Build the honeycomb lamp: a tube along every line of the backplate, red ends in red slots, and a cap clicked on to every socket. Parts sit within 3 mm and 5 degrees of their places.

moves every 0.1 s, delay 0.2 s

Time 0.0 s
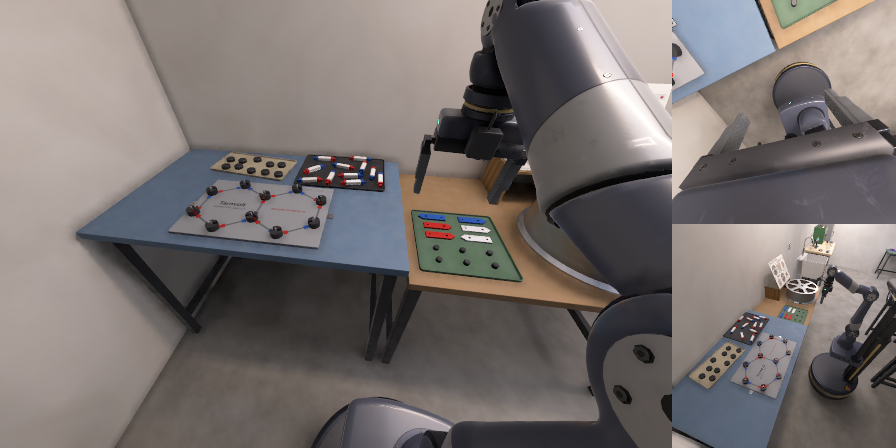C541 R548557337500600501596500473110e542528257 E515542

hold
R500498499
R501494500e500495500
R501489500e500488500
R501484500e500482499
R500479499e500480500
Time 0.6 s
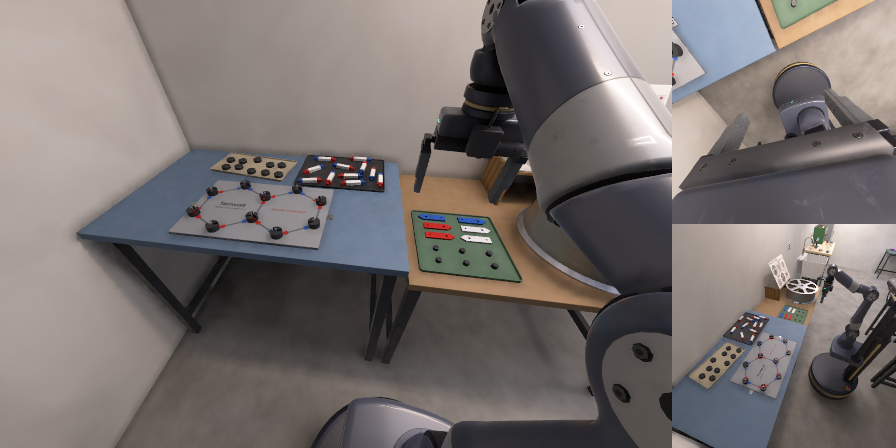C541 R548557337500600500596500473110e542528257 E515542

R500475499e500479501
R500474500e500479502
R501476500e500479501
R501478499e500479500
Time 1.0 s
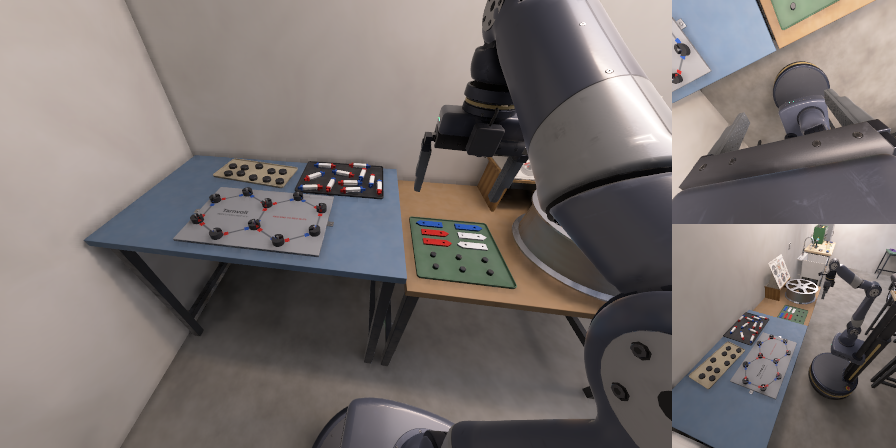C541 R548556337500600500596500473110e542529258 E515542

R501479499e500479500
R500479500e500479500
R500478500e500479500
R501480499e500479499
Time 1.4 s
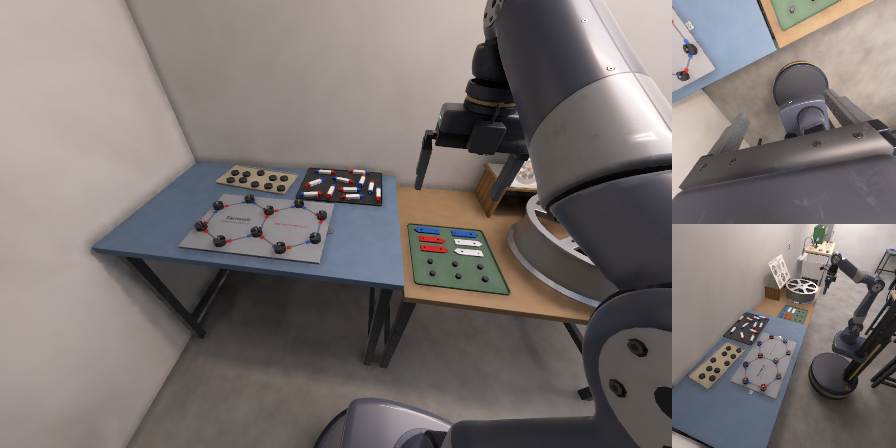C541 R548556337500600500596500473110e542528258 E515542

R501480499e500479499
R501479500e500479500
R500478500e500479500
R500479499e500479500
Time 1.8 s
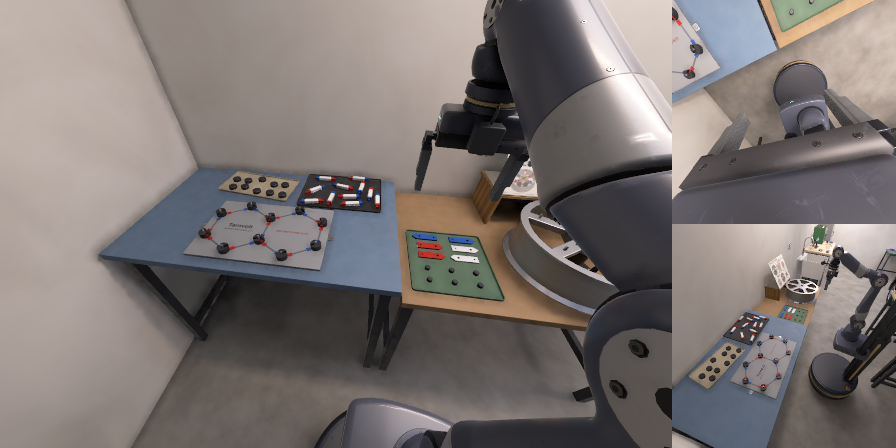C541 R548556337500600500596500473110e542528258 E515542

R501479499e500479500
R501479499e500479500
R501480500e500479500
R500479500e500479500
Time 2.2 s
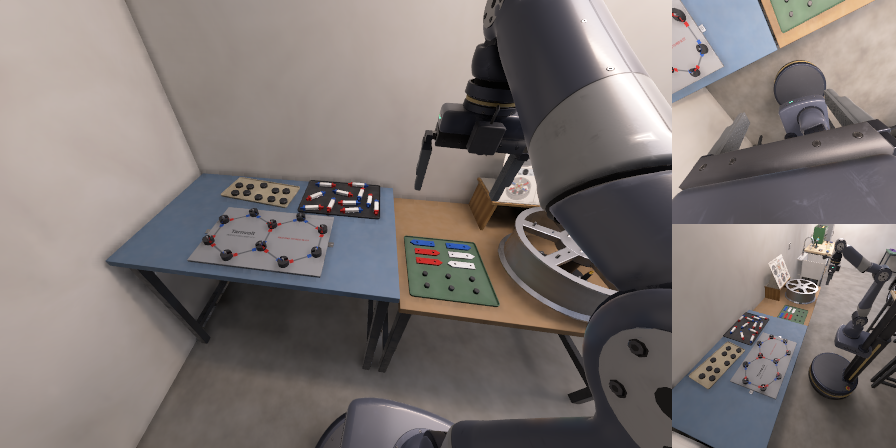C541 R548556337500600500596500473110e542528258 E515542

R500479500e500479500
R501482499e500479498
R501487499e500481497
R501492499e500488498
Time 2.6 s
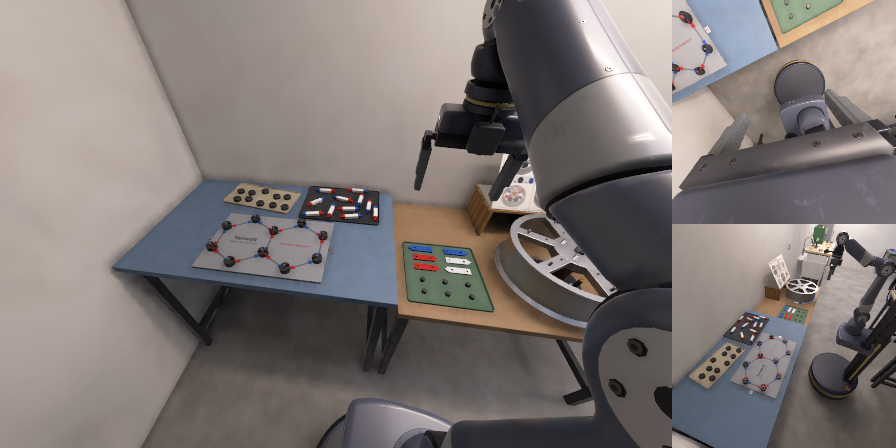C541 R548556337500600500596500473110e542528258 E515542

hold
hold
hold
B502503501
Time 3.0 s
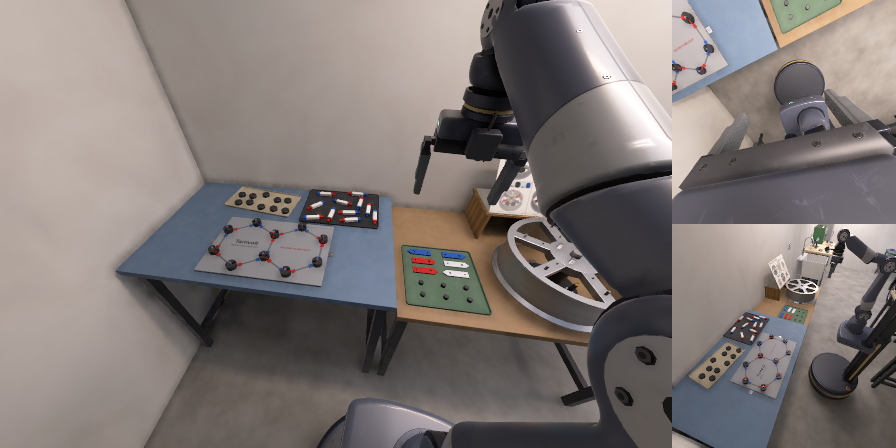C541 R548558337500600500596500473110e542528257 E515542

B507509502
B513517503
B518525505
B523532506
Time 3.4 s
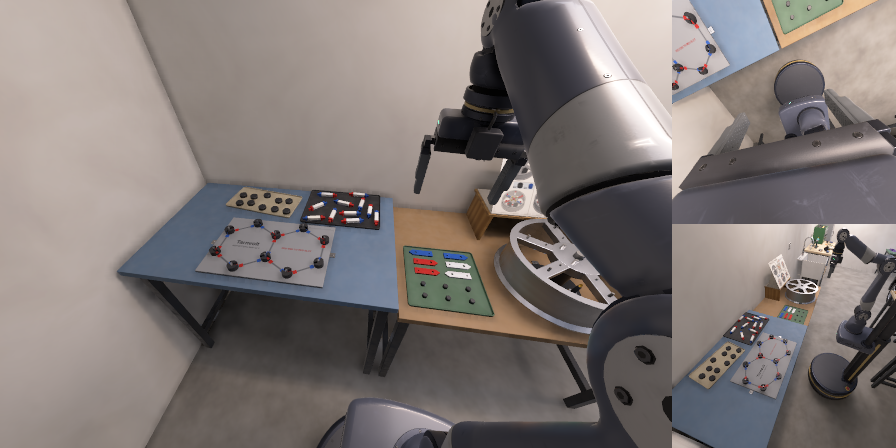C541 R548557337500600501596500473110e541528258 E515542

B528538507
B531543509
B534547510
B537551510
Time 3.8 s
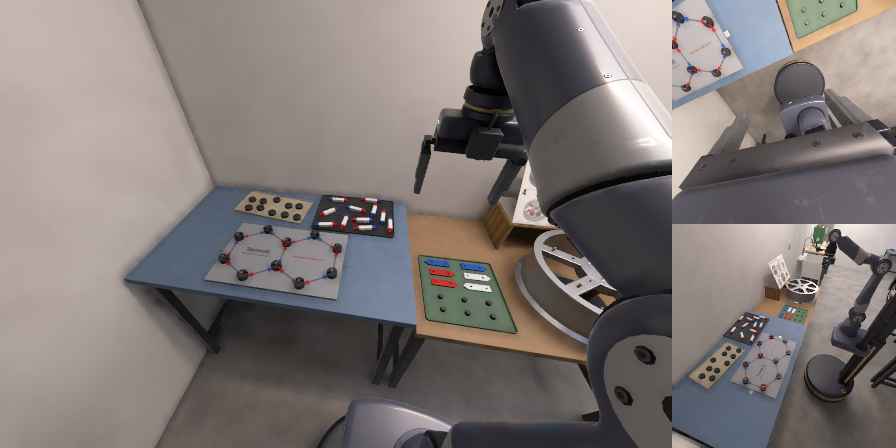C541 R548557337500600501596500473110e543528255 E515542

B539554510
B540556511
B541556511
B540555511
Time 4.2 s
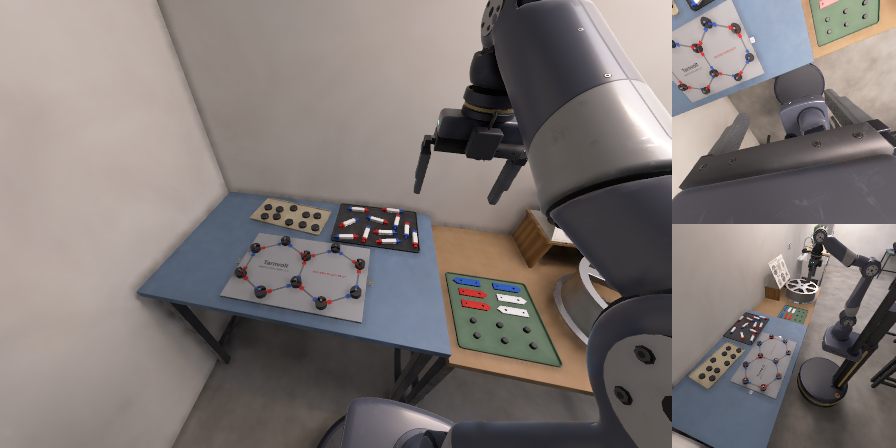C541 R548557337500600500596500473110e544528254 E515542

B538552511
B536550510
B533546509
B530541508
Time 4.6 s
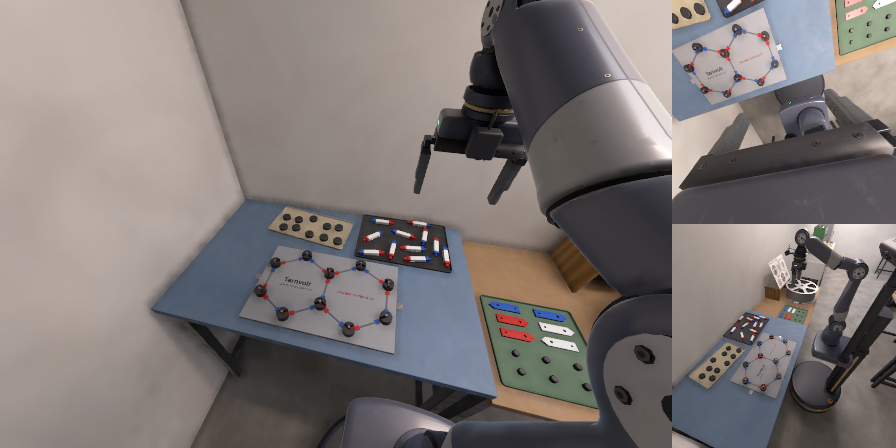C541 R548557337500600500596500473110e544527254 E515542

B525535507
B520528506
B516521504
B510513502
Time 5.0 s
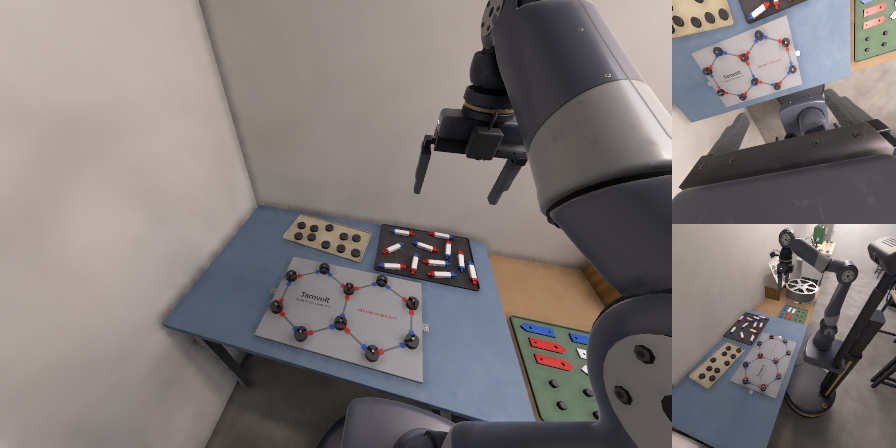C541 R548558337500600500596500473110e543527255 E515542

hold
hold
R501499498
hold
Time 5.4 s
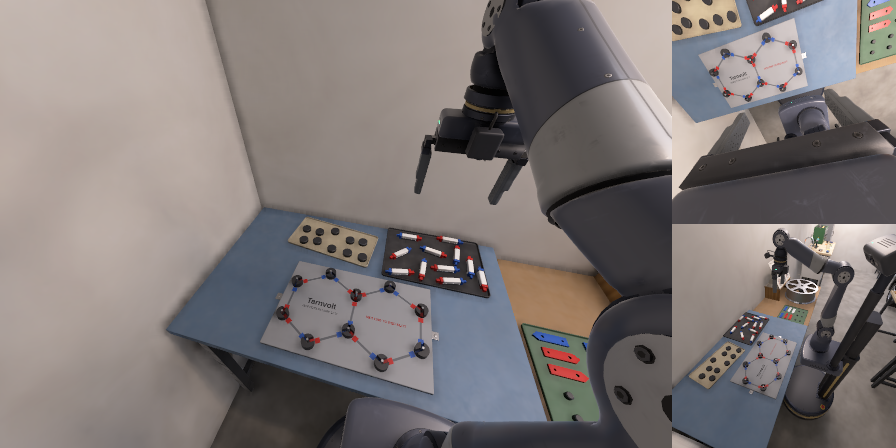C541 R548557337500600500596500473110e542528257 E515542

hold
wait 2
E493504
E473516
E447531
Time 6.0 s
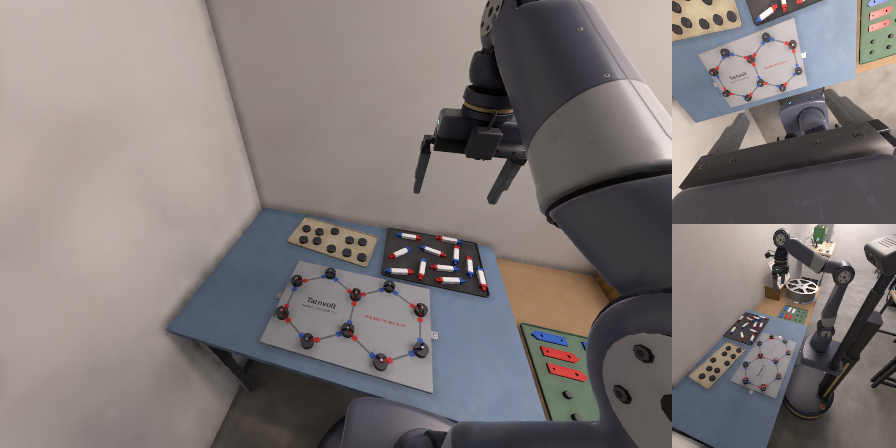C541 R548557338500600500596500473110e542528257 E515542

E432540
E438537
hold
hold
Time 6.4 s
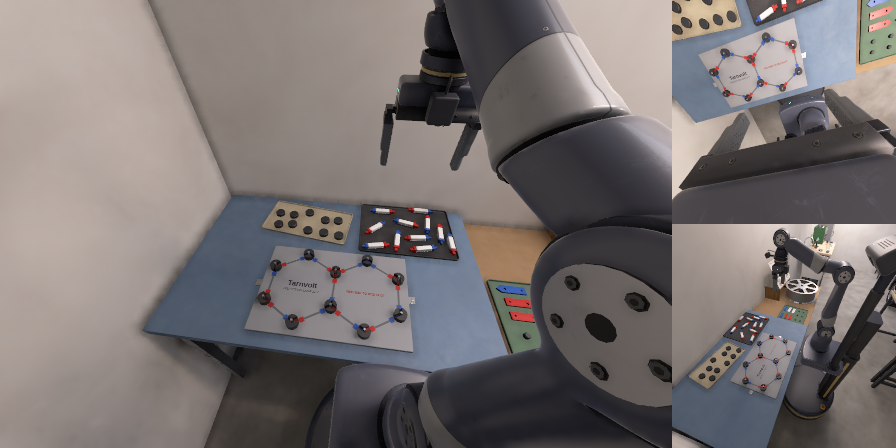C547 R529556346500600500600500491110e537526266 E505548

hold
hold
hold
hold
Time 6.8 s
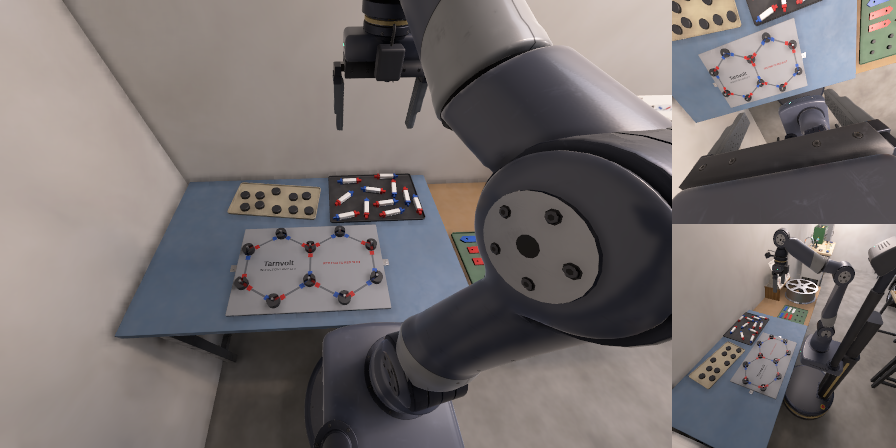C552 R513555350500600500600500504110e532525272 E497553

hold
R504509507500500500460
R508519516501501500460
R513529525501501500460
R515535529501501500460
R516538532501501500460
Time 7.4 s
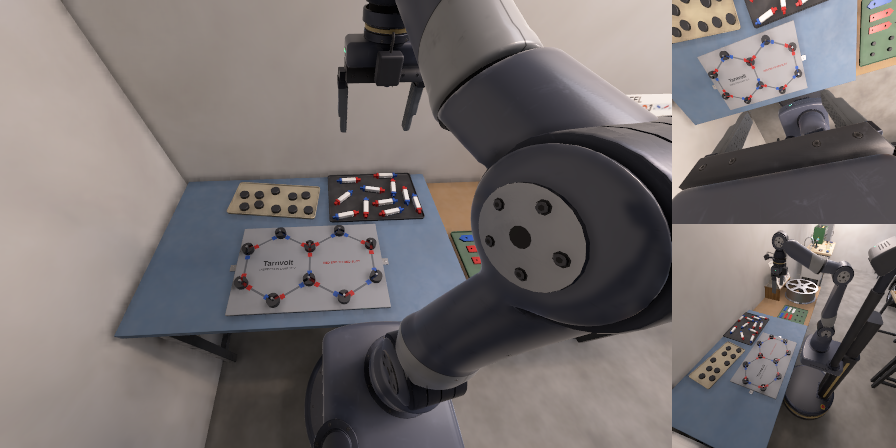C552 R515559354500600501600500504097e532525274 E497553

R516537532501501500460
R517538532501502500464
R516538532502502500500
R516538532
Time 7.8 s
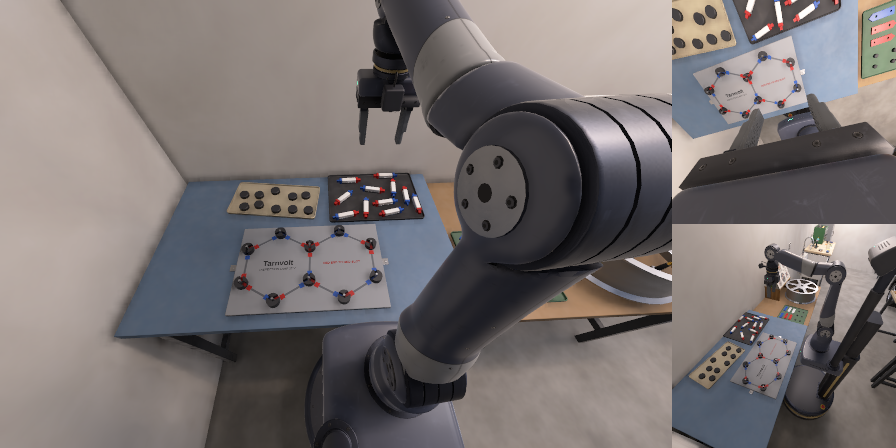C552 R522575367500600501600500502061e532526282 E497553

R516538532502501499500
R516538532
R516537532502502500500
R516538533
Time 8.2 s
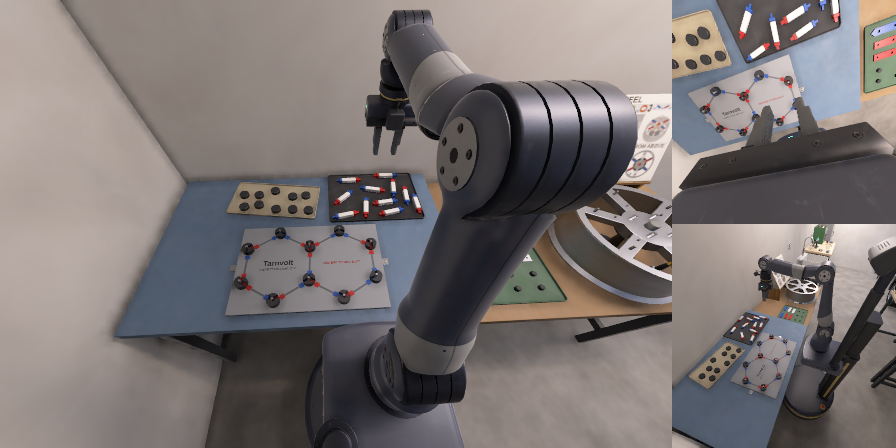C552 R528592382500600503600500500034e532529294 E497553

R516538532502501500500
R516538532502501500500
R516537531502502500500
R516536531
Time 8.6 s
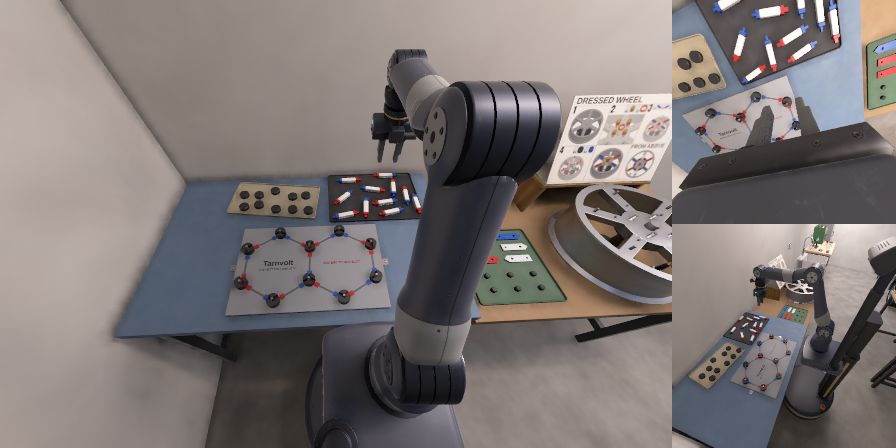C552 R535609396500600505600500498034e534535309 E497553

R516537532501501500500
R516537532502501500500
R516538532502502500500
R516537532
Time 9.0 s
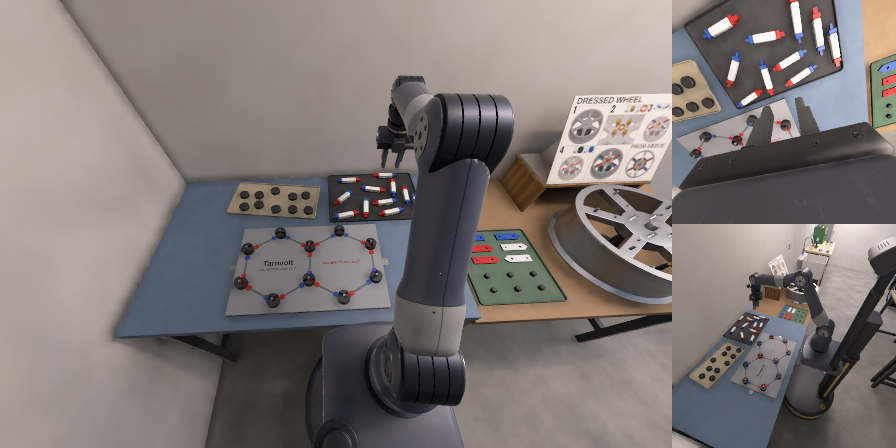C552 R543625410500600506600500496034e537545324 E497553

R515537532502501500500
R516537532502501499500
R516537532502502499500
R515538531502502500500
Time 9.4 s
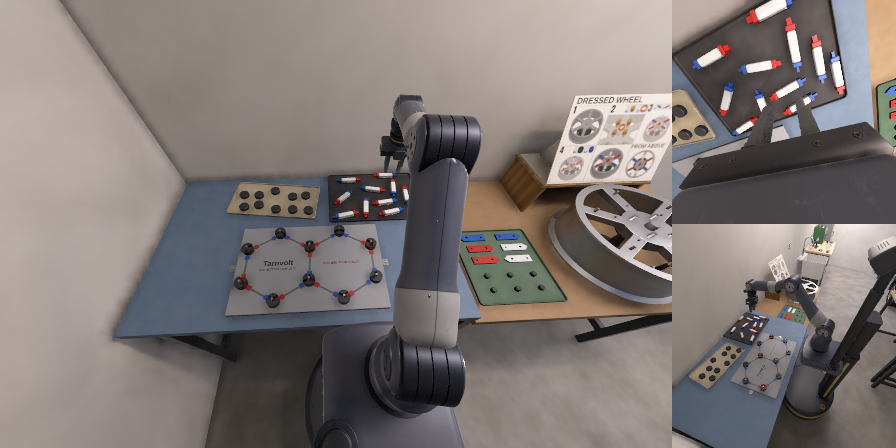C552 R550645426500600508600500494034e541564341 E497553

R515538530
R512534525502501500500
R508529518
R505521509
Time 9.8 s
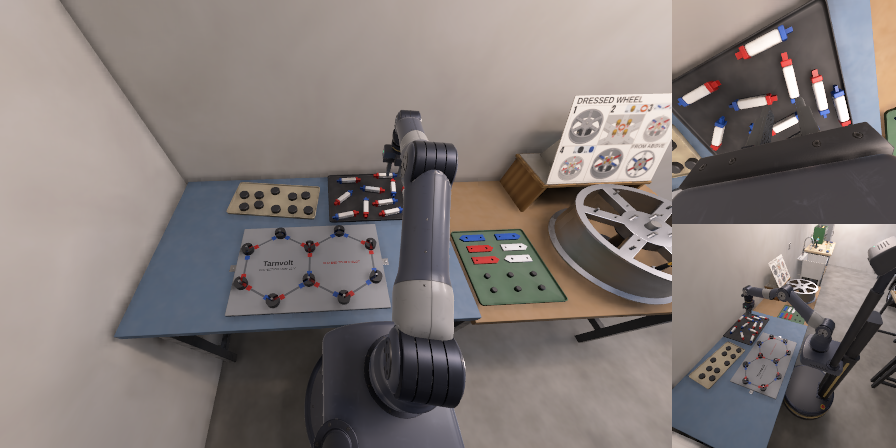C552 R557661439501600509600500492034e545585352 E497553

R502513503
R501505501
hold
hold
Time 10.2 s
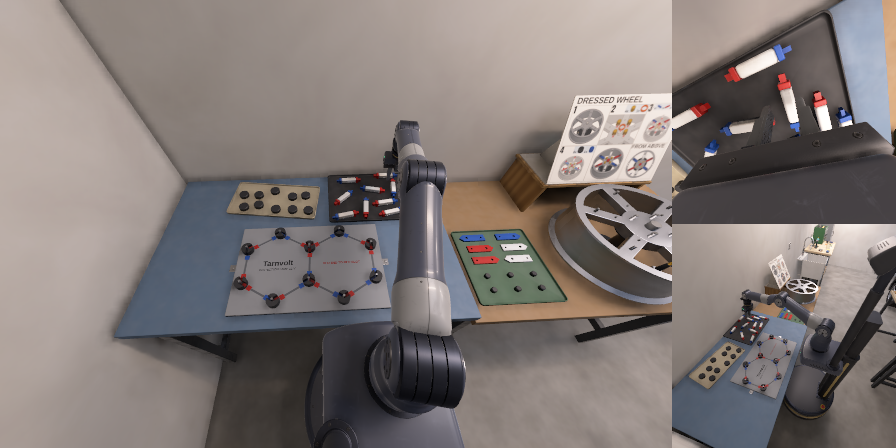C552 R559670442501599510600500491034e546593354 E497553

hold
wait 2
R499498498
hold
hold
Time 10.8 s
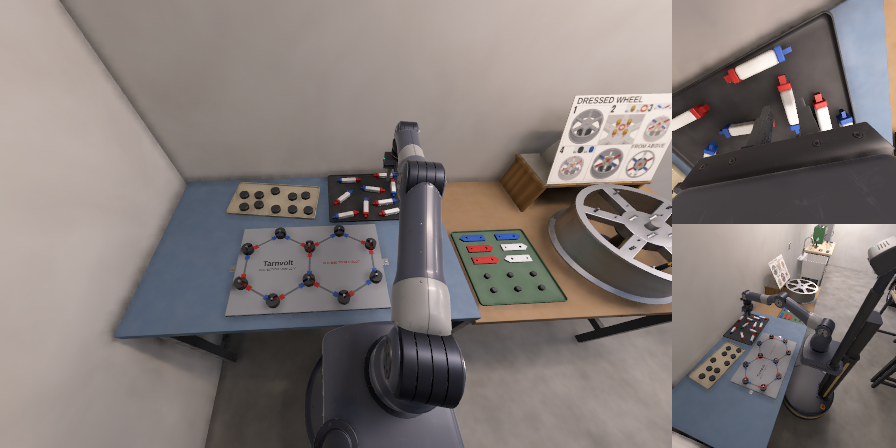C552 R559670442501599510600500491034e546593354 E497553

hold
R502501495498501500493
R503502491496501501500
R504502490496500501500
R504503491496500500500
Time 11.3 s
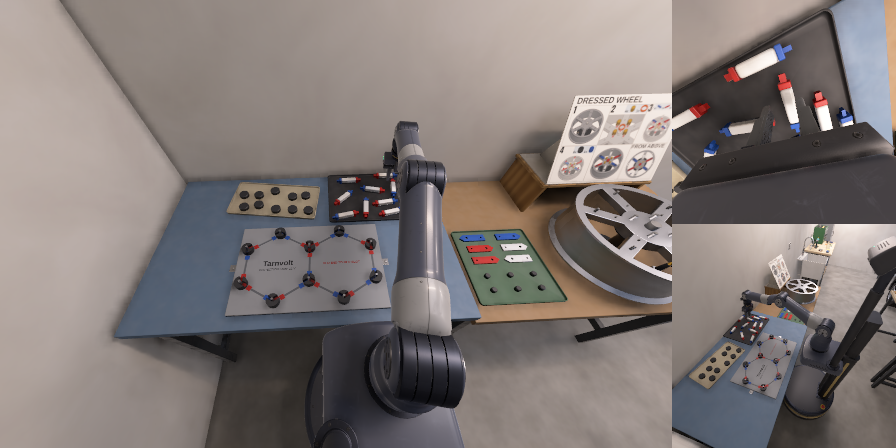C552 R559670442501600509600500491030e546593354 E497553

R502507494497500500500
R501511497
R500513498
R500513499
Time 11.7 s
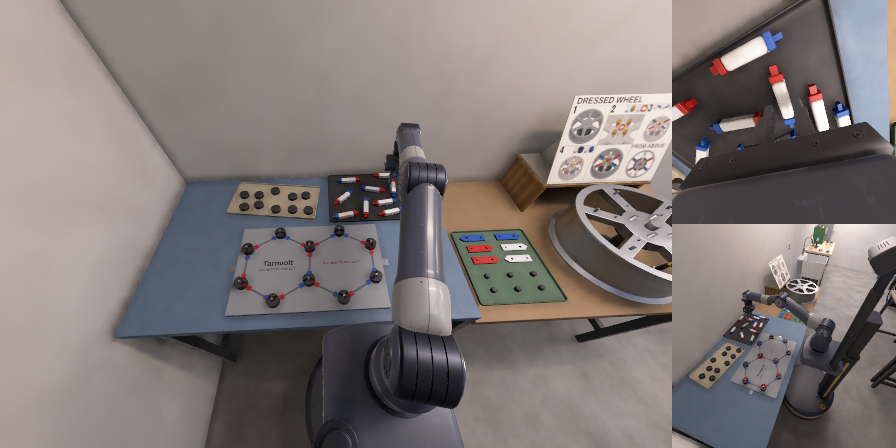C552 R560673438500600503600500490027e547595355 E497553

R500509499
R500504499
hold
hold
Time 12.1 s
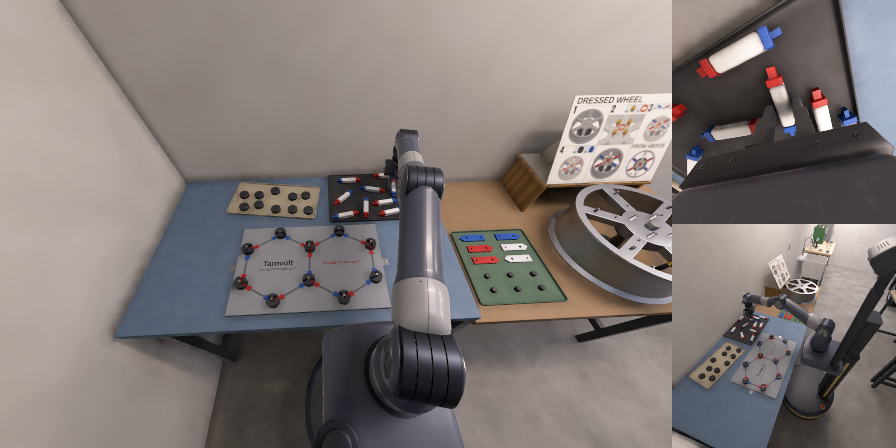C552 R560678438500600503600500490027e547597355 E497553

R500499499500500500473
hold
hold
hold
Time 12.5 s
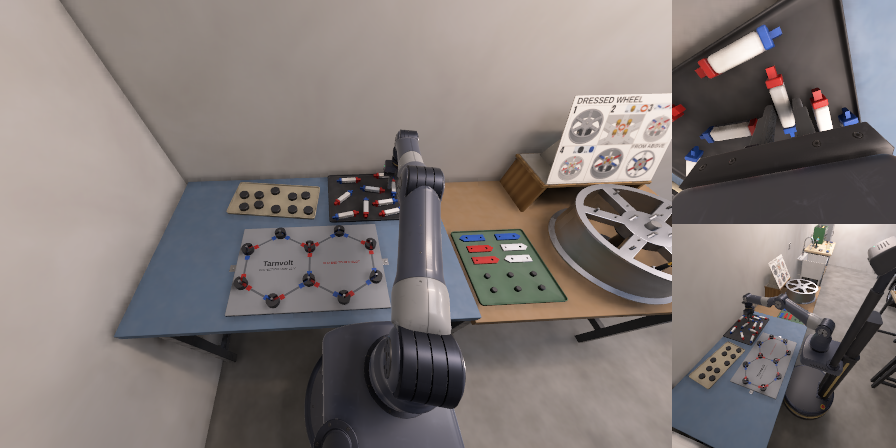C552 R560678438500600503600500490023e547597355 E497553

hold
hold
R500488499
R499477498
R496468493500496500500
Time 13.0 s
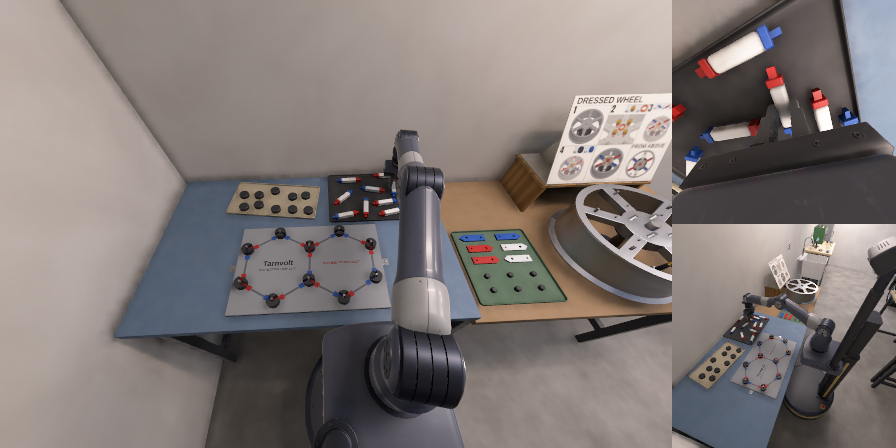C552 R560677438500600503600500490019e547597355 E497553

R492467486500491500500
R484473474500489500500
R477484462500488500500
R474492455500487500500
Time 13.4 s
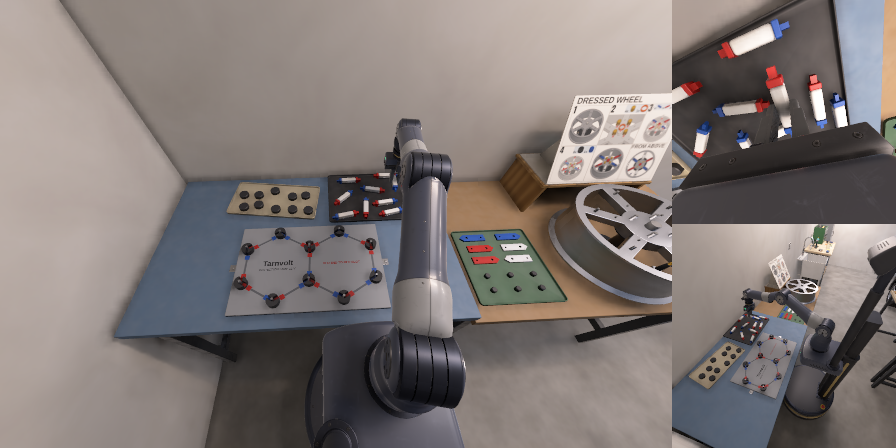C552 R558665434500600504600500499019e546586352 E497553

R474496453499487500500
R472499453499487500500
R472500453499487500500
R472500453499487501500
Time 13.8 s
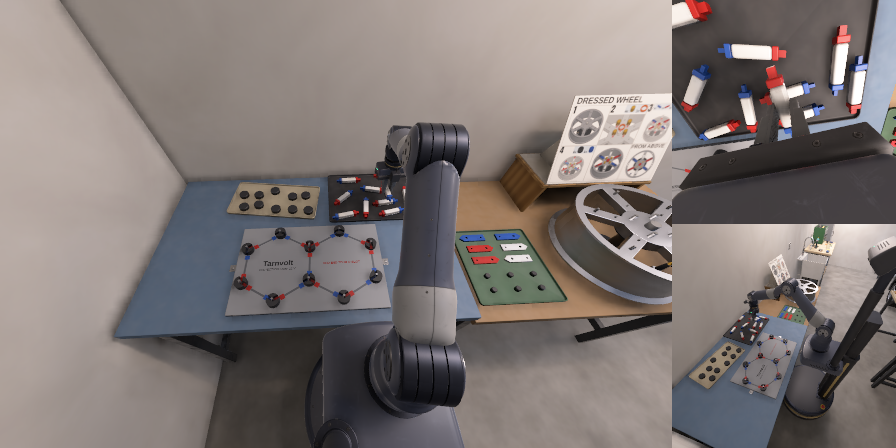C552 R546662416500600504598500518019e540563341 E497553

R473499453500487501500
R473499453500487500500
R472499453499487500500
R473499454499487500500
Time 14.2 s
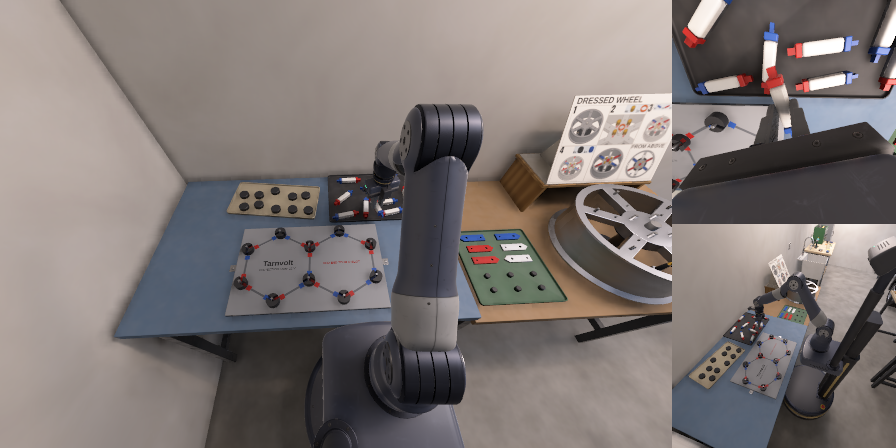C552 R532662394499600504592500539019e533547327 E497553

R473499454500487500500
R473499454500487501500
R473500454499487501500
R474500455499487500500
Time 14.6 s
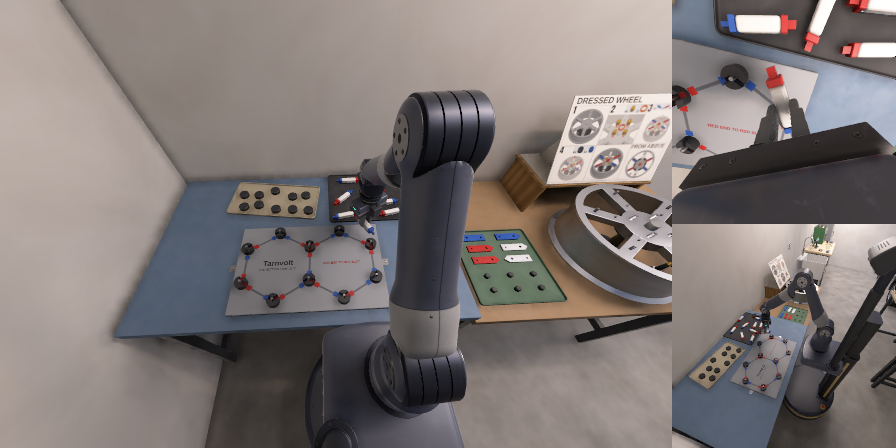C552 R521662377499600504584499555019e528541319 E497553

R473499454500487500500
R473499454500487500500
R473500455499487501500
R473500455499487501500
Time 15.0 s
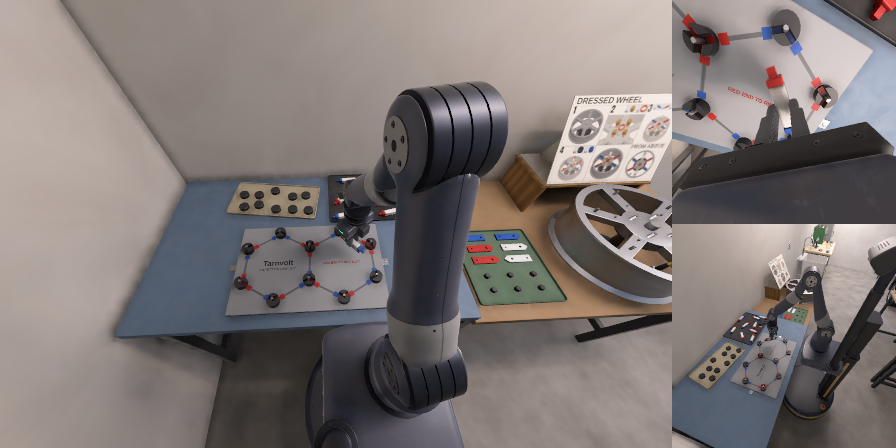C552 R509662357498600503571499570019e523535308 E497553

R474500454499487500500
R474502455500487500500
R474506458500487501500
R481511468499491501500
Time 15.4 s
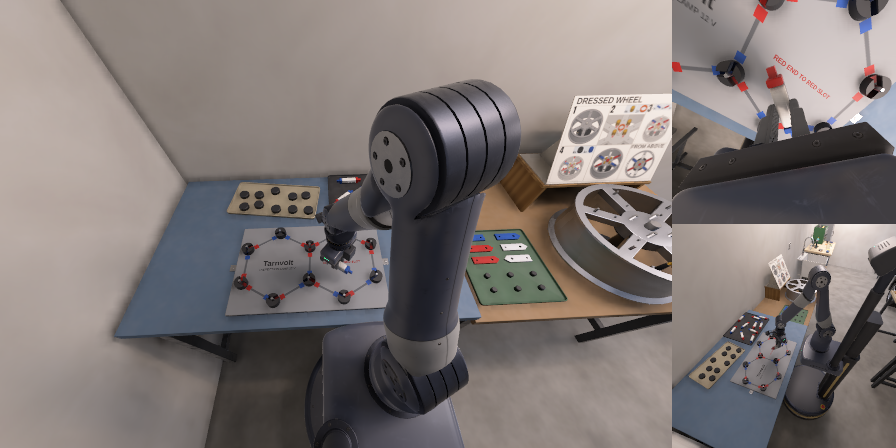C552 R495662335498600502554499584019e518531296 E497553

R490514482499496501500
R496510492
R499503498500499500500
hold
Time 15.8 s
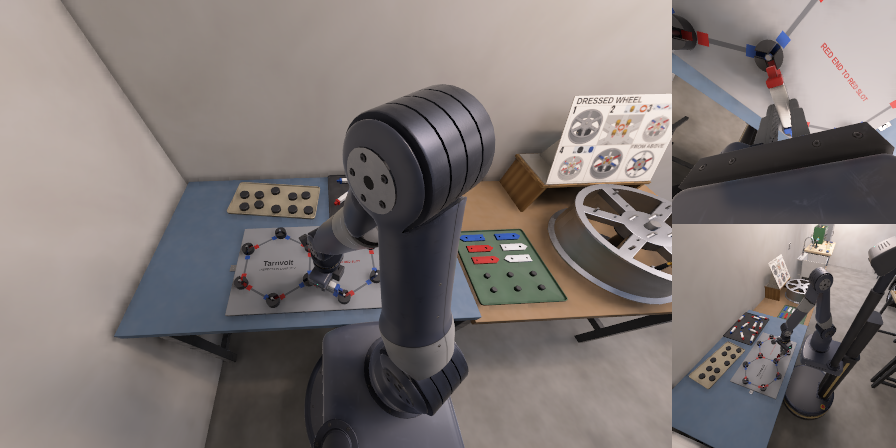C552 R489667326497600502546500589019e513531295 E497553

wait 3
R501500500
hold
R501500501
hold
R501500500
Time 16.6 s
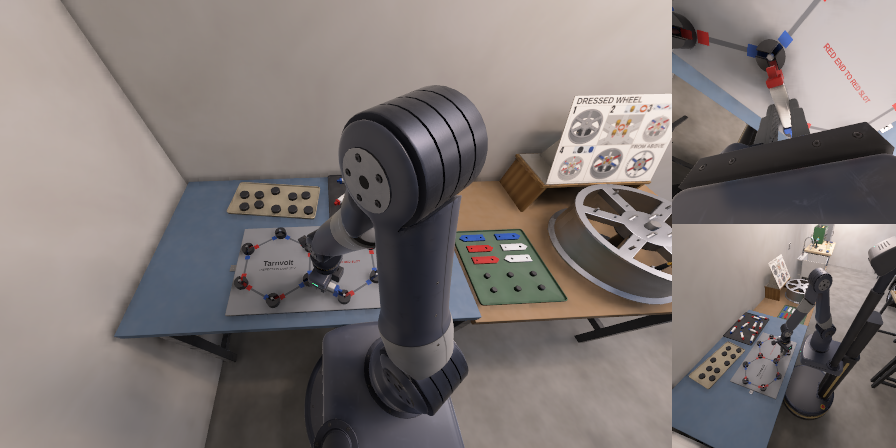C552 R489668326497600502546500589019e512532296 E497553

hold
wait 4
R501504500
R500509499500501501500
R500510499
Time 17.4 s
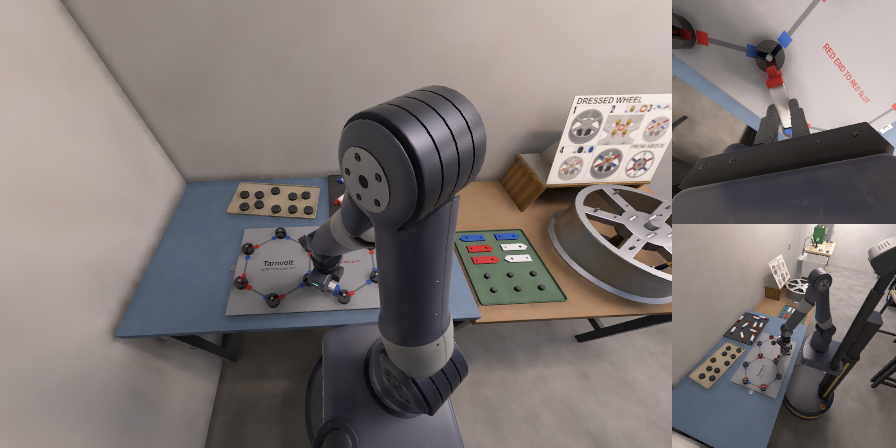C552 R489668326497600502546500589019e512532297 E497553

R501509500500500500500
R501508500
R500508500
R501507500
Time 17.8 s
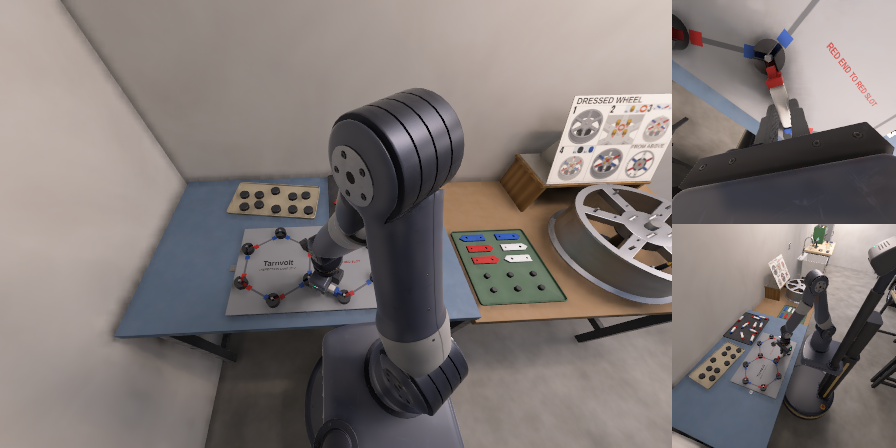C552 R489672326497600502546500589019e509534300 E497553

R501504500
R501502500
hold
hold
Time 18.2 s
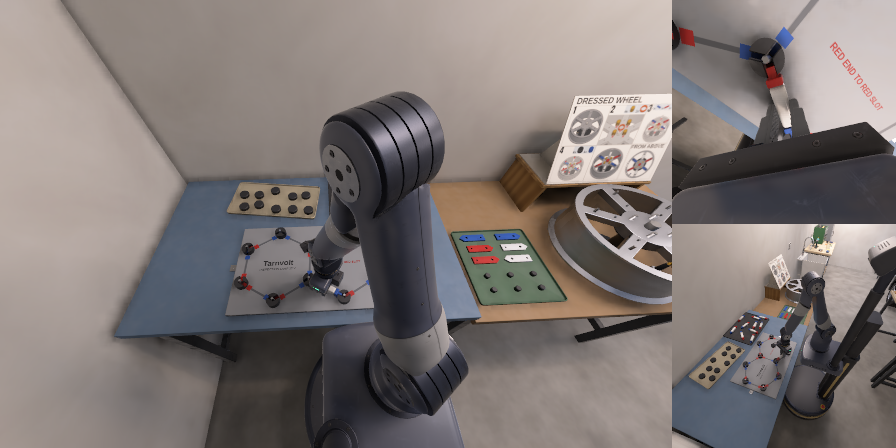C552 R489675326497600501546500589019e507536303 E497553

R501501500500500500512
hold
hold
hold
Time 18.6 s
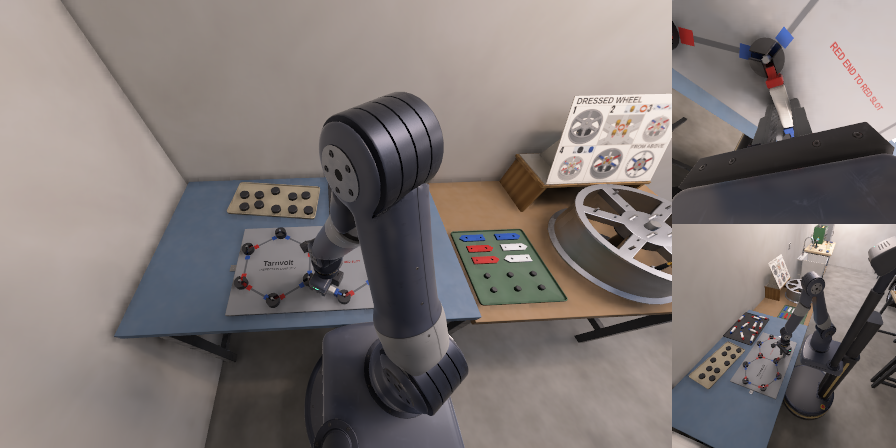C552 R489675326497600501546500589031e507536303 E497553

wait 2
R500490499
R502480501
R508477509500497500500
R516479519500494500504
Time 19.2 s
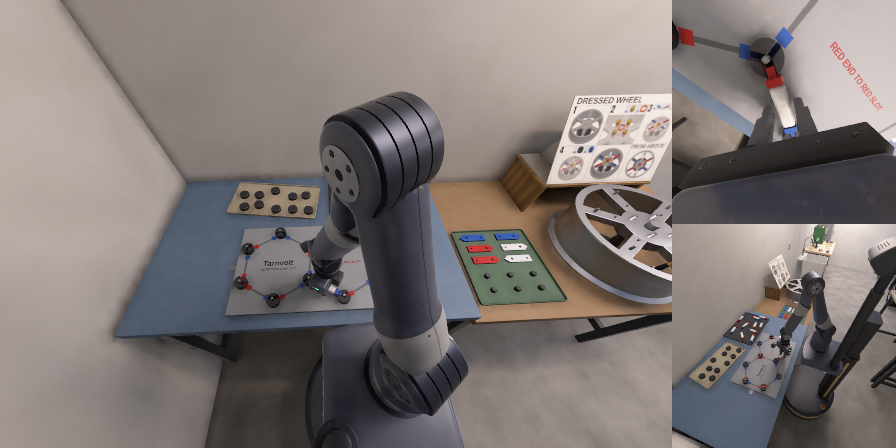C552 R489674326497600501546500589031e508535301 E497553

R524486529500492500500
R529493536500491500500
R531498539500490499500
R531500540500490499500
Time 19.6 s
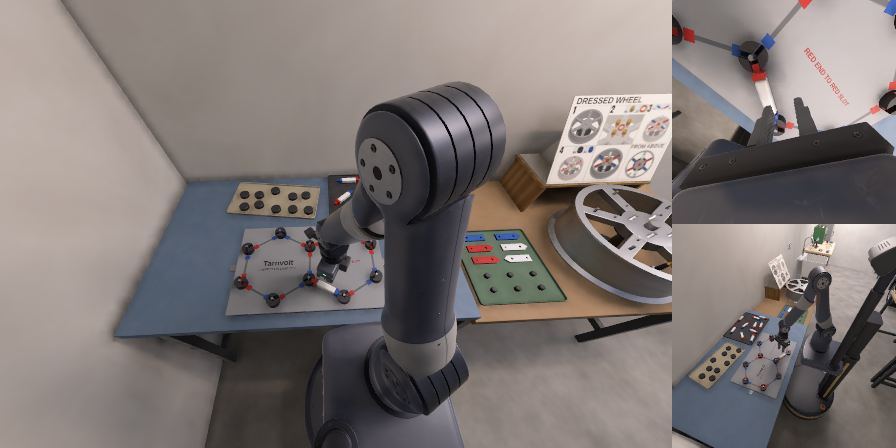C552 R495665334497600501539500592031e517531298 E497553

R532500540501490499500
R532500540501491499500
R532500540500491499500
R531500540500491499500
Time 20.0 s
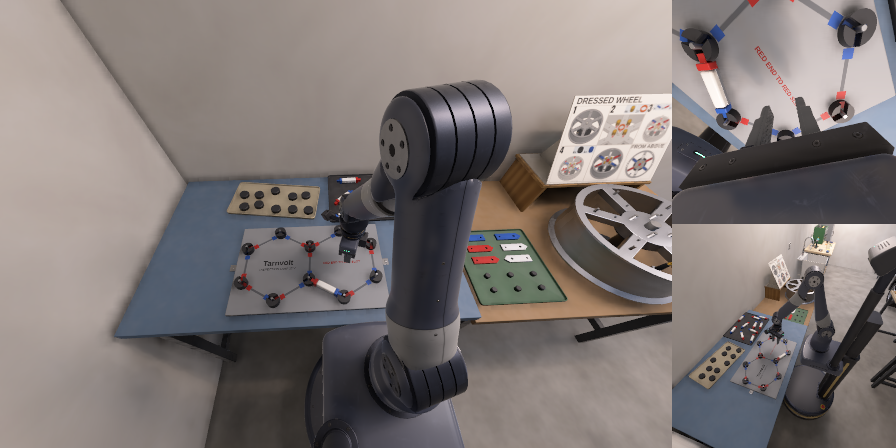C552 R511664353497600501523500597035e524535308 E497553

R532500540501490499500
R531500539501490499500
R531500540500491499500
R532500541500491499500
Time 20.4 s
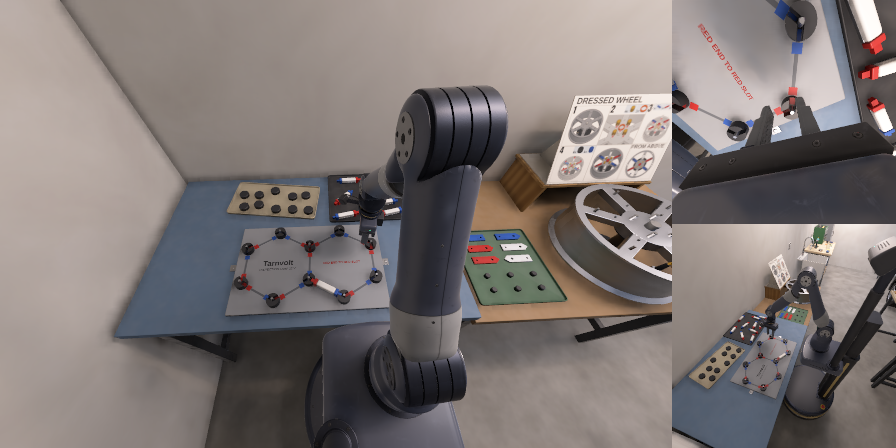C552 R525665370498600501509500600035e530540318 E497553

R531500539500491499500
R531500539501491499500
R531501539501491499500
R531503539500490499500
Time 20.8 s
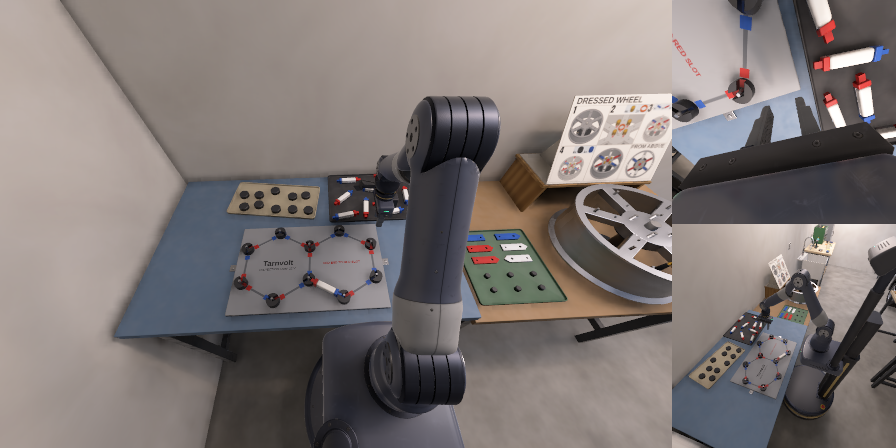C552 R538665388499600500495500600035e537548328 E497553

R526508532500492499500
R519512523500494500500
R511512513501496500500
R504510505
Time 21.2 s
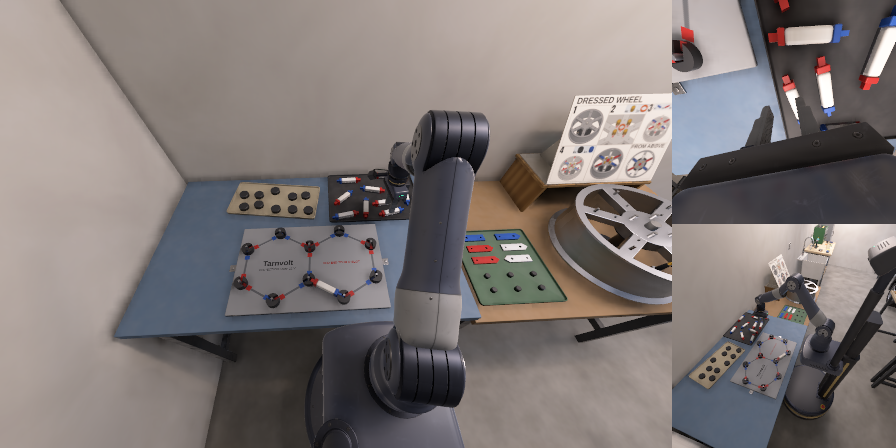C552 R550667402500600499483501599035e541556335 E497553

R501505500
R500502499
hold
hold
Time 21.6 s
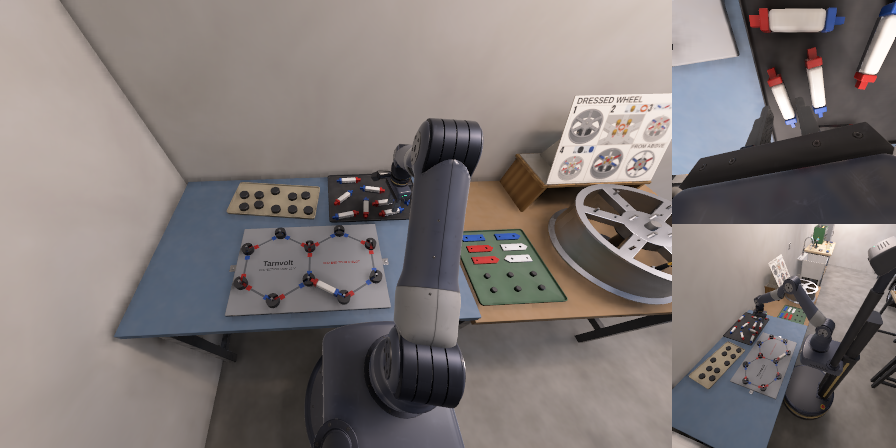C552 R552671405500600500480500598035e543560338 E497553

hold
hold
hold
R500498498
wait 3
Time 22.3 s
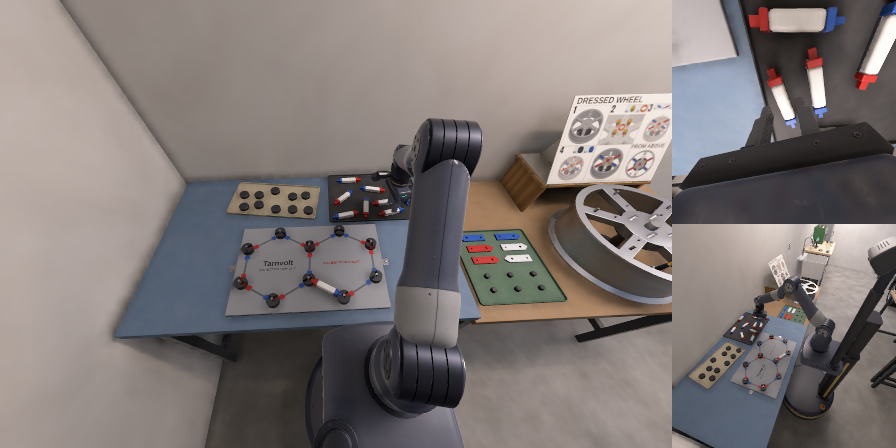C552 R552671405500600500480500598035e543560338 E497553

R502506499500497500500
R504512499500494500500
R503515499500495500500
R501513499
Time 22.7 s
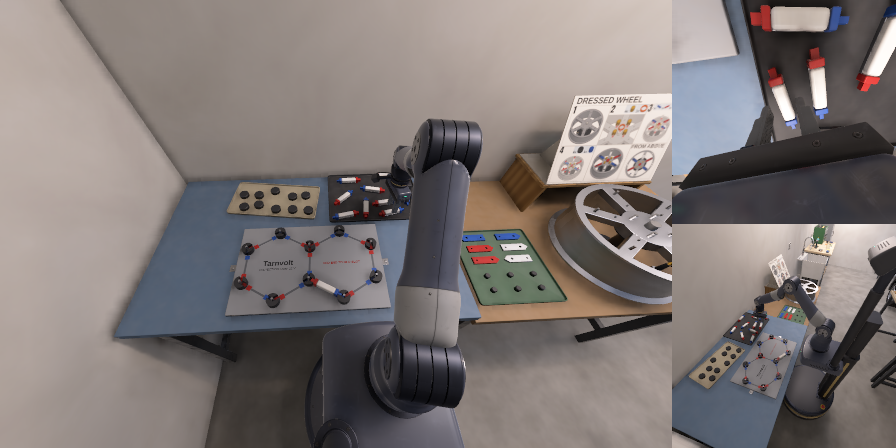C552 R553673405500600500477500597035e543560339 E497553

R500509499
R500504499
hold
hold
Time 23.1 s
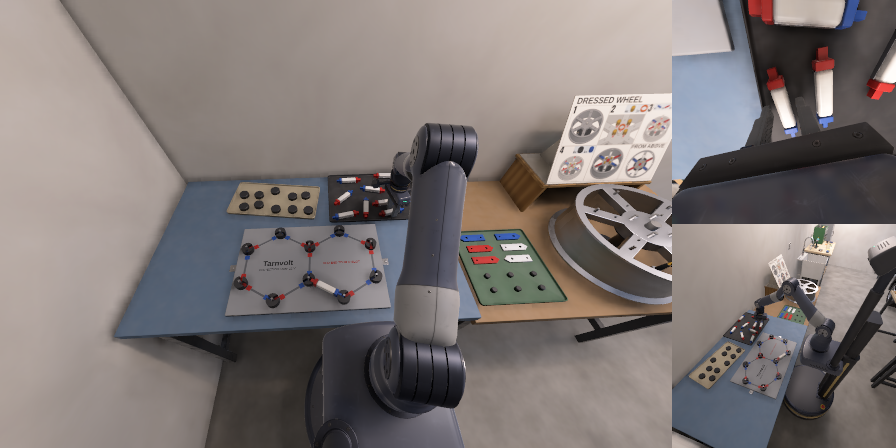C552 R553678405500600500474500597035e544564341 E497553

R500499499500500500466
hold
hold
hold
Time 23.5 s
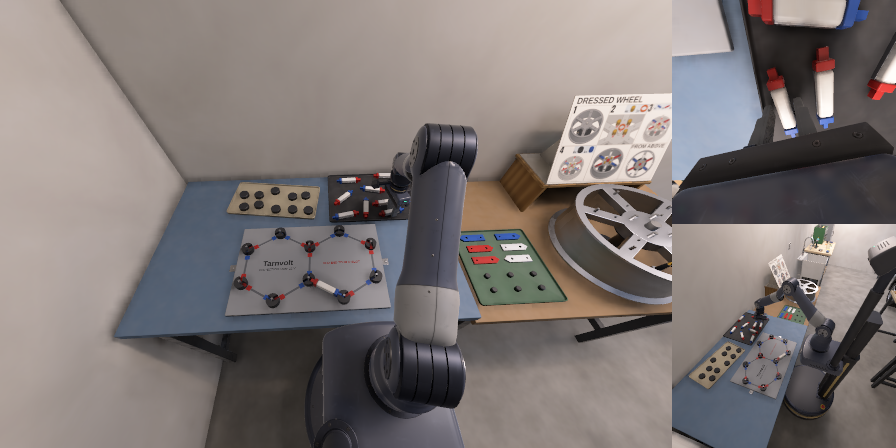C552 R553678405500600500474500597025e544564341 E497553

hold
hold
R500489499
R499477498
R495468494500499500500
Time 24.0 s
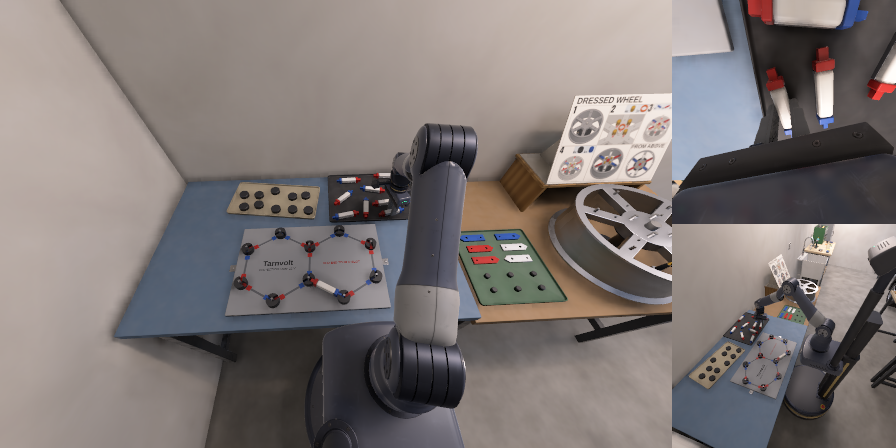C552 R553678405500600500474500597019e544564341 E497553

R489466489500498500500
R478474479500497500500
R467483469500496500500
R462492464499496500500
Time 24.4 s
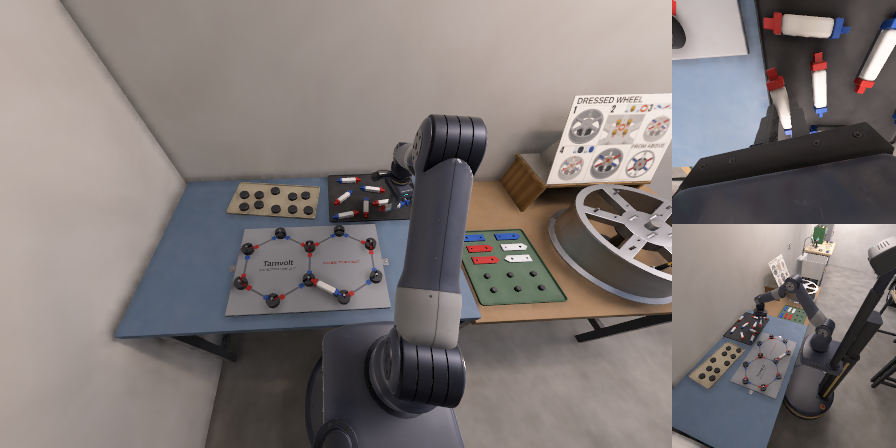C552 R551666403500600500473500596019e542556335 E497553

R461497463499496500500
R461500464500496501500
R461499464500497501500
R462499463500497500500
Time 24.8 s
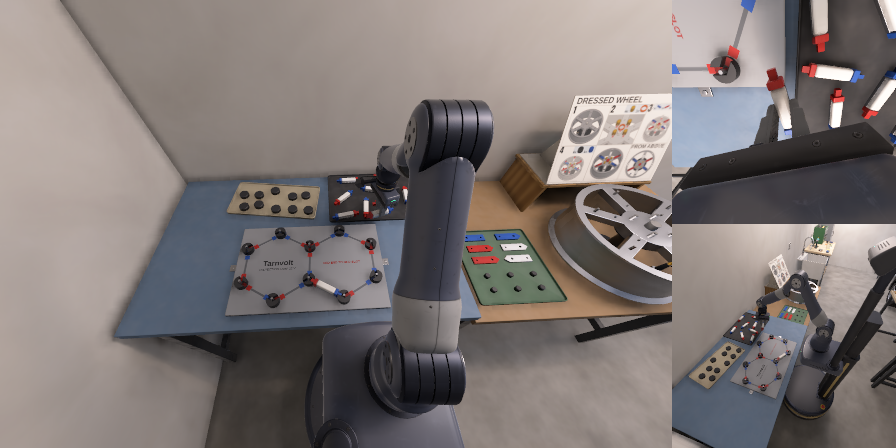C552 R533662387501600500466500594019e532544323 E497553

R461499463500496500500
R461500463499496501500
R462500464499497501500
R461499464500497500500
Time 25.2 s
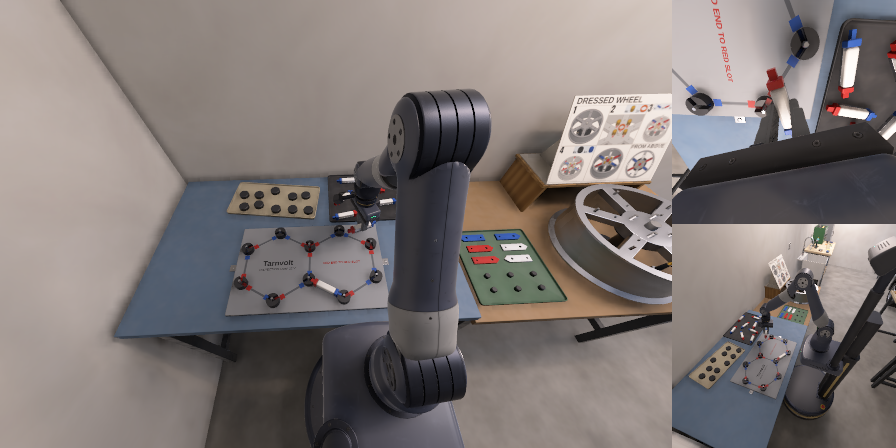C552 R515662372501600500461500592019e524539315 E497553

R461499464500496500500
R462500465500496501500
R462500465499496501500
R462499464499496500500
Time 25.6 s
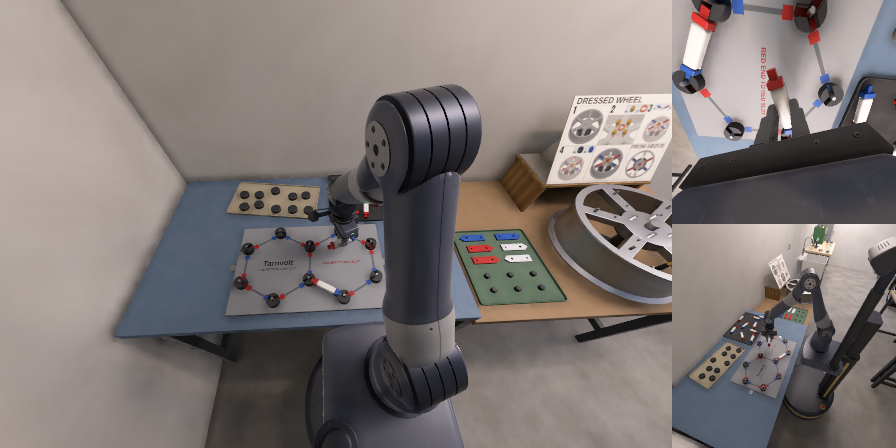C552 R498662356501600500456500590019e516535307 E497553

R461499464500496500500
R461499465500497501500
R462500465499497501500
R462504465499496501500
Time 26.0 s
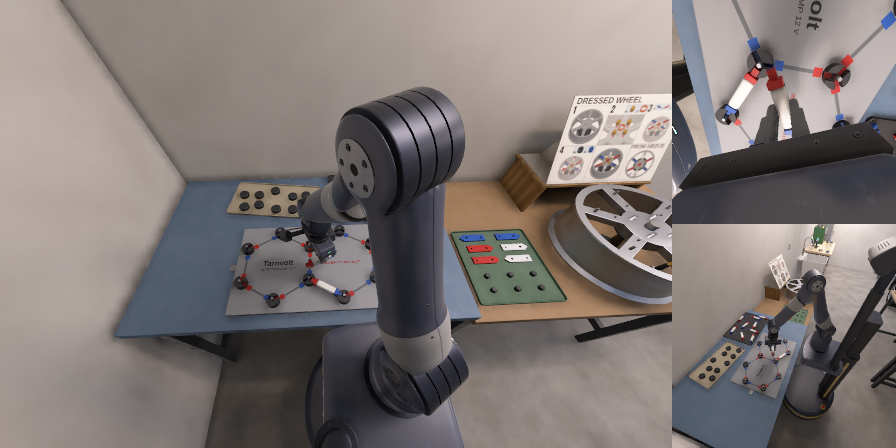C552 R483662343501600500452500588019e510534301 E497553

R464508467500496501500
R474512477
R486515488499499500500
R495510496
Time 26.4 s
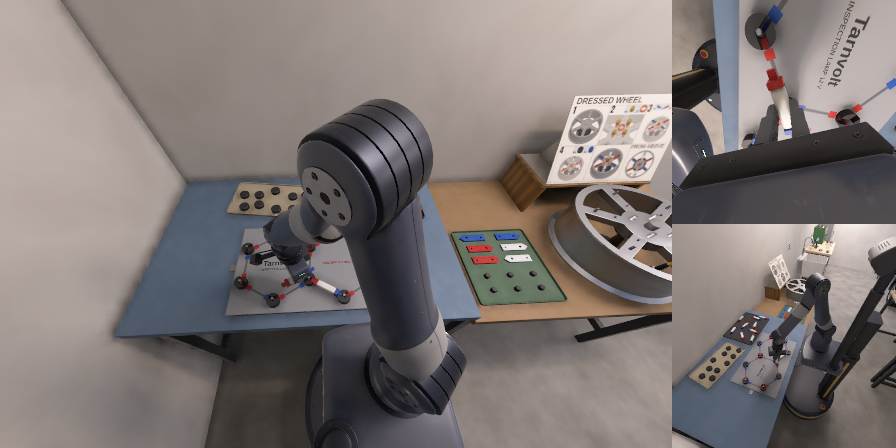C552 R466664328500600500447500585019e502535295 E497553

R499503499
hold
hold
hold
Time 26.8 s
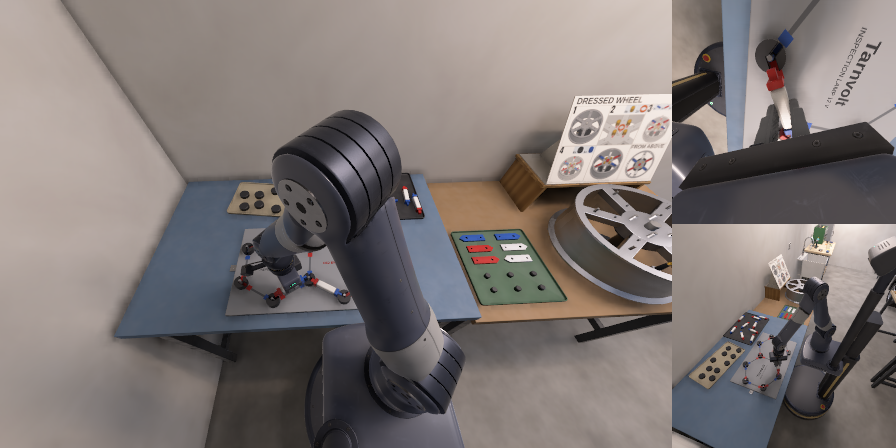C552 R462668325500600499446501584019e497537296 E497553

hold
R502500501
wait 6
R499503499
R498506498
R499506499
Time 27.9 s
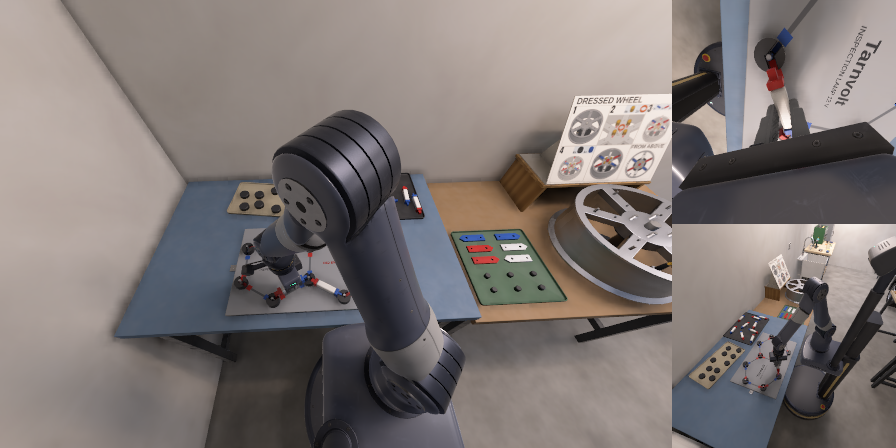C552 R462668325500600499447501584019e497538297 E497553

R500504500
R501505500
R501507500
R501508500
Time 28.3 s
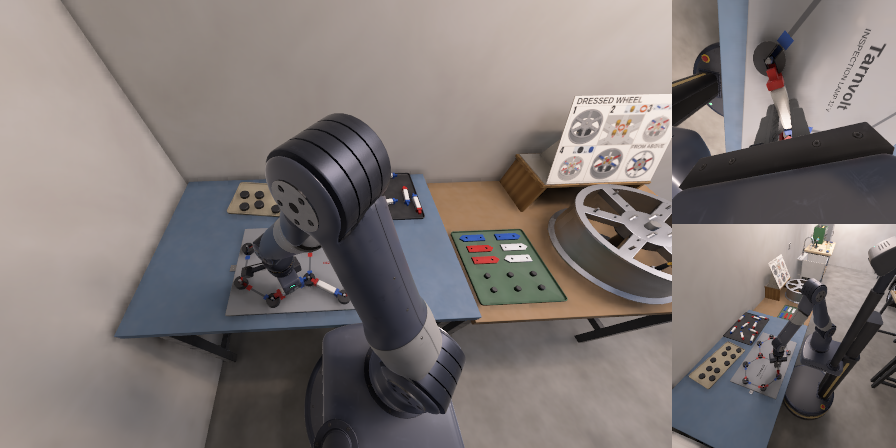C552 R461671325500600499446501584019e495539298 E497553

R501508500
R501506500501500501500
R501504500
R501502500500500500500
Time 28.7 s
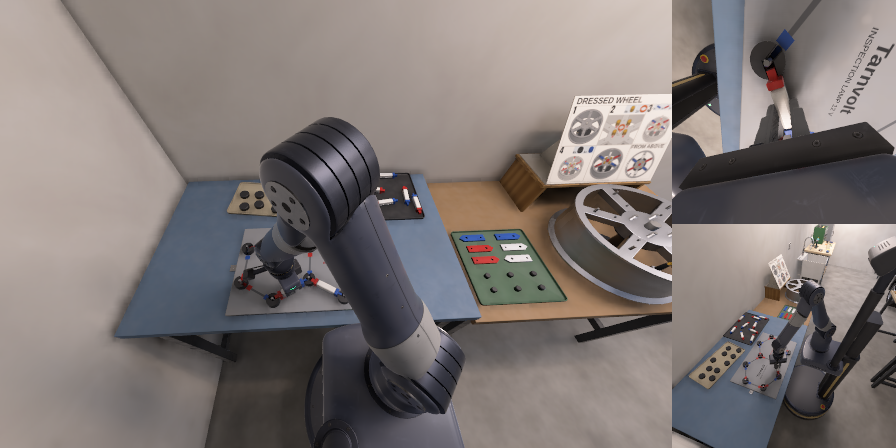C552 R461675325500600500446501584019e493541300 E497553

hold
hold
R501502500500500500512
hold
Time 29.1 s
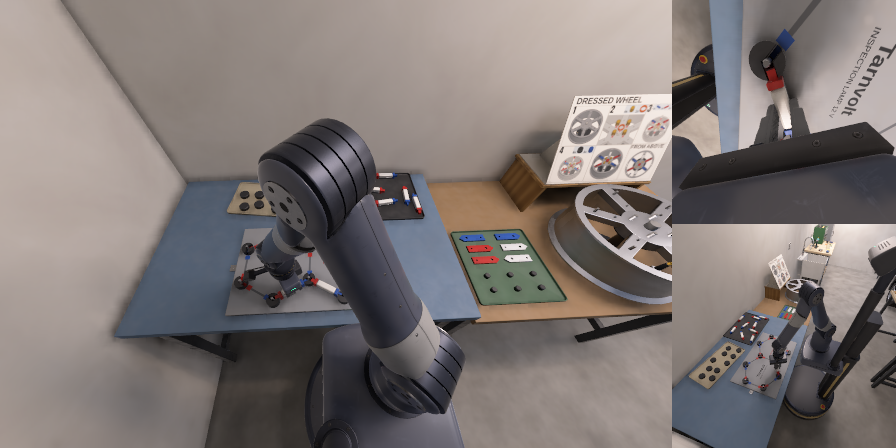C552 R461675325500600500446500584019e492541300 E497553

hold
hold
hold
hold
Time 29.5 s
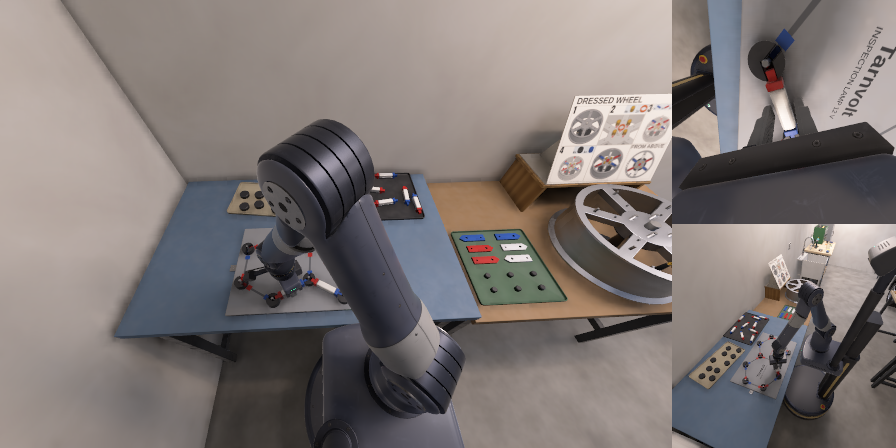C552 R461676325500600500446500584031e492542300 E497553

R501489499
R503480501
R509476508500502500500
R517477517500504500504
R526484527500505500500
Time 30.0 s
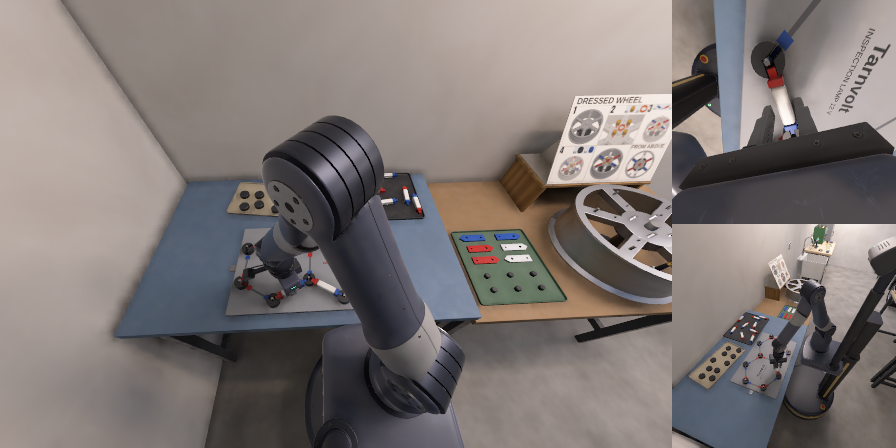C552 R462670325500600500447500585031e497538297 E497553

R533492534500505500500
R535497538500505500500
R535499538500505500500
R536500539501506499500
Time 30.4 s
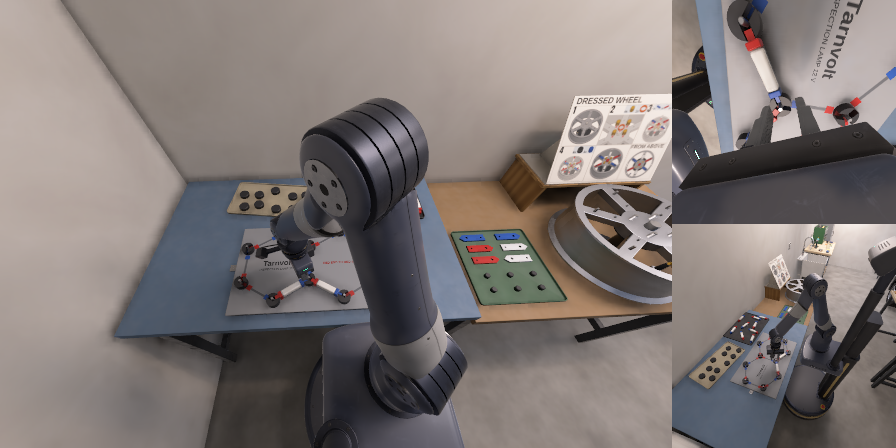C552 R472665336500600500452500588035e504536300 E497553

R536500539501506499500
R535500538500505500500
R535500538500505500500
R536500538501505500500
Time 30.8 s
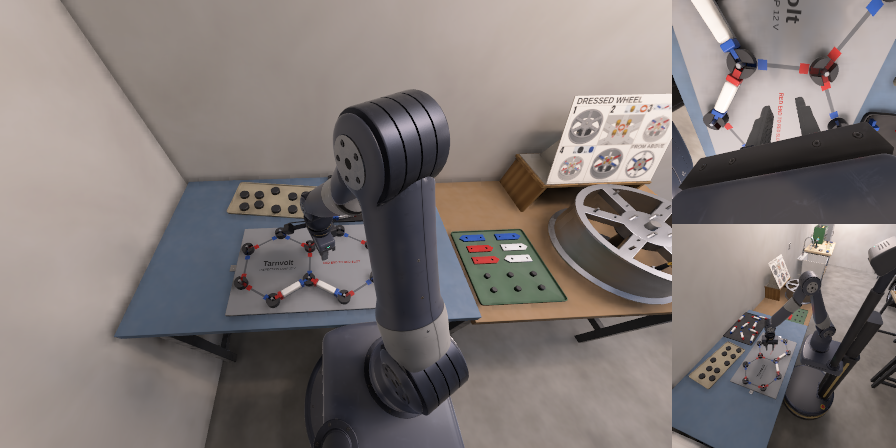C552 R487664353500600500460500592035e511537308 E497553

R535500537501505499500
R535499538501506499500
R535500538500506500500
R536500538500505500500
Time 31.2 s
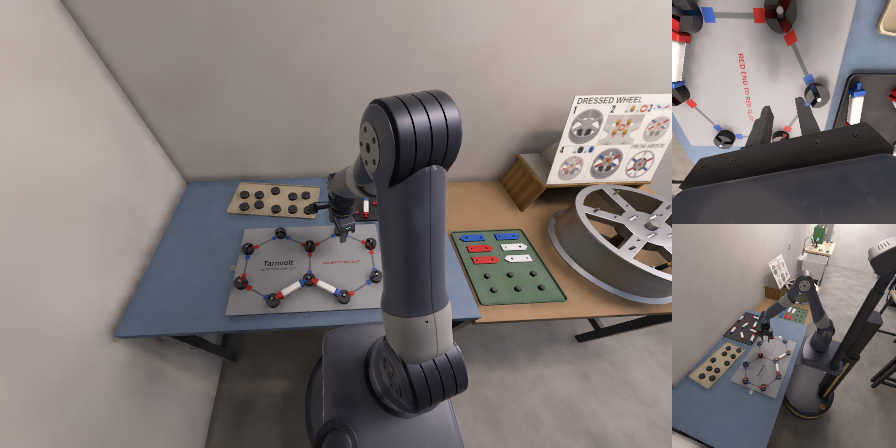C552 R503665369500600500467500594035e518541317 E497553

R536499539501505499500
R535499538501505499500
R534500538500506500500
R535500538500506500500
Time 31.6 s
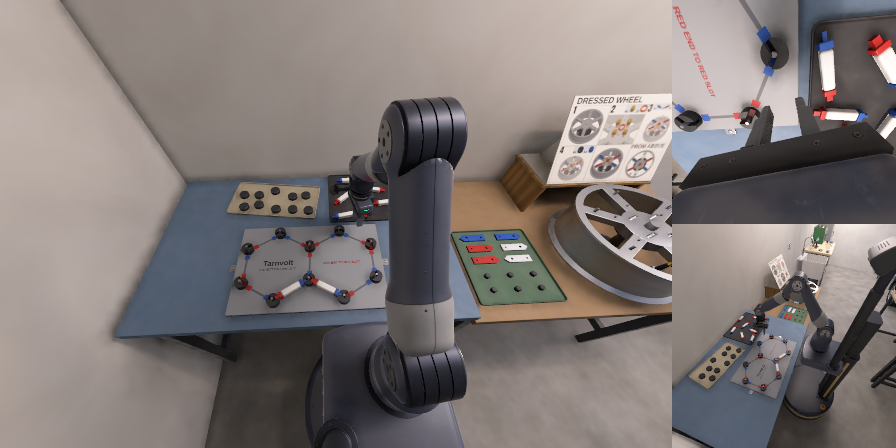C552 R519665386500600500475500597035e526546326 E497553

R535500538501505500500
R535500538501505500500
R534503537501505500500
R529507530501505499500
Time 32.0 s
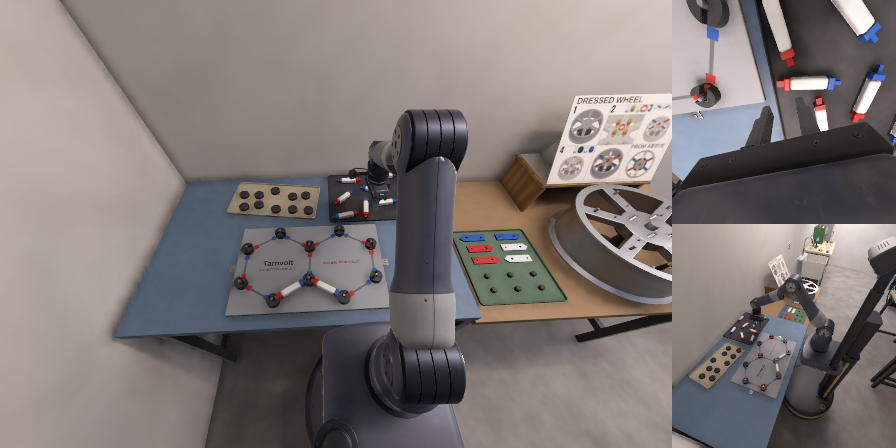C552 R534665403500600499483500599035e533555335 E497553

R522511522500504499500
R512512513
R505510505
R501505501501500500500
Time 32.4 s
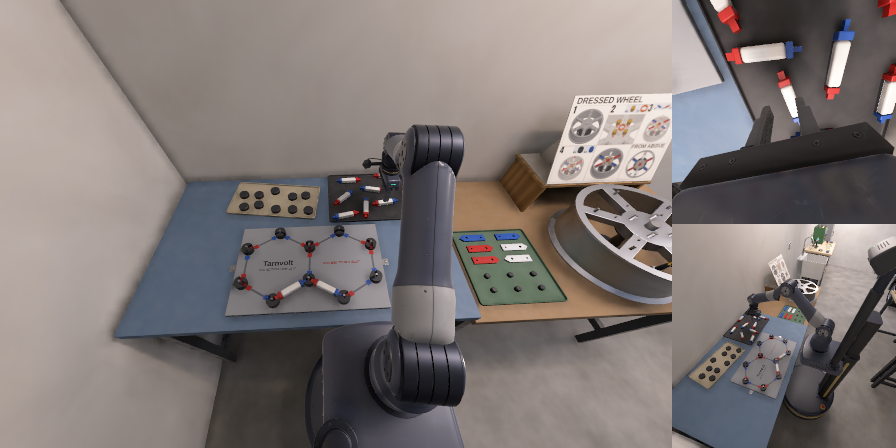C552 R547668416500600499490501599035e540566343 E497553

hold
hold
hold
hold
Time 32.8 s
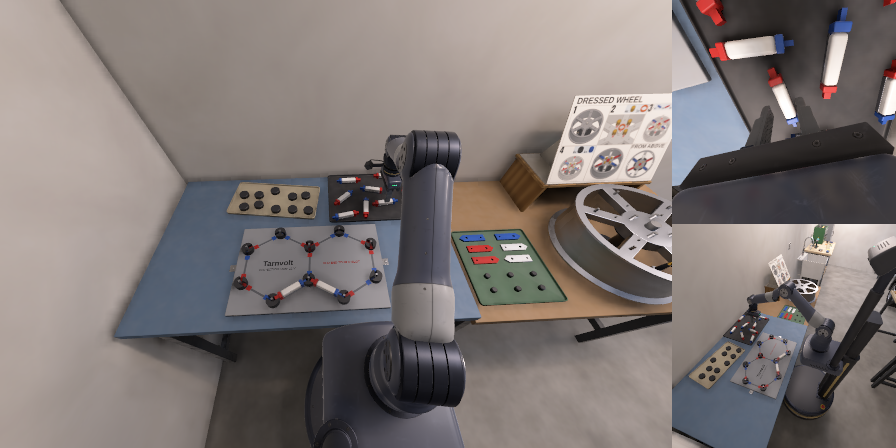C552 R548671418500600500490500600035e540569345 E497553

hold
R499499498
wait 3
R502506499500495500500
R504513500500492500500
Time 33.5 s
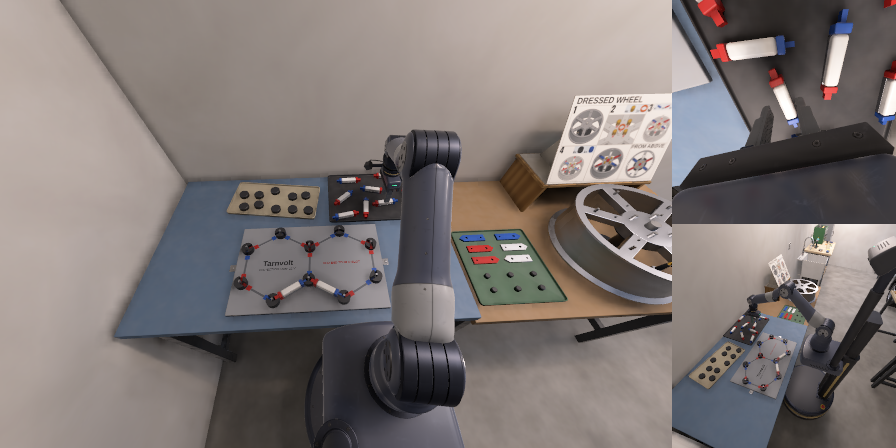C552 R547671418500600500490500600035e540568345 E497553

R503516500500494500500
R502514499
R501509499
R500504499
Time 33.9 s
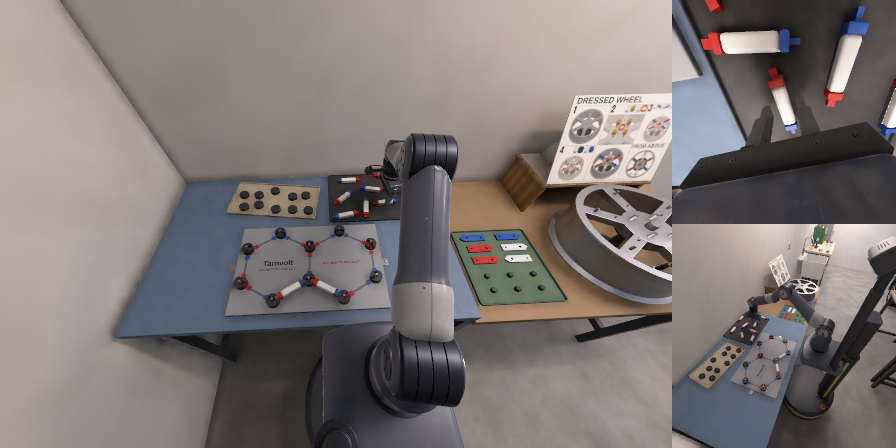C552 R548677418500600500482500598035e541572346 E497553

hold
hold
R501499499500500500466
hold
hold
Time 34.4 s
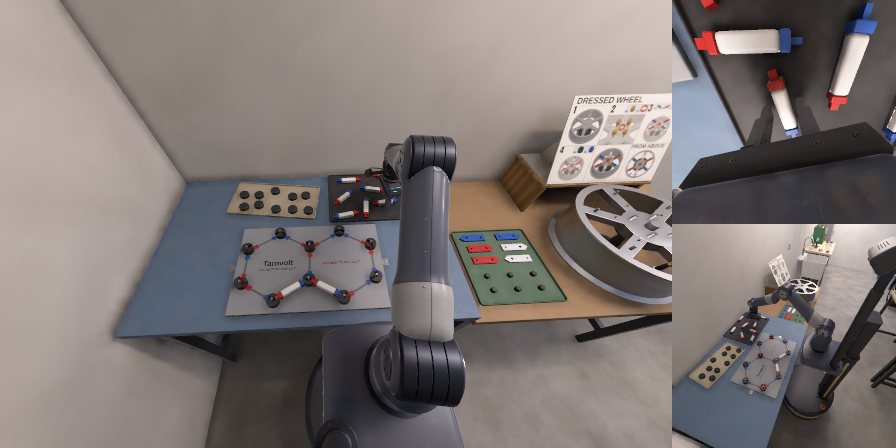C552 R548678418500600500482500598035e541573347 E497553

hold
hold
hold
hold
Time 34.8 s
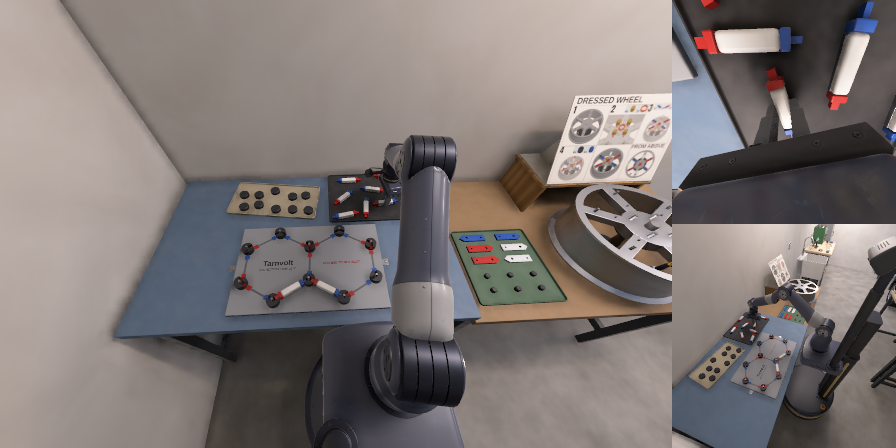C552 R549678418500600500482500598019e541573347 E497553

hold
R500489499
R499477499
R494468495500498500500
R487466490500495500500
R475473480500493500500
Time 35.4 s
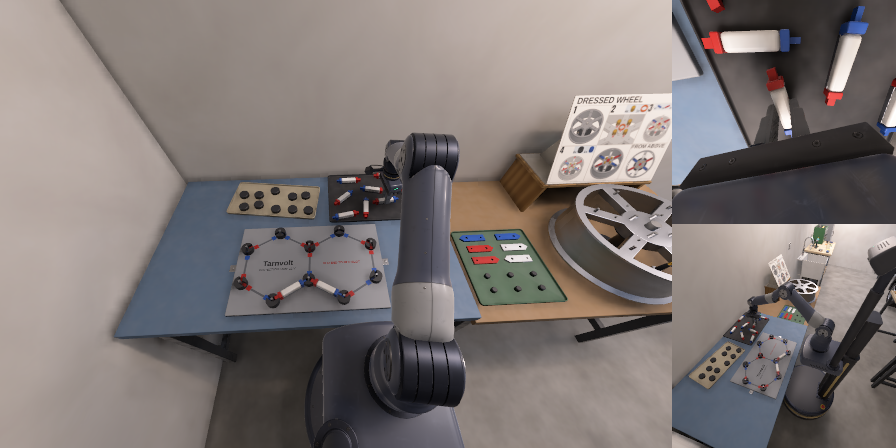C552 R548674418500600500482500598019e541570345 E497553

R464483471500493500500
R458492467500493500500
R457497467500493501500
R457499467499493501500
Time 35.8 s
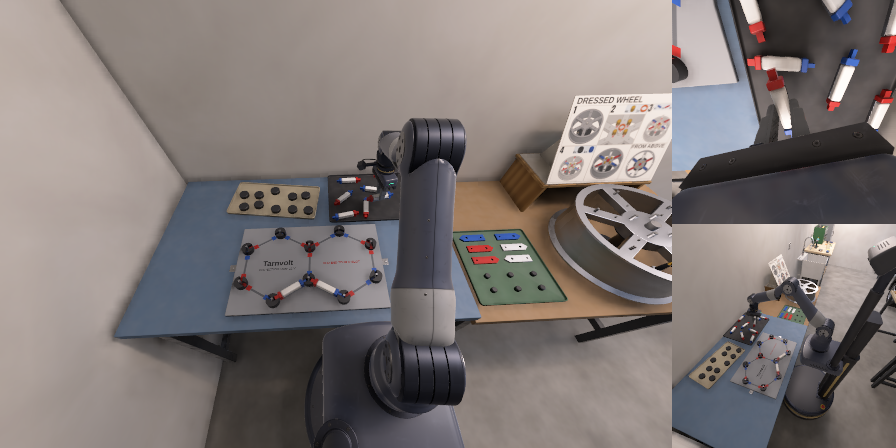C552 R536662408501600500472500596019e533556335 E497553

R458499467499493500500
R458499467500493500500
R457500466500493501500
R457500466500493501500
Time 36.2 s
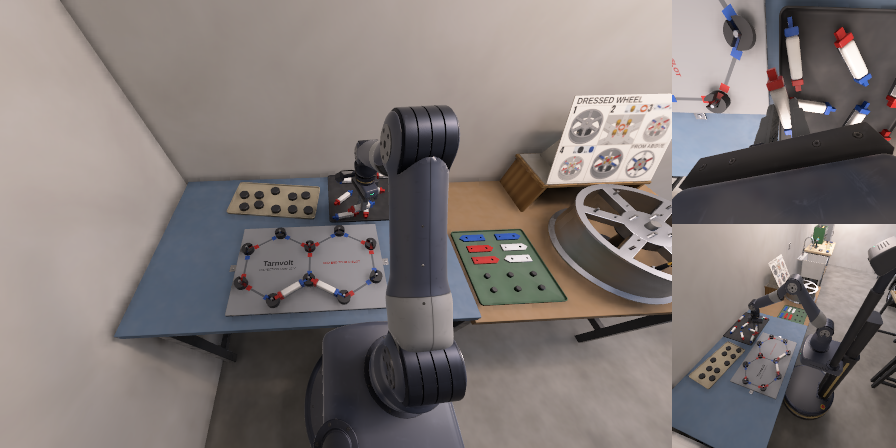C552 R517662395501600500462500593019e524549328 E497553

R458500467500493500500
R458503468500492500500
R461507470499493500500
R472512478499495501500
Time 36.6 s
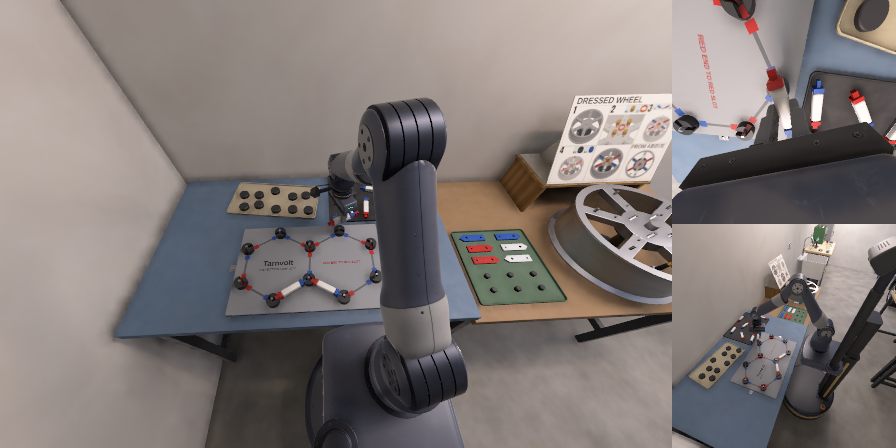C552 R497662381501600500452500588019e515545321 E497553

R485515487500497501500
R495510495
hold
hold
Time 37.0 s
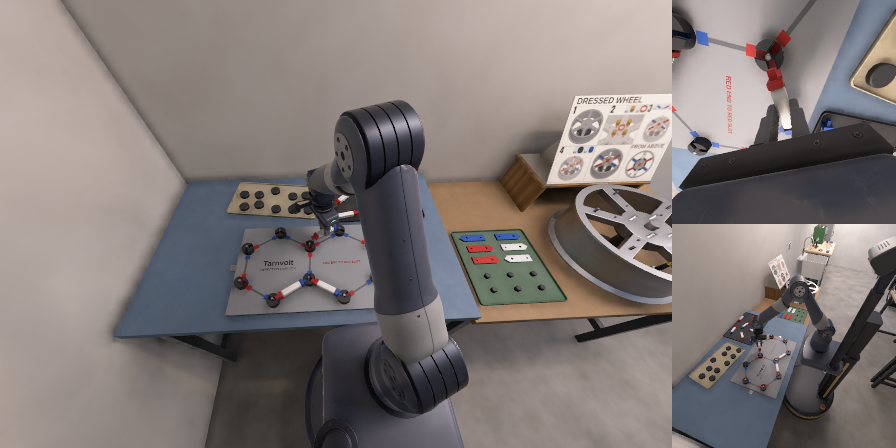C552 R487667373500600500447500585019e510545320 E497553

hold
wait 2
R502499500
hold
hold
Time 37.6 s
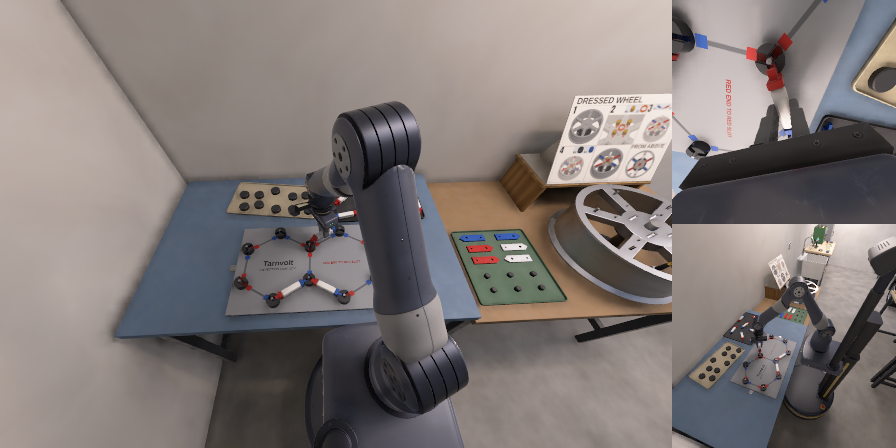C552 R487668373500600500446500584019e509546320 E497553

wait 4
R501504499
R501509499
R501510499
R501509499
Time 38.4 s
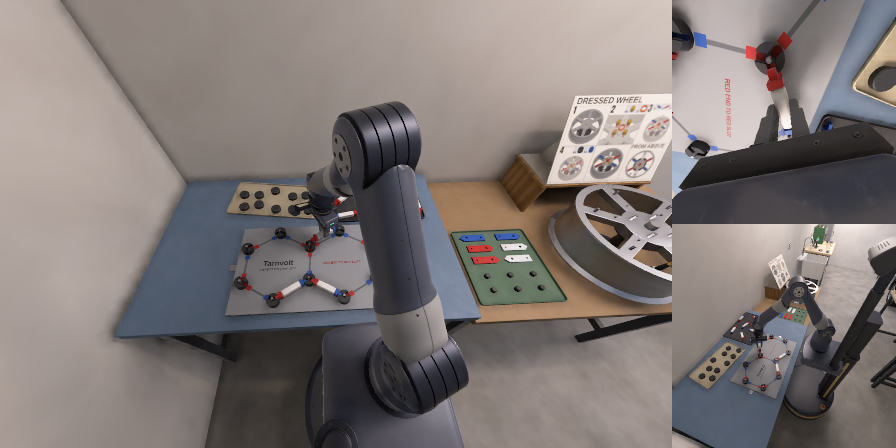C552 R487669373500600500446500584019e509546321 E497553

R501509499
R501508499
R500506500
R500504500
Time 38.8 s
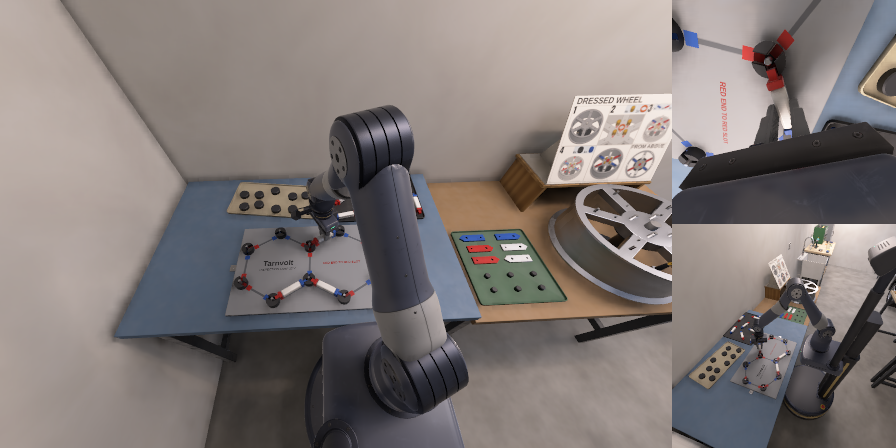C552 R487674373500600500446500584019e508549324 E497553

hold
R501501499
hold
hold
R501501499500500500512
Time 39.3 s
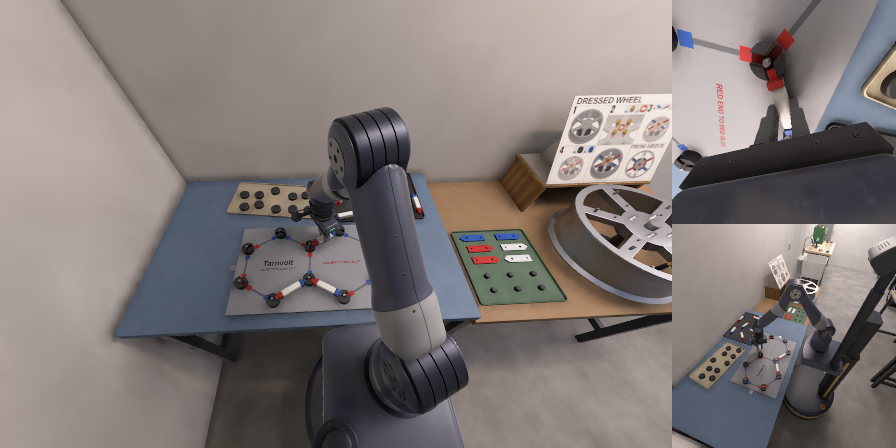C552 R487675373500600500446500584019e508549324 E497553

hold
hold
hold
hold
hold
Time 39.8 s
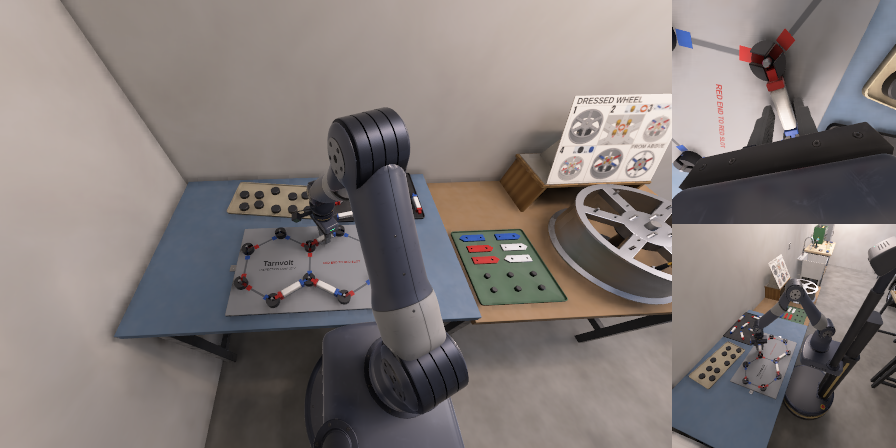C552 R487676373500600500446500584031e508550324 E497553

R501490500
R502480501
R508475509502502500500
R516477519503505500500
R526484530504507501500
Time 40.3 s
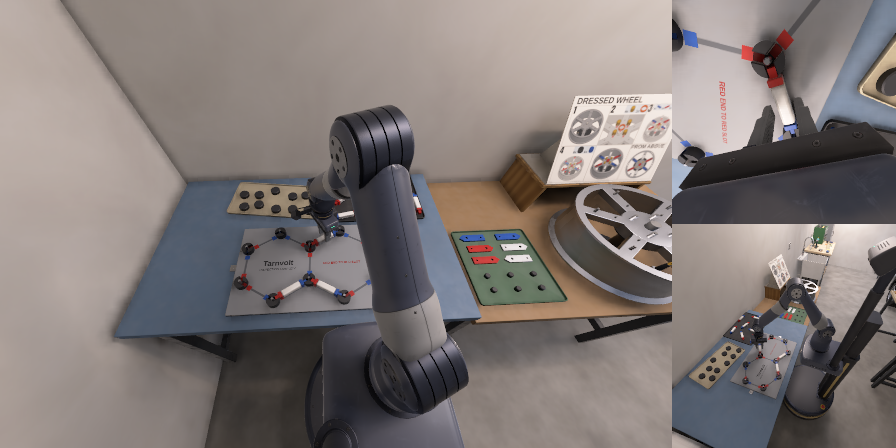C552 R487672373500600500446500584031e509547322 E497553

R532492538505507501500
R534497541505507500500
R534499543505507500500
R534500542505507501500
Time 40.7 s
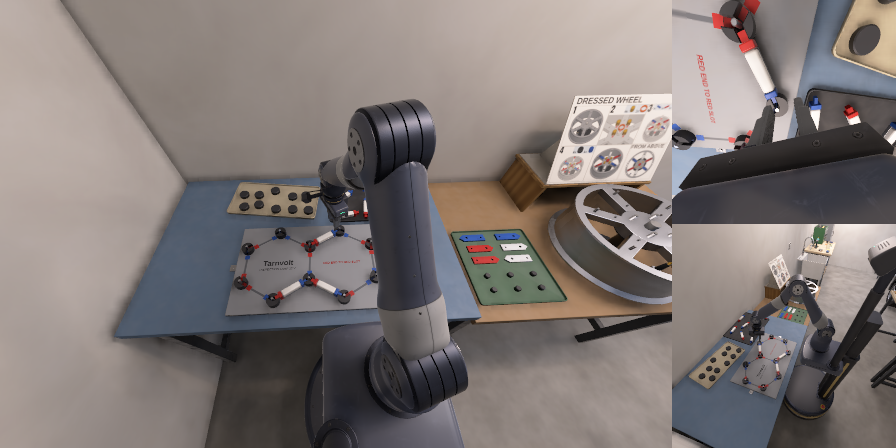C552 R499665387499600507455494589031e517547325 E497553

R535499542505507501500
R535499541505507501500
R534499541505507501500
R534499542506507501500
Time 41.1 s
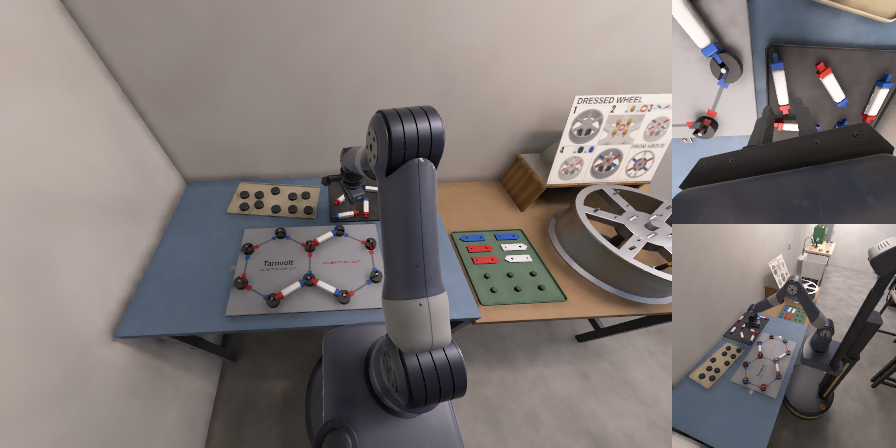C552 R512665404499599513464488592031e523552331 E497553

R534499542506507502500
R534499541505507502500
R534499541505508502500
R534499542506507502500
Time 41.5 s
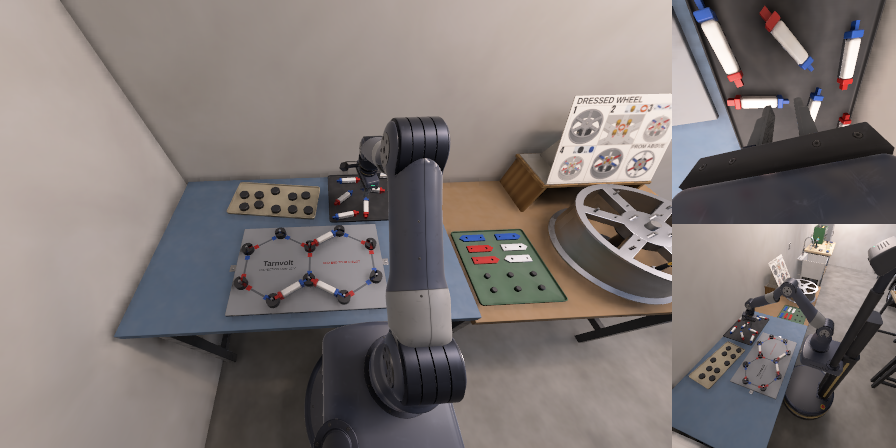C552 R527665422499598520474480595031e530560339 E497553

R534499542506507502500
R534500542505507502500
R533503541505507502500
R527509533505506502500
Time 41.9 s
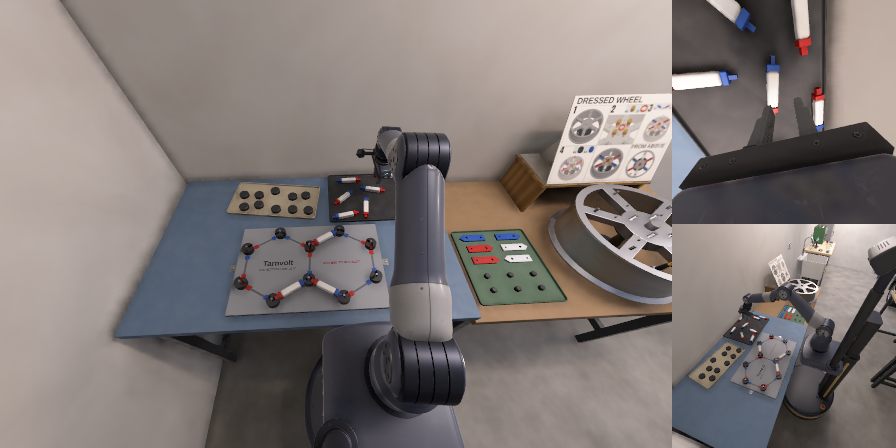C552 R544664443498596528487472595031e540577349 E497553

R520513525504505502500
R511513514
R504511505502501500500
R501506500
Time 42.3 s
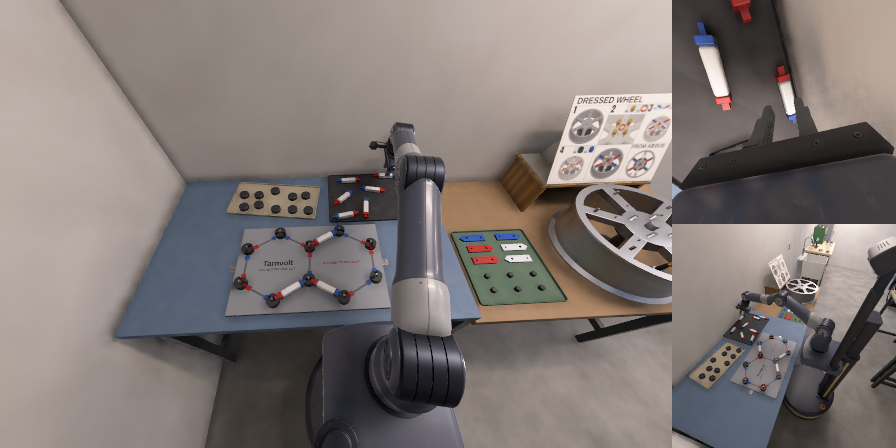C552 R555669456498594533495467594031e544594355 E497553

hold
hold
hold
hold
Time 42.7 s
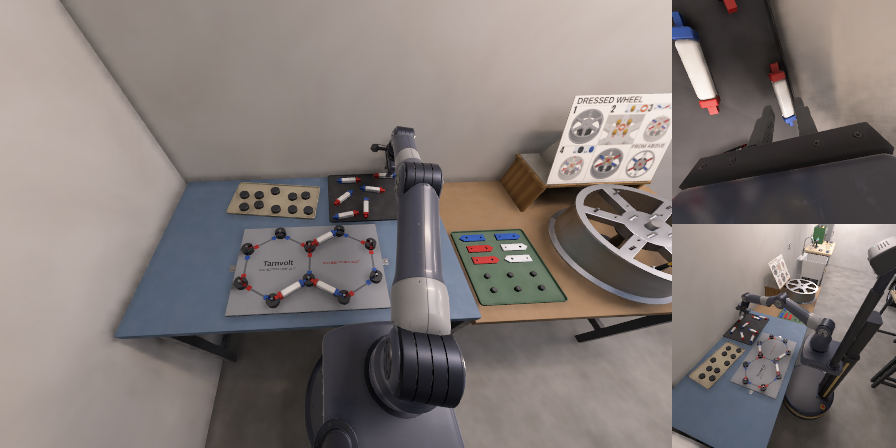C552 R555672456498594534496466594031e545594355 E497553

hold
hold
R499498499
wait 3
R500500501500501499500
R499501504501502498500
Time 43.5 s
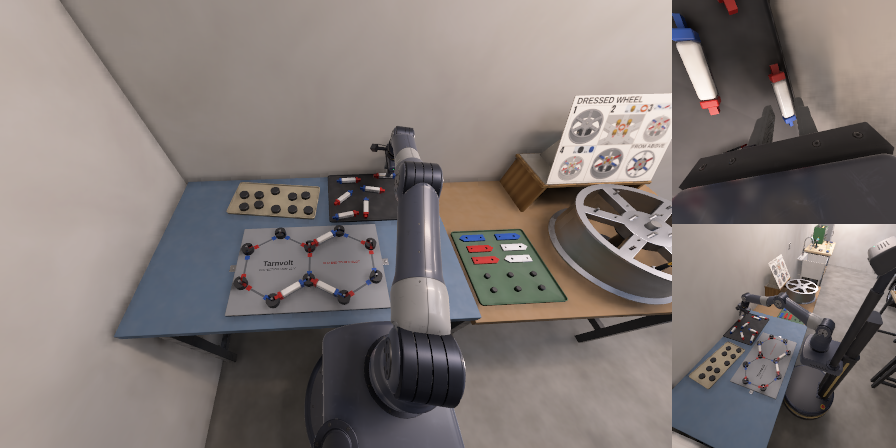C552 R555671456498594534496466594031e544594355 E497553

R498501506501503498500
R498501505501503498500
R499506503
R500511500
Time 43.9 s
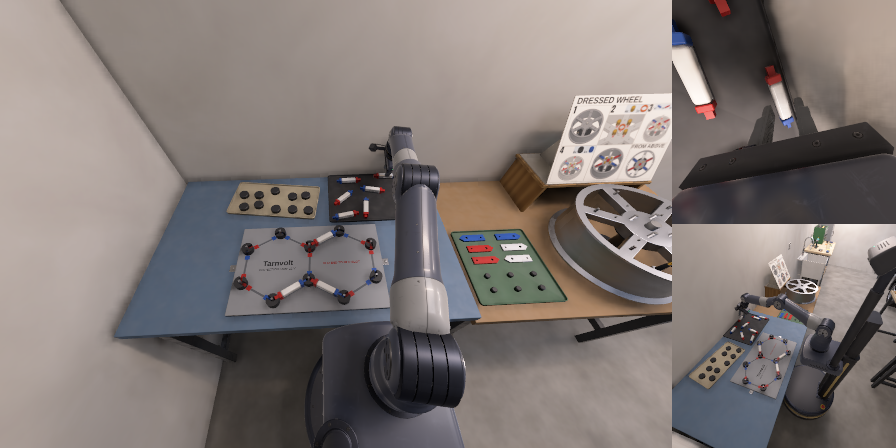C552 R554672458501594535498465594031e543597355 E497553

R501514499
R501512499
R500508499
R500504499
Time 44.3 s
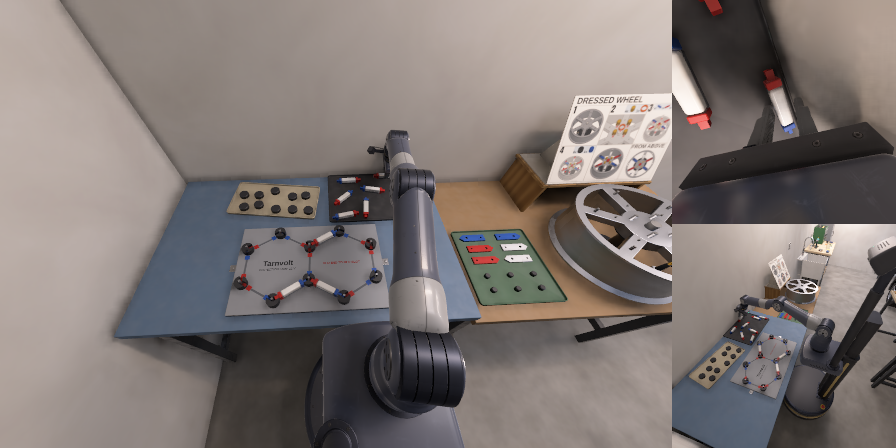C552 R554676459503594535498465594031e543601356 E497553

hold
hold
R500500499501500500470
hold
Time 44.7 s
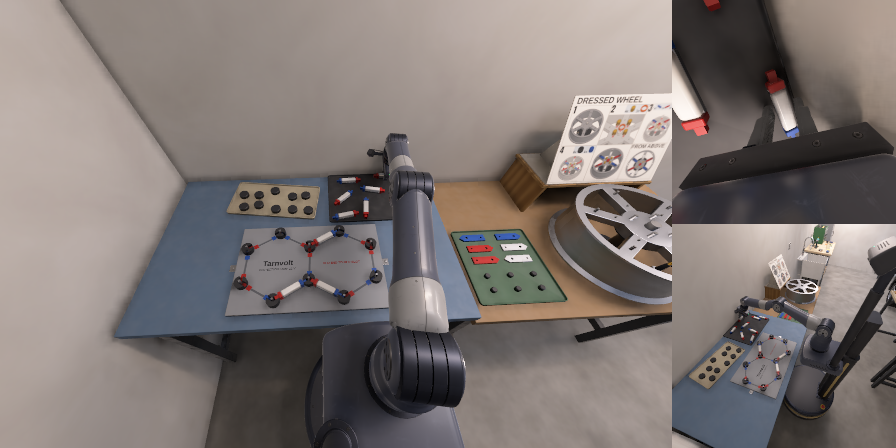C552 R554679459503594535498465594031e543602356 E497553

hold
hold
hold
hold
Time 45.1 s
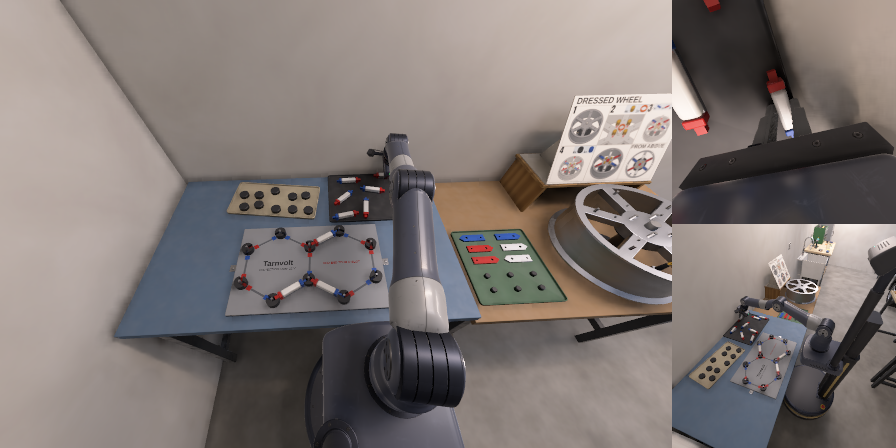C552 R554678459503593536498464593021e543601356 E497553

R501497499
R500491499
R500487499
R500484499
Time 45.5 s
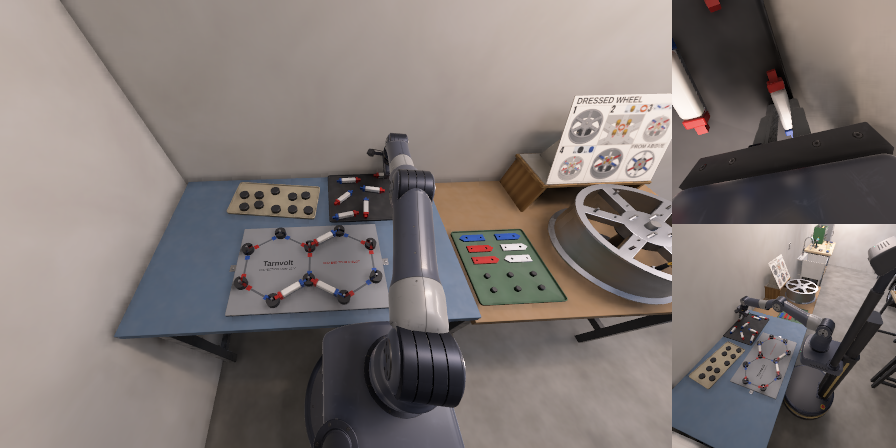C552 R554677459503593536498464593019e543601356 E497553

R501490499
hold
R500499499
hold
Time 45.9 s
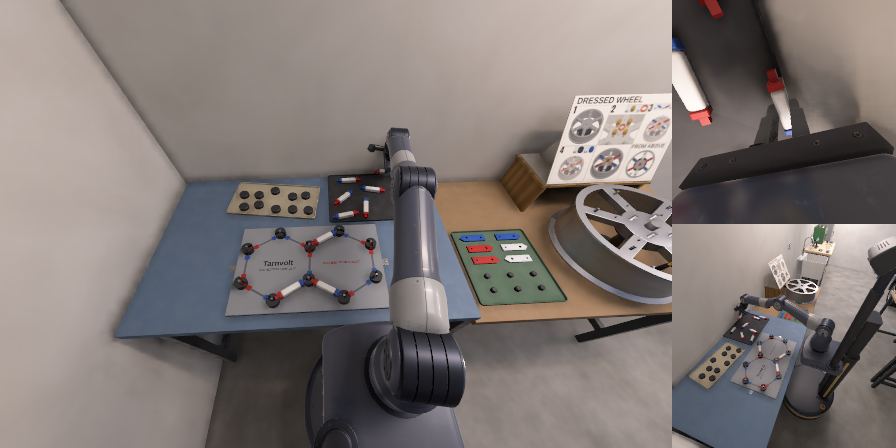C552 R554673459503593536498464593019e543598356 E497553

hold
hold
R500489499
R499478497
R490474490499498499500
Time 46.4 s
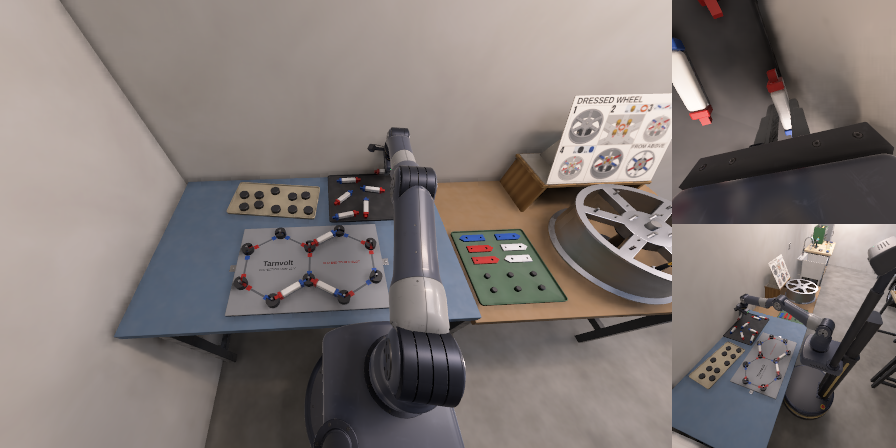C552 R554671459503593536498464593019e543597355 E497553

R479477483497496498500
R468484475497495498500
R460493469497495499500
R457497466497495499500
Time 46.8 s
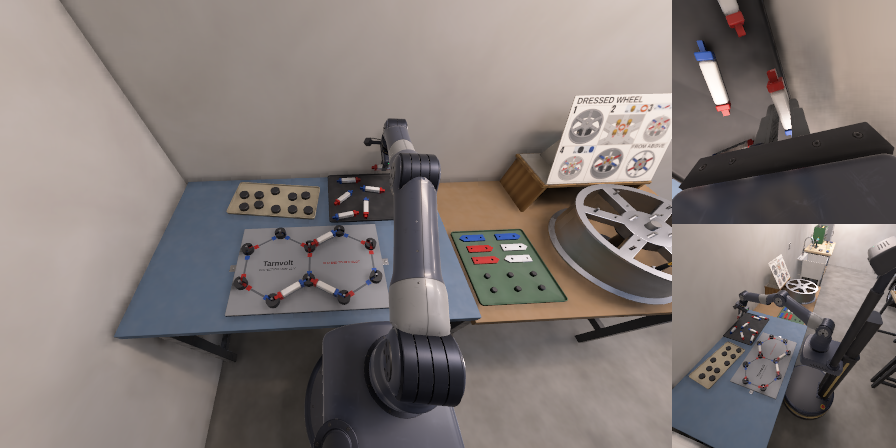C552 R546662453503594534493467594019e538582351 E497553

R457499466496494498500
R457499467496494498500
R457500467496494499500
R457499466496495499500
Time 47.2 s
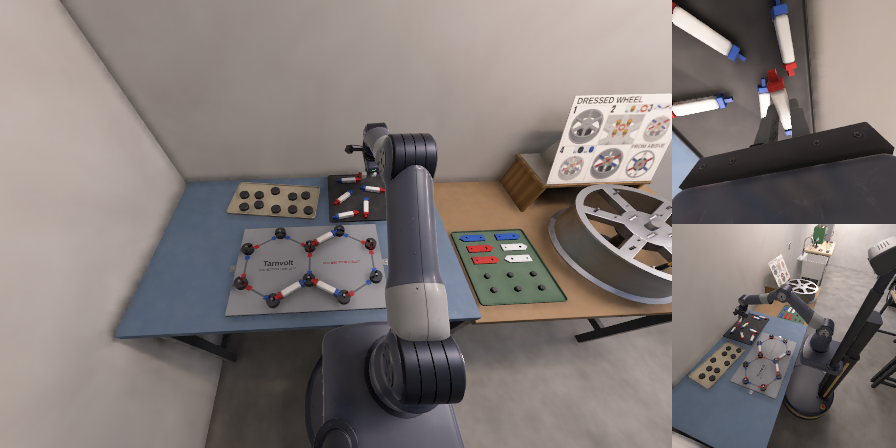C552 R529662441503595530485471595019e531571346 E497553

R458499467496495499500
R457499467496494499500
R458500467496494499500
R458500467496495499500
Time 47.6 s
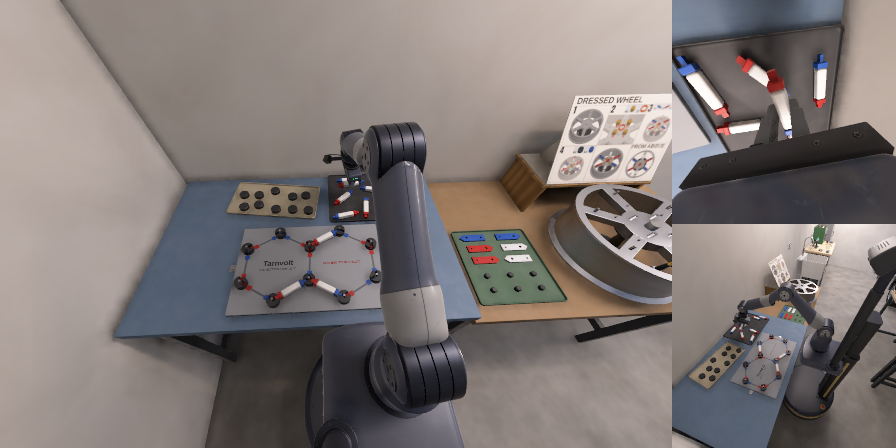C552 R510662427502597525477476594019e522563340 E497553

R458499467496495499500
R458499467496494499500
R458499468496494499500
R458499467496495499500
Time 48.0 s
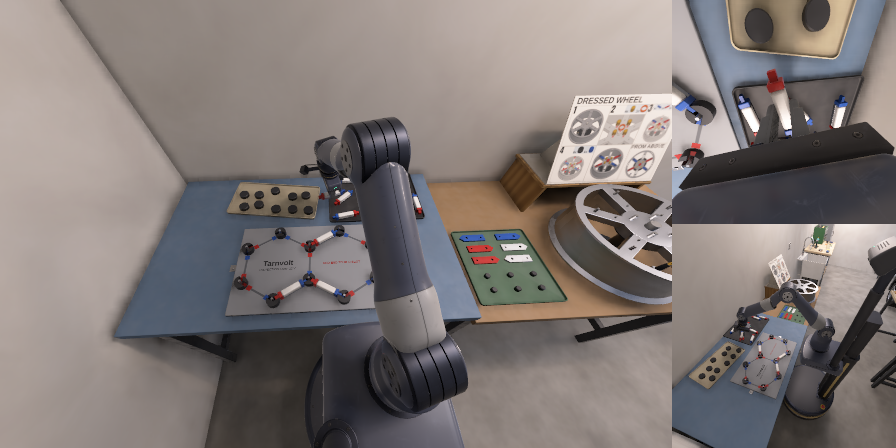C552 R489662411503598519468483593019e510557333 E497553

R458499467496495499500
R458499467496495500500
R458499468496494500500
R458499467496494500500
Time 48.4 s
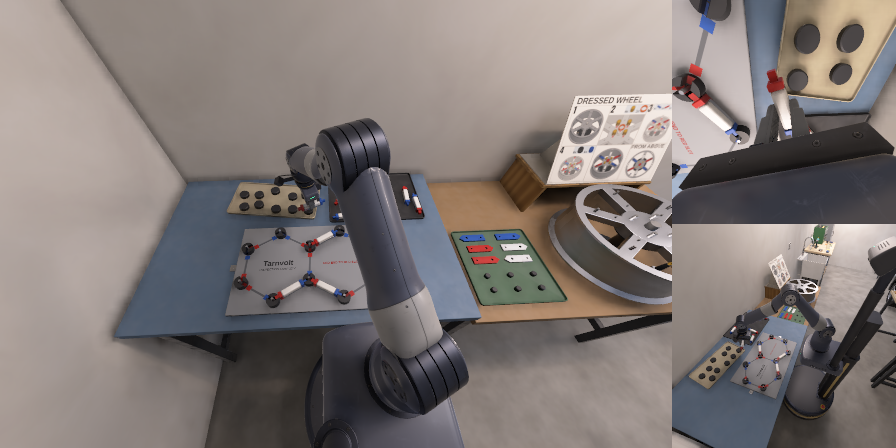C552 R472662399503599514461488591019e503556328 E497553

R458499467496495500500
R458499467496495500500
R458500467496495499500
R459503468496495499500
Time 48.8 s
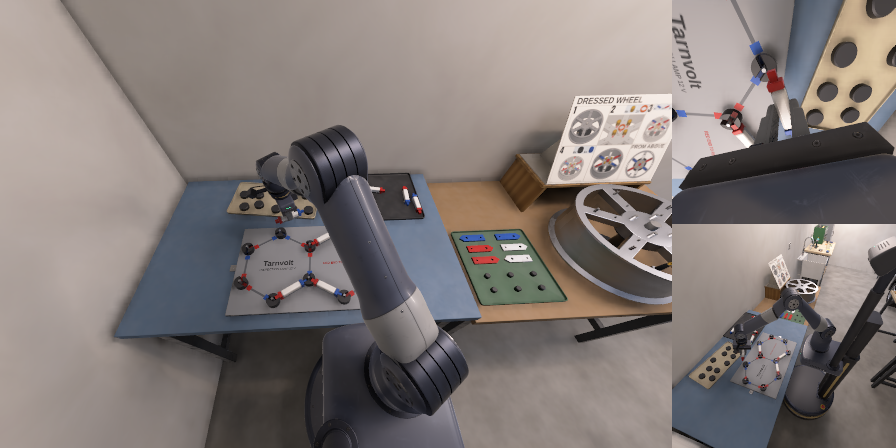C552 R453662385503600508454494588019e494556323 E497553

R461507470496495500500
R472512478497496501500
R485514487498498501500
R495509495
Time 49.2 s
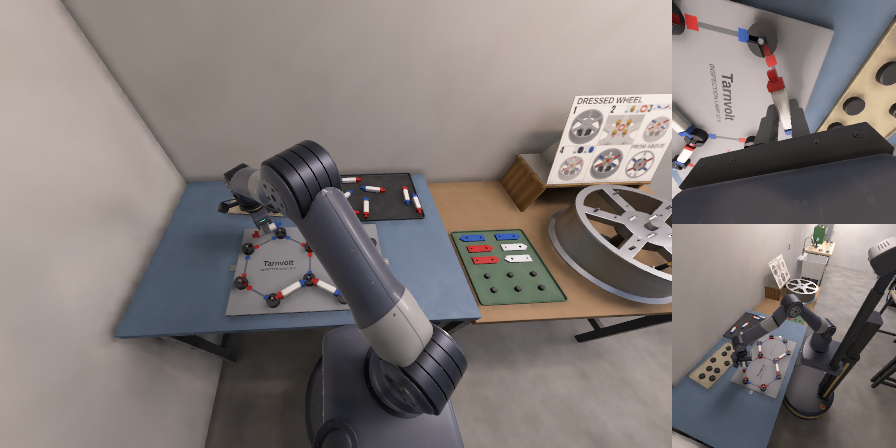C552 R435665372503600503447499585019e484559319 E497553

hold
hold
hold
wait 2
R502499500
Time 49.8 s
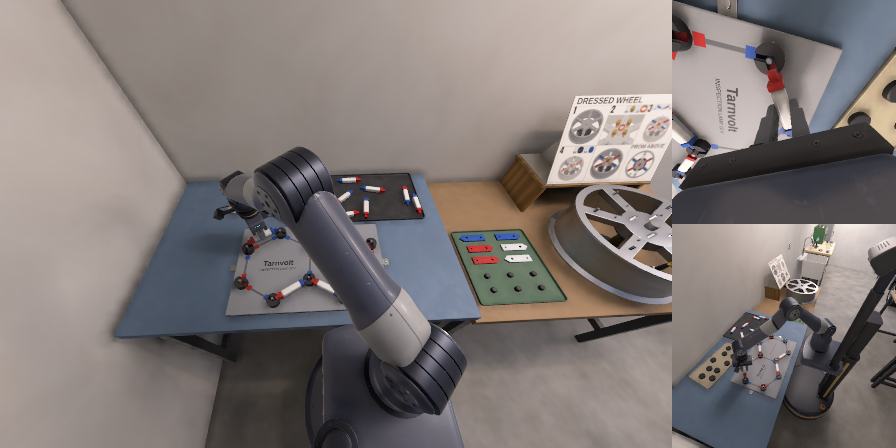C552 R433668370503600502446500584019e481562319 E497553

hold
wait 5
R501503498
R500507498
R500507498
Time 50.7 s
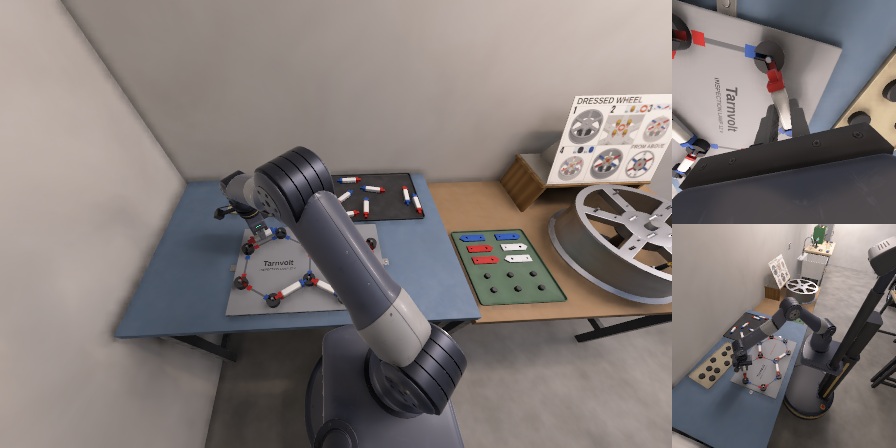C552 R433668370503600502446500584019e481562319 E497553

R500505499
R501505499
R501506499
R501507499
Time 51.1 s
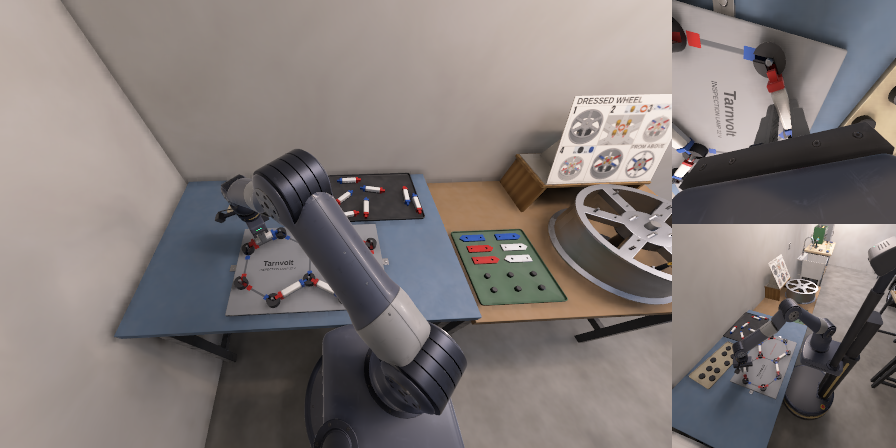C552 R432672370503600502446500584019e480564319 E497553

R501507500
R501506500
R501504500
R501502499
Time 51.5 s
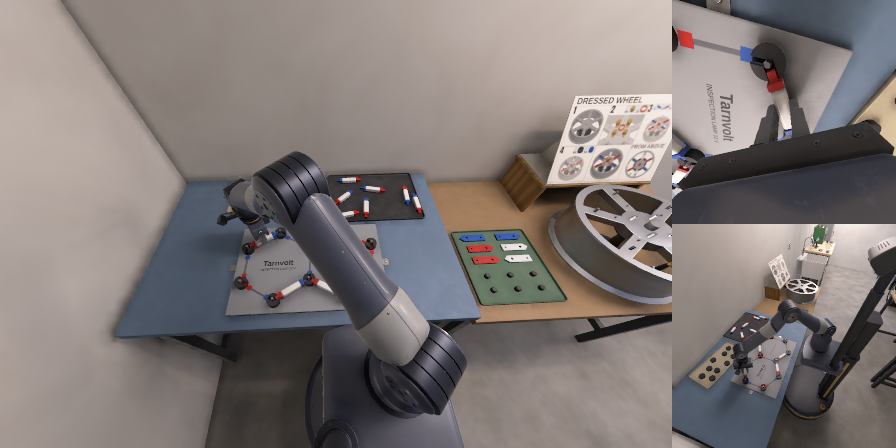C552 R433675370503600502446500584019e479565320 E497553

hold
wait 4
R501501499500500500512
hold
hold
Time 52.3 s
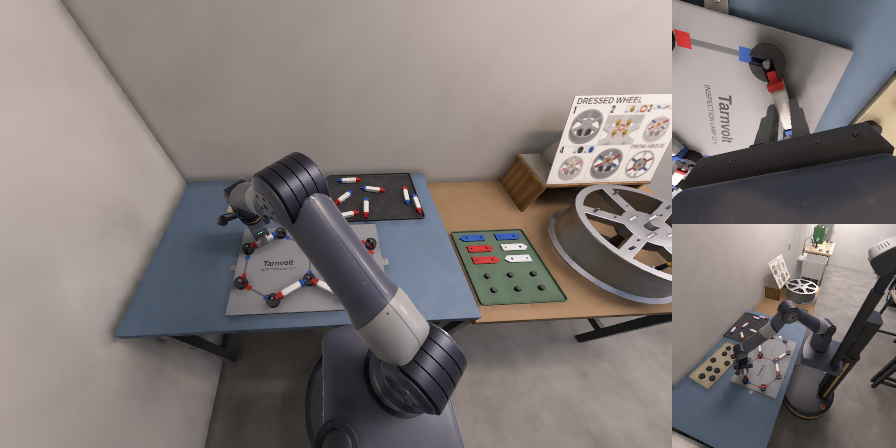C552 R432675370503600502446500584019e479565320 E497553

hold
hold
hold
R501490499
R503480501
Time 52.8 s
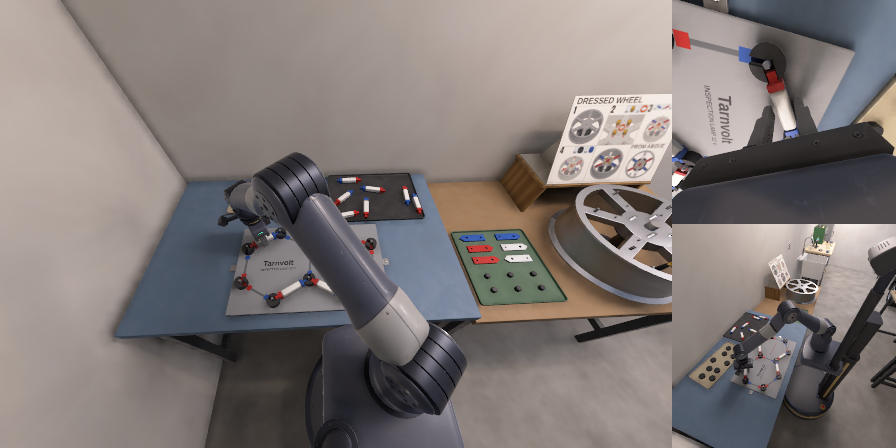C552 R433676370503600502446500584031e479566320 E497553

R512475506500502500500
R523476514500505500504
R535483522500507500500
R543492527500507500500
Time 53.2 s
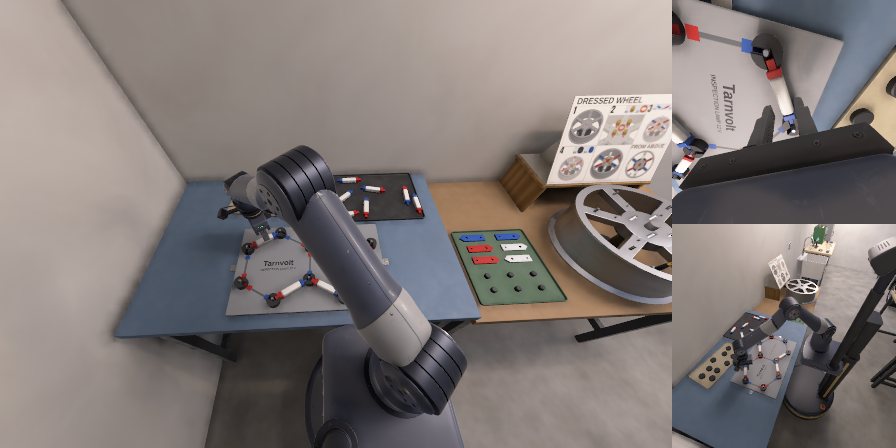C552 R436668372503600502448500585031e482562319 E497553

R546498529500507500500
R547499530500507501500
R547499530500507501500
R547499530500508500500
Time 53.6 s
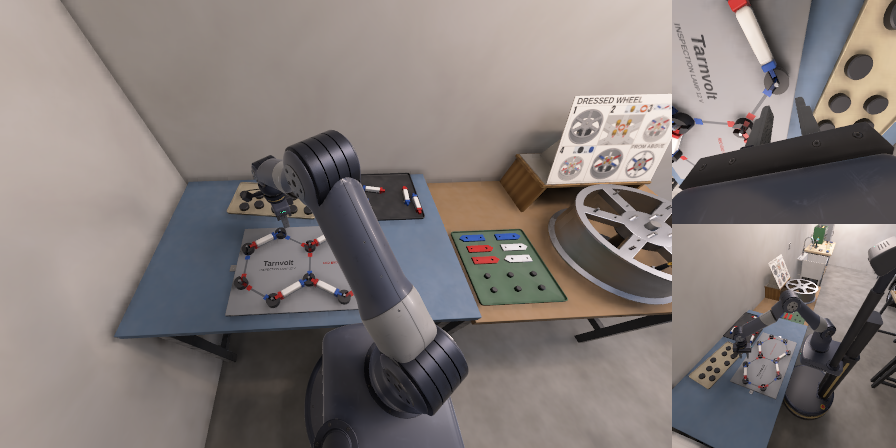C552 R454665384502600501458500591035e492558324 E497553

R547499530500508500500
R546499530500507500500
R546499530500507500500
R547500530500507500500
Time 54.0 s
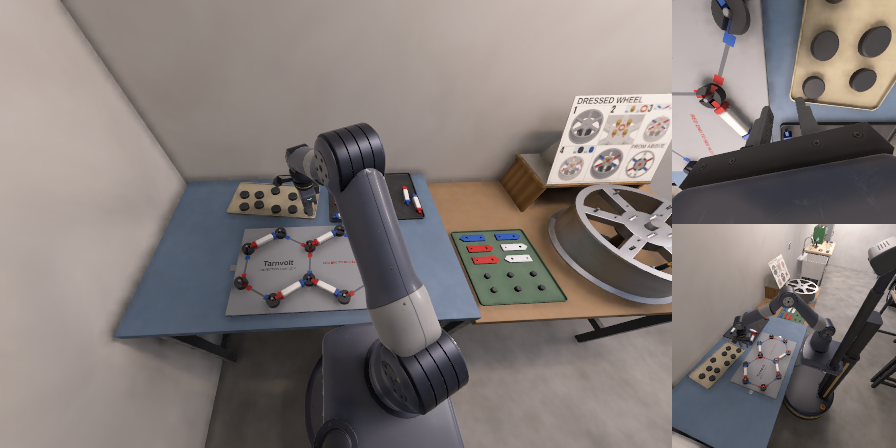C552 R477665399501600501470500595035e505560333 E497553

R548499530501507500500
R547499530501508500500
R547499530500508500500
R546499530500507500500
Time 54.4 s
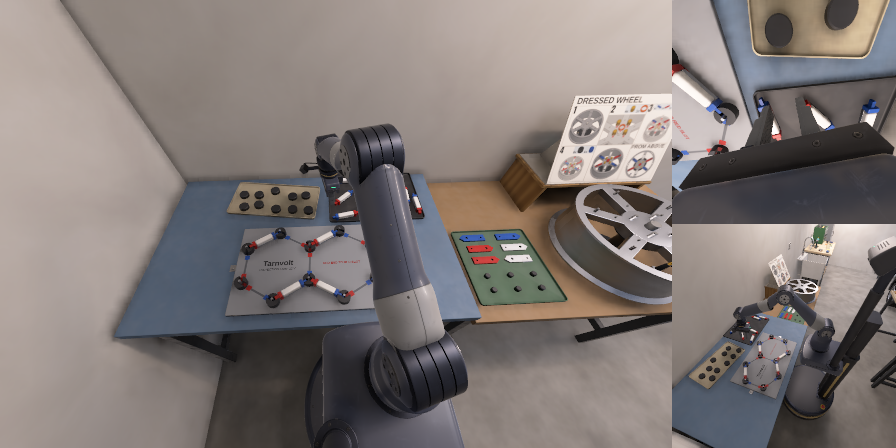C552 R498665413501600501481500598035e515564340 E497553

R547499531500507500500
R547499530500507501500
R547501530501507501500
R546503530501508500500
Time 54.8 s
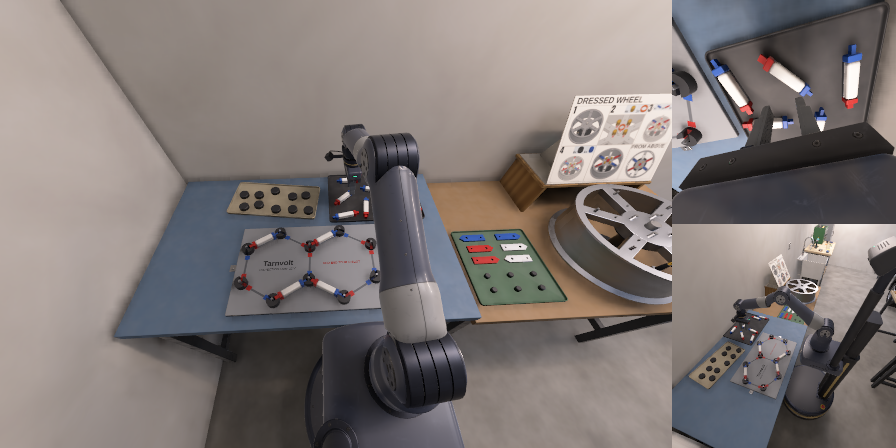C552 R518665426500600500491501600035e525574347 E497553

R538507525500507500500
R529511518500505500500
R517513510
R506511504
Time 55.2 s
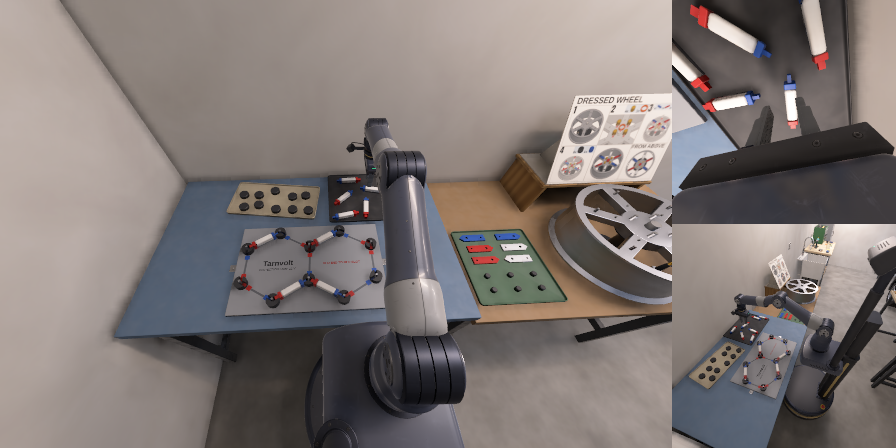C552 R533667436500600500500500600035e532585353 E497553

R501506501
hold
hold
hold
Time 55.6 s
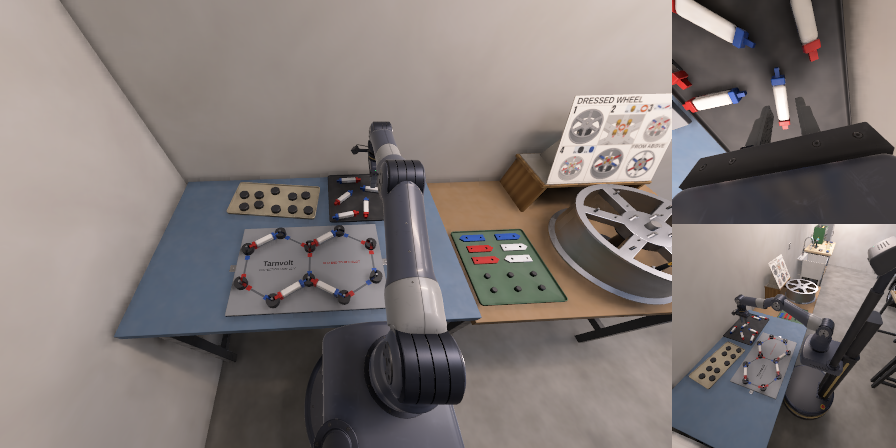C552 R536671438500600500501500600035e534593355 E497553

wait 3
R500499498
hold
R500499499
hold
R501500499500502500500
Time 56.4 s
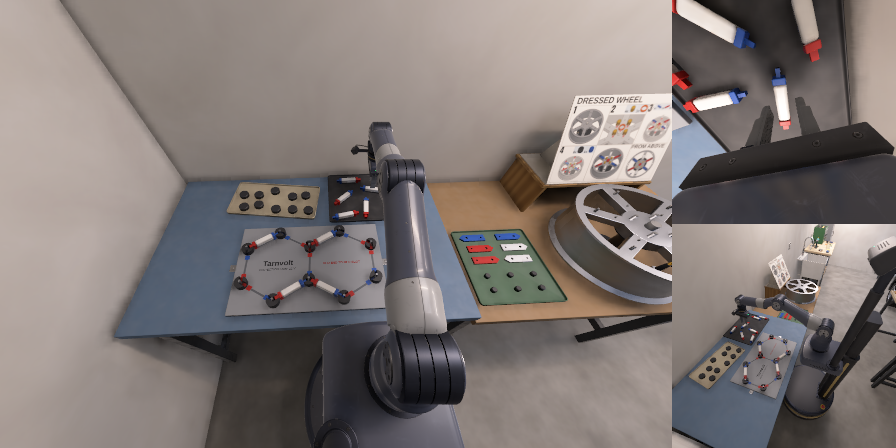C552 R536671438500600500501500600035e534592355 E497553

R501500498500504500500
R502500497500506500500
R503500496500509500500
R503500496500509500500
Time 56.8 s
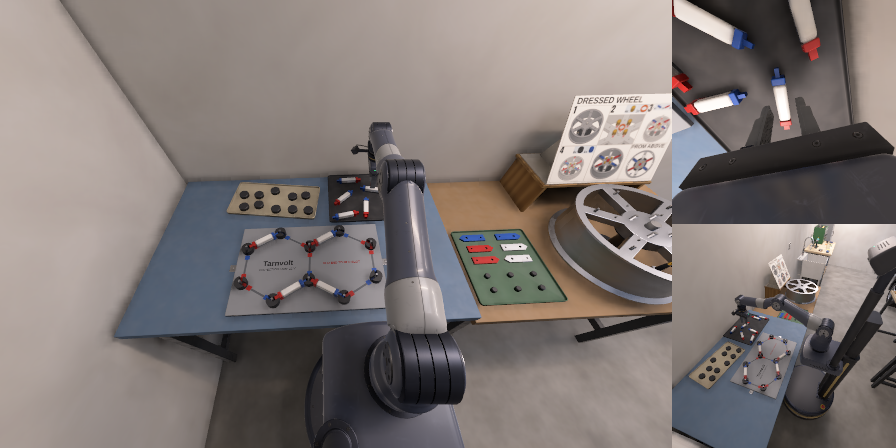C552 R536671437500600500507500600035e534592355 E497553

R502500497500508500500
R501503498500505500500
R501508498
R501512499
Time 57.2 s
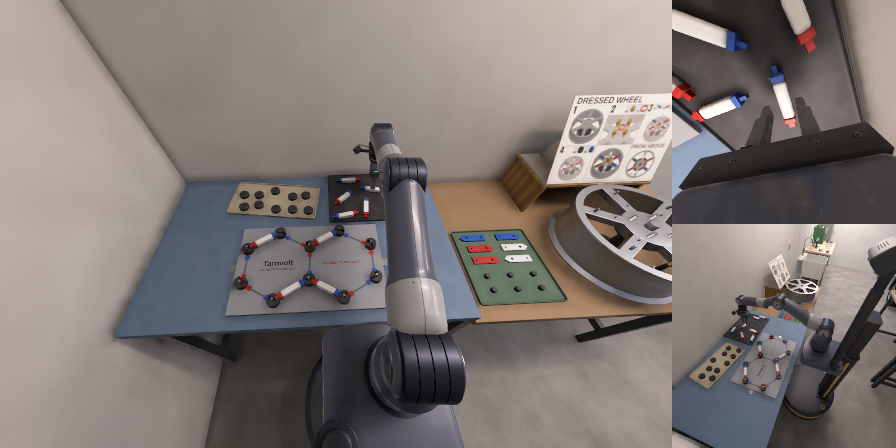C552 R537672436500600500518500598035e535591354 E497553

R500513499
R500511499
R500507499
hold
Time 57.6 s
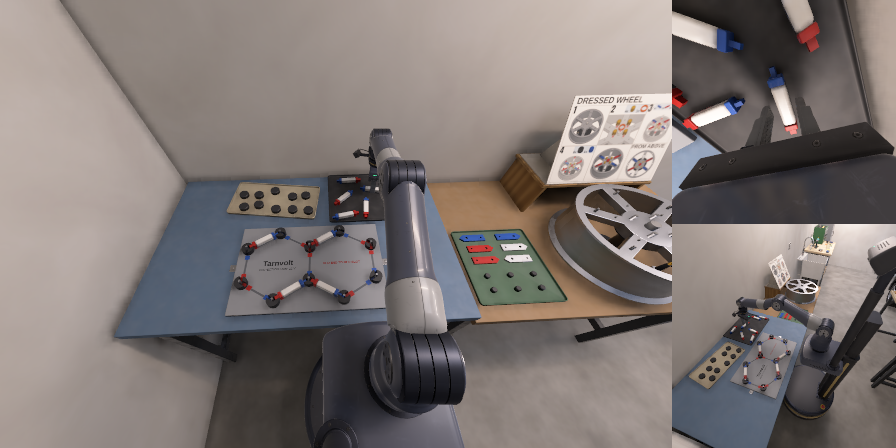C552 R537677436500600499518501598035e535593355 E497553

hold
R500499499501500500466
R500499499
hold
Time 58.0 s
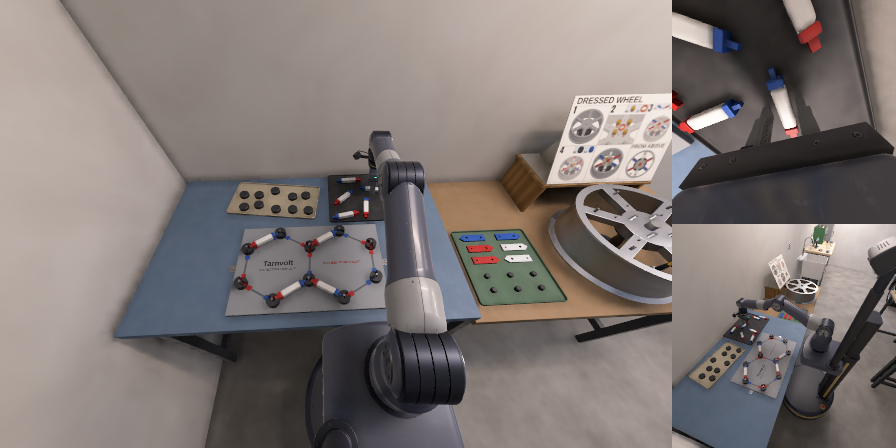C552 R537679436500600500518500598029e535594355 E497553

hold
hold
hold
R501488499
R500477498
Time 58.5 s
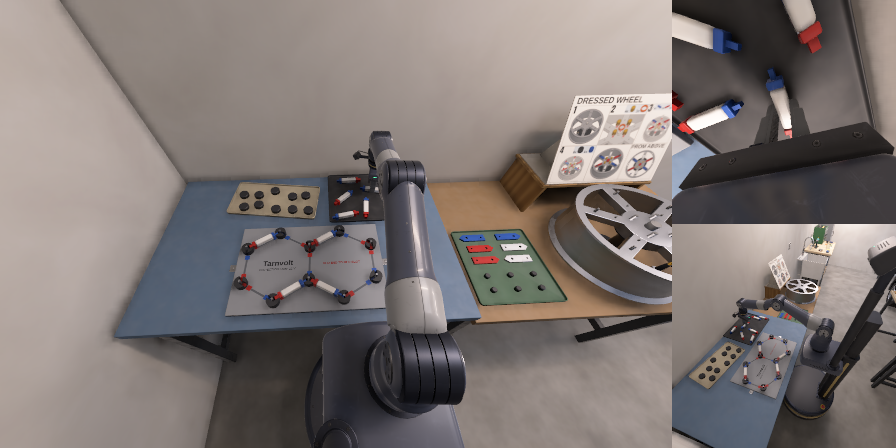C552 R537679436500600500518500598019e535593355 E497553

R495468494500502500500
R488466489500503500500
R476472478500504500500
R466483468499504500500
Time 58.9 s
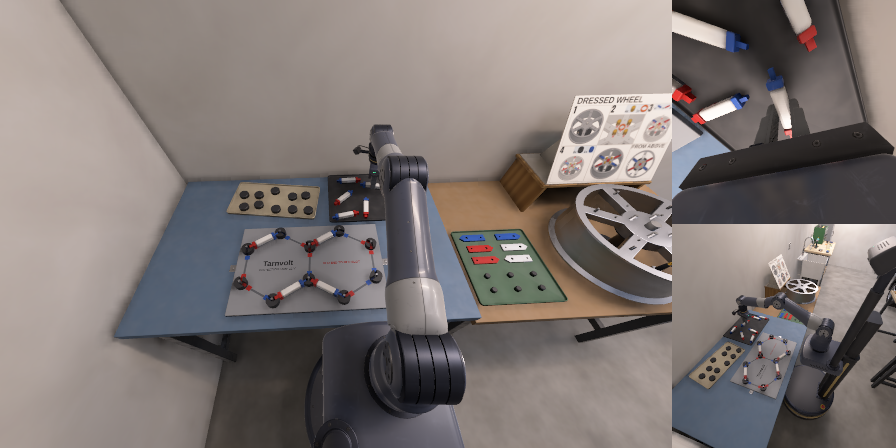C552 R536671435500600500519500598019e534587353 E497553

R459491464499504500500
R458496463500504500500
R460499463500504500500
R460499463500504500500
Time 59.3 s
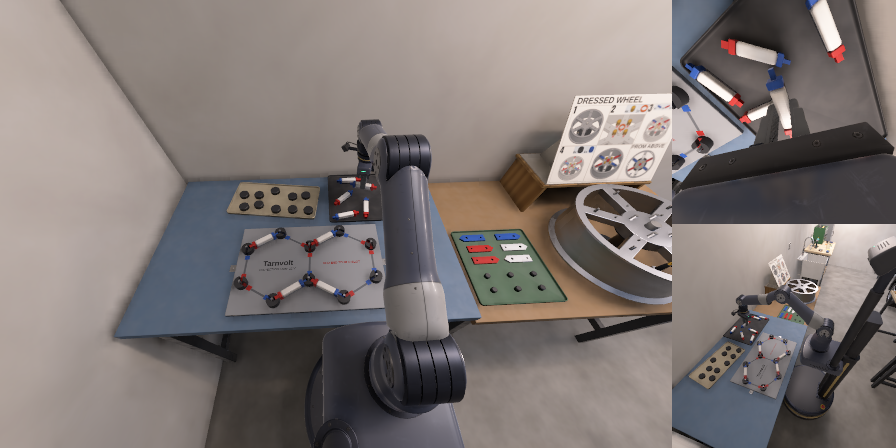C552 R523662424500600500525500597019e527570346 E497553

R459499464500504501500
R459499464500504501500
R460499464499504500500
R459499463499504500500
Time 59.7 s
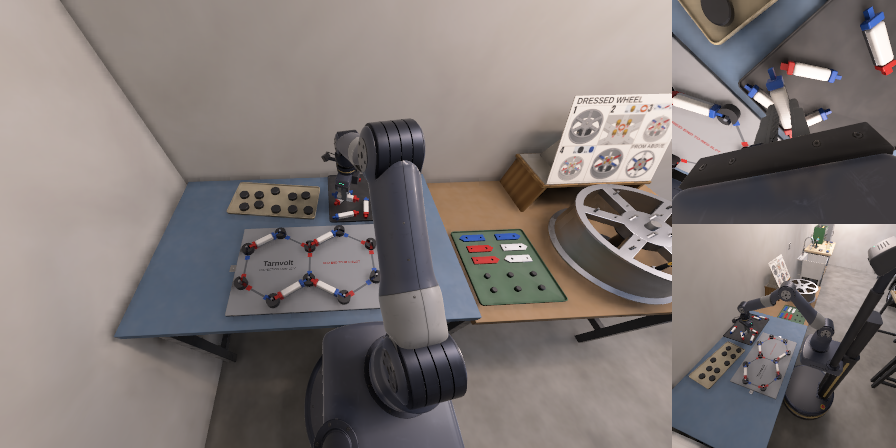C552 R504662409500600501531499595019e519559337 E497553

R459499463500505500500
R460499464500505500500
R460499464500504501500
R460500464500504501500
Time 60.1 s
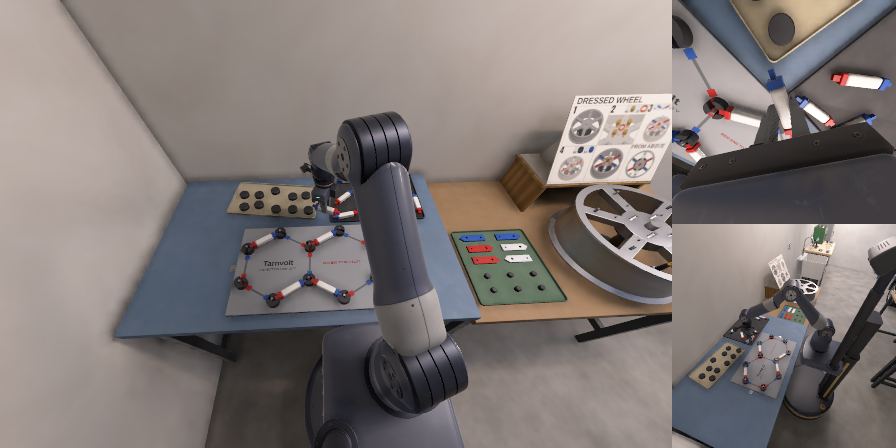C552 R486662393501600500538499593019e510553328 E497553

R460503464500504500500
R462508467500504500500
R474513476
R487515487499501501500
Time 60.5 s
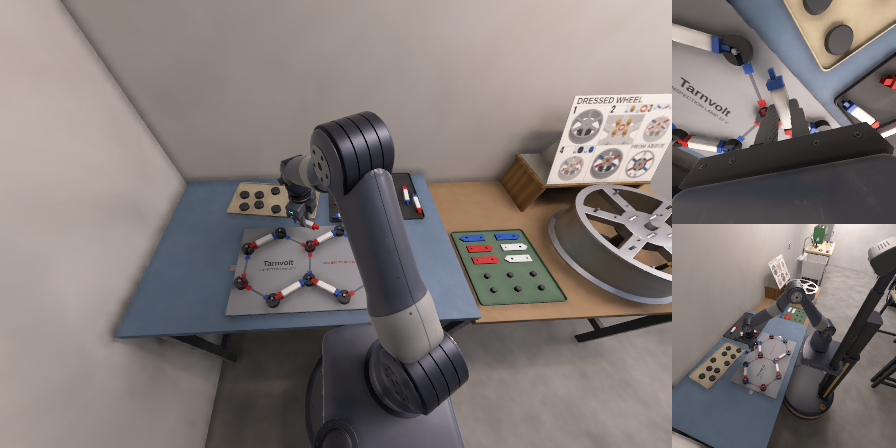C552 R465663376501600501544499590019e499550320 E497553

R496510495499501501500
hold
hold
hold
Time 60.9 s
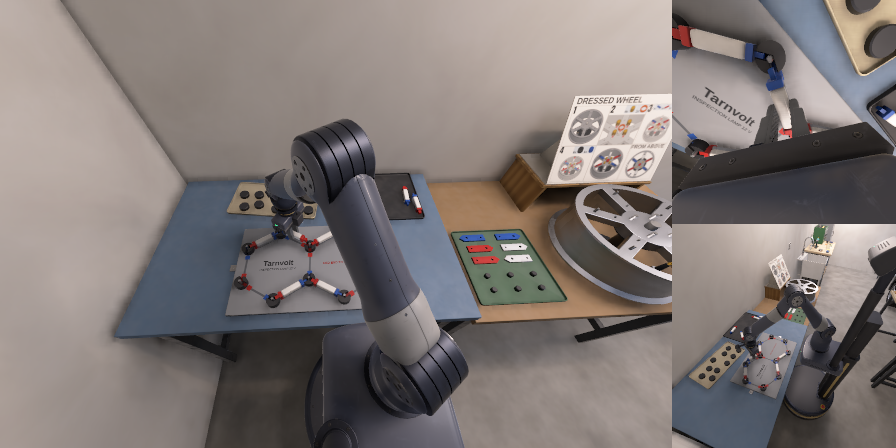C552 R460669371500600500546500589019e496552320 E497553

hold
hold
R502499500
hold
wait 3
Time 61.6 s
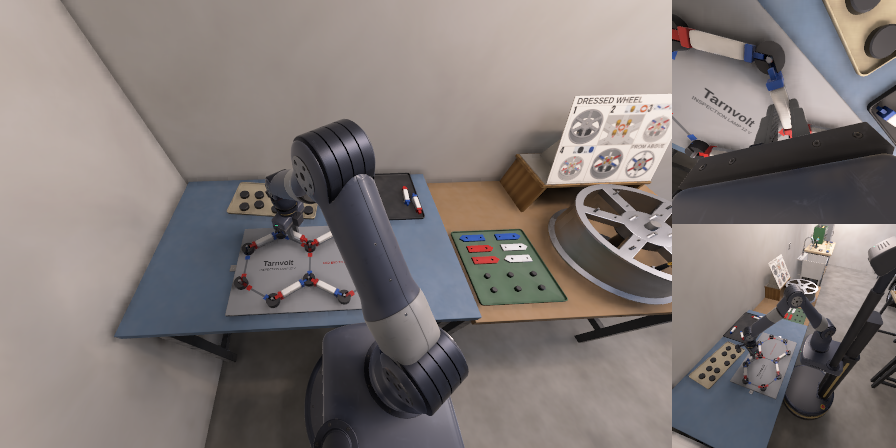C552 R460669372500600500546500589019e496552320 E497553

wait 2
R501503499
R501507499
R501509499
R501508499
R501508499
R501508500
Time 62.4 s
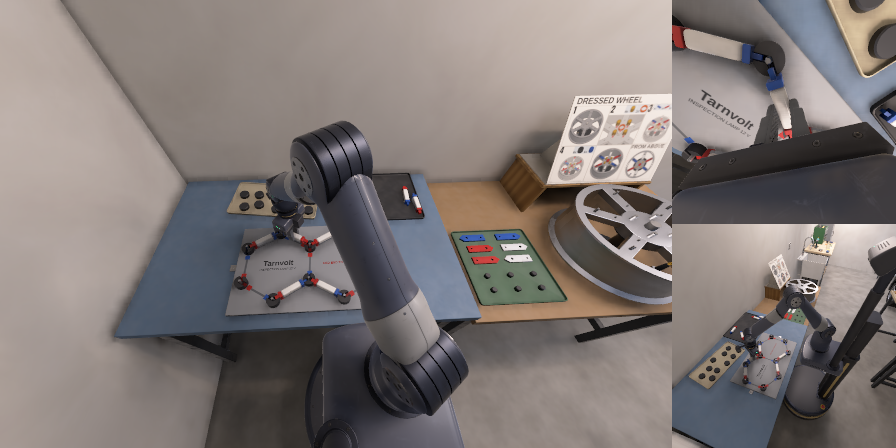C552 R460672371500600500546500589019e495554321 E497553

R501506500
R501504499
R501502499
hold
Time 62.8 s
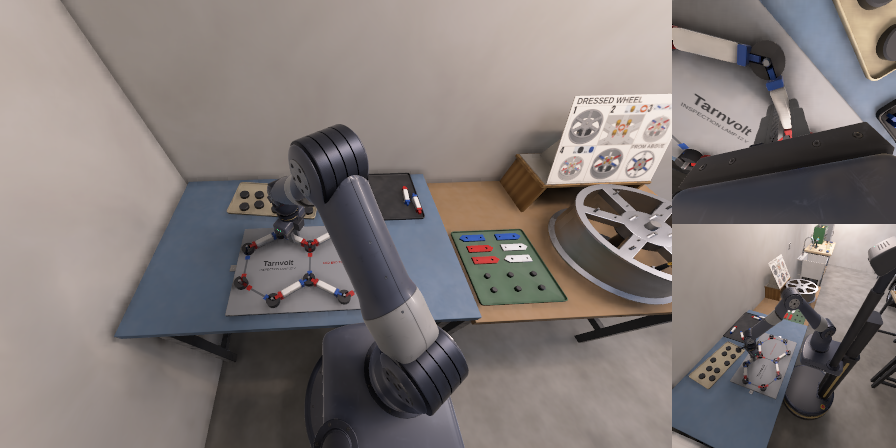C552 R460675372500600500546500589019e494555323 E497553

hold
R501500499500500500512
hold
hold
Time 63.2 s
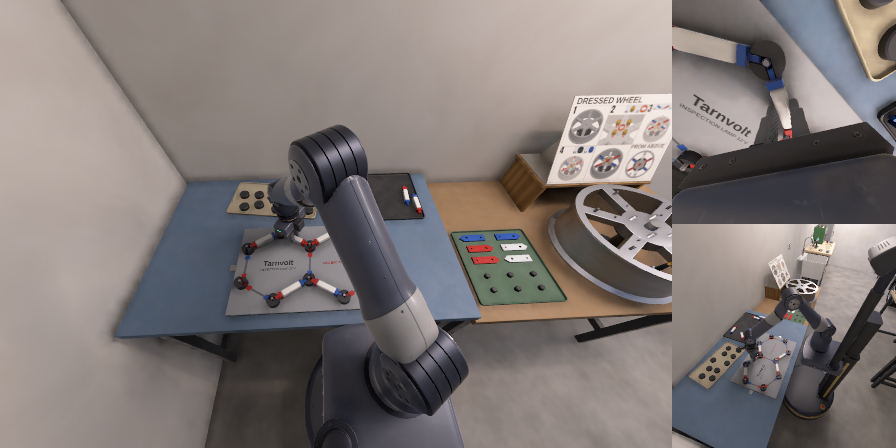C552 R460676371500600500546500589023e494555323 E497553

hold
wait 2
R501489500
R503480500500501500500
R513475499500506500500
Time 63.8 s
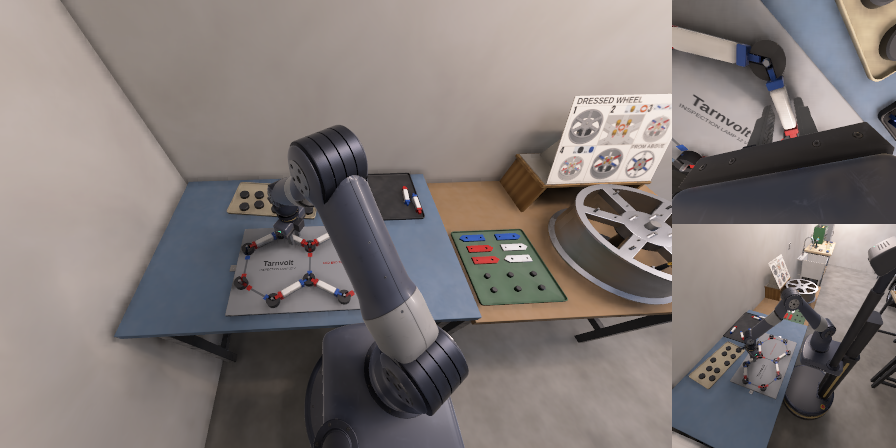C552 R460675371500600500546500589031e494555322 E497553

R526477499500512500504
R540483499500516500500
R549492499500517500500
R553497499500518500500
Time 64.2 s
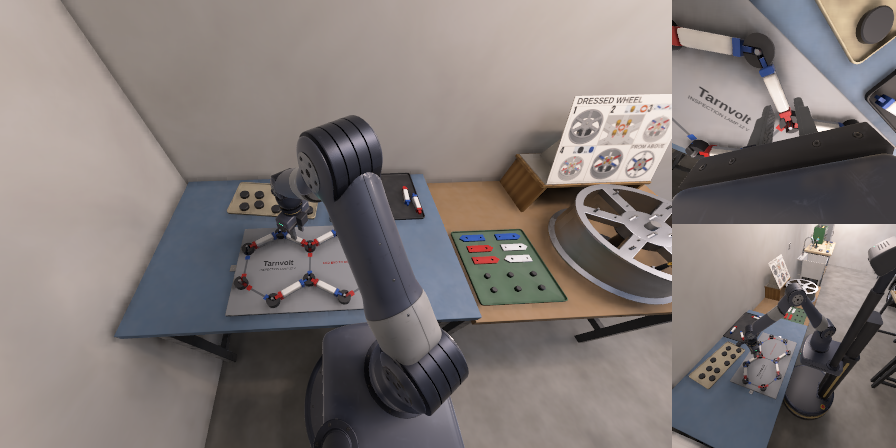C552 R465667372500600500554500584032e499549319 E497553

R555499499500518500500
R554500498500518499500
R553499498500517499500
R553499499500517500500
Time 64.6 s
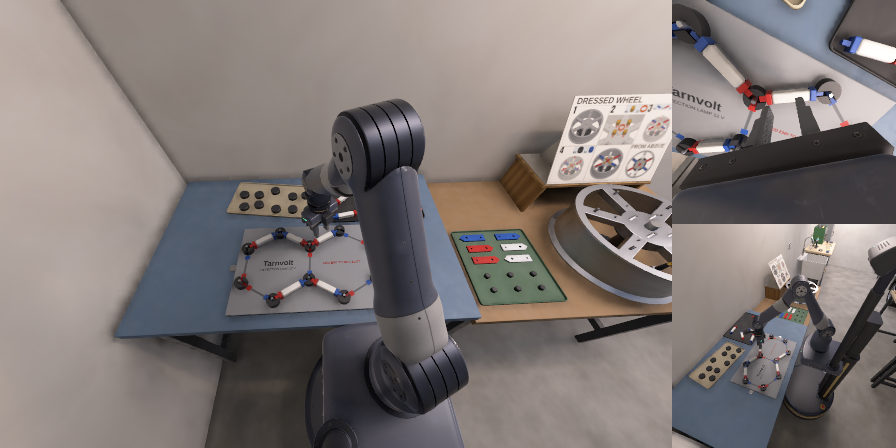C552 R490665371499600500577501564035e514543318 E497553

R554500499500518500500
R554500500500518499500
R553499499500518499500
R553499499500518499500
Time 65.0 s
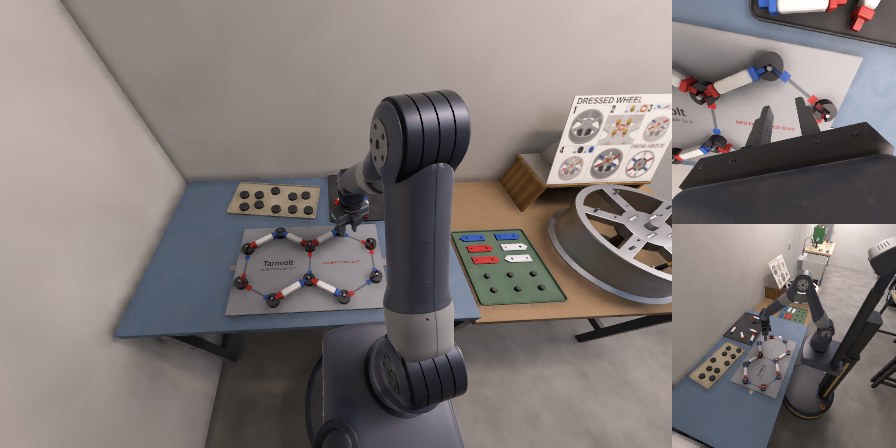C552 R511665371499600500590501544035e522540317 E497553

R553500499500518499500
R553500500500518499500
R553499500500518500500
R554499499501518500500
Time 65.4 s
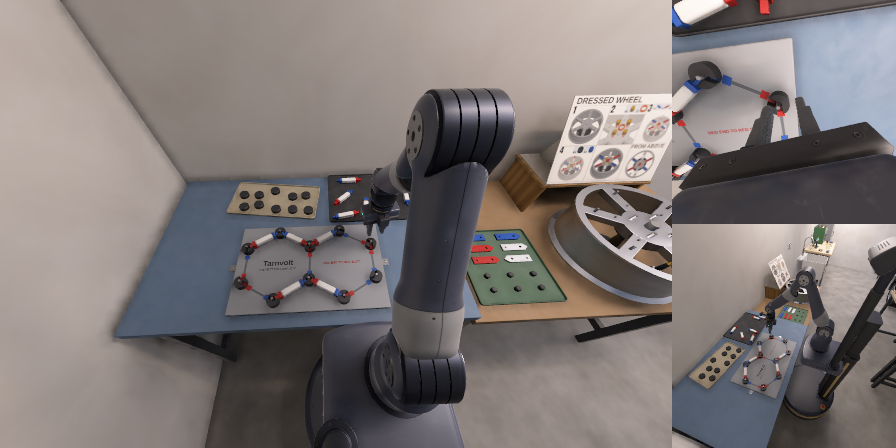C552 R534665371500600500598500518035e533540317 E497553

R553500499500518499500
R553500499500518499500
R553500500500517499500
R553499500500517499500
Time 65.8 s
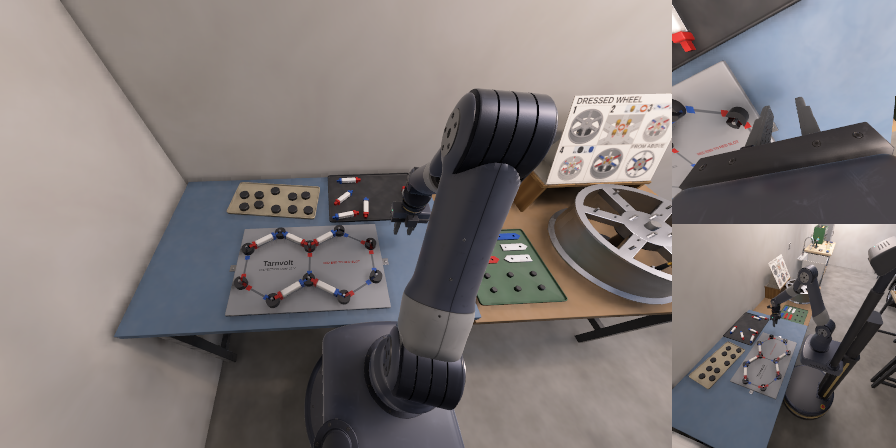C552 R557665370499600500600501491035e545540317 E497553

R553499500500518500500
R553499500500518500500
R553500499500518499500
R553500499500518499500
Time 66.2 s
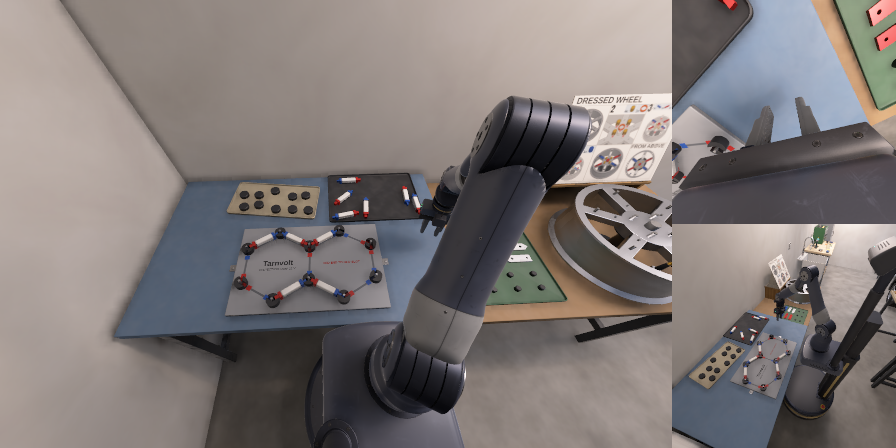C552 R581665370499600500594501465035e556543318 E497553

R553500500500518499500
R552499500500518499500
R553499500500518499500
R553501500500517500500
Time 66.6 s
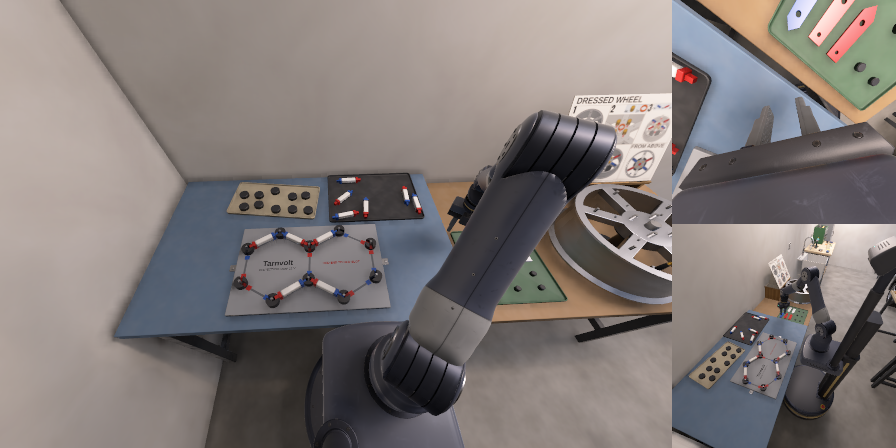C552 R607665370500600500578500438035e571550318 E497553

R551503500500517500500
R543508499500515499500
R532511499500511499500
R518512500
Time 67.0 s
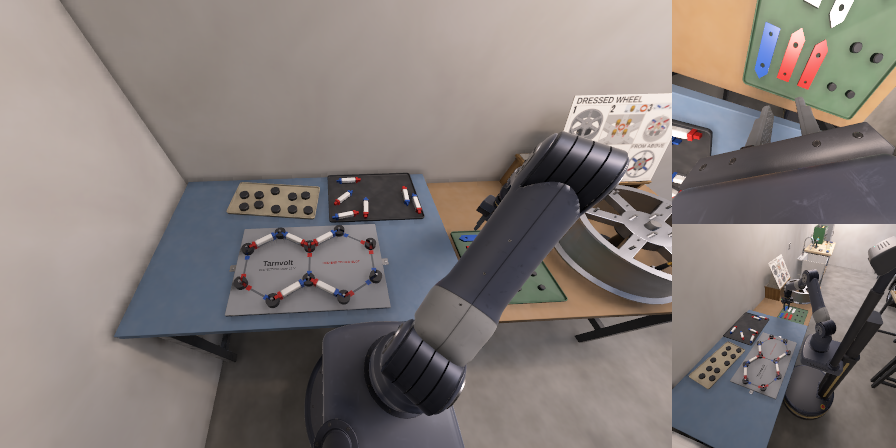C552 R629666370499600500560500420035e582560319 E497553

R508511500501502499500
hold
R499501499
hold
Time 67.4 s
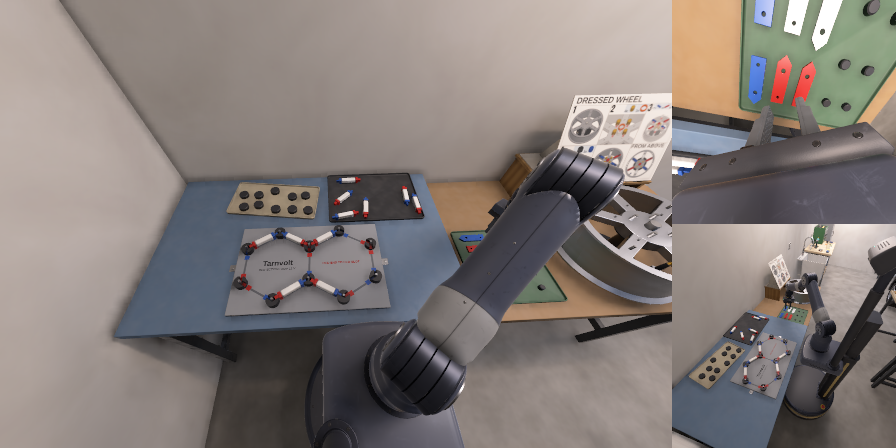C552 R637671370500600500553500415035e586564320 E497553

hold
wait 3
R498499500
hold
hold
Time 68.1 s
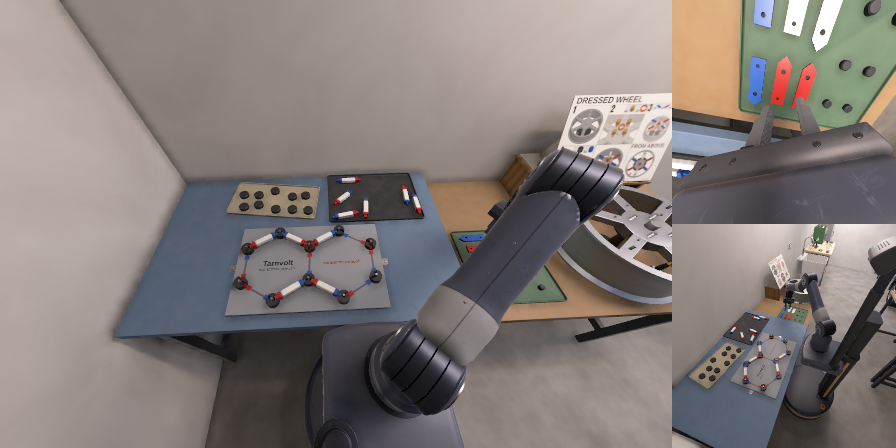C552 R636671370500600500553500415035e586564320 E497553

hold
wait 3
R495491503500496500493
R489483508500491500500
R477483518500486500500
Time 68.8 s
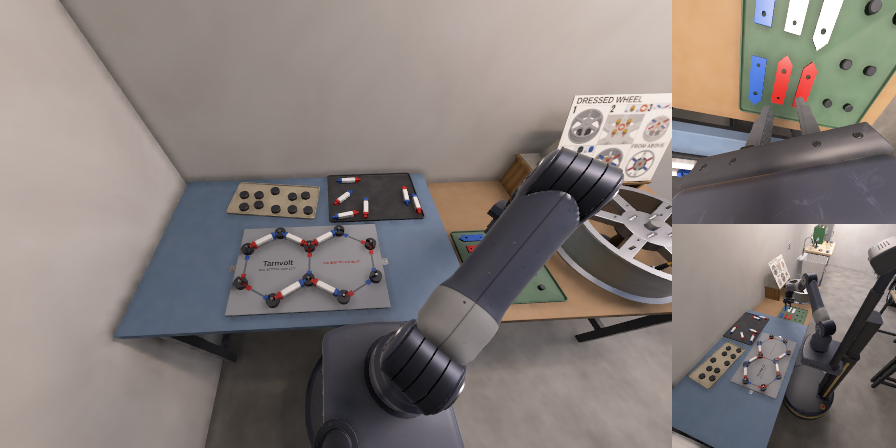C552 R636671370500600500554500416034e586564320 E497553

R468489526500483500500
R463495531500482500500
R463498531500482500500
R462499532500481500500
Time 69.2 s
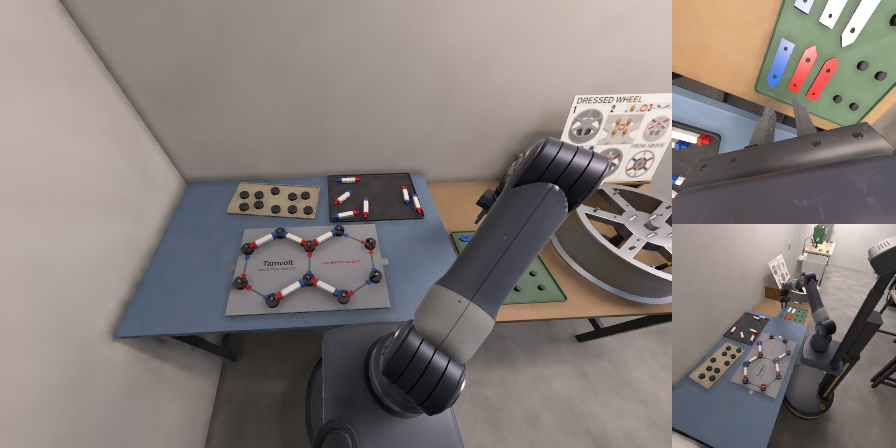C552 R625665379500600500571500430028e580561323 E497553

R462499532500481500500
R462499531500482501500
R462500531500482501500
R462499532500482500500
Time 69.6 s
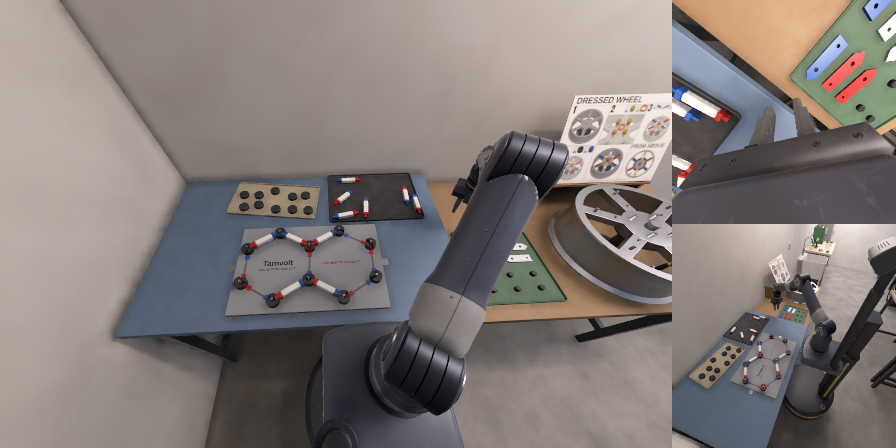C552 R609665393501600500588499452028e572562330 E497553

R463499532501482500500
R462501532501481500500
R464503530500482500500
R470508525500485501500
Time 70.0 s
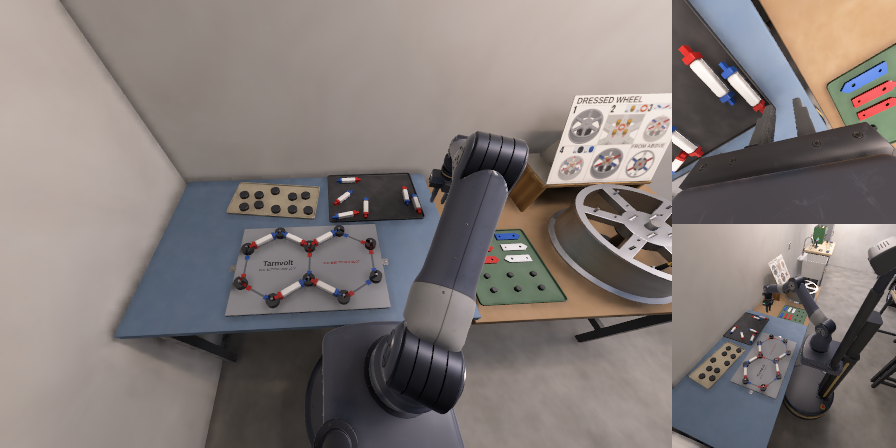C552 R590665410500600500598500482028e561568339 E497553

R478511518500488501500
R487512510501492500500
R494510504501496500500
R499506500
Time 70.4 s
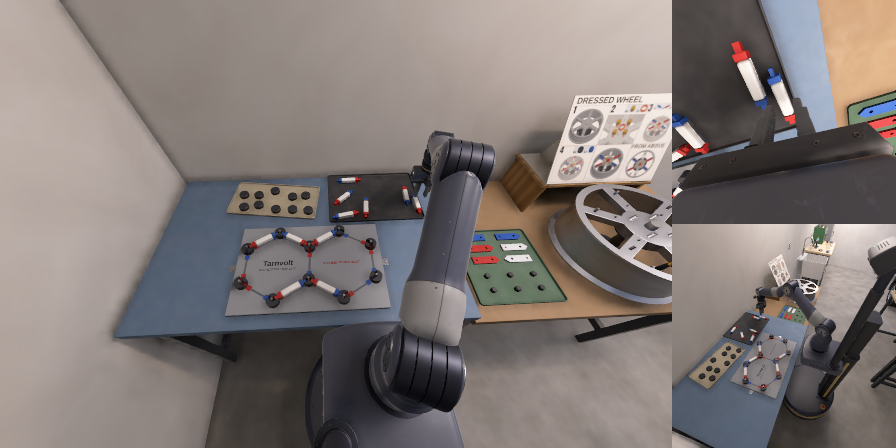C552 R581669418500600499600500500028e557573344 E497553

hold
hold
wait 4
R501499499
hold
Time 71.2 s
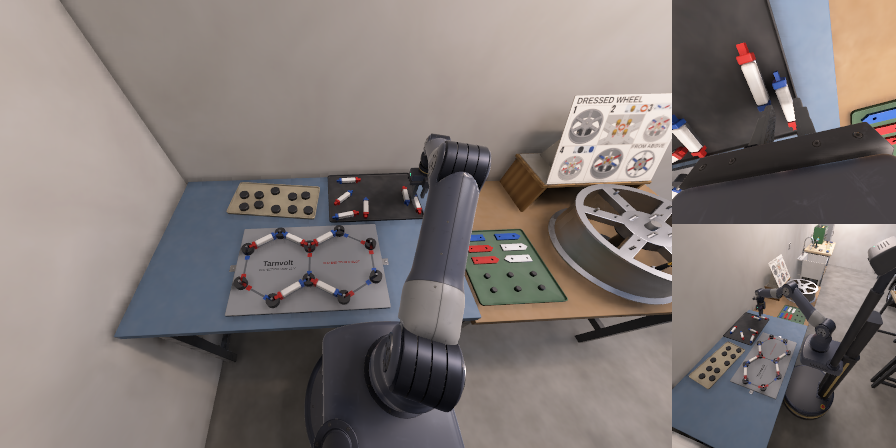C552 R580671418500600500600500502028e557575345 E497553

R500499499
hold
R500499496
R502500491500499500500
R503500488500498500500
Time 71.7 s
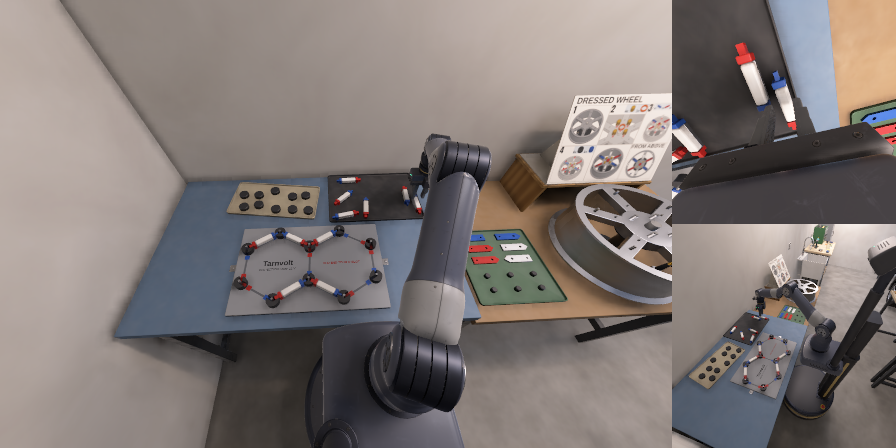C552 R580671418500600500600500502028e557575345 E497553

R503501486500498500500
R502504489500498500500
R501509495
R500513498
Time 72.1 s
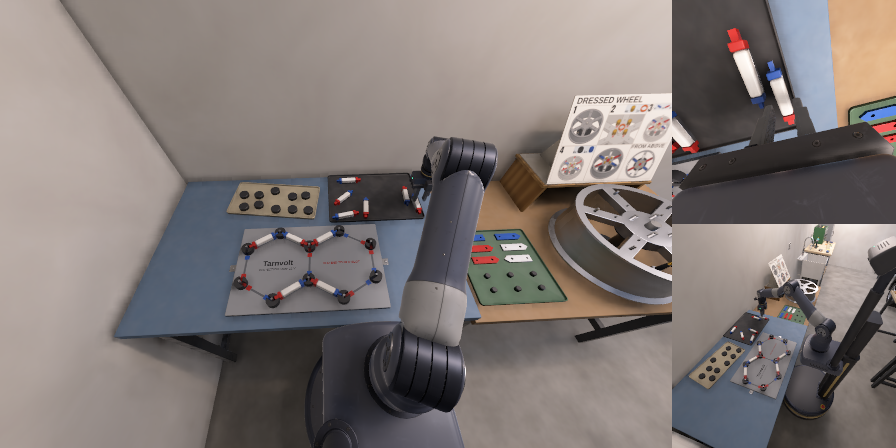C552 R581672414500600500600500504028e558571343 E497553

R500514499
R500511499
R500506499
hold
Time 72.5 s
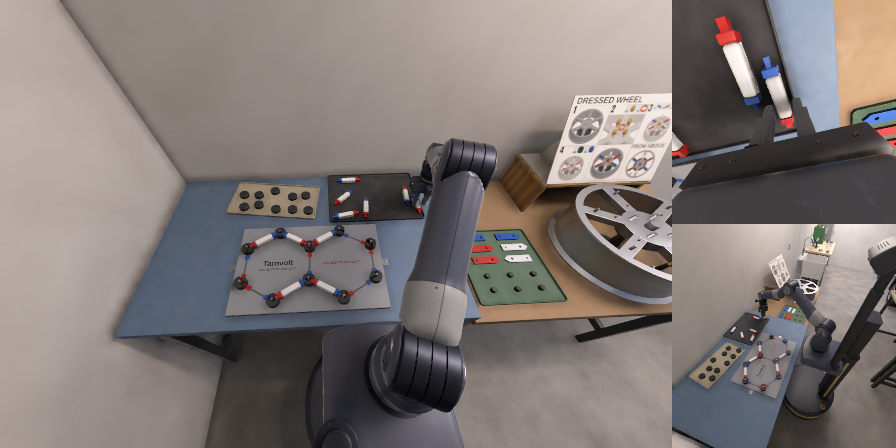C552 R581677413500600500600500505028e558574344 E497553

hold
R500499499500500500473
hold
hold
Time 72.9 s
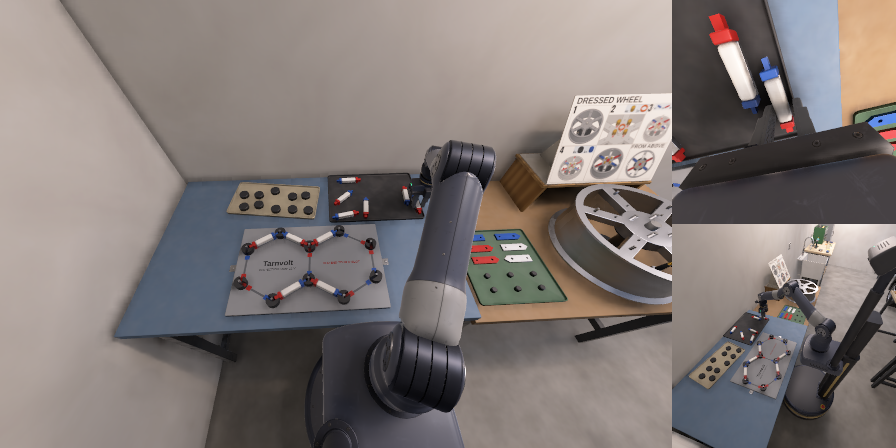C552 R581679413500600500600500505027e558575344 E497553

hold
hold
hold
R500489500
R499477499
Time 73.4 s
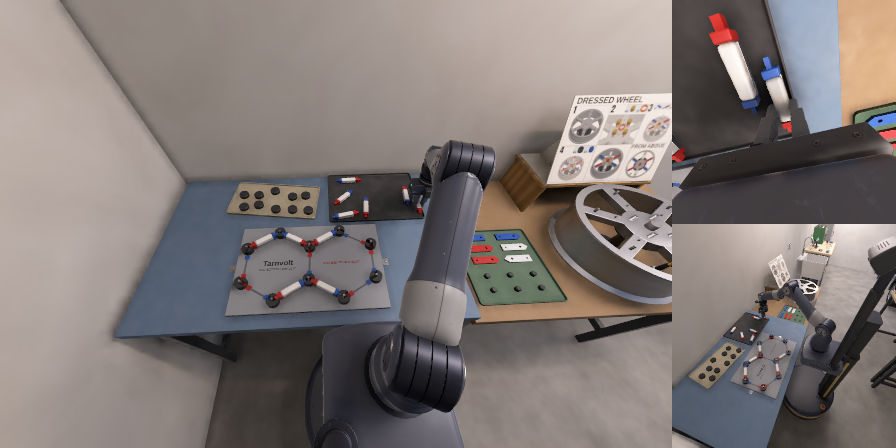C552 R581679413500600500600500505019e558575344 E497553

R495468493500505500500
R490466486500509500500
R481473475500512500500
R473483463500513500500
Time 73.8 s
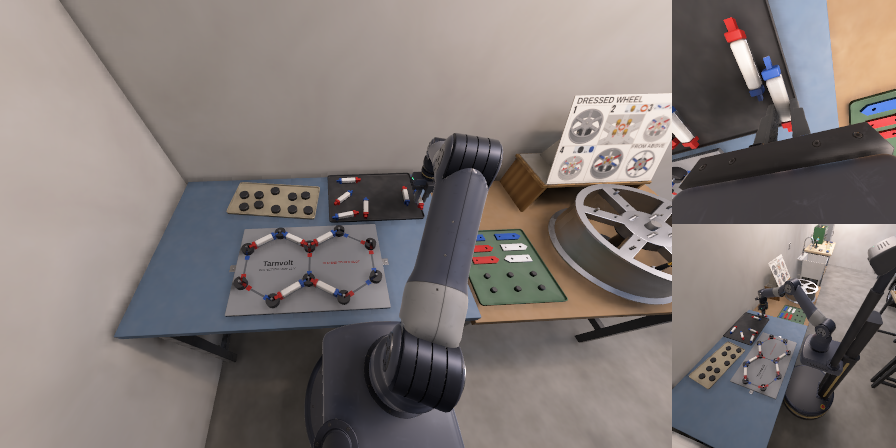C552 R580669411500600500600500500020e557569342 E497553

R468492457500513500500
R467496456500514500500
R467499457499514500500
R468499456499514500500
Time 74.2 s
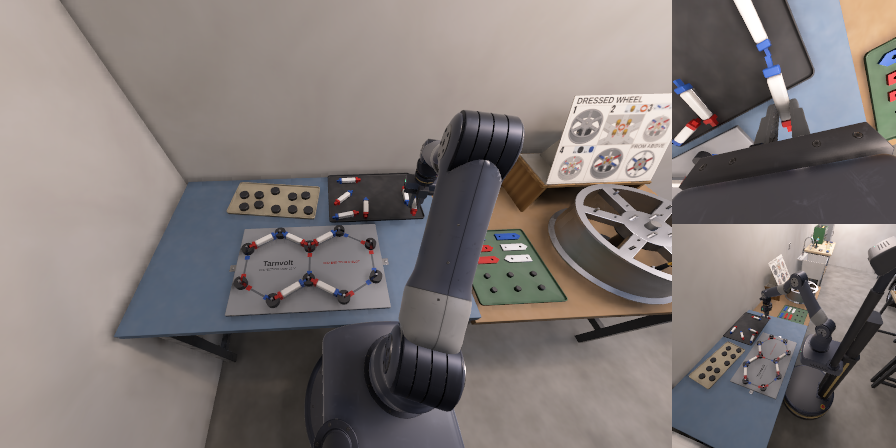C552 R568662396500600500598500480019e551554331 E497553

R468499456500514500500
R468499456500513501500
R468500456500513501500
R468500456500514500500
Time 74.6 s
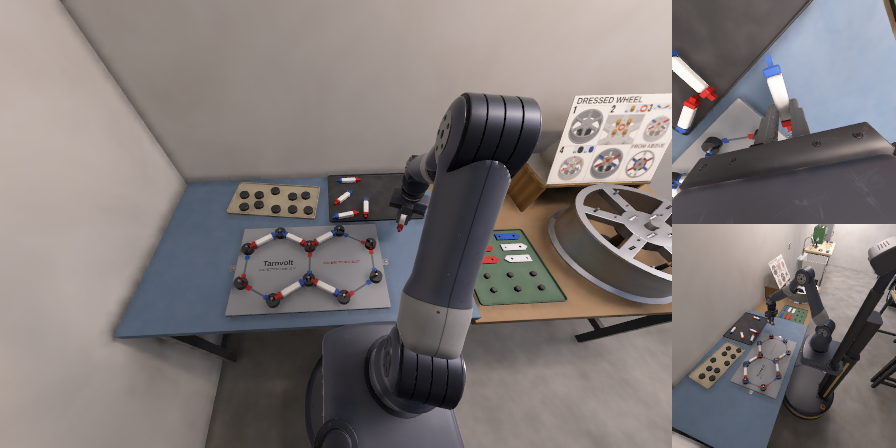C552 R554662378501600500592500460019e543543321 E497553

R467499456500514500500
R468499457499513500500
R468500457499513501500
R468500457500514501500
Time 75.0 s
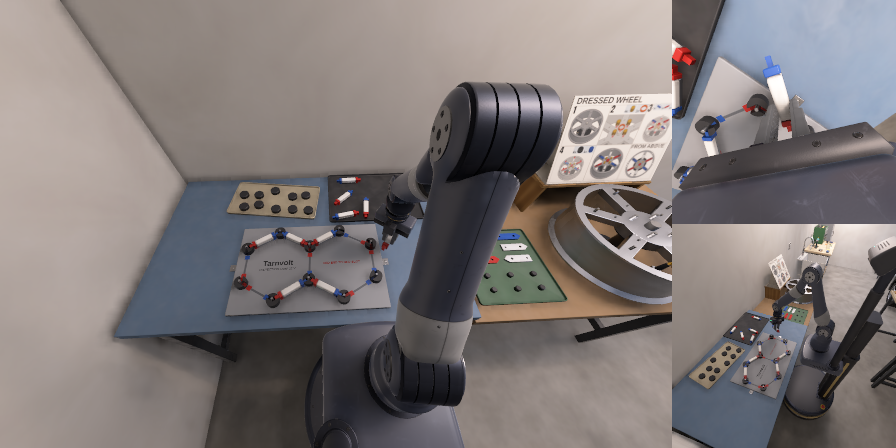C552 R539662359501600501581500442019e536535310 E497553

R468500456500514500500
R469500457500514500500
R469504458500514501500
R471508461500513501500
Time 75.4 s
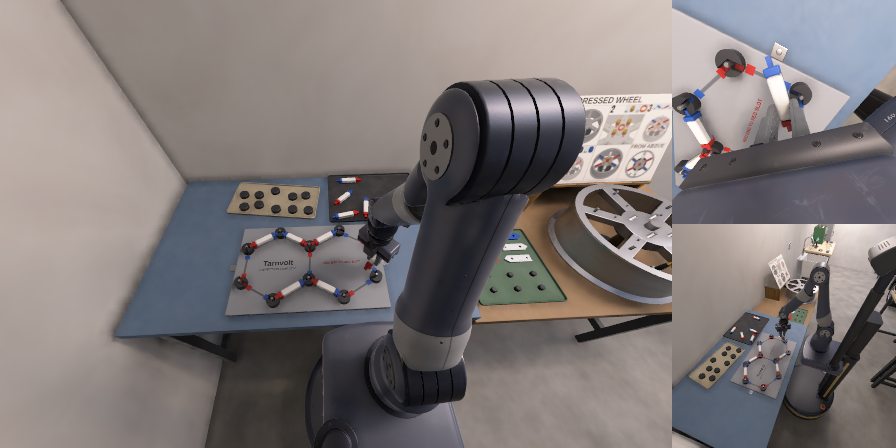C552 R525662340501600500568500426019e530530299 E497553

R479513472499509501500
R489515485499505501500
R496510494
R499503498
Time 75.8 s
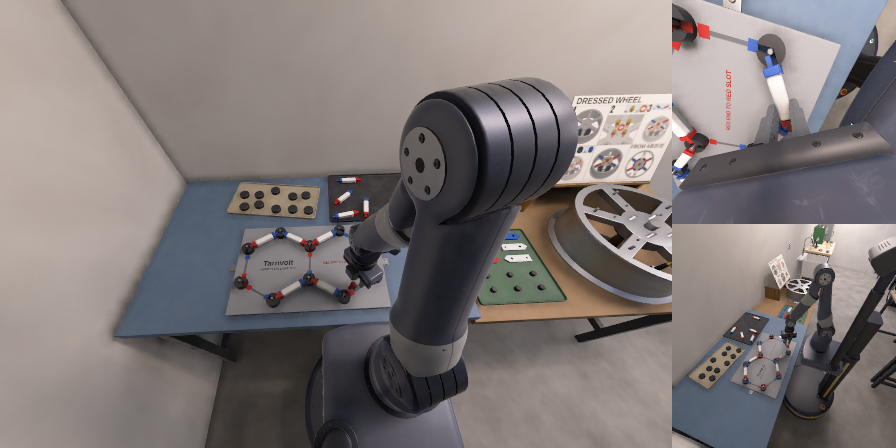C552 R514666326500600500555500416019e525529294 E497553

hold
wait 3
R501500501
hold
R500500501
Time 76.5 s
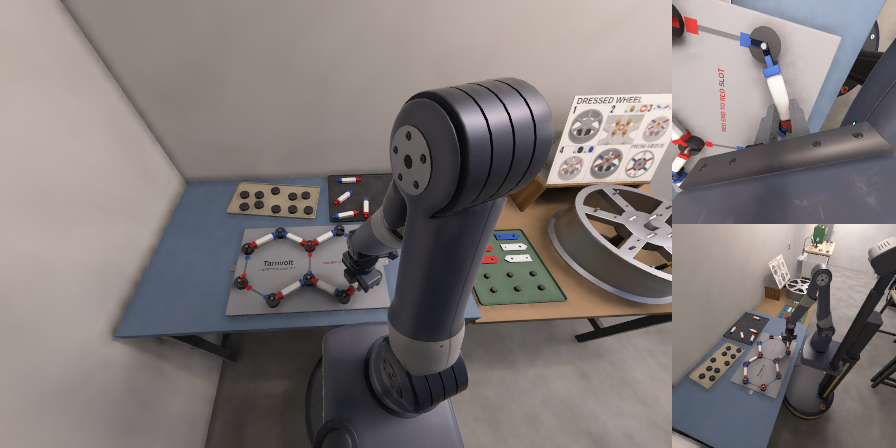C552 R513668325500600500554500416019e523530297 E497553

hold
hold
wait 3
R501498499502500497500
R501497499503500495500
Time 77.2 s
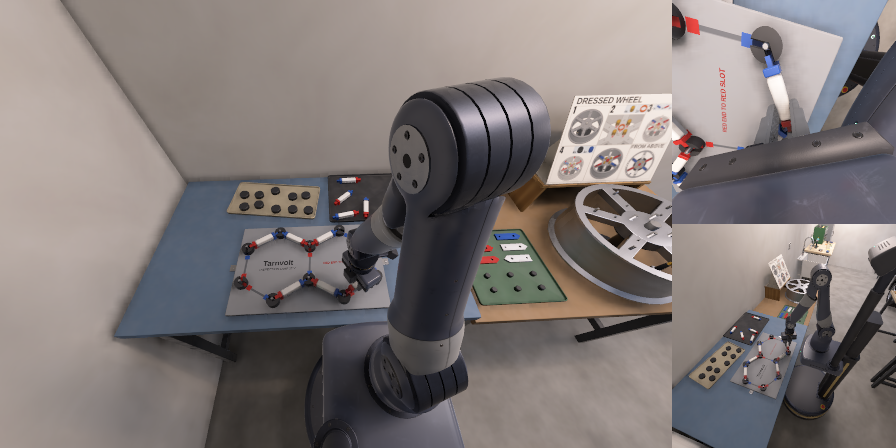C552 R513668326500600500554500416019e523530297 E497553

R500498500503500496500
hold
hold
hold
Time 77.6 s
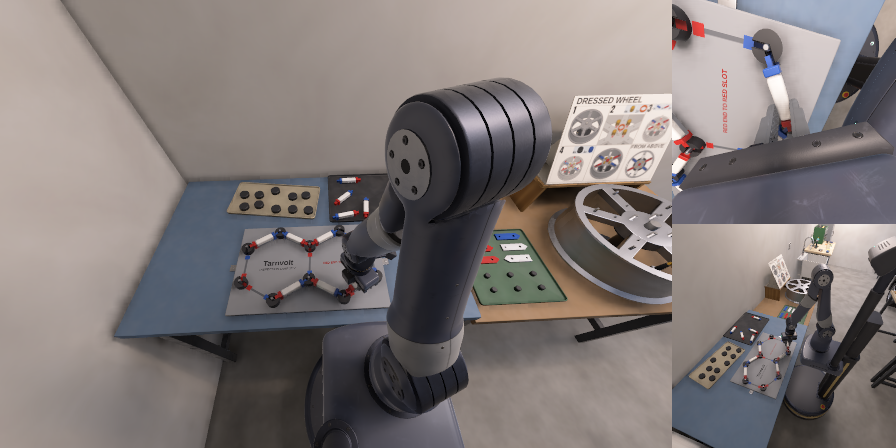C552 R513668326505600503554500416019e522530295 E497553

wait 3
R500502499
R500505499
R500507500
R501508500
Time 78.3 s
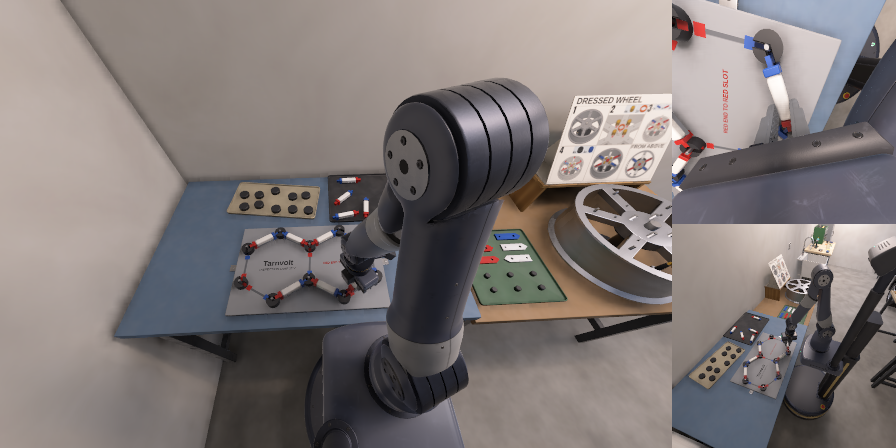C552 R513668326505600503554500416019e521530296 E497553

R501508500
R500508500
R500507500
R500505500
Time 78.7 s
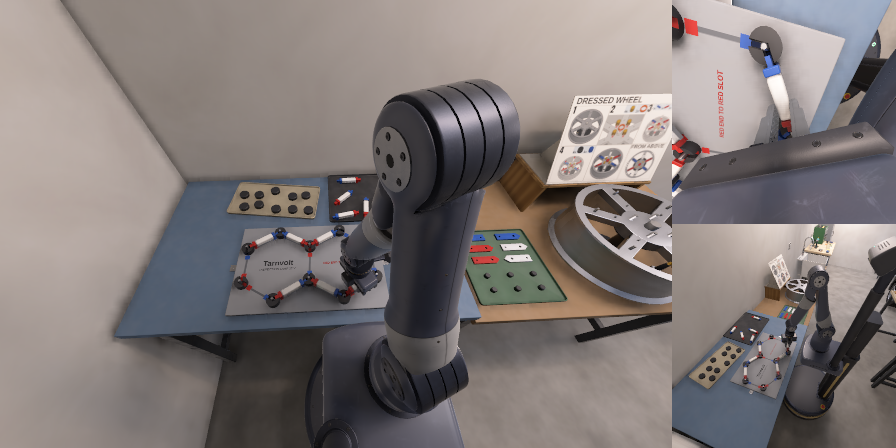C552 R513672326505600503554500416019e519532300 E497553

hold
hold
R501502500500500500512
hold
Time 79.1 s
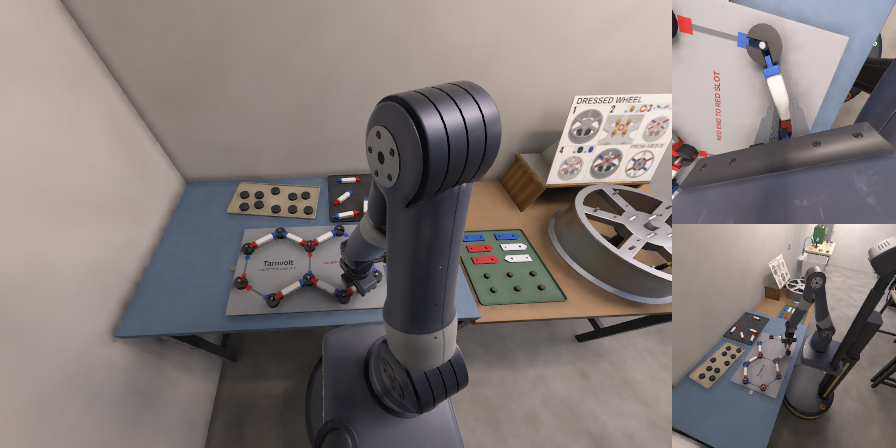C552 R513674326505600503554500416019e518533303 E497553

hold
hold
hold
R500499500
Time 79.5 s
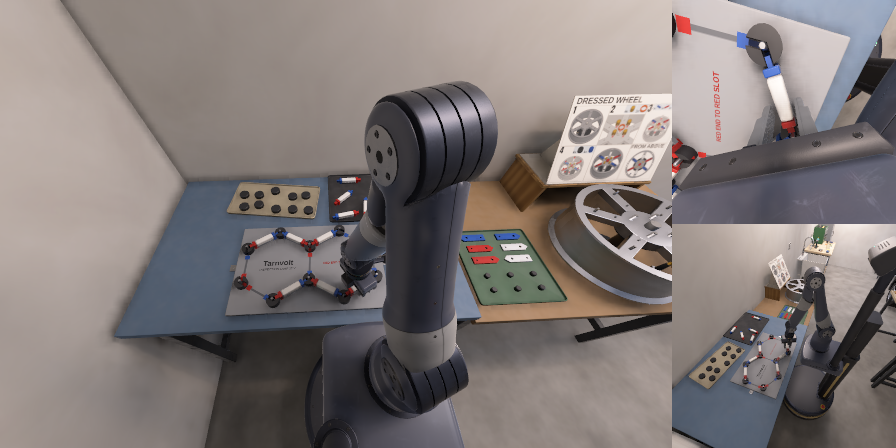C552 R513674326505600503554500416031e518534304 E497553

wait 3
R501490499
R502481501500499500500
R508479512500496500500
R514482524500492500504
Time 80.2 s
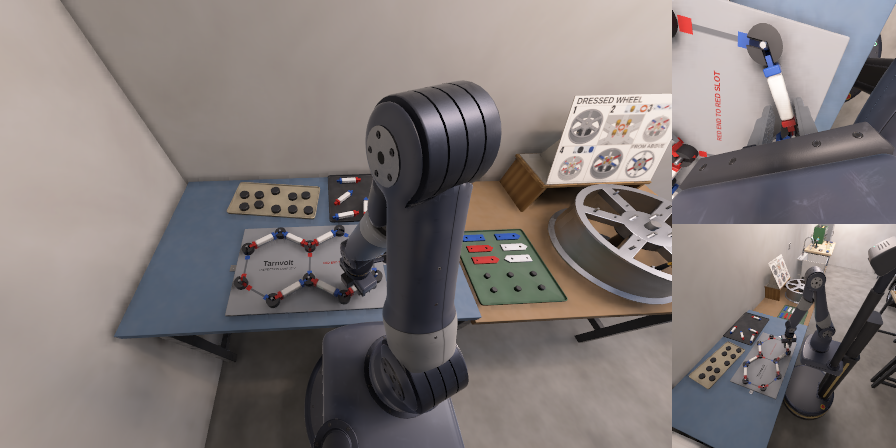C552 R513673325505600503554500416031e519532301 E497553

R520489535499488500500
R524495542499487500500
R526499546499487500500
R526500546499487500500
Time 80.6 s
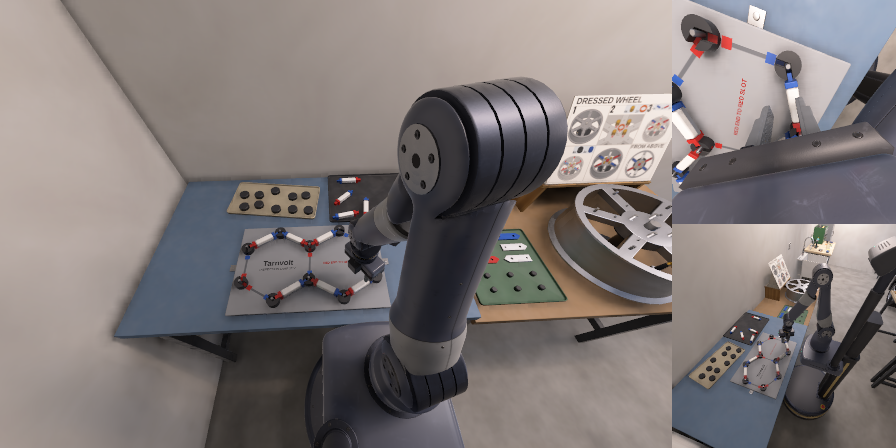C552 R518665335504600503563500422035e525530297 E497553

R526500546500487500500
R526500546500487500500
R525499545500487500500
R525499545500487500500
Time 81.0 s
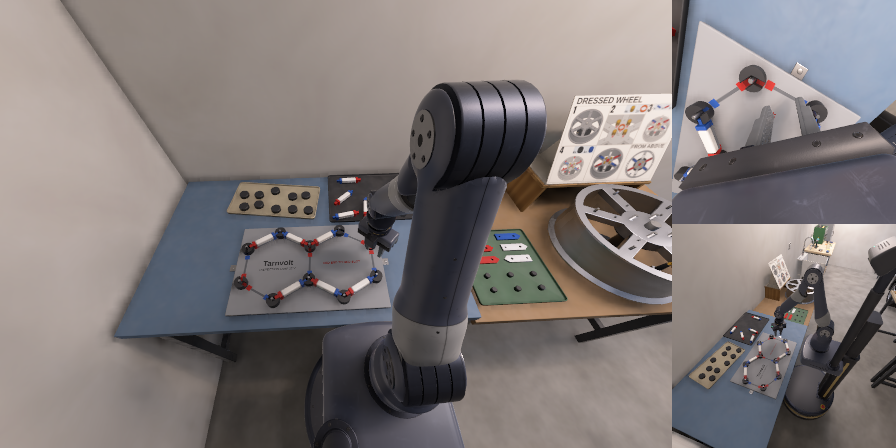C552 R530665355503600503577499436035e531534308 E497553

R526500546500486500500
R527500546499486500500
R526500546499487500500
R526499545500487500500
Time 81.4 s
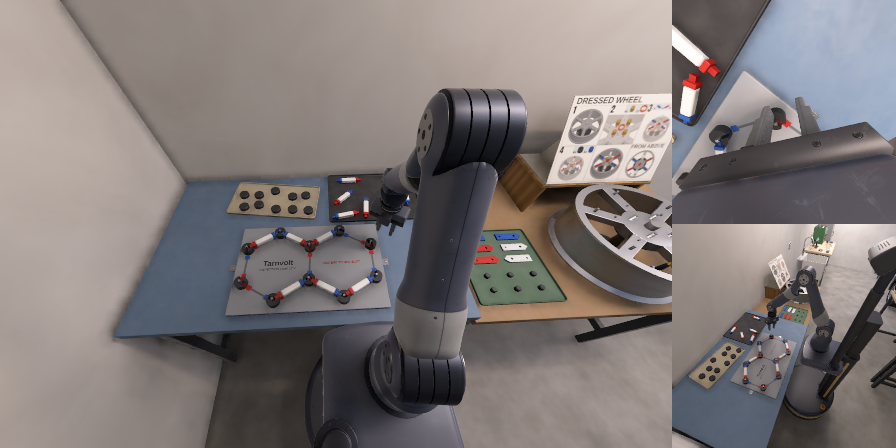C552 R541665375502600502588499453035e536541319 E497553

R526499546500487500500
R526499545500487500500
R526500546500487500500
R526500545500487501500
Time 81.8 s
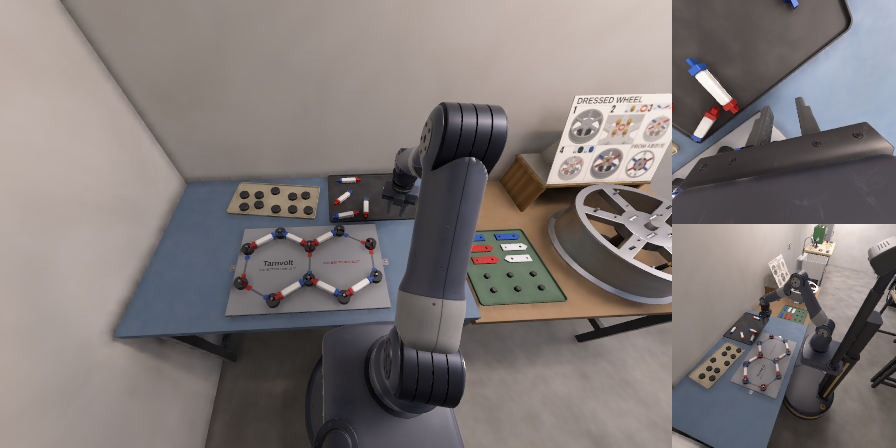C552 R553665395502600501596499472035e542550330 E497553

R526501545500487501500
R526502545500487500500
R521507538500489500500
R516511528500492500500
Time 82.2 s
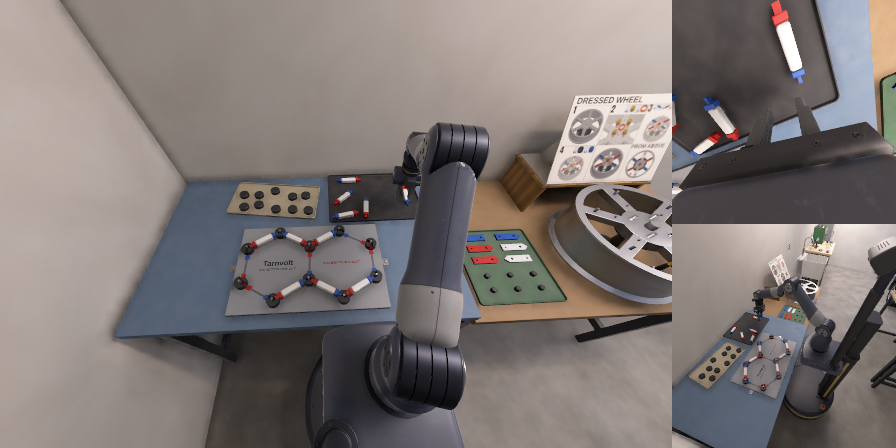C552 R564665415500600500600500492035e548565341 E497553

R509512516501495500500
R504510506
R501505501
hold
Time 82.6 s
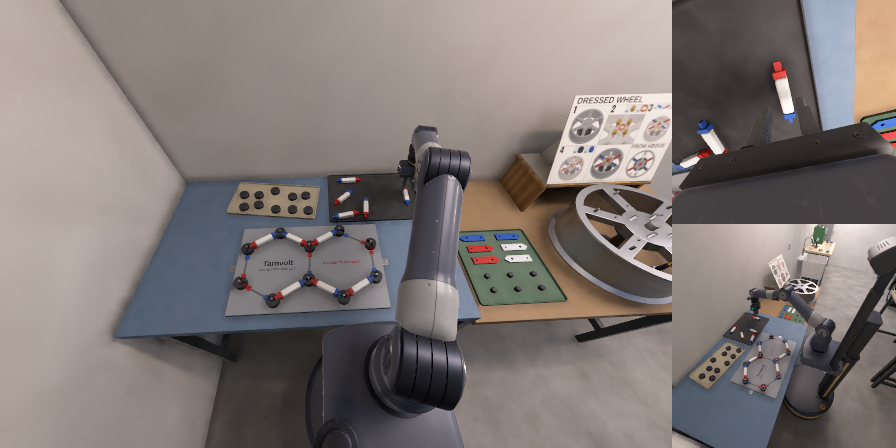C552 R571670427500600499600500505035e552583350 E497553

hold
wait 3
R499498499
hold
hold
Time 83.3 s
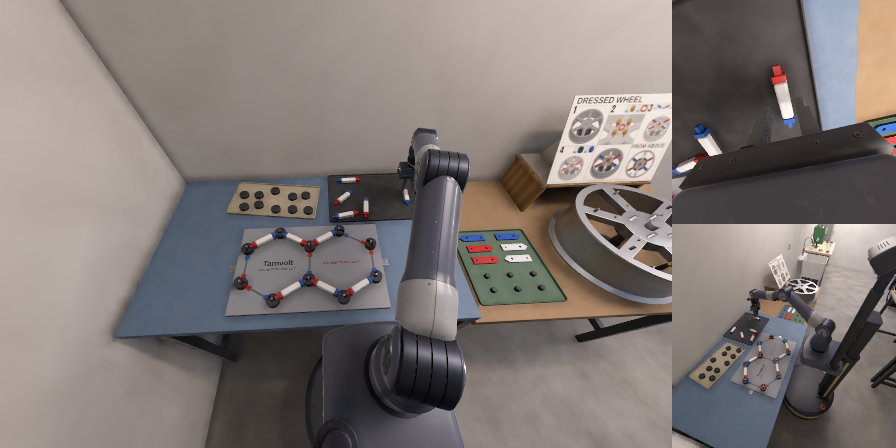C552 R572671427500600500600500505035e552583350 E497553

hold
R501506498500504500500
R501513498500508500500
R501516498
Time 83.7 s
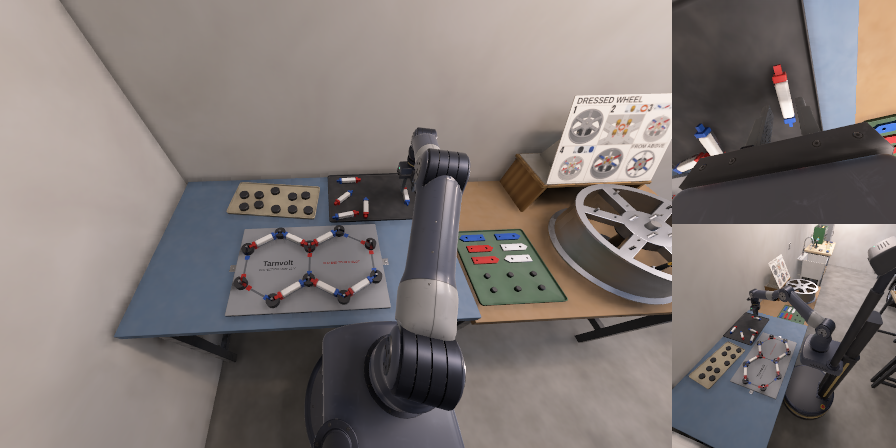C552 R571672427500600500600500503035e552583350 E497553

R501514499
R500509499
R500504500
hold
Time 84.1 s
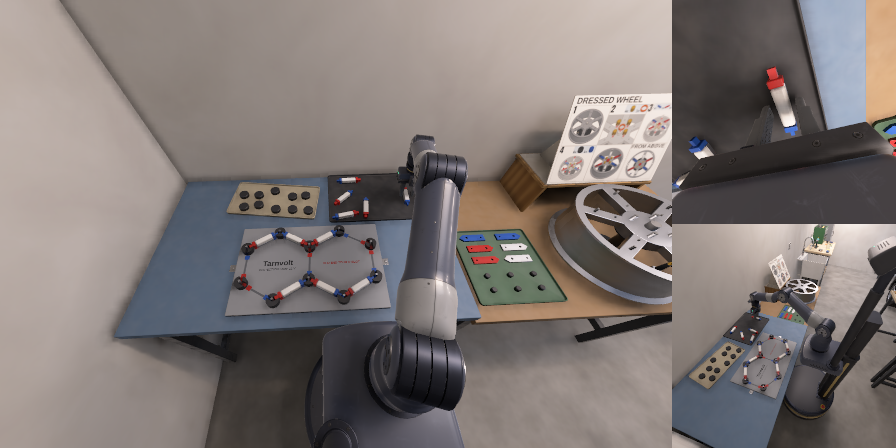C552 R572678427500600500600500498035e553586351 E497553

hold
R500499499500500500466
hold
hold
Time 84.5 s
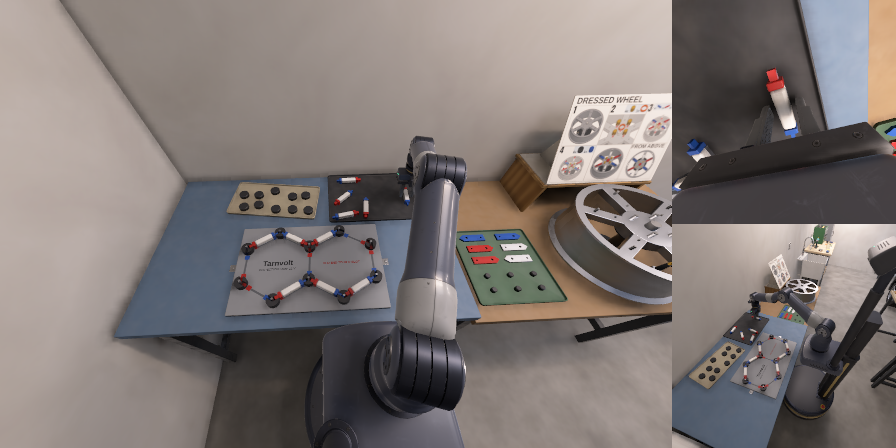C552 R572678427500600500600500498035e553586351 E497553

hold
hold
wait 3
R500489499
R499477498
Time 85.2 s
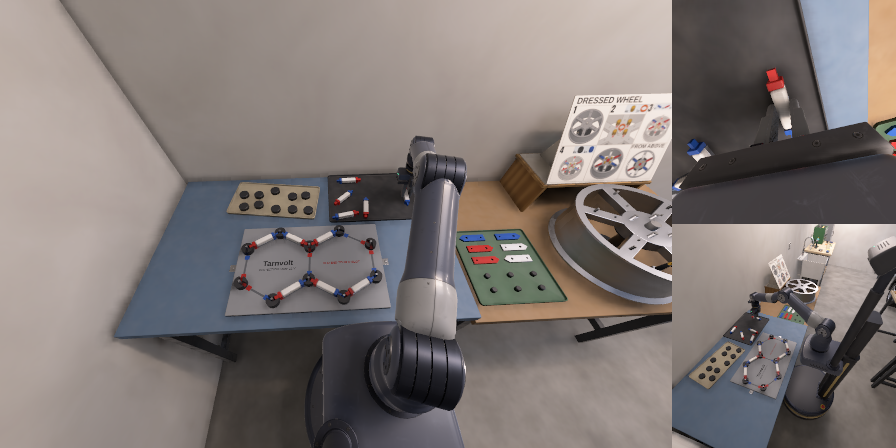C552 R572678427500600500600500498019e553587351 E497553

R497467493
R492466485
R485473472500499500500
R478483459
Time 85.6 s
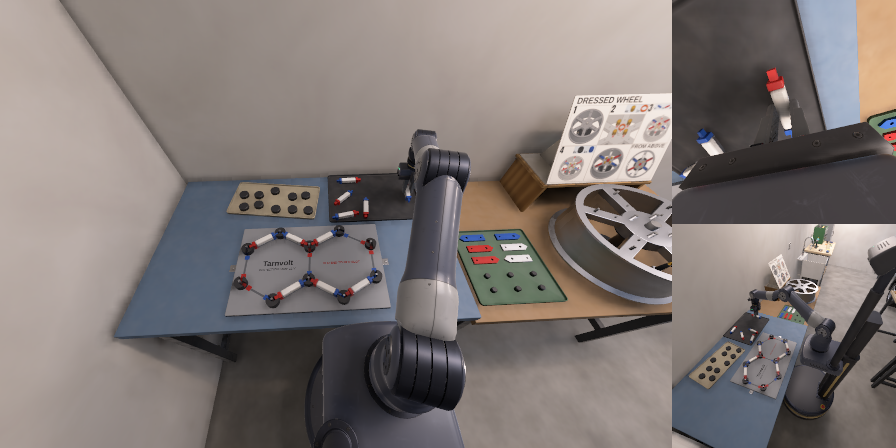C552 R571670426500600500600500498019e552581349 E497553

R474492453500499500500
R473497452
R474499451499499500500
R474499452499498501500
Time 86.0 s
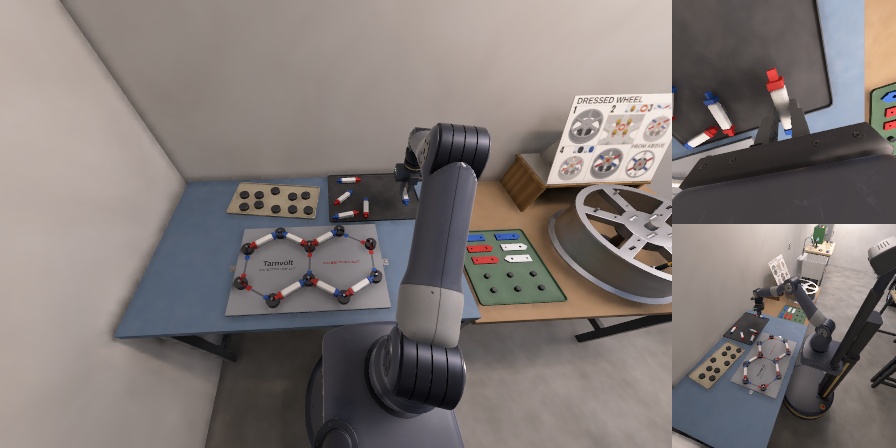C552 R561662409500600501600500499019e546557335 E497553

R474499452
R474499452500499500500
R474499452500499500500
R474500452499499500500
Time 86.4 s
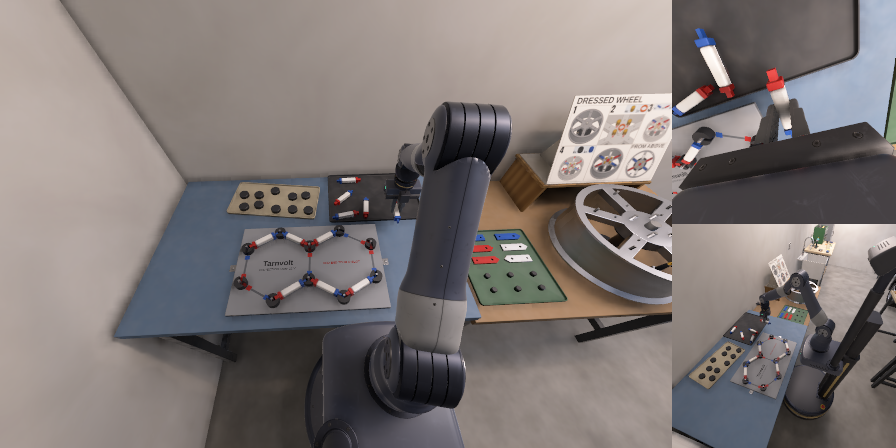C552 R549662388500600501600500501019e540545324 E497553

R475500452499499500500
R475500453
R474503453500499501500
R476508455500498501500
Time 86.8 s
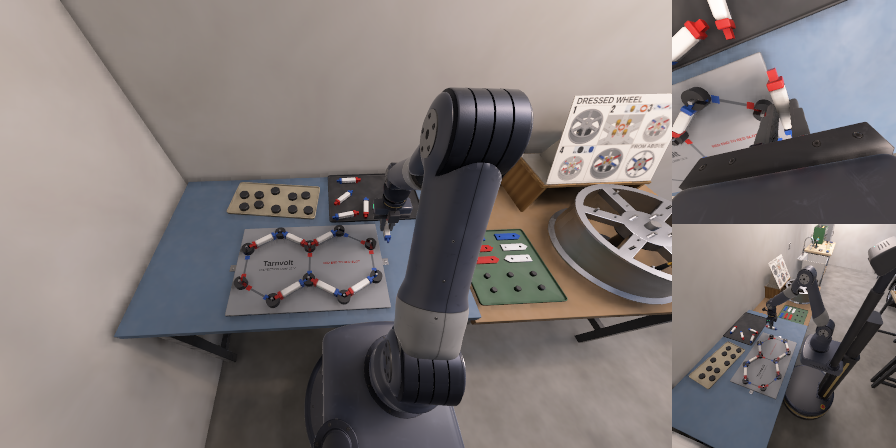C552 R538662368501600500600499502019e534537312 E497553

R484513468
R491515483
R497510493499500500500
R500503498
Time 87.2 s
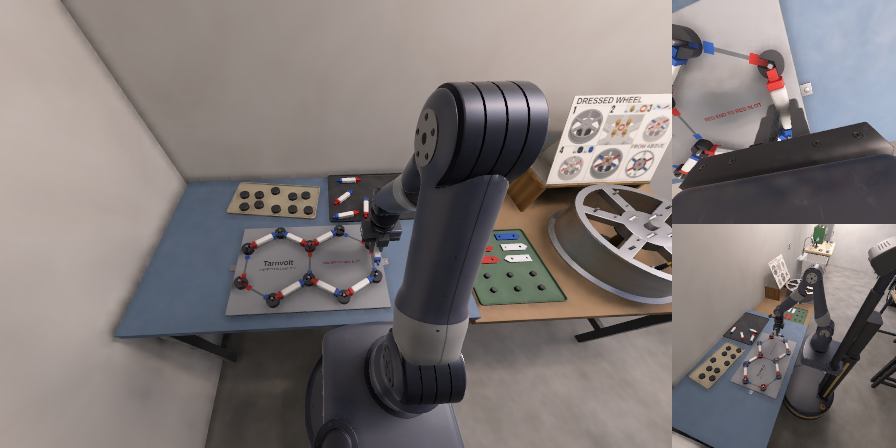C552 R529665353500600501600500504019e531534308 E497553

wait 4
R501500500
hold
hold
R500500500
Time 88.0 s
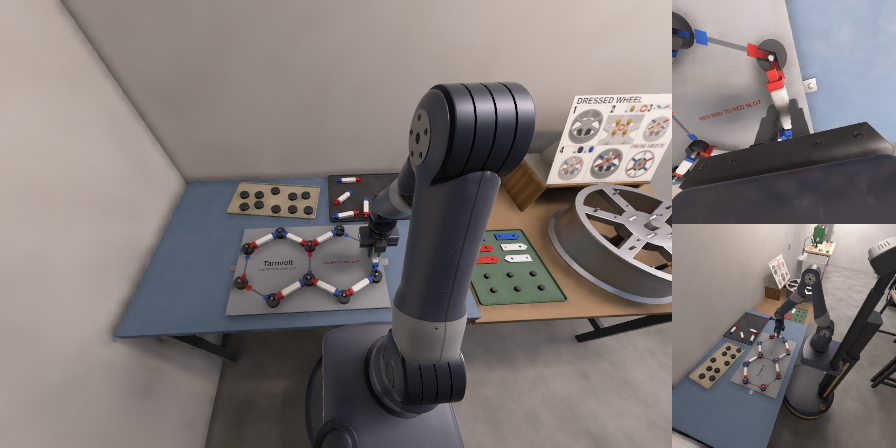C552 R528669351500600500600500504019e531535310 E497553

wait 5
R502502500
R503504500
R502504500
R501504500
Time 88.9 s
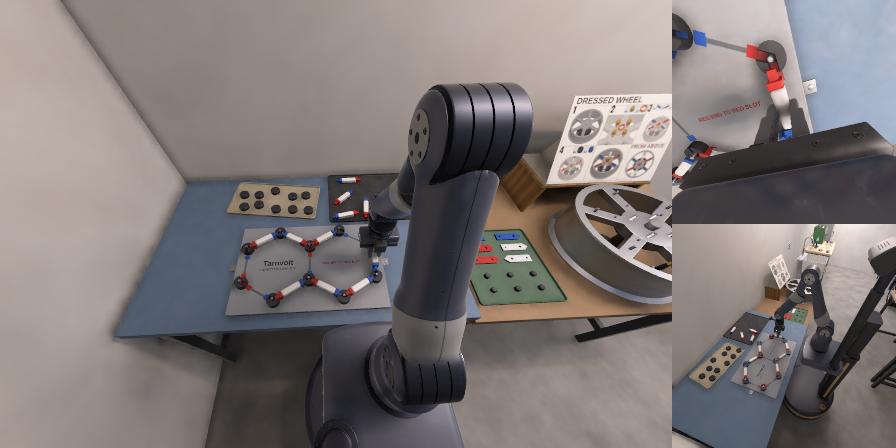C552 R529669352500600500600500504019e531536311 E497553

R501506500
R501507500
R500508499
R500508499
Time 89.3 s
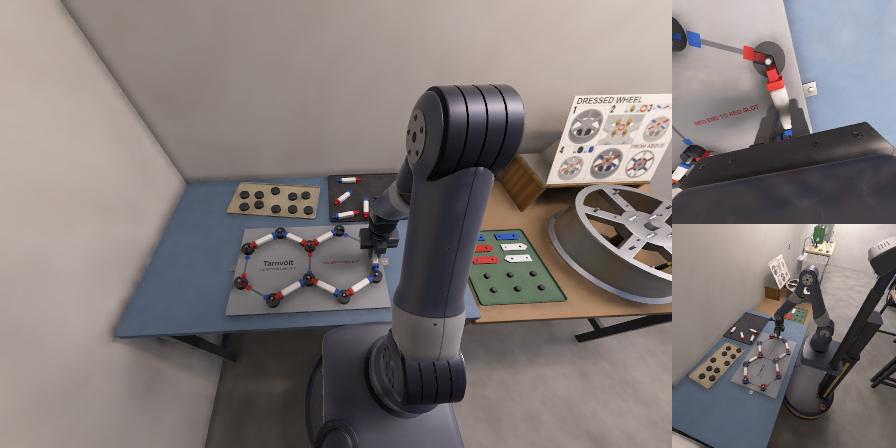C552 R529672352500600500600500504019e531537313 E497553

R500506499
R501504500
R501502500
hold
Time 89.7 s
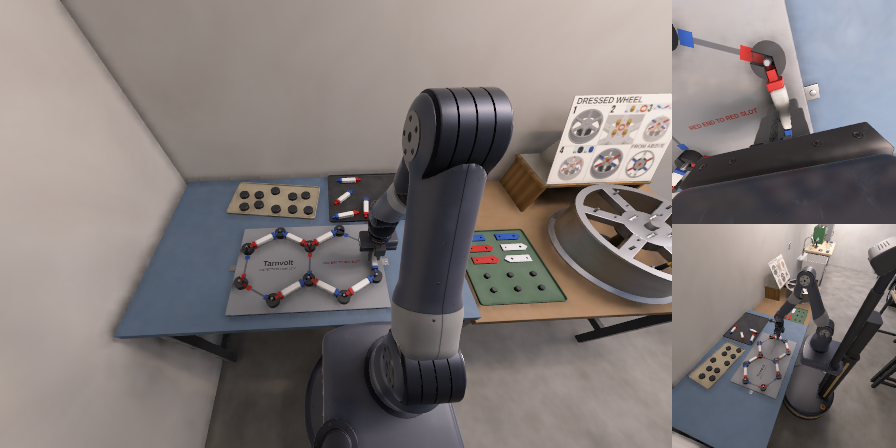C552 R529675352500600500600500504019e530539316 E497553

hold
R500500499500500500512
hold
hold
hold
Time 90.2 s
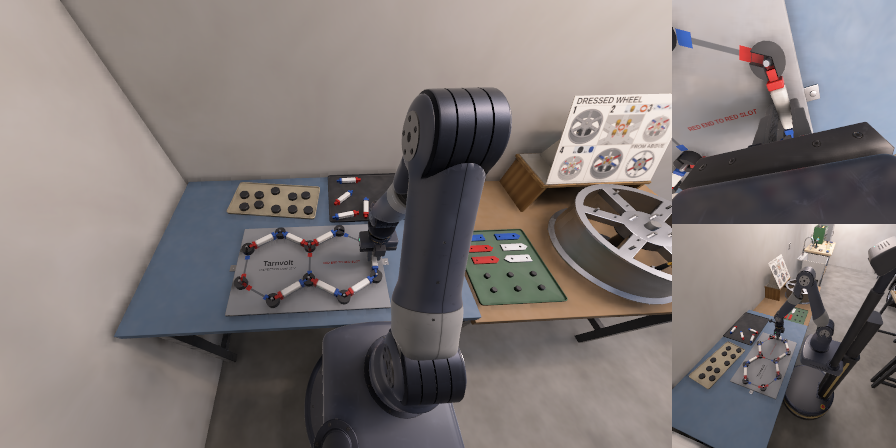C552 R529675352500600500600500504026e530539316 E497553

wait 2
R501490500
R501481502
R500477512500501500500
R499478525500502500504
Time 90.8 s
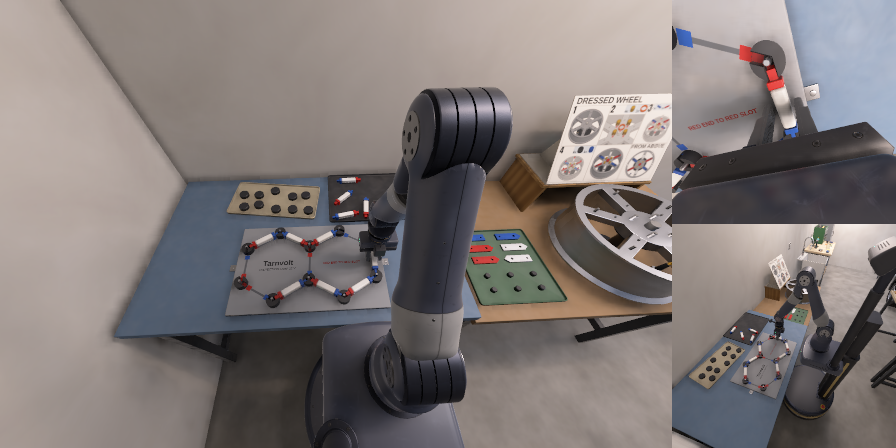C552 R529674352500600500600500504031e531538315 E497553

R499485539500503500500
R499493549500503500500
R499498553500503500500
R499499554500503500500
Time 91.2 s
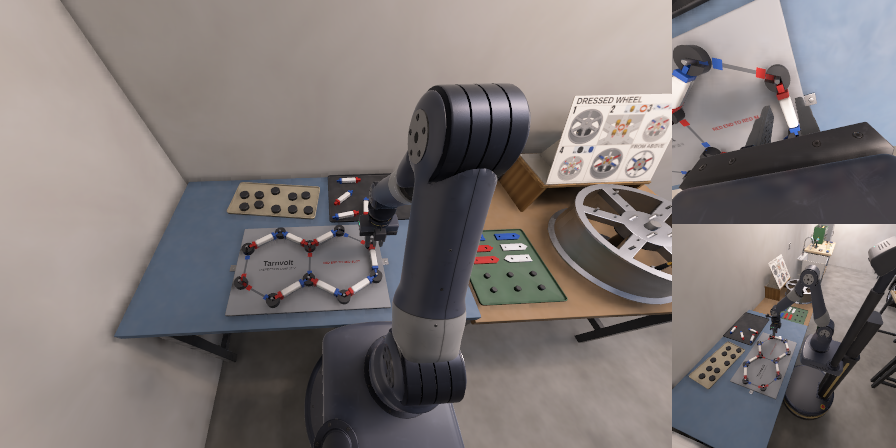C552 R529665362500600500600500502035e531537313 E497553

R498500554501503500500
R498500553501503500500
R499501553501503500500
R499503552501503500500
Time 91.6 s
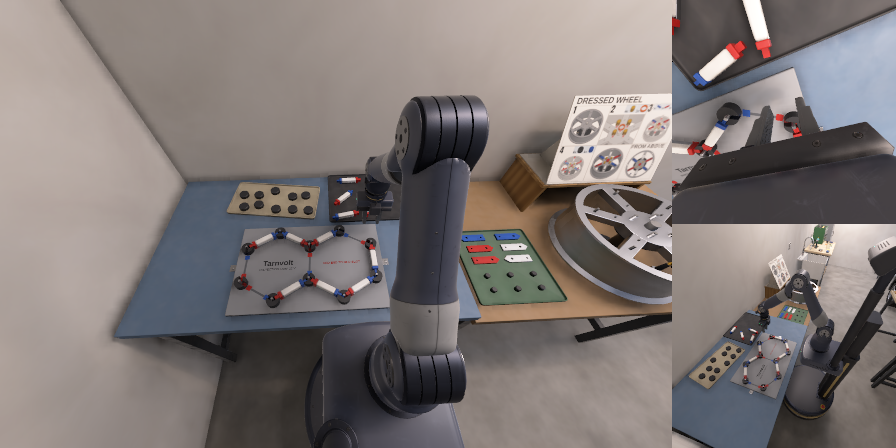C552 R528665385500600500600500497035e530546325 E497553

R499507543500503500500
R499511532
R500512518501501500500
R500510507
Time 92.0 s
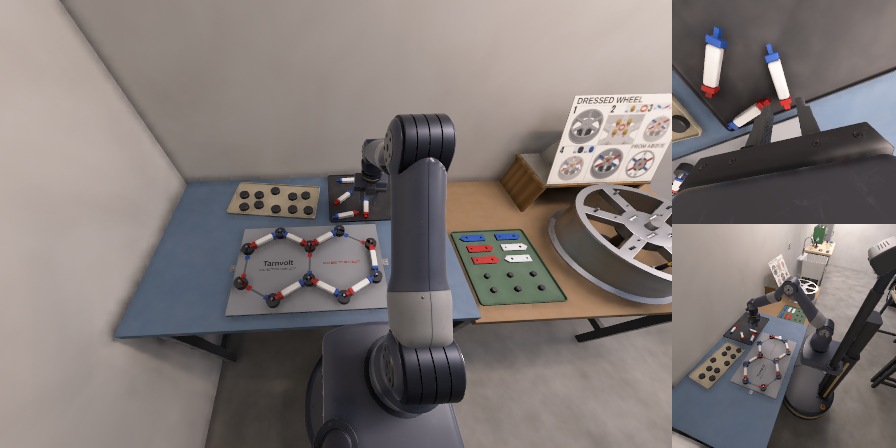C552 R528667409500600499600500492035e530561340 E497553

R500505501
hold
R500500499
hold
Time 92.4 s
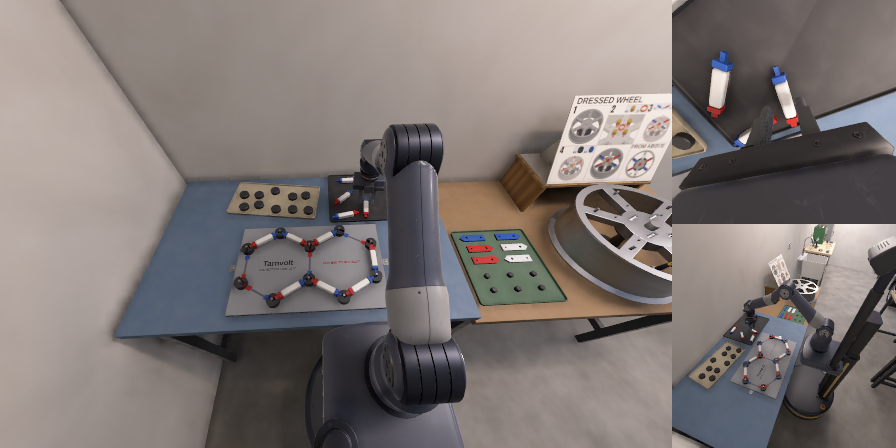C552 R527671412500600500600500492035e530564342 E497553

hold
R501499499
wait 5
R502505497
R504512495
R503516496
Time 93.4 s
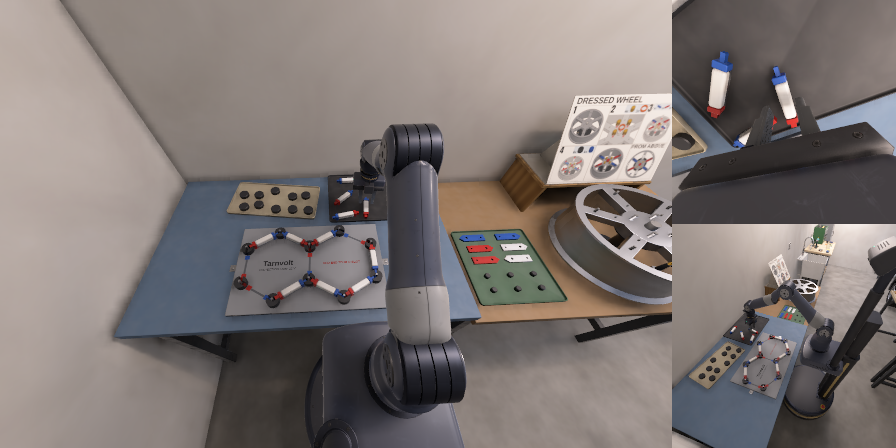C552 R528672412500600500600500492035e530564342 E497553

R501514499
R500509500
R501504499
hold
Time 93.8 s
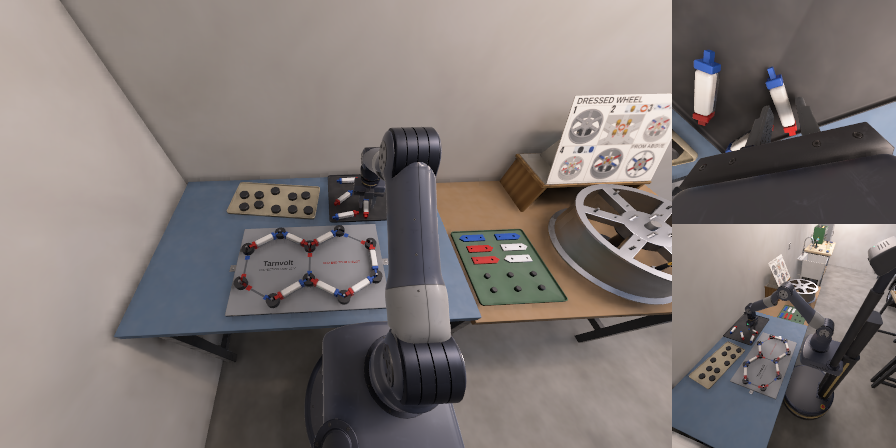C552 R528678411500600500600500492035e530566343 E497553

hold
R500499499500500500466
hold
hold
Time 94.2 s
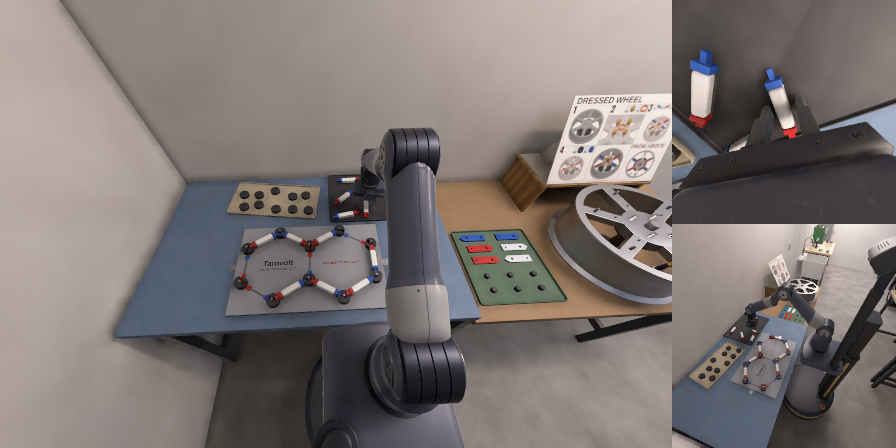C552 R529679411500600500600500492035e530567344 E497553

hold
hold
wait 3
R500489500
R499477499
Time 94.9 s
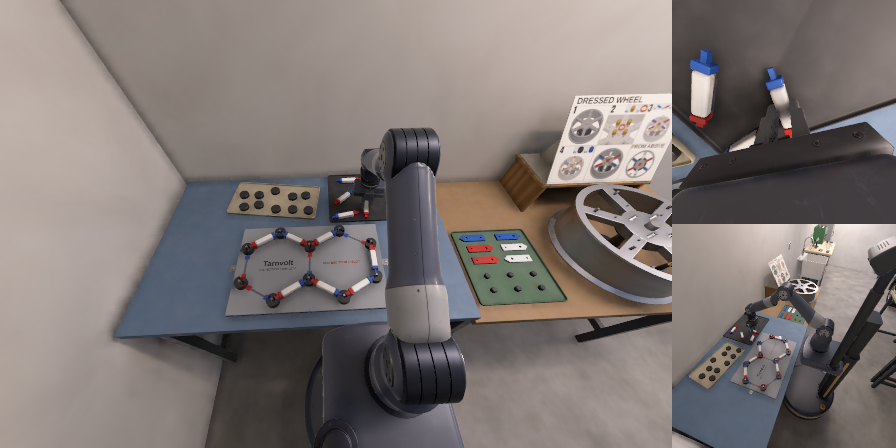C552 R528678411500600500600500492019e530567344 E497553

R495468495
R487465490
R473473482500499500500
R461483475500498500500
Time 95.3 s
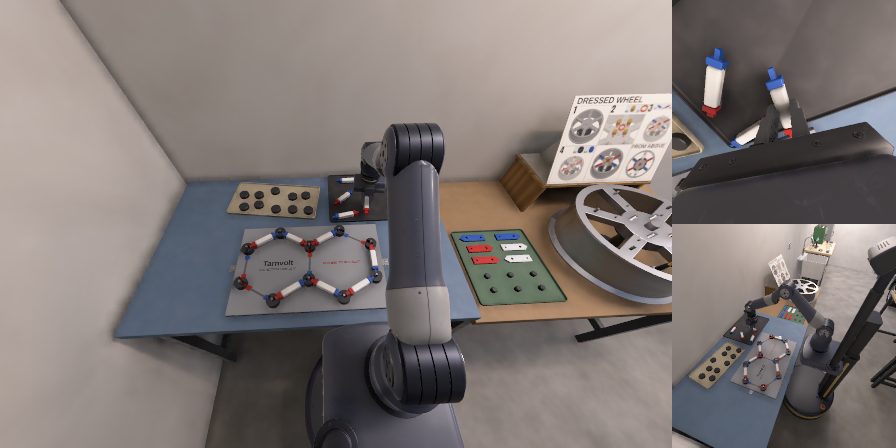C552 R527670410500600500600500492019e530562340 E497553

R455493471
R454497470500498501500
R455499470
R455499471500498500500
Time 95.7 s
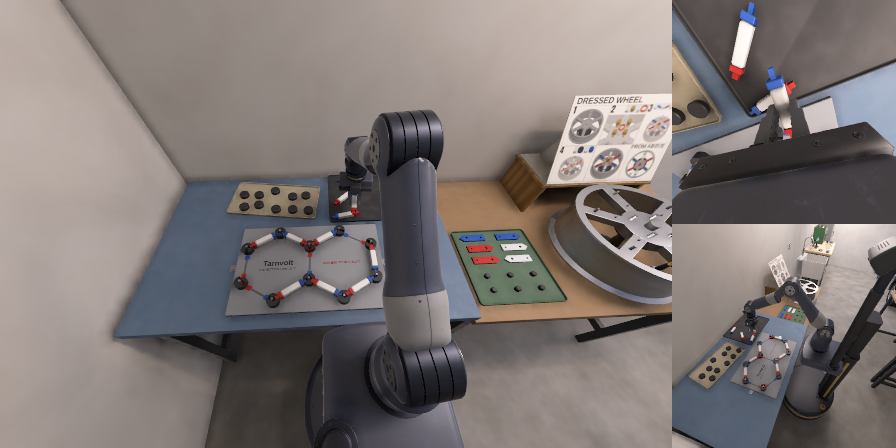C552 R509662400501600500600499494019e520552331 E497553

R454499470
R454499471500499501500
R454499470500498501500
R455499471
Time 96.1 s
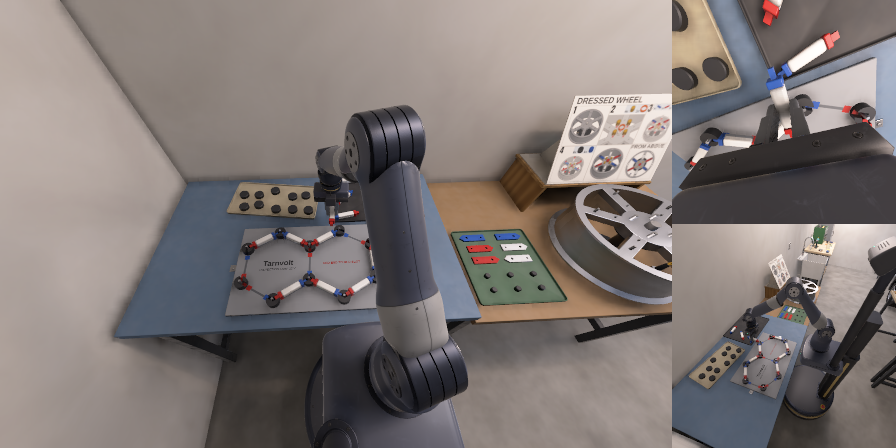C552 R489662387501600500600499496019e510549324 E497553

R454499471499499500500
R454499470499498501500
R454499470500498501500
R455499471
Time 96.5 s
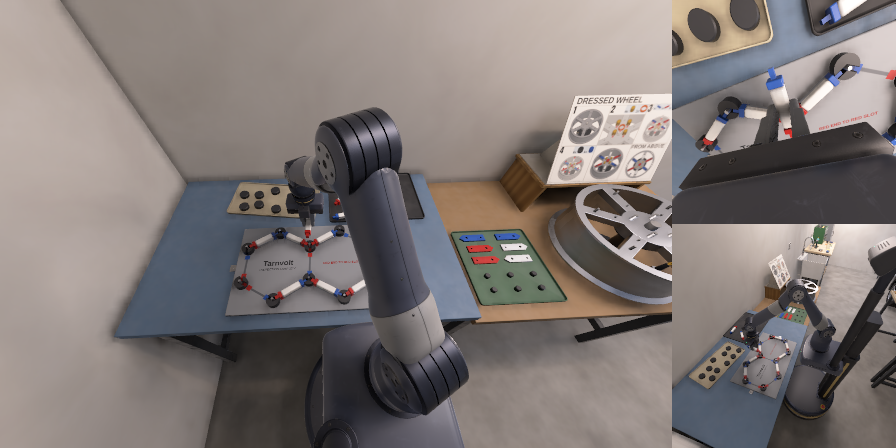C552 R471662376501600500600499498019e503548320 E497553

R454499471500499500500
R454499471500498500500
R454500470500498501500
R455500471500498501500
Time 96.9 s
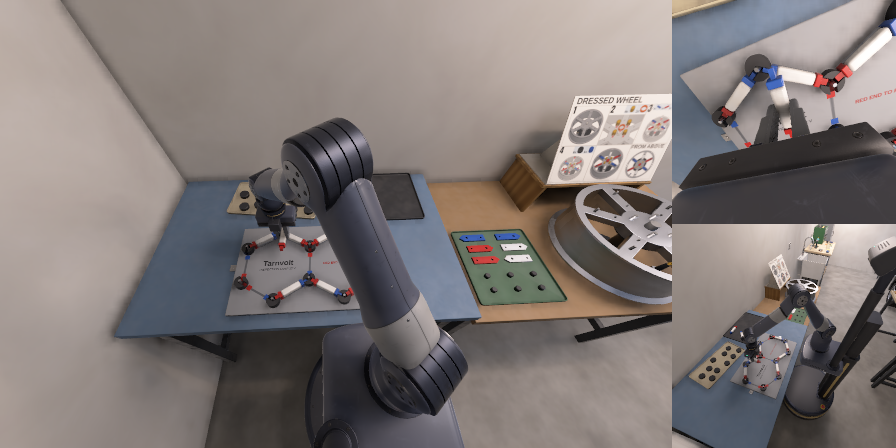C552 R450662364500600500600500500019e493549314 E497553

R455503472
R457508473500498500500
R470513481
R485516489
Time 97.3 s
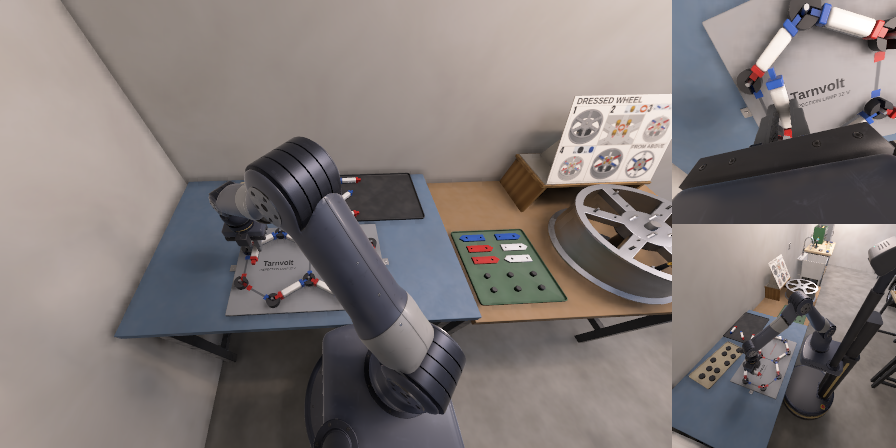C552 R430663351500600500600500503019e482552308 E497553

R495511496
hold
hold
hold
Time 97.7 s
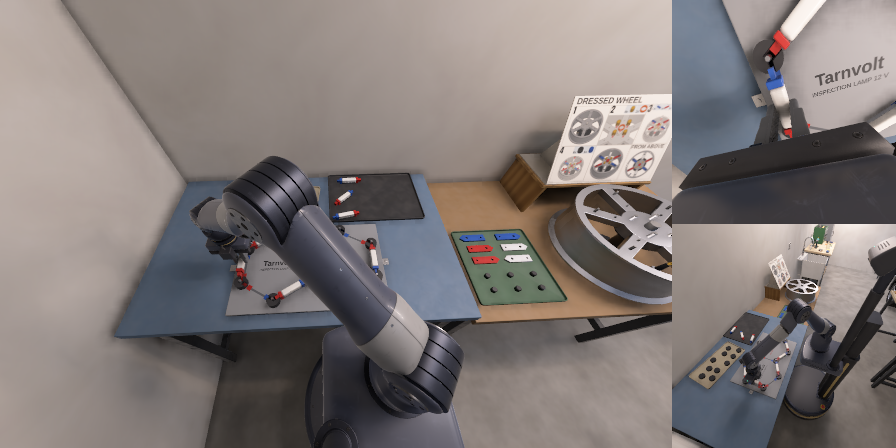C552 R420669346500600500600500504019e476558307 E497553

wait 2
R502499500
hold
R501499500
hold
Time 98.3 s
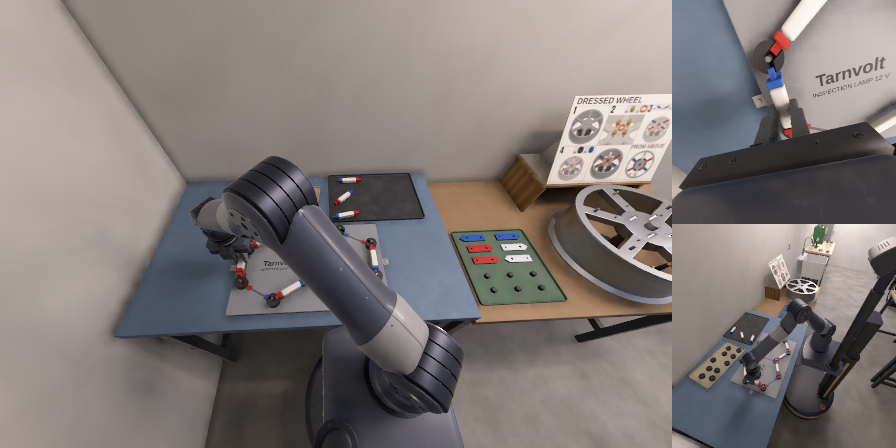C552 R421669346500600500600500504019e476557307 E497553

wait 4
R501503499
R500507499
R500508499
R500507500
R501508500
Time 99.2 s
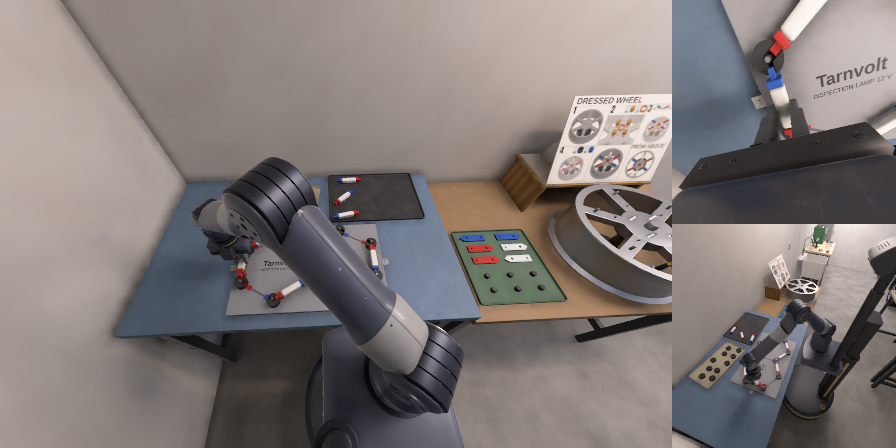C552 R420671346500600500600500504019e475559307 E497553

R501508500
R501507499
R501504499
hold
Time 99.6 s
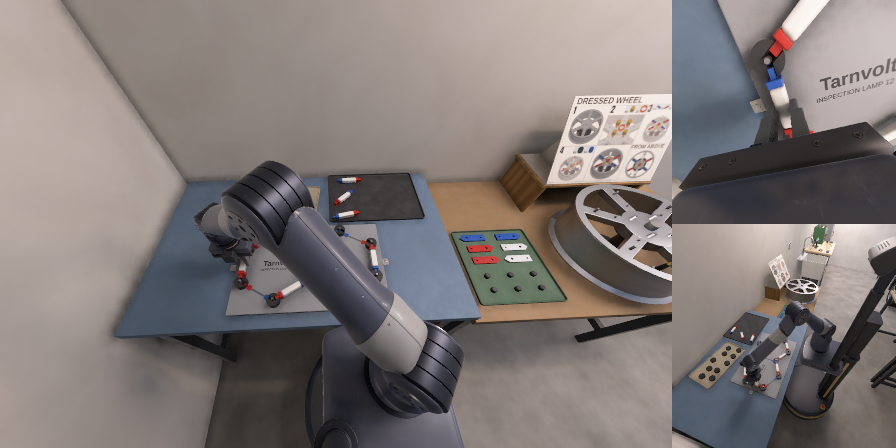C552 R420675346500600500600500504019e474561308 E497553

R501500500
hold
hold
R501500500500500500512
hold
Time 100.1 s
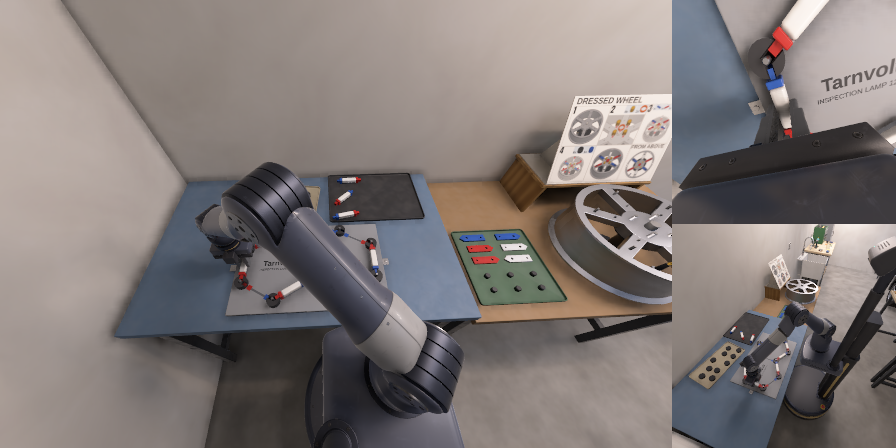C552 R420675346500600500600500504019e474561308 E497553

hold
hold
hold
hold
R501490499
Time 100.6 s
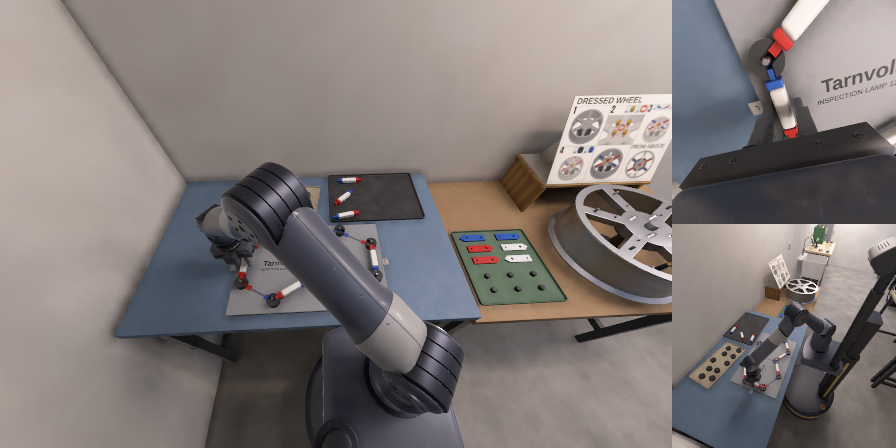C552 R420676346500600500600500504031e474561308 E497553

R502480501500499501500
R509475509501494501500
R517477518502488500500
R525484529502484500500
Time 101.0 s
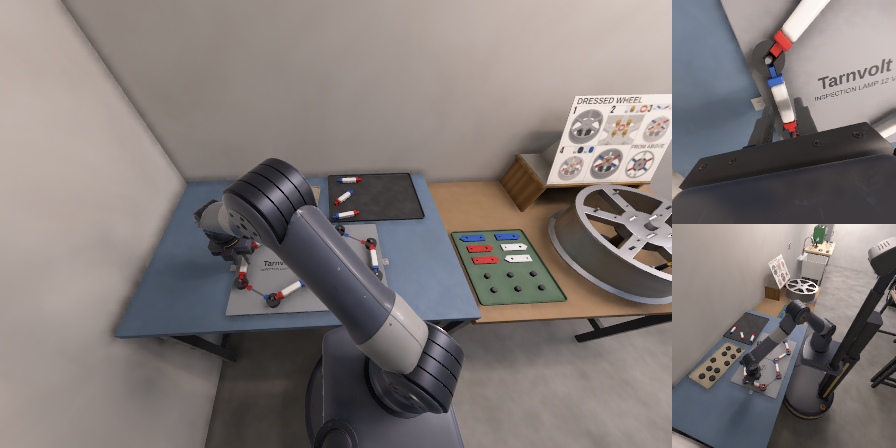C552 R421670347500600500600500506031e475559308 E497553

R532493536502483500500
R535497539503482500500
R535498540503482499500
R534499539503482499500
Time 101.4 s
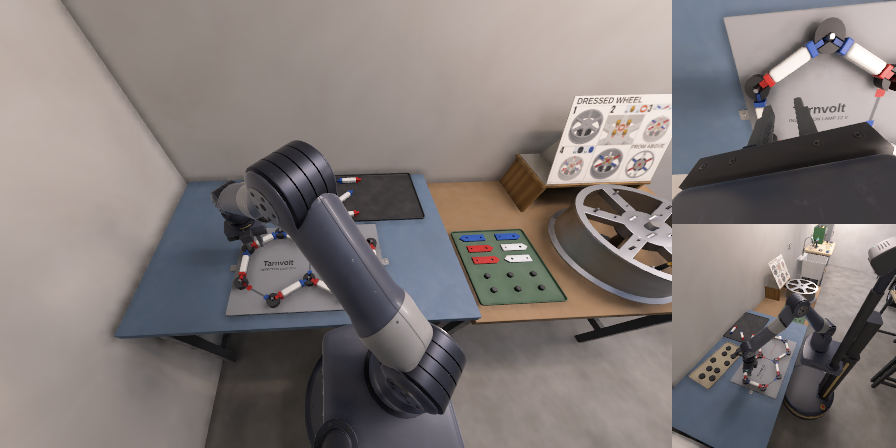C552 R433665360499600503596500530031e482554311 E497553

R535500539503482499500
R535499539503482499500
R534499539503483499500
R535499539503483499500
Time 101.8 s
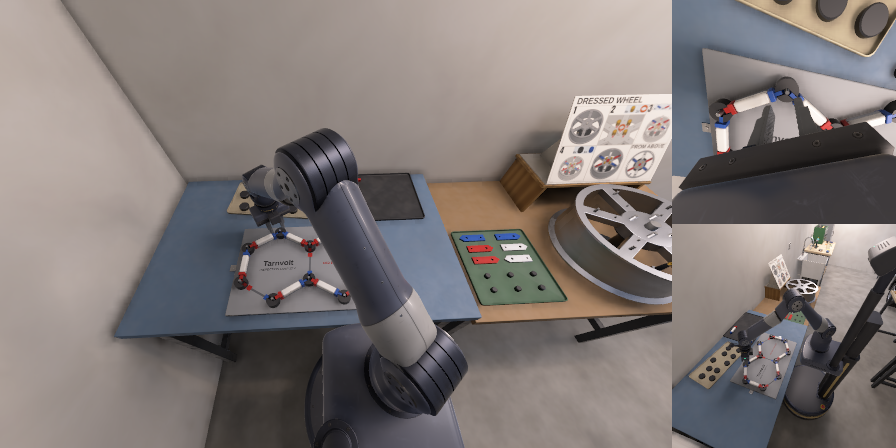C552 R448665377499600507584497554031e490554319 E497553

R535500539503482499500
R535499540503482498500
R535499540503482498500
R534499539504482498500
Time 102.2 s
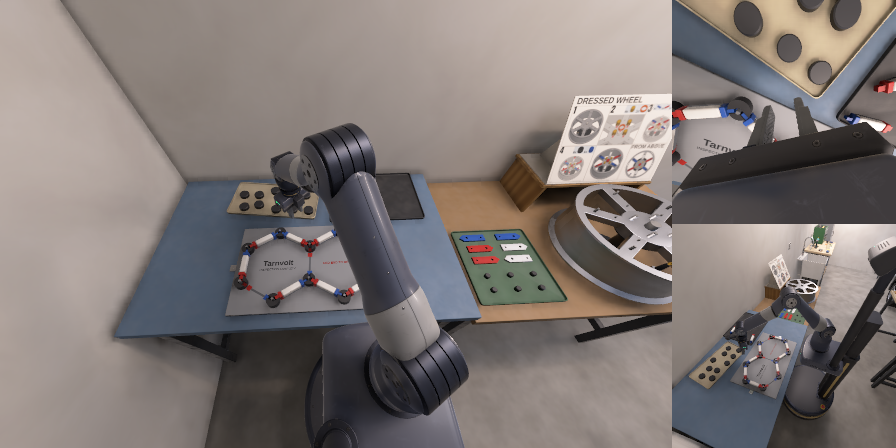C552 R464665397498599511564493576031e499558328 E497553

R534499539504482498500
R534499539503483498500
R535499539503483498500
R535499538504483498500
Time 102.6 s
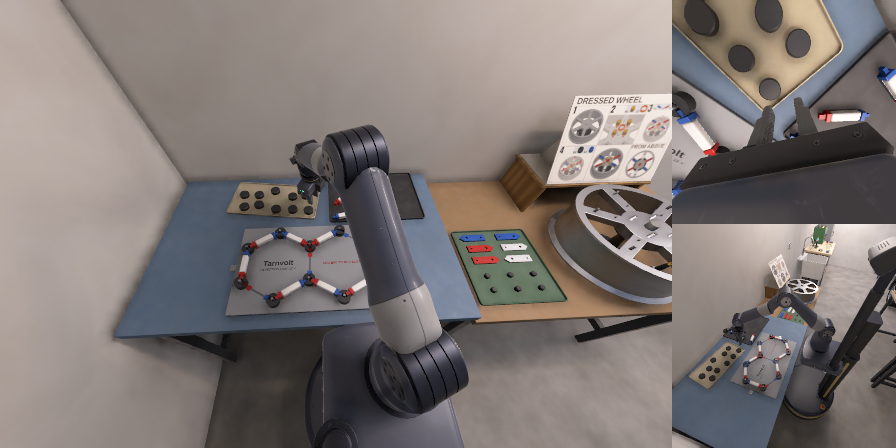C552 R477665412497599515544488589031e505561334 E497553

R535499539504482497500
R534498539503482497500
R534499539503483497500
R535501540504483497500
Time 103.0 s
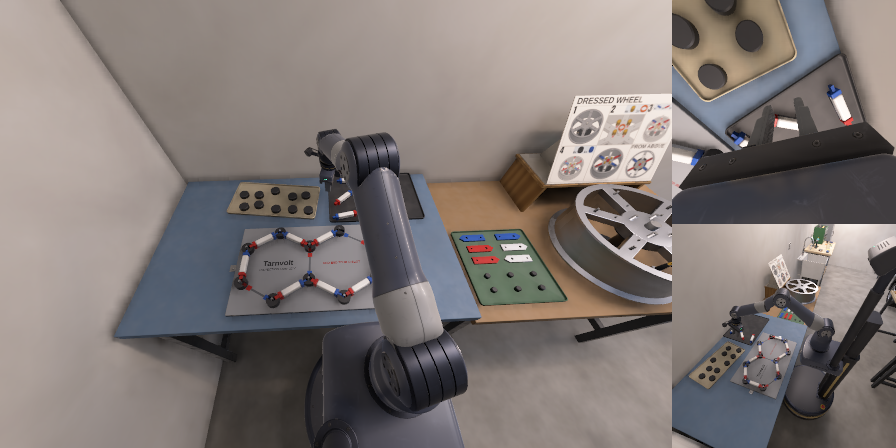C552 R493665429497598518518482597031e512569342 E497553

R533503539504483497500
R527508531504486497500
R520513523503489498500
R512513513502493499500
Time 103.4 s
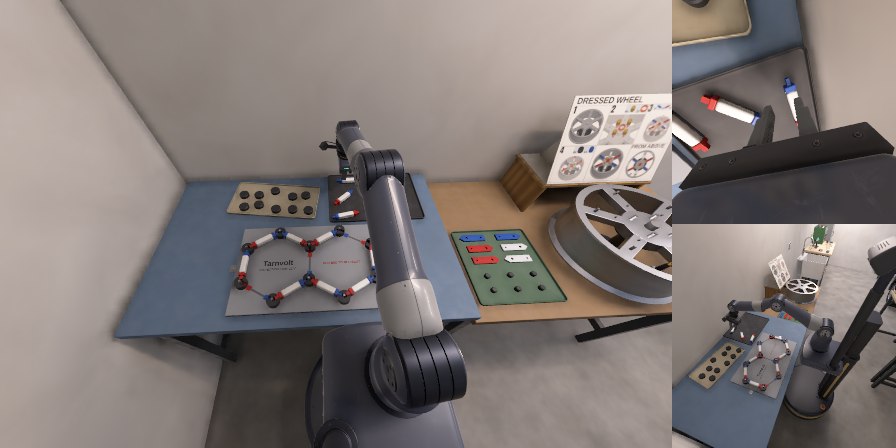C552 R507666446496597522493478597031e520584351 E497553

R505511505
hold
R501501499
hold
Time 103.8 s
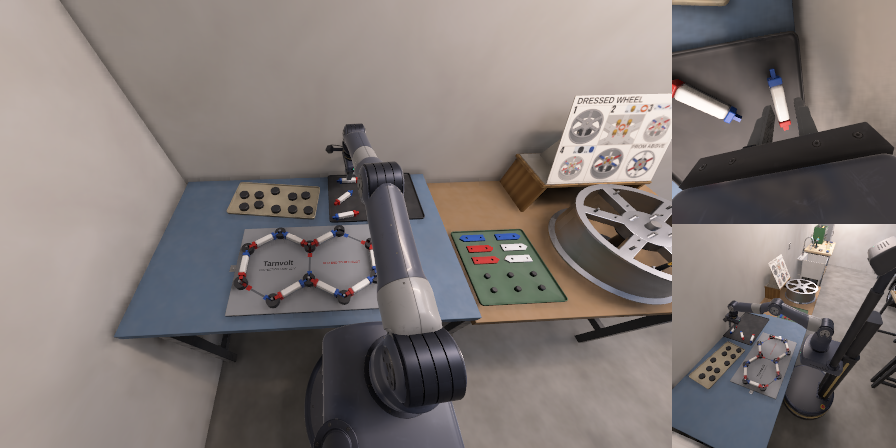C552 R511671451496597524484476596031e523595355 E497553

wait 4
R500499499
hold
R500499498
hold
hold
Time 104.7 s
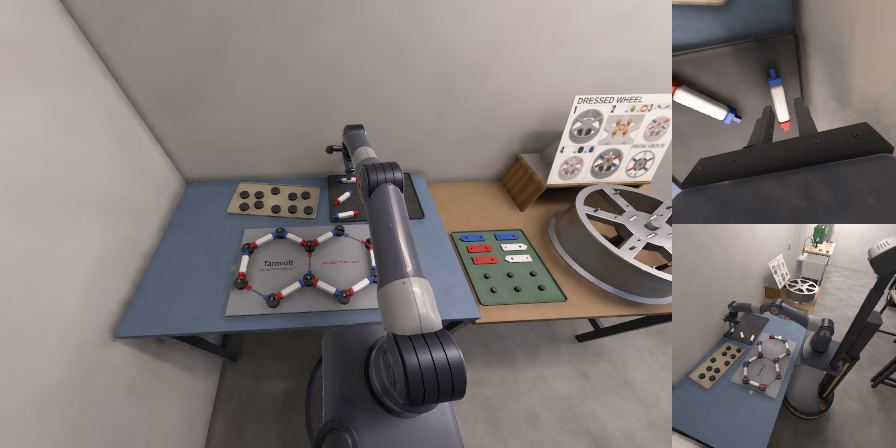C552 R511671451496597524484476596031e523594355 E497553

R503505499500505500500
R505512499500510500500
R503516499500507500500
R501515499
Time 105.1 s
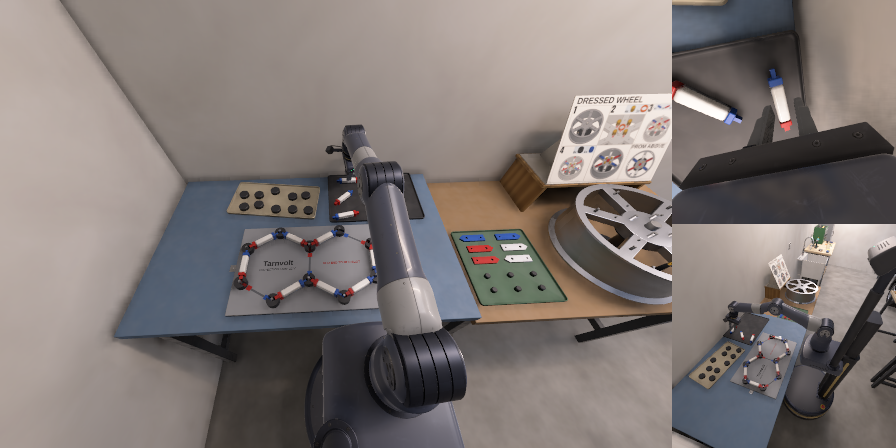C552 R512672451497597524487476596031e523594355 E497553

R501509499
R501503499
hold
hold
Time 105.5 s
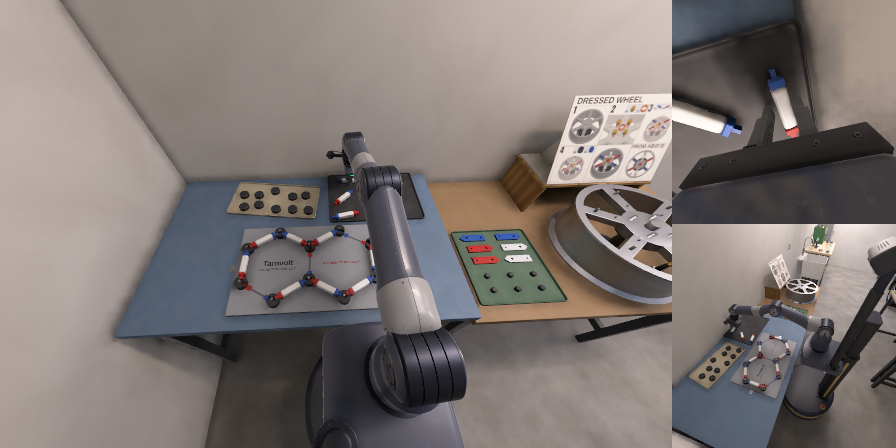C552 R512679451498597524493476597031e522598355 E497553

R500499499500500500470
hold
hold
hold
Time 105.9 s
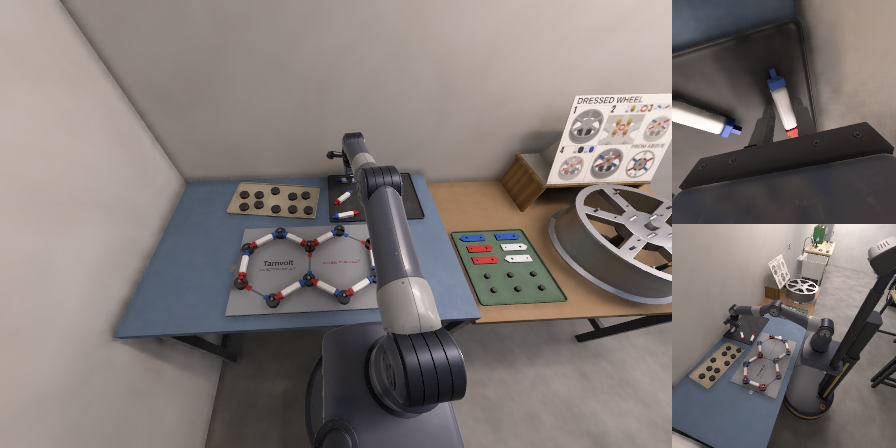C552 R512679451498597524493476597022e522598355 E497553

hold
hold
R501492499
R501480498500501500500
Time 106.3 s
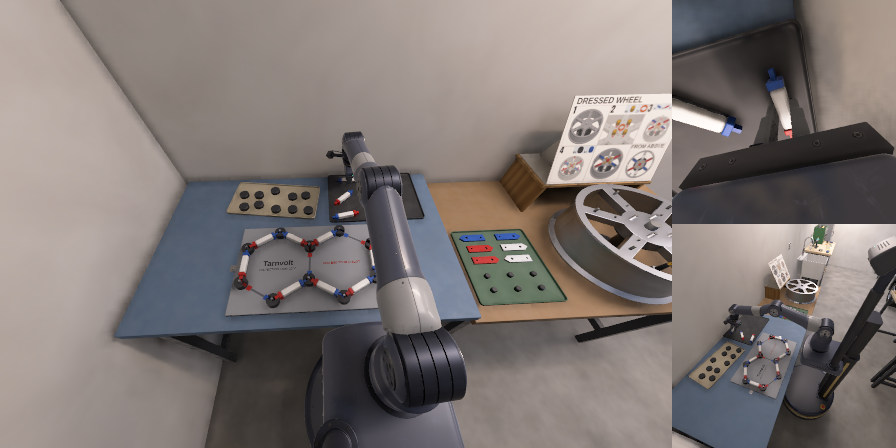C552 R512678451498597524493476597019e522598356 E497553

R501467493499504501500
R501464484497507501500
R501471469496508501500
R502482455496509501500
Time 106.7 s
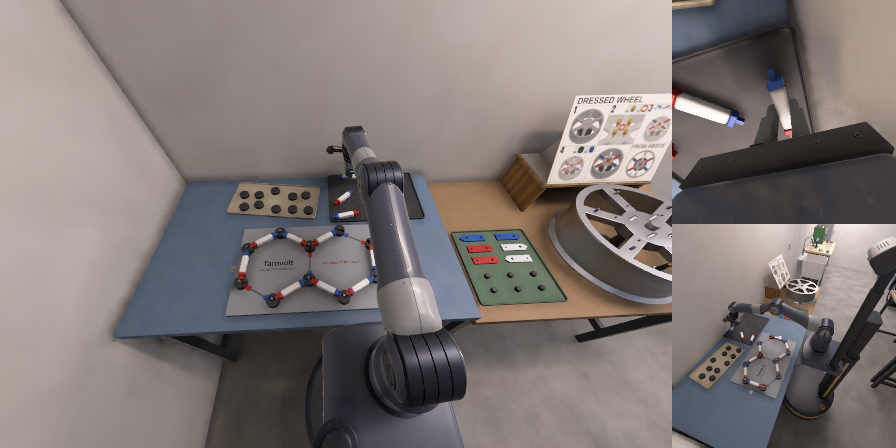C552 R512671450498597523496477597019e523592354 E497553

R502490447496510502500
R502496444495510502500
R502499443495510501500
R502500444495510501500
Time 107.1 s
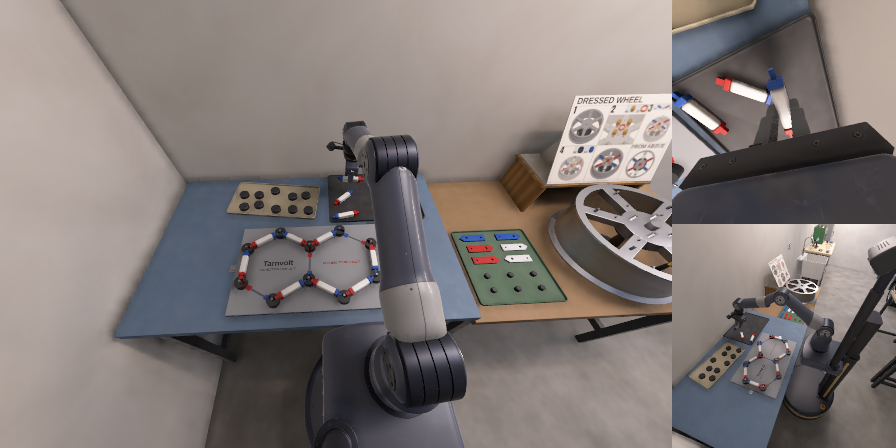C552 R513662433499598519510482598019e523570345 E497553

R502500443494510501500
R502500444494510501500
R502500444494510500500
R503500444495510500500
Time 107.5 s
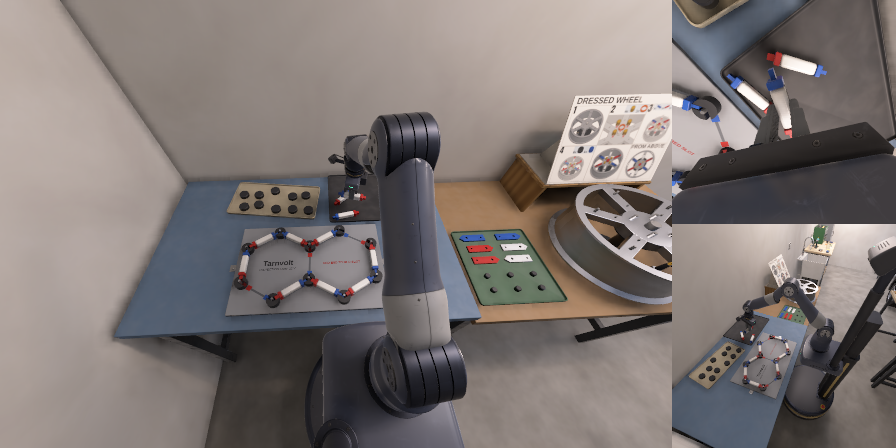C552 R513662409499599512525489596019e523554333 E497553

R502503445495510500500
R502507447494510500500
R502511461495507500500
R501514478497504501500
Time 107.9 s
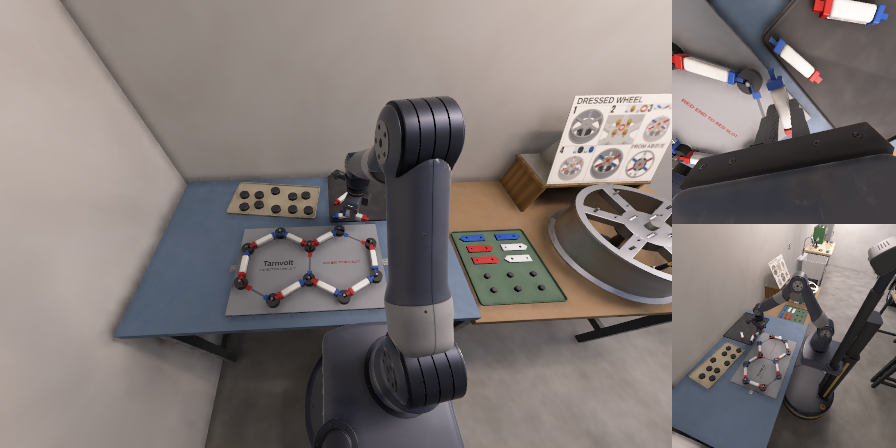C552 R514663383500600504541497591019e523543321 E497553

R501510490
R501504496
hold
hold
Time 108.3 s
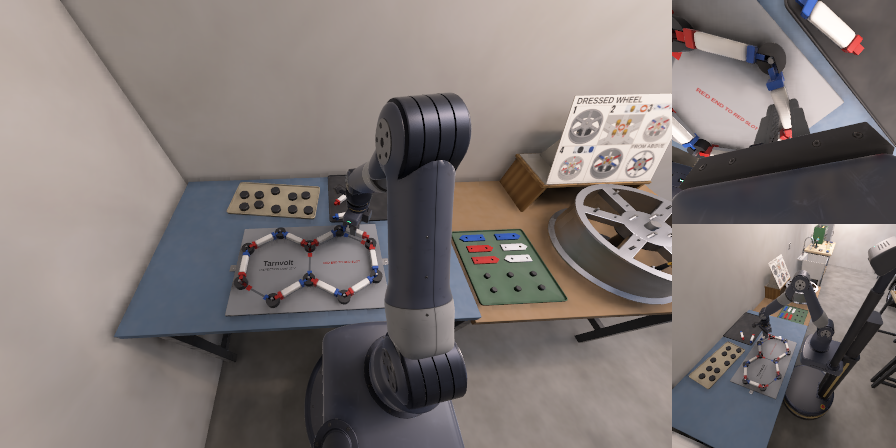C552 R514668374500600500546500589019e523543321 E497553

hold
hold
R500500500
hold
R501500500
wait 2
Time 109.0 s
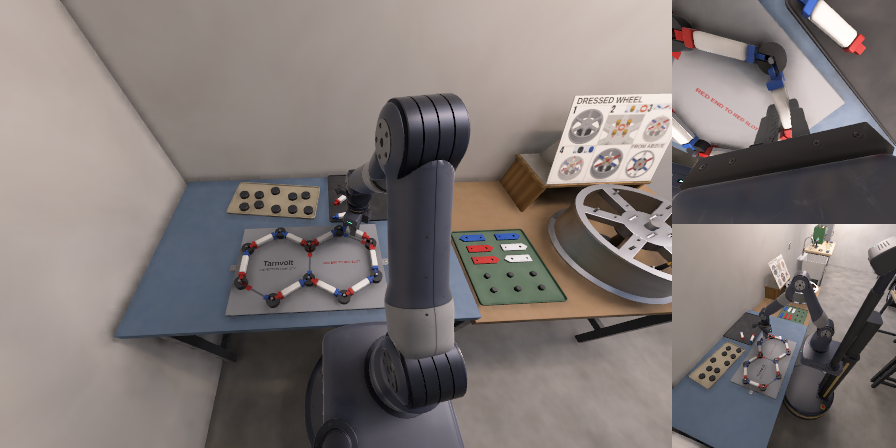C552 R514668374500600500546500589019e523543321 E497553

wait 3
R501504499
R501508500
R501510500
R500509499
R500508499
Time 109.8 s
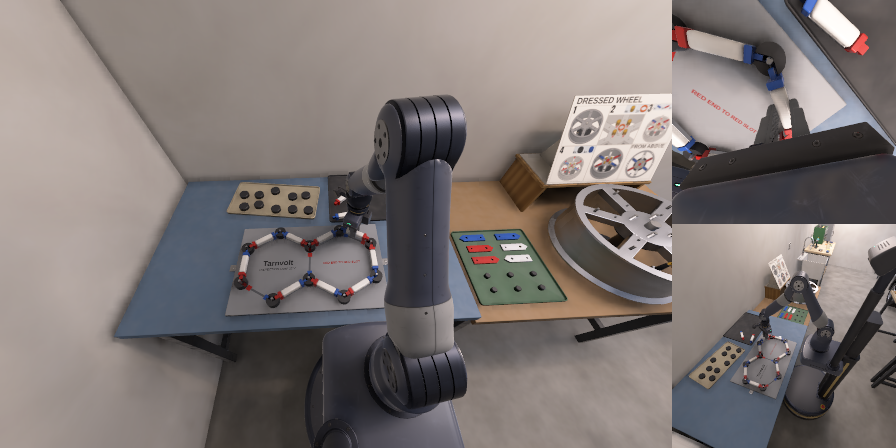C552 R514671374500600500546501589019e523544322 E497553

R501508499
R501507499
R500504500
R500502500
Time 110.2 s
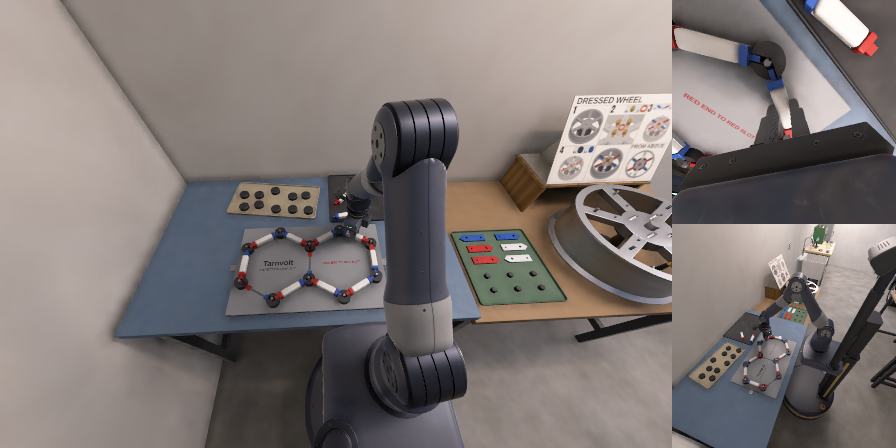C552 R514675374500600500546500589019e523547325 E497553

hold
hold
R500501499500500500512
hold
hold
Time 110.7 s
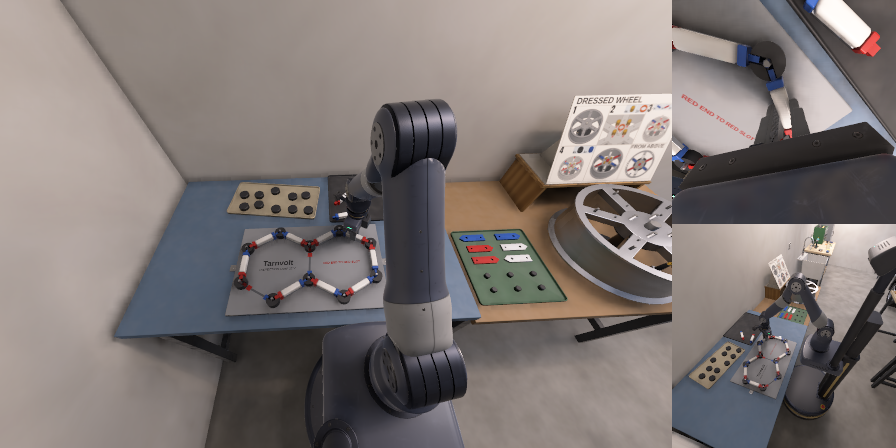C552 R514675374500600500546500589019e523547326 E497553

hold
hold
R501499500
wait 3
R501490499
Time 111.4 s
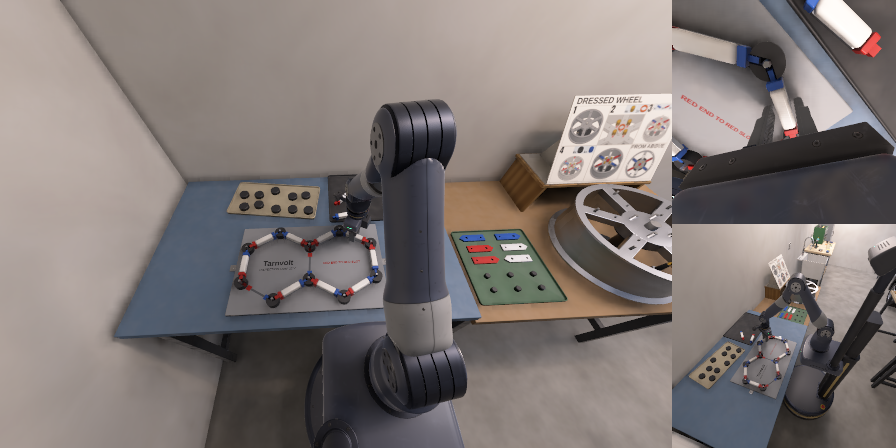C552 R514676374500600500546500589031e523547326 E497553

R500481499500499500500
R500478502500494500500
R498481507500488500504
R496486515500484500500
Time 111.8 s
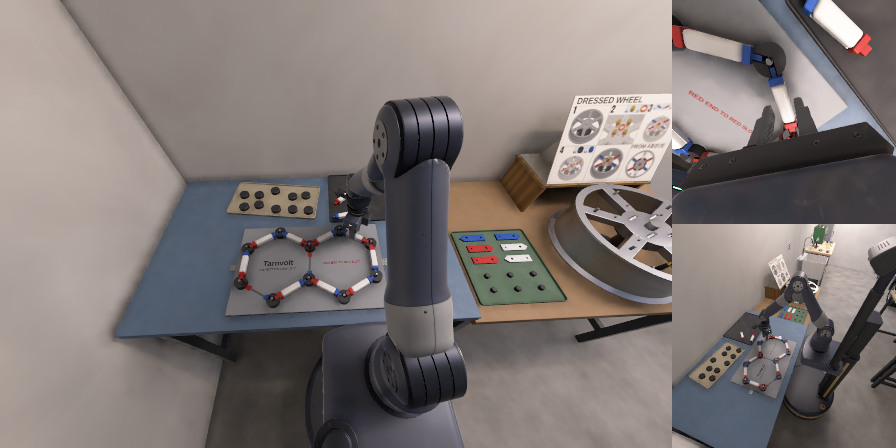C552 R514670374500600500544500590031e523545323 E497553

R495491522500483500500
R494495525500482500500
R494497526500481500500
R493499525500482500500
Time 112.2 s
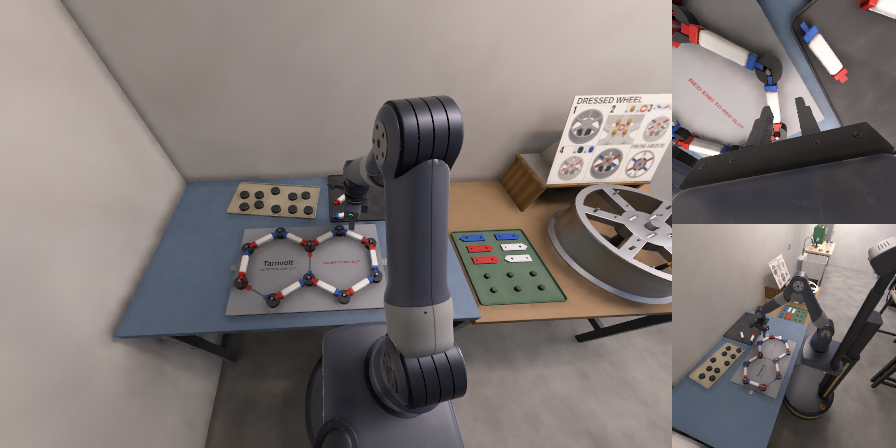C552 R512665382500600500522500598035e523545323 E497553

R493501525501482500500
R494503525501482500500
R494506524500482500500
R495509519500484501500
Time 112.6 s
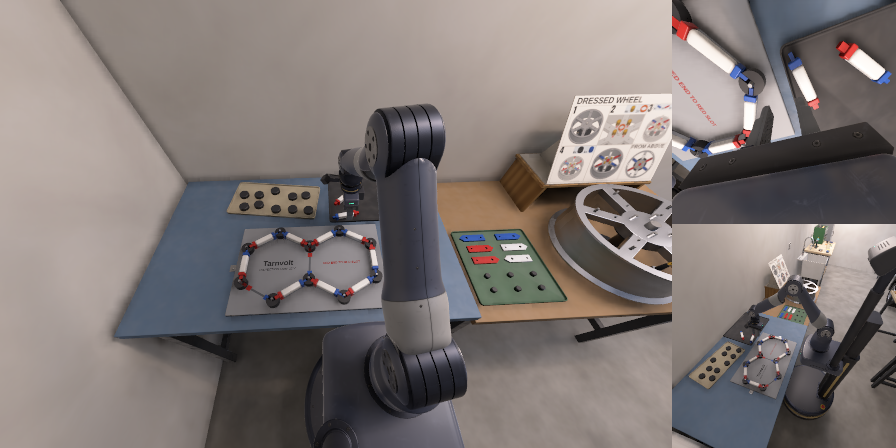C552 R509666395500600500491500600035e521552331 E497553

R497511512500488501500
R499509506501492500500
R500506501501496500500
R501503499
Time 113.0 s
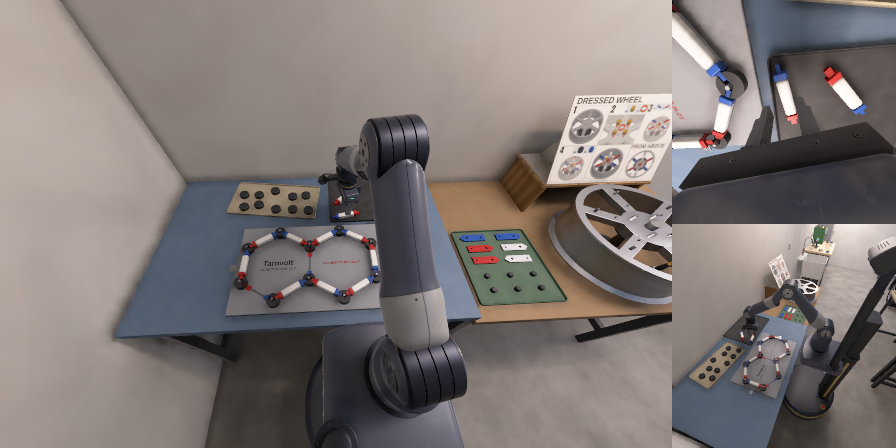C552 R507670401500600500472500596035e520557336 E497553

R501501499
R500500499500500500500
R500499499
hold
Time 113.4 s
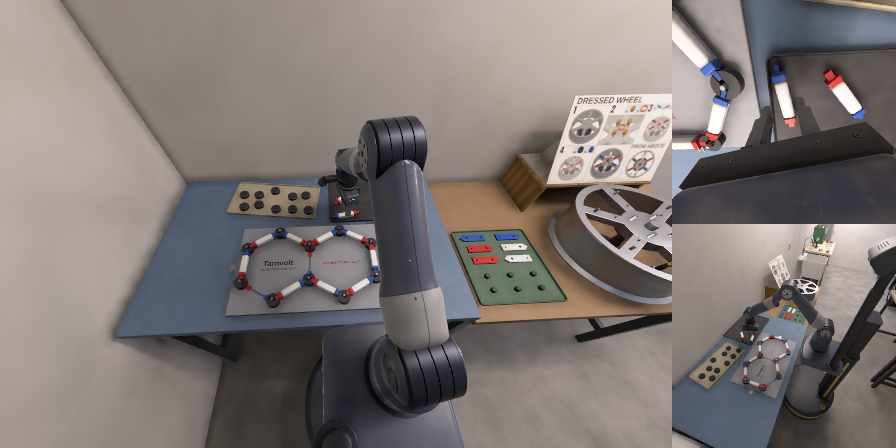C552 R507671401500600500471500596035e519558336 E497553

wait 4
R501499498
hold
hold
hold
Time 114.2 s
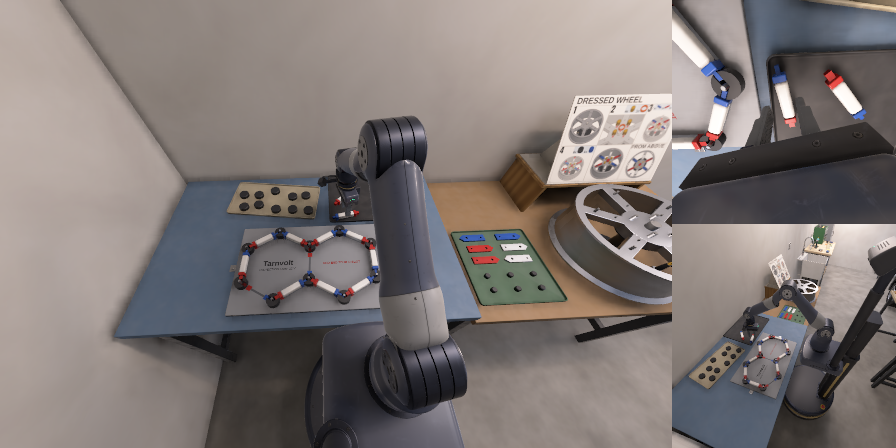C552 R507671401500600500471500596035e519558336 E497553

R501506500500503500500
R502513501500505500500
R502515500500504500500
R501514499
R500509499
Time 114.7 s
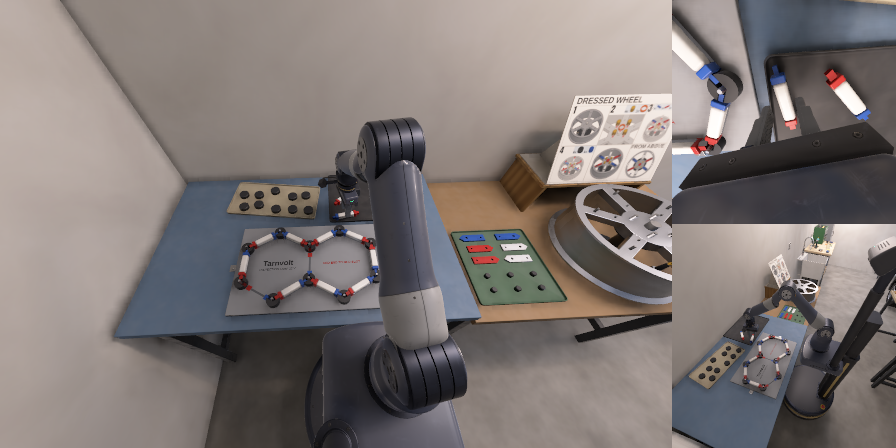C552 R507674401500600499474501597035e519560337 E497553

R500504499
hold
hold
R501499499501500500466
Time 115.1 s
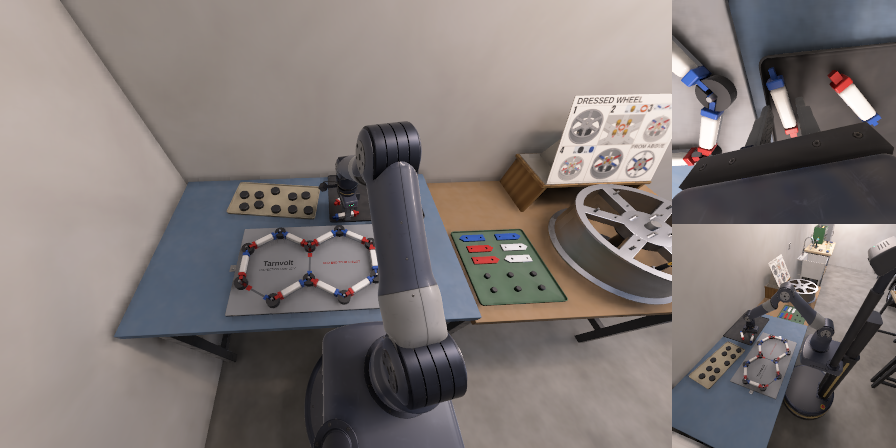C552 R507678401500600499476501597035e519562339 E497553

hold
hold
hold
hold
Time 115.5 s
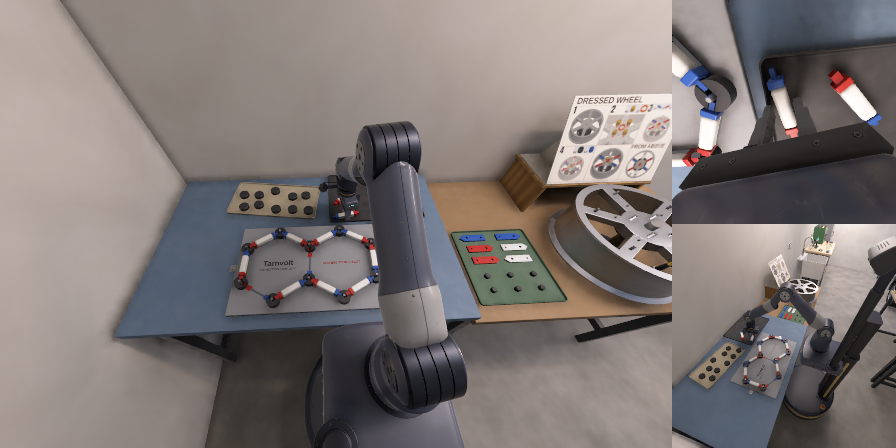C552 R507678401500600500476500597025e519562339 E497553

hold
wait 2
R500489499
R500478499500499500500
R500473498500494500500
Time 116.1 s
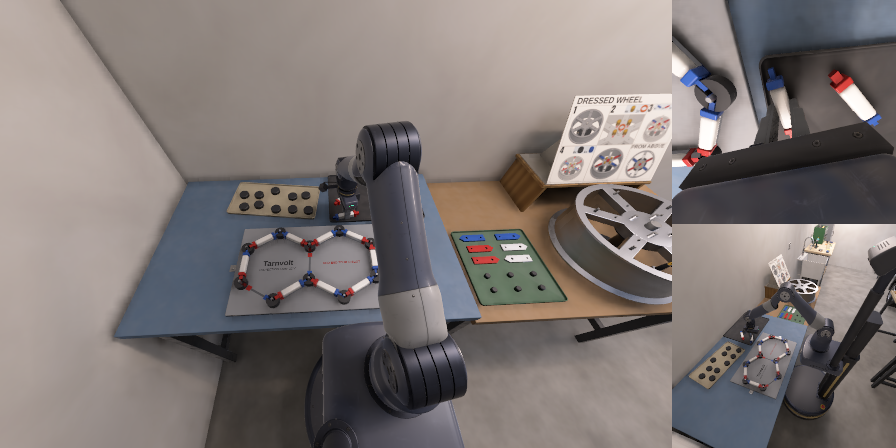C552 R507678401500600500476500597019e519562339 E497553

R499475495499488500500
R494478489499485500500
R489481481500483500500
R487486475500482500500
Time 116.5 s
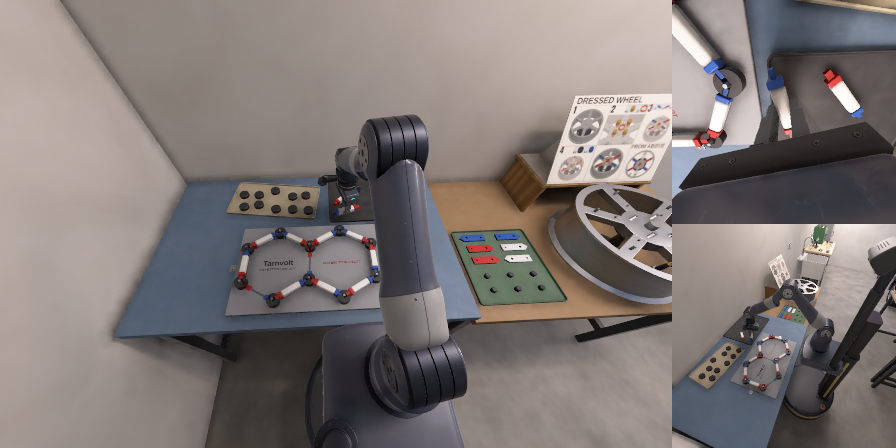C552 R507669400500600500467500594019e520556335 E497553

R486491474500482501500
R484496473500482501500
R484498472500483500500
R485499473500483500500
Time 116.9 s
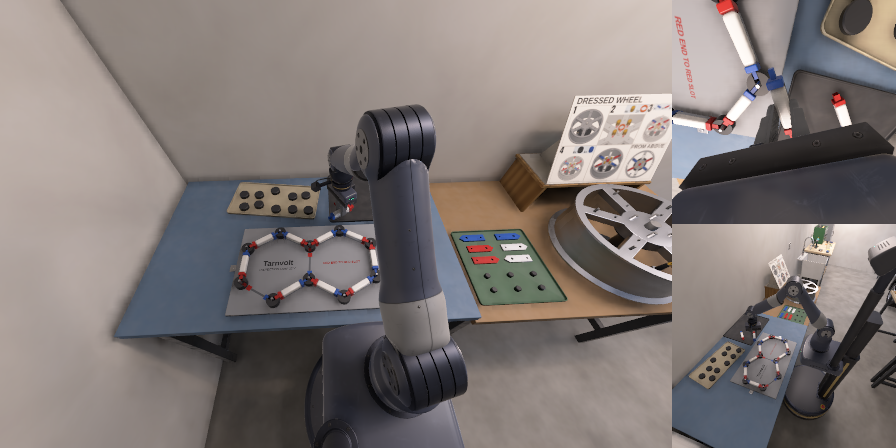C552 R501663391500600500443500582019e517549327 E497553

R485499472499482500500
R484499473500482500500
R484499472500482500500
R484499472500482501500
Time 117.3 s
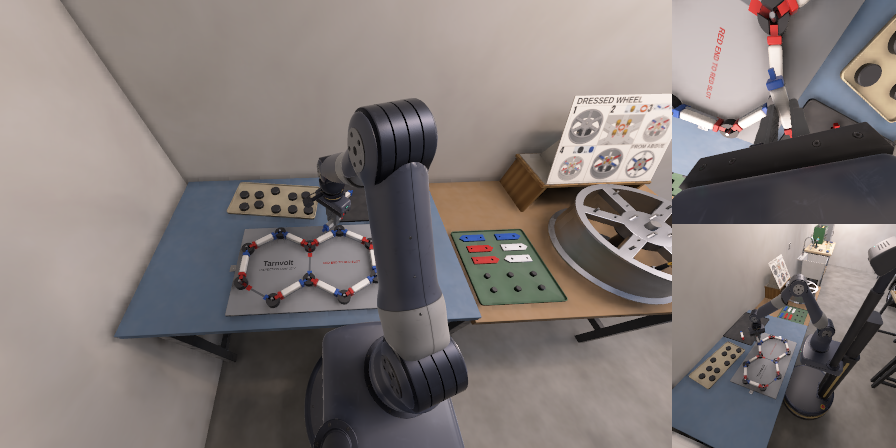C552 R493662378500600500421500562019e513544319 E497553

R485500472499483501500
R485499473499483500500
R485499473500483500500
R484500473500482501500
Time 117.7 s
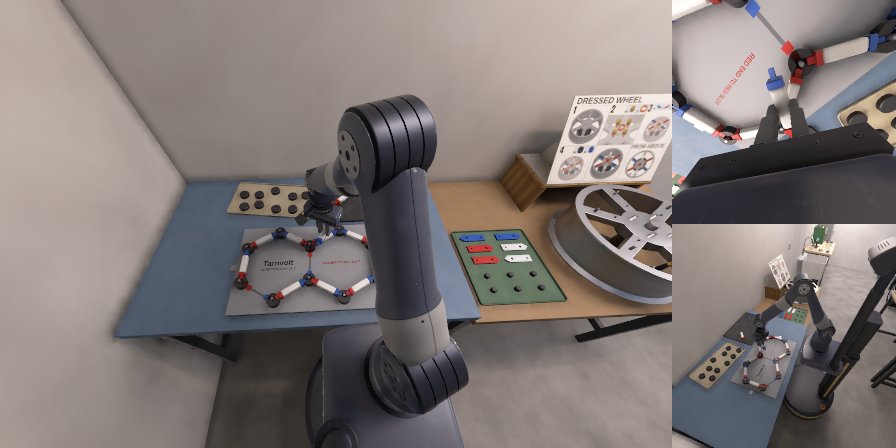C552 R486662368500600500409500541019e511541315 E497553

R484503473500482500500
R485506473500482500500
R486509475500483501500
R491511484499488501500
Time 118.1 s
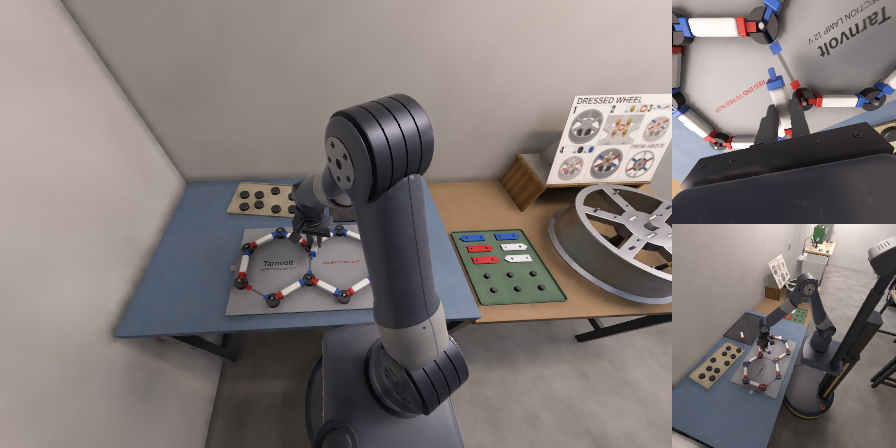C552 R479663356500600500401500516019e508539309 E497553

R496512492499493500500
R499508497500497500500
hold
hold
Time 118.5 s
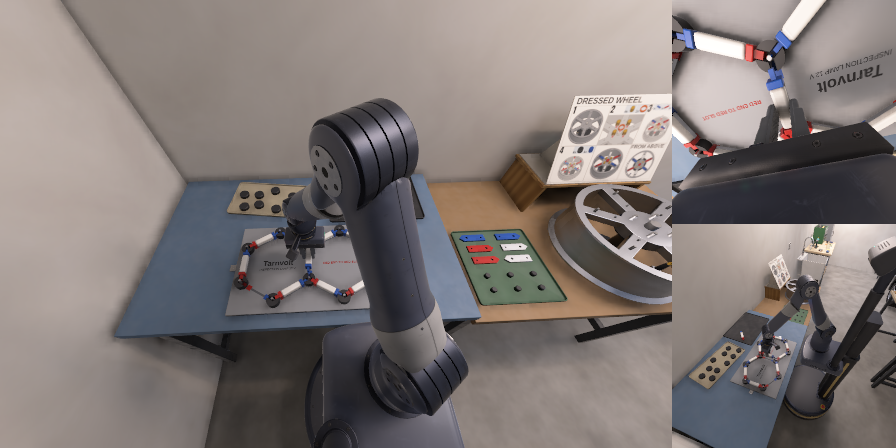C552 R474668349500600500400500497019e504540308 E497553

hold
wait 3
R501503499
R501507499
R501509500
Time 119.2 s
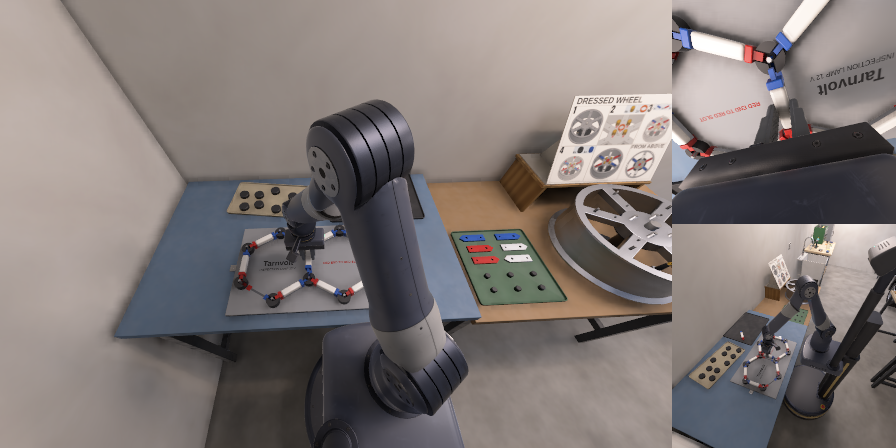C552 R474669349500600500400500496019e503541309 E497553

R501509500
R501508500
R500508499
R500506499
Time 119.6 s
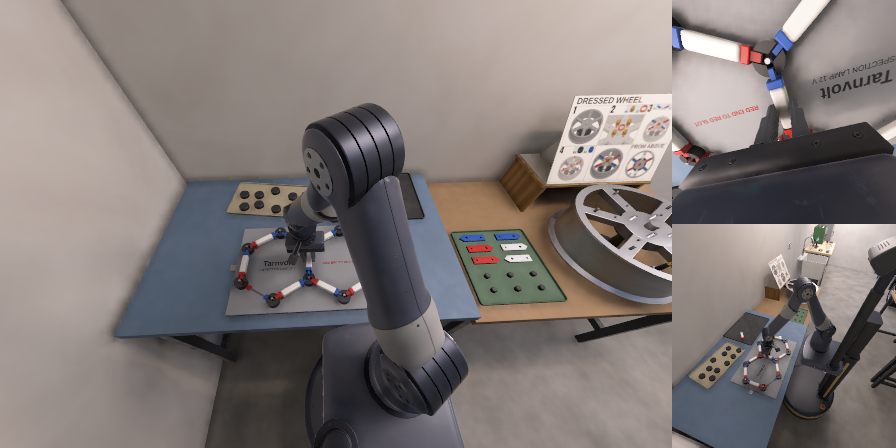C552 R474673349500600500400500496019e502542311 E497553

R501504499
R501502500
hold
hold
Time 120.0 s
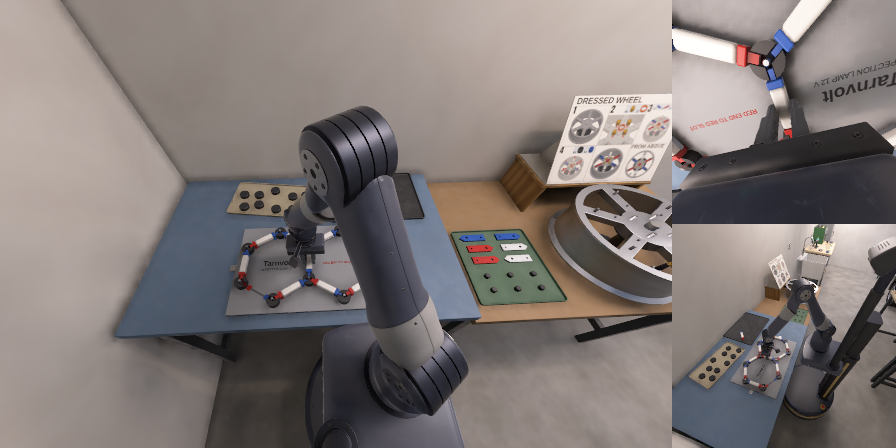C552 R474675349500600500400500496019e500544312 E497553

R501500500500500500512
hold
hold
R501500499
hold
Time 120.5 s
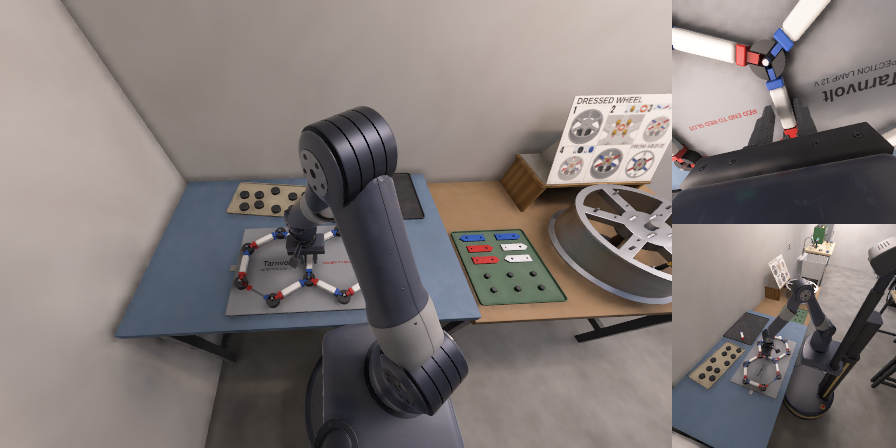C552 R474675349500600500400500496031e500544312 E497553

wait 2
R501489500
R501480501
R505476510500504500500
R510478523500509500504
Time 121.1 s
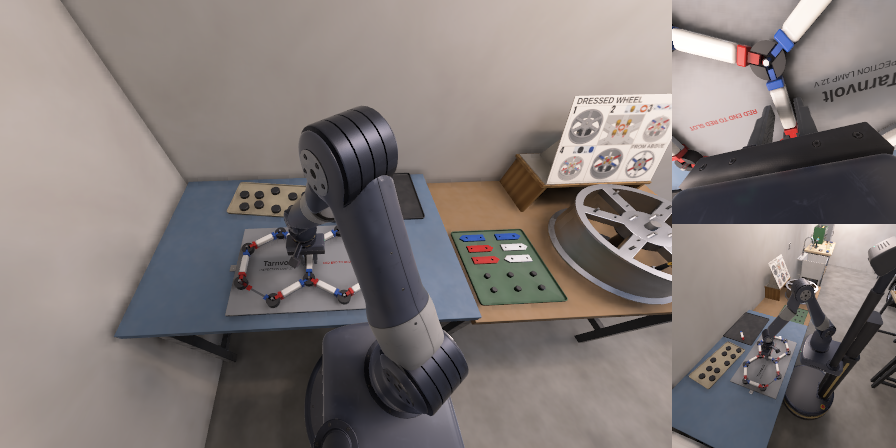C552 R474673349500600500400500496031e502542310 E497553

R516484536500513500500
R519492544500514500500
R521498548500514500500
R521500549500514500500
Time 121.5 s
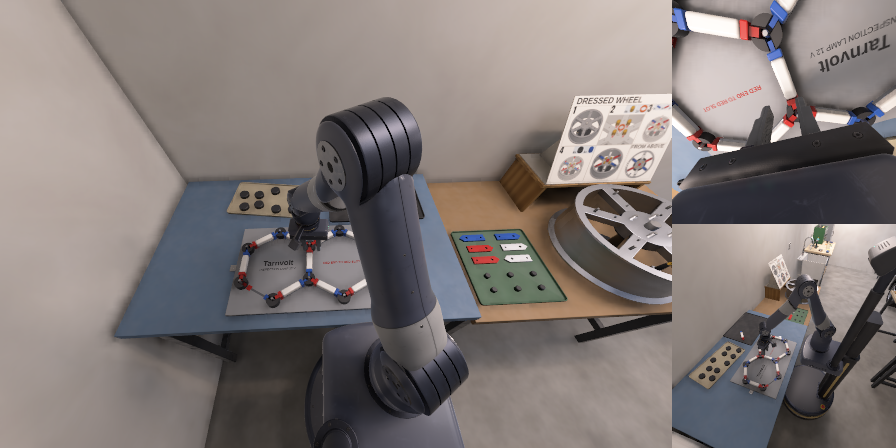C552 R479665361500600500401500510035e507542314 E497553

R521499548500514500500
R521499548501514500500
R521499548501514500500
R521500549501515500500
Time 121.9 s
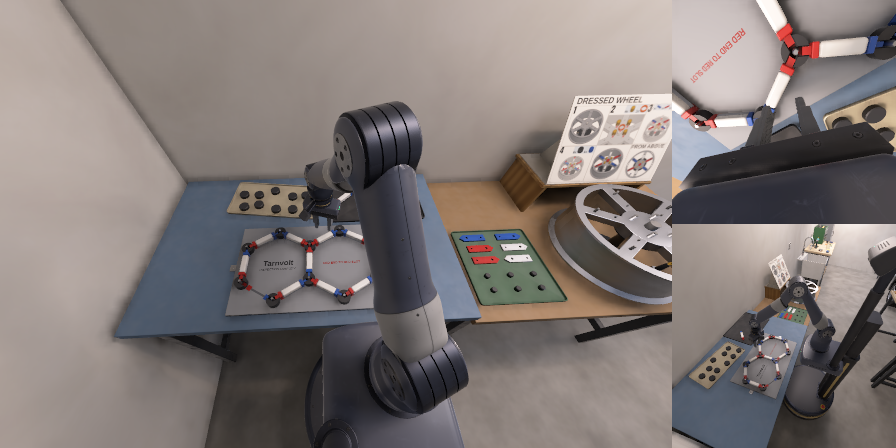C552 R487665379500600499404500529035e511547322 E497553

R520500548501515500500
R520499547500514500500
R521500547500514500500
R520503546501513499500
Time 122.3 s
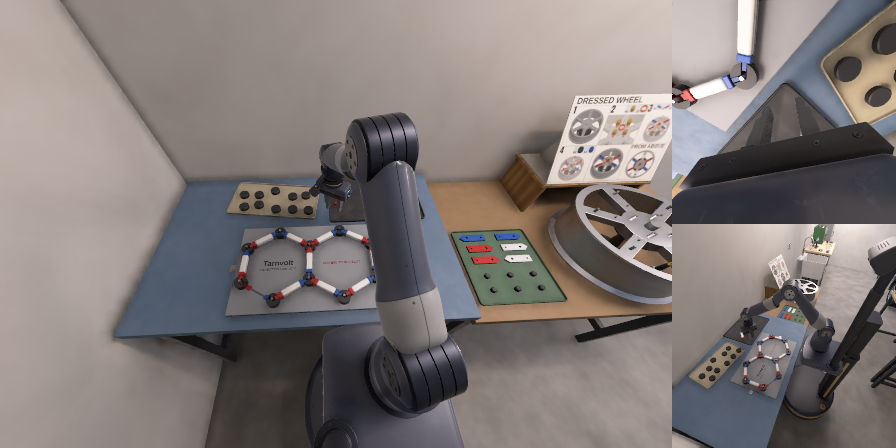C552 R497665403500600500414500551035e516559336 E497553

R517508540501512499500
R513511530501510500500
R508512516501506500500
R503510506
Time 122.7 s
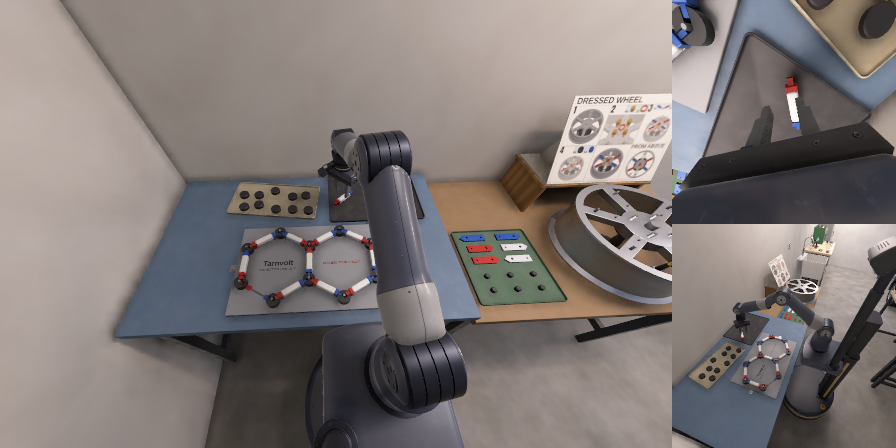C552 R505667420500600499424501565035e518570344 E497553

R501505501
hold
hold
hold
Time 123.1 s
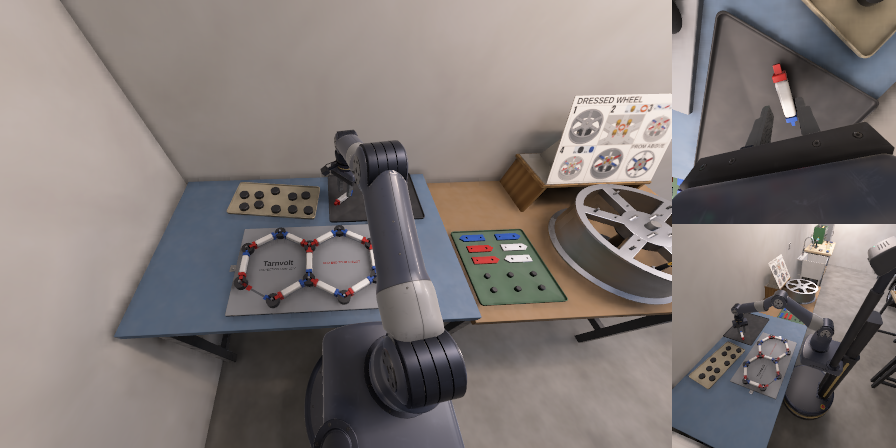C552 R507671424500600500428500569035e519576348 E497553

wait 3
R499506501500501500500
R498513502500502500500
R499516501
R500514500
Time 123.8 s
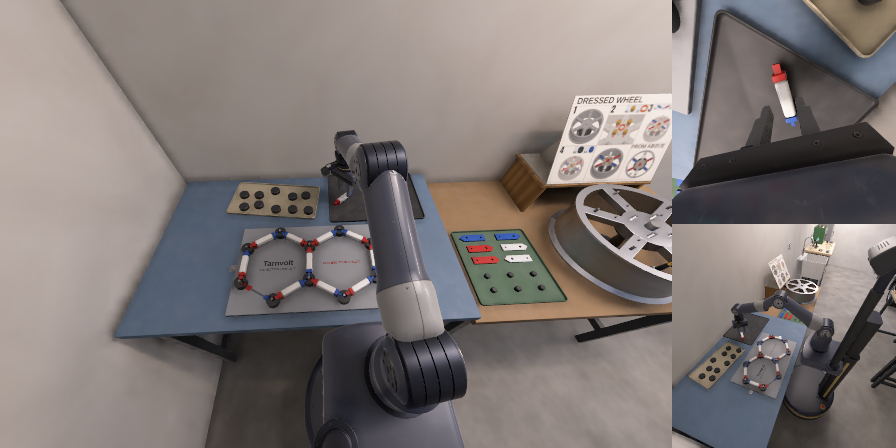C552 R506672425500600500428500570035e519577348 E497553

R501509499
R501503499
hold
hold
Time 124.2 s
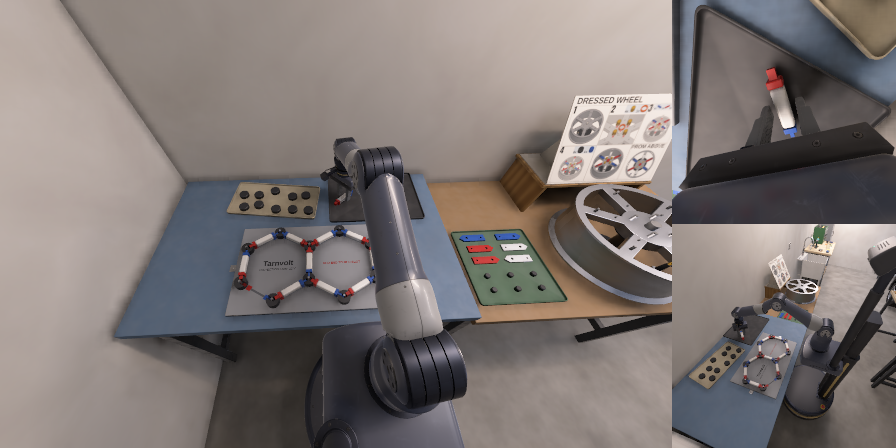C552 R506678425500600500429500570035e518581350 E497553

R500500499500501501466
hold
R501499499500500500500
hold
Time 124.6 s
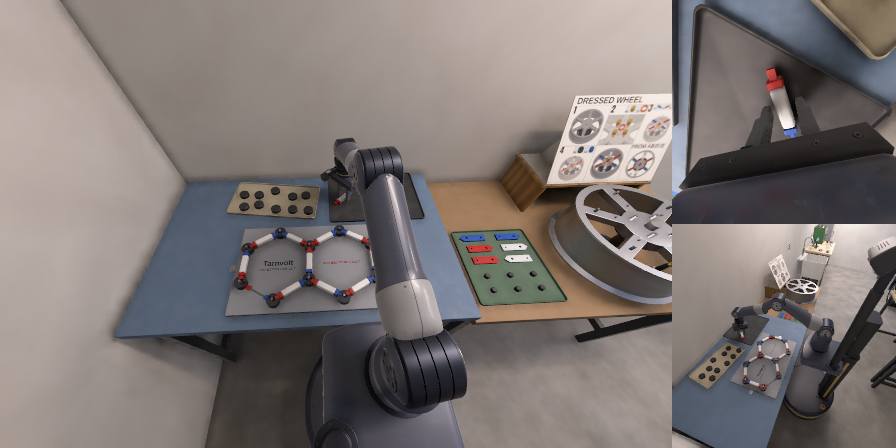C552 R506679425500600500429500571033e519581350 E497553

hold
hold
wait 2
R501488499
R500477498500501500500
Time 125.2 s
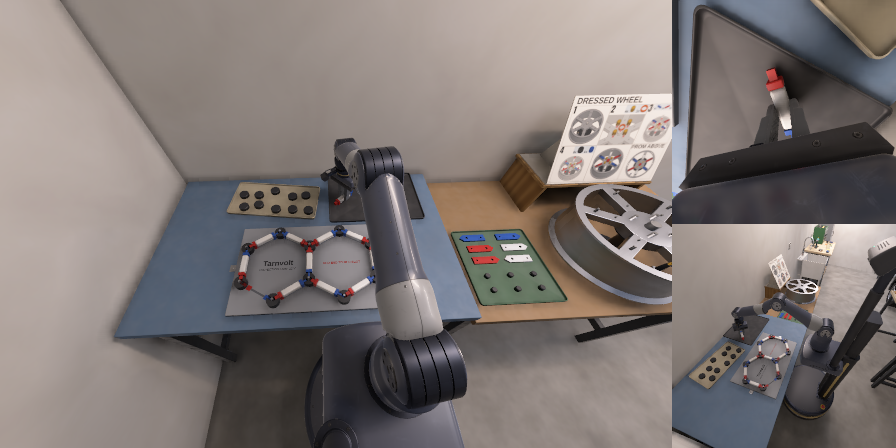C552 R506679425500600500429500571019e519581350 E497553

R497468494500505500500
R492466486500510500500
R483472473500513500500
R475484461500514500500
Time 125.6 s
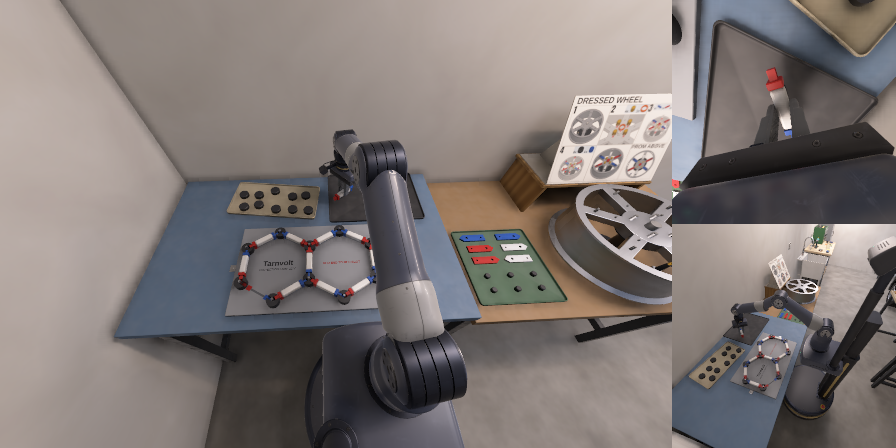C552 R505668423500600500433500574019e519576347 E497553

R470492455500515500500
R470497453499515500500
R470499454499515500500
R470499454500515500500
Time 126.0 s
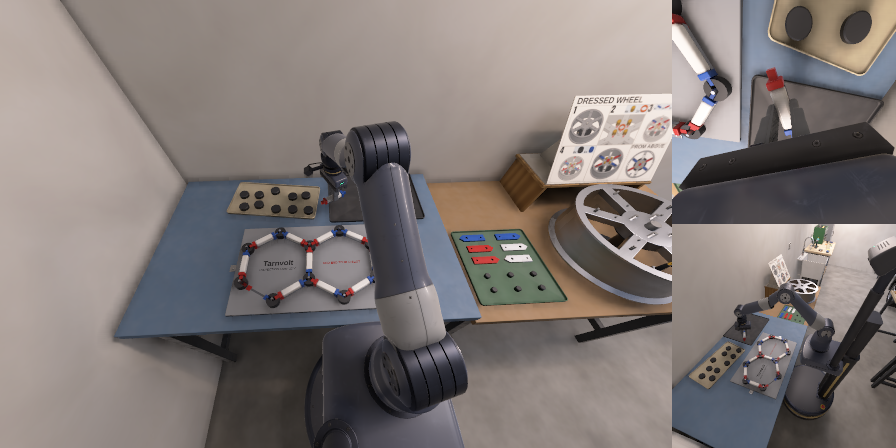C552 R492662405500600500453500589019e513559335 E497553

R470499454500515500500
R471499455500515500500
R470499454500515500500
R470499454499515501500
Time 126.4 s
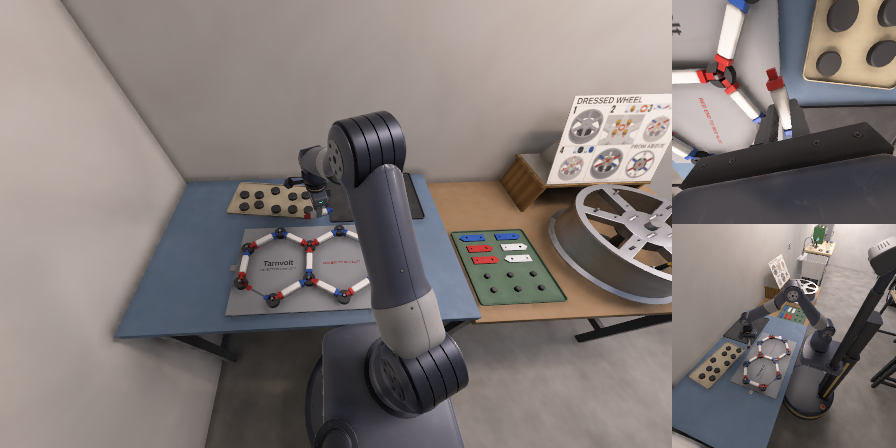C552 R480662388500600500472500596019e508552327 E497553

R471499455499515501500
R471499455500515500500
R471499455500515500500
R471499455500515500500
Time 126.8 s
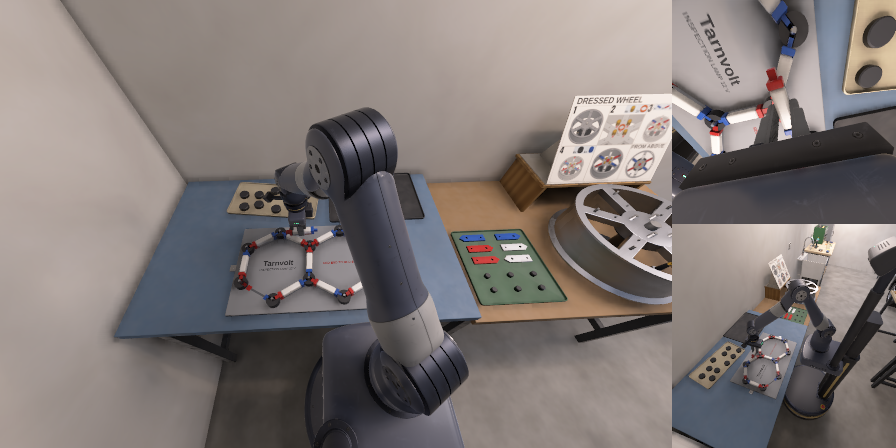C552 R464662366500600500498500600019e500545314 E497553

R470499455500515500500
R470499455500515501500
R471500455499515501500
R471500455499515501500
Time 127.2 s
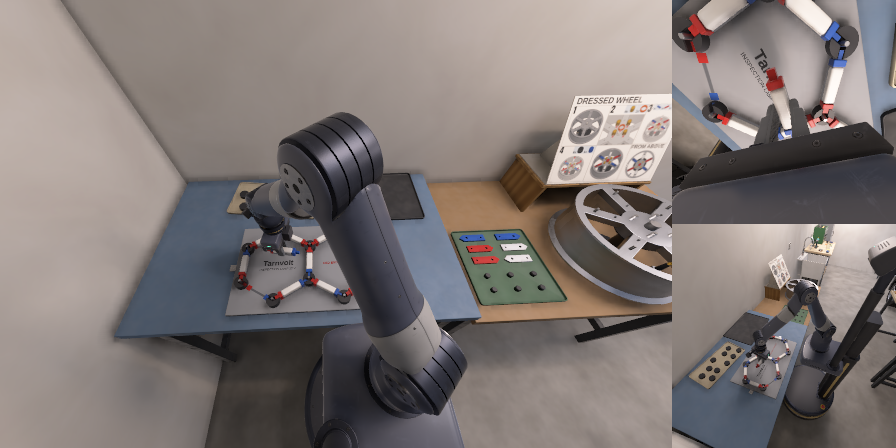C552 R452662349501600501517499598019e495543307 E497553

R470503456500515500500
R472508458500514500500
R481513470500510500500
R491515485499506501500
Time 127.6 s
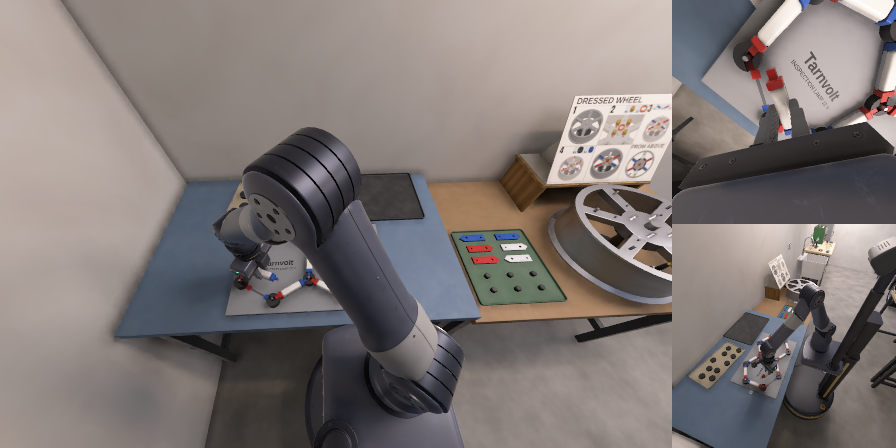C552 R439663330501600501539499592019e489542298 E497553

R497511495
hold
hold
hold
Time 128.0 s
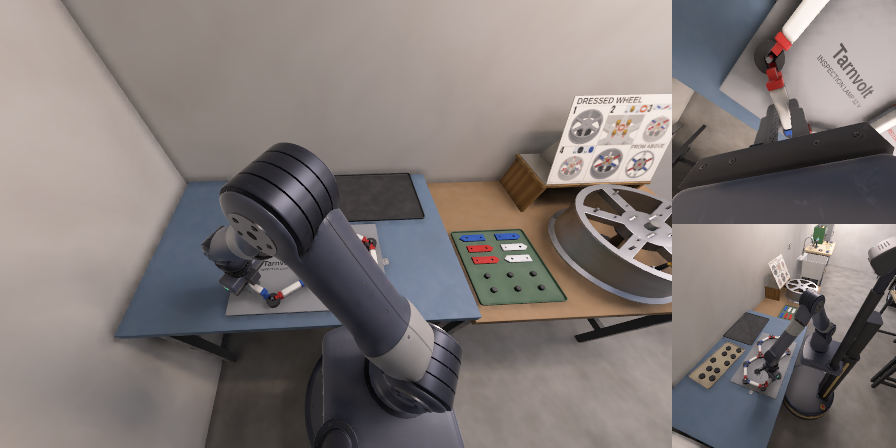C552 R435669323500600500546500589019e483545295 E497553

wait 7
R501504500
R500509500
R500510500
R500508500
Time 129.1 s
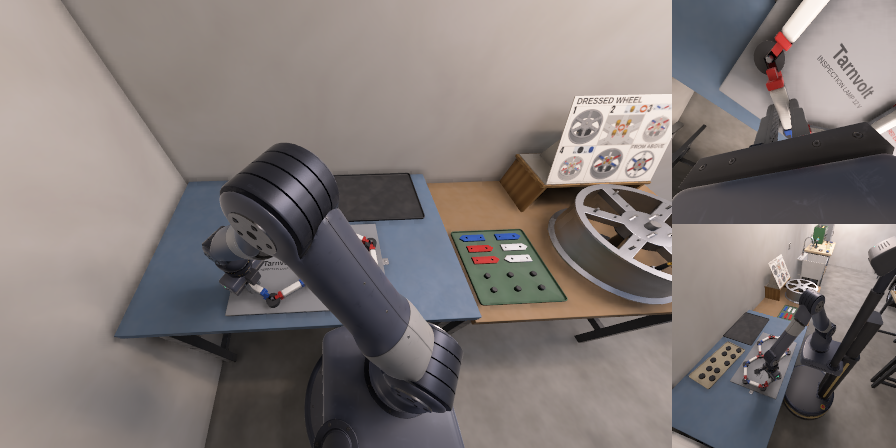C552 R435670324500600500546500589019e482546296 E497553

R501508500
R501508500
R501507500
R502505500
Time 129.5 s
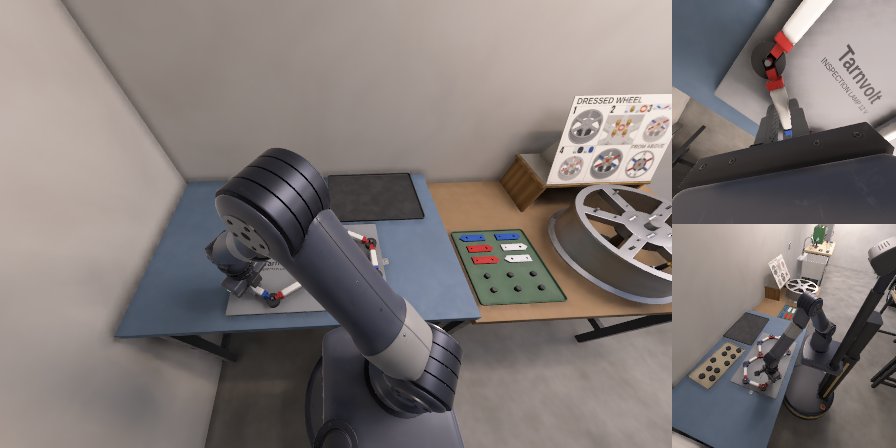C552 R434674324500600499546501589019e481548297 E497553

R502505500500500499500
hold
hold
hold
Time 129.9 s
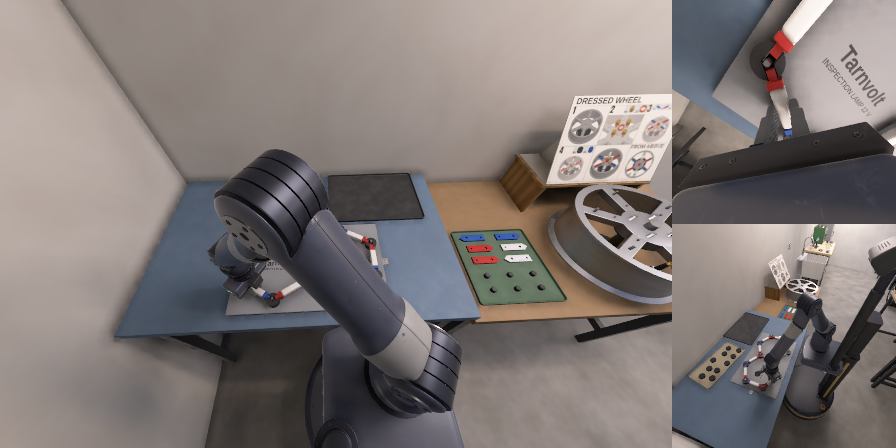C552 R434675324499600500546500589019e480549298 E497553

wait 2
R502500500
R502497499
R502498500
R501500500
R501503500
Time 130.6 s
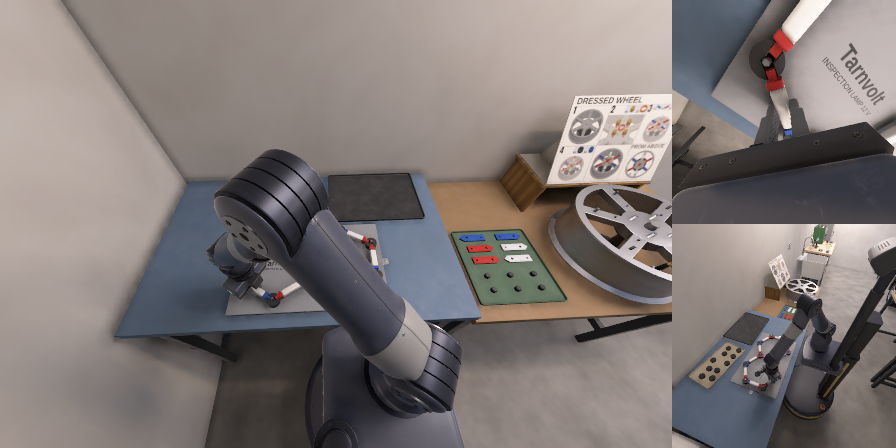C552 R435675323500600500546500589019e480548297 E497553

R501504500
hold
hold
hold
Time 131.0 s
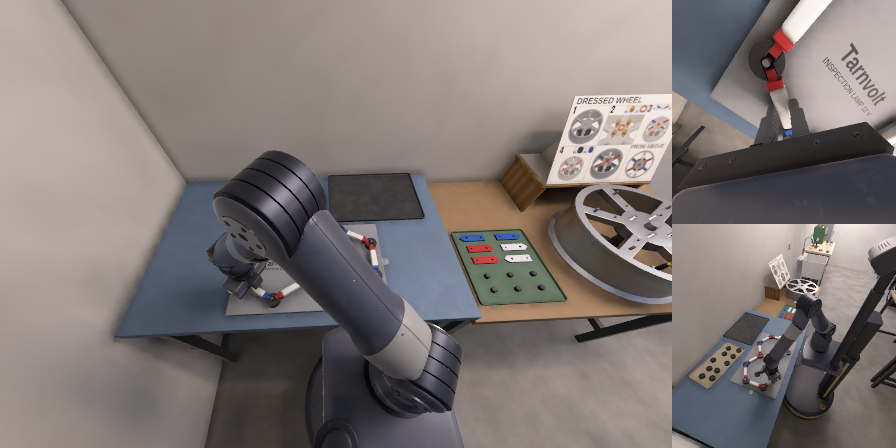C552 R435675324501600499546500589019e480549298 E497553

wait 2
R501494500
R501487500
R502484500
R502487500
R501493499
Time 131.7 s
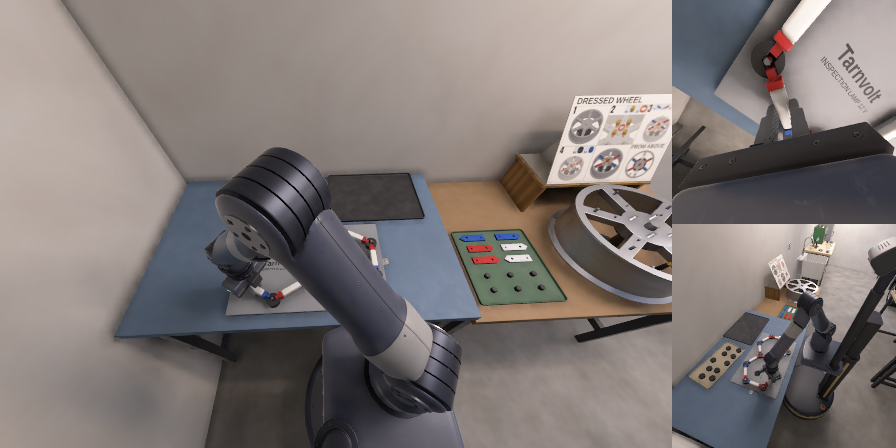C552 R435672324500600500546500589019e481547297 E497553

hold
R500499500
hold
hold
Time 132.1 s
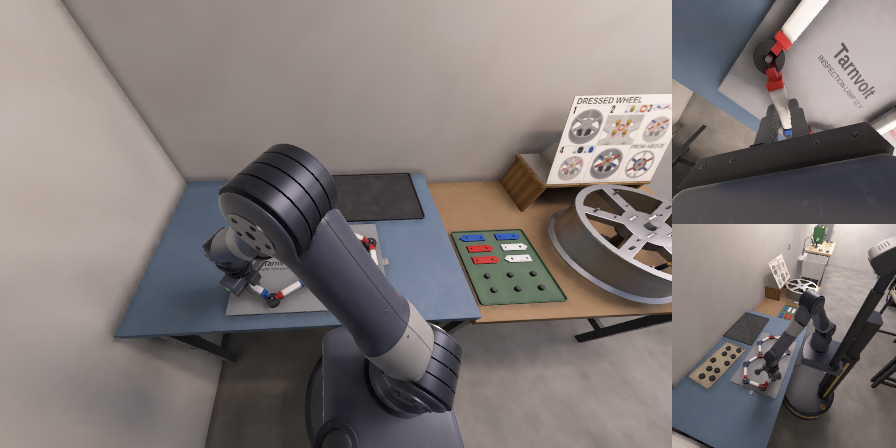C552 R435669323500600500546500589019e483546296 E497553

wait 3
R501501499499500498500
R501502499498500496500
R501503500498500496500
R501504500
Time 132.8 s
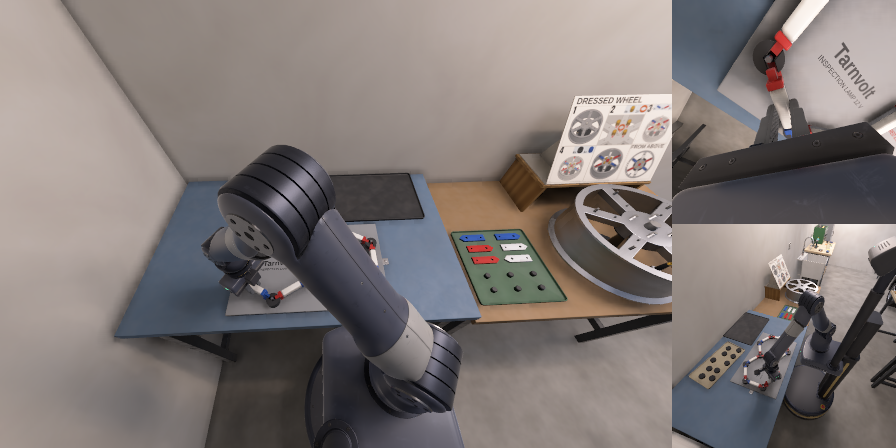C552 R435670323502600499546500589019e482546296 E497553

R501506500
R501507500
R501508500
R501508499
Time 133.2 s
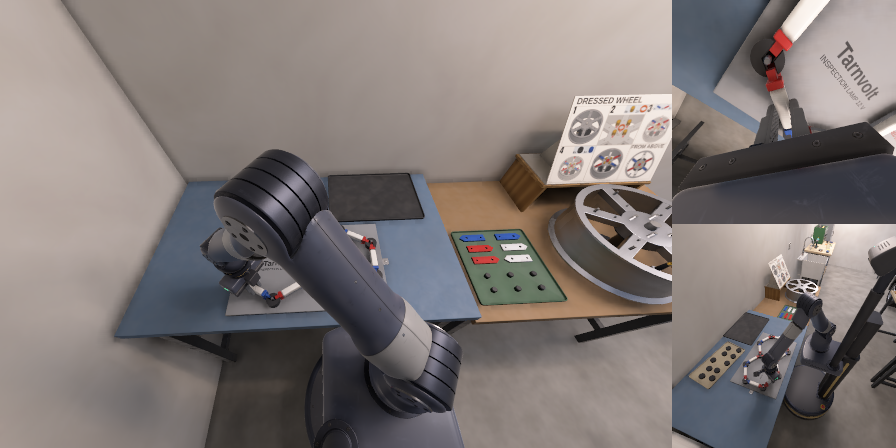C552 R435673323505600497546500589019e480549297 E497553

R501507500
R501504500
hold
R501502500
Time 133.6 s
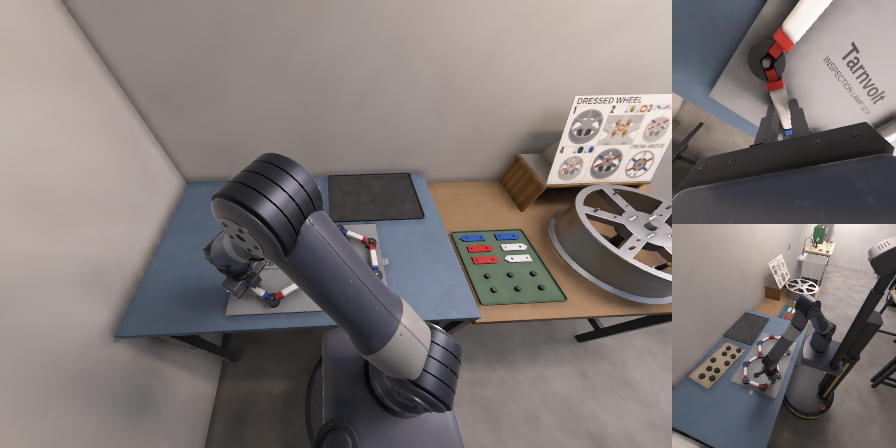C552 R435675323504600498546500589019e478550298 E497553

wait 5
R501499500
R501496500
R501497500500500500500
R501500500
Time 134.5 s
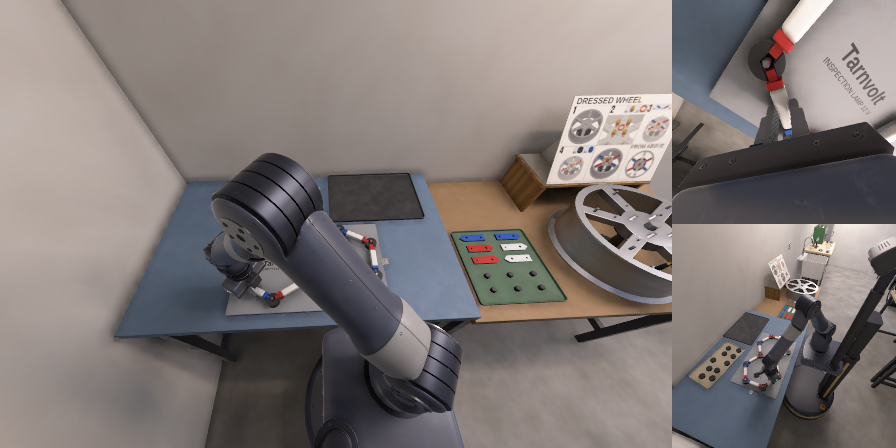C552 R435675323505600498546500589019e479550298 E497553

R501502500
R501503500
hold
hold
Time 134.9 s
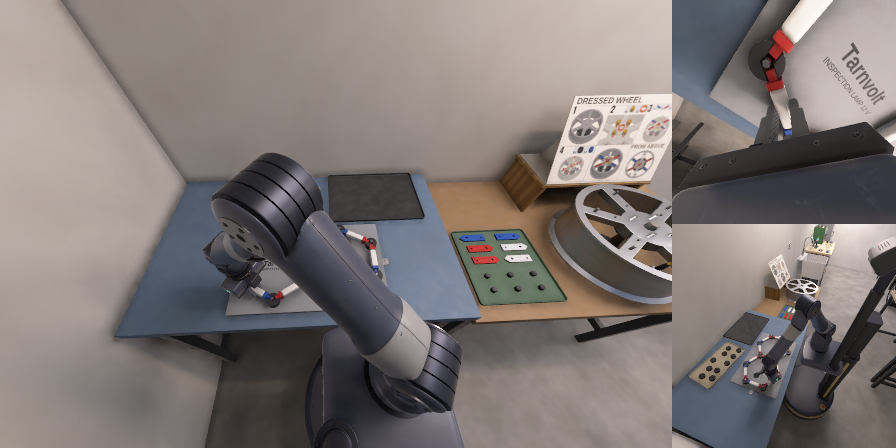C552 R434675324504600498546500589019e479550298 E497553

hold
hold
hold
R501502499500500499512
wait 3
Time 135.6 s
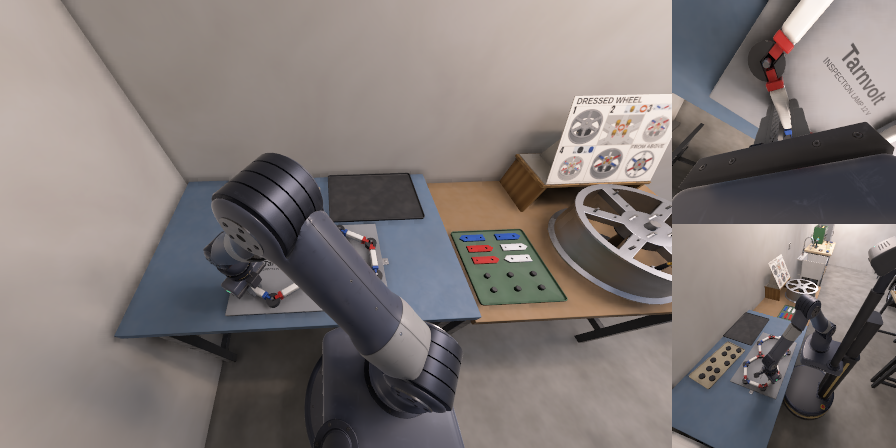C552 R434676323504600498546500589024e478550298 E497553

hold
R501499500
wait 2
R501490500
R502478500
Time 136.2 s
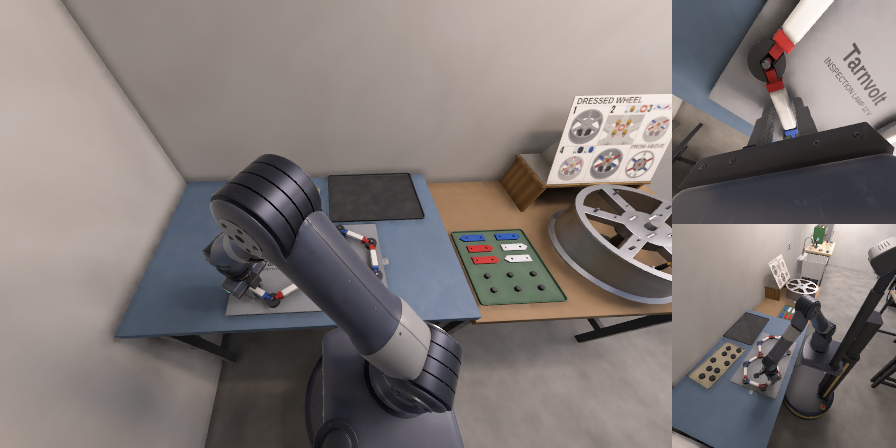C552 R434676323505600498546500589031e478550298 E497553

R506464503
R510457506500500500522
R514465510
R516481510
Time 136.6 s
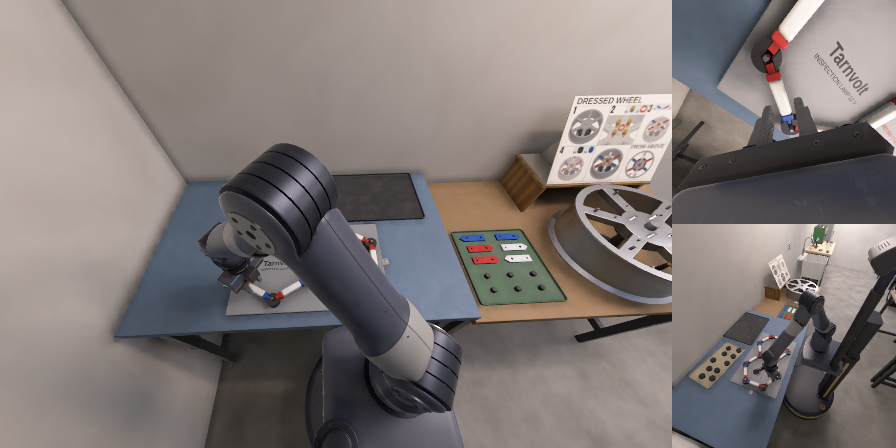C552 R436665324504600498546500589031e483546296 E497553

R511493507
hold
hold
hold
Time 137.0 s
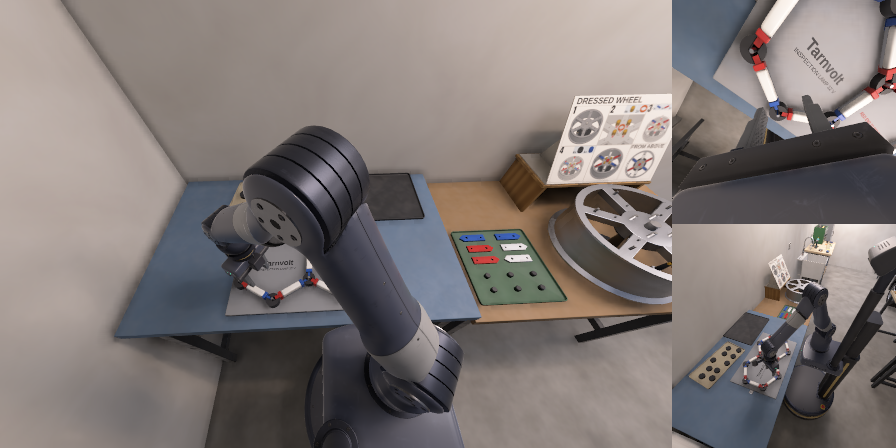C552 R441657328504600498546500589053e490540295 E497553

hold
B500506500
B500515500
B500526500
B500536500
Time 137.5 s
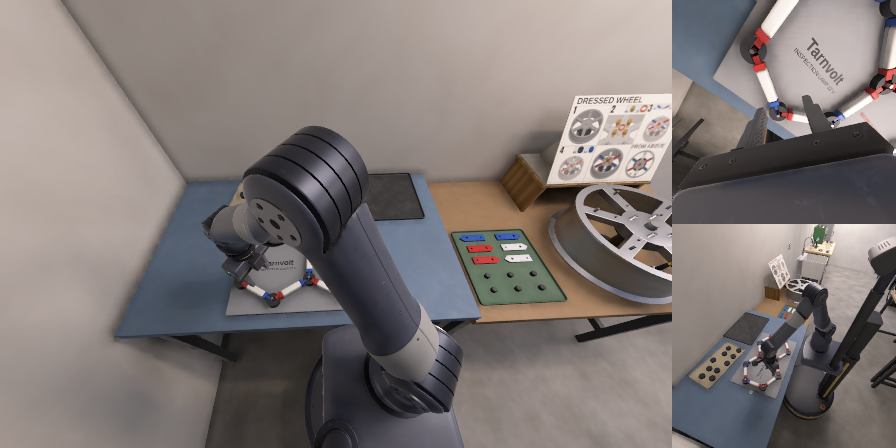C552 R440657328504600498546500589053e488540295 E497553

B500545500
B500553500
B499559499
B499564499
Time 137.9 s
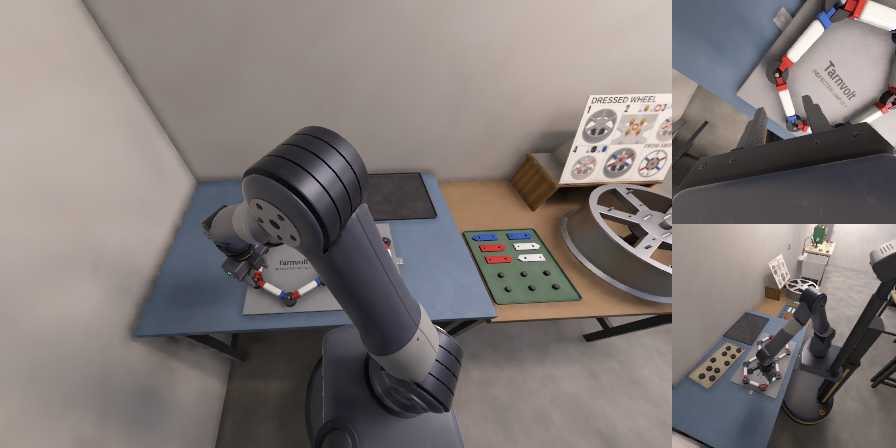C552 R440657328504600498546500589053e487540295 E497553

B500566500
R501499500 B500566500
B500566500
B499563500
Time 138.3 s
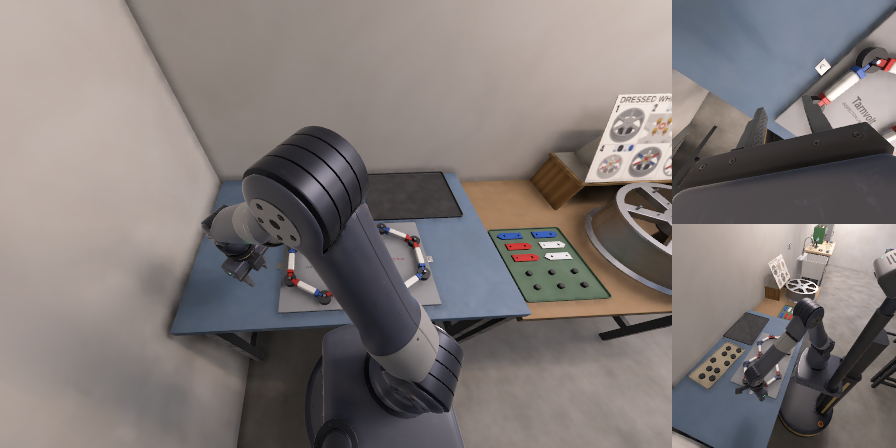C552 R440657328505600498546500589053e490540295 E497553

B499558500
B500551500
B500543500
B500535499
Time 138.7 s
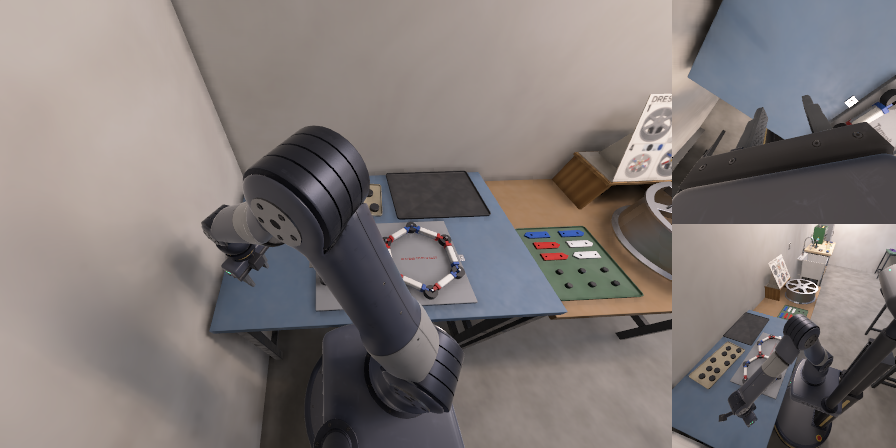C552 R441657328505600498546500589053e489540295 E497553

B500524499
B500514500
hold
hold
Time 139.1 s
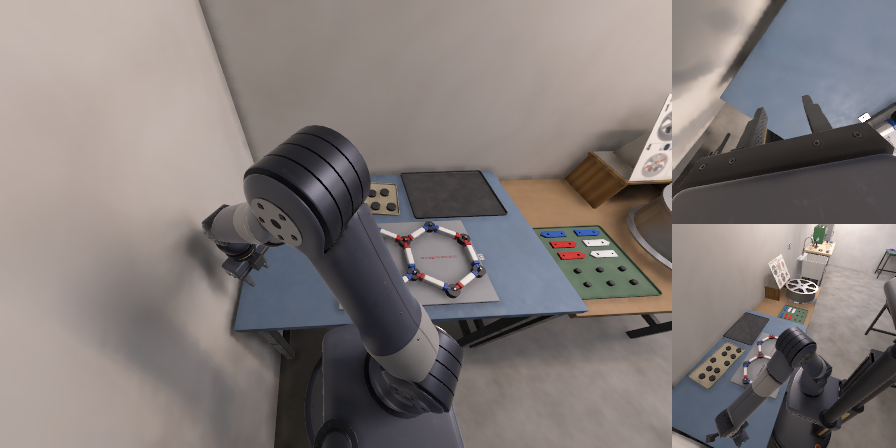C552 R441657328505600498546500589053e491540295 E497553

hold
hold
R505500511
R511501524500499501500
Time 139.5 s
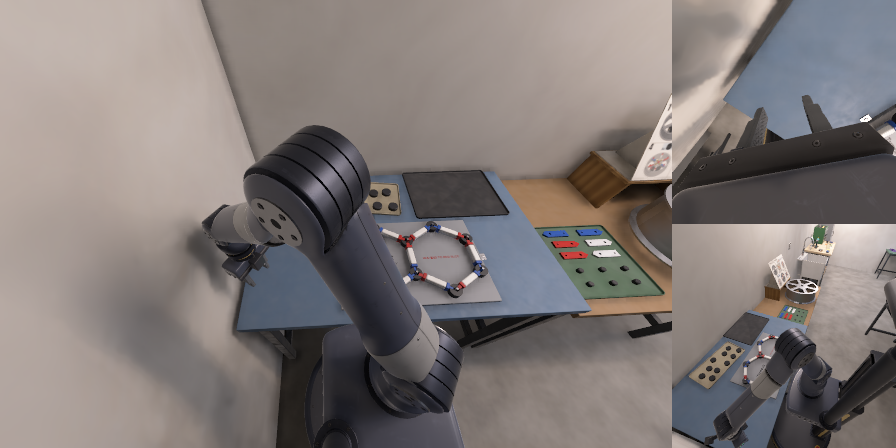C552 R441657328504600498546500589053e490540295 E497553

R516502536500497502500
R519503544501497502500
R521503548501497502500
R520503547501497502500
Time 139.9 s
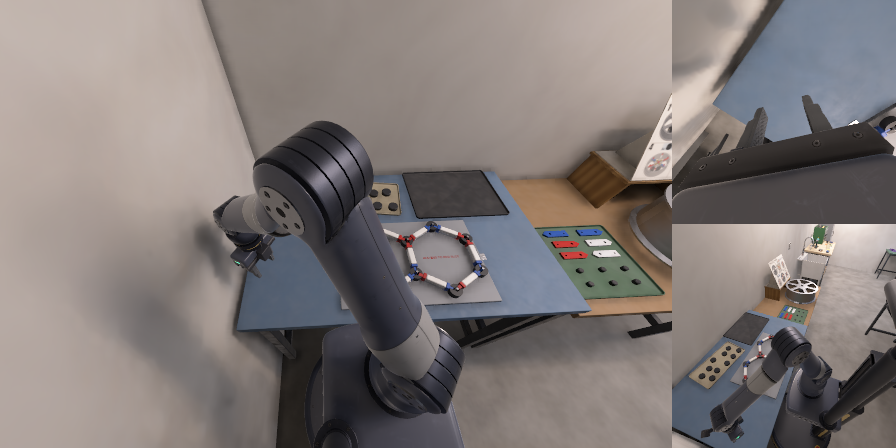C552 R446658340503600498544500590053e493542302 E497553

R520502548501497502500
R521503547501497502500
R521503547501497502500
R520503548501497502500
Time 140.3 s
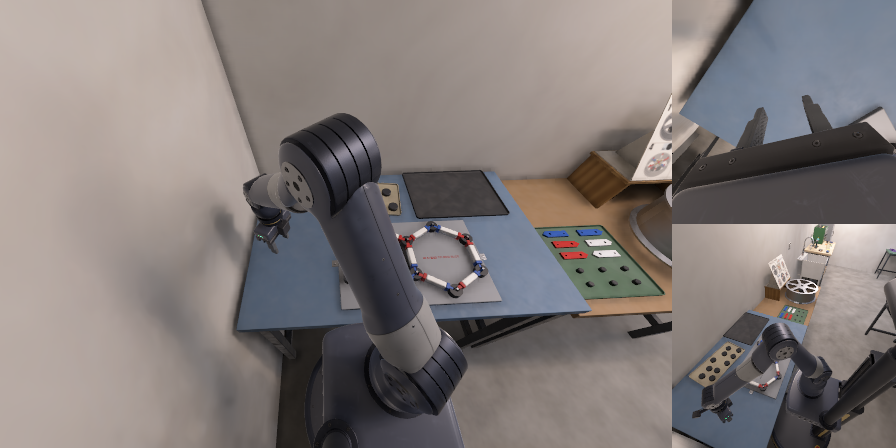C552 R453659358500600499540501592053e496545310 E497553

R520502548501497502500
R521502548501497502500
R521502548501497502500
R521503549502497502500
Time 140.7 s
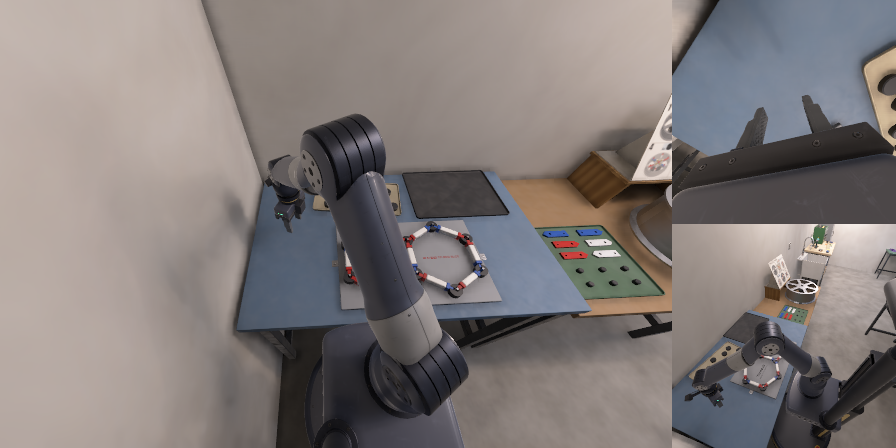C552 R463661382497600500535501594053e501553324 E497553

R521503548
R521502548501498501500
R520502547501497502500
R520503547502497502500
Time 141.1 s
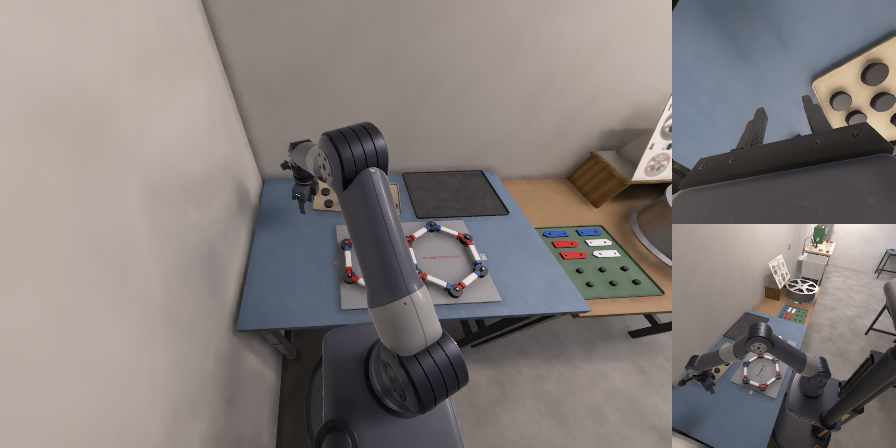C552 R473663403495600501532501595053e505563336 E497553

R521505548502497502500
R519507546501497502500
R516511538501497502500
R512514528
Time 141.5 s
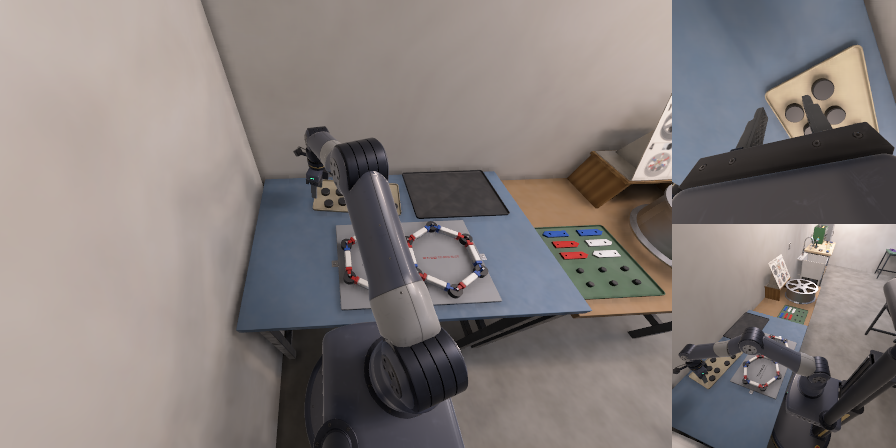C552 R480664422492600502528500596053e509575344 E497553

R508514516502499501500
R503511506
R500505501
R500501500
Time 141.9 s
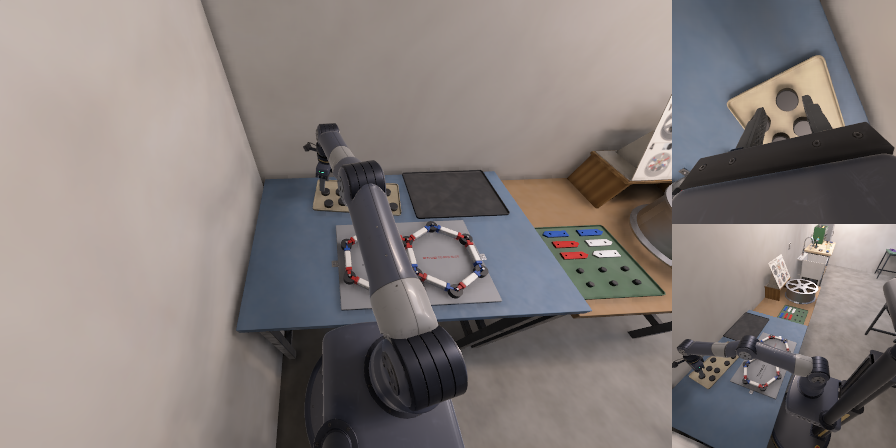C552 R486670434490599502524500597053e511593352 E497553

hold
hold
hold
hold
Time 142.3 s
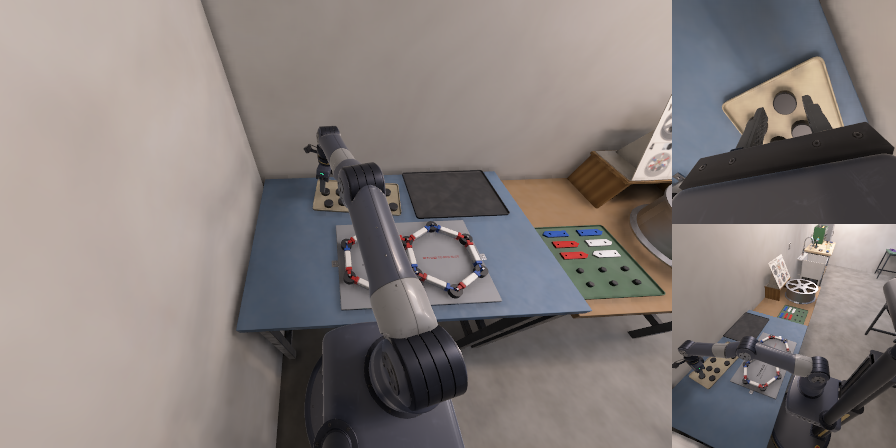C552 R486672435490599503524500597053e511594352 E497553

R501499498
hold
hold
hold
R502506499
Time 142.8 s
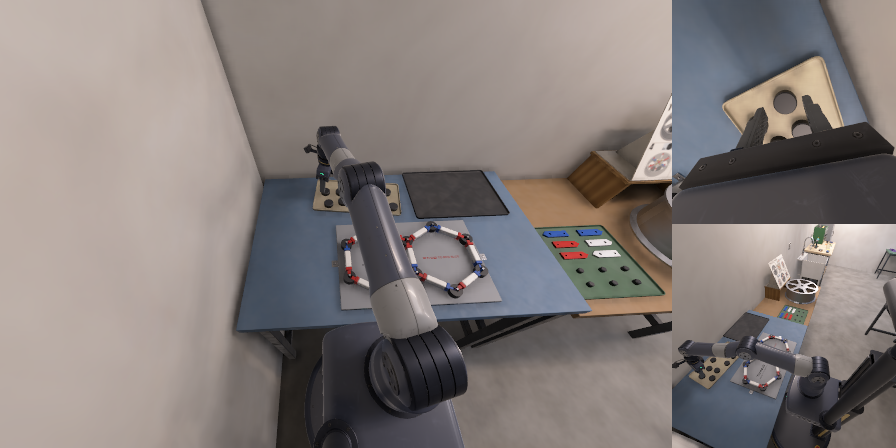C552 R486672435490599503524499597053e511593352 E497553

R503514499
R503516499
R502513499
R501509499
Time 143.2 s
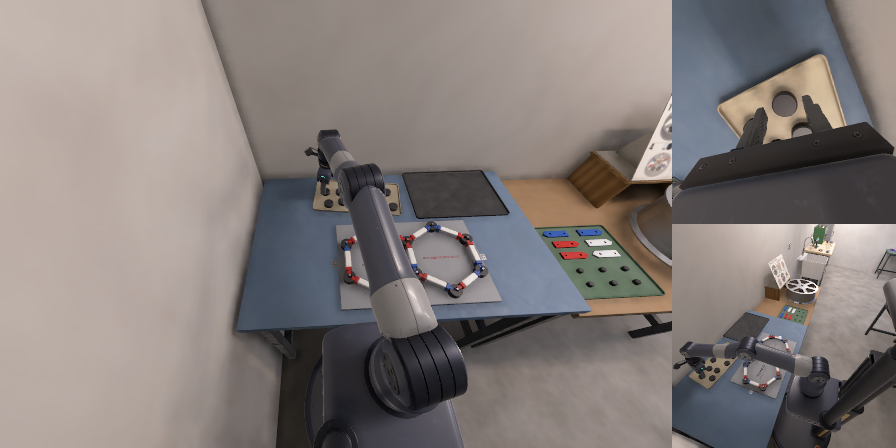C552 R486676434490599503524500597053e512595353 E497553

R501504499
hold
hold
R500499499
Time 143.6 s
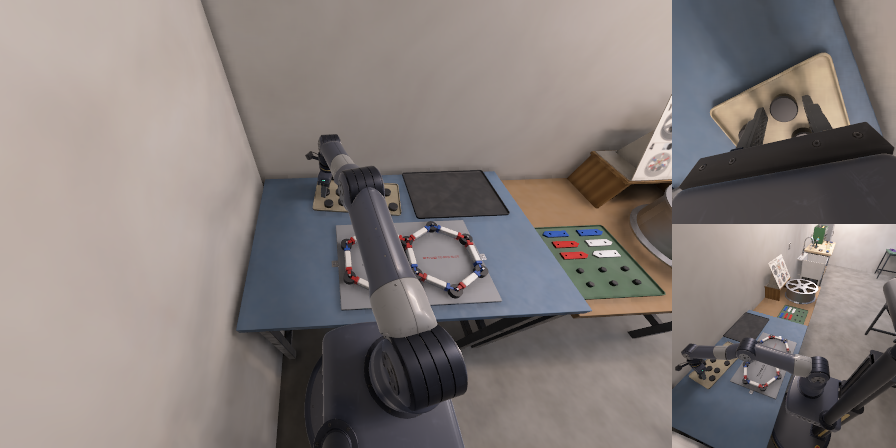C552 R486679434490599503524500597053e512597353 E497553

R500499499500500500460
R501499499500500500460
R501499499500500500460
R501499499500500500461
hold
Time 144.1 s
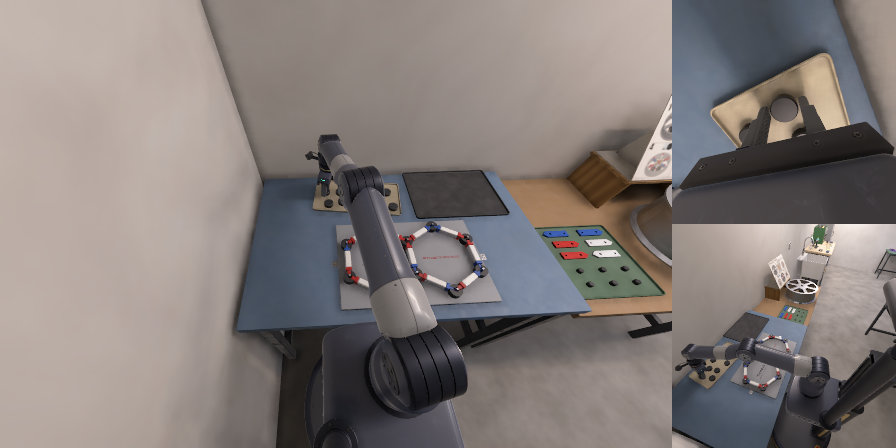C552 R486679434490599503524500597039e512597353 E497553

hold
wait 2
R501490499
R501480498500501500500
R502470493500505500500
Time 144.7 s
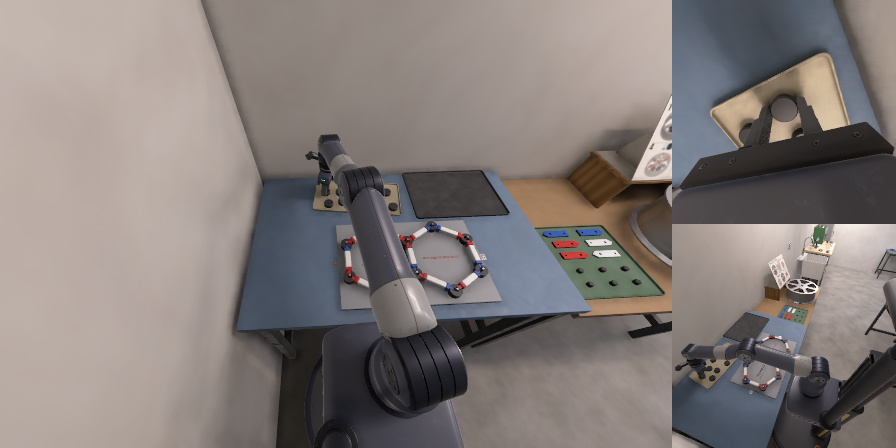C552 R486678434490599503524500597038e512596353 E497553

R504467485500509500500
R507472472500511500500
R509483459500512500500
R511491451500513500500
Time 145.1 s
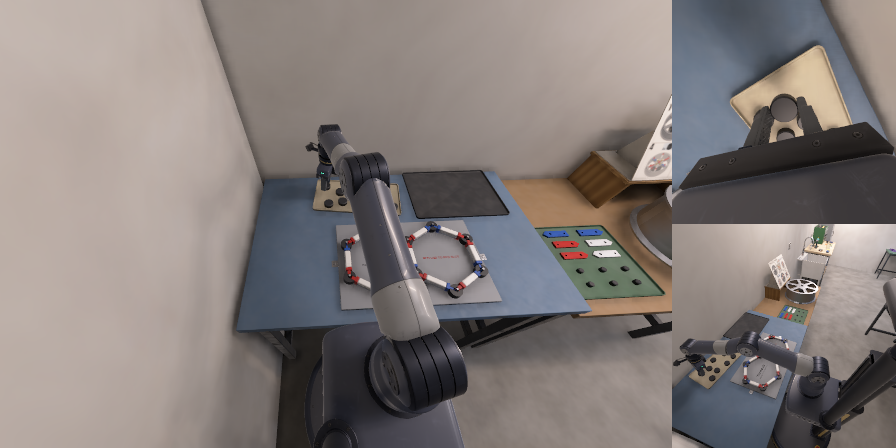C552 R487667430490599504533499594038e512585350 E497553

R512495447499513500500
R513499445499513500500
R512500445499514500500
R512500444499514500500
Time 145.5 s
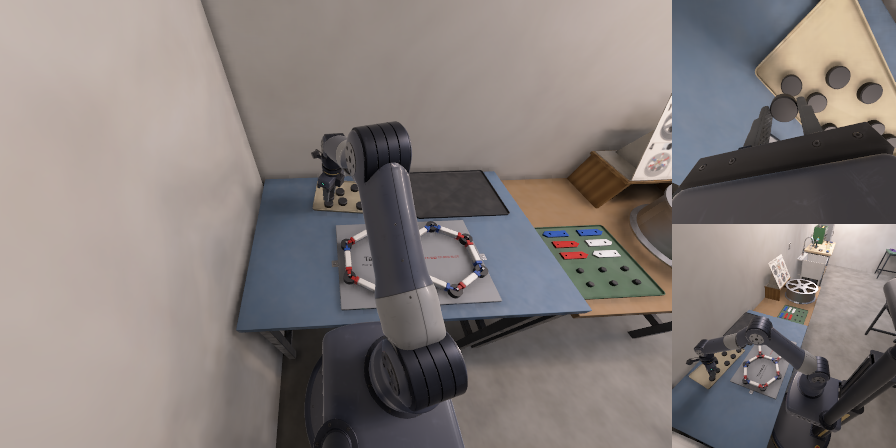C552 R492663410491599506551499586038e515561338 E497553

R513499445499513500500
R513499446499514500500
R512500446500514500500
R512500445500514499500
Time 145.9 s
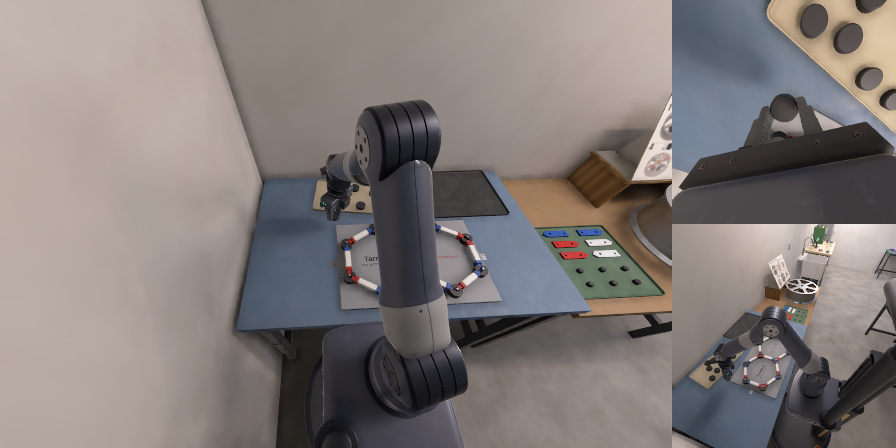C552 R496663386492599508568500573038e517547324 E497553

R512499446499513500500
R513500446499514500500
R513500447499514500500
R512501446500514500500
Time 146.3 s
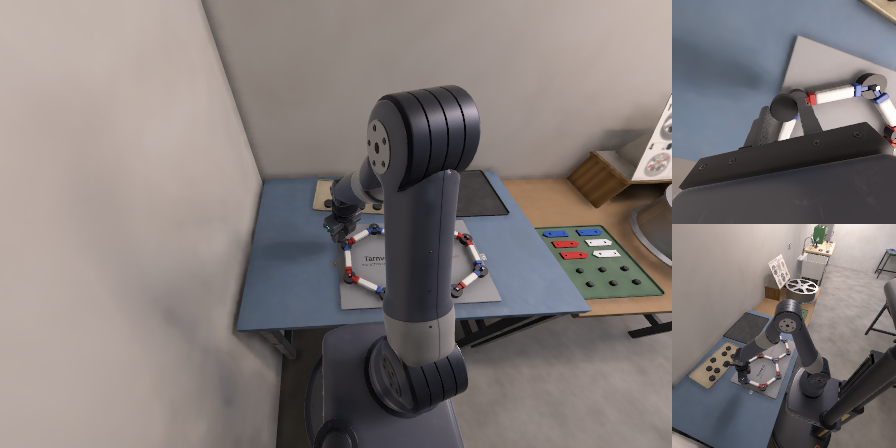C552 R501663363494599509582500557038e519537311 E497553

R512503447500513500500
R510507457499510500500
R507510473499507500500
R504508487
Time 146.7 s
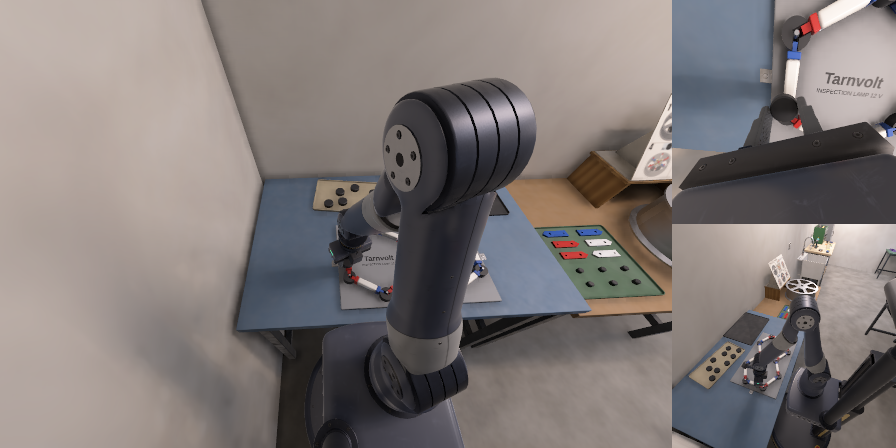C552 R506665341496599510592500540038e522531299 E497553

R502504495
hold
hold
hold
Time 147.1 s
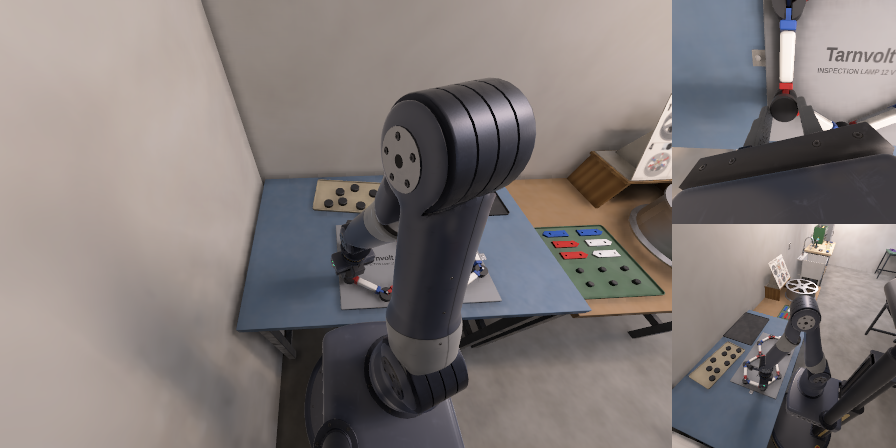C552 R507668335496599510593500536038e521531298 E497553

hold
hold
R500500501
hold
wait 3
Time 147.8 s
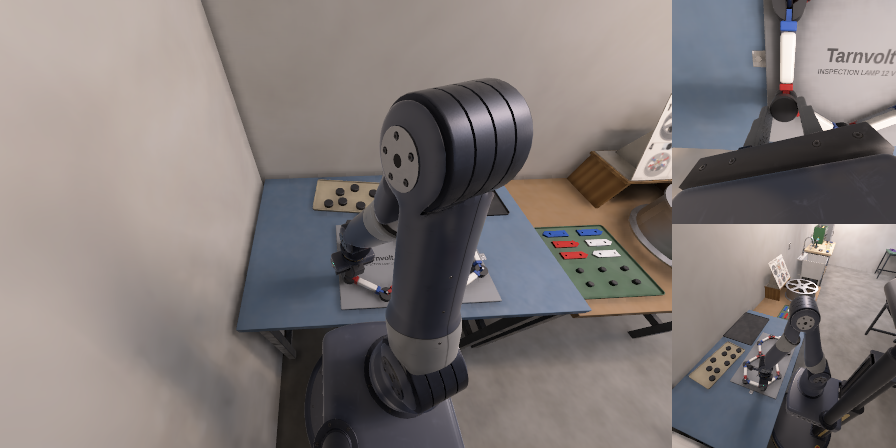C552 R507668336496599510593500536038e521531299 E497553

hold
R502503499
R502507499
R502508499
R501508500
R501508500
R500508500
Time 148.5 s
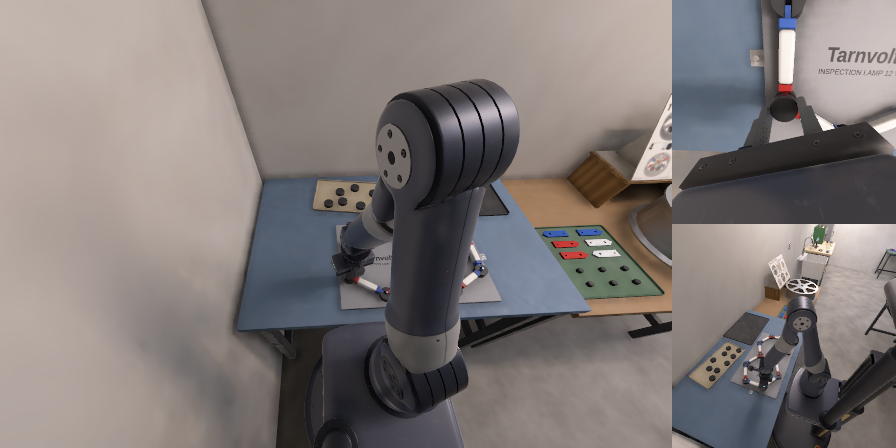C552 R508670335496599510593500536038e520532301 E497553

R500508499
R500510500
R500511500
hold
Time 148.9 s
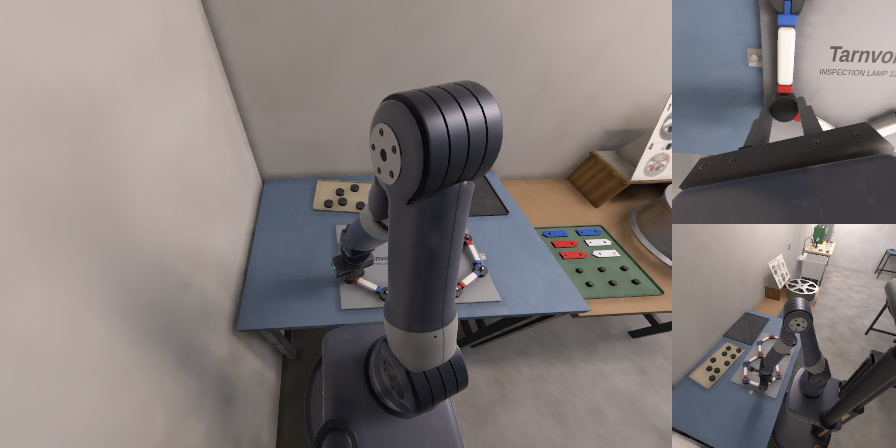C552 R507672336496599510593500536038e519534304 E497553

hold
R500503500
R500498500
R500497500
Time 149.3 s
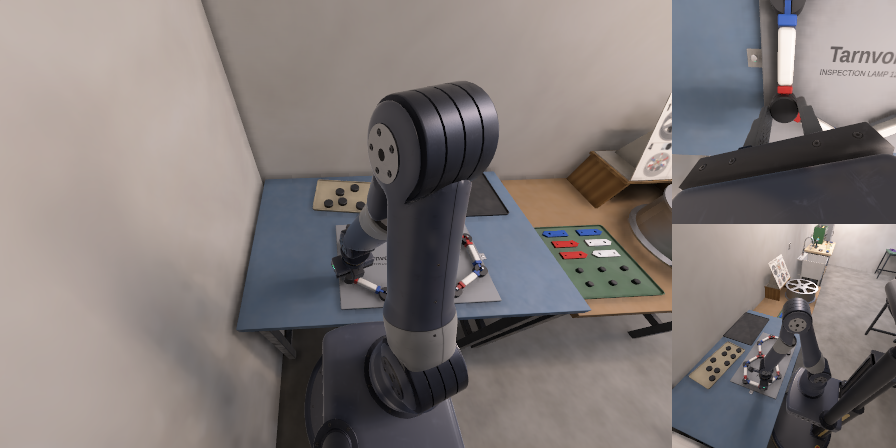C552 R507673336497599510593499536038e519534305 E497553

hold
hold
R500497500500501501510
hold
hold
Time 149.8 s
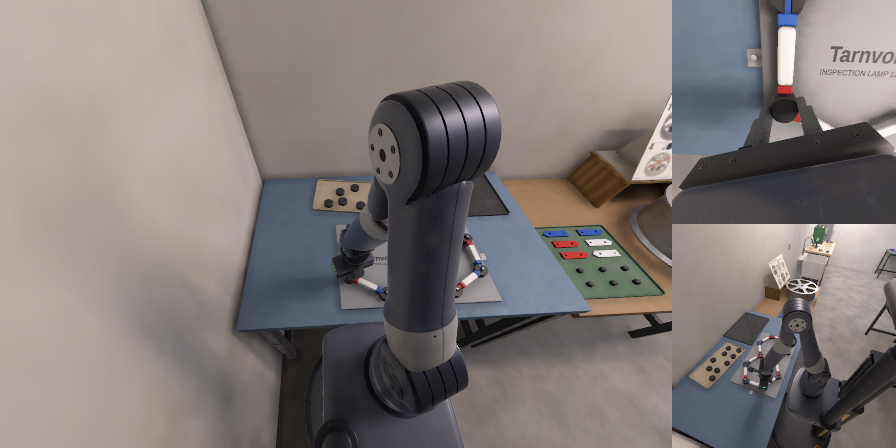C552 R508672335497599510593499536038e519534304 E497553

R501500499500500500500
hold
R500500499
hold
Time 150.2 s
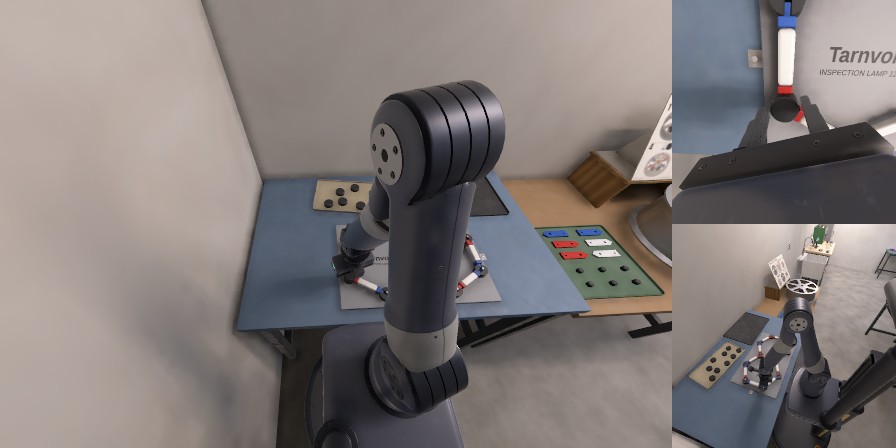C552 R507672336497599510594500535048e519533303 E497553

hold
hold
R501490500
R500482502500499500500
R497482515500496500500
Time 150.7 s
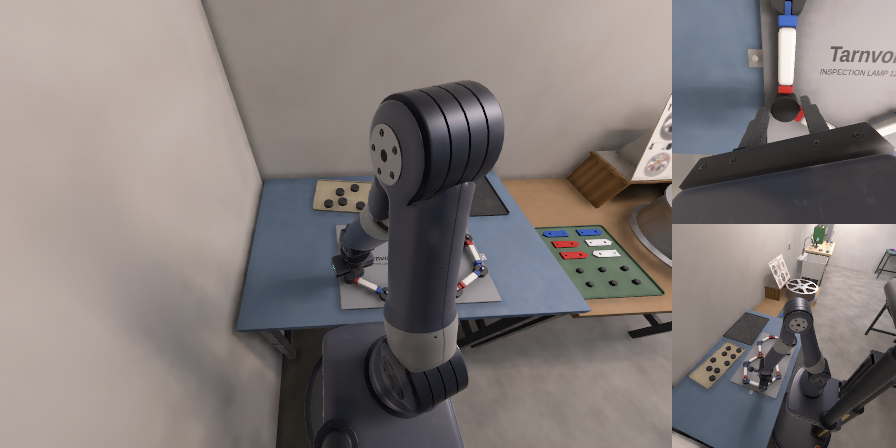C552 R507672335497599510594500535048e519533303 E497553

R494488531499492499504
R492494544499489499500
R490498549499488499500
R489499551499488498500
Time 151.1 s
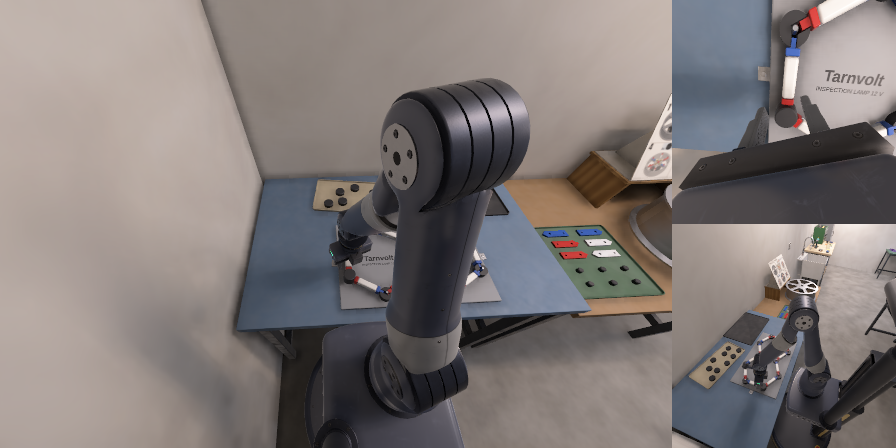C552 R505665345497600509590499543052e521531300 E497553

R489499552499488498500
R490500552499488499500
R490500551499488499500
R489499551499488499500
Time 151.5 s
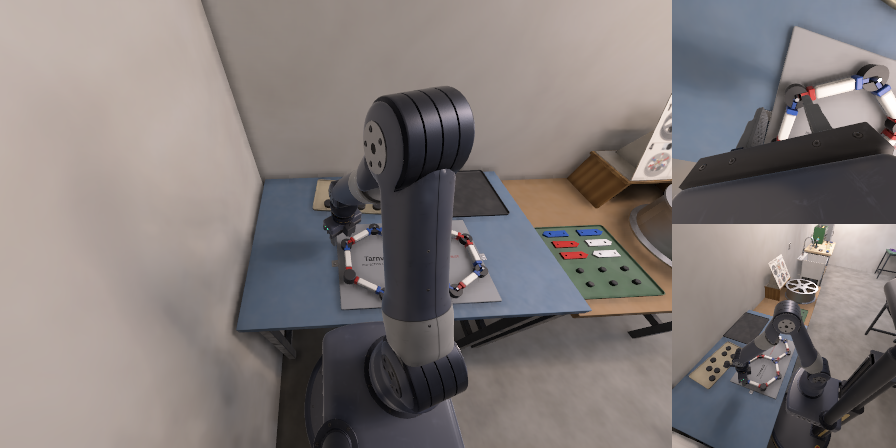C552 R500665370498600506579498561052e518540315 E497553

R489499551499488499500
R490500551499488499500
R490500551500488499500
R490501551499488499500
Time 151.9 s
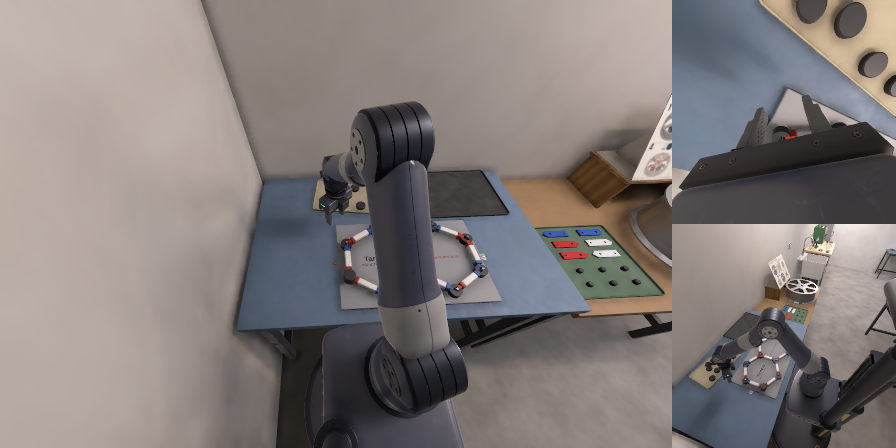C552 R496665390499600503569499573052e516548325 E497553

R490503549499488499500
R492509541499490500500
R494513530500492500500
R497513517500495500500
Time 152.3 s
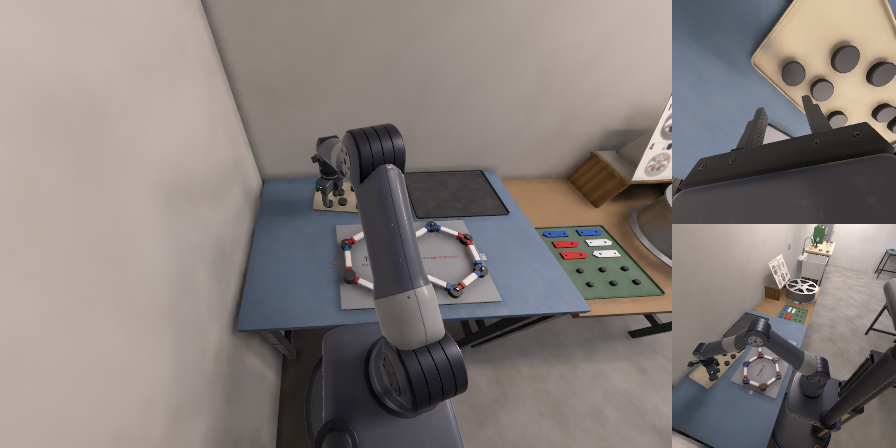C552 R492667413500600500553500585052e512567341 E497553

R499510506
R500506501
hold
hold
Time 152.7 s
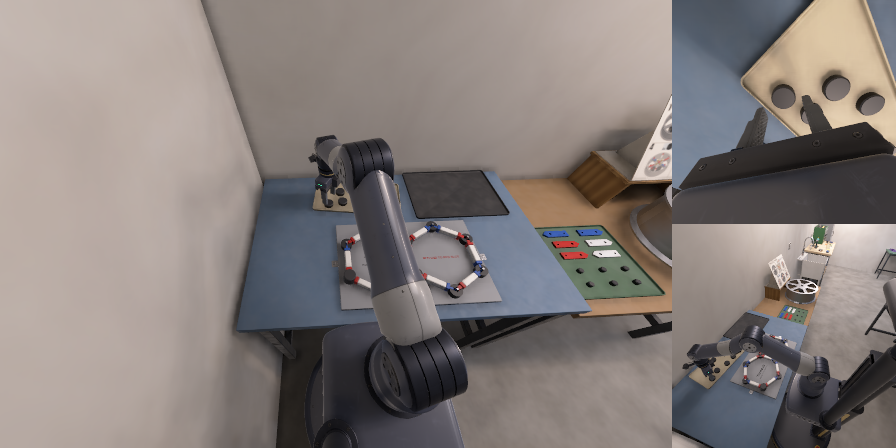C552 R491672417500600500549500587052e511574345 E497553

hold
hold
hold
R501498498
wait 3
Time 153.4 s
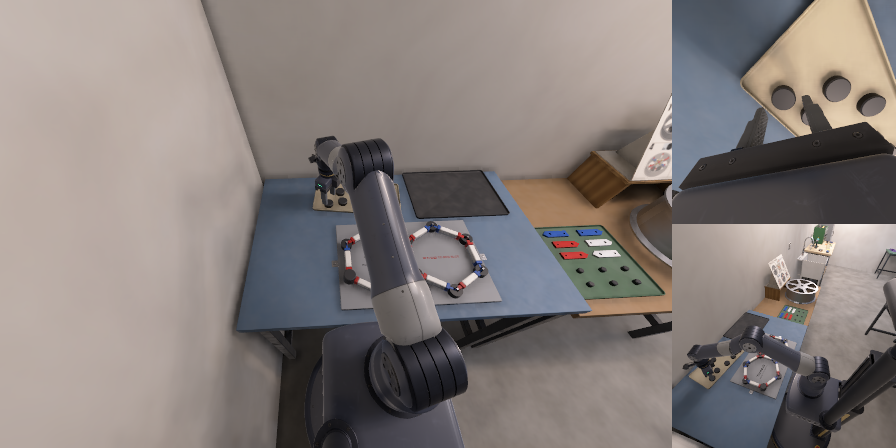C552 R491672417500600500549500587052e511574344 E497553

R500506500
R499513500
R499516500
R500513500
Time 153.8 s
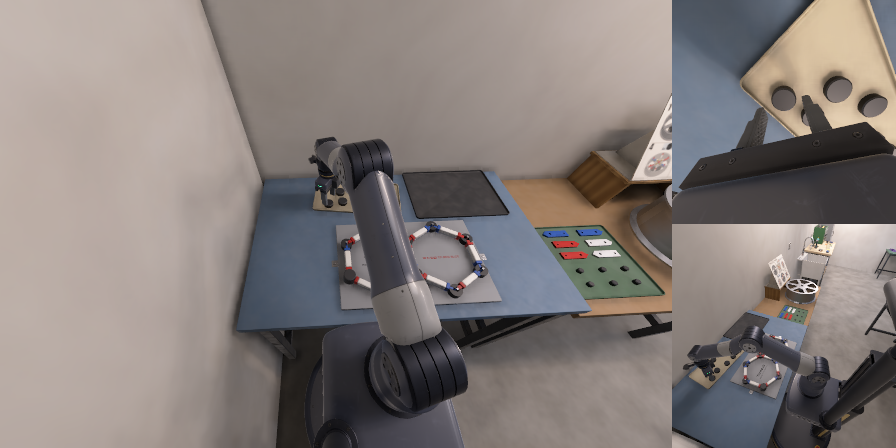C552 R490674417500600500549500587052e511574345 E497553

R501508499
R501504499
hold
R500500499501500500460
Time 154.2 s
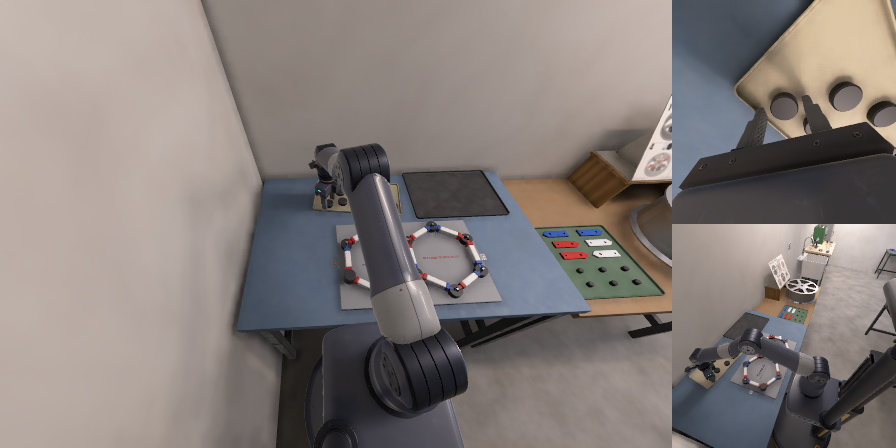C552 R490679417500600500549500587052e510578346 E497553

R501500499501500500460
R501500500501500500460
R501500500500500500461
hold
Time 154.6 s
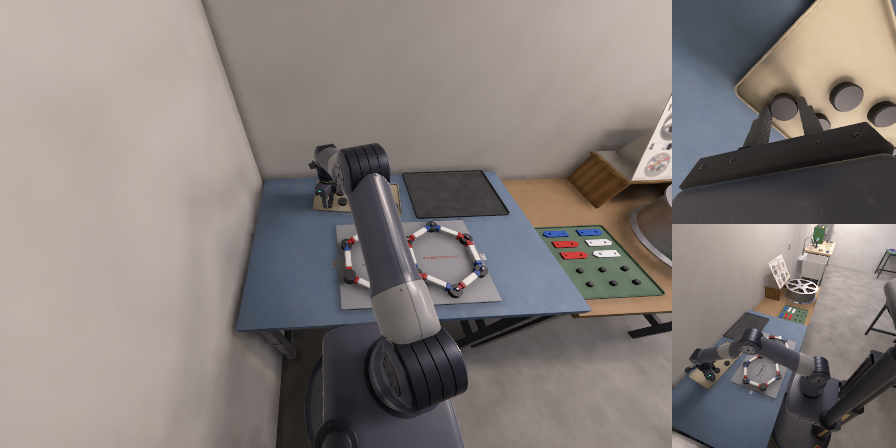C552 R490679417500600500549500587038e510577346 E497553

hold
R501491499
R501481498500501500500
R503470493500506500500
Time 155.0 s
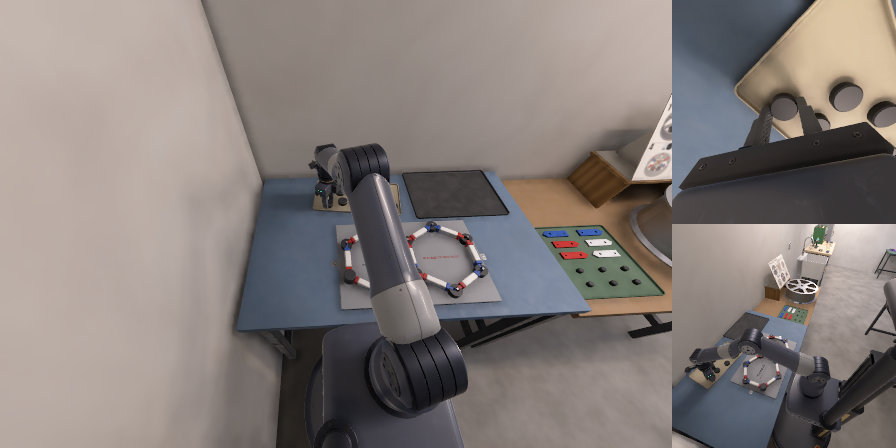C552 R490679417500600500549500587038e510577346 E497553

R506466485500511500500
R510472470500515500500
R515483456500517500500
R517491448500518500500
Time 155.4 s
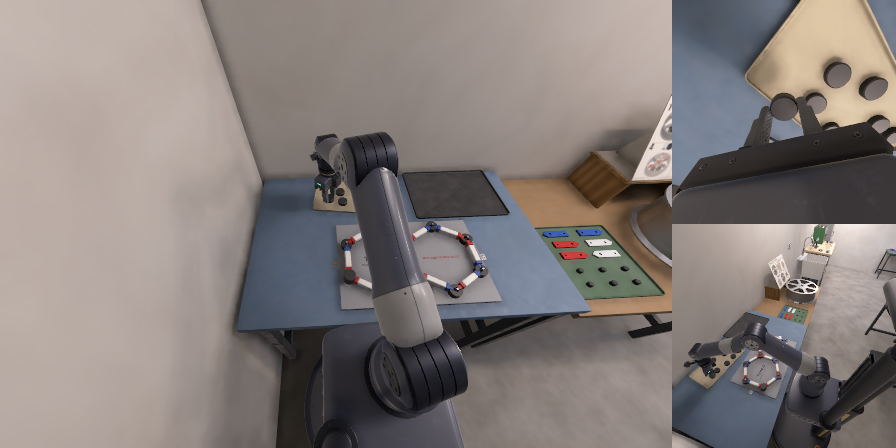C552 R492667413500600501559499581038e511569342 E497553

R518496447499518500500
R518499447499518500500
R517500448499518500500
R517501448500518500500
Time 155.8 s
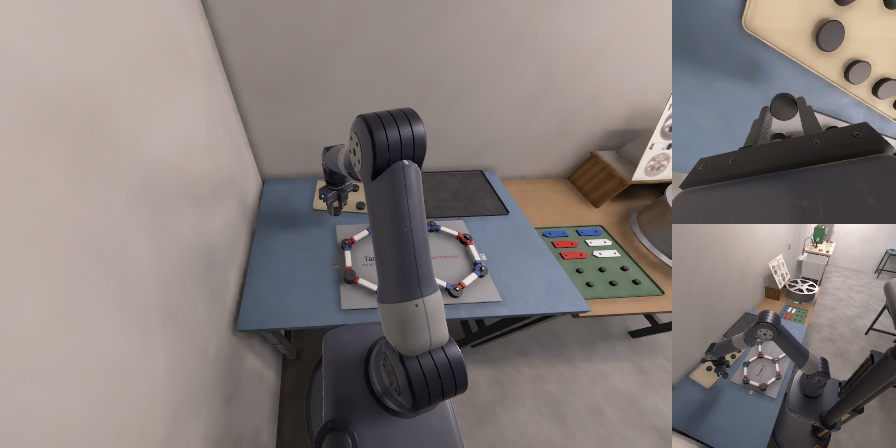C552 R499664389500600501580500559038e516549326 E497553

R517504450500517500500
R513507462499512500500
R508510476499508500500
R504507490
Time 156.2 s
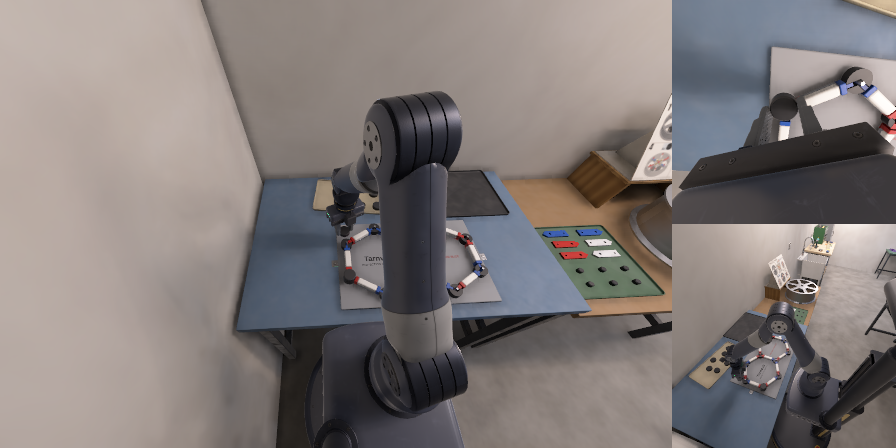C552 R505666369500600500592500539038e519540317 E497553

hold
R500499499500500500500
R500499500
hold
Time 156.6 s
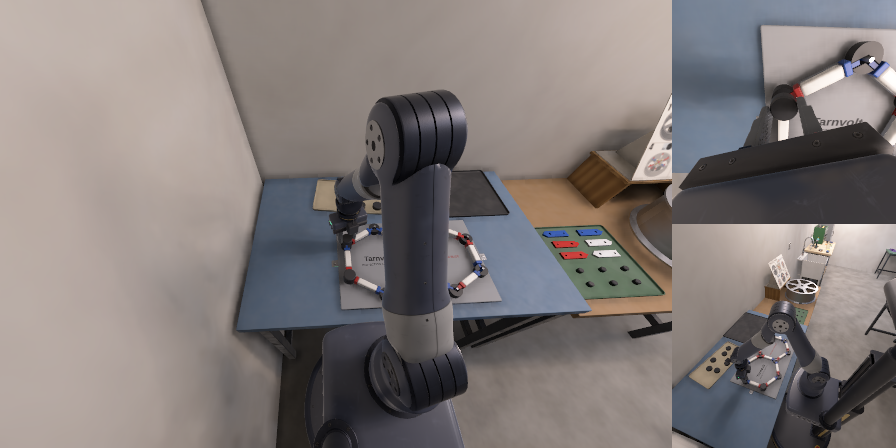C552 R506667366500600500593500536038e520540317 E497553

hold
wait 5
R501503499
R501507500
R501509500
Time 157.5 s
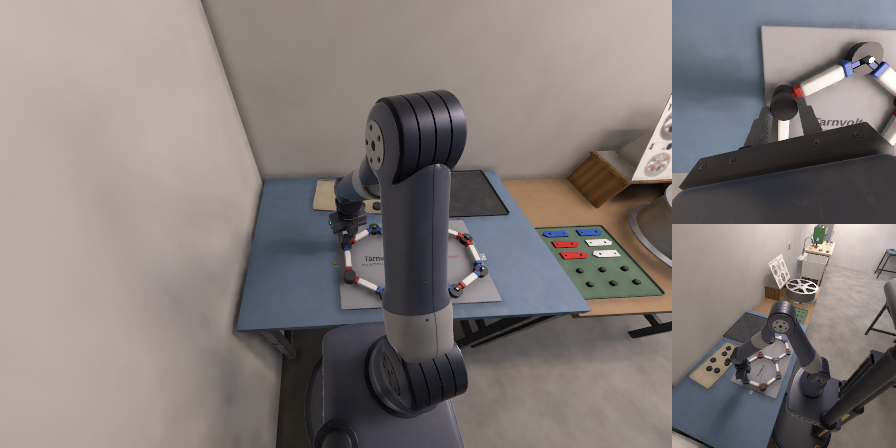C552 R506667366500600500593500536038e520540317 E497553

R501508500
R501508499
R501510500
R501508500
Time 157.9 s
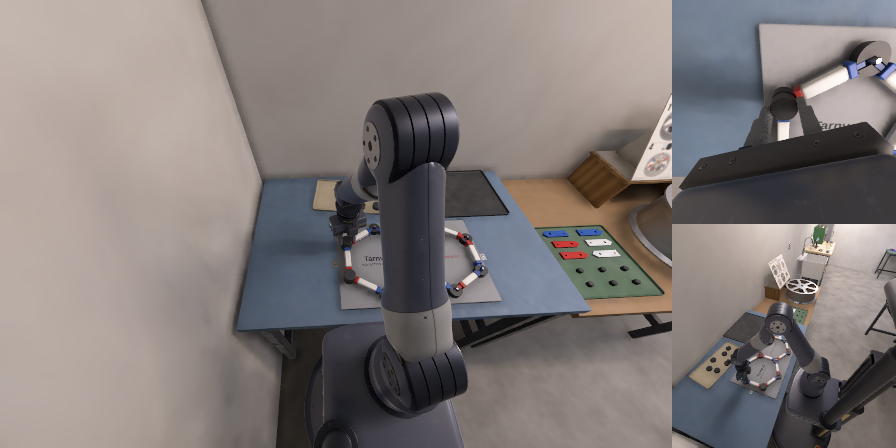C552 R506671366500600500593500536038e519542319 E497553

R501510501
R501511501
hold
hold
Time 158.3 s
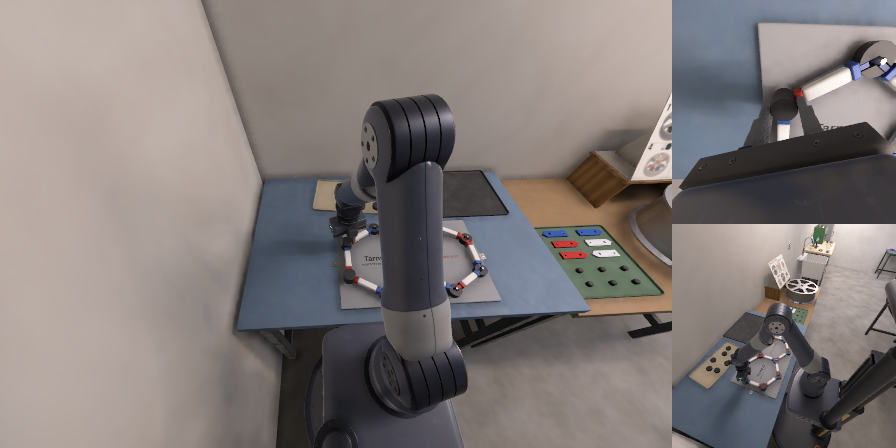C552 R506673367500600500593500536039e519543321 E497553

R501503500
R500498499
R500497499
hold
hold
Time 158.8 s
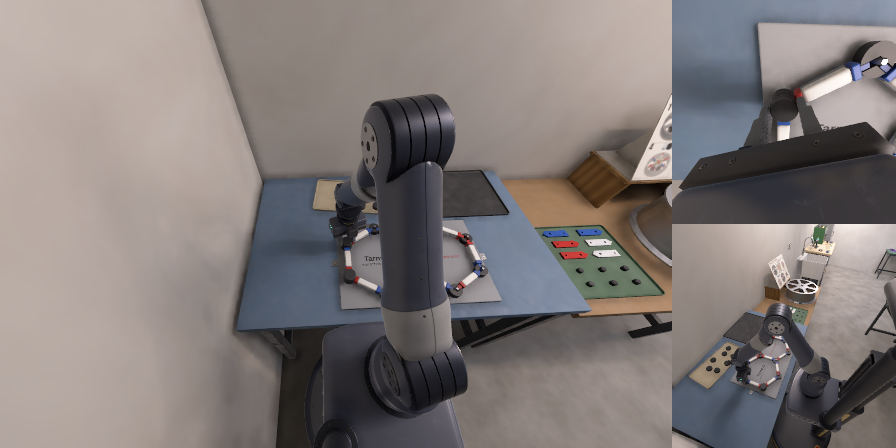C552 R506673366500600500593500536038e519543320 E497553

R501496499500500500510
hold
hold
R500500499
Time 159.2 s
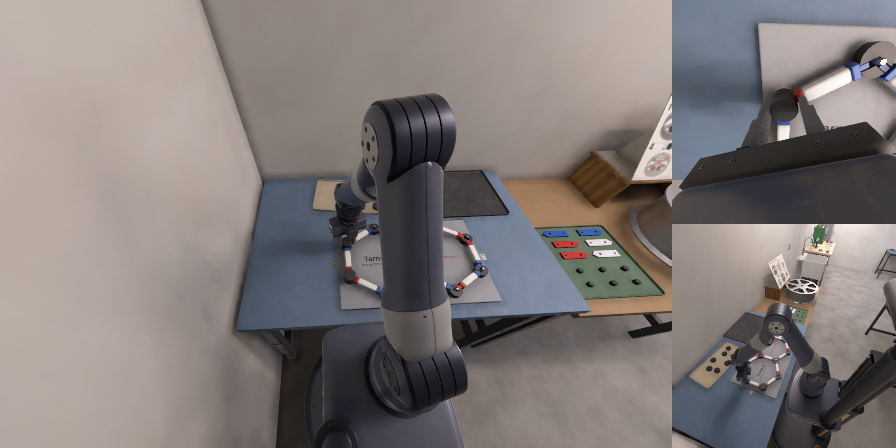C552 R506672366500600500593500536047e519543320 E497553

hold
hold
hold
R501490499
R501481502
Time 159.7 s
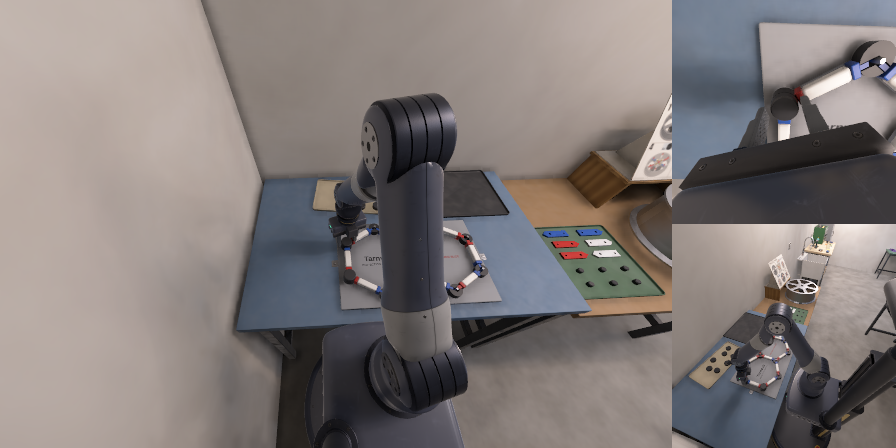C552 R506672366500600500593500536048e519543320 E497553

R500482514500502500500
R500488528500503500504
R499494539500504500500
R499498544500504500500
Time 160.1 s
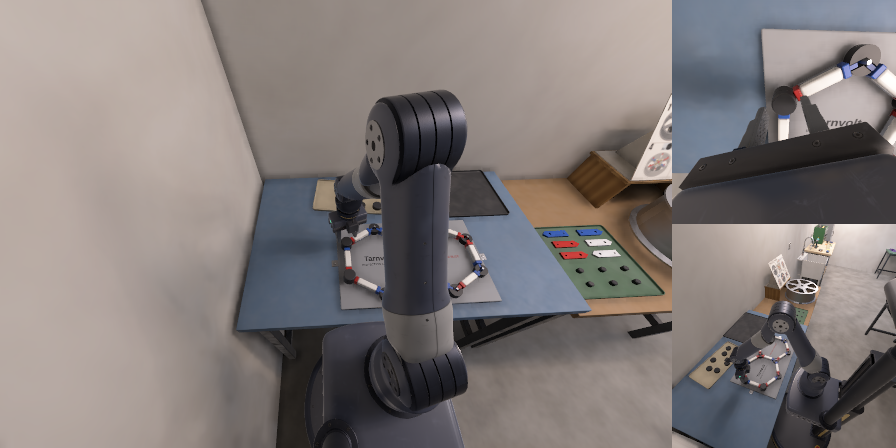C552 R506666371500600500594500534048e520542319 E497553

R499499547500504500500
R499499547500504500500
R499500547501504500500
R499500547501505500500
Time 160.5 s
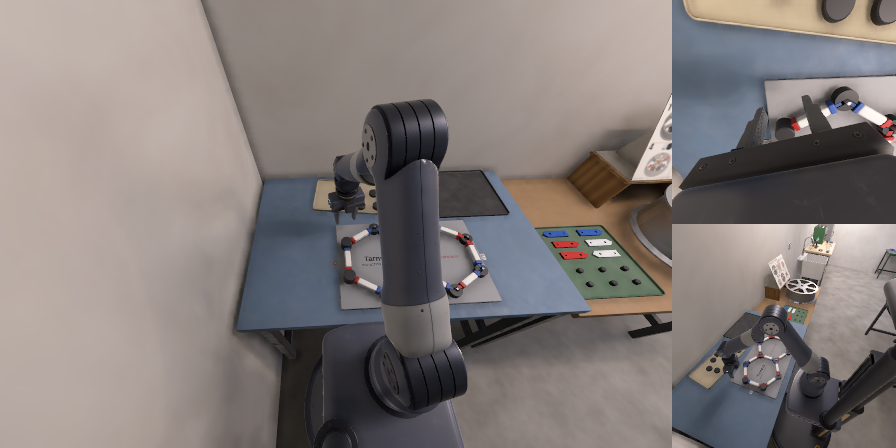C552 R506665387500600500596500529052e520548326 E497553

R499502546501505500500
R499505544501504500500
R499510537501503500500
R500513527500503500500
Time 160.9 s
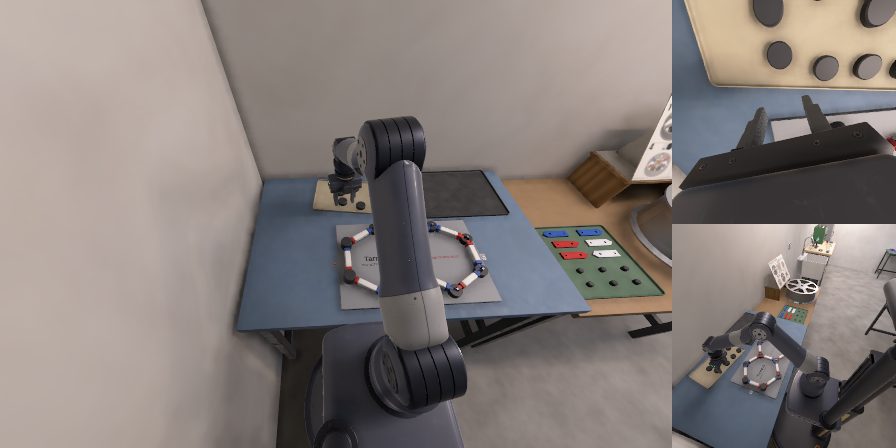C552 R505665408500600500597500522052e519560337 E497553

R500513514
R500510505
R500505500
hold
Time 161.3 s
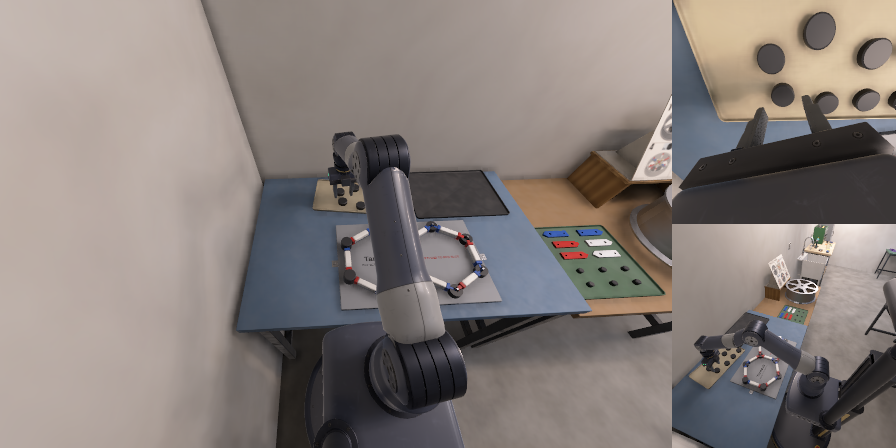C552 R505670420500600499598500518052e518572345 E497553

hold
hold
hold
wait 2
R501506500
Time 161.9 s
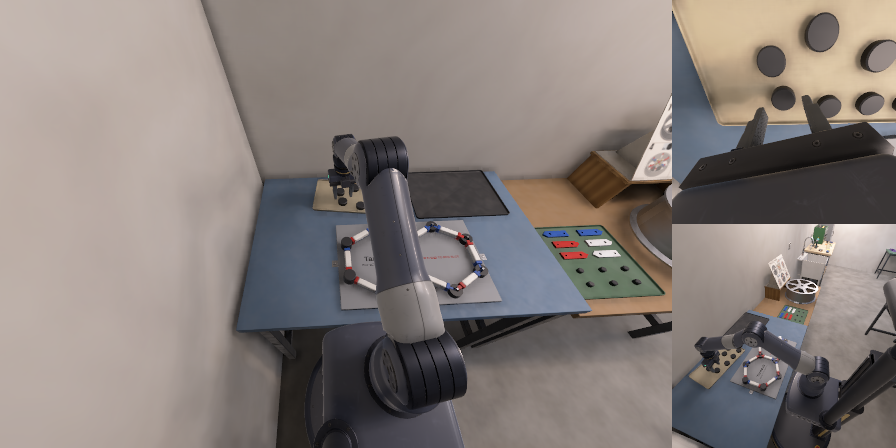C552 R505672420500600500598500519052e518573346 E497553

R500513500
R500516499
R500514499
R501509499
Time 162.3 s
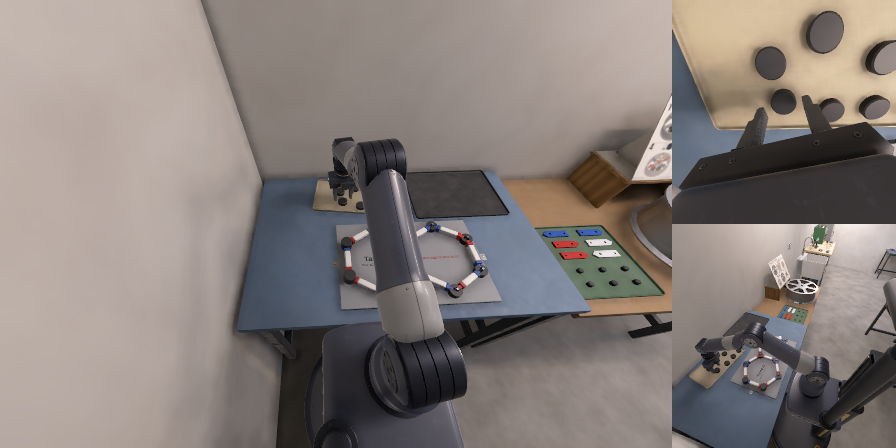C552 R505677420500600500598500519052e518576347 E497553

R501504499
hold
hold
R500499499501501500460
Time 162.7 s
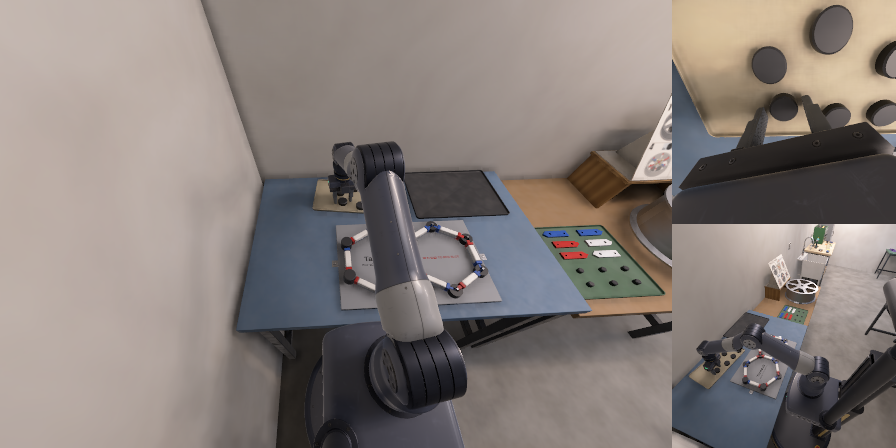C552 R505679420500600500598500519052e518577348 E497553

R500499499501501500460
R501499499500500500460
R501499500500500500461
hold
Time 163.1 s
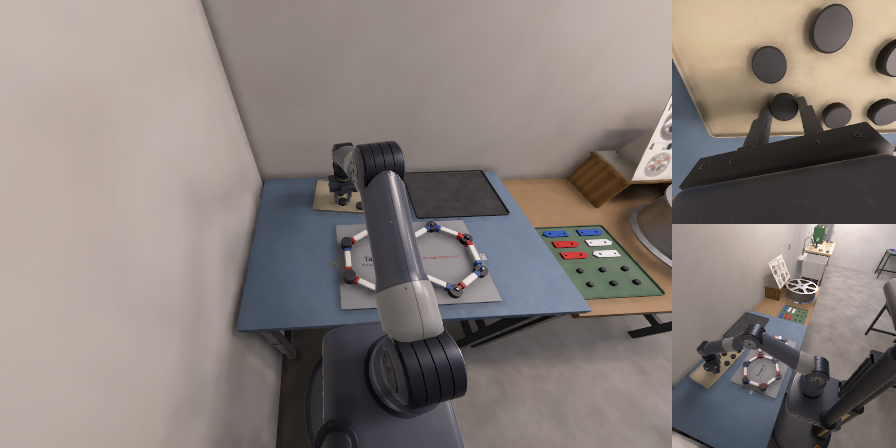C552 R505679420501600500598499518039e518577348 E497553

hold
hold
R501491499
R501481498
R503470492
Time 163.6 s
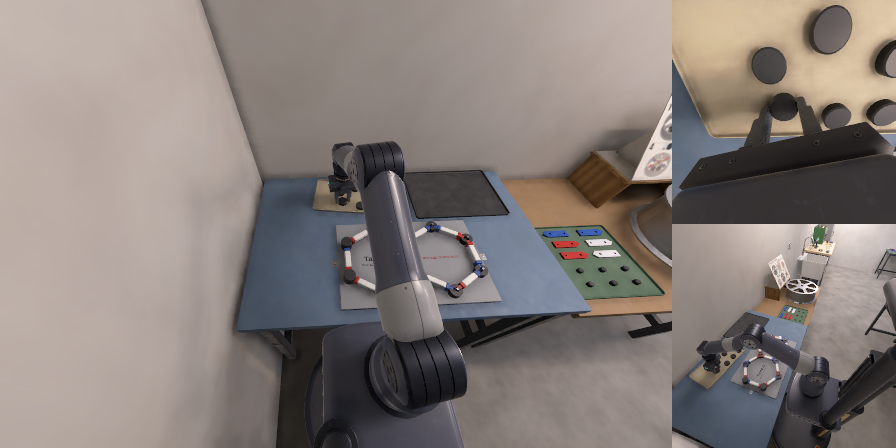C552 R505679420501600500598499518038e518576347 E497553

R505465484
R510471468
R515483454
R518491447
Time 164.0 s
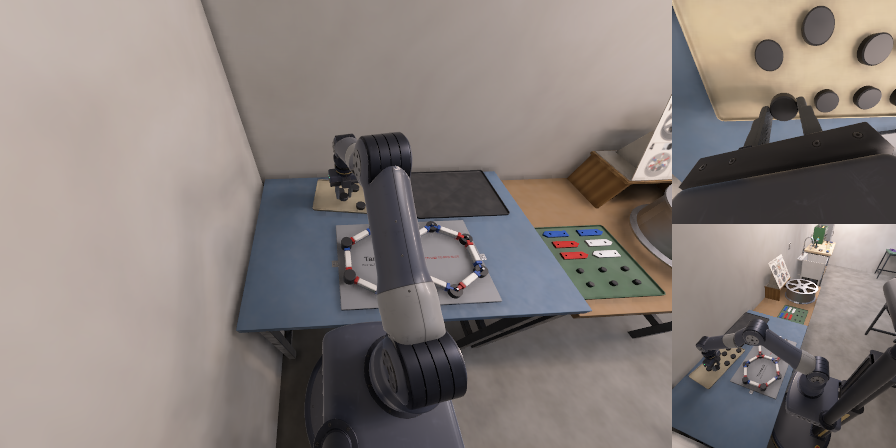C552 R506668417500600501598499518038e519568343 E497553

R518496446
R518499445
R517500446
R517500446
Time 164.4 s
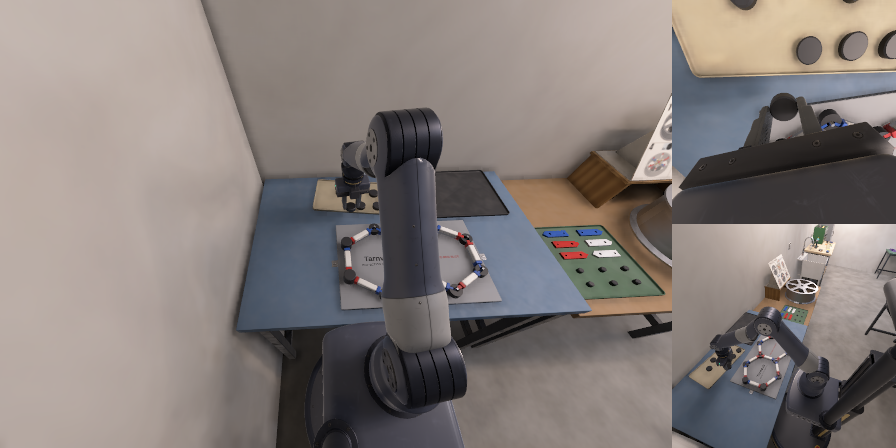C552 R512664396500600501598499518038e523551330 E497553

R517499445499499500500
R517499446
R517499446
R518500446
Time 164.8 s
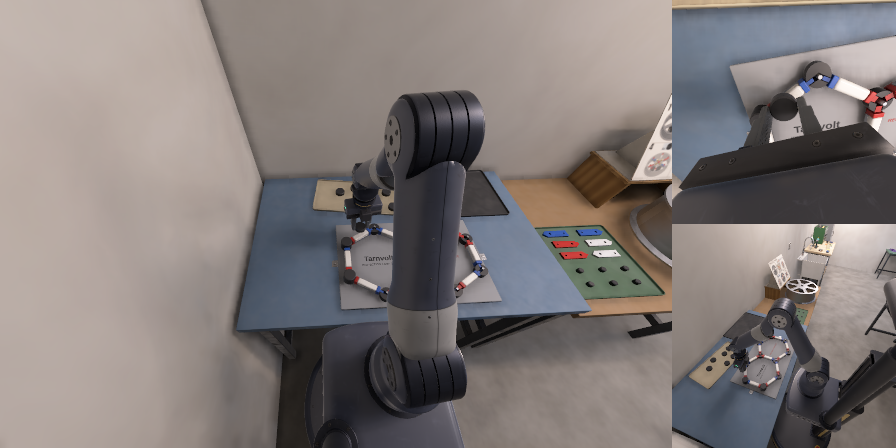C552 R519664373500600501598499518038e526540317 E497553

R518500447
R517500446
R517500446
R517501446
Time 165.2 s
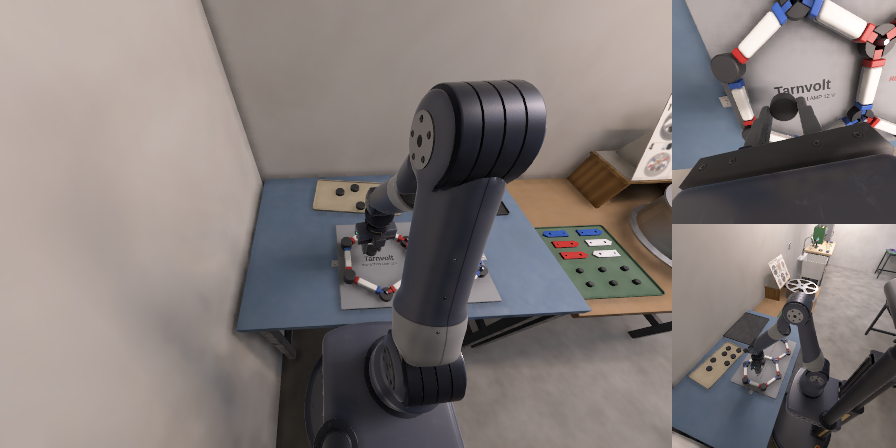C552 R527664350500600501598500518038e530533305 E497553

R516504449
R512508462
R507510477
R504507489
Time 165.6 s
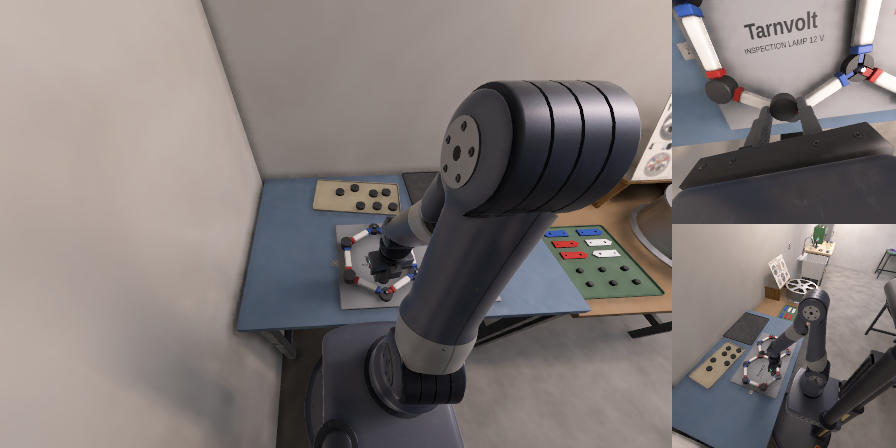C552 R534664327500600501598500518038e533528292 E497553

R501503497
hold
hold
hold
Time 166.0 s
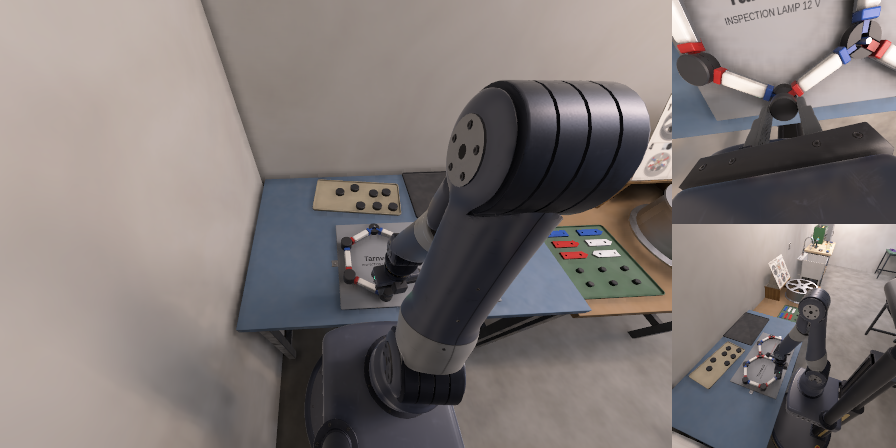C552 R535668321501600500598499518038e534528293 E497553

hold
hold
R501500500
hold
hold
R500500500
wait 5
R501503500
R502505499
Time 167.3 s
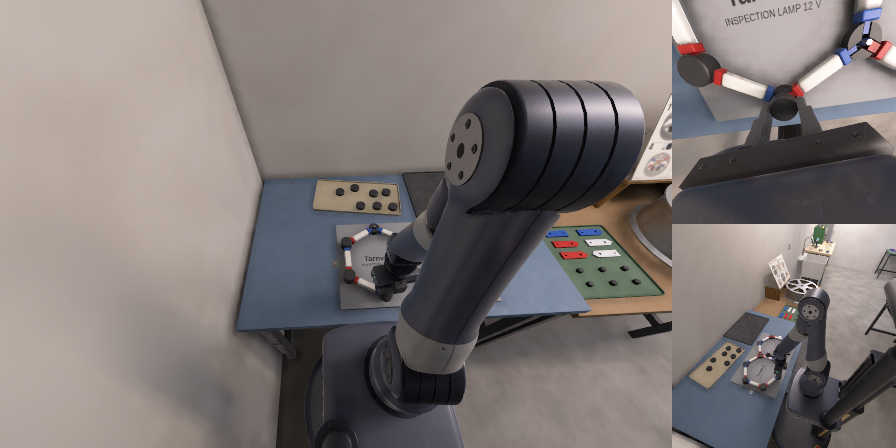C552 R535668321501600500598499518038e534528294 E497553

R501507499
R501508499
R500508500
R500508500
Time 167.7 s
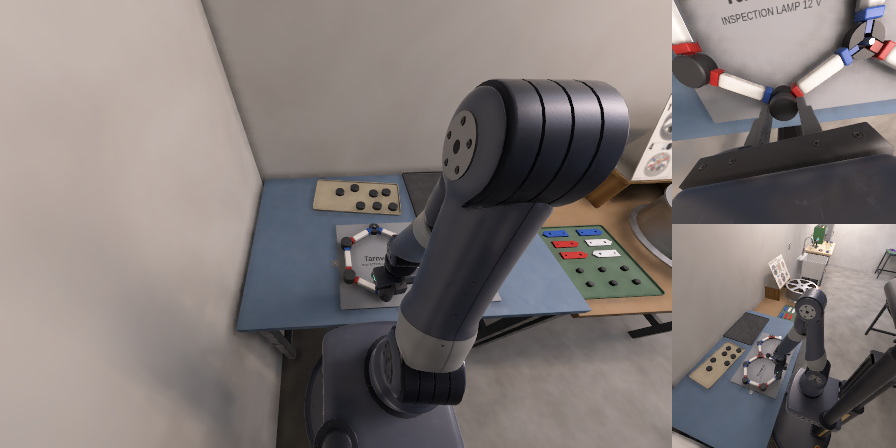C552 R536670321501600500598499518038e534529297 E497553

R500508500
R500509500
R500509500500500501500
hold
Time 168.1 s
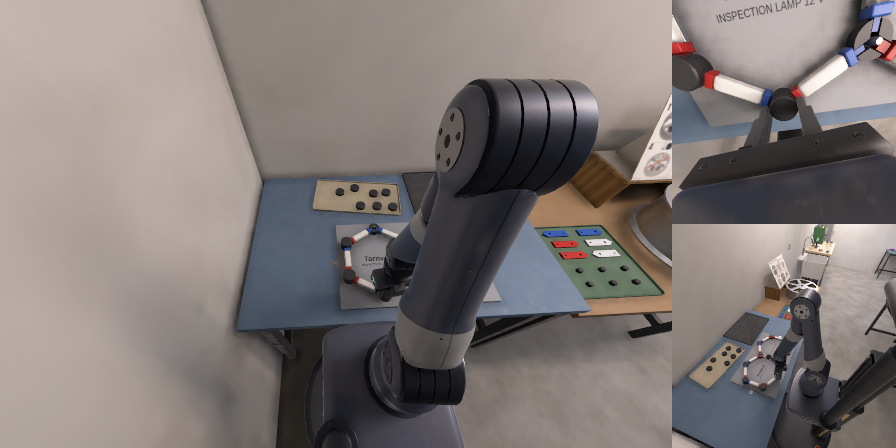C552 R536672321501600500598499518038e534531301 E497553

hold
hold
R500503500
R500498500
R500497500
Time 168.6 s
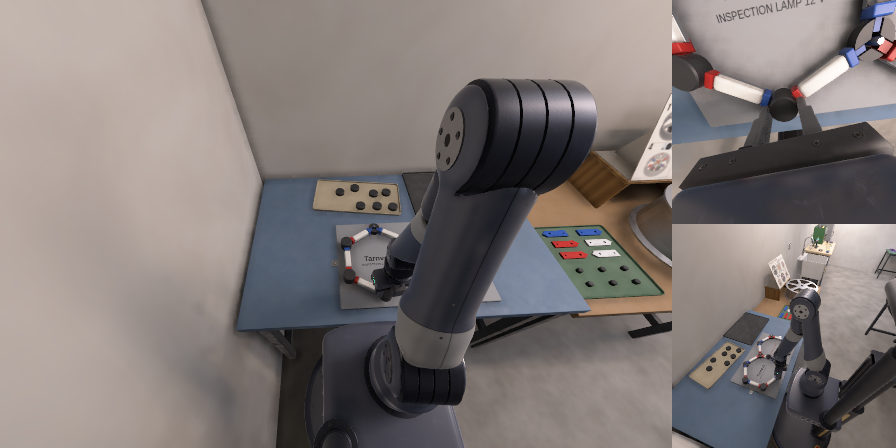C552 R536673321500600501598500519038e535531302 E497553

hold
hold
R500497500500500500510
hold
hold
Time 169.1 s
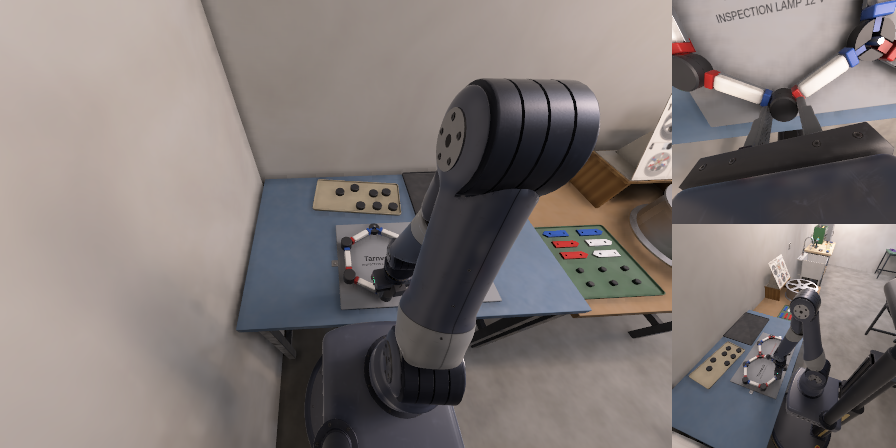C552 R536673321500600500598500518038e535531301 E497553

hold
hold
hold
R501491499
R502482500500502500500
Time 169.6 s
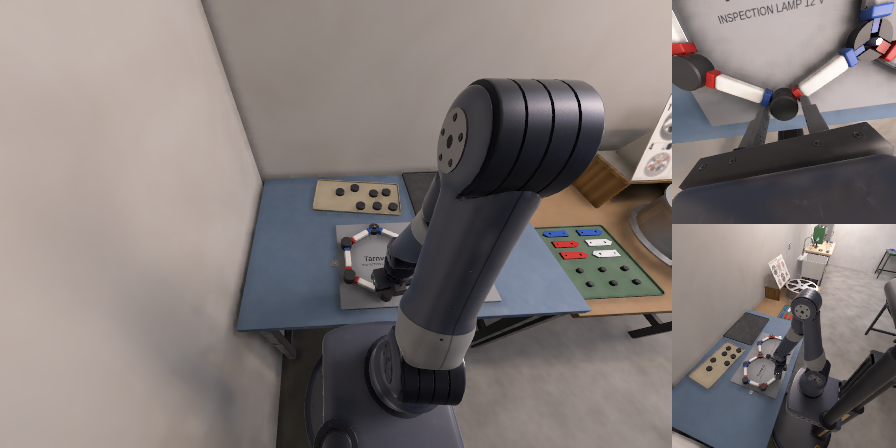C552 R536672321500600500598500519048e535531300 E497553

R511482501500507500500
R521488503500512500484
R529493505500515500500
R533497507500517500500
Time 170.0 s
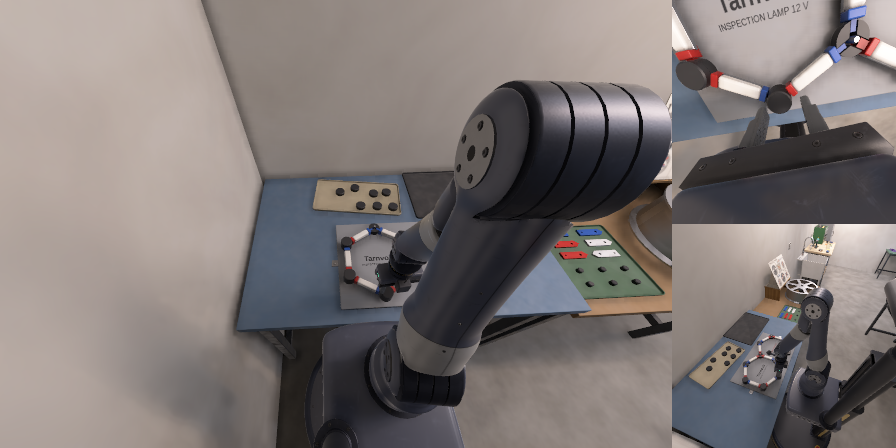C552 R541665322500600500600500509047e536527290 E497553

R536499507499518500500
R537500506500518499500
R537500506500519499500
R537500507500519499500
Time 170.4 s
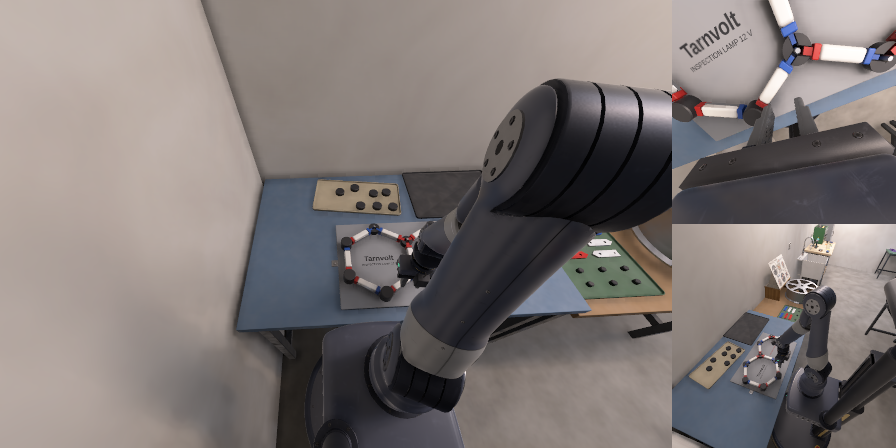C552 R554664324499600500599501486032e541528291 E497553

R536500507500518499500
R537500506500518500500
R537500507500518500500
R537500507499518499500
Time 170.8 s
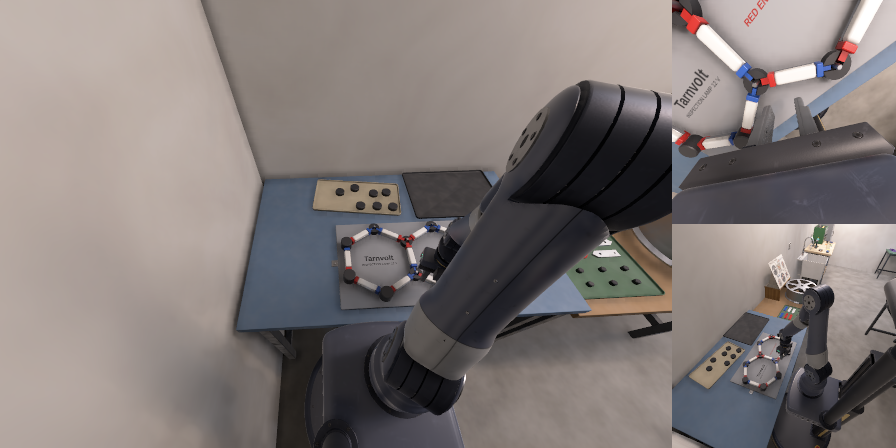C552 R570664326500600500591500459032e548530293 E497553

R536500507500518499500
R536500506500518499500
R537501506500518500500
R535503506500518500500
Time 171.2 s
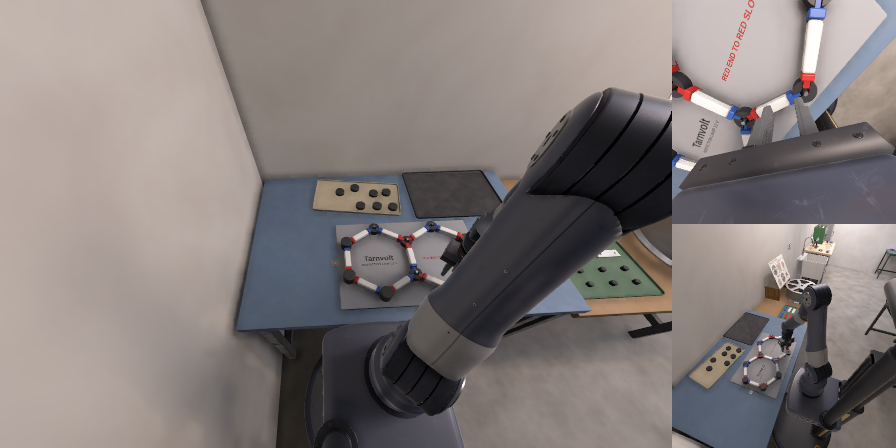C552 R588664329500600500574500433032e558533296 E497553

R529506505500516499500
R523507504500512499500
R514508503500507499500
R506508501500504500500
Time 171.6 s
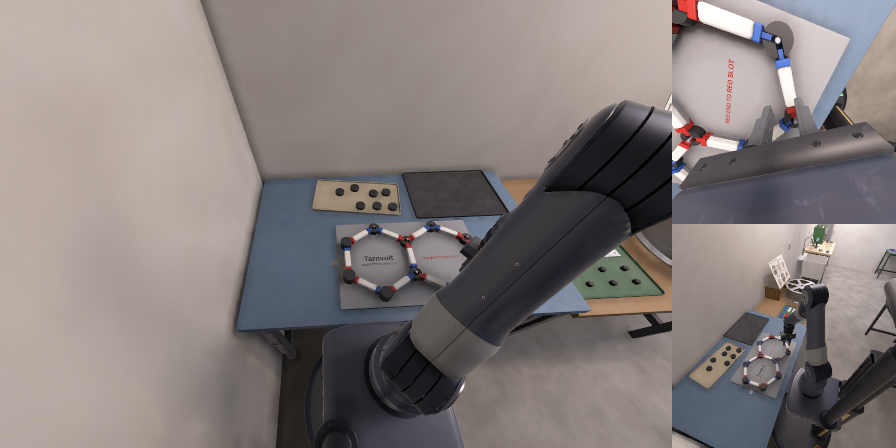C552 R601667332500600500557500418032e566537299 E497553

R502505500
hold
hold
hold
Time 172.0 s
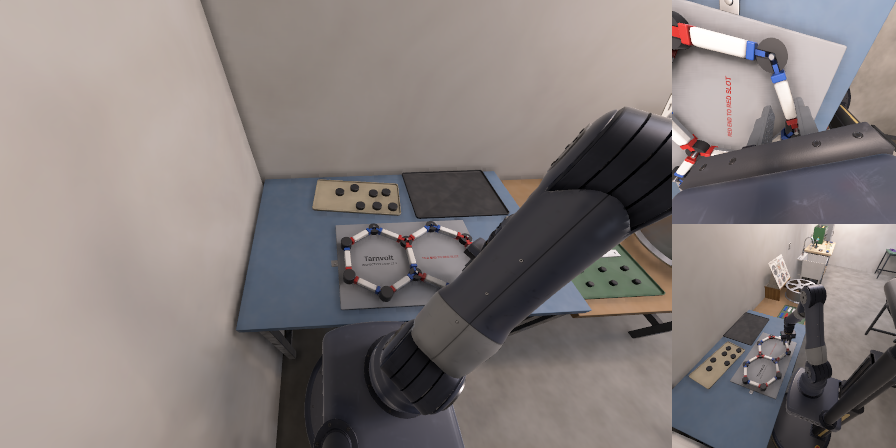C552 R603669332500600500553500415032e569539301 E497553

hold
R499499500
hold
hold
R499500499
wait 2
R501505498
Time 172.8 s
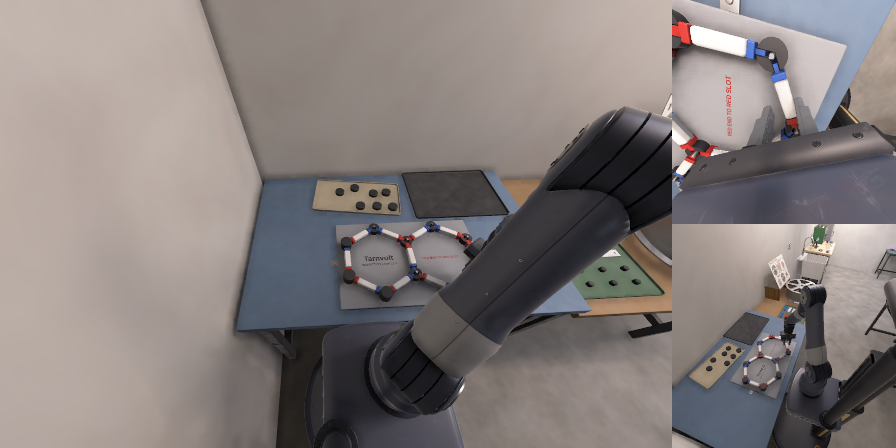C552 R603669332500600500554500416032e569539300 E497553

R502511497
R502513497
R501511499
R500508499
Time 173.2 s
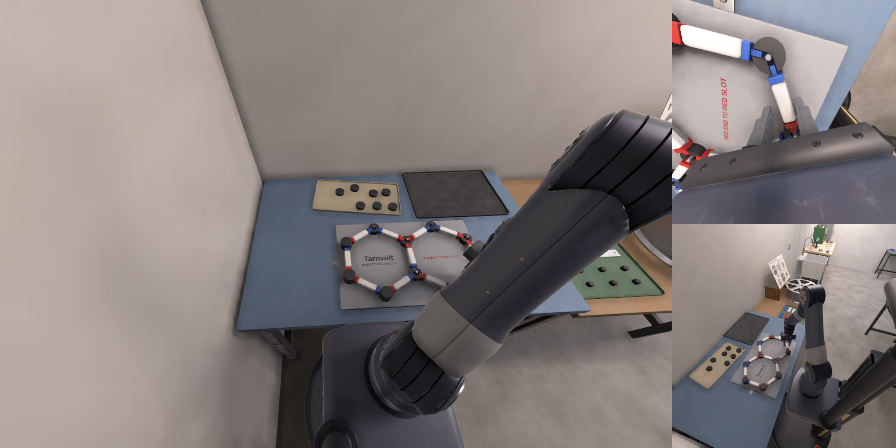C552 R603672331500600500554500416032e570540301 E497553

R500504500
hold
hold
R499499500500499500468
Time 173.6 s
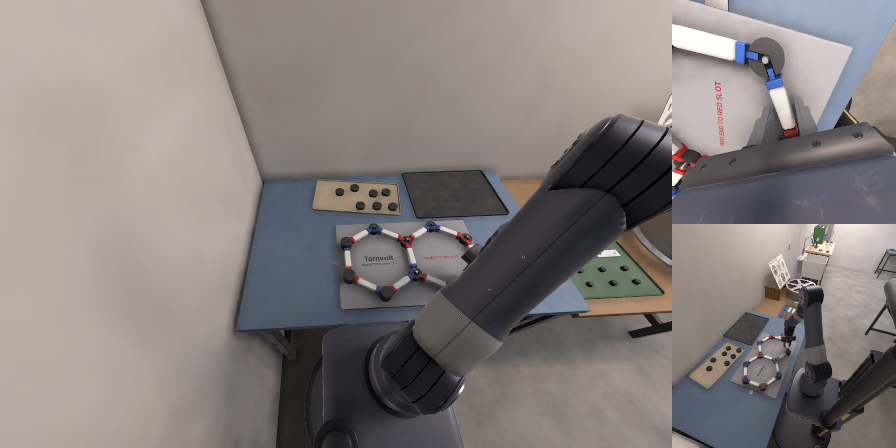C552 R603675331500600500554500416032e573542303 E497553

hold
hold
hold
R500500500
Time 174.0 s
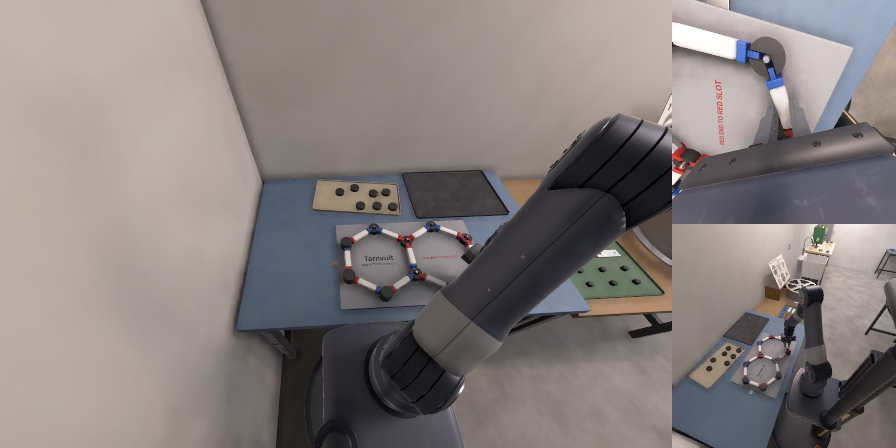C552 R603675331500600500554500416019e572542303 E497553

hold
hold
R501500500
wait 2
R500500500
R500501500
R500502500
hold
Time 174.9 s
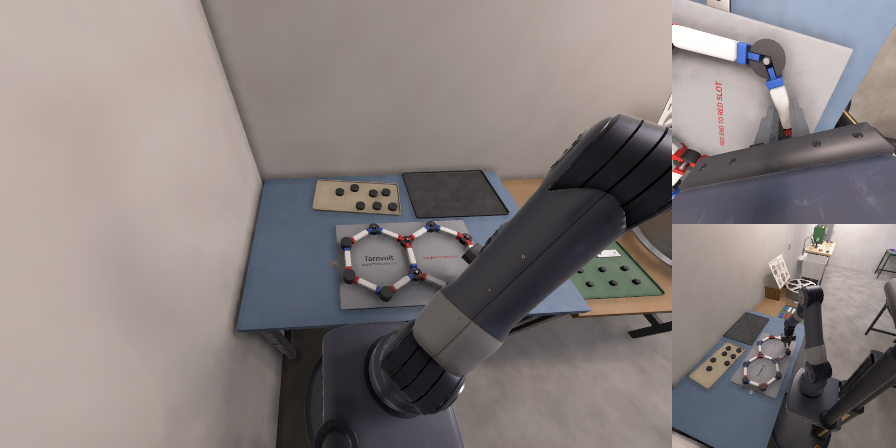C552 R604675331500600500554500416019e573542303 E497553

hold
R499502500500500500512
hold
hold
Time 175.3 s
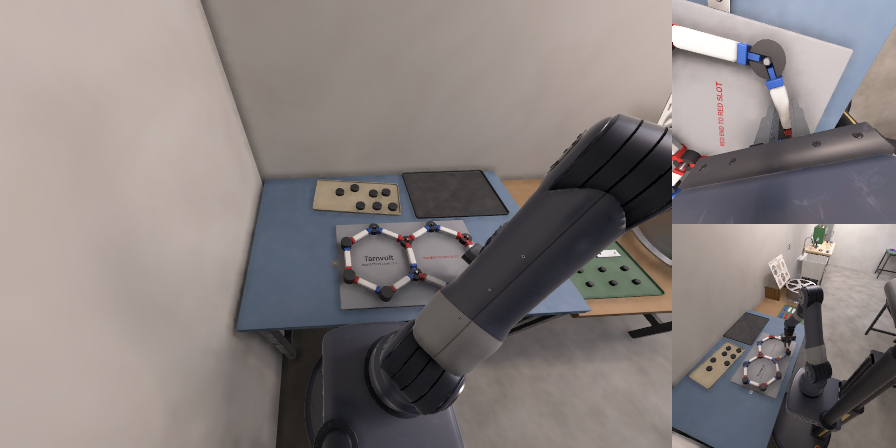C552 R604675331501600501554500416024e573542304 E497553

hold
hold
hold
R500490499
R499480501
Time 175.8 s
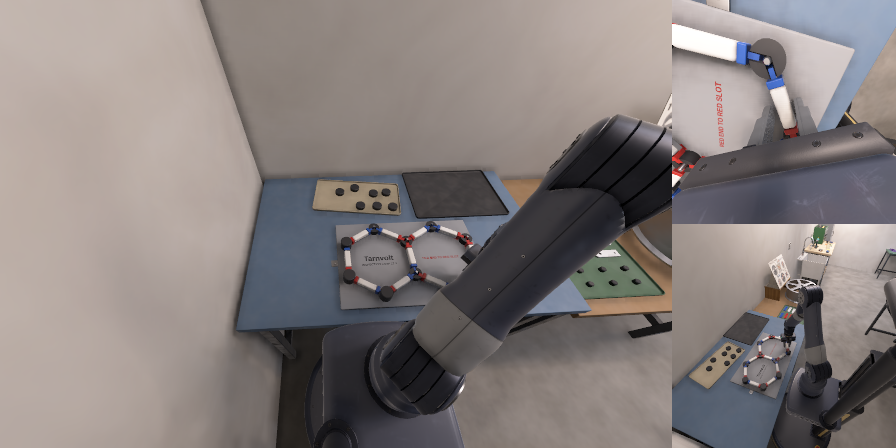C552 R603676331500600500554500416031e573542304 E497553

R492476509500496500500
R484478519499491500522
R476485530499488500500
R471493537500487500500
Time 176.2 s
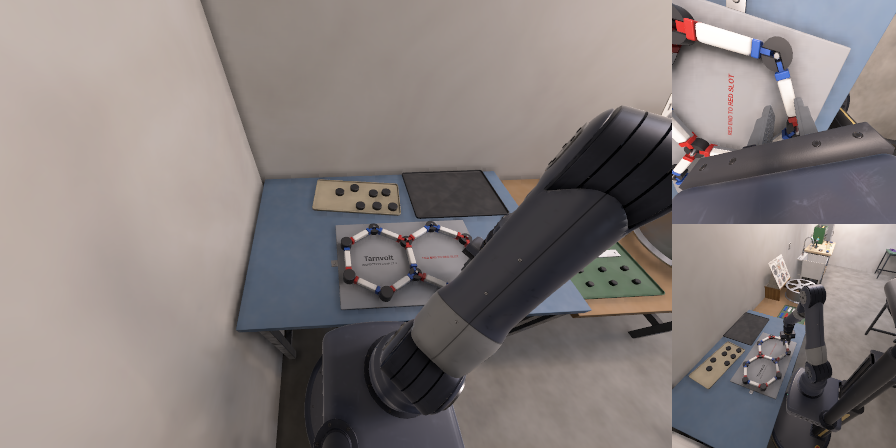C552 R601668334501600500558500418031e568539301 E497553

R468498540500487501500
R467499541500487501500
R467500541501487500500
R467500540501486500500
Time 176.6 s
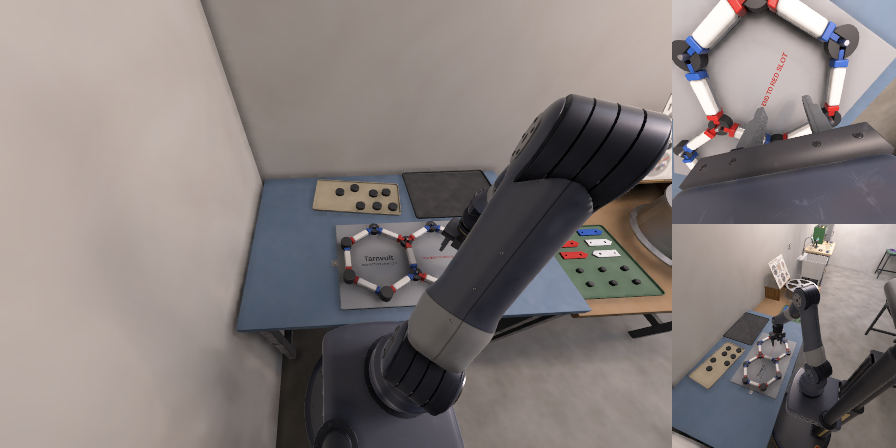C552 R589665350500600499572499431053e560538306 E497553

R468500541500486501500
R468500541500487501500
R468500541501487500500
R467499541501487500500
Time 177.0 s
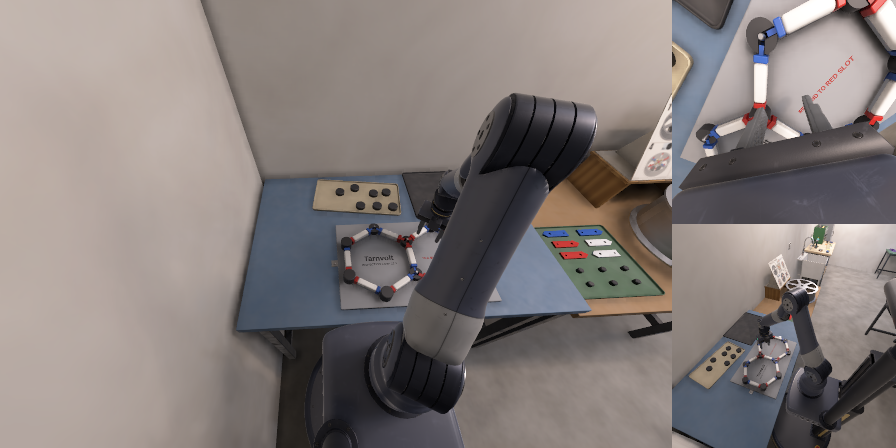C552 R574665369500600499585499448053e554541316 E497553

R467499541500487501500
R467499541500486501500
R467500541501486500500
R468500540501487500500
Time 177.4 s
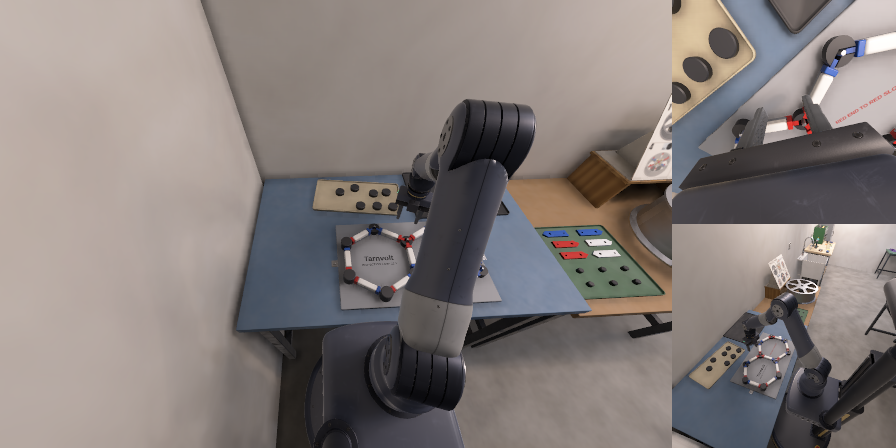C552 R558665389500600499595500468053e545549328 E497553

R468501540501487500500
R469504539501487501500
R474509533500489501500
R481513524500491500500
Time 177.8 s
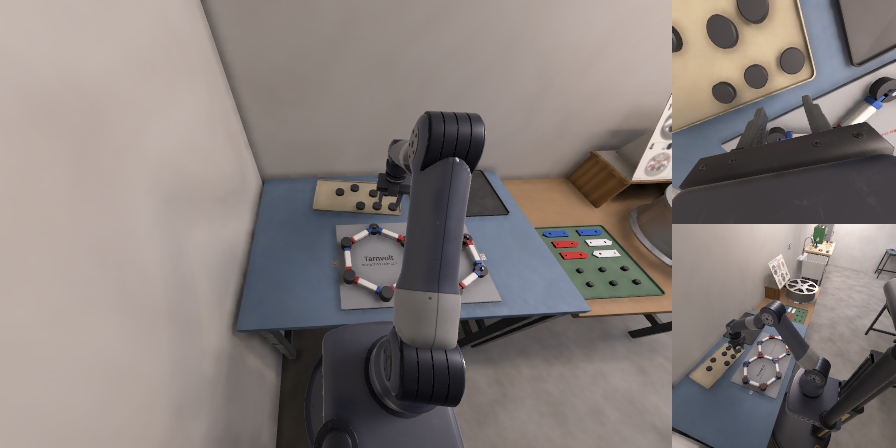C552 R545665405501600500599499485053e540555335 E497553

R489514513501495500500
R496511505501498500500
R500505500
hold
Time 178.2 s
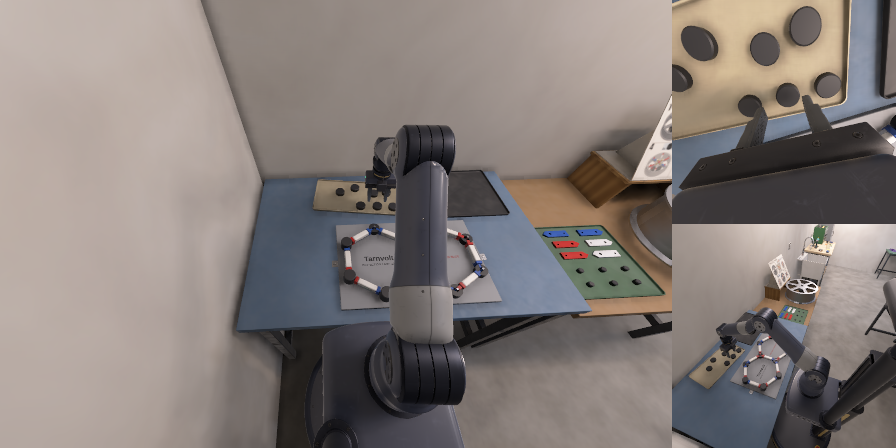C552 R538671414500600500600500496053e535565342 E497553

R501499499
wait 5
R501499499
hold
hold
hold
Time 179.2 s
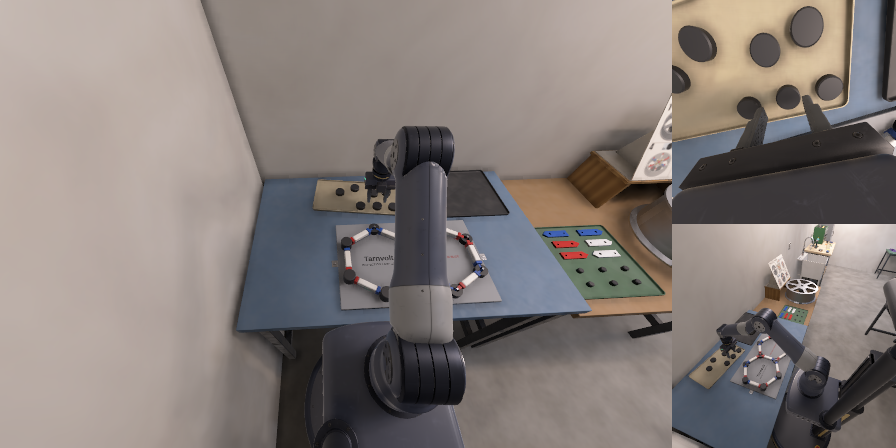C552 R539672414500600500600500497053e535565343 E497553

R502500499
R504501499
R505502499
R505503500
R503506500
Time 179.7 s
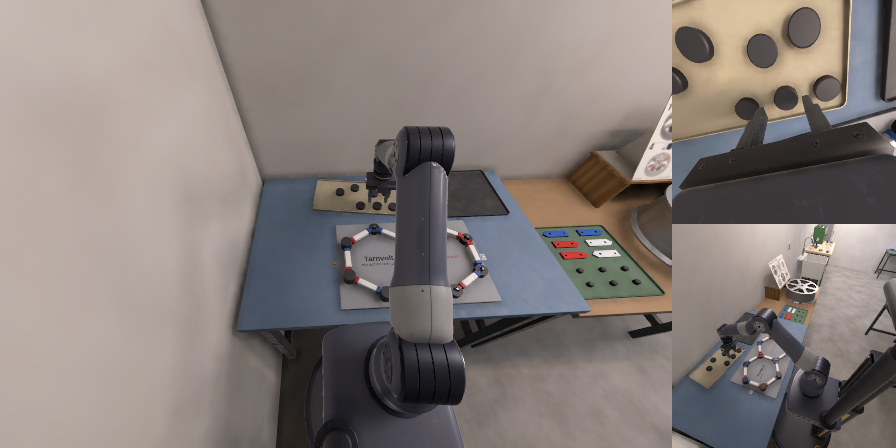C552 R540672414500600500600500497053e536566343 E497553

R501510499
R500513499
R500512499
R500508499
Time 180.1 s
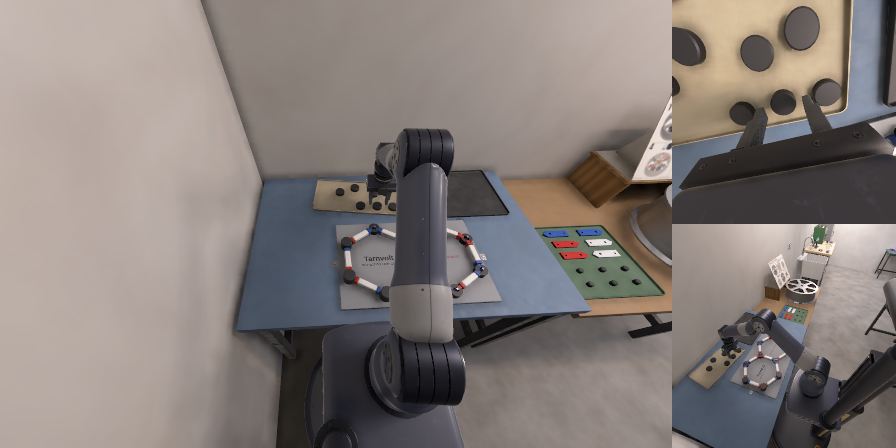C552 R540677414500600500600500497053e537568345 E497553

R500504499
hold
hold
R501499499500500500460
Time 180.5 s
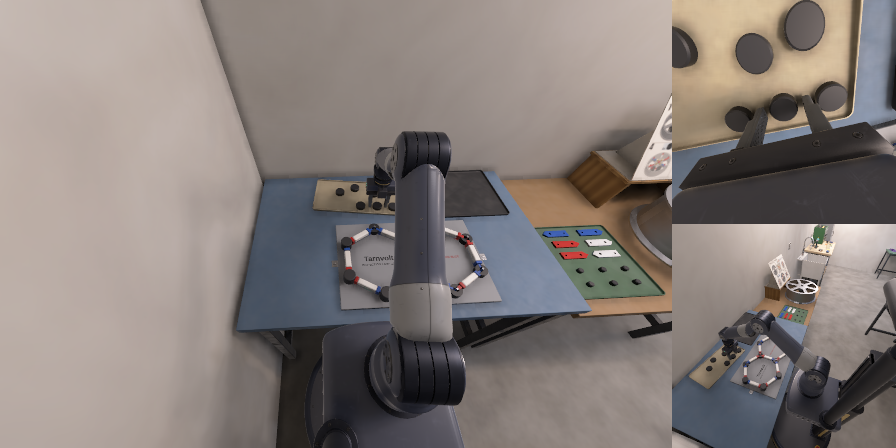C552 R540679414500600500600500497053e536570345 E497553

R501499499500500500460
R501499499500500500460
R500499499500500500461
hold
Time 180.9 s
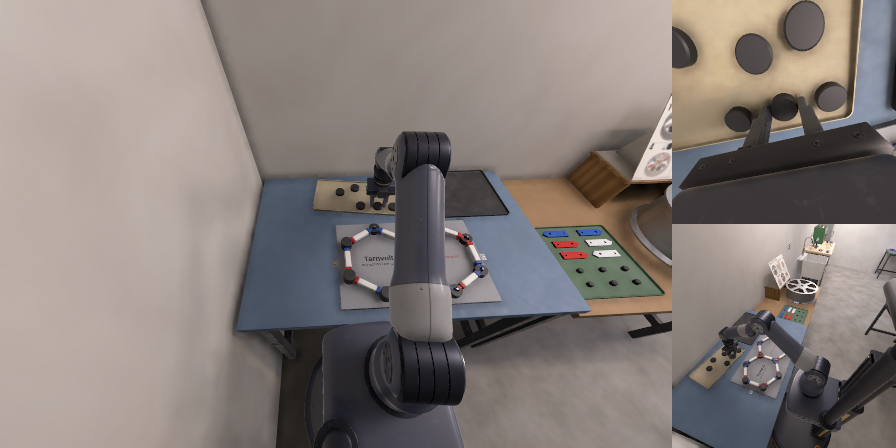C552 R540679414500600500600500497038e537570345 E497553

hold
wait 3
R501491499
R501481498
R502471494500502501500
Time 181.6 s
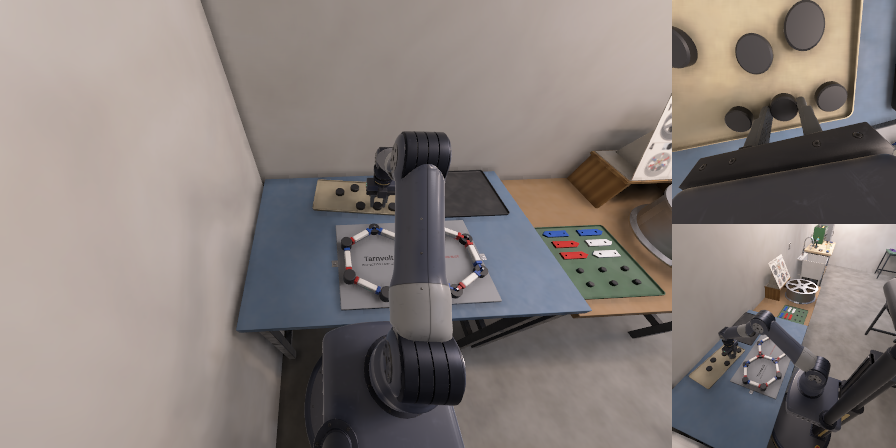C552 R540679414500600500600500497038e536570345 E497553

R505467488500503500500
R512473474500504500500
R517482461500504500500
R520491454500504500500
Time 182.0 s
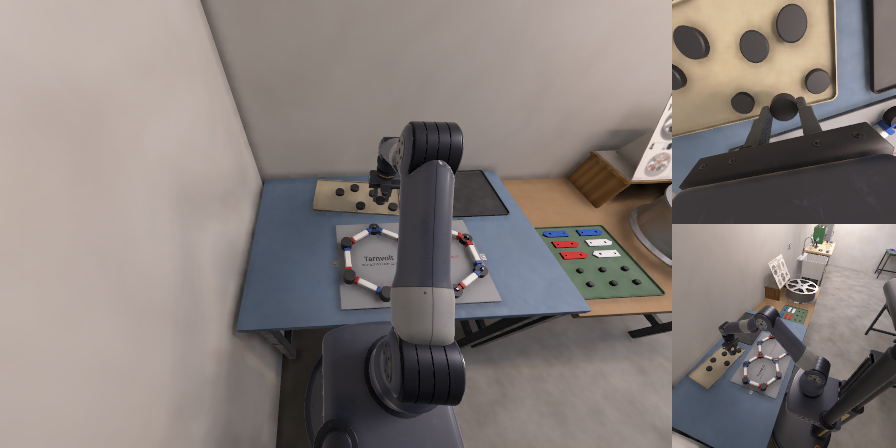C552 R542667410500600500600500494038e537562341 E497553

R521496453500504500500
R521499453499505500500
R520500453499505500500
R520502454500504500500
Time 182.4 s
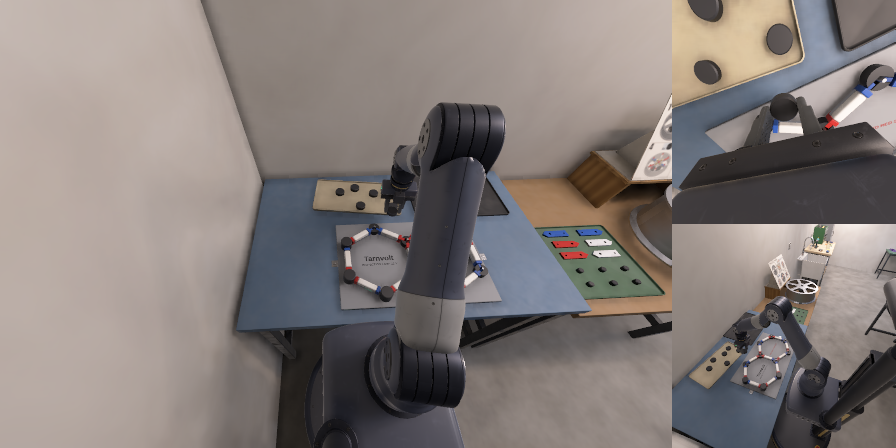C552 R552664389500600500599500486038e542547326 E497553

R520504456500504500500
R515507466499503500500
R508509480499502500500
R503507491
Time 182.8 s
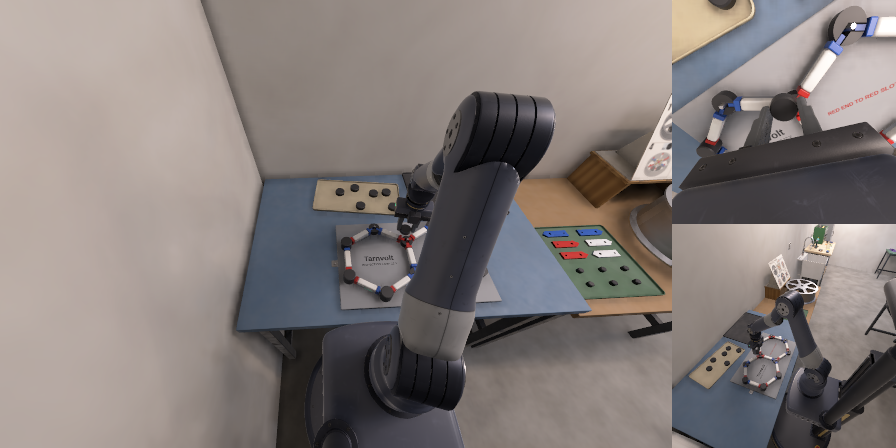C552 R559665372500600501598500481038e545542319 E497553

hold
hold
hold
hold
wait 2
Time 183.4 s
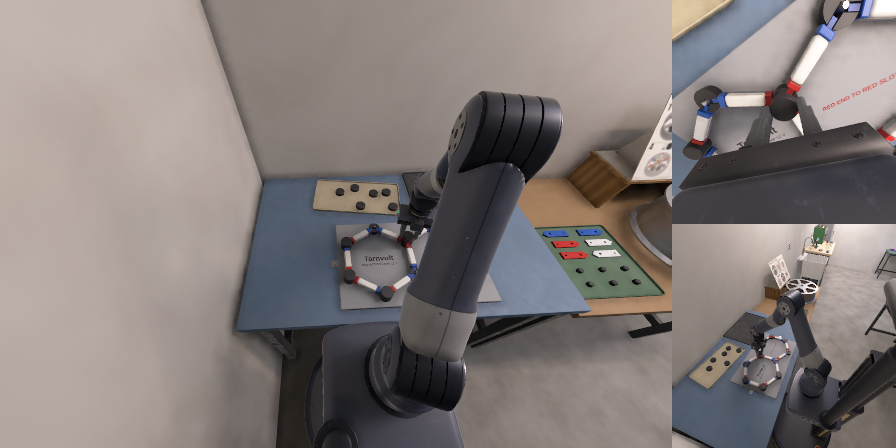C552 R560667369500600500598500480038e547541318 E497553

R502501499
R502503498
R502504499
R501504499
R500505499
R500506499
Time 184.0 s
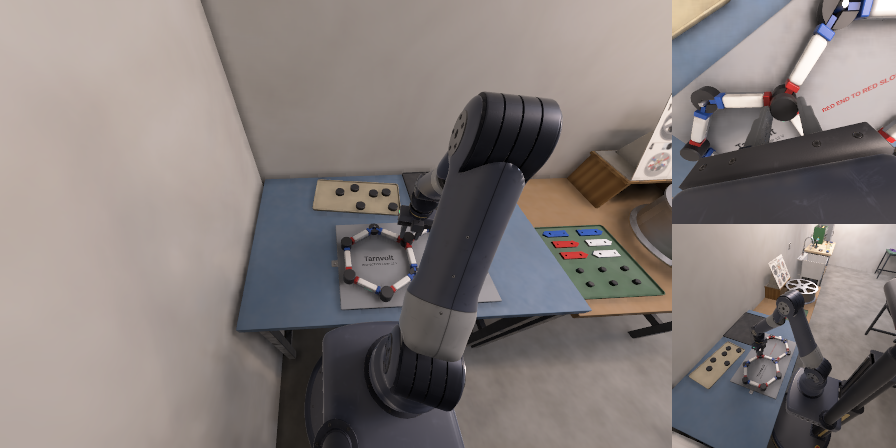C552 R561669369500600500598500480038e547542319 E497553

R500508500
R500509499
R500508499
R500509499
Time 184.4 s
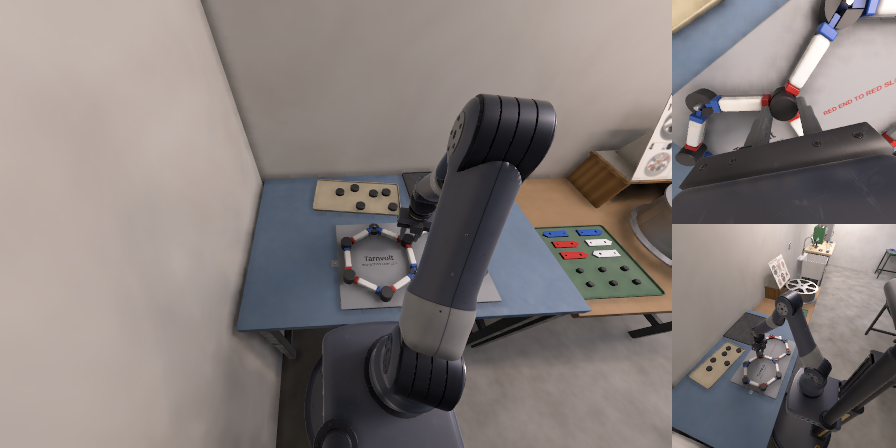C552 R561672369500600500598500480038e548543321 E497553

hold
R500509499
hold
hold
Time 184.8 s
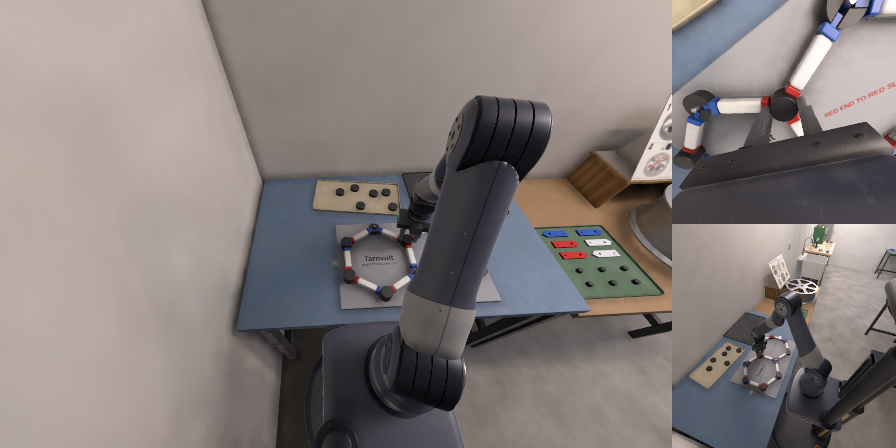C552 R561673369500600500598500480038e548544322 E497553

R500502499
R500497499
R500496499
hold
hold
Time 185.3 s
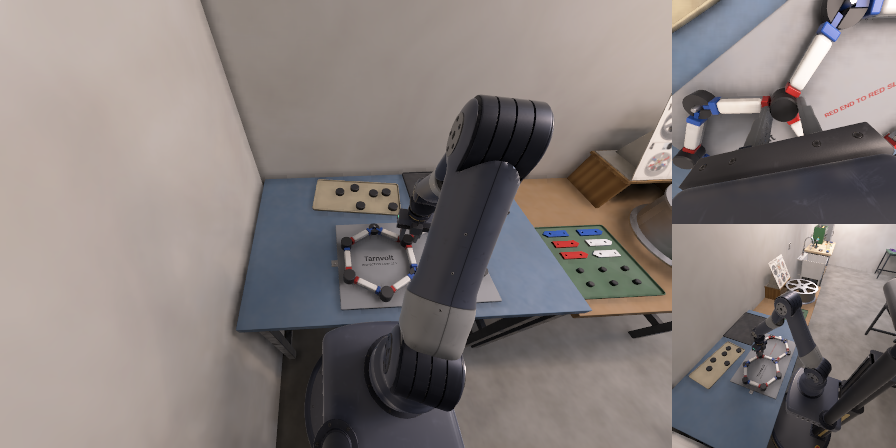C552 R561672368500600500598500480038e548544321 E497553

R500496499500500500511
hold
hold
hold
hold
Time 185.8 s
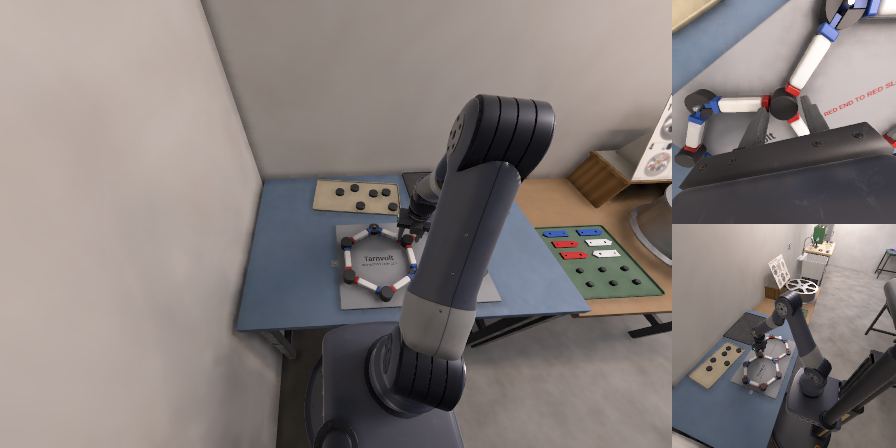C552 R561672369500600500598500480049e548543321 E497553

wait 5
R500491499
R499482502
R492482513501499500500
R483489527501497500504
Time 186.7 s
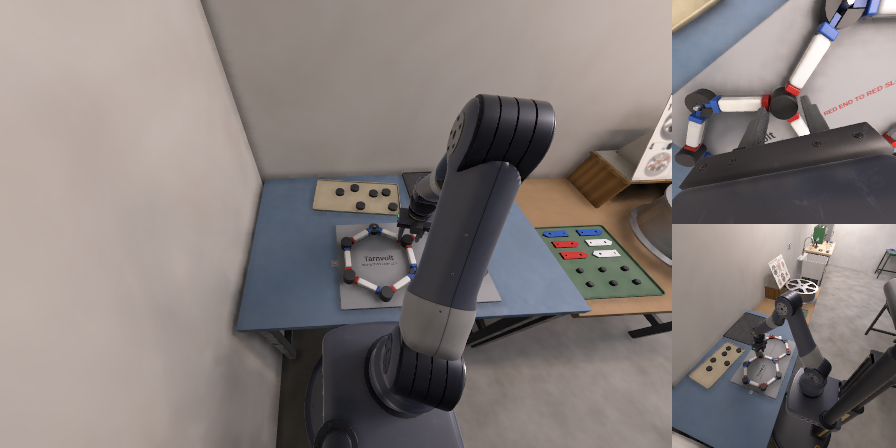C552 R561670368500600500598500480049e547543320 E497553

R476494538501495500500
R474498542501495500500
R473499544501495500500
R472499545501495500500
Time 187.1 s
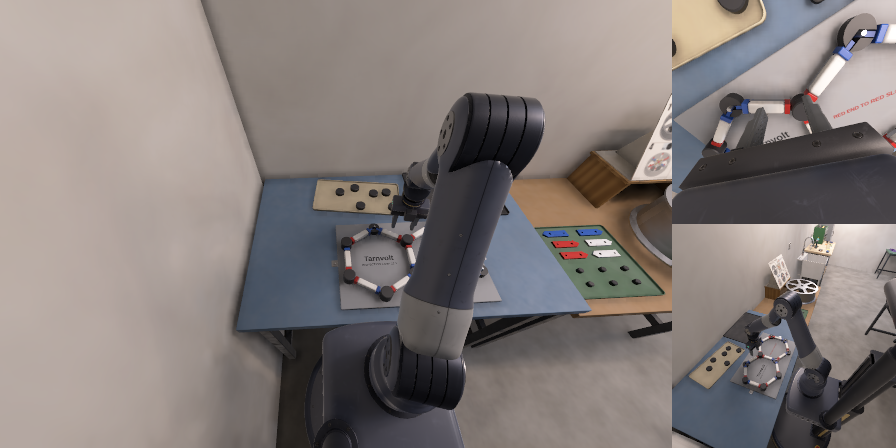C552 R554665379500600501599500484053e543543322 E497553

R472499544501494500500
R473500544501494500500
R473500544502495501500
R472499545502495501500
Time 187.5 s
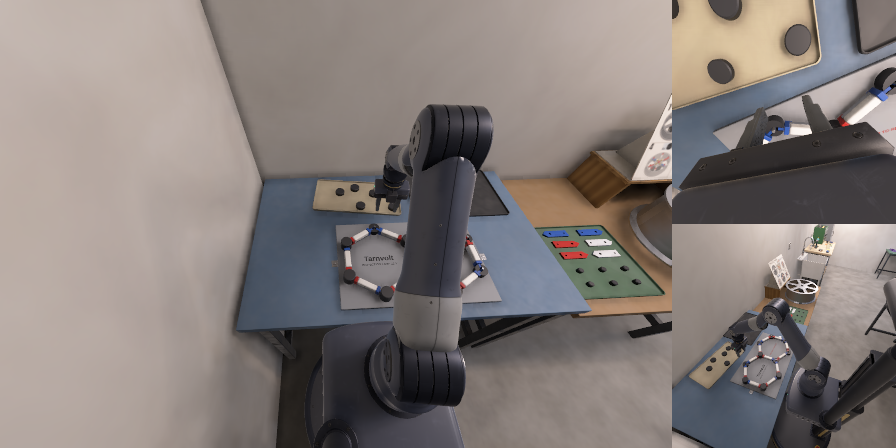C552 R542665399500600502600500492053e537552332 E497553

R472499545502495500500
R473500544501495500500
R473501544501495500500
R473503543502495500500
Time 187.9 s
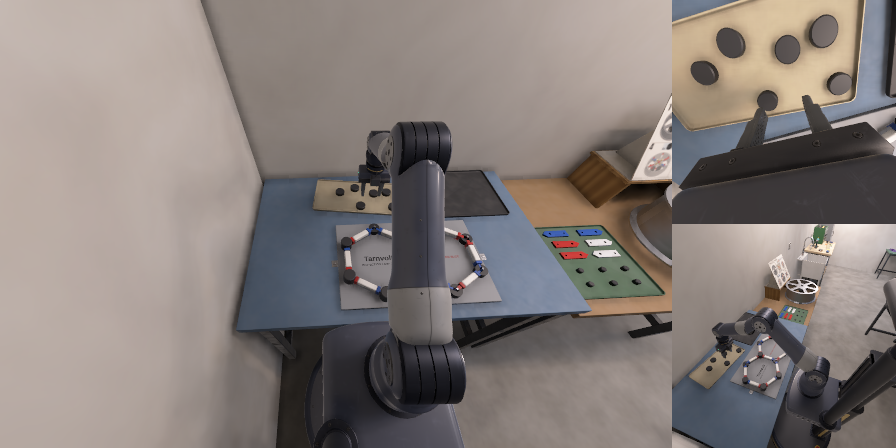C552 R530665418500600503600500500053e531564342 E497553

R478509536502495500500
R484513526502496500500
R492513515
R497510506
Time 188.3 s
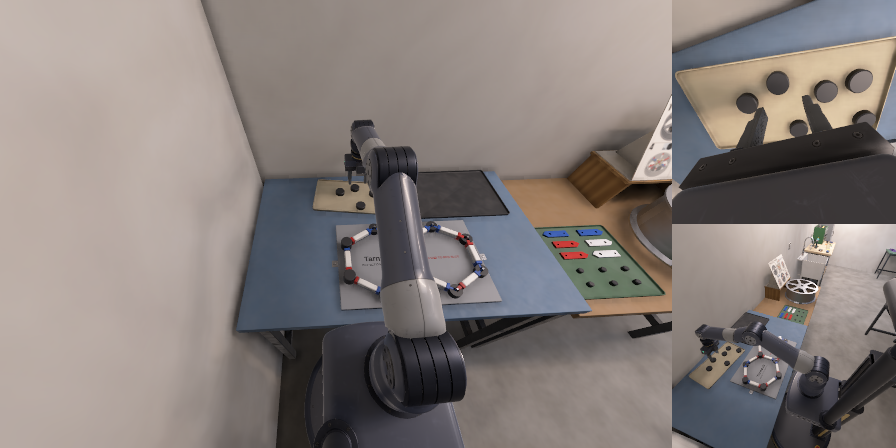C552 R519667436500600504600500507053e526584352 E497553

R500505501
hold
hold
hold
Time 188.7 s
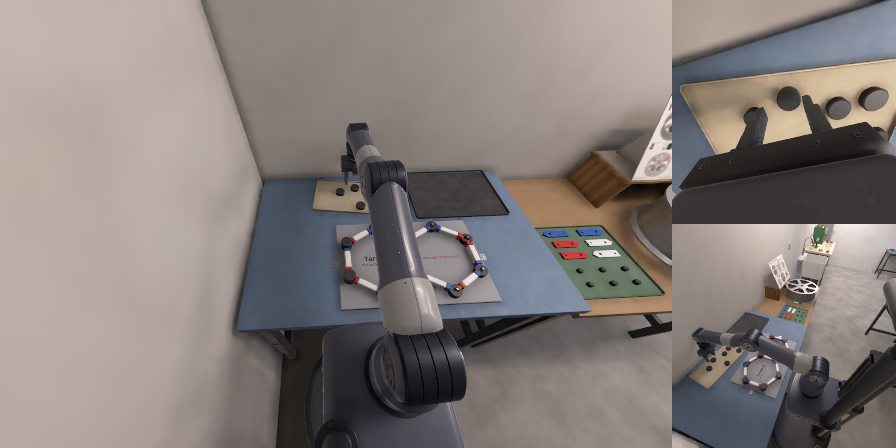C552 R517672440500600505600500509053e524593355 E497553

hold
hold
R501499499
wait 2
R503500499
R504501499
R505501498
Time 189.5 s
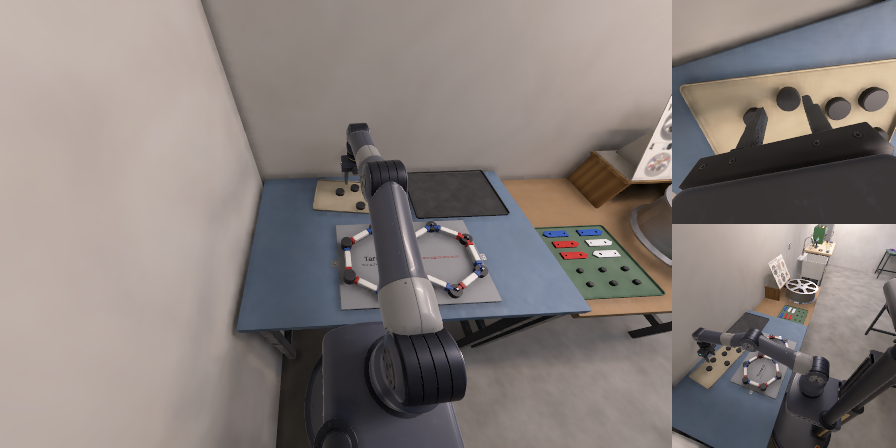C552 R517672440500600506600500509053e524593355 E497553

R504502498
R503506499
R502511499
R501513499
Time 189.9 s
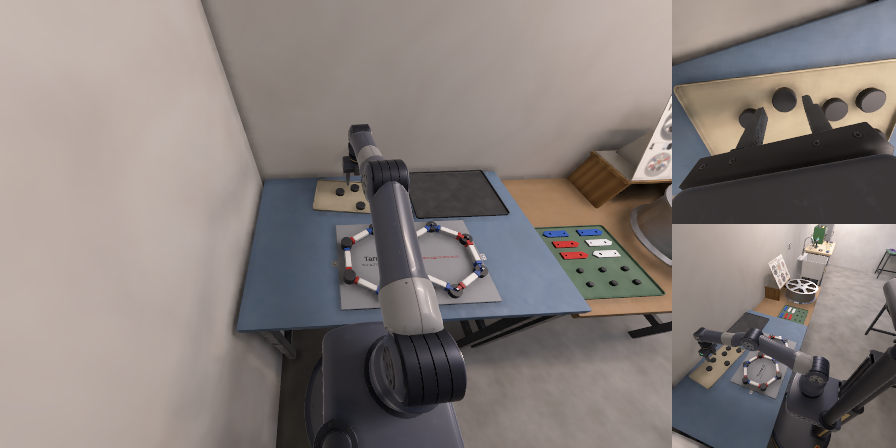C552 R519674440500600505600500509053e525593355 E497553

R500512499
R500507500
R501503500
hold
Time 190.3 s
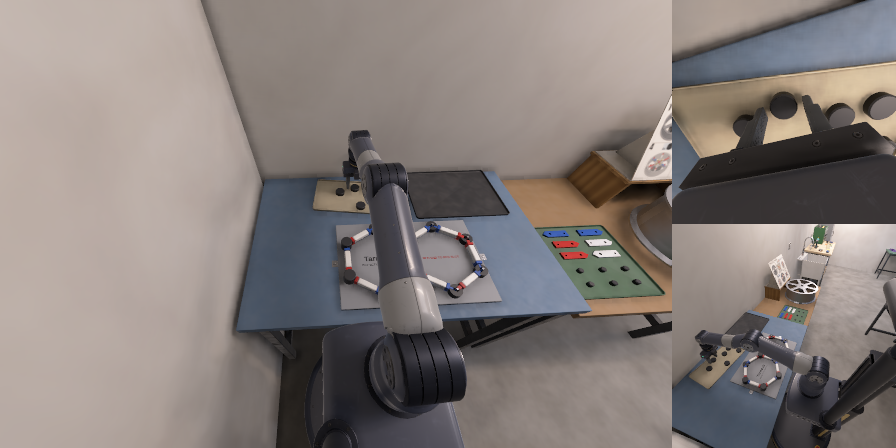C552 R519679440500600505600500509053e525595355 E497553

hold
R500499499500499500460
R500499499500499500460
R500499499500500500460
R501499499500500500460
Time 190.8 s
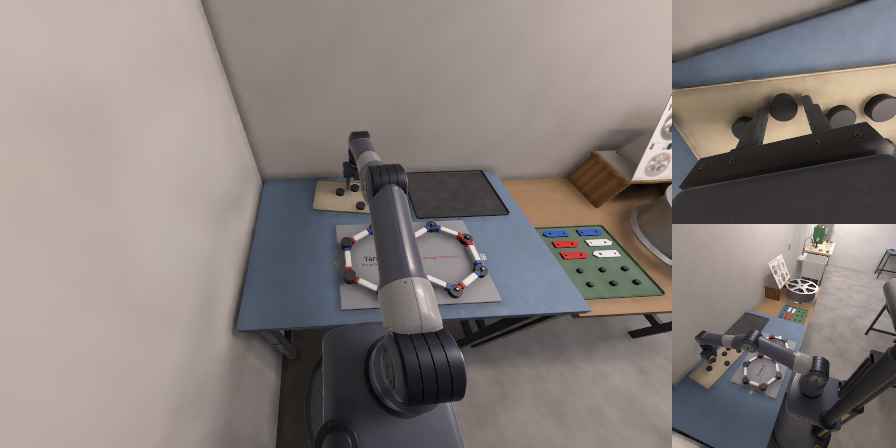C552 R519679440500600505600500510048e525596356 E497553

R501499499500500501490
R501499499500500501490
R500499499500500500490
hold
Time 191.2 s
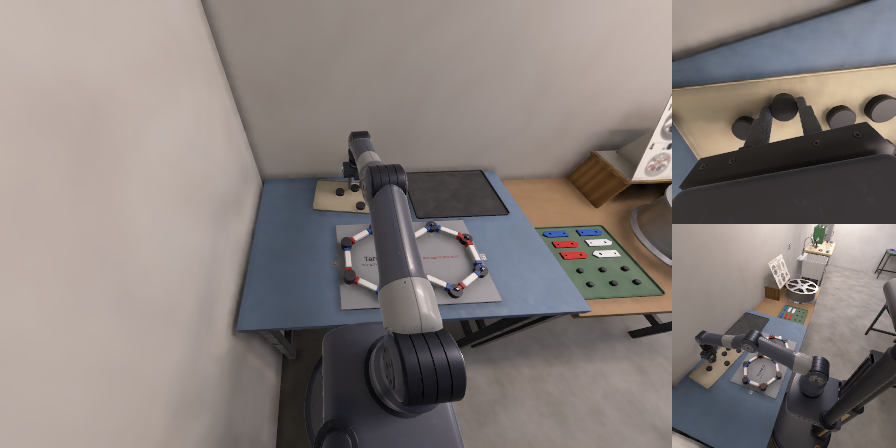C552 R519679440499600505600500510038e526596356 E497553

hold
hold
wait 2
R501491499
R501481498
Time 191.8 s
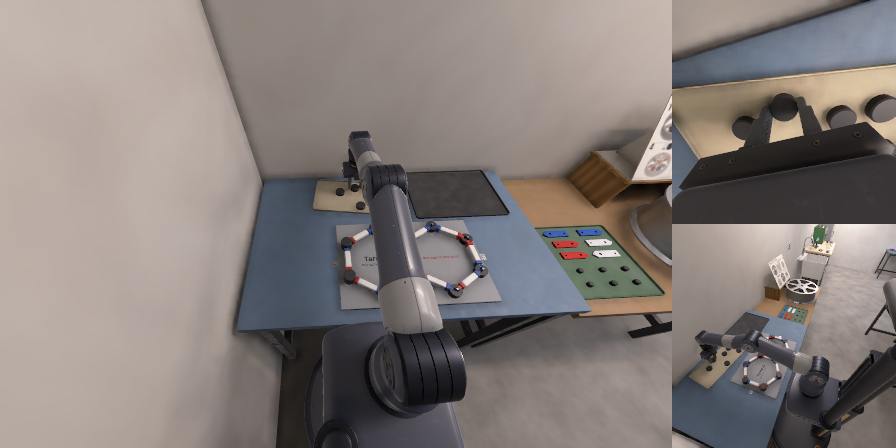C552 R519679440499600505600500510038e525597356 E497553

R503470493500502500500
R506466485500504500500
R513472472500505500500
R518483459500505500500
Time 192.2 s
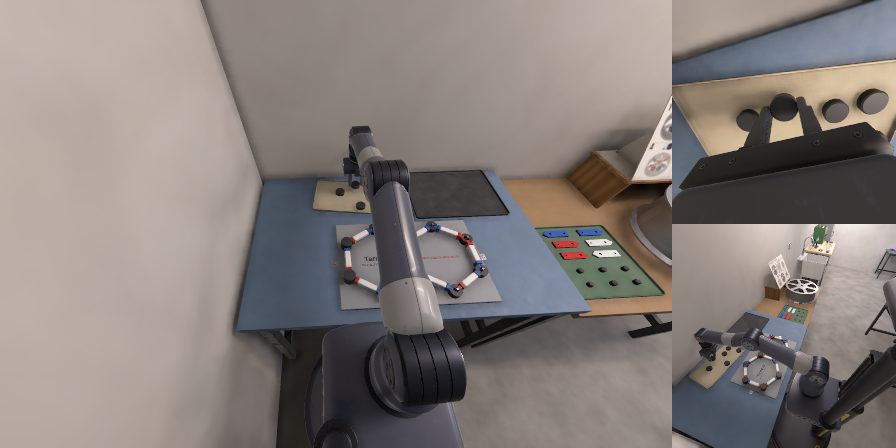C552 R519672439500600505600500509038e526591354 E497553

R520491452500506500500
R521496450499506500500
R522499449499506500500
R521500449499505500500
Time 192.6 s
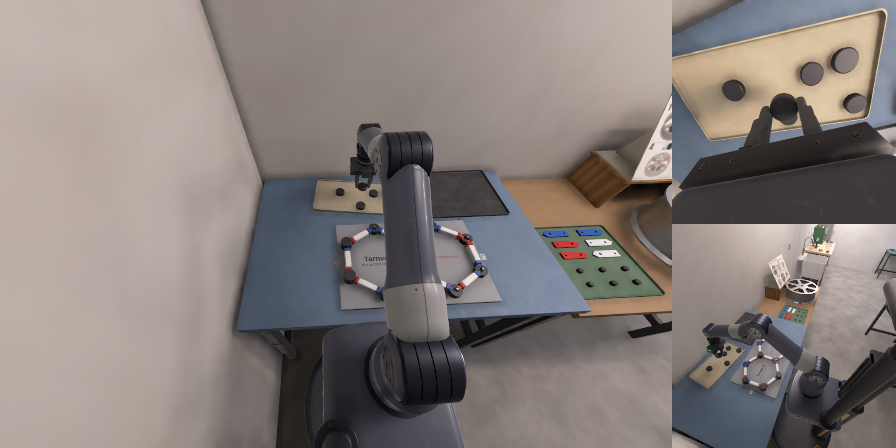C552 R526664424500600506600500500038e529567344 E497553

R521500450499505500500
R522500450499506500500
R522499449500506500500
R521499449500506500500
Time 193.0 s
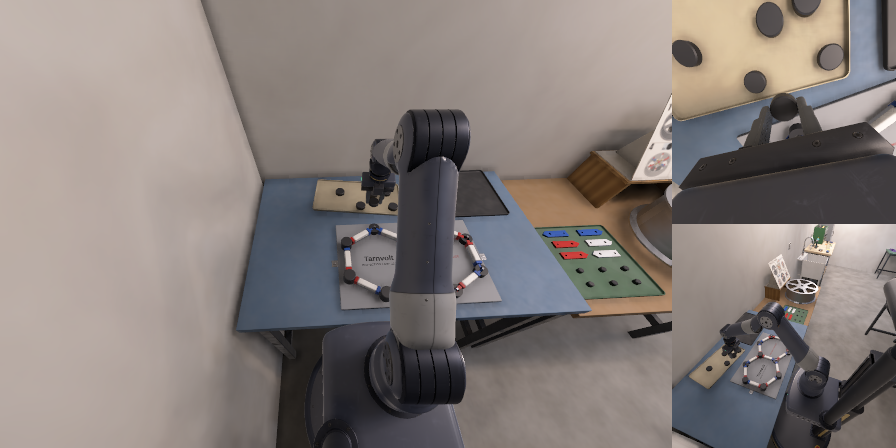C552 R535664403500600506600500492038e534552332 E497553

R521499450499506500500
R521499449499506500500
R521499449500505500500
R521500450500505499500
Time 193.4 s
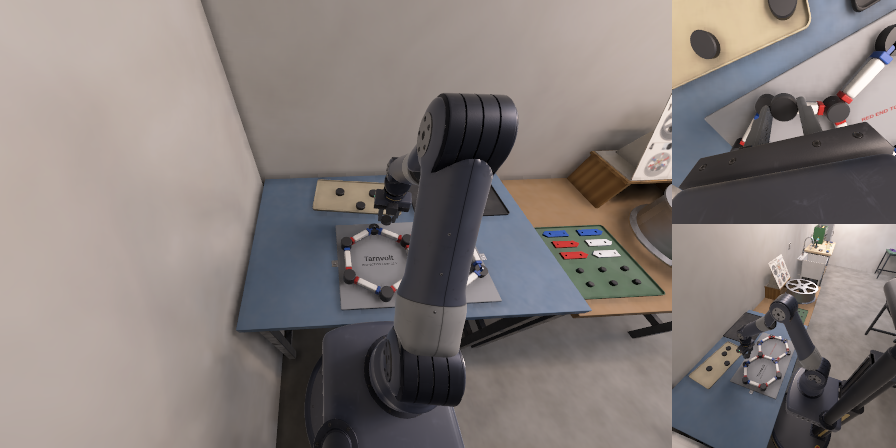C552 R544664381501600506599500483038e538542320 E497553

R521500451499506499500
R521500451499506500500
R522501450500506500500
R521504452500505500500
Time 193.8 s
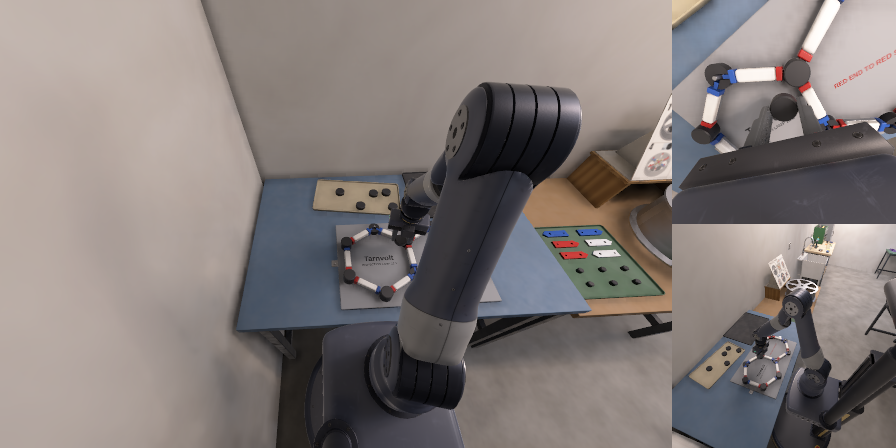C552 R553664360502600506597500475038e542535309 E497553

R515507463499504500500
R509510477
R505507490
R502503496
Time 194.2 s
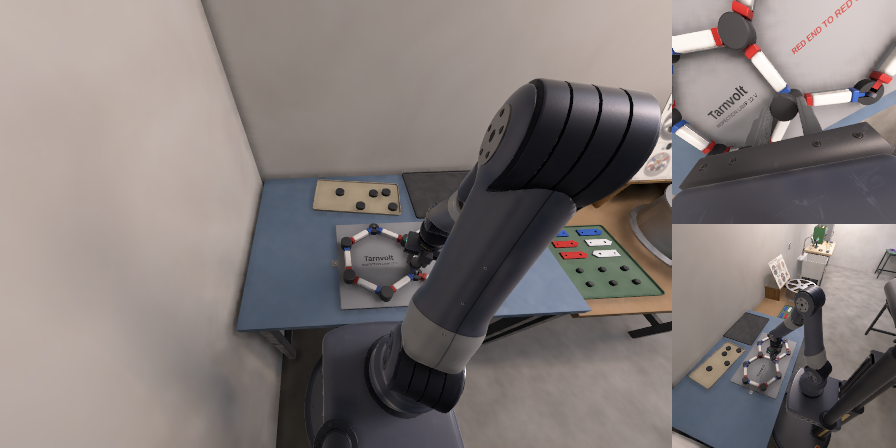C552 R561665340501600505594501467038e546531300 E497553

hold
hold
hold
hold
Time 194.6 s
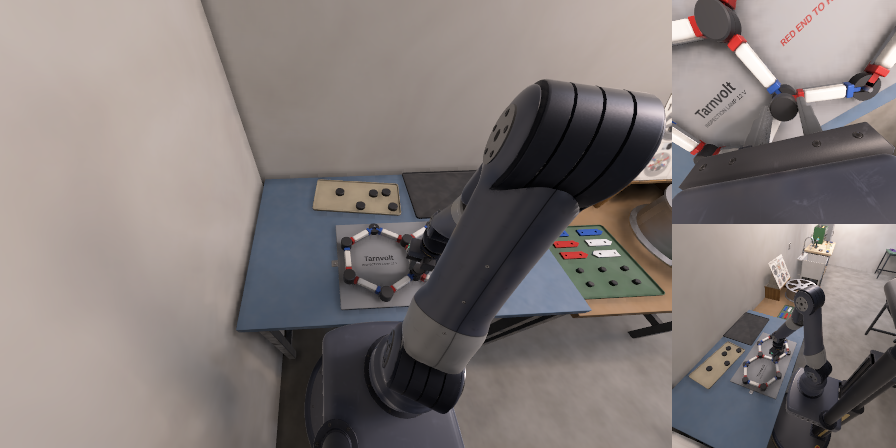C552 R562667337502600505594500467038e547532301 E497553

R500500501
hold
hold
R500500500
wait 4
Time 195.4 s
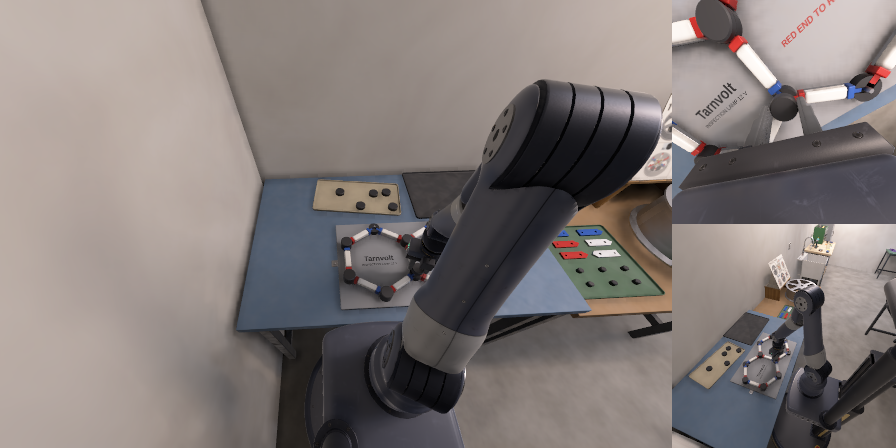C552 R562667338502600505594500467038e547532301 E497553

hold
R501501499
R501503499
R501504499
R501504499
R500505500
R500507500
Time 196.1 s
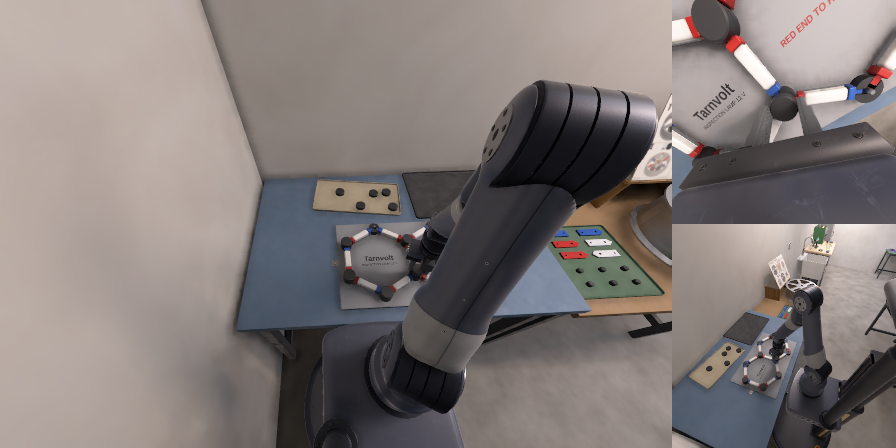C552 R563669338502600505594500467038e548533302 E497553

R500508500
R500508499
R500508500
R500510500
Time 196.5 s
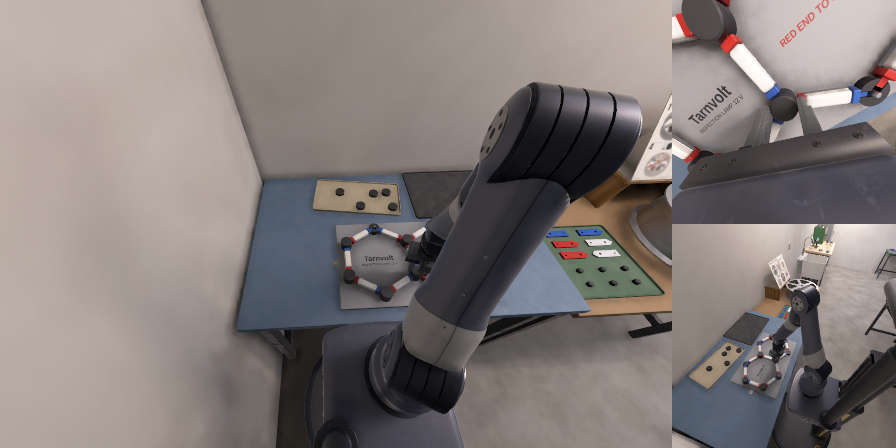C552 R563672338502600505594500467038e549534305 E497553

hold
R500508500500501500500
hold
hold
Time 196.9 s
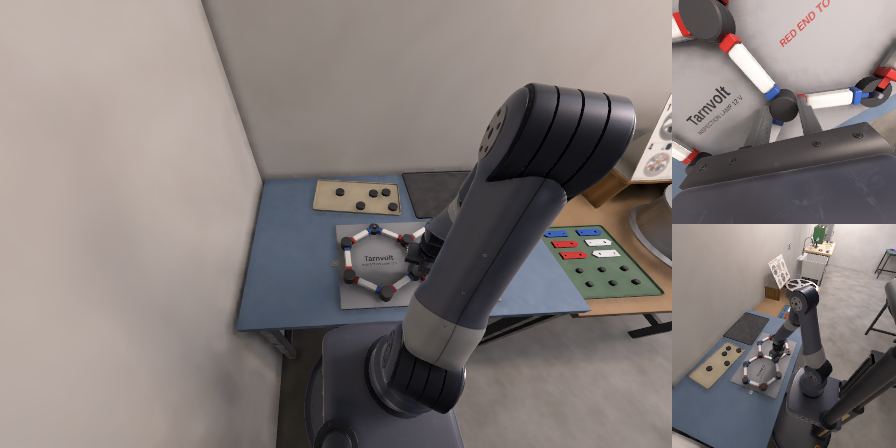C552 R563673338502600505594500467038e550535307 E497553

R500503500
R500498500
R500497500
hold
hold
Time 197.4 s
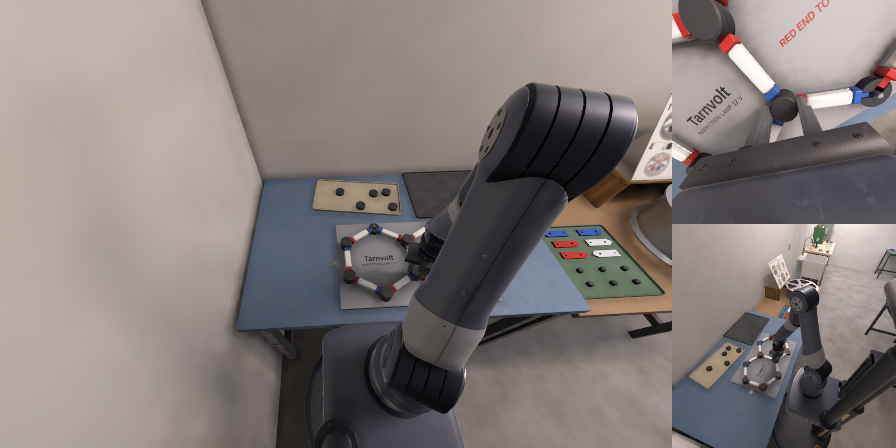C552 R563672338502600505594500467038e549535306 E497553

R500497500500500500510
hold
hold
hold
hold
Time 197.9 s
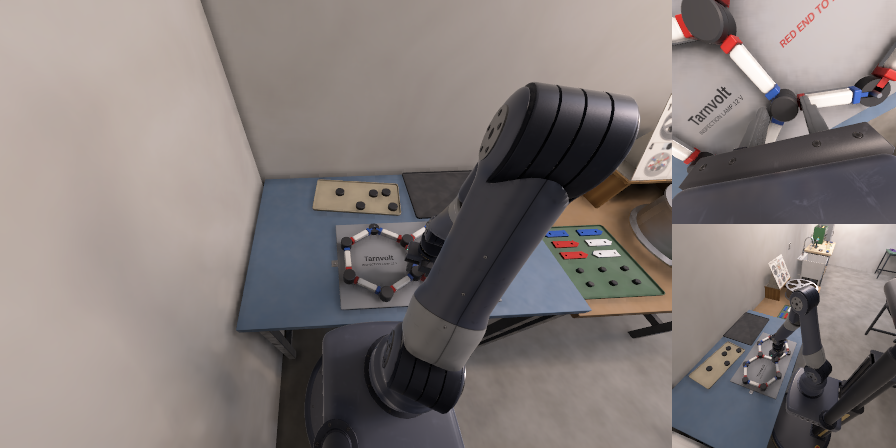C552 R563672338502600505594500467048e549534305 E497553

R500500499
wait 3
R500491500
R499482502
R491482514500498500500
R482488528500495500505
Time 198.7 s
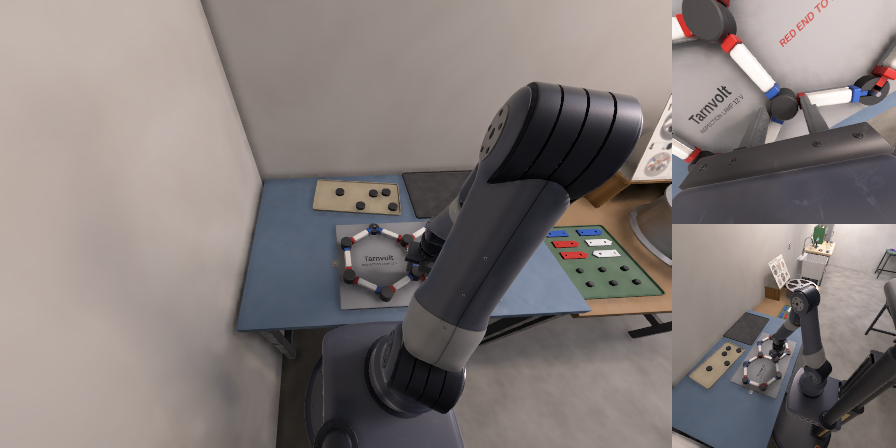C552 R563670338502600505594500467048e548534304 E497553

R475495539499493500500
R472498545499493500500
R471499547499493500500
R471500547500493501500
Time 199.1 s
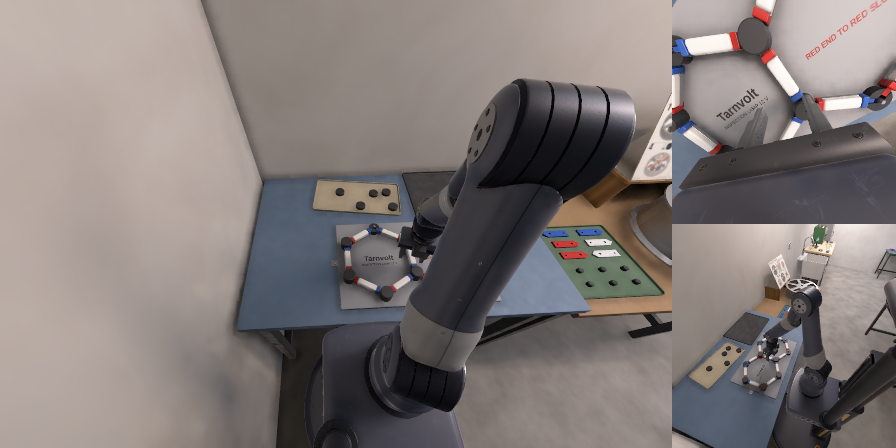C552 R556665349502600505596499472053e543533304 E497553

R471500547500493501500
R471500547500492500500
R471500547500492500500
R470500547500493501500
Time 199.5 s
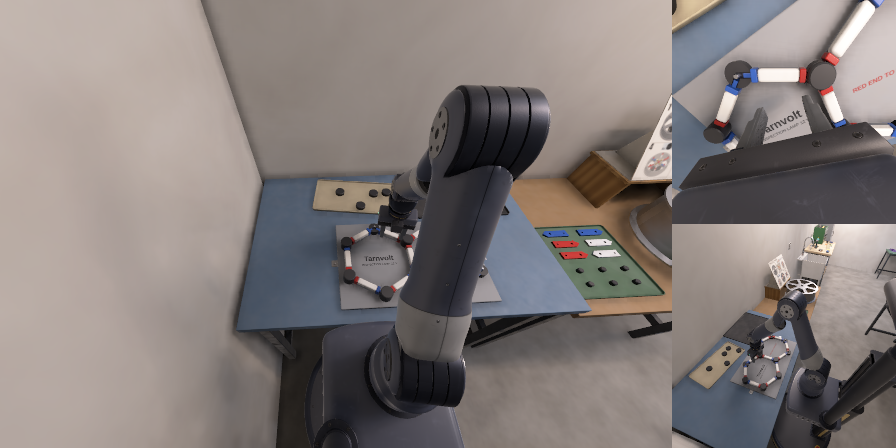C552 R543665369501600503599499483053e537538315 E497553

R471499547499493501500
R471499547499493500500
R471499546500493500500
R471499546500493501500
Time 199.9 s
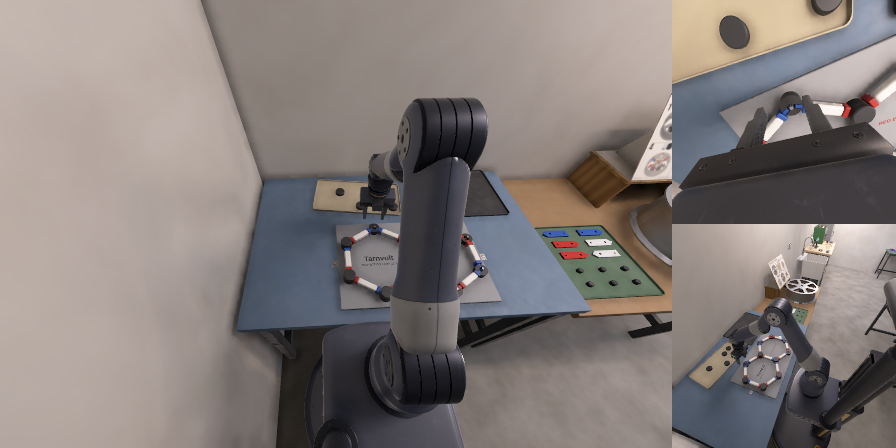C552 R530665390501600502600499494053e531547327 E497553

R471500547500492501500
R471500547500492500500
R470501547500493500500
R471503546500493501500
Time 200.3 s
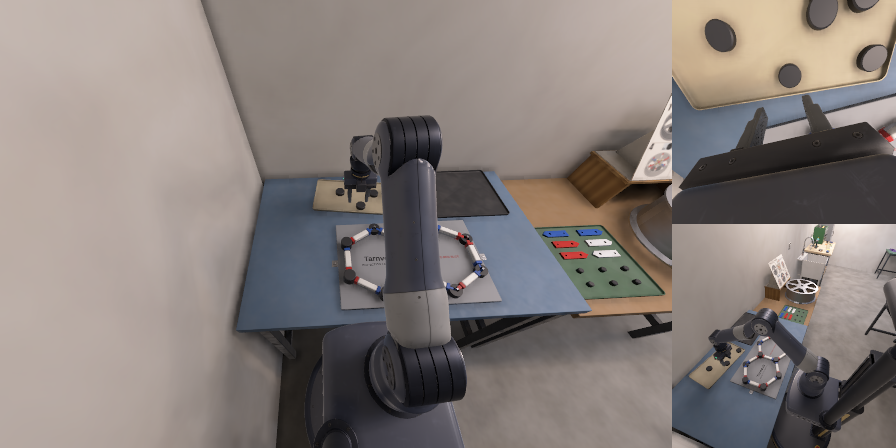C552 R517665411501600501600499505053e525560339 E497553

R477508538500494501500
R482512529501495501500
R490513516
R497511507501499500500
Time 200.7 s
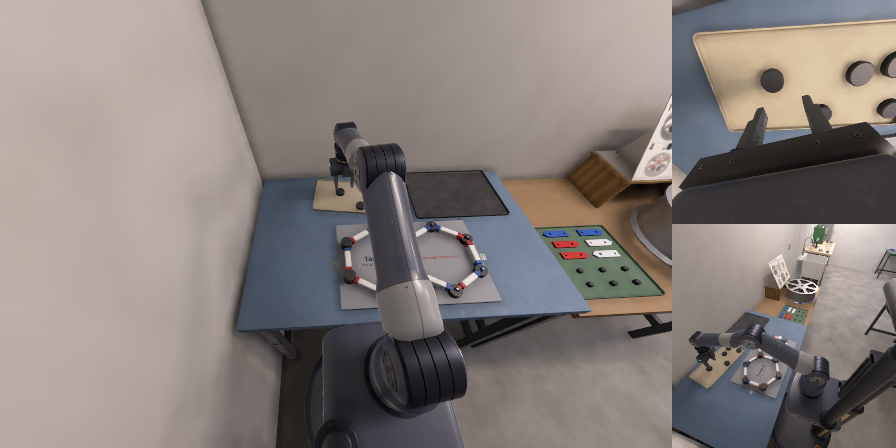C552 R505667430500600499599500516053e518582350 E497553

R500506501
hold
hold
hold
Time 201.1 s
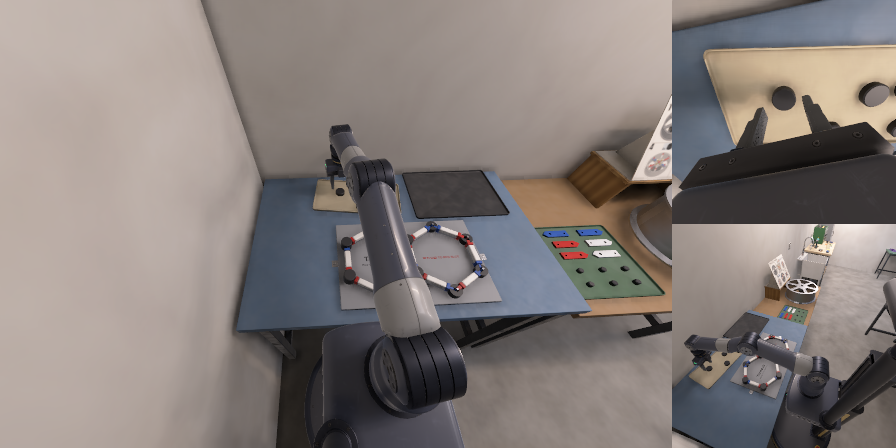C552 R502672434500600500598500518053e517591353 E497553

hold
hold
hold
R502498499
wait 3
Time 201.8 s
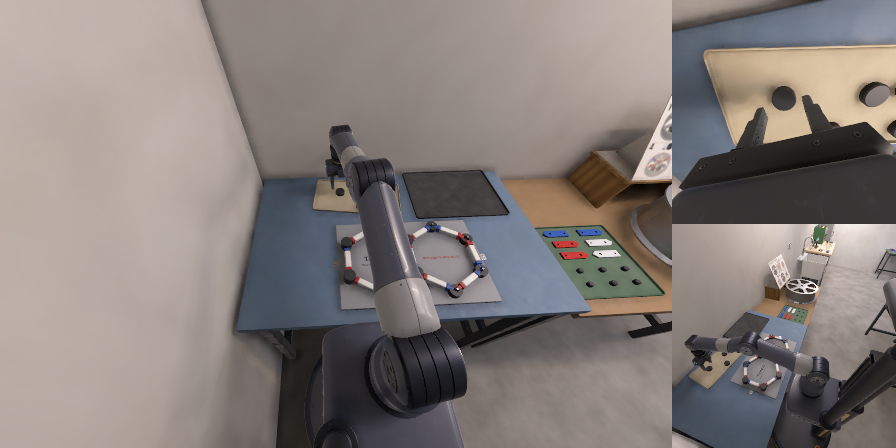C552 R503672434500600500598500518053e517591353 E497553

R501506499
R501513500
R501516500
R501514500
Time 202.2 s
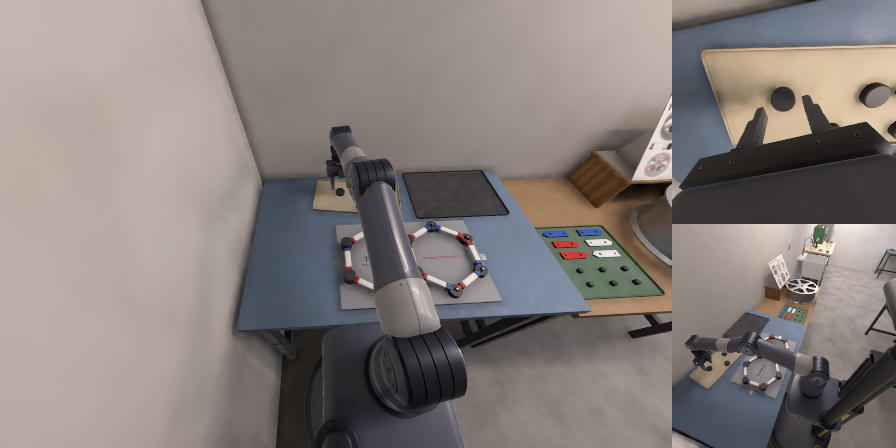C552 R503674434500600500598500518053e517591353 E497553

R501509499
R501503499
hold
R501500499
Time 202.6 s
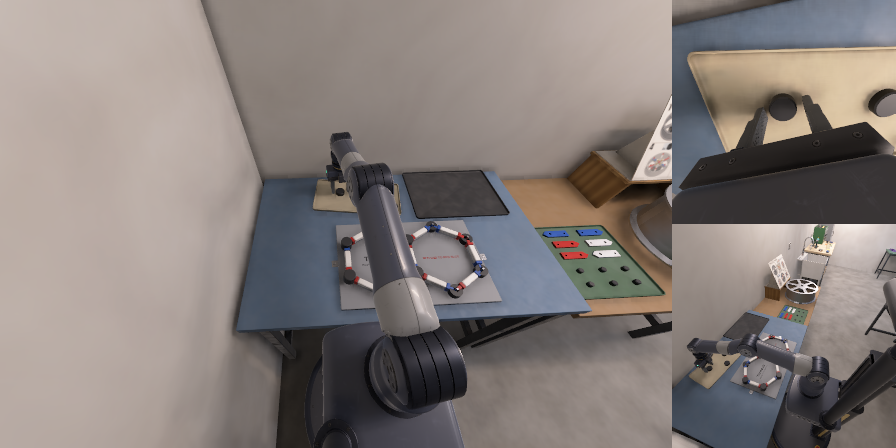C552 R503679434500600500598500518053e517595354 E497553

R500500499500500500460
R500499499500500500460
R501499499500500500460
R501499499500500500460
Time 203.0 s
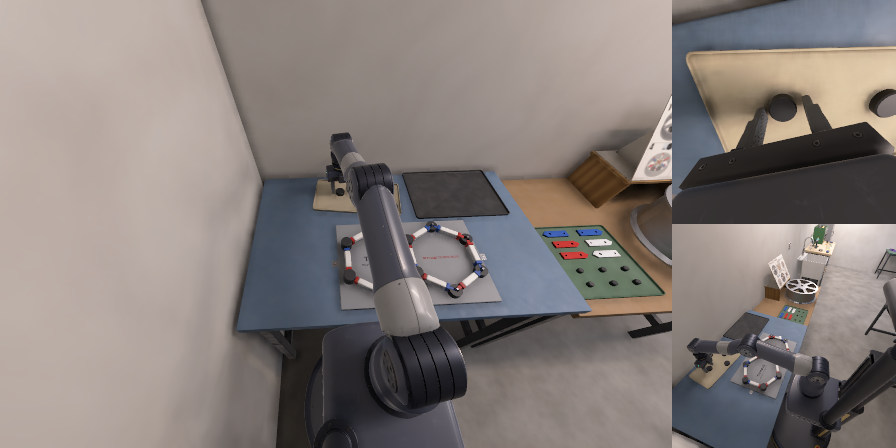C552 R503679434500600500598500518048e517595354 E497553

R501499499500500500490
R501499499500500500490
R501499499500500500490
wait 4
R500491499
R501481498
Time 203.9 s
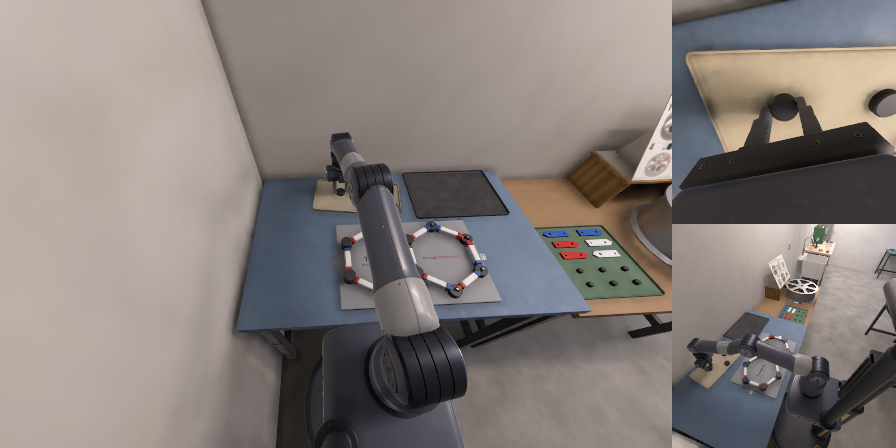C552 R503679434500600500598500518038e517595354 E497553

R503471494500501501500
R507467488500503501500
R515472476500504500500
R522481464500504500500
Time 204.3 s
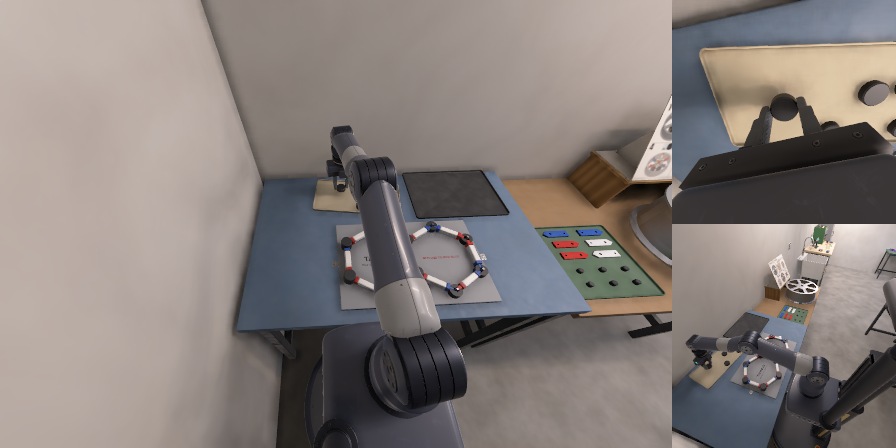C552 R504670433500600500599500517038e517590353 E497553

R525490457500503500500
R526496455500503500500
R526499456499504500500
R526499456499504500500
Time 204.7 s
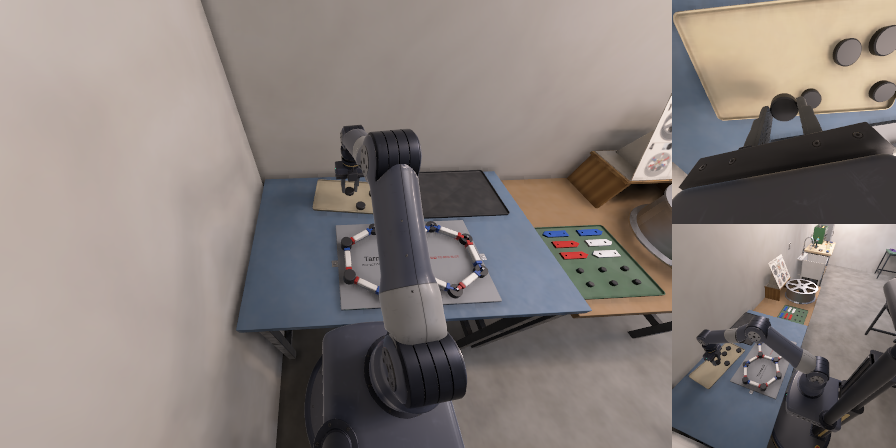C552 R514664416500600501599500511038e523563341 E497553

R526499456499504500500
R527500455499504500500
R526501457500504499500
R525504458500503499500
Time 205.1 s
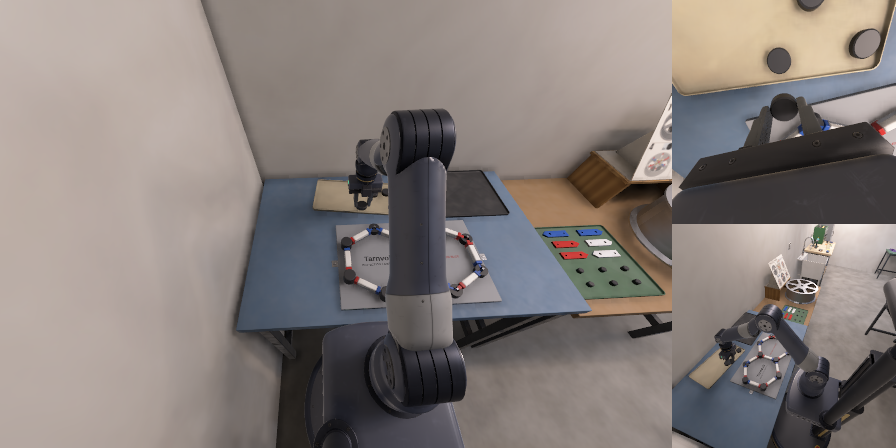C552 R523664399499600500600501506038e528553333 E497553

R518507469500502500500
R511510481499502500500
R505507491
R502502497500500500500
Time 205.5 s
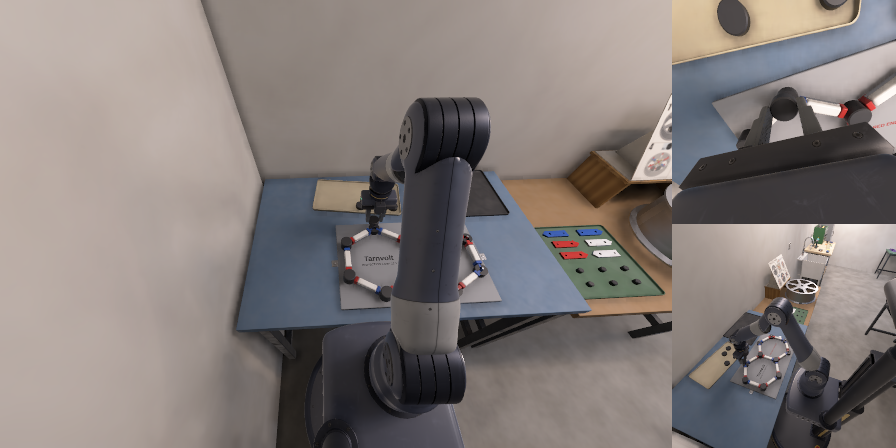C552 R532666384500600501600500501038e532546325 E497553

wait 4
R500500499
hold
R500500499
hold
hold
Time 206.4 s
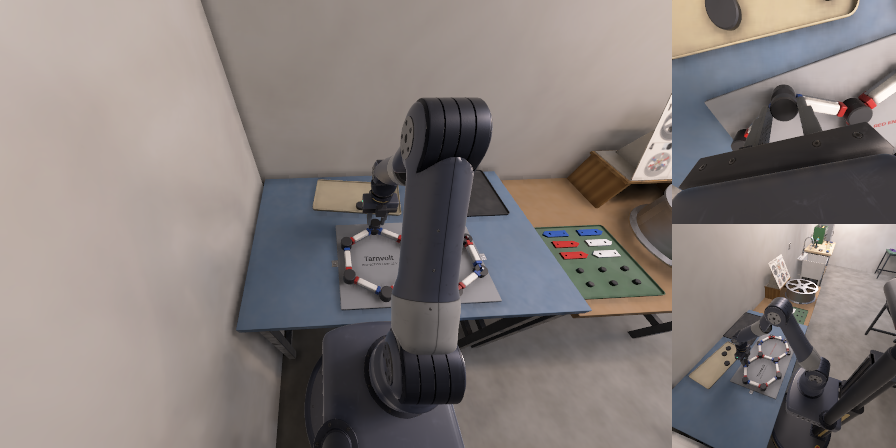C552 R533668383500600500600500501038e533546325 E497553

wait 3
R500503500
R499506500
R500507499
R500507499
R501508499
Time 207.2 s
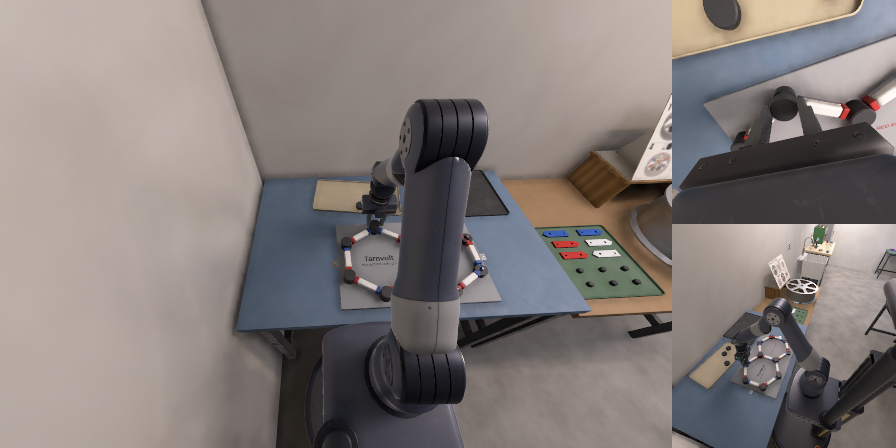C552 R533669383500600500600500501038e533546326 E497553

R500509499
R500508499
R500510499
hold
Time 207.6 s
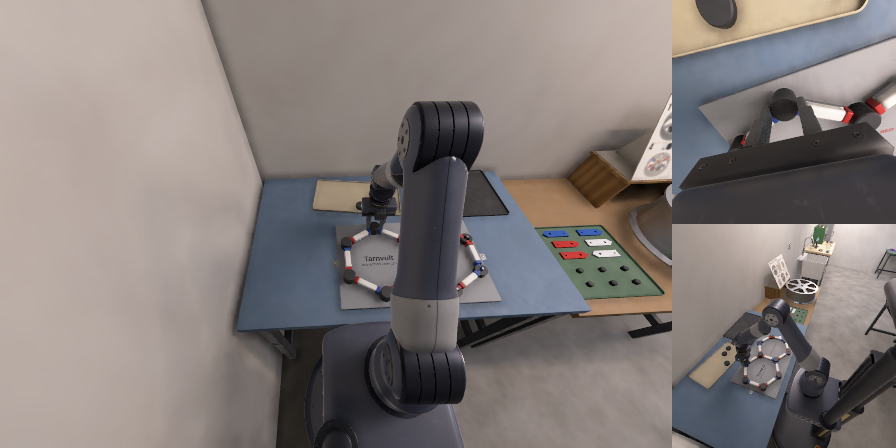C552 R533672383500600500600500501038e533548328 E497553

R500510499
hold
hold
R500503499
R500498499
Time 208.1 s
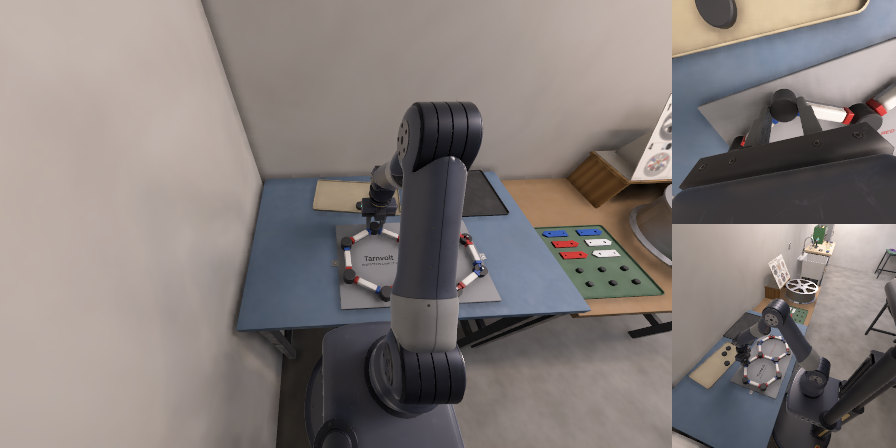C552 R533673384500600501600500501038e533548329 E497553

R500497499
hold
hold
R500497499500500500510
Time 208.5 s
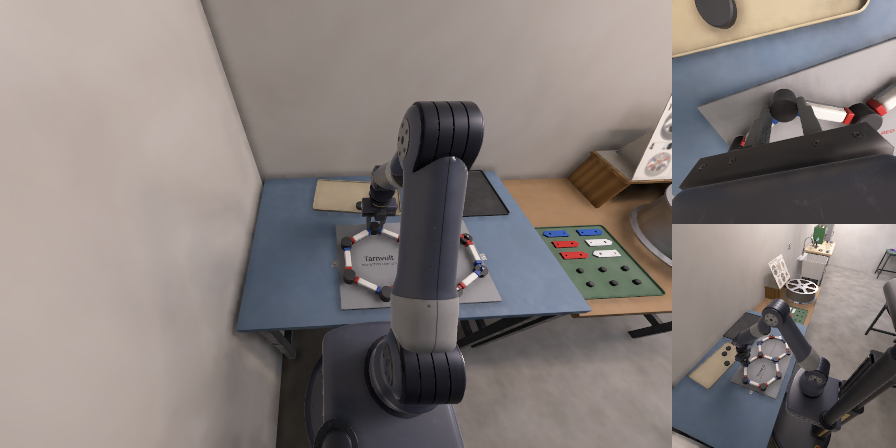C552 R533672383500600500600500501038e533548328 E497553

hold
hold
hold
hold
hold
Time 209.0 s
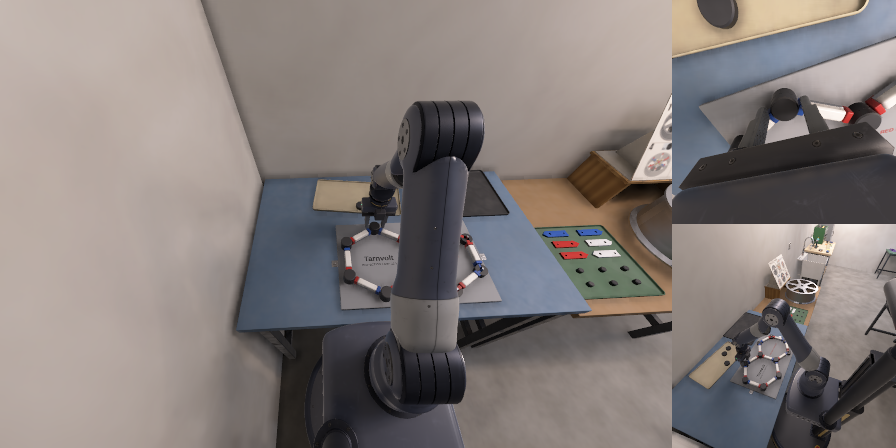C552 R533672383500600500600500501048e533548328 E497553

R501490499
R500481501
R496482513
R492488526500499500505
R489494536500498500500
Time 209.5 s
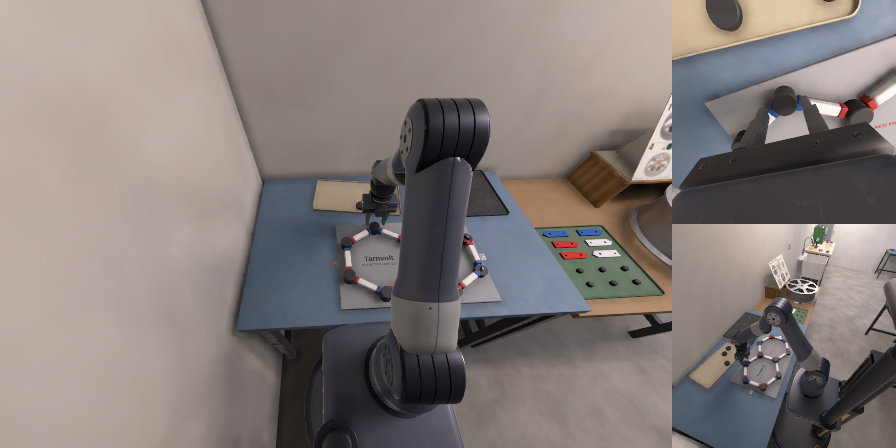C552 R533667384500600500600500501048e533546326 E497553

R488498542500498500500
R487502543500498500500
R487505541500498500500
R490509534500498500500
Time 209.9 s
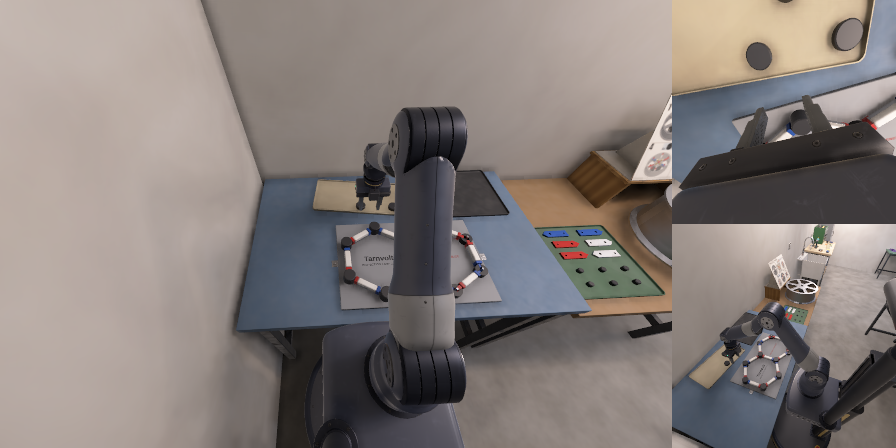C552 R528665400500600500600500504053e531552332 E497553

R493513525
R496513513501499501500
R499510504
R501505500
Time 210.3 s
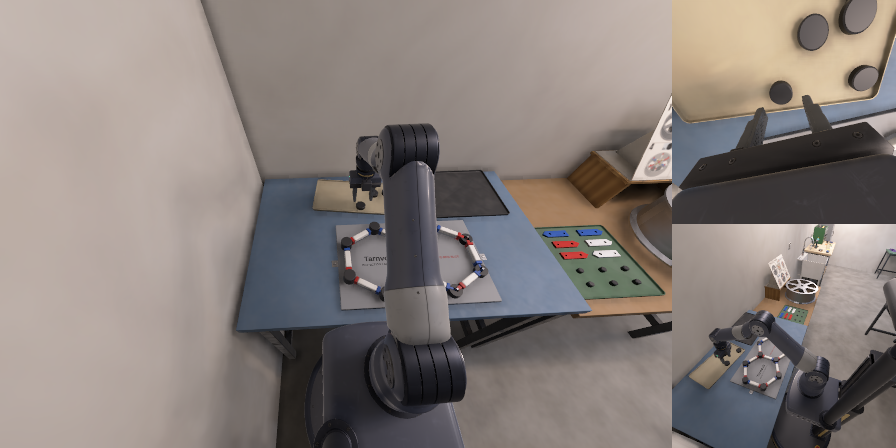C552 R524670414500600499600500506053e528564342 E497553

hold
hold
hold
hold
hold
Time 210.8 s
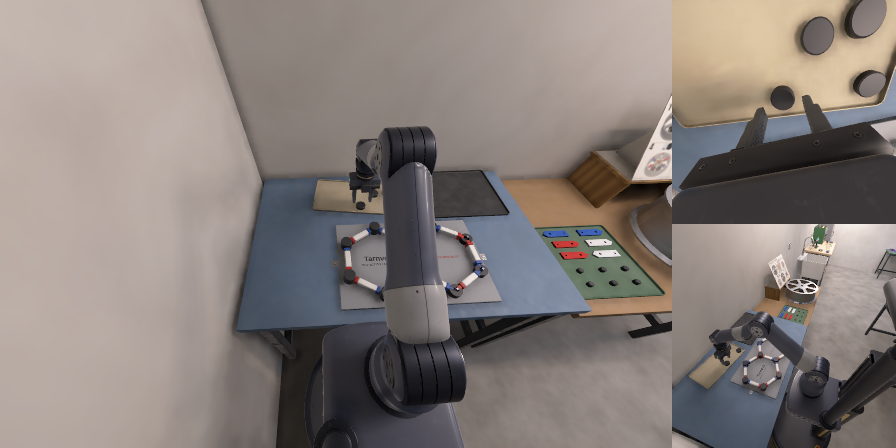C552 R524672414500600500600500506053e528566343 E497553

hold
R499506500
R499514501
R499516500
R500513499
R500508499
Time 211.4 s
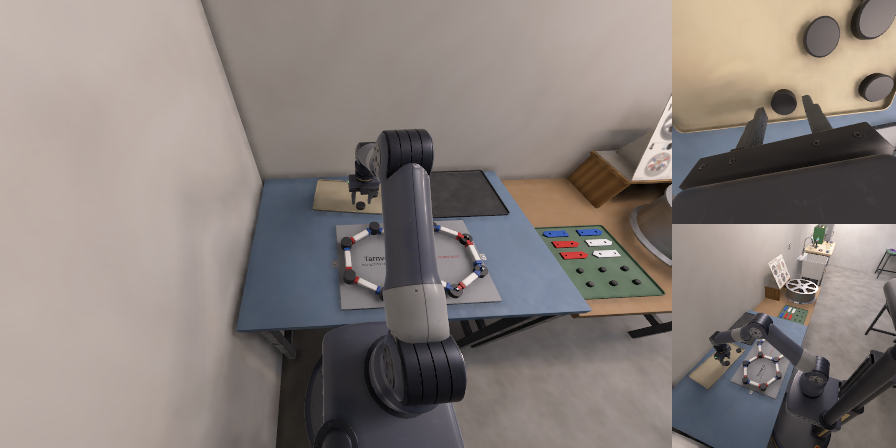C552 R523677415500600500600500506053e528569345 E497553

R501504499
R501501499
hold
R500499499500500500460
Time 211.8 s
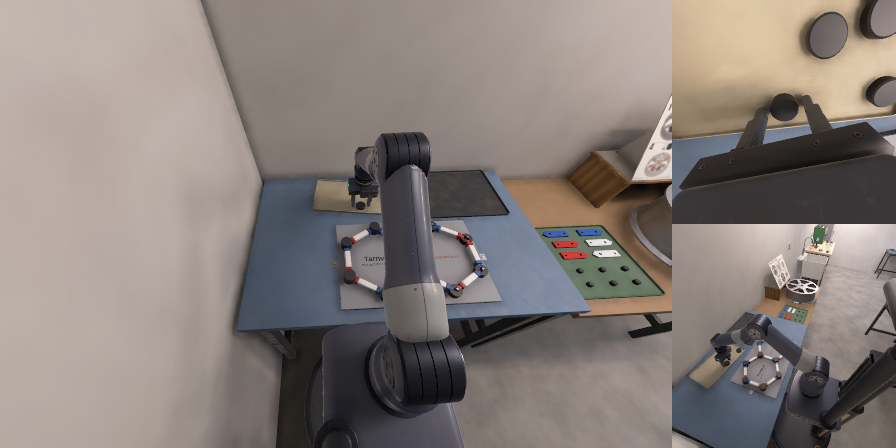C552 R523679415500600500600500506053e528570346 E497553

R500499499500500500460
R500499499500500500460
R500499499500500500460
R500499499500500500490
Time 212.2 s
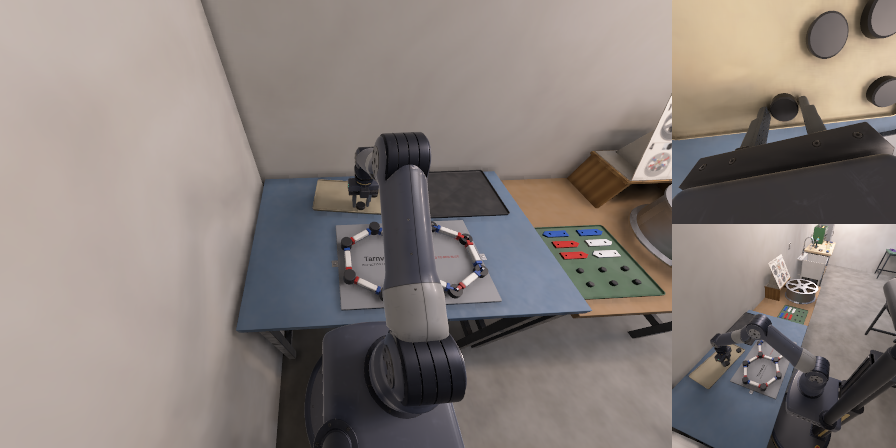C552 R523679415500600500600500506039e528570346 E497553

R501499499500500500490
R501499500500500500490
hold
hold
hold
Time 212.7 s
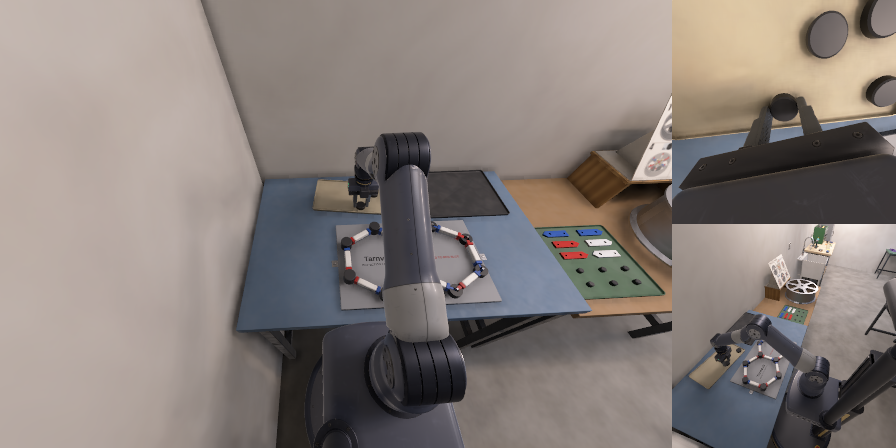C552 R523679415500600500600500506038e528570346 E497553

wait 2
R500491499
R501481498
R504471493501504500500
R510466486500508500500
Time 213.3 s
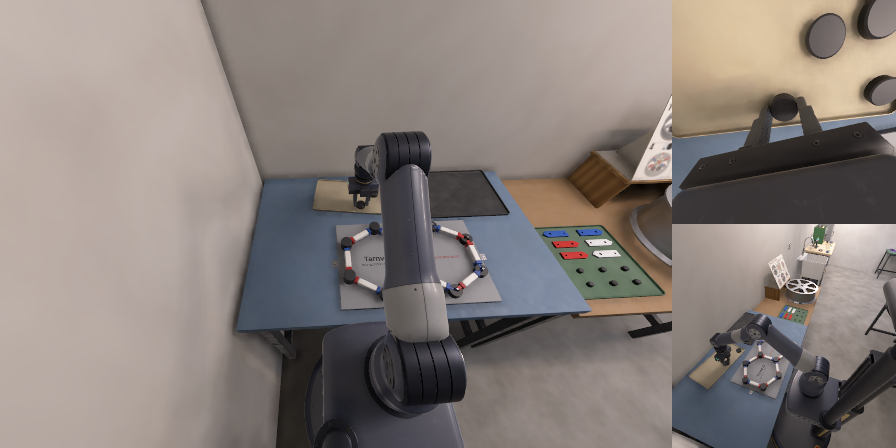C552 R523677415500600500600500506038e528570345 E497553

R519471474500510500500
R528483463500511500500
R532492457499511500500
R533497455499511500500
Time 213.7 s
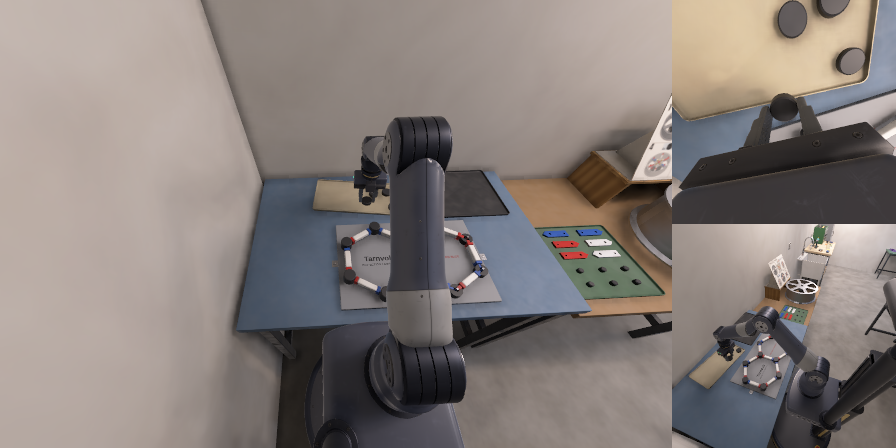C552 R529665407500600501600500495038e530559338 E497553

R532499456500511500500
R532499455500512500500
R533499455499512499500
R532500456499511499500
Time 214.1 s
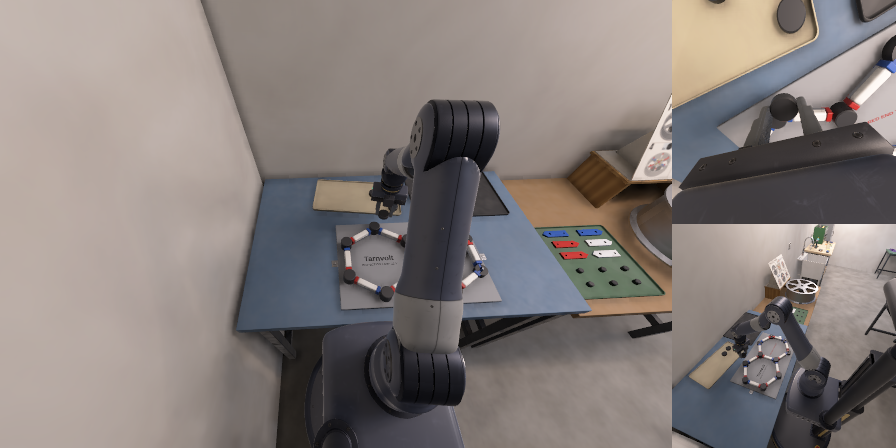C552 R545664385499600501597501475038e539545324 E497553

R532500456500511500500
R532499456500511500500
R532499456500511500500
R532500456500511500500
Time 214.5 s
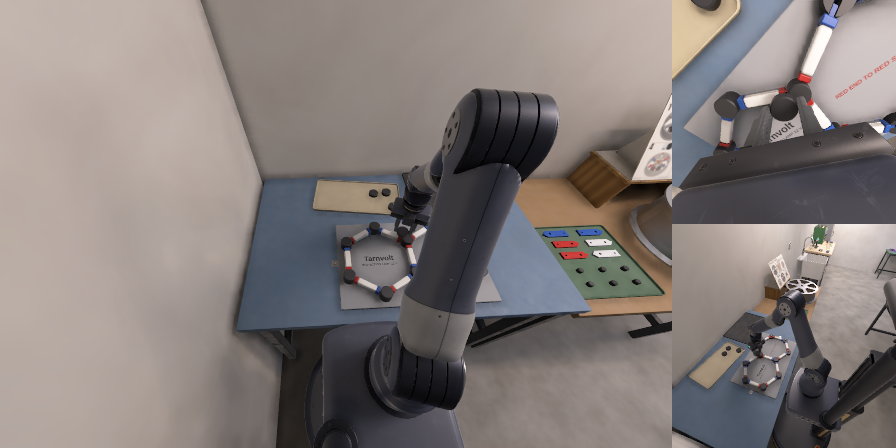C552 R557664369500600501592501461038e544540317 E497553

R532500456499512499500
R532499456499512499500
R532499457499511500500
R532500457500511500500
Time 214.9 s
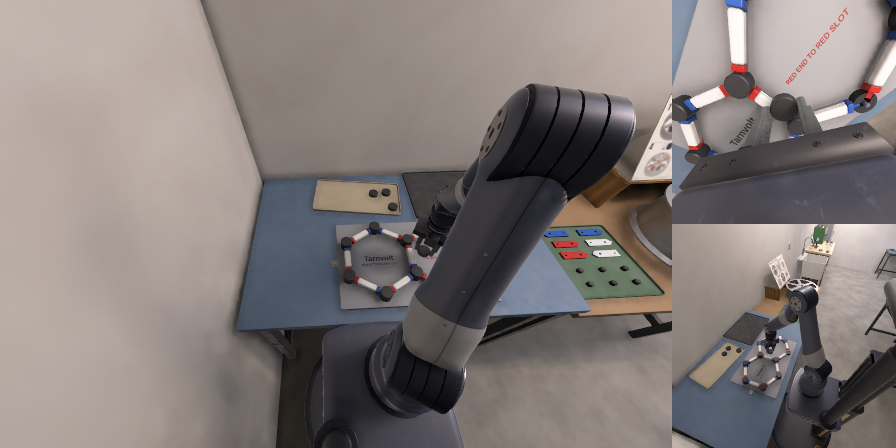C552 R573664347500600500583500444038e551534304 E497553

R533502456500512499500
R531504458499511499500
R523507470499507499500
R514510482499504500500
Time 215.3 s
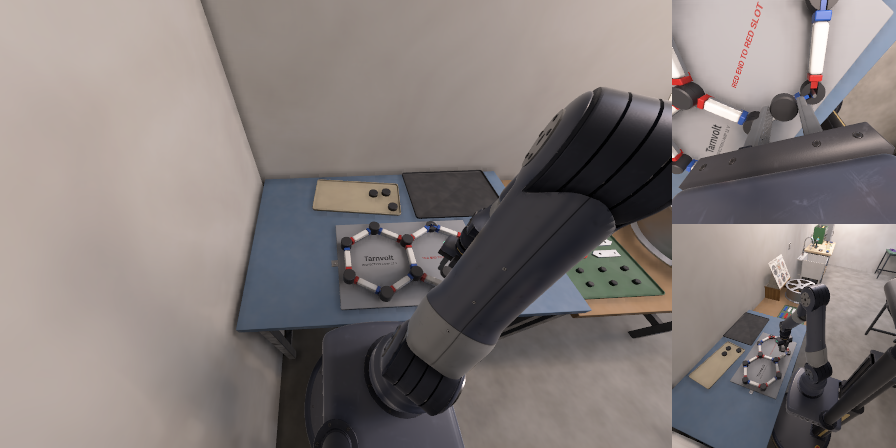C552 R586665328500600501572501430038e558533296 E497553

R507507492
hold
R500500500
R500500500
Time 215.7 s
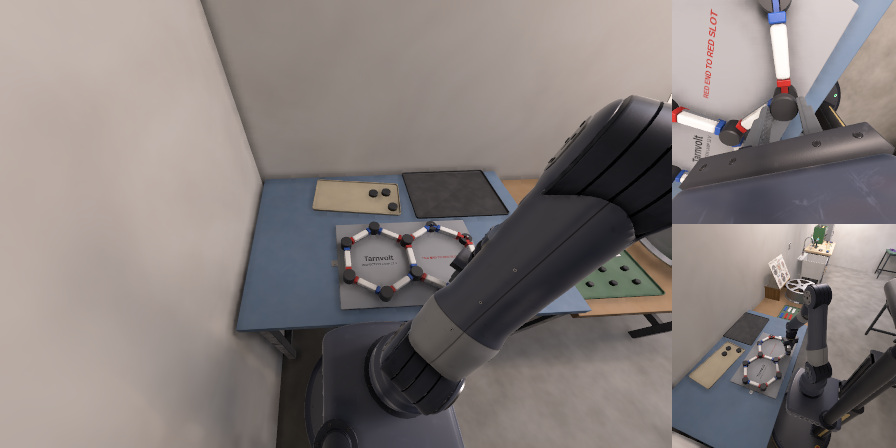C552 R590667323500600500569500428038e561534295 E497553

hold
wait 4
R501501499
R501503498
R501504498
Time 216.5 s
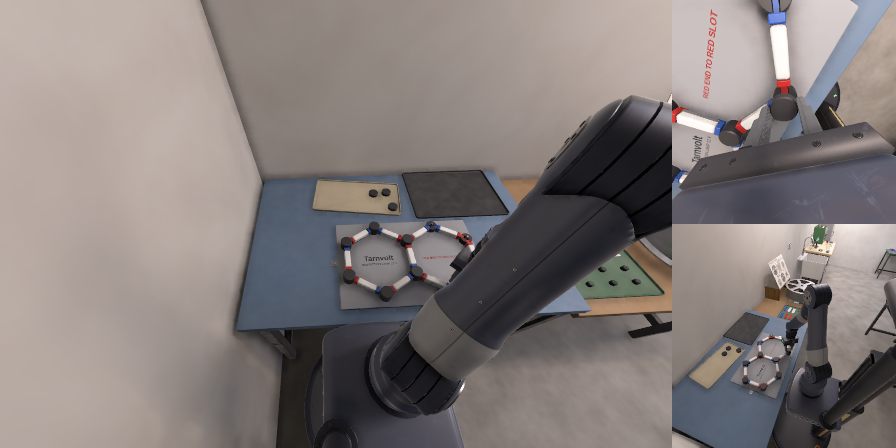C552 R590668323500600500569500428038e562534295 E497553

R500504499
R500506500
R500507500
R500508500
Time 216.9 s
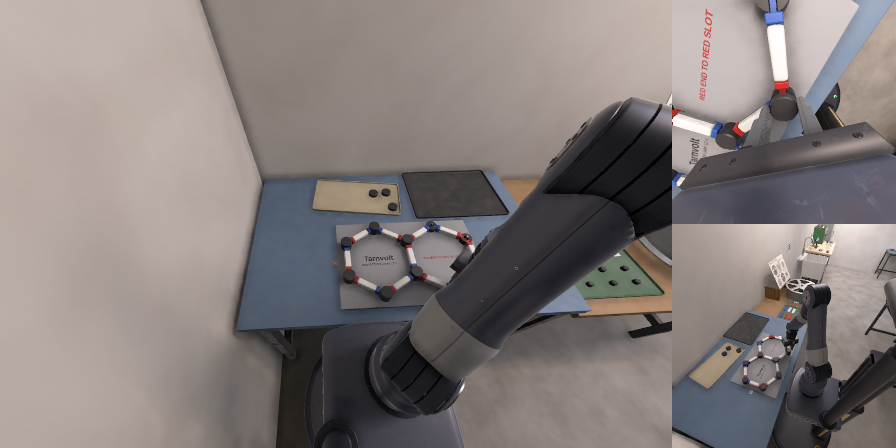C552 R591670323500600500569500428038e564535297 E497553

R499508500
R499508500
R500509499
hold
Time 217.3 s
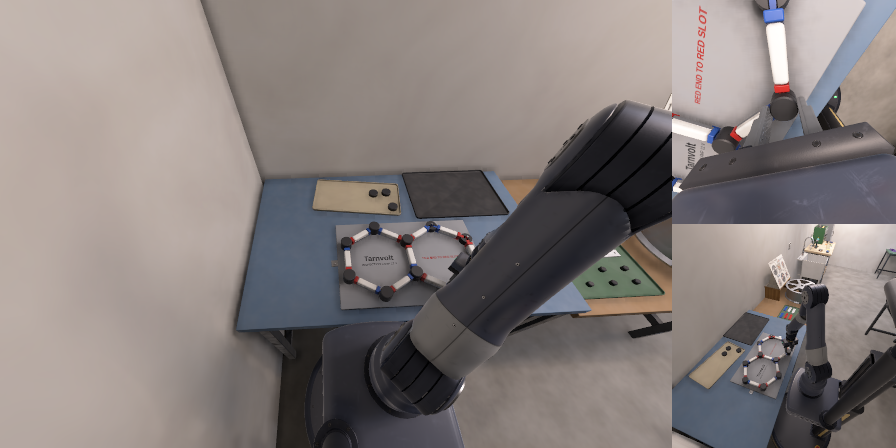C552 R591672323500600500569500428038e565536299 E497553

R500509499500500500500
hold
hold
R500502499
R500498499
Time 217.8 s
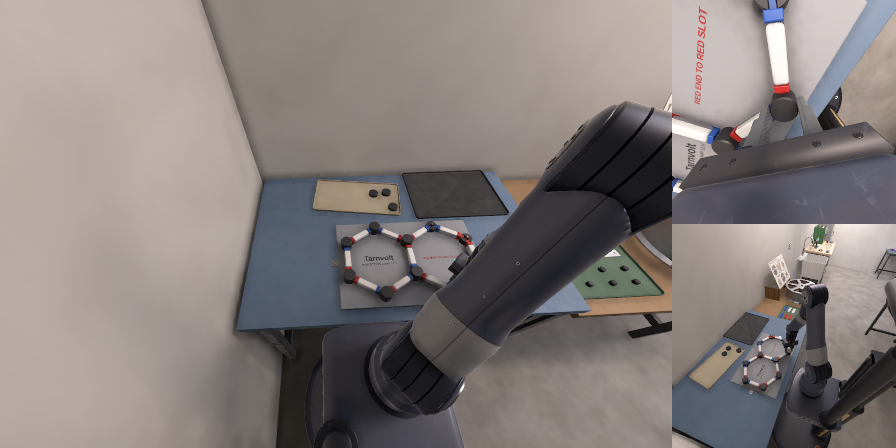C552 R591673323500600501569500428038e566536299 E497553

R500497499
hold
hold
R500497499500500500510
hold
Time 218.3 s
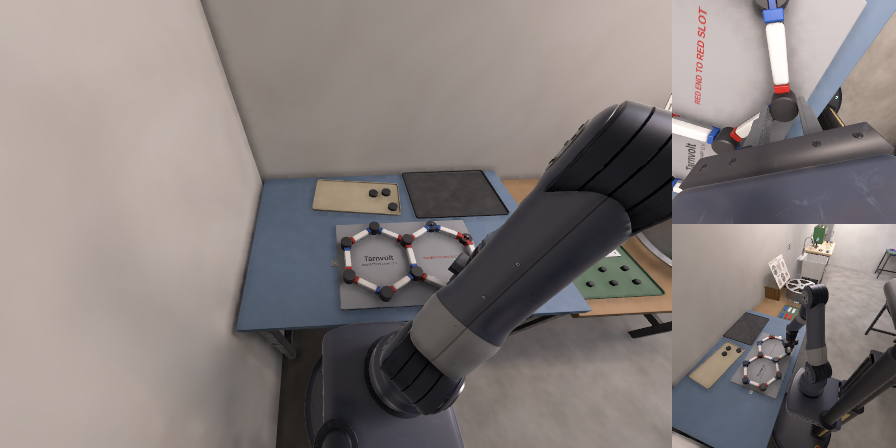C552 R591673323500600500569500428038e565536298 E497553

hold
hold
hold
hold
hold
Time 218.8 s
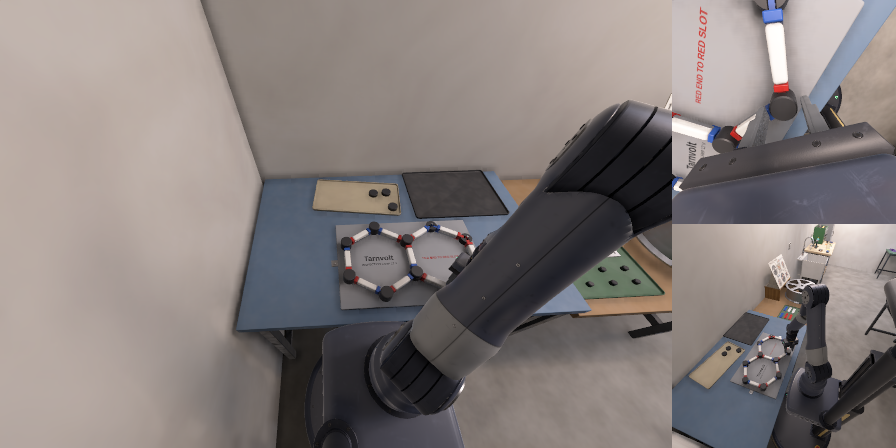C552 R591672323500600500569500428048e565536298 E497553

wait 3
R499490500
R498482503
R492482514
R486488528500500500504
R481494541
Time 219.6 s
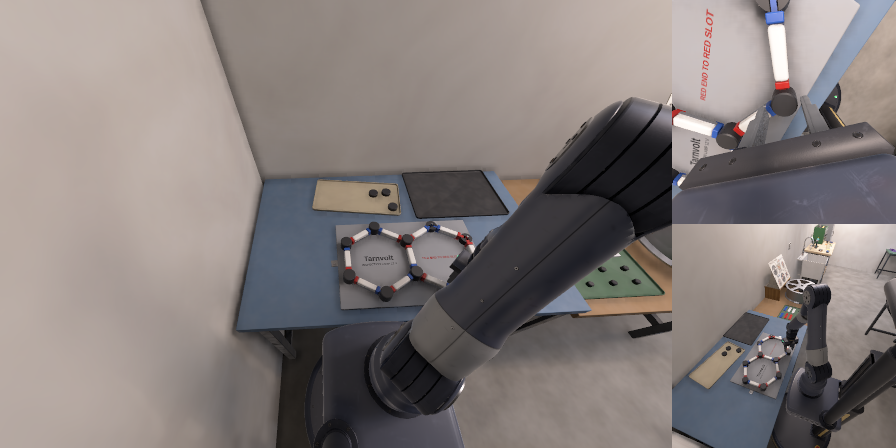C552 R590668323500600501569500428048e562534296 E497553

R478498546
R477499547500500500500
R477500548
R477500549
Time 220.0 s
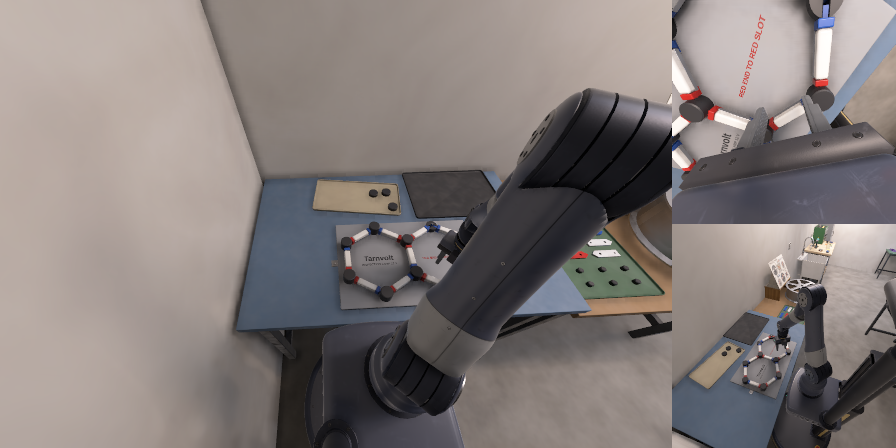C552 R582665342500600500569500428052e555535304 E497553

R477500548
R477500548
R477500548
R477500548
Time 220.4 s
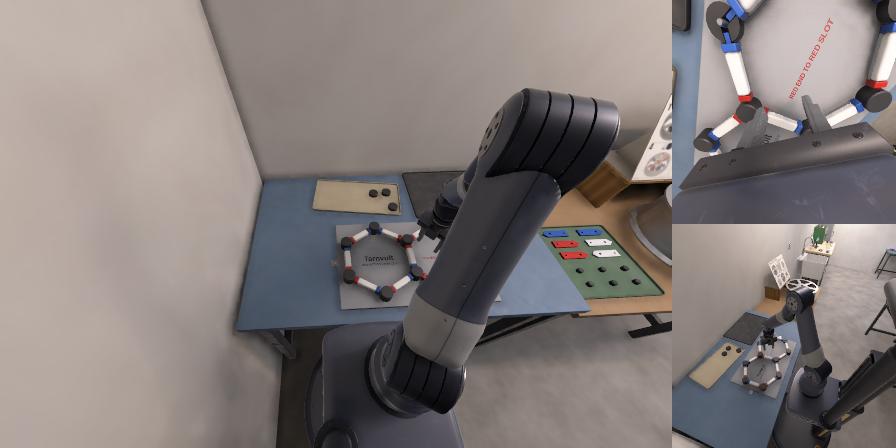C552 R573665360500600500569500428052e552539312 E497553

R477500549
R477499548
R477499548500501500500
R477500548
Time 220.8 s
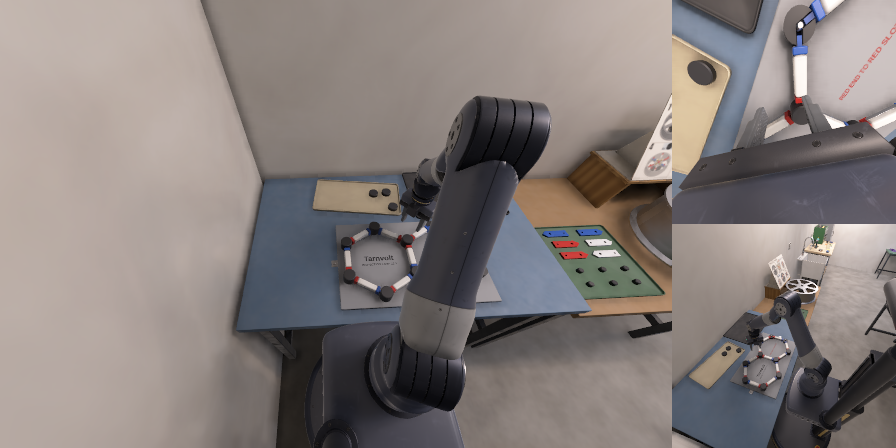C552 R561665384500600500569500428052e546548326 E497553

R477500548
R477499548
R477499548
R477501548
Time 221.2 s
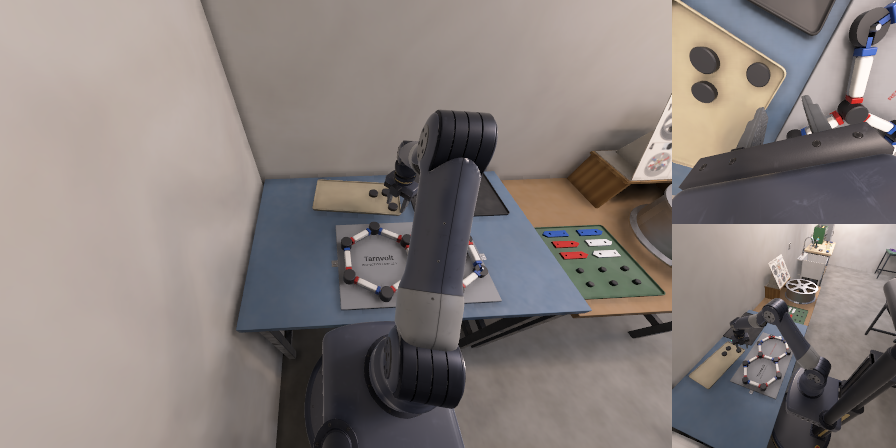C552 R552665403500600499568499427052e542556335 E497553

R478504546
R481509539
R486513528
R493513516
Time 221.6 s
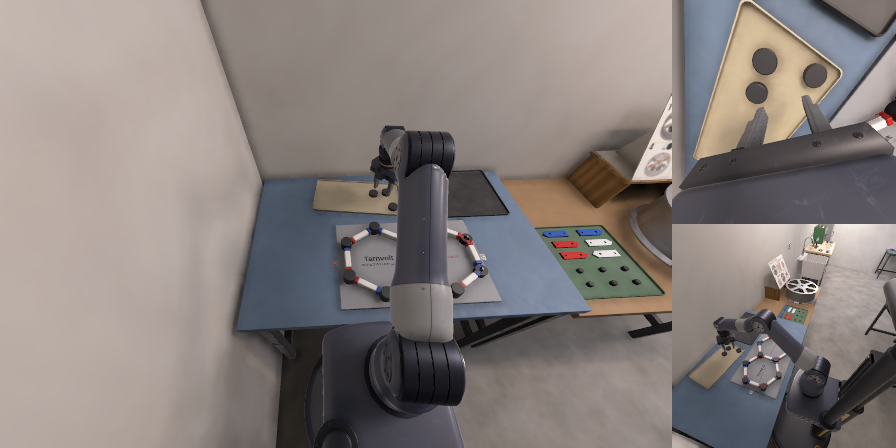C552 R542666424500600499568499427052e537572347 E497553

R498511506
R500506501
R500501500501500500500
hold
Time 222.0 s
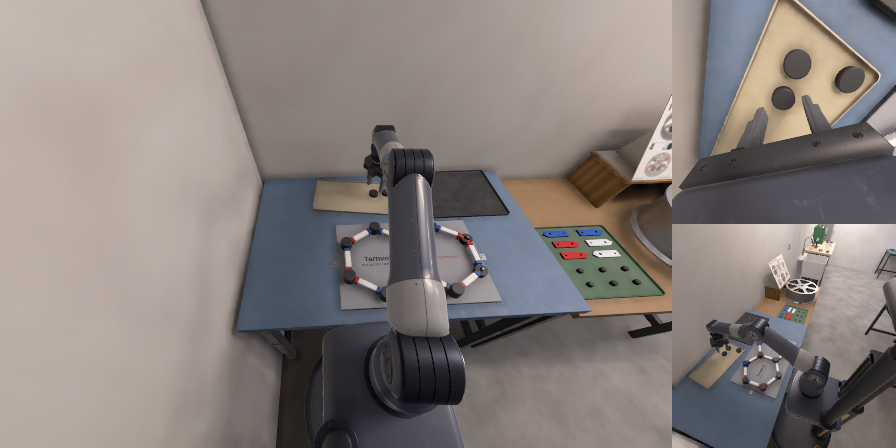C552 R539671432500600499568499427052e536583352 E497553

hold
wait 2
R501499498
hold
R501498498
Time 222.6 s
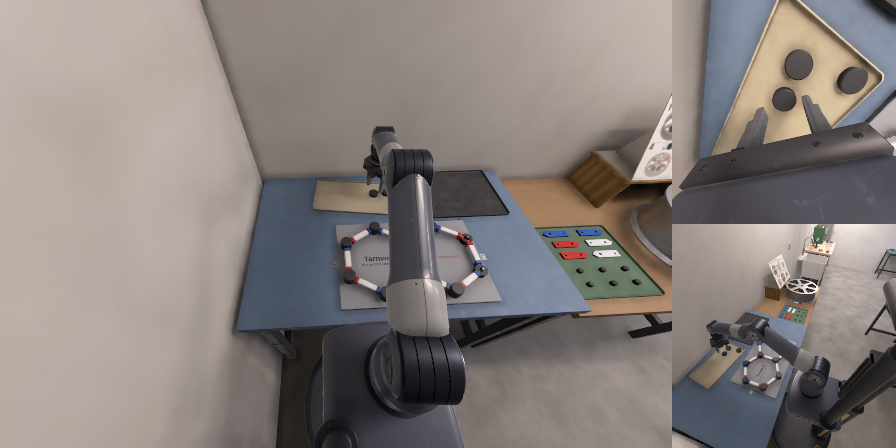C552 R538672432500600500568500427052e535584352 E497553

hold
hold
hold
R500507499
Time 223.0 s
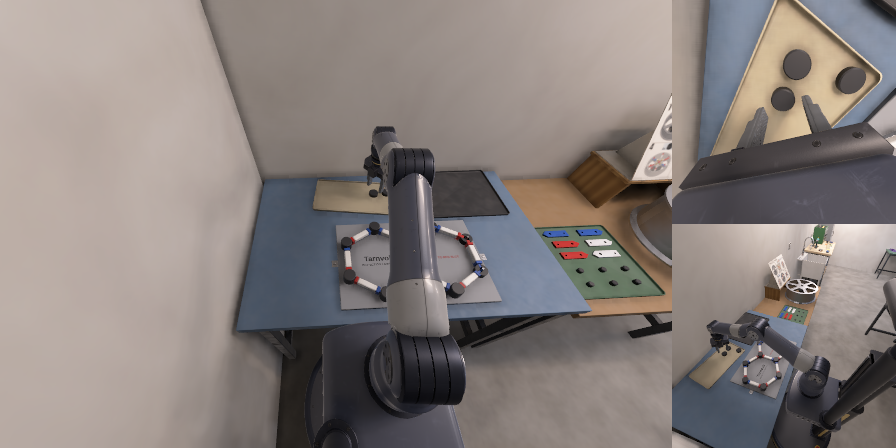C552 R539672432500600500568500427052e536583352 E497553

R499514499
R499516499
R500513499
R501508499
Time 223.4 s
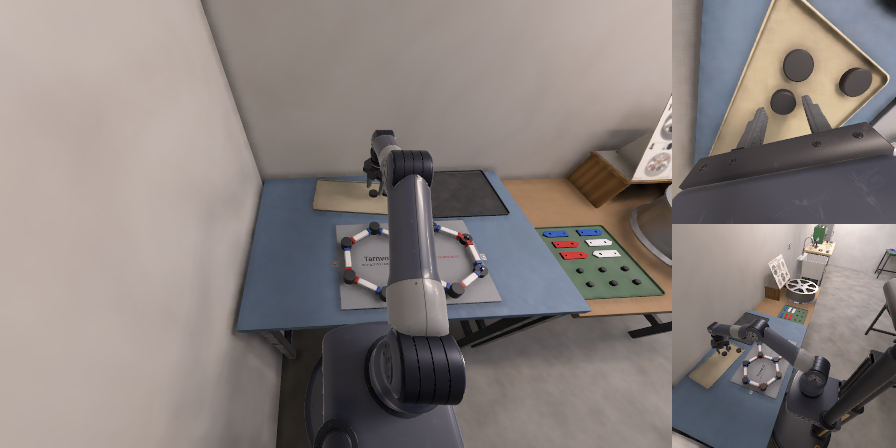C552 R538676432500600500568500427052e535584352 E497553

R501504500
hold
R500500499
R500499499500500500460
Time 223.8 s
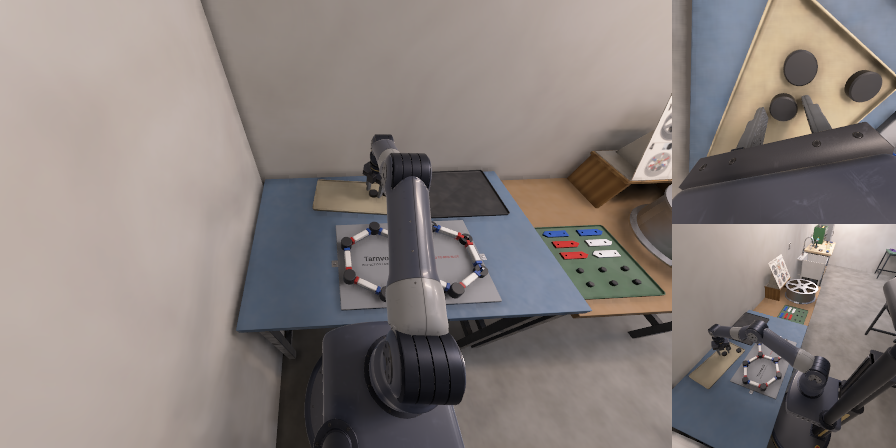C552 R539679432500600500568500427052e536587353 E497553

R500499499500500500460
R500499499500500500460
R500499499500500500460
R500499499500500500490
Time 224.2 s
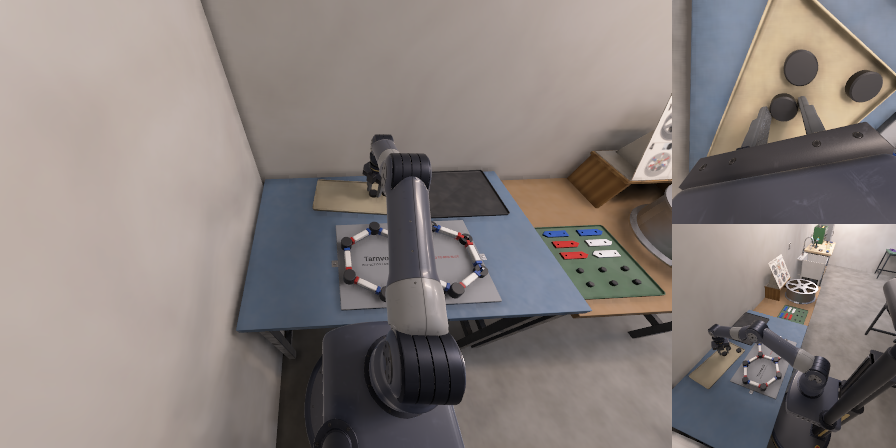C552 R538679432500600500568500427038e535587353 E497553

R500499499500500500490
R501499499500500500490
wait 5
R500491499
R501481498
R505470495501499500500
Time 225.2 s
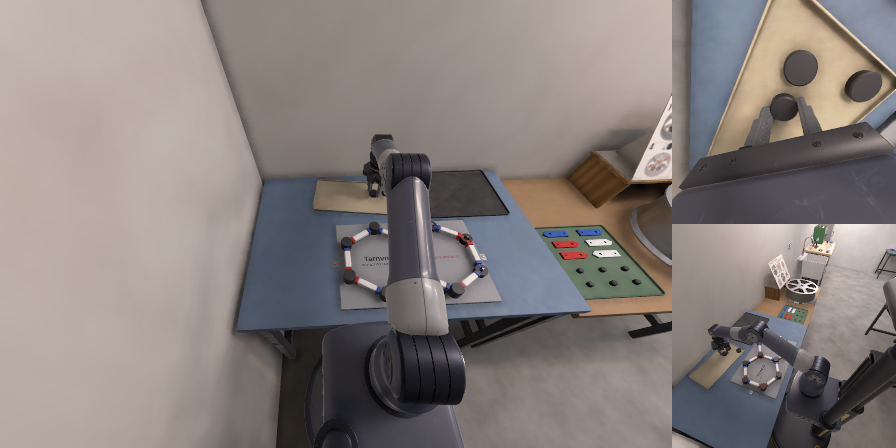C552 R539679432500600500568499427038e535586353 E497553

R511466490500498500500
R523472481500498500500
R535483472500498500500
R540491467500498500500
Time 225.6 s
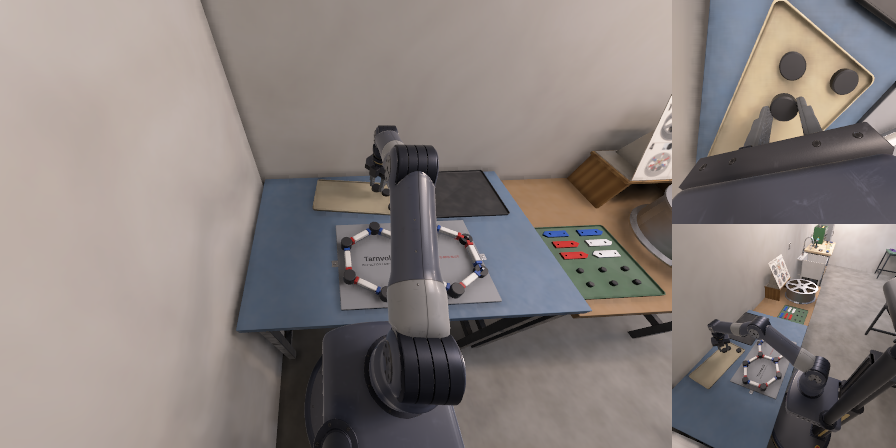C552 R541668430500600500570500428038e537579350 E497553

R541496466499497500500
R541499467499497500500
R542500467500498500500
R541499467500498500500
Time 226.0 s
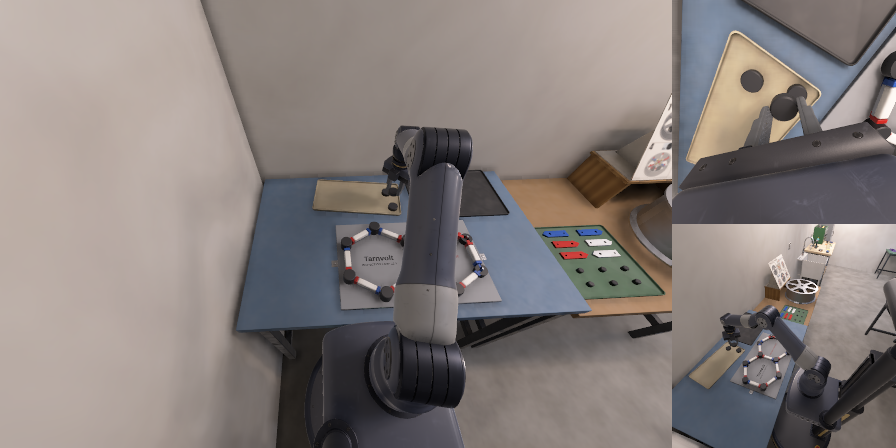C552 R559664415500600500573500431038e547563340 E497553

R541499467500497500500
R541499467499497500500
R541499467499498500500
R540499467500498500500
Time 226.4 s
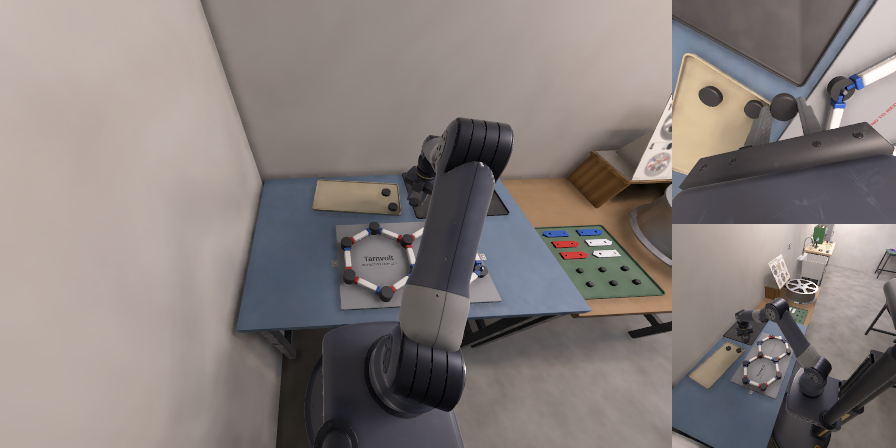C552 R575664403500600501575500434038e554558335 E497553

R541499467500497500500
R541500467
R541500468500498499500
R541501467500497499500
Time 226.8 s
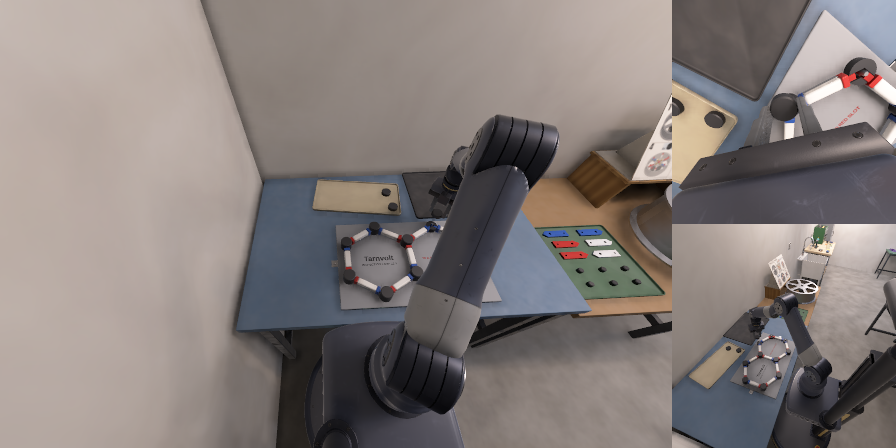C552 R595664387499600500578501437038e565553326 E497553

R538503468500497500500
R529507476
R518510486
R507507494
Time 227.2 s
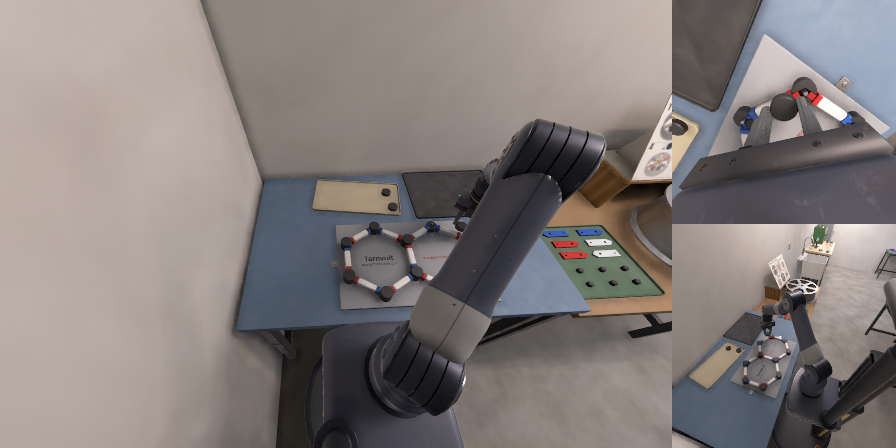C552 R610665375500600500580501440038e571552321 E497553

hold
R500499499
hold
hold
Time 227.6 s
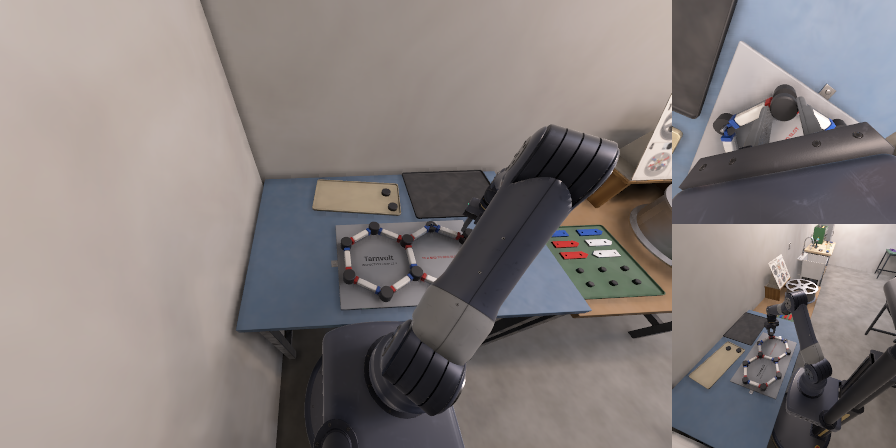C552 R615667371500600500580500440038e574554320 E497553

hold
hold
hold
R499499500
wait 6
R499504499
R500508498
R500508498
R500507499
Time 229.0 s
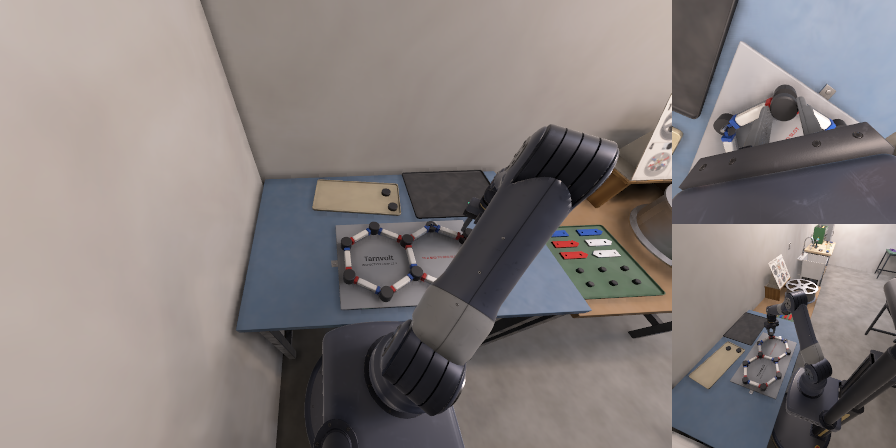C552 R615669371500600500580500440038e575555320 E497553

R500508499
R499509499
R499508499
R499510499
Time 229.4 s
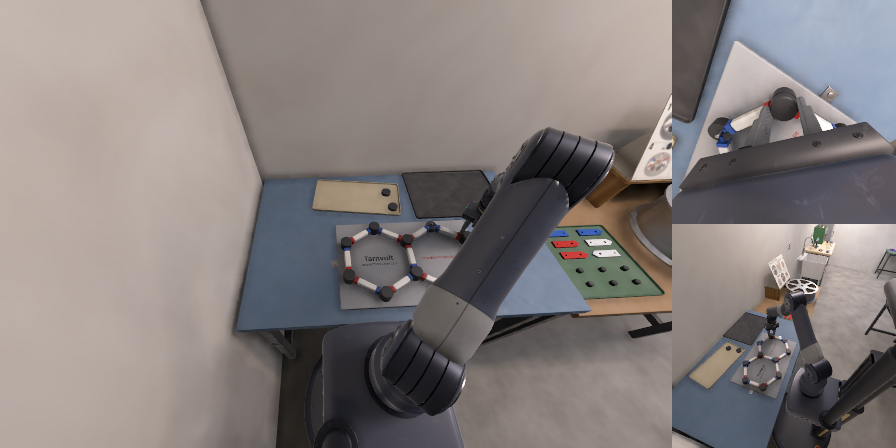C552 R615672371500600500580500440038e576556321 E497553

R499511499
hold
hold
R499509499
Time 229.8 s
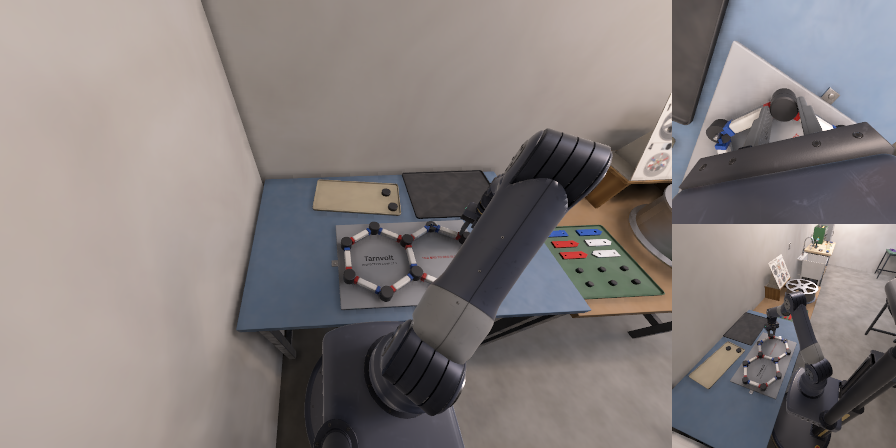C552 R616673371500600501580500440038e576556322 E497553

R499508499
R499503499
R499498499
R499496499
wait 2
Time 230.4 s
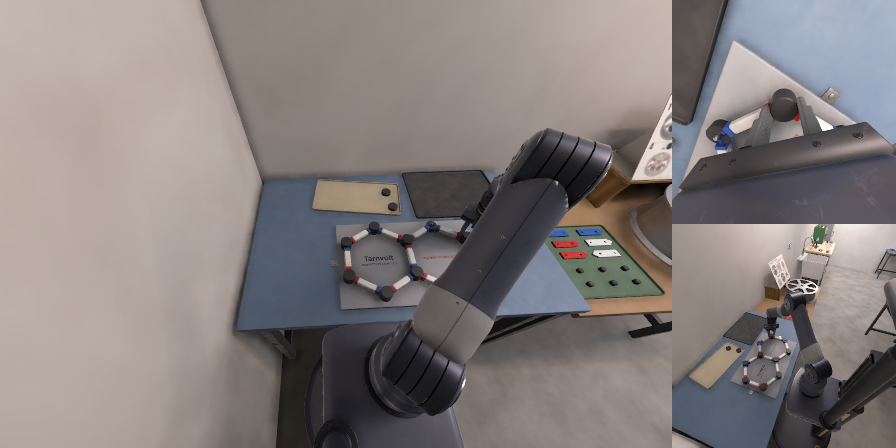C552 R615672371500600500580500440038e576556321 E497553

R499496499500499500511
hold
hold
hold
hold
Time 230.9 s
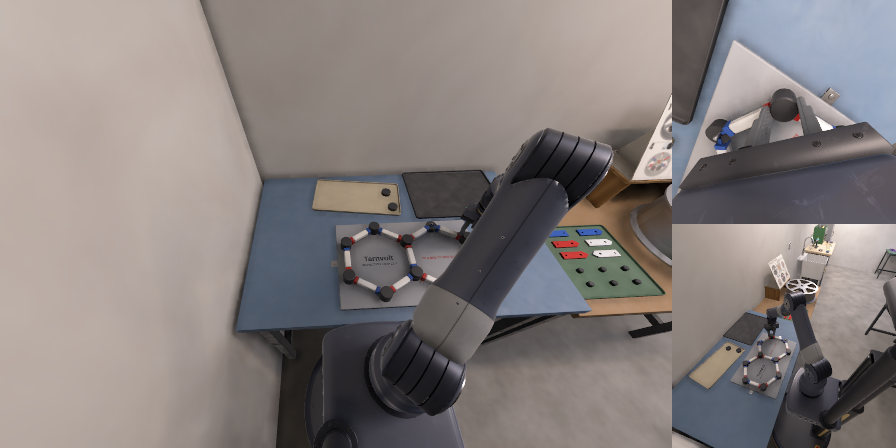C552 R615673371500600500580500440038e575556321 E497553

hold
hold
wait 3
R500490499
R498481501
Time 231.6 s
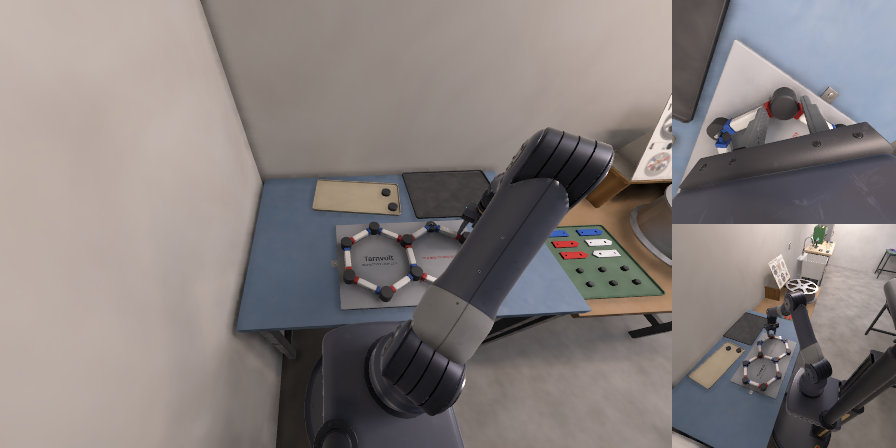C552 R615672371500600500580500440049e575556321 E497553

R488482510500498500500
R478488521500495500504
R469494528500492500500
R465498532500492500500
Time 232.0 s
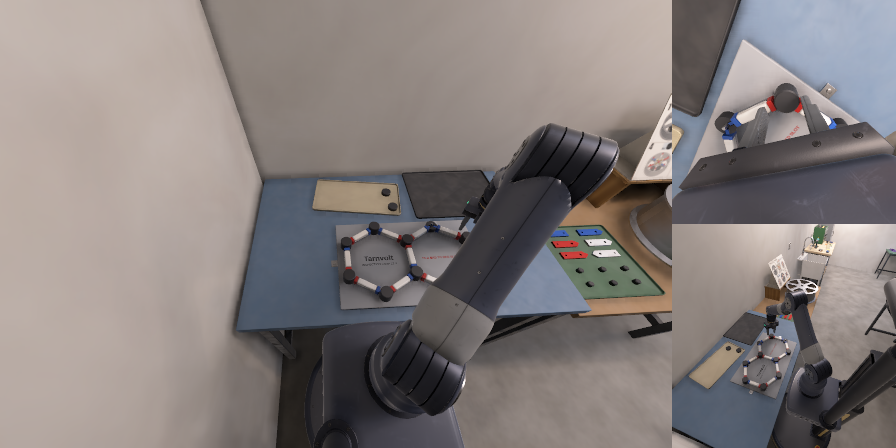C552 R613666373500600500581500441049e573553320 E497553

R464500533500492500500
R464499534500491500500
R464499534500491500500
R463500534500492500500
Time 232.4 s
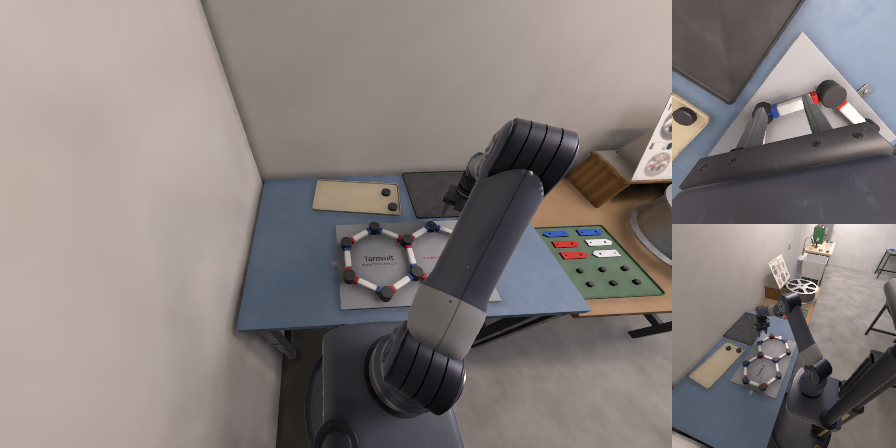C552 R599665386500600500587500451053e566555327 E497553

R464499534501492500500
R464499533501492501500
R464499533500491501500
R464500534500491500500
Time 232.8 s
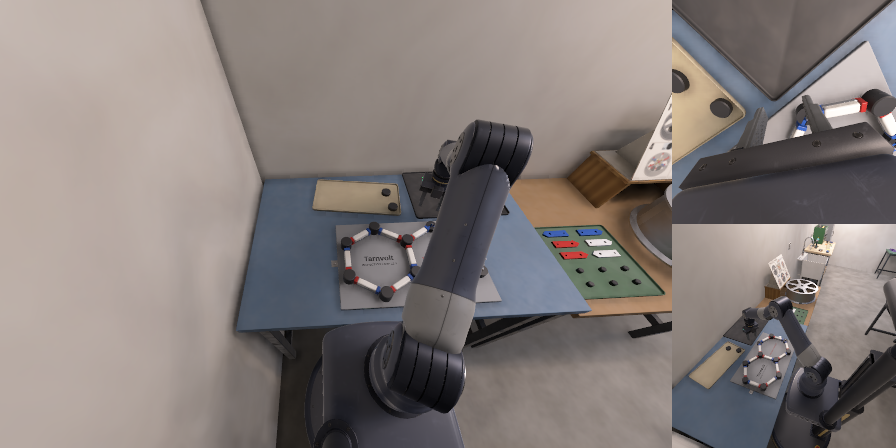C552 R581665403501600500593499464053e556561336 E497553

R464500534501492500500
R464500533501492500500
R465501533500492500500
R466504533500492500500
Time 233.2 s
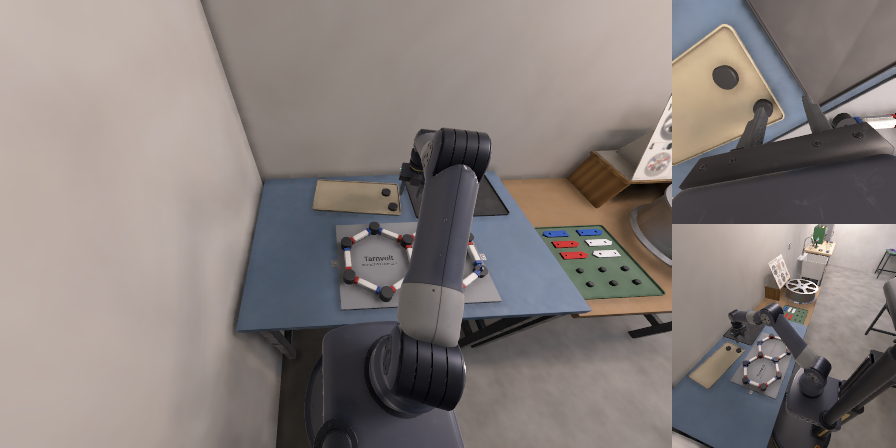C552 R567665417500600500597500475053e550568342 E497553

R472509527501493501500
R479513519501494501500
R488513510
R495511504
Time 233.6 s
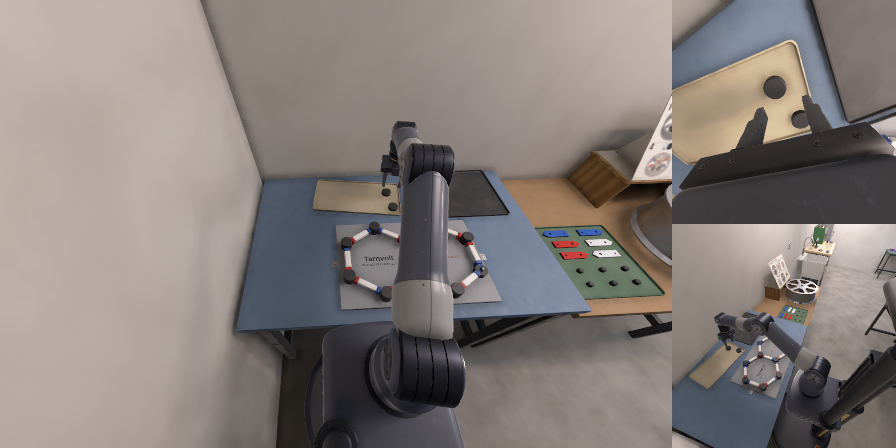C552 R553667430500600500599500487053e543581350 E497553

R500505500501499500500
R501501499
R501499499500500500500
hold
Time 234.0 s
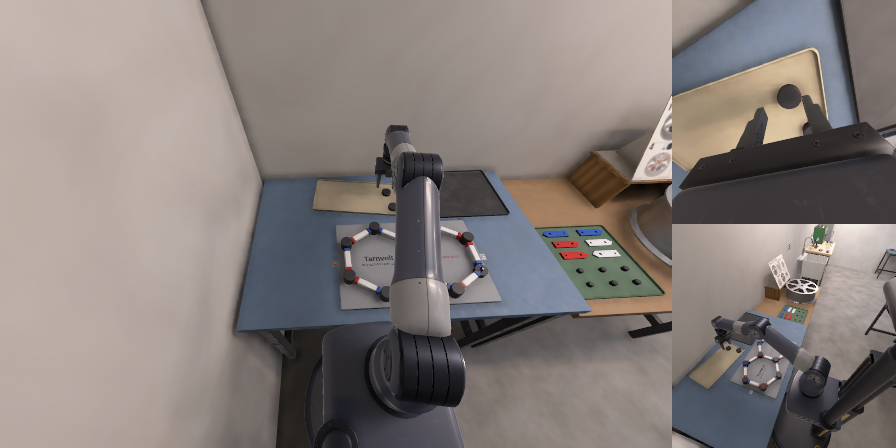C552 R550672433500600500600500490053e541586353 E497553

hold
R500499499
hold
R502500499
R504501499
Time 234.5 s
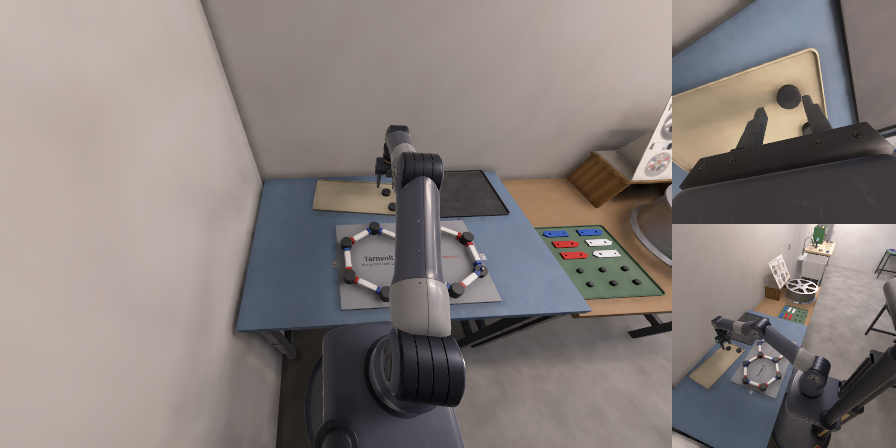C552 R550672433500600500600500490053e541586353 E497553

R505501499
R505502499
R503506499
R501511499
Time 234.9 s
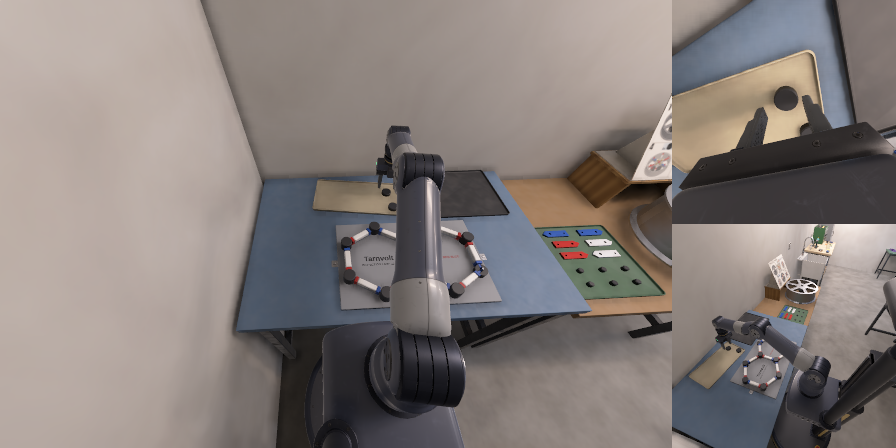C552 R552673433500600500600500490053e542587353 E497553

R500513499
R500512499
R500507499
R500503499
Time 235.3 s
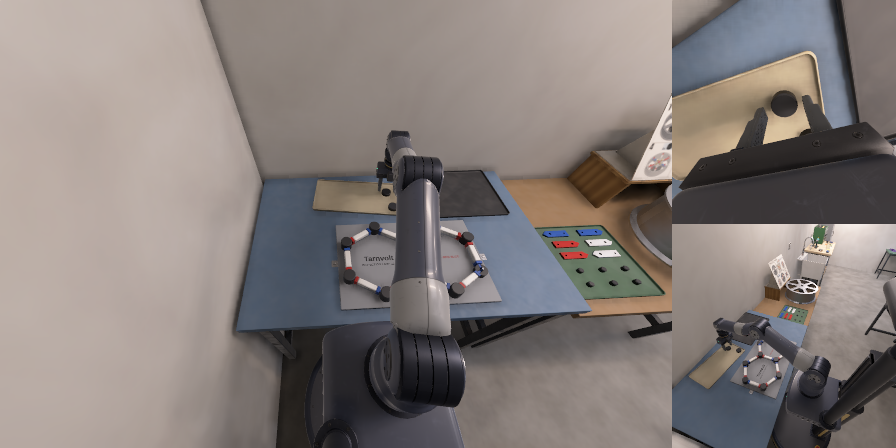C552 R552678433500600500600500490053e543590354 E497553

R500501499
R500500499500500500460
R500499499500500500460
R500499499500500500460
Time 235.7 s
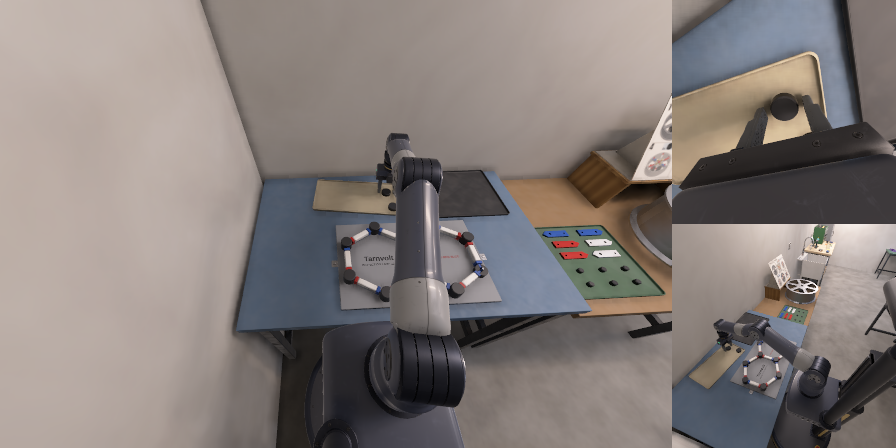C552 R552679433500600500600500490053e543590354 E497553

R500499499500500500460
hold
hold
R500491499
R501481498
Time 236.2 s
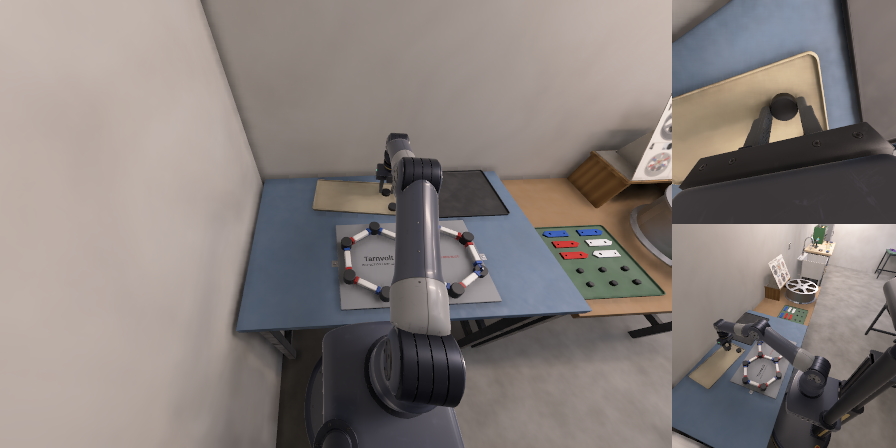C552 R552679433500600500600500490038e542591354 E497553

R504471495500503500500
R508468489500505500500
R516473477500506500500
R524481466500507500500
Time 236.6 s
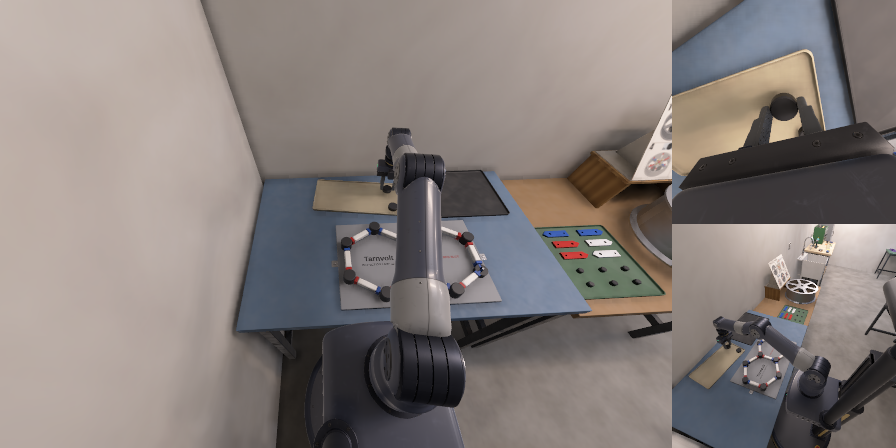C552 R553670432500600500599500487038e543582351 E497553

R529491460500508500500
R529496459500508500500
R529499460500507500500
R530499459499507500500
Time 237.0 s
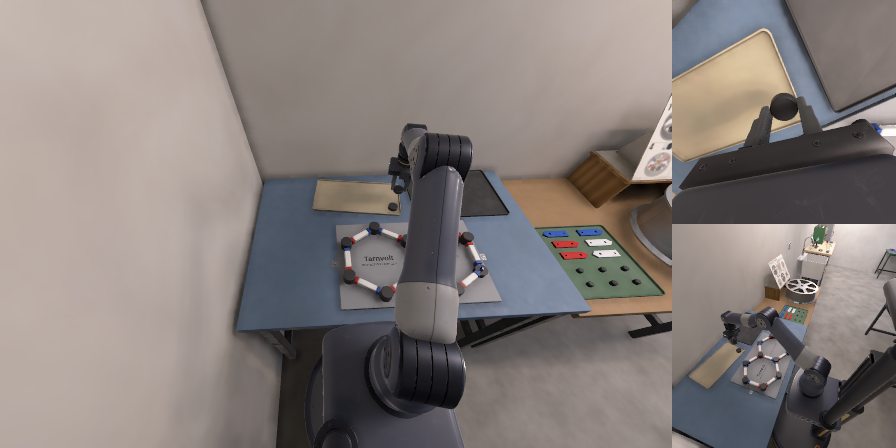C552 R562664420500600501598500478038e547569344 E497553

R529499459499507500500
R529499460500508500500
R529501460500508500500
R528503461500507500500
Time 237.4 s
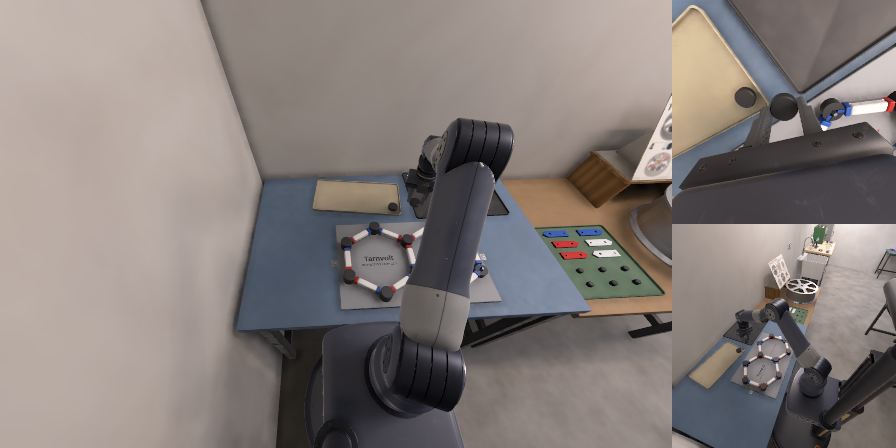C552 R574664403500600500595500467038e553558334 E497553

R520507471500505500500
R512510482499503499500
R505507492499501499500
R502502497
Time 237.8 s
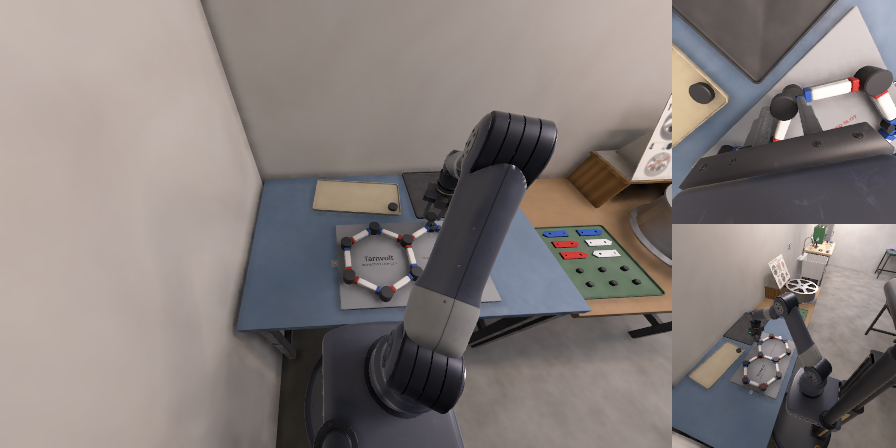C552 R586666387499600501591501458038e559552327 E497553

hold
hold
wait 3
R500503499
R500506499
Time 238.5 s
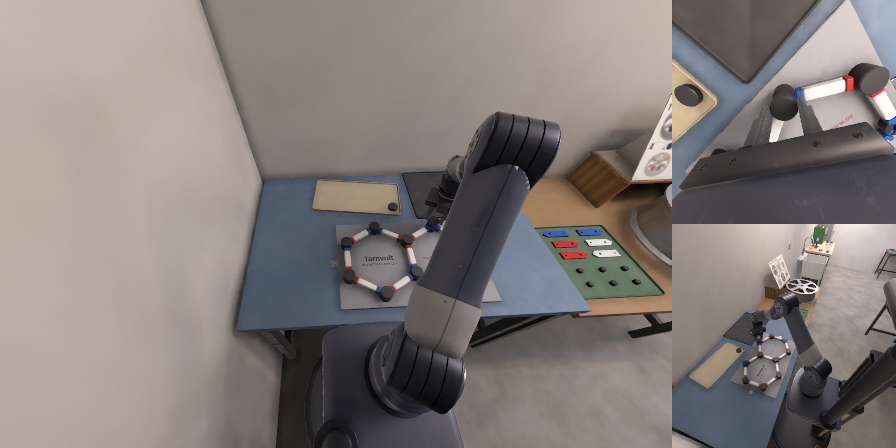C552 R587668385500600500590500457038e560552327 E497553

R500508499
R500508499
R500508499
R499508499
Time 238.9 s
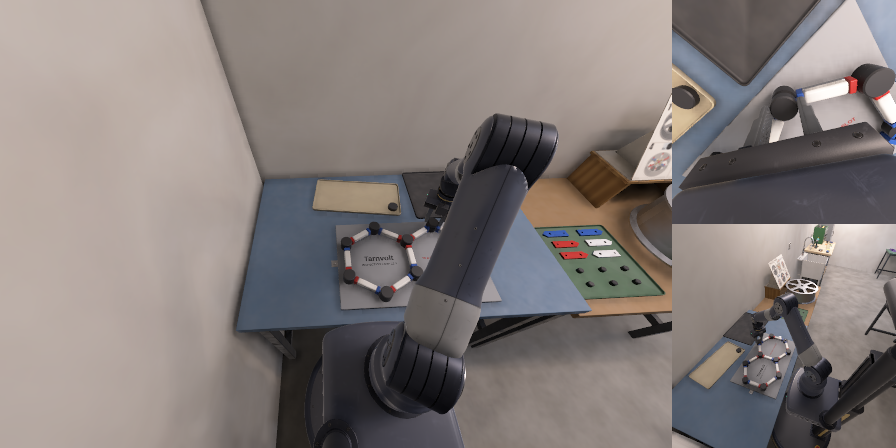C552 R587670385500600500590500457038e560554328 E497553

R499508499
R499510500
hold
hold
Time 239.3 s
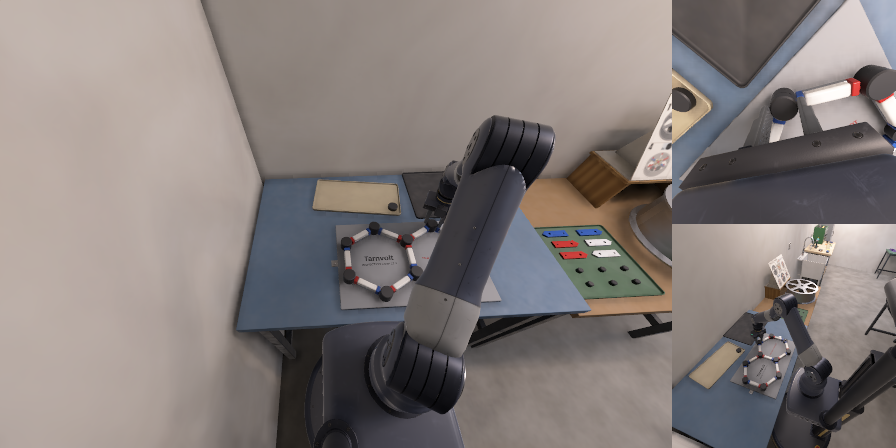C552 R587672386501600500590499457038e561555329 E497553

R499510499
hold
R499508499
R499503499
R499497499
R499496499
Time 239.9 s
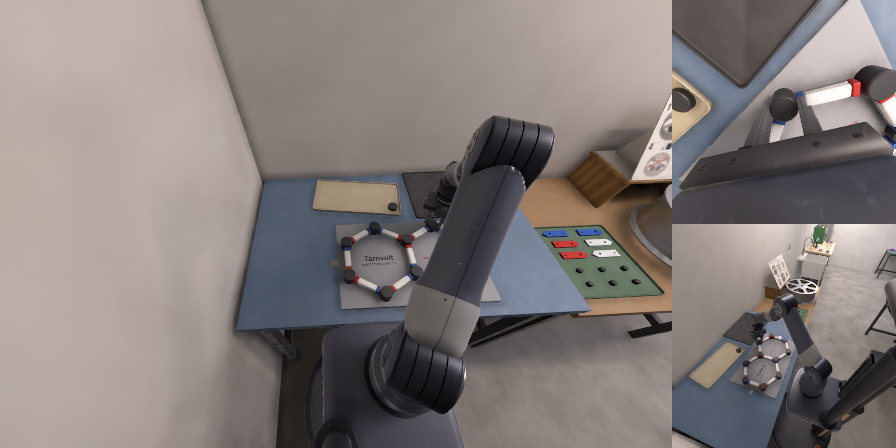C552 R587672386501600500590499457038e561555329 E497553

hold
hold
R499496500500501501510
hold
R500497499500500500500
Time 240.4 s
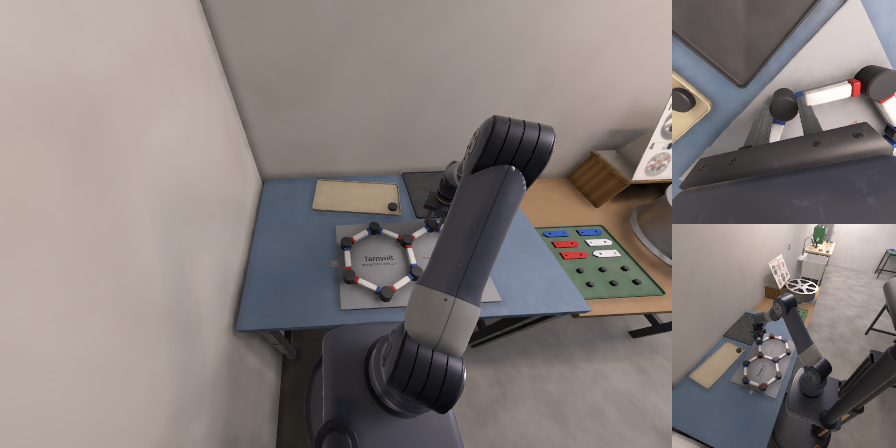C552 R587672385500600500590500457042e561555329 E497553

R500499499
hold
hold
R496490503500498500504
R489482508500495500500
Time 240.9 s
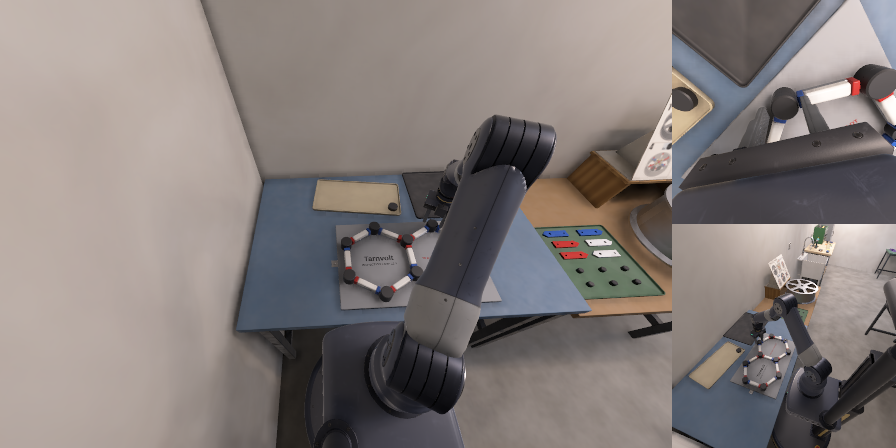C552 R587671385500600500590500457048e561554329 E497553

R477482518501493500500
R467489527500492500500
R461495531500491500500
R460498532500490500500
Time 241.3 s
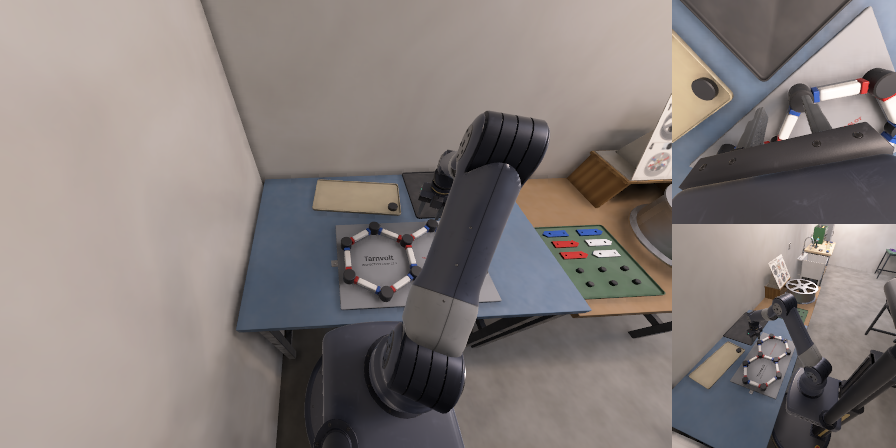C552 R580665391500600500593500464052e557553329 E497553

R460501532500491500500
R462504531500491500500
R468509526501492501500
R477513519501494501500
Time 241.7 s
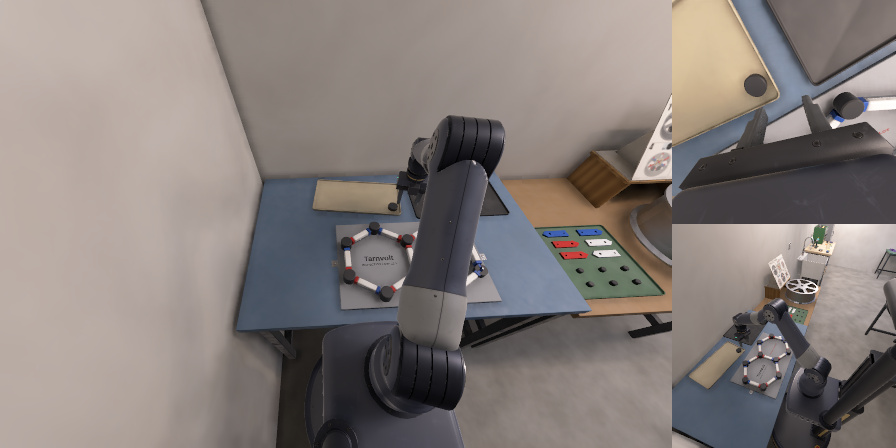C552 R563665406501600500597499477052e549558335 E497553

R488514510500496500500
R495511503
hold
R501501499
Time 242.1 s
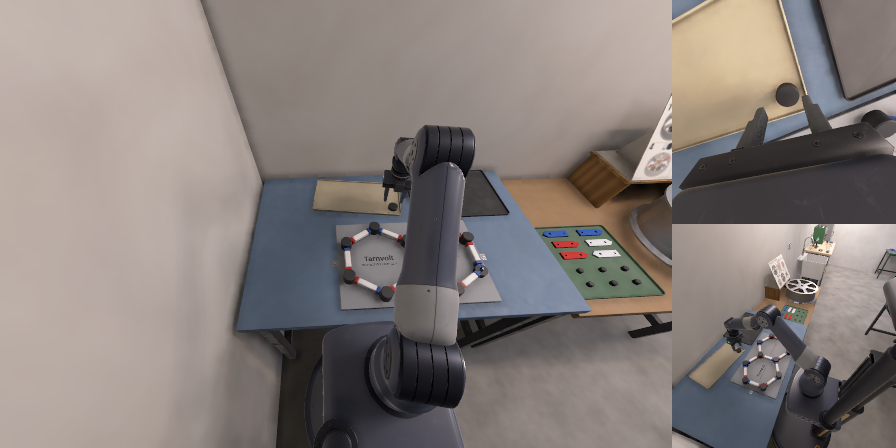C552 R554671413500600499599500485052e544565342 E497553

hold
hold
R500499499
hold
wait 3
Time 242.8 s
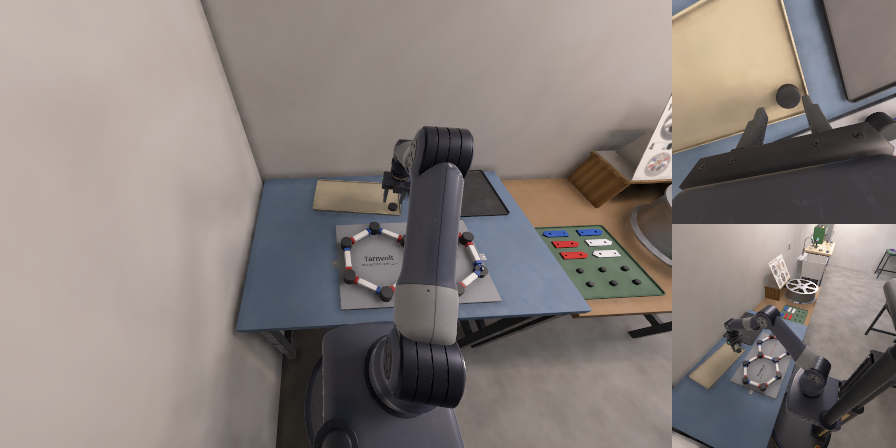C552 R554672413500600500599500485052e544566342 E497553

R501499499
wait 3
R502500499
R504501499
R505501499
R505502500
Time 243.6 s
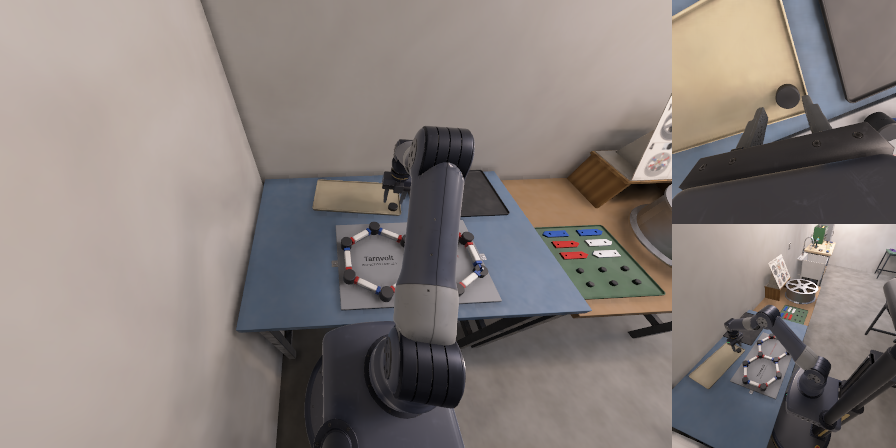C552 R555672413500600500599500485052e544566342 E497553

R503506500
R501511499
R500513498
R500512498
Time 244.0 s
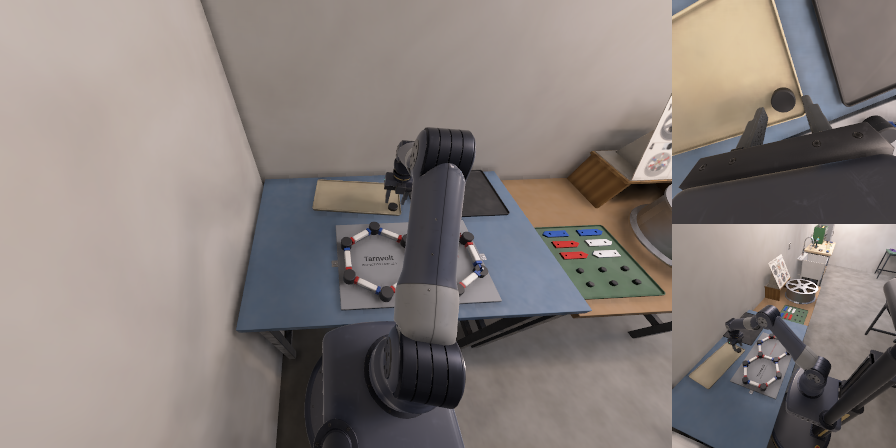C552 R557674413500600500599500485052e545567343 E497553

R500508499
R500503500
R500500500
hold
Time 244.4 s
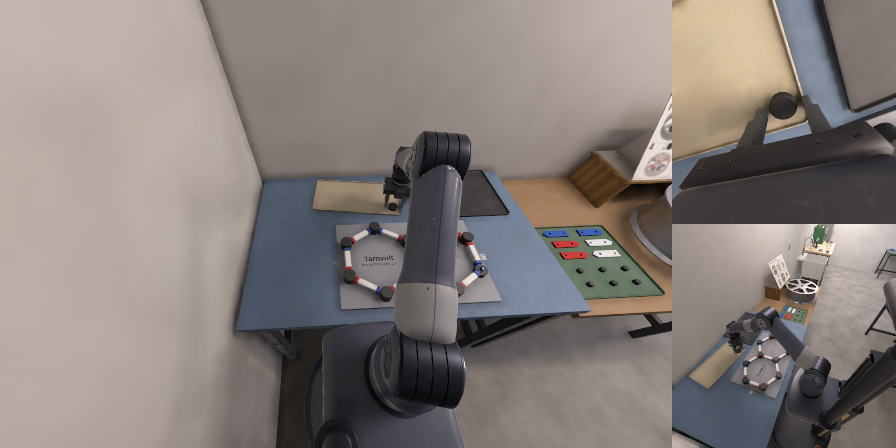C552 R556679413500600500599500485052e545570345 E497553

R500499499501499500460
R500499499501499500460
R500499499500500500460
R500500499500500500460
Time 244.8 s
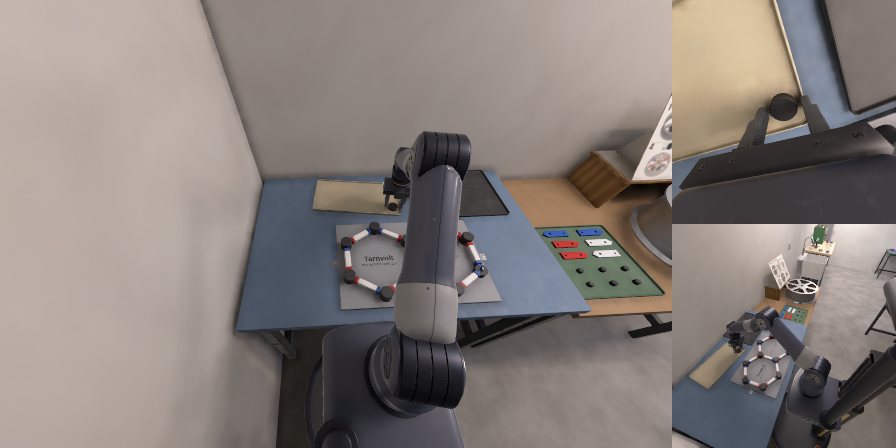C552 R556679413500600501599500486041e545569345 E497553

hold
hold
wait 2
R500491499
R501481498500501500500
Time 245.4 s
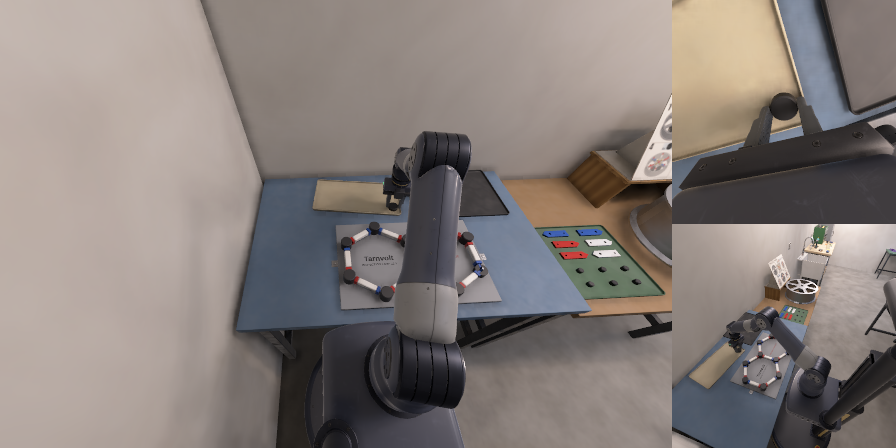C552 R556679413500600500599500486038e545570345 E497553

R504471494500504500500
R509468489500507500500
R518473477500509500500
R527482467500510500500
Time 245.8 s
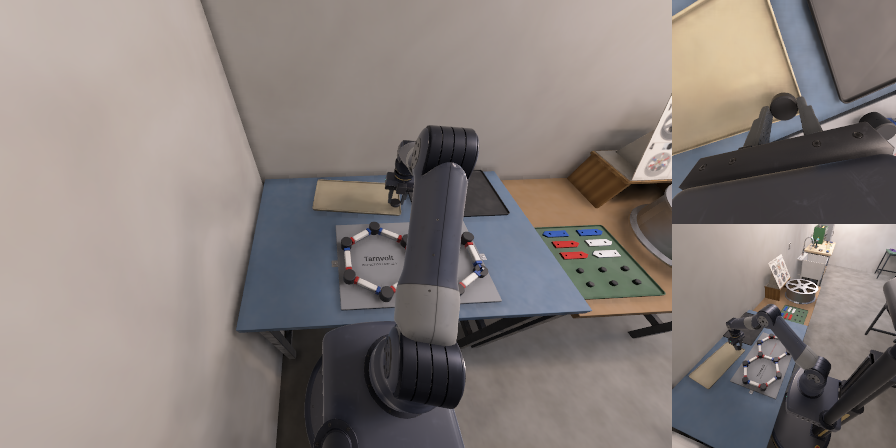C552 R558670411500600501598500482038e545565342 E497553

R531491462500510501500
R533496460499510500500
R533499460499510500500
R532500460500510500500
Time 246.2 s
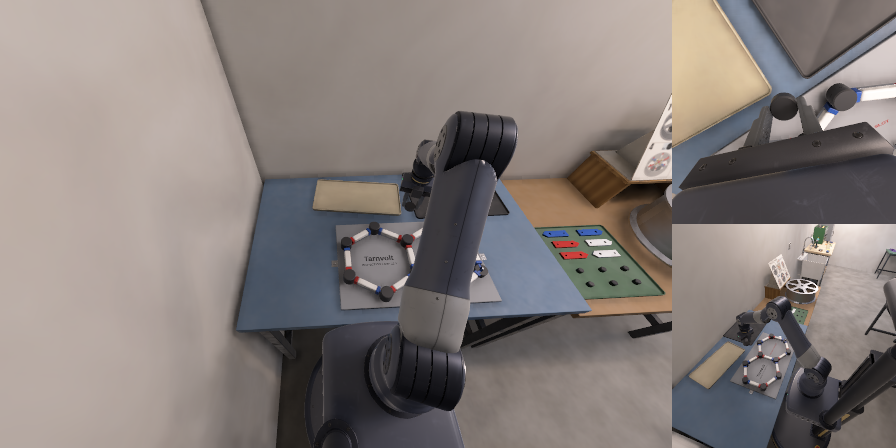C552 R571664395500600500594500466038e551553330 E497553

R532500460500510500500
R532499460500510500500
R532499460499510499500
R532499460499510499500
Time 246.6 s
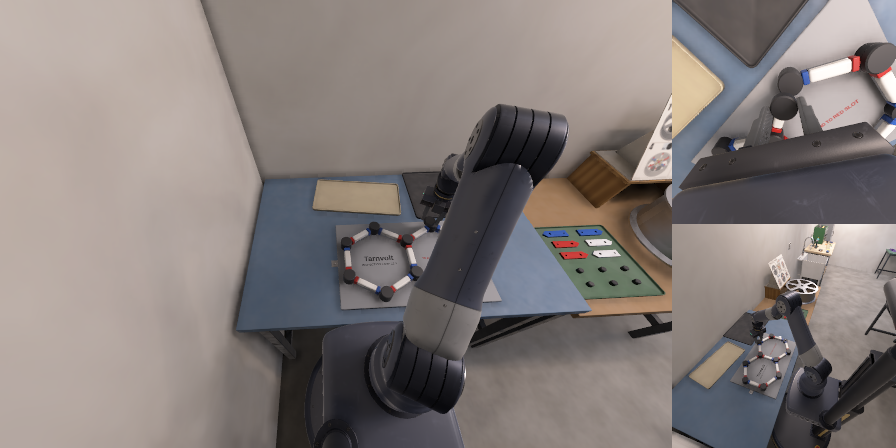C552 R583664380499600501589501454038e557548323 E497553

R532499461500510500500
R532500461500510500500
R532500461500510500500
R532500461499510500500
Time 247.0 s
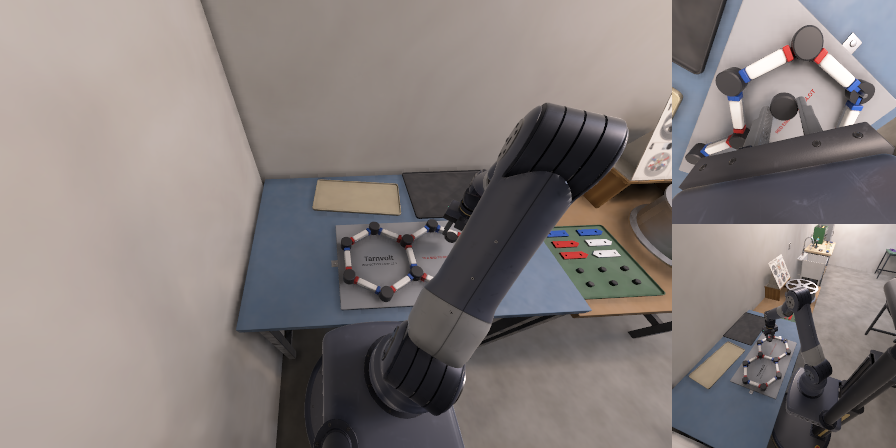C552 R597664363500600501581501441038e563544315 E497553

R532501461499510499500
R530503463500510499500
R522507472500507500500
R514509482500504500500
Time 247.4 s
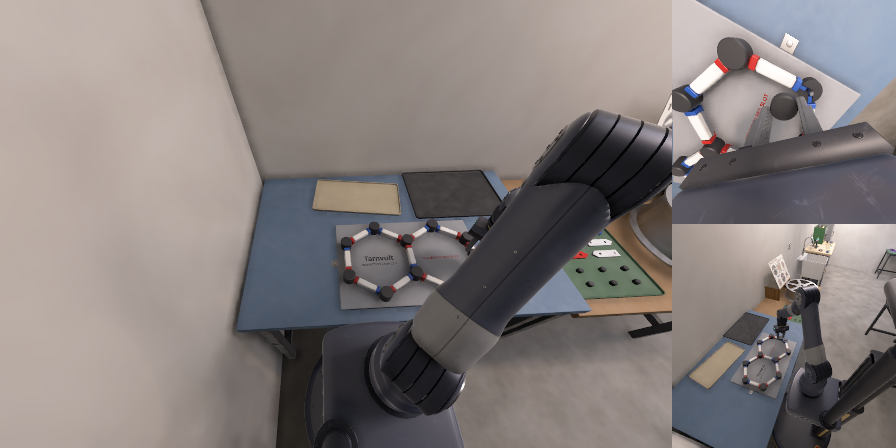C552 R613664344500600500569500428038e572542305 E497553

R506506492
hold
hold
hold
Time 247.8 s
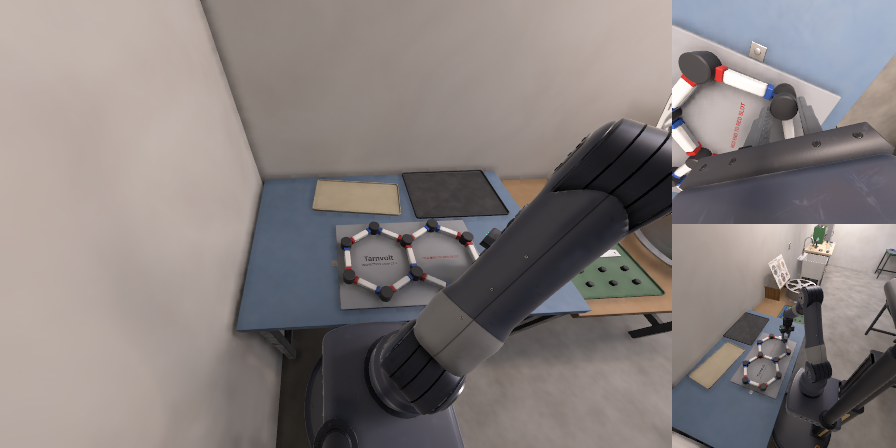C552 R617667339500600501567500425038e575543303 E497553

R500500500
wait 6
R499500500
hold
hold
hold
R499502500
R499506499
R500508499
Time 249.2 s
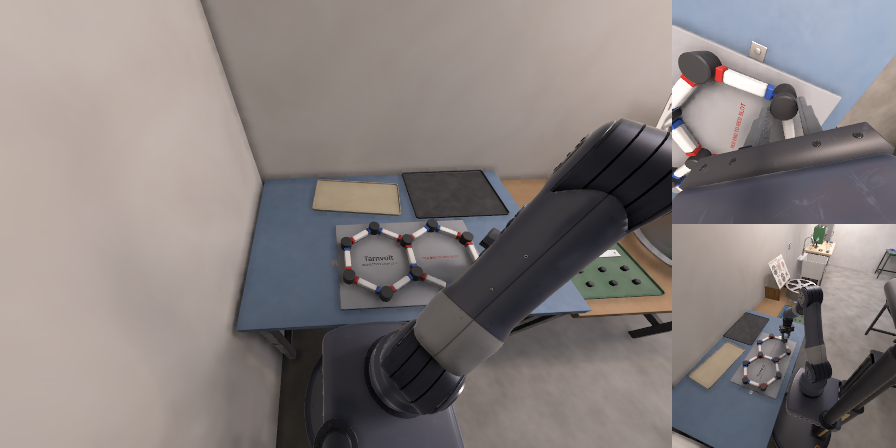C552 R617667340500600500567500426038e575543304 E497553

R500508500
R500507500
R499509500
R499509500
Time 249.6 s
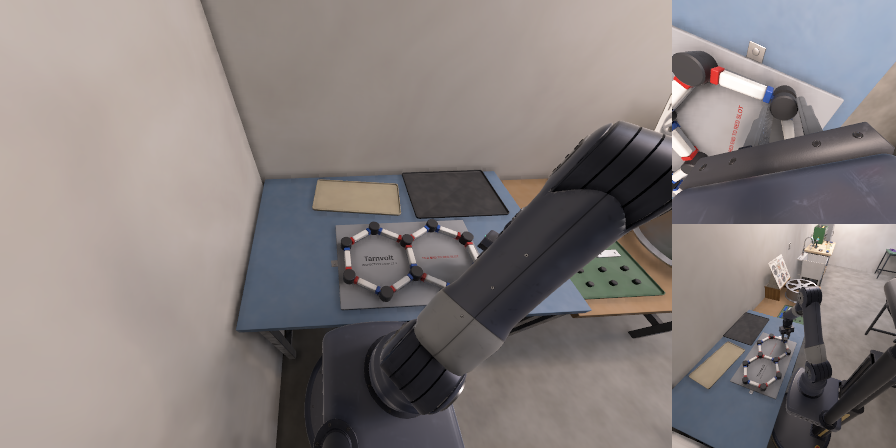C552 R617670340500600500567500426038e576545305 E497553

R498509500
R498510500
hold
hold
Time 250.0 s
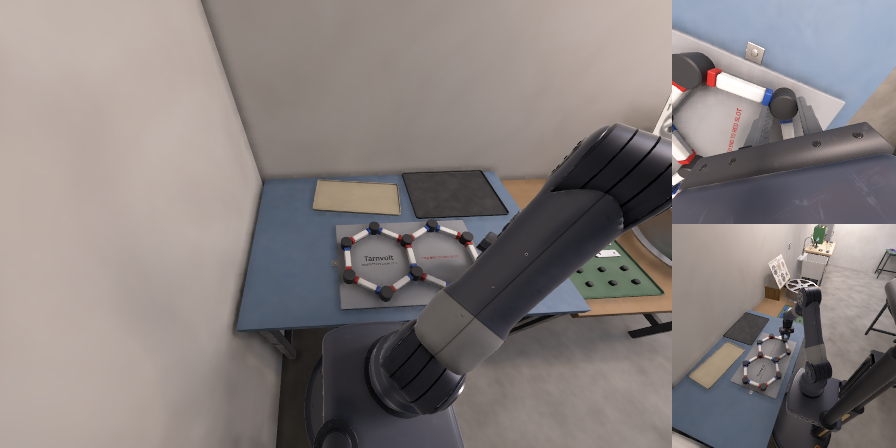C552 R617672340501600501567500426038e577546306 E497553

hold
R499503500
R499498500
R499497499
hold
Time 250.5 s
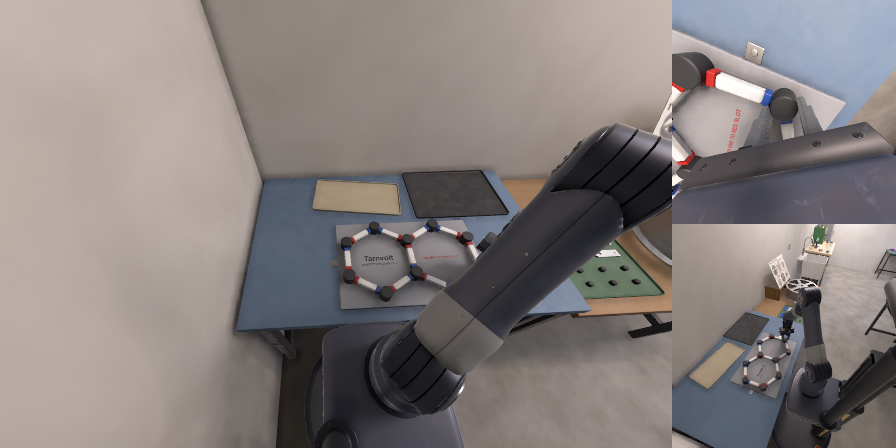C552 R617672340500600500567500426038e577546306 E497553

hold
R499497500500500500510
hold
hold
hold
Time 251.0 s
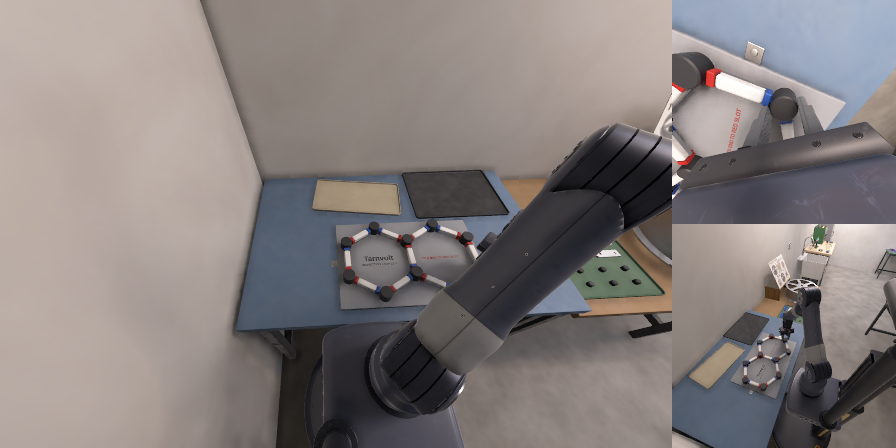C552 R617672339500600500567500426044e577545305 E497553

hold
hold
R500490499
R500480499500499500500
R499473499500494500500
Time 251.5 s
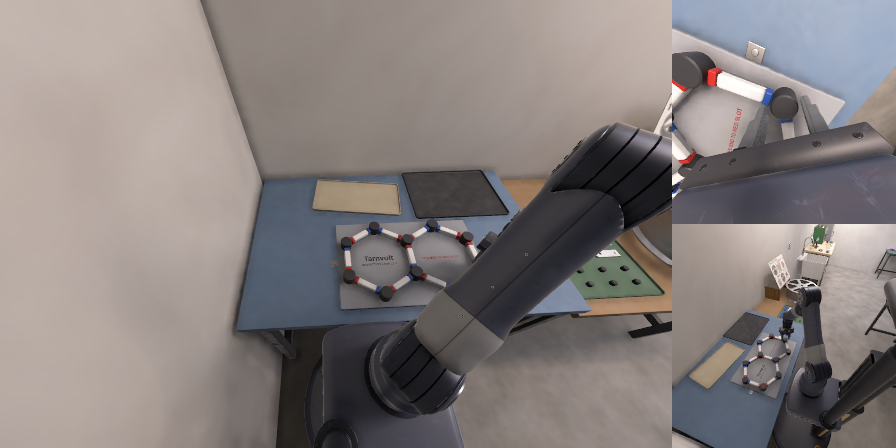C552 R617671339500600500567500426048e577545305 E497553

R497470499500489500522
R493468499500485500500
R487467497500483500500
R479471495500482500500
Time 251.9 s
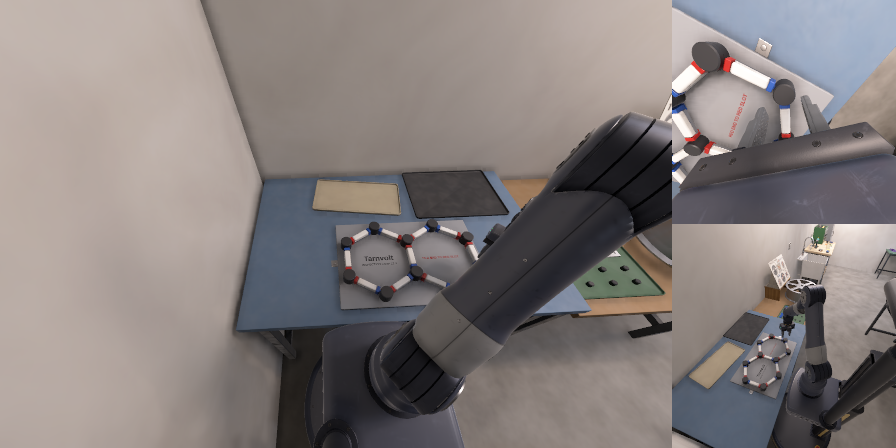C552 R616659339500600501575500434054e572540301 E497553

R472476494500482500500
R467482494499482501500
R466486493499482501500
R464489492500482500500
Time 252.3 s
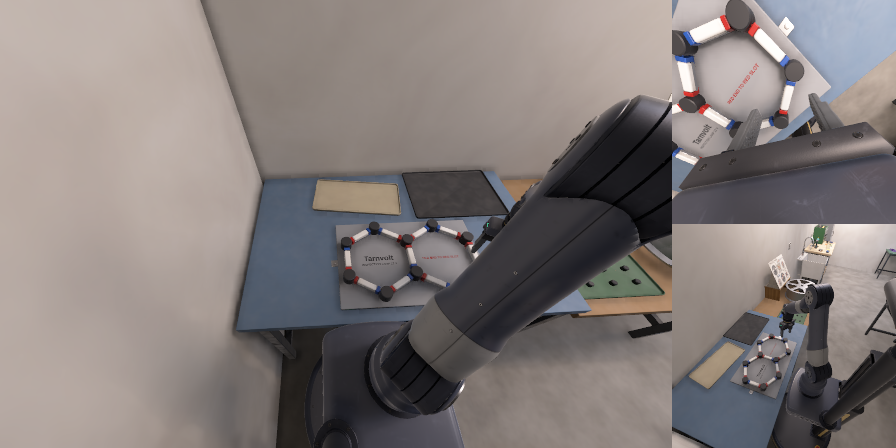C552 R604646337500600500591500459070e558532292 E497553

R464491492500483500500
R464491492500482501500
R465492493500483501500
R470493494500486500500
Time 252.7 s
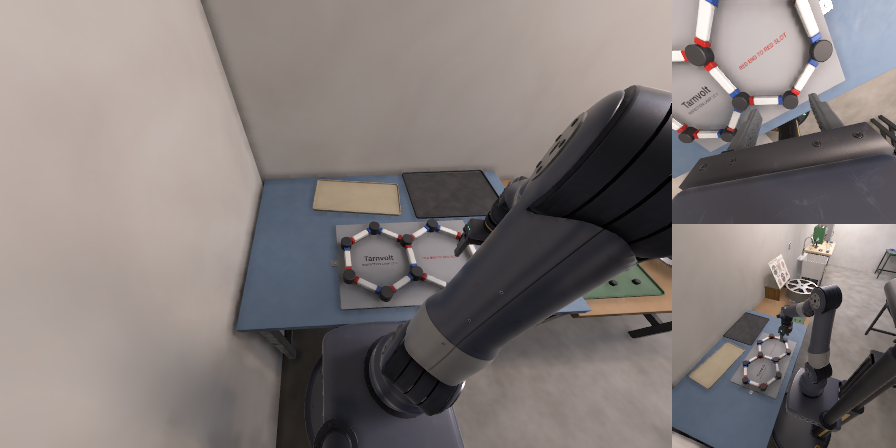C552 R589642334500600500599500486070e547527285 E497553

R476494495500489500500
R483496496500492501500
R489497497500496501500
R495499499
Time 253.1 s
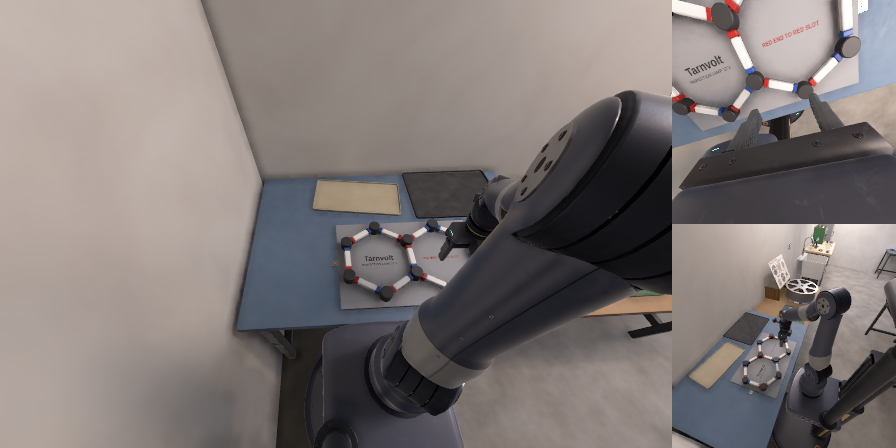C552 R578639332500600500600500503070e541525278 E497553

hold
R500500500
hold
hold
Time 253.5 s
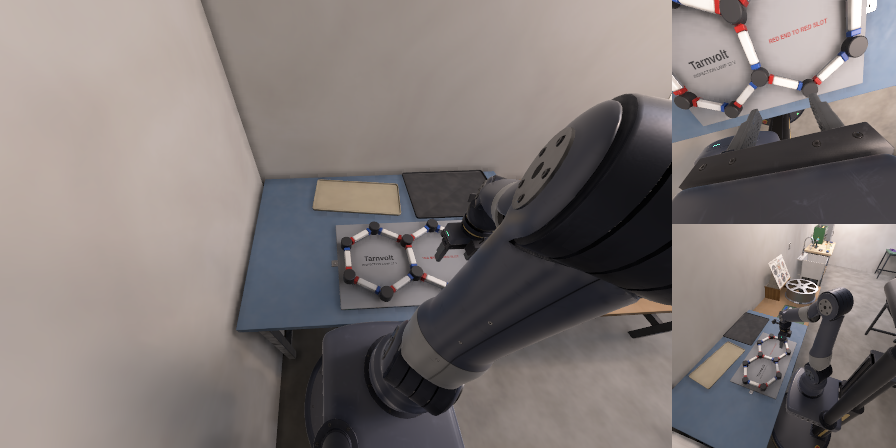C552 R576639332500600500600500504070e540525278 E497553

hold
hold
hold
hold
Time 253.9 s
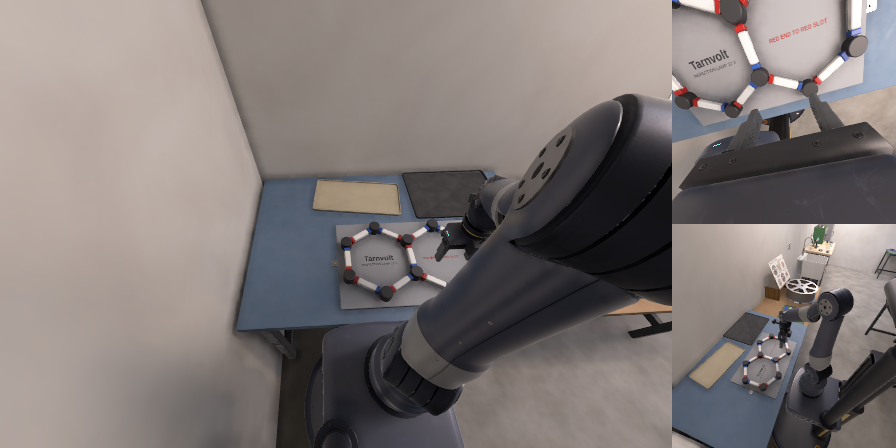C552 R576639332500600500600500504070e540525278 E497553

hold
hold
hold
hold
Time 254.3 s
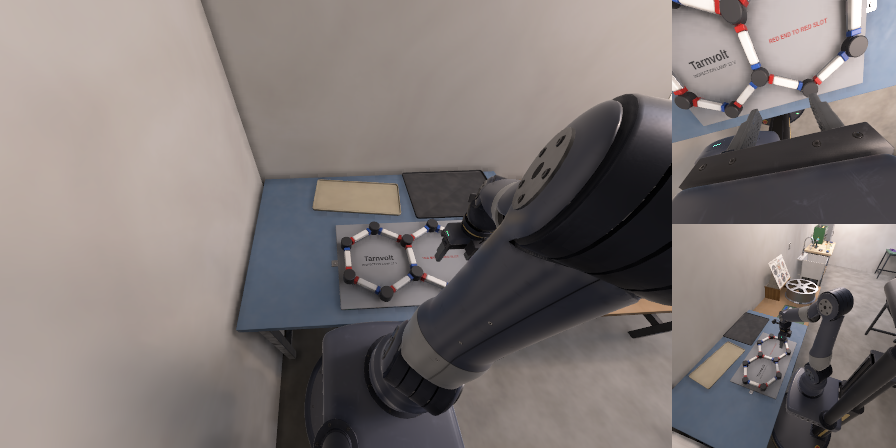C552 R576639332500600500600500504070e540525278 E497553

done
